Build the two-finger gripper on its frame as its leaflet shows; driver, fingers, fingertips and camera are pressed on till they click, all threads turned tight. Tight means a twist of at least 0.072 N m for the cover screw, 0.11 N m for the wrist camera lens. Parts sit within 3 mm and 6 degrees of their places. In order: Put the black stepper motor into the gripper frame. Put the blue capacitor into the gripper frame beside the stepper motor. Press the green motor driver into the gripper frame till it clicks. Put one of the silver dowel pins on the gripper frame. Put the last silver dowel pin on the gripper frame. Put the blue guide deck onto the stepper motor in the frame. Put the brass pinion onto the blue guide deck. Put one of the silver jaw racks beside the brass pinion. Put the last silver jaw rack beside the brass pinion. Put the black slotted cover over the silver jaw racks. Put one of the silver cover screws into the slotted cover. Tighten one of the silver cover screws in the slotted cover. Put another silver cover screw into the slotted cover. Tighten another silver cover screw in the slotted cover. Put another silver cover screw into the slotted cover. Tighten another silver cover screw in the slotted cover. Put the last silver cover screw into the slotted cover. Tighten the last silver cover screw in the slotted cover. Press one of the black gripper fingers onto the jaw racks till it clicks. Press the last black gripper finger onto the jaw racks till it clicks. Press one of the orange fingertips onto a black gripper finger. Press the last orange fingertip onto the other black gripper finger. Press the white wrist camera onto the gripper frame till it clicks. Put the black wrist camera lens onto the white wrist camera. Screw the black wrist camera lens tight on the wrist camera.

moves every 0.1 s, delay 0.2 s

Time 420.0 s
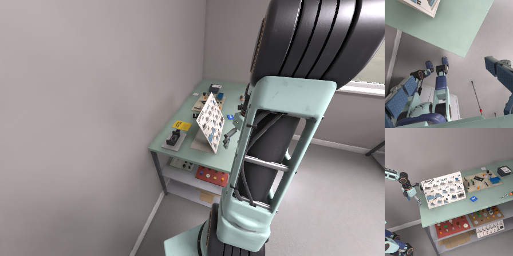C540 R558627362500600500594500534138e529512292 E480540

hold
E509501
E533503
E567506
E600509
E622511
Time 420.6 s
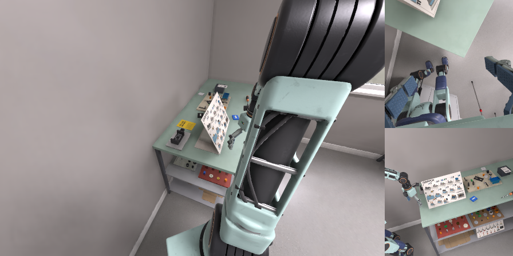C541 R567626357500600500596500527138e533512290 E484541

E630512
E622511
E599509
E564506
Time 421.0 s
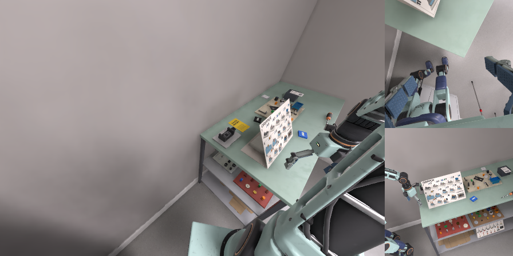C543 R621626308500600500597500477138e559511266 E513543

hold
hold
hold
hold
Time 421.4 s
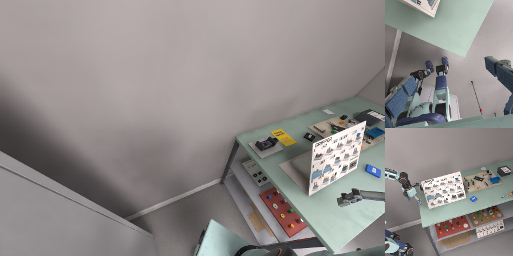C545 R638625271500600500587500451138e566510248 E530545

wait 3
B500499499
B500496497
B501492494
B502489492
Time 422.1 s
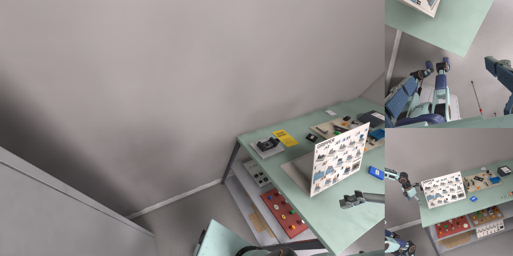C545 R639625270500600500587500450138e567510247 E530545

B502486489
B502483487
B502479484
B502476482
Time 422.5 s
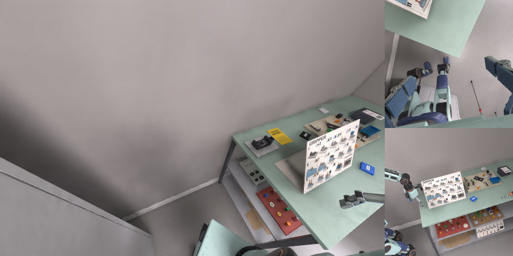C545 R638625270500600500587500450138e566510248 E530545

B503474480
B503472479
B503469476
B503467475
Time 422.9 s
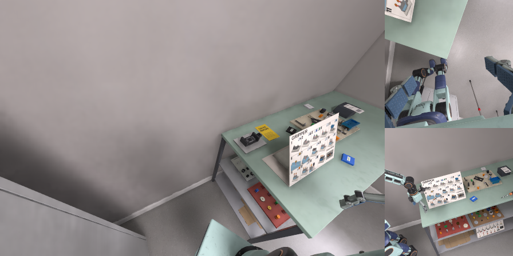C545 R638625270500600500587500450138e565510248 E530545

B504466473
B504465473
B504463472
B503461471
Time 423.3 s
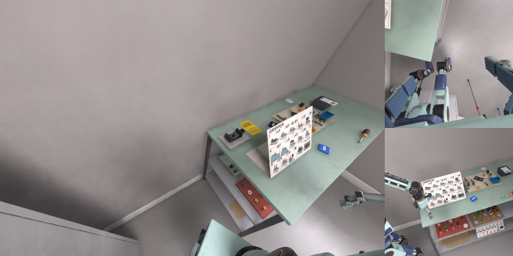C545 R638625270500600500587500450138e567510247 E530545

B503461470
B504461469
B504461469
B504461470
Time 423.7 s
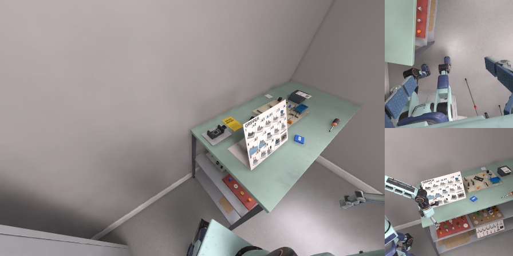C545 R638625270500600500587500450138e564510248 E530545

B504461471
B504462471
B503463472
B503465473
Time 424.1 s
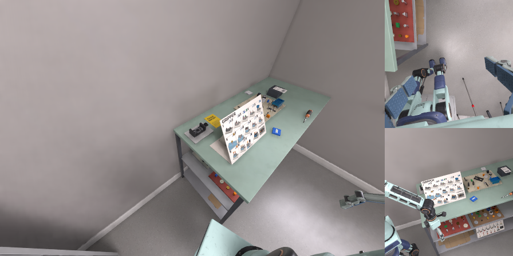C545 R638625270500600500587500450138e564510248 E530545

B503467475
B504468476
B503470477
B503473479
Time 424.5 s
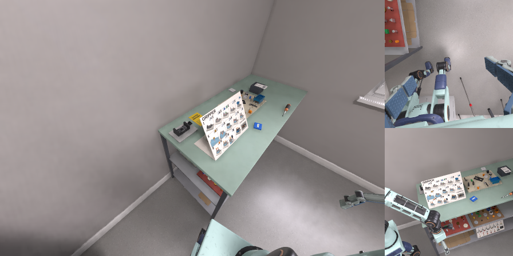C545 R638625270500600500587500450138e565510248 E530545

B503476481
B503479483
B502481485
B501484488
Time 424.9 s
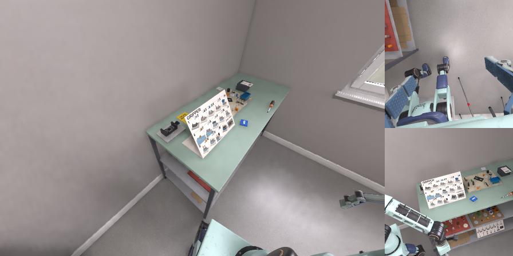C545 R638625270500600500587500450138e567510247 E530545

B501487491
B501491493
B501495496
hold
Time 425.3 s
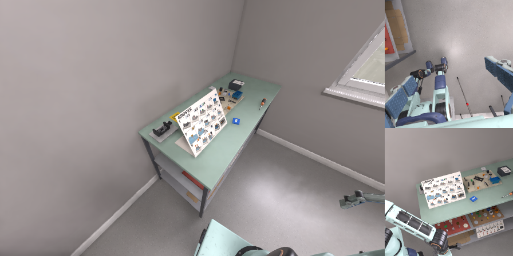C545 R638625270500600500587500450138e566510248 E530545

B502499500
B506497502
B512495504
B518493506
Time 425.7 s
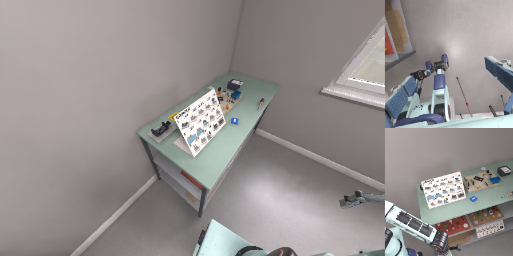C545 R639625270500600500587500450138e567510247 E530545

B522491507
B526488508
B531487510
B536485511
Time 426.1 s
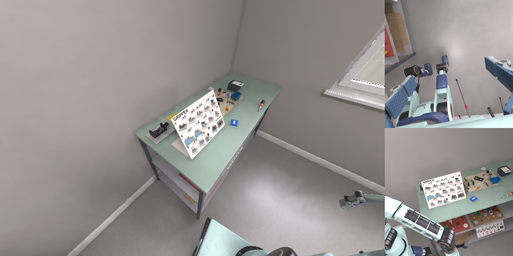C545 R638625270500600500587500450138e565510246 E530545

B541483513
B545482515
B548481516
B551479516
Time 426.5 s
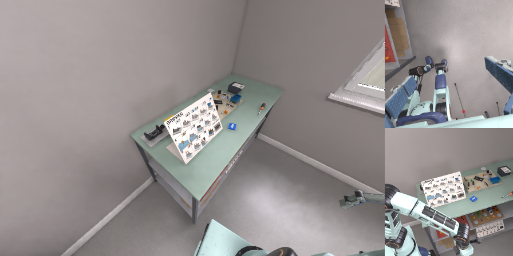C545 R638625270500600500587500450138e566510247 E530545

B555478517
B559476519
B561476520
B563475521
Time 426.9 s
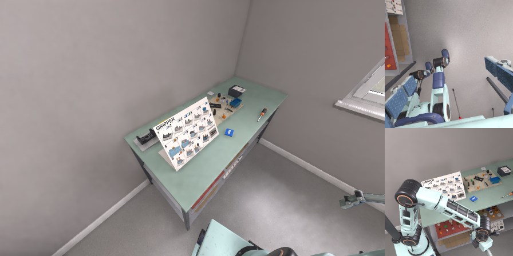C545 R638625270500600500587500450138e564510245 E530545

B565474521
B567473521
B568473522
B568473522
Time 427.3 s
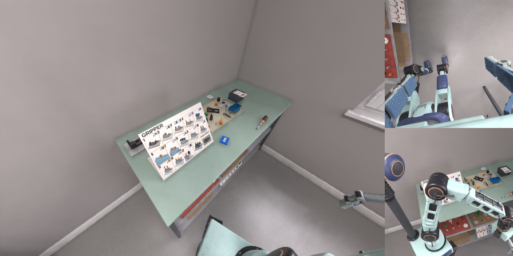C545 R638625270500600500587500450138e567510247 E530545

B569472522
B569472522
B569473523
B568473522
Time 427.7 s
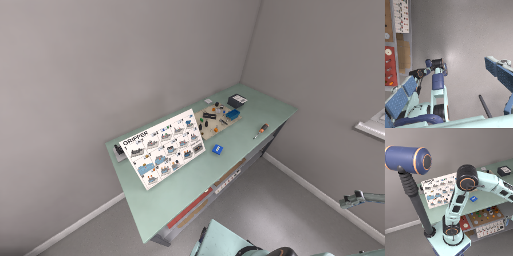C545 R638625270500600500587500450138e563510245 E530545

B568473522
B566473521
B563475520
B562475520
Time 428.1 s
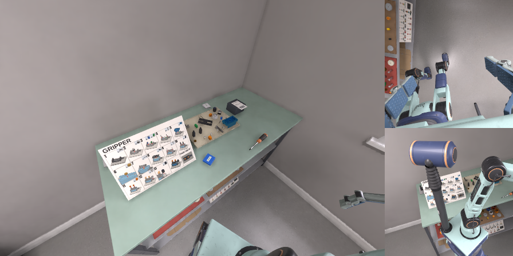C545 R638625270500600500587500450138e563510245 E530545

B560476520
B557477519
B552479517
B550480516
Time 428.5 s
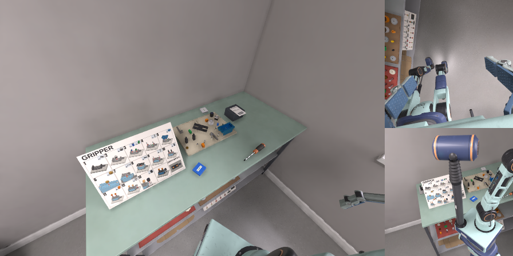C545 R638625270500600500587500450138e564510245 E530545

B545482514
B542483513
B538484512
B533486511
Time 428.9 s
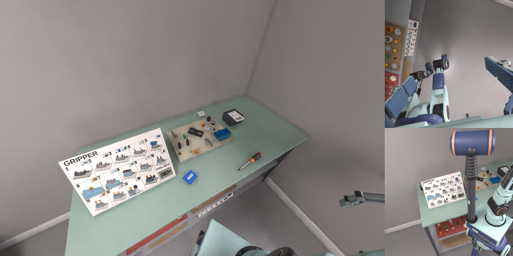C545 R638625270500600500587500450138e565510246 E530545

B528488510
B524490508
B519492506
B514495504
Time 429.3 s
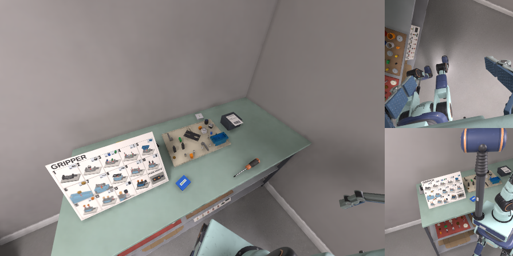C545 R638625270500600500587500450138e566510246 E530545

B509497503
hold
hold
hold
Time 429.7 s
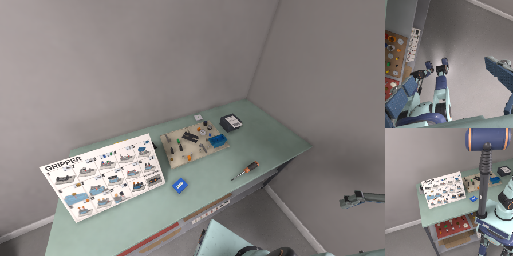C545 R638625270500600500587500450138e566510247 E530545

hold
hold
R495501507500500500460
R488503517501500500460
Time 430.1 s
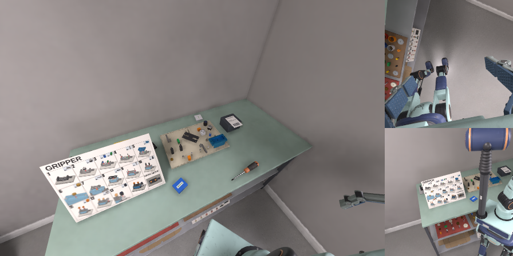C545 R638625270500600500587500450138e567510247 E530545

R479506531501500499460
R471508542502500499460
R465508549502500498460
R463509553503500498460
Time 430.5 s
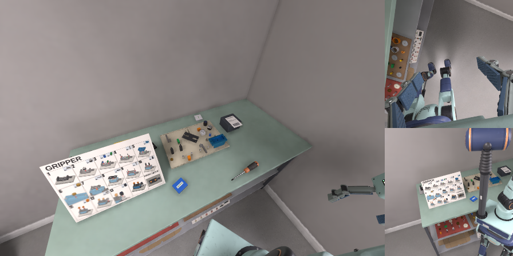C545 R630627282501600501587500450101e563509249 E530545

R461510555503500499460
R461510555503500499466
R461510555503500499500
R462510554503500499500
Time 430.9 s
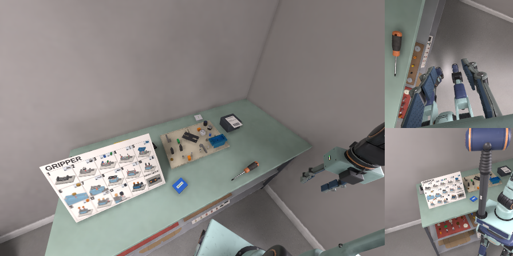C545 R616631302503600504586499450050e560509252 E530545

R463510554503501499500
R462510555504501499500
R461510555504500499500
R462510554503500499500
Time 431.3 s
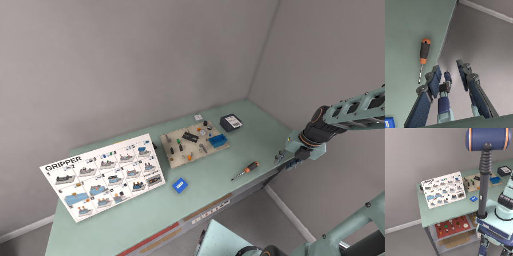C545 R599635326506600508586499449038e560511260 E530545

R462510555503500499500
R462510555503500499500
R462510554504500499500
R462510554504500499500
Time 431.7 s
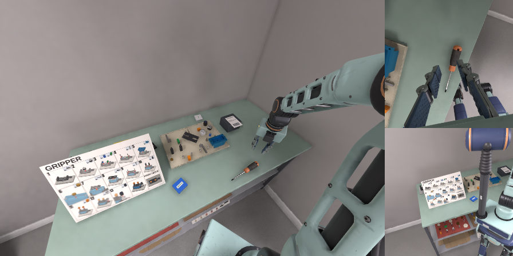C545 R583640350508599511586499449038e558516274 E530545

R462510554503500499500
R463510554503500499500
R463510555504500498500
R462510555504500498500
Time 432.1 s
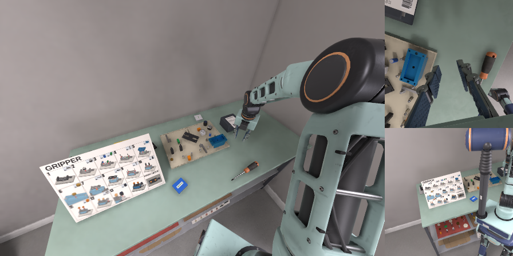C545 R566644374510598515586499448038e553524290 E530545

R462510555504500499500
R463510555504500499500
R464510555504500498500
R464511554
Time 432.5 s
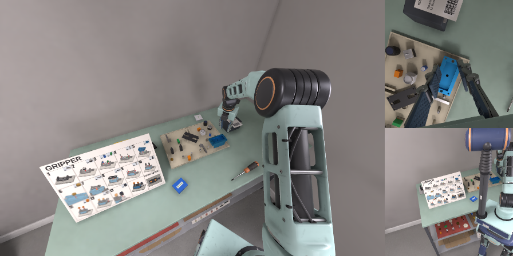C545 R549648398512598519585500448038e544538305 E530545

R467513550503500499500
R473516542503500499500
R484518526
R494518511
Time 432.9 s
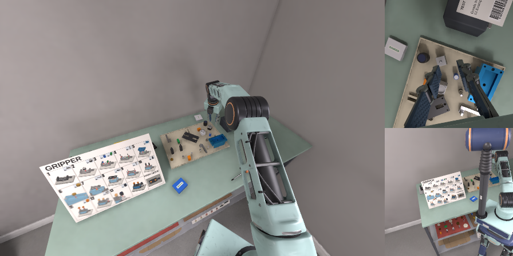C545 R533655421514597521585499448038e533567321 E530545

R501510503502500500500
R502503501
hold
hold
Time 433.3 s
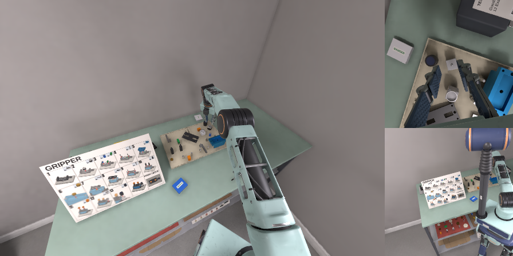C545 R531660424515596523585499448038e531573323 E530545

R503509501501499500500
R505518500
R505526500
R503526501
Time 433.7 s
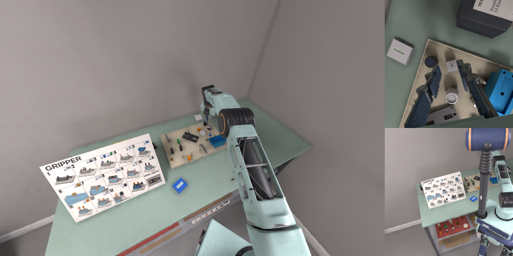C545 R532662424514596524586500448038e532573323 E530545

R501522500
R500515500
R499508500
hold
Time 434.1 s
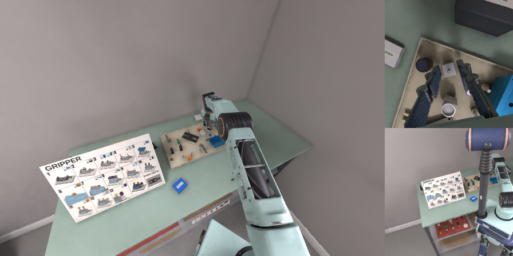C545 R533672424514596524586500448038e532578324 E530545

hold
R500499500500500500462
hold
hold
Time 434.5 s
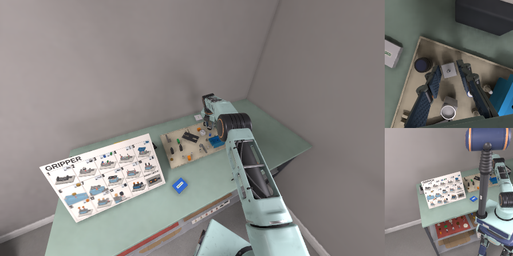C545 R533673424514596524586500448038e532579324 E530545

hold
hold
hold
hold
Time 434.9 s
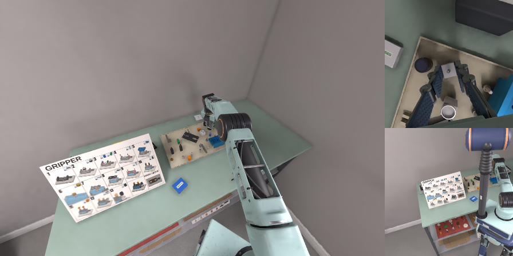C545 R533673424514596524586500448027e532579324 E530545

hold
R500491500
R500480500
R500463500
R500450499
R497439497500501500500
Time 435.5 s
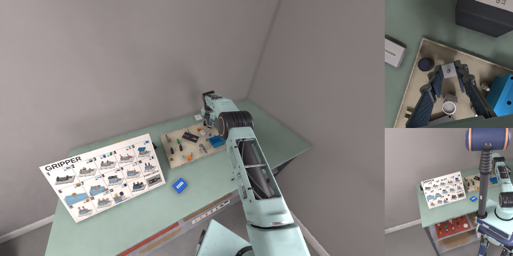C545 R533665424514596524586500448027e532574323 E530545

R493437493500502500500
R488437488499504500500
R485437484499505500500
R483438483499505500500
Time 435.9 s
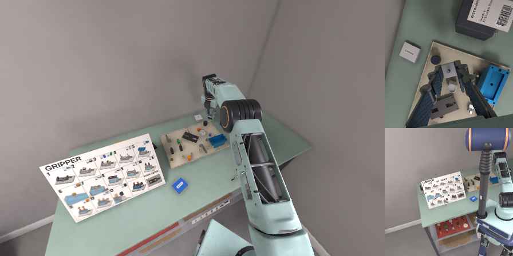C545 R531642422515596524585501447027e532563320 E530545

R483440482499505500500
R485444484499505500500
R486450486500505500500
R490465490500504499500
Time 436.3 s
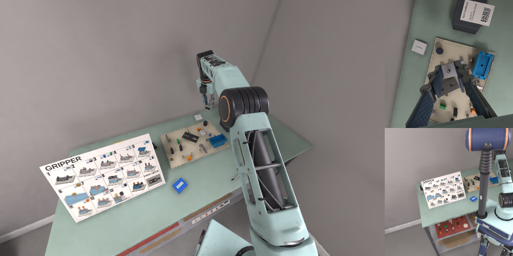C545 R523615415516596523580501440027e528551313 E530545

R493478494
R497490498499501500500
hold
hold
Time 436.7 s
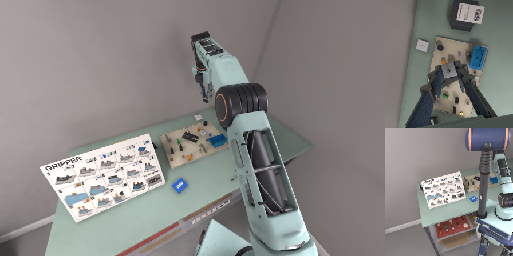C545 R520601411518596522578500437027e525548311 E530545

hold
hold
B497501499
B492503497
B487506496
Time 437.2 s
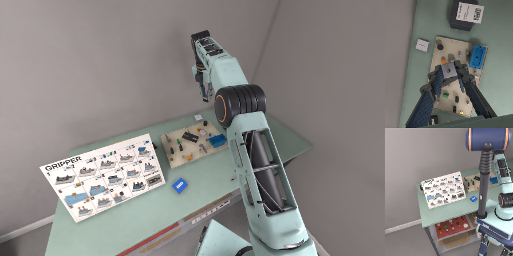C545 R519601411517596521577500437027e525549311 E530545

B482508494
B477510492
B472512490
R500499499 B468514489
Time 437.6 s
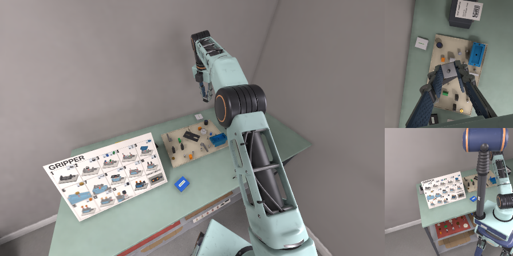C545 R519601411517596521577500437027e525549311 E530545

B464515488
B458518486
B455519484
B450521482
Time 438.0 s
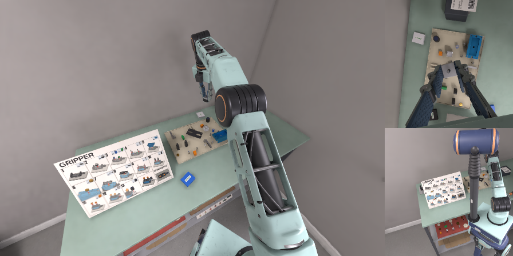C545 R520601411517596521577500437027e525549311 E530545

B447523482
B444525481
B442526480
B440527479
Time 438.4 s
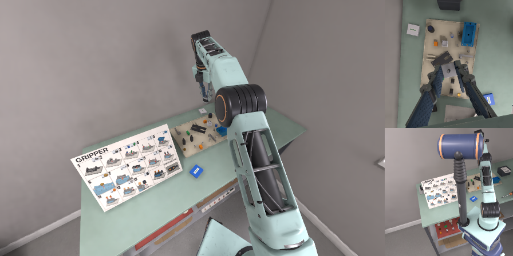C545 R520601411517596521577500437027e523549309 E530545

B437528478
B435528477
B434529477
B433530477
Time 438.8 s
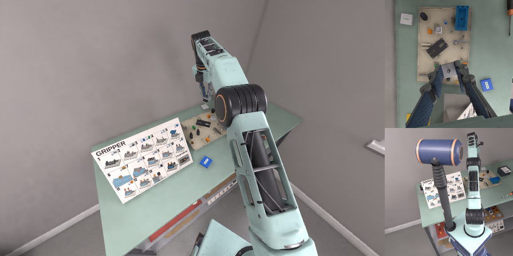C545 R520601411517596521577500437027e525549311 E530545

B432530476
B432529476
B432530476
B433530477
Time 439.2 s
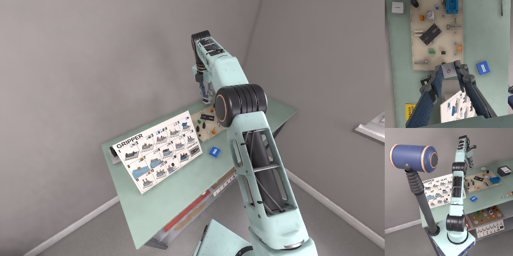C545 R520601411517596521577500437027e525549311 E530545

B434529477
B436528478
B437528478
B440527479
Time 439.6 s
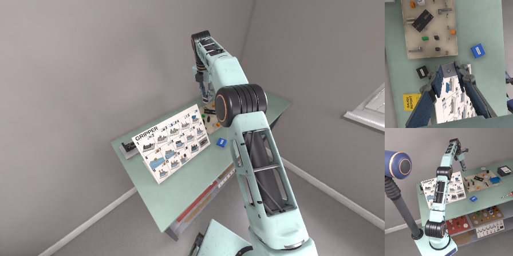C545 R520601411517596521577500437027e525549311 E530545

B441526480
B444524481
B448522482
B451521483
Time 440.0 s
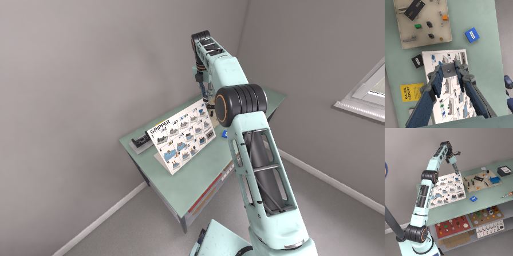C545 R520601411517596521577500437027e525549311 E530545

B455520484
B459518486
B464515487
B469513489
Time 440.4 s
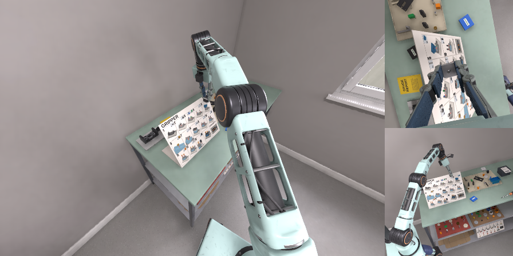C545 R520601411517596521577500437027e525549311 E530545

B473512491
B477510492
B483507494
B488505496
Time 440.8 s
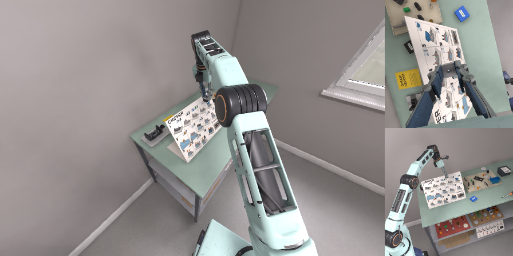C545 R520601411517596521577500437027e525549311 E530545

B493503498
hold
B499505503
B497511507
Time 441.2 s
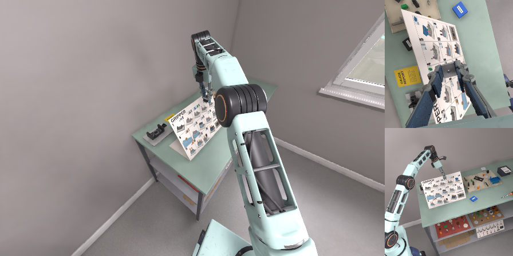C545 R520601411517596521577500437027e525549311 E530545

B494518511
B492523515
B491528518
B490531521
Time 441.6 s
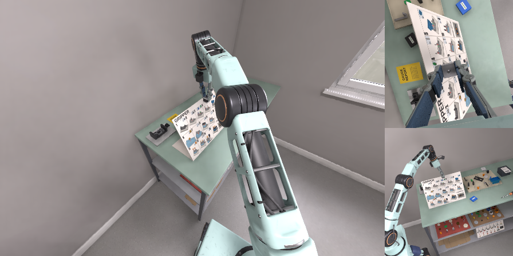C545 R520601411517596521577500437027e525549311 E530545

B489534522
B489535522
B489534522
B490532522
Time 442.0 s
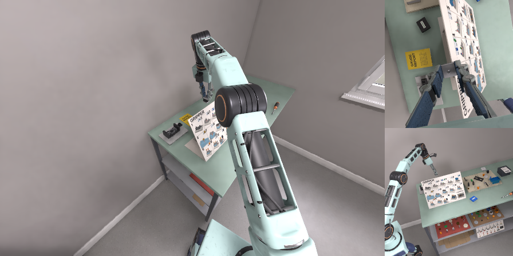C545 R520601411517596521577500437027e525549311 E530545

B491529520
B492526517
B493521513
B496515509
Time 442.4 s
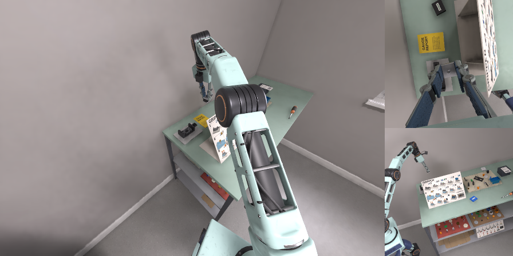C545 R520601411518596521577500437027e525549311 E530545

B498508506
hold
hold
hold
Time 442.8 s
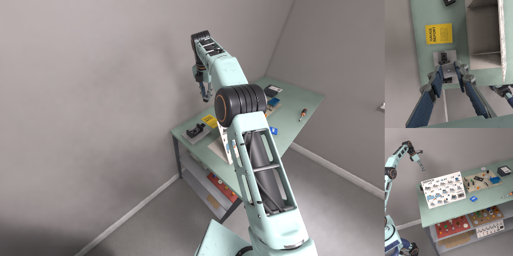C545 R520601411518596521577500437027e525549311 E530545

hold
hold
hold
R498507500500501500500
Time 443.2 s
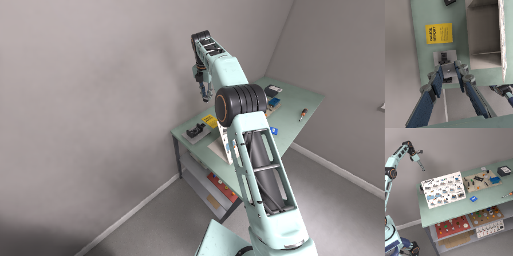C545 R520601411517596521577500437027e525549311 E530545

R494517500
R489532500500503500500
R485542499500504500500
R482553499500505500500
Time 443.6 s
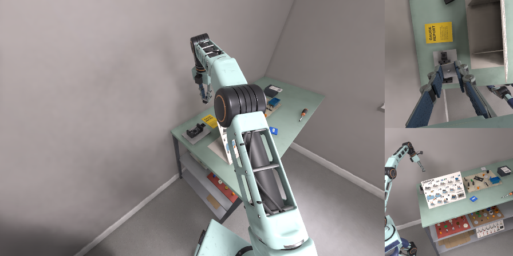C545 R518605411517596521577500436027e524549311 E530545

R481556500501505500500
R481558500500505500500
R481558499500505500500
R484554500501504500500
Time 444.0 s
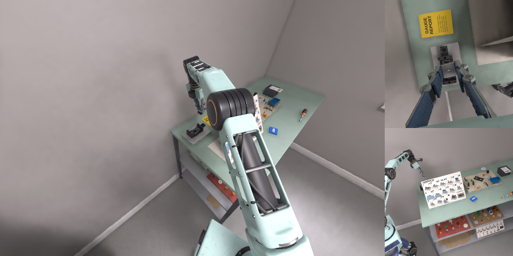C545 R510630411520596519571500430027e518556313 E530545

R488546500501503500500
R493533499500502501500
R498521500
R500509499
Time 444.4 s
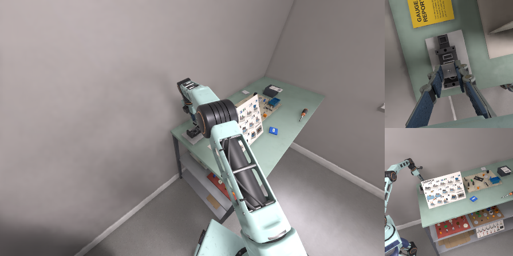C545 R504652411521596518567499426027e514565316 E530545

R500502500
hold
hold
R501506501
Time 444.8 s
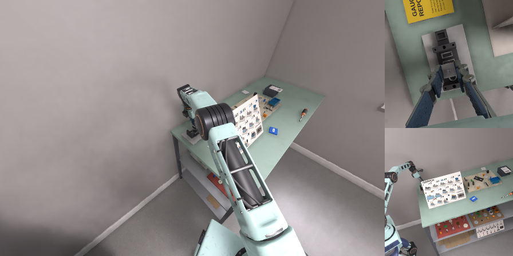C545 R504656411520596518567500426027e514566317 E530545

R501513501500500499500
R501516502
R500514502
R500508501
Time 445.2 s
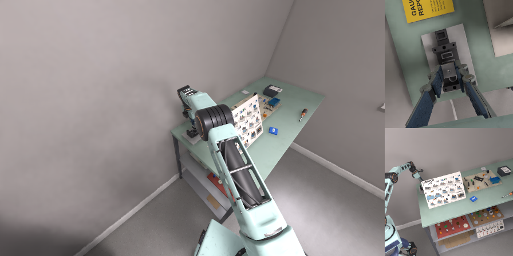C545 R504658411521596518567500426027e513568317 E530545

hold
hold
hold
hold
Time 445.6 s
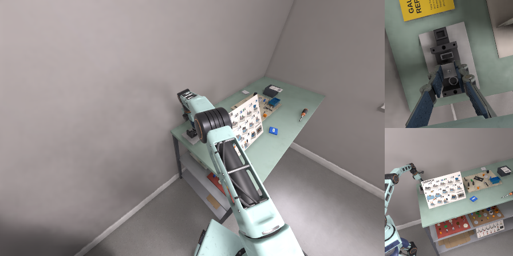C545 R504663412521596518567499426027e513571318 E530545

R499501499
R499503499501500500500
R500505500
R500505500
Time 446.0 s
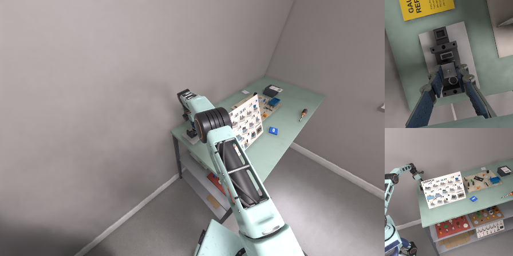C545 R504663411521596518567500426027e513571318 E530545

R500506500
R500505500
R500504500
R500504500
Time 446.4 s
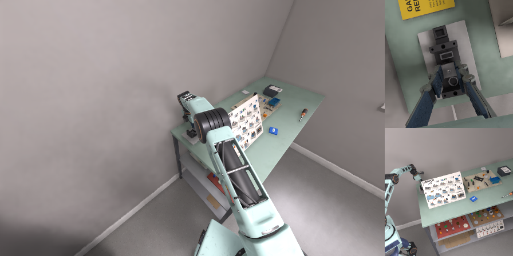C545 R504665411521596519567500426027e513571318 E530545

hold
hold
R500502500500500500510
R500502500500500499508
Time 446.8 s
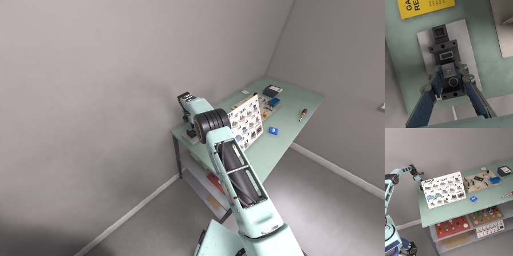C545 R504666412521596519567500426027e513572318 E530545

hold
R500500500500500500500
R500495499
R500487500
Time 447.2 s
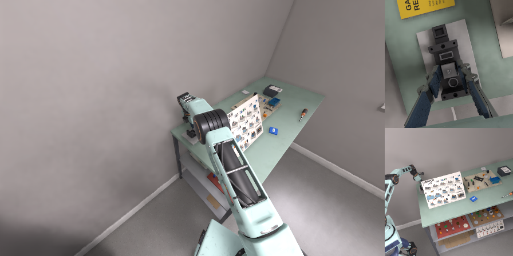C545 R504667411522596519567500426036e512572318 E530545

R499474500500500500490
R500460499499501501500
R501448495499503502500
R502439492498505503500
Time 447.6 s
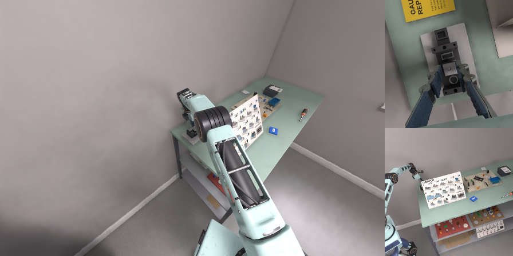C545 R504659411521596519567500425026e513569317 E530545

R502434490497506505500
R503434490497506505500
R503436490497506505500
R502442490497506504500
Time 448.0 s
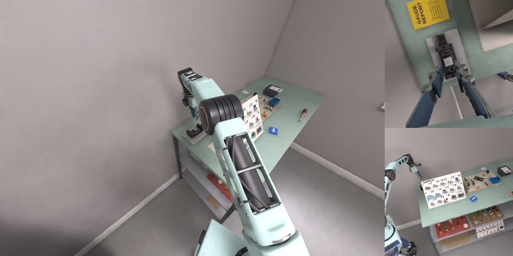C545 R505632408517597515561502421026e516557314 E530545

R502453492497505503500
R501469494498503502500
R501483497
R501494499499501500500
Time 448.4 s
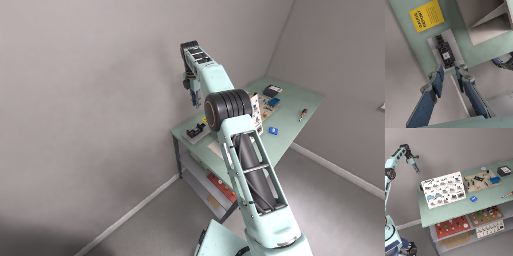C545 R505609404512599511555503417026e519553312 E530545

R500500500
hold
R500500499
hold
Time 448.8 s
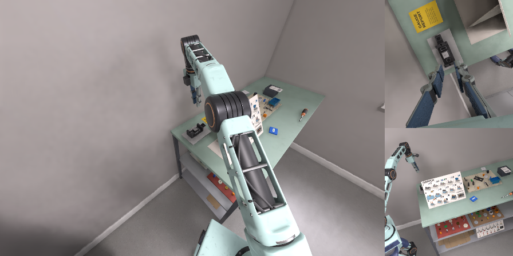C545 R505606404512599510554502416026e520555313 E530545

hold
B500498499
B501494496
B501488492
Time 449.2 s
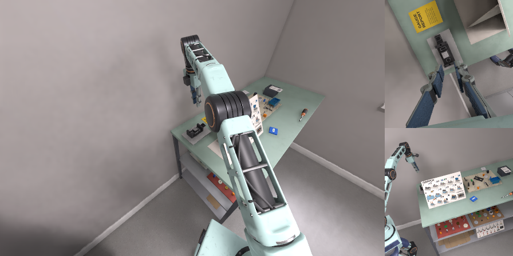C545 R505606403512599510554502416026e519555313 E530545

B502482488
B502476485
B502471482
B503468479
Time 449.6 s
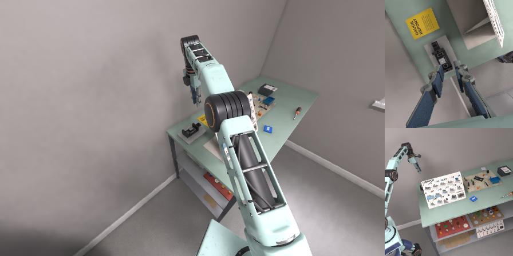C545 R506606403512599510554502416026e518555314 E530545

B503466478
B503465477
B503465477
B503466478
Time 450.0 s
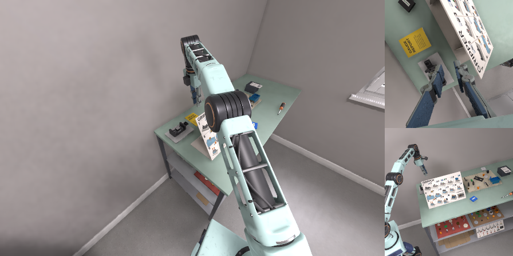C545 R505606403512599510554502416026e517555314 E530545

B502469480
B502473482
B502478485
B502484489
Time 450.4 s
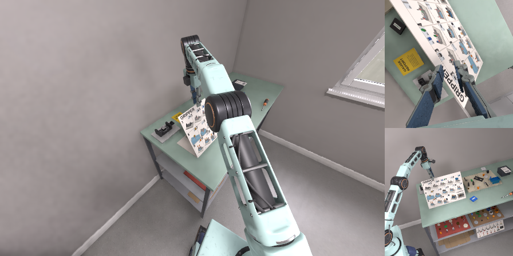C545 R505606403512599510554502416026e517555314 E530545

R499501501500500500500 B501489493
hold
B502499500
B507499502
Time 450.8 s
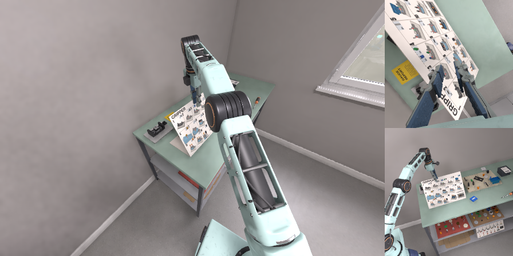C545 R505606404511599510554502416026e519555313 E530545

B512496503
R502500500 B518494504
B523493505
B528491506
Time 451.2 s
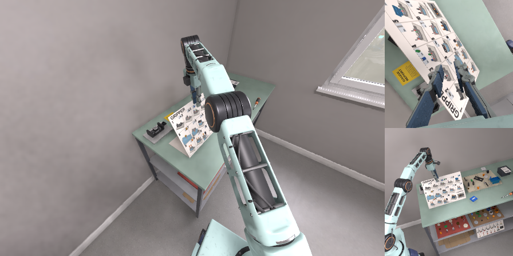C545 R505606404512599510554502416026e519555313 E530545

B532490507
B537488508
B541487509
B546486510
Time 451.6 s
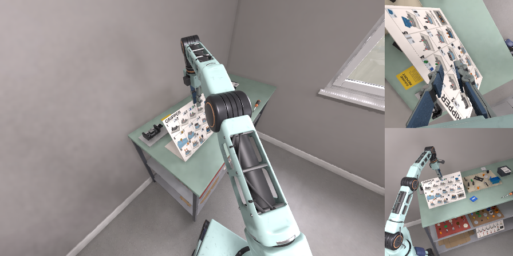C545 R505606403512599510554502416026e518554312 E530545

B550485511
B554484513
B557483513
B560482514
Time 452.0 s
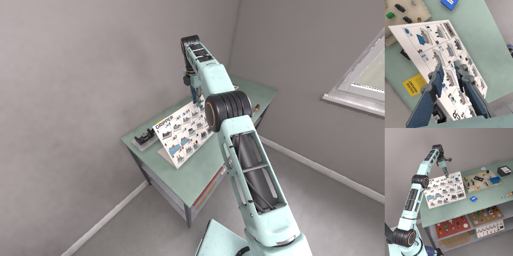C545 R505606403512599510554502416026e518554311 E530545

B563481514
B565481515
B567480515
B569480515
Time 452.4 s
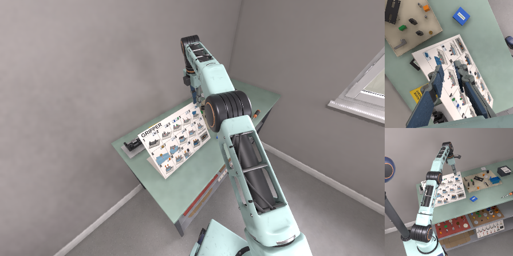C545 R505606403512599510554502416026e517554311 E530545

B570479516
B570479516
B572479516
B571479516
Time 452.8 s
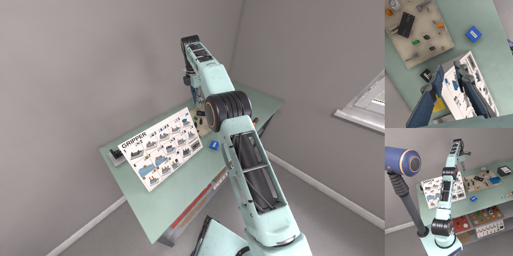C545 R505606403512599510554502416026e517554311 E530545

B570479516
B570479516
B569480516
B569480516
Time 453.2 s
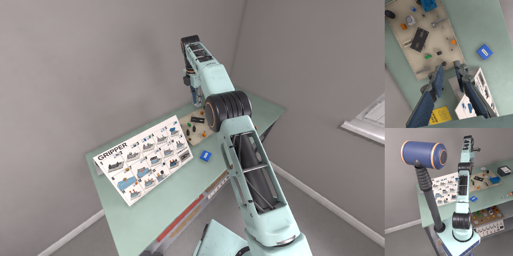C545 R505606403512599510554502416026e517555311 E530545

B566480515
B563481514
B561482513
B559483513
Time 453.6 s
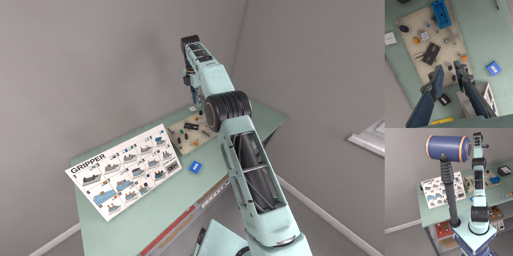C545 R505606403512599510554502416026e519555313 E530545

B555484513
B551485512
B547485511
B543487509
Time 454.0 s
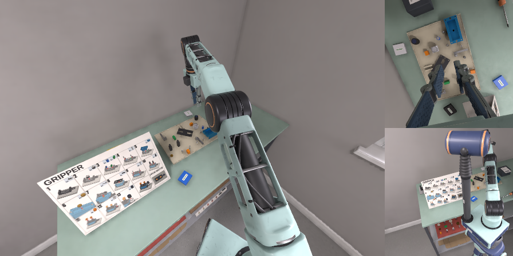C545 R505606403512599510554502416026e520555313 E530545

B538488508
B534490508
B529491507
B524493506
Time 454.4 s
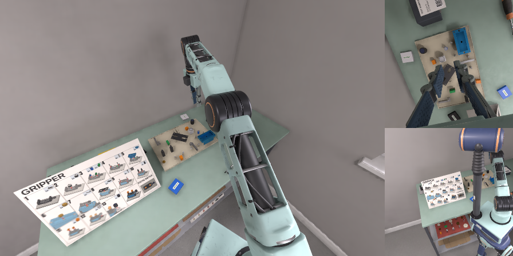C545 R505606403511599510554502416026e518554312 E530545

B519494504
B514496503
B509497502
hold
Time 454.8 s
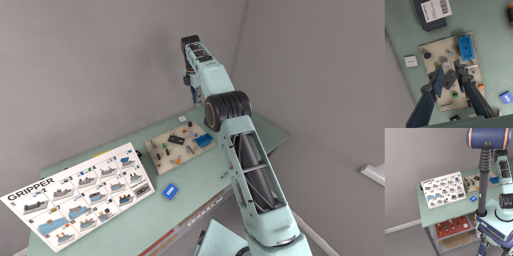C545 R505606403511599510554502416026e519555313 E530545

hold
hold
hold
hold
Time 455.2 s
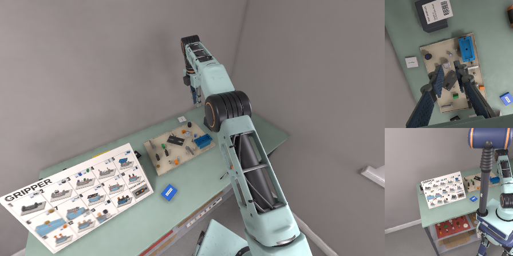C545 R505606403511599510554502416026e520555313 E530545

R500508500499499501500
R500519501499498501500
R500535503498497502500
R500547503497496502500
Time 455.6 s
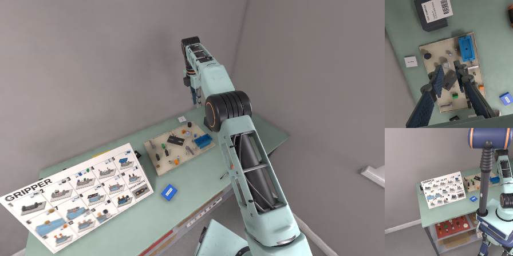C545 R505609403511599509555502416026e520554313 E530545

R500557503497495503500
R500562503497494504500
R500563503497493504500
R500563504497494504500
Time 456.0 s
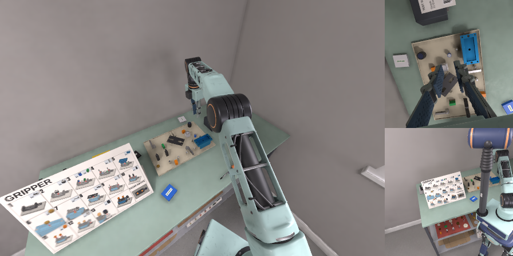C545 R505634405506600505561500421026e522559316 E530545

R499558504498495504500
R499550503499496503500
R500536501
R500523501500499501500
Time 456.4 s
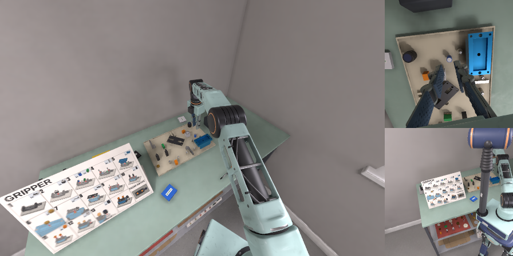C545 R505659406501600501567500426026e523572321 E530545

R500510500
hold
hold
hold
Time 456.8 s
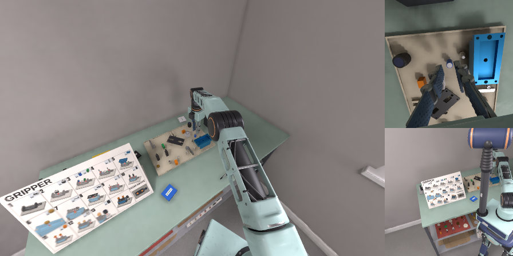C545 R505665406500600501568501427026e524575322 E530545

hold
R500506500500500499500
R500512499
R499518499
R500518500
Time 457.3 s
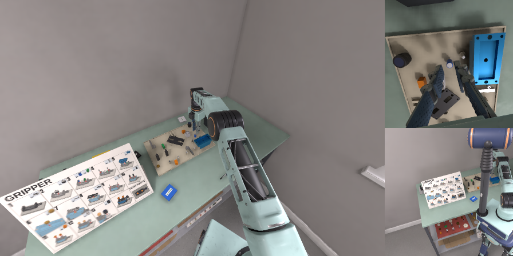C545 R505667406500600501568500427026e523576323 E530545

R500515500
R500510500
R500505500
hold
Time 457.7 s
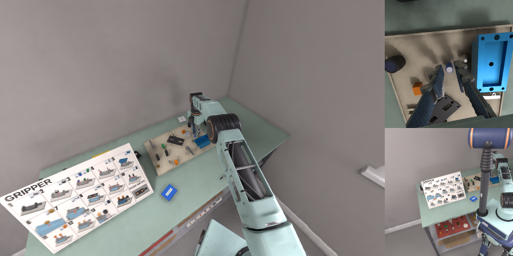C545 R505673406501600501568500427026e523579323 E530545

R501500500499500500500
R501500500499500500474
R500500500500500500500
hold
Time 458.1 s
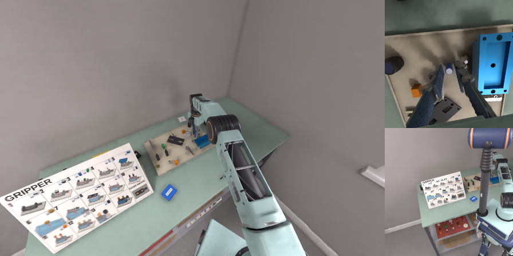C545 R505674406501600500568500427026e523581323 E530545

hold
hold
hold
hold
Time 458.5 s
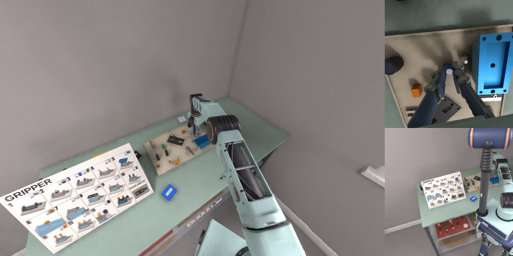C545 R505674406501600500568500427015e523581323 E530545

hold
R500492500
R500481500
R500464500
R499453498
R497443494499499500500
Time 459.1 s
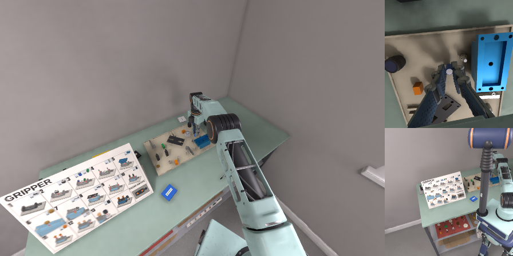C545 R505671406501600501568500427015e523578323 E530545

R494439490
R492436488500498500500
R491438486
R491438486499498500500
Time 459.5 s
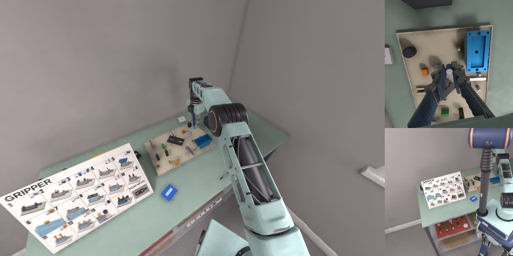C545 R504647404500600501569500427015e523565319 E530545

R491439487499498499500
R492444488499498499500
R493451489499498500500
R495465492
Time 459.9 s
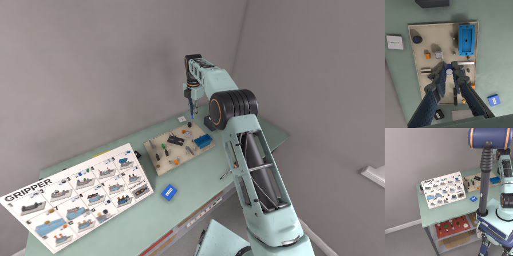C545 R499617397501600501571500430015e522551312 E530545

R497479495
R498491498
hold
hold
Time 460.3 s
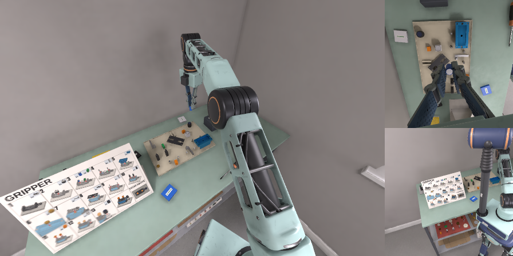C545 R498604394501600501572500431015e521550311 E530545

hold
hold
B497501499
B492502498
R500499500 B487503496
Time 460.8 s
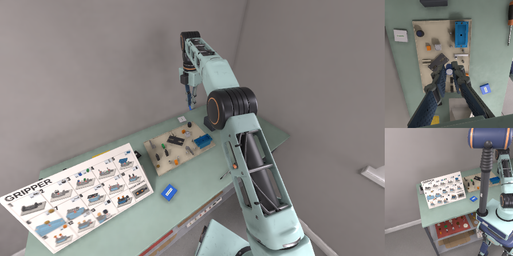C545 R498603394501600500572500431015e521551311 E530545

B482505495
B477506493
B471508492
B466509490
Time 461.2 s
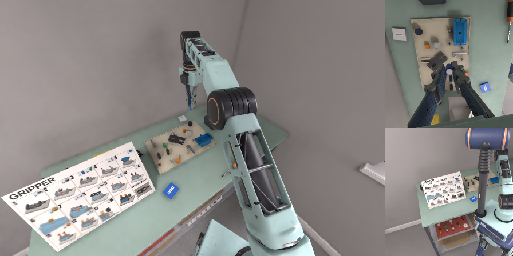C545 R498603394501600500572500431015e521551312 E530545

B462510489
B458512487
B454513486
B450514485
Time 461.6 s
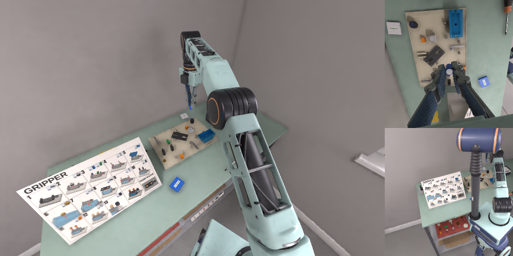C545 R498603394501600500572500431015e521551311 E530545

B445515484
B443516483
B440517482
B437517482
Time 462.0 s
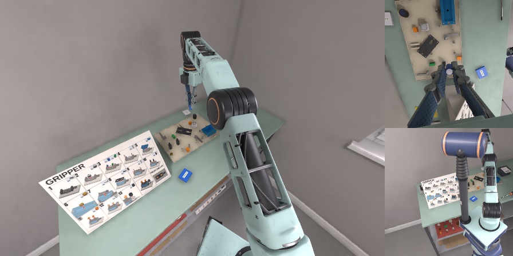C545 R498603394501600500572500431015e521551312 E530545

B434518481
B433519480
B431520479
B430520479
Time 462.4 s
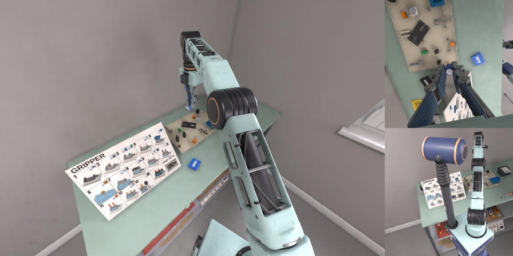C545 R498603394501600500572500431015e521551312 E530545

B429520479
B429520479
B428520479
B428520479
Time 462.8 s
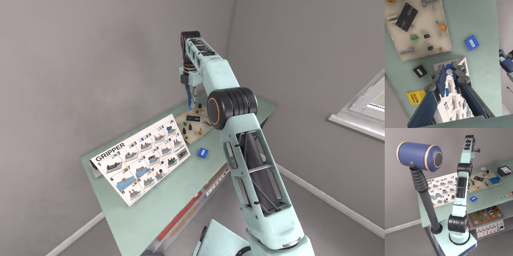C545 R498603394501600500572500431015e521551312 E530545

B429520479
B431519480
B432519480
B434519480
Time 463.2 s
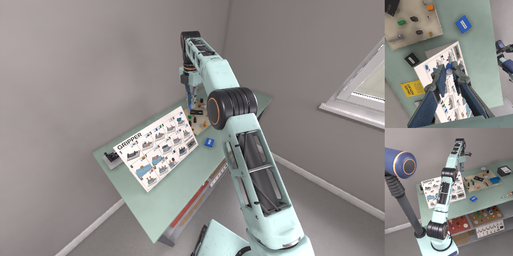C545 R498603395501600500572500431015e519551309 E530545

B437518481
B440517482
B443516483
R500500500 B445515484
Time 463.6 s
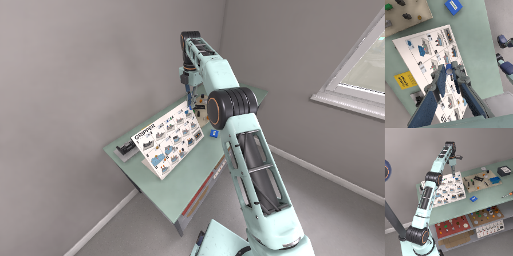C545 R498603394501600500572500431015e521551312 E530545

B449513485
B453512486
B457512487
B461511489
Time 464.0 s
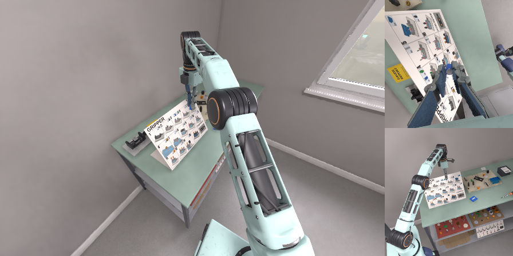C545 R498603394501600500572500431015e521551312 E530545

B467509491
B471508492
B476506493
B481505494
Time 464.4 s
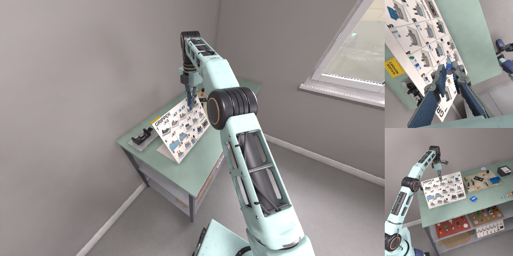C545 R498603394501600500572500431015e521551312 E530545

B487504496
B492502497
B497501499
B499503502
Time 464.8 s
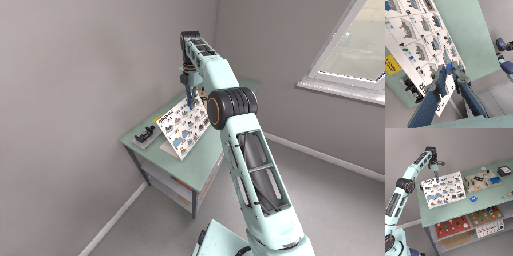C545 R498603394501600500572500431015e521551312 E530545

B498509505
B495515507
B494520509
B492524512
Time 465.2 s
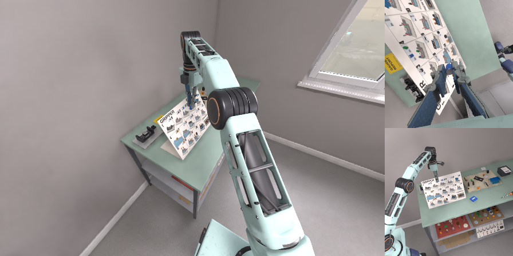C545 R498603394500600500572500431015e520551311 E530545

B491528514
B490532516
B489535517
B489536517
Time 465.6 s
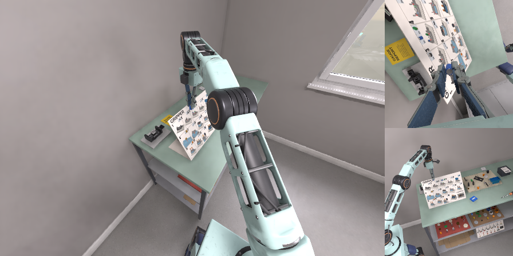C545 R498603394501600500572500431015e520551311 E530545

B489536517
B489535518
B489534517
B490531515
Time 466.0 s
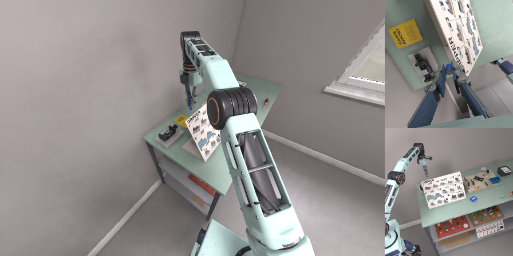C545 R498603394501600500572500431015e521551311 E530545

B491528514
B493524512
B495519509
B496513507
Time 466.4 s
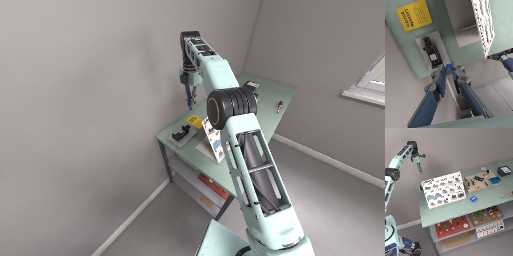C545 R498603394501600500572500431015e521551311 E530545

B497508504
hold
hold
hold
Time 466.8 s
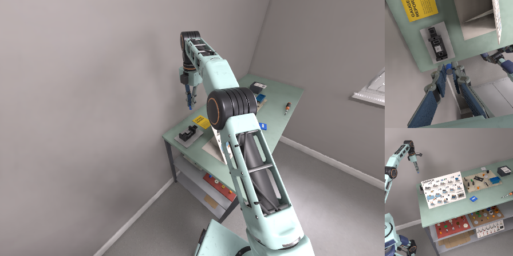C545 R498603394501600500572499431015e521551312 E530545

hold
hold
R498508501
R496518502
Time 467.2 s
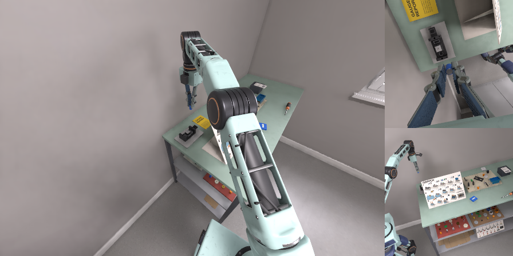C545 R498603394501600500572500431015e521551312 E530545

R492533504500499500500
R488544505500498500500
R486554506500498500500
R485560507501498500500
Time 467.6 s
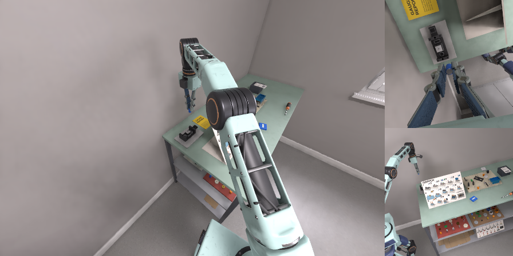C545 R496611395501600500572500431015e520552312 E530545

R485561507501498500500
R486559506501498500500
R489552505
R493544503500499501500
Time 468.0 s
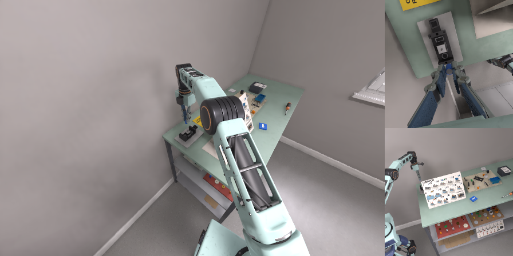C545 R489639398501600500575499434015e515563316 E530545

R497532502
R499521501
R500510500501500500500
R500503500
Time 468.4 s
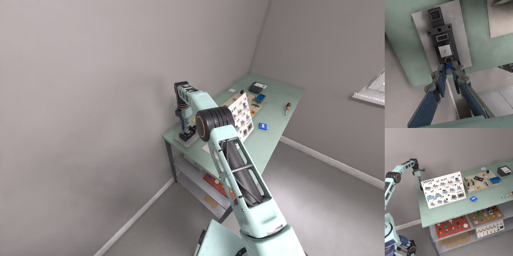C545 R486656400501600500576499435015e514571318 E530545

hold
hold
R500506500
R500512499
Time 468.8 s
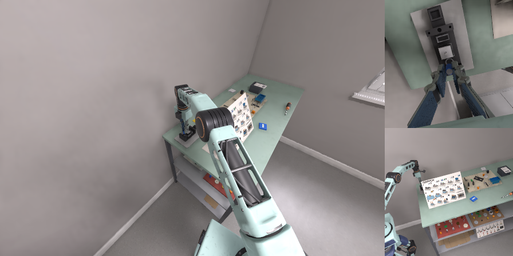C545 R486658400501600501576500435015e514570318 E530545

R501514500
R501512500
R500507500
hold
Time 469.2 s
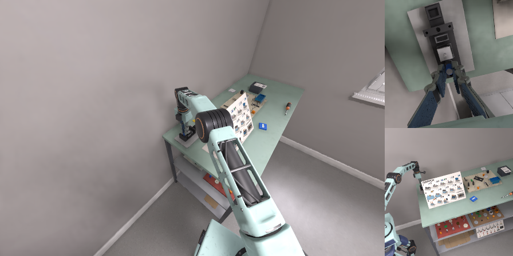C545 R486662399501600500576500435015e514572319 E530545

R500500500
hold
hold
hold
R500501500
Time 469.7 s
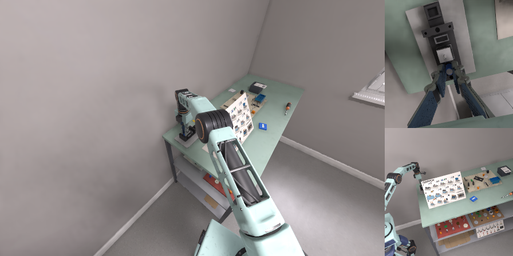C545 R486664400501600501576500435015e514572319 E530545

R500503500499499499500
R500505501
R500506501
R500505500
R500505499
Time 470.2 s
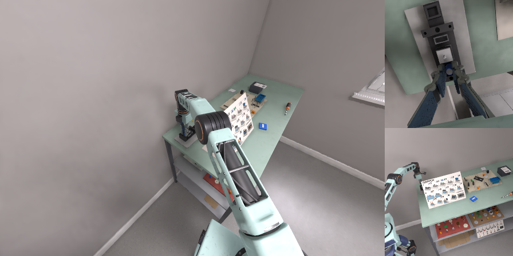C545 R486666400502600500576498435015e514575319 E530545

R500505500
R500504500
R500503500
hold
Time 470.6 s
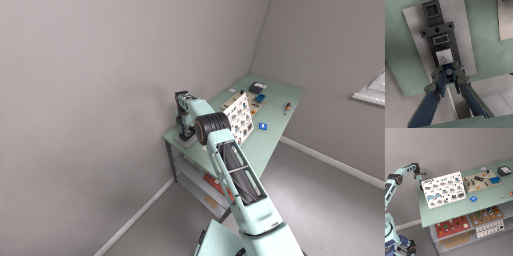C545 R486667400502600500576498435015e513576320 E530545

hold
R500502500500500500510
R500502500500500500509
hold
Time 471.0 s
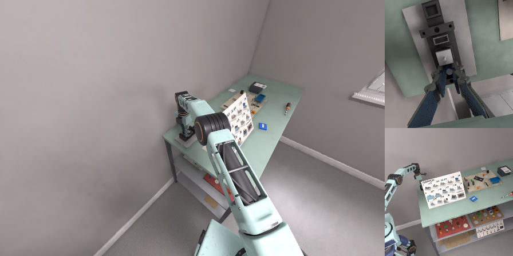C545 R486668400502600500576499435015e513576320 E530545

hold
R500495500
R500486500
R501473500500501500516
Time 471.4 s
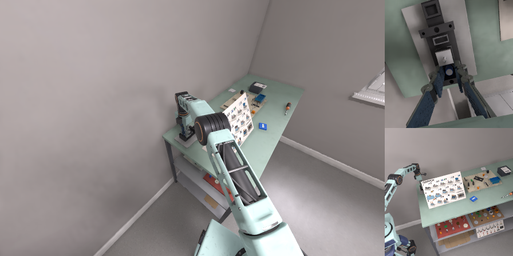C545 R486668400502600500576499435024e514576320 E530545

R501459500
R503447498500503500500
R506438495500505500500
R509433493500507500500
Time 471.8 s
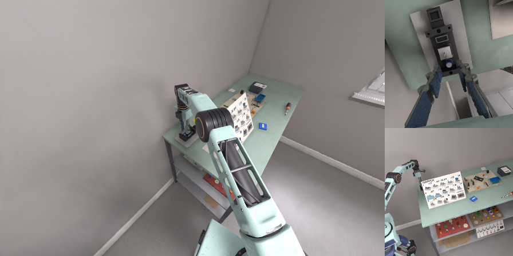C545 R487654399501600500575499434039e514571318 E530545

R510433493500508500500
R509435493499508500500
R509440493499507500500
R508452494499506500500
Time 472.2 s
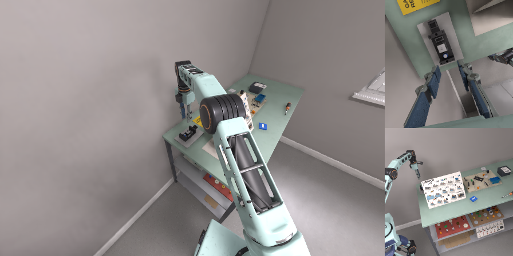C545 R490626397501600501568500427040e517556313 E530545

R506467496499504500500
R503483498
R501495499500501499500
hold
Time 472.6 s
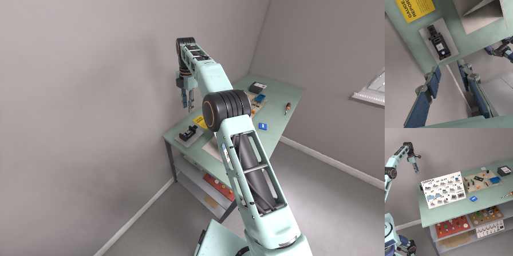C545 R493607395501600500562500422040e518553312 E530545

hold
R500500501
hold
hold
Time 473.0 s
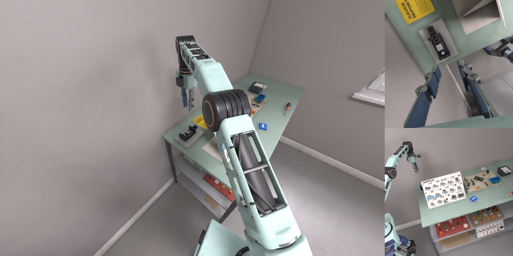C545 R493606394501600500562499421040e518552312 E530545

B501498499
B502494498
B504489496
B506483494
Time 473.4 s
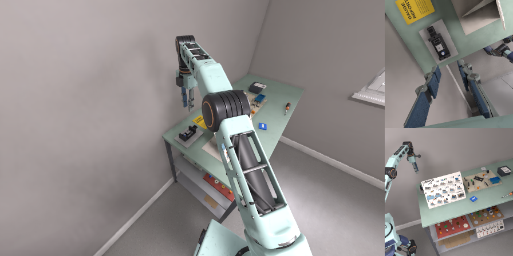C545 R493606394502600500562499421040e518553312 E530545

B508478492
B510474490
B511470489
B512467488
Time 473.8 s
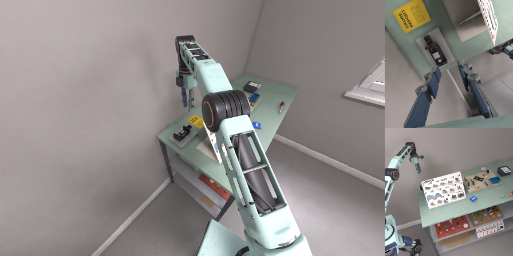C545 R493606394502600500562499421040e516553312 E530545

B513465487
B513464487
B513464487
B512466487
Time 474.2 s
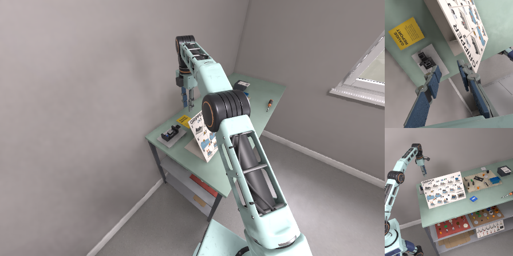C545 R493606394502600500562499421040e515553312 E530545

B512468488
B511471489
B509474490
B507479492
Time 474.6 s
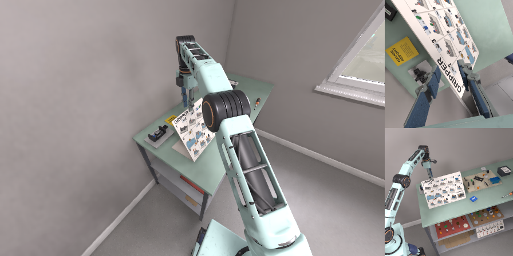C545 R493606394501600500562499421040e518553312 E530545

B506485494
B504490497
hold
B503498501
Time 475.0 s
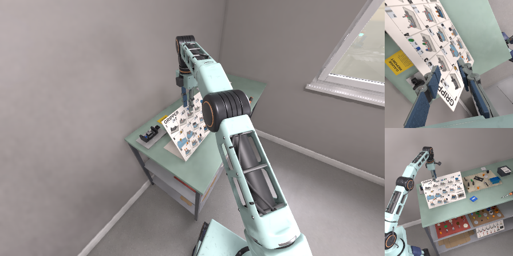C545 R493606395501600500562500421040e517553312 E530545

B508498503
B514495506
B520492508
B526490511
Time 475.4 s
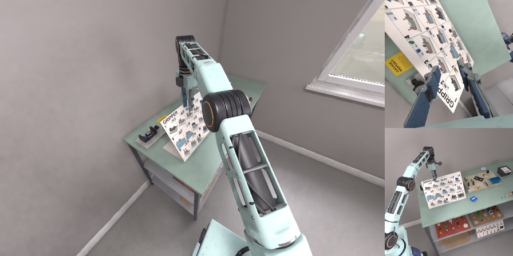C545 R493606395502600500562499421040e518553311 E530545

B531489513
B536487516
B542485518
B547483520
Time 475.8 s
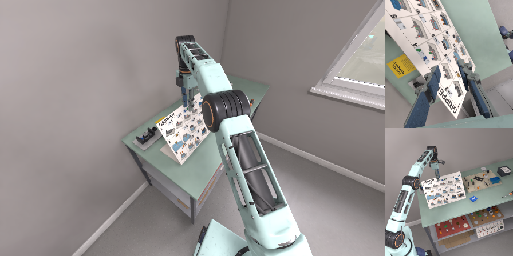C545 R493606395502600500562499421040e517553311 E530545

B551482522
B555481524
B559480525
B562479526
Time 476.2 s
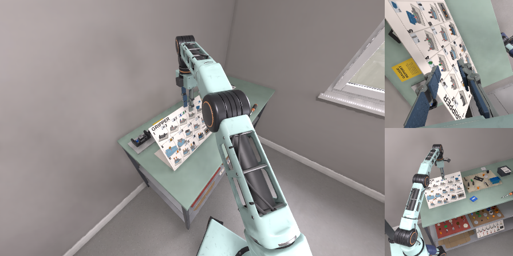C545 R493606395502600500562499421040e516553310 E530545

B563478527
B566477529
B567477529
B569477529
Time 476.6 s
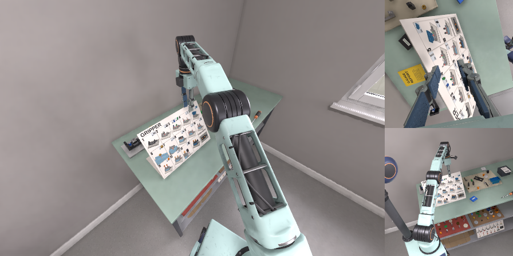C545 R493606394502600500562499421040e516553310 E530545

B570476530
B569476530
B568476529
B569476529
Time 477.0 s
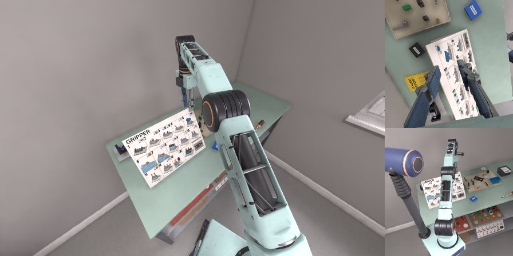C545 R493606394502600500562499421040e515553309 E530545

B566477528
B565478528
B561479527
B558480525
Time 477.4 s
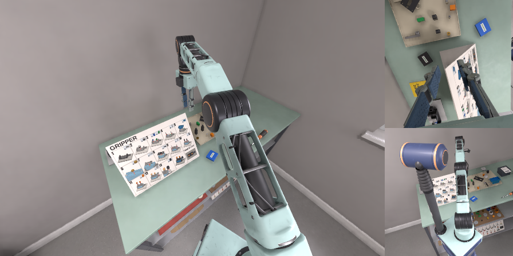C545 R493606394501600500562499421040e516553310 E530545

B554481523
B551482522
B547484520
B542485518
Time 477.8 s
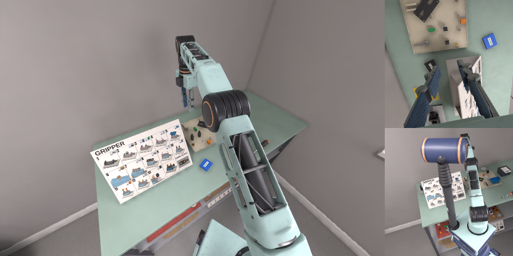C545 R493606394502600500562499421040e518553312 E530545

B537487516
B532489514
B526491511
B520492509
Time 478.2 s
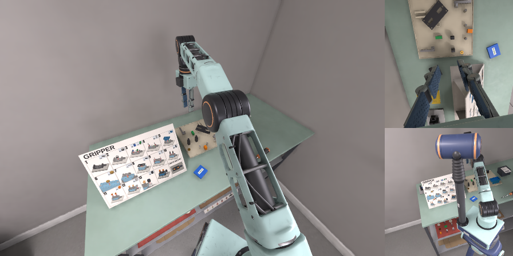C545 R493606394501600500562499421040e518553312 E530545

B514494506
B508497504
hold
hold
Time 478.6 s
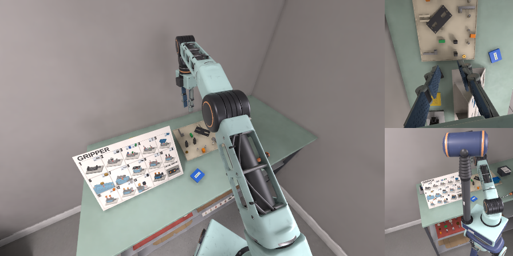C545 R493606394501600500562499421040e517553312 E530545

hold
hold
hold
R501509502500501500500
R501521504500503500500
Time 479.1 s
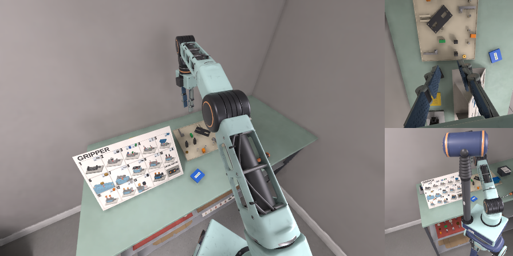C545 R493606394501600500562499421040e518553312 E530545

R502538507500505500500
R503551510500506500500
R504560512500507501500
R505564512501507501500
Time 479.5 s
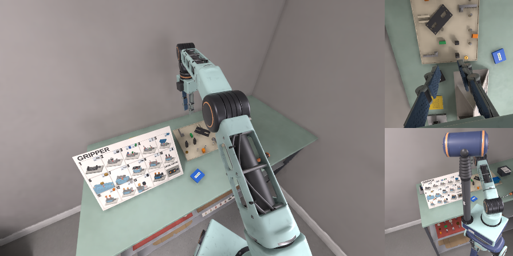C545 R494615396502600500558499419040e518554312 E530545

R505566512501508500500
R504565512501508500500
R502561510500506501500
R502551507501504501500
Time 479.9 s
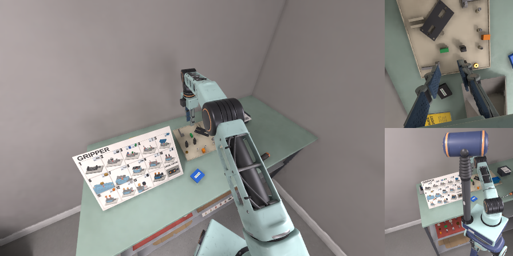C545 R496642401501600500549499413040e518563317 E530545

R501536504501502500500
R500524501
R500512501
hold
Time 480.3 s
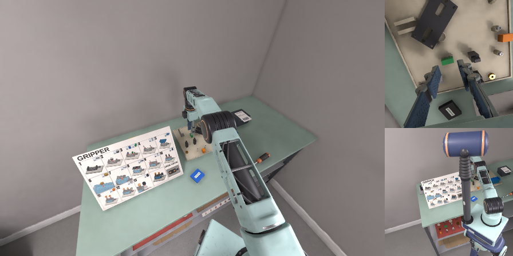C545 R497665404501600500543499410040e518577321 E530545

hold
hold
R499507500500501501500
R499515501501502501500
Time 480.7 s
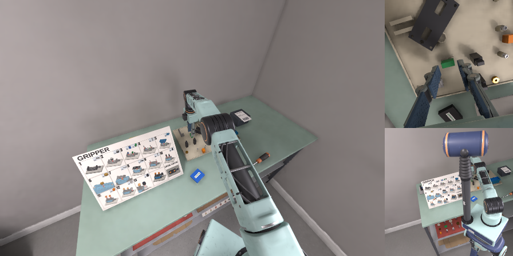C545 R497668404501600500543500410040e518578321 E530545

R500517501
R500512500
R500506500
hold
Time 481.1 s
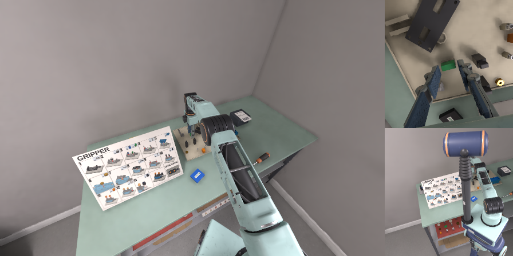C545 R497673405500600501542501409040e518580322 E530545

hold
R500500500500500500460
hold
hold
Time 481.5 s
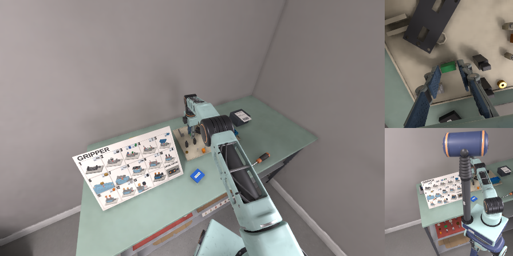C545 R497674405500600501542501409040e518581322 E530545

hold
hold
hold
hold
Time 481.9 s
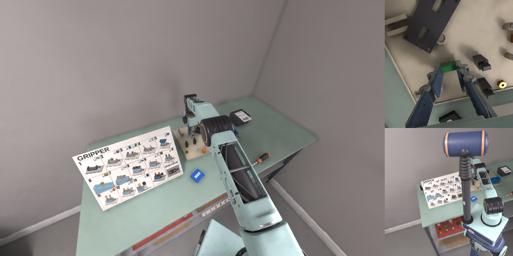C545 R497674405500600501542501409029e518581322 E530545

hold
R500492500
R500482500
R500467500
R500455499500499500500
R499445496499497500500
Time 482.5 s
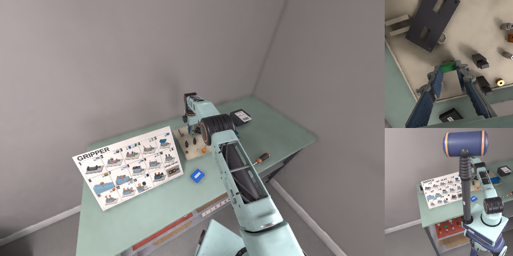C545 R497669404500600501542501409029e518576321 E530545

R498438492499494500500
R497435488499492500500
R497436485499490499500
R498437485499490499500
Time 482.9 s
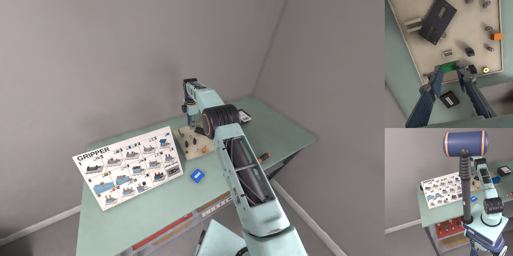C545 R496648403500600501546501411029e519566318 E530545

R498438485499490499500
R497442486499490500500
R497450488499491500500
R498464492499494500500
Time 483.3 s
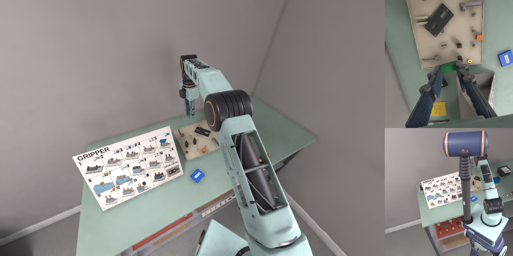C545 R495620397500600501558501419029e519552312 E530545

R499478494499496500500
R500491497
hold
hold
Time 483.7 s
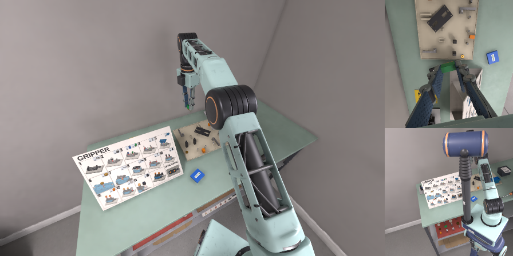C545 R494603393500600500566500425029e519549310 E530545

hold
hold
B497501499
B492503496
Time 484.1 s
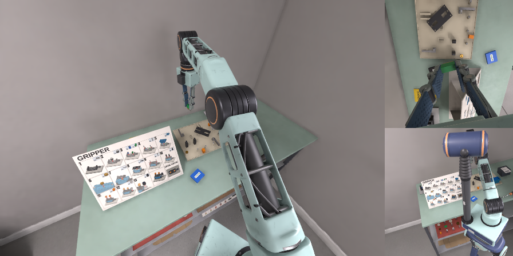C545 R495603392500600500566500425029e519549310 E530545

B486505493
B480507490
B475509488
B470511486
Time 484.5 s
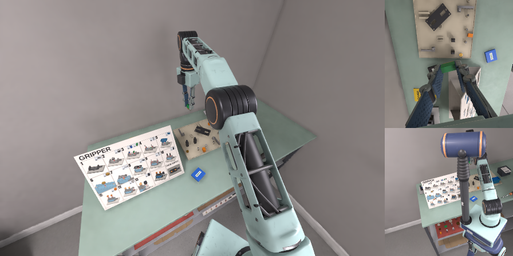C545 R495603392500600500566500425029e520549310 E530545

R499500500 B465513483
B460514480
B456516478
B452518477
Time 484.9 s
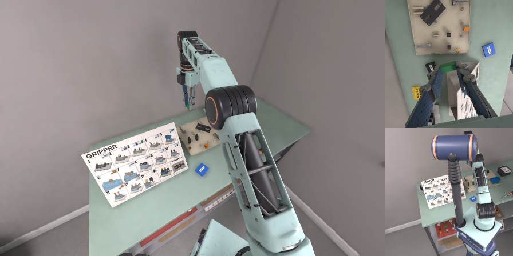C545 R494603392500600500566500425029e520549311 E530545

B448520474
B444521472
R500499500501500499500 B441522471
B438523470
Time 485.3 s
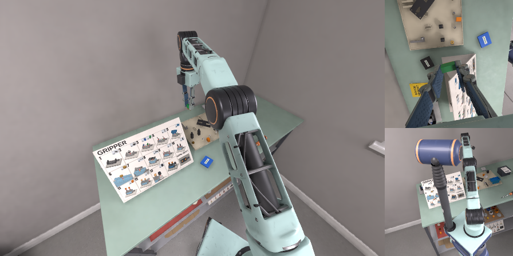C545 R494603392500600500566500425029e521549312 E530545

B436525468
B434526467
B433526467
B432526466
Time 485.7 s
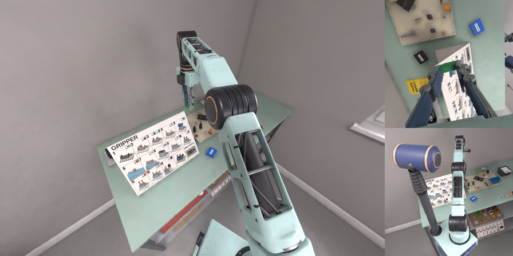C545 R494603393501600501566500425029e521548312 E530545

R500500500 B431526465
B431526466
B431526466
B432526466
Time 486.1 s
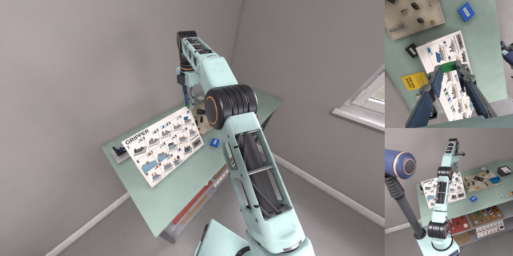C545 R494603393501600501566500425029e519548310 E530545

B434525467
B435525468
B437524469
B440523471
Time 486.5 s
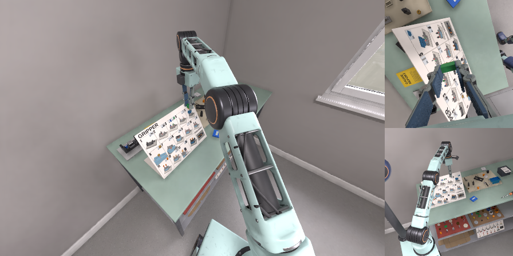C545 R494603392501600501566500425029e521548312 E530545

B442522472
B446520473
B450518475
B454517477
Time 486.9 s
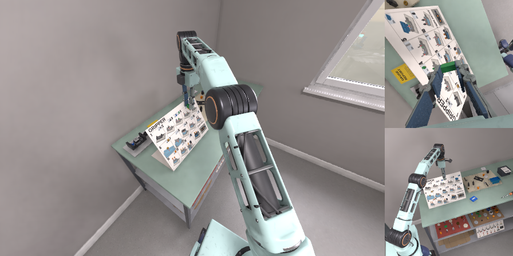C545 R494602393501600501566500425029e519548310 E530545

B458516479
B463514482
B467512484
B473510487
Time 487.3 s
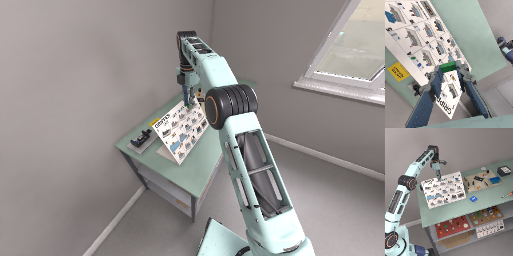C545 R494602393501600501566500425029e520548311 E530545

B478508489
B484505492
B489503495
hold
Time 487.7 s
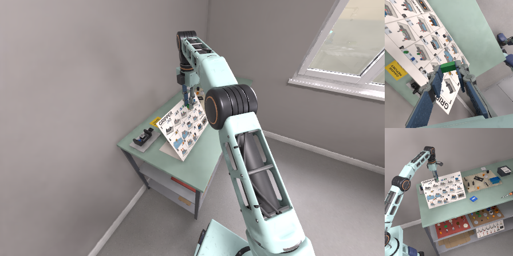C545 R494603393501600501566500425029e520548310 E530545

B498503500
B499506501
B497512503
B495517505
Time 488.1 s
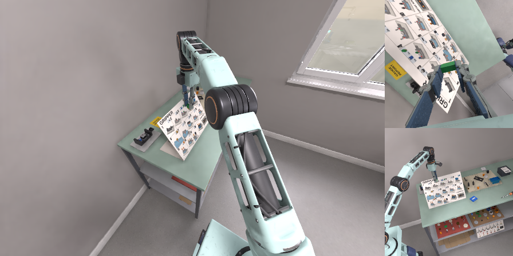C545 R494603393501600501566500425029e519548309 E530545

B494522507
B493526508
B492530509
B491533510
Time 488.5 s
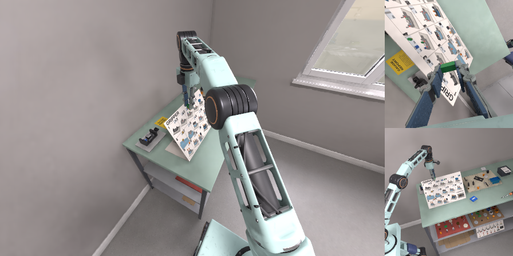C545 R494603393501600501566500425029e521548309 E530545

B490534510
B490535510
B490536511
B490536511
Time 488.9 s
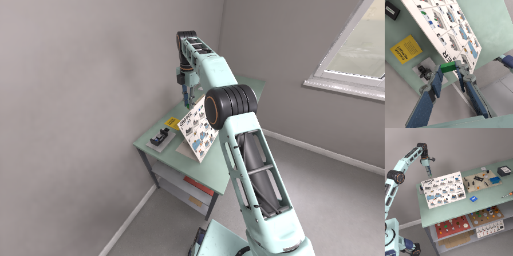C545 R494603392501600501566500425029e521548309 E530545

B491535510
B492532510
B492529509
B493525508
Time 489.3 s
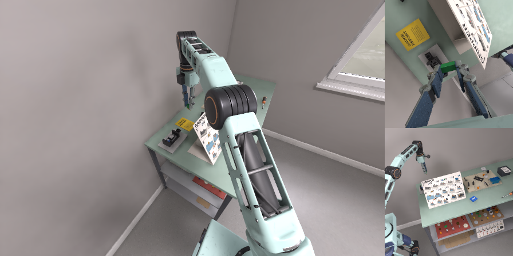C545 R494603392501600501566500425029e521548309 E530545

R501500500500500501500 B494521506
R501500500 B496516505
B497511503
B499506502
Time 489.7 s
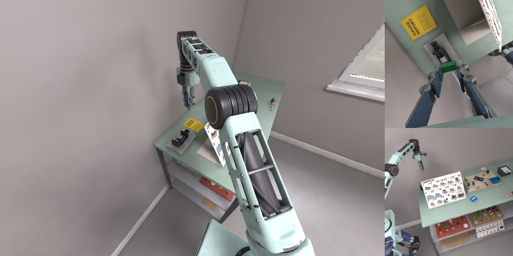C545 R495603393501600501566500425029e521548309 E530545

hold
hold
hold
hold
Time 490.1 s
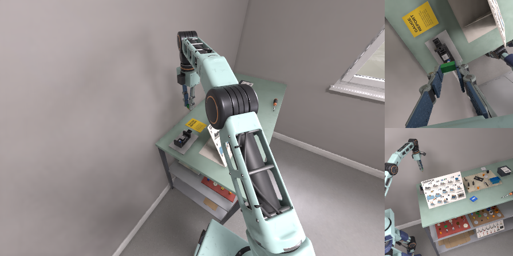C545 R495603392500600501566500425029e519548309 E530545

R500501500
R499508501500499500500
R497518502500497500500
R494533504500494500500
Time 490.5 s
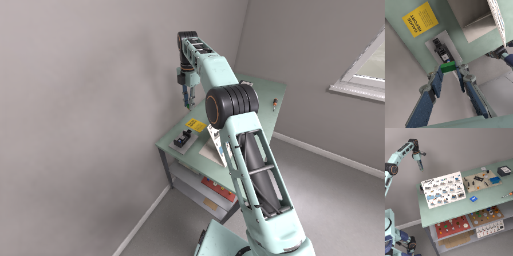C545 R495603393500600501567500425029e520548309 E530545

R491545506500493500500
R490556507500491500500
R489560507500490499500
R489562507500490500500
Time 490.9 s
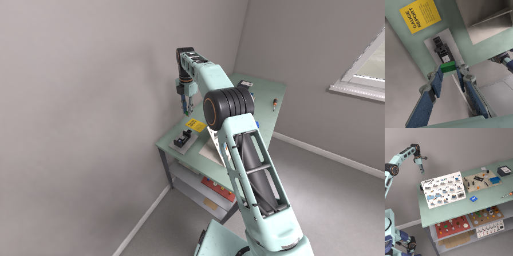C545 R491622395500600500574500433029e518552311 E530545

R489561507501491500500
R492554506501493500500
R495545503501495500500
R498532502
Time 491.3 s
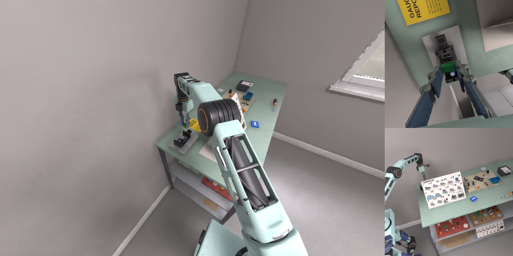C545 R487645397501600500582499443029e515561315 E530545

R499521500
R500510500
hold
hold
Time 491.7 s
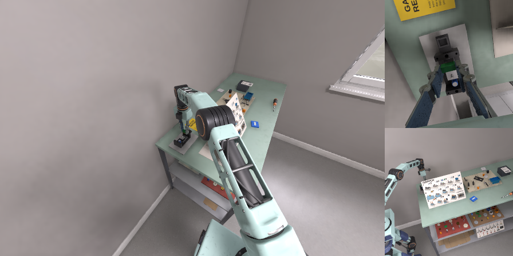C545 R486658398501600500584499445029e514568317 E530545

hold
R500505500
R499511499
R499514499499500501500
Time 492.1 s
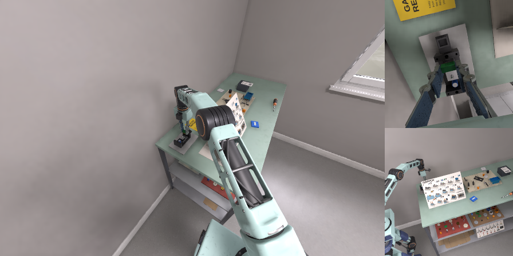C545 R486659398501600501584499445029e514568318 E530545

R500511499
R501507500500501500500
R500502500
hold
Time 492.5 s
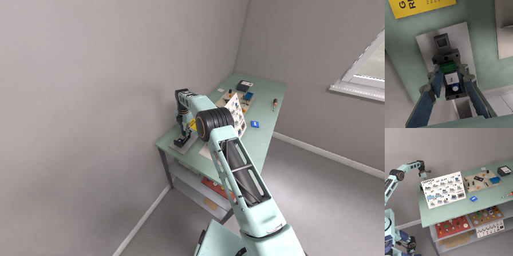C545 R486664398500600500584500445029e514570318 E530545

hold
hold
R500502500
R500505500500500501500
R500506500
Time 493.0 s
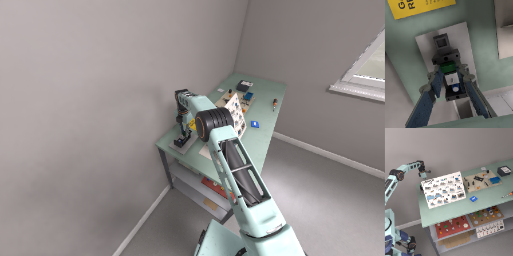C545 R486664398501600500583499444029e514570318 E530545

R500504500
R500503500
hold
hold
R500505500
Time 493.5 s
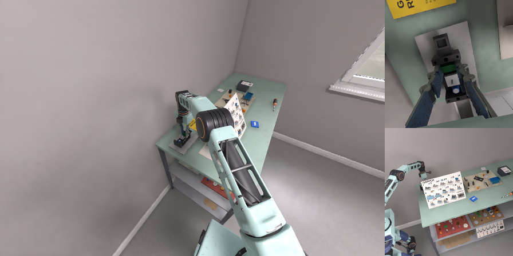C545 R486666398500600500583500444029e514571319 E530545

R500507500
R500509500
R500510500
R500510500
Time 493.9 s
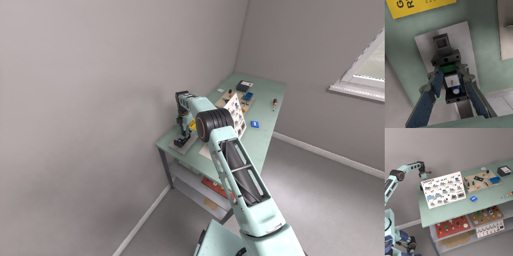C545 R486666398500600500583500444029e514571319 E530545

hold
hold
R500511500
R500513500
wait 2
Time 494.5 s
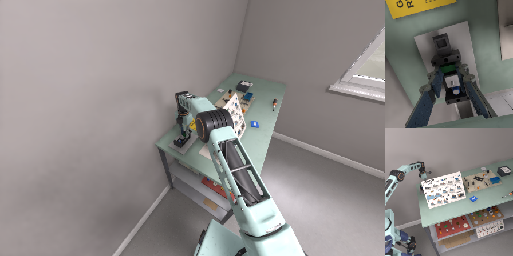C545 R486667399500600500583501444029e514572319 E530545

R500506500
R500503500499500500500
R500501500
R500499500
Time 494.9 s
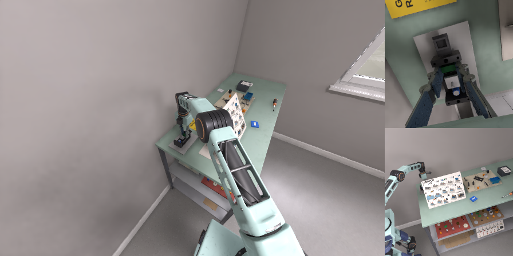C545 R486667398500600500583500444029e514572319 E530545

R500498500
hold
hold
R500498500500500500510
R500498500500500500509
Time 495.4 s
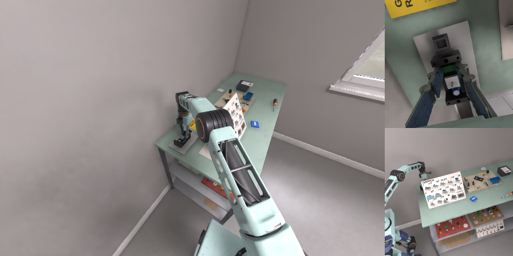C545 R486667398500600500583500444029e514572319 E530545

hold
hold
R501496499
R500487499
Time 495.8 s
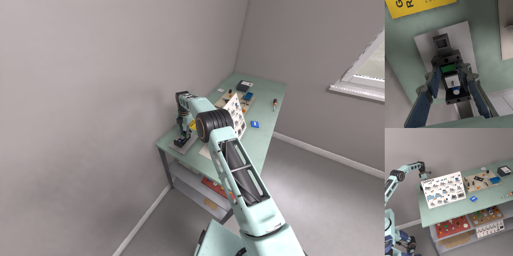C545 R486667398500600500583500444038e514572319 E530545

R501474500500502500480
R503460500500505500500
R509447500500512500500
R516438498500522500500
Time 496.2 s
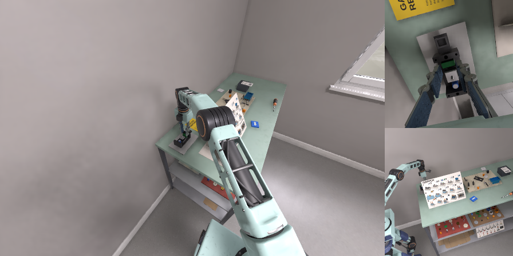C545 R486659398500600500582500443027e515569318 E530545

R521435498500528499500
R522435498499530499500
R520439498499529500500
R520443498500528500500
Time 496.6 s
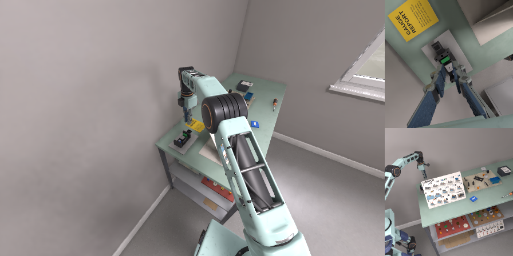C545 R493632397500600501559500419018e518556313 E530545

R516453498500522500500
R511468499499515500500
R506484500499509500500
R502495500
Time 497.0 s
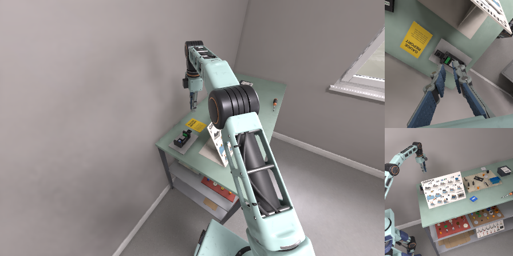C545 R501608396499600501523501403018e521550311 E530545

hold
hold
hold
hold
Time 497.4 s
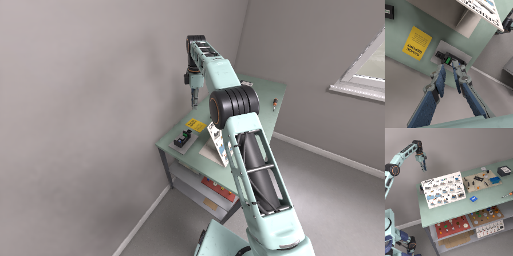C545 R502606396500600500520500402018e522550311 E530545

hold
B501497499
B502493498
B504488497
B505483495
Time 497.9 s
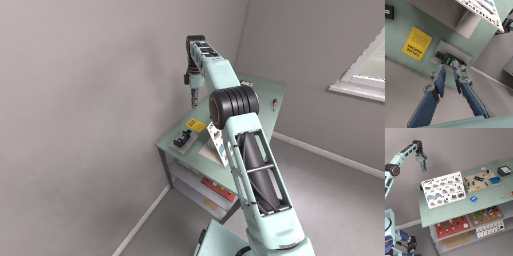C545 R502606396500600500520500402018e522550311 E530545

B506478494
B508474492
B509471491
B510468491
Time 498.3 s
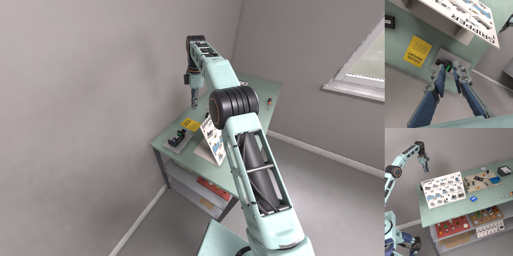C545 R502606396500600500520500402018e520550312 E530545

B510466491
B511464490
B511464489
B511463489
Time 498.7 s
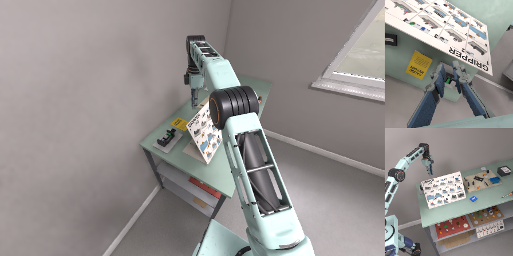C545 R502606396500600500520500402018e519550312 E530545

B510463489
B510465490
B510467490
B510469491
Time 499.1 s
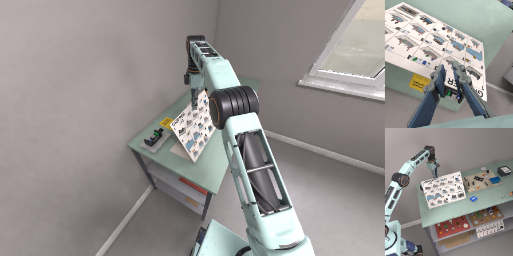C545 R502606396499600500520500402018e519551312 E530545

B508472492
B507476493
B506480494
B505485495
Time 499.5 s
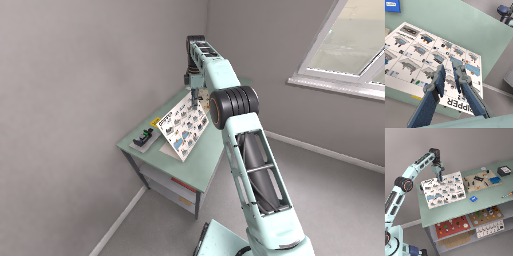C545 R502606396499600500520500402018e520550312 E530545

B503489497
hold
B502498500
B506499502
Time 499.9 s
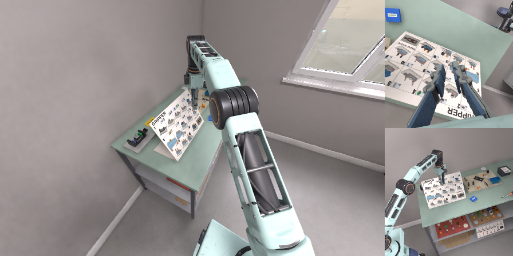C545 R502606396499600500520500402018e521550312 E530545

B511498504
B517496506
B523495508
B529494510
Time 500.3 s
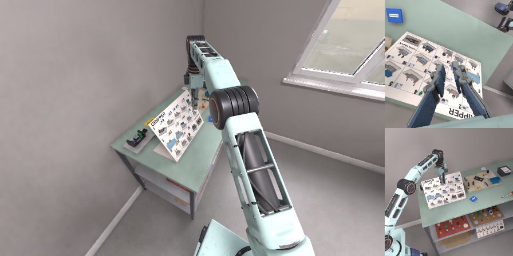C545 R502606396500600500520500402018e521550311 E530545

B535493512
B540491515
B545491517
B548490518
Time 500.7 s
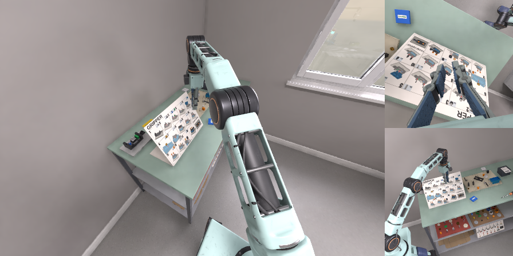C545 R502606396500600500520500402018e521550310 E530545

B553489519
B557489520
B561488522
B564488523
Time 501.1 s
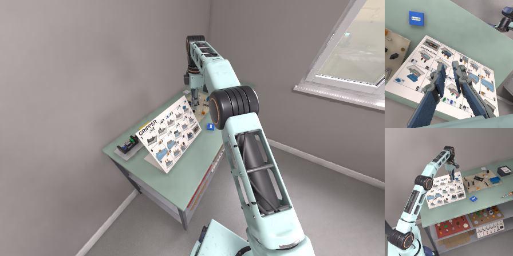C545 R502606396500600500520500402018e520550309 E530545

B567487525
B568487525
B570486526
B572486526
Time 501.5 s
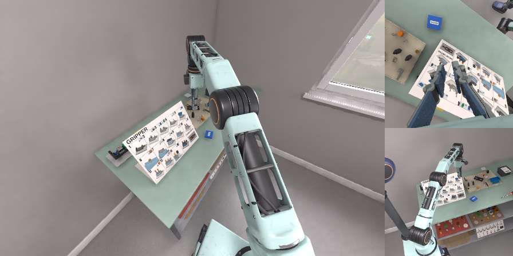C545 R502606396500600500520500402018e520550309 E530545

B573486526
B573486526
B572486527
B571486526
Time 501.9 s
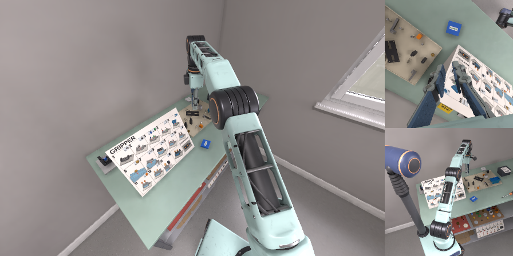C545 R502606396500600500520500402018e520550309 E530545

B570486526
B568487525
B566487524
B563488523
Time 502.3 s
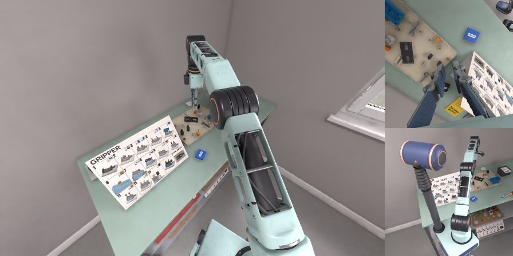C545 R502606396500600500520500402018e520550309 E530545

B560488522
B557489520
B553489519
B548490517
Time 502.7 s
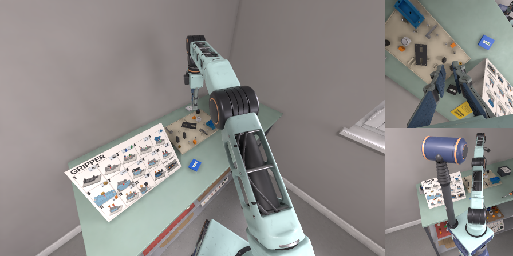C545 R502606396500600500520500402018e520550309 E530545

B543491516
B538493514
B533493512
B528494510
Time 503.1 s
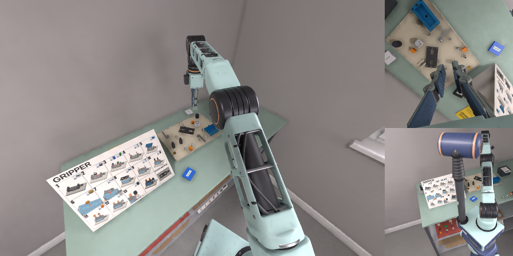C545 R502607396500600500520500402018e520551310 E530545

B523495509
B517497507
B511498504
hold
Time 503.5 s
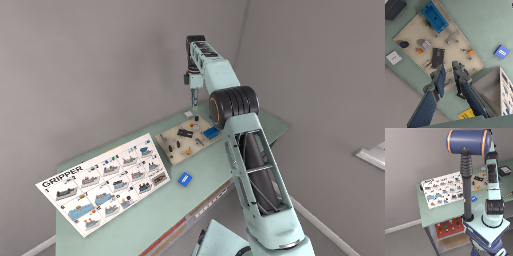C545 R502606396500600500520500402018e521551311 E530545

hold
hold
R500500500
hold
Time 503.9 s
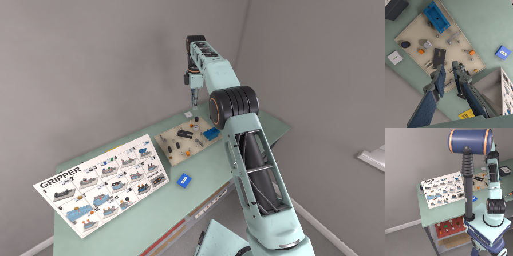C545 R502606396500600500520500402018e522551312 E530545

hold
hold
R502508502500504500500
R505518505500509500500
R509533509500515500500
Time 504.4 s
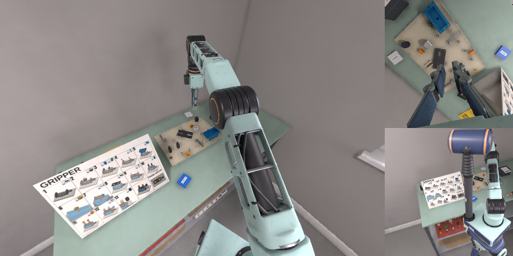C545 R502606396500600500520500402018e522550311 E530545

R512545511500520500500
R514554514500525500500
R515559516501528500500
R516561516501528500500
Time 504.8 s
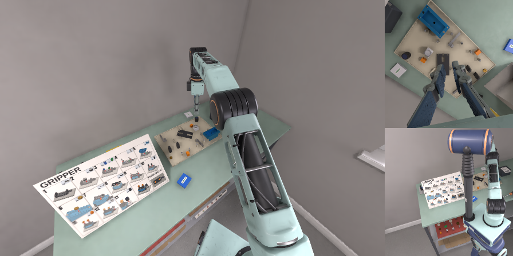C545 R506620399500600500499500400018e522553313 E530545

R516559515501528500500
R514555514501524500500
R510549511501518500500
R505535506501510500500
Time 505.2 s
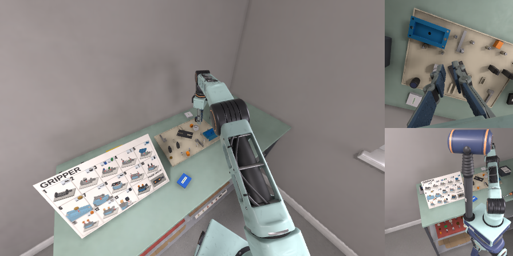C545 R512645406500600500458500409018e524566319 E530545

R502523502
R500510501501501500500
hold
hold
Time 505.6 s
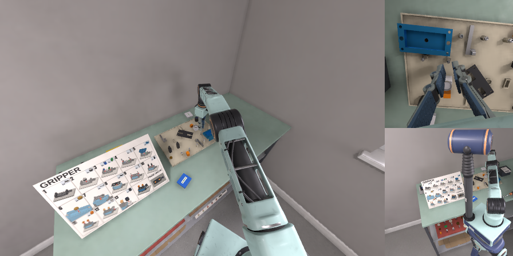C545 R515662409500600501443500418018e525576322 E530545

hold
R501506500
R501514501499500500500
R501520500
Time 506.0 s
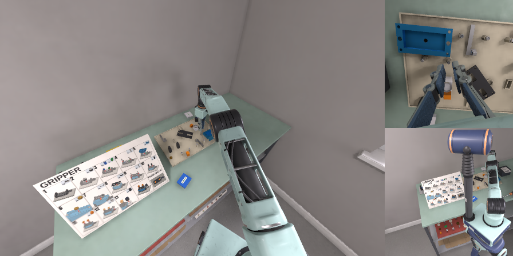C545 R515662409500600501442501418018e524576323 E530545

R500522501
R500517500
R500512500
R500505500
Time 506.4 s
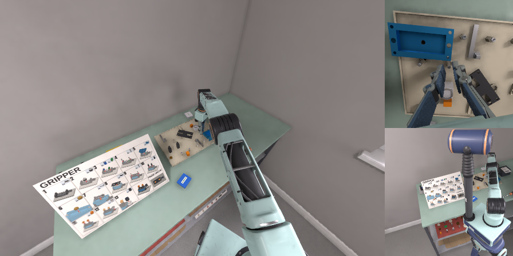C545 R515670409500600500442500418018e525581324 E530545

hold
hold
R500500500500499500482
hold
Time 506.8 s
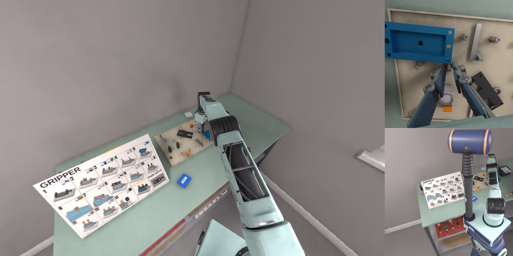C545 R515673409500600500442500418018e525583324 E530545

hold
hold
hold
hold
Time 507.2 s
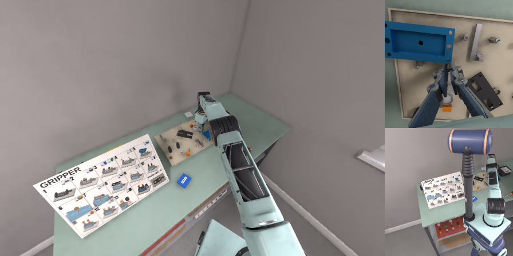C545 R515673409500600500443500418007e525583324 E530545

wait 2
R500492500
R500481500
R500467500
R499456498
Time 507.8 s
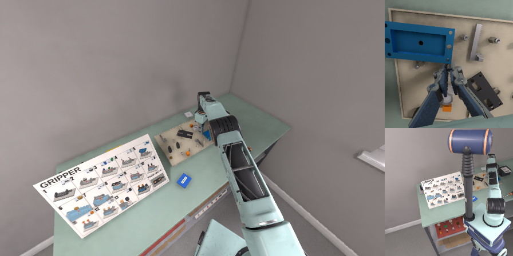C545 R515672409500600500443500418007e525582324 E530545

R496446494500498499500
R492439489499495499500
R490436486499494500500
R489436485499493500500
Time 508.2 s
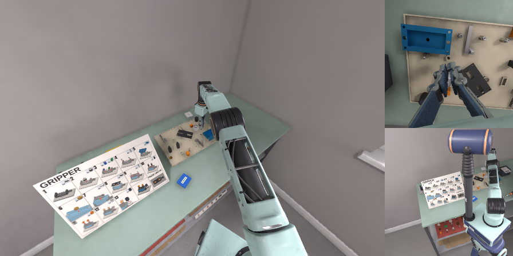C545 R514654408500600501444501417007e524571321 E530545

R488437484499493500500
R488438484499493500500
R489443485499493500500
R490450487499494500500
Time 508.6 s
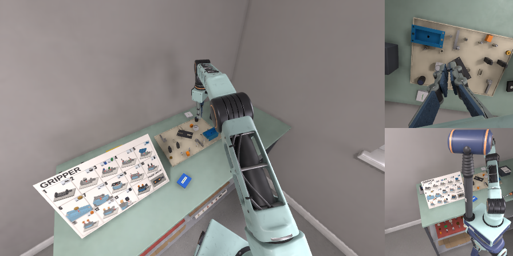C545 R510626402500600501452501412007e523556315 E530545

R493464491499496500500
R496477494
R498490497500499500500
hold
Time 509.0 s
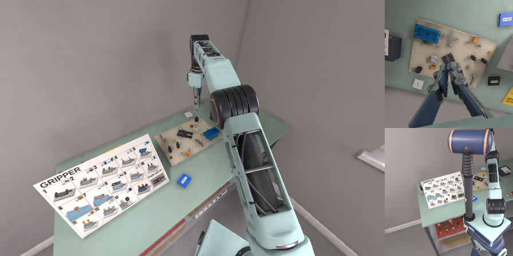C545 R506604396500600500460500408007e522550312 E530545

hold
hold
hold
hold
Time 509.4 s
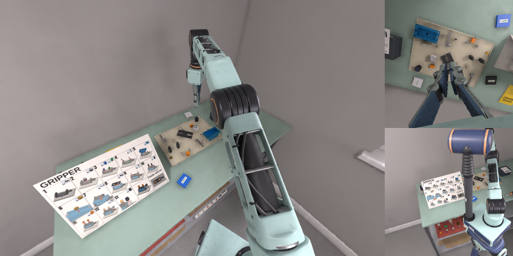C545 R505602396500600500461500408007e522550311 E530545

B498500499
B495501498
B489503496
B483504494
B477505491
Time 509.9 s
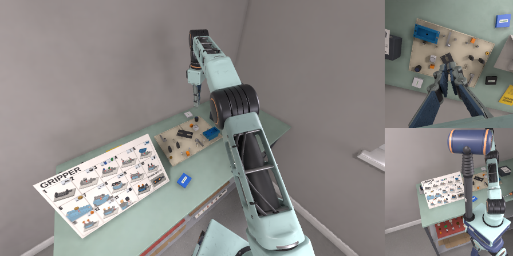C545 R505602396500600500461500408007e522550311 E530545

B471506489
B466508487
B461509486
B457511484
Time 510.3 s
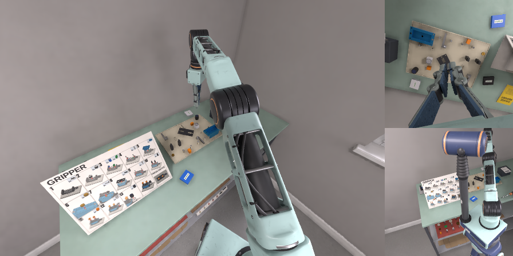C545 R505602396500600500461500408007e522550311 E530545

B452512482
B448512480
B444513478
B441514477
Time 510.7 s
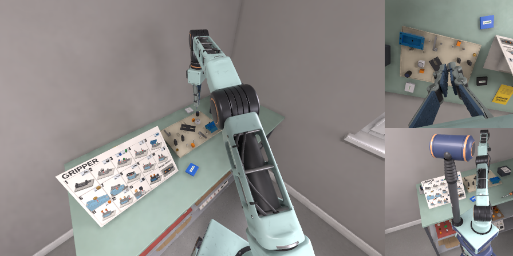C545 R505602396500600500461500408007e522550311 E530545

B437516476
B434516475
B433517474
B431517473
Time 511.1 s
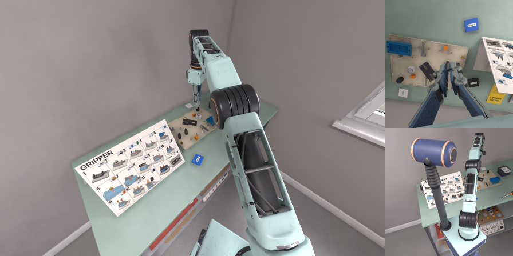C545 R505602396500600500461500408007e522550311 E530545

B429517473
B428517473
B429518473
B429518473
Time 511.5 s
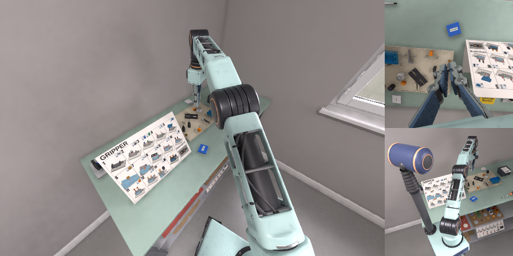C545 R505602395500600500461500408007e522550311 E530545

B429518473
B430517473
B432517474
B433516474
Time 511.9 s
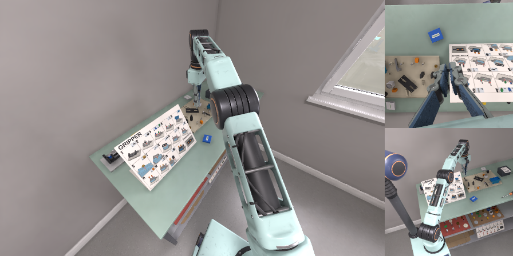C545 R505602396500600500461500408007e520550309 E530545

B436515476
B439514477
B442514478
B447513479
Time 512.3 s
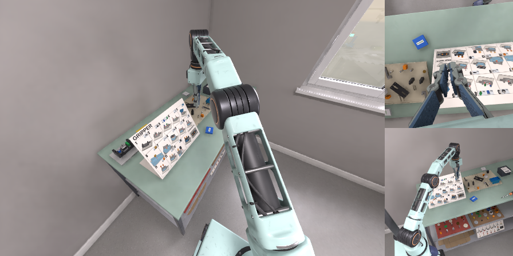C545 R505602396500600500461500408007e522550311 E530545

B450512481
B455511483
B459510485
B464509486
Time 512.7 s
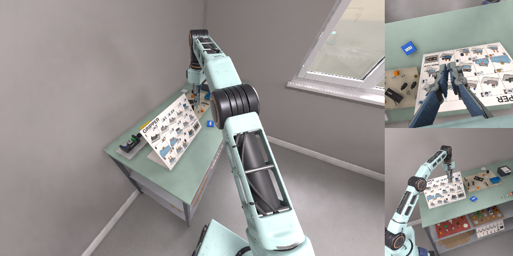C545 R505602396500600500461500408007e522550311 E530545

B470507488
B475505491
B481504493
B487503495
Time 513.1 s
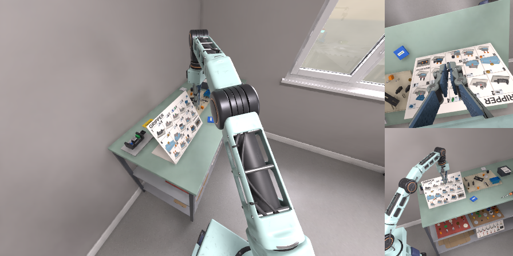C545 R505602396500600500461501408007e522550311 E530545

B492502497
hold
B499503501
B498508503
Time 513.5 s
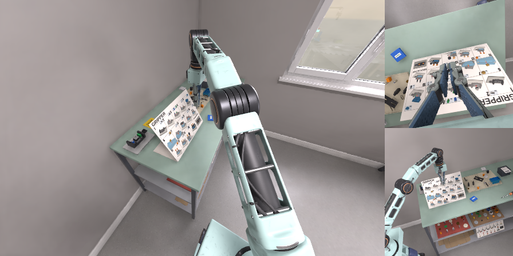C545 R505602396500600500461500408007e522550311 E530545

B496514504
B495519505
B494523507
B493526508
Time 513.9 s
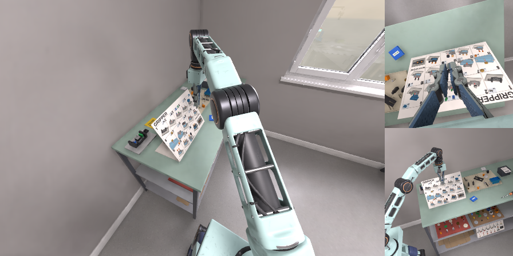C545 R505602396500600500461500408007e522550311 E530545

B492529509
B491532510
B490535511
B490536512
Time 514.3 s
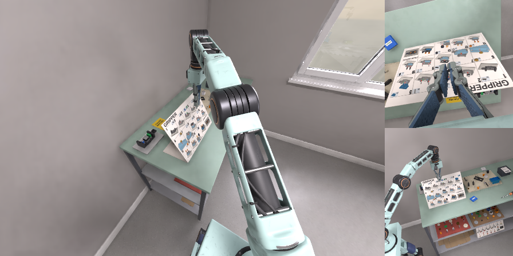C545 R505602396500600500461500408007e522550311 E530545

B490536512
B490537512
B490537511
B490536511
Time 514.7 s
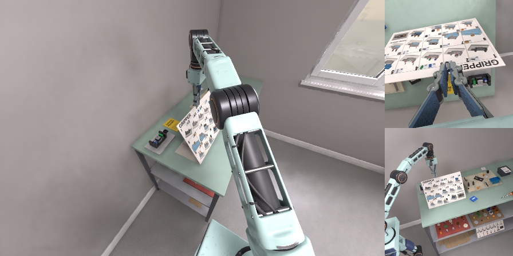C545 R505602396500600500461500408007e519550312 E530545

B490534511
B491531510
B492528509
B493525508
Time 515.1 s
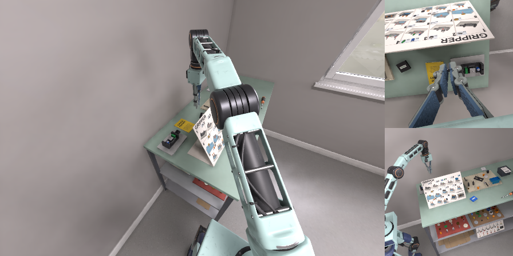C545 R505602396500600500461500408007e522550311 E530545

B495521507
B496517505
B497512504
B498507502
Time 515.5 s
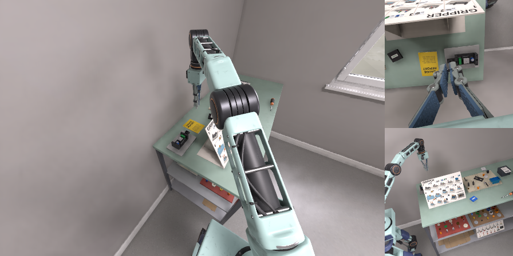C545 R505602396501600500461500408007e522550311 E530545

hold
hold
hold
hold
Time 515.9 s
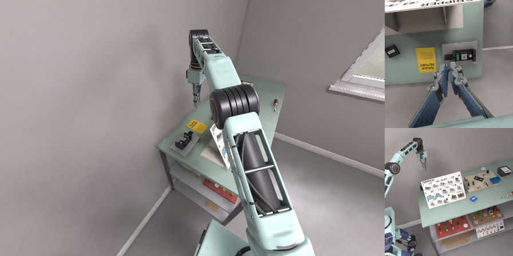C545 R505602396501600500461500408007e522550311 E530545

R499501500
R498508500500499500500
R495517501500498500500
R491531502500497500500
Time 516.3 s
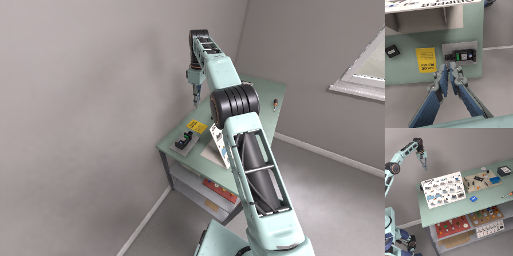C545 R505602396500600500461500408007e522550311 E530545

R487543503500495500500
R484552503500494500500
R483557504501494500500
R482560504501493500500
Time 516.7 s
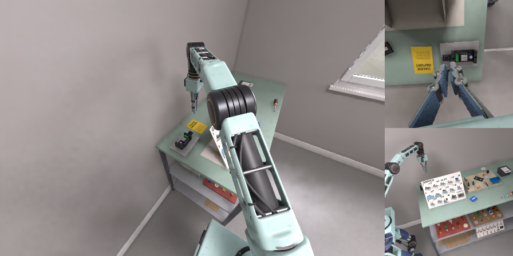C545 R502615396500600500466500406007e520550311 E530545

R483559504500493500500
R486554503500494500500
R489546502501496501500
R494533501501498501500
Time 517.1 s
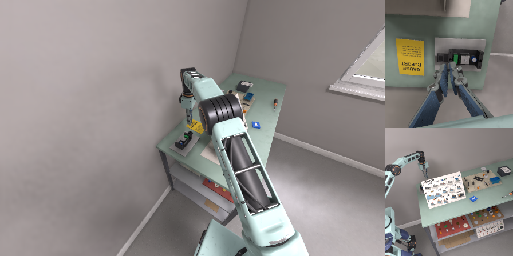C545 R494640398501600499475500403007e515559314 E530545

R498521500
R499510500
hold
hold
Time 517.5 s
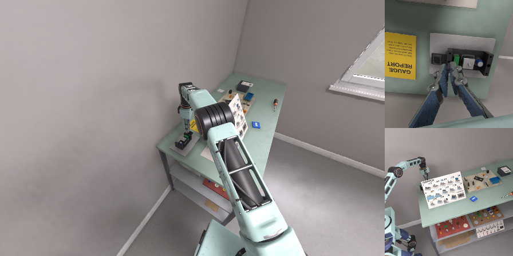C545 R491656398500600500479500402007e513565316 E530545

hold
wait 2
R501501500
R502503499
R502505499501500501500
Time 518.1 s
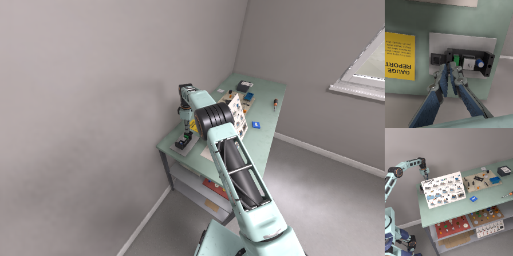C545 R491656399500600500479500402007e513565316 E530545

R501505500
R500505500
R500506500
R500507500
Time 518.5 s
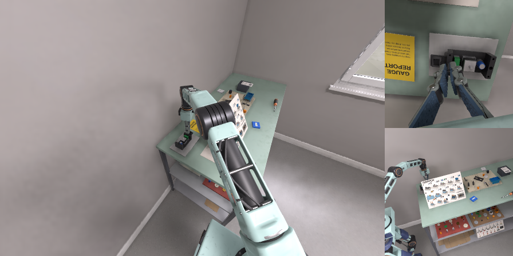C545 R492658398499600501479501402007e513565316 E530545

R500505500
R500503500
hold
hold
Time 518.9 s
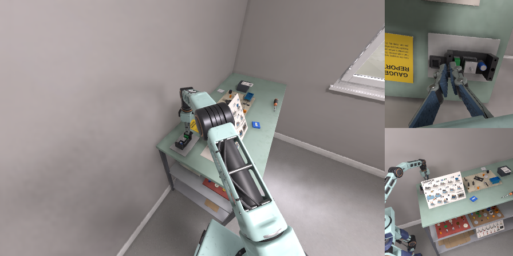C545 R492661398499600501479501402007e513566316 E530545

R500501500500500500510
R500501500500500500509
hold
hold
R500495500
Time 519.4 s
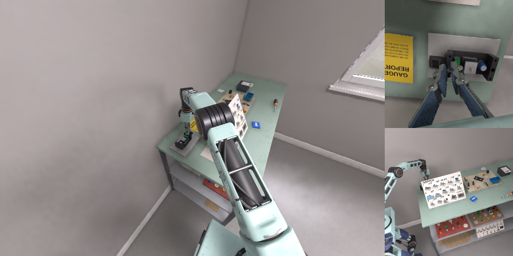C545 R492661398499600501479501402014e513566316 E530545

R500488500
R500476500500497500500
R500464499500492499500
R501453498500483499503
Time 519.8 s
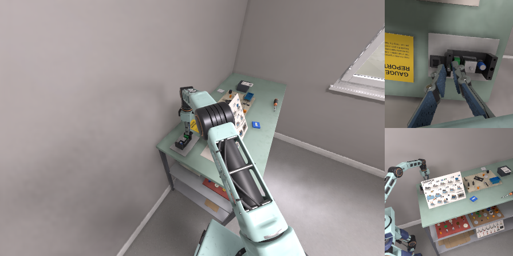C545 R492657398499600501479501402016e514563315 E530545

R501446495499471500500
R502442494499463500500
R501442495500461500500
R501445495500462499500
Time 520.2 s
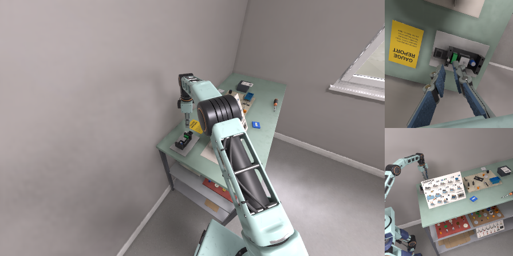C545 R492640397500600501505501400019e515557313 E530545

R501448495499464499500
R501457495499471499500
R502471497499480500500
R501485498499488500500
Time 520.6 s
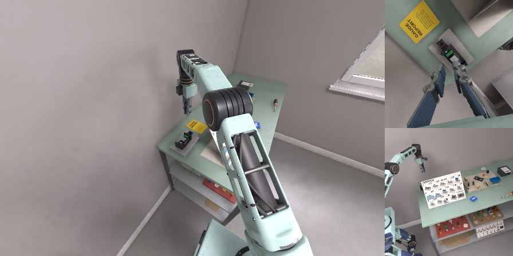C545 R492615395500600501558501418019e518551311 E530545

R501495500
hold
hold
hold
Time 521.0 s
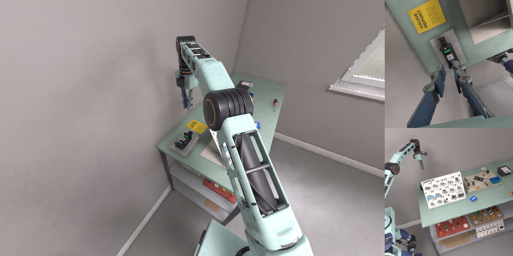C545 R493607394500600500573500432019e518552311 E530545

hold
B500499500
B501495498
B502490497
B503486495
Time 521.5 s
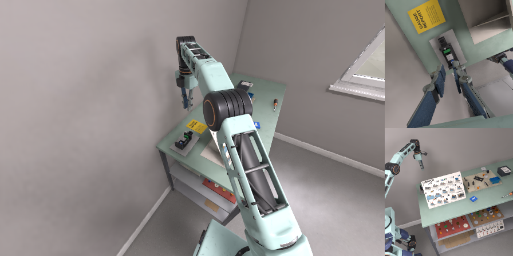C545 R493607394500600500573500432019e518552311 E530545

B504481494
B504477492
B505473491
B506470490
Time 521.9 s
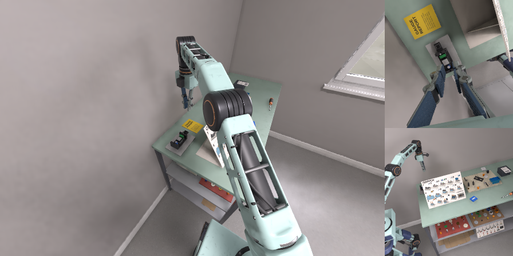C545 R493607394500600500573500432019e519552311 E530545

B507467489
B507465488
B507464488
B507463488
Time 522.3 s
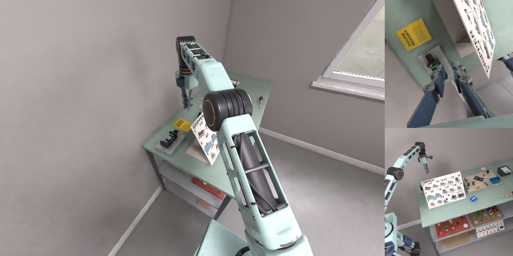C545 R493607394500600500573500432019e519552311 E530545

B507463488
B507464488
B506465488
R499500500 B506466488
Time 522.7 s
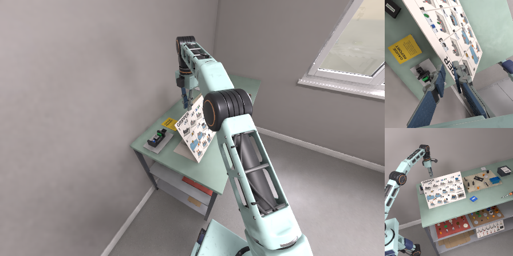C545 R493607394500600500573500432019e516552312 E530545

B506469489
B506472491
B505476492
B504480493
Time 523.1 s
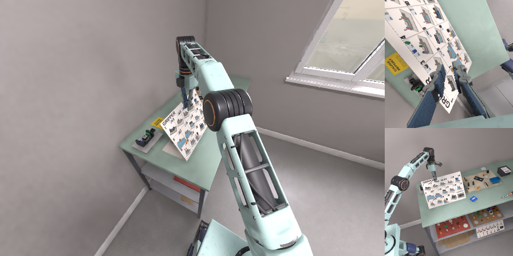C545 R493607394500600500573500432019e516552312 E530545

B503484495
B502488496
B501493498
B501498499
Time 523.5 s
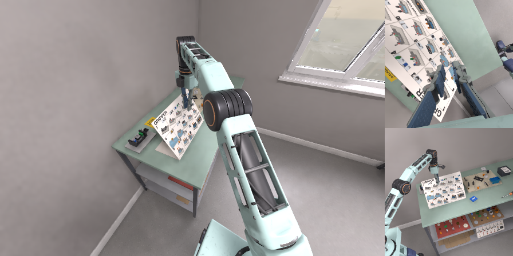C545 R493607394500600500573500432019e518552312 E530545

B504500501
B509499503
B515497506
B520495507
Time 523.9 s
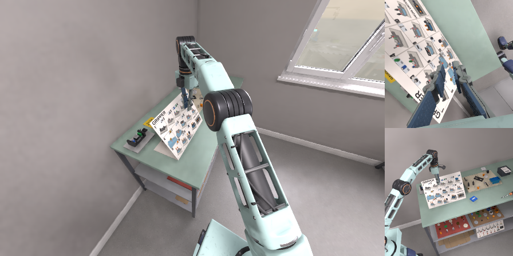C545 R493607394500600500573500432019e519552311 E530545

B525494509
B530493511
B535493513
B540492514
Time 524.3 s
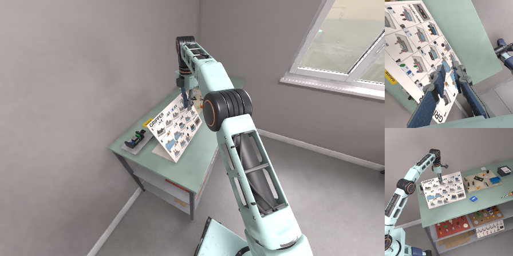C545 R493607394500600500573500432019e518552310 E530545

B544491516
B549490517
B552490519
B556489520
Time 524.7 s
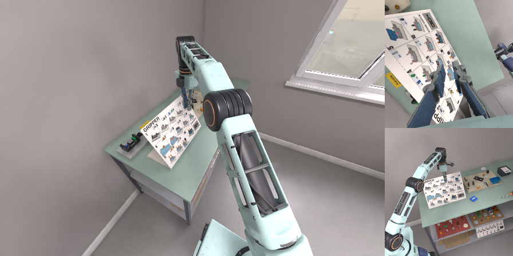C545 R493607394500600500573500432019e517552310 E530545

B559489521
B563488522
B566487524
B567487524
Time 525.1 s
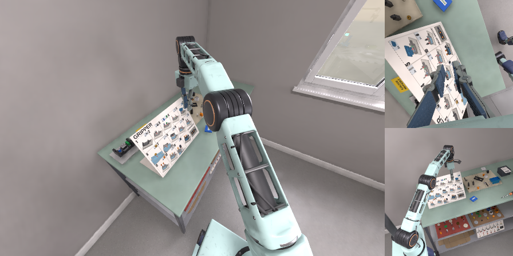C545 R493606394500600500573500432019e518552312 E530545

B570487525
B571487526
B571486526
B573486526
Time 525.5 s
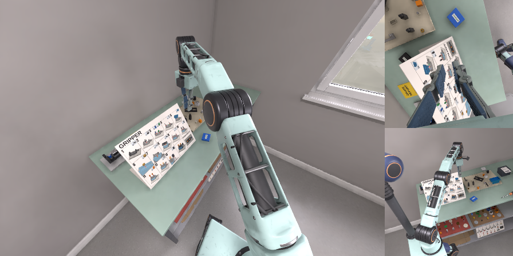C545 R493607394500600500573500432019e516552309 E530545

B573486526
B573486526
B572486526
B572486526
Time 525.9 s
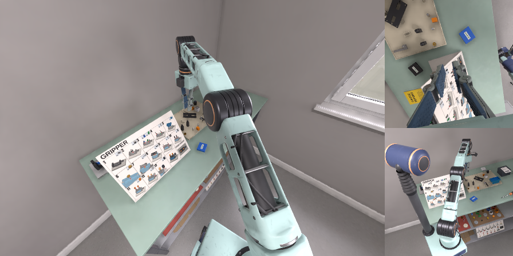C545 R493607394500600500573500432019e516552308 E530545

B571487526
B569487525
B567487524
B564487523
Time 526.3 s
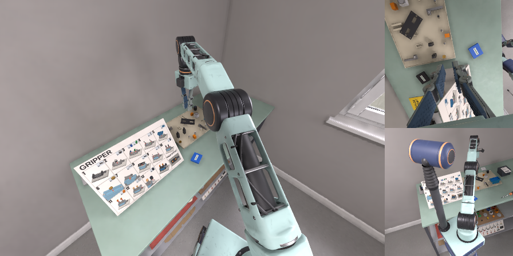C545 R493607394500600500573500432019e516552309 E530545

B562488522
B558489521
B555489520
B551490519
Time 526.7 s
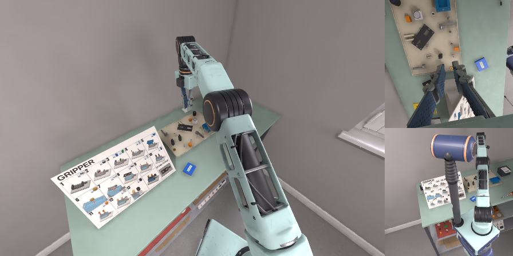C545 R493607394500600500573500432019e517552309 E530545

B547491517
B543491515
B538492513
B533493512
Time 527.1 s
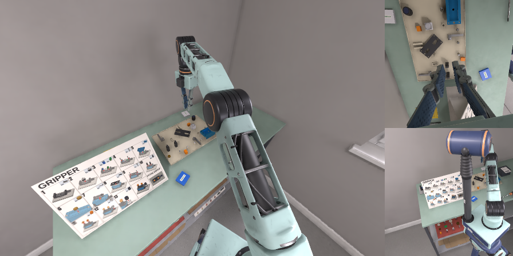C545 R493607394500600500573500432019e517552310 E530545

B528494511
B523495509
B518496506
B513498504
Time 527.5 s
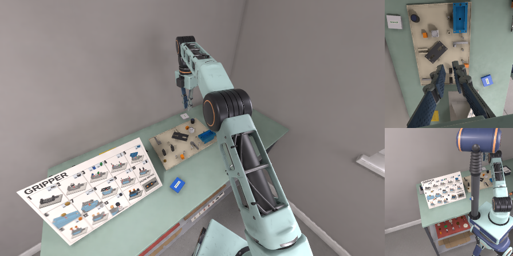C545 R493607394500600500573500432019e518552310 E530545

B508499503
hold
hold
hold
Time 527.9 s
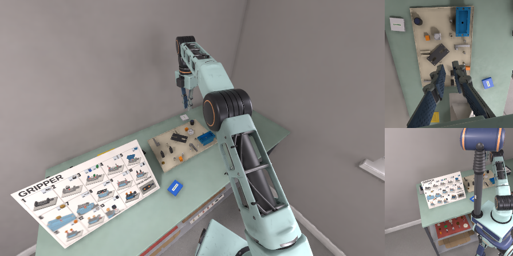C545 R493607394500600500573500432019e518552311 E530545

hold
hold
R504507502500495500500
R508515504500488500500
R514526507500480500500
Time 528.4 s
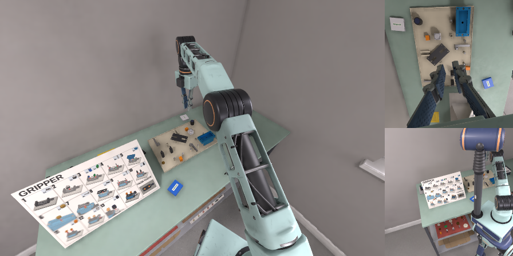C545 R493607394500600500573500432019e518552311 E530545

R519536510500472500500
R523543512500467500500
R525546513500464500500
R524546513500463500500
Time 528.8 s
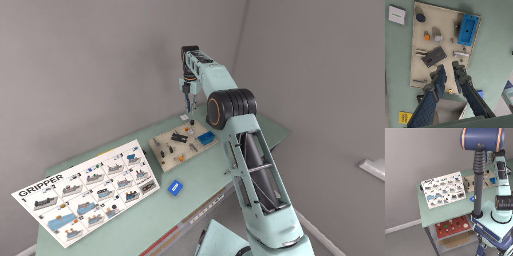C545 R498617397500600500589500455019e522552313 E530545

R525547513500463500500
R525548513501463500500
R524547513501464500500
R521544511501469500500
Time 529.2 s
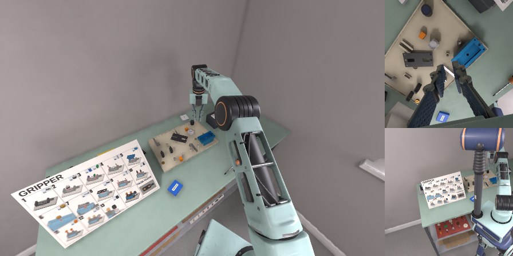C545 R509638403500600499600500508019e528560318 E530545

R516541509500476500500
R509531505500486500500
R503520502
R500508500501499500500
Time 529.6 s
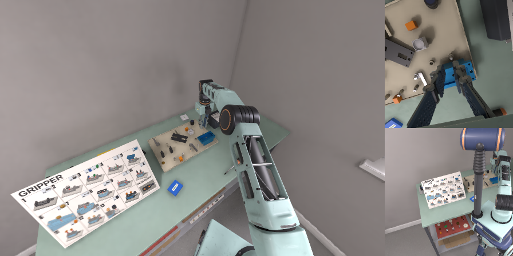C545 R519659407500600499584500554019e534574323 E530545

R500502500
hold
hold
R500507500
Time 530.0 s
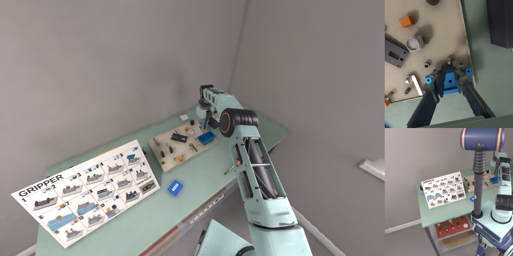C545 R519662408500600500583500556019e534574323 E530545

R500514500
R501521500500501499500
R501522500
R500518500
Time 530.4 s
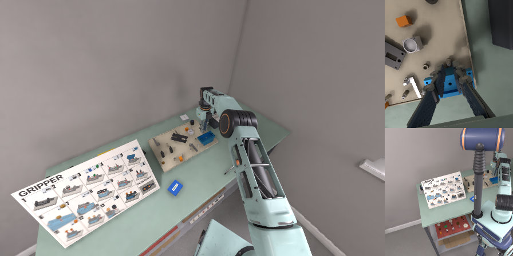C545 R519666408500600500583500556019e534575324 E530545

R500511500
R500506500
hold
hold
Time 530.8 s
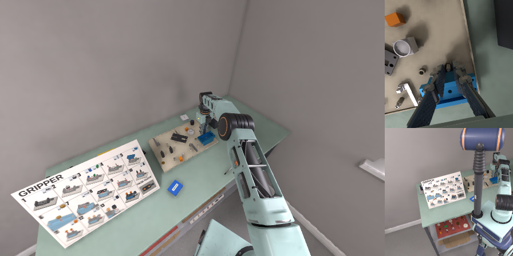C545 R519673408501600500583499555019e533579325 E530545

R500499500500500500481
hold
hold
hold
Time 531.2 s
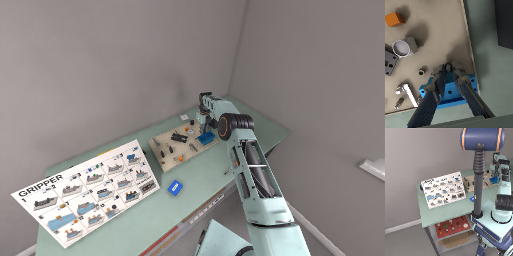C545 R519673408501600500583499555011e533579325 E530545

hold
R500500500
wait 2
R500492500
R500481500
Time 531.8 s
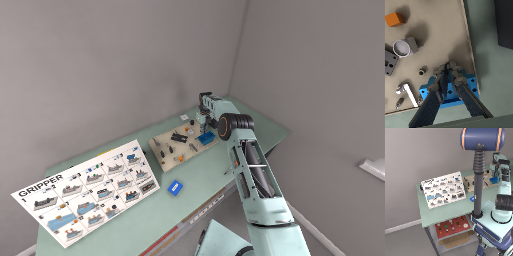C545 R519673408501600500583499555007e533579325 E530545

R500467500
R498456498
R494445495500498500500
R491439491500497500500
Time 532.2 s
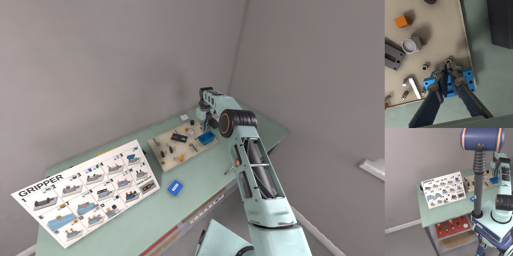C545 R519663408501600500583499555007e534575324 E530545

R488436488499497500500
R486437487499497500500
R485437487499497500500
R486438486499496500500
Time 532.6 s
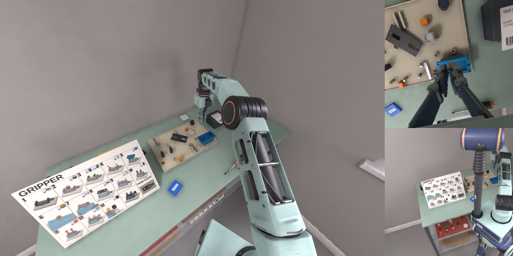C545 R514633403501600501581499559007e532557317 E530545

R487442487499496501500
R488449489499497501500
R491464492499498500500
R494478495
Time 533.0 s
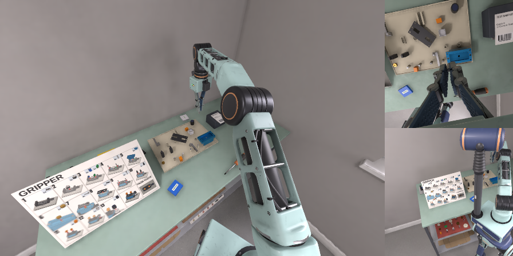C545 R509610398500600501578499563007e530551313 E530545

R498491498
R500498500500500500500
R500501500
hold
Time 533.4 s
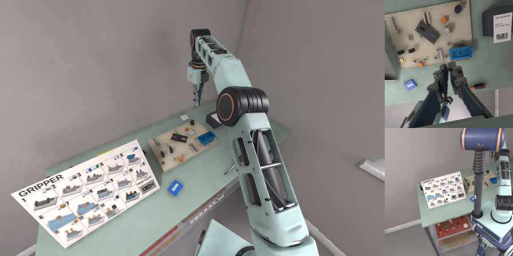C545 R507602396500600500577500564007e527551313 E530545

hold
hold
B497501499
B492502498
B486504496
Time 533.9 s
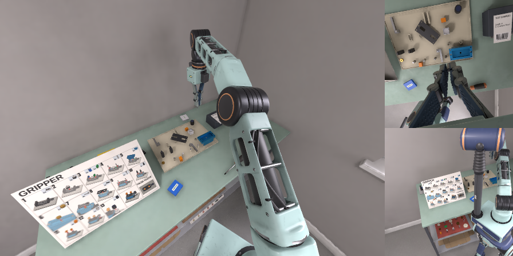C545 R507602396500600500577500564007e527551313 E530545

B480506495
B475507494
B470508492
B465510490
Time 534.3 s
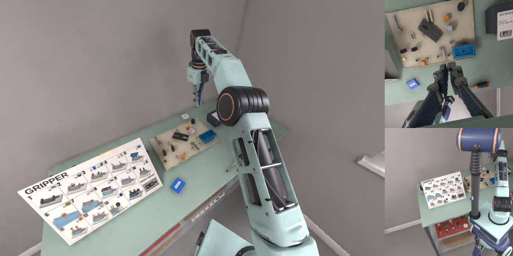C545 R507602396500600500577500564007e528551314 E530545

B460512489
B456513488
B452514487
B447515486
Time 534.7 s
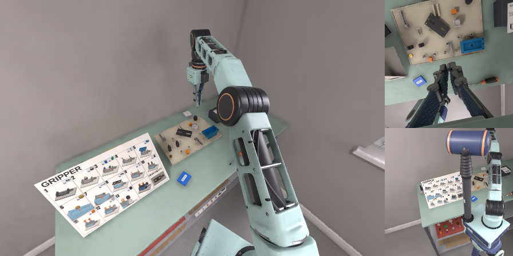C545 R507602396500600500577500564007e529551315 E530545

B443516485
B441517484
B437519483
B435519483
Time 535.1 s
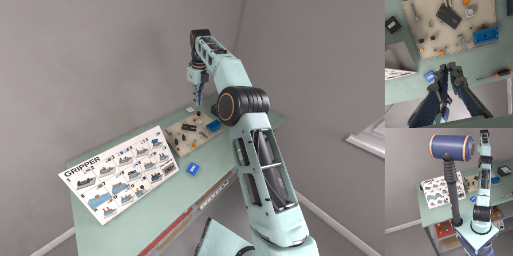C545 R507602396500600500577500564007e529551315 E530545

B433520482
B432520481
B431521481
B430521481
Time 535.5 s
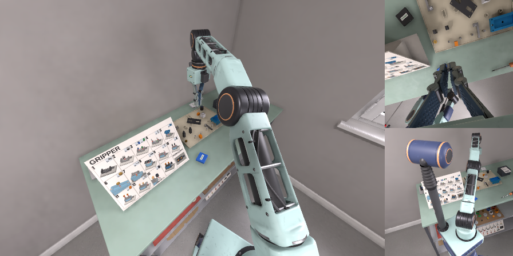C545 R507602396500600500577500564007e530551316 E530545

B428521481
B429521481
B429521481
B431520481
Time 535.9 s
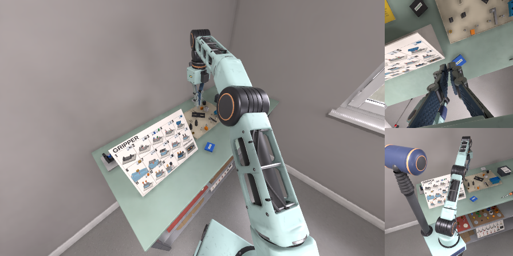C545 R507602396500600500577499564007e527551313 E530545

B432520482
B435519483
B437519483
B439518483
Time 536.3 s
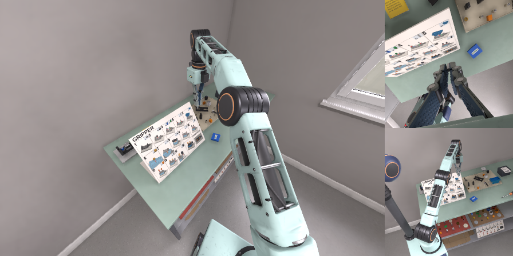C545 R507602396500600500577500564007e530551316 E530545

B442517484
B445516486
B450515487
B455513488
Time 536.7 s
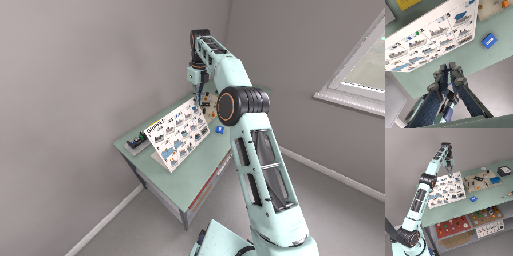C545 R507602396500600500577500564007e528551313 E530545

B459512488
B463510490
B468509491
B473508493
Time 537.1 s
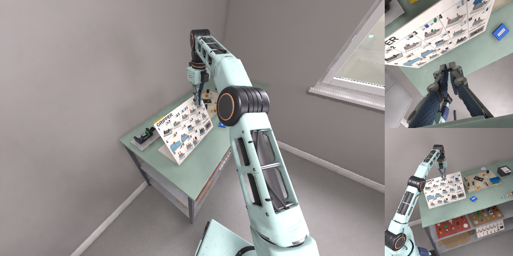C545 R507602396500600500577499564007e529551314 E530545

B478506494
B484504496
B490503497
hold
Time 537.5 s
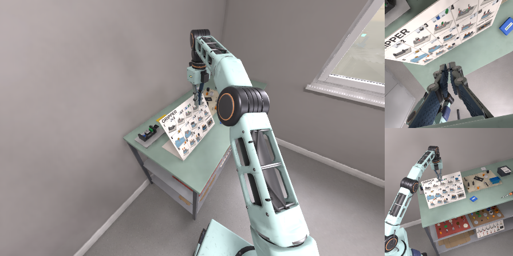C545 R507602396501600500577499564007e528550314 E530545

B499503501
B498507504
B496513507
B494518510
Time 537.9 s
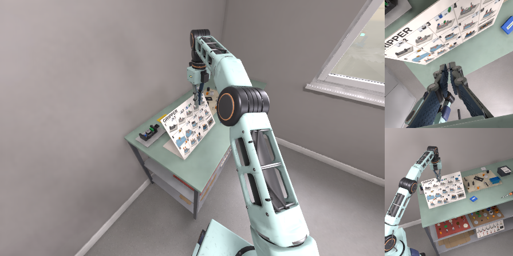C545 R507602396500600500577500564007e528551313 E530545

B492523512
B491528515
B491532516
B490534518
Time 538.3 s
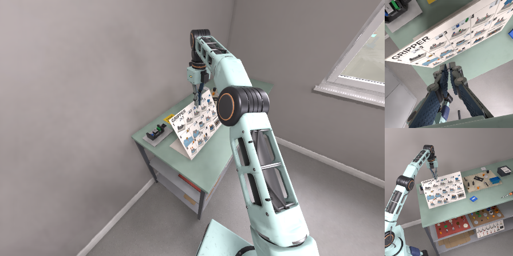C545 R507602396500600500577500564007e529551313 E530545

B489535519
B489535519
B489535518
B490534517
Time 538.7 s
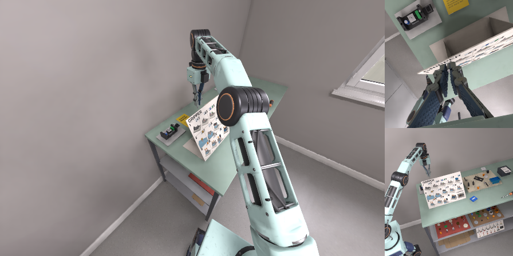C545 R507602396500600500577499564007e530551313 E530545

B491531517
B492527515
B493523512
B494519510
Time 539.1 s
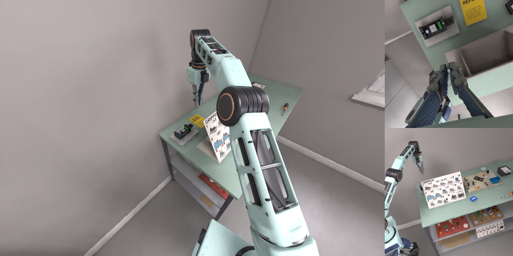C545 R507602396501600500577499564007e530551312 E530545

B496514507
B498508504
hold
hold
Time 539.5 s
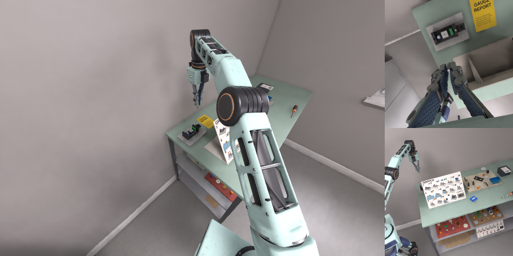C545 R507602396501600500577499564007e528551313 E530545

hold
hold
hold
R497508500
R494518501500499500500
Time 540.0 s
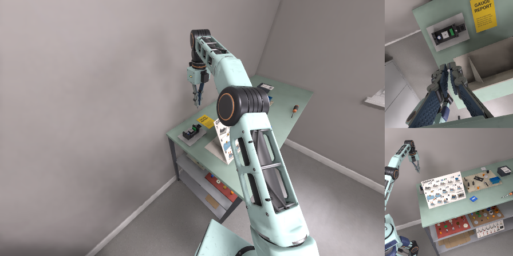C545 R507602396500600500577500564007e528551313 E530545

R488531502500498500500
R483543502500497500500
R479553502500496501500
R478557503501496501500
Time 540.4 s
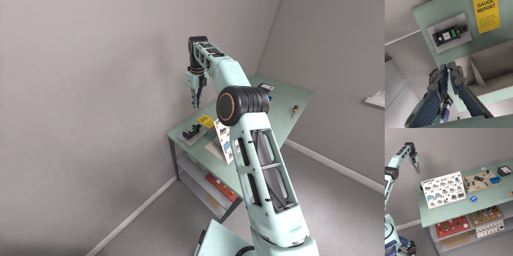C545 R504609397500600500576500565007e527551313 E530545

R478559504501496501500
R479559503501496500500
R482554503501497500500
R486547502501498500500
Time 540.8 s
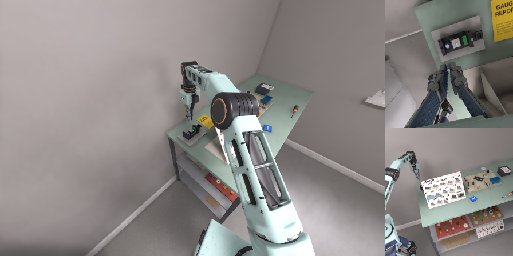C545 R495634398500600500572500569007e524556315 E530545

R492534501
R497522500500499501500
R500509500
hold
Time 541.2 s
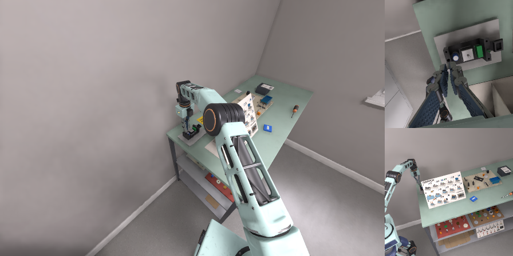C545 R489654399500600500570500572007e520566318 E530545

hold
R500500500
R499502501500500499500
R499504502500500498500
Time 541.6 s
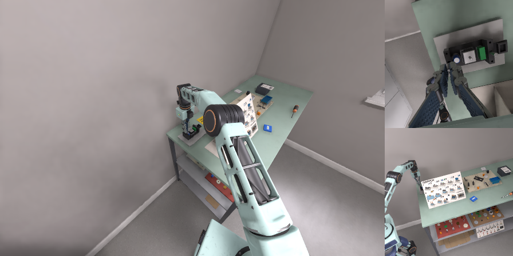C545 R489657399499600500569500572007e520567319 E530545

R499506501
R500506501
R501505500
R500506500
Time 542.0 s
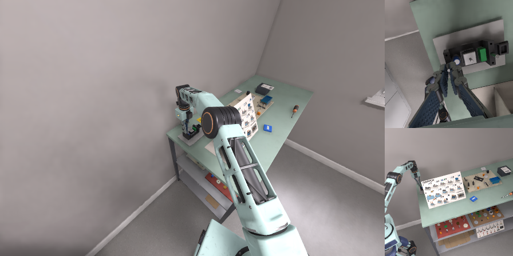C545 R488659399501600500569499572007e519569319 E530545

R500506500
R500504500
R500502500
hold
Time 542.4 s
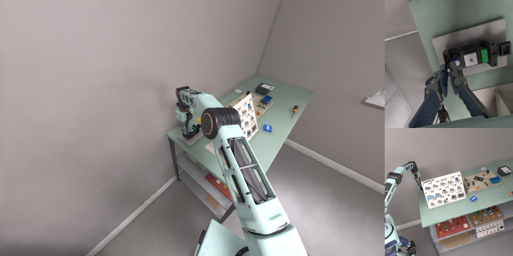C545 R488661399501600500569499572007e519570320 E530545

hold
R500501500500500500510
R500501500500500500509
hold
hold
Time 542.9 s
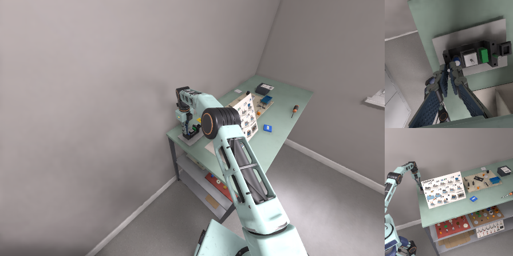C545 R488661399501600500569499572014e519570320 E530545

R500496500
R500488500
R502475500500502500540
R506463500500507500540
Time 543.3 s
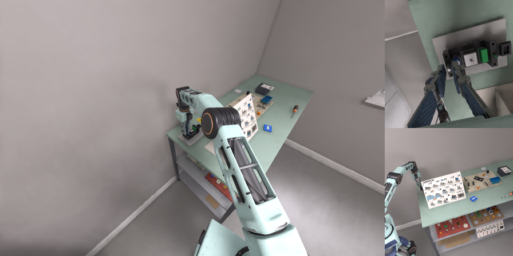C545 R488660399501600500569499572016e519570319 E530545

R513452500500515500540
R521446499500523500540
R526442499500529500533
R527441499500531500500
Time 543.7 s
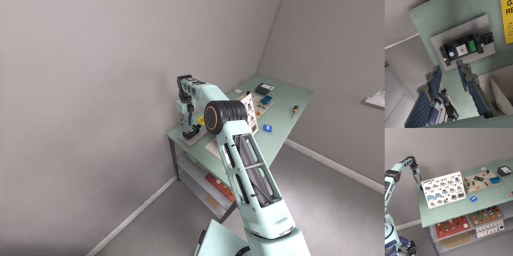C545 R492643399501600501580499560043e521562317 E530545

R527443499499530500500
R524447499499528500500
R519459499500522500500
R513473499500515500500
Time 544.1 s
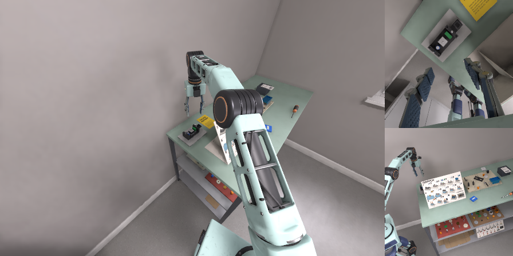C545 R505615399501600501599499514069e526552313 E530545

R508486500499508500500
R503495500499503500500
hold
hold
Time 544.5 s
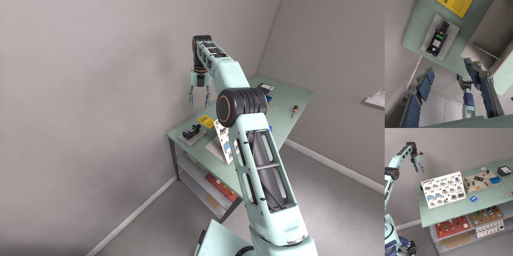C545 R509607398500600500600500499069e527552313 E530545

hold
B501498499
B502495498
B503490497
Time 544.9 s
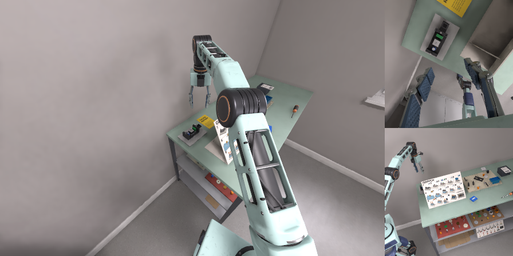C545 R509607398501600500600499499069e527552314 E530545

B505484495
B507479493
B508474491
B509470489
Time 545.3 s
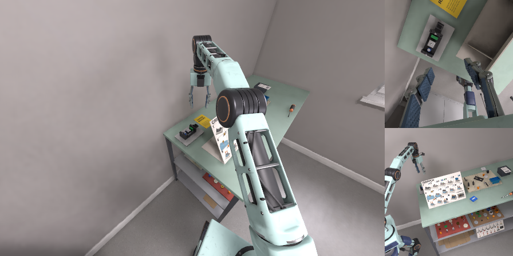C545 R509607398501600500600499499069e527552314 E530545

B510467488
B511465488
B511465488
B511464488
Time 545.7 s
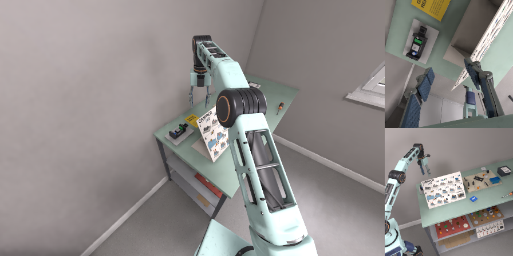C545 R509607398501600500600499499069e525552314 E530545

B512464487
B511465488
B510468489
B509470490
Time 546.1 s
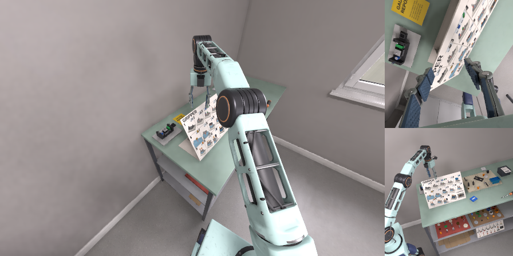C545 R509607398500600500600500499069e524552314 E530545

B509474491
B507478492
B505483494
B504489496
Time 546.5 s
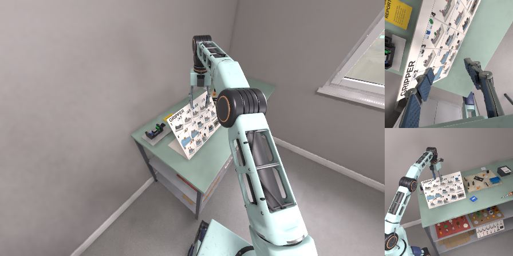C545 R509607398500600500600500499069e525552314 E530545

B502494498
B502498499
B505499501
B512498503
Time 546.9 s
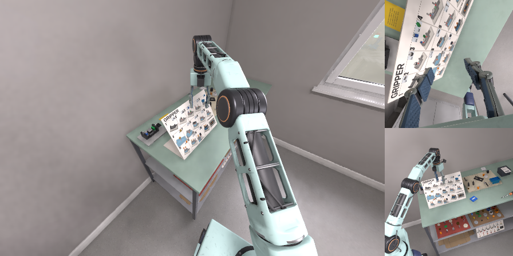C545 R509607398500600500600500499069e527552313 E530545

B519495504
B526494504
B532492506
B537491507
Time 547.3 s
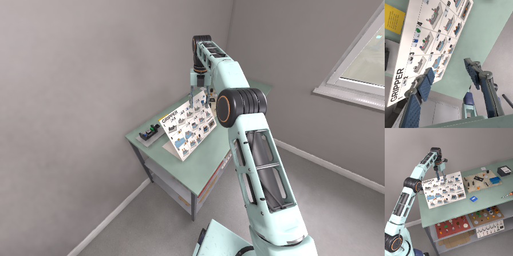C545 R509607398501600500600499499069e526552313 E530545

B542490508
B548489509
B553488510
B557488511
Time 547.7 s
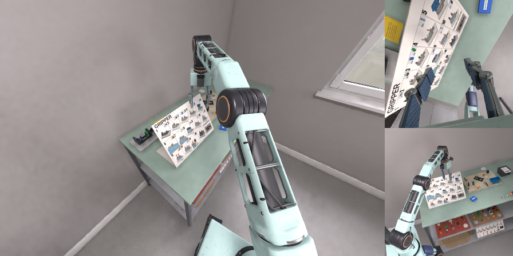C545 R509607398501600500600499499069e527552314 E530545

B559487512
B564486513
B566485513
B569485513
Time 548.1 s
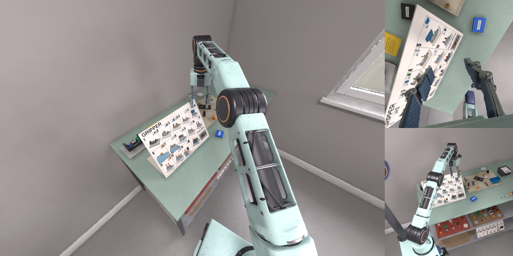C545 R509607398501600500600499499069e525552311 E530545

B570484513
B572484514
B571484514
B570485513
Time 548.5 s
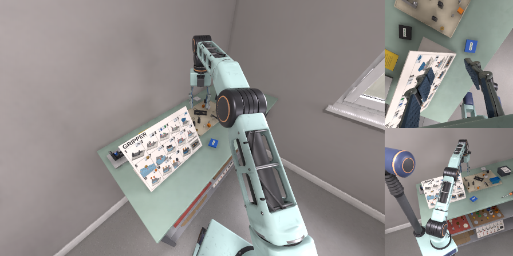C545 R509607398501600500600499499069e525552311 E530545

B570485513
B568485513
B567485513
B565485513
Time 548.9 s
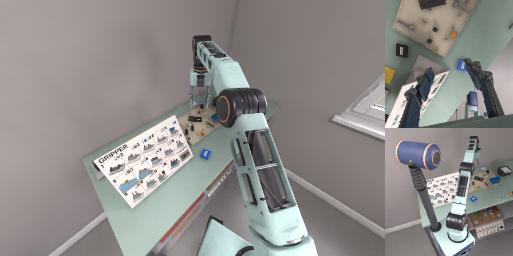C545 R509607398501600500600499499069e525552311 E530545

B562486512
B557487511
B553488510
B548489509
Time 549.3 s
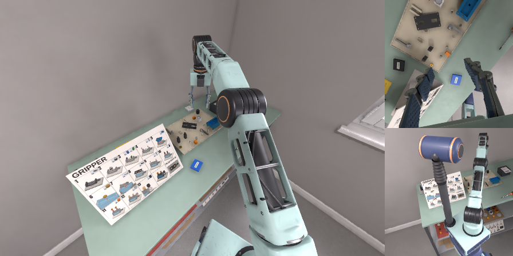C545 R509607398501600500600499499069e525552311 E530545

B543491508
B538492508
B532493506
B526494505
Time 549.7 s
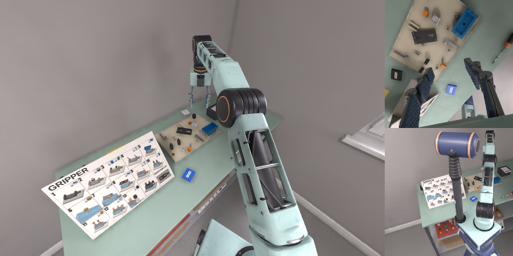C545 R509607398500600500600500499069e526552312 E530545

B520495504
B514496503
B507498501
hold
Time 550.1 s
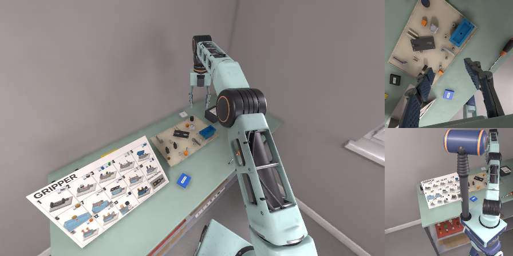C545 R509607398501600500600499499069e526552313 E530545

hold
hold
hold
R503508502500504500500
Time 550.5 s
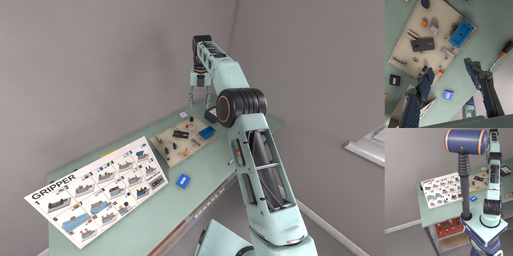C545 R509607398501600500600499499069e527552314 E530545

R506518504500509500500
R512533507500516500500
R516544510500523500500
R519553512500528500500
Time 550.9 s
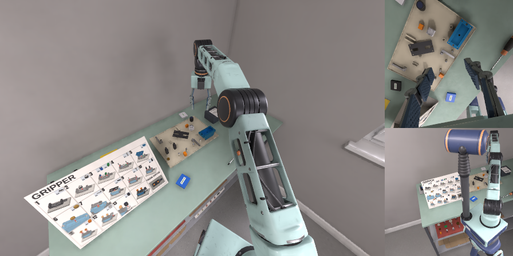C545 R511612399501600500599499490069e528552314 E530545

R520558513501530500500
R521560514501531500500
R521559513501531500500
R518556512501526500500
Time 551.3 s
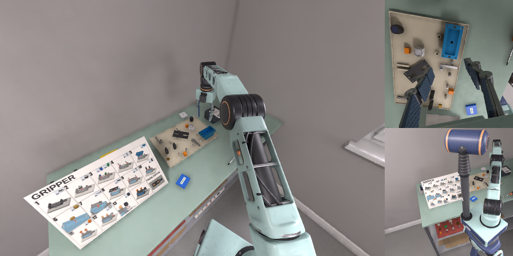C545 R519636404501600500586499450069e530558317 E530545

R514549509501520500500
R508536505501512500500
R503523503
R500509501
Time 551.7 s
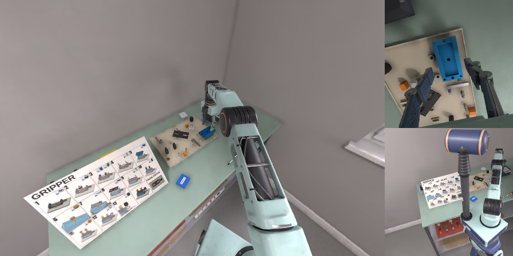C545 R526659409501600500563499422069e533571322 E530545

hold
hold
R500500500500500500500
hold
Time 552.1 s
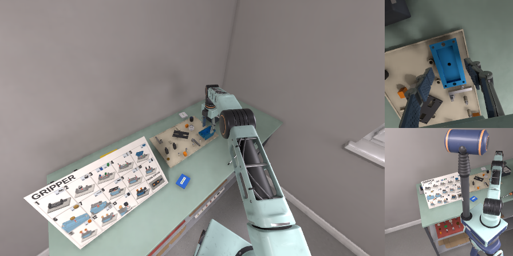C545 R526662409501600500562500422069e533574323 E530545

R500501500
R499506499
R499512498
R499517499
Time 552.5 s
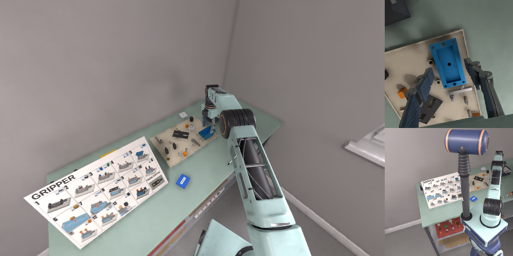C545 R526663409501600500562500421069e533574323 E530545

R499518500
R500515500
R500509500
R500504500
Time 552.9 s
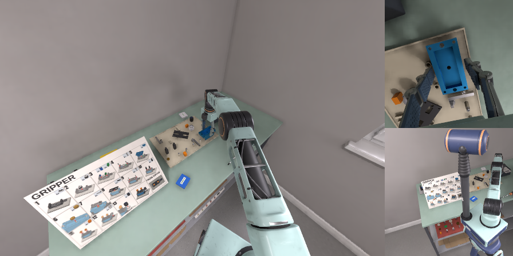C545 R526670409501600500562500422069e533577324 E530545

R500502500
hold
R500500500500500500460
R500500500500500500460
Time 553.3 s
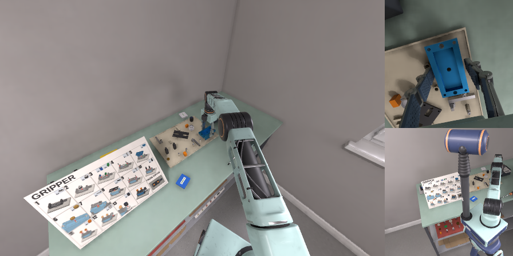C545 R526672409501600500562500422069e533578324 E530545

R500500500500500500460
R500500500500500500460
R500500500500500500490
R500500500500500500490
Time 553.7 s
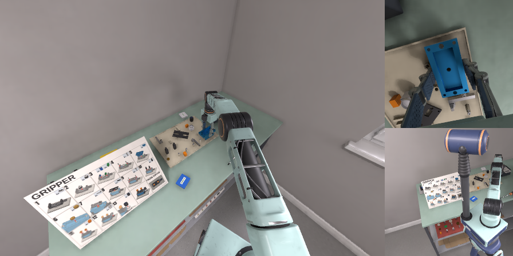C545 R526672409501600500562500422058e533578324 E530545

R500500500500500500490
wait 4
R500491500
R500480500
R498463499
R495451496500499500500
R490441492500498500500
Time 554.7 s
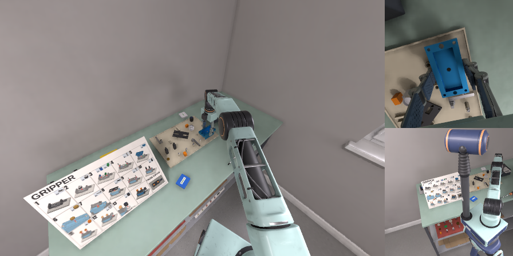C545 R526668409501600500562500422058e533576324 E530545

R487438488499497500500
R485437487499497500500
R484438487499497500500
R483438487500496500500
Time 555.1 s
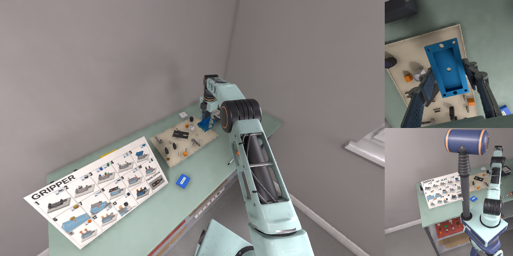C545 R521641405501600500564500424058e531558317 E530545

R483439487500496500500
R485443488499497500500
R487451490499498500500
R491465493499498500500
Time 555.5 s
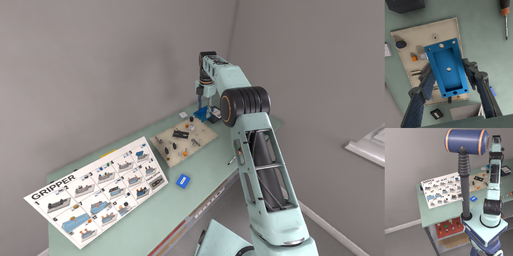C545 R514615400501600501568500427058e528550312 E530545

R494478495
R497491497
R499497499
hold
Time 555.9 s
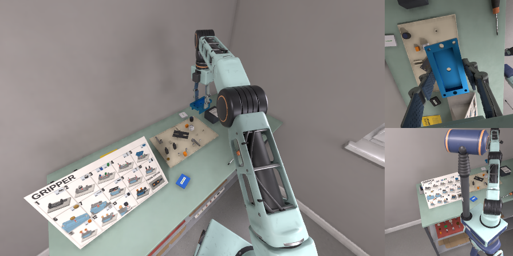C545 R511601397501600500570500429058e526550312 E530545

hold
hold
B497501499
B491502498
B484503497
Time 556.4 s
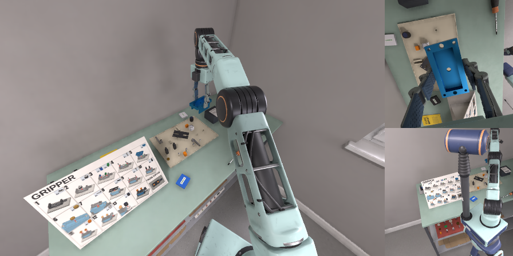C545 R510601396501600500570499429058e526551313 E530545

B478505495
B472506494
B467508493
B462509491
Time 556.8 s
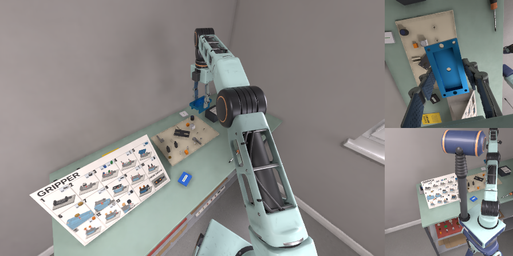C545 R510601396500600500570499429058e526551313 E530545

B456510490
B451511489
B447512488
B443513487
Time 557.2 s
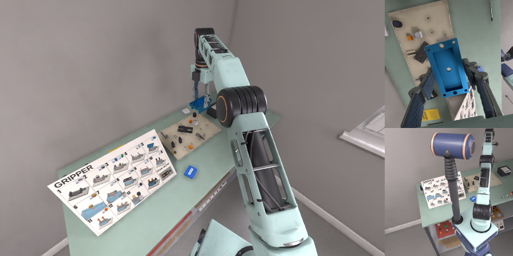C545 R510601396500600499570499429058e526551312 E530545

B440514486
B437515485
B435515485
B432516485
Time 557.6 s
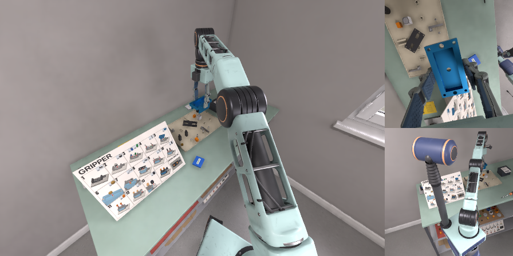C545 R510601396500600500570499429058e526551312 E530545

B430516484
B428517484
B428517484
B428517484
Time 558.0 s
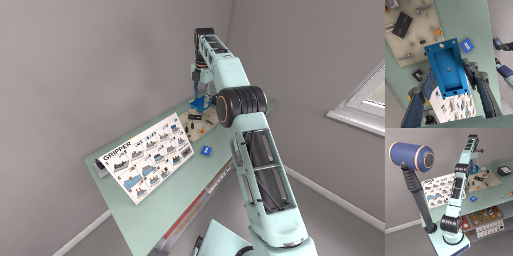C545 R510601396500600500570499429058e526551312 E530545

B430516484
B431516484
B433516484
B435515485
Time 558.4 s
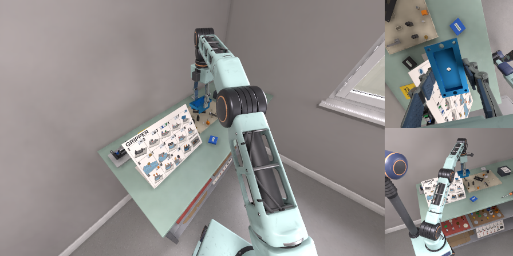C545 R511601397501600500570499429058e524551310 E530545

B437514486
B441514487
B445513487
B448512488
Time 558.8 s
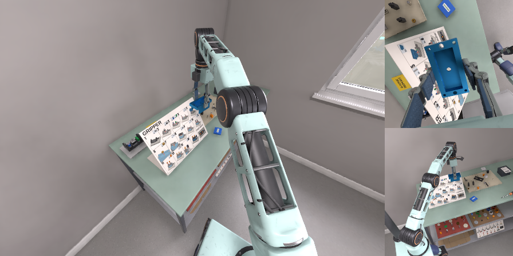C545 R511601397501600500570499429058e526551313 E530545

B454510490
B459509491
B464508492
B469507493
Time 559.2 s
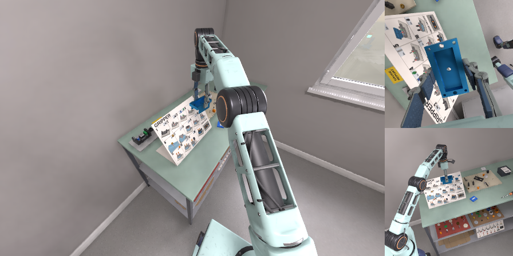C545 R511601397501600500570499429058e526550313 E530545

B475506494
B481504495
B487503497
hold
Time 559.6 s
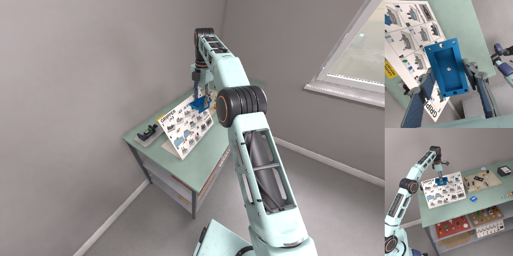C545 R511601397501600500570499429058e526550312 E530545

B498502500
B499505501
B498510503
B496515505
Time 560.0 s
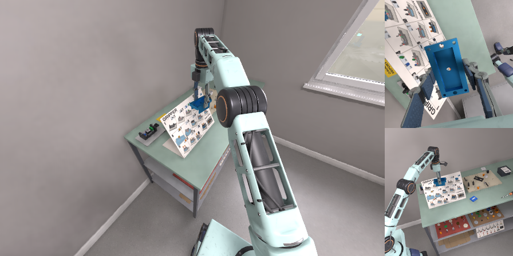C545 R510601397501600500570499429058e526550313 E530545

B495520506
B494524507
B493528508
B492531509
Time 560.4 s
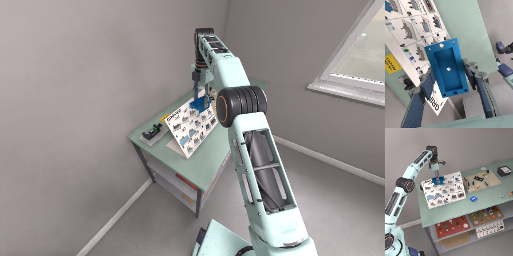C545 R510601396500600500570499429058e526551313 E530545

B492533510
B492534511
B491536511
B491537511
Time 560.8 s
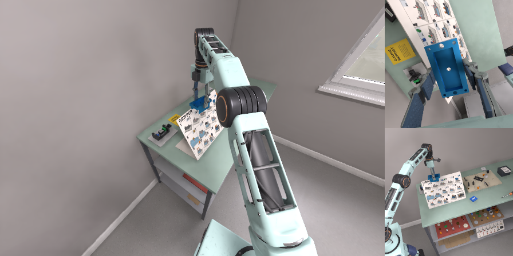C545 R510601396501600500570499429058e526551313 E530545

B491537511
B491536511
B491535510
B492532509
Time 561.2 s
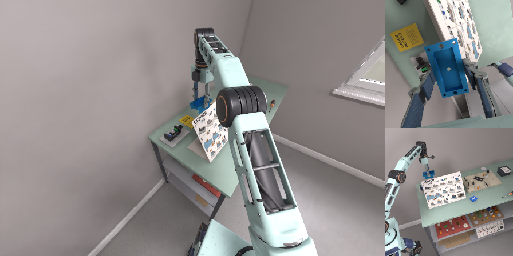C545 R511601396501600500570499429058e526551312 E530545

B493529509
B494526508
B495522507
B496518505
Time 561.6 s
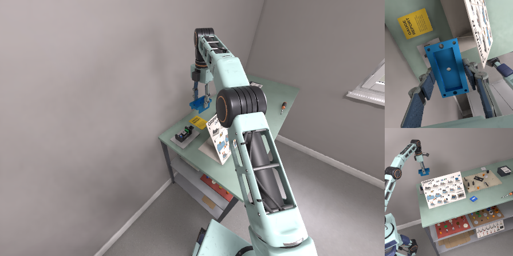C545 R511601396501600500570499429058e526551313 E530545

B497513504
B498508502
hold
hold
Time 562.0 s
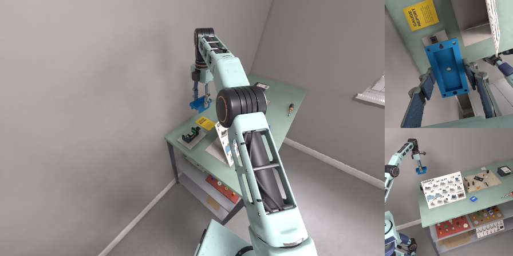C545 R511601396501600500570499429058e526551312 E530545

hold
hold
hold
R498507500
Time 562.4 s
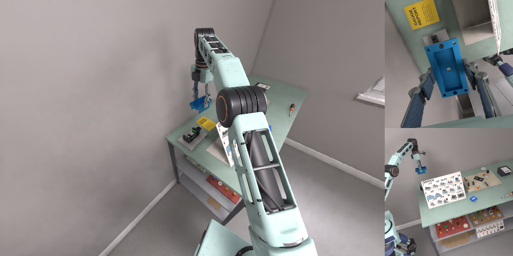C545 R511601397501600500570499429058e526551313 E530545

R495517501500499500500
R491531503500498500500
R487543505500498500500
R485553506500497500500
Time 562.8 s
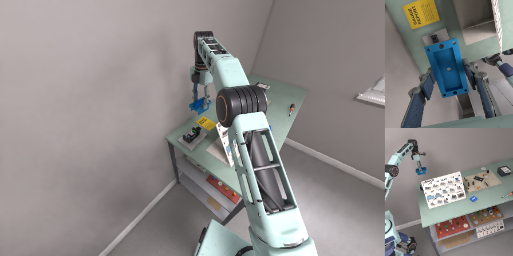C545 R510605397501600500570499429058e526550312 E530545

R484557506501497500500
R483559505501497500500
R484557504501497500500
R488551504
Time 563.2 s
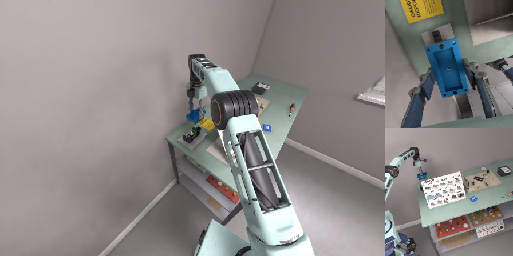C545 R504627399501600499573499432058e523554314 E530545

R492544503500498500500
R496531502
R499520500
R500508499
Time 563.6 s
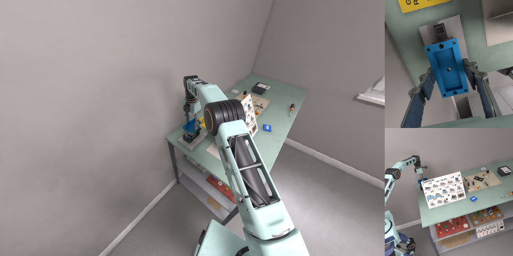C545 R498649401501600499575499434058e519564317 E530545

R500502500
hold
hold
hold
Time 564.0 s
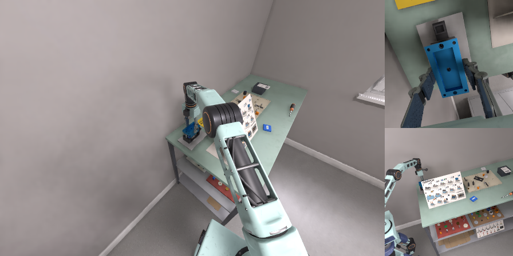C545 R498655401501600500576499435058e519566318 E530545

R500501499
R500503499501501501500
R500505499
R500505500
R500505500
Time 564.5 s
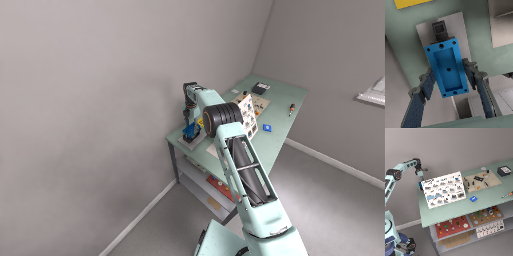C545 R498656401501600500575499434058e519565318 E530545

R500505500
R500504500
R500505500
R500505500
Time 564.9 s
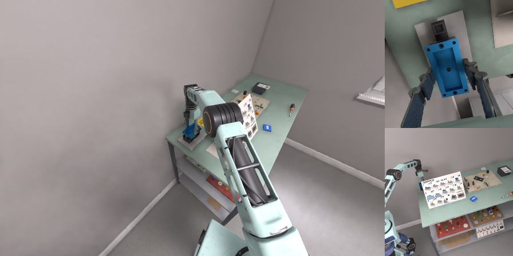C545 R498658401500600500575500434058e519566318 E530545

R500505499
R500505499
R500505500
R500505500
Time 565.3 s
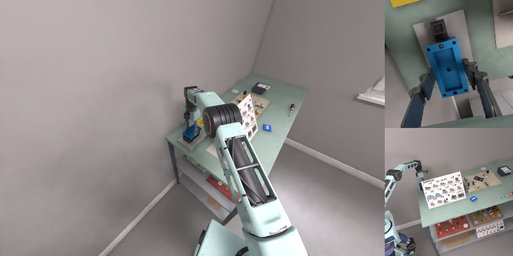C545 R498661401500600501575500434058e519567319 E530545

R500505500
R500504500
R500504500
hold
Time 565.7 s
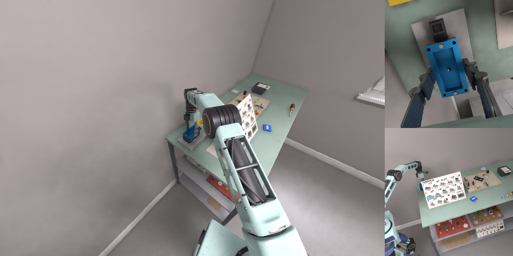C545 R498664401500600500575500434058e519568319 E530545

hold
hold
R500501500500500500510
R500501500500500500508
hold
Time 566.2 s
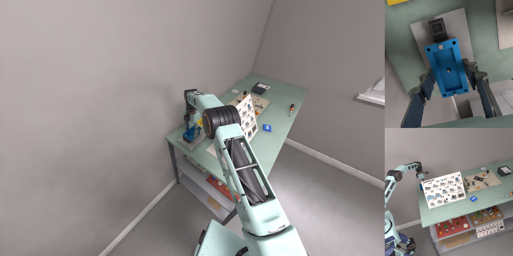C545 R498665401500600501575500434058e519569319 E530545

hold
R500495500
R500487500
R501475500500498500460
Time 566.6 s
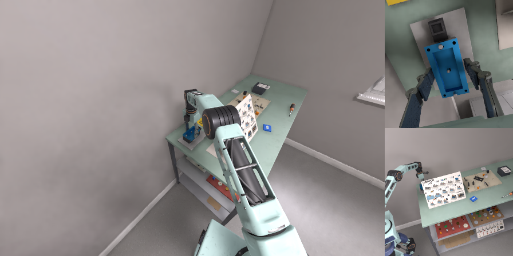C545 R498665401500600500575500434067e519569319 E530545

R502462500500494500500
R504450498500485500500
R507441497500472499500
R510437496499464499500
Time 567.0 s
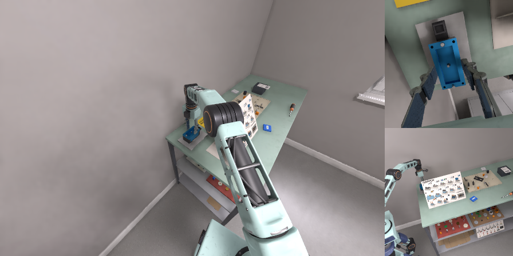C545 R498655401500600501578500437049e520564318 E530545

R512436496499461500500
R512440496499462500500
R511444496499464499500
R508455497499471499500
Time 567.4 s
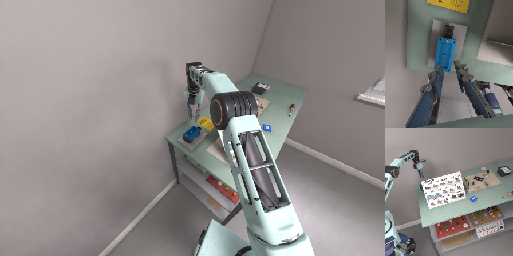C545 R502628399500600501598500481027e524553314 E530545

R506471498499480500500
R503485499499489500500
R501495500
hold
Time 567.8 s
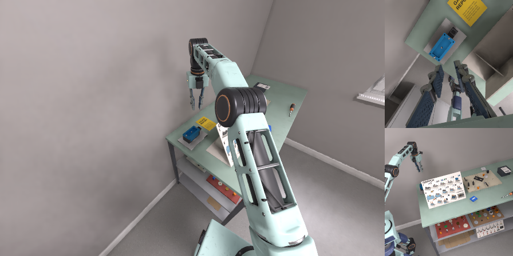C545 R506608398500600501597499525027e526551313 E530545

hold
hold
B500499499
B501495498
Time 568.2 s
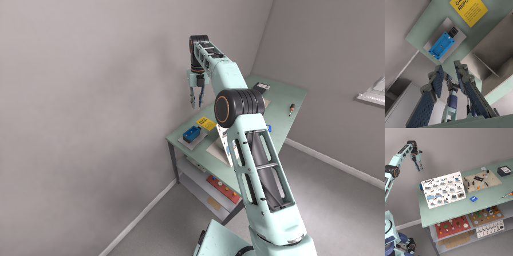C545 R506606398501600500596499528027e526552314 E530545

B502490495
B503484493
B504479490
B505475488
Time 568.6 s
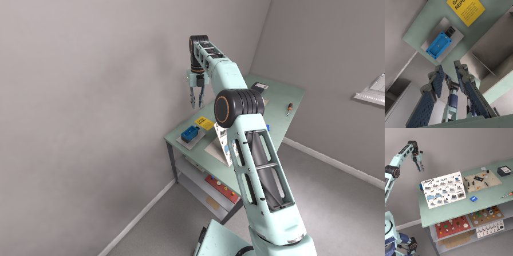C545 R506607398501600500596499528027e526553314 E530545

B505472486
B505468485
R501499499 B506466484
B507464483
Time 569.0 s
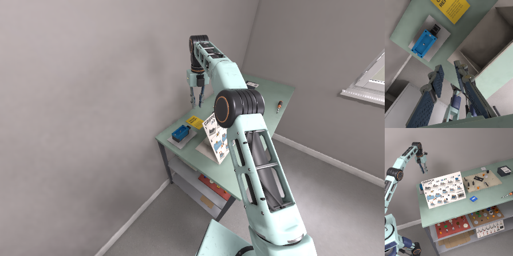C545 R506607398501600500596499528027e524553314 E530545

B507464482
B506464483
B506465483
B506466484
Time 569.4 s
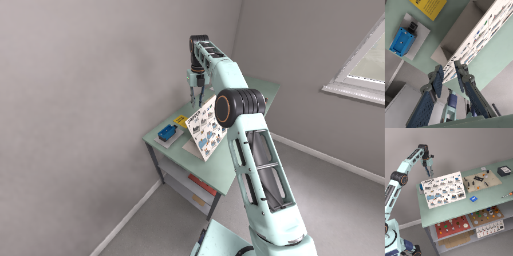C545 R506606398501600500596499528027e524552314 E530545

B506468485
B505471486
B504475488
B504480490
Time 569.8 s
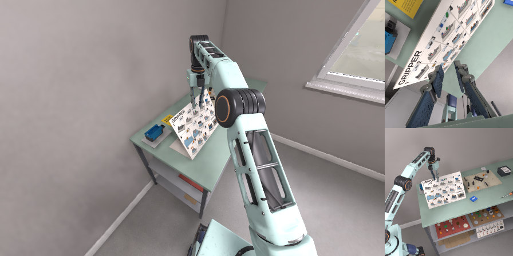C545 R506606398500600500596499528027e526552314 E530545

B503485492
B502489495
B501494498
B502498500
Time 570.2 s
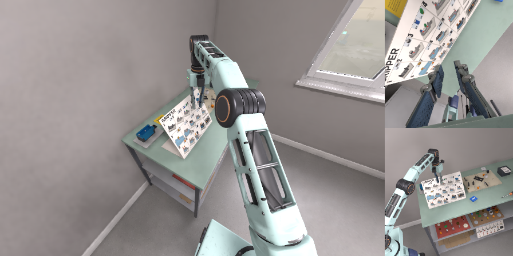C545 R506606398500600500596500528027e525552314 E530545

B508498504
B516496508
B524493513
B532491517
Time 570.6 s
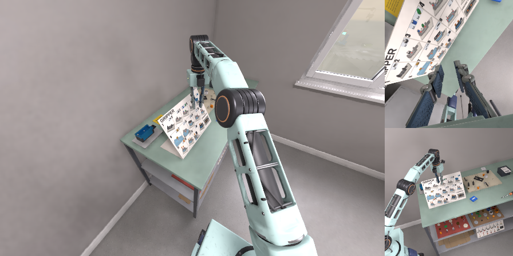C545 R506606398501600500596499528027e526552313 E530545

B539489520
B545488523
B551486527
B557485530
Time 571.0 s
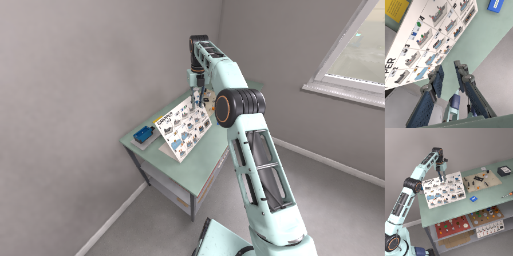C545 R506606398501600500596499528027e525552312 E530545

B561484532
B564483533
B567483535
B568483536
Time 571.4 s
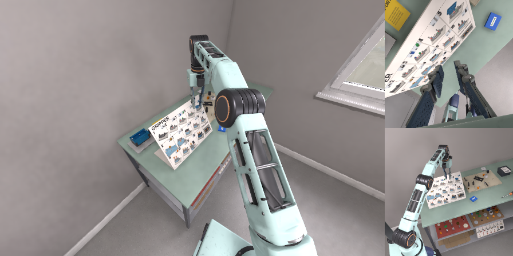C545 R506606398501600500596499528027e525552311 E530545

B568483536
B568482536
B567482535
B565483534
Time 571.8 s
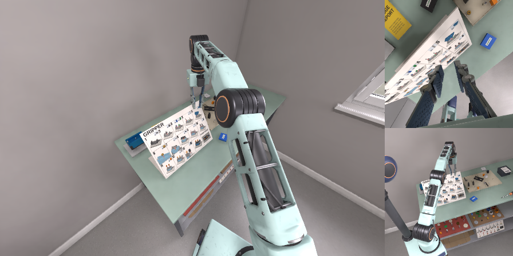C545 R506606398501600500596499528027e526552314 E530545

B562484532
B557485530
B552486527
B546488525
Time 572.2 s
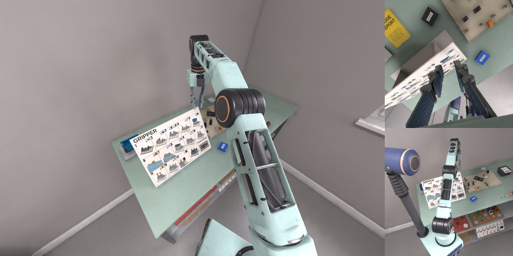C545 R506606398501600500596499528027e525552311 E530545

B540490521
B533491517
B525493513
B518495510
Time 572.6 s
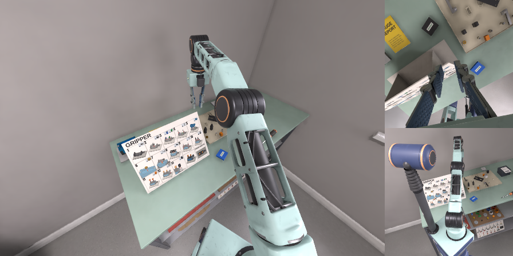C545 R506606398501600500596499528027e525552312 E530545

B510497505
hold
hold
hold
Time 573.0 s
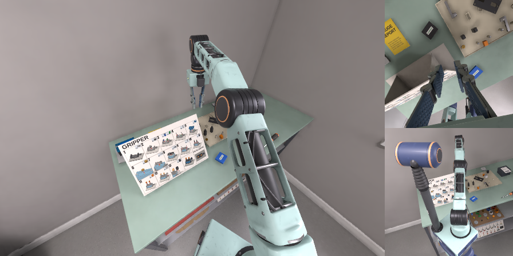C545 R506607398501600500596499528027e526552313 E530545

hold
hold
hold
R510501500500494500500
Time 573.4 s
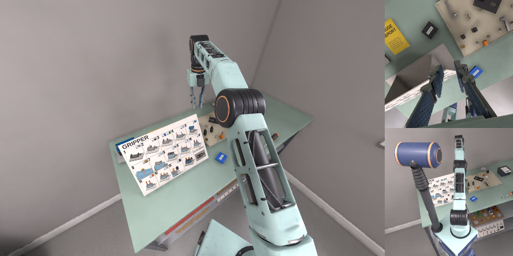C545 R506606398501600500596499528027e526552314 E530545

R521503500500487500500
R536507501500479500500
R543514501500474500500
R533527500500480500500
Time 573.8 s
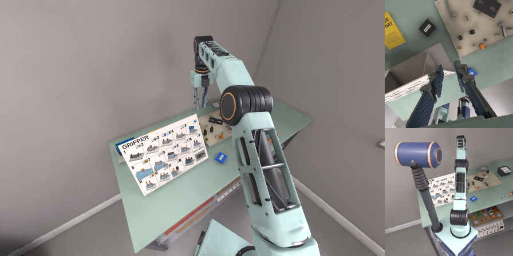C545 R512607398501600500591499540027e529550313 E530545

R517537500500490500500
R505544500500496500500
R502546501
R501547500
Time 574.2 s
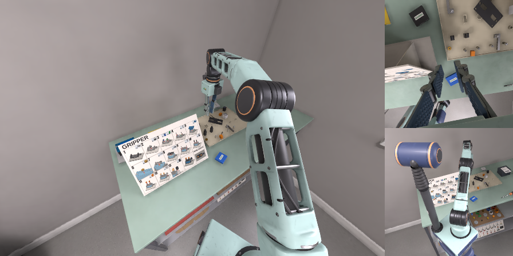C545 R524620398500600500579500562027e538546311 E530545

R500546500
R500546499
R500545500
R500545500500500500500
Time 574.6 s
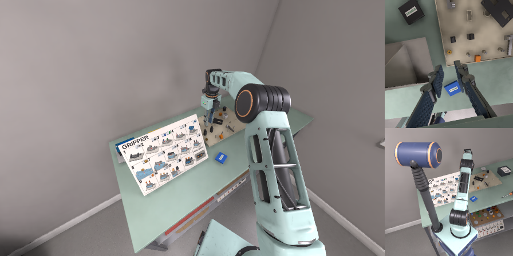C545 R524641398500600500579500562027e539550314 E530545

R499544500
R499535499
R500523500
R500511500
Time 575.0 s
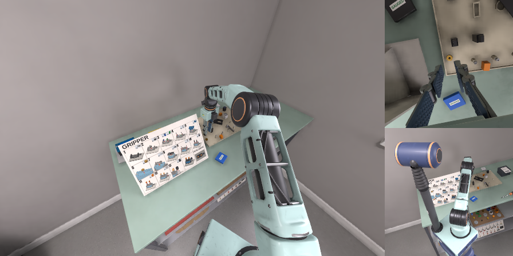C545 R524660398501600499579500562027e539557317 E530545

hold
R500500500
hold
R500501500
R501507500500498500500
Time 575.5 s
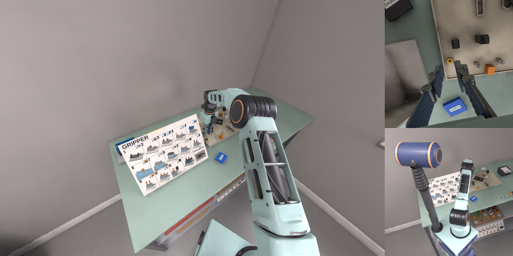C545 R524664398500600500579500562027e539560319 E530545

R501515500500496500500
R501522501500495500500
R501525501500495500500
R501521500
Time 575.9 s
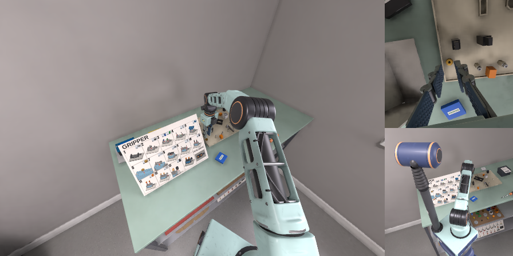C545 R525669398500600500576500565027e539561319 E530545

R501513500
R500505500
hold
R500500500
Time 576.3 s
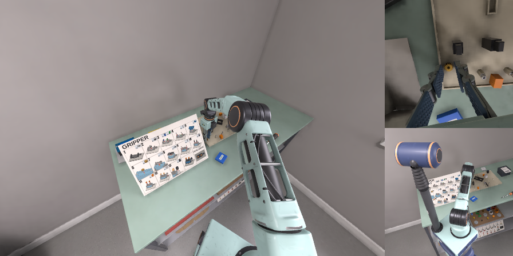C545 R525677398500600500574500568027e539566321 E530545

R500500500500500500473
hold
hold
hold
hold
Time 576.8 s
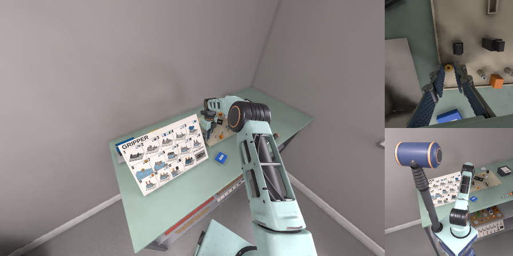C545 R525677398501600500574500567015e539566322 E530545

hold
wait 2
R500492500
R500481500
R500466500
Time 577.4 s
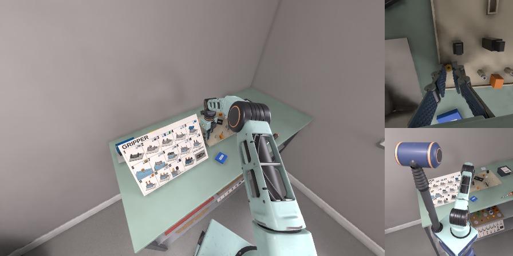C545 R525677398500600500574500567015e539566322 E530545

R500454500
R500443501
R500439500
R500437500499499500500
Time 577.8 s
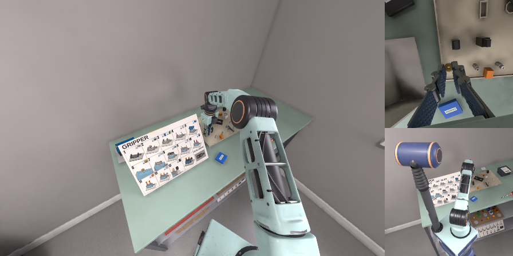C545 R525663398500600500574499567015e539559318 E530545

R500437500
R500438501499498500500
R500438501500497500500
R500444500
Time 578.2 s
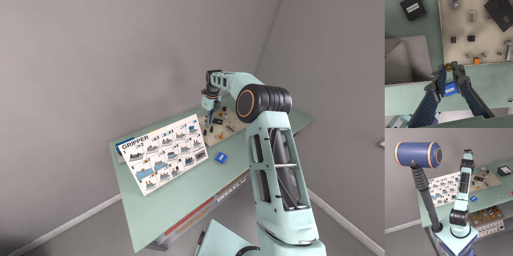C545 R525632398500600500573500568015e539548312 E530545

R500451500500498500500
R500465500
R500478500499499500500
R500491501
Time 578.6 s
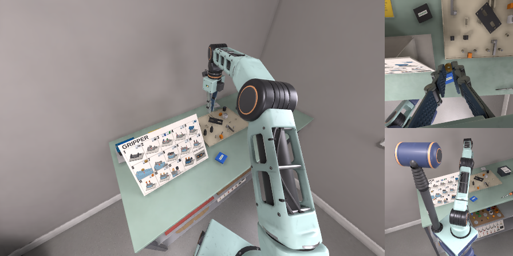C545 R525609398500600501570499571015e538546311 E530545

R500498501
hold
hold
B498501499
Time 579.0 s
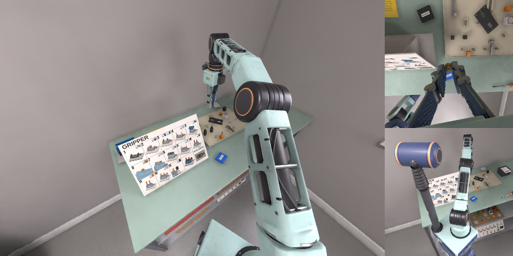C545 R525605398500600500570500571015e538548312 E530545

B493502496
B485504492
B476507488
B469510483
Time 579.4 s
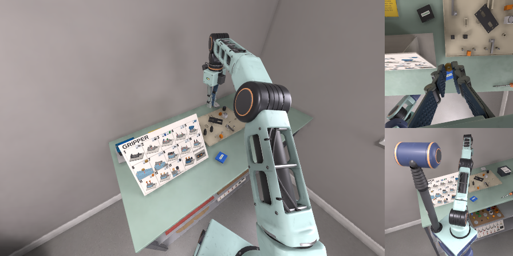C545 R525605398500600500570500571015e538548313 E530545

B462512479
B456514476
R500500499 B450516473
B445518471
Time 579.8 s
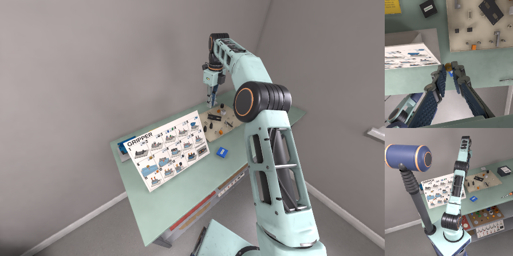C545 R525605398500600500570500571015e538548314 E530545

B441519468
B438521466
B436521465
B434522464
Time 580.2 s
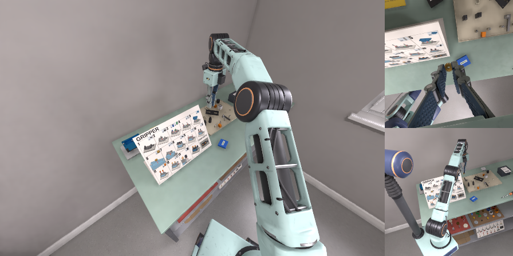C545 R525605398500600500570500571015e539548315 E530545

B433522464
B433522463
B434522464
B436521465
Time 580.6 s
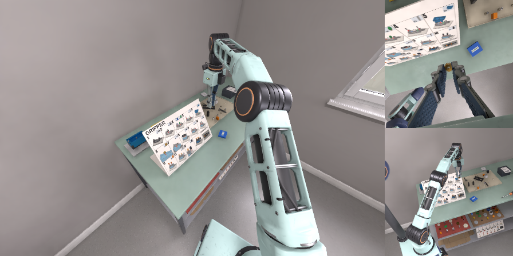C545 R525605398500600500570500571015e539547315 E530545

B439520467
B443519469
B448517472
B454515475
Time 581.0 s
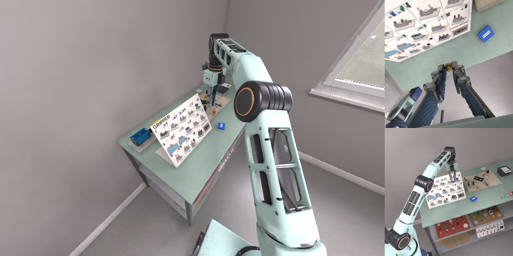C545 R525605398500600500570500571015e539547315 E530545

B460513478
B466511481
B473508485
B481506490
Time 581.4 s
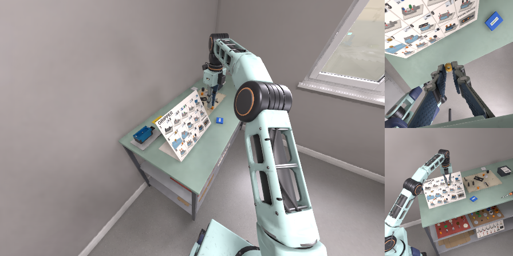C545 R525605398500600500570500571015e539547314 E530545

B489503494
B496502498
B499503501
B499508505
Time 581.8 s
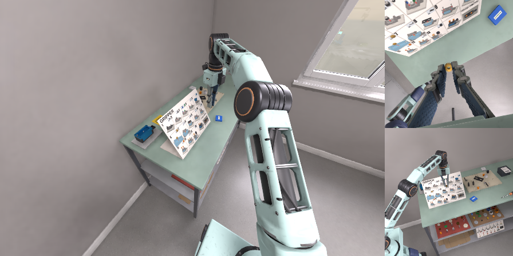C545 R525605398500600500570500571015e538547312 E530545

B497514507
B495520510
B494524512
B493527514
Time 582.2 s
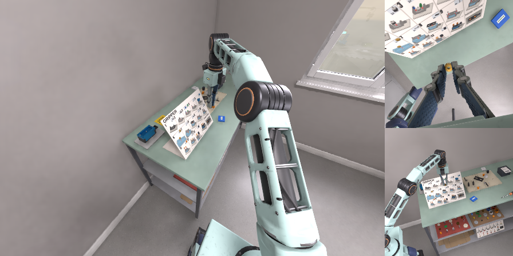C545 R525605398500600500570500571015e539548312 E530545

B492531515
B491534517
B491535518
B491535518
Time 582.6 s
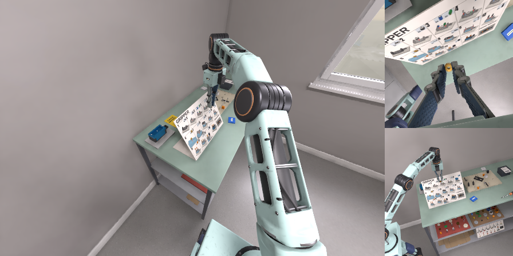C545 R525605398500600500570500571015e538548312 E530545

B491536518
B492536518
B492534517
B492532516
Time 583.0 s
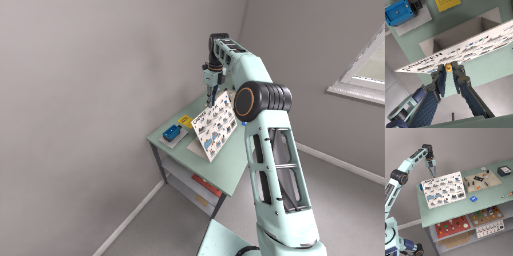C545 R525605398500600500570500571015e538548312 E530545

B493529515
B494525513
B495520511
B496516508
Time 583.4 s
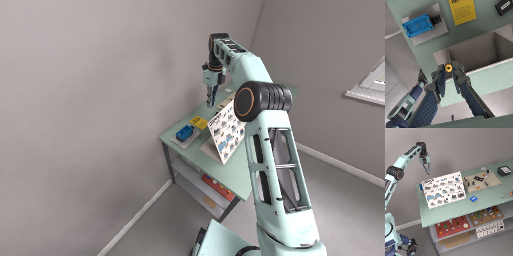C545 R525605398500600500570500571015e540548312 E530545

B498511505
B499506503
hold
hold
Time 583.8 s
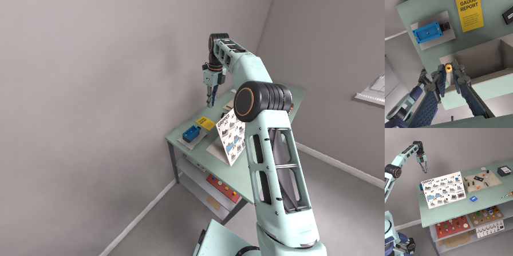C545 R525605398500600500570500571015e538547312 E530545

hold
hold
hold
R496507500
R490516501500499500500
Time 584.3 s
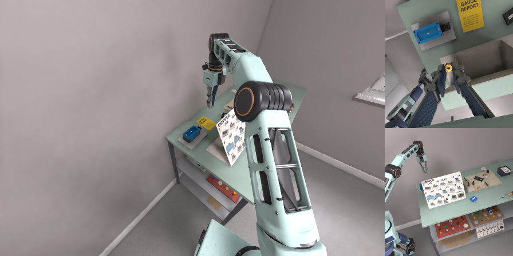C545 R525605398500600500570500571015e538548312 E530545

R482529502
R475540503500498500500
R470549504
R468553505501498500500
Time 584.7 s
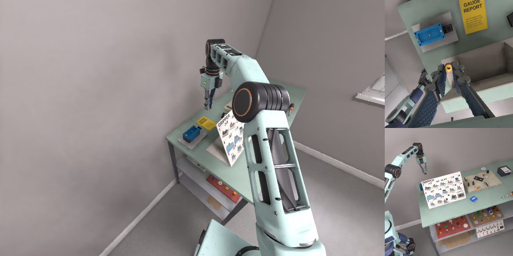C545 R521612399500600500570500572015e536548313 E530545

R467554505501498500500
R468553504501498500500
R472550504501498500500
R479545503501498501500
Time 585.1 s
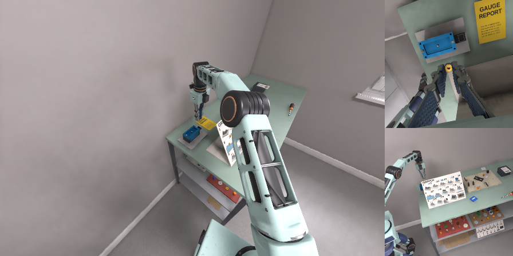C545 R507634400501600500567500574015e530556316 E530545

R488534502
R495521500
R499509500
hold
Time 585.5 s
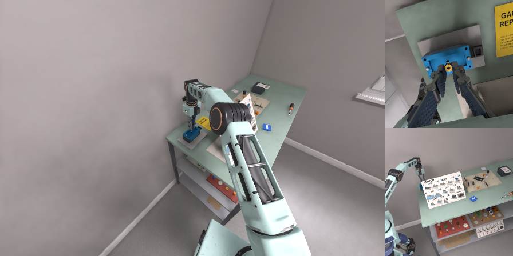C545 R498654401500600500565500576015e525566320 E530545

hold
hold
R500500500
R500502499499500499500
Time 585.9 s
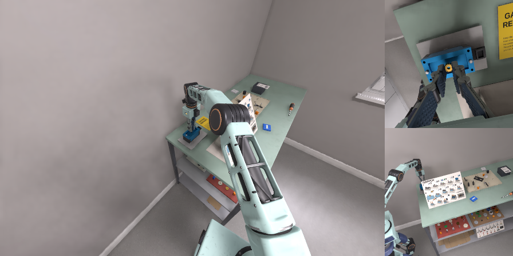C545 R498656402500600501565500576015e525567320 E530545

R500505499499499499500
R500506499
R501505500
R501505500
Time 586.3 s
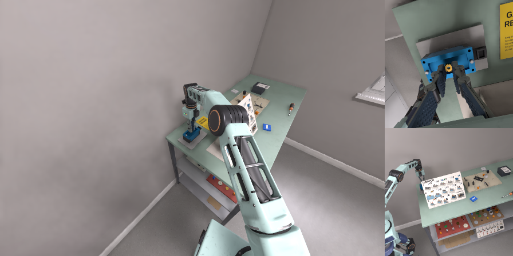C545 R498658401501600500565500576015e524568320 E530545

R500506500
R500506500
R500505500
hold
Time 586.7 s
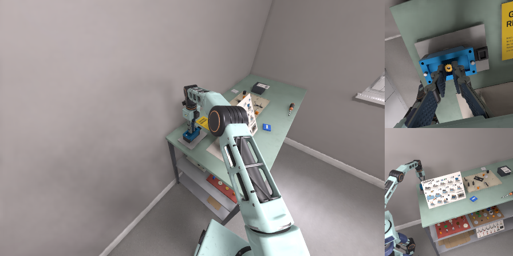C545 R498660401501600500565500576015e524569321 E530545

hold
R500502500500500500510
R500502500500500500509
hold
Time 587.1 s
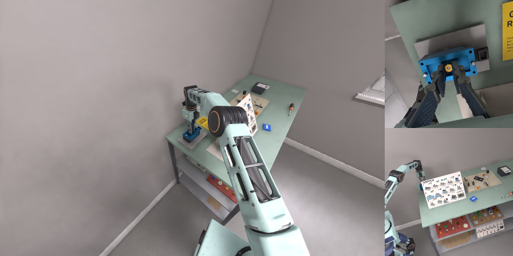C545 R498660401501600500565500576015e524569321 E530545

hold
R500495500
R500488500
R500478500500501500496
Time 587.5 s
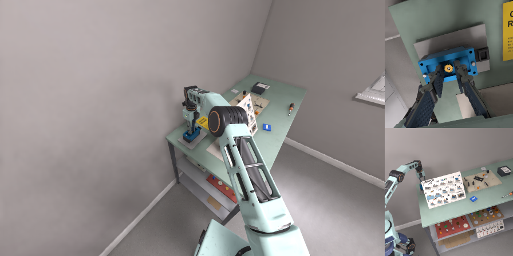C545 R498661401501600500565500576024e524569321 E530545

R500466500
R501454500501503500500
R502445500502507501500
R503439499502509501500
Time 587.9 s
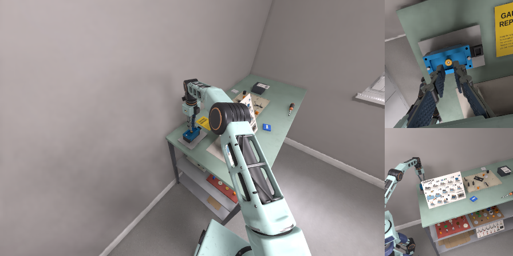C545 R498649401501600500566499575020e524565319 E530545

R504437499502509501500
R503440500501508501500
R503447500501507501500
R503460499501506501500
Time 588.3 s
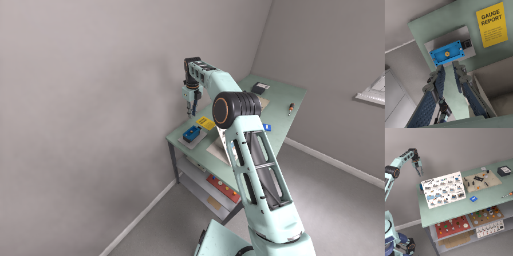C545 R499623401499600504575498566020e526555315 E530545

R502472499501504500500
R501485500500502500500
hold
hold
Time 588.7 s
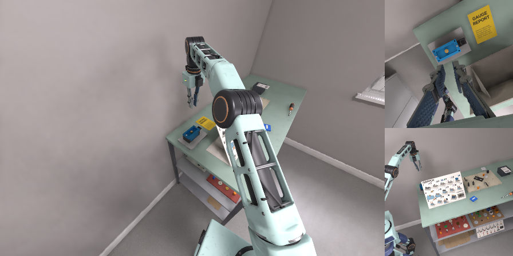C545 R500607401499600506580498560020e525553314 E530545

hold
hold
R500500500 B500498499
B502495496
B504489493
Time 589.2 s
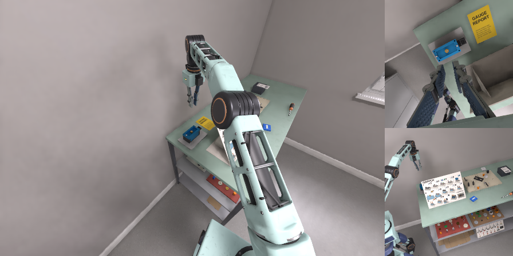C545 R500606401498600505580498560020e524554314 E530545

B505483489
B506478486
B508474482
B509470480
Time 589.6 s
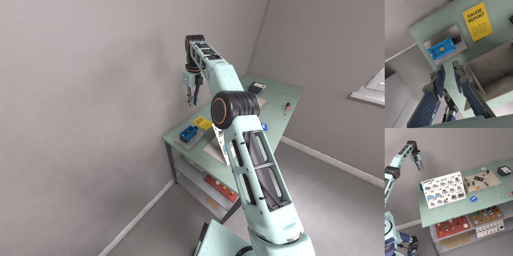C545 R500606401499600505580498560020e525554314 E530545

B509467478
B510465477
B511464476
B511464476
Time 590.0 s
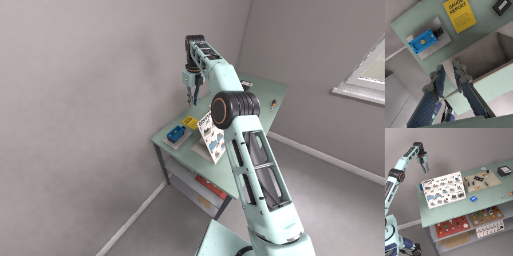C545 R500606401499600505580498560020e524554314 E530545

B510464476
B509466478
B509469480
B508473482
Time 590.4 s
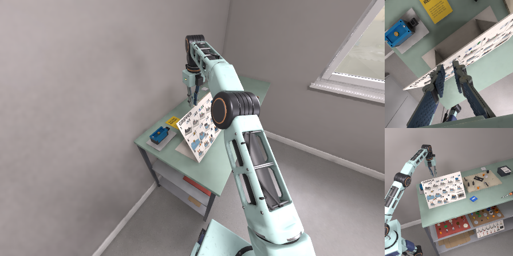C545 R500606401498600505580498560020e524554314 E530545

B507477484
B505482488
B504488492
B502493495
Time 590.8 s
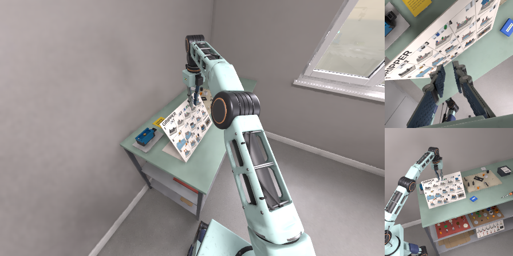C545 R500606401498600505580498560020e524554314 E530545

B502497499
B505498503
B511497506
B517494509
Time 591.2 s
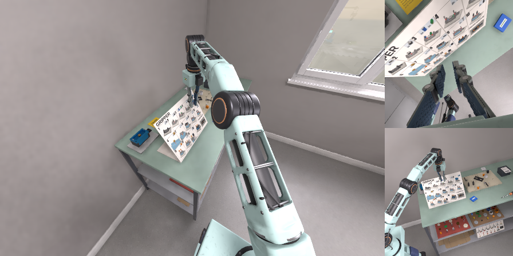C545 R500606401498600505580498560020e524554314 E530545

B523492513
B529490516
B535488519
B541486522
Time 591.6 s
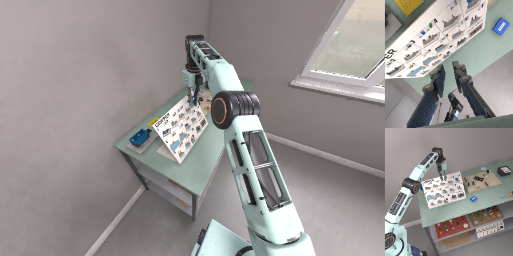C545 R500606401499600505580498560020e524554315 E530545

B545485525
B549484528
B553483530
B557482532
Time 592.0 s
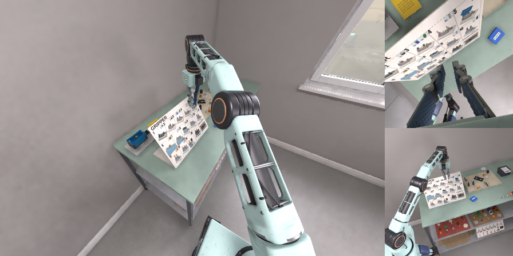C545 R500606401499600505580498560020e524554314 E530545

B560480533
B564479535
B567479537
B568479538
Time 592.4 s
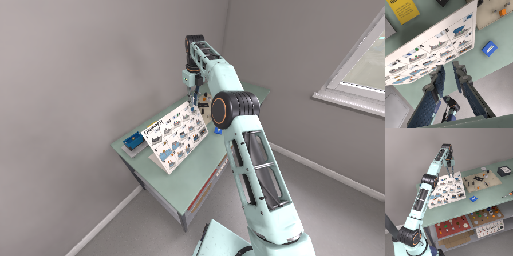C545 R500606401499600505580498560020e524554314 E530545

B569478539
B570478539
B570478538
B570478538
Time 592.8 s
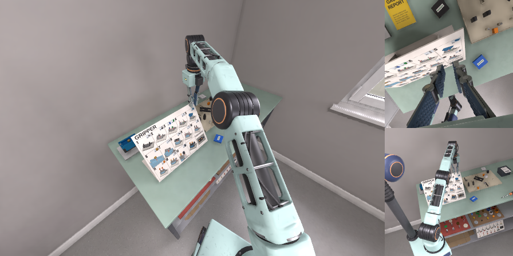C545 R500606401499600505580498560020e526554317 E530545

B569478538
B567479538
B565479536
B562480535
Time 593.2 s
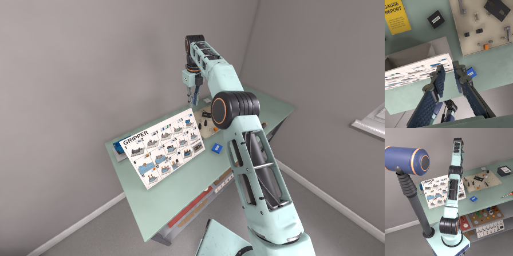C545 R500606401499600505580498560020e526554317 E530545

B559481533
B555482531
B551484528
B546485526
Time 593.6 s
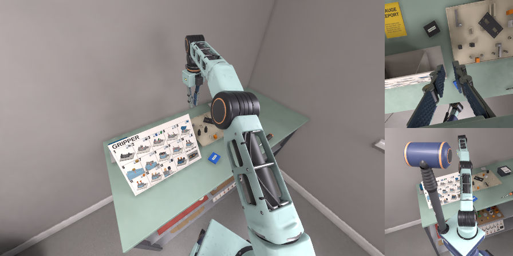C545 R500606401499600505580498560020e526554316 E530545

B541486523
B537487521
B532489517
B525492514
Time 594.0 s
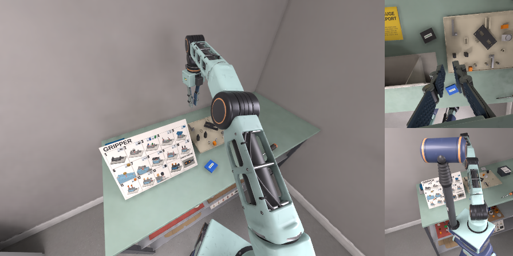C545 R500606401499600505580498560020e525554316 E530545

B519494511
B513495508
B508497504
hold
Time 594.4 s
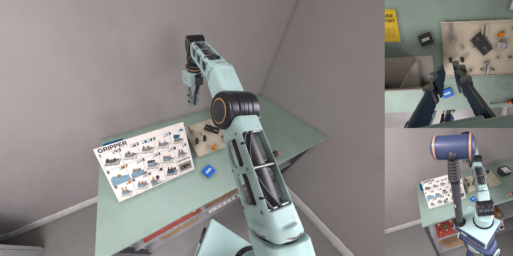C545 R500606401498600505580498560020e524554314 E530545

hold
hold
hold
hold
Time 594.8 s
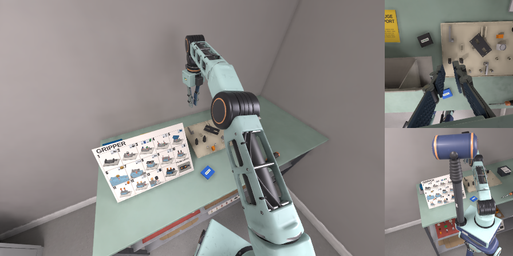C545 R500606401498600505580498560020e524554314 E530545

hold
R500509502500501500500
R500521504501503501500
R500537508501506501500
R500549511502508501500
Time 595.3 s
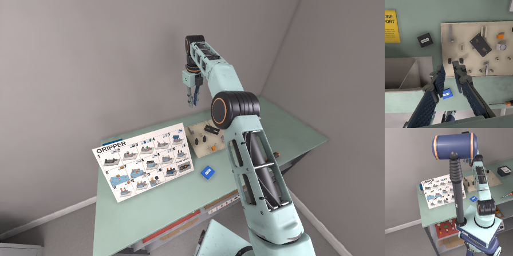C545 R500609402498600506581498559020e525554314 E530545

R500560515503509501500
R500564515503509502500
R500565515503509503500
R501566515503510502500
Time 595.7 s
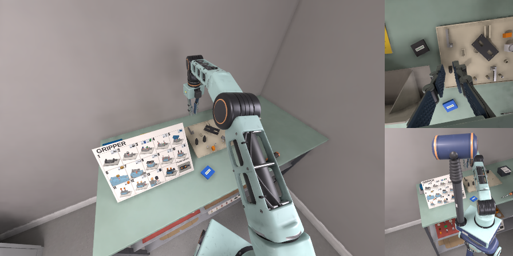C545 R500628406498600508586498551020e526556316 E530545

R500561513503509502500
R499555510502507502500
R500539506
R500525503
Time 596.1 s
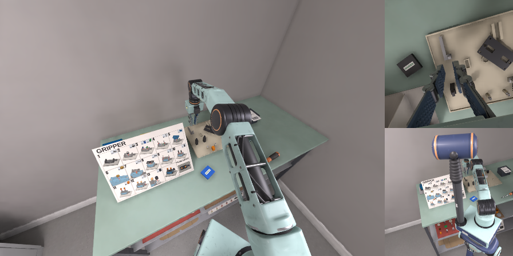C545 R500656412496599511592499538020e526568321 E530545

R500511501
R500503500501500500500
hold
hold
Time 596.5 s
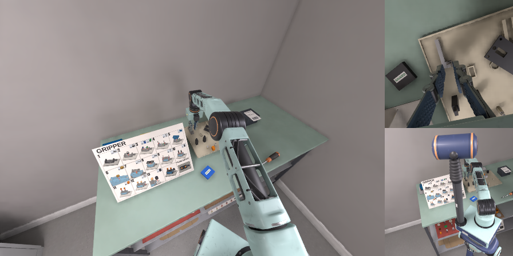C545 R500668413496599512594500535020e525576323 E530545

R500507501
R500514501501500501500
R500516501
R500510501
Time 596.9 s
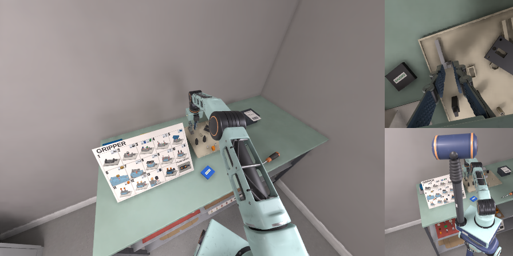C545 R500669414496599513594499535020e525576323 E530545

R500505500
R500502500
hold
R500500500500500500480
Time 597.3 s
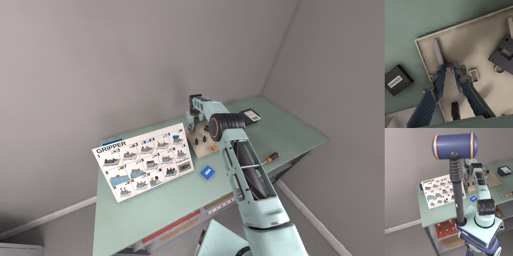C545 R500674414495599514594500535020e525578323 E530545

hold
hold
hold
hold
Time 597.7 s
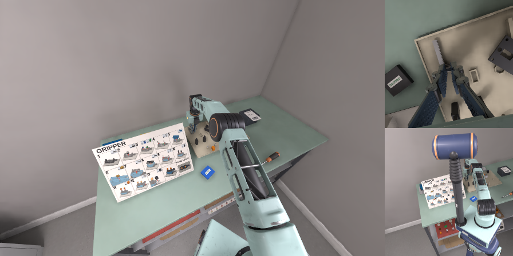C545 R501674414495599514594500535010e525578323 E530545

hold
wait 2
R500491500
R500479500
R500463500
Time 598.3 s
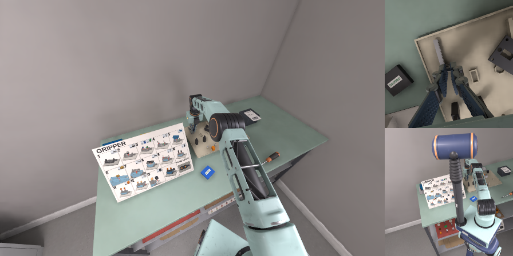C545 R501674414495599514594500535009e526578323 E530545

R500450499500502500500
R500440495499506500500
R500435490497511501500
R500434485496516501500
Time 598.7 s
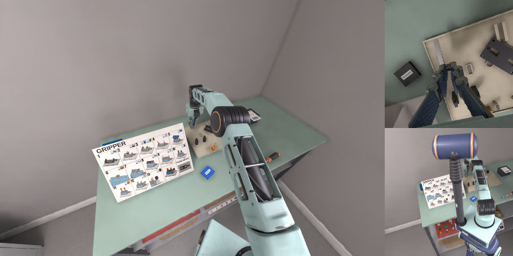C545 R501656413495599514594500533009e526570321 E530545

R501436481496520501500
R501437480496521501500
R501437481496521501500
R501442482496520501500
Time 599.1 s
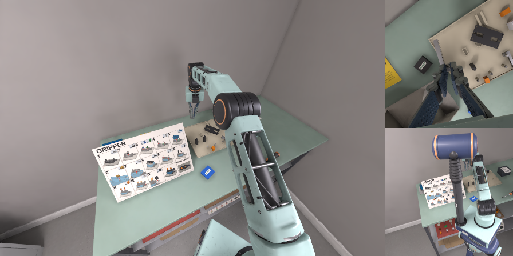C545 R501628407497599511600502509009e526555315 E530545

R500449483496518500500
R500463488497513500500
R500477493498508500500
R500490497499504500500
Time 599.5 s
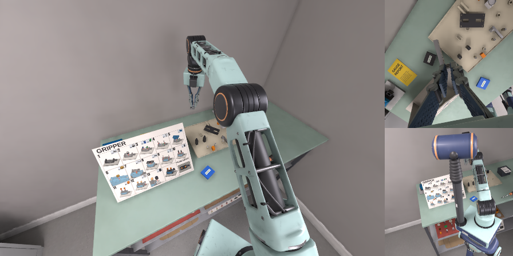C545 R501604399498600507598503481009e524548311 E530545

R500497499
R500500500
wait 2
B497501498
B491503496
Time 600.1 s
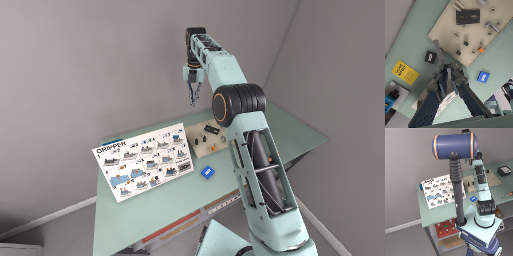C545 R501600398498600506597503476009e524548310 E530545

B485506493
B479508489
B474510486
B468512484
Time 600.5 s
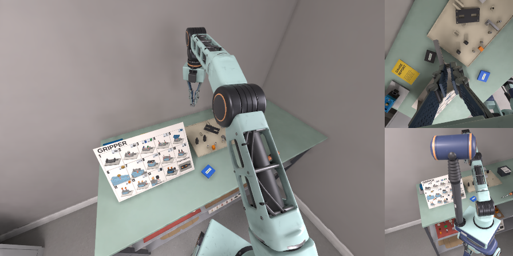C545 R501600398498600506597503476009e523548310 E530545

B463515481
B458517478
B454519476
B449520473
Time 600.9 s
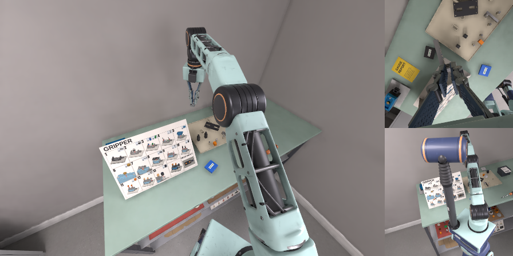C545 R501600398498600506597503476009e524548310 E530545

B445522471
B441523470
B439524469
B437526467
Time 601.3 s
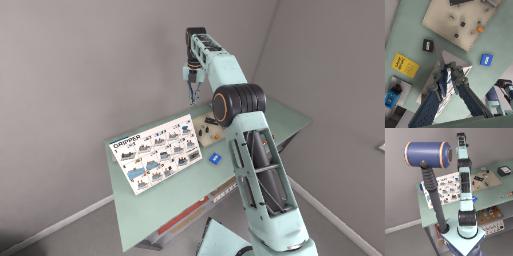C545 R501600398498600506597503476009e524548310 E530545

B436527466
B434527465
B432528464
B432528465
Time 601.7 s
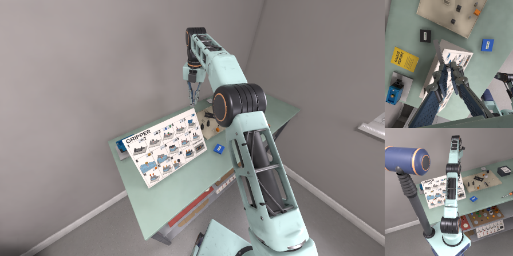C545 R501600398498600506597503476009e524548310 E530545

B432527465
B433527465
B434527466
B437526467
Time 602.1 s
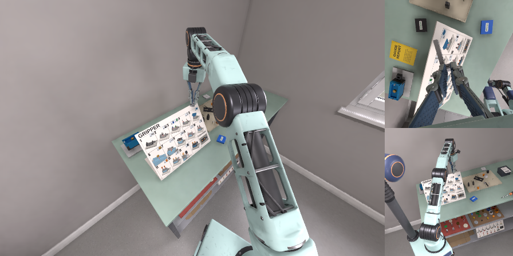C545 R501600398498600506597503476009e524548310 E530545

B439525468
B442524469
B445522471
B448520473
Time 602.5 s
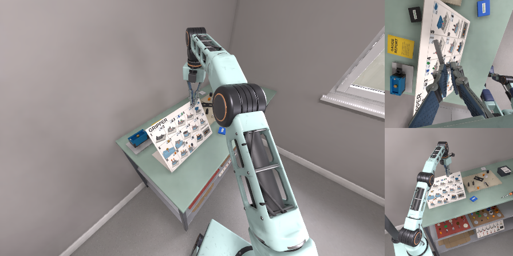C545 R501600398498600506597503476009e524548311 E530545

B452519475
B456518477
B461516480
B466513483
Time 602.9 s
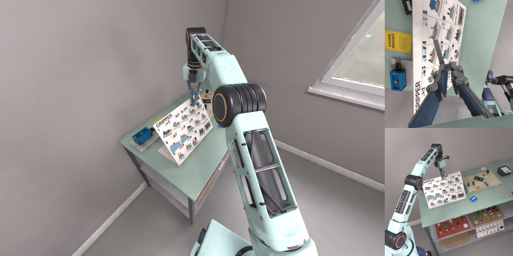C545 R501600398498600506597503476009e524548311 E530545

B472510486
B478508488
B484506491
B490504495
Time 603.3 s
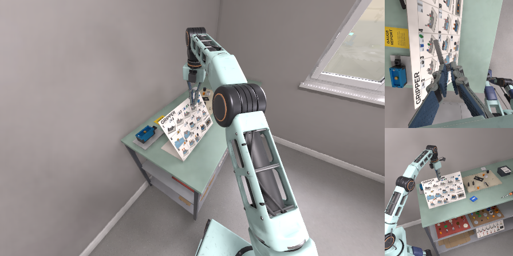C545 R501600398498600506597503476009e523548310 E530545

hold
B499503501
B498508505
B496514510
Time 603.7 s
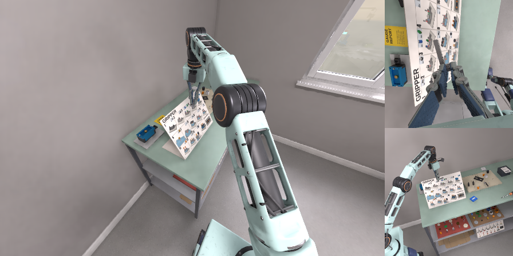C545 R501600398498600506597503476009e524548311 E530545

B494520514
B493525517
B492529520
B492532522
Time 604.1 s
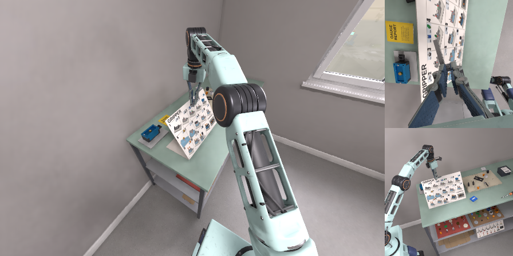C545 R501600398498600506597503476009e524548310 E530545

B491534524
B490535525
B490535525
B491534524
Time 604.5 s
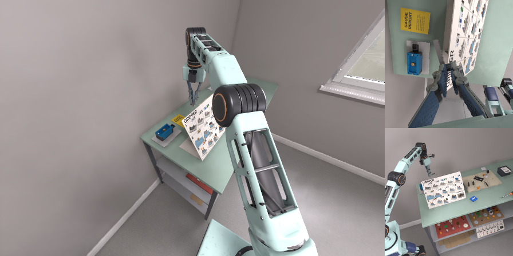C545 R501600398498600506597503476009e524548310 E530545

B492532523
B492529521
B493526518
B494521514
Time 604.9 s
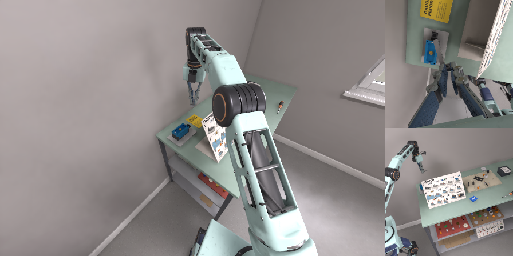C545 R501600398499600506597503476009e524548310 E530545

B496515511
B498509507
hold
hold
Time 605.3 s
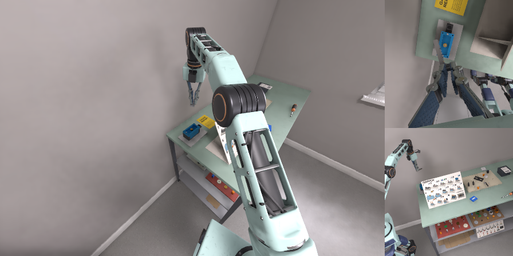C545 R501600398499600506597503476009e524548310 E530545

hold
hold
hold
hold
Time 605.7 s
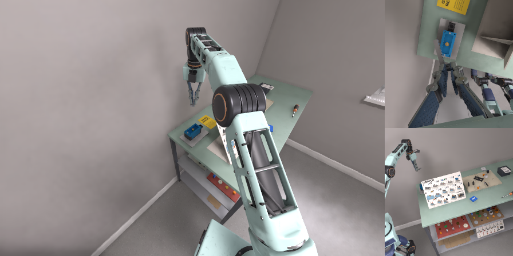C545 R501600398498600506597503476009e524548310 E530545

hold
R499510501500503500500
R498523502499507500500
R496540503498513500500
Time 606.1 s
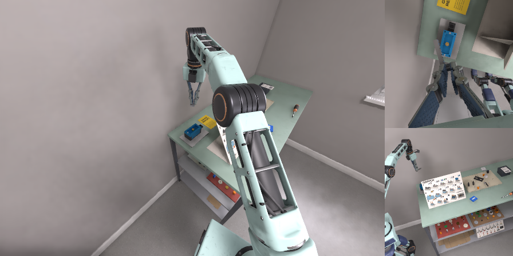C545 R501600398498600506597503475009e524548310 E530545

R494554505498518500500
R493564505497521500500
R493567506497522500500
R494565506498520499500
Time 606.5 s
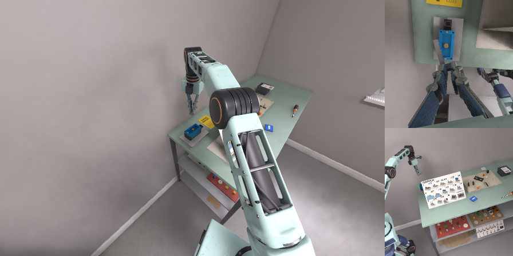C545 R499623400500600502587501451009e522554314 E530545

R495558504499516499500
R497542502500510500500
R499526501
R500511500
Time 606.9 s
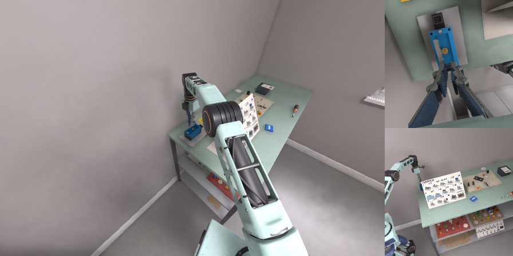C545 R497647401501600499574498432009e519564317 E530545

R500503500500500500500
hold
hold
hold
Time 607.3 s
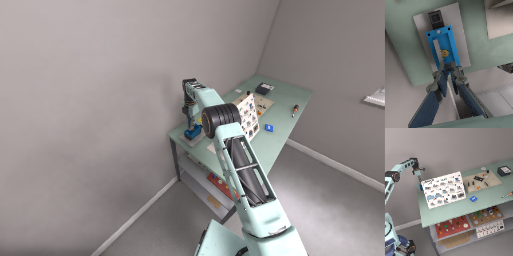C545 R496651402501600500573499431009e518567318 E530545

R500502500500501500500
R500505500501501500500
R499506501
R498504501
R498504501501500499500
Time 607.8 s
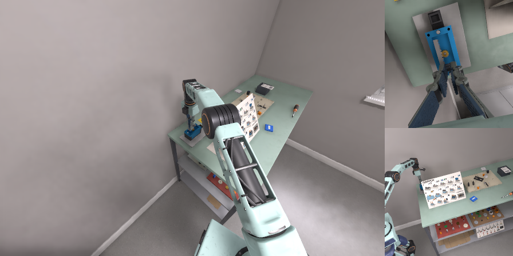C545 R496653402501600500572499431009e518567318 E530545

R498504501502500498500
R498504500502500498500
R498504499503500497500
R499505498504500496500
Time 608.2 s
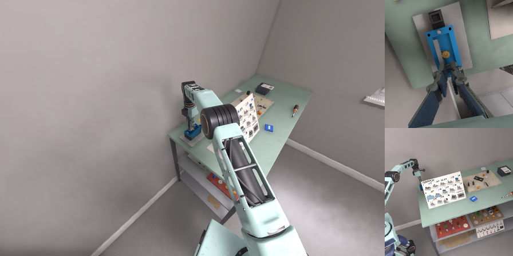C545 R496655402502600502572499431009e517567318 E530545

R499504498505500496500
R498504498504500496500
R499503499504500496500
R500502499
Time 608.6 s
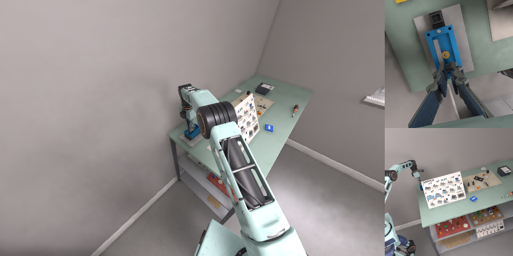C545 R495657402507599507572500431009e514563316 E530545

hold
hold
hold
hold
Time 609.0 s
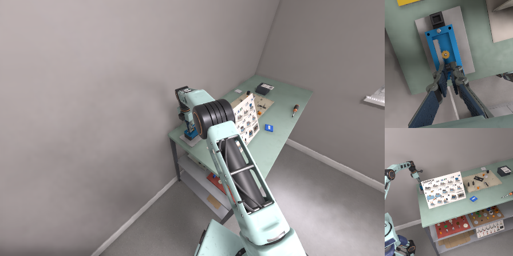C545 R495658401511599511572500431009e512561314 E530545

hold
R500501500
hold
hold
R500502500500500500510
R500502500500500500507
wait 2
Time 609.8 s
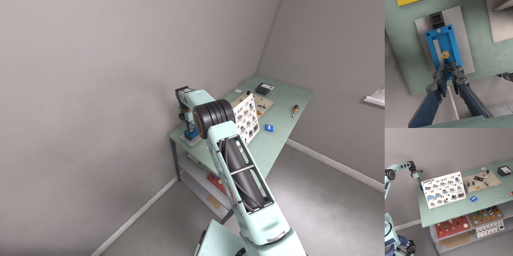C545 R495658401511599511572500431014e512561314 E530545

R500495500
R500489500
R500478500499499500504
R502467500499497500500
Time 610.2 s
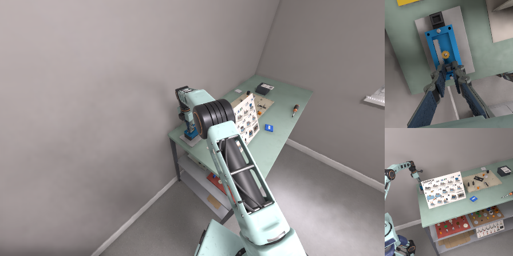C545 R495657401511599511572500431016e512561314 E530545

R505457500499491500500
R510448499497483500500
R513442499496478499500
R514441499496476499500
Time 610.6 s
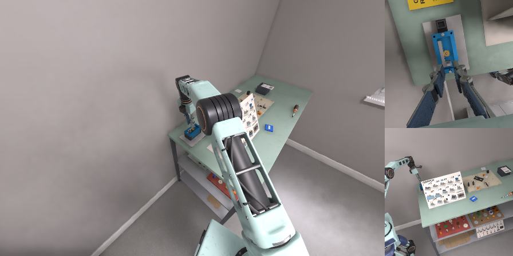C545 R496641401510599510579499438020e514556312 E530545

R512445499496477500500
R512450499496479500500
R509462499497484500500
R506474499498489500500
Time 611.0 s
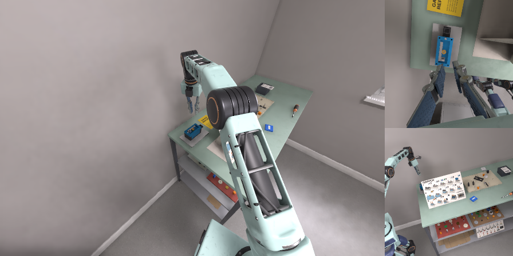C545 R502616401507599508595496469020e520550311 E530545

R503486500499494500500
R502495500
hold
hold
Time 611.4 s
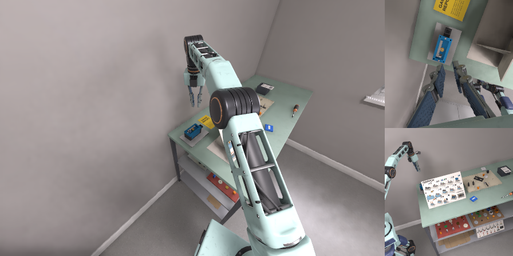C545 R504606400506600507598496483020e522551312 E530545

hold
B501498499
B502495497
R500500500500499500500 B504490493
B505484489
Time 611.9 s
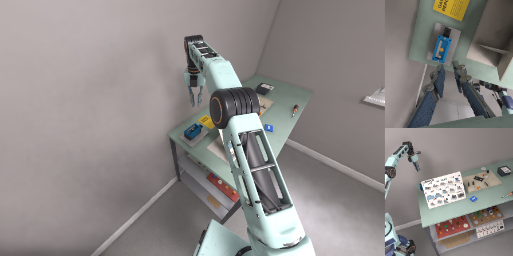C545 R505606400506600506598495483020e522551312 E530545

R501500500500500500500 B507479486
B509474483
B510471481
B511468479
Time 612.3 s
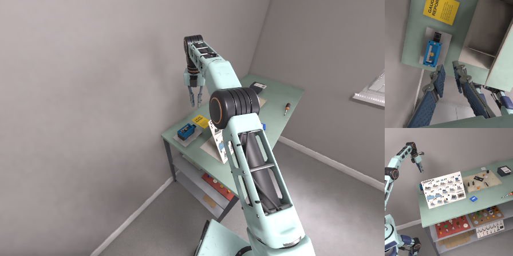C545 R504606400506600506598495483020e521551312 E530545

B512466477
B513464476
B513463476
B512464476
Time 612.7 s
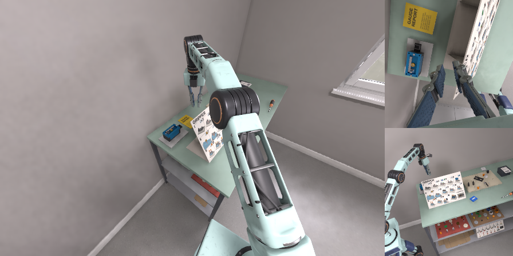C545 R504606400506600506598495483020e520551312 E530545

B512465477
B511467478
B510470480
B509473482
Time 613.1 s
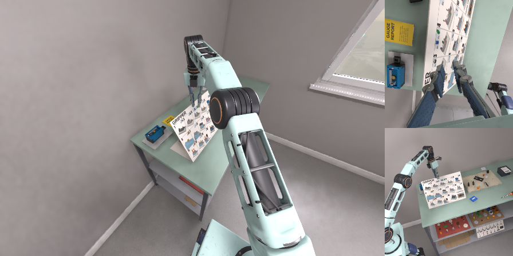C545 R504606400506600506598495483020e520551312 E530545

B508478485
B506483488
B505488492
B503493496
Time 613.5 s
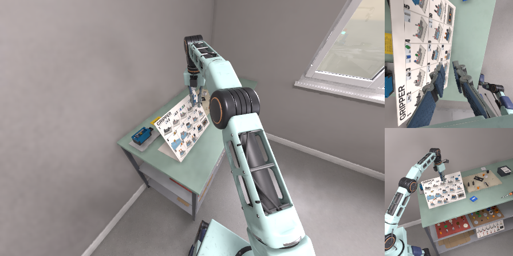C545 R504606400506600506598495483020e522551312 E530545

B502498499
B505499502
B512498504
B520496507
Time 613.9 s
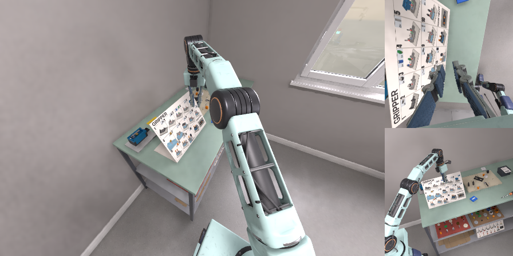C545 R504606400506600506598495483020e523551312 E530545

B527495509
B534494511
B540493513
B546491515
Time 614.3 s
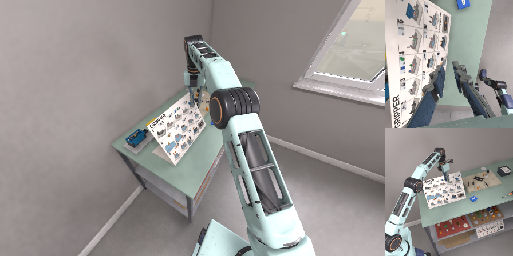C545 R504606400506600507598495483020e522551311 E530545

B551490517
B555490519
B559490520
B563490521
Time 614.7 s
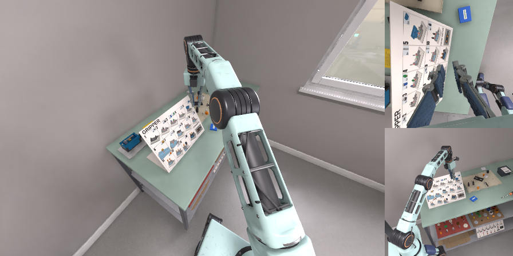C545 R504606400506600507598495483020e521551310 E530545

B567489522
B569488524
B571488524
B572488524
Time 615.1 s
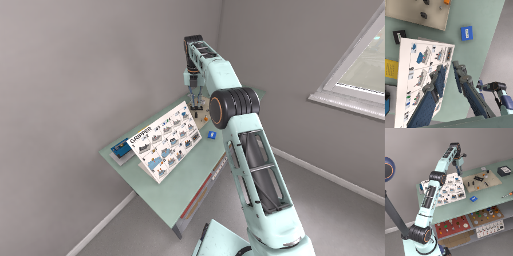C545 R504606400506600506598495483020e521551309 E530545

B571488524
B570488524
B569489523
B567489522
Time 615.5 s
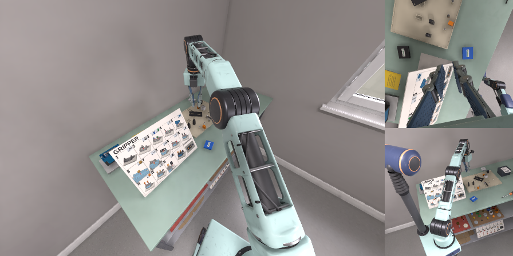C545 R504606400506600506598495483020e520551309 E530545

B565489522
B561489521
B558490520
B554491518
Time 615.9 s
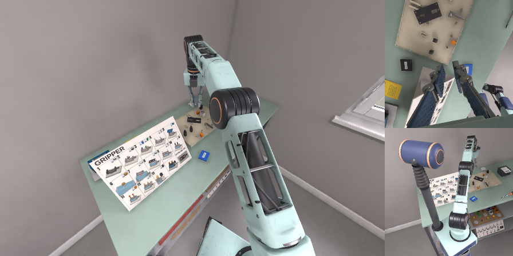C545 R504606400506600506598495483020e521551310 E530545

B549492516
B542493514
B535493512
B530494510
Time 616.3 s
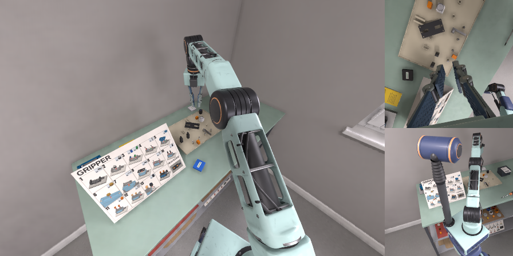C545 R504606400506600506598495483020e521551310 E530545

B523496508
B516497506
B509498503
hold
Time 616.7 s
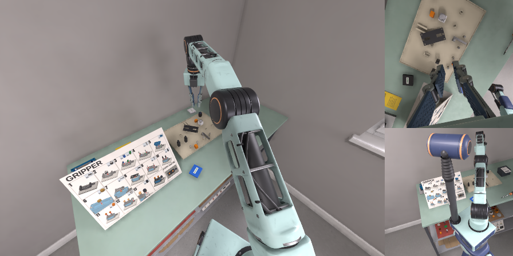C545 R504606400506600506598495483020e522551311 E530545

hold
hold
hold
hold
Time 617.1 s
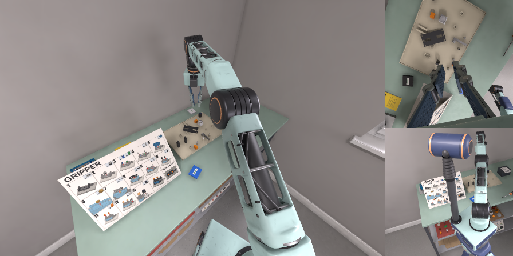C545 R504606400506600506598495483020e523551312 E530545

R502509501499496500500
R505521503499491500500
R509538506498485500500
R512550508498480501500
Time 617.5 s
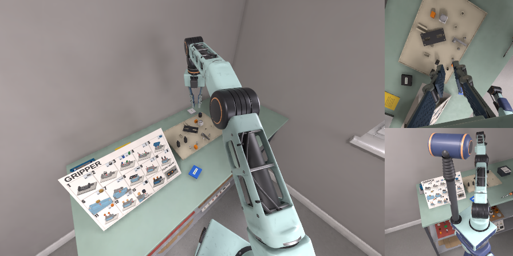C545 R505609401506600506599495487020e523551312 E530545

R514559510498476501500
R515563510498473501500
R515565509498472502500
R515565510498473502500
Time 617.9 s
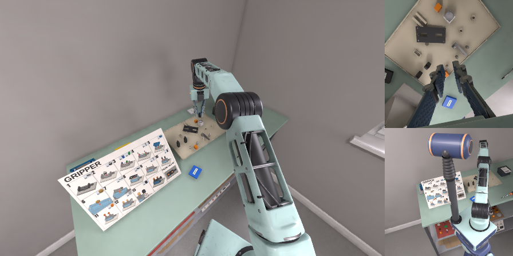C545 R510631404504600504598496519020e527555315 E530545

R513561509499477502500
R510554507499481501500
R506539504500489501500
R503526502501496500500
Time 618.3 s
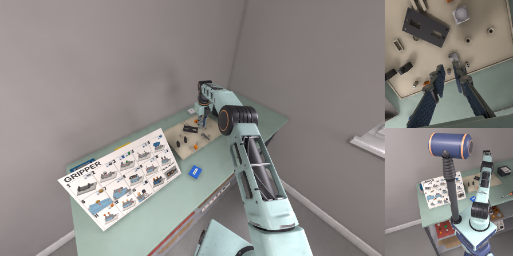C545 R516659408500600501584500554020e532570322 E530545

R501511501
R500503500500500500500
hold
R500500500
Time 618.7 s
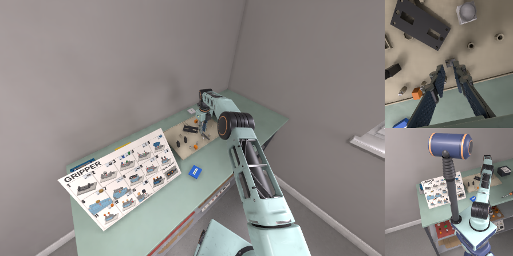C545 R518668409500600501580500560020e533578324 E530545

hold
R500501500
R500507500500499499500
R499513500
R499514500500500499500
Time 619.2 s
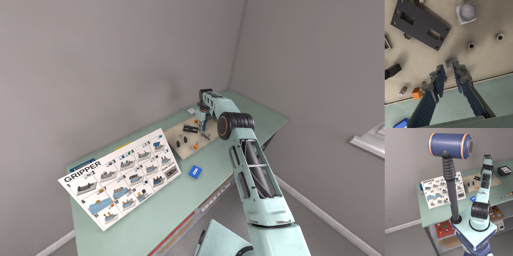C545 R518669409500600500580500560020e533579325 E530545

R500511500
R500507500
hold
hold
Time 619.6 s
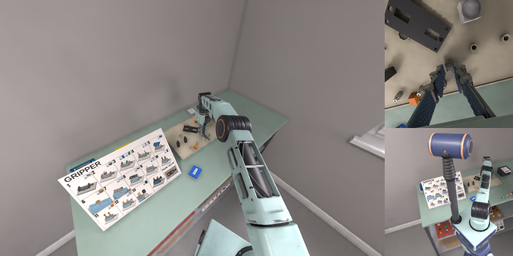C545 R517674409501600500580499560020e532582325 E530545

R500499500500500500480
hold
hold
hold
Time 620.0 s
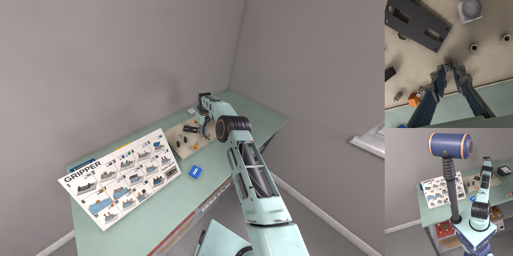C545 R517674409501600500580499560014e532582325 E530545

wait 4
R499499500
hold
hold
hold
R500490500
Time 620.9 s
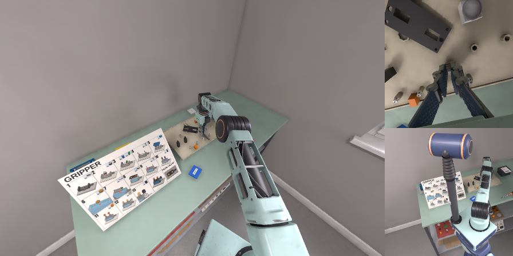C545 R517674409501600500580499560009e532582325 E530545

R500479500
R500462499
R499449498500502500500
R495439496501509499500
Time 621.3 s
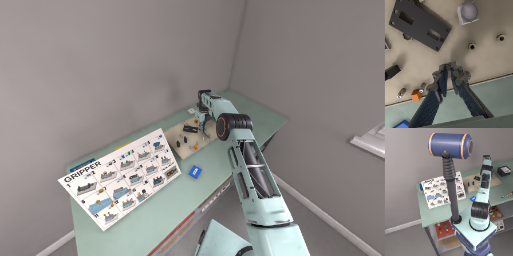C545 R517668409501600500580499560009e532579324 E530545

R490435494502515498500
R486435492503520498500
R485435490503523498500
R485435490504524498500
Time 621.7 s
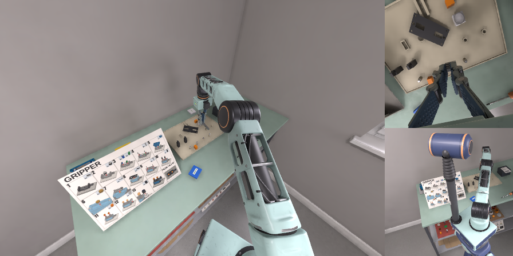C545 R514642407502600503588496547009e531564320 E530545

R485436491504524499500
R485440491504522499500
R487447492504520499500
R491462495503514500500
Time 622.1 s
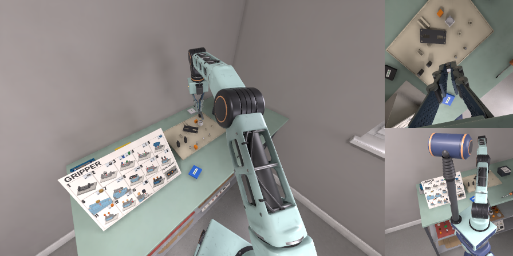C545 R508614403506599508599493512009e525551313 E530545

R495477497502509500500
R498490499
hold
hold
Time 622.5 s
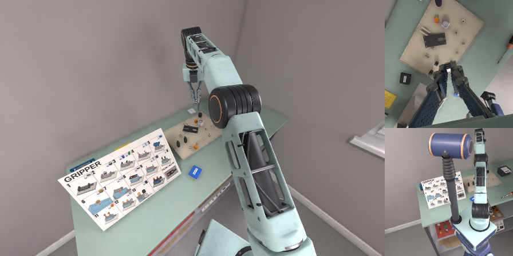C545 R504599401509599511599492493009e521549310 E530545

hold
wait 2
B498500499
B494501498
B487502495
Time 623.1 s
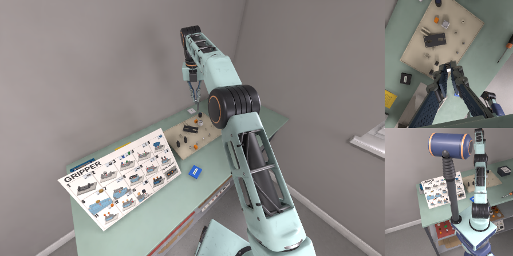C545 R504599401509599511599492493009e521549310 E530545

B481503492
B474504489
B468505487
B462507484
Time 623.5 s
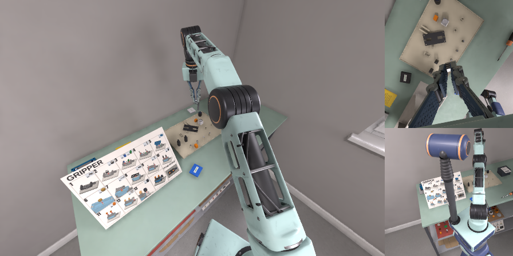C545 R504599401509599511599492493009e521549310 E530545

B456508482
B451508480
B446509478
B442510476
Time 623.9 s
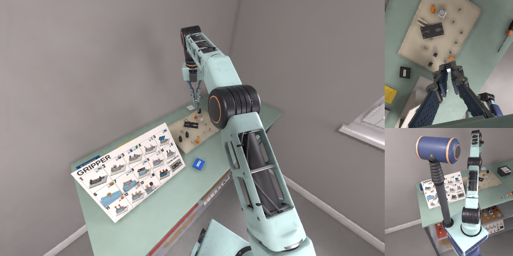C545 R504599401509599511599492493009e521549310 E530545

B439511475
B436511473
B433512472
B431512471
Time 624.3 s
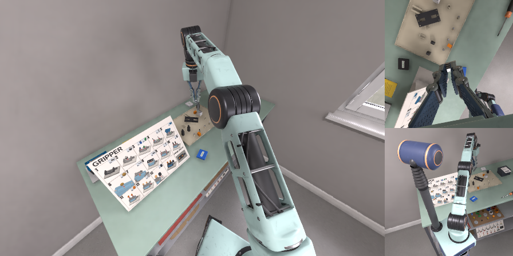C545 R504599401509599511599492493009e521549310 E530545

B429513471
B428513470
B428513470
B428513470
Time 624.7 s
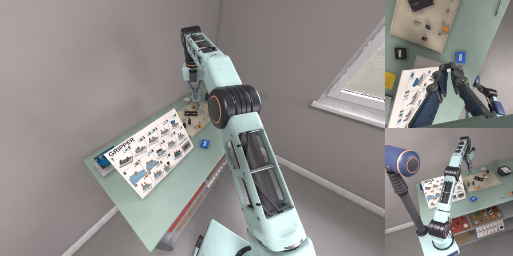C545 R504599401509599511599492493009e521549310 E530545

B429513471
B432512472
B434512472
B436511473
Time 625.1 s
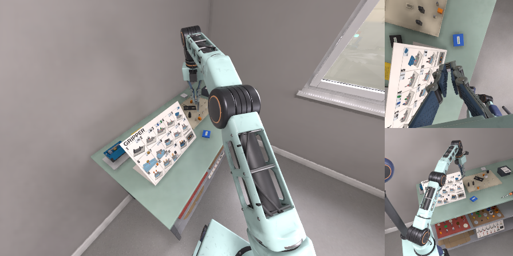C545 R504599401509599511599492493009e521549310 E530545

B440511475
B443510477
B447509478
B453508480
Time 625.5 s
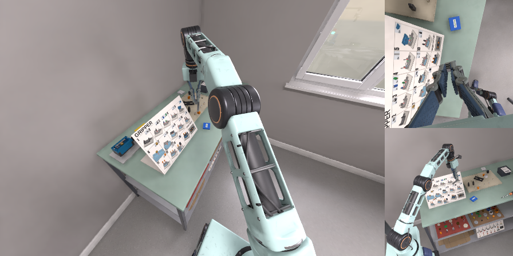C545 R504599401509599511599492493009e520549308 E530545

B458507482
B464506485
B470505488
B476504490
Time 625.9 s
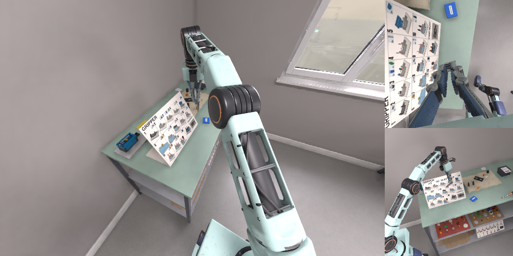C545 R504599401509599511599492493009e521549309 E530545

B482503492
B488502495
hold
B498502501
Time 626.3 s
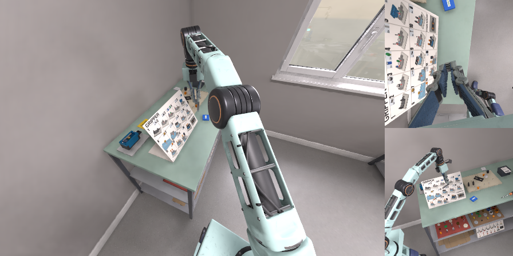C545 R504599401509599511599492493009e521549311 E530545

B499506504
B497511507
B495517509
B494521511
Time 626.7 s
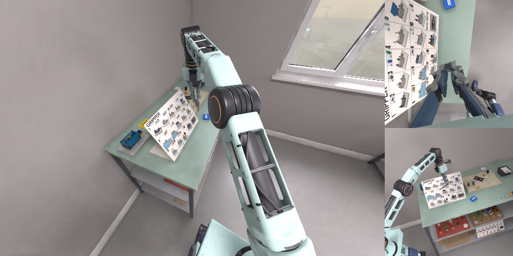C545 R504599401509599511599492493009e521549310 E530545

B493525514
B492529516
B491532517
B491534519
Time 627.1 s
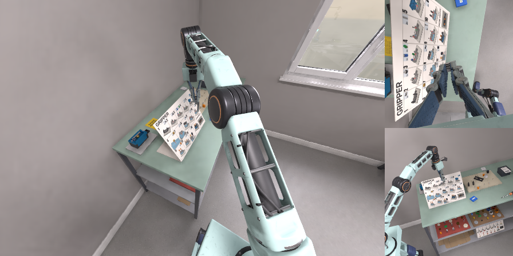C545 R504599401509599511599492493009e521549310 E530545

B490535520
B490536521
B490537521
B490537520
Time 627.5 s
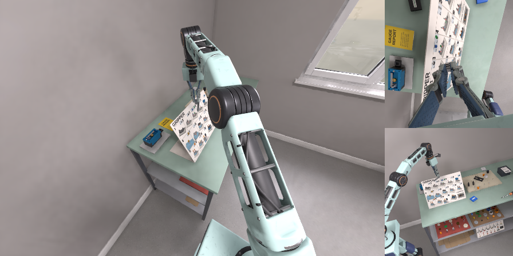C545 R504599401509599511599492493009e521549310 E530545

B490535519
B490533519
B491530518
B493528515
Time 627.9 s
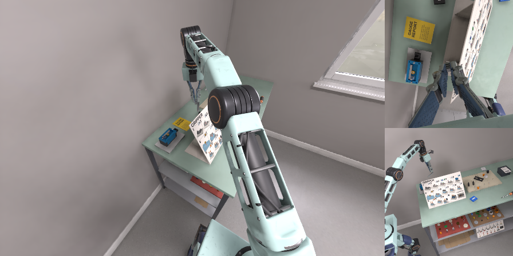C545 R504599401509599511599492493009e521549310 E530545

B494524513
B495520511
B496515509
B497511506
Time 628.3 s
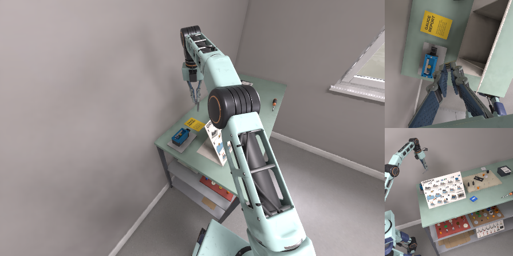C545 R504599401509599511599492493009e521549310 E530545

B498506503
hold
hold
hold
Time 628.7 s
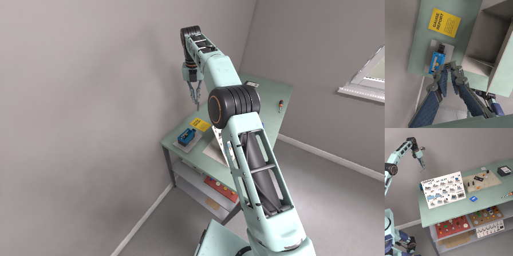C545 R504599401509599511599492493009e521549310 E530545

hold
hold
R498507500501503500500
R496517500501506500500
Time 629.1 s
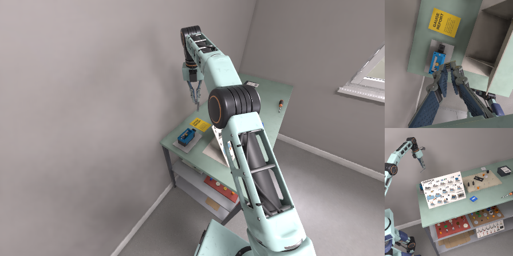C545 R504599401509599511599492493009e521549310 E530545

R493530501503511500500
R490541502504515500500
R488549501505518500500
R486556502506521501500
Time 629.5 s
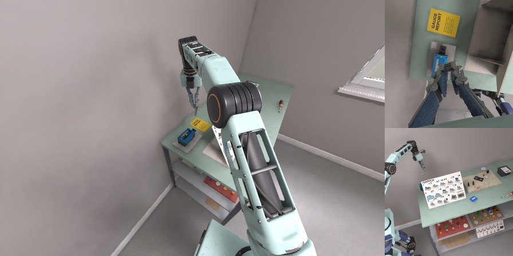C545 R501611401511599513597492477009e519546308 E530545

R487557502506521501500
R488557501505519501500
R490550501504514501500
R494542501503509501500
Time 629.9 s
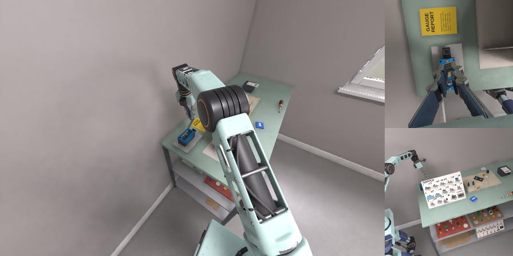C545 R496633402514598517588496452009e515548308 E530545

R498529500502505501500
R499518500
R500509499
R500503500
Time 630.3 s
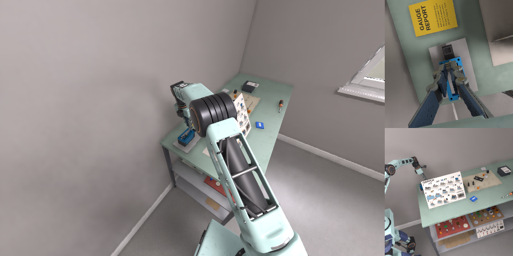C545 R494650402515597519581499441009e510555310 E530545

hold
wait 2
R500502500
R501504500500499500500
R502504499
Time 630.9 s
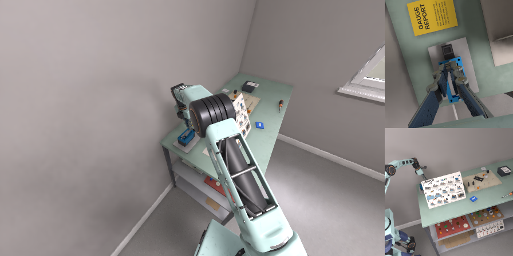C545 R494651402515597519581499441009e510555310 E530545

R502503498
R500502496
R498502496
R497501496
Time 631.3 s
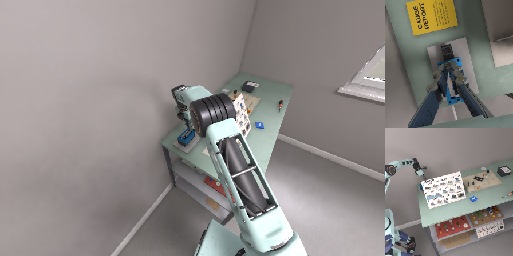C545 R494652402515597519581499442009e510555310 E530545

R497502495
R497503496498500502500
R498503497496500503500
R500505499495500503500
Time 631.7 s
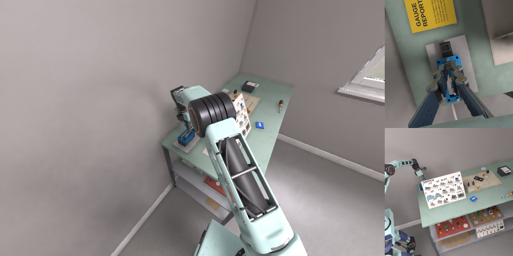C545 R493653400515597519581499442009e509554309 E530545

R499505499494500504500
R500505501494500504500
R501505502494500505500
R502505502495500505500
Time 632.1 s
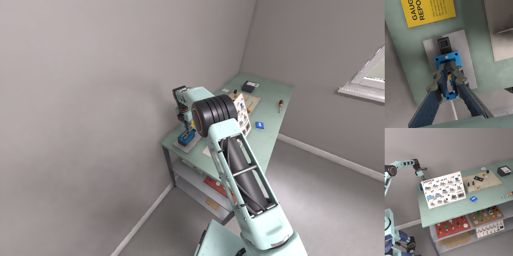C545 R493655399510599512581499442009e512557312 E530545

R502504502495500504500
R501503502495500504500
R501503502496500503500
R501502501498500502500
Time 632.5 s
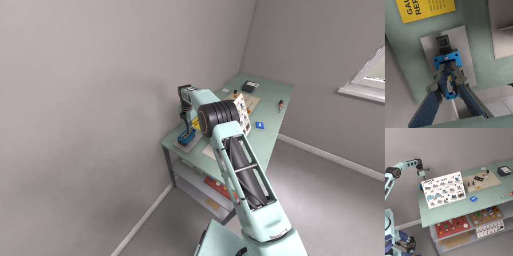C545 R493657400504600504581499442009e516564317 E530545

hold
hold
R500500500500500500510
R500500500500500500507
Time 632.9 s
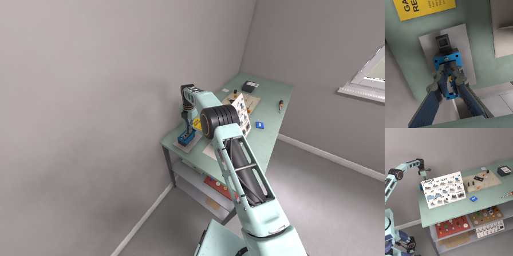C545 R494658400500600500582500442009e518568319 E530545

hold
hold
R500499500
R500493500
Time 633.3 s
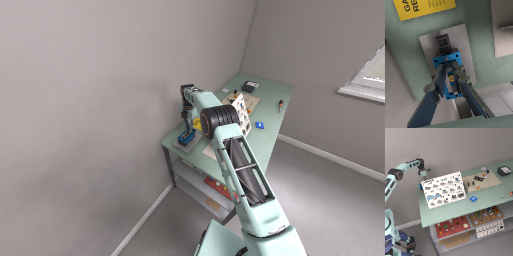C545 R494658400500600500582500442016e518568318 E530545

R500484500500501500540
R501473500500502500540
R502463499500505500540
R504451498500512500540
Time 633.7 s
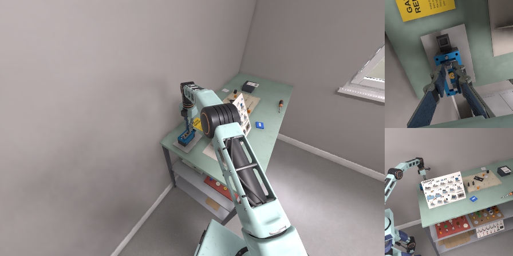C545 R494653400500600500581500441022e518566318 E530545

R506443496501519500529
R507440496501522500500
R507441496501522501500
R506447497500520501500
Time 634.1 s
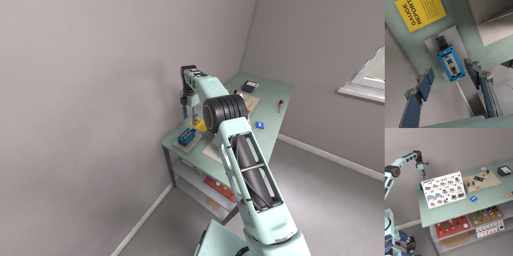C545 R496628399500600502564501423069e519555313 E530545

R505455497500517501500
R503468498500512500500
R503480499500508500500
R501492499
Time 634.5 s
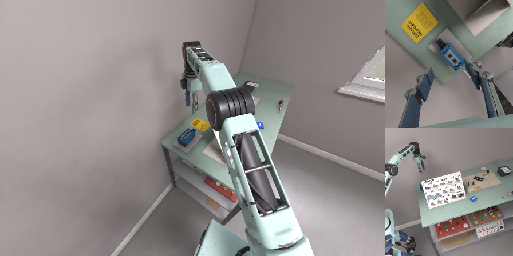C545 R498609398499600503544503410069e520552312 E530545

hold
hold
hold
hold
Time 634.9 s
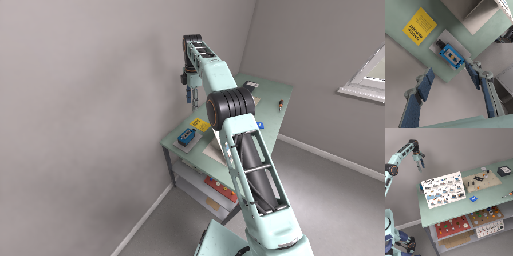C545 R498606398499600503539503408069e520552312 E530545

R501500500500501500500
R501500501
R501500501500500500500
hold
hold
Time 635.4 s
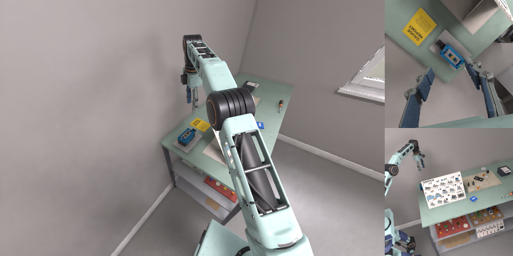C545 R499606398499600503539503408069e520552312 E530545

hold
B501497498
B503492495
B505486491
B506481488
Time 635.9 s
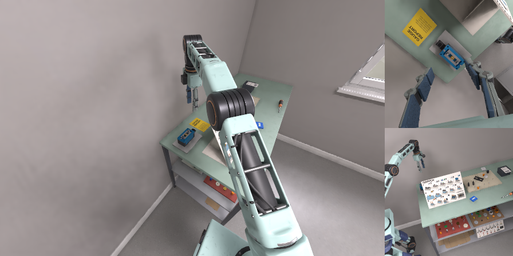C545 R499606398500600503539503408069e520552312 E530545

B507477485
B509473482
B510469480
B511466478
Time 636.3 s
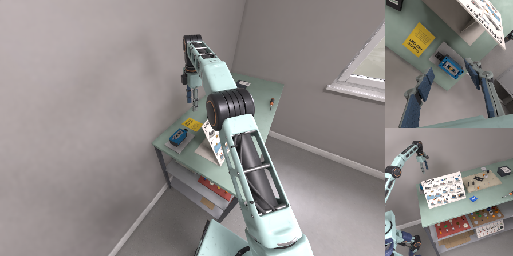C545 R499606398500600503539503408069e518552312 E530545

B512465477
B512464476
B512464476
B512464477
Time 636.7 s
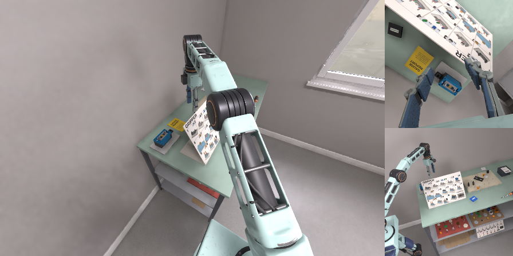C545 R499606398499600503539503408069e517552312 E530545

B511465478
B510468479
B509471481
B509475483
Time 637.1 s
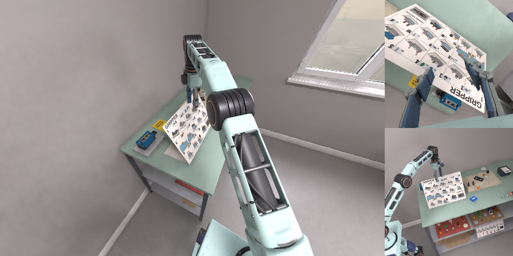C545 R499606398499600503539503408069e518552312 E530545

B507479486
B506484489
B504489493
B502494496
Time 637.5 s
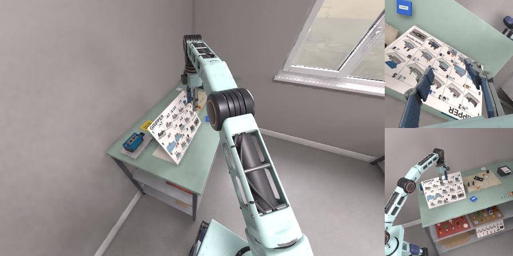C545 R499606398499600503539503408069e519552312 E530545

B502498500
B505499503
B511498506
B517496508
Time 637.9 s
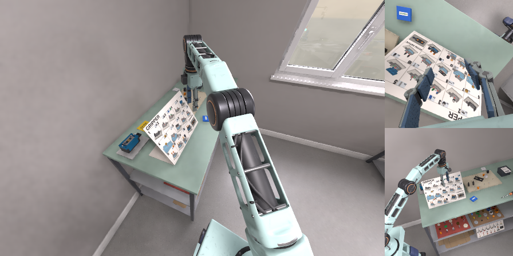C545 R499606398499600503539503408069e520552312 E530545

B523495510
B529493513
B534492516
B539491518
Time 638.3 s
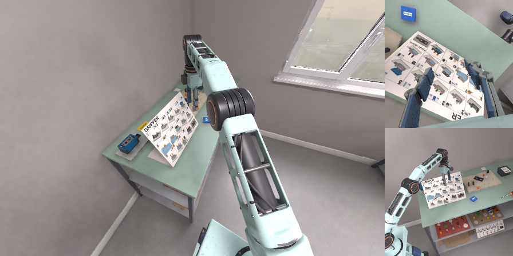C545 R499606398500600503539503408069e521552312 E530545

B544491520
B548490522
B552489525
B556488527
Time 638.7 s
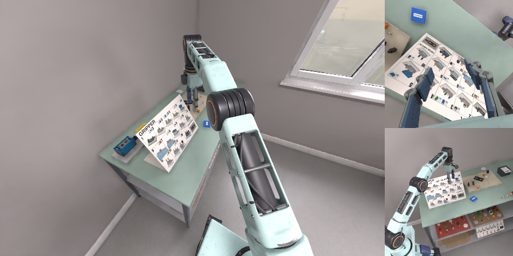C545 R499606398500600503539503408069e519552310 E530545

B559488528
B563487529
B565487530
B568486532
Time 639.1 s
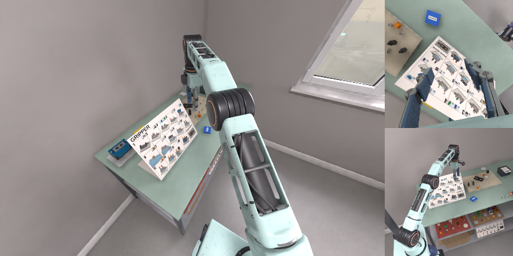C545 R499606398500600503539503408069e520552312 E530545

B570486533
B572486533
B572486533
B572486534
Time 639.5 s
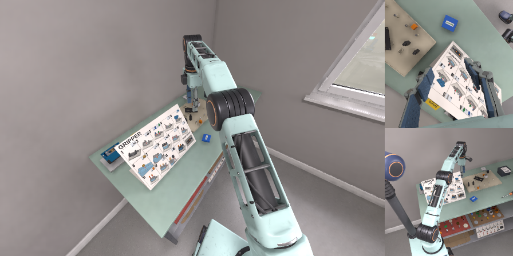C545 R499606398500600503539503408069e519552310 E530545

B572486534
B572485534
B571485533
B570486533
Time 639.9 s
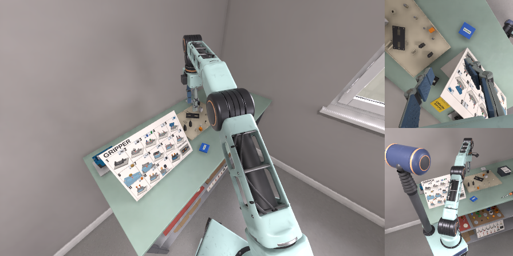C545 R499606398500600503539503408069e519552310 E530545

B568486532
B565487531
B563487529
B560488528
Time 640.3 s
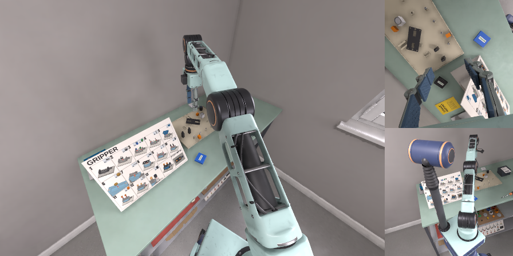C545 R499606398500600503539503408069e519552310 E530545

B556488526
B552489524
B548490522
B543491520
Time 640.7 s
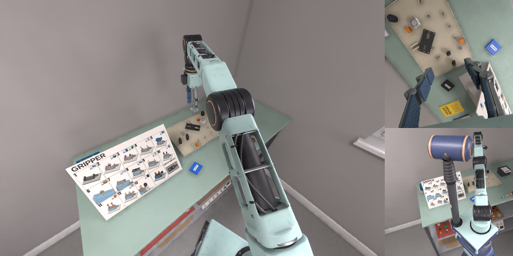C545 R499606398500600503539503408069e520552312 E530545

B538492518
B533493516
B528494514
B523495511
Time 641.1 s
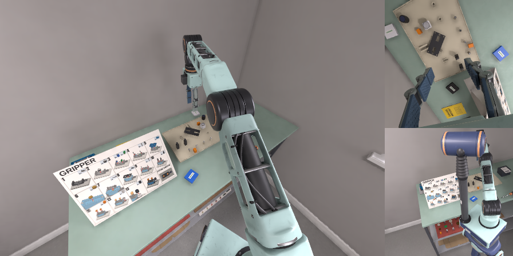C545 R499606398500600503539503408069e519552311 E530545

B517496508
B512497505
hold
hold
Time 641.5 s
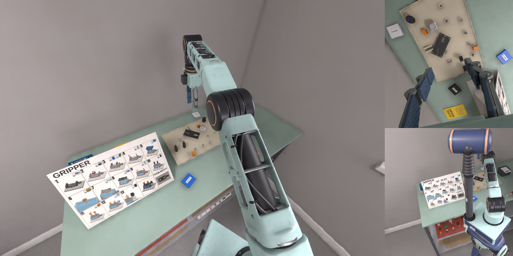C545 R499606398499600503539503408069e520552312 E530545

hold
hold
hold
R500508501500503500500
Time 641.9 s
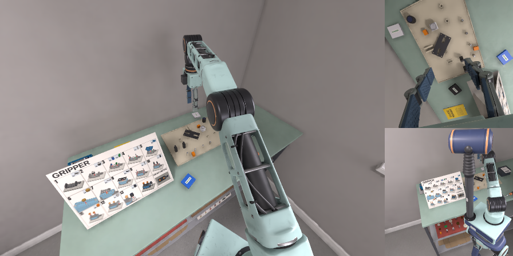C545 R499606398499600503539503408069e520552312 E530545

R500517503500507500500
R501531506501512501500
R502543508501516501500
R503552510501519501500
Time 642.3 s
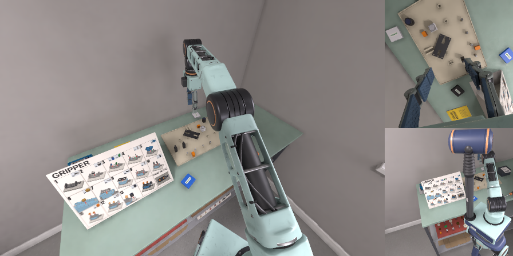C545 R499611399500600503532503405069e520552312 E530545

R502558512501522501500
R503561512501523502500
R502560511502522502500
R503558510502521502500
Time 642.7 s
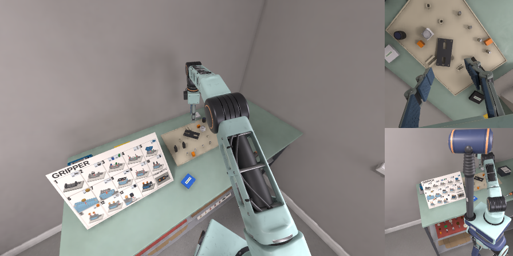C545 R500634403499600504502504400069e519557314 E530545

R502554509501518502500
R502549507501512501500
R501541504501507500500
R500529501501503500500
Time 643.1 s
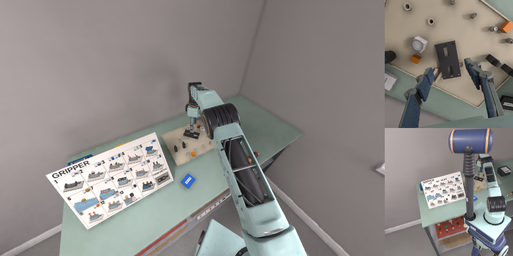C545 R501661407498600506472505404069e518571320 E530545

R500519500
R500509500
hold
hold
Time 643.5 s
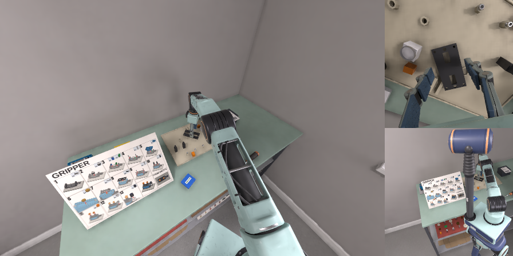C545 R501671408498600506470505405069e518575321 E530545

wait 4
R499500500
hold
hold
hold
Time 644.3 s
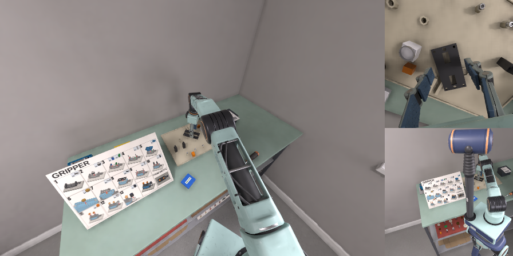C545 R501671408498600507470506405069e518575321 E530545

R501507501500500501500
R502514502500500502500
R502515502499500502500
R500511501
R499506500
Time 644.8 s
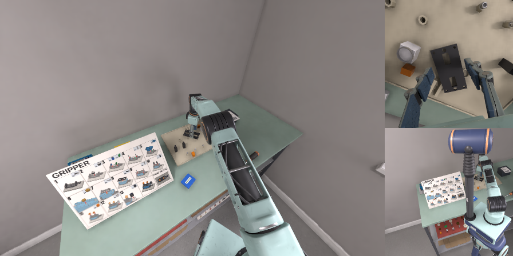C545 R501674408497600506470505405069e519577321 E530545

hold
R500500500
R500500500500500500460
R500500500500500500460
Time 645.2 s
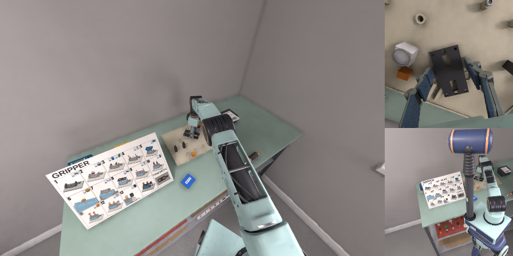C545 R501677409496600506470504405069e519580322 E530545

R500500500500500500460
R500500500500500500460
R500500500500500500490
R500500500500500500490
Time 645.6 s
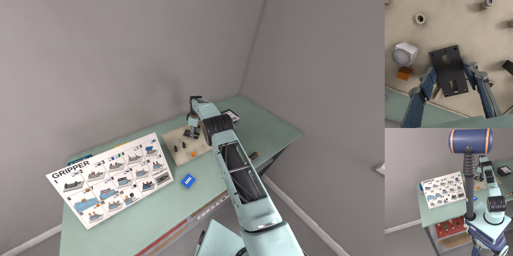C545 R501677409496600506470504405058e519580322 E530545

R500500500500500500490
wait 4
R500492500
R500481500
R500464500500499500500
R499453498500497500500
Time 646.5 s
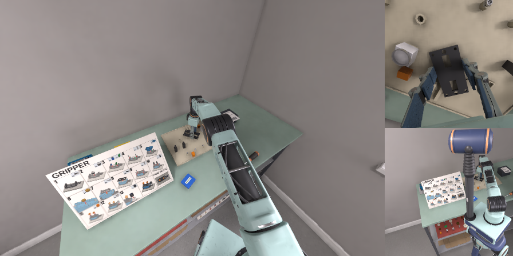C545 R501676408496600506470504405058e519579322 E530545

R497443495500491499500
R495438491500484498500
R493437488499479498500
R493438486499477498500
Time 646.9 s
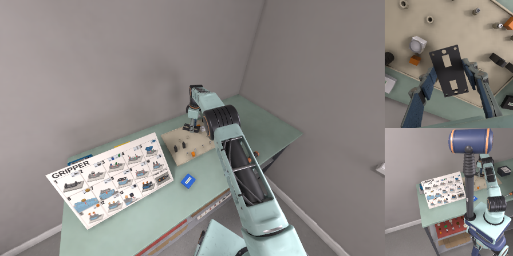C545 R500653407496600506479505402058e519564317 E530545

R493438486499476498500
R492438486499476498500
R492443488499478498500
R493451490499481498500
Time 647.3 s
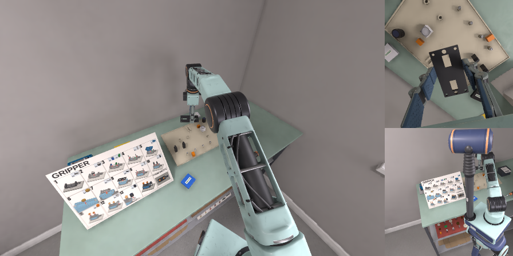C545 R498629402497600505509505401058e519554313 E530545

R496465492499487499500
R498479495499492499500
R499491498499496500500
hold
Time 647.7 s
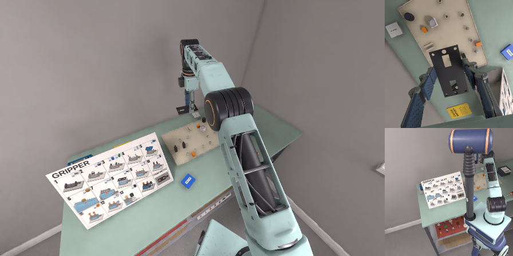C545 R495608397498600504536504407058e519551311 E530545

R500500500
hold
hold
B497501499
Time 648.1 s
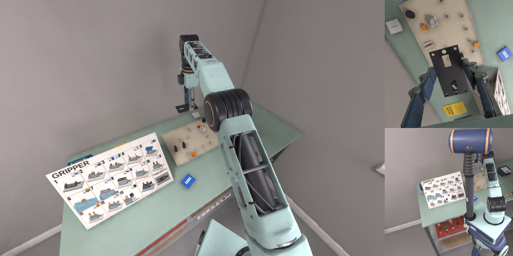C545 R495606397498600503539503408058e519553312 E530545

B492502496
B486503494
B480505492
B475506489
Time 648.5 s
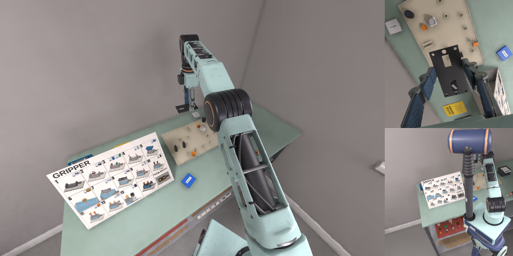C545 R495606397498600503539503408058e519553312 E530545

B470508486
B465509484
B460510482
B455511480
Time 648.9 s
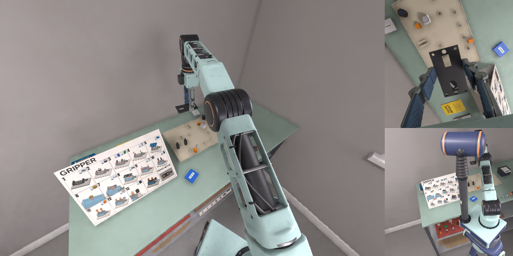C545 R495606397498600503539503408058e519553312 E530545

B452512478
B448514476
B443515475
B440516474
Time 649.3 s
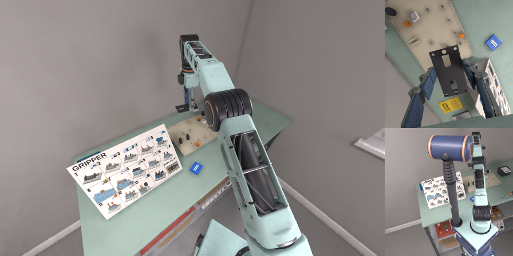C545 R495606397498600503539503408058e520553314 E530545

B437517472
B435517470
B433518469
B431518469
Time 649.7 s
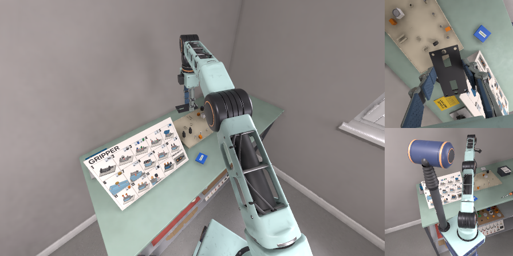C545 R495606397498600503539503408058e520552314 E530545

B430519469
B429519468
B428519468
B429519468
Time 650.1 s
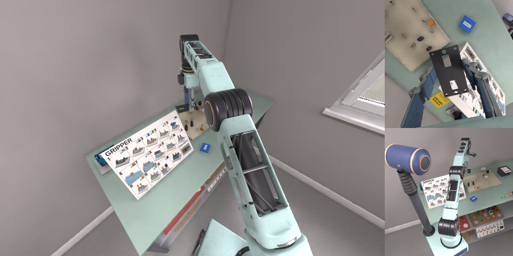C545 R495606397498600503539503408058e520552315 E530545

B430519468
B430519468
B431519469
B433518470
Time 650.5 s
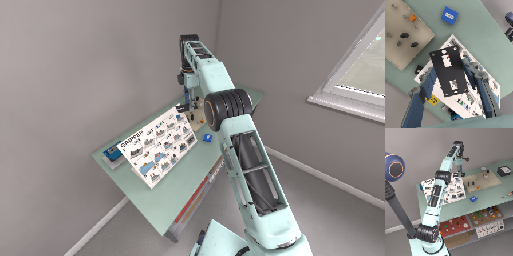C545 R495606397498600503539503408058e521552314 E530545

B436517471
B438516472
B441515474
B444514475
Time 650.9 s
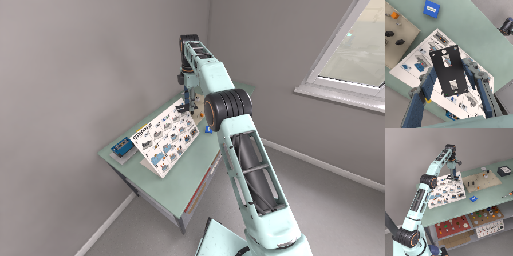C545 R495606397498600503539503408058e519552312 E530545

B449514477
B452513478
B457511481
B461509482
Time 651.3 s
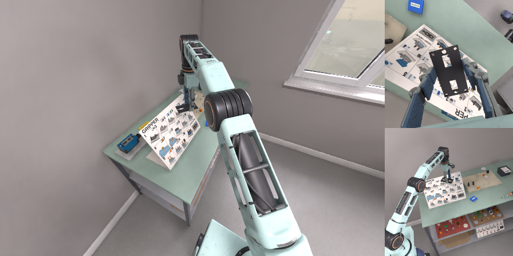C545 R495605397498600503539503408058e520552314 E530545

B466508484
B471507487
B476506490
B482505492
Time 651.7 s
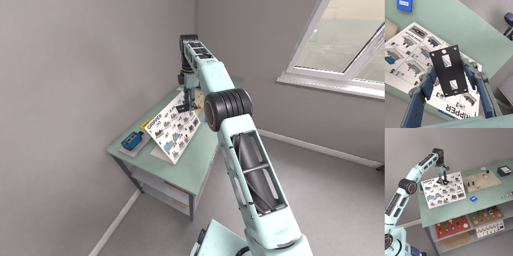C545 R495605397498600503539503408058e520552313 E530545

B488503494
B493502497
hold
B499505503
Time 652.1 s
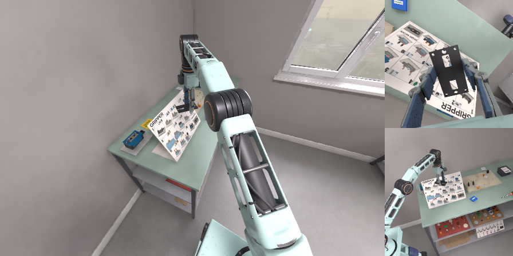C545 R495606397498600503539503408058e519552312 E530545

B498510507
B496516511
B494521514
B492526517
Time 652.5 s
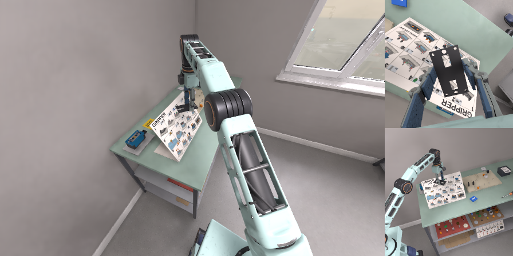C545 R495606397498600503539503408058e520552312 E530545

B491529519
B490532521
B490534523
B490535524
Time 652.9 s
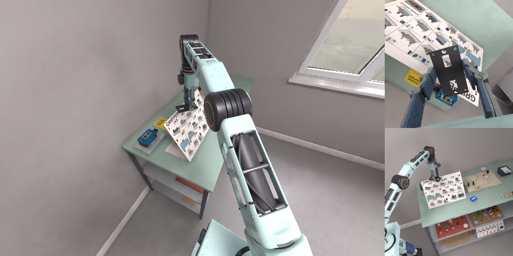C545 R495606397498600503539503408058e521552312 E530545

B490536524
B490535523
B490534522
B490532521
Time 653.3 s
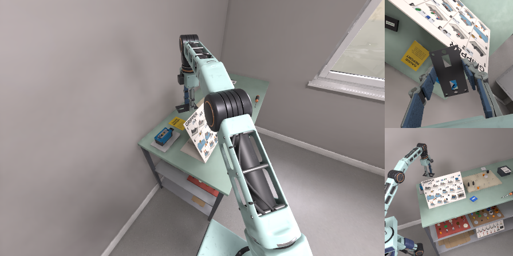C545 R495606397498600503539503408058e522553311 E530545

B492528519
B493524517
B495520514
B496515510
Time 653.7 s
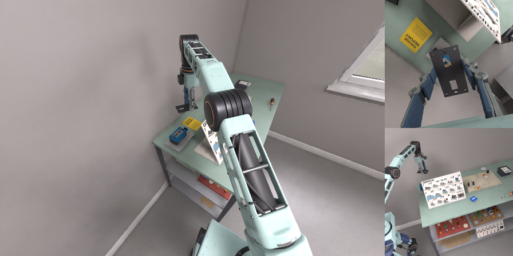C545 R495606397499600503539503408058e521553312 E530545

B497509506
hold
hold
hold
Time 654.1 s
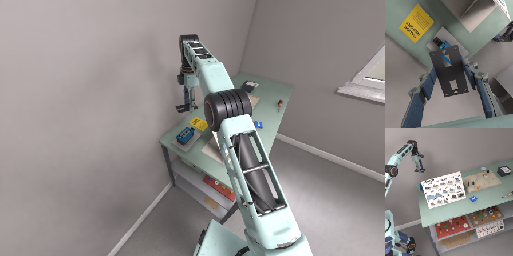C545 R495606397499600503539503408058e519553312 E530545

hold
hold
hold
hold
R499509501500497500500
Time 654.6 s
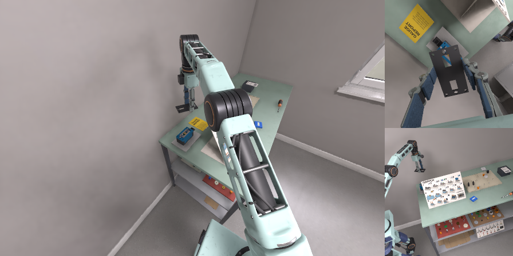C545 R495606397498600503539503408058e519552312 E530545

R497521501500492500500
R494537503500486499500
R492550504500481499500
R491560505499478498500
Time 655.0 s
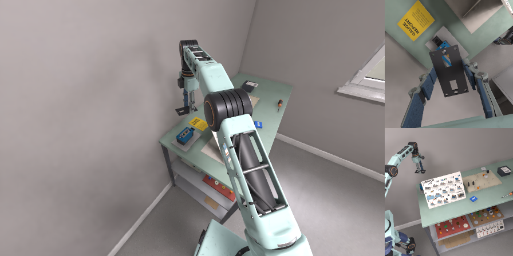C545 R494612397498600502547503412058e519552312 E530545

R492563504499477498500
R492561504500479499500
R493554503500483500500
R496539502500490500500
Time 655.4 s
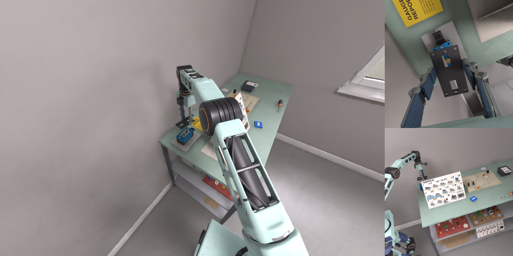C545 R490638399501600500573500432058e516560315 E530545

R498524501
R499510500
R500503500
hold
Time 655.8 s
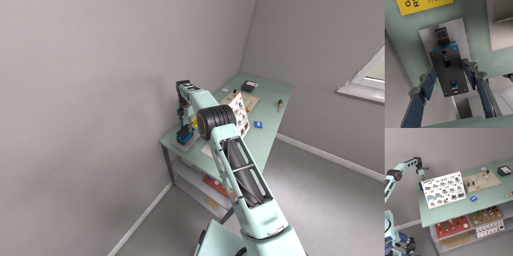C545 R489653400501600500581499441058e515568318 E530545

hold
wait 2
R500502500
R500505500499501500500
R500506500
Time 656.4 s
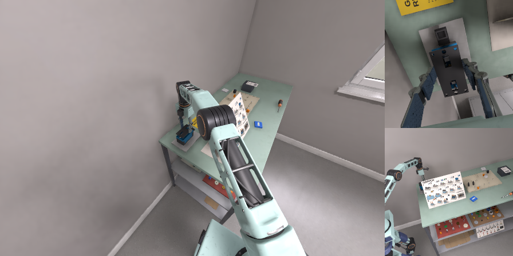C545 R489653400501600500581499441058e515568318 E530545

R500505500
R500505500
R500506500
R500506500
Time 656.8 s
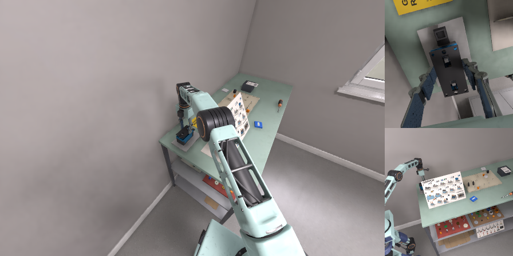C545 R489656400501600499580499440058e515570318 E530545

R500505500
R500505500
R500504500
R500502500
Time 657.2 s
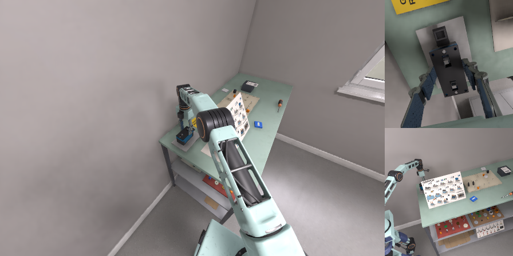C545 R489658400501600499580499440058e515571319 E530545

hold
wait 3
R501501500
hold
hold
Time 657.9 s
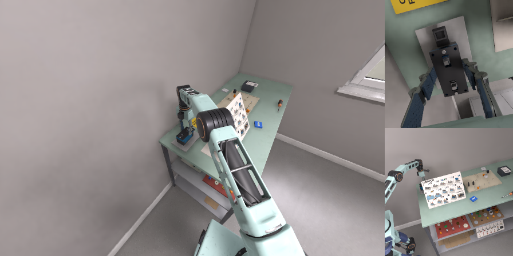C545 R489659400501600499580499440058e515571319 E530545

hold
R500501500500500500510
R500501500500500500509
hold
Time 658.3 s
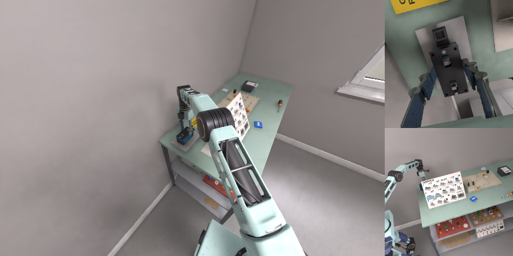C545 R489659400501600500580499440059e515571319 E530545

hold
R500496500
R500489500
R502477500500499500460
R506465499500497500460
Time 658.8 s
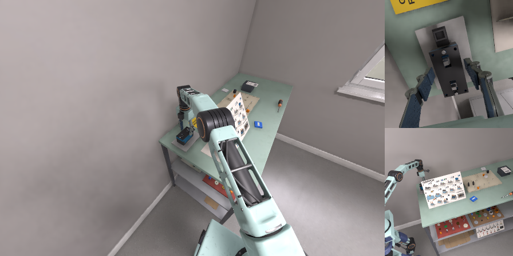C545 R489658400501600500580499440067e515570318 E530545

R514454499500493500460
R524447498500488500469
R531443498500485500500
R533442498500484500500
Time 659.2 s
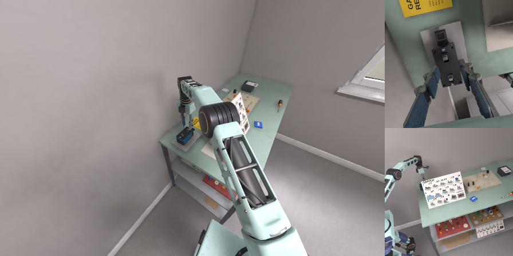C545 R493642400501600500585500447029e519560316 E530545

R531446498499485500500
R528450498499486499500
R523459498500488499500
R516471498500492500500
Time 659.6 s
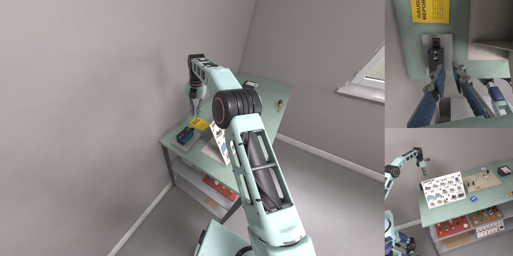C545 R505620399500600501594500465019e525552313 E530545

R510484499499496500500
R503495500499498500500
hold
hold
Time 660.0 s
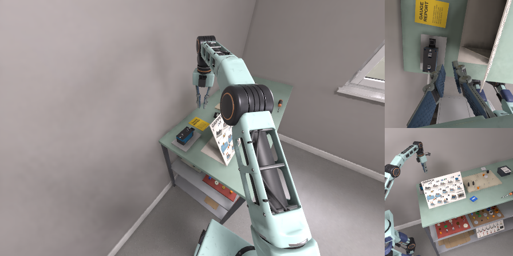C545 R513606398500600500598500478019e529550313 E530545

hold
B500499500
B502496499
B504491497
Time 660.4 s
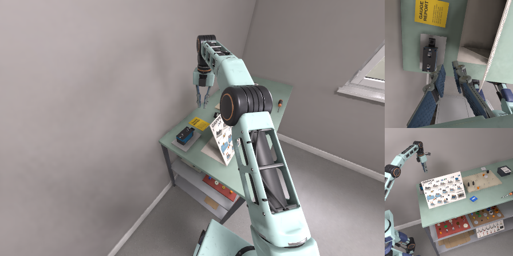C545 R513606398500600500598500478019e529550313 E530545

B505485495
B507481494
B509477493
B510473491
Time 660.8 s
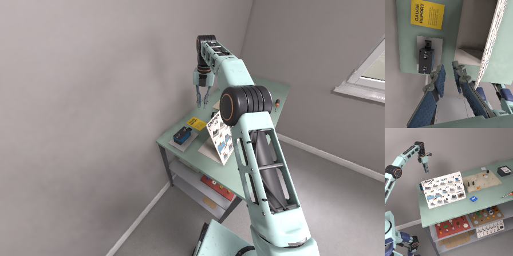C545 R513607398501600500598499478019e528550313 E530545

B511469490
B512467489
B513465489
B513464488
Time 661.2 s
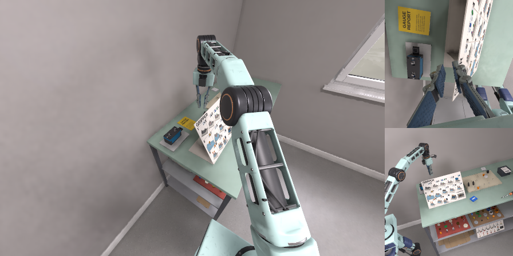C545 R513606398500600500598500478019e527550313 E530545

B513463488
B514463488
B514464488
B513466489
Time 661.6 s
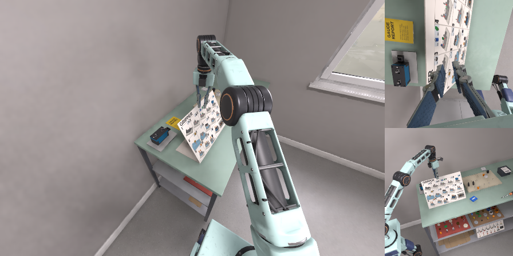C545 R513606398500600500598500478019e526550313 E530545

B512467490
R500500500 B511470490
B510473491
B508478493
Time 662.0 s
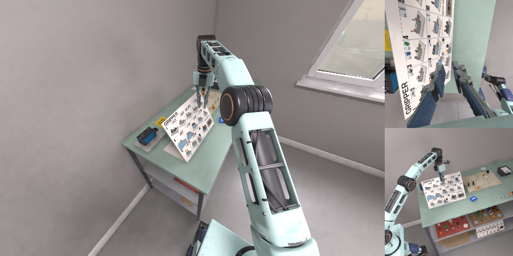C545 R513606398500600500598500478019e527550313 E530545

B506482494
B505486495
B504491497
hold
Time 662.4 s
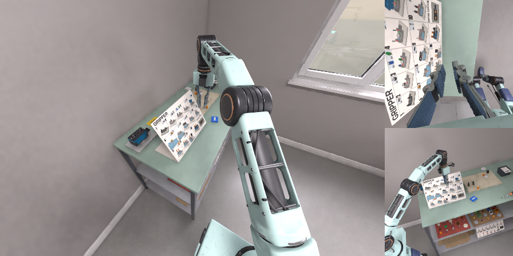C545 R513607398500600500598500478019e528550313 E530545

B504499502
B511498505
B521496508
B530495512
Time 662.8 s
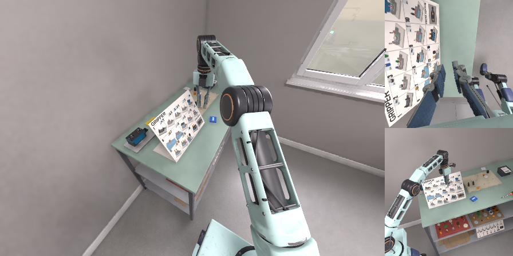C545 R513606398500600500598500478019e529550313 E530545

B538494516
B546492519
B552491521
B558491524
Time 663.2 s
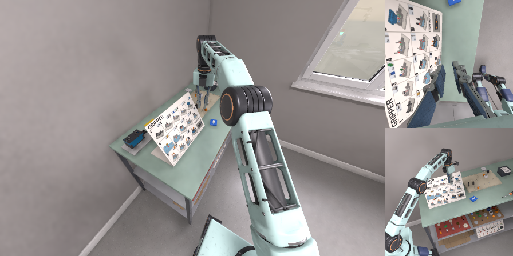C545 R513606398501600500598500478019e528550311 E530545

B562491525
B566490527
B569489528
B569489528
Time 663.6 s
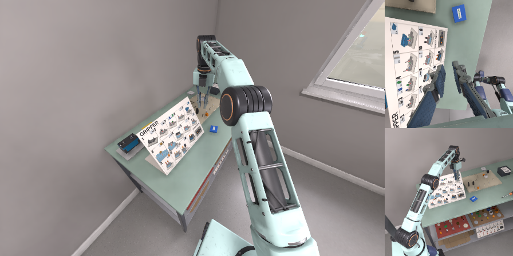C545 R513606398501600500598500478019e528550310 E530545

B568490528
B567490528
B565490527
B560490524
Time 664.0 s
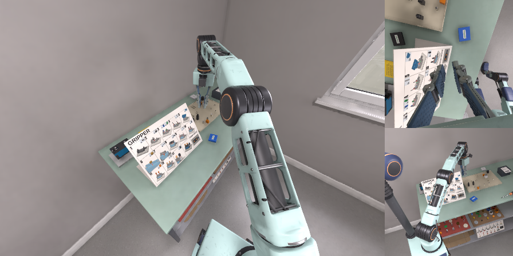C545 R513606398500600500598500478019e527550310 E530545

B555491522
B549492520
B543494518
B534495514
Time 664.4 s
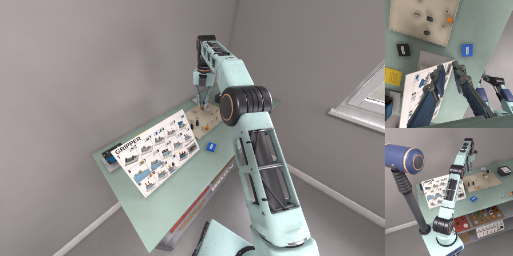C545 R513607398500600500598500478019e528550311 E530545

B526496511
B517497507
B508498504
hold
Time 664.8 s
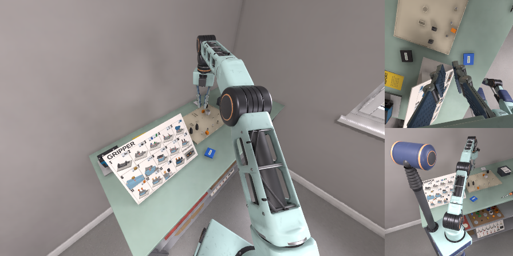C545 R513607398500600500598500478019e528550312 E530545

hold
hold
hold
hold
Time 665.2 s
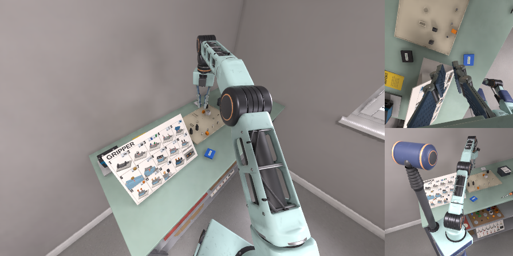C545 R513606398500600500598500478019e529550313 E530545

hold
R501509502500495500500
R502521504500489500500
R504538508500481500500
R505550511500474500500
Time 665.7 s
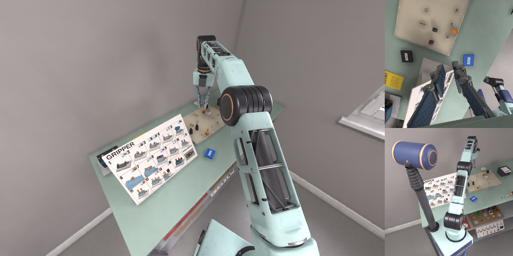C545 R513608398500600500598500481019e529550313 E530545

R506561513500469500500
R505565514501466500500
R506566514501465500500
R506565514501466500500
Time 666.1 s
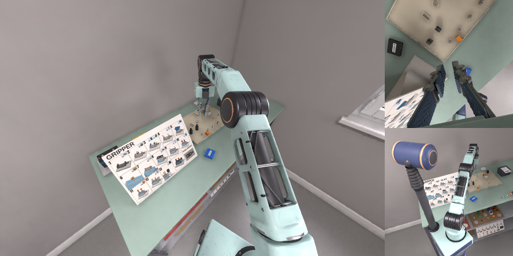C545 R515628403500600500599500517019e531557317 E530545

R505560511501473500500
R503551507501482500500
R502537504501491500500
R501524502501497500500
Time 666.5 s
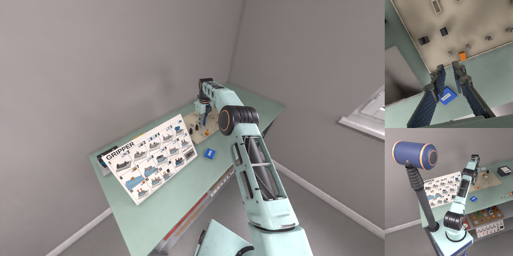C545 R518659408500600500577500563019e533575323 E530545

R500511502501499500500
hold
R500500500
hold
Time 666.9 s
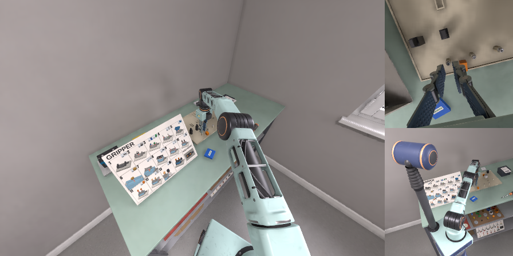C545 R518668409500600501574499568019e533579324 E530545

hold
R500506500
R500511500
R500512500499500500500
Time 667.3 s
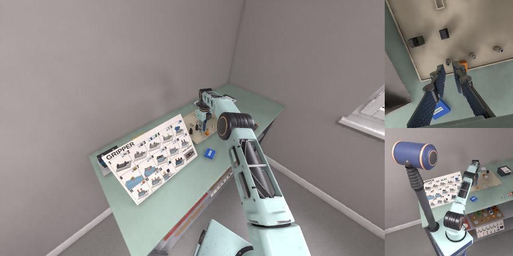C545 R518668409500600501574499568019e533578324 E530545

R500508500
hold
R500501500
R500500500500500500481
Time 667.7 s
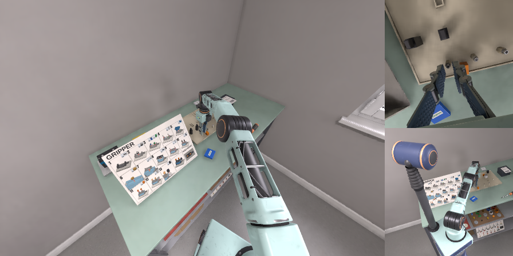C545 R518672409500600500574500568019e532582325 E530545

hold
hold
hold
hold
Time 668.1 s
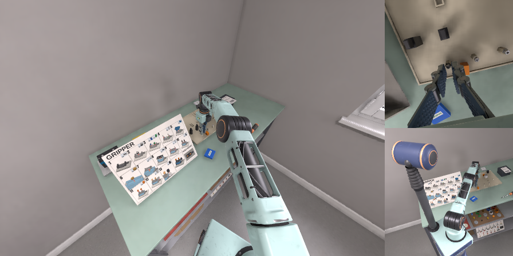C545 R518673409500600500574500568008e532582325 E530545

hold
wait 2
R500491500
R500481500
R500470500
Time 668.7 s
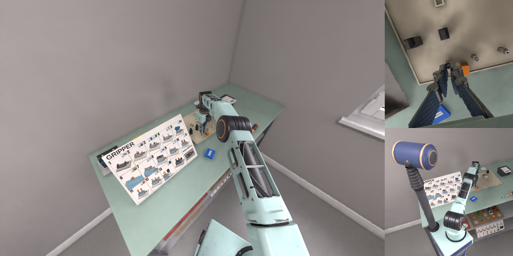C545 R518672409500600500574500568008e533581325 E530545

R500462499
R497449496500496500500
R494438492500492500500
R490433487500487500500
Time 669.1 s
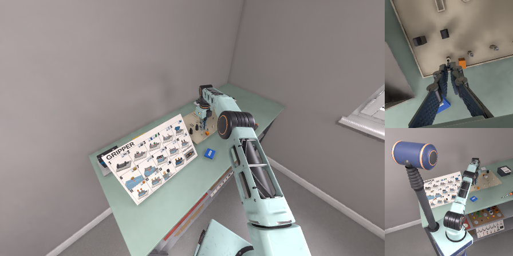C545 R518658409500600500573500568008e533572323 E530545

R487436484499484500500
R486436483499482499500
R487437483499482499500
R488441484499483500500
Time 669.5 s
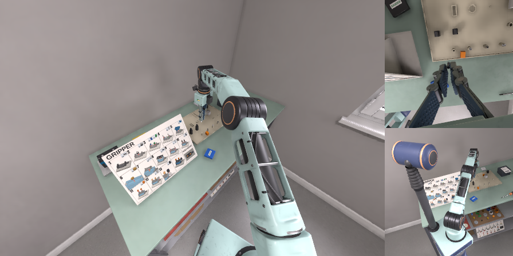C545 R513630403500600501558499582008e532555316 E530545

R488448486498485500500
R491463490498489500500
R495478494499493500500
R498491497
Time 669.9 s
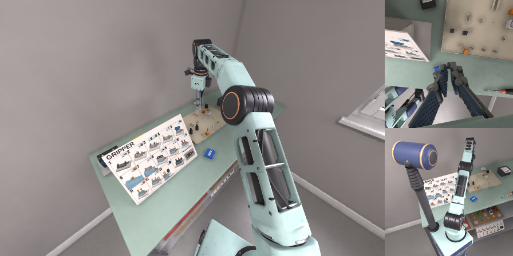C545 R508605397501600500537500593008e529551313 E530545

R499497499
hold
hold
B499500500
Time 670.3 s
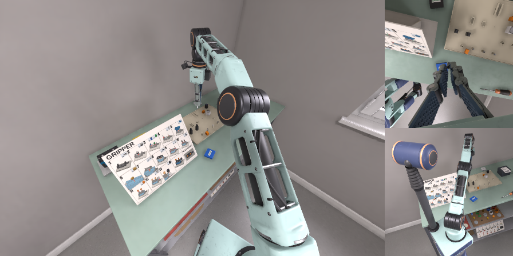C545 R507601396501600500533500594008e528551313 E530545

B495501499
B487503497
B477505494
B468507492
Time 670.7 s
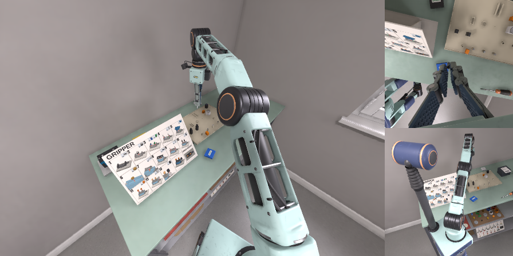C545 R507601396500600499533500594008e528551313 E530545

B459509491
B452510489
B447512487
B442513486
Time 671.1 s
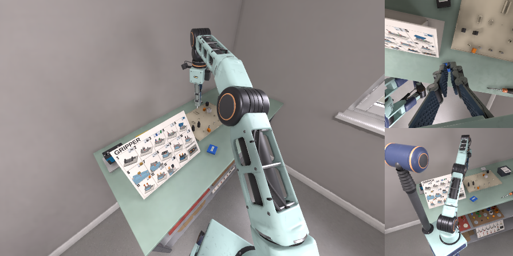C545 R507601396500600499533500594008e528551313 E530545

B437514485
B434514485
B432515484
B432515484
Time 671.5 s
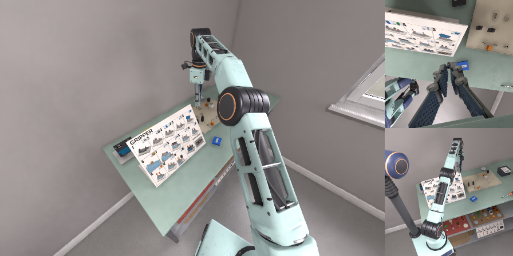C545 R507601396500600499533500594008e526551310 E530545

B435515485
B437514485
B440513486
B446512487
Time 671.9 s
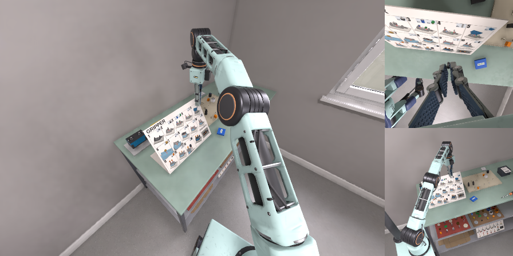C545 R507601396501600500533500594008e528551313 E530545

B453511489
B460509490
B467507492
B476505494
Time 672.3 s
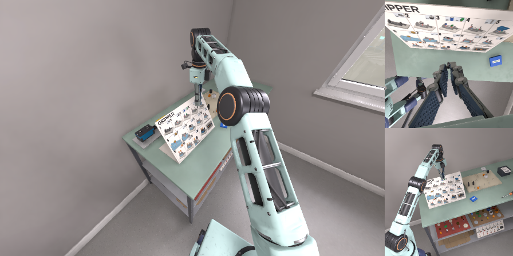C545 R507601396501600500533500594008e528551313 E530545

B486503497
hold
B499503502
B498509504
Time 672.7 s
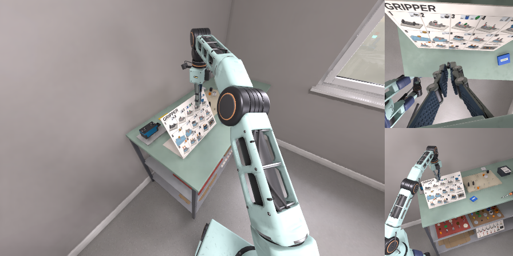C545 R507601396501600500533500594008e528551313 E530545

B496515507
B494520510
B492525512
B491529514
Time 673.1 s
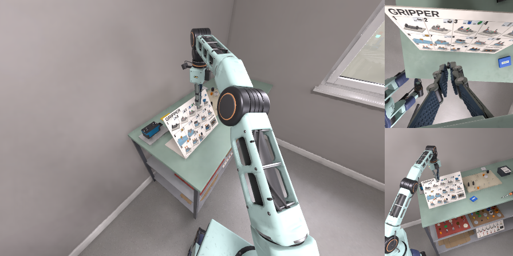C545 R507601396500600500533500594008e528551313 E530545

B491532515
B490534516
B489536517
B490535517
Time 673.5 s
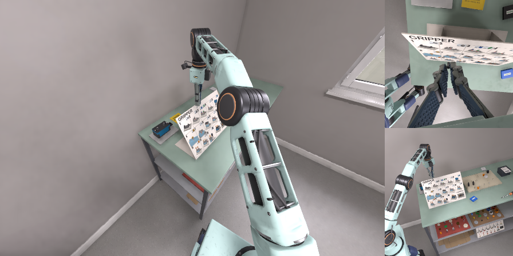C545 R507601396501600500533500594008e528551313 E530545

B490535517
B490533517
B491531515
B492527513
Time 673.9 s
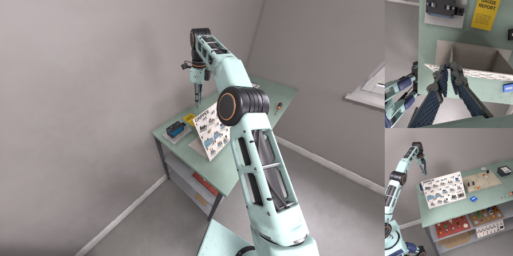C545 R507601396501600500533500594008e528551313 E530545

B494523511
B495518509
B497513507
B498507504
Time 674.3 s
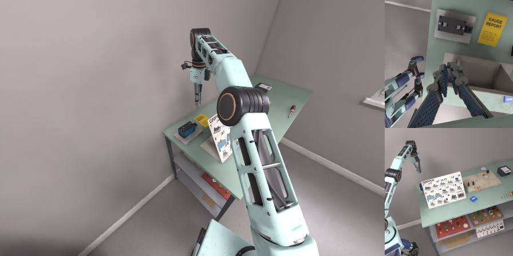C545 R507601396501600500533500594008e528551313 E530545

hold
hold
hold
hold
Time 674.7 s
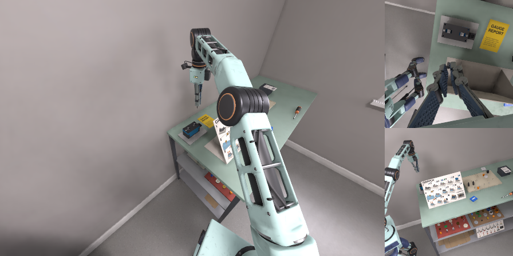C545 R507601396501600500533500594008e528551313 E530545

hold
R498507500500498500500
R495516501500496500500
R491528502500492500500
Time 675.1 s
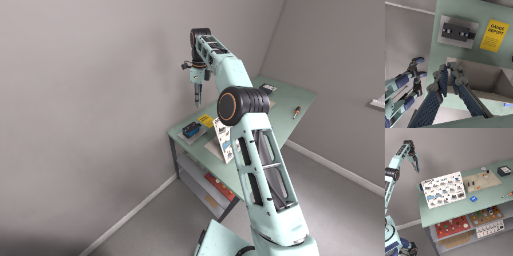C545 R507601396501600500533500594008e528551313 E530545

R487538502500489500500
R484547503500487500500
R482554503500485501500
R481556504500485501500
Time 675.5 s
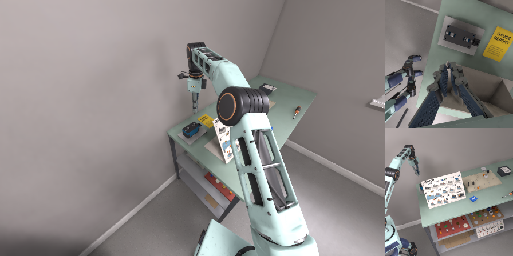C545 R503615397501600499520501598008e528551313 E530545

R482554503501485500500
R485549503501488500500
R489541501501492501500
R495530501500495501500
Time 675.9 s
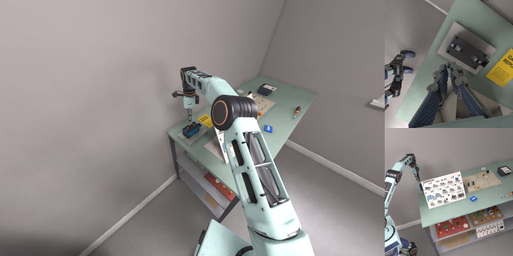C545 R494641398501600499496501600008e525561317 E530545

R499519501500498500500
R500509501
hold
hold
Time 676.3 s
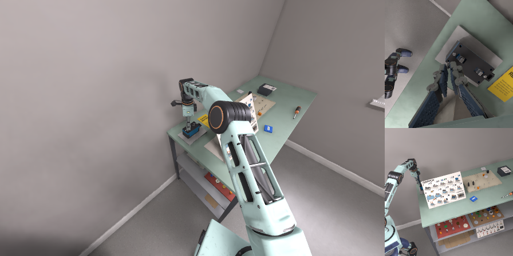C545 R493651398501600499492501600008e524564319 E530545

hold
hold
R500502500
R500504500500499500500
R501505500
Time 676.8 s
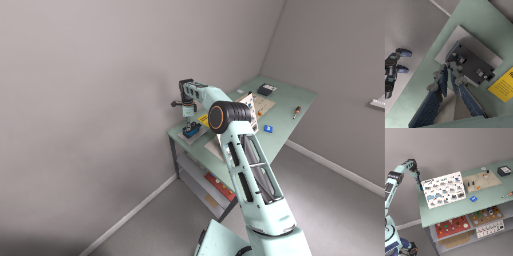C545 R493651398501600499492501600008e524564319 E530545

R501505500
R500505500
R500505500
R500505500
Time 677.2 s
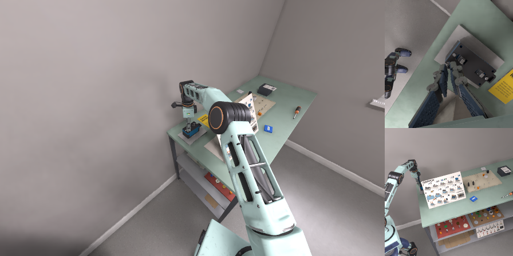C545 R493653398501600499491501600008e524565319 E530545

R500505500
R500505500
R500505500
R500505500
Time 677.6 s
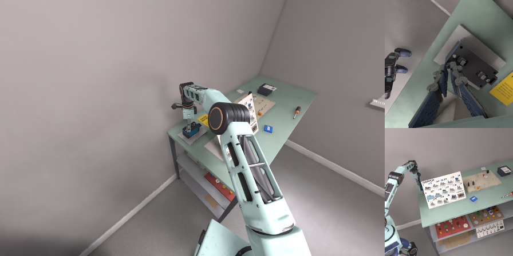C545 R493655398501600499491501600008e524566320 E530545

R500505500
R500505499
R500504499
R500502500
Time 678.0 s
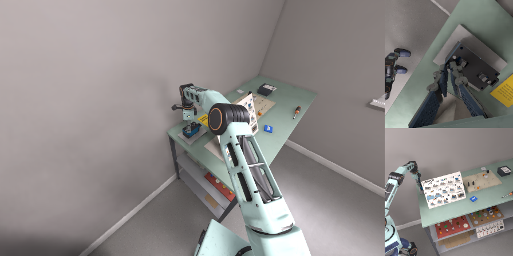C545 R493657398501600499491501600008e524567320 E530545

hold
hold
R500500499501525500500
R500500498501550500500
R500500498501558500500
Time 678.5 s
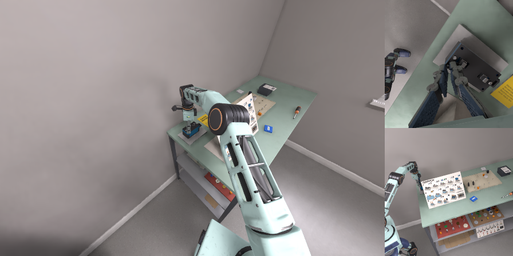C545 R493658398501600499491501600008e524567320 E530545

R499500498500559500500
R499500499500559500500
R499500499500560500500
R498500499500560500500
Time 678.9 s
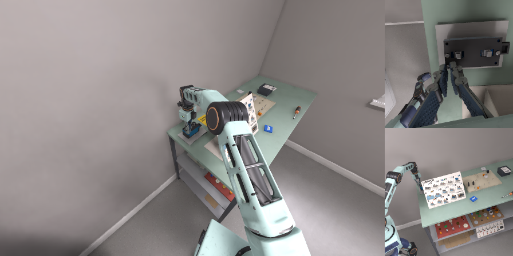C545 R493658398500600501565499576008e522564318 E530545

R498500500500556500500
R499500500500535500500
R500500500500508500510
R501500500500477500506
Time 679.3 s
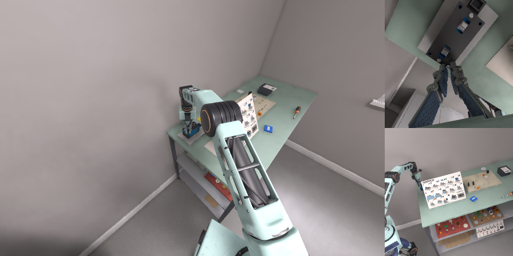C545 R492658397500600500600500498008e517563317 E530545

R502500500500453500500
R502500501500442500500
R502500501500440500500
R501500501500441500500
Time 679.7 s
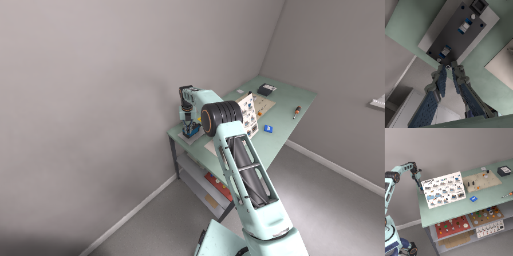C545 R492658397501600500597499523014e518563317 E530545

R501500502500440500500
R501500502500441500500
R501500501500449500493
R500500500500490500500
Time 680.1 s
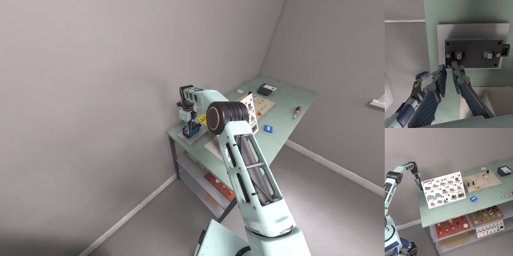C545 R493658398500600501543499590014e523564319 E530545

R500500499500534500500
R499500498500556500500
R498500498500560500500
R498500499500560500497
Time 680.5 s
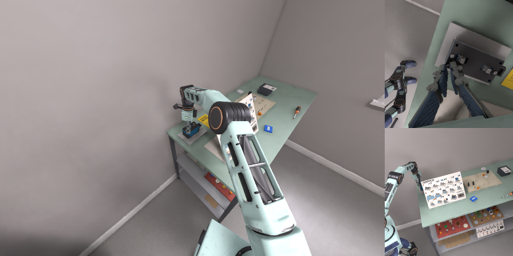C545 R493658398500600500526500597008e524565319 E530545

R498500499500559500500
R498500500500560500500
R498500500500556500500
R499500501500535500500
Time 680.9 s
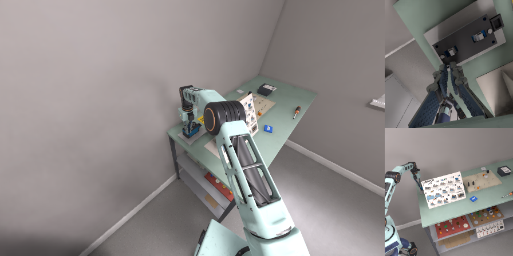C545 R492658397500600501592499540008e519563317 E530545

R500500501500508500506
R501500501500477500500
R502500501500452500500
R502501500500441500500
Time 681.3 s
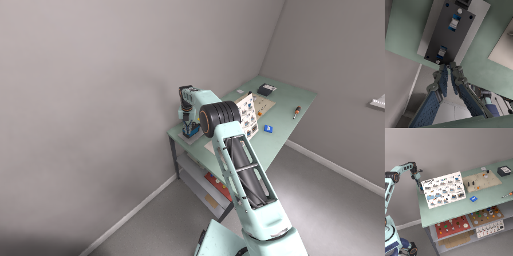C545 R492658397501600500599499489008e517564317 E530545

R502500500500441500500
R502500501500441500500
R502500502500440500500
R501500502500441500500
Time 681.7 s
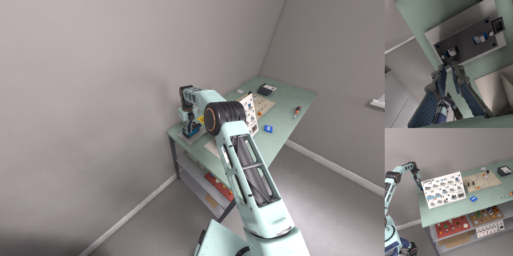C545 R493658397500600500578499563014e521564318 E530545

R500500501500448500493
R500500500500489500500
R500500499500534500500
R499500498500556500500
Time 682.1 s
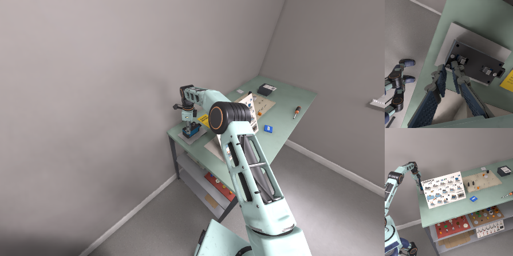C545 R493658398500600500502500600012e525565319 E530545

R498500498500561500500
R498500499500560500497
R498500499500560500500
R498500500500559500500
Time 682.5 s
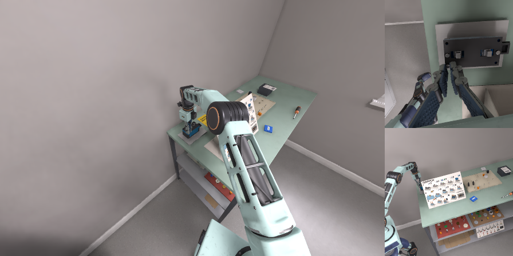C545 R493658397500600500574499568008e521563318 E530545

R498500501500555500500
R499500501500535500500
R500500501500508500507
R501500501500477500500
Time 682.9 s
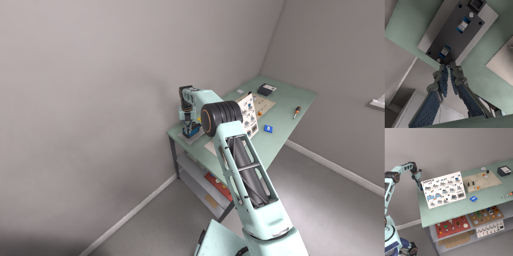C545 R492658397500600500600500498008e517564317 E530545

R502500500500453500500
R502500500500442500500
R502500501500440500500
R502500501500440500500
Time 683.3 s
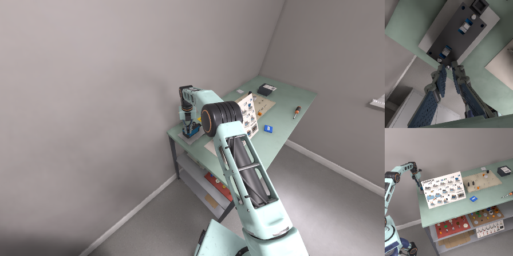C545 R492658397500600500597500523015e519564317 E530545

R502500501500441500500
R501500501500441500500
R500501502500448500492
R500500501500490500500
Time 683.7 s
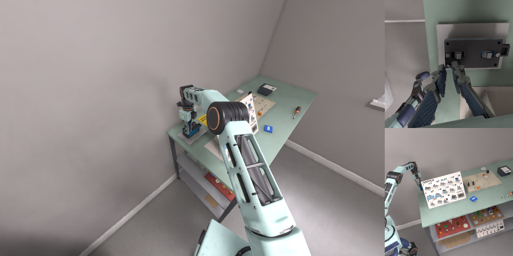C545 R493658398500600500543500590015e523564319 E530545

R500500499500534500500
R498499498500556500500
R498499498500560500500
R498499499500559500497
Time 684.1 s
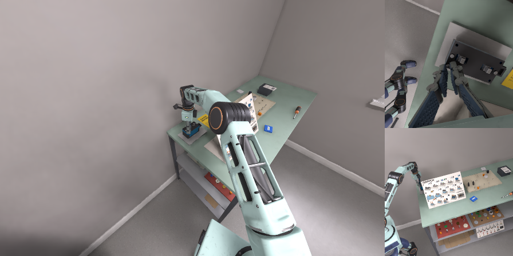C545 R493658398500600500526500597008e524565319 E530545

R498499500500559500500
R498499500500560500500
R498499501500556500500
R499499501500535500500
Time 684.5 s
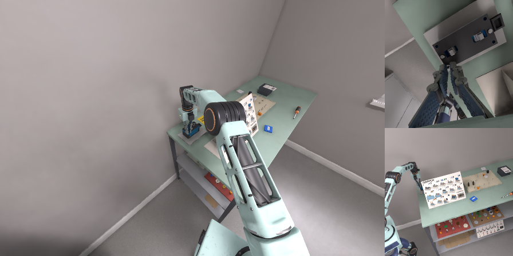C545 R492658397500600500595500530008e519564317 E530545

R500499501501509500507
R501499501501477500500
R502499501500452500500
R502501500500442500500
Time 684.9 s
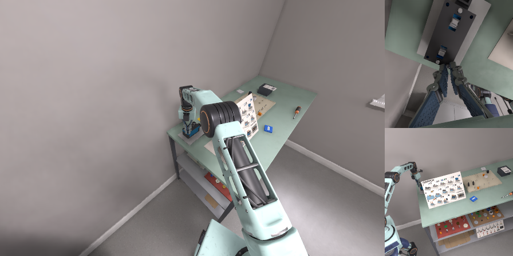C545 R492658397500600500599500489008e517564317 E530545

R503501501500441500500
R502500501500440500500
R501500502500441500500
R500500501500441500500
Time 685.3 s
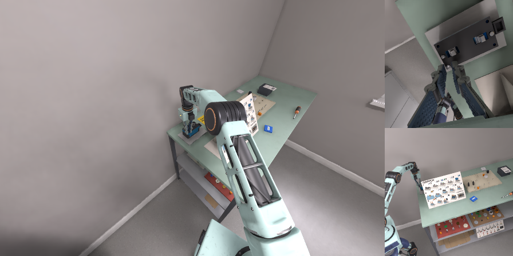C545 R493658398500600500577500563015e521564318 E530545

R500500501500448500492
R501500501500491500500
R500500500500535500500
R499500498500556499500
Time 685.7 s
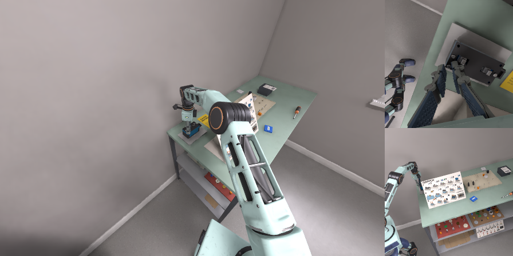C545 R493658398500600500504500600012e525566319 E530545

R499500498500559500500
R499500498500559500497
R499500499500560500500
R498500499500559500500
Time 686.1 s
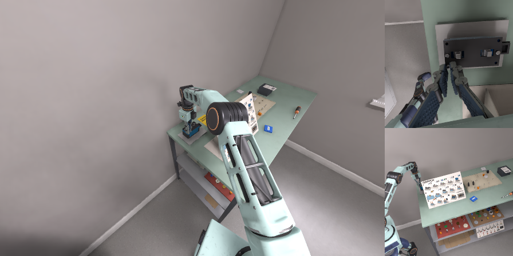C545 R493658398500600500565500576008e522564318 E530545

R498500500500555500500
R499500500500535500500
R500500500500513500500
hold
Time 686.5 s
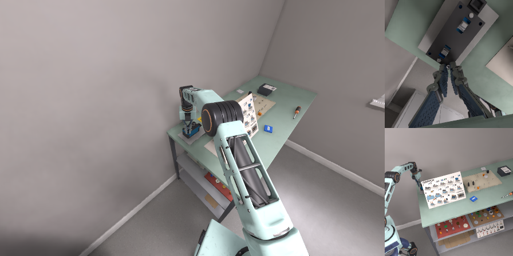C545 R492658397500600500600500492008e517563317 E530545

hold
R501500500500474500507
R502500500500450499500
R502500501500441499500
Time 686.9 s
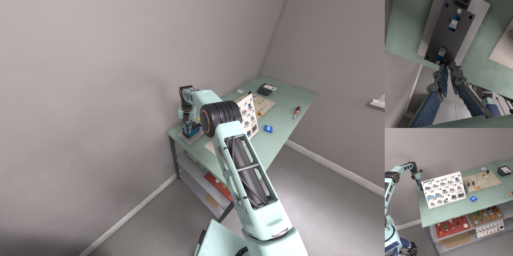C545 R492658397500600500600500492008e518563317 E530545

R502500501500441500500
R501500501500440500500
R501500501500441500500
R500500502500441500500
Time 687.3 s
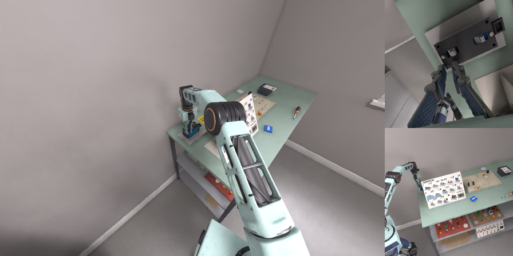C545 R493658398500600501577499563015e521564318 E530545

R501500502500449500492
R501500500500490500500
R500500499500534500500
R498500498500555500500
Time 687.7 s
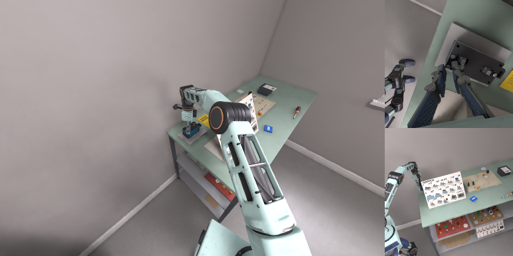C545 R493658398500600500504500600015e525565319 E530545

R498500499500560500500
R498500499500561500497
R498500500500560500500
R498500500500560500500
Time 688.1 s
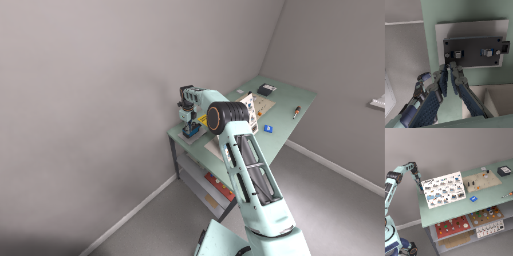C545 R493658398500600500565499576008e522564318 E530545

R498500501500556500500
R499500501500535500500
R500500501501508500507
R501500501501477500500
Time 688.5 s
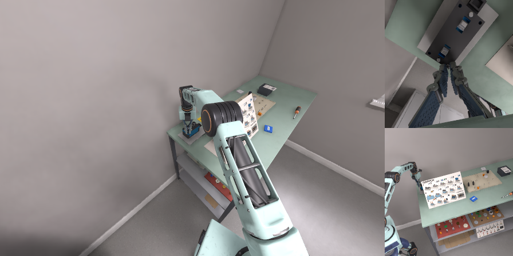C545 R492658397500600500600500498008e518564317 E530545

R502500501500452500500
R502500501500442500500
R502500501500440500500
R502500501500440500500
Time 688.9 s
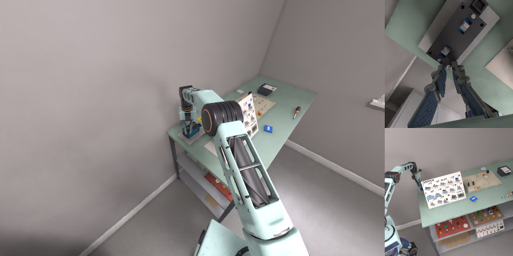C545 R492658397500600500597500523015e519564317 E530545

R501500502500441500500
R501500502500440500500
R500500501500448500492
R500500501500490500500
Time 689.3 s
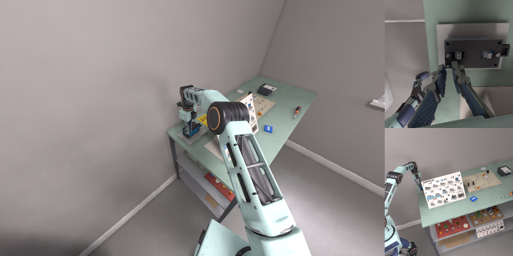C545 R493658398500600500533500594015e524565319 E530545

R500500499500535500500
R499500498500555500500
R499500498500560500500
R499500499500559500497
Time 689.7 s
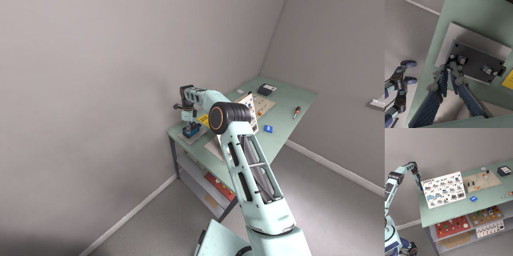C545 R493658398500600500537500593008e523564319 E530545

R498500499500560500500
R498500499500560500500
R498500500500556500500
R499500500500535500500
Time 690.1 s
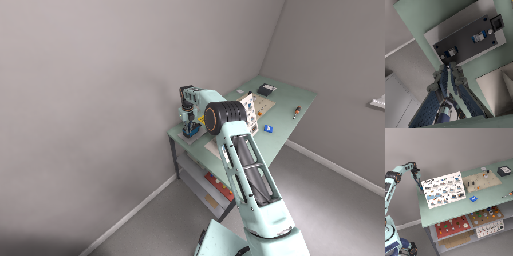C545 R492658397500600501595500530008e519563317 E530545

R500500500500509500507
R501500500500477500500
R502500500500453500500
R502500501500442500500
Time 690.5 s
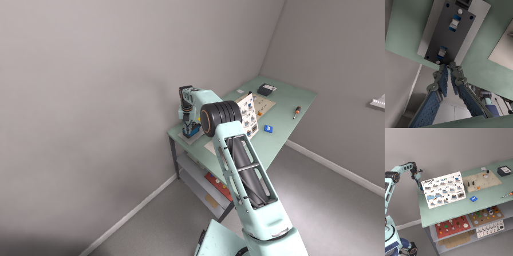C545 R492658397500600501599500490010e517563317 E530545

R502500501500440500500
R501500501500441500500
R501500501500440499500
R501500502500440499500
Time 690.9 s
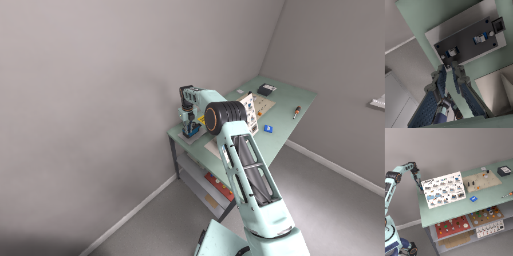C545 R493658398500600501578500563015e521564318 E530545

R500501502500448500492
R501500501500490500500
R500499499500535500500
R498499498500556500500
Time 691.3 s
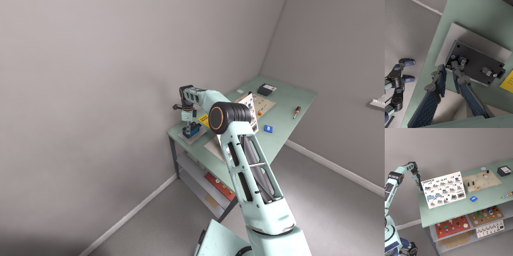C545 R493658398500600500504500600015e525566319 E530545

R498499498500560500500
R498499499500560500497
R498499500500559500500
R498499500501559500500
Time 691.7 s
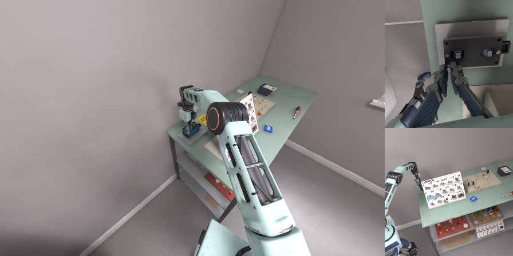C545 R493658397501600500566500576008e522564318 E530545

R498499501501556500500
R499499501500535500500
R500499501500509500507
R501499501501477500500
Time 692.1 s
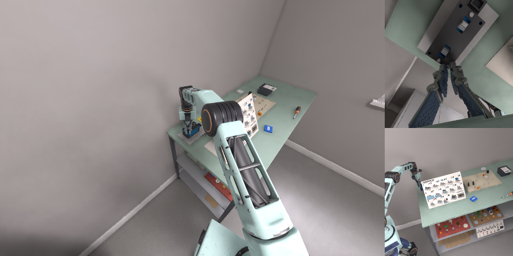C545 R492658397501600500600499499008e518564317 E530545

R502500500500452500500
R503501500500442500500
R502501501500440500500
R501500501500441500500
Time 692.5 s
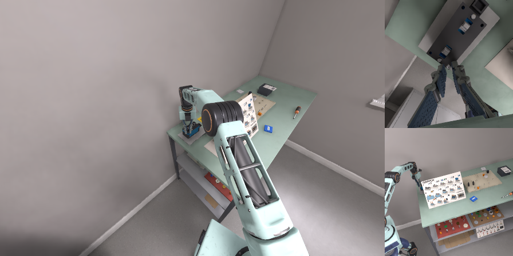C545 R492658397501600500597499523015e519564317 E530545

R501500502500441500500
R502500502500441500500
R501500501500449500492
R500500500500490500500
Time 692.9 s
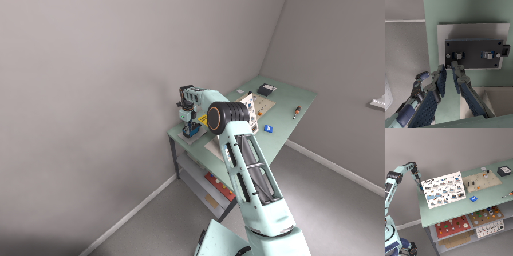C545 R493658398500600500532500595015e524565319 E530545

R499500499500534500500
R499500498500556500500
R498500498500560500500
R498500499500560500497
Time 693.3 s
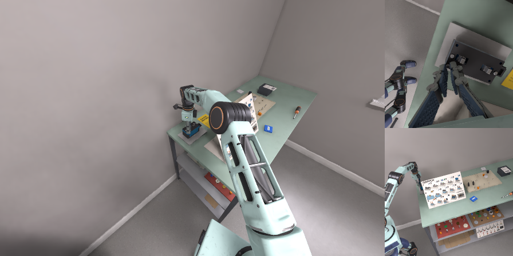C545 R493658398500600500526500597008e524565319 E530545

R498500499500560500500
R498500500500560500500
R498500500500555500500
R499500501500535500500
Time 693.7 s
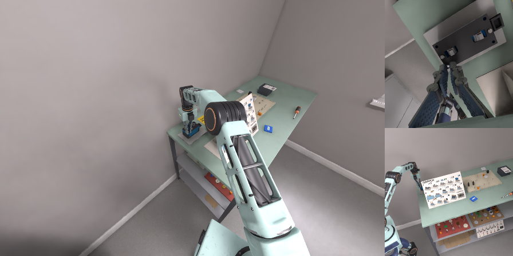C545 R492658397500600500596500529008e519563317 E530545

R500500501500508500507
R501500501500477500500
R502500500500453500500
R503500500500442500500
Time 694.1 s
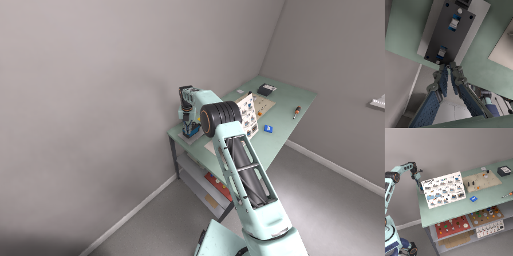C545 R492658397500600500599500490010e517564317 E530545

R502500500500441500500
R501501501500441500500
R501500502500440500500
R501500502500441500500
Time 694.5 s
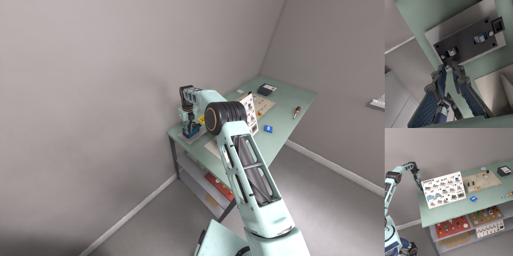C545 R493658398500600500578500563015e521564318 E530545

R500500502500445500500
R500500501500465500500
R500500500500487500500
hold
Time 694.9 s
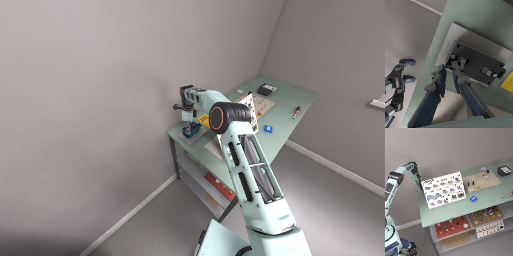C545 R493658398500600500502500600015e525566320 E530545

hold
R500500500500525500492
R500500499500550500500
R499500498500559500500
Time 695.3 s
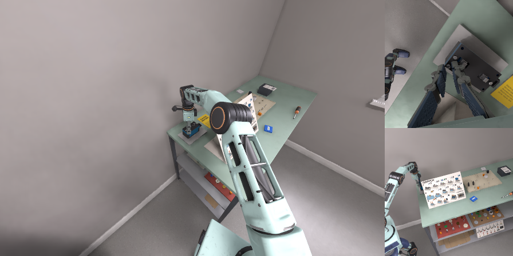C545 R493658398500600500491500600015e525566320 E530545

R498499498500559500500
R498499499500559500500
R498499499500560500497
R498499500500560500500
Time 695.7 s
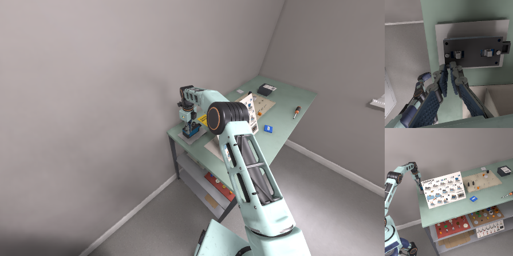C545 R493659398500600500565500576008e522564318 E530545

R498499500500555500500
R499499501500534500500
R500499501500509500507
R501499501501477500500
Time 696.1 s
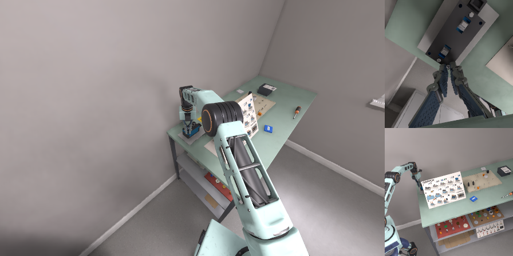C545 R492659397500600500600500499008e518564317 E530545

R502500500501452500500
R503501500500442500500
R502500501500441500500
R501500502500441500500
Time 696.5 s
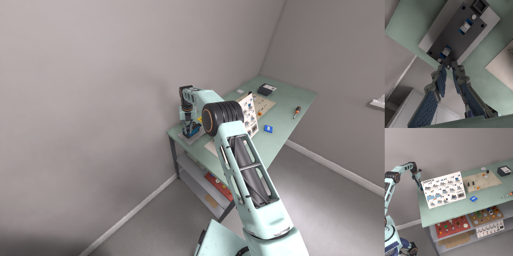C545 R492658397500600501597500524015e519563317 E530545

R501500501500440499500
R501500502500440499500
R500500501500449500492
R500500500500491500500
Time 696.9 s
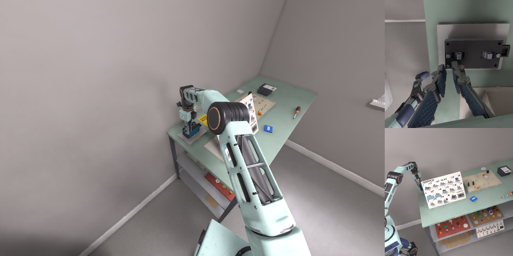C545 R493658398500600500542499591015e523565319 E530545

R500500499500534500500
R499500498500556500500
R499500498500560500500
R498500499500560500497
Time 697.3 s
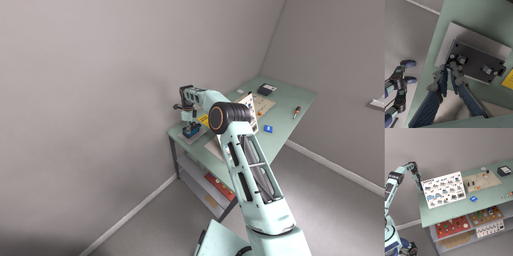C545 R493658398501600500526500597008e524565319 E530545

R498500499500560500500
R498500500500560500500
R498500500500555500500
R499500501500535500500
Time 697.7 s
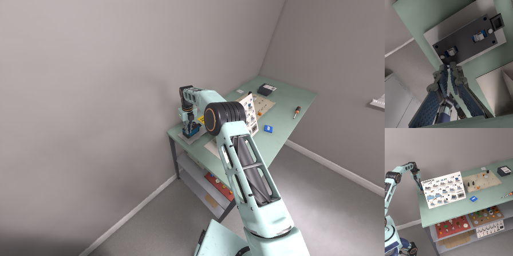C545 R492658397501600500592499540008e520564318 E530545

R500500501501509500507
R501500501501477500500
R502500500500453500500
R502500500500442500500
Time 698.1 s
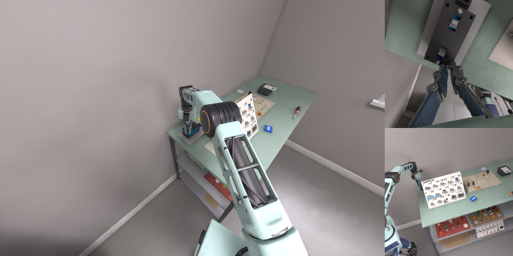C545 R492658397500600500599500489011e518564317 E530545

R502500500500440500500
R501500501500441500500
R501500502500441500500
R501500502500441499500
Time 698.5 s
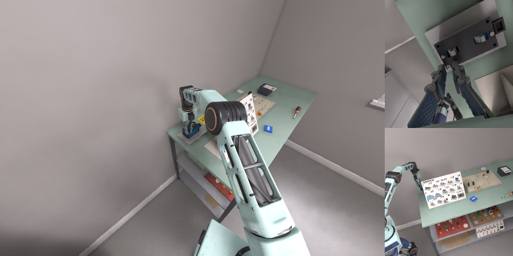C545 R493658397500600501577500563015e522564318 E530545

R501500501500449499492
R500500501500490500500
R500500499500534501500
R499500498500556500500
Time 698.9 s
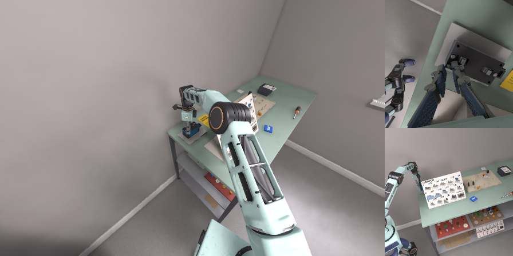C545 R493658398501600500505500600014e525565319 E530545

R499500498500559500500
R498500499500560500497
R498500499500560500500
R498500500500559500500
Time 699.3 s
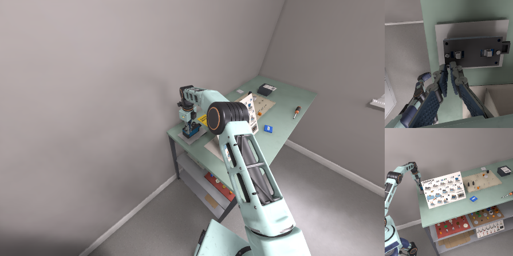C545 R493658398500600500565499576008e522564318 E530545

R498500500500555500500
R499500500500535500500
R500500501500508500507
R501500501500477500500
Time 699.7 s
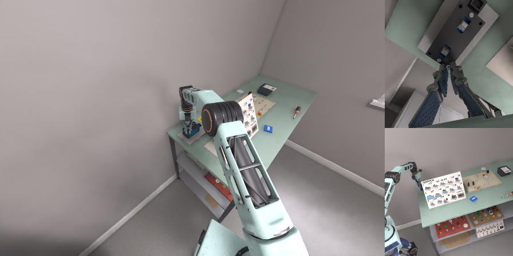C545 R492658397500600500600500499008e518564317 E530545

R502500500500453500500
R502500500500442500500
R502500501500441500500
R502500501500441500500
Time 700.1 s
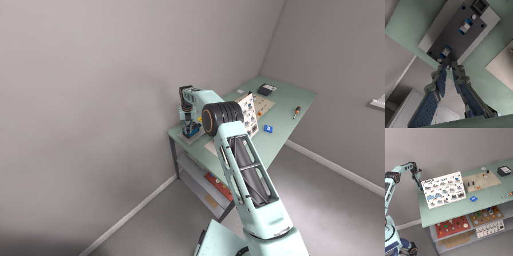C545 R492658397500600500597500524015e519564317 E530545

R501500501500440500500
R501500502500440500500
R500501502500449500492
R500500501500490500500
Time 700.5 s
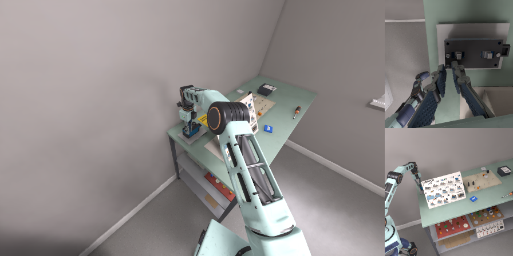C545 R493658398500600500543500590015e524565319 E530545

R499500499500535500500
R499500498500556500500
R499500498500559500500
R498500499500560500497
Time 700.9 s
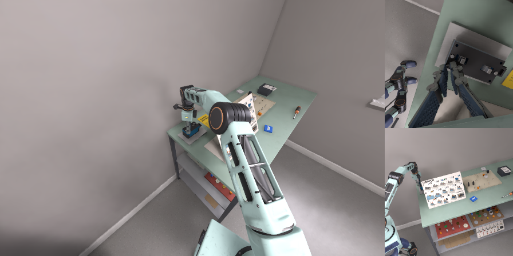C545 R493659398500600500527500596008e524565319 E530545

R498500499500559500500
R498500500500559500500
R498499500500556500500
R499499500500535500500
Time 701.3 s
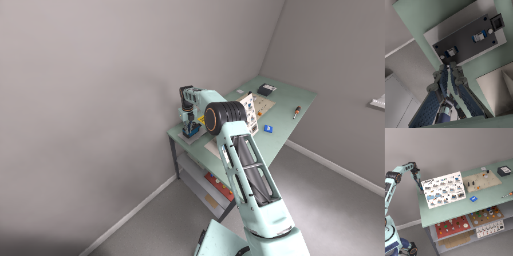C545 R492659397500600500592500540008e520564318 E530545

R500499501500510500507
R501499500500486500500
R501500500500470500500
R502501500500463500500
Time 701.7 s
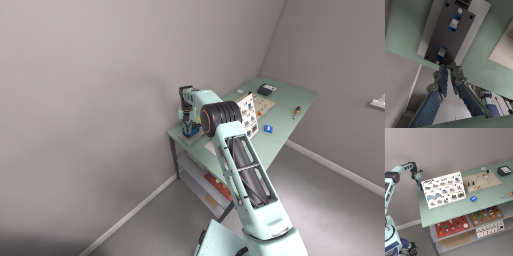C545 R492658397500600500599500489010e518564317 E530545

R502501500500467500492
R500500500500493500500
R499500500500522500500
R499500500500536500500
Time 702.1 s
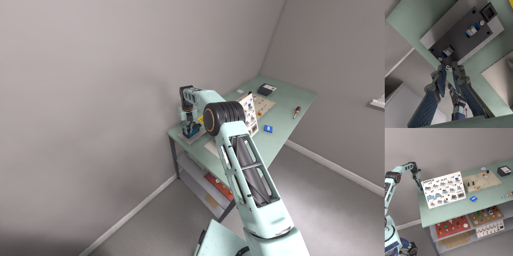C545 R493659397500600500593500535015e520564318 E530545

R499500500500536500500
R500500500500522500497
R500500500500508499500
hold
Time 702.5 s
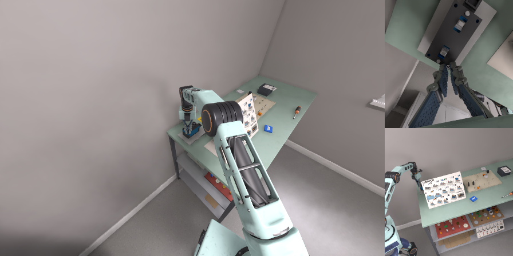C545 R492658397500600500600500495008e518564317 E530545

R500500500500500500500
R501500500500496500507
R501500500500479500500
R502500500500461500500
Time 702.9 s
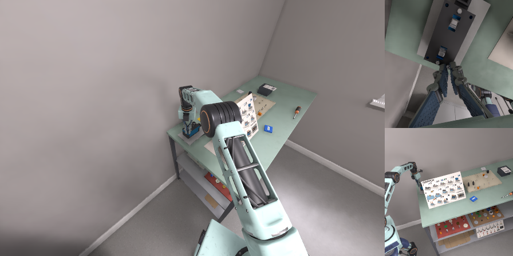C545 R492658397500600500599500487008e518564317 E530545

R502500500500452500500
R501500501500450500500
R500500501500450500500
R501500501500451500500
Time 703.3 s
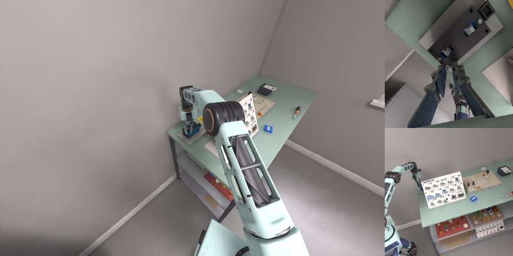C545 R493659397501600500593499536015e520564318 E530545

R501500501500450500500
R501500501500457500493
R500500500500491500500
R500500500500529500500
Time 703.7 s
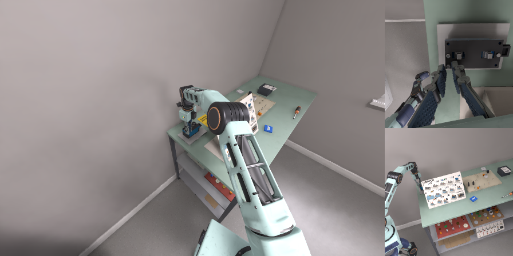C545 R493658398500600500544499590015e523565319 E530545

R499500499500547500497
R499500499500550500500
R498500499500550500500
R498500500500551500500
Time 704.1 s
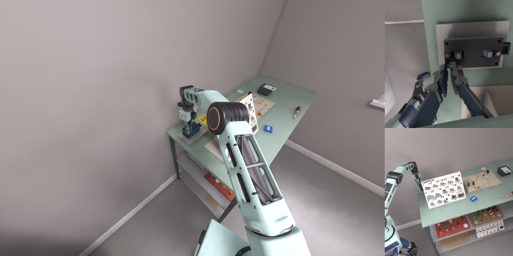C545 R493659398500600500563500578008e522564319 E530545

R498500500500551500500
R499500500500546500500
R499499500500529500500
R500499500500506500507
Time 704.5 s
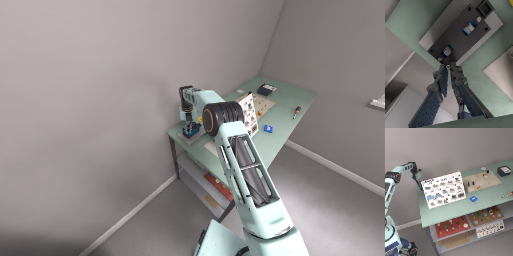C545 R492659397500600500599500513008e519564317 E530545

R501499500500477500500
R502500501500453500500
R502501501500442500500
R502501501500440500500
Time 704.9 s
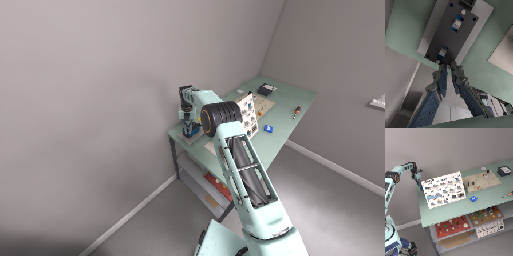C545 R492658397500600500600500503015e518564317 E530545

R501500501500440500500
R501500501500441500500
R501500502500441500500
R500500502500449500492
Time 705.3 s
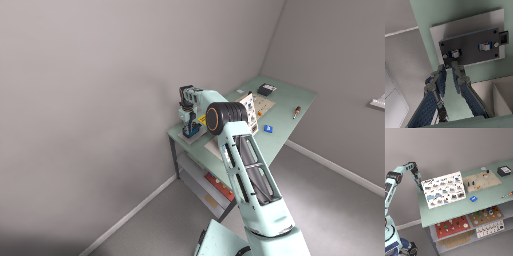C545 R493659398500600500561500579015e522565319 E530545

R500500501500490500500
R500500498500534500500
R499500498500555500500
R499500498500560500500
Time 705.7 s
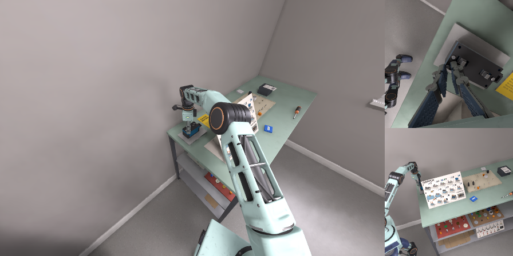C545 R493659398500600500516500599008e524565319 E530545

R499500498500560500497
R499500499500560500500
R498500499500560500500
R498500500500556500500
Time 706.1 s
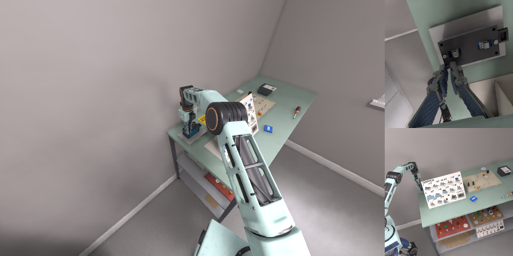C545 R493659397500600500581500559008e521564318 E530545

R499499500500534500500
R500499500500508500507
R501499500500477500500
R502500500500453500500
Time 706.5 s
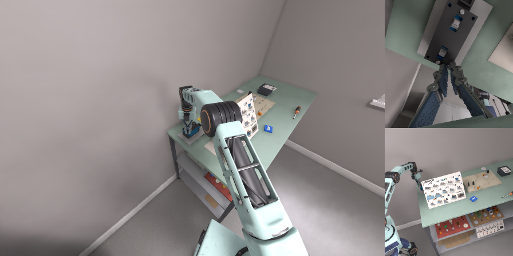C545 R492659397500600500599500488008e518564317 E530545

R502500501500442500500
R502500501500441500500
R502500501500440500500
R501501501500440500500
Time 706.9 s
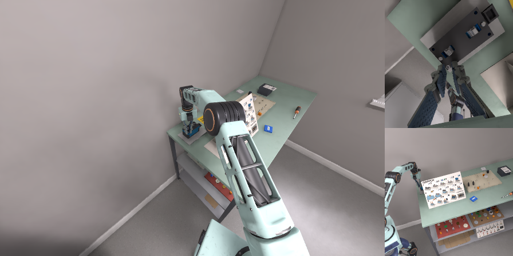C545 R492658397500600500590500544015e520564318 E530545

R501500502500440500500
R500500502500448500485
R500500501500489500500
R499500499500531500500
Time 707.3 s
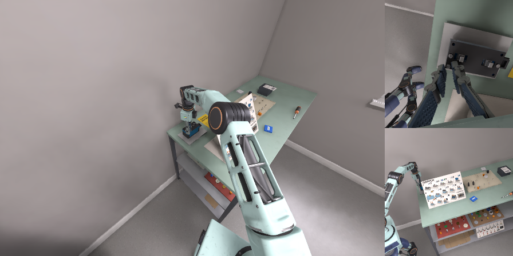C545 R493658398500600500521500598015e525565319 E530545

R499500498500551500500
R499500498500552500500
R499500499500532500500
R500500500500512499500
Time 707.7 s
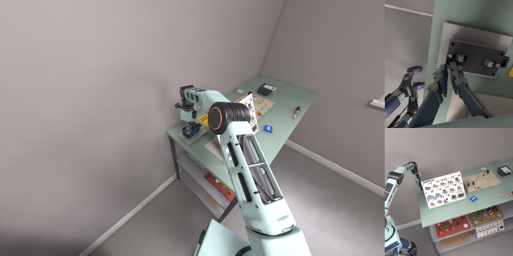C545 R493659398500600500543500590008e524565319 E530545

R500500500500502500500
hold
hold
R499500500500517500500
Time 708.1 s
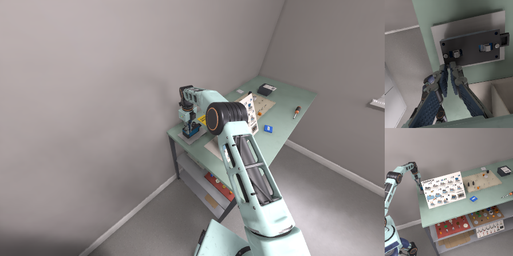C545 R493659398500600500567500574007e522564318 E530545

R499500500500535500500
R499500499500542500500
R499500499500542500500
R499500499500542500500
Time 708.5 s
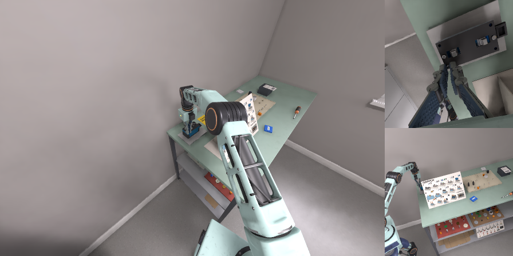C545 R493658397500600500588500548008e520564318 E530545

R499500500500540500500
R499500500500525500500
R500500501500509500500
hold
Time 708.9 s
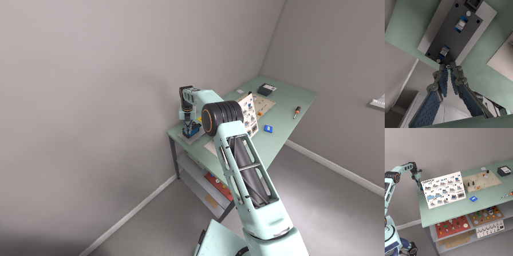C545 R492659397500600500600500496008e518563317 E530545

hold
R500500500500500500510
R500500500500500500506
R500500500
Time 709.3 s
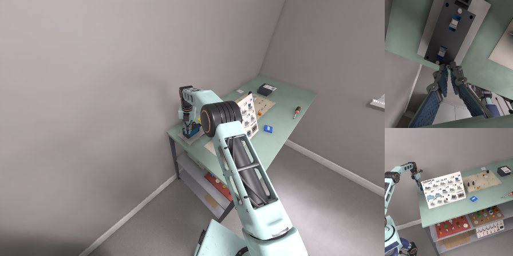C545 R492659397500600500599500488008e518564317 E530545

hold
R500500500500489500500
R501500500500468500500
R502500500500453500500
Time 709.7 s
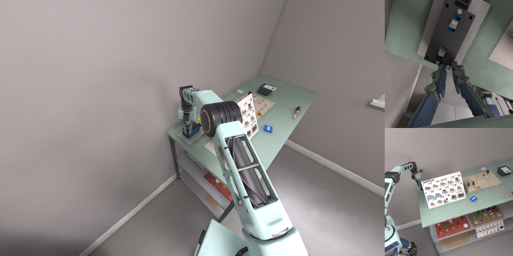C545 R492658397500600500599500488014e518564317 E530545

R502500500500449500500
R501500500500459500486
R501500501500479499500
hold
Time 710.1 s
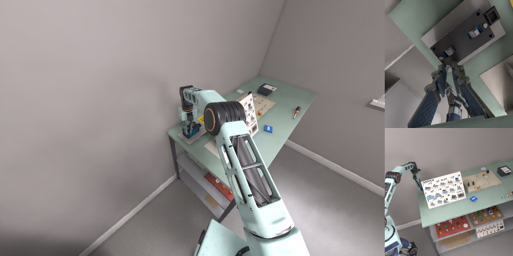C545 R492658397500600500589500546014e521564318 E530545

R500500500
hold
hold
hold
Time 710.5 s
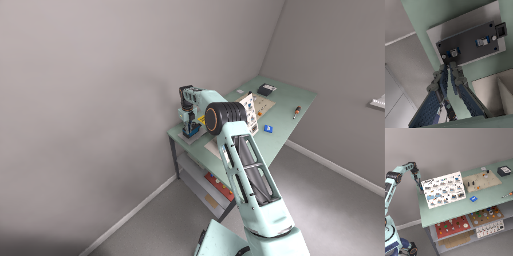C545 R493658397501600500579499562007e521564318 E530545

hold
R500500500500505500500
R500500500500510500500
R500500500500512500500
R500502500500512501500
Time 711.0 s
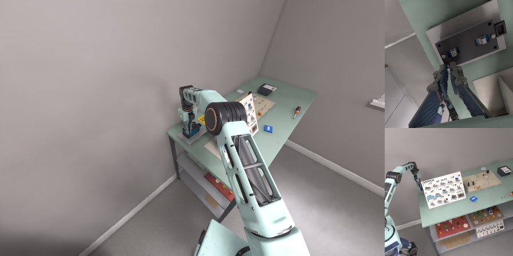C545 R493658397501600500582499557006e521564318 E530545

R499501500500511501500
R500501500500511500500
R499501500500512500500
R499501500500512500500
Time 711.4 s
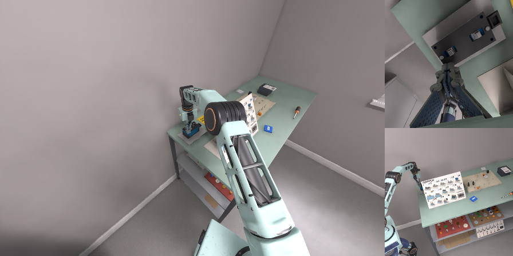C545 R492658397500600500591500543000e520564318 E530545

R499501500500511500500
R499501500500511500500
R499501500500512500500
R499501500500512500500
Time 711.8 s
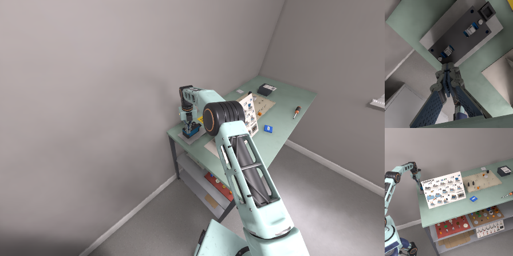C545 R492658397500600501597499526000e519563318 E530545

R499501500500511500500
R499501500500511500500
R499501500500512500500
R500501500500511500500
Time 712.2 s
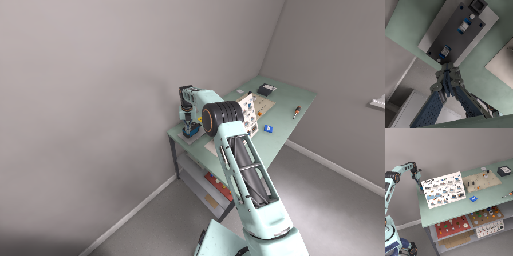C545 R492658397501600501600499509000e518563317 E530545

R500501500500507501500
hold
hold
R500499500
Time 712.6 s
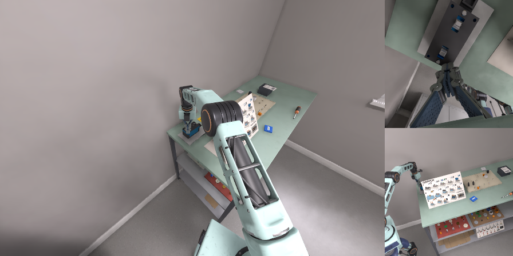C545 R492658397500600501600500496000e518563317 E530545

R500498500500500500510
hold
R501498500
hold
hold
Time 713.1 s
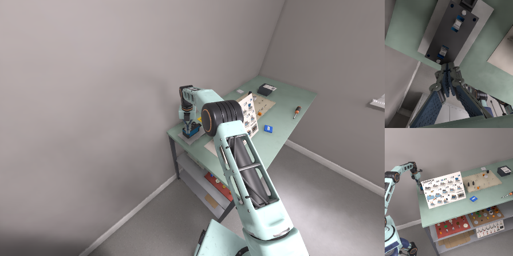C545 R492658397500600501600500495010e518563317 E530545

hold
hold
R500502500
R500503500
R500503500
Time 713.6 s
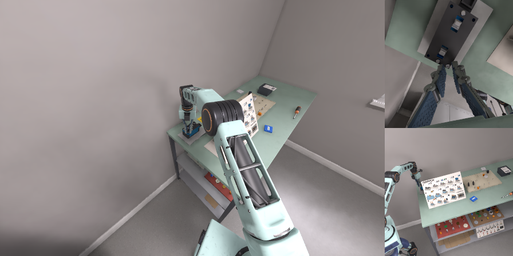C545 R492657397500600501600500496016e518562317 E530545

R500502500
hold
hold
R501501500500481499497
R501501501500461499500
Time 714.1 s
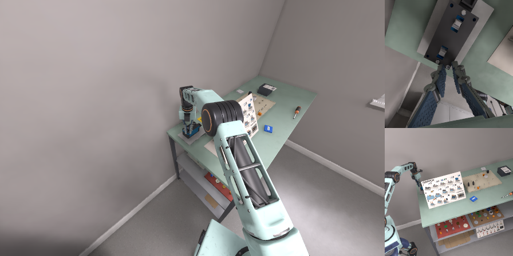C545 R492659397500600501600500496016e518563317 E530545

R501501501499453500500
R501501500499456500487
R501501500500473500500
hold
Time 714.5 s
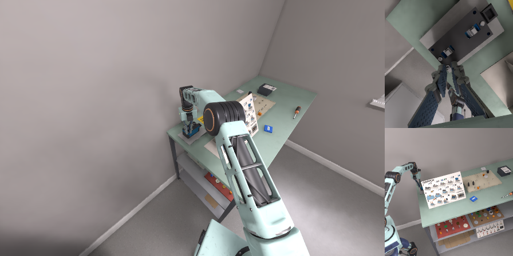C545 R493659398500600500588500548011e521564318 E530545

R501501500500499500500
hold
hold
R500501500500507500500
R500501500500514500500
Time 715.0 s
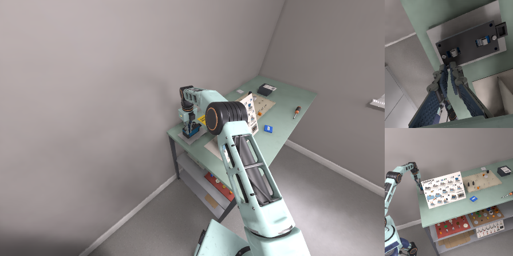C545 R493659398500600500579500561007e522564318 E530545

R500501500500518500500
R500500500500496500500
hold
hold
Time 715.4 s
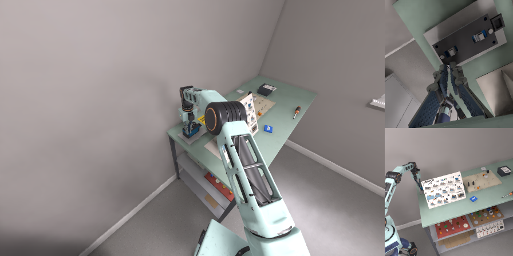C545 R493659397500600500588500547007e521564318 E530545

hold
hold
R500500501500510500500
R500501501500520500500
R500501501500523500500
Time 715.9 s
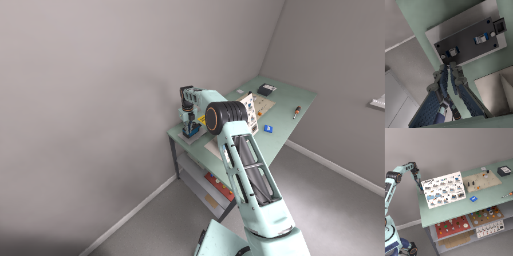C545 R493659397500600500583500556007e521564318 E530545

R500501500500523500500
R500501500500518500500
R500500500500499500500
hold
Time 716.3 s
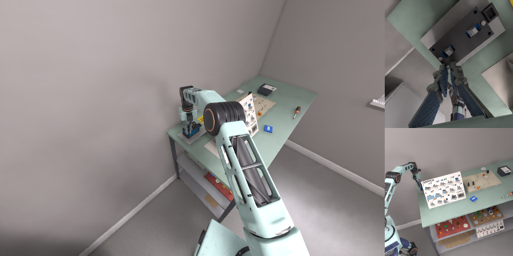C545 R492659397500600500596500528008e520564318 E530545

hold
hold
hold
R500500500500500500510
R500500500500500500507
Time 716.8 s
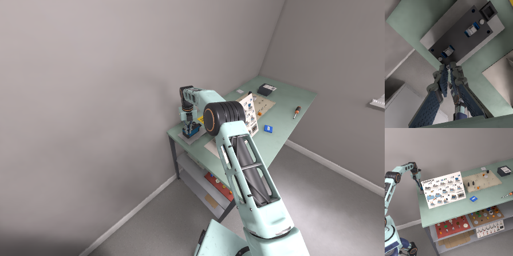C545 R492659397500600500596500529008e520564318 E530545

hold
hold
hold
R500495500
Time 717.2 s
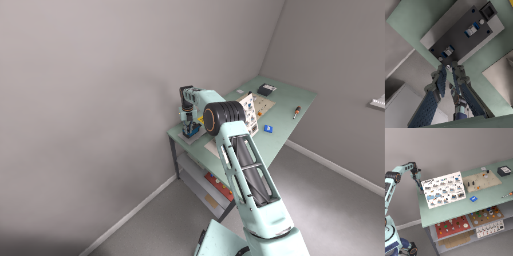C545 R492659397500600500596500529015e520564318 E530545

R500488500500500500504
R501475501500499500500
R503465500
R508454500500497500500
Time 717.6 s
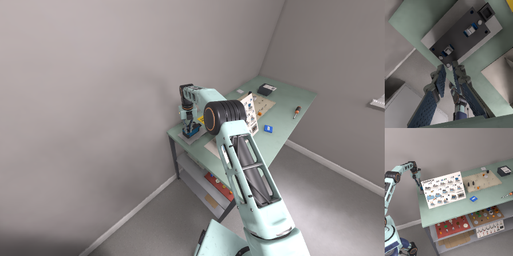C545 R492655397500600500596500529019e520562317 E530545

R513446501500494500500
R516441501500493500500
R516441500499492500500
R515445500499493500500
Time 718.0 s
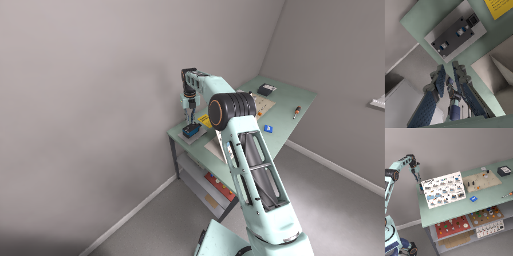C545 R497631398500600501593500536019e524553313 E530545

R514453501499494499500
R510465501500495499500
R506477500500497500500
R504488499499498500500
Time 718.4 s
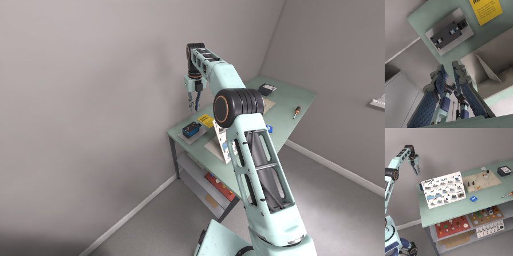C545 R503611398500600501590500544019e525552313 E530545

hold
hold
hold
hold
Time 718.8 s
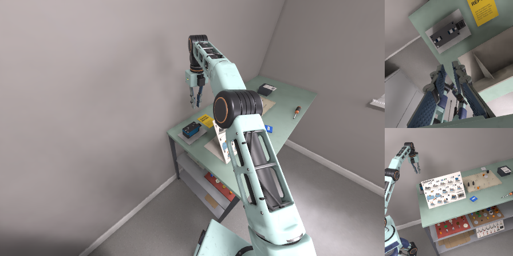C545 R504606398500600500589500546019e526553314 E530545

B500498499
B501493496
B503487493
B504482490
B505476487
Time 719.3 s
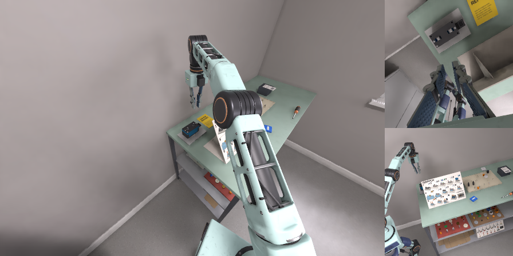C545 R504607398500600500589500546019e526554314 E530545

B505472484
B505468483
B506466481
B507465480
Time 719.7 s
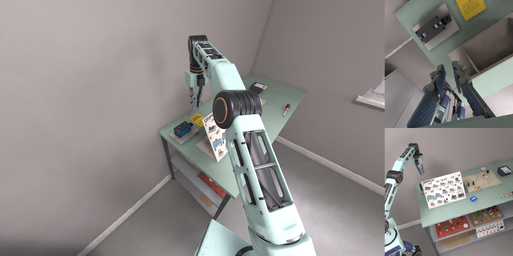C545 R504607398500600500589500546019e525554314 E530545

B507464480
B506465481
B505467482
B505471483
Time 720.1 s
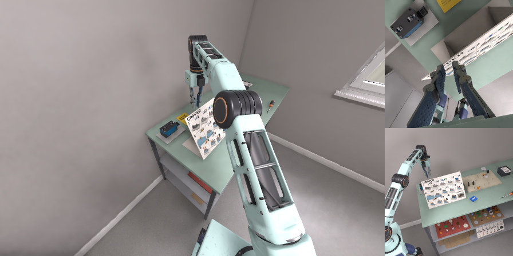C545 R504607398500600500589500546019e525554314 E530545

B505474485
B504478488
B503484491
B502490494
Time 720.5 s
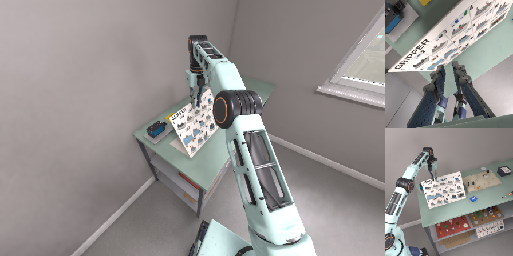C545 R504607398500600500589500546019e525554314 E530545

hold
B504498501
R499500500 B511498503
B519496504
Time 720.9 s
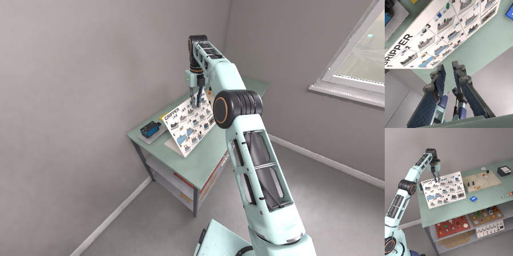C545 R504607398500600500589500546019e525554314 E530545

B527494506
B535492508
B542491509
B549490511
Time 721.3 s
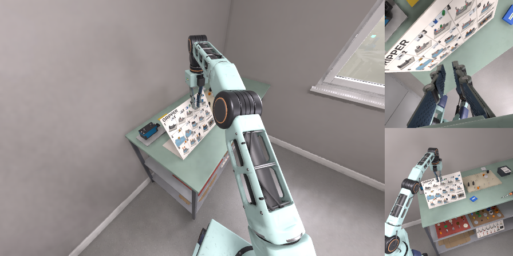C545 R504606398500600500589500546019e525554314 E530545

B554489512
B559488513
B563487514
B565486515
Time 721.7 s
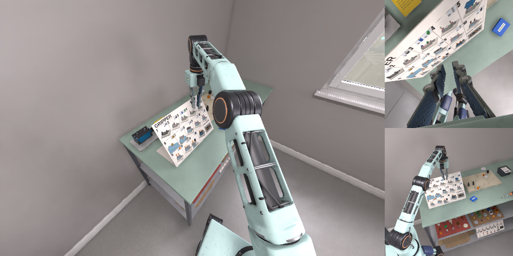C545 R504606398500600500589500546019e527554317 E530545

B568486516
B569486515
B569486515
B567487515
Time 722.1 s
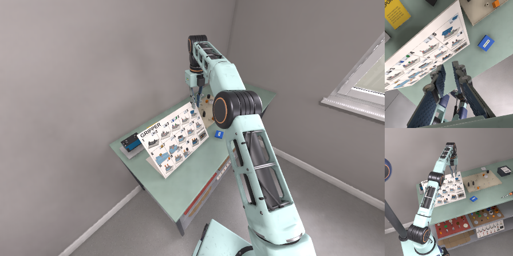C545 R504606398500600500589500546019e525554314 E530545

B566487515
B564487515
B560487514
B554489512
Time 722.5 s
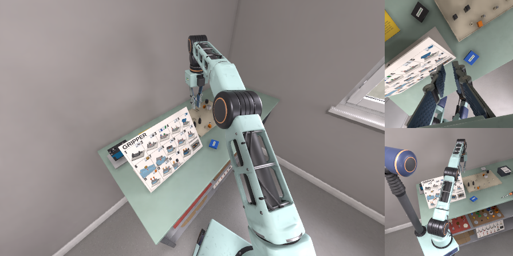C545 R504606398500600500589500546019e525554314 E530545

B549490511
B543491510
B536492508
B528494506
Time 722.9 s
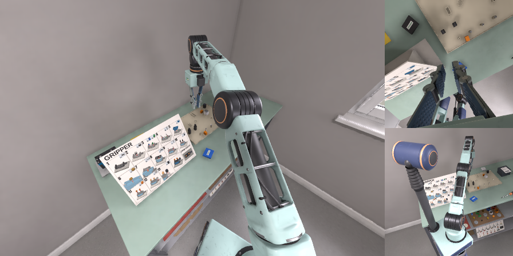C545 R504607398500600500589500546019e525554314 E530545

B521496505
B512498503
B505499501
hold
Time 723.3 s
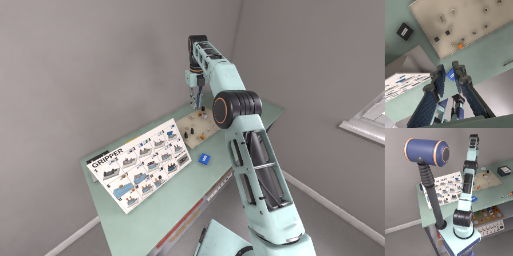C545 R504607398500600500589500546019e525554314 E530545

hold
hold
hold
R502509502500496500500
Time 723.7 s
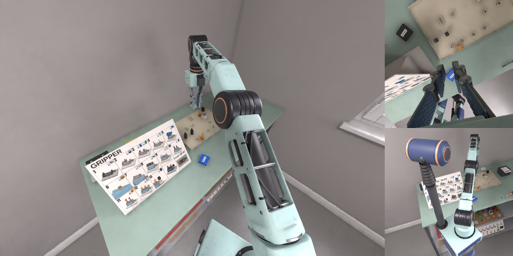C545 R504607398500600500589500546019e525554314 E530545

R505521504500491500500
R510537508500485500500
R514550511500479500500
R516560513500475500500
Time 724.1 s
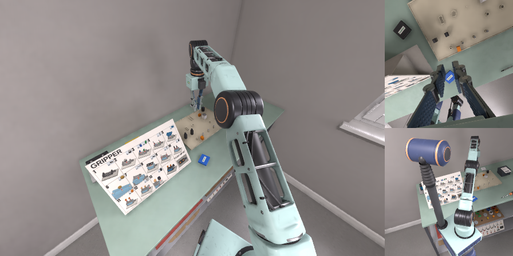C545 R506613399500600500584500554019e526554314 E530545

R517564514501473500500
R517565514501473500500
R517564513501474500500
R513560511501478500500
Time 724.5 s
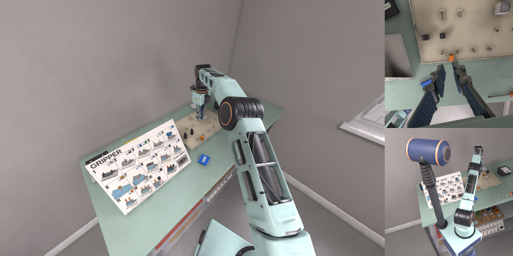C545 R513639404500600500558500581019e531561318 E530545

R509551508501485500500
R505537505501492500500
R502525502
R500511501
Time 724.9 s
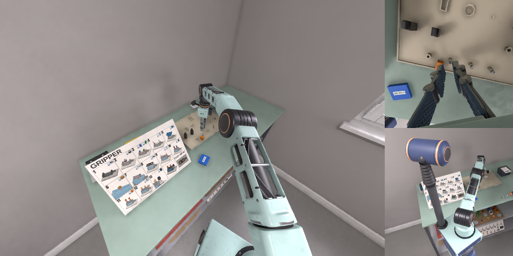C545 R518663408500600499533500595019e534575324 E530545

hold
hold
hold
hold
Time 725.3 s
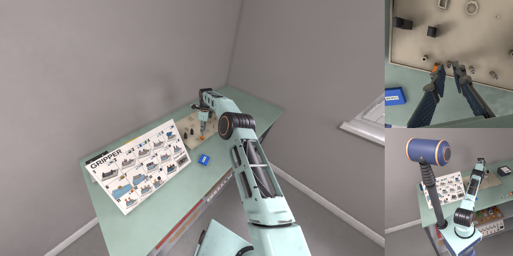C545 R518668409500600500532500595019e534579324 E530545

hold
hold
R499500499
hold
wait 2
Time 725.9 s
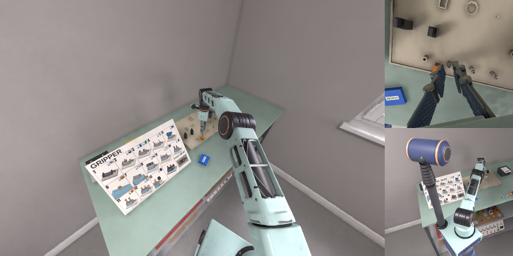C545 R518667409500600500532500595019e534578324 E530545

R500506501
R500511500499499499500
R500513500
R499509501
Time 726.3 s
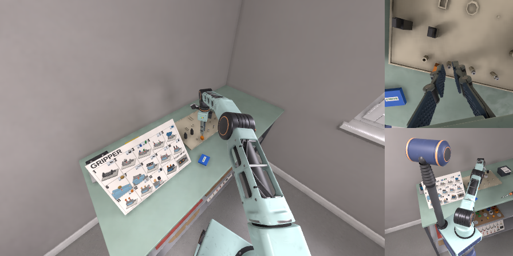C545 R518669409500600500532500595019e534579325 E530545

R500505500
hold
hold
hold
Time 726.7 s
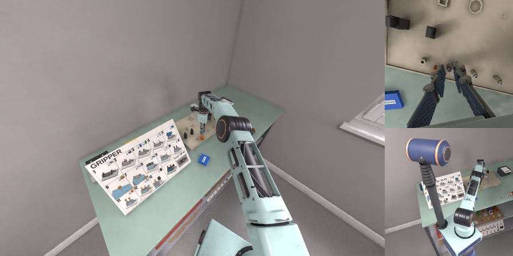C545 R518672409501600499531500595019e533583325 E530545

R500500500500500500481
hold
hold
hold
hold
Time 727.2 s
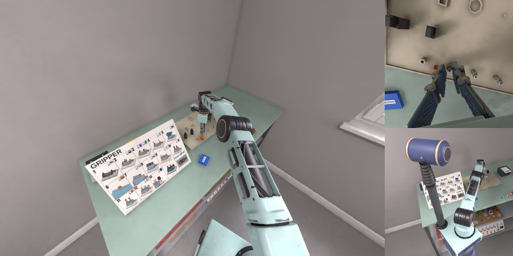C545 R518672409501600499531500595010e533582325 E530545

hold
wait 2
R500492500
R500482500
R500469500
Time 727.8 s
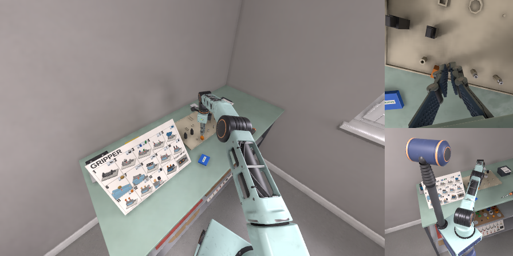C545 R518672409501600499531500595008e533582325 E530545

R499460499
R496448496500498500500
R493439492500496500500
R489434488500494500500
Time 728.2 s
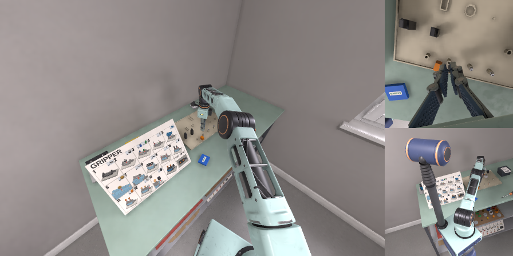C545 R517658408501600500531500595008e533572323 E530545

R486436484499492500500
R484437483499491500500
R484437483499491500500
R486440484499492500500
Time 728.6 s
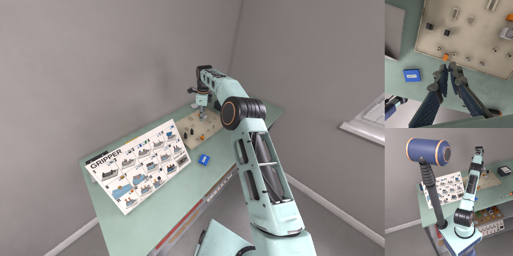C545 R513633404501600500523499597008e532559318 E530545

R488448486499493500500
R491463490499495500500
R494477494499496500500
R497490497
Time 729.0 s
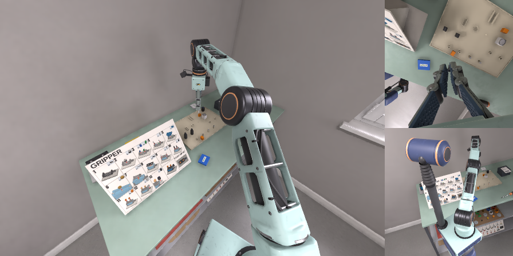C545 R507607397501600500511499599008e529551313 E530545

R499498499
hold
hold
hold
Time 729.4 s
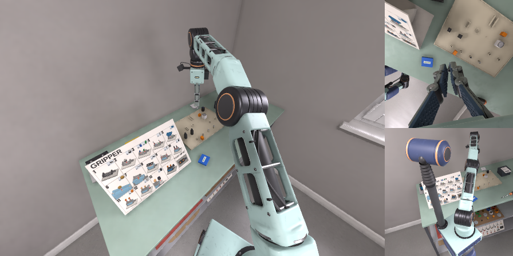C545 R505601395501600500507500600008e527551313 E530545

B499500500
B495501499
B489502496
B481504494
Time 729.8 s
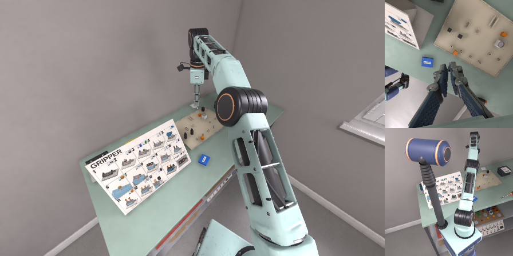C545 R505601395501600499507500600008e527551313 E530545

R500499499501500500500 B472506492
B464507489
R499499499 B458509486
B452510485
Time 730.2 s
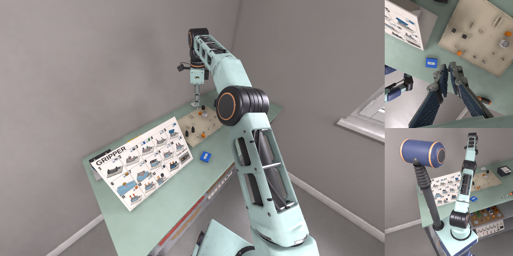C545 R505601395501600500507500600008e528551314 E530545

B446511484
B442512482
B438514480
B435514479
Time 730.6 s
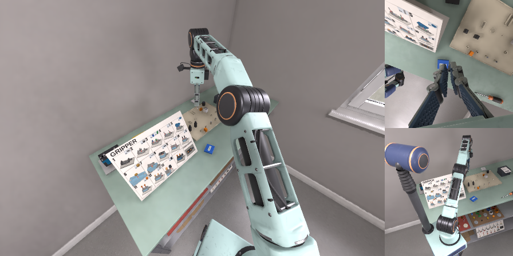C545 R505601395501600500507500600008e529550315 E530545

B431515479
B431515479
B430515478
B431515478
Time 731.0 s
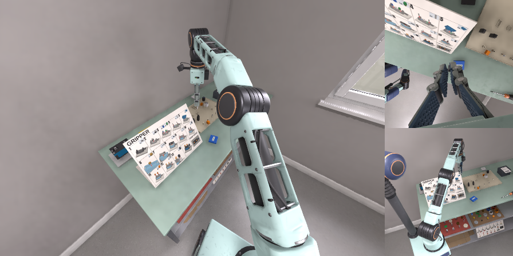C545 R505601395501600500507500600008e529550316 E530545

B433514479
B437514480
B439513481
B444512483
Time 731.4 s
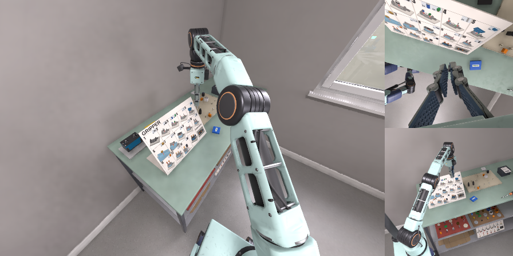C545 R505601395501600500507500600008e528550313 E530545

B450510485
B456509486
B461508487
B469507490
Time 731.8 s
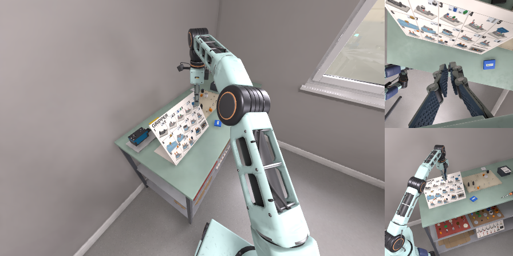C545 R505601395501600500507500600008e529550314 E530545

B476505493
B485503496
B492501498
B498502500
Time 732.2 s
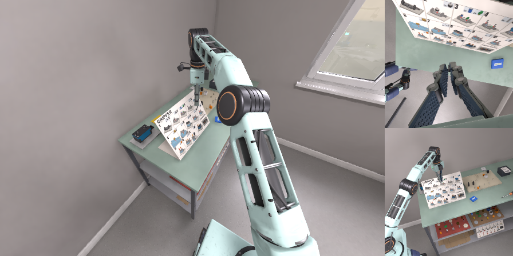C545 R505601395501600500507500600008e528550313 E530545

B499505503
B498511505
B496516508
B495521510
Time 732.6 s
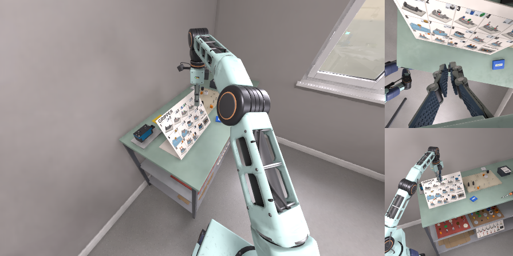C545 R505601395501600500507500600008e528550312 E530545

B493525513
B492528514
B492531516
B492533517
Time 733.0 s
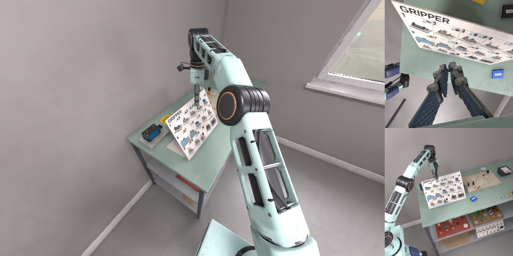C545 R505601395501600500507500600008e528550313 E530545

B491535518
B491536519
B491537519
B491536518
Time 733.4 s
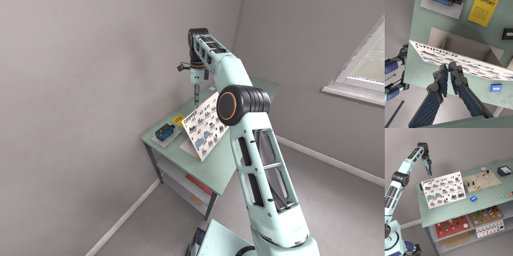C545 R505601395501600500507500600008e530550312 E530545

B491535518
B491534517
B492532516
B493528515
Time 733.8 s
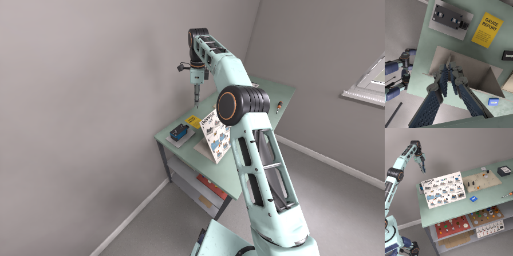C545 R505601395501600500507500600008e530550312 E530545

B494524513
B495520510
R501500500500500501500 B496515508
B497510506
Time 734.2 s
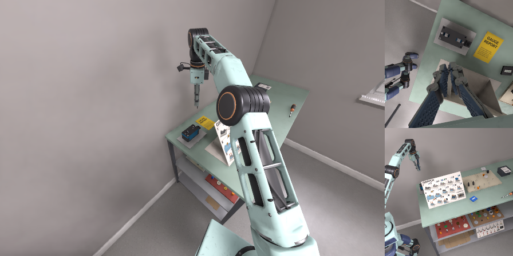C545 R505601395501600500507500600008e529550312 E530545

B499506503
hold
hold
hold
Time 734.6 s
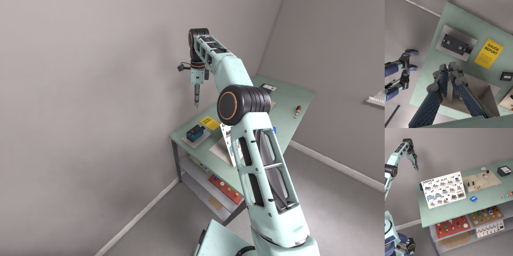C545 R505601395500600500507500600008e528550312 E530545

hold
hold
hold
hold
R498507500500499500500
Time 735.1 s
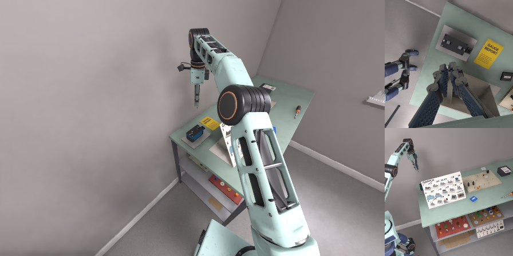C545 R505601395500600500507500600008e528550312 E530545

R494516501500498500500
R490528502500496500500
R486538502500495500500
R483548502500494500500
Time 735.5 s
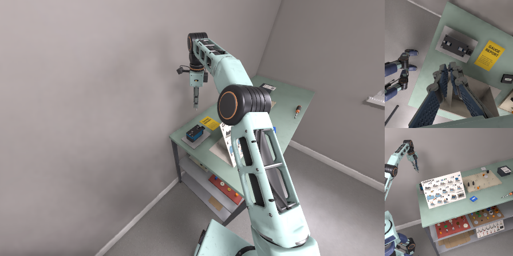C545 R504606396500600500505500600008e528550312 E530545

R481553503501493500500
R480556503501492500500
R481554503501492501500
R485550502501494501500
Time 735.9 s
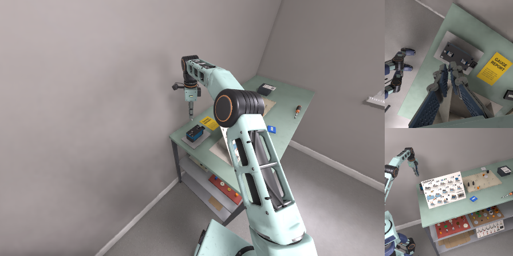C545 R496627397501600500495500600008e526553314 E530545

R490543502501496500500
R494530501
R497519500
R500508500
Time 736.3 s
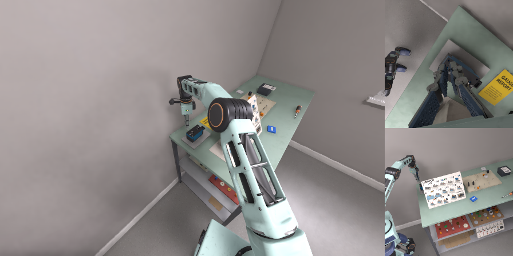C545 R490649397501600500487500599008e523562317 E530545

hold
hold
hold
R500501500499500500500
R500502499498499500500
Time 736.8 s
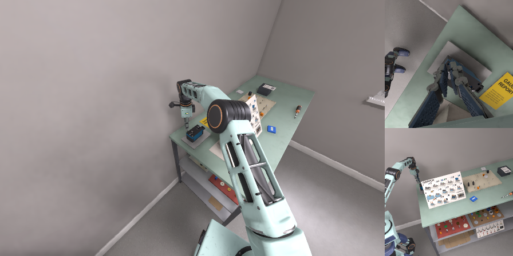C545 R490651398501600501487499599008e523562318 E530545

R499504499
R499505499499499499500
R500506499499499499500
R500506500
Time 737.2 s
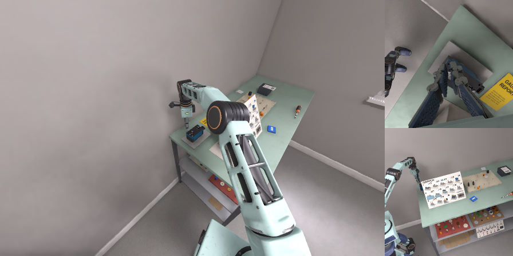C545 R490651397500600499486501599008e523564318 E530545

R500505501
R500505500
R500505500
R501505500
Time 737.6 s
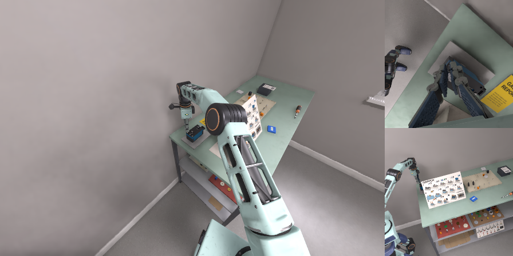C545 R490654397501600498486502599008e522566319 E530545

R501505500
R500506499
R500506500
R500505500
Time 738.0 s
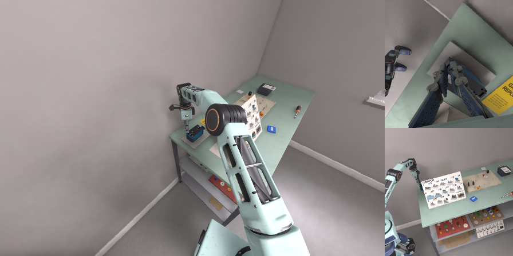C545 R490656397501600498486502599008e522567319 E530545

R500504500
hold
hold
R500502500500525501500
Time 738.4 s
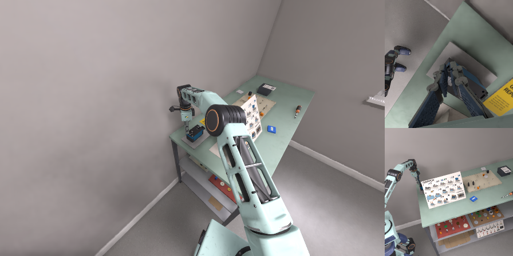C545 R490658397501600498486502599008e522568320 E530545

R500502501501550501500
R501503501501559500500
R501503501500560499500
R501503501500561499500
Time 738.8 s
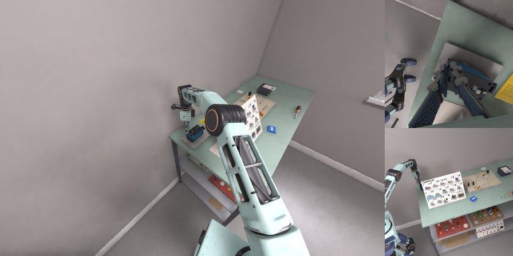C545 R490658398500600499521501598008e521567319 E530545

R502503501500560499500
R502503500500560500500
R502502500500556500500
R501502500499536500500
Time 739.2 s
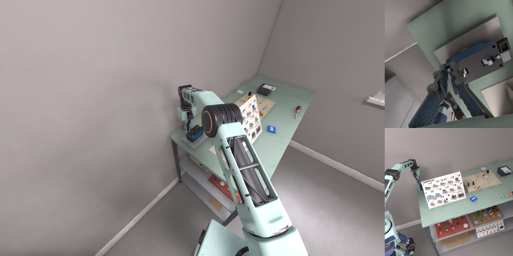C545 R491658398500600500589500545008e518566318 E530545

R501502500499509499510
R500503499500478500507
R499503499500453500500
R498502500500443500500
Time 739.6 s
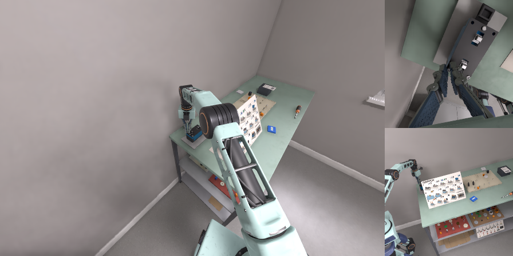C545 R491658398500600499600500495008e517566318 E530545

R497501500500441500500
R497501499500440501500
R498501498500440501500
R500501498500441500500
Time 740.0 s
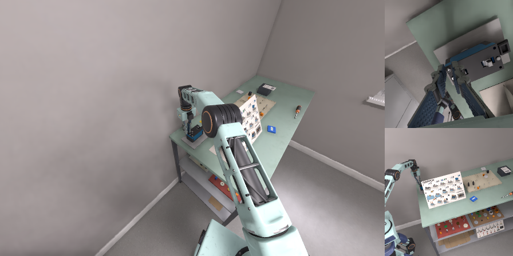C545 R490658398501600500566500575015e520566319 E530545

R499501498500448500493
R499501500500490500500
R500501501500535500500
R500500501500556500500
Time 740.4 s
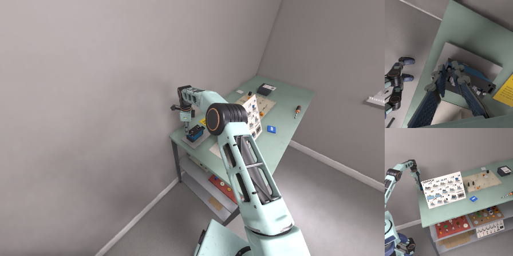C545 R490659397500600500497500600013e522566319 E530545

R501500501500559500497
R501500501499560500500
R502500501499561500500
R502500500500560500500
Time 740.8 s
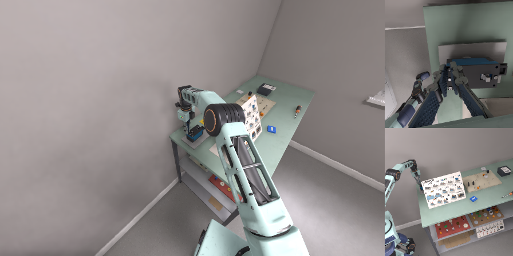C545 R490659398500600500561500579008e520566318 E530545

R502500500500555499500
R501500500499536499500
R501500500499509500506
R500500499500477500500
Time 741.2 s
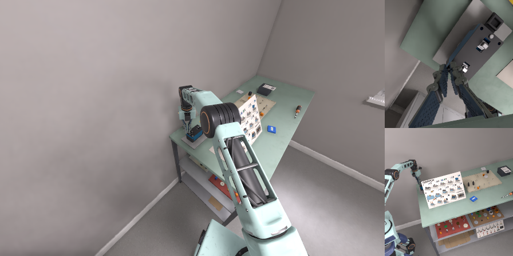C545 R491659398500600500600500504008e517566318 E530545

R499500499500453500500
R498501500500442501500
R498501500500440501500
R498501499500440500500
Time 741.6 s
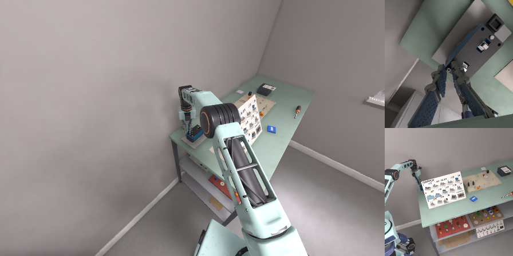C545 R491659398501600500596500528014e518566318 E530545

R498501498500441500500
R499501498500441501500
R499501498500448501493
R500501500500490500500
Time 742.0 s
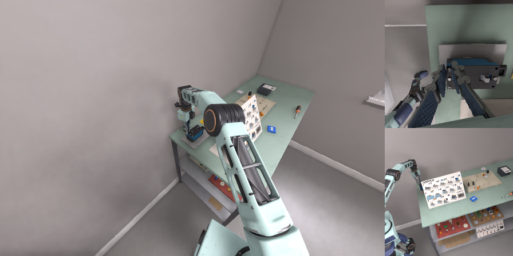C545 R490659398500600500538500592014e521566319 E530545

R499501502500534500500
R500500501499556500500
R501500501499561500500
R501500501499560499497
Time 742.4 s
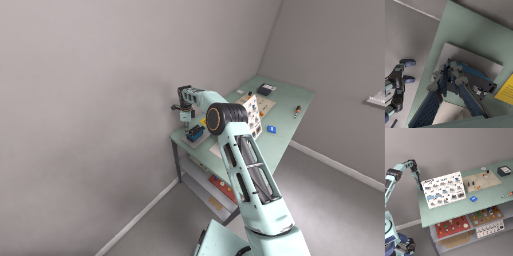C545 R490659398500600500532500595008e521566319 E530545

R502500501500560499500
R502500500500559500500
R502500500500556500500
R501500500500535499500
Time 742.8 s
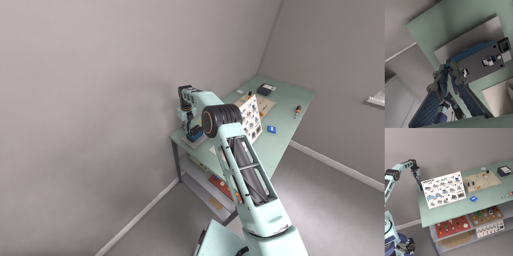C545 R491659398500600500589500545008e518566318 E530545

R501500500500509499506
R500500499500477500500
R499500499500453500500
R498501500499442500500
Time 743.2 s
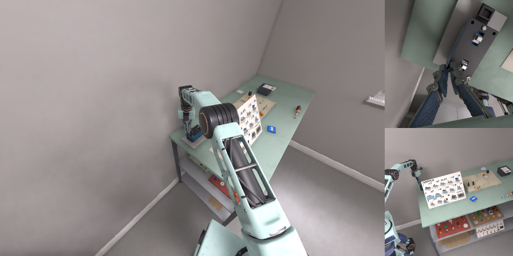C545 R491659398500600500600500499010e517565317 E530545

R498501500499440500500
R498501499500440501500
R499501498500440501500
R499501498500440500500
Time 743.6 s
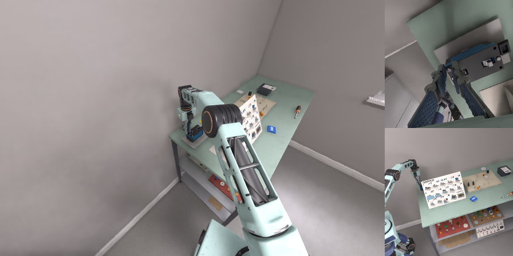C545 R491658398501600499574500567014e519567319 E530545

R499501498500449500493
R500501499500490500500
R500501501500534500500
R501500501500556500500
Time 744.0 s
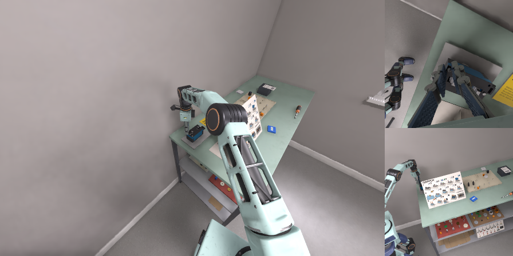C545 R490659397500600500499500600014e523566319 E530545

R501500501500560500500
R501500501499560500497
R502501501499560500500
R502501500500560499500
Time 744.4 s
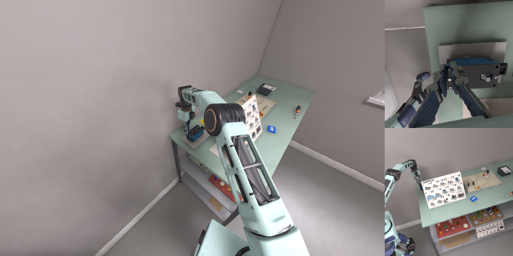C545 R490659398500600500561500579008e520566318 E530545

R502501500500555499500
R502500500500535500500
R501500500500508500506
R500501499500477500500
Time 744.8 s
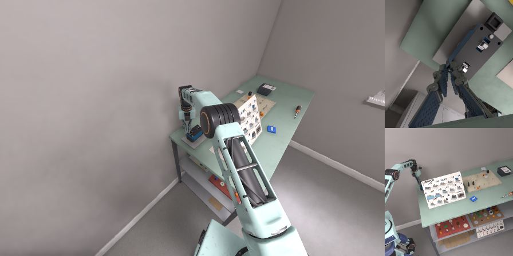C545 R491659398500600500600500497008e517566318 E530545

R499501499500453500500
R498501500500442500500
R498501500500441500500
R497501499500441500500
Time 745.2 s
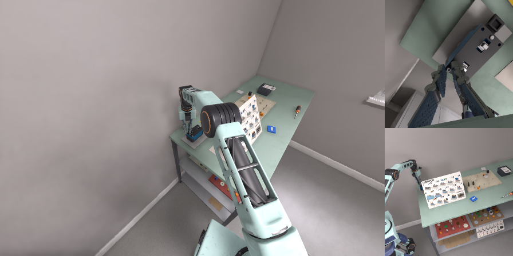C545 R491659398500600500592500539014e519566318 E530545

R498501499500440500500
R499501499500440500500
R499501498500449500493
R500501499500490500500
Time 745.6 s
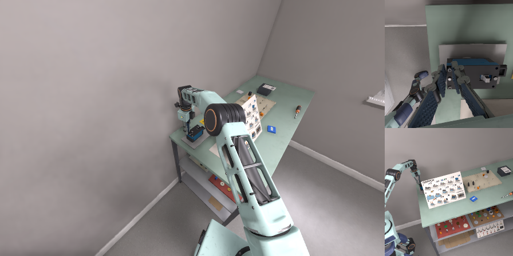C545 R490659398500600500538500592014e521566319 E530545

R500501501499534500500
R501501501499555500500
R501501501500561500500
R502501501500560500497
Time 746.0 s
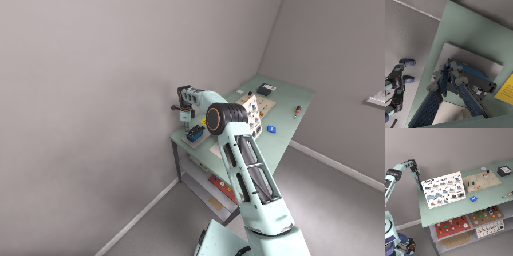C545 R490659398500600500531500595008e521566319 E530545

R502501501499561500500
R502501500499561499500
R502501500500556499500
R502501499500535499500
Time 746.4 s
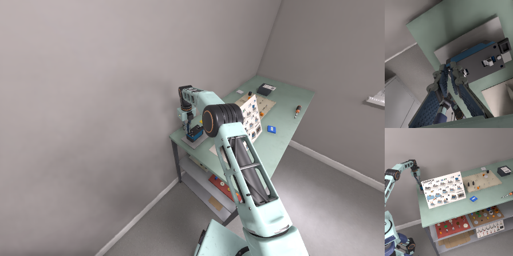C545 R491659398499600500589501545008e519566318 E530545

R501501499500513500500
hold
hold
R499501499500474500506
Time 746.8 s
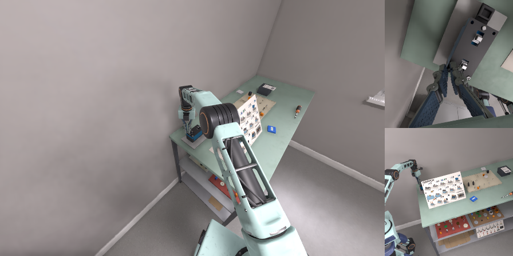C545 R491659398500600500600500492008e517566317 E530545

R499501499500449500500
R498501499500440500500
R499501500500440500500
R498501500500440500500
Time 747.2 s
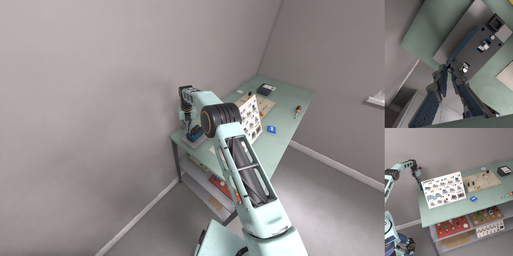C545 R491659398500600500596500528014e518566318 E530545

R498501499500440500500
R498501498500440500500
R499501498500448501493
R500501500500489501500
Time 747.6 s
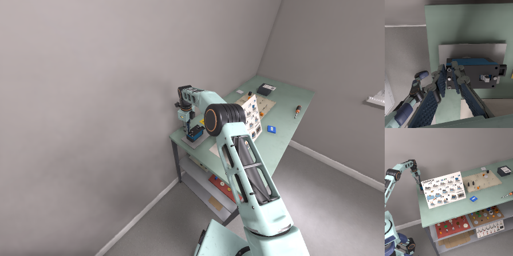C545 R490659398500600500539500592014e521566319 E530545

R500501501500534500500
R501501501499556499500
R501501501499561500500
R502501501500561500497
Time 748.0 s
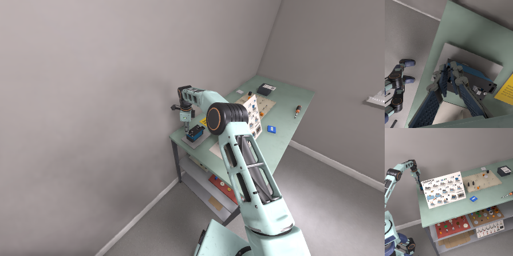C545 R490659398500600500531500595008e521566319 E530545

R502501501500561499504
R502501500499561499500
R502501500499556500500
R502501500500535500500
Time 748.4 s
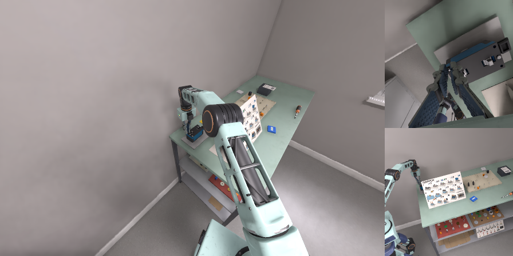C545 R491659398500600500589500545008e519566318 E530545

R501501499500509500510
R499501499500477500506
R499501499500453500500
R499502500500442500500
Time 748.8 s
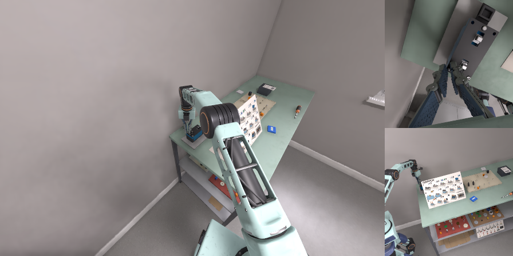C545 R491658398500600500600500499017e518566318 E530545

R498501500500441500500
R497501499500440500500
R498501499500440500500
R499501499500441500500
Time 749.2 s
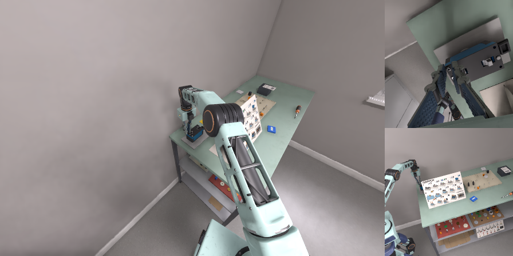C545 R491659398500600500575500566014e520566319 E530545

R499501499500449500493
R500501500500489500500
R500501501500534500500
R501501501500556500500
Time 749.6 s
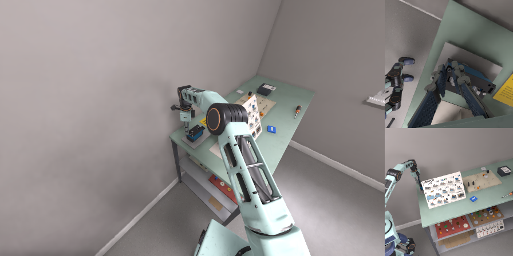C545 R490659397500600500499500600014e523566319 E530545

R501501501500560500500
R502501501499560500497
R502501501499560500504
R502501500500560499500
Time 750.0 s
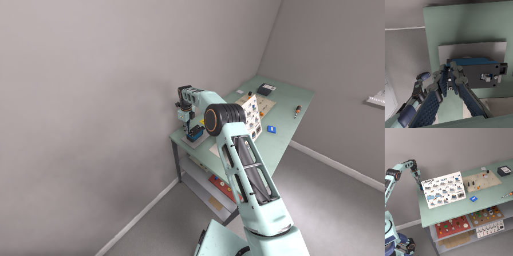C545 R490659398500600500561500579008e521566319 E530545

R502501500500556499500
R501501500500535500500
R501501499499508500510
R500501499500477500506
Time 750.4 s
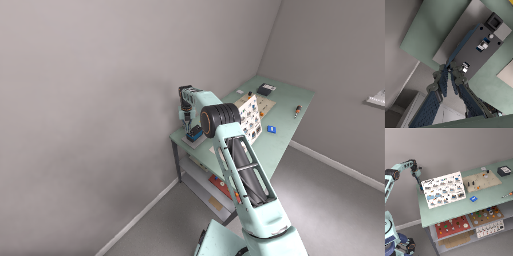C545 R491659398500600500600500504008e517566318 E530545

R499501499500453500500
R498502500500442500500
R498502500500439500500
R497502499500439500500
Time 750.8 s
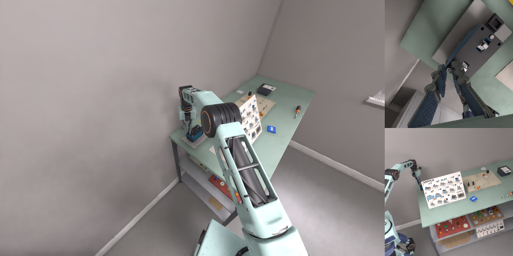C545 R491659398500600500596500527014e518566318 E530545

R498502499500440501500
R498501499500441501500
R499501499500448500493
R499502500500490500500
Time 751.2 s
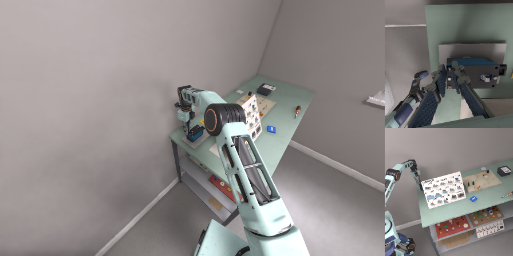C545 R490659398500600500539500592014e522566319 E530545

R500501501499534500500
R500501501499556500500
R501501501500561500500
R501501501500561500497
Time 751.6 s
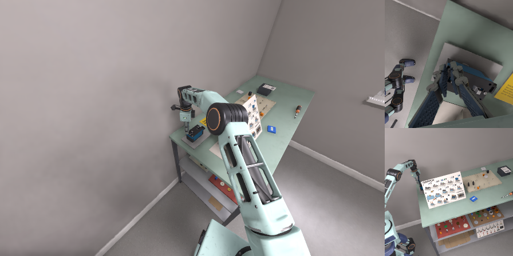C545 R490659398500600500521500598008e522566319 E530545

R502501501499560500500
R502501500499560500500
R502501500500556499500
R501501500500535499500
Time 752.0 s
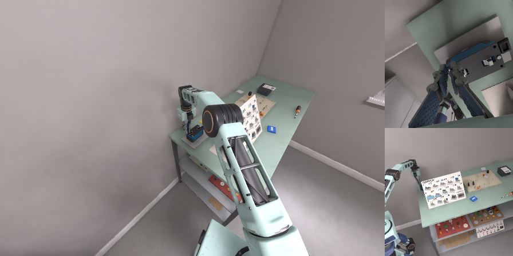C545 R491659398500600500594501535008e518566318 E530545

R501501499500509500506
R500501499500478500500
R499501499500453500500
R498502500500442500500
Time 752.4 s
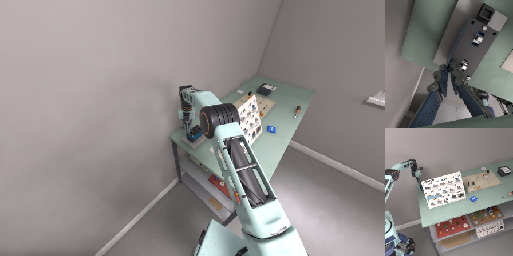C545 R491659398500600500600500495008e517566318 E530545

R498502500500440500500
R497502499500440500500
R498502499500440501500
R498502499500440501500
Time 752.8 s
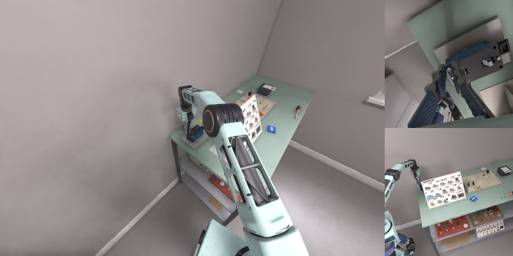C545 R491659398500600500567500574014e521566319 E530545

R499502499500449500493
R499502500500490500500
R500502501499535500500
R501501501499556500500
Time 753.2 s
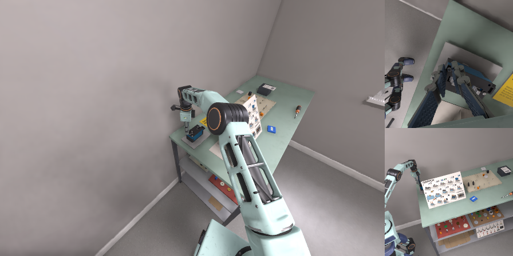C545 R490659397500600500499500600014e523566319 E530545

R501501501499561500500
R501501501500561500497
R502501501500560499500
R502501500499560499500
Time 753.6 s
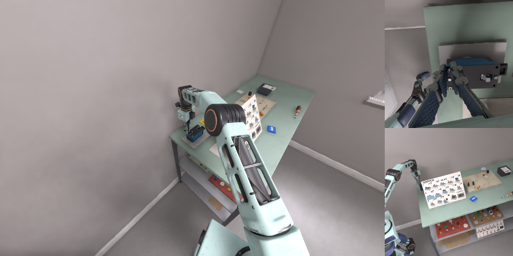C545 R490659398500600500561501579008e521566319 E530545

R502501500499557500500
R502501500500536500500
R501501499500510499507
R499501499500478499500
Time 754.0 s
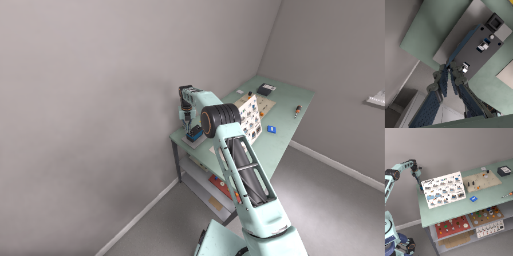C545 R491659398499600500600501498008e517566318 E530545

R499501499500453500500
R498501499500443500500
R499501498500440500500
R499501498499440500500
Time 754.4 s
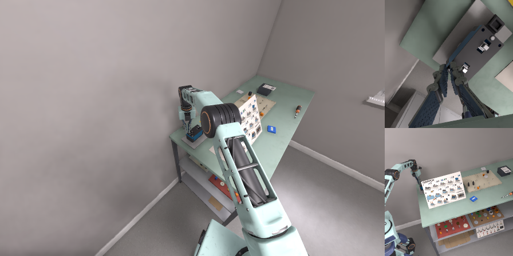C545 R491659398500600500596500528008e518566318 E530545

R499502499499440500500
R499502499500440501500
R499502498500445501500
R499502499500465500500
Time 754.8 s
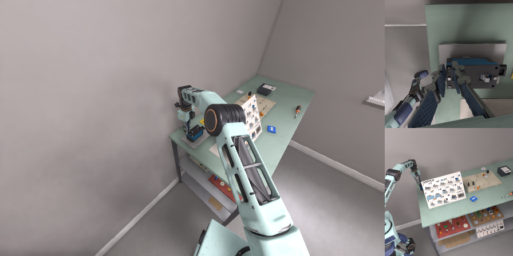C545 R490659398500600500527500596015e522566319 E530545

hold
hold
hold
R499502501499525501493
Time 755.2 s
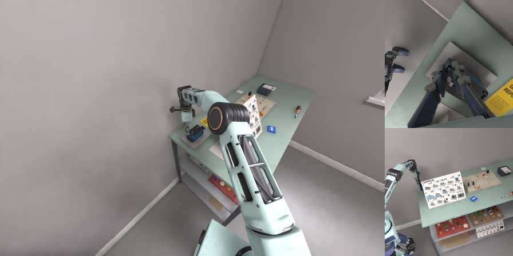C545 R490659397501600500485500599015e524566320 E530545

R499502502499550500500
R501502502500559500500
R502501501500560500500
R502501501500561500497
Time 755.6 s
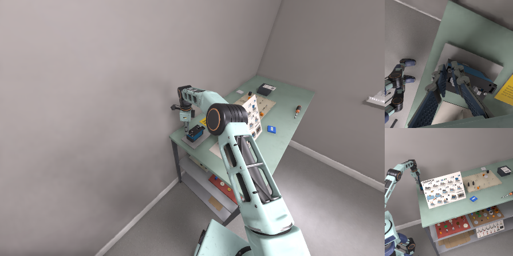C545 R490659398500600499521500598009e522567319 E530545

R502501500499561499500
R502501500499560499500
R502501499500556500500
R502501499500536500500
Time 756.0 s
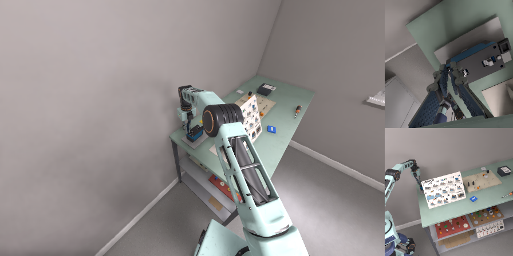C545 R491659398500600500589500545008e519566318 E530545

R501501499499510500507
R500501499499477499500
R499502499500453500500
R498502500500442500500
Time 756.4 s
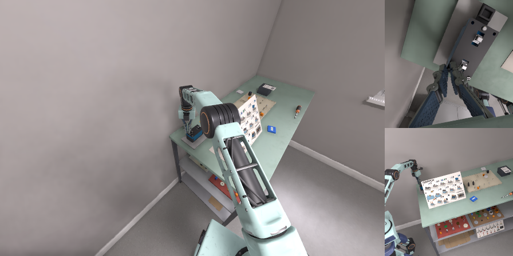C545 R491659398500600500600500495010e517566318 E530545

R497502500500440501500
R497502499500440501500
R498502498500440501500
R498502499500440500500
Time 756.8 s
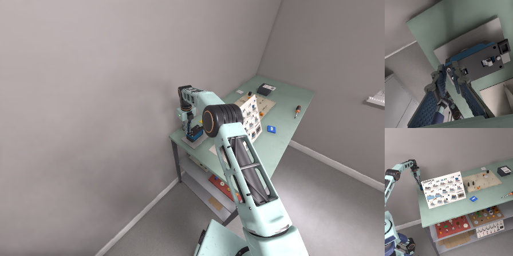C545 R491659398500600500575500567015e520566319 E530545

R499502499500448500493
R499502500500490500500
R500502501500534500500
R500501501500556500497
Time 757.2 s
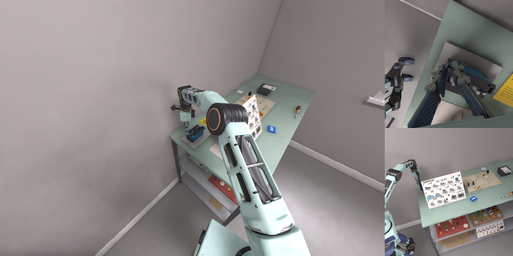C545 R490659397500600500499500600012e523566320 E530545

R501501501499561500500
R501501501499561500500
R501501501500561500500
R502501501500561499500
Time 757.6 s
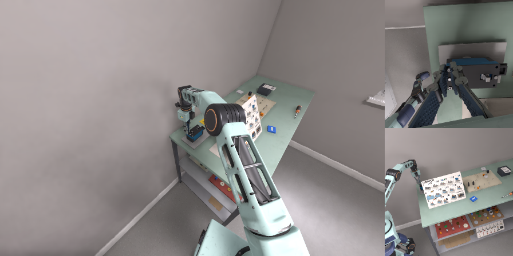C545 R490659398500600500561500580008e521566319 E530545

R502501500500557499500
R501501500500536500500
R501501500500509500507
R500501500500478500500
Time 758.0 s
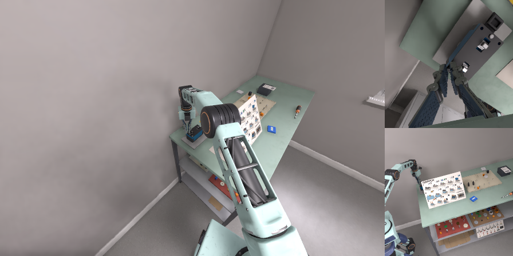C545 R491659398500600500600500505008e517566318 E530545

R499501500500454500500
R498502500500443500500
R497502500500441500500
R497502499500440501500
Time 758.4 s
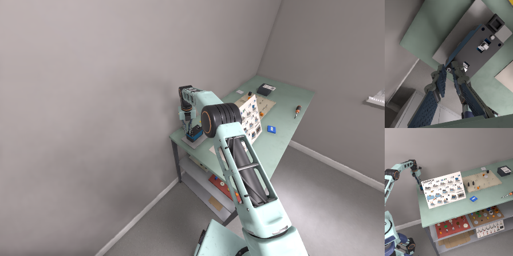C545 R491659398500600500596500529015e518566318 E530545

R499502499500440501500
R499502499500440500500
R499502499500448500493
R499502500499490501500
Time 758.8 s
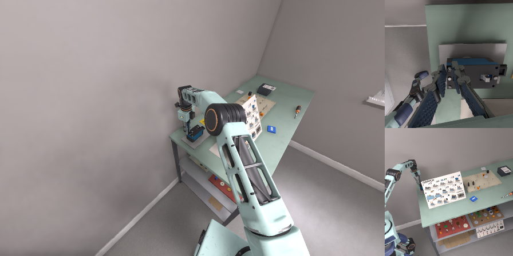C545 R490659398500600500538500592015e522566319 E530545

R500502501499535500500
R501501501500556500500
R501501501500561500497
R502501501499561500500
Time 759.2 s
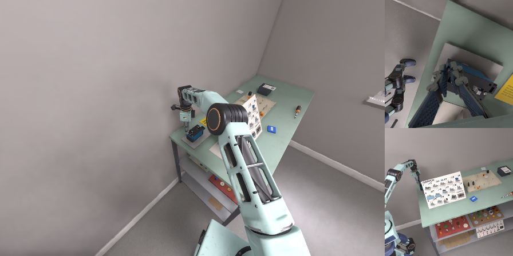C545 R490659398500600500520500598008e522566319 E530545

R502501501499561499500
R502501500499561499500
R502501500500557500500
R502501499500536500500
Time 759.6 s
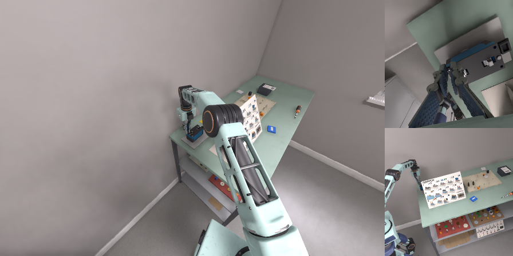C545 R491659398500600500589500546008e519567318 E530545

R501501499500510500507
R500501499500478499500
R499502499500453499500
R498502500500443500500
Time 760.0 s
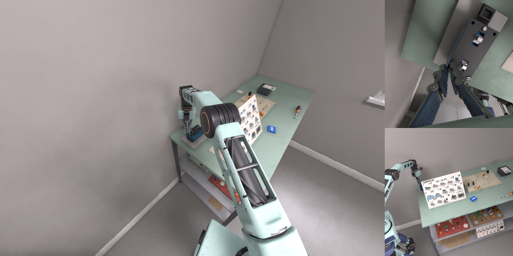C545 R491659398499600500600501495009e518566318 E530545

R498502500499440501500
R498502500500440501500
R498502499500441501500
R498502498500440500500
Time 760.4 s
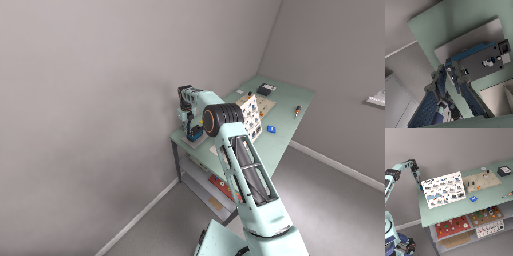C545 R491659398500600500574500567015e520566319 E530545

R499502499500449500493
R499502500500490500500
R499502501500534500500
R500501501499556500500
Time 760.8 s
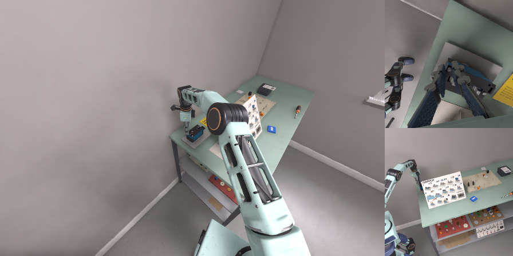C545 R490659397500600500499500600014e523566320 E530545

R501501501499560500497
R502501501500561500500
R502502501500561500500
R502502500500561500500
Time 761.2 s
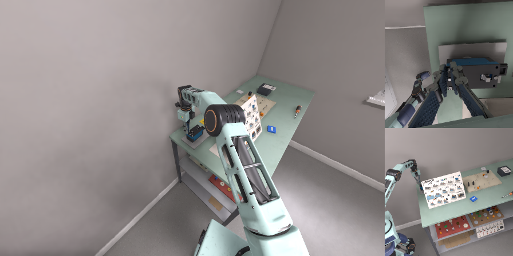C545 R490659398500600499560500580008e521567319 E530545

R502502500499557499500
R502501500499536499500
R501501499500509500507
R500501499500478500500
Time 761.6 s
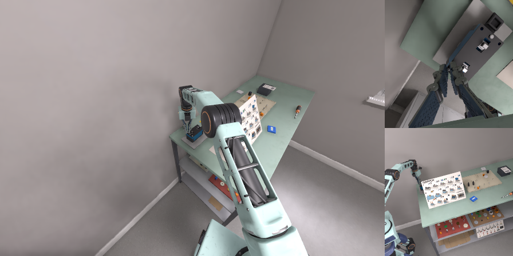C545 R491659398500600500600500504008e518566318 E530545

R499502499500454500500
R498502501500443500500
R497502500500441500500
R497502499500440501500
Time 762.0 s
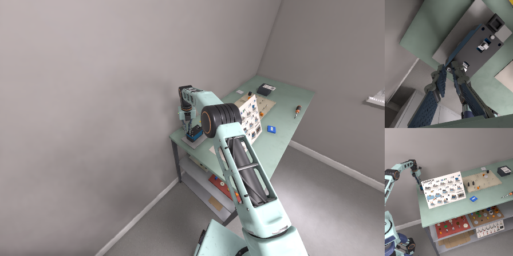C545 R491659398500600500596500529015e518566318 E530545

R498502499500439501500
R499502499500439501500
R499502499500448500493
R499502500500490500500
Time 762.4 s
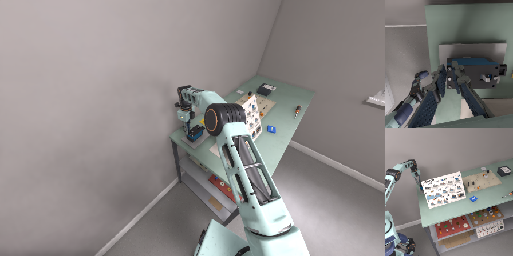C545 R490659398500600500538500592015e522566319 E530545

R499502501499534500500
R501501501499556500500
R501501501500561500497
R502502501500561500500
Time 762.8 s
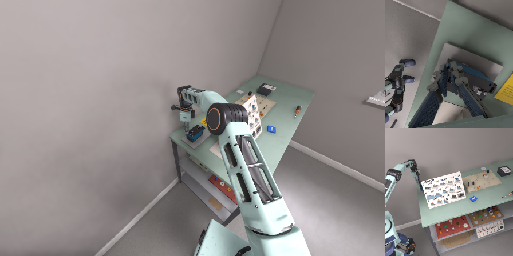C545 R490659398500600500520500598008e522566319 E530545

R502502500499561499500
R502502500499561499500
R502501499499557500500
R502501499500537500500
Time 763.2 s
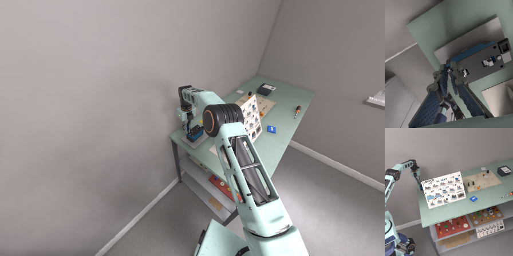C545 R491659398500600500593500536008e518566318 E530545

hold
hold
hold
R500502499499483500507
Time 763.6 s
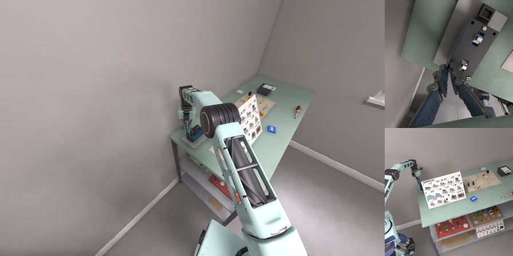C545 R491659398500600500600500493008e517566318 E530545

R499502499499465500500
R499502499500459500500
R500502500500464500493
R499502501500493500500
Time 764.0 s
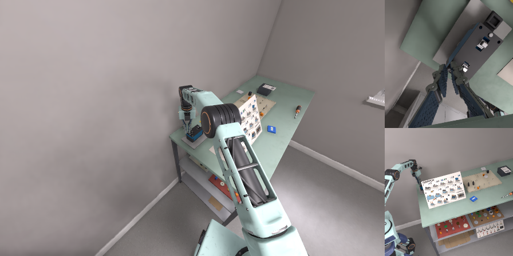C545 R491659398500600499598501519014e518566318 E530545

R500502501500524500500
R501502501500540499500
R501502501500540499500
R501502500500526500497
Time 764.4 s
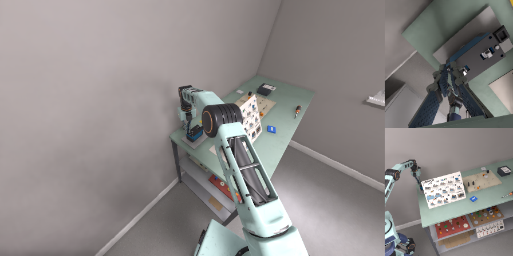C545 R491659398500600500595500531008e519566318 E530545

R501501500500506500506
R500501500500478500500
R499501500500455500500
R499502501500445500500
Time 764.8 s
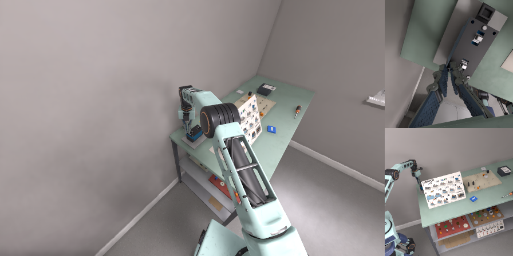C545 R491659398500600500600500495008e517566318 E530545

R498502501500442500500
R497502499500442501500
R498502499499442501500
R499502499500443500500
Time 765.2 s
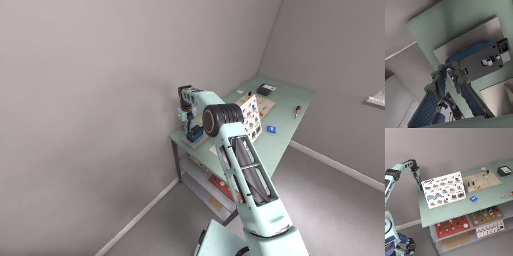C545 R491659398501600500576500565014e520566319 E530545

R499502499500450500493
R499502499500490500500
R500502501500533500500
R501501501499554500500
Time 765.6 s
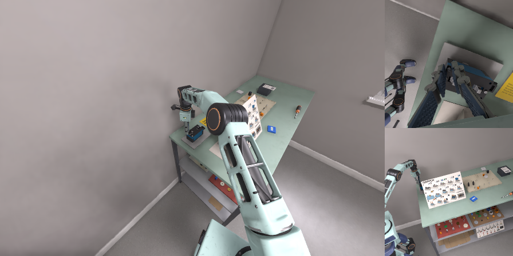C545 R490659397500600500505500600011e523566319 E530545

R501501501499558500500
R501501501500559500497
R502502501500559500504
R502502500500559500500
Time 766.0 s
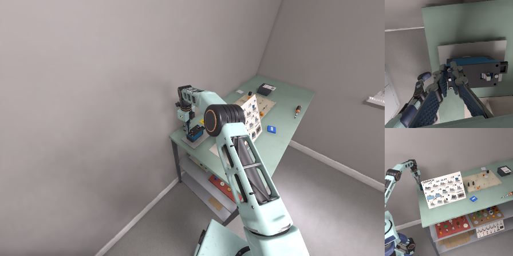C545 R490659398500600499563500577008e520567319 E530545

R502502500500554499500
R501502500499535499500
R501502500499510500510
R500502499500478500506
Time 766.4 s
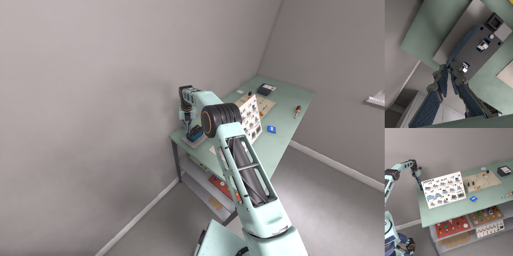C545 R491659398500600500600500505008e518566318 E530545

R500502499500454500500
R498502500500443500500
R498502501500441500500
R497502499500440501500
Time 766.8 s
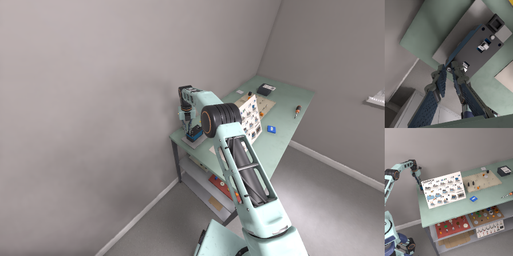C545 R491659398500600500592500538014e519566319 E530545

R498502499500441500500
R499502499500441500500
R499502499499449500493
R499502500499489501500
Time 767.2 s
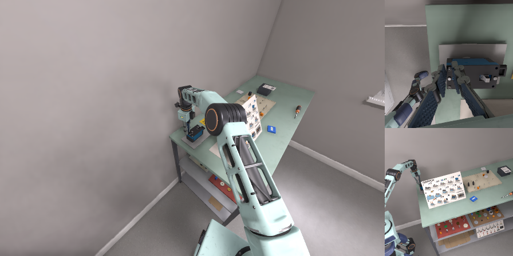C545 R490659398500600500538500593014e522566319 E530545

R500502501500534500500
R501501501500556500500
R501501501499561500500
R502502501499562500497
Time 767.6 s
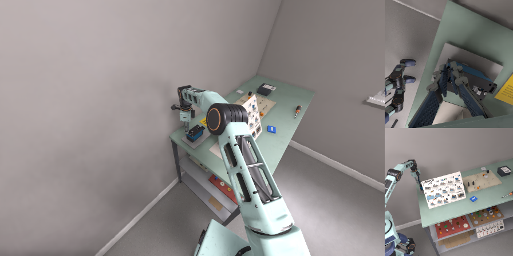C545 R490659398500600500520500598008e522566319 E530545

R502502500500561499504
R502502500500560499500
R502502500499557499500
R502502499499536500500
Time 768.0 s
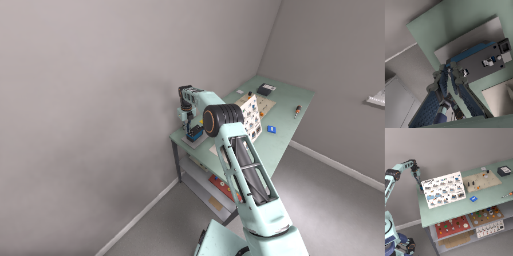C545 R491659398500600500589500545008e519566318 E530545

R501502499500510500510
R500502499500479500506
R499502499500454500500
R498502500500442500500
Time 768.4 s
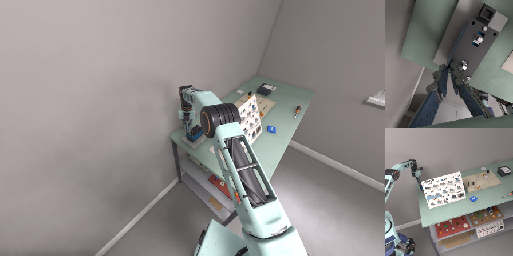C545 R491659398500600500600500496013e517566318 E530545

R498502500500440500500
R498502500500441500500
R499502499500440500500
R499502498500440500500
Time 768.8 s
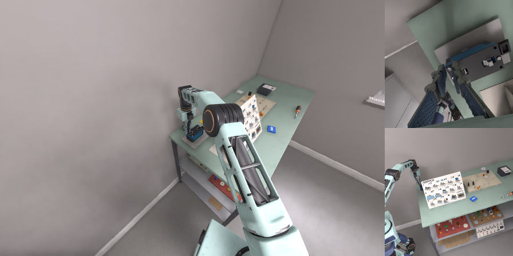C545 R491659398500600500574500567014e520566319 E530545

R499502498499448501486
R499502500499488501500
R499502502500532500500
R500501501500552499500
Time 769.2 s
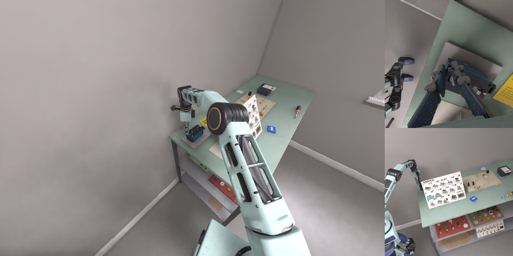C545 R490659397500600500498500600014e523566320 E530545

R501501501500552500500
R501501500499534500500
R500501500
hold
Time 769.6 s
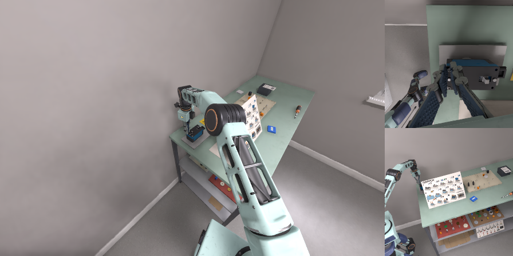C545 R490659398500600500559500581008e521566319 E530545

R500501499500501500500
hold
hold
R501501500500518500500
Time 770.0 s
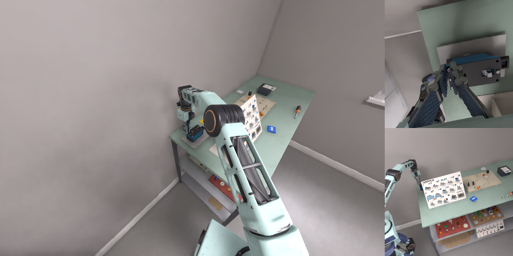C545 R490659398500600500563500578007e521567319 E530545

R501501500500536500500
R501501500500543500500
R501501501499543500500
R501501501499544499500
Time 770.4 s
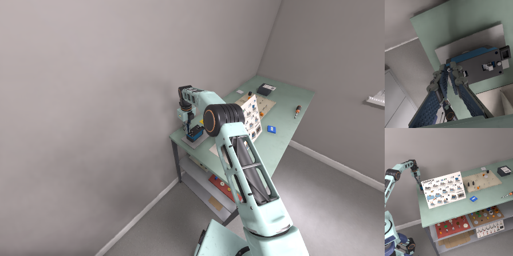C545 R491659398500600500580500559008e520566319 E530545

R501502500500541499500
R501501500500526500500
R501501500500510500500
hold
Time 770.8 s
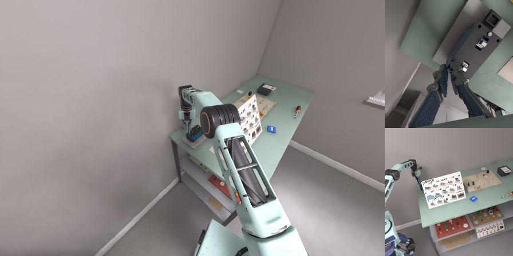C545 R491659398500600500600500497008e517566318 E530545

hold
R500501500500501500510
R500501500500501500507
hold
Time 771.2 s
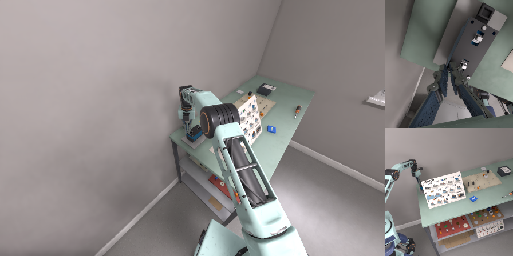C545 R491659398500600500600500493008e517566318 E530545

R501502500
R501501500
R501494500
R501485500500500500504
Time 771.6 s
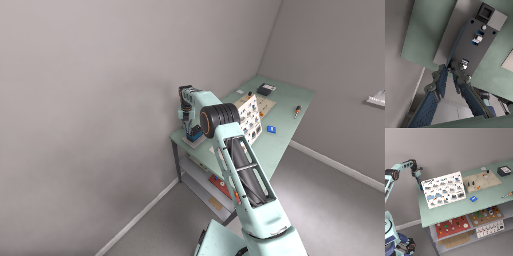C545 R491659398500600500600500493014e517566318 E530545

R502471501500499500500
R505460500500496500500
R511450500500492500500
R517443499500489500500
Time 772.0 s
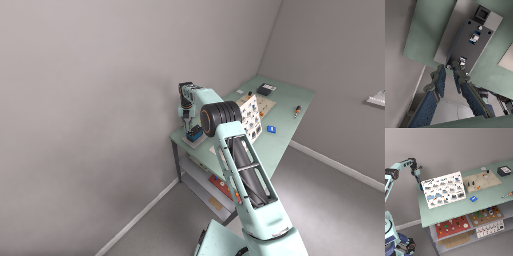C545 R492650398500600500600500494019e518561316 E530545

R520440498500487500500
R519441498499486500500
R517447499499488499500
R515455499499490499500
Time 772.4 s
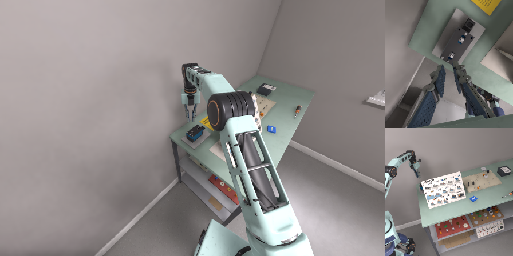C545 R498629398500600500600500509019e522553313 E530545

R511468499499492500500
R508480499499495500500
R504492500
hold
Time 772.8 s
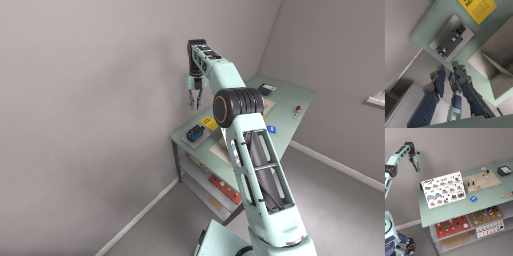C545 R504609397500600500597500524019e525552313 E530545

hold
hold
hold
B501497498
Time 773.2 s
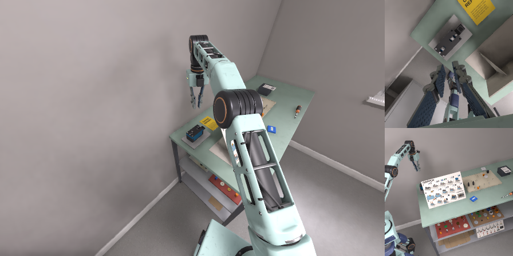C545 R505606397500600499597500526019e525553314 E530545

B501493496
B502487493
B503482490
B504478487
B505474485
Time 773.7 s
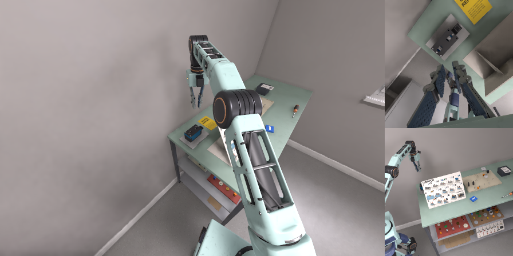C545 R505607397501600499597500526019e525553314 E530545

B505471483
B506468481
B506465480
B506464479
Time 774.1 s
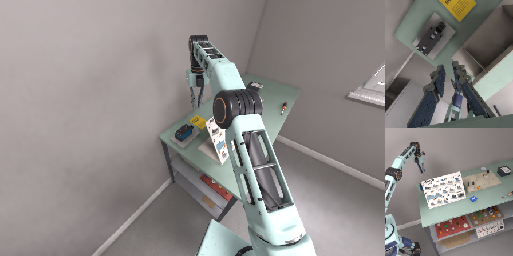C545 R505607397500600499597500526019e525553314 E530545

B506464479
B507463479
B506464479
B506465480
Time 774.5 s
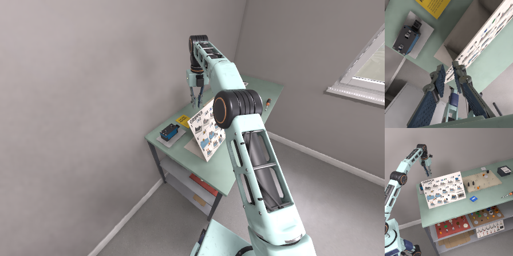C545 R505607397500600499597500526019e525553314 E530545

B506468481
R499500500 B505470483
B504474485
B504478487
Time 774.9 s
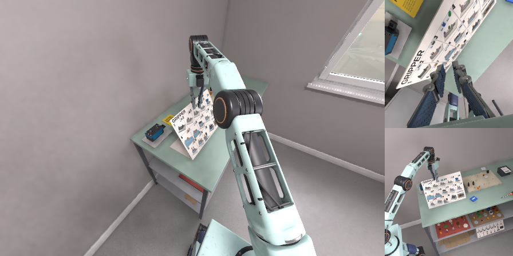C545 R505606397500600499597500526019e527553313 E530545

B504483489
B503487492
B501492496
B501497499
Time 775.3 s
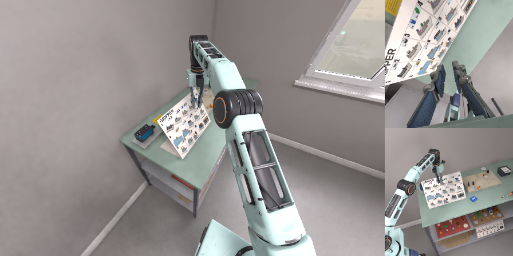C545 R505606397500600499597500526019e526553314 E530545

B504499501
B511498503
B519497506
B526495508
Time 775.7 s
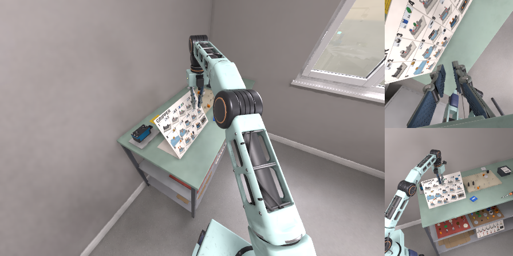C545 R505606397500600499597500526019e526553314 E530545

B533494510
B540493512
B545492515
B551491516
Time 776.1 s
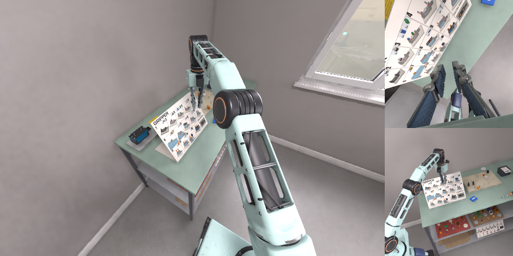C545 R505606397501600499597500526019e525553314 E530545

R500500500 B556491518
B560490519
B564490520
B567489521
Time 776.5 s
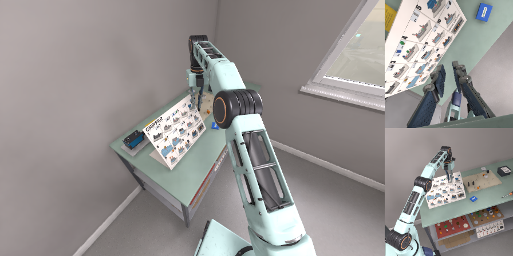C545 R505606397500600499597500526019e525553314 E530545

B569489522
B571488522
B571488522
B571488522
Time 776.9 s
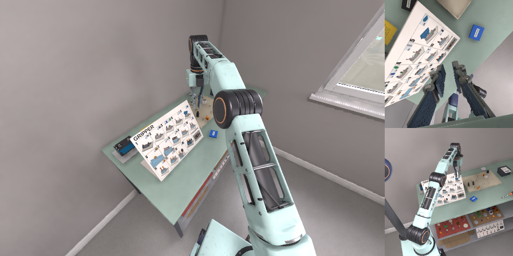C545 R505606397500600499597500526019e525553314 E530545

B570489522
B568489522
B565490521
B561490519
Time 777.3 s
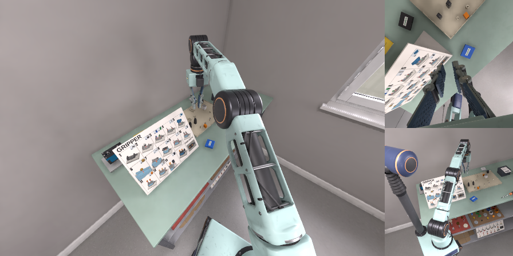C545 R505606397500600499597500526019e525553314 E530545

B559490518
B554491517
B548492515
B542493513
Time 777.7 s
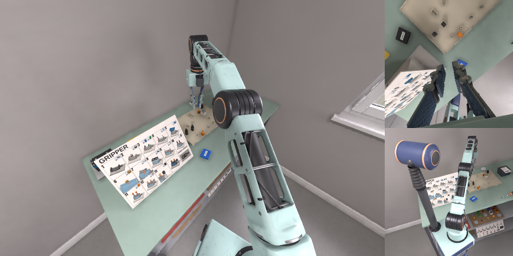C545 R505606397500600499597500526019e525553314 E530545

B535494511
B529495509
B522496507
B515497505
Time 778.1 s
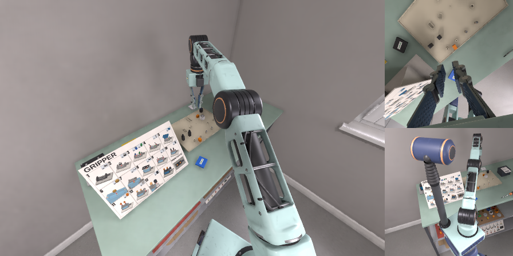C545 R505607397500600499597500526019e525553314 E530545

B508498503
hold
hold
hold
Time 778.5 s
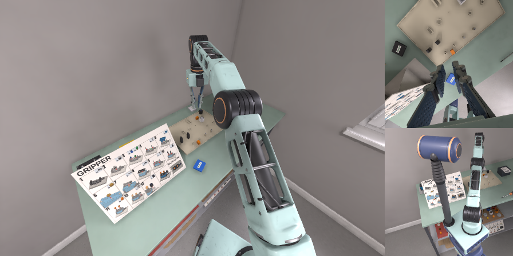C545 R505607397500600499597500526019e525553314 E530545

hold
R501502500500499500500
R503509502500496500500
R506519504500492500500
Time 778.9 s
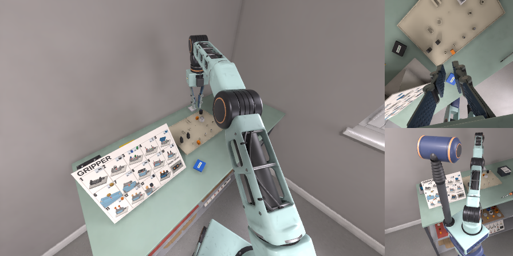C545 R505607397500600499596500526019e525553314 E530545

R511536508500486500500
R516549511500480500500
R519558513500476500500
R520563513500474500500
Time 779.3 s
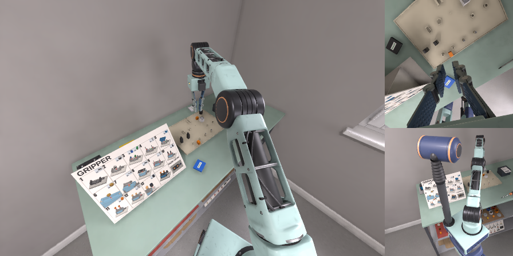C545 R509618399501600499591500542019e528555315 E530545

R520564514501473501500
R521563514501473500500
R518560512501477500500
R514553510501482500500
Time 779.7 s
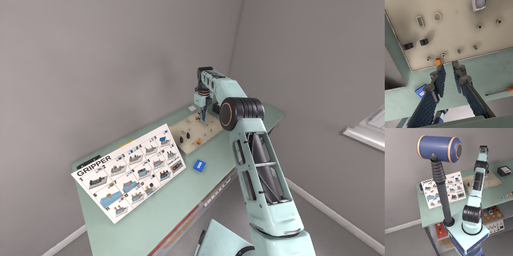C545 R516642404501600499572501570019e532563320 E530545

R508540506501489500500
R503525503501496500500
R501512500
hold
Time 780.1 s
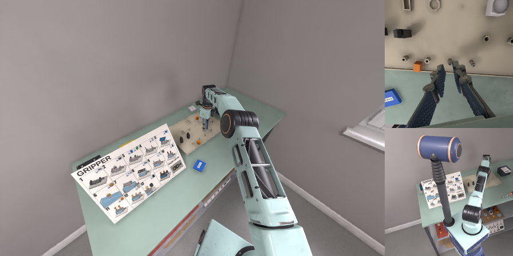C545 R522666408501600499549501587019e535578324 E530545

R500500500500500500500
hold
hold
R500506500
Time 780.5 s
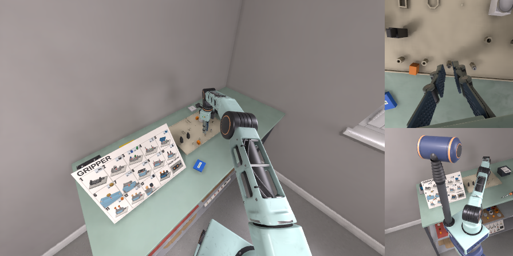C545 R523668409501600499549500587019e535578325 E530545

R500511500
R500512500
R500509500501500500500
R500505500
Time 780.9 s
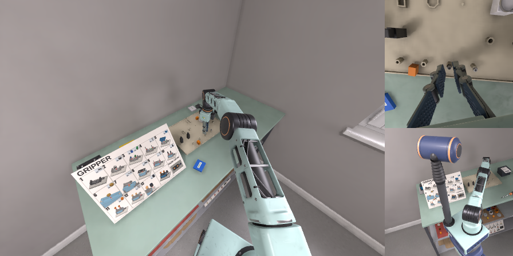C545 R523670408501600499549500587019e535579325 E530545

hold
hold
R500500500500500500481
hold
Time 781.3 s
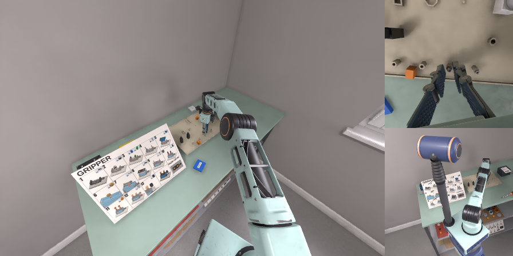C545 R523673408501600500549500587019e535580325 E530545

hold
hold
hold
hold
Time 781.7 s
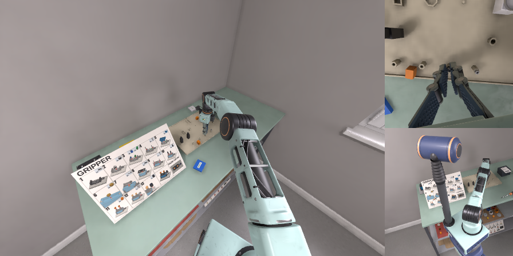C545 R523673408501600500549500587008e535580325 E530545

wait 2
R500491501
R499481500
R498469499500499500500
R497460497499497500500
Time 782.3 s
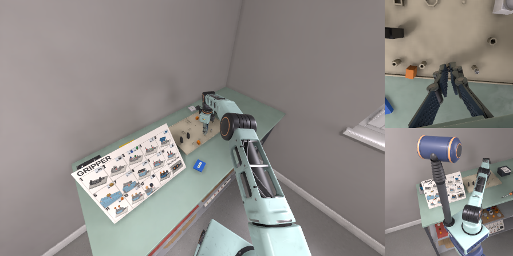C545 R523671409501600500549500587008e535579325 E530545

R491449493499493500500
R485440489500488500500
R482435486500485500500
R481436485499485500500
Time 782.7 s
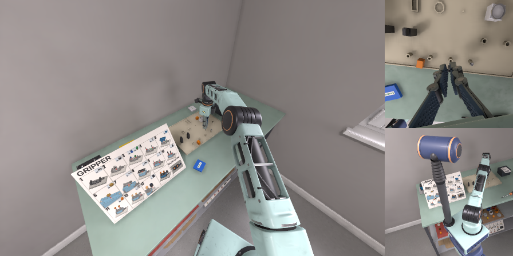C545 R520654407501600500544500590007e535569322 E530545

R480437485499485500500
R480436485499485500500
R482441486499486500500
R484449488499487500500
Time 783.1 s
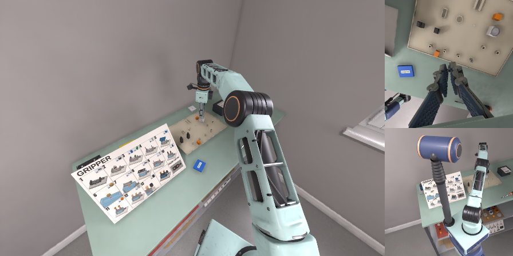C545 R512626401501600501523499597007e533554315 E530545

R488462491499490500500
R493477494499494500500
R497491498
R499498500
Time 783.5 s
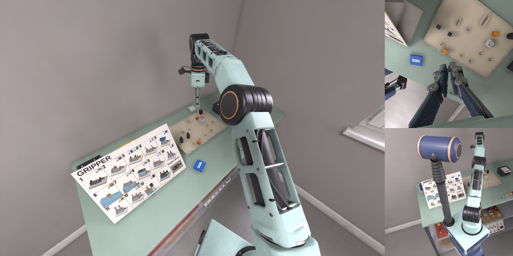C545 R506603396501600500504500600007e528550313 E530545

hold
hold
hold
hold
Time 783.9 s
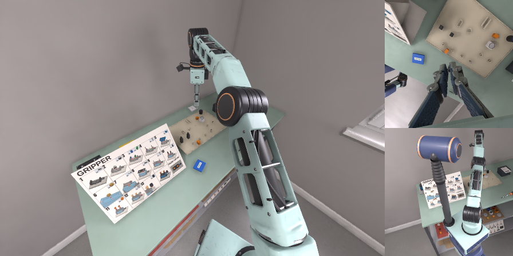C545 R505601395501600500502500600007e527551313 E530545

hold
R500501501
hold
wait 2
B499500500
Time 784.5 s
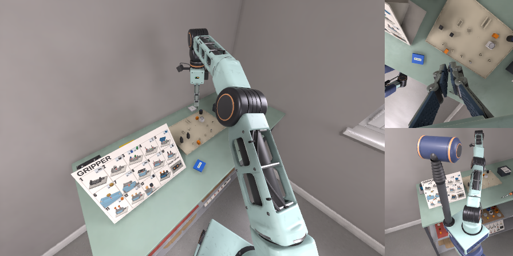C545 R505601395501600500502500600007e527552313 E530545

B496500498
B491501495
B483502492
B476503489
B470504485
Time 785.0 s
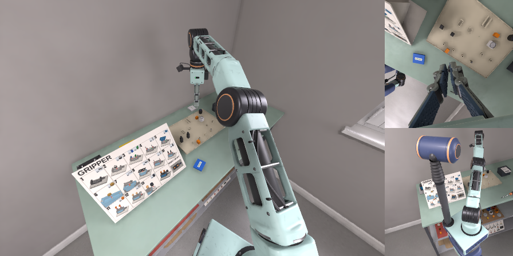C545 R505601395500600499502501600007e527552313 E530545

B464505482
B457506479
B452507477
B447507474
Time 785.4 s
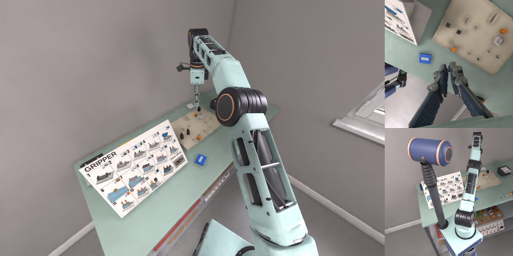C545 R505601395500600499502501600007e528552315 E530545

B443508472
B439509470
R499499499 B436509468
B433509467
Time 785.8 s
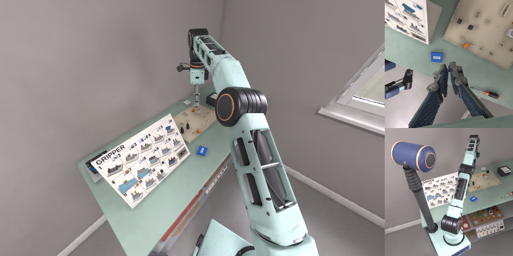C545 R505601395500600499502501600007e528552316 E530545

B430510465
B429511465
B429511465
B428511465
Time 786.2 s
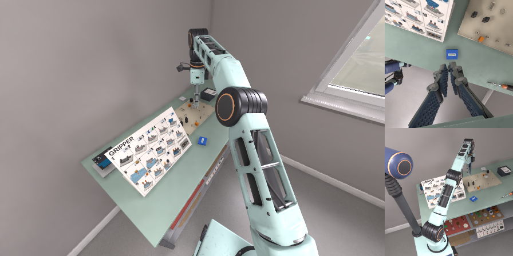C545 R505601396500600500502500600007e528551316 E530545

B428510465
B430510466
B433510466
B435510467
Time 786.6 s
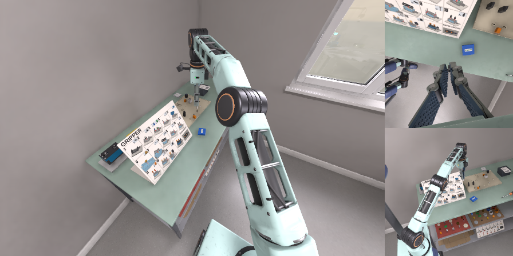C545 R505601395500600500502500600007e528551316 E530545

B437509469
B441508471
B446507473
B450507476
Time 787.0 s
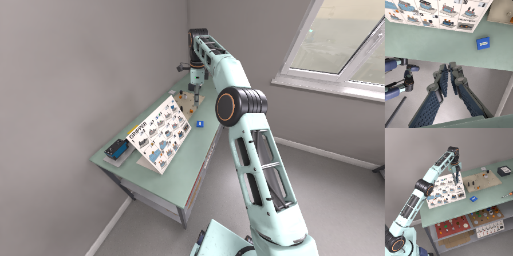C545 R505601395500600500502500600007e528551316 E530545

B455506478
B462505481
B468504484
B474503487
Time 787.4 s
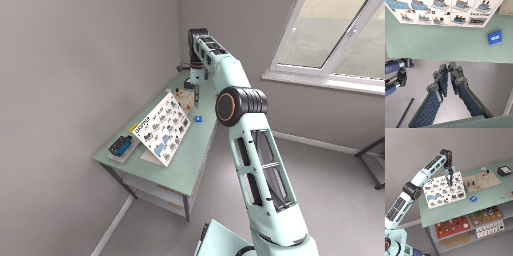C545 R505601395501600500502500600007e528551315 E530545

B480502490
B487502494
hold
B499502501
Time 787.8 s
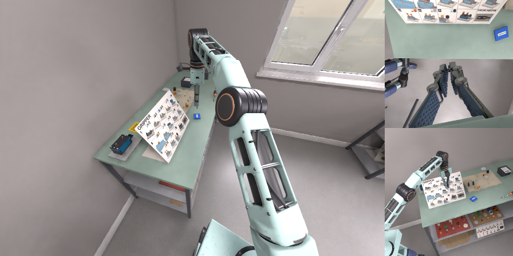C545 R505601395501600500502500600007e527551314 E530545

B499505503
B497510505
B496515508
B495519511
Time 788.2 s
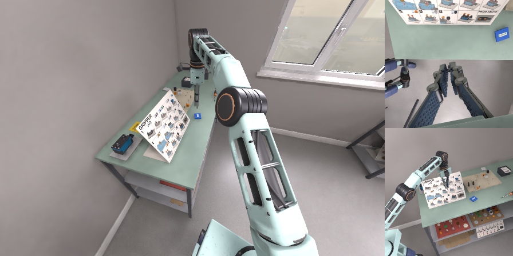C545 R505601395500600500502500600007e527551313 E530545

B494523513
B493527515
B492529517
B492532519
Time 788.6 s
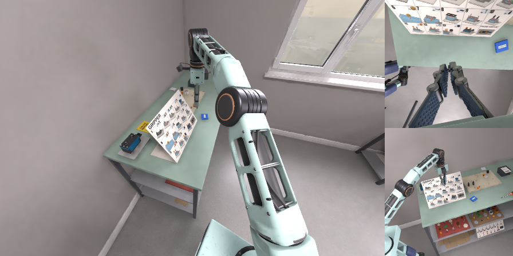C545 R505601395500600500502500600007e529551313 E530545

B492534520
B491536521
B490537521
B490537521
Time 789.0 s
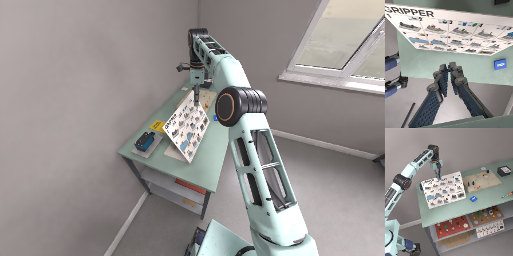C545 R505601395501600500502500600007e529551313 E530545

B490537521
B491536521
B491535521
B492534520
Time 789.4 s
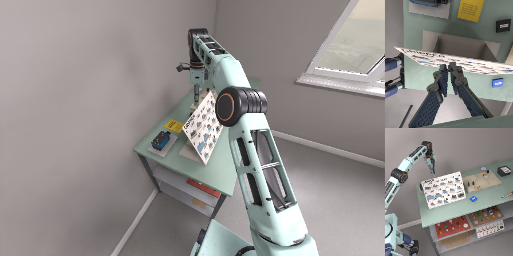C545 R505601395501600500502500600007e530551313 E530545

B492531518
B493528516
B494525514
B495522512
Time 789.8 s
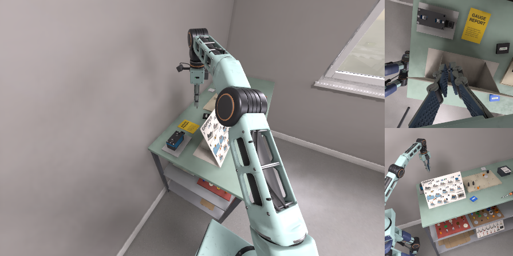C545 R505601395501600499502500600007e527551313 E530545

B496517510
B497512507
B498508505
hold
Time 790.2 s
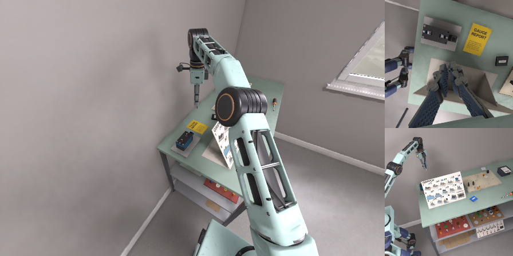C545 R505601395501600499502500600007e528551313 E530545

hold
hold
hold
hold
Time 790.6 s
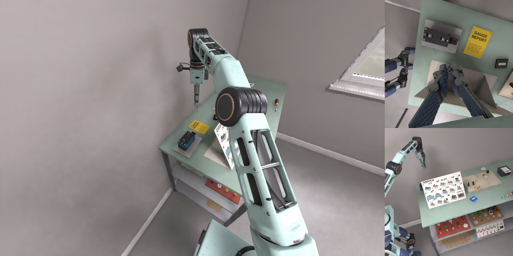C545 R505601395501600500502500600007e527551313 E530545

R498507501500498500500
R495516501500496500500
R491528502500494500500
R487538504500491500500
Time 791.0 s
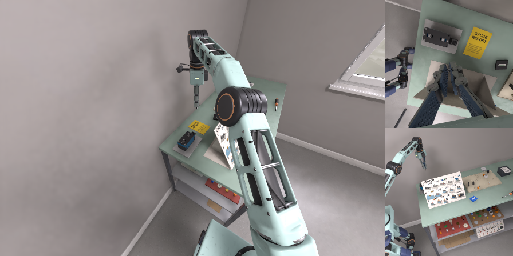C545 R504603396500600500500500600007e527551313 E530545

R483548505500488500500
R481554505500487501500
R481556505501487501500
R482553505501487501500
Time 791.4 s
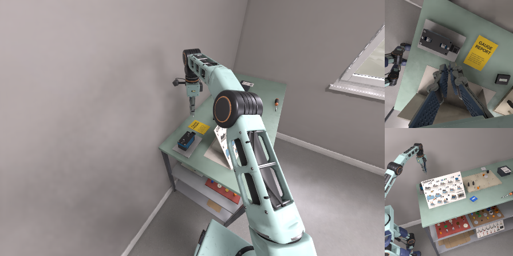C545 R498621397501600499485501599007e526554314 E530545

R485549504501489500500
R489543503501493500500
R494531502501496500500
R498519501
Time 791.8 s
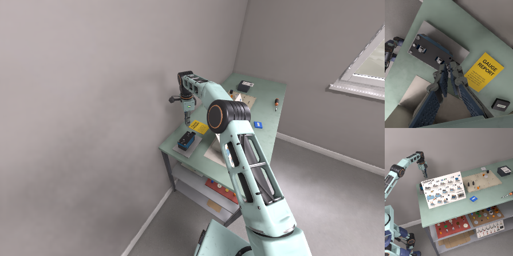C545 R491644399501600499469501595007e523563318 E530545

R500508500
hold
hold
hold
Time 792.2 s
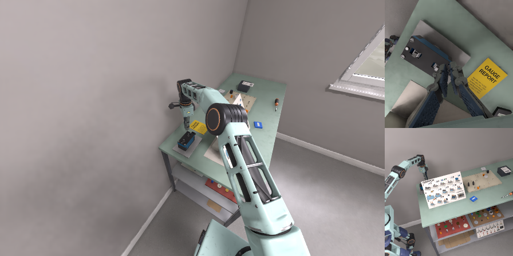C545 R490651399501600500466500594007e522566319 E530545

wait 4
R500499500
hold
hold
hold
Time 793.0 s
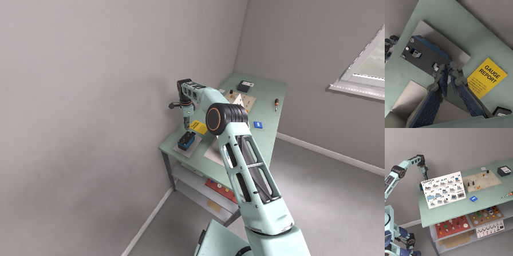C545 R490651399500600500467500594007e522566319 E530545

R500501500500500501500
R501503500
R501505500500500502500
R501505500
R501505500
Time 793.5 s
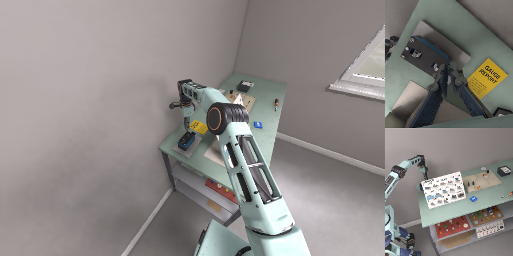C545 R490652399499600500466500594007e523566319 E530545

R500505500
R500506500
R500506500
R501505500501500500500
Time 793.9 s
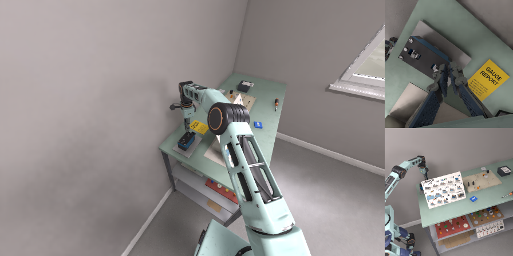C545 R490654399498600500466500594007e524566320 E530545

R501505500
R500505500
R500505500
R500505500
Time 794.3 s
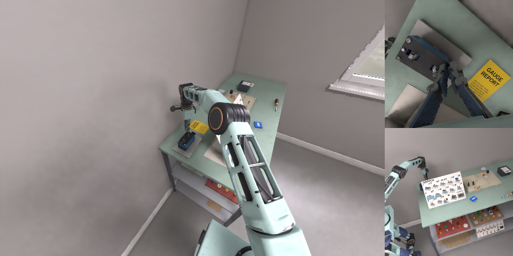C545 R491656399498600501466499594007e524566320 E530545

R500504500
R500503500
R500501500
hold
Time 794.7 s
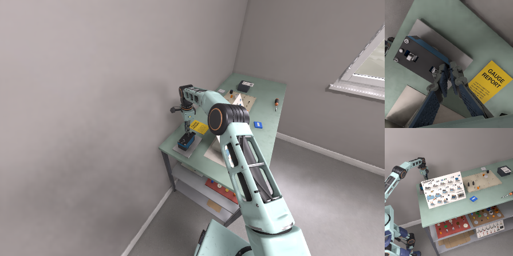C545 R491658399498600501466499594007e524567320 E530545

hold
R500501501499525499500
R500502502498550498500
R500502502499558499500
R501502502500559499500
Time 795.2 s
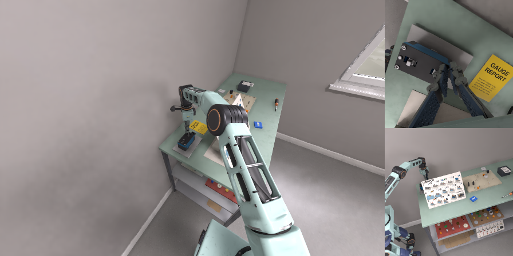C545 R490658399499600500491500600007e523568320 E530545

R501502502500560499500
R501502502499560499500
R502502501500560500500
R502502501500555500500
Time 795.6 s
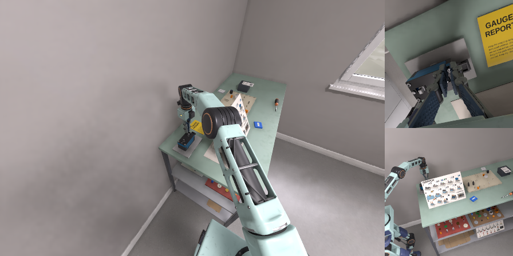C545 R491658400500600500572500570007e519569320 E530545

R501502501500536500500
R501501500500509500510
R500501500500477500507
R499501500500452500500
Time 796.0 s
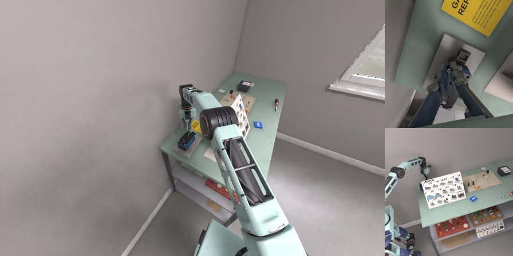C545 R491658401500600500599500513007e517570319 E530545

R498501499500442500500
R498500499501440500500
R498500498501441500500
R499500498500441500500
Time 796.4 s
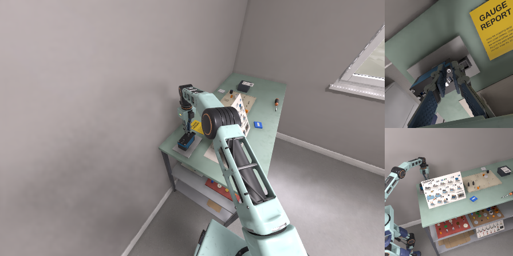C545 R491658400500600499568500573015e519570319 E530545

R500500498500440500500
R500500499500448500493
R500500500500490500500
R499500501500534500500
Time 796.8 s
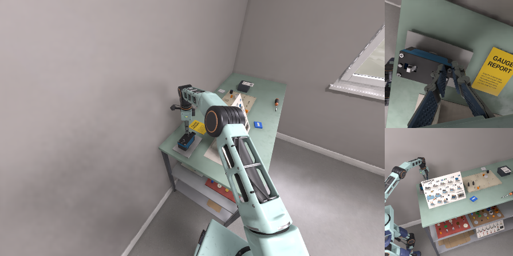C545 R491658399500600500479500598012e522569320 E530545

R500500502500556500497
R500500502500560500500
R501500502500560500500
R501500502500559500500
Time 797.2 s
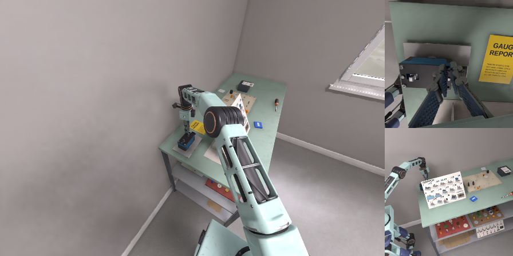C545 R491659400500600500535500594008e521569320 E530545

R502500502500560500500
R502500501500555499500
R501500501500535499500
R500500501500509500506
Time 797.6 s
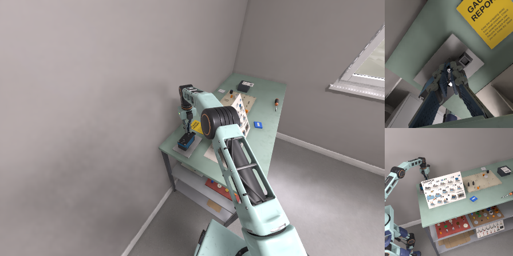C545 R491659400500600500595500533008e518569319 E530545

R499500500500477500500
R499500500500452500500
R499500499500442500500
R499500499500441501500
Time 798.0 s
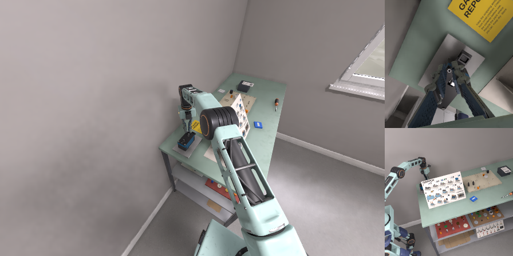C545 R491658400500600500593500537014e517570319 E530545

R498500498500441501500
R499500498500440500500
R499500498501440500500
R500501498500449500493
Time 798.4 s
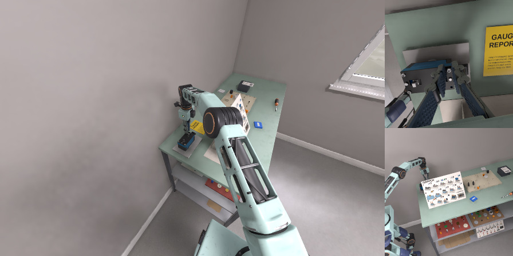C545 R491658400500600499530501595014e520570320 E530545

R501500499500491500500
R500500501500535500500
R500500502500555500500
R500500502500560500500
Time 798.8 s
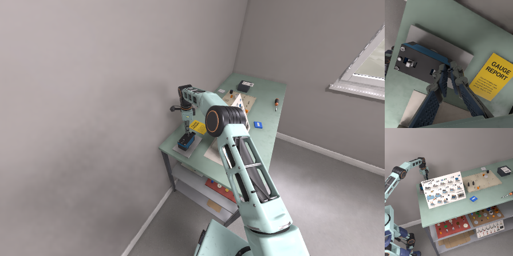C545 R491659399500600500502500600008e522569320 E530545

R501500502500560500497
R501500502500559499500
R502500501499559499500
R502500501500556500500
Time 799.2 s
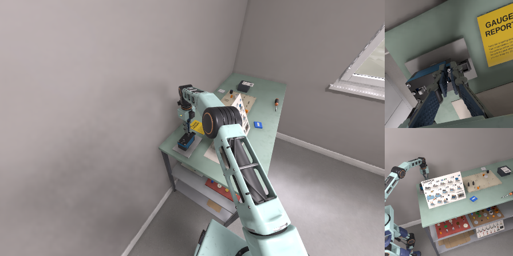C545 R491659400500600500572500570008e520569319 E530545

R501500501500535500500
R501500501500509500506
R499500500500477500500
R499500500501452500500
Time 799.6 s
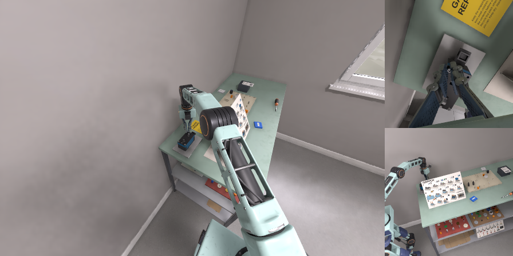C545 R491659400500600499599500514008e517570319 E530545

R499500499501442500500
R498500498500440500500
R498500498500440500500
R499500498500441500500
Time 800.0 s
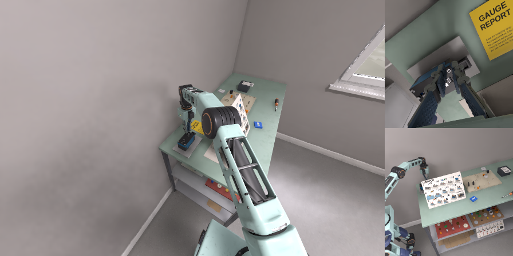C545 R491658400500600500559500580014e519569320 E530545

R500500498500441500500
R500500498500449500493
R500500500500490500500
R500500501500535500500
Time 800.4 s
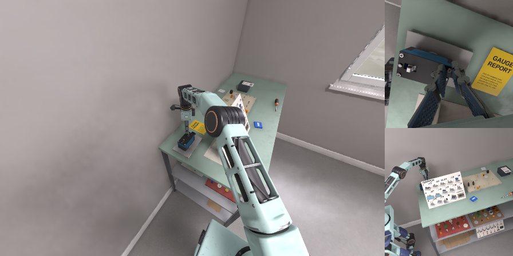C545 R490658399500600500487500599014e522569320 E530545

R500500502500556500500
R500500502500559500500
R501500502500560500497
R501500502500560500500
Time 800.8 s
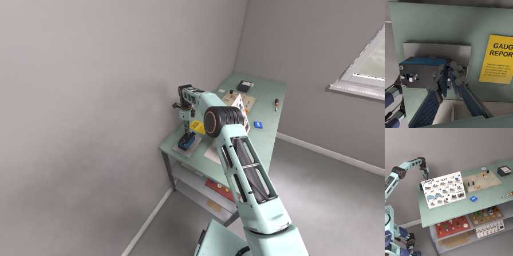C545 R491659400500600500534500594008e521569320 E530545

R502500501500559499500
R502500501500555499500
R501500501500535500500
R501500500500509500506
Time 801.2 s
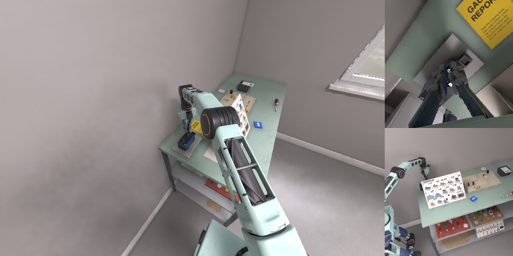C545 R491659400500600500594500533008e518569319 E530545

R500500500500477500500
R499500500500453500500
R498500499500442500500
R498500498500440500500
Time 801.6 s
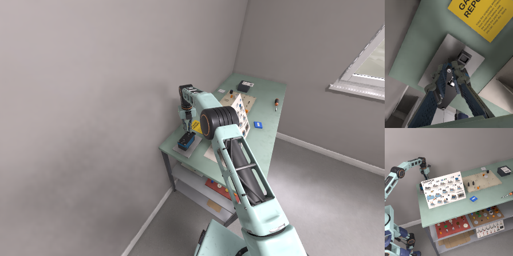C545 R491658400500600500593500537014e518569319 E530545

R498500498500440500500
R499500498500440501500
R500501498500440501500
R500500498500449500493
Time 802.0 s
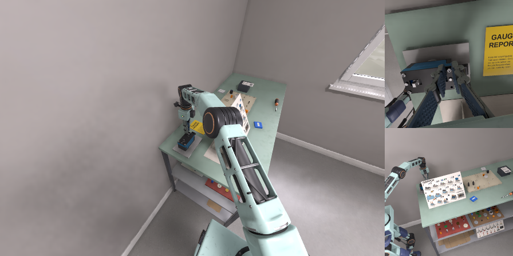C545 R490658400500600500529500596014e520569320 E530545

R500500500500490500500
R500500501500535500500
R500500502500556500500
R501500502500560499500
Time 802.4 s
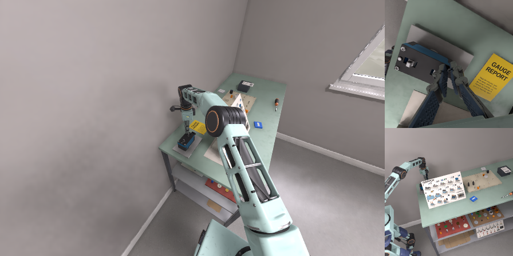C545 R490659399500600499491501600008e522569320 E530545

R501500502500560499497
R502500501500559499500
R502500501500560500500
R502500501500556500500
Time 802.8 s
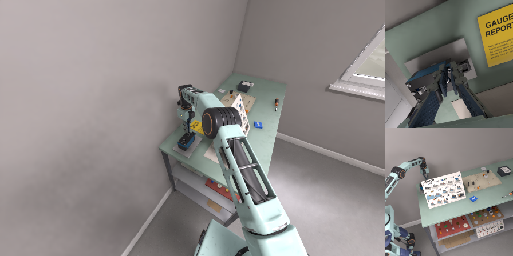C545 R491659400500600500571500570008e519570320 E530545

R502500500500535500500
R501500500500512500500
hold
hold
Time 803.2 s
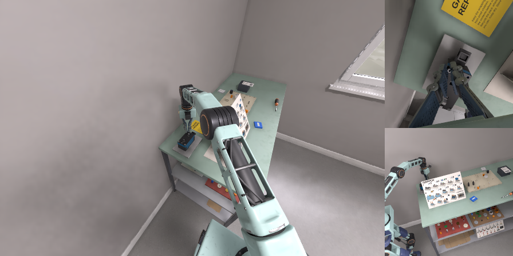C545 R491659400499600500599501513008e518569319 E530545

R499500500500475499506
R499500499500450500500
R499500499500441500500
R499500499500441500500
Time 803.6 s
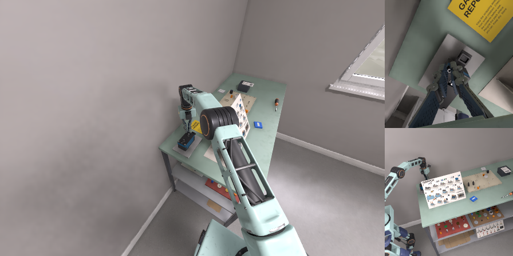C545 R491659400500600500588500547014e518570319 E530545

R497500498500440500500
R499500498500440501500
R500500498500441501500
R500500498500448500493
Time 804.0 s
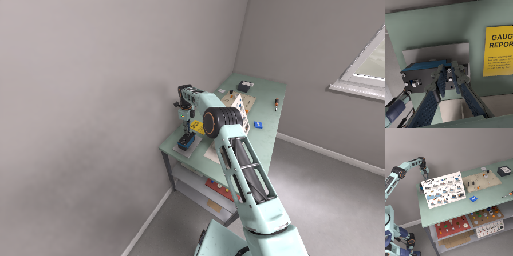C545 R491659400500600500530500595014e520569320 E530545

R500500500500490500500
R500500501500534500500
R500500502500556500500
R501500502500560499500
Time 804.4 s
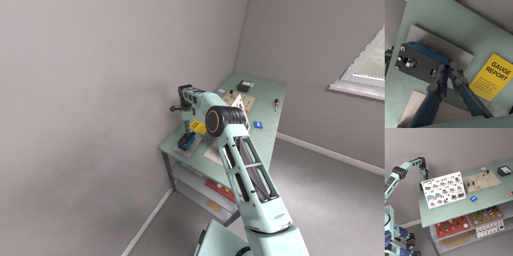C545 R491659399500600499491501600008e522569320 E530545

R501500502500559499497
R501500501500560500500
R502500501500560500500
R502500501500556499500
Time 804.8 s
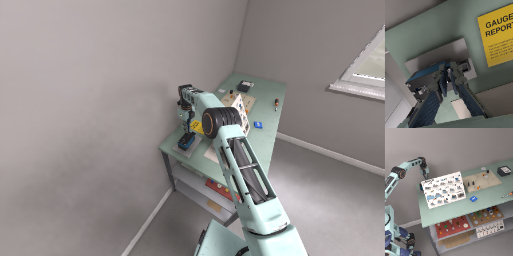C545 R491659400500600500571500570008e519570320 E530545

R501500501500535499500
R501500500500509500506
R500500500500477500500
R499501499500452500500
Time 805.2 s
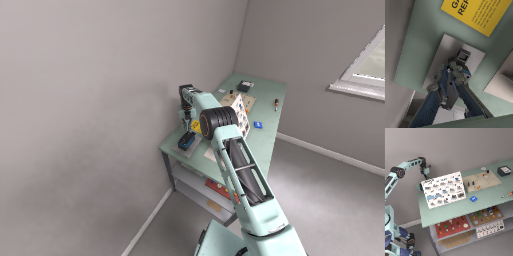C545 R491659400500600500599500513008e517570319 E530545

R498501499500442500500
R498500499500440500500
R498500498500440500500
R499500498500440501500
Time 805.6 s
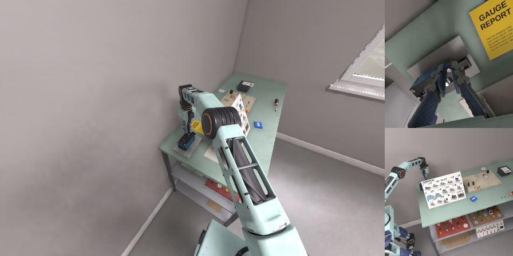C545 R491659400500600500568500573014e519570320 E530545

R500500498500440501500
R500500498500449500493
R500500500500490500500
R500501501500535500500
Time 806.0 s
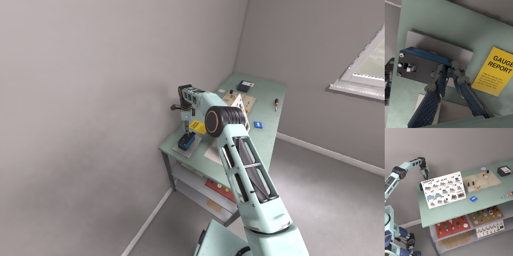C545 R491659399500600499487501599014e522569320 E530545

R500500502500556500500
R501500502500560499500
R501500502500560499497
R502500501500560500500
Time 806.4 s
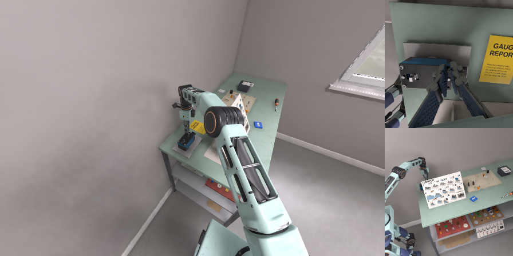C545 R490659400500600500534500594008e521569320 E530545

R502500501500560500500
R502500501500555499500
R501500500500535499500
R501500500500509500506
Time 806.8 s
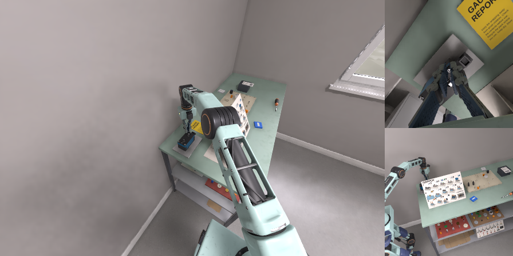C545 R491659400500600500594500533008e518569319 E530545

R500500500500477500500
R499501500500453500500
R498501499500442500500
R498501498500440500500
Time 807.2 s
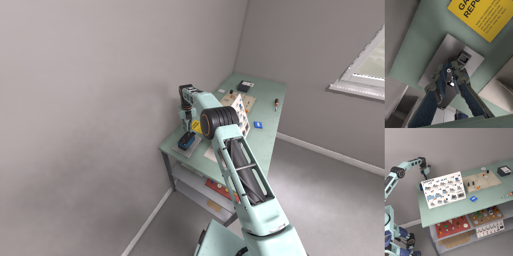C545 R491658400500600500593500537014e518569319 E530545

R498501498500440500500
R499500498500440500500
R500500498500440500500
R501500498500449501493
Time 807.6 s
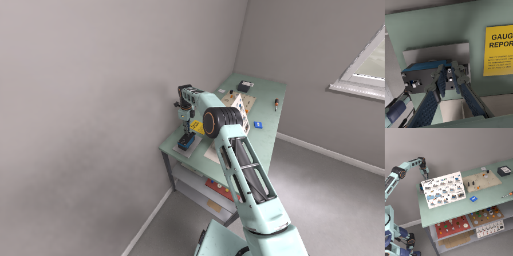C545 R490659400500600500530500595014e520569320 E530545

R501500500500490500500
R500500502500534500500
R500500502500556500500
R500500502500560500500
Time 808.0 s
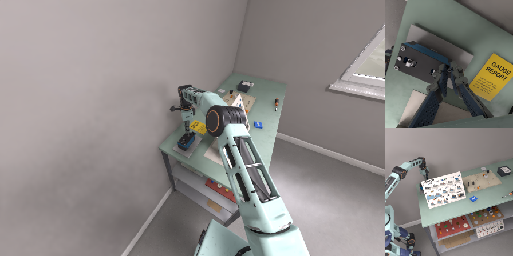C545 R491659399500600500502500600008e522569320 E530545

R501500502500560499497
R501500502500560499500
R502500501500559500500
R502500501500555500500
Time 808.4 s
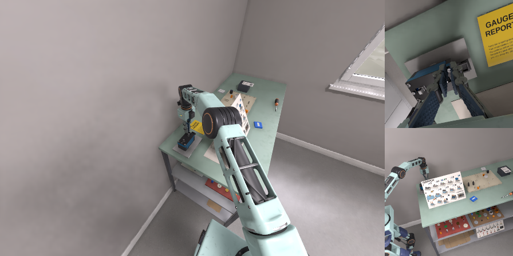C545 R491659400500600500572500570008e520569320 E530545

R501500501500535500500
R500500501500509500506
R499500500500477500500
R499501500500453500500
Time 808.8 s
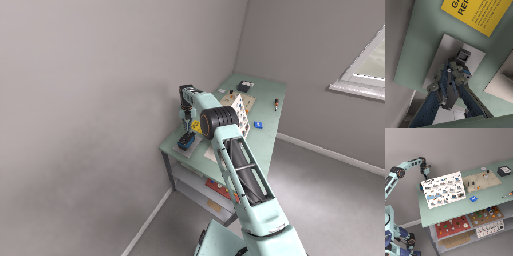C545 R491659400500600500599500513008e518569319 E530545

R499501499500442500500
R498501499501440500500
R498501498501440500500
R500501497500441500500
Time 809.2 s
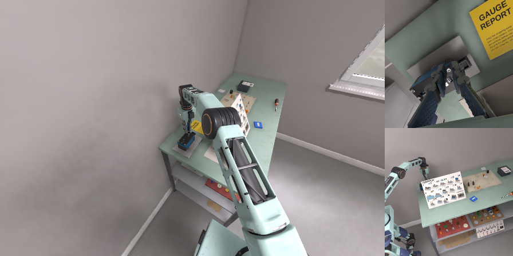C545 R491659400500600500568500573014e519570320 E530545

R501501498500441500500
R500501499500448500493
R500501500500489500500
R500501502500534500500
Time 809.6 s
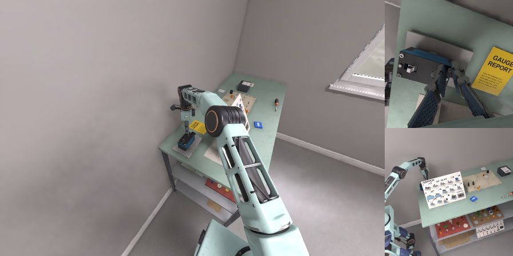C545 R490659399500600500479500598014e522569320 E530545

R500500502500556500500
R500500502500560500500
R501500502500560500497
R501500502500560500500
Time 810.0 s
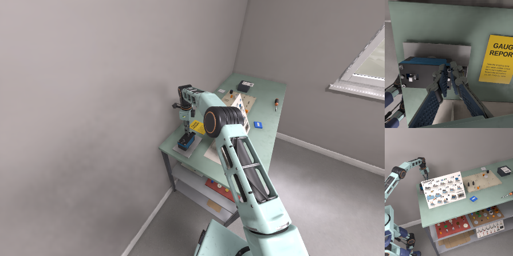C545 R491659400500600500534500594008e521569320 E530545

R502500502500560500500
R502500501500555500500
R501500501500534500500
R500500501500509499506
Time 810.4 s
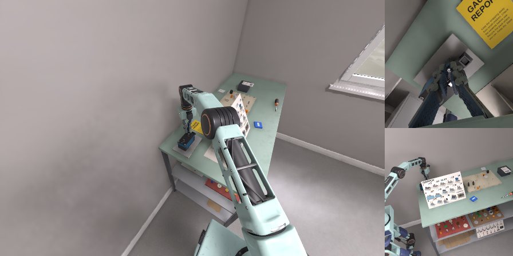C545 R491659400500600500597501524008e518569319 E530545

R499500500500477500500
R499501499500453500500
R499501499500443500500
R498501499500440500500
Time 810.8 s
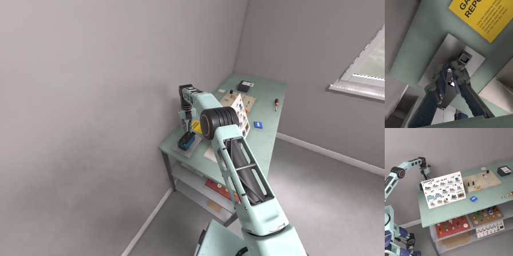C545 R491658400500600499593500537014e518570319 E530545

R498501498500440501500
R500501498500441501500
R501501498501441500500
R500501498501445500500
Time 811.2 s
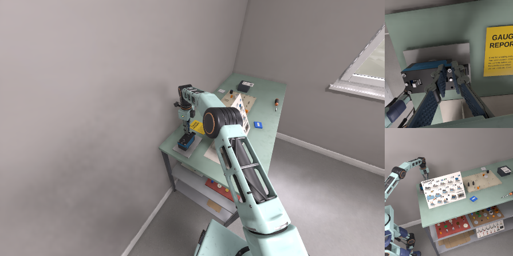C545 R490659400500600499519501598014e521570320 E530545

R500501499500465500500
R500501500500487500500
hold
hold
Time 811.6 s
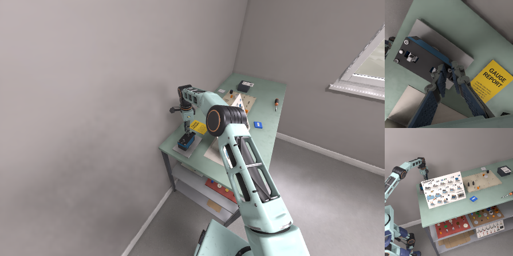C545 R490659399500600500467500594014e523569320 E530545

R501501502500525500493
R501500503500550500500
R499500502500559500500
R499500502500560500500
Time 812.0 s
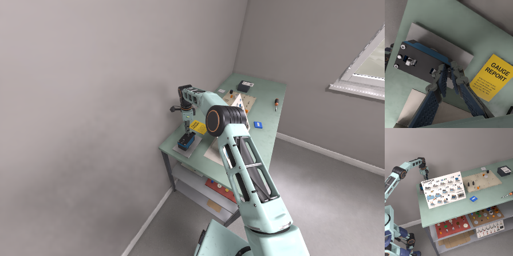C545 R491659399500600500490500600009e523569320 E530545

R500500502500560500500
R500500502500560500497
R501500502500559500500
R501500502500555500500
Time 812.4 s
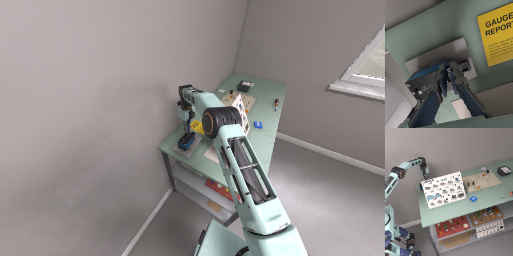C545 R491659400500600500579500561008e519569319 E530545

R501500501500534500500
R500500501500509500507
R499500501500477500500
R499500500501453500500
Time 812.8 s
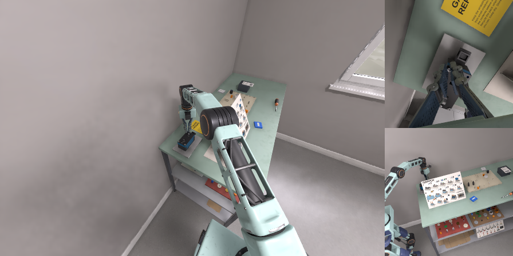C545 R491659400499600499599501514008e518569319 E530545

R499501499501442500500
R499501499500440500500
R498501498500440500500
R500501498500441500500
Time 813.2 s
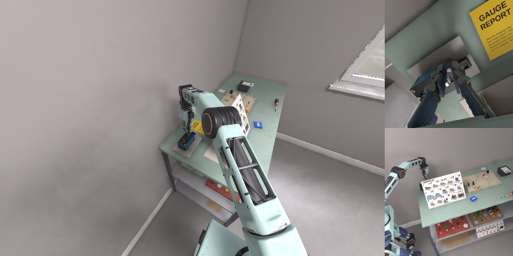C545 R491659400500600500568500573015e519569319 E530545

R501501498500440500500
R500501498500448500492
R500501500500489500500
R500500502500535500500
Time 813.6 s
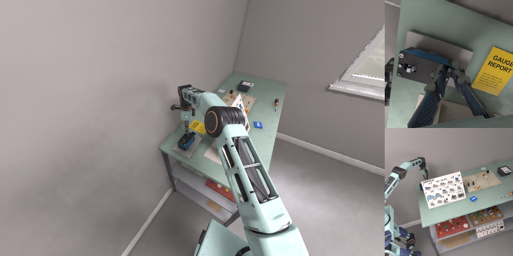C545 R490659399500600500487500599015e522569320 E530545

R500500502500556500500
R501500502500560500500
R501500502500560500497
R501500501500559500500
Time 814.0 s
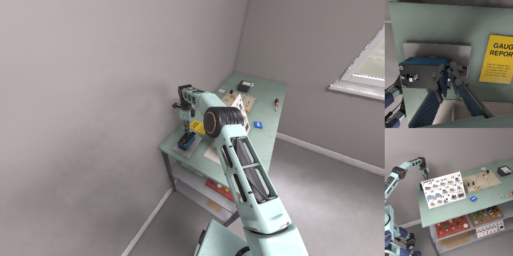C545 R491659400500600500535500594008e521569320 E530545

R502500501500560499500
R502500501500555499500
R501500501500534500500
R501500500500508500507
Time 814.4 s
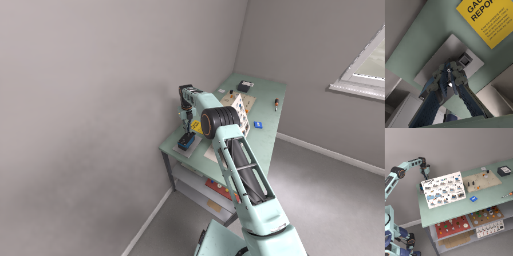C545 R491659400500600500595500532008e518569319 E530545

R500500500500477500500
R499500500500453500500
R498501499500442500500
R498501499500441500500
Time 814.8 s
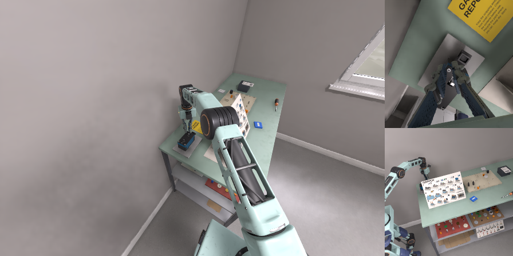C545 R491658400500600500593500537015e518569319 E530545

R498501498500441500500
R499501498500440501500
R500501498500440501500
R501501498501449500492
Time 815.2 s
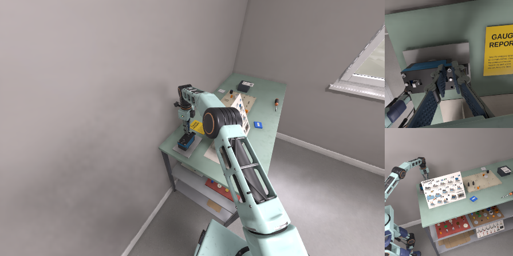C545 R490659400500600499530500595015e520570320 E530545

R499501500500490500500
R500501502500534500500
R500500502500556500500
R500500502500560500500
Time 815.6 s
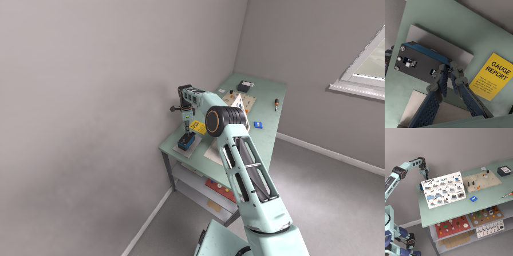C545 R491659400500600500501500600008e522569320 E530545

R501500502500560500497
R501500502500559500500
R502500501500560499500
R502500501500555499500
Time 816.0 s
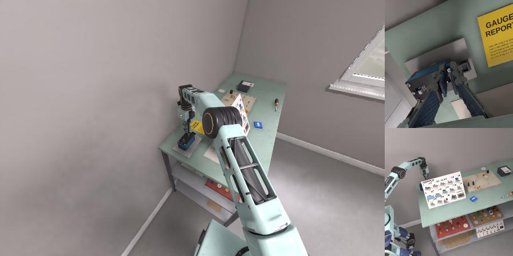C545 R491659400500600500572500570008e520569320 E530545

R501500501500535500500
R501500501500509500507
R500500500500477500500
R498501499500453500500
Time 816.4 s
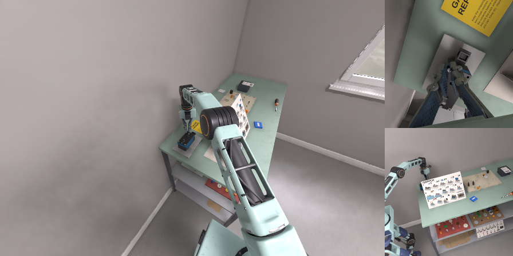C545 R491659400500600500599500513008e517569319 E530545

R498501499500442500500
R498501499500440500500
R498501498500440500500
R499501498500441501500
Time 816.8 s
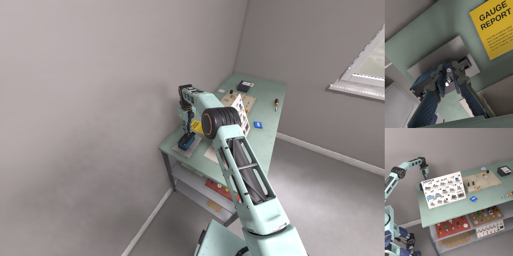C545 R491659400500600500568500573015e519570320 E530545

R500501498500441501500
R501501498501448500492
R500501500500489500500
R500500502500535500500
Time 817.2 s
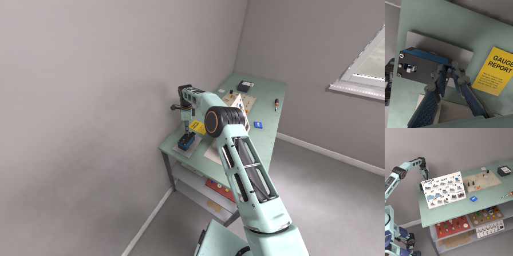C545 R490659399500600499487501599015e522570320 E530545

R500500502500556500500
R500500502500561500500
R501500502500560500497
R501500502500560499500
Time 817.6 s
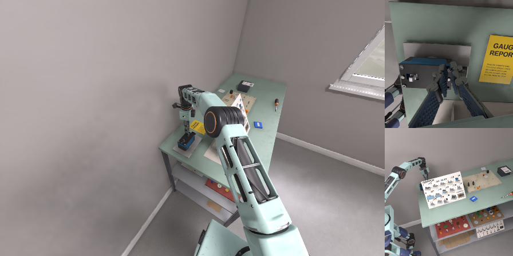C545 R491659400500600500534500594008e521569320 E530545

R502500501500559499500
R502500501500556500500
R501500501500535500500
R501500500500509500507
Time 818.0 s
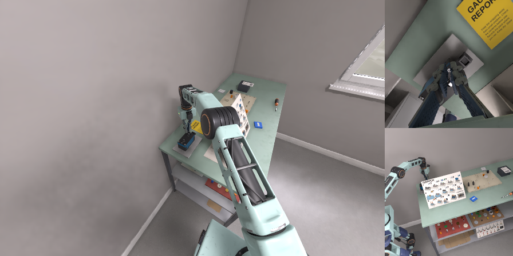C545 R491659400500600500597500523008e518569319 E530545

R500500500500485500500
R499500500500468500500
R498501500500461500500
R499501500500464500492
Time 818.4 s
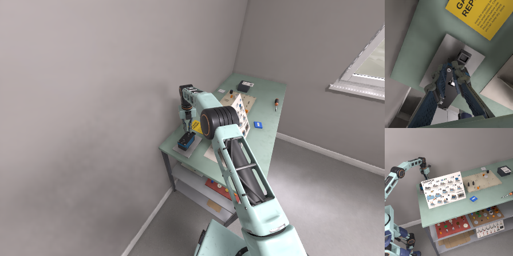C545 R491658400500600500596500529015e518569319 E530545

R500501500500493500500
R500501500500524500500
R501500501500538500500
R501500501500538500500
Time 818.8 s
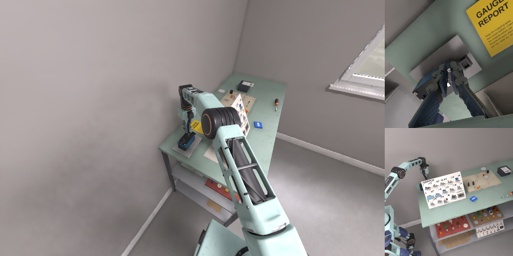C545 R491659400500600500588500547008e519570319 E530545

R501500500500524500497
R501500500500509500500
hold
hold
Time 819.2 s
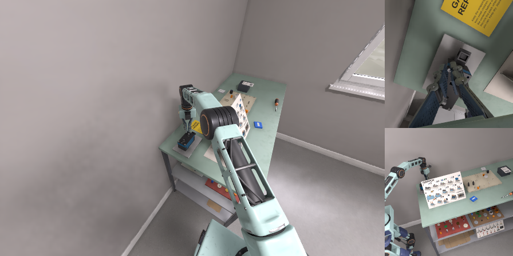C545 R491659400499600500599501512008e518569319 E530545

R500500500500483500506
R499501500500467500500
R499501500500461500500
R499501500500466500493
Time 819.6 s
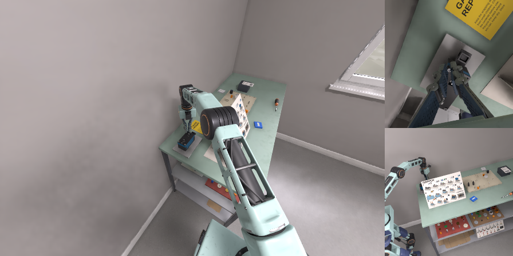C545 R491659400500600499594501535014e518570319 E530545

R499501500500494500500
R500501500500523500500
R501501501500537500500
R501501501500537500500
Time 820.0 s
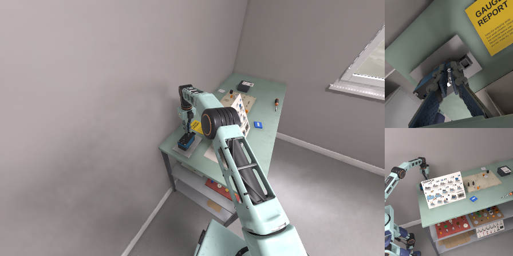C545 R491659400500600499589500546008e518570320 E530545

R501501501500523500497
R500501500500505500506
R500501500500481500500
R499501500500461500500
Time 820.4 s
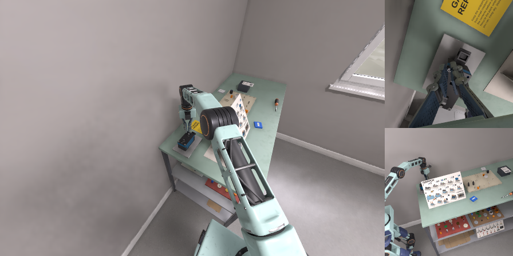C545 R491659400500600499599500513008e518570319 E530545

R499501500501452500500
R498501500501451500500
R498501499500451500500
R500501498500451500500
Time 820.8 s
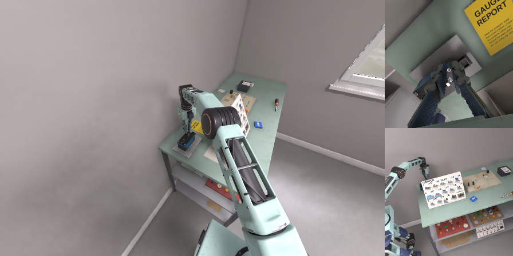C545 R491659400500600500577500563014e519570319 E530545

R501501498500452500500
R500501499500458500493
R500501501500492500500
R500501501500529500500
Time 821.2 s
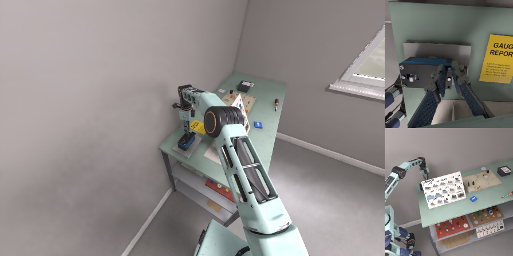C545 R490659400500600500516500599014e521569320 E530545

R501500501500546500500
R501500501500548500500
R501500501500548500497
R502500501500549500500
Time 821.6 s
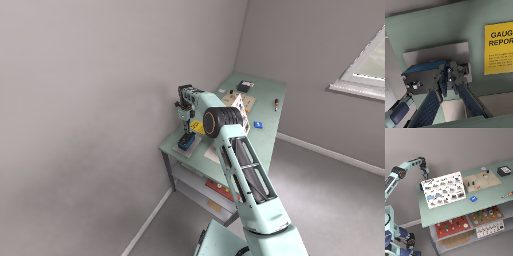C545 R491659400500600500553500585008e520569320 E530545

R502500501500549500500
R502501501500545499500
R501501500499528499500
R501501500500506500507
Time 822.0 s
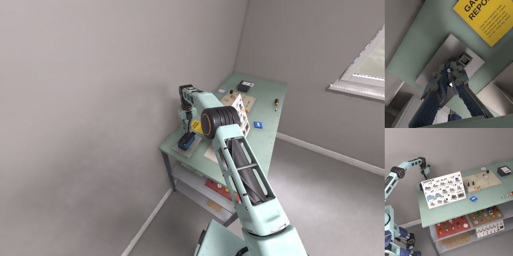C545 R491659400500600500596500528008e518569319 E530545

R500501500500476500500
R499501499500452500500
R498501499500442500500
R498501499500440500500
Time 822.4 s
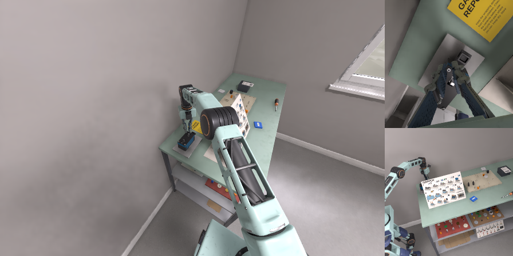C545 R491659400500600500589500546015e518570320 E530545

R498501498500440500500
R499501498500440501500
R500501498500440501500
R501501499500448500492
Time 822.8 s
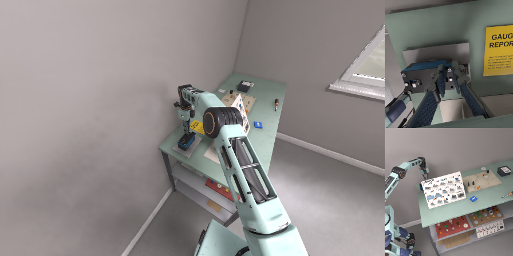C545 R490659400500600500530500595015e520570320 E530545

R500501500500490500500
R500501502500535500500
R500500502500556500500
R500500502500559499500
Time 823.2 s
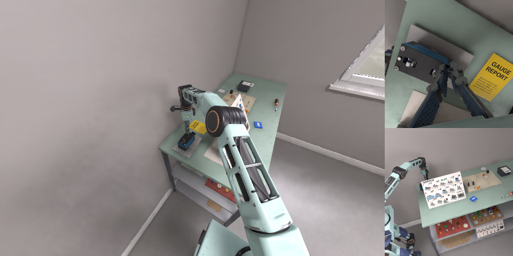C545 R491659399500600499502501600008e522570320 E530545

R501500502500560499497
R501500502500560500500
R502500501500561500500
R502500501500556499500
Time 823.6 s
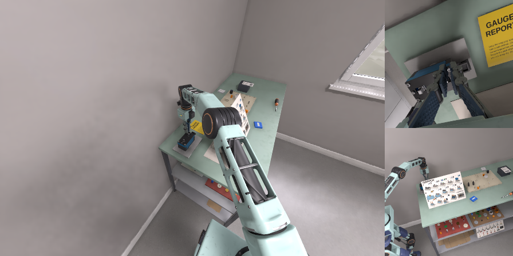C545 R491659400500600499571500570008e520570320 E530545

R501501501500534499500
R501501500500508500507
R500501500500477500500
R499501500500453500500
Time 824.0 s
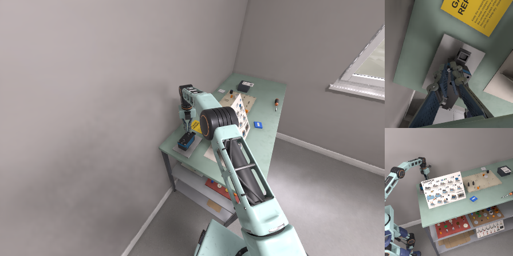C545 R491659400500600499599500513008e517570319 E530545

R498501500501442500500
R498501499501440501500
R499501498500440500500
R500501498500441500500
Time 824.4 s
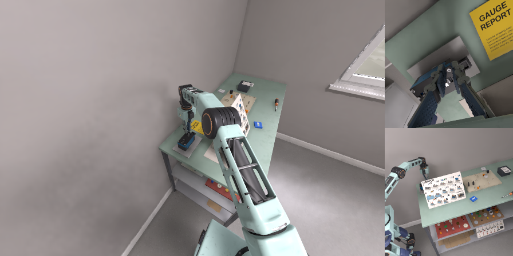C545 R491659400500600500568500573015e519570320 E530545

R500501498500441500500
R501501498500448500485
R500501500500488500500
R499501501500531500500
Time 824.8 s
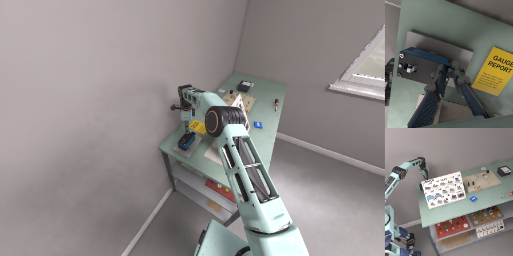C545 R491659399500600500479500598014e523569320 E530545

R500501501500551500500
R500500502500552500500
R500500501500533500500
hold
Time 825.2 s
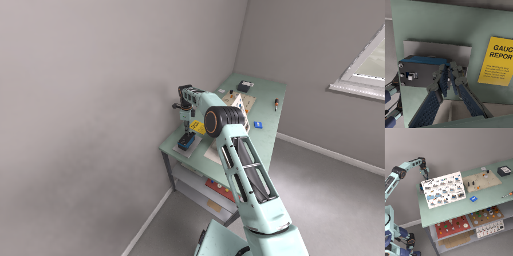C545 R491659400500600500537500593008e521569320 E530545

hold
hold
R500500501500518500500
R500501501500536500500
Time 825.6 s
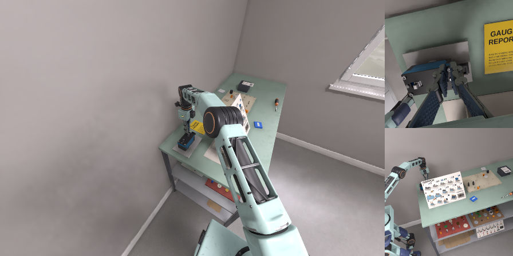C545 R491659400500600500547500588008e520569320 E530545

R501501501500542500500
R501501501500542500500
R502501501499543500500
R501501501499540499500
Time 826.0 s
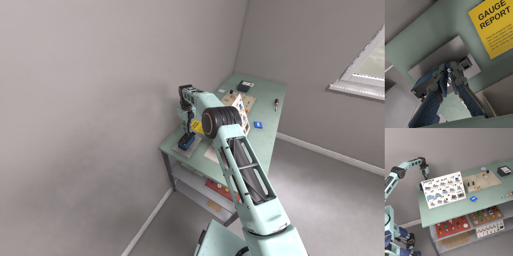C545 R491659400500600500587500549008e519569319 E530545

R501501500500525499500
hold
hold
hold
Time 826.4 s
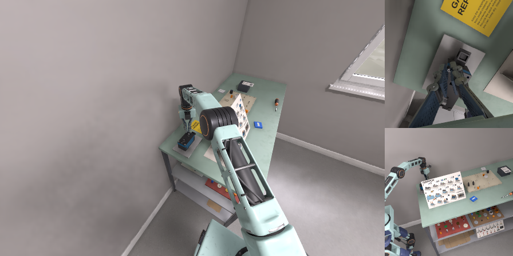C545 R491659401500600500599500513008e517569319 E530545

R500501500500500500510
R500501500500500500507
hold
R501501500
R501497500
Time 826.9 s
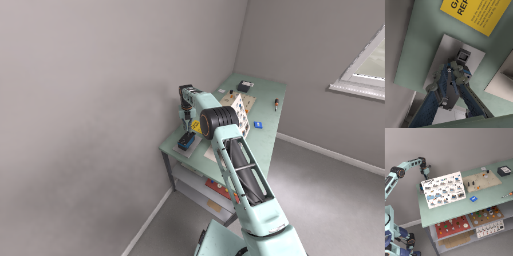C545 R491659401500600500599500513014e517569319 E530545

R501490500
R501477500500499500504
R502465500
R507455498500496500500
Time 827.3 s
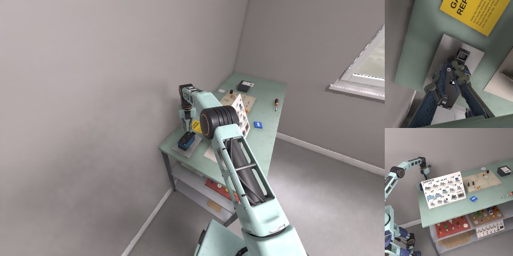C545 R492656400500600500599500513015e518567318 E530545

R514447496500492500500
R518441494500490500500
R519441494499490500500
R518445495499490500500
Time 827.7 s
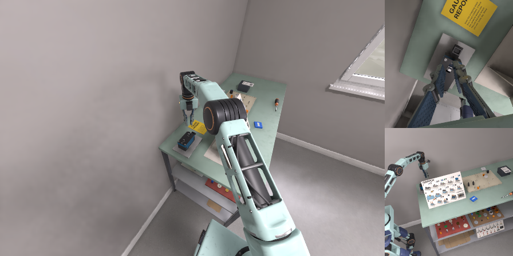C545 R495638399500600500598500519019e520559316 E530545

R517451495499491500500
R513460495500493499500
R509473497500495499500
R504486499
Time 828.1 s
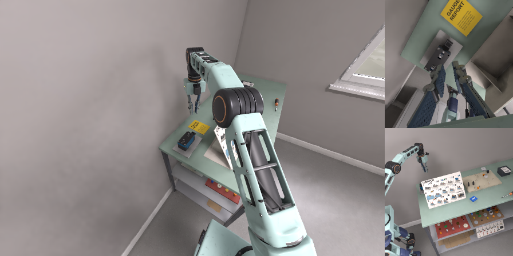C545 R502614397500600500594500533019e525550312 E530545

R501496500499499500500
hold
hold
hold
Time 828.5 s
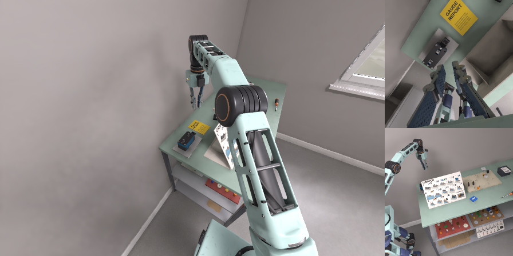C545 R505606396500600500593500538019e526550312 E530545

B500499499
B501496498
B503491497
B504486495
B506482493
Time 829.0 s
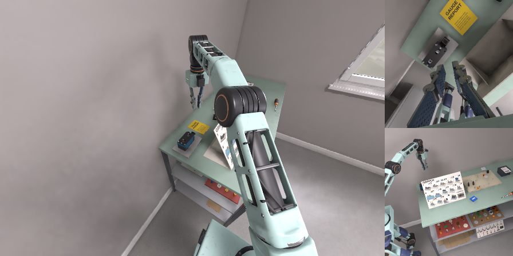C545 R505606396500600500593500538019e526550312 E530545

B507479491
R501500500 B508475489
B508471488
B509468487
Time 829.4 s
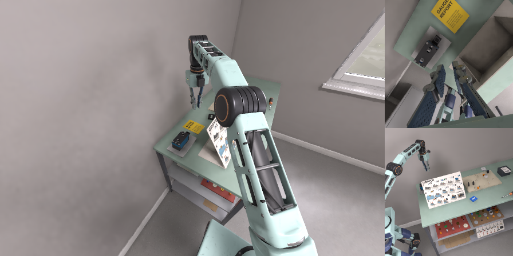C545 R505606396500600500593500538019e526550312 E530545

B510466486
R500500500 B511465485
B511463485
B511462485
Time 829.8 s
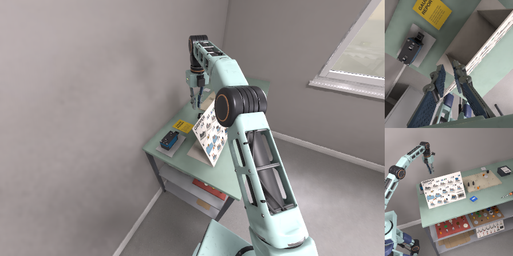C545 R505606396500600500593500538019e526550312 E530545

B511462484
B511463484
B511464485
B510465486
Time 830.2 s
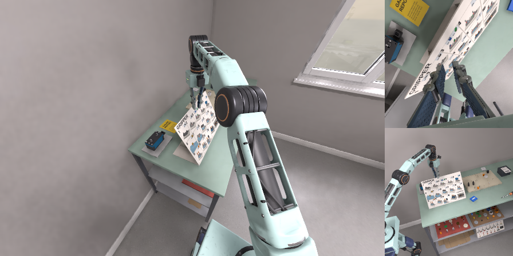C545 R505606396500600500593500538019e526550312 E530545

B509467487
B509470488
B509473489
B507477490
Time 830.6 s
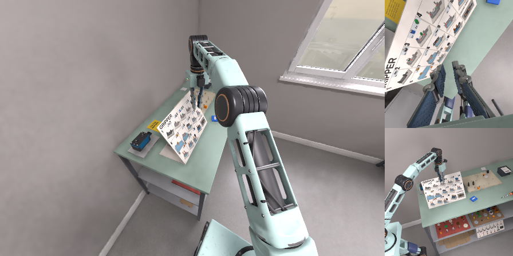C545 R505606396500600500593500538019e528550312 E530545

B506480491
B505484493
B504488495
B502493497
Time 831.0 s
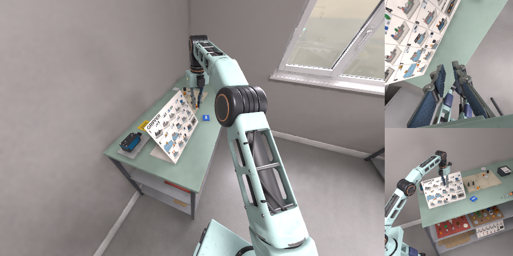C545 R505606396500600500593500538019e526550312 E530545

hold
B504500502
B510499505
B517498507
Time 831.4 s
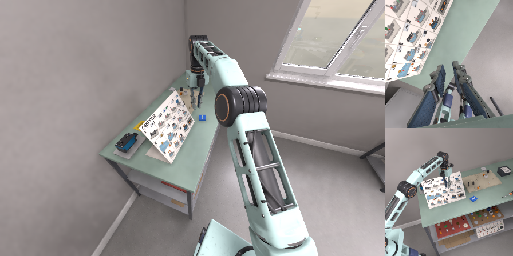C545 R505606396500600500593500538019e525550312 E530545

B524497509
B531496512
B536495514
B542495517
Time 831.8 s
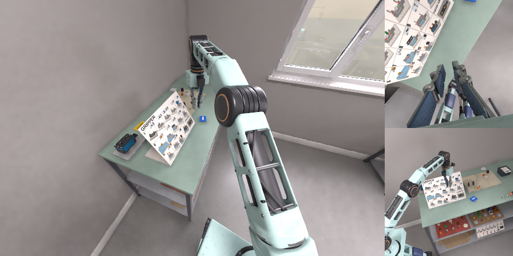C545 R505606396500600500593500538019e526550312 E530545

B547495519
B552495521
B556494522
B561494524
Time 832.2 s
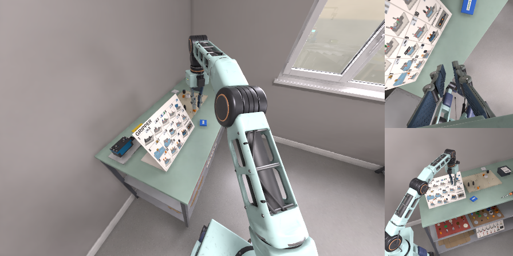C545 R505606396500600500593500538019e527550314 E530545

B565494526
B568493528
B570493528
B571493529
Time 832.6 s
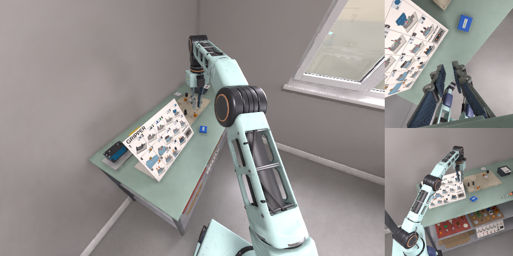C545 R505606396500600500593500538019e526550312 E530545

B571493529
B572493529
B572493528
B572493529
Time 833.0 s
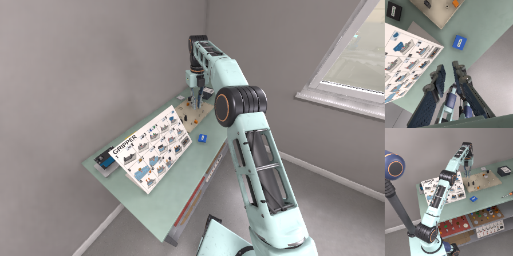C545 R505606396500600500593500538019e526550312 E530545

B571493529
B568493527
B565493526
B561494525
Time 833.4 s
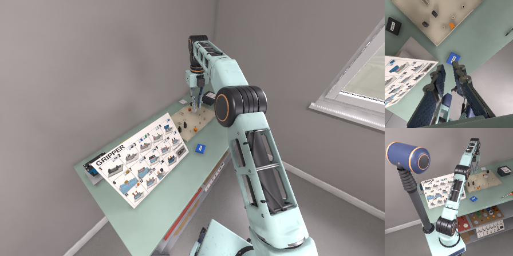C545 R505606396500600500593500538019e525550312 E530545

B557494523
B553495521
B548495519
B542495517
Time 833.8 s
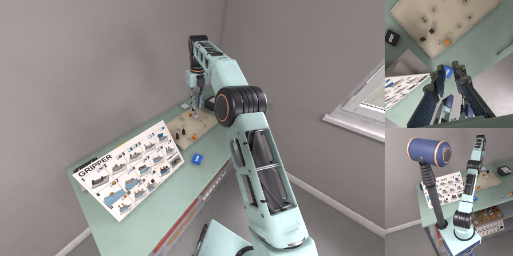C545 R505606396500600500593500538019e526550312 E530545

B537496515
B532497513
B525497510
B518497507
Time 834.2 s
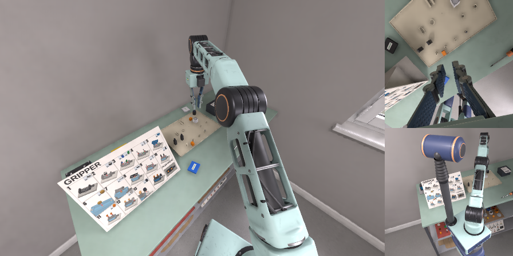C545 R505606396500600500593500538019e525550312 E530545

B511498504
hold
hold
hold
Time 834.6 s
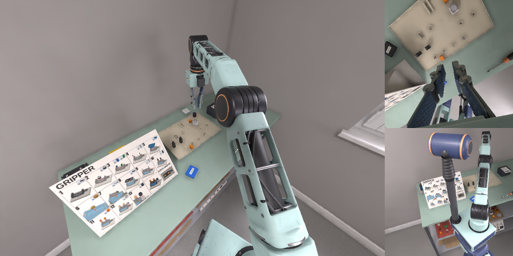C545 R505606396500600500593500538019e525550312 E530545

hold
hold
R503509502500498500500
R506520504500496500500
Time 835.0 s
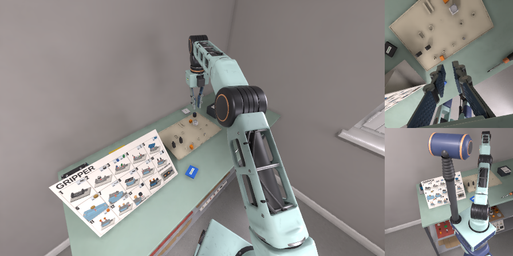C545 R505606396500600500593500538019e526550312 E530545

R512537508500494500500
R516550511500492500500
R519559513500490500500
R520563513500489500500
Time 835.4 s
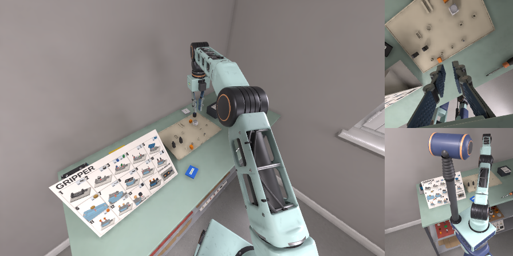C545 R508615398500600500590500543019e527551313 E530545

R521565514501488500500
R521564514501488500500
R518560512501490500500
R514554510501492500500
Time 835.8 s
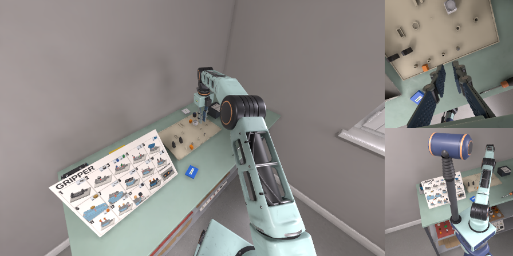C545 R516642403501600499582500557019e532560318 E530545

R509540506501495500500
R504525503
R500511501
hold
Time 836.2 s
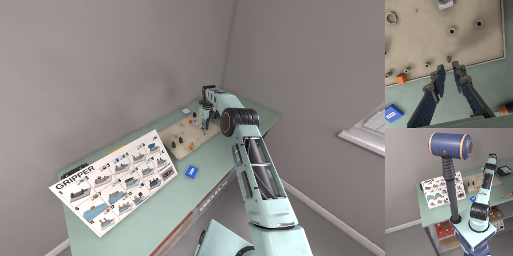C545 R522665407500600499575500566019e535574323 E530545

R500500500
R500500500
R500501500
R500506499
R500511498
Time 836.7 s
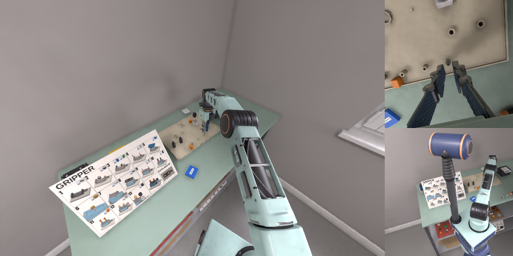C545 R523667408501600500575500567019e534575324 E530545

R501512499
R500509500
R500505500
hold
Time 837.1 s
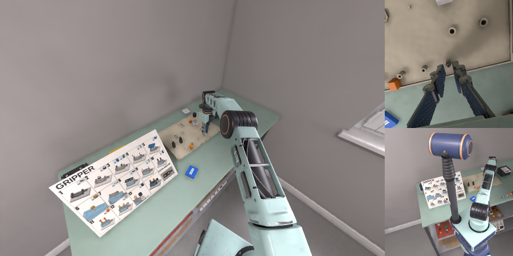C545 R523671407501600500575500567019e535576324 E530545

hold
R500500500500500499481
hold
hold
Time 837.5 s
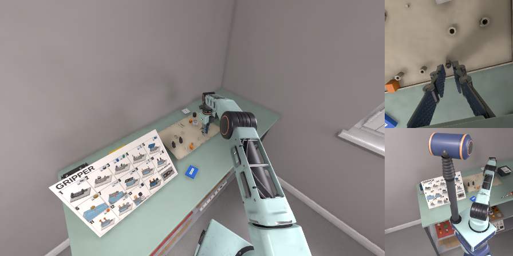C545 R523673407501600500575500567019e535577324 E530545

hold
hold
hold
hold
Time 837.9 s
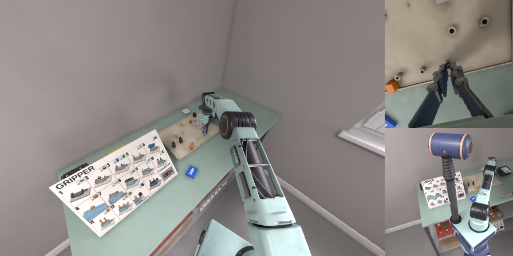C545 R523673407502600500575499567008e534577324 E530545

hold
R500491501
R500481500
R498469499500498501500
R496461497500495500500
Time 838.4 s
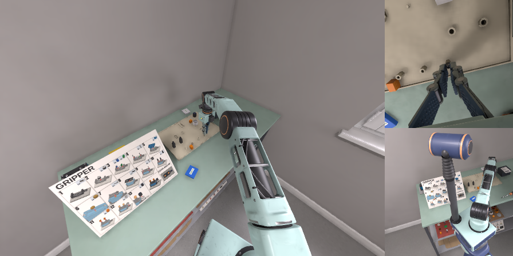C545 R523669407501600500575499567008e534575324 E530545

R491449493500489500500
R486440489499483500500
R484435488499480500500
R483436488499479500500
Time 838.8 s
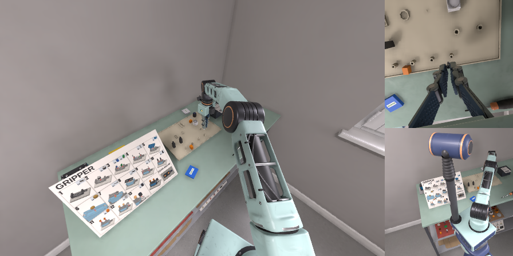C545 R520651405501600501566499575008e534566321 E530545

R483436488499479500500
R483435488499479500500
R485441488499481500500
R486448490499483500500
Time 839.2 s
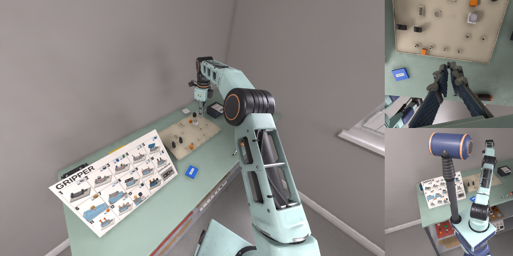C545 R512623400501600501540499592008e532553315 E530545

R490462493499488500500
R493477495499492500500
R497491498
hold
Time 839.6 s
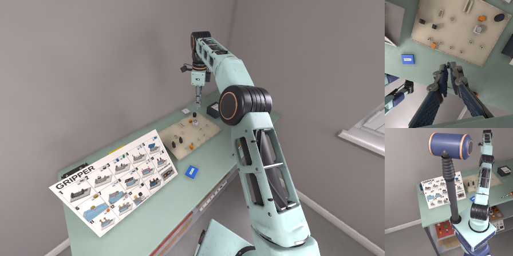C545 R507602396501600500518500598008e529550313 E530545

hold
R500500500
hold
R500500500
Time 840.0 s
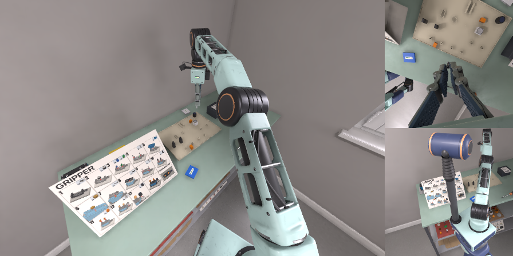C545 R507601396501600500516500599008e528551313 E530545

B498500499
B494501498
B487502496
B480503493
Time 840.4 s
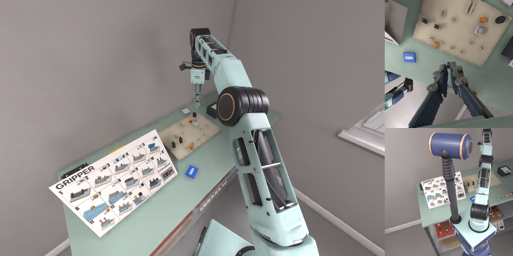C545 R507601396501600500517500599008e528551313 E530545

B474504490
B467505487
B461506485
B456507484
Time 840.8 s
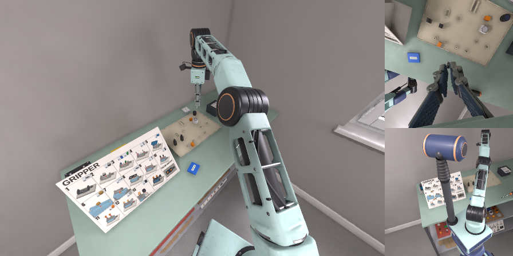C545 R507601396500600500517500599008e528551314 E530545

B451508482
B446509480
B441509478
B438510477
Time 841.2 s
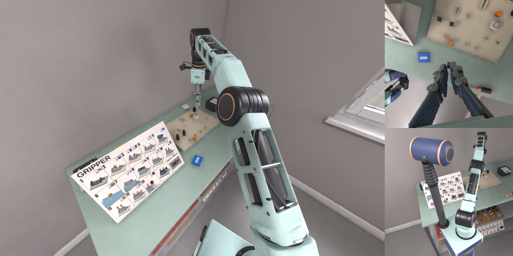C545 R507601396500600500517500599008e529551315 E530545

B435511476
B432511475
B430512474
B430512473
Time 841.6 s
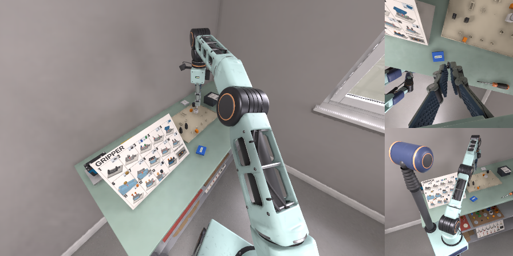C545 R507601396500600500517500599008e529551316 E530545

B429512473
B428512473
B429512474
B430511474
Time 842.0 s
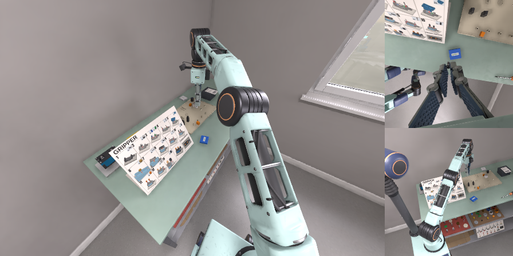C545 R507601396500600500517500599008e528551313 E530545

B432511475
B434511475
B438511477
B441510478
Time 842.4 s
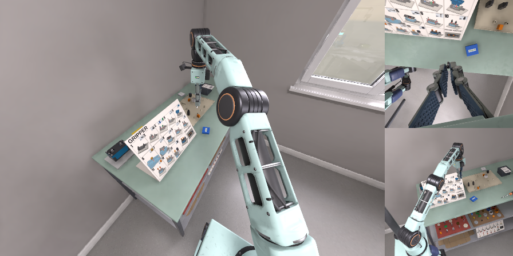C545 R507601396501600500517500599008e529551316 E530545

B446509480
B450508481
B455507483
B461506485
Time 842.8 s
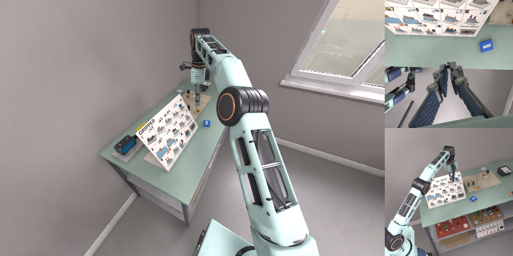C545 R507601396501600500517500599008e529551315 E530545

B467505488
B473504490
B479503492
B485502495
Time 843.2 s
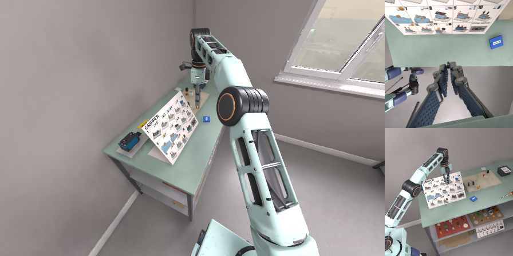C545 R507601396501600500517500599008e528551314 E530545

B492501497
B498501500
B499504502
B498510504
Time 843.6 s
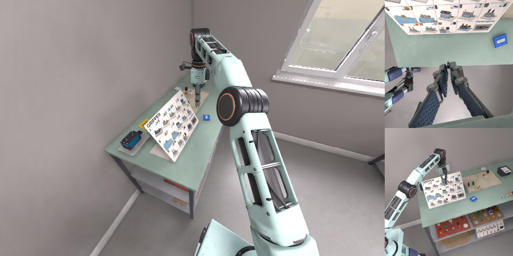C545 R507601396501600500517500599008e528551313 E530545

B496515507
B494520509
B492524511
B491528512
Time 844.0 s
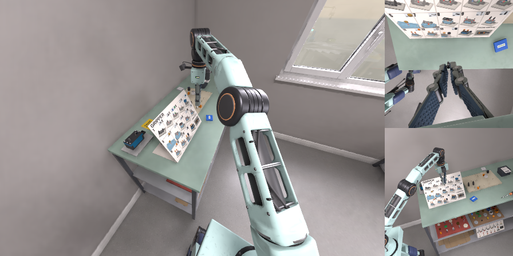C545 R507601396500600500517500599008e529551313 E530545

B491531514
B491534515
B490536516
B490536517
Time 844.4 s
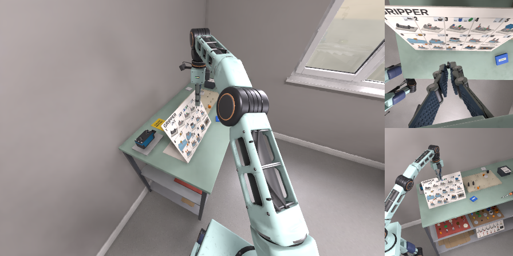C545 R507601396501600500517500599008e530551313 E530545

B489536517
B489536516
B490535516
B491533515
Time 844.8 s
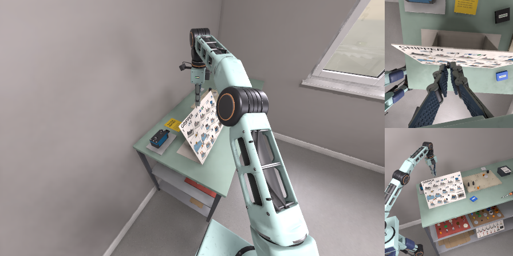C545 R507601396501600500517500599008e530551313 E530545

B492530514
B492528513
B493524511
B494519509
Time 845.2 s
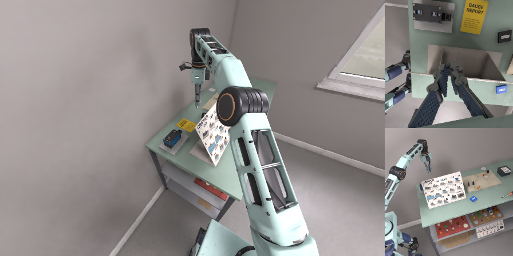C545 R507601396501600500517500599008e530551313 E530545

B496514506
B498510504
hold
hold
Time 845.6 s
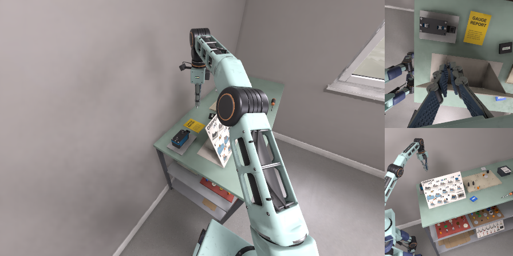C545 R507601396501600500517500599008e528551313 E530545

hold
hold
hold
R498507500500498500500
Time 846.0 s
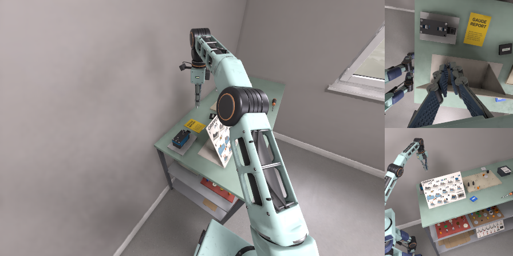C545 R507601396501600500517500599008e528551313 E530545

R495516501500495500500
R491528501500491500500
R488539502500488500500
R485547502500485501500
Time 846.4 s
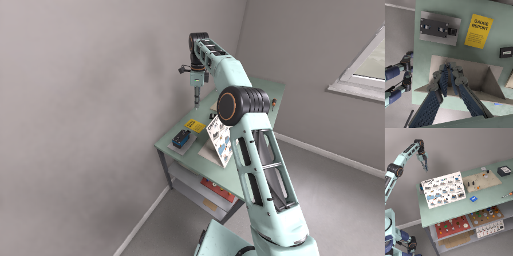C545 R505606396501600500511500599008e528551313 E530545

R483554503500483501500
R482556503501482500500
R482555503501482501500
R486549502501486501500
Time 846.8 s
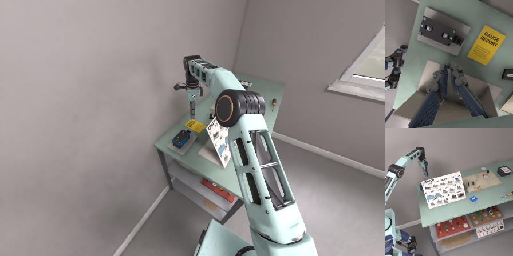C545 R499627397500600499488501599008e527553314 E530545

R490543501501490501500
R495530501
R498518500500498500500
R500509500
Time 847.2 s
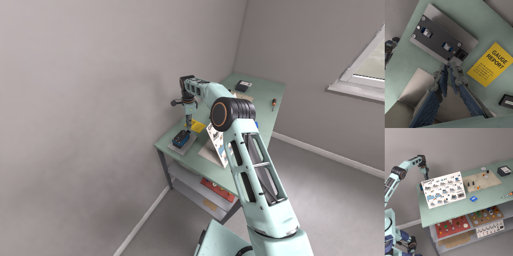C545 R493648398500600499469500595008e525561318 E530545

hold
hold
hold
R500501500
R501503500500500498500
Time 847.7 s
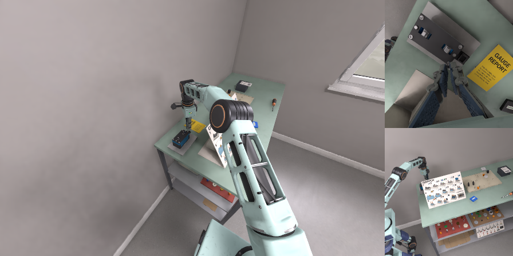C545 R493651398500600499468500595008e525563319 E530545

R501505500
R500506501
R501506501
R501506500
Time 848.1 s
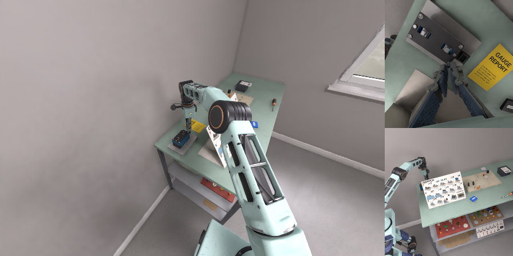C545 R493653398502600499468501595008e524564319 E530545

R500506499
R500505500
R500505500
R500506500
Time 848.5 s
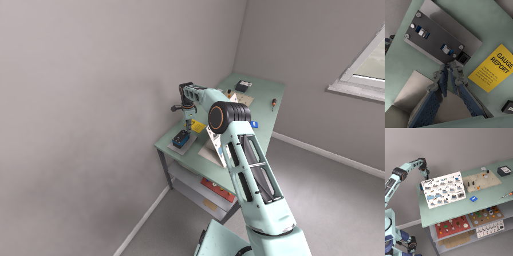C545 R493655398502600499468501595008e524565319 E530545

R500506500
R500505500
R500503500
hold
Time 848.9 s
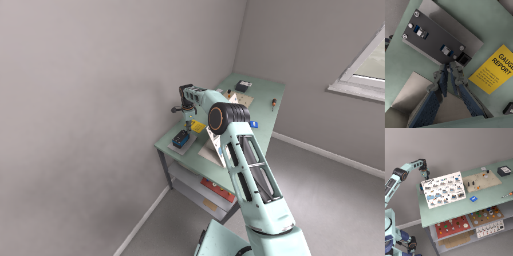C545 R493658398502600499468501595008e524566319 E530545

hold
R500500499501525501500
R500500498501550501500
R499500498501558501500
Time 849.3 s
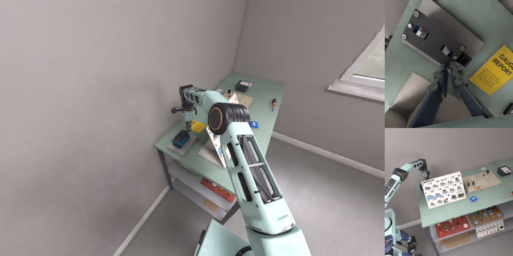C545 R493658398501600500483500599008e524565319 E530545

R499500498500559500500
R499500499500560500500
R498500499500559500500
R498500500500559500500
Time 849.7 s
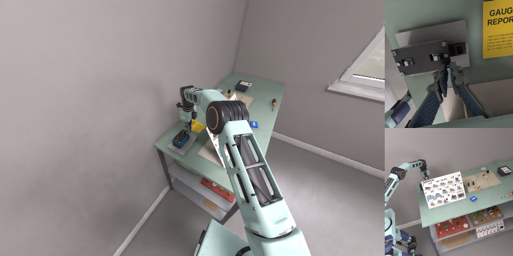C545 R493658397500600500557500582008e522563318 E530545

R498500500500556500500
R499500501500535500500
R500500501500509500510
R501500501500477500506
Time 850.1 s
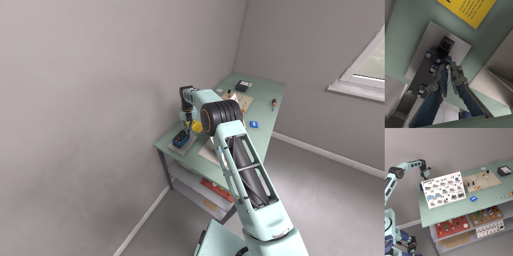C545 R492658396500600500599500515008e518562316 E530545

R502501501500452500500
R502501501500442500500
R502500501500441500500
R501500502500440500500
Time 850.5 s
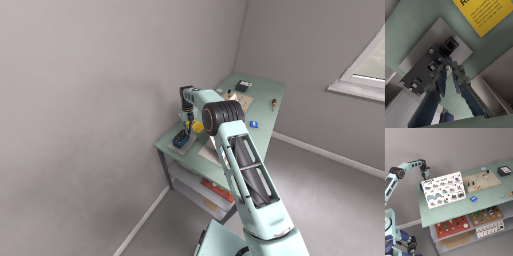C545 R493658397500600500577500563014e520563317 E530545

R501500502500441500500
R500500502500441500500
R500500501500448500493
R500500500500490500500
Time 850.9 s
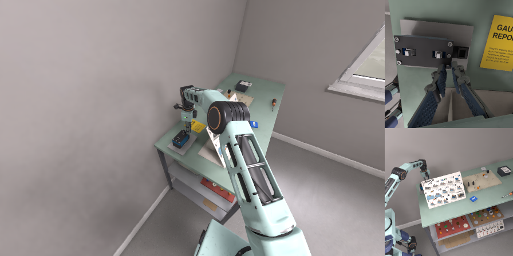C545 R493658397501600500510500599014e523564318 E530545

R500500499500535500500
R499500498500556500500
R499500498500560500500
R498500499500560500497
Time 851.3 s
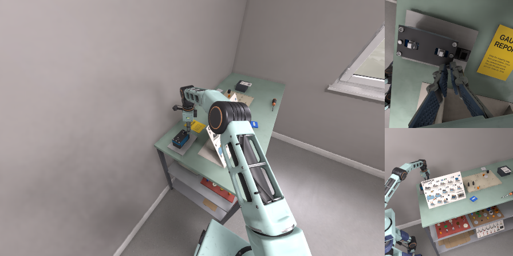C545 R493658397500600500526500597008e523564319 E530545

R498500499500560500500
R498500500500559500500
R498500500500556500500
R499500501501535500500
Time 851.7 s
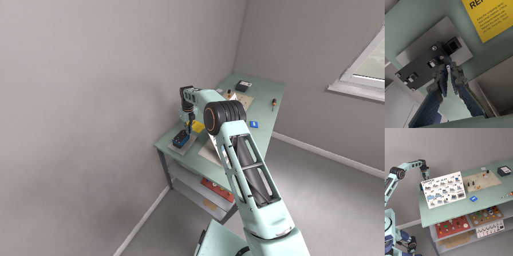C545 R493659397500600500586500550008e520563317 E530545

R500500501501509500506
R501500502500477500500
R502500501500452500500
R502501500500442500500
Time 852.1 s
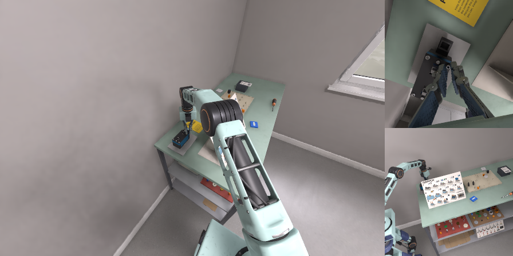C545 R492658397500600501599500517014e517562316 E530545

R502500501500440500500
R501500502500441499500
R501500502500440500500
R500500502500440500500
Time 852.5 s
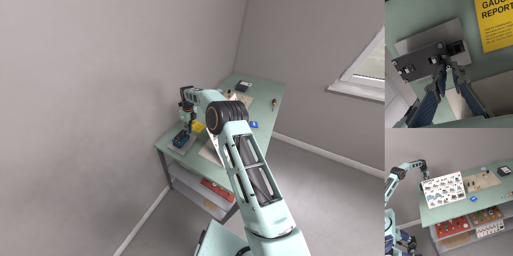C545 R493658397500600500553500585014e522563318 E530545

R500500502500449500493
R500500500500490500500
R500500498500534500500
R500500498500556500500
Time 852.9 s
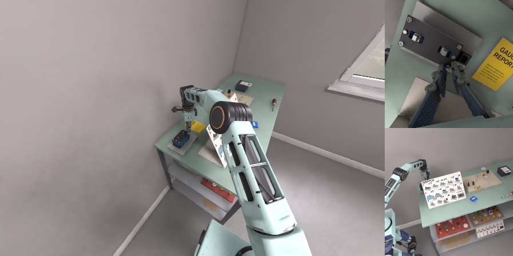C545 R493659398500600500480500598010e525565319 E530545

R499500498500560500500
R499500499500559500497
R499500499500559500500
R498500499500560500500
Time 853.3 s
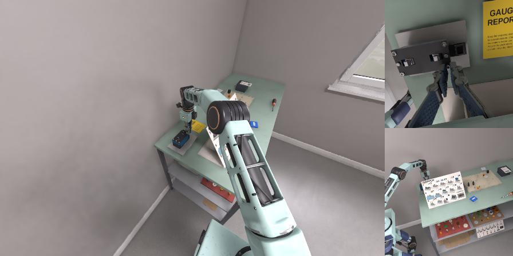C545 R493659397500600500556500583008e522563318 E530545

R499500500500556500500
R499500500500534500500
R500500501500508500506
R501500501500477500500
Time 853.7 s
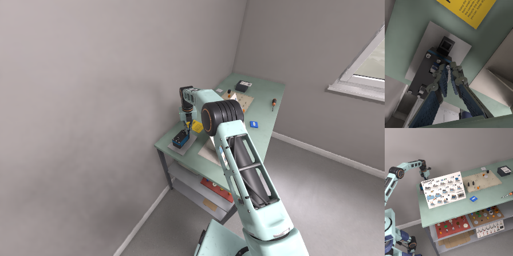C545 R493659396500600500599500515008e518562317 E530545

R502500501500453500500
R502500500500442500500
R502500501500440500500
R501500502500441500500
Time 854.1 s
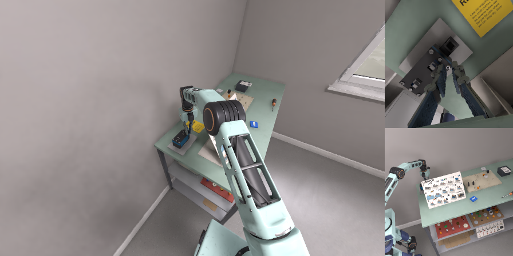C545 R493658397500600500584500554014e520563317 E530545

R500500502500441500500
R500500502500441499500
R500500502500449500493
R500500500500490500500
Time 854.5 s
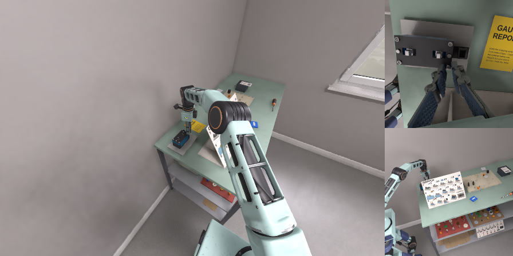C545 R493658397500600500510500599014e524564319 E530545

R500500499500534500500
R499500498501555500500
R499500498500560500500
R499500499500560500497
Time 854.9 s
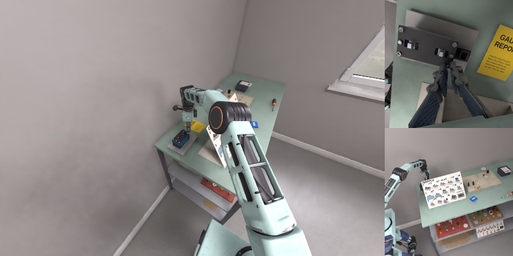C545 R493659397501600500515500599008e524565319 E530545

R498500499500559500500
R498500500500560500500
R498500500500556500500
R499500501501534500500
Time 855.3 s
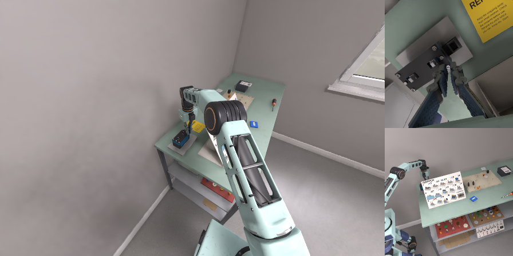C545 R493659397500600500587500550008e520563318 E530545

R500500501501508500506
R501500501500477500500
R502500501500453500500
R503500501500442500500
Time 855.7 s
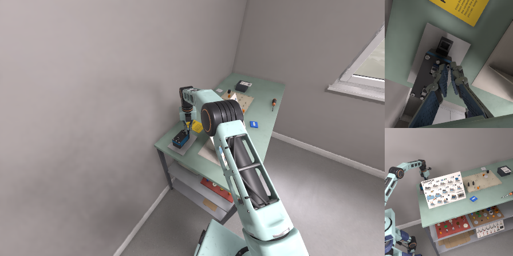C545 R492659397500600501599500517011e518562317 E530545

R502500501500440500500
R501500502500440500500
R500500502500441500500
R500500502500441500500
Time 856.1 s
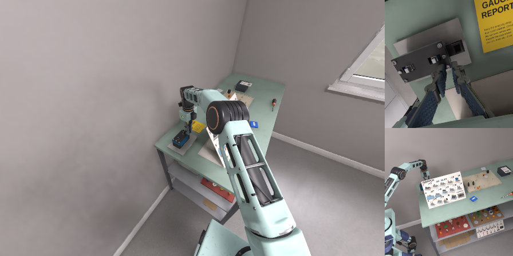C545 R493658397500600500542500591014e523563318 E530545

R500500501500448500493
R501500500500489500500
R500500499500535500500
R500500498500556499500
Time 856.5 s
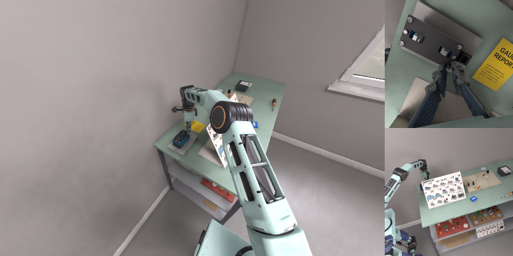C545 R493658398500600500480500598009e526565319 E530545

R499500498500559500500
R499500499500559500497e487496495
R499500499500559500500
R499500499500560499500
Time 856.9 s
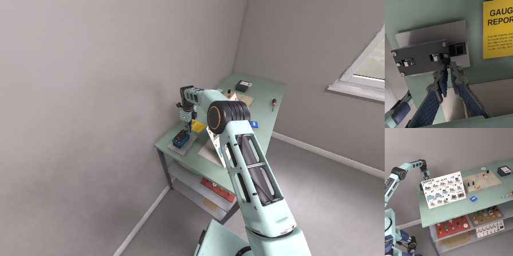C545 R493659397500600500556500583008e523563318 E530545

R499500500500556500500
R499500500500535500500
hold
hold
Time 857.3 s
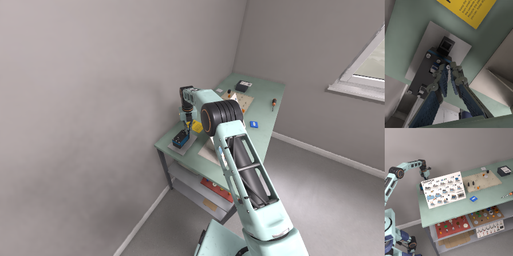C545 R493658397500600500599500515008e518562317 E530545

R501500501500500500500
hold
R501500501500496500507
R501500501500475500500
R502500501500453500500
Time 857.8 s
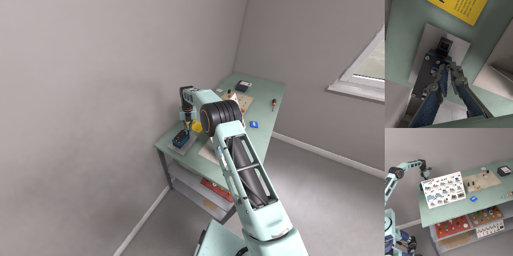C545 R492658397500600500599500510008e517563316 E530545

R501501501500443500500
R501500501501441500500
R501500501500440500500
R501500502500440500500
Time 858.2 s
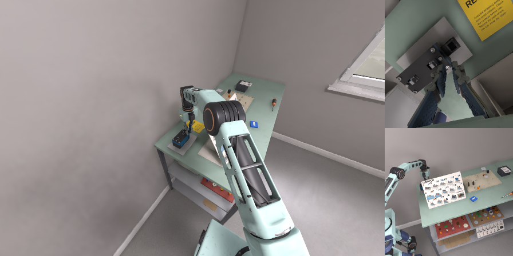C545 R493658397500600500578500563015e520563317 E530545

R500501502500441500500
R500500501500448500492
R500500500500490500500
R500500499500535500500
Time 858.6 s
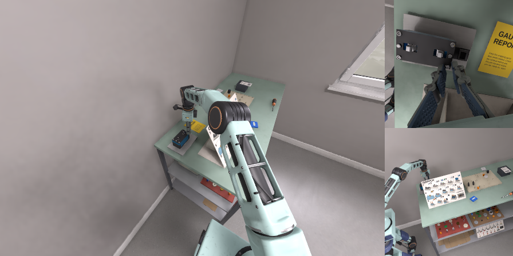C545 R493659398500600500499500600015e524565319 E530545

R499500498500555500500
R499500498500559500500
R499500499500560500497
R499500499500559500500
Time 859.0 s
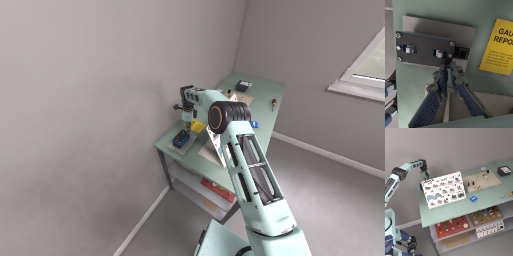C545 R493659397500600500526500597008e523564319 E530545

R498500500500560500500
R498500500500556500500
R499500501500535500500
R500500501500509500507
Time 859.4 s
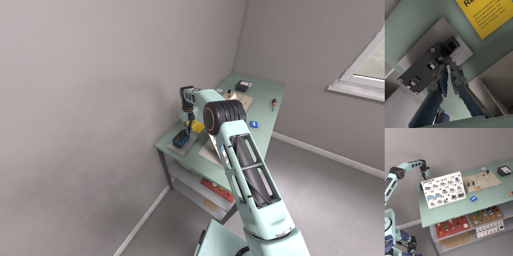C545 R493659397500600500595500531008e518562317 E530545

R501500501500477500500
R502500501500452500500
R502501501500442500500
R502500502500440500500
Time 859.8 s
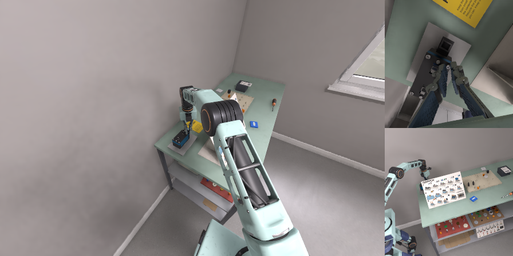C545 R493658397500600500597500525014e518563317 E530545

R501500502500440500500
R501500502500440500500
R501500501500440500500
R500501501500449500492
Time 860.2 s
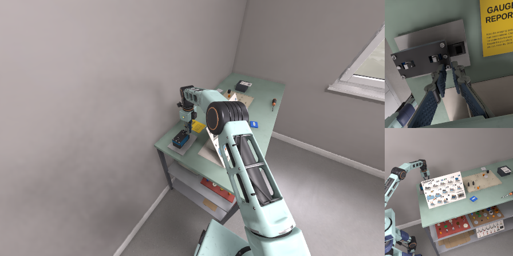C545 R493658397500600500543500590015e523564318 E530545

R500501501501490500500
R499500499501535500500
R499500498500556500500
R498500498500560500500
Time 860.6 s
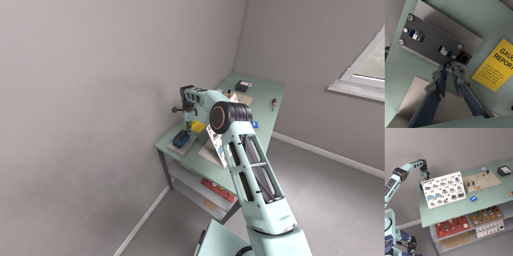C545 R494659398500600500485500599009e525565319 E530545

R498500499500560500497
R498500500500560500500
R498500500500560500500
R498500501501557500500
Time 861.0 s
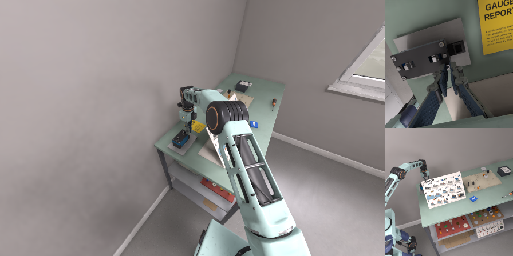C545 R493659397501600500573500569008e520563318 E530545

R499500501501536500500
R500500502501509500506
R501500502500477500500
R502500502500453500500
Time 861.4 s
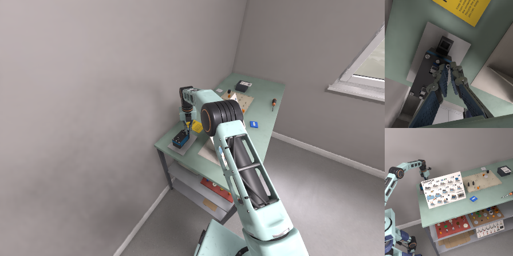C545 R493659396500600500599500512008e518562317 E530545

R502501501500443500500
R502500501500440500500
R502500502500440500500
R501500502500441500500
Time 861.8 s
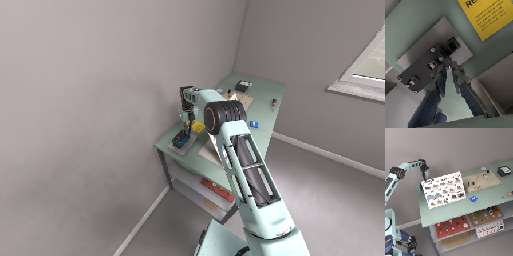C545 R493659397500600500578500563014e521563317 E530545

R500500502500441500500
R499500502500449500493
R500501501500491500500
R500500499500534500500
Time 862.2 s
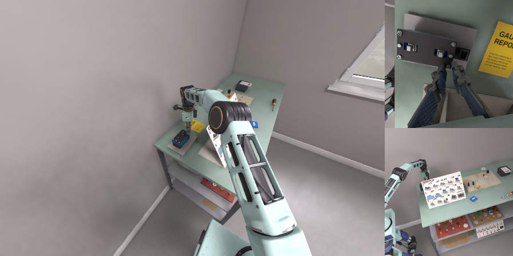C545 R493659398500600500489500599014e525565320 E530545

R500500498501556500500
R499500498501559500500
R499500499500560500497
R499500499499559500500
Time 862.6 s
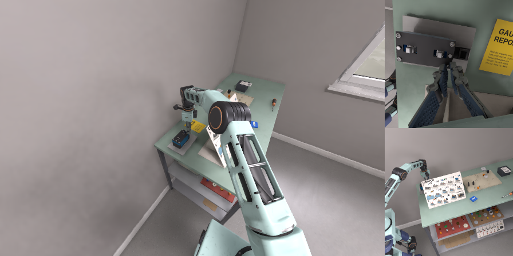C545 R493659397500600500526500597008e524564319 E530545

R499500499500560500500
R499500500500555500500
R499500500500535500500
R500500501500509500506
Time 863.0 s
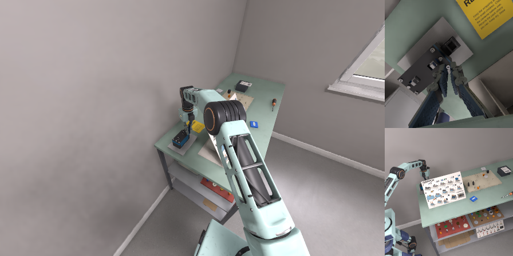C545 R493659397500600501595500531008e518562317 E530545

R501500501500477500500
R502501500500453500500
R502501501500442500500
R502501501500440499500
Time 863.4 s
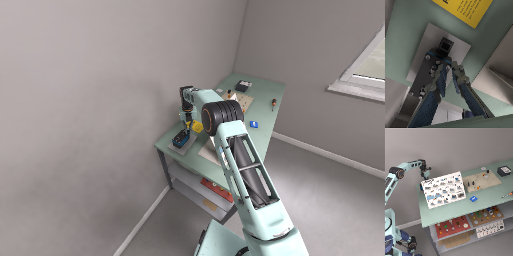C545 R493658397500600500597500525014e519563317 E530545

R501500502500440499500
R501500502500440500500
R500500502500441500500
R500501501500448500493
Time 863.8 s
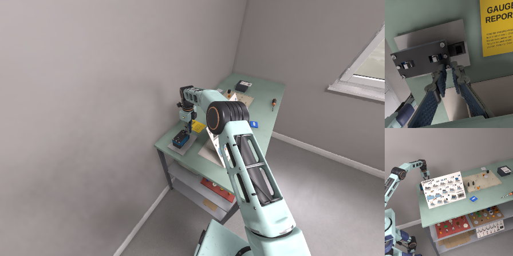C545 R493659397501600500542499591014e523564318 E530545

R500500500500490500500
R500500499500534500500
R499500498500555500500
R499500498500560500500
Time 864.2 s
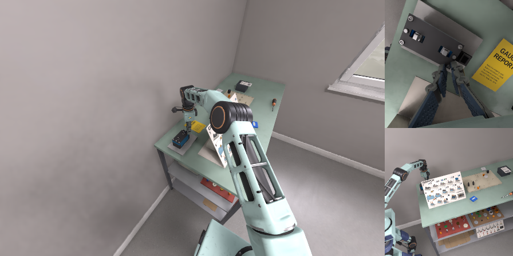C545 R494659398500600500485500599009e525565319 E530545

R499500499500560500497
R498500499500559500500
R498500500500559500500
R498500500500556500500
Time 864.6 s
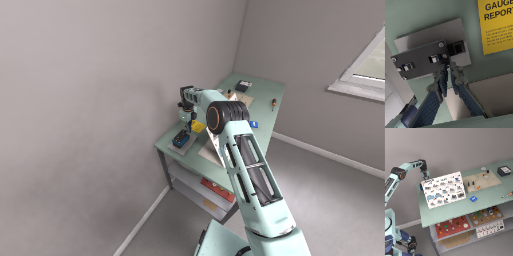C545 R493659397500600500566500576008e522563318 E530545

R499500501501535500500
R500500501501509500507
R501500501500477500500
R502500502500452500500
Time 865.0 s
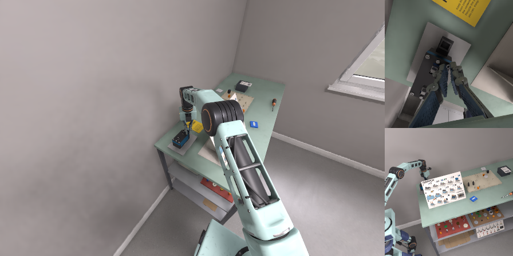C545 R492659396500600500599500512008e518562317 E530545

R502501501500442500500
R502501501500440499500
R502501501500441499500
R501501502500440500500
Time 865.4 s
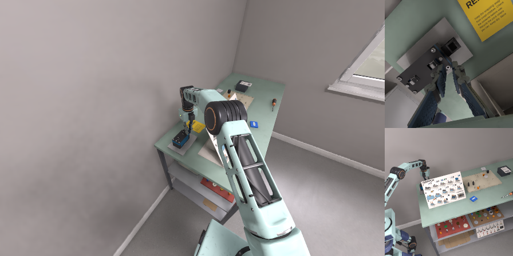C545 R493659397500600500577500563015e521563318 E530545

R501501502500440500500
R500501502500444500500
R500501501500465500500
hold
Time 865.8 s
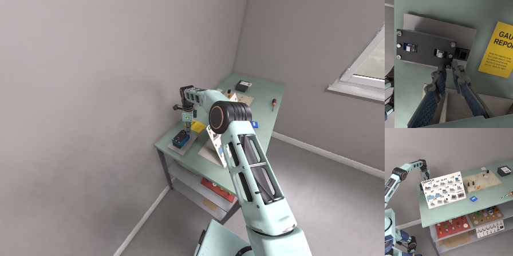C545 R493659398500600500499500600015e525565319 E530545

hold
hold
R500500499500525500493
R500500499500550500500
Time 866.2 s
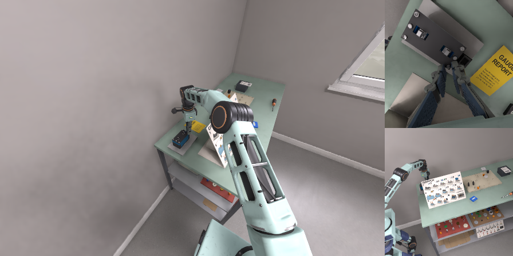C545 R493659398500600500468500595015e526565320 E530545

R499500498500559500500
R499500498500560500500e487495495
R499500498500559500500
R498500499500559500500
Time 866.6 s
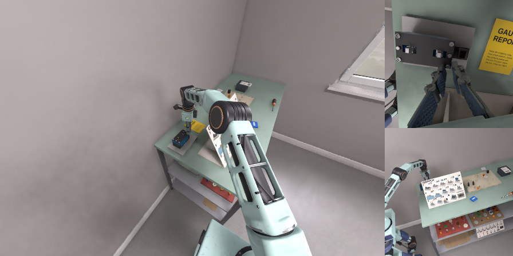C545 R493658397500600500526500597015e524564319 E530545

R498500500500560500497
R498500500500556500500
R499500501500535500500
R500500501500509500506
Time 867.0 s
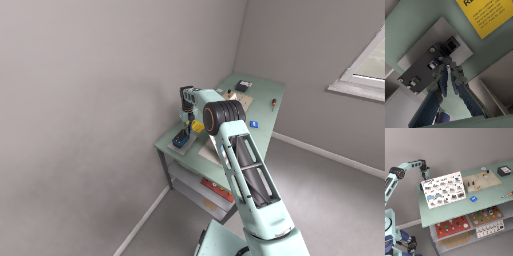C545 R493658396500600500595500531008e518563317 E530545

R501500501501477500500
R502500501501452500500
R502500501500442500500
R502500502499440500500
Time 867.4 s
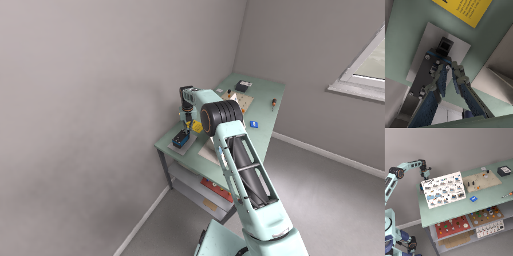C545 R493658397500600500597500525014e518562316 E530545

R501500502500440500500
R500500502500441500500
R500500501500441500500
R500501501500449500493
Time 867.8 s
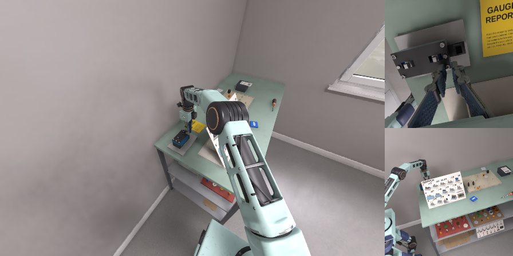C545 R493658397500600500542500591014e523564318 E530545

R501501500500490500500
R500500499500534500500
R499500498500555500500
R498500498500559500500
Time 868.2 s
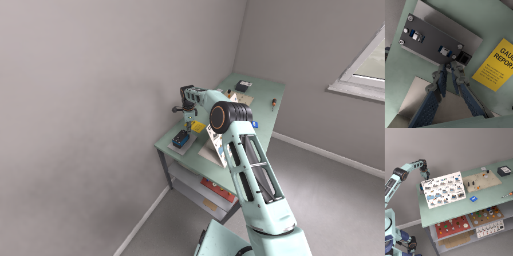C545 R494659398500600500485500599009e525565319 E530545

R498500499500561500497
R498500499500560500500
R498500500500559500500
R498500501500555500500
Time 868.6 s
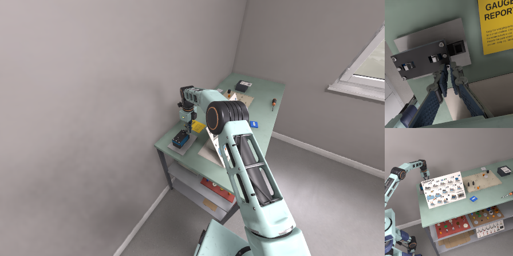C545 R493659397500600500565500576008e521563318 E530545

R499500501500535500500
R500500502501509500507
R501500502501477500500
R502500501500452499500
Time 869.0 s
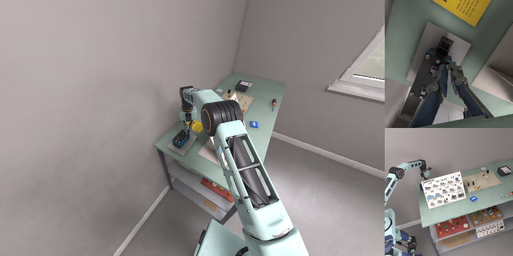C545 R492659396500600500599500512008e518563317 E530545

R503501500500442499500
R502501501500441500500
R501501502500440500500
R501501502500440500500
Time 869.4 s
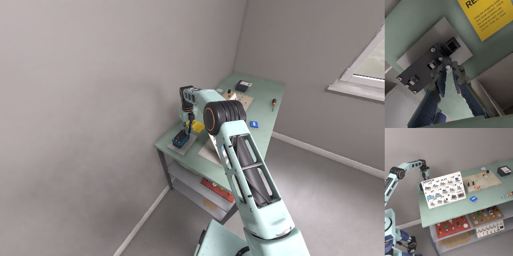C545 R493658397500600501570499572015e522563318 E530545

R501501502500441500500
R500500502500449500492
R500500501500490500500
R500500499500535500500
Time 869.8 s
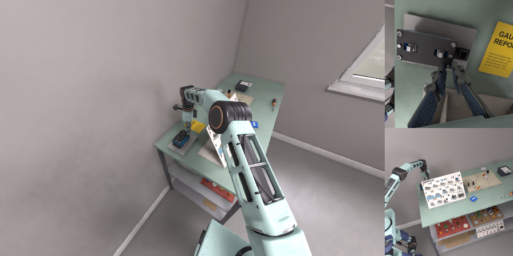C545 R493658398500600500499500600015e525564319 E530545

R500500498500556500500
R499500498500559500500
R499500499500559500497
R499500499500559500500
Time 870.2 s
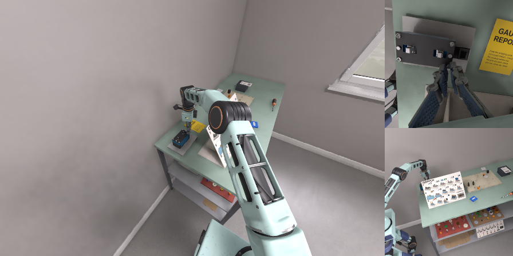C545 R493658397500600500526500597008e524564319 E530545

R498500500500560500500
R498500500500556500500
R499500500500535500500
R500500501500509500506
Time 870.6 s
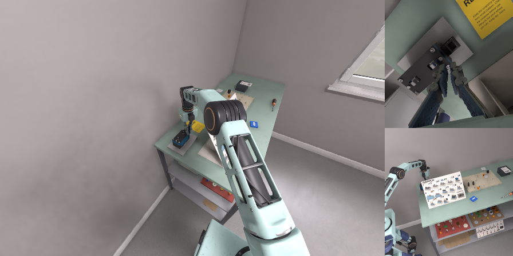C545 R493659397500600500592500540008e519562317 E530545

R501500501500477500500
R502500500500452500500
R502501501500441500500
R501501501500440500500
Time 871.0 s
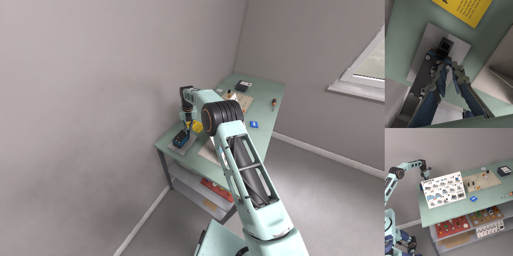C545 R493658397500600500594500534014e520563317 E530545

R501500502500441499500
R501500502500440499500
R501500502500441500500
R500501501500449500493
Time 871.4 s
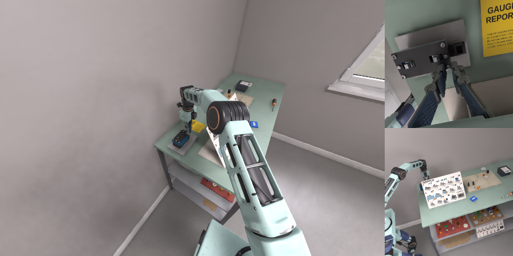C545 R493658397501600500542500591014e523564318 E530545

R500500500500490500500
R499500499500534500500
R499500498500556500500
R499500498500559500500
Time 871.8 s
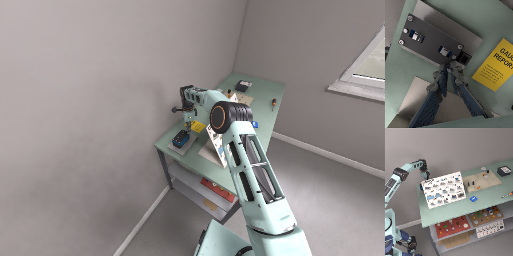C545 R493659398501600500485500599008e525565319 E530545

R499500499500560500497
R499500499500560500500
R498500500501560500500
R498500500501555500500
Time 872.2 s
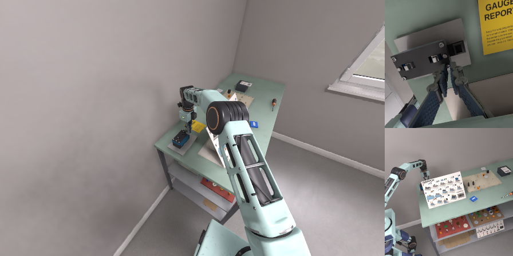C545 R493659397500600500565500576008e522563318 E530545

R499500501500535500500
R500500501500510500507
R501500501500486500500
R502500501500470500500
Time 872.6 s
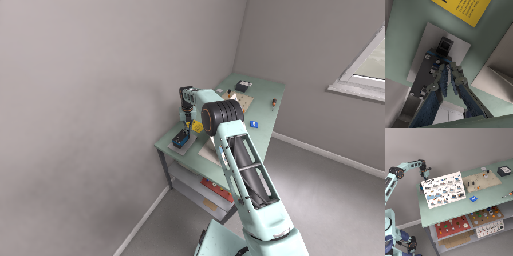C545 R492659396500600500599500512008e518563317 E530545

R502501501500463500500
R501501501500467500492
R500501500500493500500
R500501499500522500500
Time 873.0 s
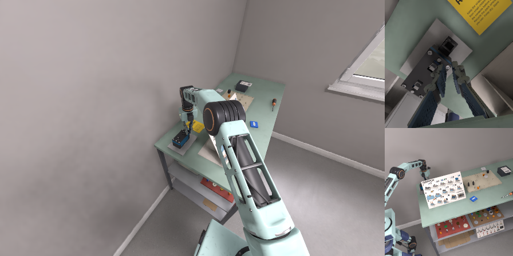C545 R493658397500600500589500545015e520563317 E530545

R499501499500536500500
R498501500500535500500
R498501500500522500500
hold
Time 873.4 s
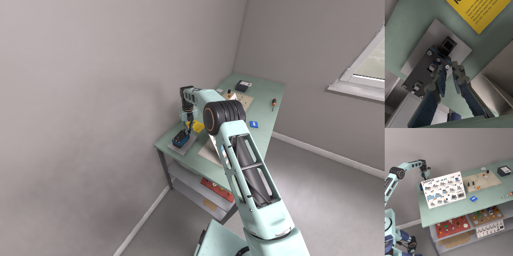C545 R493658397500600500596500529015e519563317 E530545

hold
R501500501500500500497
hold
hold
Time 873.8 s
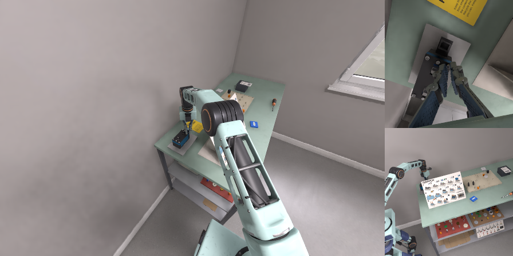C545 R492659397500600500599500510008e518563317 E530545

R501500501501475499506
R502500501501451499500
R502500501500442500500
R501501500499449500493
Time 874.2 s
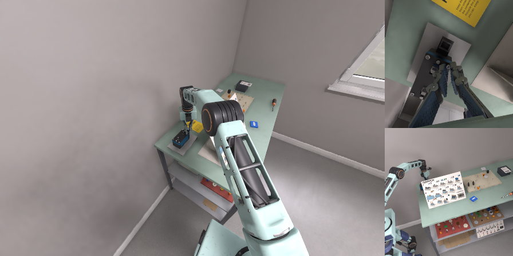C545 R493658397501600500597499524008e519563317 E530545

R500501500500490500500
R499501499500534500500
R499500500500555500500
R498500500500555500500
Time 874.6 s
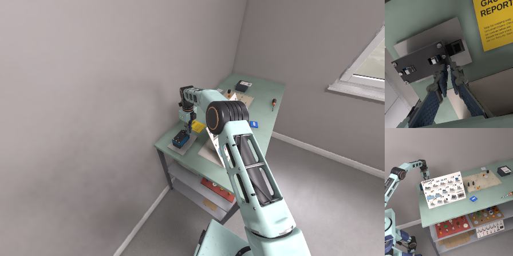C545 R493659397500600500568500573008e522563318 E530545

R499500501500535500497
R500500501500509500506
R501500501500477500500
R502500501501453500500
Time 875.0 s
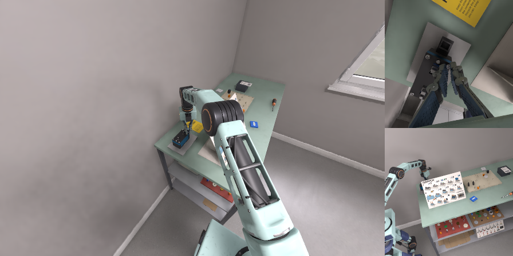C545 R492659396500600500599500512008e518563317 E530545

R502500502501443500500
R502500502500440500500e506502503
R501500502500440500500
R500501502500440500500
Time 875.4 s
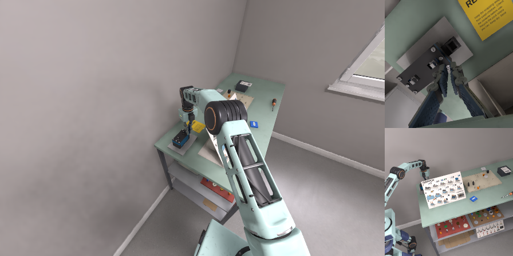C545 R493658397500600501570499571010e522563318 E530545

R500501502500441500500
R500501502500448500493
R500501500500490500500
R500501498500534500500
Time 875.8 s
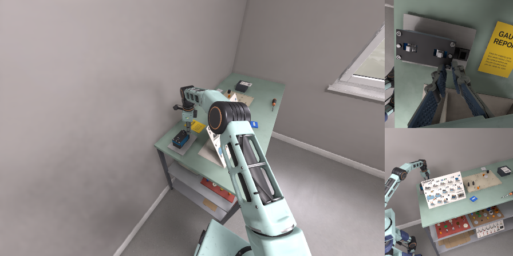C545 R493659398500600500499500600014e524565319 E530545

R499500498500556500500
R499500498500560500500
R499500499500559500497
R498500499500560500500
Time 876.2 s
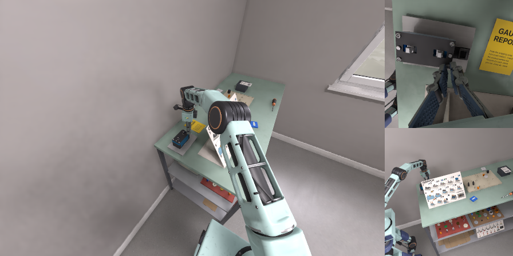C545 R493659397500600500536500593008e522563318 E530545

R498500500500559500500
R498500500500556500500
R499500501500535500500
R500500501500508500506
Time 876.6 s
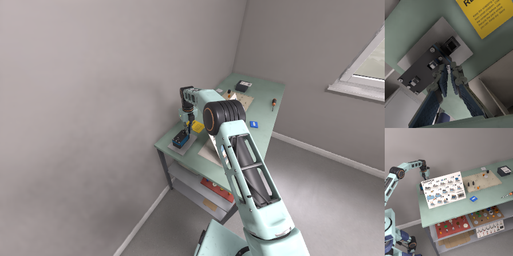C545 R493659397500600500592500540008e519562317 E530545

R501500501500477500500
R502501501500453500500
R502501501500442500500
R502501501500440499500
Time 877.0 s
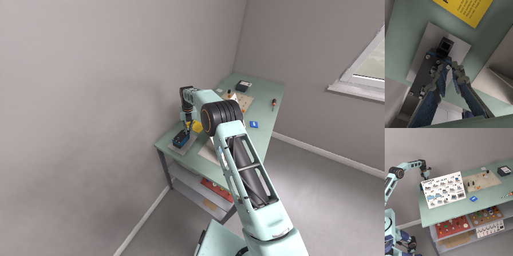C545 R493659397500600500597500525014e518563317 E530545

R501501501500440499500
R501501502500440500500
R501501502500441500500
R501501502500449500493
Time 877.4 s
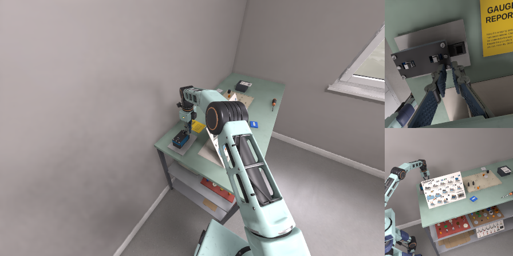C545 R493659397501600500542499591014e522564318 E530545

R500501500500490500500
R500501499500534500500
R499500498500556500500
R499500498500560500500
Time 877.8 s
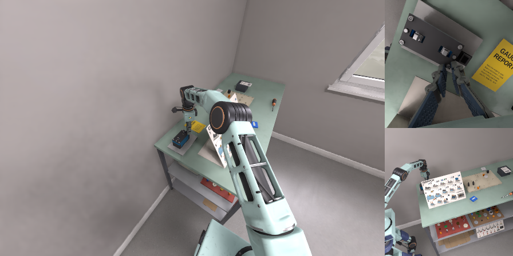C545 R494659398501600500485500599009e525565319 E530545

R498500499500560500497
R498500499500559500504
R498500500500559500500
R498500500501556500500
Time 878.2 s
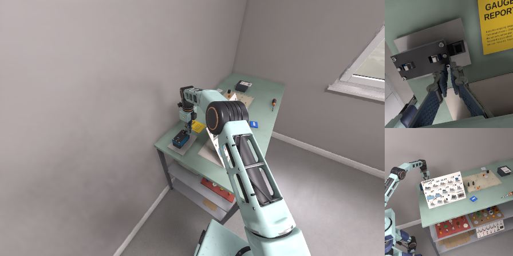C545 R493659397500600500566500575008e521563318 E530545

R499500501501535500500
R500500501500509500510
R501500502500477500506
R501501501500453500500
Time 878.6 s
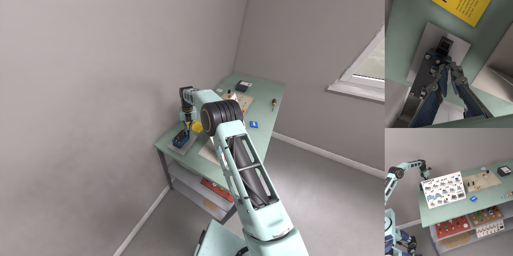C545 R493659396500600500599500512008e518562317 E530545

R502501501500442500500
R503501501500440500500
R502501501500440500500
R501501501500440500500
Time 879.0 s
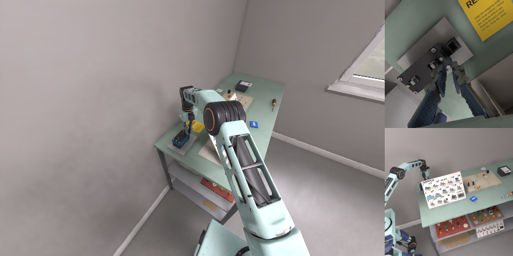C545 R493659397500600500578500563014e521563318 E530545

R501501503500440500500
R500501502500448500486
R500501500500489500500
R499501498500531500500
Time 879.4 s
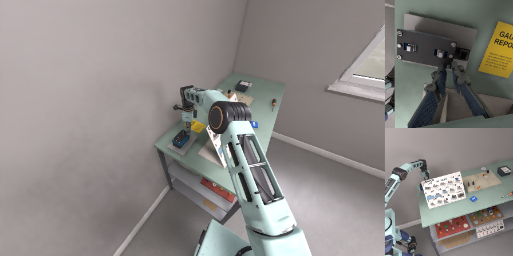C545 R493659398500600500499500600014e525565319 E530545

R499500498501551500500
R499500499500551500500
R499500500500532500500
R500500500500512500500
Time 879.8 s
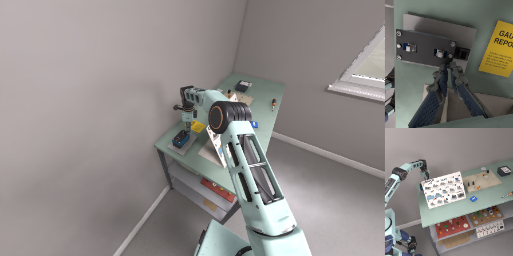C545 R493659397500600501531499595008e523564318 E530545

hold
R500500501
hold
R500500501500503500500
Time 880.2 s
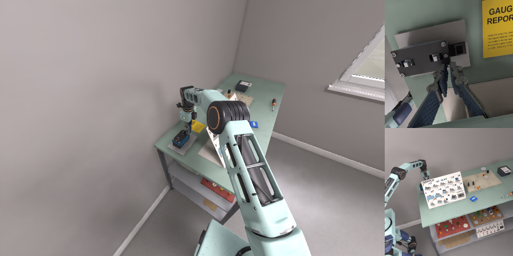C545 R493659397500600500549500587008e523563318 E530545

R499500500500518500500
R499500500500533500500
R499500500500541500500
R499500500500543500500
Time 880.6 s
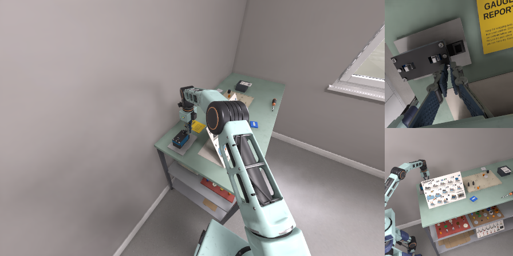C545 R493659397500600500564500577008e522563318 E530545

R499500500500542500500
R499500501500539500500
R499500501500525500500
hold
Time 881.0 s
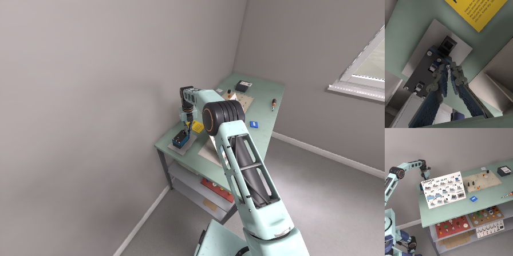C545 R493659396500600500597500525008e519563317 E530545

hold
hold
R501500501501500500510
R501501501501500500506
hold
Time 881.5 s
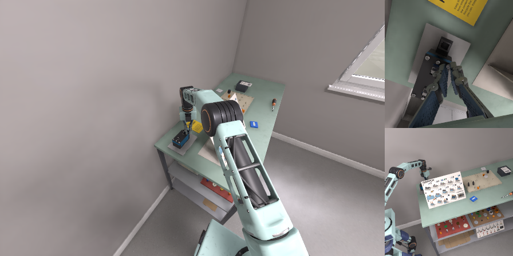C545 R492659397500600500599500510008e518563317 E530545

hold
R499501499500487499500
R500501500500464499500
R502501500499448500500
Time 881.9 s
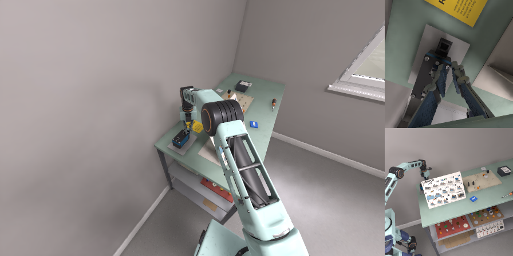C545 R493659397500600501599500510014e518562317 E530545

R503501501499443500500
R502501501500442500500
R501501502500441500500
R501501501500455500486
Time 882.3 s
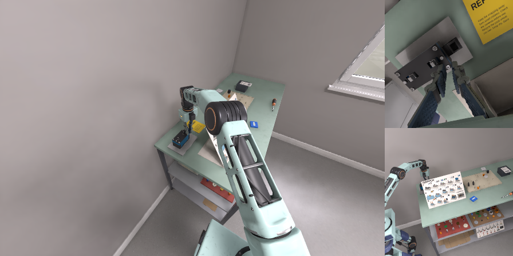C545 R493659397500600500571500570014e521563318 E530545

R500501501500478500500
R500501500
hold
hold
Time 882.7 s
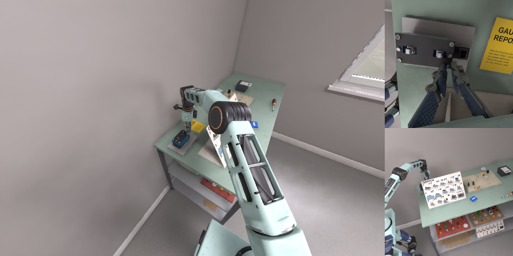C545 R493659397500600500516500599009e524565319 E530545

hold
R500500500501513500500
R500500499500536500500
R499501499500552500500
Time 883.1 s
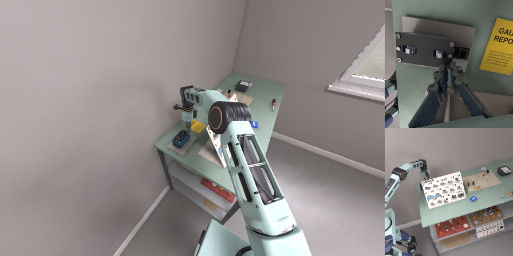C545 R493659397500600500516500599008e524565319 E530545

R498501499500557500500
R498501500500558500500
R499501500500559500500
R499501500500545500500
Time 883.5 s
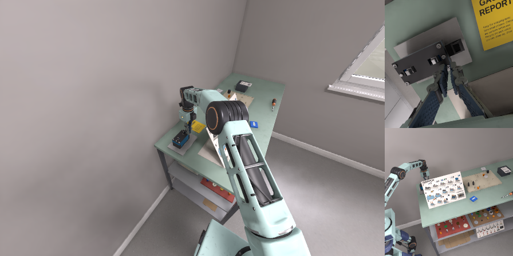C545 R493659397500600501581500559008e520563317 E530545

R500501500500522500500
hold
hold
R501501500500500499510
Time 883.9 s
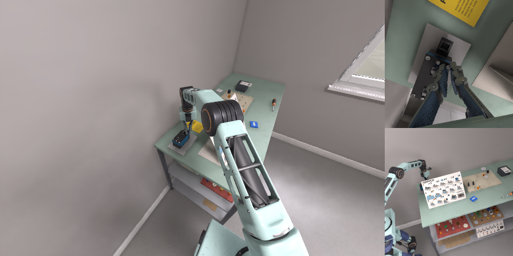C545 R492659397500600501599500511008e518563317 E530545

R501501500500500499507
hold
hold
R498500499
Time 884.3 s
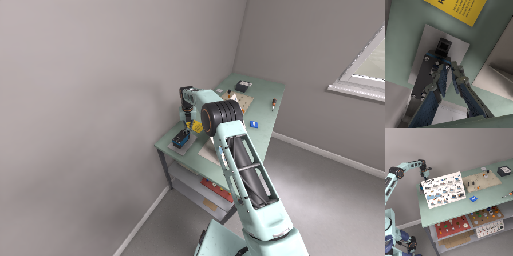C545 R493659397501600501600499510016e518563317 E530545

R498494499
R499485500500499500511
R501472500
R503462500500498500500
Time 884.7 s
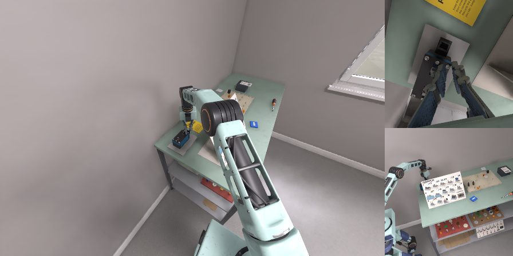C545 R493658396501600500600499510015e518562316 E530545

R507450500500495500500
R511443500499492500500
R513440500499491500500
R513442499499491500500
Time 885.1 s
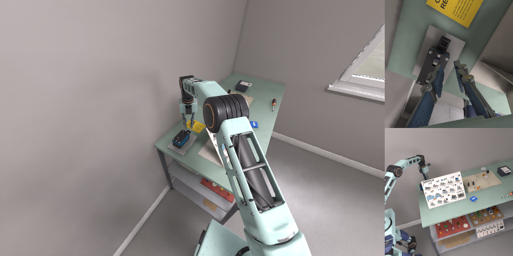C545 R495639396501600501599499515026e521553313 E530545

R511447499500491500500
R510454499500492500500
R508467499499495500500
R505481500499497499500
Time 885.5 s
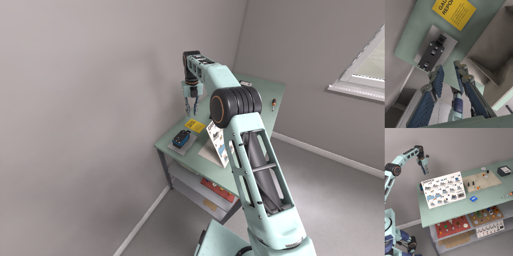C545 R499617396500600501596499527026e523549311 E530545

R502493500
R500498500
hold
hold
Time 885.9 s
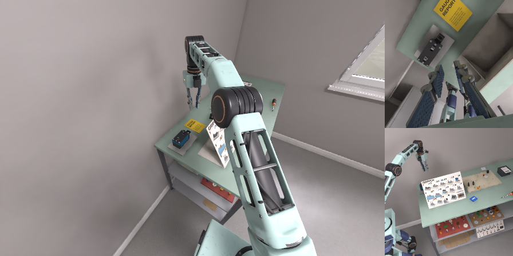C545 R502607396501600500595499532026e524550312 E530545

hold
hold
B500499499
B501495498
B502490496
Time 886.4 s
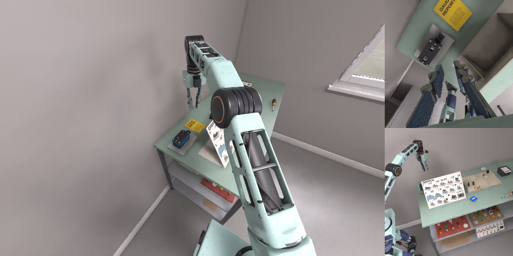C545 R502606396501600500595499532026e523551312 E530545

B503484494
B504480492
B505476490
B506472488
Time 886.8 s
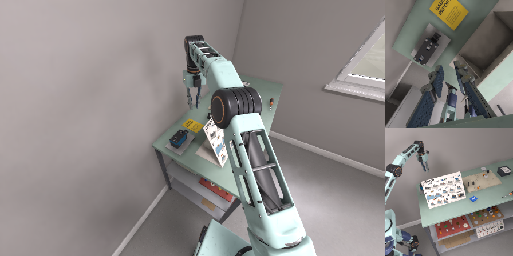C545 R502607396501600500595499532026e524551312 E530545

B506468487
B506466486
B507465486
B507463485
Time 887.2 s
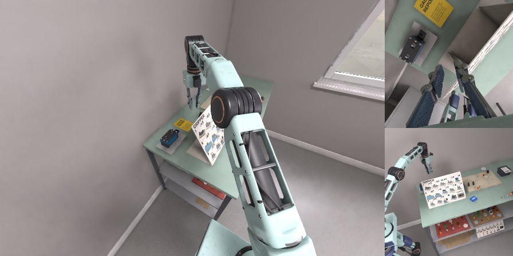C545 R502607396501600500595499532026e523551312 E530545

B507463485
B507464485
B507465485
B506467486
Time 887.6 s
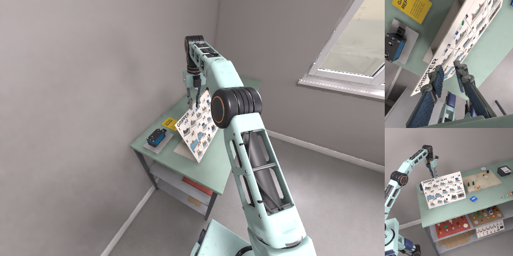C545 R502607396501600500595499532026e523551312 E530545

B506469487
B505473489
B505477491
B504482493
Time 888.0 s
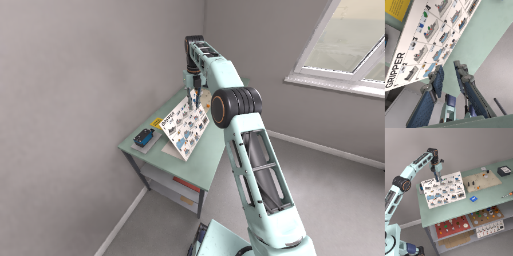C545 R502606396501600500595499532026e523551312 E530545

B503486494
B501491496
B501496499
B504499502
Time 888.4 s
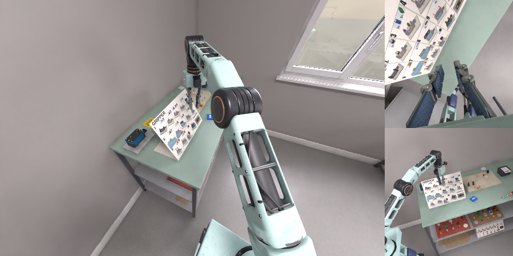C545 R502607396501600500595499532026e523551312 E530545

B510499505
B517497508
B524495512
B531494516
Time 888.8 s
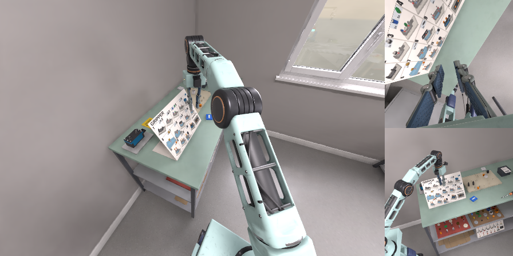C545 R502606396501600500595499532026e524551312 E530545

B538492519
B545491522
B550491525
B554490527
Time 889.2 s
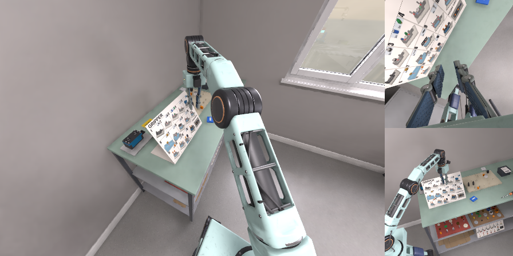C545 R502606396501600500595499532026e525551314 E530545

B558489529
B562489531
B566489534
B568488535
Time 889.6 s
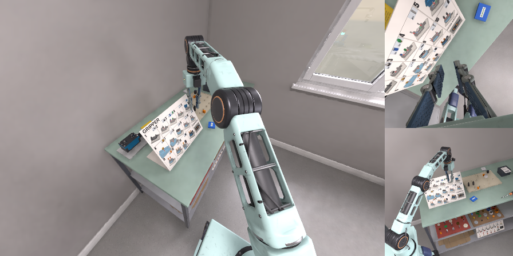C545 R502607396501600500595499532026e523551312 E530545

B570487535
B571487535
B571488536
B571488536
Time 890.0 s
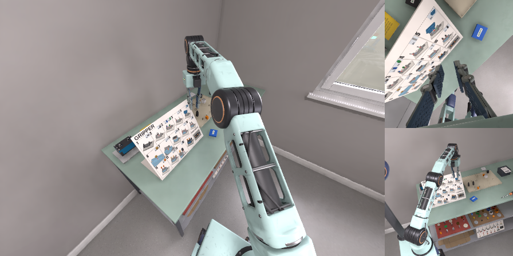C545 R502606396501600500595499532026e523551312 E530545

B569488535
B567488534
B565489533
B562489531
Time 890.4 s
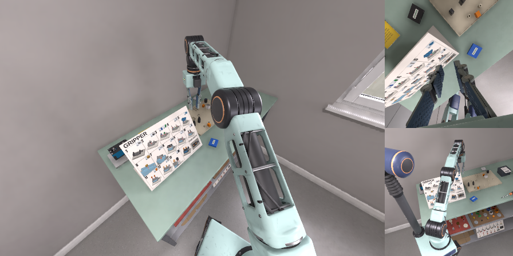C545 R502607396501600500595499532026e523551312 E530545

B557490529
B552490526
B547491524
B542492521
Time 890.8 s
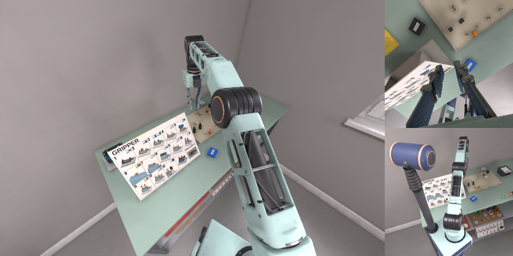C545 R502607396501600500595499532026e523551312 E530545

B535493518
B528494514
B522496511
B516497508
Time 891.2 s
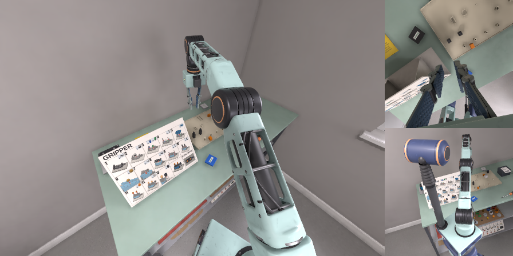C545 R502607396501600500595499532026e523551312 E530545

B508498504
hold
hold
hold
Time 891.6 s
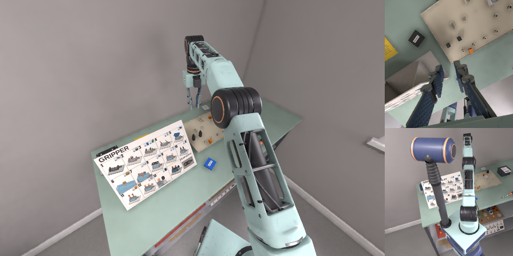C545 R502607396501600500595499532026e523551312 E530545

hold
hold
hold
R502508502500499500500
R504518504500497500500
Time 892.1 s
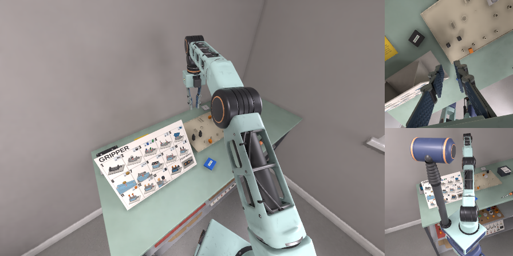C545 R502607396501600500595499532026e523551312 E530545

R508532507500495500500
R511543510500493500500
R513553512500492500500
R514557514500491500500
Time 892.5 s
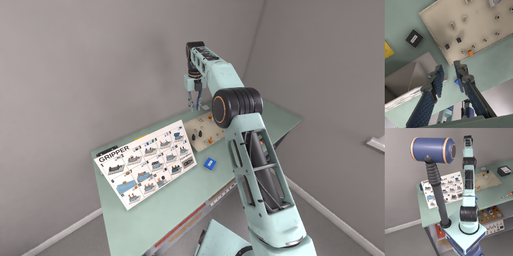C545 R503614398501600500593499536026e525551313 E530545

R515560514500490500500
R515559514500491500500
R511553511501492500500
R509547509501494500500
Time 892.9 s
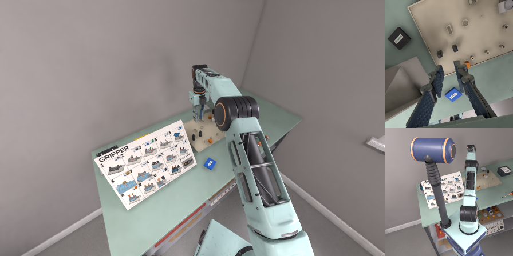C545 R510639403501600499587499549026e527561318 E530545

R505535505
R502522502501499500500
R500509500
hold
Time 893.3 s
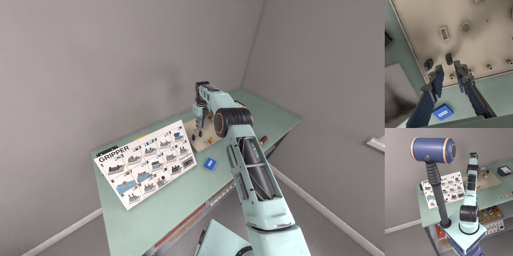C545 R514659407501600499583499556026e529573322 E530545

R500500501500500500500
R500500500
hold
hold
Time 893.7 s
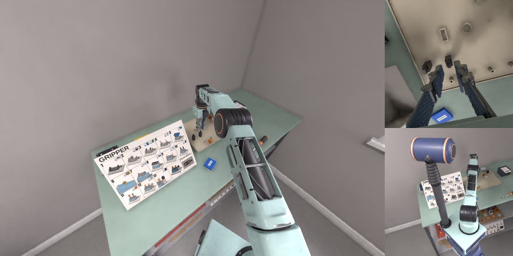C545 R514661407501600500583499556026e529573323 E530545

R500507501500501501500
R500515501
R500521500
R500521500500500501500
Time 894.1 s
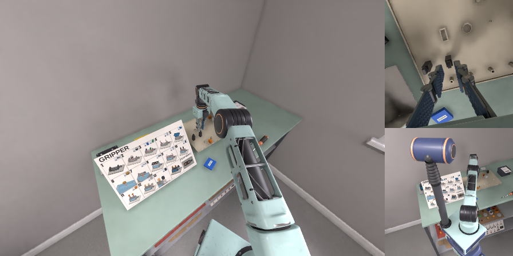C545 R514662407501600500583499556026e529574323 E530545

R500518500
R501512500
R500506500
hold
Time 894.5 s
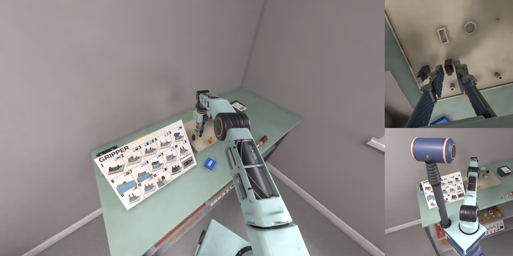C545 R514671407500600500583500556026e530578324 E530545

hold
R500500500500500500474
hold
hold
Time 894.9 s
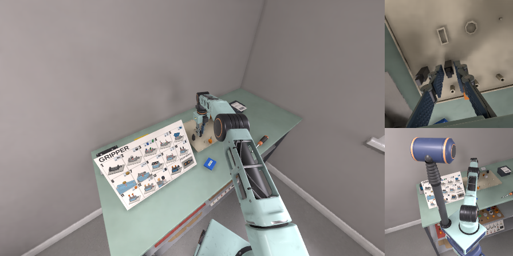C545 R514672407500600500583500556026e530579324 E530545

hold
hold
hold
hold
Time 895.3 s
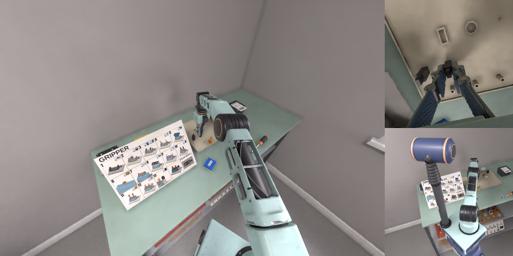C545 R514672407500600500583500556015e530579324 E530545

hold
R500491500
R500480500
R500465500
R499454498
R495444495500499500500
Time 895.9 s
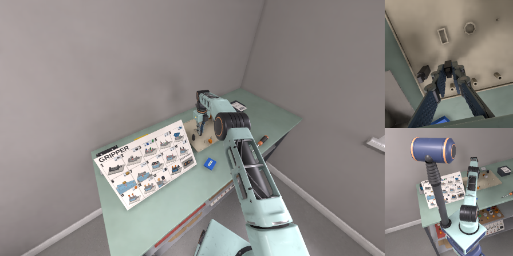C545 R514668407500600500583500556015e530577324 E530545

R491438491500497500500
R488437487499496499500
R486437485499495499500
R484438485499495500500
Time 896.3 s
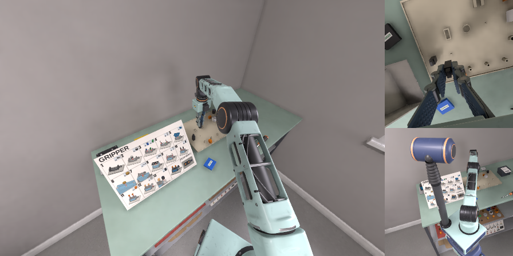C545 R512645405500600501582500557015e530564320 E530545

R485439485499495500500
R486443486500495500500
R488451487500496500500
R491464490499497500500
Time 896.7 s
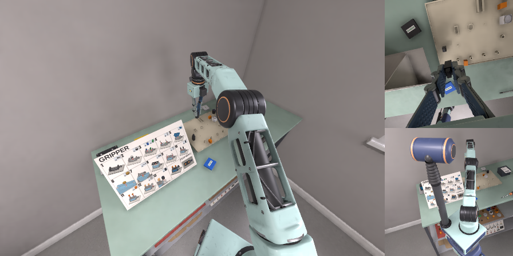C545 R505618399500600500577500563015e527552314 E530545

R494479494499498500500
R497491498
hold
hold
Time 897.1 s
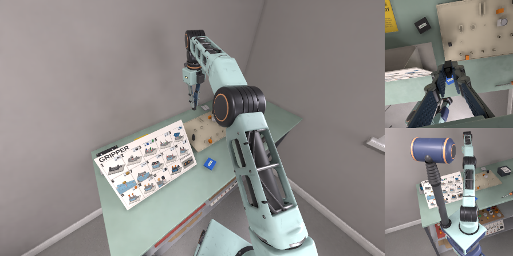C545 R501601395500600500574500567015e524549311 E530545

hold
B499500500
B496501498
B490503496
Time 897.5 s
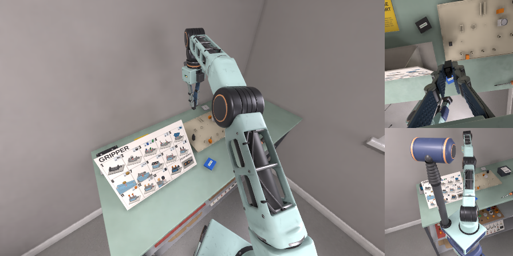C545 R501601394500600500574500567015e524550312 E530545

B482505493
B474507490
B467509486
B461510484
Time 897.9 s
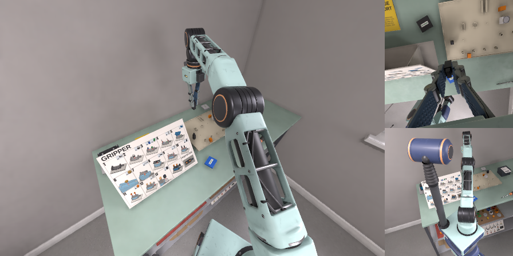C545 R501601394500600500574500567015e524550312 E530545

B455512482
B449514479
B445516477
B440517475
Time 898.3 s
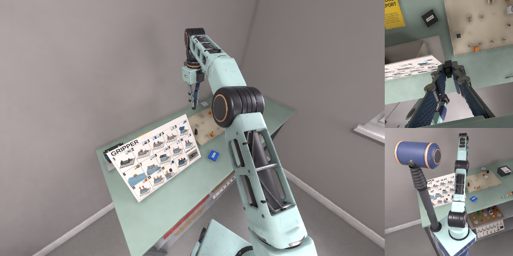C545 R501601394500600500574500567015e525550314 E530545

B437517474
B435518473
B433519473
B432520472
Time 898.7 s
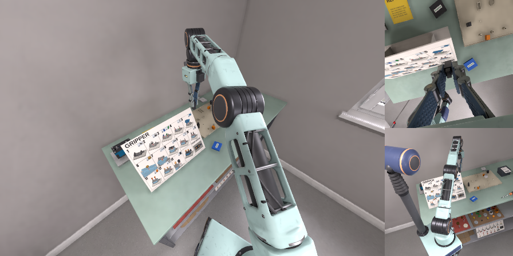C545 R501601395500600500574500567015e526550314 E530545

B431520472
B432519472
B434518473
B437518474
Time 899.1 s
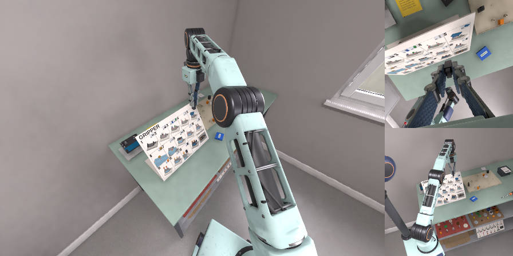C545 R501601394500600500574500567015e526550314 E530545

B439518475
B442516476
B446515478
B452513480
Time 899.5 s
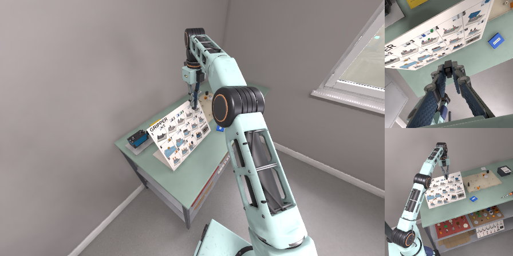C545 R501601394500600500574500567015e526550314 E530545

B458511483
B464510485
B470508488
B478506491
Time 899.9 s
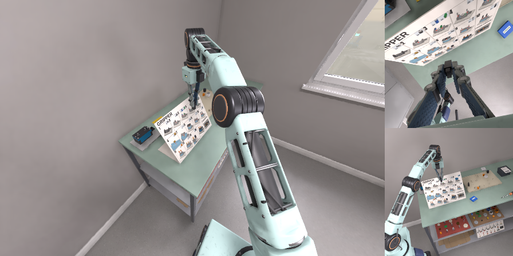C545 R501601395500600500574500567015e525550313 E530545

B485504494
B493502497
B498502500
B499505502
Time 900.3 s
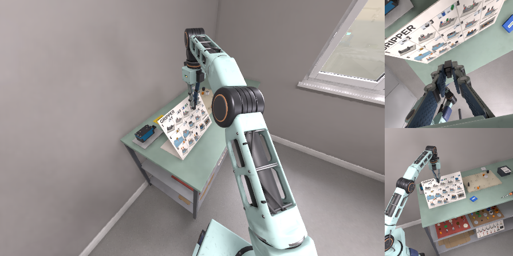C545 R501601395500600500574500567015e524550312 E530545

B497511505
B495516507
B494521510
B493526512
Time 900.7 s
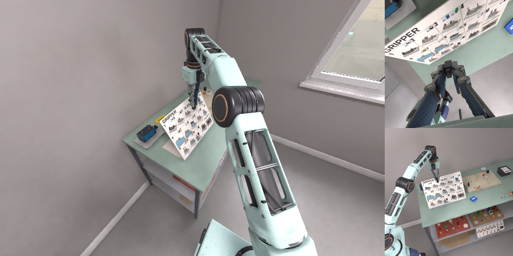C545 R501601395500600500574500567015e525550312 E530545

B492530514
B491532515
B490534516
B490536516
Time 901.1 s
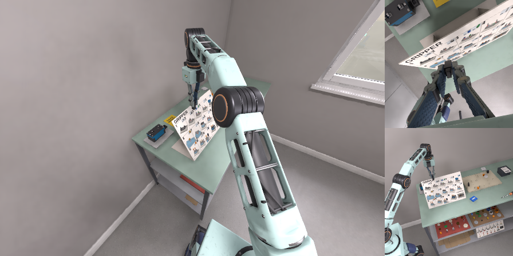C545 R501601394500600500574500567015e526550311 E530545

B490537517
B491535517
B491534517
B491533515
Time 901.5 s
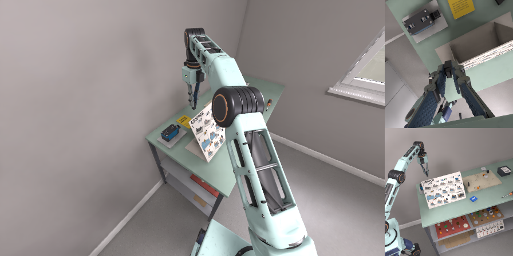C545 R501601394500600500574500567015e527550311 E530545

B492530514
B493527513
B494523511
B495518508
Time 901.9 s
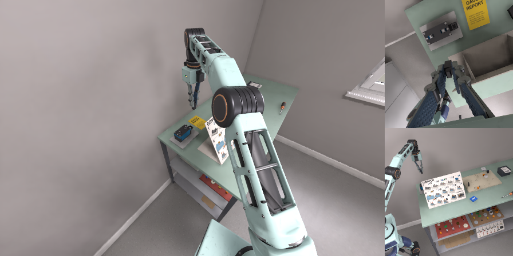C545 R501601394500600500574500567015e524550312 E530545

B497513506
B498508504
hold
hold
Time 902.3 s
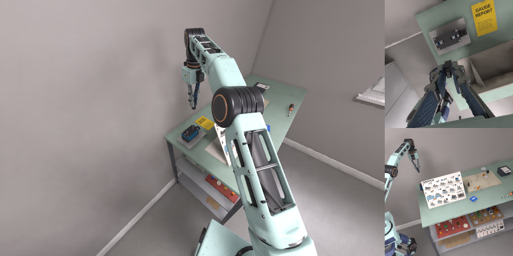C545 R501601394500600500574500567015e525550312 E530545

hold
hold
hold
R498509501500499500500
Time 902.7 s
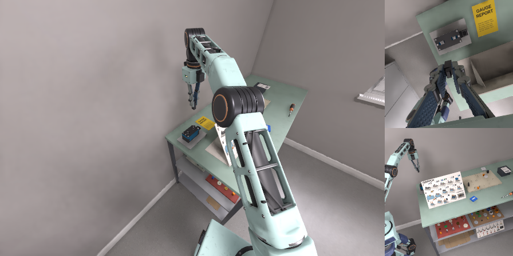C545 R501601395500600500574500567015e524550312 E530545

R495520502
R490536503500497500500
R486548504500496500500
R483559505500496500500
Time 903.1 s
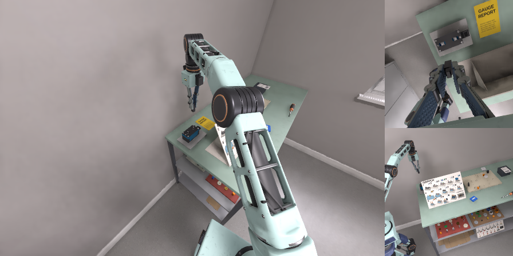C545 R500607395500600500574500568015e524550312 E530545

R483562506501495500500
R485559505501495500500
R488552503501497500500
R493539502
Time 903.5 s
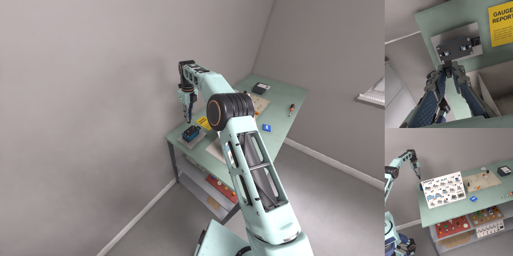C545 R493632397501600500568500573015e522555314 E530545

R497524501
R499510500500499501500
R500504500
R500500500500500500500
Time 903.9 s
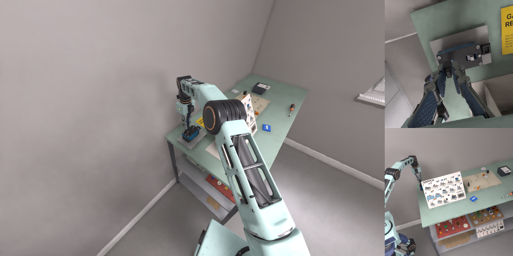C545 R490647398500600500567500574015e520562317 E530545

hold
R500499500
R501500500
R502501499
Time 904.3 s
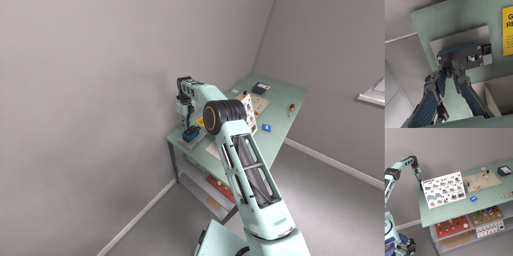C545 R490647398500600500567500574015e520562317 E530545

R503502498
R503503498500500501500
R503503498
R502503499
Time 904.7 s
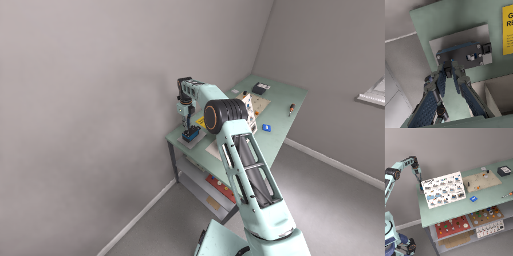C545 R491648397500600500567500575015e520561317 E530545

R501505499
R500506499
R500505500
R500504500
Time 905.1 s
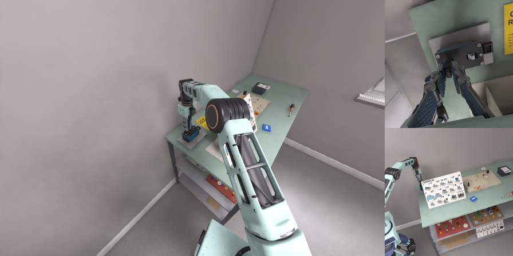C545 R492650397500600500567500575015e521560316 E530545

R500504500
hold
hold
hold
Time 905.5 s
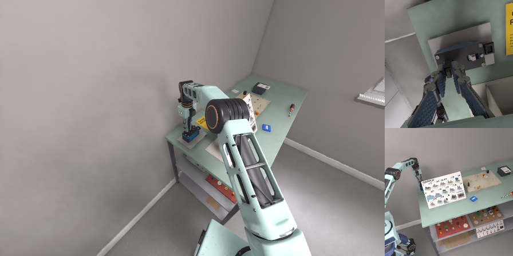C545 R492652397500600500567500575015e521561317 E530545

R500502500
R500504500
R500506500
R500508500
R500510500
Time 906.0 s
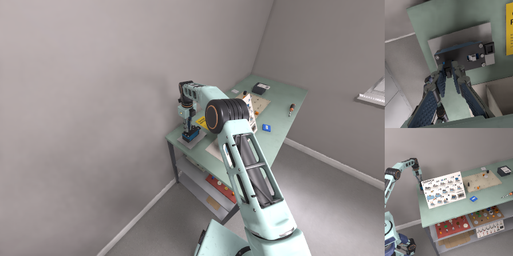C545 R492652397500600500567500574015e521561317 E530545

R500511500
hold
R500511500
hold
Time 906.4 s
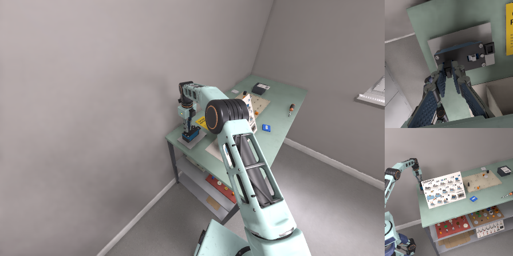C545 R492653397499600501567500574015e521561318 E530545

hold
R500507500
R500504500
R500501500
R500499500
R500498500
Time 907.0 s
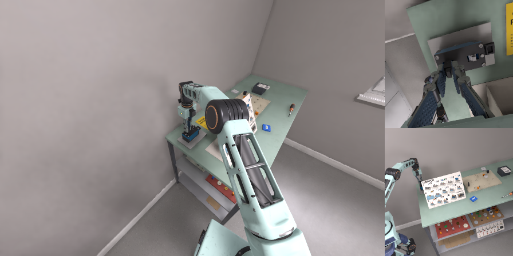C545 R492652397500600500567500574015e521561317 E530545

hold
hold
R500498500500500500510
R500498500500500500509
hold
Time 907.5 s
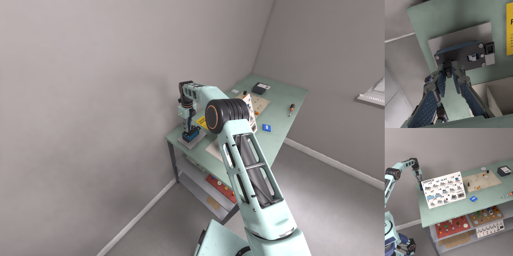C545 R492652397500600500567500575015e521561317 E530545

hold
R500500500
R500493500
R500482500
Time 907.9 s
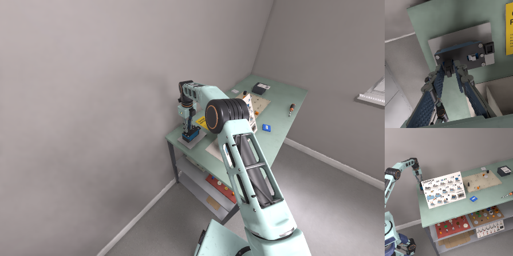C545 R492652397500600500567500575024e521561317 E530545

R501467500500501500500
R503455500500502500503
R506445499500504500500
R509438498500507500500
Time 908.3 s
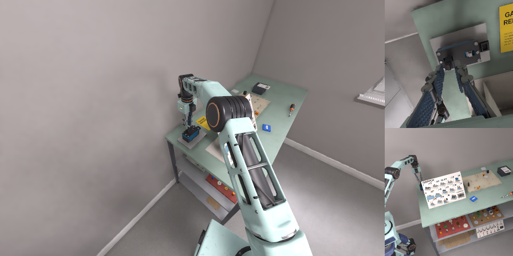C545 R492639397500600500568500574026e522556315 E530545

R511439498499508500500
R510447498499506500500
R507463498499505499500
R504476498
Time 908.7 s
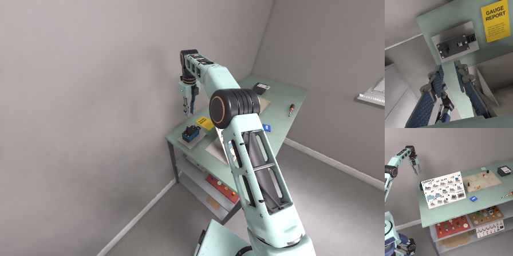C545 R496615396499600500574500567027e523552313 E530545

R501490499499501500500
hold
hold
R500500500
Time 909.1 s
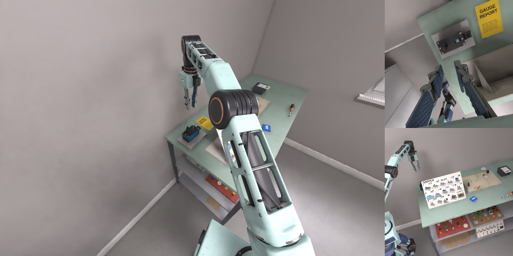C545 R498606396500600500577500564027e522553313 E530545

hold
hold
hold
B501497498
B502492496
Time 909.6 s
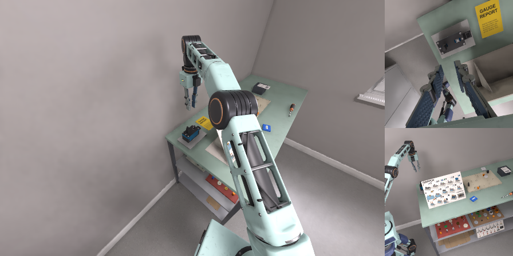C545 R498606396500600500576501564027e522553313 E530545

B502486493
B503481490
B504476487
B505472485
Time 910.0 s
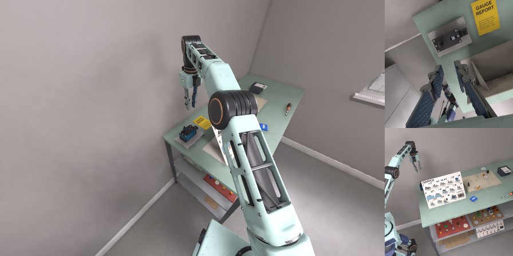C545 R498607396500600500576501564027e521553313 E530545

B506468483
B506466482
B506464481
B506464480
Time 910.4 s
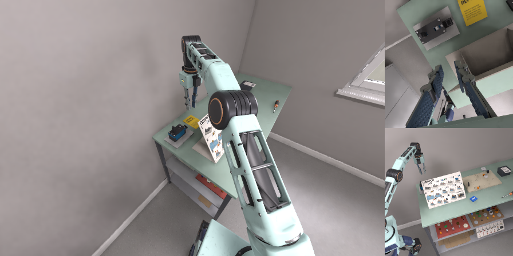C545 R498607396500600500577501564027e520553314 E530545

B506464480
B506466481
B506467483
B505470484
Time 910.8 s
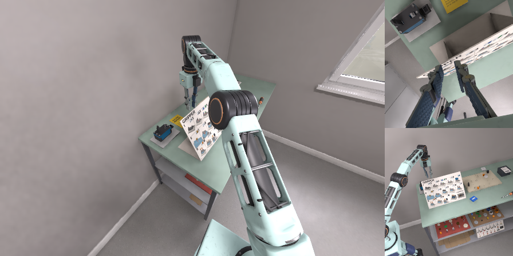C545 R498607396499600500576501564027e522553313 E530545

B504474486
B504479488
B503484491
B502489494
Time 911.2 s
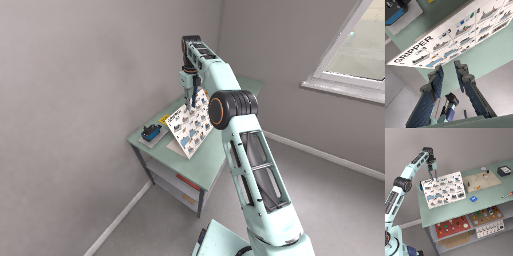C545 R497606396499600500576501564027e521553314 E530545

B501494497
B502498500
B507498503
B514496506
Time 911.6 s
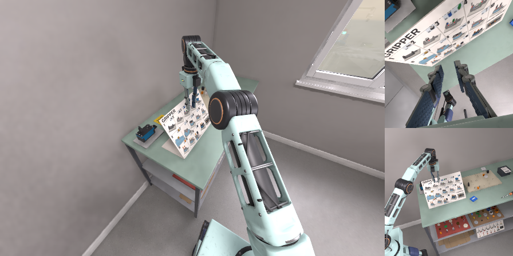C545 R498606396499600500576501564027e522553313 E530545

B521494509
B527492512
B533490515
B540488517
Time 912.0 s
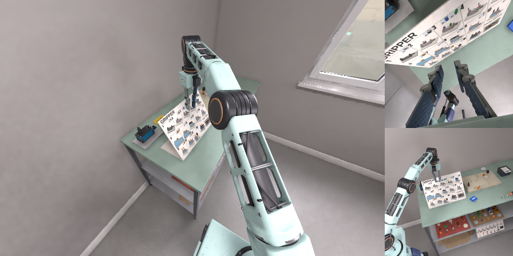C545 R498606396500600500576500564027e522553312 E530545

B545487520
B550486522
B554485524
B559484526
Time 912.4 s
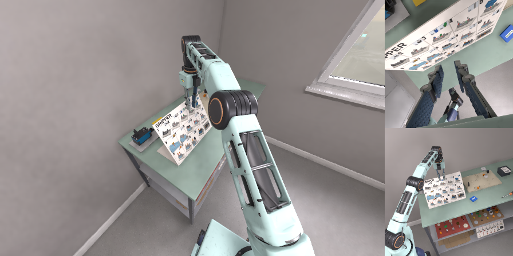C545 R498606396500600500576500564027e521553311 E530545

B563483528
B566482529
B567482529
B569481530
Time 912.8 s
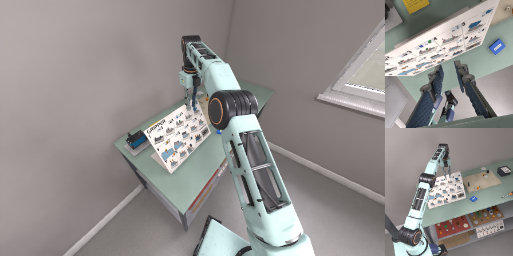C545 R497607396500600500576500564027e520553311 E530545

B569481530
B569481531
B568482530
B568482530
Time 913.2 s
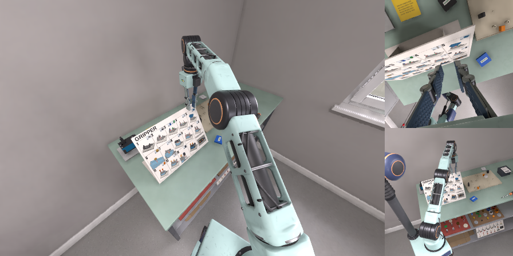C545 R497607396500600500576501564027e520553311 E530545

B567482529
B563483528
B560483526
B556484525
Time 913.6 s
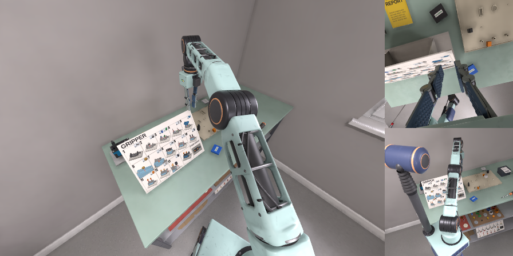C545 R498607396500600500576501564027e520553311 E530545

B552485523
B547487520
B541489518
B536490516
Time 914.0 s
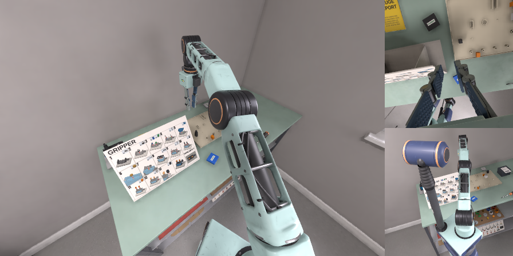C545 R498607396500600500576501564027e522553313 E530545

B530491513
B523493510
B516496507
B509498505
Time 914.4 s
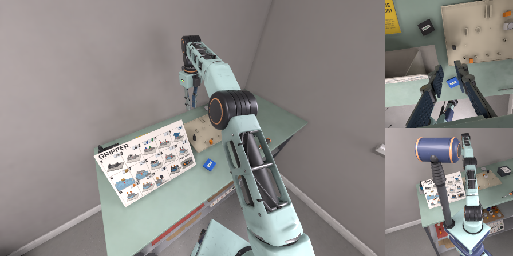C545 R497607396500600499576501564027e521553312 E530545

B503499502
hold
hold
hold
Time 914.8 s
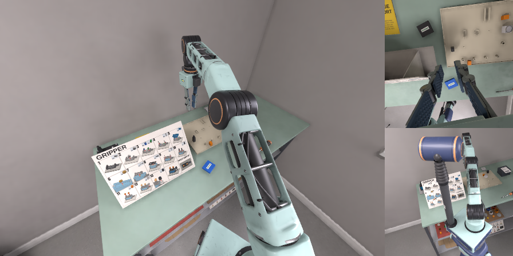C545 R498606396500600500576501564027e522553313 E530545

R501509500500501500500
R503520499500502500500
R505536500500504500500
R507549500500506500500
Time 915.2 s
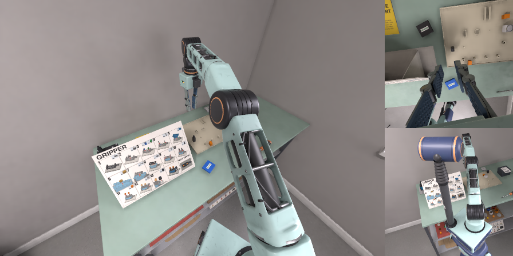C545 R498609396500600500577501564027e523552313 E530545

R508559500500507500500
R508560500501507500500
R506555499501505500500
R503548499501503500500
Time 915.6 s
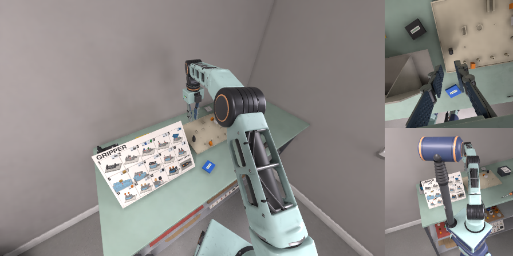C545 R501631395500600499582501557027e525550312 E530545

R501545500
R500542500
R500533500
R500522500
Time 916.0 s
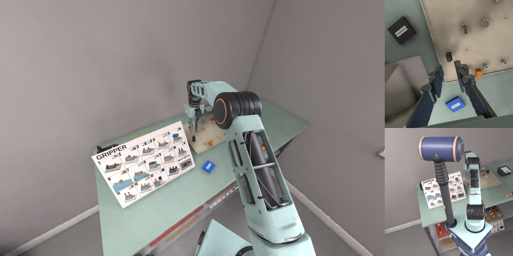C545 R502652395500600500585500553027e526555315 E530545

R500511500
hold
hold
hold
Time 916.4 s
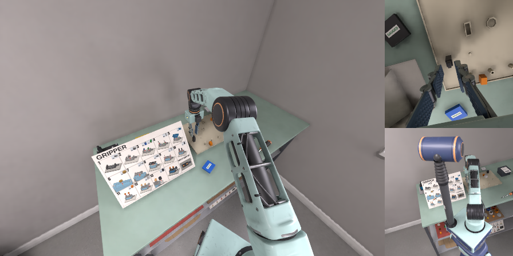C545 R502661395500600500585500553027e525559317 E530545

R500507500500501500500
R501515500500503500500
R501522500
R500522500
R500518500
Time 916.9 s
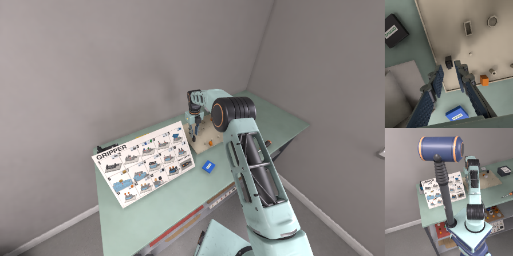C545 R502665395500600500586500551027e525562318 E530545

R500513500500500500500
R500506500
R500502500
hold
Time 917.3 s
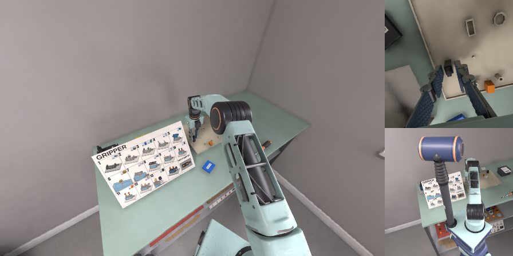C545 R502672395500600500586500551027e525565319 E530545

R500500500500500500473
hold
hold
hold
hold
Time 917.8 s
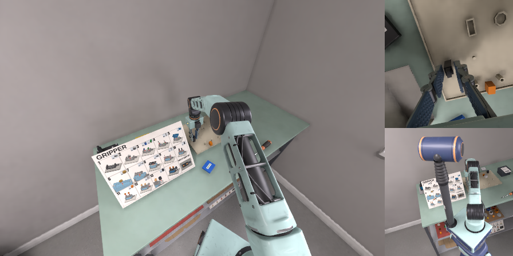C545 R502672395500600500586500551016e525565319 E530545

hold
hold
hold
R500491500
R500481500
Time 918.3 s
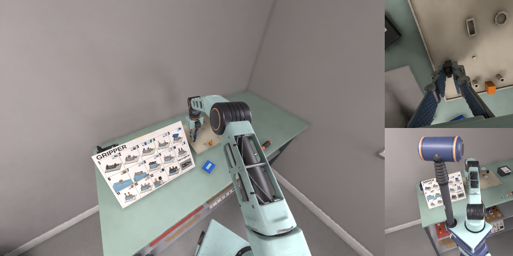C545 R502672395500600500586500551015e525565319 E530545

R500467500
R500456500
R500445500
R499438500499499500500
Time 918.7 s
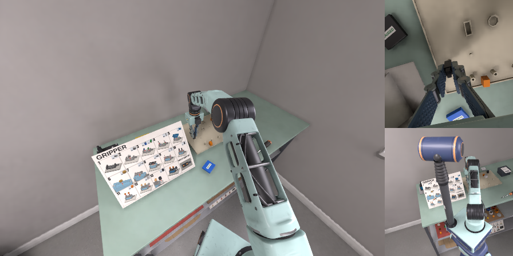C545 R502662395500600500586500551015e525561317 E530545

R497436499499496500500
R494437497500493499500
R491437496500490499500
R489438496499489500500
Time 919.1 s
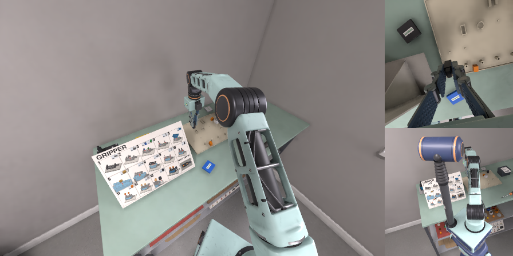C545 R501635395500600500584500554015e526551313 E530545

R490443496499489500500
R492451497500491500500
R494465498500493500500
R496478498499495500500
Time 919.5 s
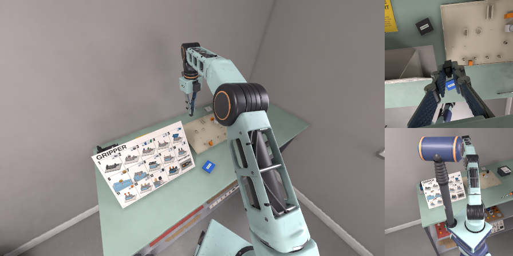C545 R497609393500600500574500567015e524547310 E530545

R498491500
hold
hold
hold
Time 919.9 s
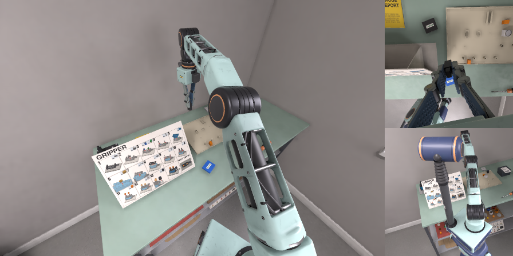C545 R496601393500600500570500571015e522549311 E530545

hold
B496501498
B490503495
B483504491
B477506488
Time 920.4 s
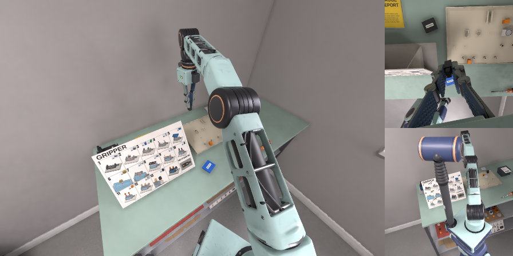C545 R496601393500600500570500571015e522550311 E530545

B471508484
B465510480
R499500499 B459511477
B453513475
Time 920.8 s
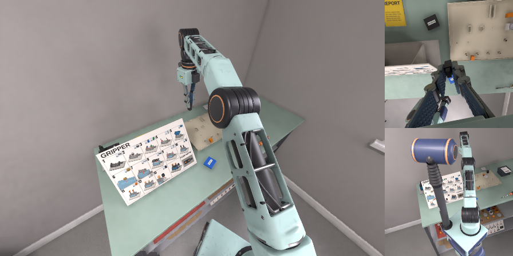C545 R496601393500600500570500571015e523550312 E530545

B448515472
B445516470
B441517467
B437518465
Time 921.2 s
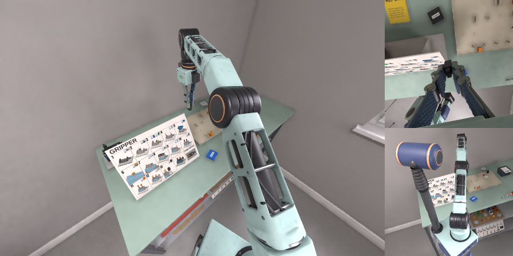C545 R496601393500600500570500571015e522550311 E530545

B435519464
B434520464
B431521462
B430520462
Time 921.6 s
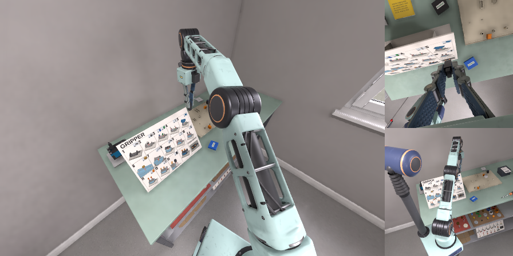C545 R496601393500600500570500571015e522550311 E530545

B431520462
B431520462
B433520463
B434519464
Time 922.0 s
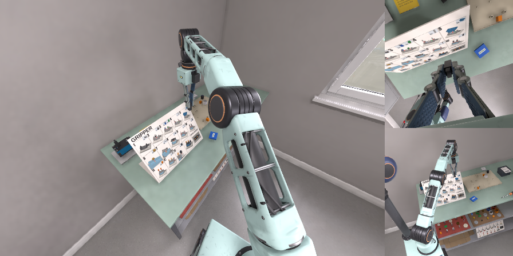C545 R496601393500600500570500571015e523550314 E530545

B436519464
B439518466
B443517468
B447515471
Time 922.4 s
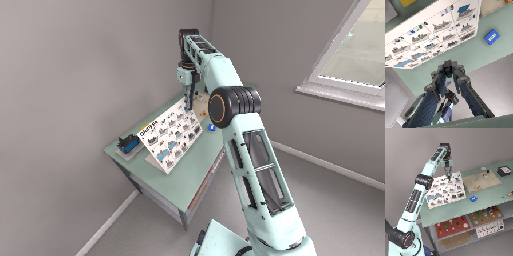C545 R496601393500600500570500571015e522550311 E530545

B452513474
B457512477
B463510479
B468509482
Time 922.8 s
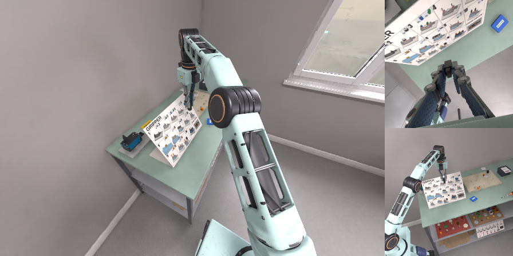C545 R496601393500600500570500571015e523550313 E530545

B474507486
B481505490
B488503493
B495501497
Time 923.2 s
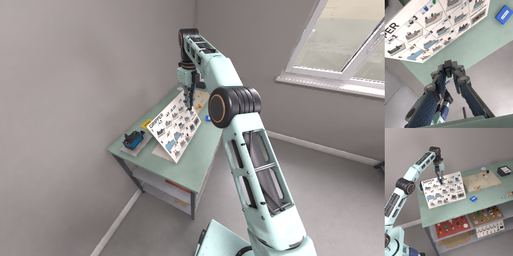C545 R496601393500600500570500571015e523550312 E530545

B498502500
B498506503
B497512505
B495517506
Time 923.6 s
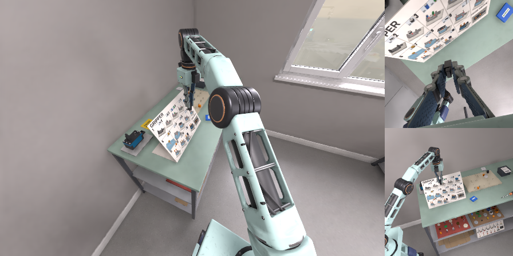C545 R496601393500600500571500571015e522550311 E530545

B494521508
B492525510
B491529511
B490532512
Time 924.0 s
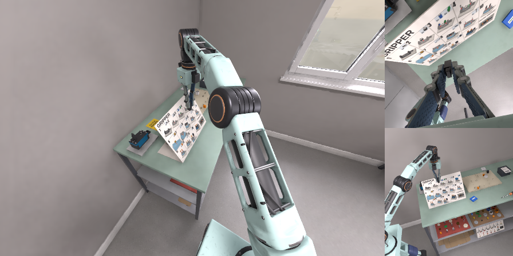C545 R496601393500600500570500571015e523550311 E530545

B490534513
B490536514
B490537514
B489537514
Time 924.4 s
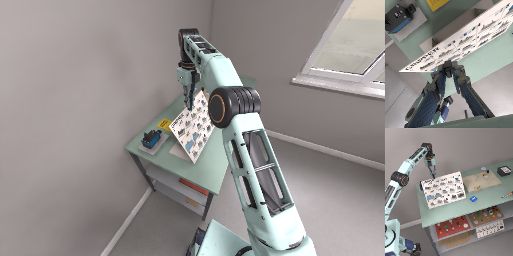C545 R496601393500600500570500571015e524550311 E530545

B489536514
B490534514
B491532513
B491529512
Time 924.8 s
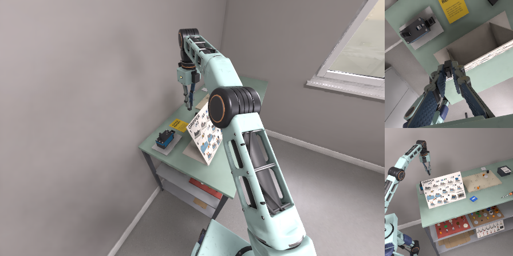C545 R496601393500600500570500571015e524550311 E530545

B492526510
B494522508
B495518506
B496513505
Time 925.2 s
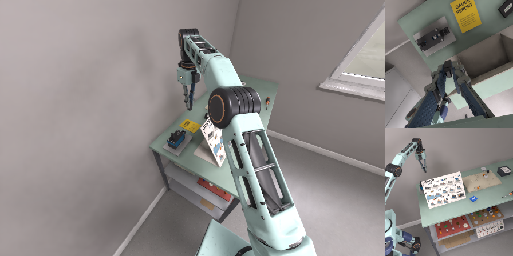C545 R496601393500600500570500571015e524550311 E530545

B498507503
hold
hold
hold
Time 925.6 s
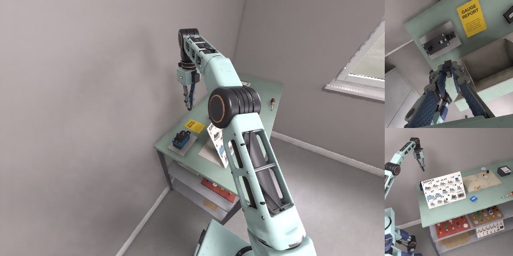C545 R496601393500600500570500571015e522550311 E530545

hold
R497507501500499500500
R494516502500497500500
R489528503500494500500
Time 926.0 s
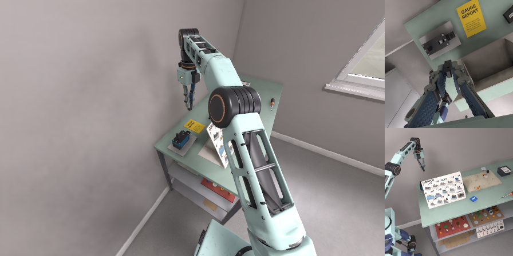C545 R495602393500600500570500571015e522550311 E530545

R485538504500492500500
R481547505501491500500
R479552505501490500500
R481550504501491500500
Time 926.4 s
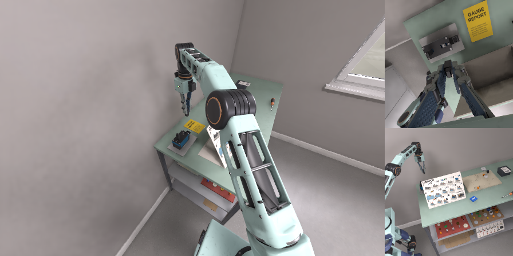C545 R491615394500600499563500577015e521552312 E530545

R486547504501493500500
R492542503501496500500
R496537501
R499527500
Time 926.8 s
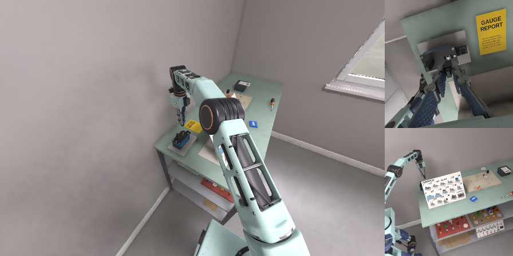C545 R483636396501600500554499584015e517559315 E530545

R500518500
R500509500
hold
hold
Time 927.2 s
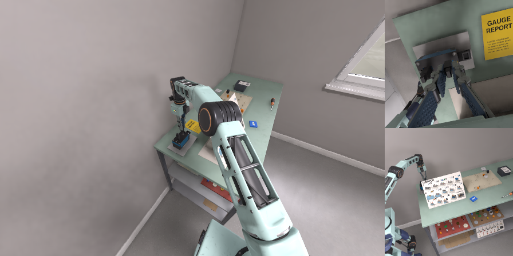C545 R483647396501600501553499585015e516562316 E530545

hold
hold
R502501499499499500500
R503502498
R504503497
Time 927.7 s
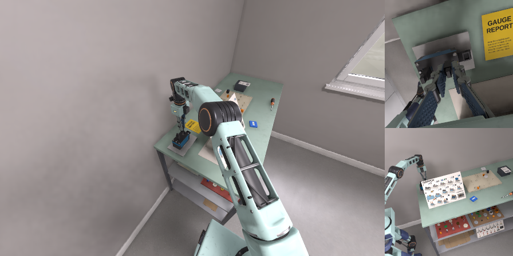C545 R483647396501600501553499585015e516562316 E530545

R504502497500500501500
R503503498
R501505500
R500506500
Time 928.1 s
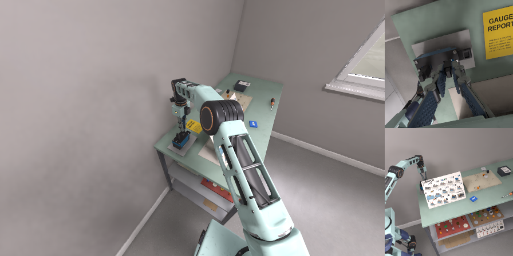C545 R484648395500600500552500585015e518561316 E530545

R500505499
R500506499
R500504500
hold
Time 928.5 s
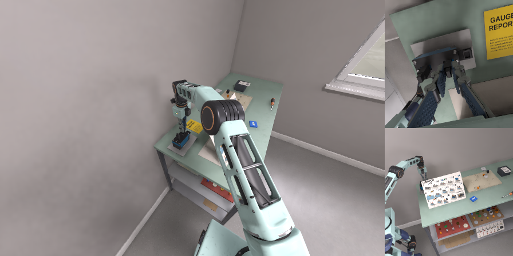C545 R485651395500600500552500585015e518561316 E530545

R500501500
hold
hold
R500501501
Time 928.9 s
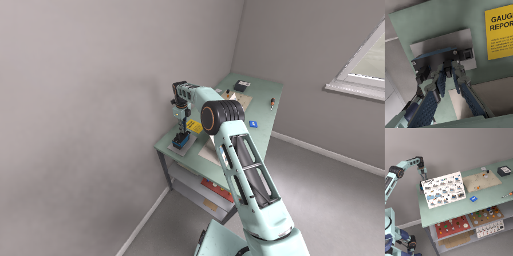C545 R485652395500600500552500585015e518562316 E530545

R500504500
R500506500
R500508500
R500510500
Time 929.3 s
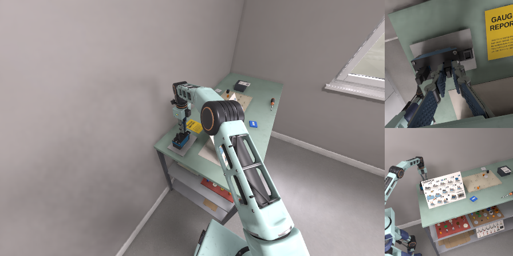C545 R485652395500600500553500585015e518562317 E530545

R500511500
R500512500
R500511500
hold
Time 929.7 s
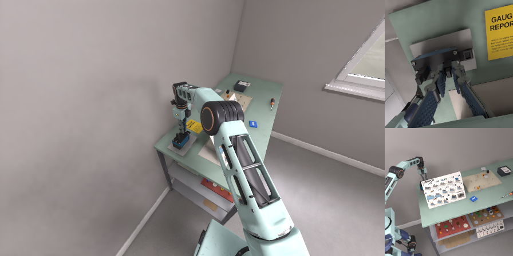C545 R484653395500600500553500585015e518562317 E530545

hold
R500508500
R500504500
R500501500
R500499500
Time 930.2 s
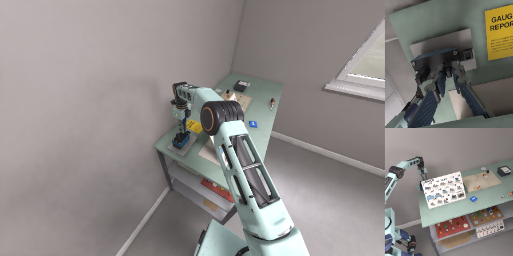C545 R484652395500600500552500585015e518562317 E530545

R500498500
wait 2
R500498500499500500510
R500498500499500500509
hold
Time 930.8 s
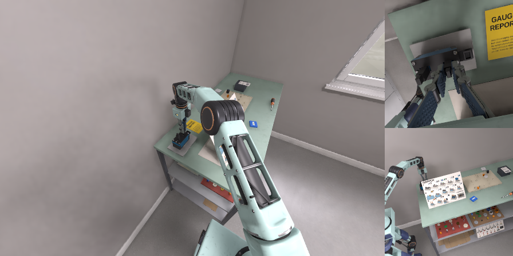C545 R485652395500600500552500585015e518562316 E530545

hold
R500496500
R500488500
R500475500
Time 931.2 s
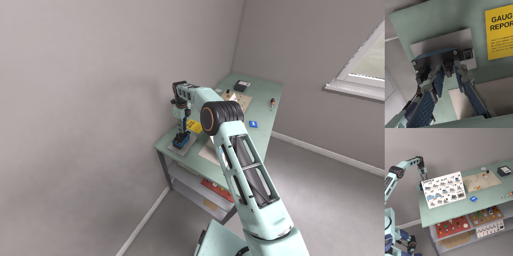C545 R484652395500600499552501585024e518562317 E530545

R500462500501501500500
R500450501501504500509
R501439502501508501500
R501438503502510501500
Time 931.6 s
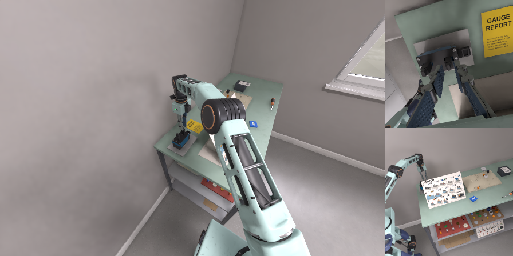C545 R484642395500600500553500585024e518559315 E530545

R501441503502510501500
R500453502501508501500
R500470502501506501500
R500484501
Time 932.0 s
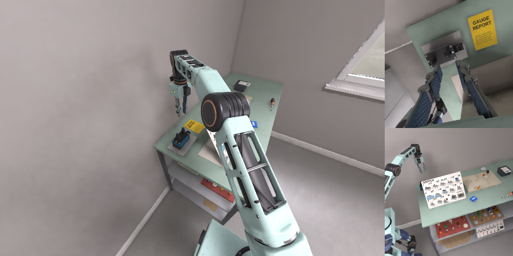C545 R485615396498600503564499577033e518554313 E530545

R500494500500501500500
hold
hold
hold
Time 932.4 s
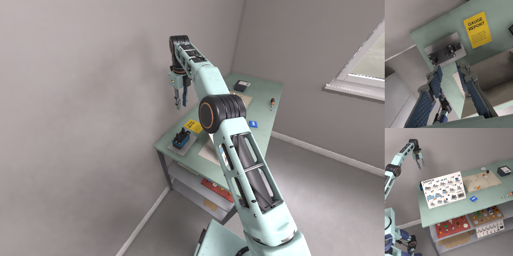C545 R485606396498600504568498573033e516556313 E530545

hold
hold
B501497498
B503492494
B505486490
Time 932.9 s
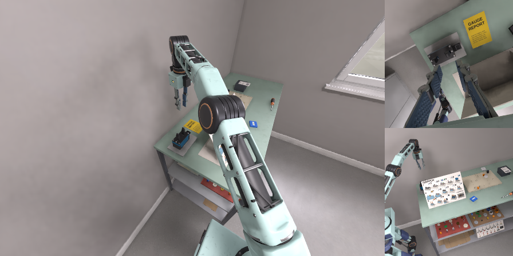C545 R485606396498600504568498573033e516557313 E530545

B507480486
B508475483
B509472480
B511469478
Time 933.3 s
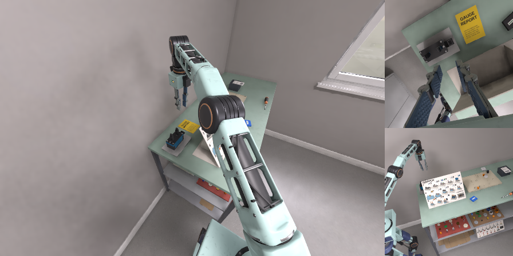C545 R485606396498600504568498573033e516557313 E530545

B512466476
B512464474
B512464474
B512464474
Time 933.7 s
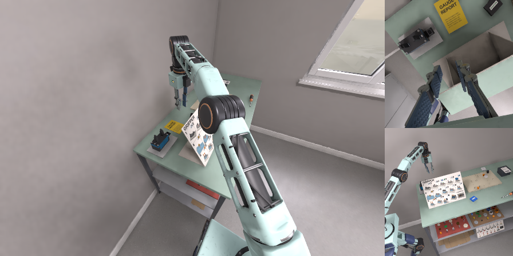C545 R485606396498600504568498573033e513557313 E530545

B511465475
B511467477
B510471479
B509475482
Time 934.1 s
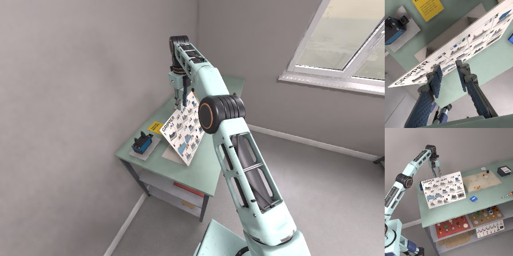C545 R485606396497600504568499573033e516557313 E530545

B507479485
B505484488
B503489492
hold
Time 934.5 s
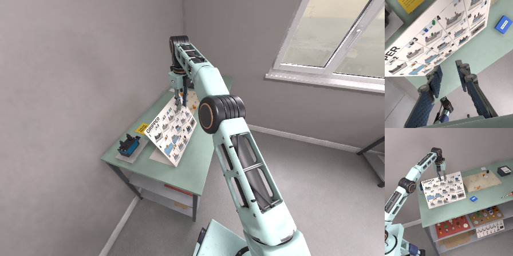C545 R485606396497600504568499573033e515557313 E530545

B502499500
B506499502
B510497505
B515496507
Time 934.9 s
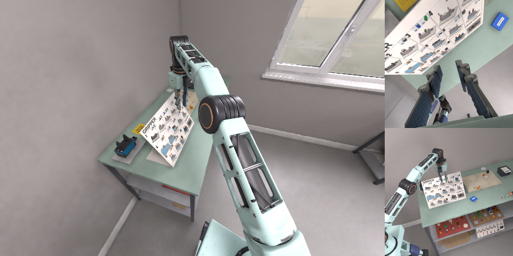C545 R485606396498600504568498573033e517556313 E530545

B520495509
B524494510
B528493512
R500500500 B532492515
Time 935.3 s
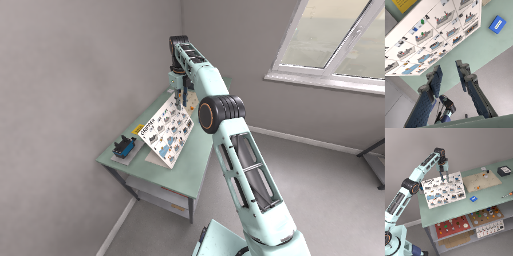C545 R485606396498600504568498573033e516556312 E530545

B537491517
B541490518
B544489520
B548488522
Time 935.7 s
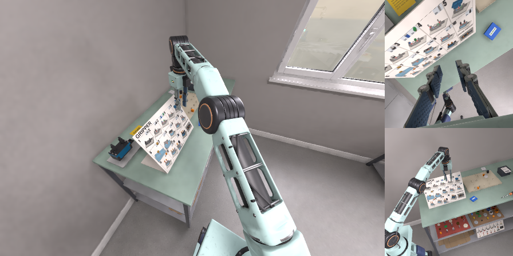C545 R485606396498600504568498573033e516557313 E530545

B550488523
B554487524
B558486526
B561485527
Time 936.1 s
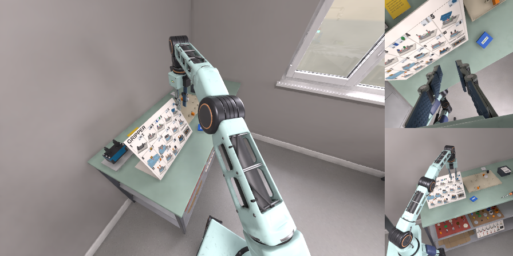C545 R485606396498600504568498573033e516557313 E530545

B563485528
B565485529
B567485530
B568484531
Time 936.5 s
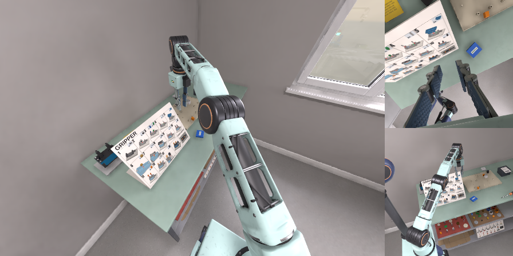C545 R485606396498600504568498573033e516557314 E530545

B570484532
B571483532
B573483532
B573483532
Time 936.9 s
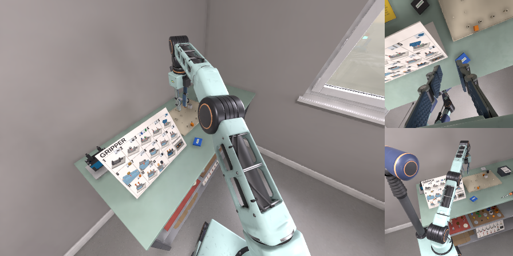C545 R485606397498600504568498573033e514557311 E530545

B573483533
B574483534
B573483533
B573483533
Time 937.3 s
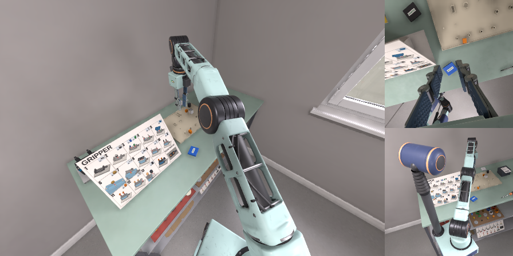C545 R485606396498600504568498573033e514557311 E530545

B571484532
B570484531
B569484531
B568484531
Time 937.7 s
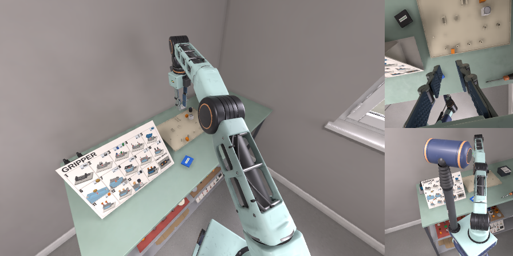C545 R485606396498600504568498573033e514557311 E530545

B566484530
B563485528
B561486527
B559486526
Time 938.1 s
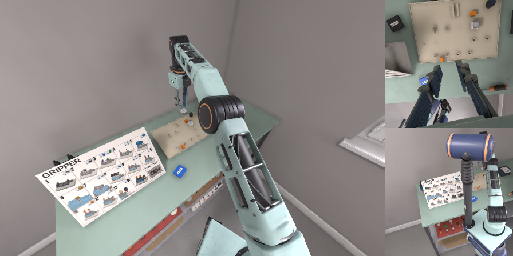C545 R485606396498600504568498573033e514557311 E530545

B556487525
B552487523
B549488522
B545489521
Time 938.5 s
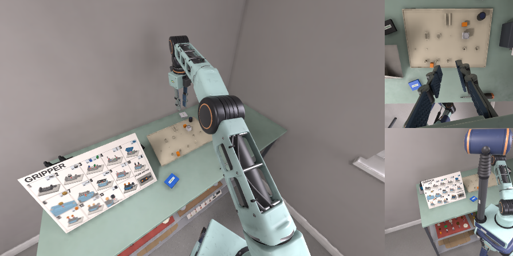C545 R485606396498600504568498573033e515557311 E530545

B541490519
B537491517
B533492515
B530492513
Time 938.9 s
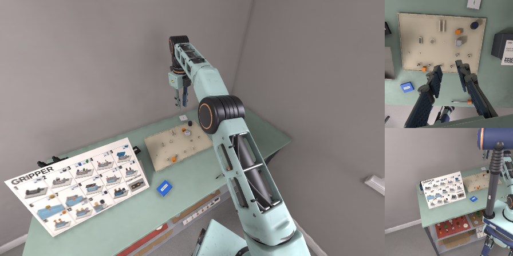C545 R485606396498600504568498573033e515557312 E530545

B525493511
B521495509
B516496507
B512497505
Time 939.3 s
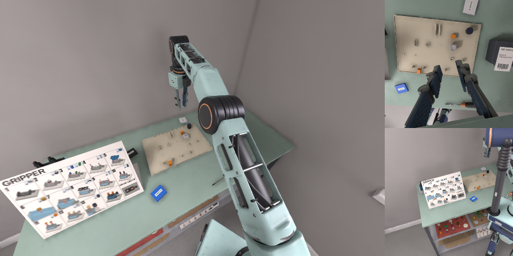C545 R485606396498600504568499573033e515557312 E530545

B507498503
hold
hold
hold
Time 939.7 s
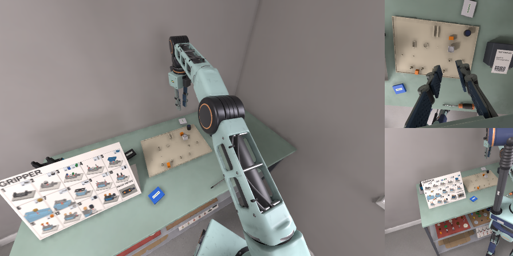C545 R485606396498600504568499573033e516557313 E530545

hold
R500501501
R499508502500502500500
R498519504501503501500
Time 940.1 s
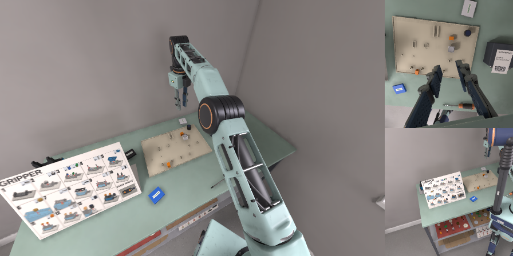C545 R485606397498600504568498573033e516557313 E530545

R497533509502506501500
R497544512502509502500
R495555515502510502500
R495561516502511502500
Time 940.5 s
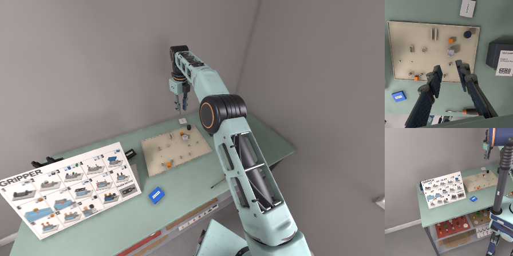C545 R483619400497600506574498567033e517557314 E530545

R494562516503512503500
R494561516503511503500
R495557514503510503500
R496551512502508502500
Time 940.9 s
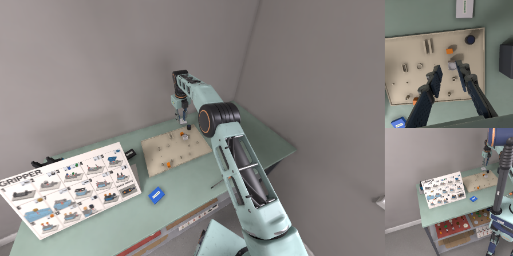C545 R481646407495599510584499554033e516568318 E530545

R498536507
R499522503
R499509501
hold
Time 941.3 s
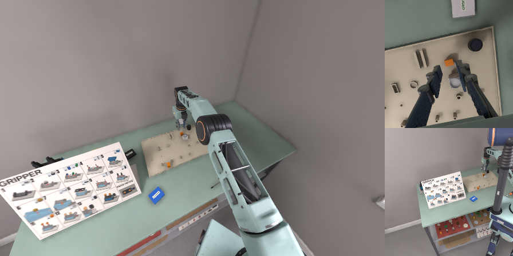C545 R480663410494599511588500548033e515578320 E530545

R500500500
hold
R500501500
R500508500501501500500
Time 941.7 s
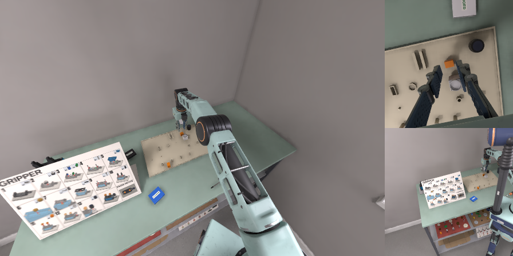C545 R480663410494599512588500548033e515578321 E530545

R500517500501502500500
R500523500
R499525500501501501500
R499520500
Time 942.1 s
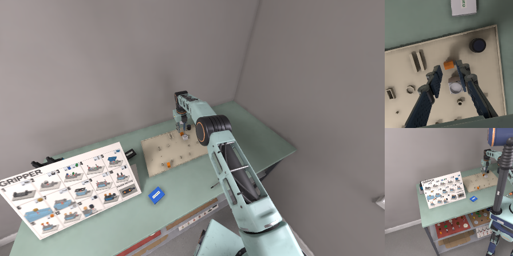C545 R480670410494599513589500546033e515580321 E530545

R500513500500501500500
R500506501
hold
R500500500
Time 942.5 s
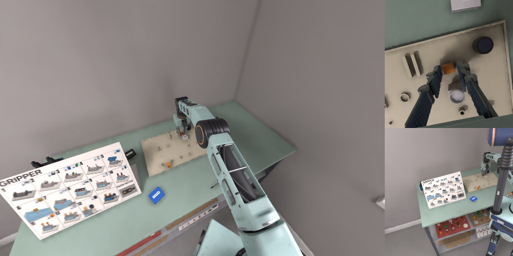C545 R480676410494599513589500545033e514583321 E530545

R500500500500500500467
hold
hold
hold
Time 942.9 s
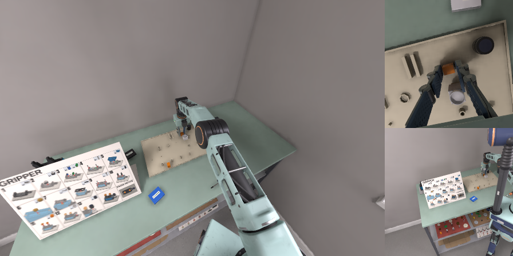C545 R480676410494599513589500545025e514583321 E530545

hold
hold
R500492500
R500481500
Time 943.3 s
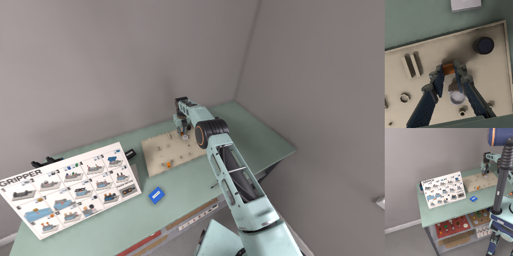C545 R480676410494599513589500545022e514584321 E530545

R501465499500501500500
R501453498500503500500
R503442495499509500500
R504438491498515500500
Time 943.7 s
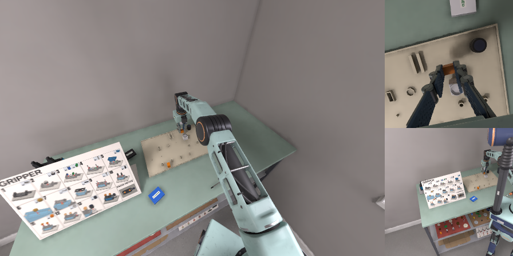C545 R480665410494599514590500544022e515578320 E530545

R505437489498519499500
R506437487498522499500
R506437487498524500500
R506438487498524500500
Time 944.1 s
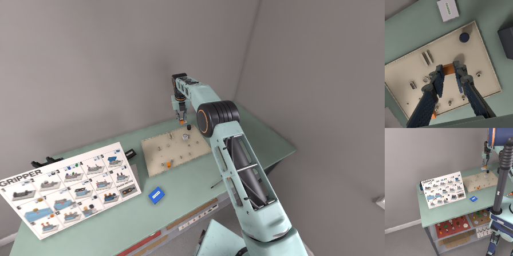C545 R482639406497599514598500522022e515562316 E530545

R506444488499521499500
R505450490499518499500
R504463492499514499500
R502479495499509500500
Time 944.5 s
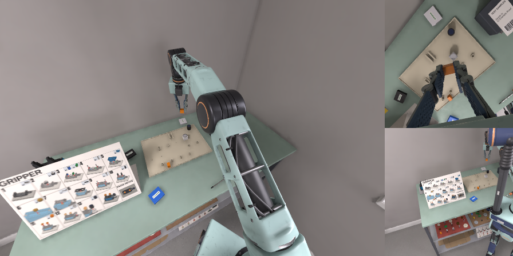C545 R485613401501599513599500489022e515552310 E530545

R501492498
hold
hold
hold
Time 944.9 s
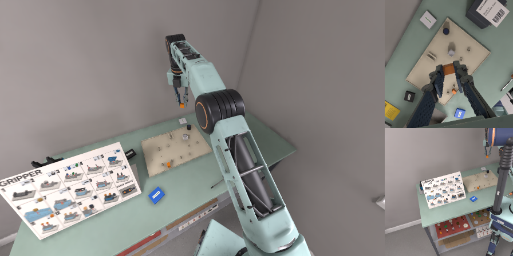C545 R486604399503599512598500478022e514552310 E530545

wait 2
B499500500
B496501498
B491503496
B486504494
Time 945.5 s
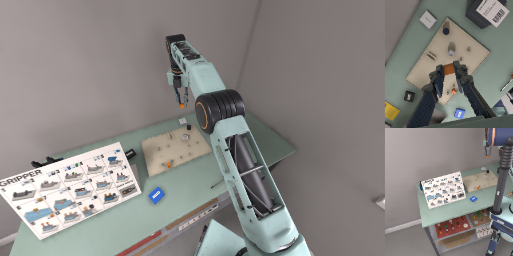C545 R485605399503599512598500478022e514552310 E530545

B482505493
B478506491
B474508489
B470509487
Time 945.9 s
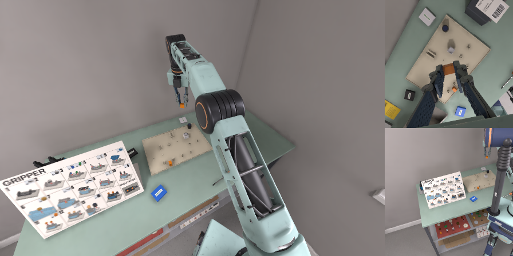C545 R485605399503599512598500478022e514552311 E530545

B465511485
B461512483
B458513482
B455514481
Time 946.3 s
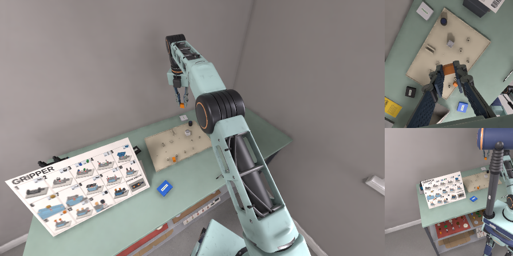C545 R485605399502599512598500478022e515552311 E530545

B450515479
B447516477
B445517476
R500500501 B443518475
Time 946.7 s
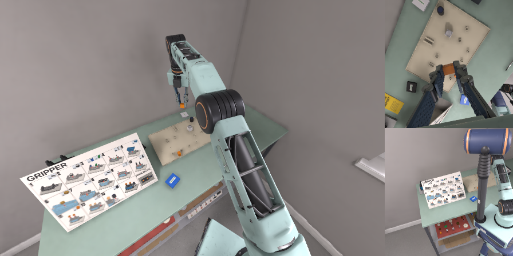C545 R486605399503599512598500478022e515552312 E530545

B440519474
B437520473
B435520472
B433521471
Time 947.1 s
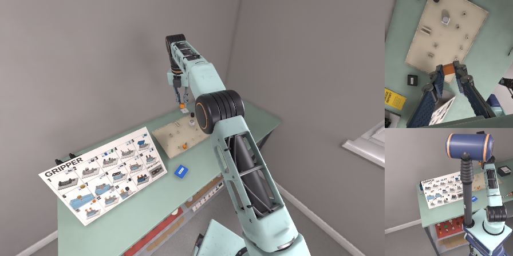C545 R485605399502599512598500478022e515552312 E530545

B432521471
B431522471
B430522470
B429522470
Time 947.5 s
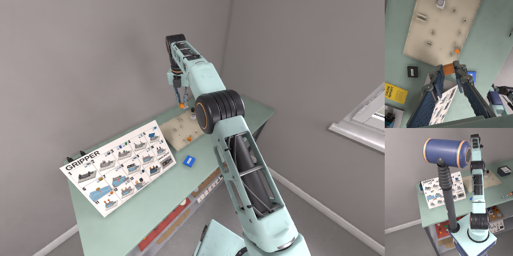C545 R485605399502599512598500478022e516552312 E530545

B429522469
B428523469
B428523469
B429523470
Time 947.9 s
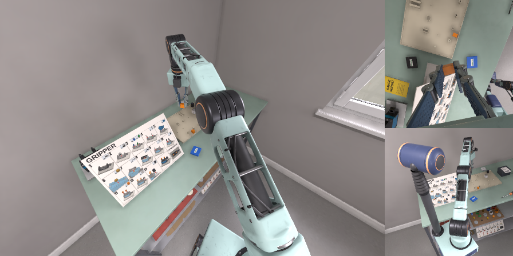C545 R485605399502599512598500478022e516552313 E530545

B430522470
B430522470
B431521470
R500500500 B433521471
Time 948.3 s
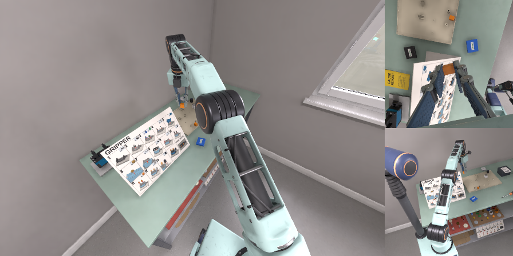C545 R486605399503599512598500478022e516552312 E530545

B435521472
B437520473
B439519474
B442518475
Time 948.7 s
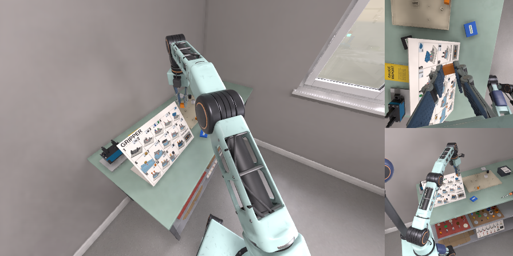C545 R486605399503599512598500478022e514552310 E530545

B445517476
B448516478
B452515479
B455514480
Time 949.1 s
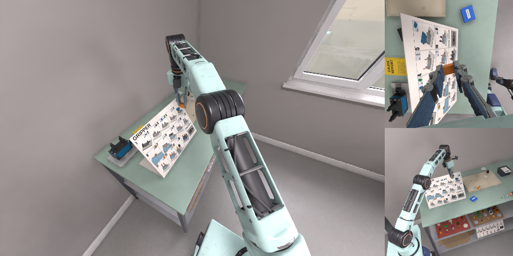C545 R486605399503599512598500478022e514552310 E530545

B458513482
B462511484
B466510486
B469509487
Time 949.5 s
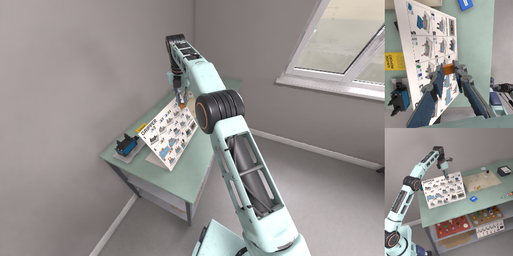C545 R486605399503599512598500478022e515552311 E530545

B474508489
B479506491
B483505493
B487503494
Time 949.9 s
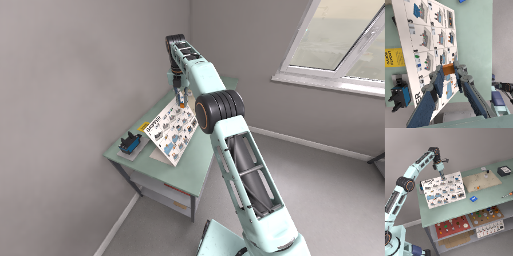C545 R486605399503599512598500478022e514552310 E530545

B492502496
B496501498
B498503502
B498507506
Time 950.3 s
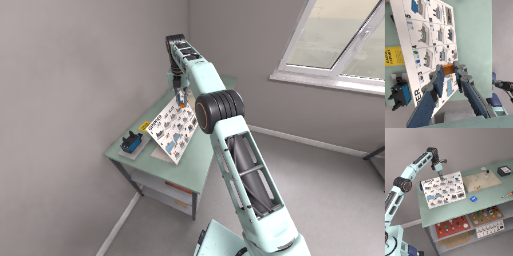C545 R485605399503599512598500478022e514552310 E530545

B496513511
B494520515
B492525519
B490529523
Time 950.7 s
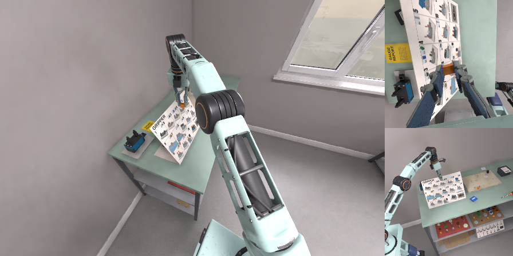C545 R485605399502599512598500478022e515552310 E530545

B488531525
B488534527
B488535528
B488535528
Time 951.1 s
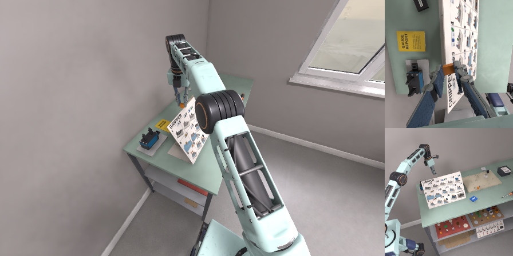C545 R485605399503599512598500478022e516552310 E530545

B488533526
B489531525
B491528523
B492524520
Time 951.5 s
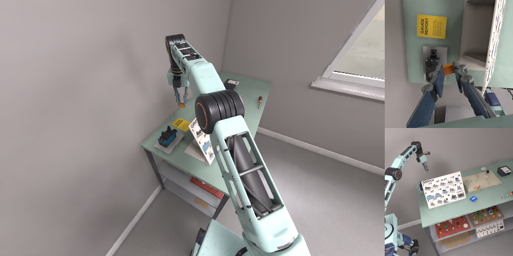C545 R485605399503599512598500478022e516552310 E530545

B494520515
B495514511
B497508506
hold
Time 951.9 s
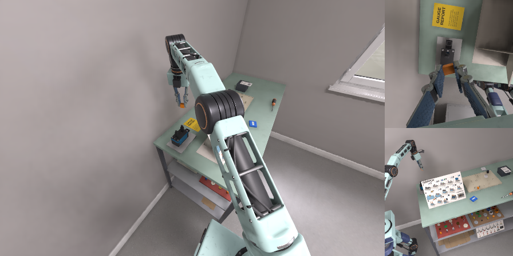C545 R486605399503599512598500478022e515552310 E530545

hold
hold
hold
hold
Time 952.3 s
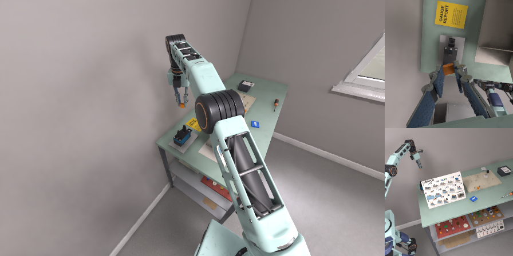C545 R485605399503599512598500478022e514552310 E530545

R501510501500504500500
R501522502500508500500
R501539505501514500500
R502552506501519499500
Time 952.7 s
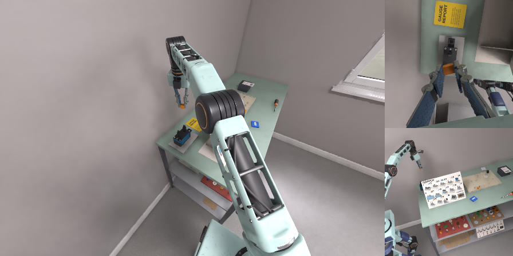C545 R486609399503599511596500472022e514552310 E530545

R503558506501520499500
R502556506501518500500
R501543503501511500500
R501526501
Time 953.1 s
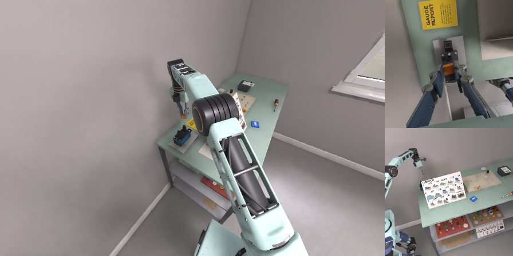C545 R487630401507599511586499449022e512555311 E530545

R500511500
hold
hold
hold
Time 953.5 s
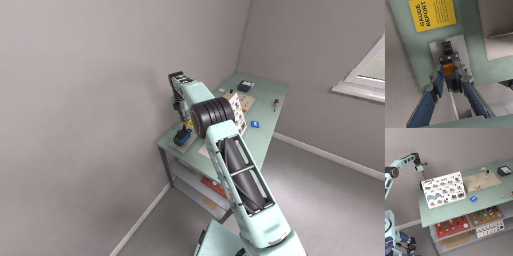C545 R487640402508599511583500444022e511559312 E530545

hold
R499501498500501500500
R499503496501501500500
R498504496
R498503497
R499503499
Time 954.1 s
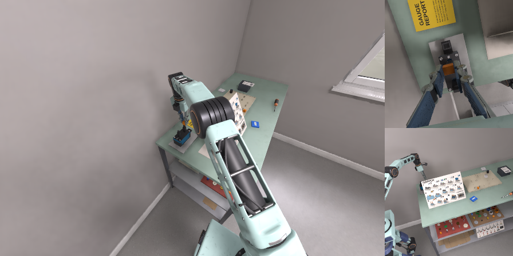C545 R487641401508599511582500443022e510558311 E530545

R499503501
R499502500
hold
R500502499
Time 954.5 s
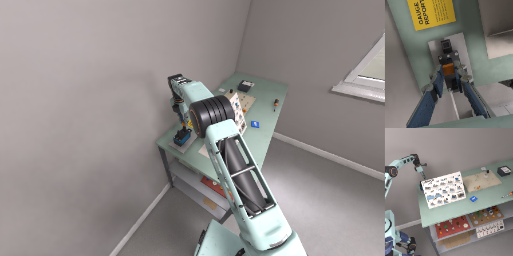C545 R486642401508599512582500443022e510557311 E530545

R501501499
hold
R501501501
hold
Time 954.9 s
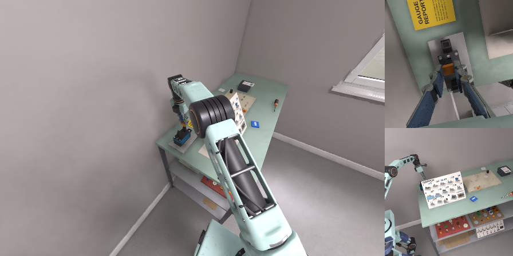C545 R486642400508599512582500443022e510557311 E530545

R500501501
R500502500
R500503500
hold
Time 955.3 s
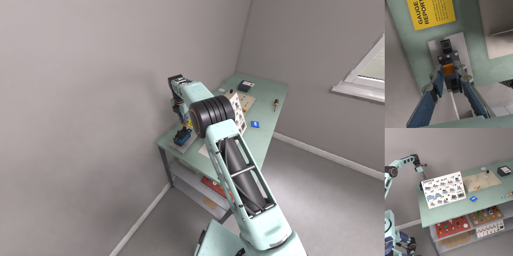C545 R486643401508599512582500443022e510557311 E530545

R500502500
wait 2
R500504500
R500507500
R500509500
R500509500
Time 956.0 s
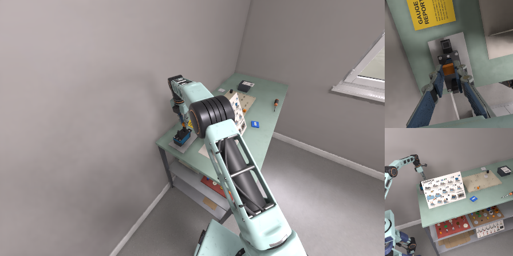C545 R486643401508599512582500443022e510557311 E530545

R500510500
R500511500
hold
R500509500
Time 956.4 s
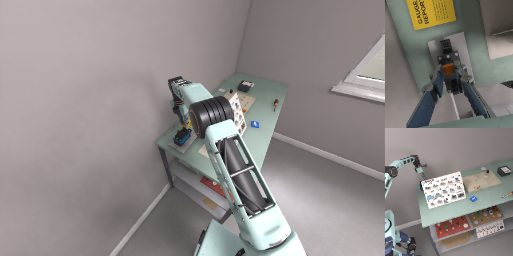C545 R486645401508599513582501443022e510558312 E530545

hold
hold
R500502500
R500499500
R500498500
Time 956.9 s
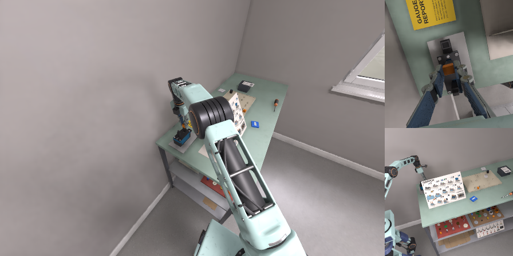C545 R486645401508599512582500443022e510558312 E530545

hold
R500498500
hold
R500498500500501500510
R500498500500501500509
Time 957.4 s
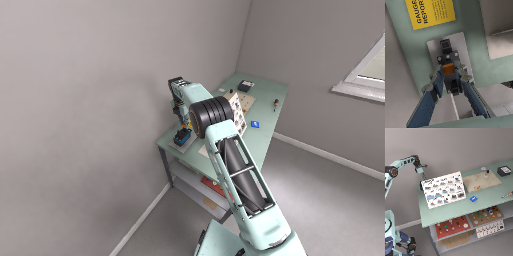C545 R486645400508599512582500443022e510558311 E530545

hold
hold
R500500500
R500493500
R500484500
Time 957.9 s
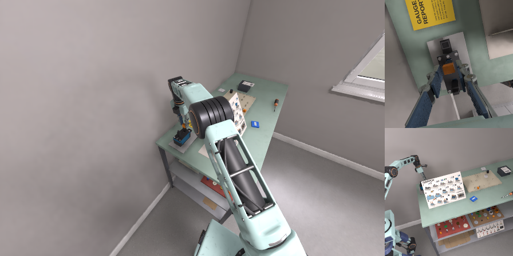C545 R486645400508599512582500443031e510558311 E530545

R502472500
R505463499500501501500
R511452498499503501500
R516446497498505502500
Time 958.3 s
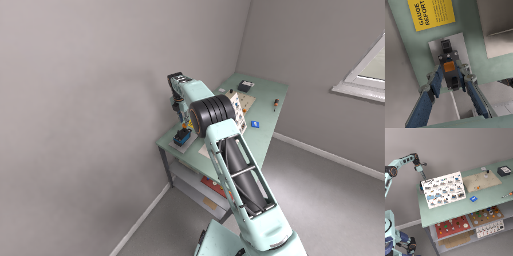C545 R486638400508599512582500443031e510556310 E530545

R518449497498506502500
R516455497498505502500
R511468498498504501500
R506481499
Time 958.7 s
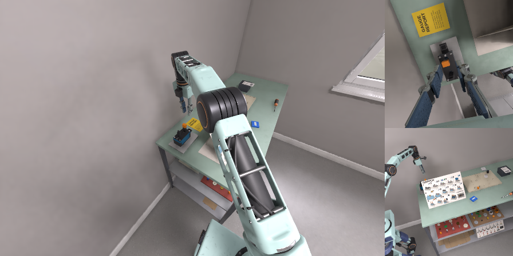C545 R492616399506599510578502438031e515550309 E530545

R503493500
hold
R501500500
R500500500
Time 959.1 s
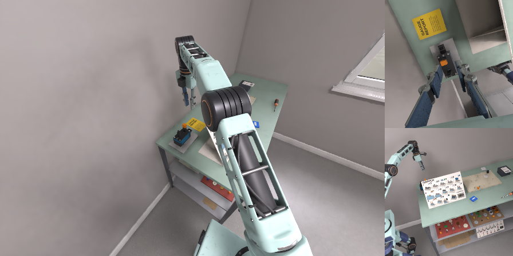C545 R496606399505600508576501435031e517550310 E530545

hold
B501497499
B502492497
B504487495
B506483494
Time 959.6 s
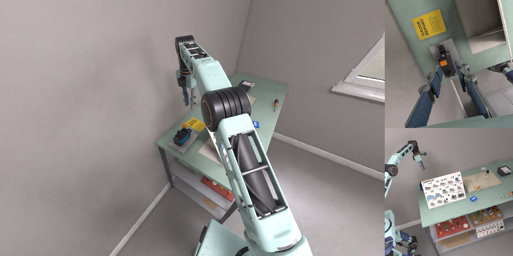C545 R496606399506600508576501435031e517550310 E530545

B508478493
B508474491
B509470489
B510467488
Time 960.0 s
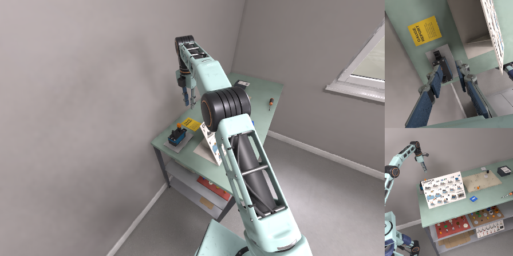C545 R496606399506600508576501435031e517551310 E530545

B511465488
B512464487
B512464487
B512463487
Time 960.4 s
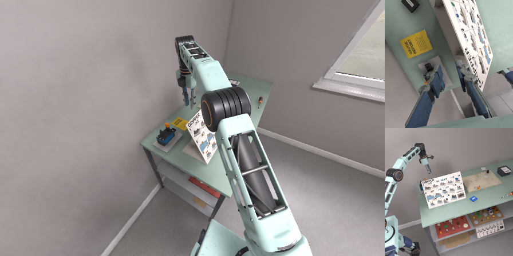C545 R496606399505600508576501435031e517551310 E530545

B511464487
B511466488
B510468489
B509471490
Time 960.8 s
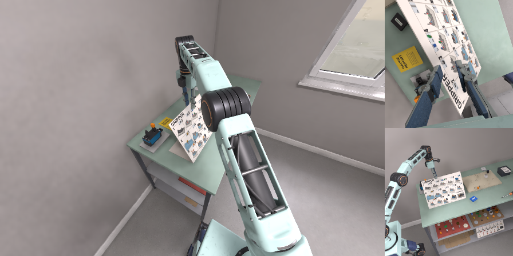C545 R496606399505600508576501435031e517551310 E530545

B508475491
B507478492
B506483494
B504488496
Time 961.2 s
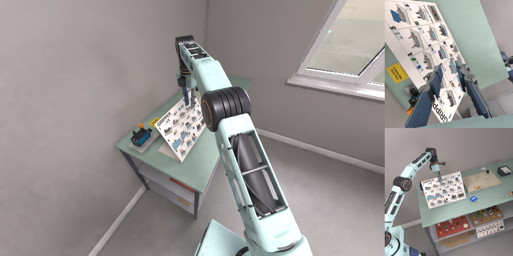C545 R496606399505600508576501435031e518551310 E530545

B502493498
B502498499
B506499502
B514498505
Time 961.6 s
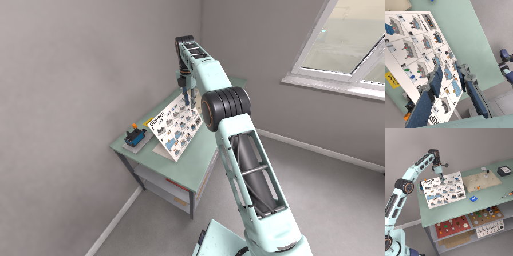C545 R496606399505600508576501435031e517551310 E530545

B523496509
B532495512
B540494515
B546493517
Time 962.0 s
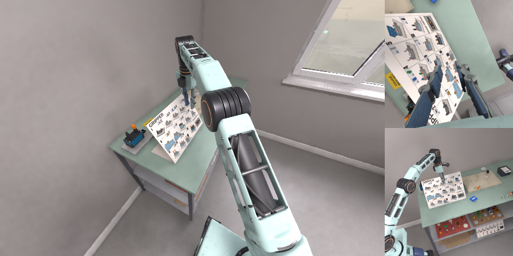C545 R496606399506600508576501435031e518550312 E530545

B552493520
B558492522
B562491523
B566491525
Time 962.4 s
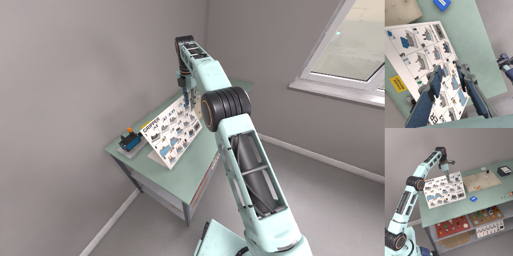C545 R496606399506599508576501435031e517550310 E530545

B568491526
B569491526
B570490526
B569490526
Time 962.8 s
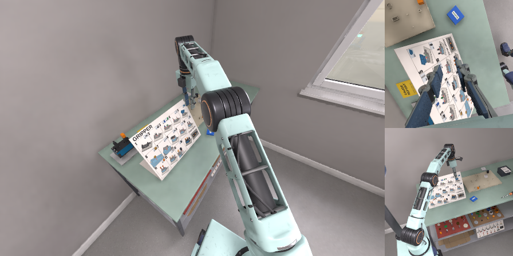C545 R496606399506600508576501435031e517551310 E530545

B567491525
B564492524
B560492523
B556492521
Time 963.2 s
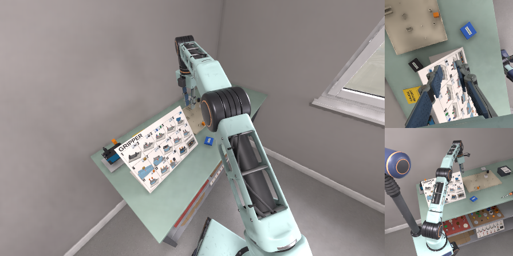C545 R496606399505600508576501435031e517551310 E530545

B549493519
B543494516
B536495513
B528495511
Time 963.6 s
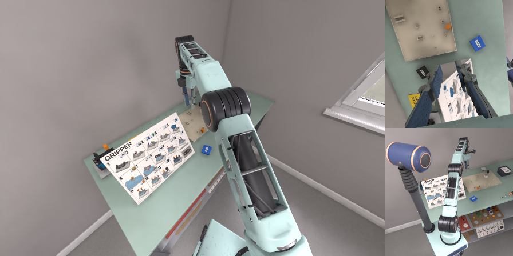C545 R496606399505600508576501435031e517551310 E530545

B520497508
B511498504
hold
hold
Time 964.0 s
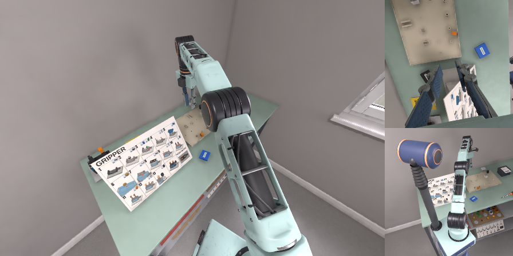C545 R496606399505600508576501435031e517551310 E530545

hold
hold
hold
hold
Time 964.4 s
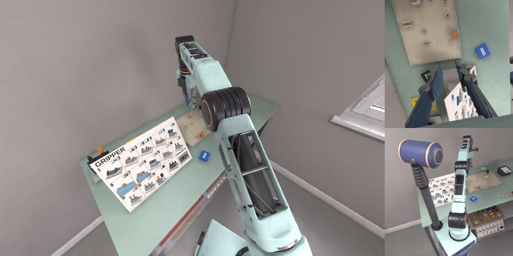C545 R496606399505600508576501435031e517551310 E530545

R503507501500501500500
R506516503499502501500
R510529505499503501500
R514540506499504501500
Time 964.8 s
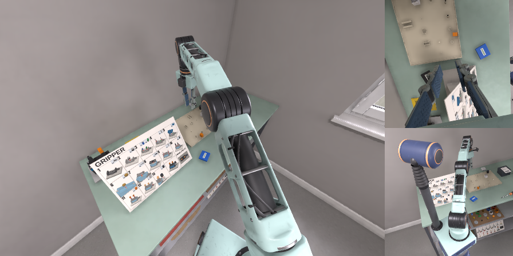C545 R496607399506600508576501434031e517550310 E530545

R517548507499505502500
R520553509499506502500
R520556509498506502500
R520557509498506502500
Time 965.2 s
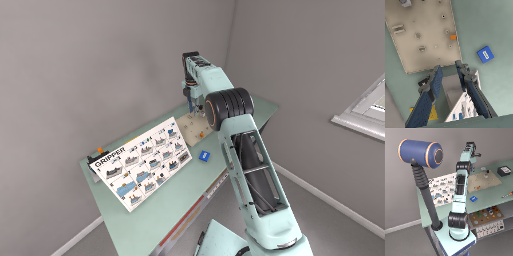C545 R502623401504600506571501430031e520552312 E530545

R520557509499506502500
R520555508499506502500
R516551507499505502500
R512544506499504501500
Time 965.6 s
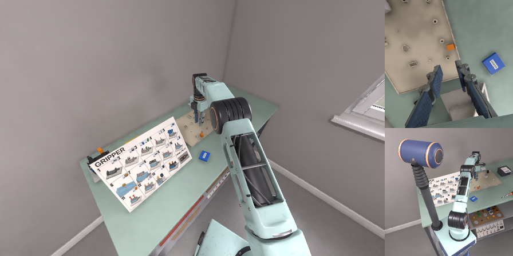C545 R511648405501600502565501424031e524563318 E530545

R506531503
R503520501
R500508500
R500502500
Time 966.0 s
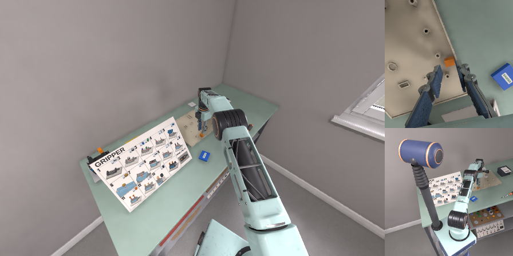C545 R516668407500600500560500420031e527576323 E530545

hold
R500500500
hold
hold
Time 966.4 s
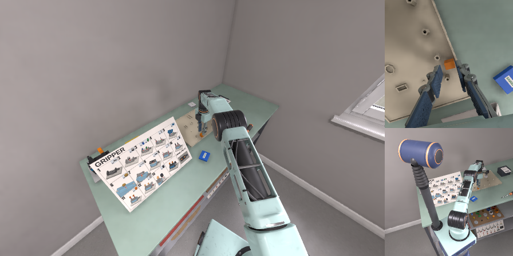C545 R516669408500600501560501420031e527576323 E530545

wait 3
R500509499499501500500
R500516498499502500500
R500518499
R500513499
R500508500500500500500
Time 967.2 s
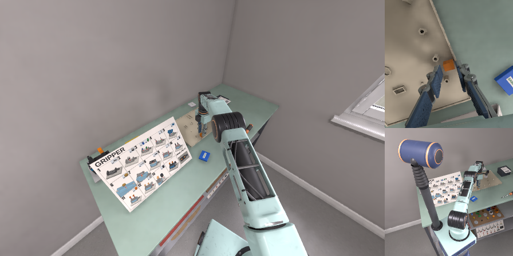C545 R516673407500600500559500419031e527579324 E530545

hold
hold
hold
R500500500500500500469
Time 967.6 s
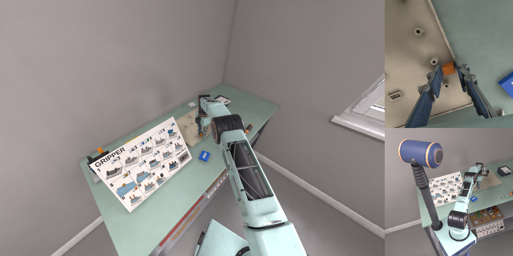C545 R516677407500600500559500419031e527581324 E530545

hold
hold
hold
hold
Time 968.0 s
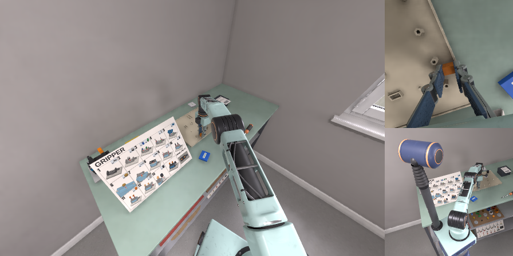C545 R516677407500600500559500419023e527581324 E530545

hold
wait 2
R500491500
R500480500
R497464498500499500500
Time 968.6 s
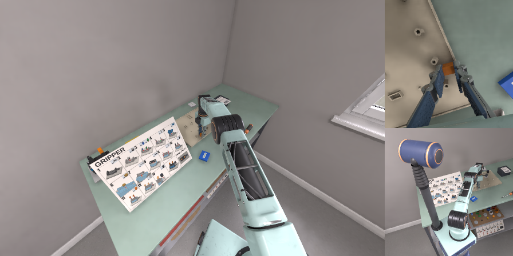C545 R516676407500600500559500419022e527580324 E530545

R493452495
R489443492500497500500
R486439489499496499500
R484438488499496499500
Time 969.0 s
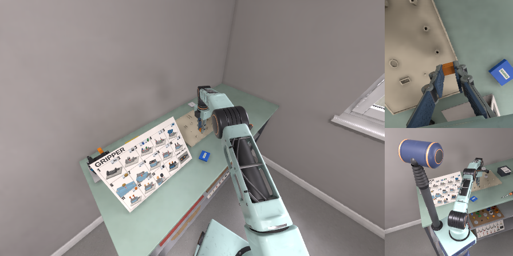C545 R514659406500600500560500420022e526571322 E530545

R484438489499496500500
R484437489499495500500
R484439489499495500500
R485443489500496500500
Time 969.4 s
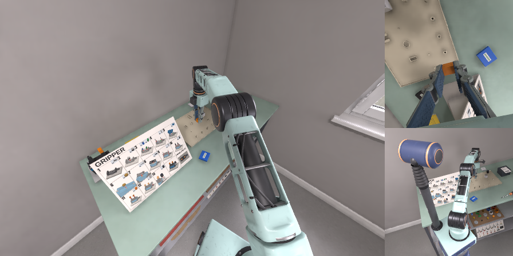C545 R508632401500600500565500424022e524557316 E530545

R488450491500497500500
R491464493499497500500
R494479496
R497491498
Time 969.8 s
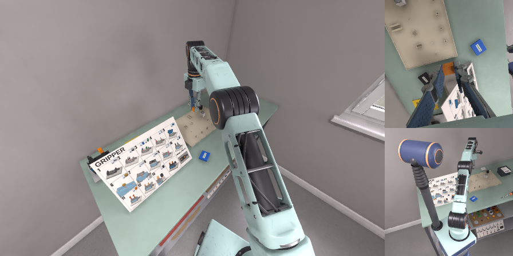C545 R502609397500600501569500428022e522551312 E530545

hold
hold
R500501501
hold
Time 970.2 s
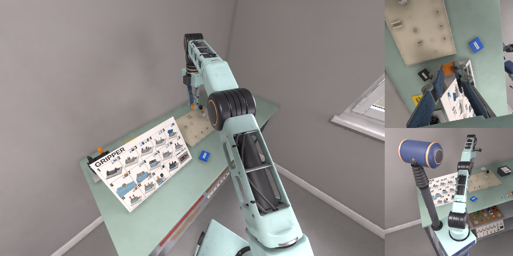C545 R500605396500600500570499429022e521552312 E530545

hold
B499500500
B495501499
B488502496
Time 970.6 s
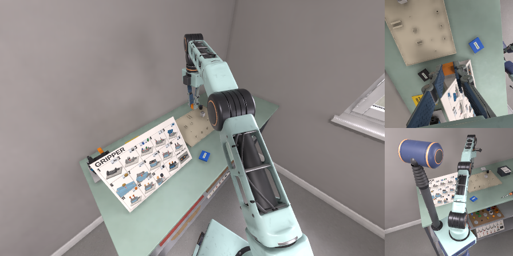C545 R500605396500600500570499429022e521553313 E530545

B479504494
B471506491
B463507489
B456508487
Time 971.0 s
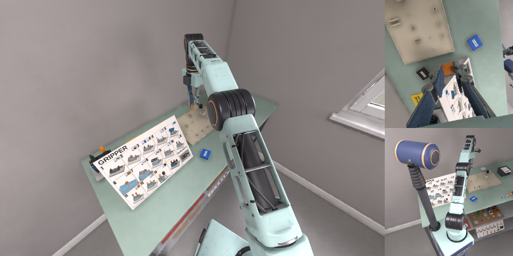C545 R500605396500600500570499429022e521553313 E530545

B449509485
R499499499501500500500 B444511483
B439512482
B436513481
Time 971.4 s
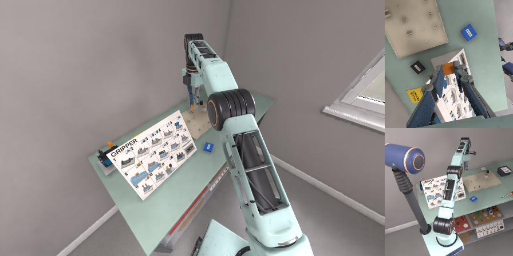C545 R500605396500600500570500429022e522553315 E530545

B433513480
B431514479
R500500500 B431513480
B432513480
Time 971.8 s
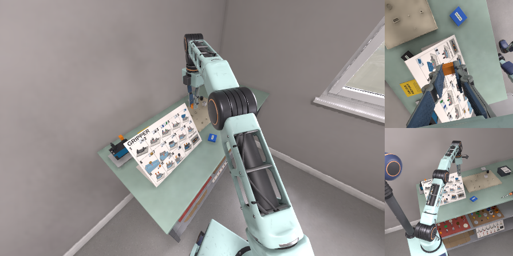C545 R500605396500600500570500429022e523551315 E530545

B433513480
B436513481
B441512482
B445511483
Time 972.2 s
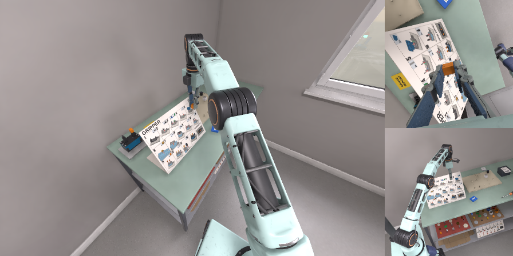C545 R501605396500600500570500429022e523552315 E530545

B451509485
B458508488
B465507490
B472505492
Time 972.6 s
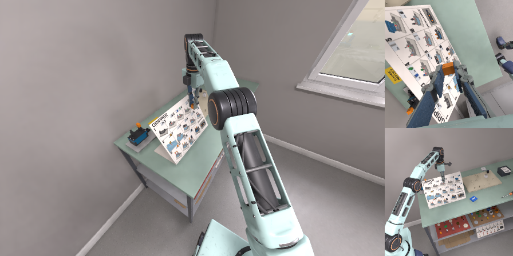C545 R501605396500600500570500429022e522552314 E530545

B481503494
B490502497
hold
B499504502
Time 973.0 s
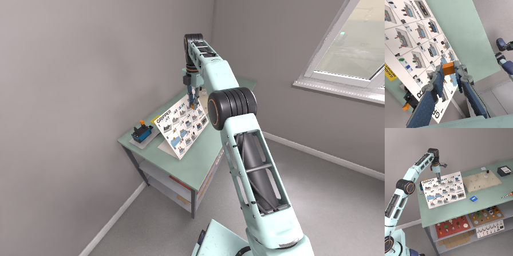C545 R500605396500600501570500429022e521552313 E530545

B498509504
B496515507
B495520509
B494524511
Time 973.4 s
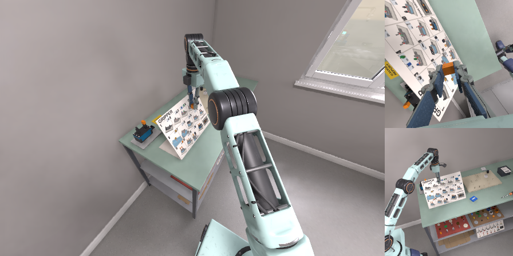C545 R500605396500600500570500429022e522552312 E530545

B493527513
B492530514
B491533515
B491535516
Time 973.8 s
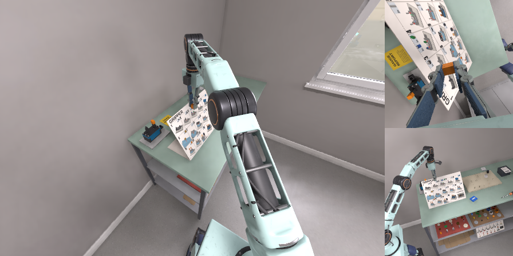C545 R500605396500600500570500429022e523552312 E530545

B491536517
B491537517
B491536517
B491535516
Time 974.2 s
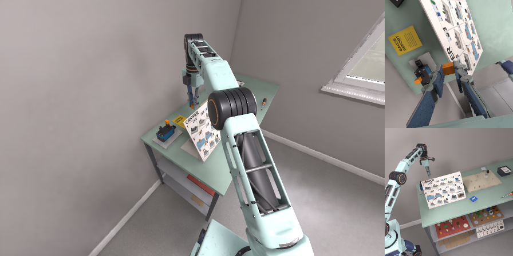C545 R500605396500600500570500429022e524552311 E530545

B491533515
B492531514
B493528513
B494524512
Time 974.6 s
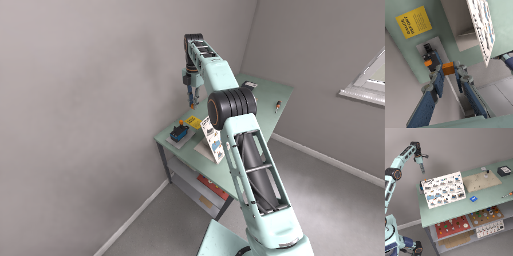C545 R500605396500600500570500429022e523552312 E530545

B495520509
B497515507
B498510505
hold
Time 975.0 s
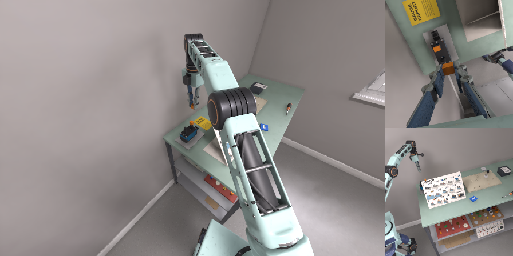C545 R501605396501600500570500429022e522552312 E530545

hold
hold
hold
hold
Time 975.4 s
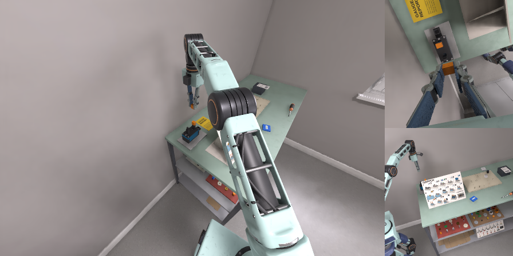C545 R500605396500600500570500429022e521552312 E530545

R498510500500499500500
R495522501
R490539502500497500500
R486553502500496500500
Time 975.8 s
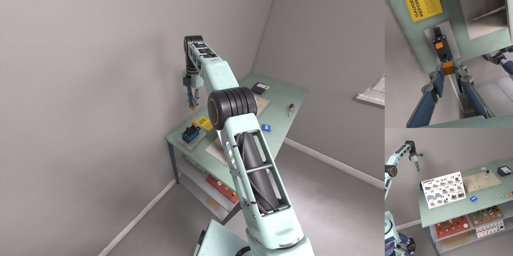C545 R500608396500600500571500429022e521551312 E530545

R486558502500496500500
R488555502501497500500
R493542501
R497527500
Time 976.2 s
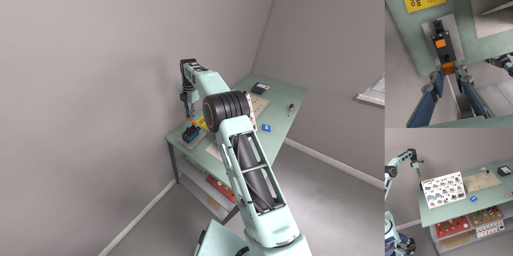C545 R494633397501600500574499433022e518555313 E530545

R499511500
R500503500
R500500500
hold
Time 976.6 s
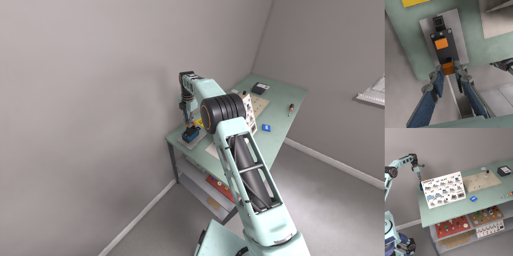C545 R493641397500600501575500433022e517556313 E530545

hold
hold
hold
R501500501
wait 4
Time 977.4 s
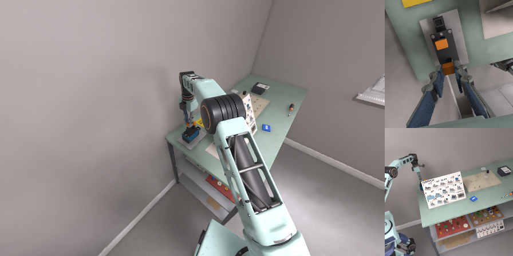C545 R493641397500600500575500433022e517557314 E530545

R499500499500499500500
R497501497
R496502496
R496502497
R497502498
R498503498
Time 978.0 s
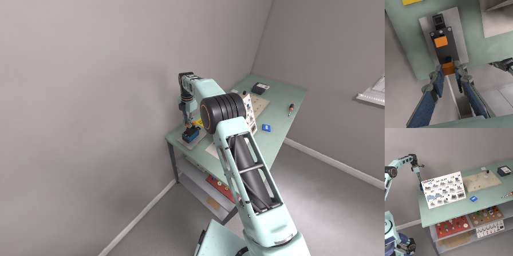C545 R492641396500600501575500434022e517556313 E530545

R499503499500499500500
R499502501
R499502500500500500500
hold
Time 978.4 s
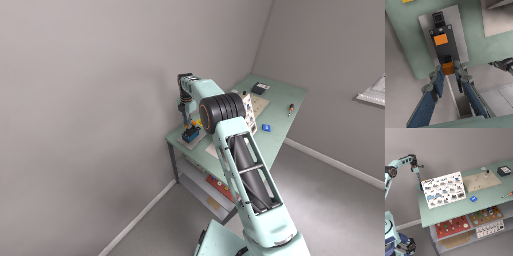C545 R491642396500600501576500435022e516556313 E530545

R500501498
R501501499
R502502500
hold
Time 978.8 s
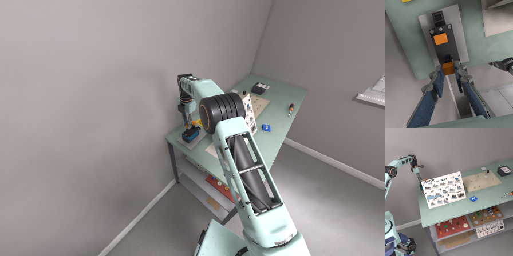C545 R491643395500600501575500434022e516555313 E530545

R500502501
hold
R499501500
R500502500
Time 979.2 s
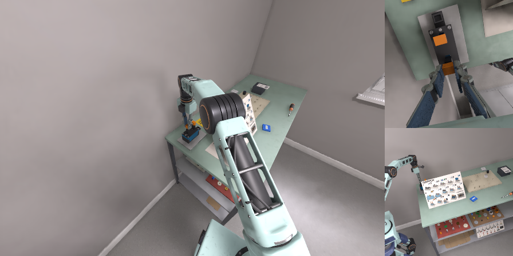C545 R492643395500600500575500434022e516556313 E530545

hold
hold
R500504500
R500506500
R500508500
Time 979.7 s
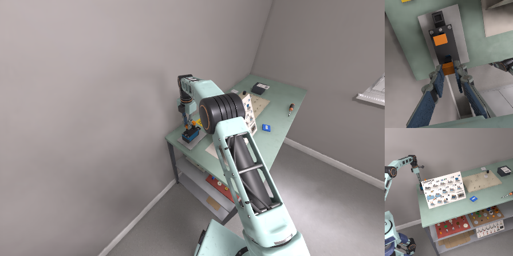C545 R492644396500600501575500434022e516556313 E530545

R500510500
R500509500
R500510500
R500510500
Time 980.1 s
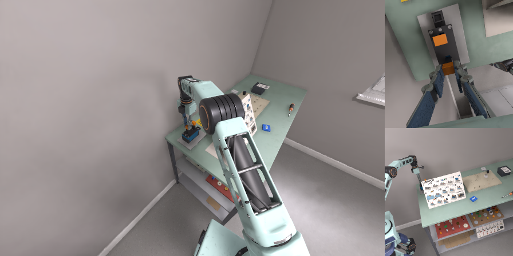C545 R492645396500600501575500434022e516556313 E530545

hold
hold
hold
R500502500
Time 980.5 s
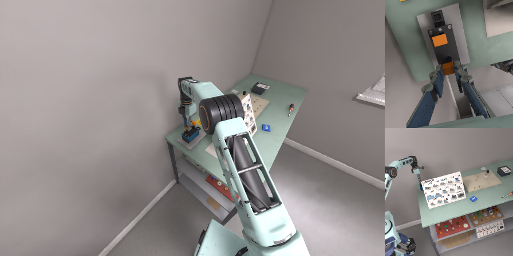C545 R492646396500600501575500434022e516557314 E530545

R500498500
hold
hold
R500498500
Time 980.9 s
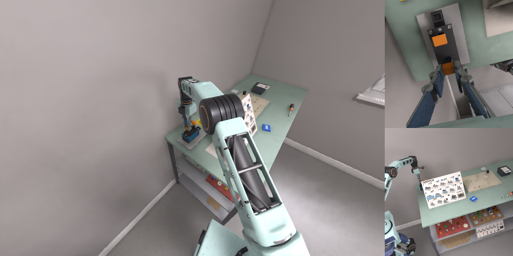C545 R492646395500600500575500434022e516556313 E530545

hold
R500498500500500500510
R500498500500500500509
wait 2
R500500500
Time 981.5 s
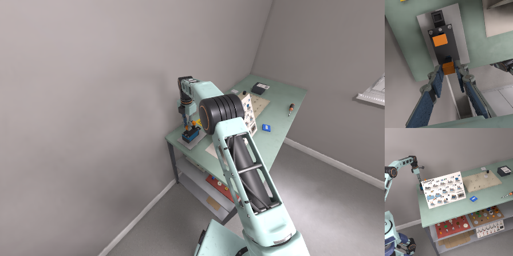C545 R492645396500600500575500434031e516557313 E530545

R500493500
R500485500500500500508
R500473500500501500500
R500463499500502500500
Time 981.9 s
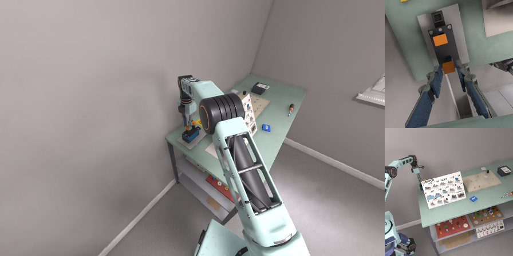C545 R492643395500600500575500434031e516556313 E530545

R500451499500504500500
R500445499500506500500
R500446499500506500500
R500454498499506500500
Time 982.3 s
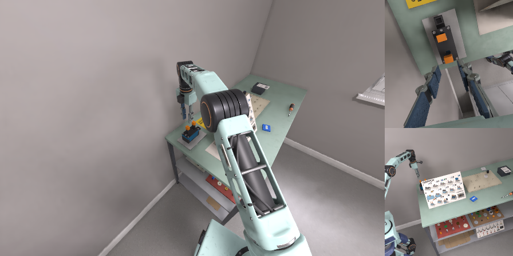C545 R492622395500600501572501430039e517551311 E530545

R500467499499504500500
R500481499499503500500
R500492499
hold
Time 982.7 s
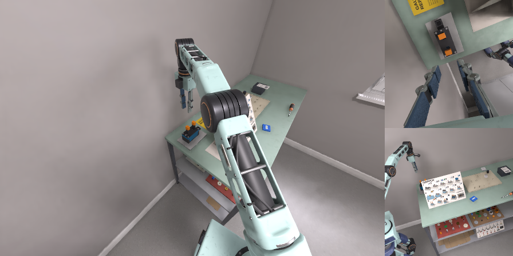C545 R491607395500600500567500426039e517553312 E530545

hold
hold
hold
hold
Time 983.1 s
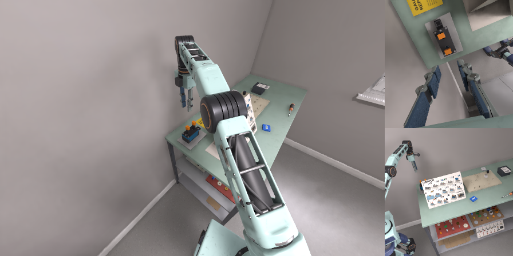C545 R492606394500600500566500425039e517554312 E530545

B500498499
B501494495
R501500500 B502489489
B504483484
B505477479
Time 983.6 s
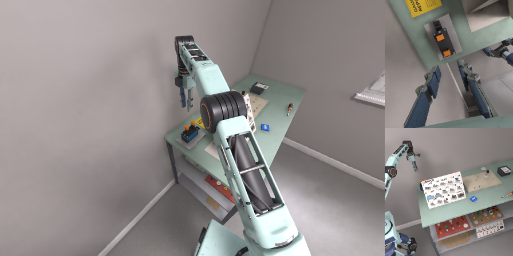C545 R492606394500600500566500425039e516554312 E530545

B505472475
B505468472
B506466470
B506466468
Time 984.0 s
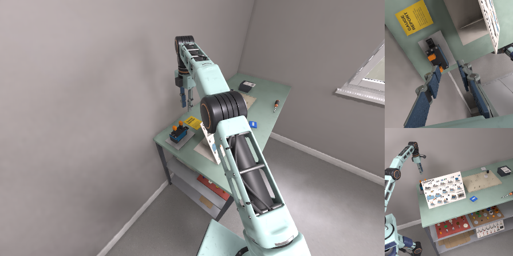C545 R492607394500600500566500425039e514554312 E530545

B506465467
B506465468
B506466470
B505470473
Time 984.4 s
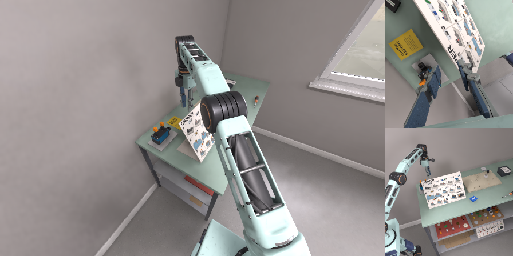C545 R492607394500600500566500425039e514554312 E530545

B504474476
B504478479
B503483484
B502489490
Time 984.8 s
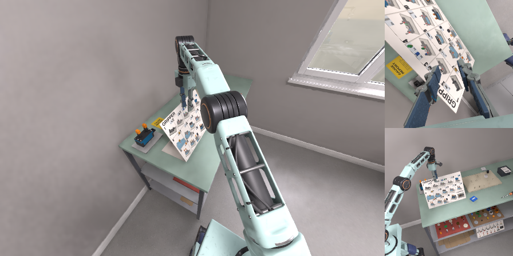C545 R492607395500600500566500425039e515554312 E530545

B501495496
B502499500
B506499502
B511497504
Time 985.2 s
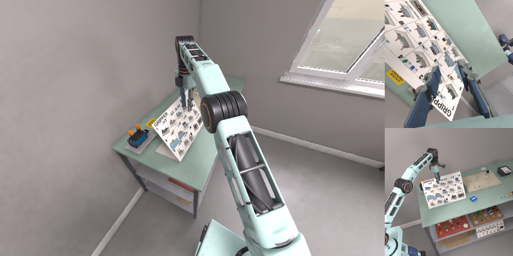C545 R492606395500600500566500425039e517554312 E530545

B516495506
B521494507
B525493509
B529492511
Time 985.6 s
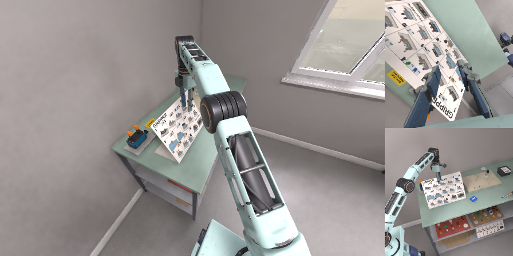C545 R492606395500600500566500425039e516554312 E530545

B534491513
B539490514
B543489516
B546488518
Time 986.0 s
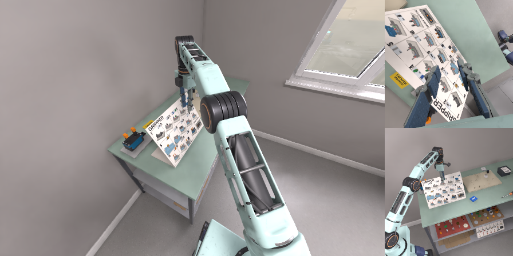C545 R492606395500600500566500425039e516554311 E530545

B550487519
B554487520
B557486521
B560485522
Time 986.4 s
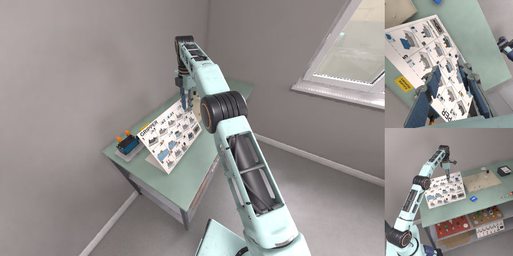C545 R492606395500600500566500425039e515554310 E530545

B562484523
B565484524
B567484525
B569483526
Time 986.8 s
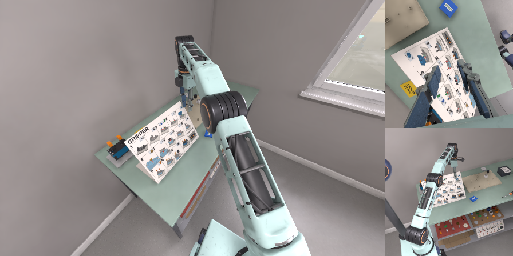C545 R492606395500600500566500425039e515554310 E530545

B570483526
B571482526
B572482527
B572482527
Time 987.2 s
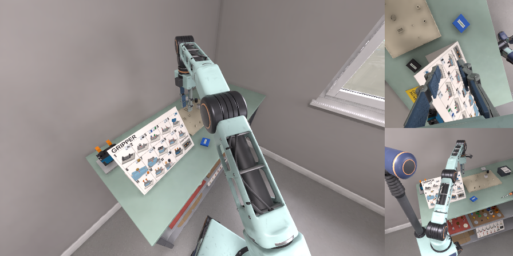C545 R492606395500600500566500425039e517554312 E530545

B572483527
B573482528
B572482527
B572482527
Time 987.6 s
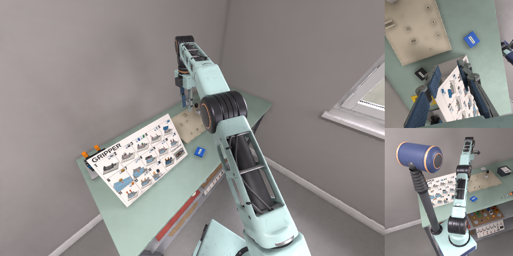C545 R492606395500600500566500425039e515554310 E530545

B570483526
B569483526
B567484525
B564484524
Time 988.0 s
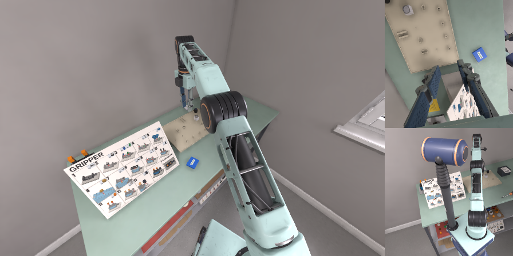C545 R492606395500600500566500425039e515554310 E530545

B562484523
B560485522
B557486521
B553486520
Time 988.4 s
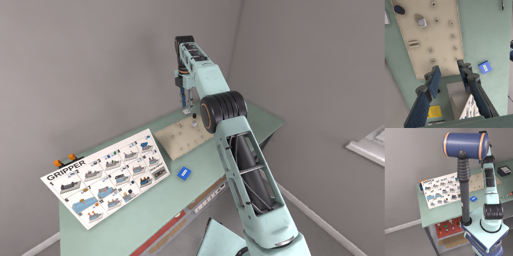C545 R492606395500600500566500425039e515554310 E530545

B550487519
B546488517
B542489515
B538490514
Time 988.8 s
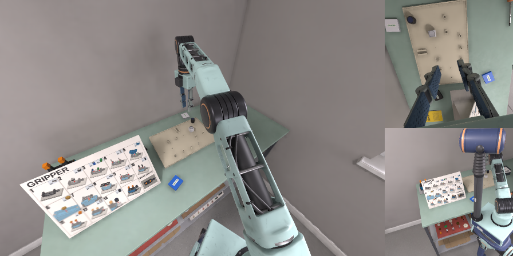C545 R492606395500600500566500425039e515554311 E530545

B534492513
B529493511
B524494509
B520494507
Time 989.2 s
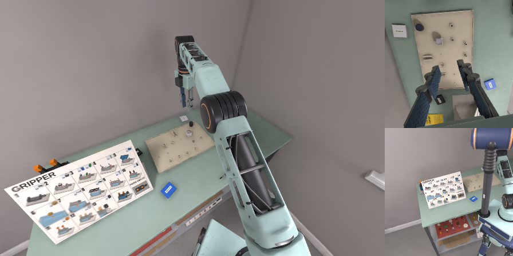C545 R492607394500600500566500425039e516554311 E530545

B516495506
B510497504
B505499502
hold
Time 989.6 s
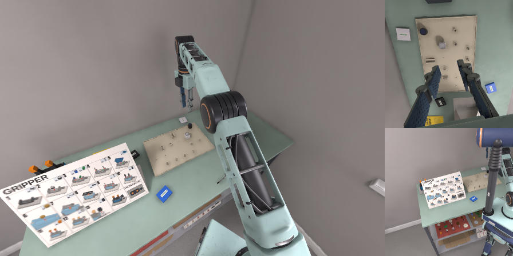C545 R492607394500600500566500425039e516554312 E530545

hold
hold
R500508501500501500500
R499519503500502500500
R499534505500504500500
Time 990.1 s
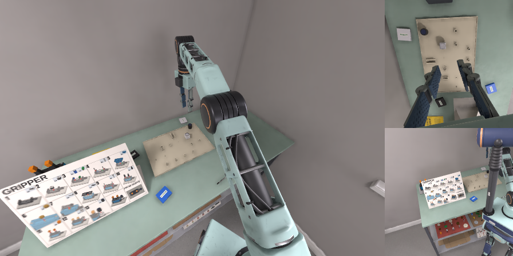C545 R492607395500600500566500425039e517554312 E530545

R499546506500506500500
R498555507500507500500
R498559509500507500500
R498563509500508500500
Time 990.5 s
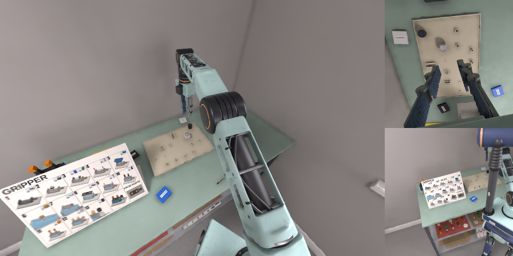C545 R491620396500600500562500422039e516555313 E530545

R499563509500508500500
R499556507501506500500
R499548506501505500500
R499535504
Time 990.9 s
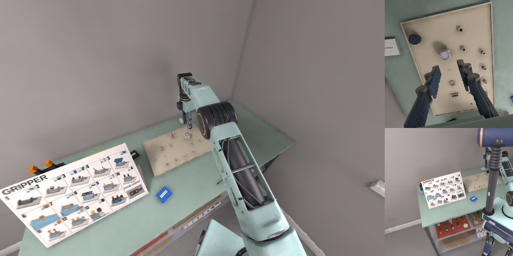C545 R490650400501600498552498414039e514569318 E530545

R500522502
R500509501501500501500
hold
R500500500
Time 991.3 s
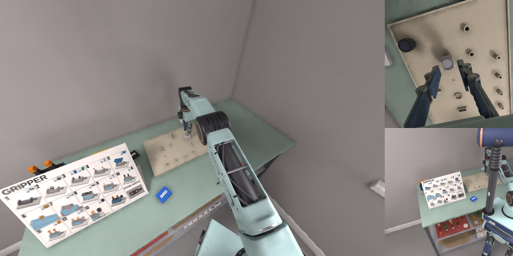C545 R490663402501600499549499413039e514575319 E530545

hold
hold
R499506501
R499512501500499499500
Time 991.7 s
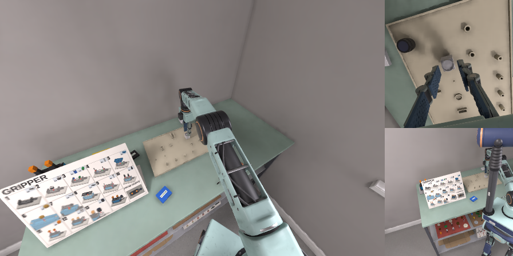C545 R490664402500600500549500413039e514575319 E530545

R499517501
R499518501501500500500
R500515500
R500510500
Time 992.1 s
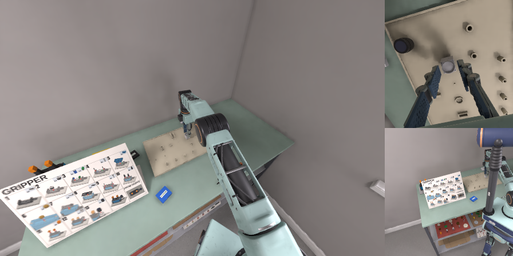C545 R490668402501600500550499413039e514578320 E530545

hold
hold
hold
R500500500500500500461
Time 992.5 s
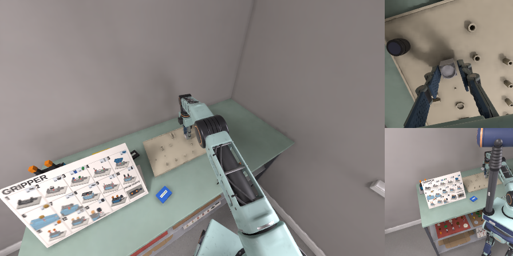C545 R490673402500600500549500413039e513580320 E530545

hold
hold
hold
hold
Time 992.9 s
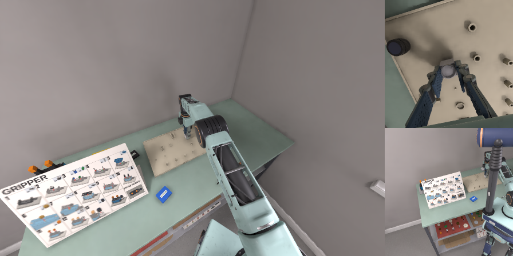C545 R490673402500600500549500413029e513580320 E530545

hold
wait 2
R500492500
R500482500
R500467499500498500500
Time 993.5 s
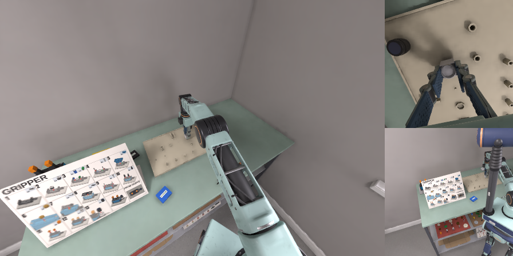C545 R490673402500600500549500413028e513580320 E530545

R499455495500496500500
R497444491500492500500
R495438488499489500500
R495437486499488499500
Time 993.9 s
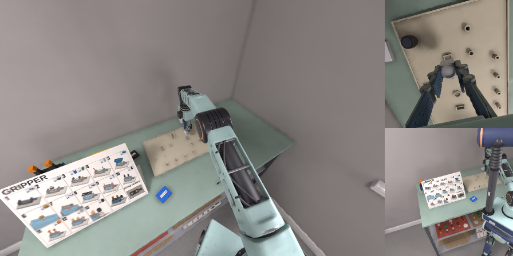C545 R489657401500600501553501415028e514571318 E530545

R495437486499487499500
R494435486499487500500
R495437487499488500500
R495442488499489500500
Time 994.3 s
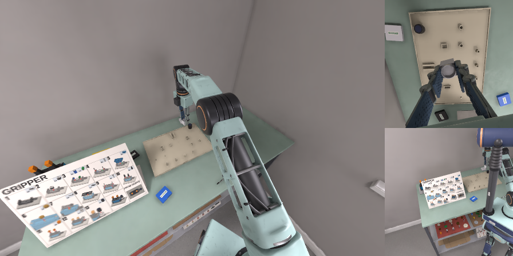C545 R487629395501600501568500427028e514555312 E530545

R496449489499490500500
R497464492499492500500
R498478495499495500500
R499491498
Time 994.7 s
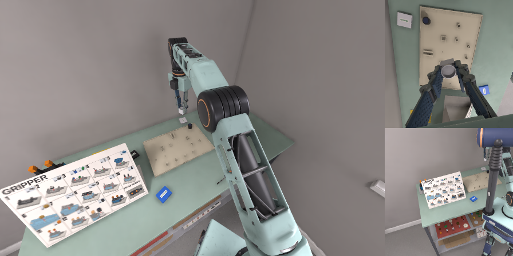C545 R485605390500600501579500438028e515549308 E530545

R500498499
hold
hold
hold
B498500499
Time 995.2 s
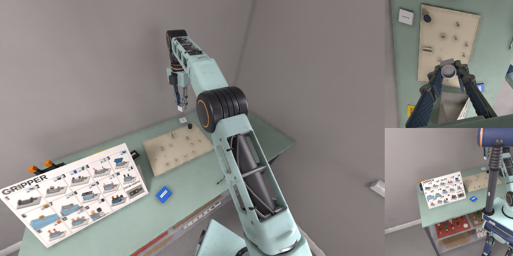C545 R485601389500600500580500441028e514549308 E530545

B494501497
B488502495
B483504492
B479505490
B475505488
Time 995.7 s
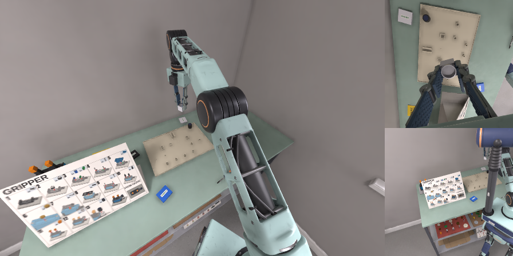C545 R485602389500600499580500441028e514550308 E530545

B470506486
B466507484
B462508482
B458509481
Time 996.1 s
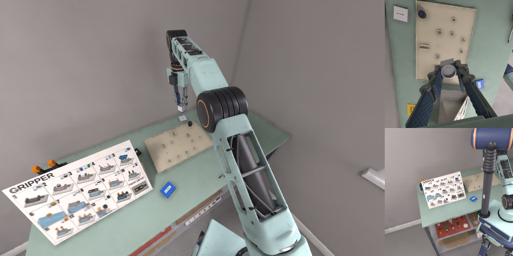C545 R485602389500600499580500441028e514550308 E530545

B454510479
B451510477
B447511475
B444512473
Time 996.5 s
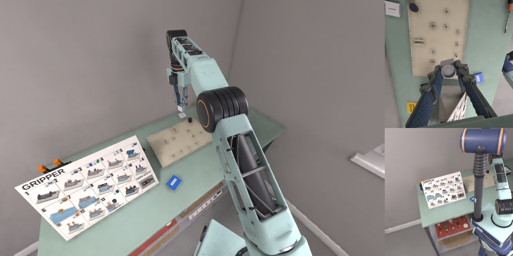C545 R485601389500600500580500441028e513549306 E530545

B441513472
B438514471
B436514470
B434514469
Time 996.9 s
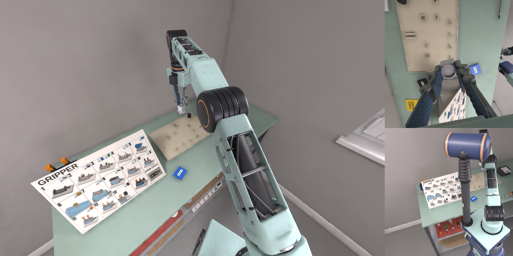C545 R485601389500600500580500441028e514549308 E530545

B433515468
B430516467
B429516467
B428516467
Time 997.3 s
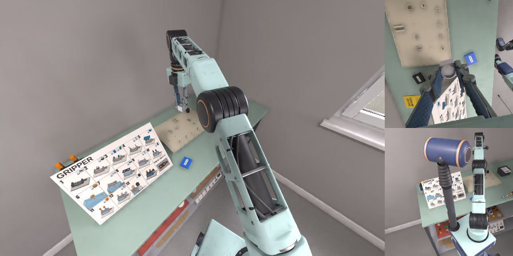C545 R485601389500600500580500441028e514549309 E530545

B427516466
B426516465
B427516465
B427517465
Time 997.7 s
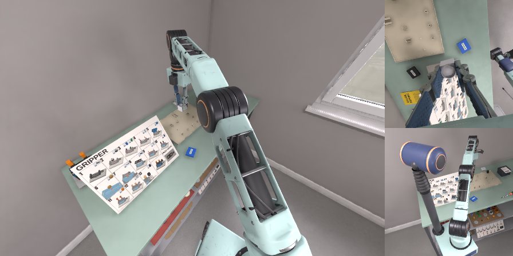C545 R485601389500600500580500441028e514549309 E530545

B427517466
B428516467
B429516467
B431515467
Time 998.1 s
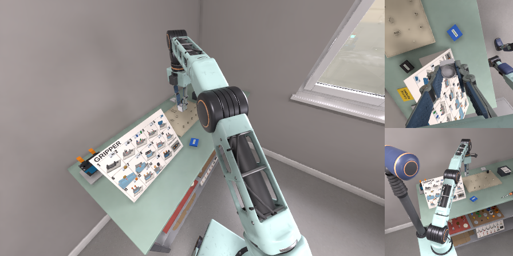C545 R485601389500600500580500441028e513549306 E530545

B433515468
B434514469
B437514470
B439514471
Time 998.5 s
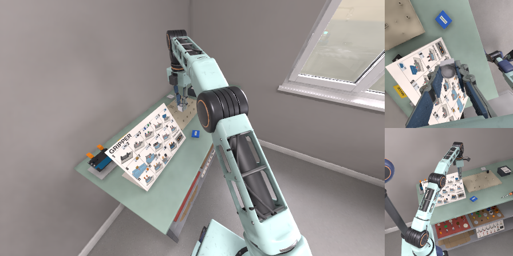C545 R485601389500600500580500441028e514549309 E530545

B442513473
B445512475
B448511476
B451510477
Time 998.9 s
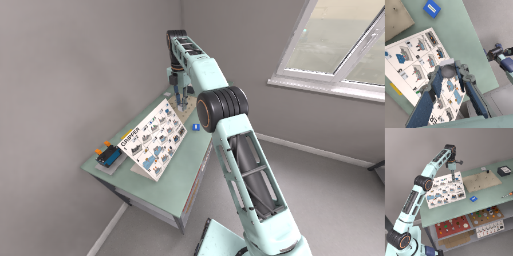C545 R485601389500600500580500441028e515549309 E530545

B456509479
B460508481
B463508483
B468507485
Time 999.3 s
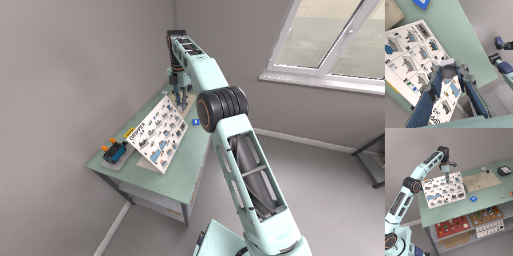C545 R485601389500600500580500441028e515549309 E530545

B472506487
B477504489
B481503491
B486503493
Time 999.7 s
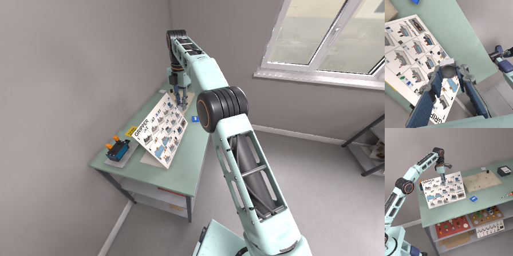C545 R485601389500600500580500441028e515549308 E530545

B490502495
hold
B498502500
B498505503
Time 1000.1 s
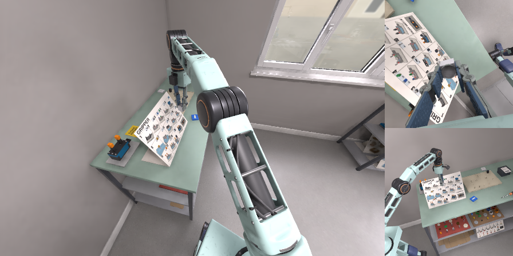C545 R485601389500600500580500441028e515549309 E530545

B497510505
B495516508
B493521511
B491525513
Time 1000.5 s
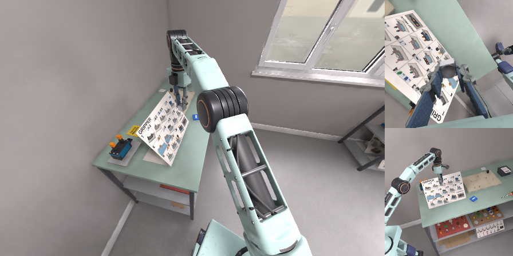C545 R485601389500600500580500441028e513549309 E530545

B490528515
B490532516
B489534518
B488535518
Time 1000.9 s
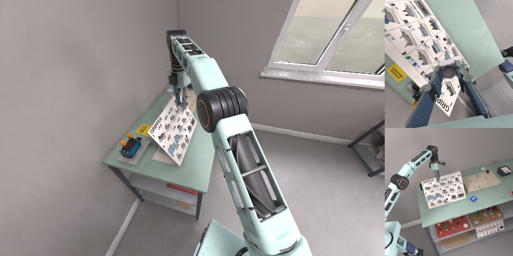C545 R485601389500600500580500441028e514549309 E530545

B488536519
R500499500 B488537519
B488536519
B488534518
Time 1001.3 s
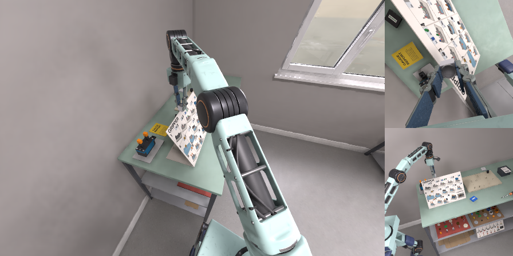C545 R485601389500600500580500441028e514550309 E530545

B489532517
B490530516
B491526514
B493522512
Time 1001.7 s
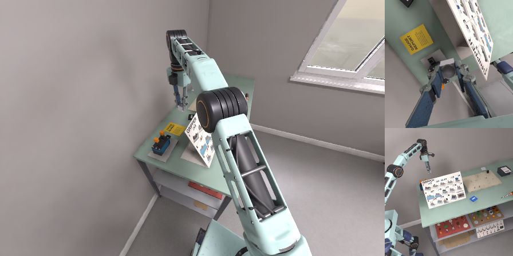C545 R485601389500600500580499441028e514550309 E530545

B495518509
B496513507
B497508504
hold
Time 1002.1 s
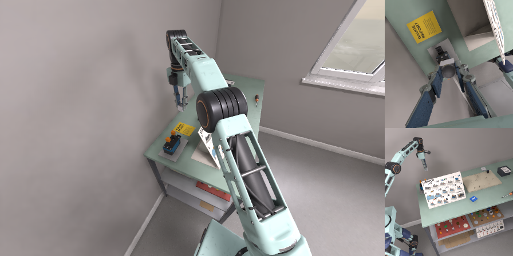C545 R485601389500600500580500441028e514550309 E530545

hold
hold
hold
hold
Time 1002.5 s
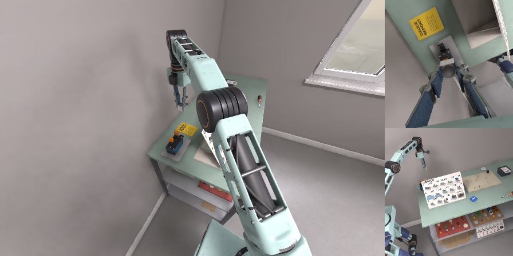C545 R485601389500600500580500441028e514550309 E530545

R499507502500499500500
R497517504500497500500
R494531507500494500500
R491541509500492500500
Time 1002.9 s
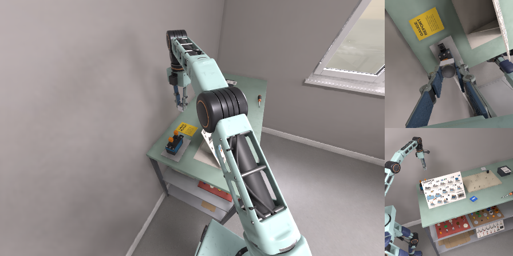C545 R485602389500600500581500441028e514550309 E530545

R490550512500490500500
R490554513501490500500
R492552510501492501500
R495545506501495501500
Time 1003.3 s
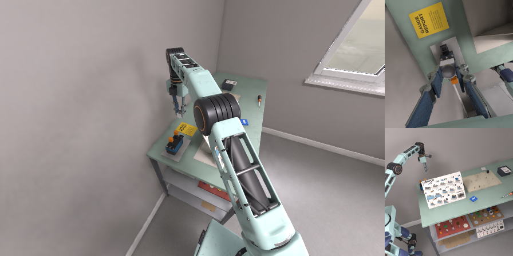C545 R482619393500600499587499451028e512557312 E530545

R498540503
R499540501500499500500
R499539500
R500538500
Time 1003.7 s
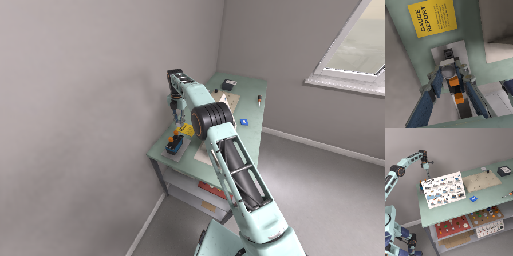C545 R479640396500600500591500458028e511564315 E530545

R500529500
R500520500
R500508500
hold
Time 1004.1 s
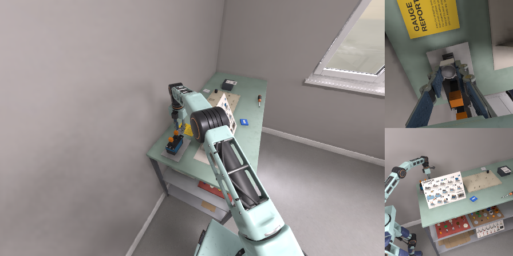C545 R479656396500600499591500459028e510569316 E530545

R500499500
hold
R500500500
R501502500
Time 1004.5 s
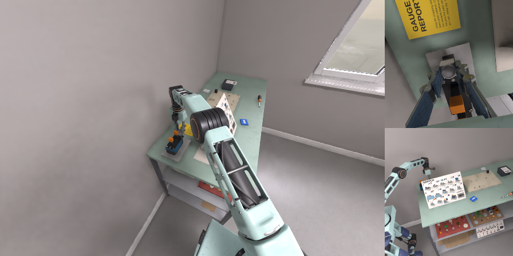C545 R479658396500600500591500458028e510570317 E530545

R501503499
R501504499
R501504500501500500500
R501505500
R500505500
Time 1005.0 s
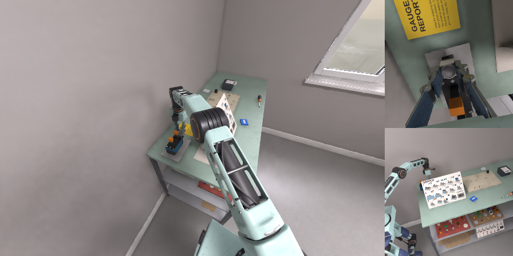C545 R479660396500600500591500458028e510569317 E530545

R500504500
R500504500
hold
hold
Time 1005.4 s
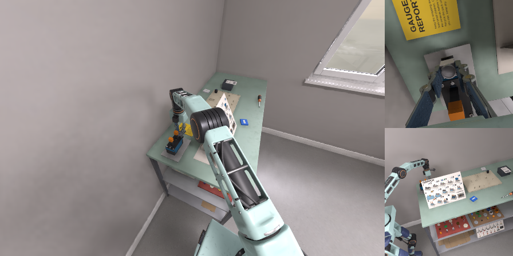C545 R480661396500600500591500458028e510570317 E530545

hold
R500502500
R500505500
R500507500
R500509500
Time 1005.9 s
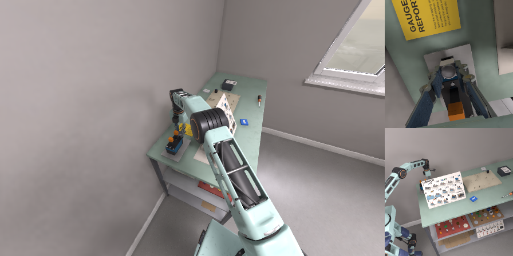C545 R479662396500600501591500458028e510570317 E530545

R500511500
R500513500
hold
hold
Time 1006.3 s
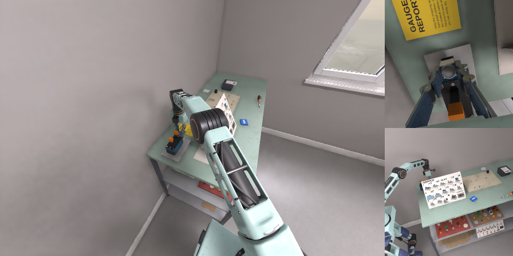C545 R479662397500600501591500458028e510570318 E530545

R500509500
R500505500
R500502500
R500499500
R500498500
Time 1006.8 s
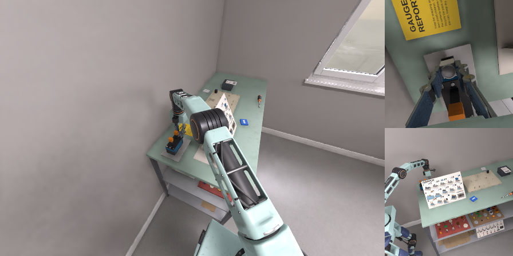C545 R479662396500600501591500458028e510570317 E530545

hold
hold
R500498500499500500510
R500498500499500500509
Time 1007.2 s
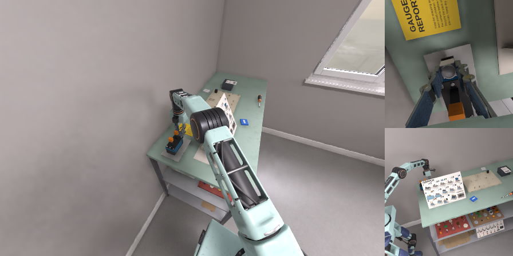C545 R479662396500600501591500458028e510570316 E530545

hold
hold
R501496500
R501488500
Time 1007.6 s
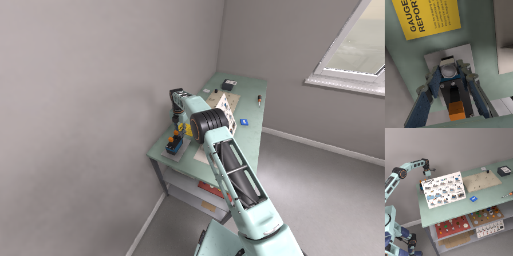C545 R479662396500600500591500458037e510570317 E530545

R500476500
R500465500
R500452501501499500504
R501442502501498500500
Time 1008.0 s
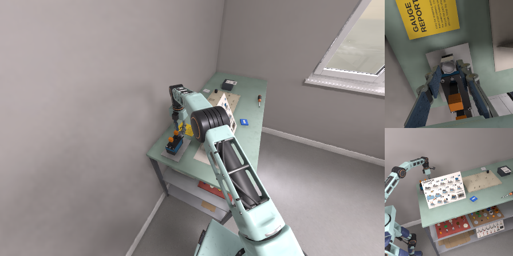C545 R480654396500600500591500458037e511568316 E530545

R503437507503495500500
R506438514505491501500
R508443516506489501500
R508451516507489500500
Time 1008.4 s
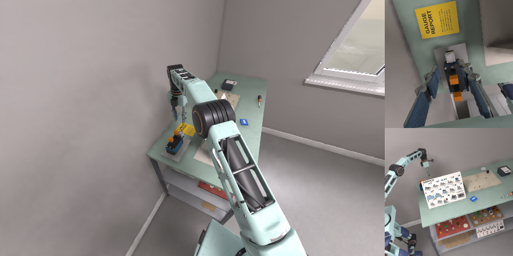C545 R480629398499600504593502464041e512561314 E530545

R507460514506490500500
R505475509504493500500
R503491504502497500500
hold
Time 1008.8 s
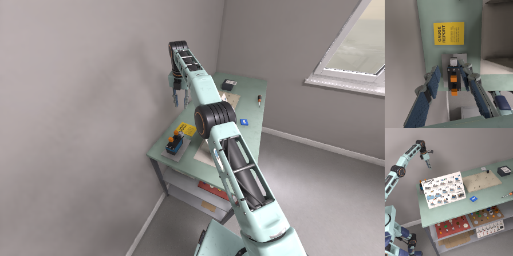C545 R483609405497599513597506478041e513563316 E530545

hold
hold
R500501500
hold
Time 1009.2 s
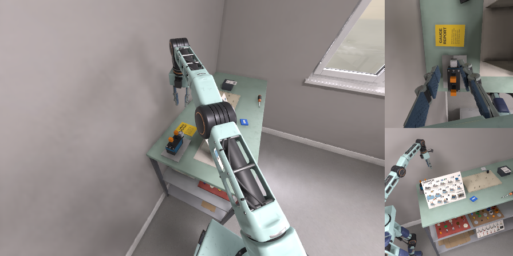C545 R484608405497599514598506480041e514564316 E530545

B501498499
B502494497
B504489495
B506484493
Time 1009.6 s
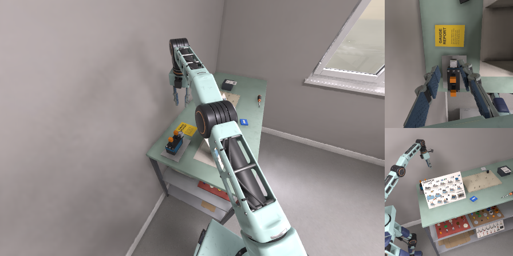C545 R484608405497599514598506480041e514562315 E530545

B508480491
B510475489
B511472488
B512469487
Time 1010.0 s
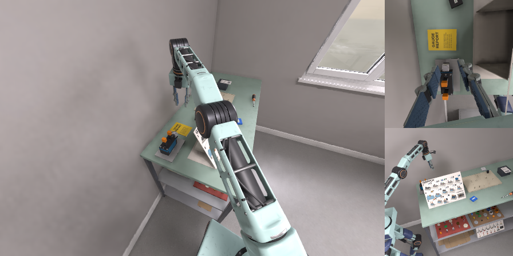C545 R484608405497599514598506480041e512563315 E530545

B512466485
B513464484
B514463484
B514463484
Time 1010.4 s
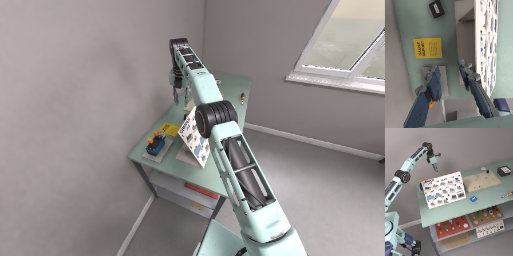C545 R484608405497599514598506480041e511563315 E530545

B513463484
B513465484
B513467485
B512469486
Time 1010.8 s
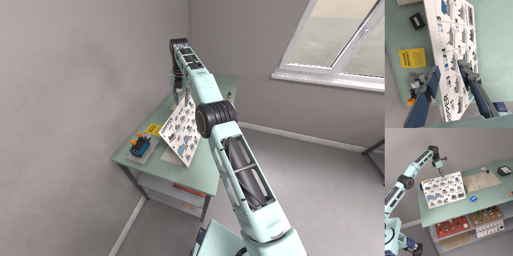C545 R484608405497599514598506480041e511563315 E530545

B511471488
B509475489
B507480491
B506485493
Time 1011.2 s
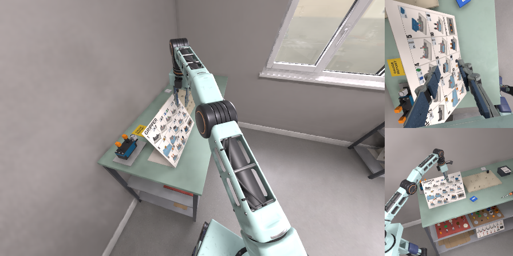C545 R484608405497599514598506480041e512563316 E530545

B504489495
B502494497
B502498500
B505500502
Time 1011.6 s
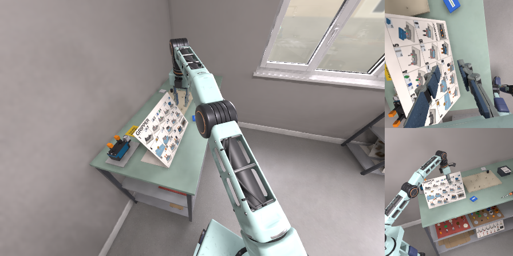C545 R484608405497599514598506480041e513563315 E530545

B510499504
B515498507
B520497509
B525496511
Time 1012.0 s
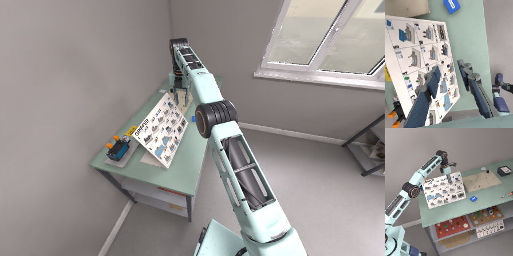C545 R484608405497599514598506480041e514563315 E530545

B530496513
B534495515
B539495517
B543494519
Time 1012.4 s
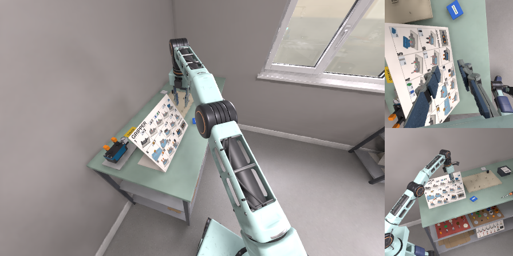C545 R484608405497599514598506480041e513563314 E530545

B547494520
B551494522
B554494524
B558493526
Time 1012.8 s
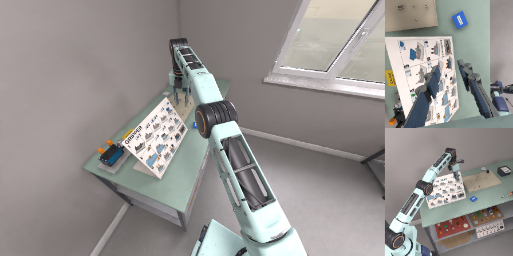C545 R484608405497599514598506480041e513563313 E530545

B561492527
B564492527
B566492528
B568492530
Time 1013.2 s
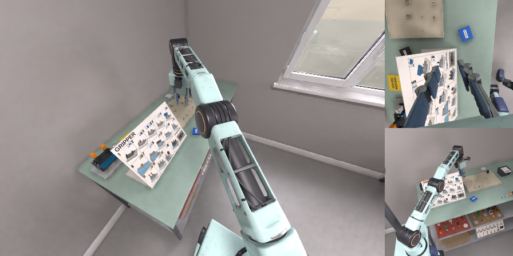C545 R484608405497599514598506480041e512563313 E530545

B570492531
B571492531
B573491532
B574491533
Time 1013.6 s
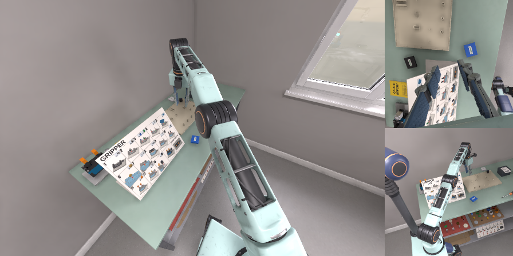C545 R484608405497599514598506480041e512563313 E530545

B574492532
B575492532
B574491532
B573491532
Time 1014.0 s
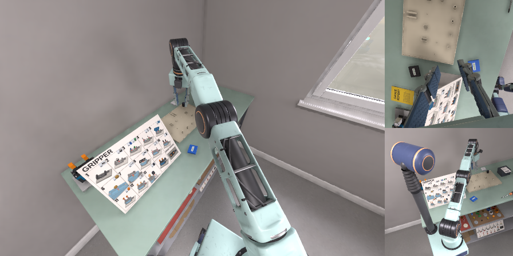C545 R484608405497599514598506480041e512563312 E530545

B572492532
B571492531
B570492531
B567492530
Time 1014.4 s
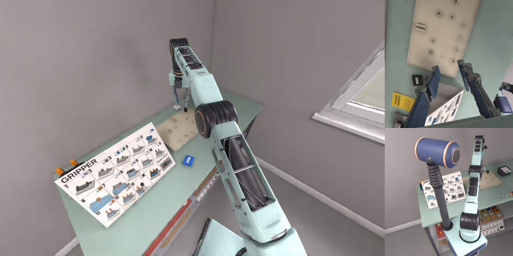C545 R484608405497599514598506480041e512563312 E530545

B565492528
B561492526
B559493526
B556493525
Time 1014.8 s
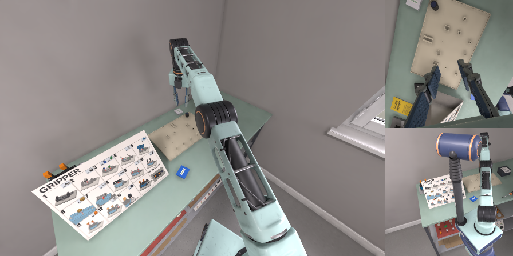C545 R484608405497599514598506480041e513563313 E530545

B552493523
B549494521
B544495519
B541495518
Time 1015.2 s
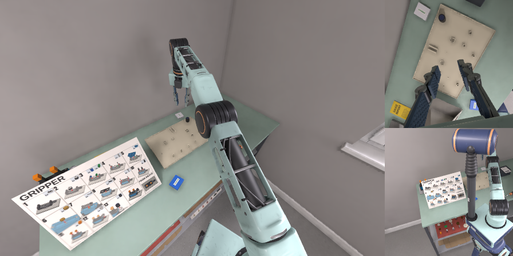C545 R484608405497599514598506480041e513563313 E530545

B537495516
B532495514
B526496512
B521497510
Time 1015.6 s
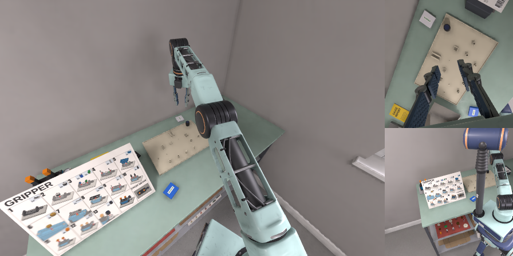C545 R484608405497599514598506480041e513563314 E530545

B517498507
B512498505
B507499503
hold
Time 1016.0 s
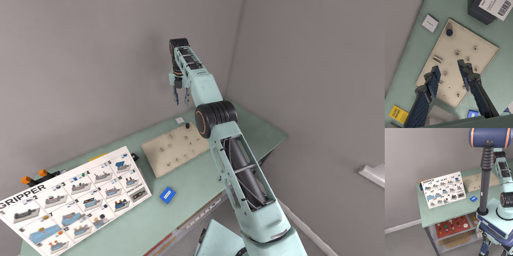C545 R484608405497599514598506480041e514563315 E530545

hold
hold
hold
R501509504501500499500
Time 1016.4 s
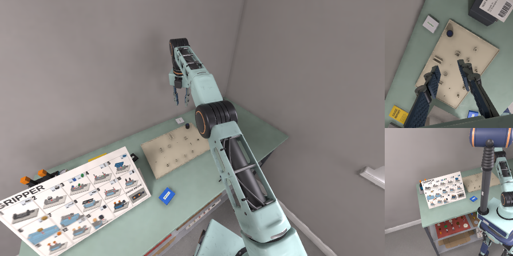C545 R484608405497599514598506480041e514563315 E530545

R502520510503499499500
R504535517506498498500
R506546523509498497500
R507556528510497497500
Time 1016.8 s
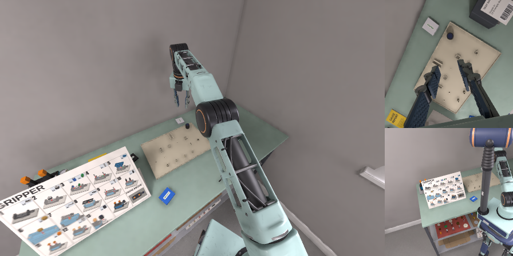C545 R484614408498599517598505481041e514561315 E530545

R507561530511497496500
R507562530511497496500
R506559528511497496500
R505555521509498497500
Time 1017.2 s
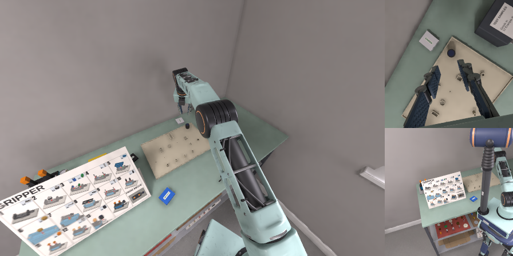C545 R488638419503595530599502485041e514562315 E530545

R503548513506498499500
R500536506503499500500
R500524502
R499512501
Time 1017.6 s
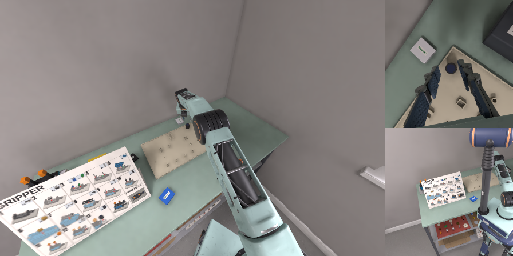C545 R490660427505592540599500489041e512573318 E530545

hold
R500500500
hold
R500501500
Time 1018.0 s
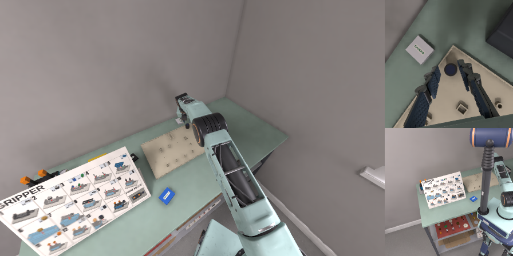C545 R489665428505591540599500488041e512576319 E530545

R500505500
R501510500
R501515500
R501517500
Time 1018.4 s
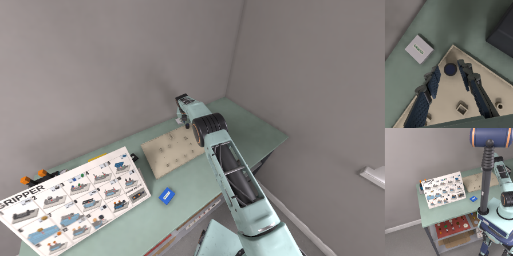C545 R490667427505591540599500488041e512577319 E530545

R500514500
R500508500
R500504499
hold
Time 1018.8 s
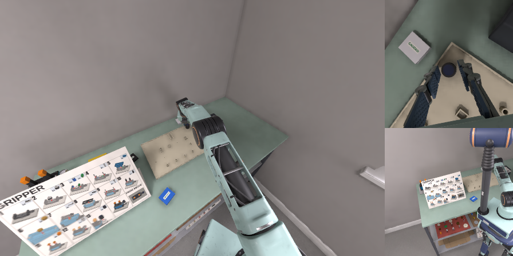C545 R490673428505591540599500488041e511580320 E530545

hold
hold
R500500501500500500460
hold
hold
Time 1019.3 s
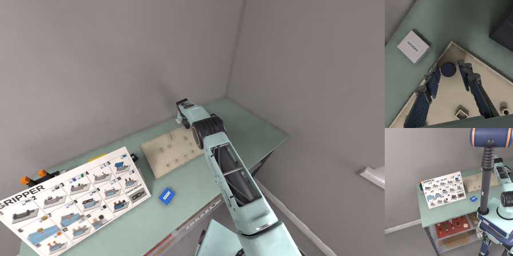C545 R490673427505591541599500488040e511581320 E530545

hold
hold
hold
hold
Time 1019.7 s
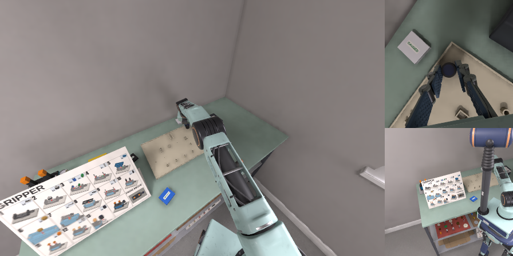C545 R490673428505591541599500488030e511581320 E530545

hold
R500492499
R499484497
R497478486
R494479470
R492486452
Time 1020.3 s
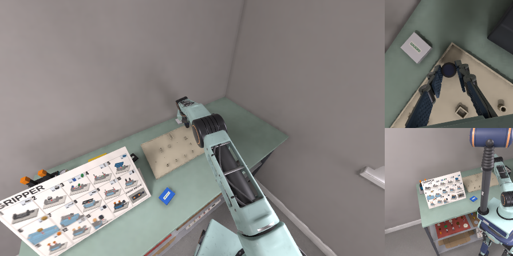C545 R489669426505591541599500488030e511578319 E530545

R490495441
R490500436499500499500
R490501438
R492508447
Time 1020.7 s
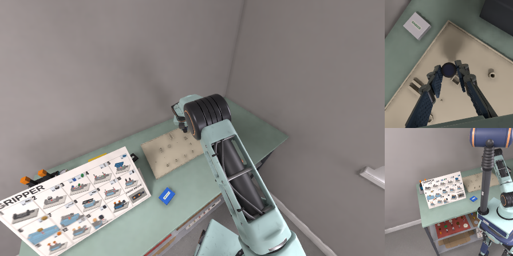C545 R486664405504591542599501489030e507555309 E530545

R494515460
R497519479
R499517493
R500511499
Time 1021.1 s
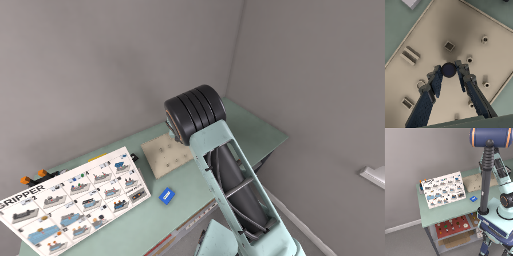C545 R482668385505591541599500489030e500544297 E530545

R500504500
hold
hold
hold
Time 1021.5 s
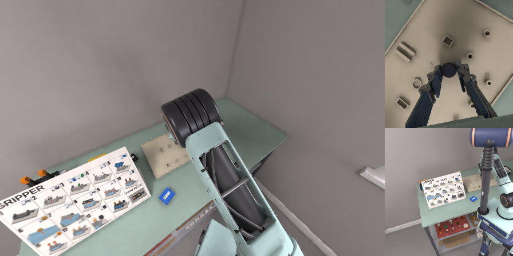C545 R482672384505591541599499489030e498546297 E530545

R500502500
R500504500
R500505500
R500504500
R500500500
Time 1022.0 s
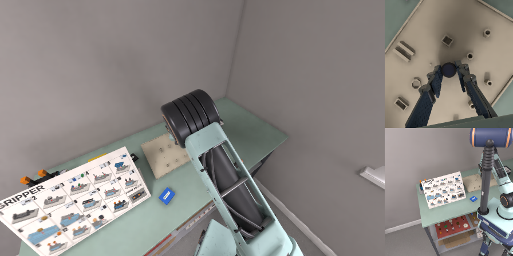C545 R482673384505591541599499489030e497547297 E530545

hold
hold
hold
hold
hold
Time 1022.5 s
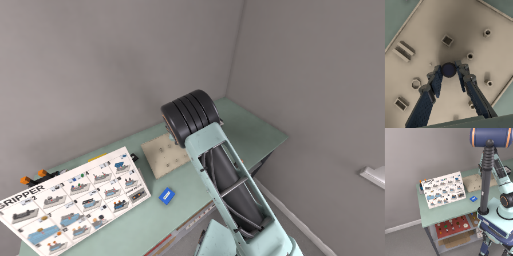C545 R482673385505591541599499489030e497547297 E530545

R500500500500500500511
hold
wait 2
R500500500499500500500
R500500501493500501500
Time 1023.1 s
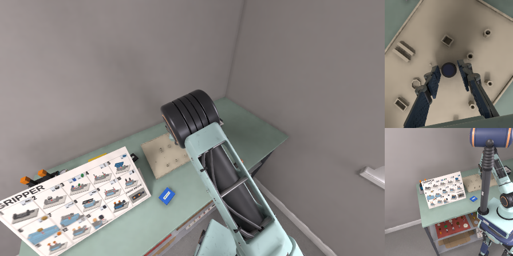C545 R482673384505591541599499489041e497547297 E530545

R500499502486500502500
R501498503480500502500
R500497502477500503500
R500498502480500503500
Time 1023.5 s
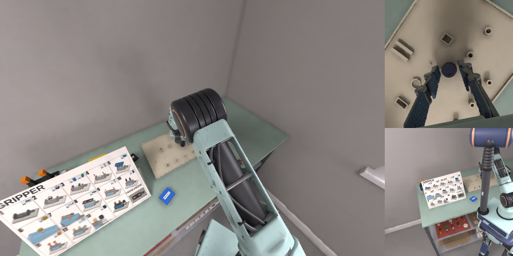C545 R482673385504596528599499489041e507550306 E530545

R500498502485500502500
R500499500492500501500
R500500500497500501500
hold
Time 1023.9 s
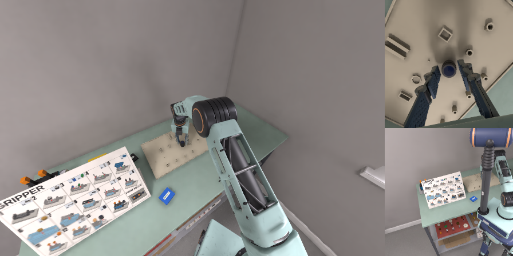C545 R482672386501600503599499489041e512559313 E530545

hold
hold
R500501500
R500503499
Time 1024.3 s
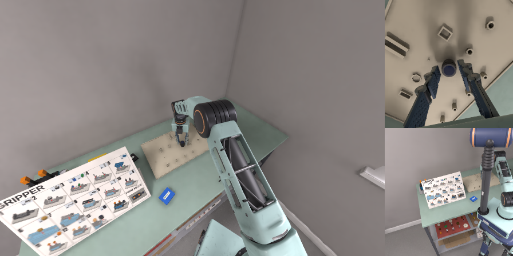C545 R482672386500600500599500489041e513561314 E530545

R500506498
R500505499
hold
R500500500501500500500
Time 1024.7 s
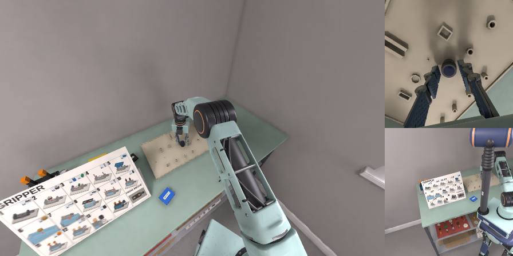C545 R482674385500600500599500489041e513561314 E530545

R500500500501500500460
hold
hold
hold
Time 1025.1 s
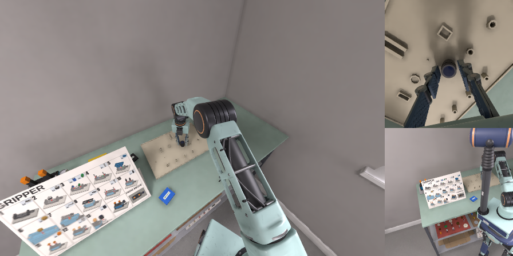C545 R482674385500600501599500489037e513561314 E530545

hold
hold
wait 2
R500491500
R500481500
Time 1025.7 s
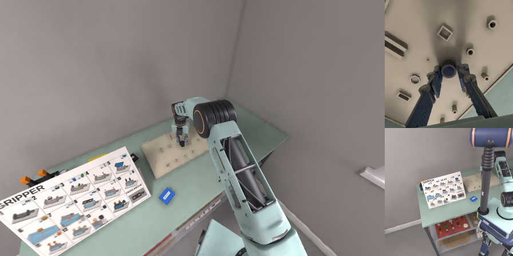C545 R482674385500600501599500489030e513561314 E530545

R499465501500498500500
R499454501499495500500
R499444503499492500500
R499439503499490500500
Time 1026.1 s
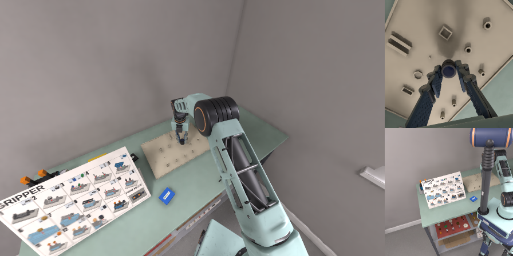C545 R482666385500600501599500490030e513557312 E530545

R498437504500489500500
R498437504500488499500
R498437504499488499500
R497439504499488500500
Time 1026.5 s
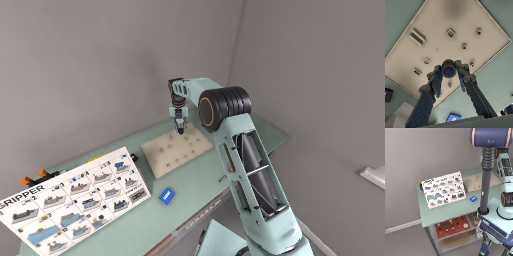C545 R482640387500600501600500504030e516548308 E530545

R498444504499489500500
R499451503500491500500
R499466503500493500500
R499479502500496500500
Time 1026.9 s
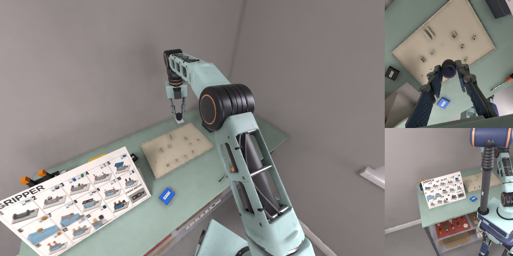C545 R481613388500600501598500522030e516547307 E530545

R499492501499498499500
R499498500
R500501500500500500500
hold
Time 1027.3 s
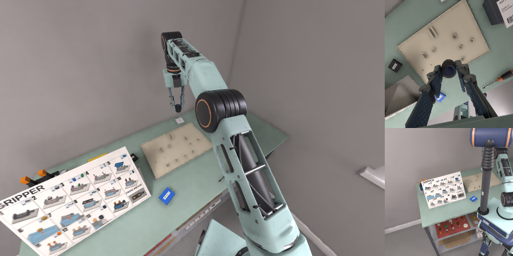C545 R480602389500600500596500529030e514552310 E530545

R500499500
hold
hold
hold
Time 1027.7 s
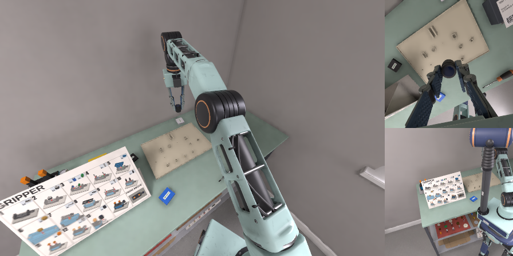C545 R480603389500600501596500529030e514552310 E530545

hold
B499500500
B496501498
B491501496
B485502493
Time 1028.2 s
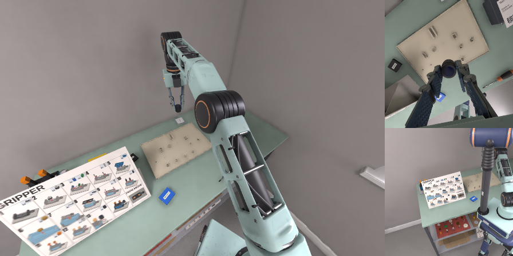C545 R480603389500600500596500529030e514552310 E530545

B480503491
B475504489
B471505488
B467505486
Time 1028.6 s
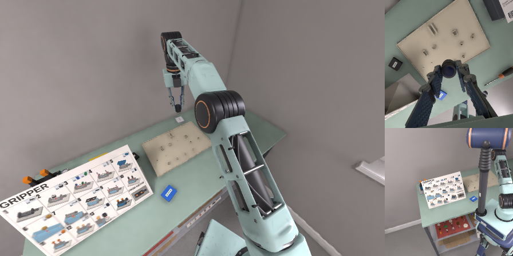C545 R480603389500600500596500529030e514552311 E530545

B463506483
B458507481
B453508480
B450508479
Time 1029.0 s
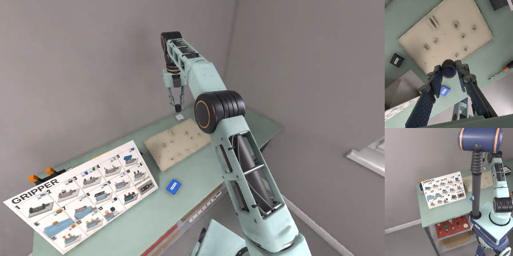C545 R480603389500600500596500528030e514552309 E530545

B447508476
B444509475
B440510474
B437511472
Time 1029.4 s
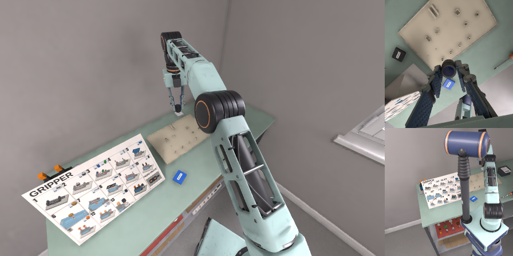C545 R480603389500600500596500529030e515552312 E530545

B435511471
B432512470
B430512469
B430512469
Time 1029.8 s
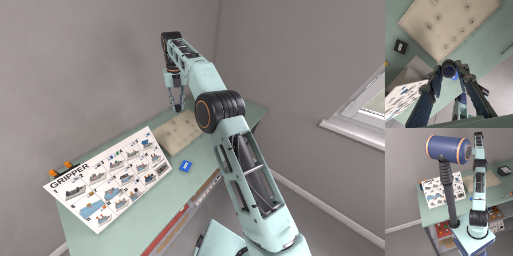C545 R480603389500600500596500528030e514552310 E530545

B429512469
B427513468
B426513467
B427513467
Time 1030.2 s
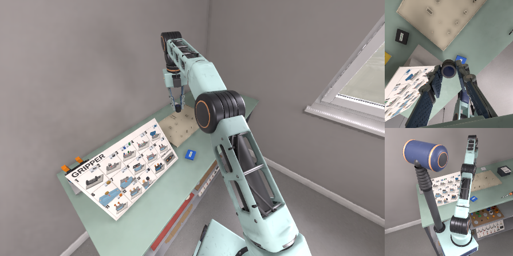C545 R480603389500600500596500529030e515552312 E530545

B426513467
B427513468
B427513468
B428512468
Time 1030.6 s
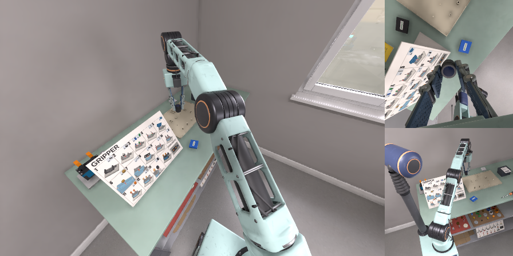C545 R480603389500600500596500528030e515552313 E530545

B430512469
B432512470
B434511471
B437510472
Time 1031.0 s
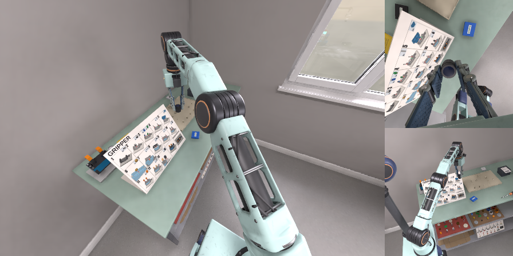C545 R480603389500600500596500529030e515552312 E530545

B439510473
B441510474
B445510476
B448509477
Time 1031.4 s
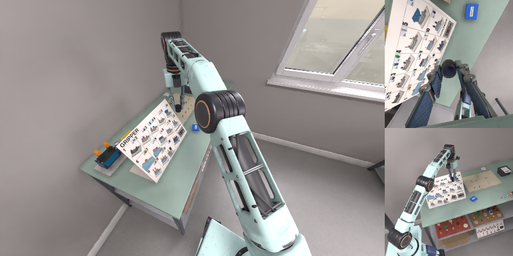C545 R480603389500600501596500529030e514552310 E530545

B452508479
B456507481
B460506483
B464505484
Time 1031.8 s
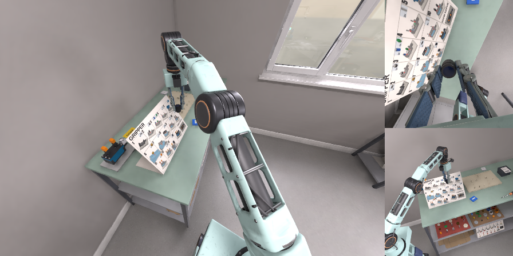C545 R480603389500600500596500528030e515552312 E530545

B469505486
B474504488
B479503490
B483502493
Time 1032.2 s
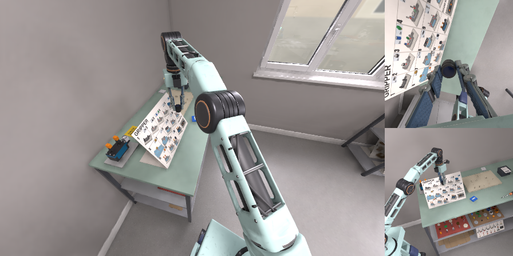C545 R480603389500600501596500529030e514552311 E530545

B488502495
B493501497
B497501499
B499503501
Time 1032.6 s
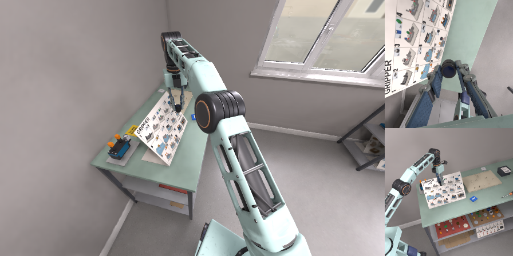C545 R480603389500600501596500529030e514552310 E530545

B498508503
B496513505
B494518507
B492522509
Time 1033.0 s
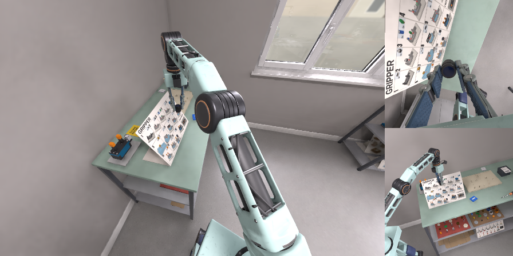C545 R480603389500600500596500529030e514552309 E530545

B491526511
B490529512
B489532513
B488534514
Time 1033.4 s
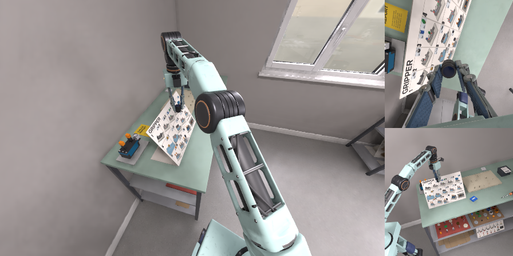C545 R480603389500600501596500529030e514552310 E530545

B488536515
B488537515
R500500500 B488537515
B488537515
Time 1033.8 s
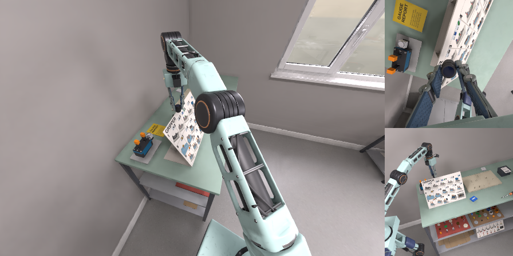C545 R480603389500600500596500529030e514552310 E530545

B488536515
B488534514
B489532513
B491529512
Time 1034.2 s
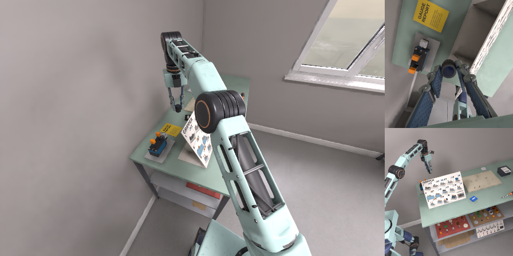C545 R480603389500600500596500529030e516552309 E530545

B492525511
B493521509
B494517507
B496512505
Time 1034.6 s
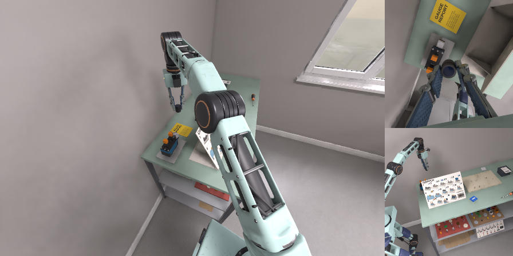C545 R480603389500600500596499528030e514552310 E530545

B498507503
hold
hold
hold
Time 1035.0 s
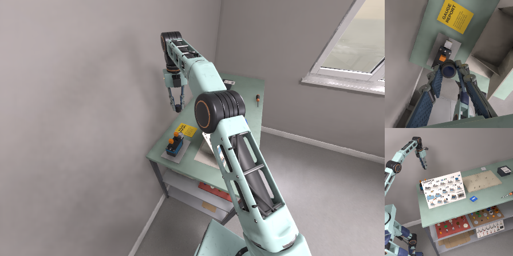C545 R480603389500600500596499528030e514552310 E530545

hold
R500501500
R500508501500499500500
R500516503500497500500
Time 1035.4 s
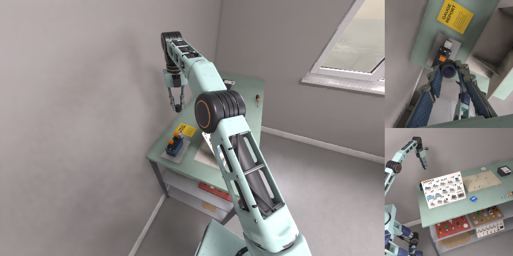C545 R480603389500600500596500529030e514552310 E530545

R499530505500494500500
R498542507500492500500
R498551508500490500500
R498554508500490500500
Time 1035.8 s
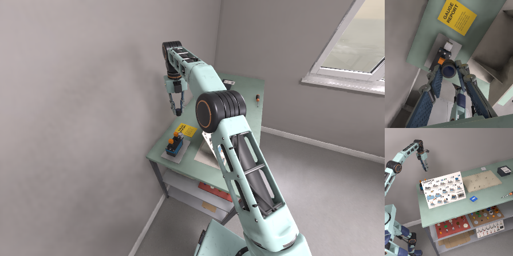C545 R480613390500600500594500535030e514552310 E530545

R499550506501493500500
R499544503501496501500
R500539501
R500536500
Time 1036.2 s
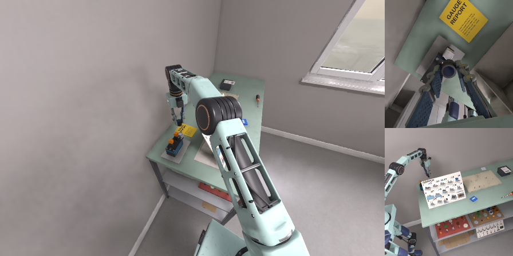C545 R479637393500600500589500546030e515558313 E530545

R500529500500500500500
R500520500
R500508500
hold
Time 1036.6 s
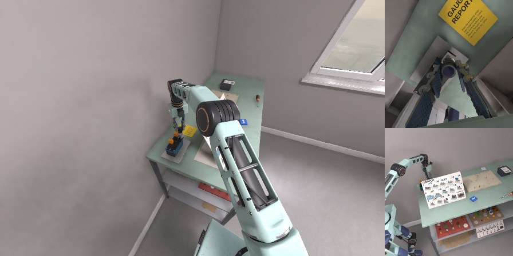C545 R479650393500600500588500547030e515562315 E530545

R500499500
hold
R500501500
R500502500
R500504500
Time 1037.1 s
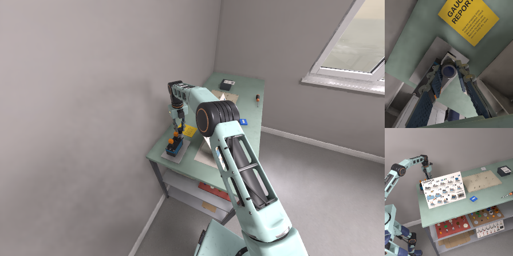C545 R479651393500600500588500547030e515562315 E530545

R500505500
R500505500
R500503500
hold
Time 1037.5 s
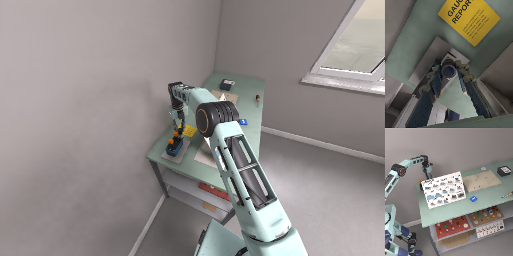C545 R479652393500600500588500547030e515562315 E530545

hold
R500501500500506500500
R500501500500514500500
R500501500500524499500
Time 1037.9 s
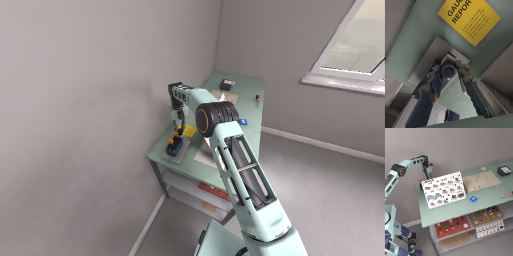C545 R479653393500600500589500546030e515563316 E530545

R500501500500534499500
R500501500501543500500
R500501500501548500500
R500501500500550499500
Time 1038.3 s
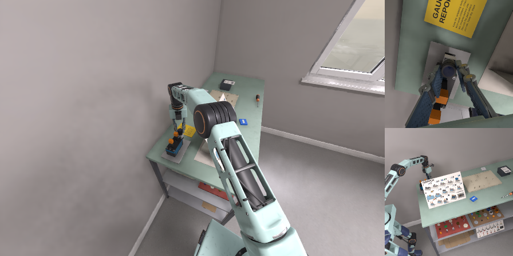C545 R479653393500600500600500506030e513562315 E530545

R500501501500551499500
R500501501500550499500
R500501501500547499500
R500501500500540500500
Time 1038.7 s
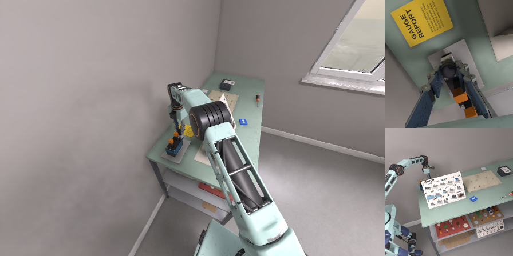C545 R479653394501600500577499436030e510562314 E530545

R500501500501531500500
R500500500500520499500
R500499501500510499500
R501498500500504500500
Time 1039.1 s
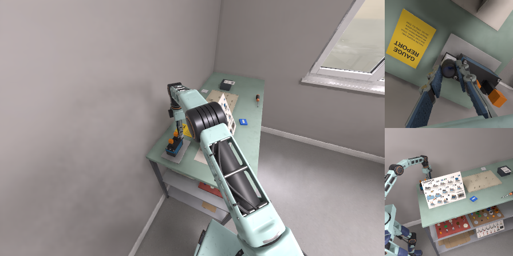C545 R479653393501600500532500405030e507563313 E530545

hold
hold
R501499500500475500510
R501500500500450501508
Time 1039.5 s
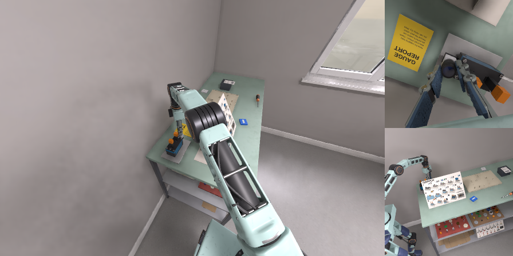C545 R479653393501600500527499404030e507563313 E530545

R501501500499441501500
R500501500499441501500
R499501500500440500500
R499500500500441500500
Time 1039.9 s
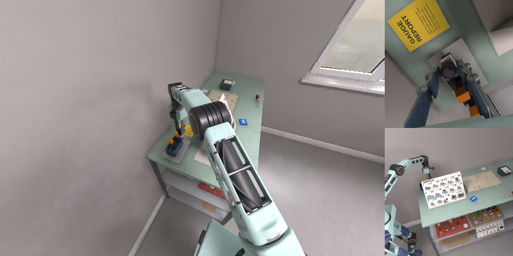C545 R479653393501600500582499443038e510563314 E530545

R500500500500441500500
R500500500500449500462
R500500500500490500500
R500500500500535500500
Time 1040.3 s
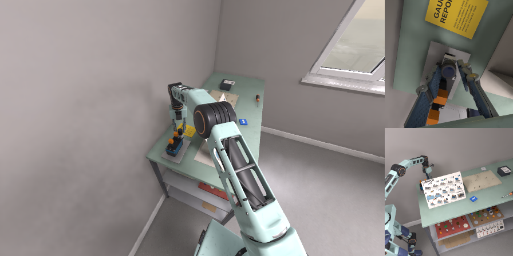C545 R479653393501600500596499527038e513563315 E530545

R500501500500555500500
R500501500500559500500
R500501500500560500500
R501501500500560500500
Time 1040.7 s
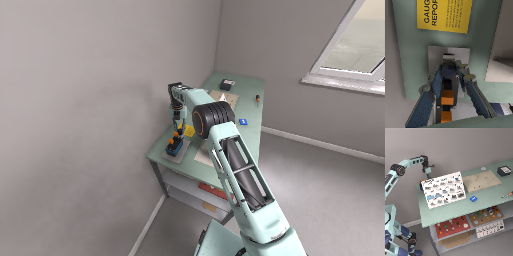C545 R479653393500600500598500480030e512563315 E530545

R501501500500559500500
R501501500500555500500
R501501500500535499500
R501501500500509499510
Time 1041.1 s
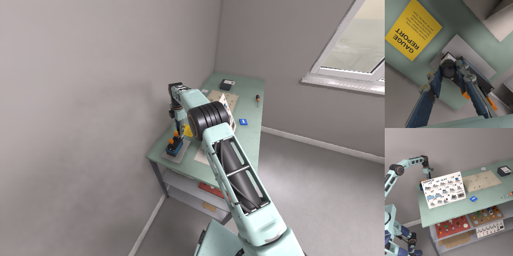C545 R479653393500600500537500407030e508563313 E530545

R501501500500478500508
R501500500500453500500
R500499501500442500500
R499499500500440500500
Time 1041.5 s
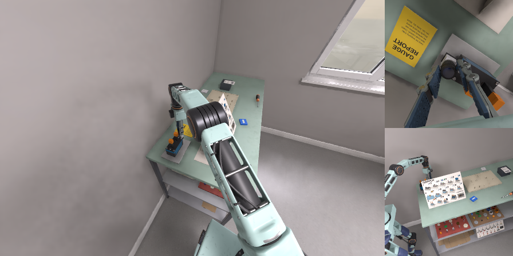C545 R480653393500600500559500419038e509563313 E530545

R499500500500440500500
R499500500500440500500
R500500500500441500500
R500500500500448500462
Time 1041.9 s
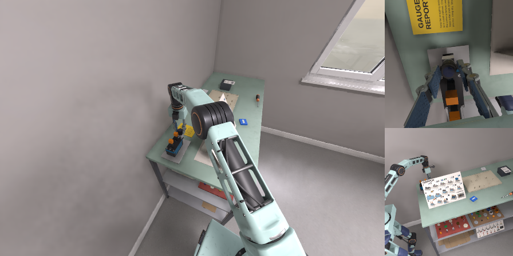C545 R479653393501600500599499484038e511563314 E530545

R500500500500490500500
R500500500500535500500
R500500500500556500500
R501500500500560500500
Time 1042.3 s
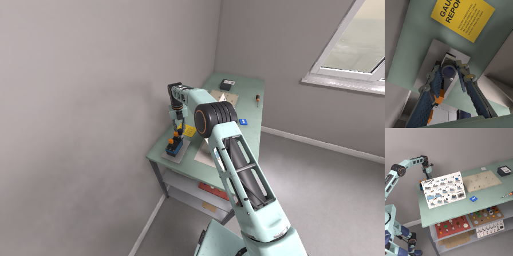C545 R479653394501600500599499513030e513563315 E530545

R500500500500560500500
R501500500500560500500
R501500500500559500500
R501500500500556500500
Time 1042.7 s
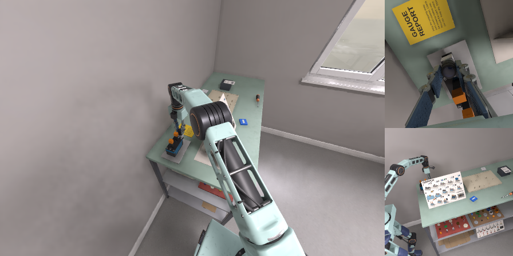C545 R479653393500600500579500439030e510563314 E530545

R501500500500535499500
R501500500500508499510
R501500500500477500508
R500500500500453500500
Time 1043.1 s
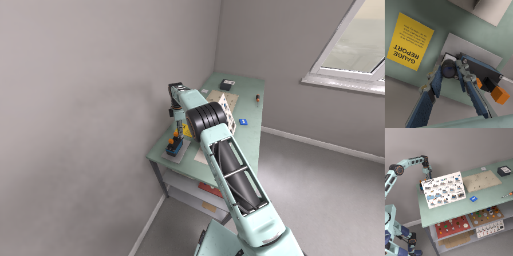C545 R479653393500600500528500404030e508563313 E530545

R499500500500442500500
R499500500500440500500
R500500500500440500500
R500500500500441500500
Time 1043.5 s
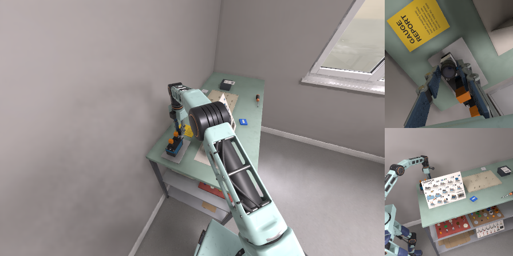C545 R479653393501600500582499443038e510563314 E530545

R500500500500441500500
R500500500500449500462
R500500500500490500500
R500500500500534500500
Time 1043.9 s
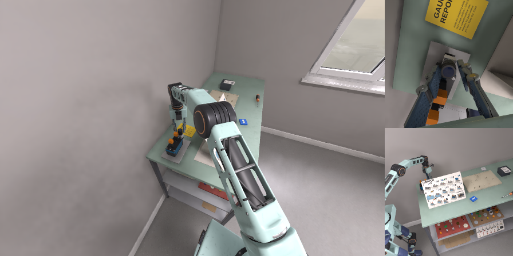C545 R479653393501600500596499527038e513563315 E530545

R500500500500556500500
R500500500500559500500
R500500500500560500500
R501500500500560500500
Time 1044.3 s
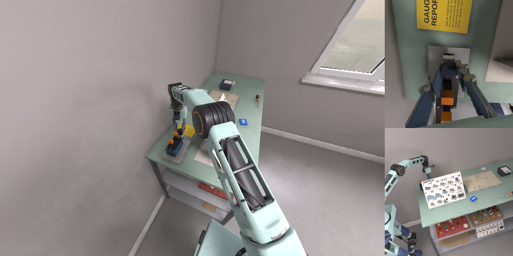C545 R479653393500600500598500480030e512563315 E530545

R501500500500560500500
R501500500500555500500
R501500500500535499500
R501500500500509499510
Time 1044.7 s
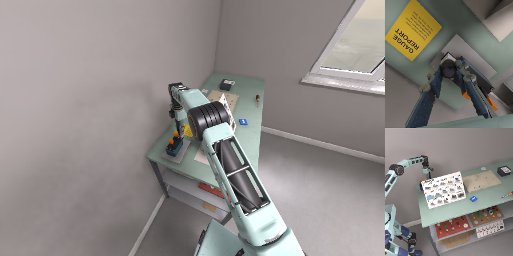C545 R479653393500600500546500411030e509563313 E530545

R501500500500477500508
R500500500500453500500
R499500500500443500500
R499500500500440500500
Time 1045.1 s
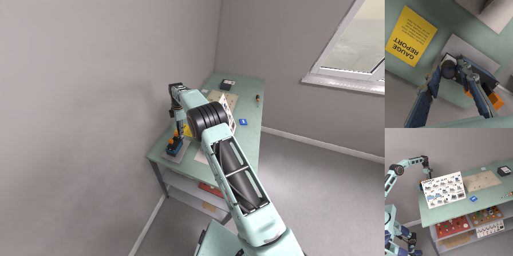C545 R480653393500600500550500413038e508563313 E530545

R500500500500440500500
R500499500500440500500
R500500500500441500500
R500500500500449500462
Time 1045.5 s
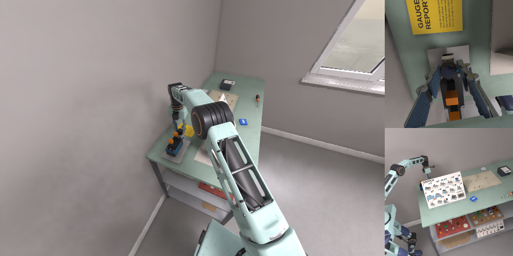C545 R479653393501600500599499485038e511563314 E530545

R500500500500490500500
R500500500500534500500
R500500500500556500500
R500500500500560500500
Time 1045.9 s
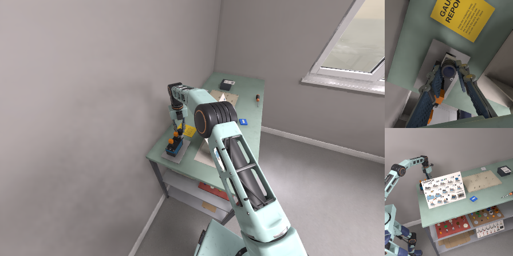C545 R479653393501600500597499523030e514563315 E530545

R500500500500560500500
R501500500500560500500
R501500500500560500500
R501500500500555499500
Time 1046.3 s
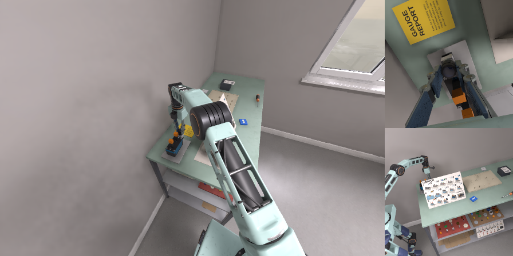C545 R479653393500600500579500439030e510563314 E530545

R501500500500535499500
hold
R501500500500502500500
hold
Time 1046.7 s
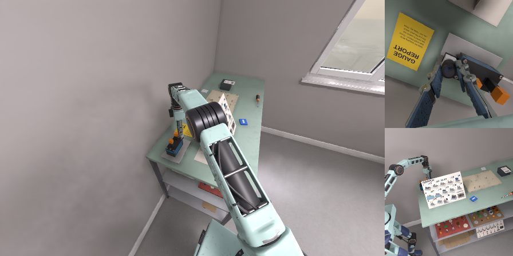C545 R479653393500600500527500404030e508563313 E530545

R501500500500496500510
R501500500500475500508
R500500500500453500500
R499500500500443500500
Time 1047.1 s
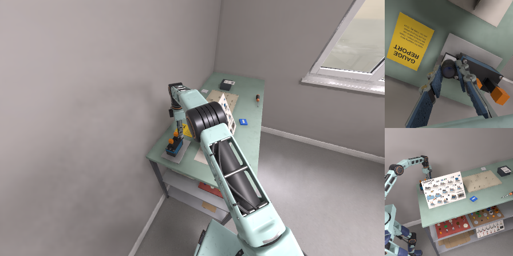C545 R480653393500600500533500406033e508563313 E530545

R499500500500441500500
R500500500500441500500
R500500500500440500500
R500500500500441500500
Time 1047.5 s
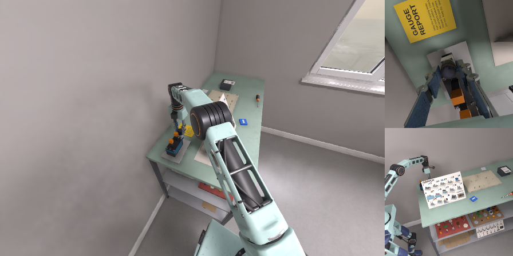C545 R479653393501600500593499463038e510563314 E530545

R500500500500449500462
R500500500500490500500
R500500500500535500500
R500500500500555500500
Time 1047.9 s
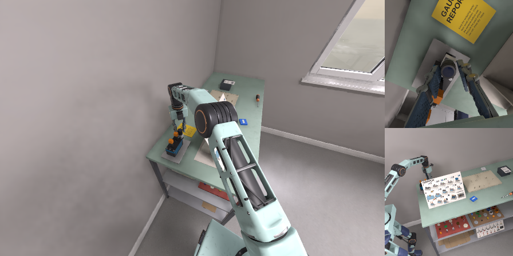C545 R480653394501600500593499536035e514563315 E530545

R500500501500559500500
R500500501500560500500
R501500500500560500500
R501500500500560500500
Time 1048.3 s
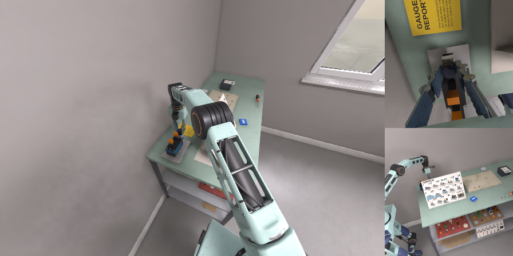C545 R479653393500600500586500449029e510563314 E530545

R501500500500555500500
R501500500500534499500
R501500500500509499510
R501500500500478500508
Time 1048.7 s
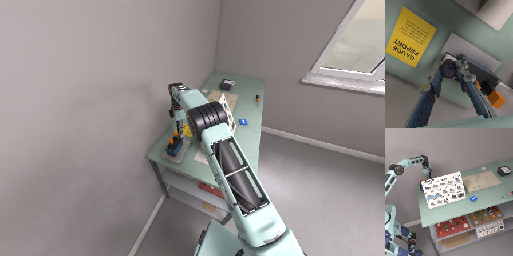C545 R479653393500600500531500405029e508563313 E530545

R500500500500453500500
R500500500500442500500
R499500500500440500500
R500500500500441500500
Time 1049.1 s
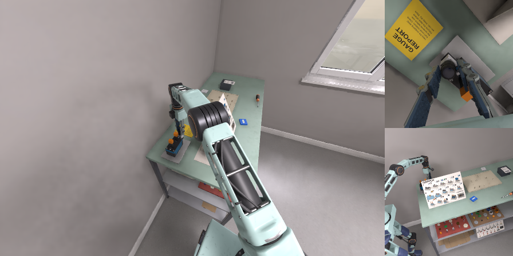C545 R480653393501600500568500426038e509563313 E530545

R499500500500440500500
R500500500500440500500
R500500500500448500462
R500500500500491500500
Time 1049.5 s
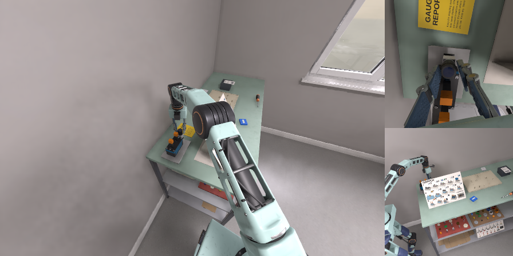C545 R479653394501600500600499507038e512563315 E530545

R500500500499535500500
R500500500500556500500
R500500500500559500500
R500500500500560500500
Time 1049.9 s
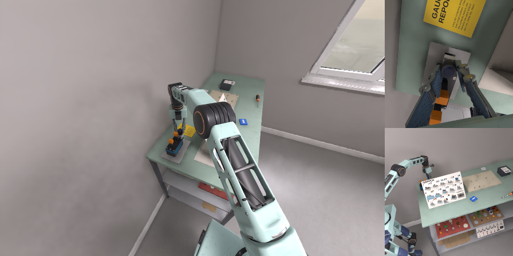C545 R479653393500600500600500502030e513563315 E530545

R501500500500559500500
R501500500500560499500
R501500500500556499500
R501500500500535499500
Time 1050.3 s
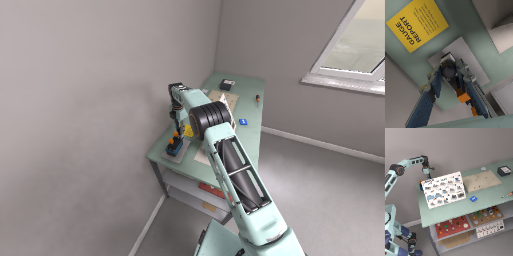C545 R479653393500600500564500423029e510563314 E530545

R501500500500508499510
R501500500500477500508
R500500500500453500500
R500500500500442500500
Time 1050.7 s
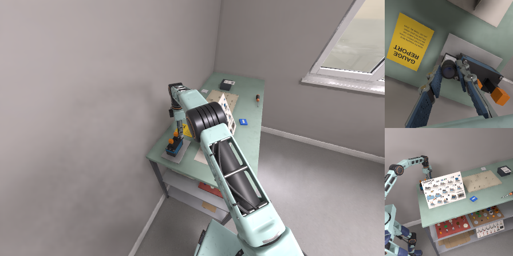C545 R480653393500600500533500406036e508563313 E530545

R499500500500441500500
R500500500500440500500
R499500500500440500500
R500500500500441500500
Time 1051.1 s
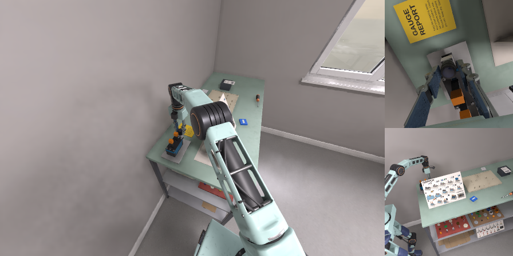C545 R480653394501600500593499463038e511563314 E530545

R500500500500449500462
R500500500500491500500
R500500500500534500500
R500500500500556500500
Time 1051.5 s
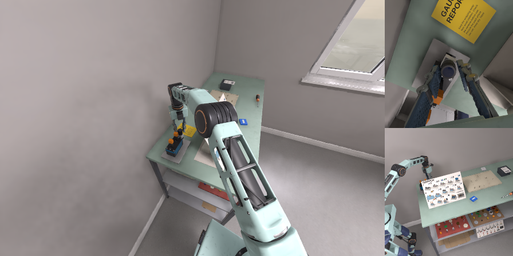C545 R479653393500600500595500531030e513563315 E530545

R500500500500560500500
R500500500500560500500
R501500500500559500500
R501500500500560500500
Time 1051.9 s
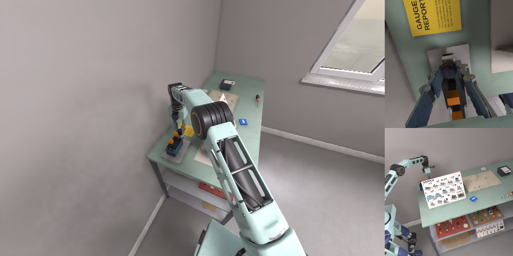C545 R479653393501600500591500459029e511563314 E530545

R501500500500556500500
R501500500500535499500
R501500500500508499510
R501500500500477500508
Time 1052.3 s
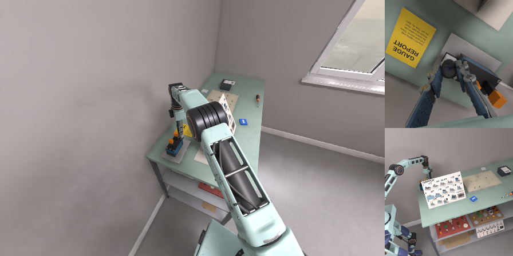C545 R479653393500600500531500405029e508563313 E530545

R500500500500453500500
R499500500500442500500
R499500500500440500500
R500499500500441500500
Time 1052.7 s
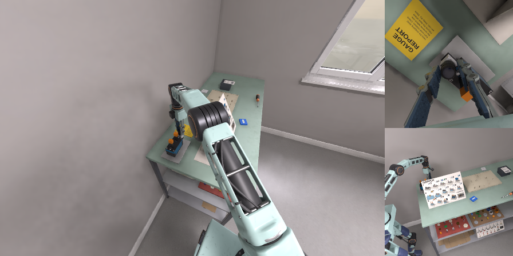C545 R479653393501600500568499426038e509563313 E530545

R500499500500441500500
R500500500500441500500
R500501500499449500462
R500501500499491500500
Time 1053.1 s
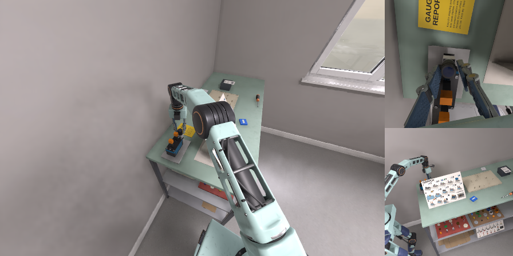C545 R479653394501600500598499518038e513563315 E530545

R500500500500535500500
R500500500501555500500
R501500500500560500500
R500500500500560500500
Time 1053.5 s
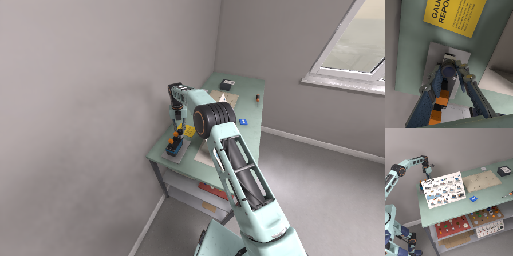C545 R479653393500600500600500491030e512563315 E530545

R501500500500559500500
R501500500500559500500
R501500500500555499500
R501500500500535499500
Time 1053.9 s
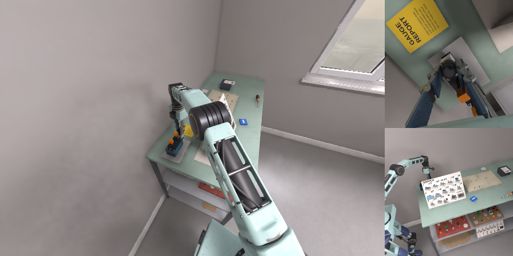C545 R479653393500600500564500423029e510563314 E530545

R501500500500513499500
hold
hold
R501500500500475500510
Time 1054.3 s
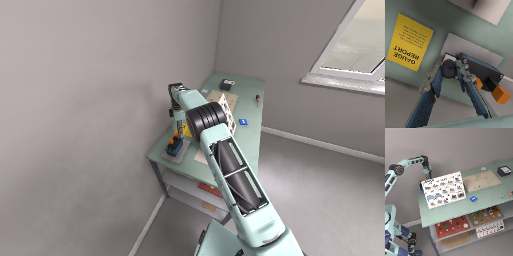C545 R479653393500600500526500404029e507563313 E530545

R501500500500450500508
R500500500500441500500
R498500500500441500500
R499500500500440500500
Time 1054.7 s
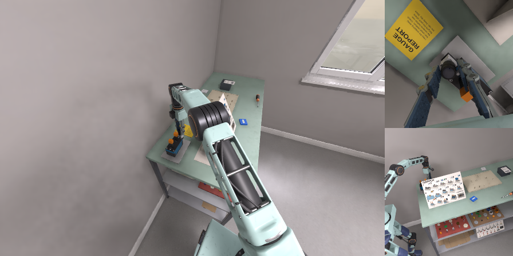C545 R480653393500600500567500426038e509563313 E530545

R500500500500440500500
R500499500500440500500
R500499500500448500462
R500500500500490500500
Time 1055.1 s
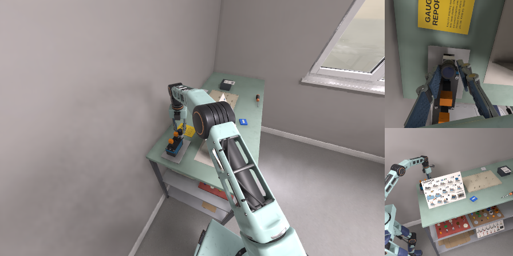C545 R479653394500600500600500507038e512563315 E530545

R500501500500535500500
R499501500500556500500
R500500500500560500500
R500500500500560500500
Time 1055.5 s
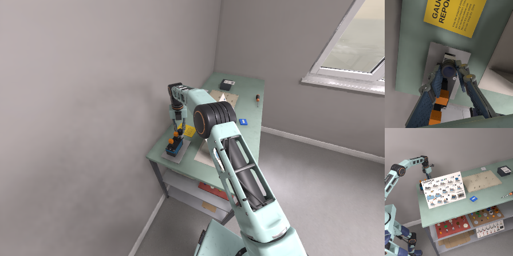C545 R479653394500600500600500491030e512563315 E530545

R501500500500559500500
R501500500500560500500
R501500500500556499500
R501500500500535499500
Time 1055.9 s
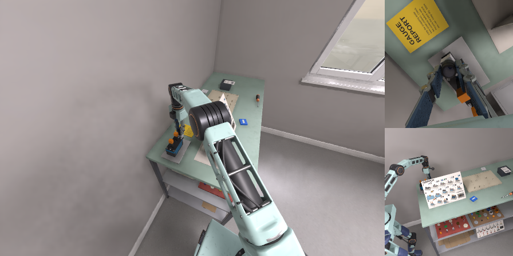C545 R479653393500600500564500423029e510563314 E530545

R501500500500508500510
R501500500500477500508
R501500500500453499500
R499500500500442500500
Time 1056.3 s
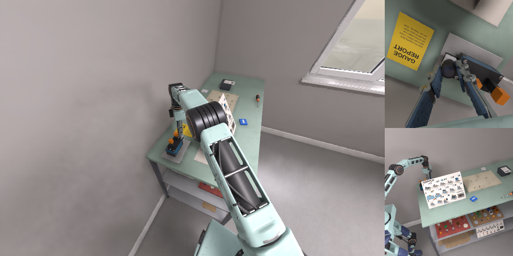C545 R480653394500600500533500406032e508563313 E530545

R499500500500441500500
R500500500500441500500
R499500500500440500500
R500500500499440500500
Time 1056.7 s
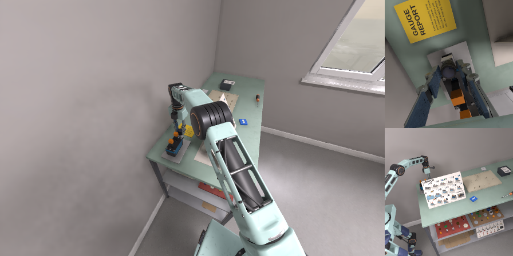C545 R479653394500600500593500462038e511563314 E530545

R500500500499448500462
R500500500500490500500
R500500500500534500500
R500500500500556500500
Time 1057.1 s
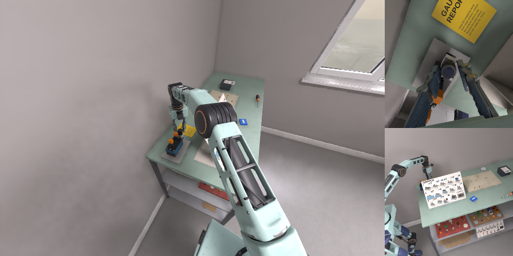C545 R479653394500600500593500537035e514563316 E530545

R500500500500560500500
R500500500500560499500
R501500500500560499500
R501500500500559499500
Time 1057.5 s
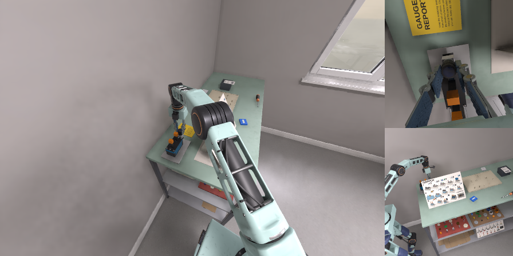C545 R479653393500600500591500458029e511563314 E530545

R501500500500556499500
R501500500500535499500
R501500500500509499510
R501500500500477499508
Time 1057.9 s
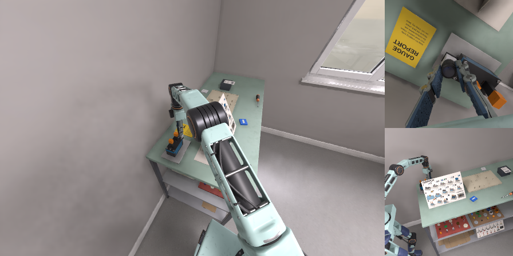C545 R479653393500600500531500405029e508563313 E530545

R501500500500453500500
R501500500500442500500
R501500500500440500500
R500500500500440500500
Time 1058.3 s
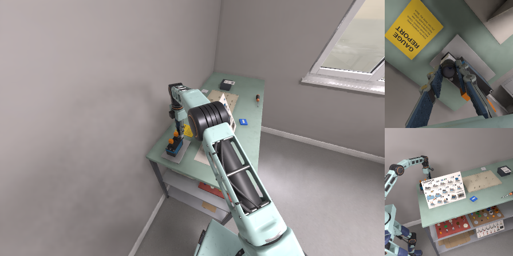C545 R479653393500600500567500426030e509563313 E530545

R499500500500440500500
R499500500500440500500
R499500500500449500462
R500500500500490500500
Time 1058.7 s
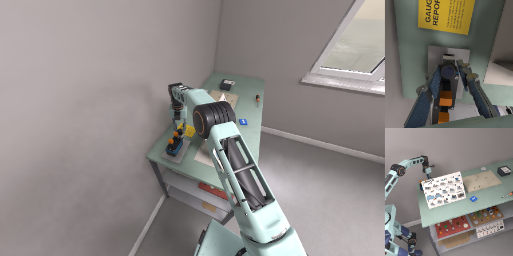C545 R480653394500600500600500507038e512563315 E530545

R500500499500534500500
R501500500500556500500
R500500500499560500500
R500500500499560500500
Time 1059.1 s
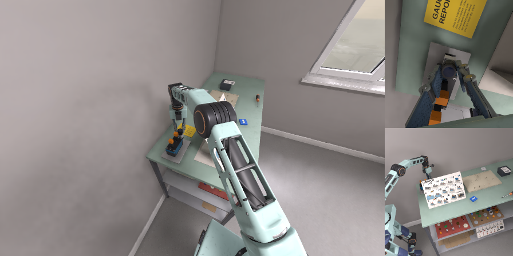C545 R479653394500600500600500502030e513562315 E530545

R500500500500560499500
R500500500500560499500
R500500500500555499500
R500500500501535500500
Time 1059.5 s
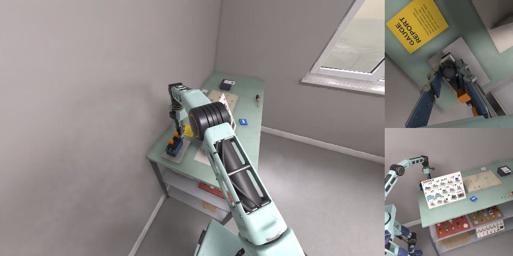C545 R479653394500600500564499423030e510563314 E530545

R500500500501511500510
R500500500500500500508
hold
hold
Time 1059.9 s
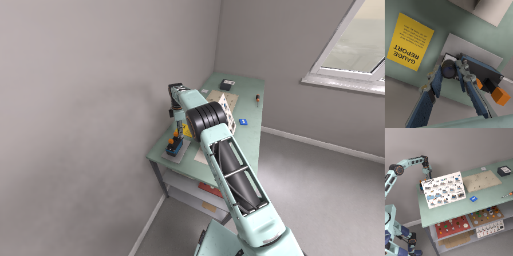C545 R479653393500600500529500404037e508563313 E530545

hold
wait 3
R501500500500496500500
R501500500500479500500
R500500500500461500500
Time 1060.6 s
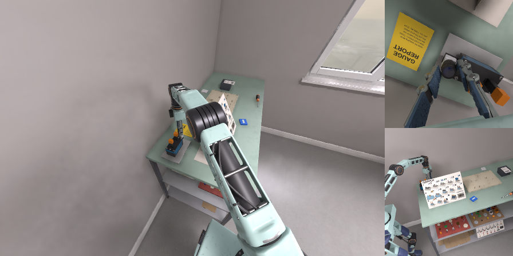C545 R479653393500600500530500405038e508563313 E530545

R500500500500452500500
R500500500500453500462
R500500500500470500500
R500500500500489500500
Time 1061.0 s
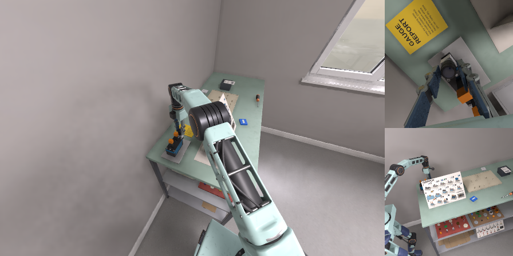C545 R480653394501600500582500443038e510563314 E530545

hold
hold
hold
hold
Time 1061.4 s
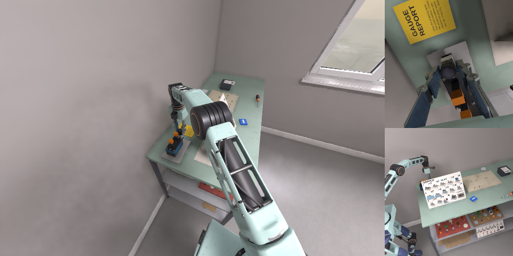C545 R480653394501600500587500451037e511563314 E530545

hold
R501500499500502500500
R501500499500510500500
R501500500500519500500
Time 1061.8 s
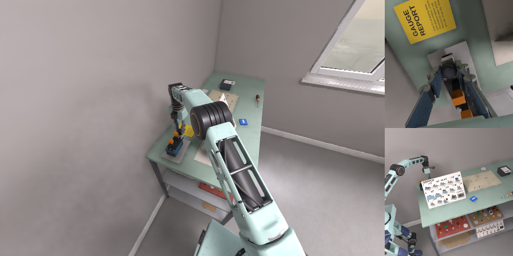C545 R479653394500600500587500451030e511563314 E530545

R501500500500523500500
R501500500500523500500
R500500499500523499500
R500500500499523499500
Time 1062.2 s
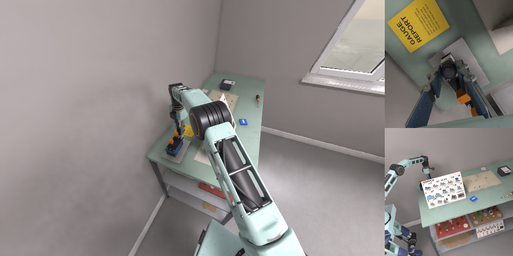C545 R479653394500600500571500430030e510562314 E530545

R500500500499515500500
hold
hold
R500500500501501500510
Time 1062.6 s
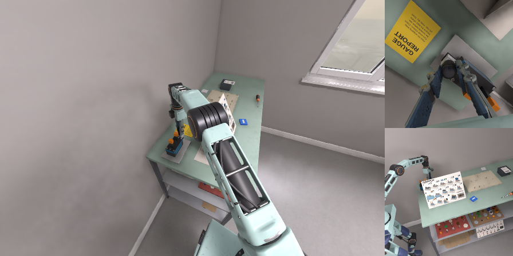C545 R479653394500600500551499414030e508564314 E530545

hold
R500500500500500500500
hold
R500499500
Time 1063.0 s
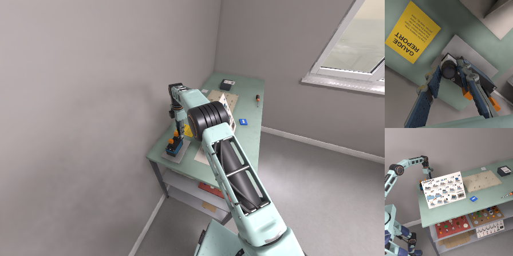C545 R480653394500600500550500414040e509563313 E530545

R500491500
R500481500
R500469499
R502461494500500500540
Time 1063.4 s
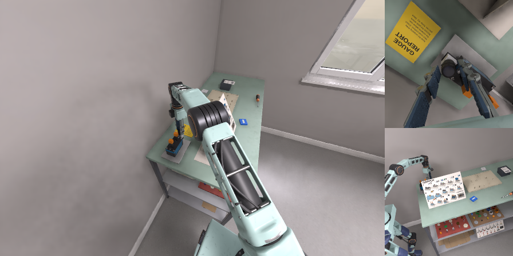C545 R480651394500600500551500414041e509562313 E530545

R506458481500500500540
R510460467500500500540
R513462460500500499538
R513467460499500499500
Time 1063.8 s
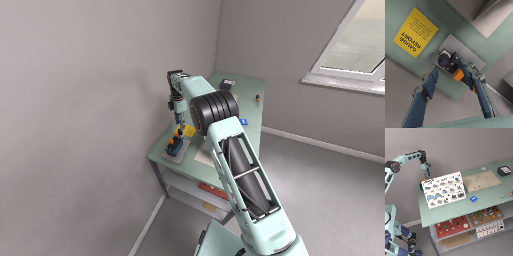C545 R481634388500600501551501414058e510552308 E530545

R510476470
R506486482
R503494492
hold
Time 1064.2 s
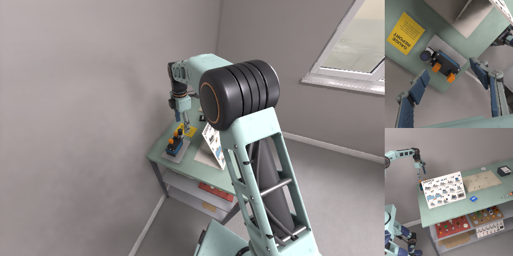C545 R486622374500600501551501414090e515532294 E530545

R500500500
hold
hold
hold
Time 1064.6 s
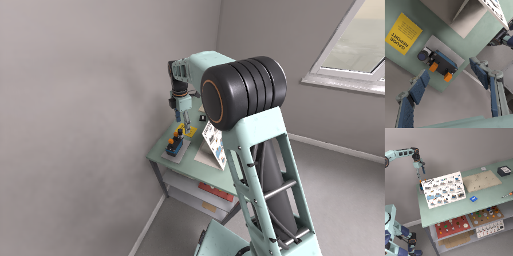C545 R486621372501600500551500414090e515530292 E530545

hold
hold
hold
hold
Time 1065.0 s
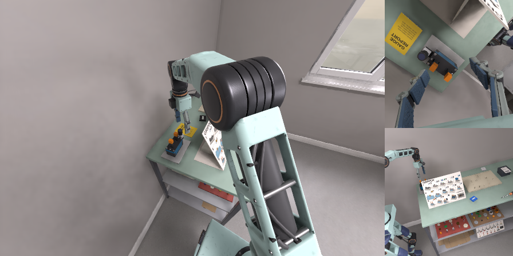C545 R486621372501600500551499414090e515530292 E530545

hold
hold
hold
hold
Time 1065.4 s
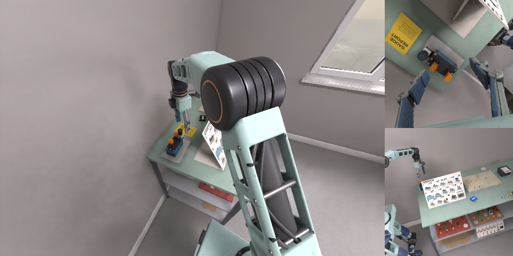C545 R486621372501600500551499414090e515530292 E530545

done
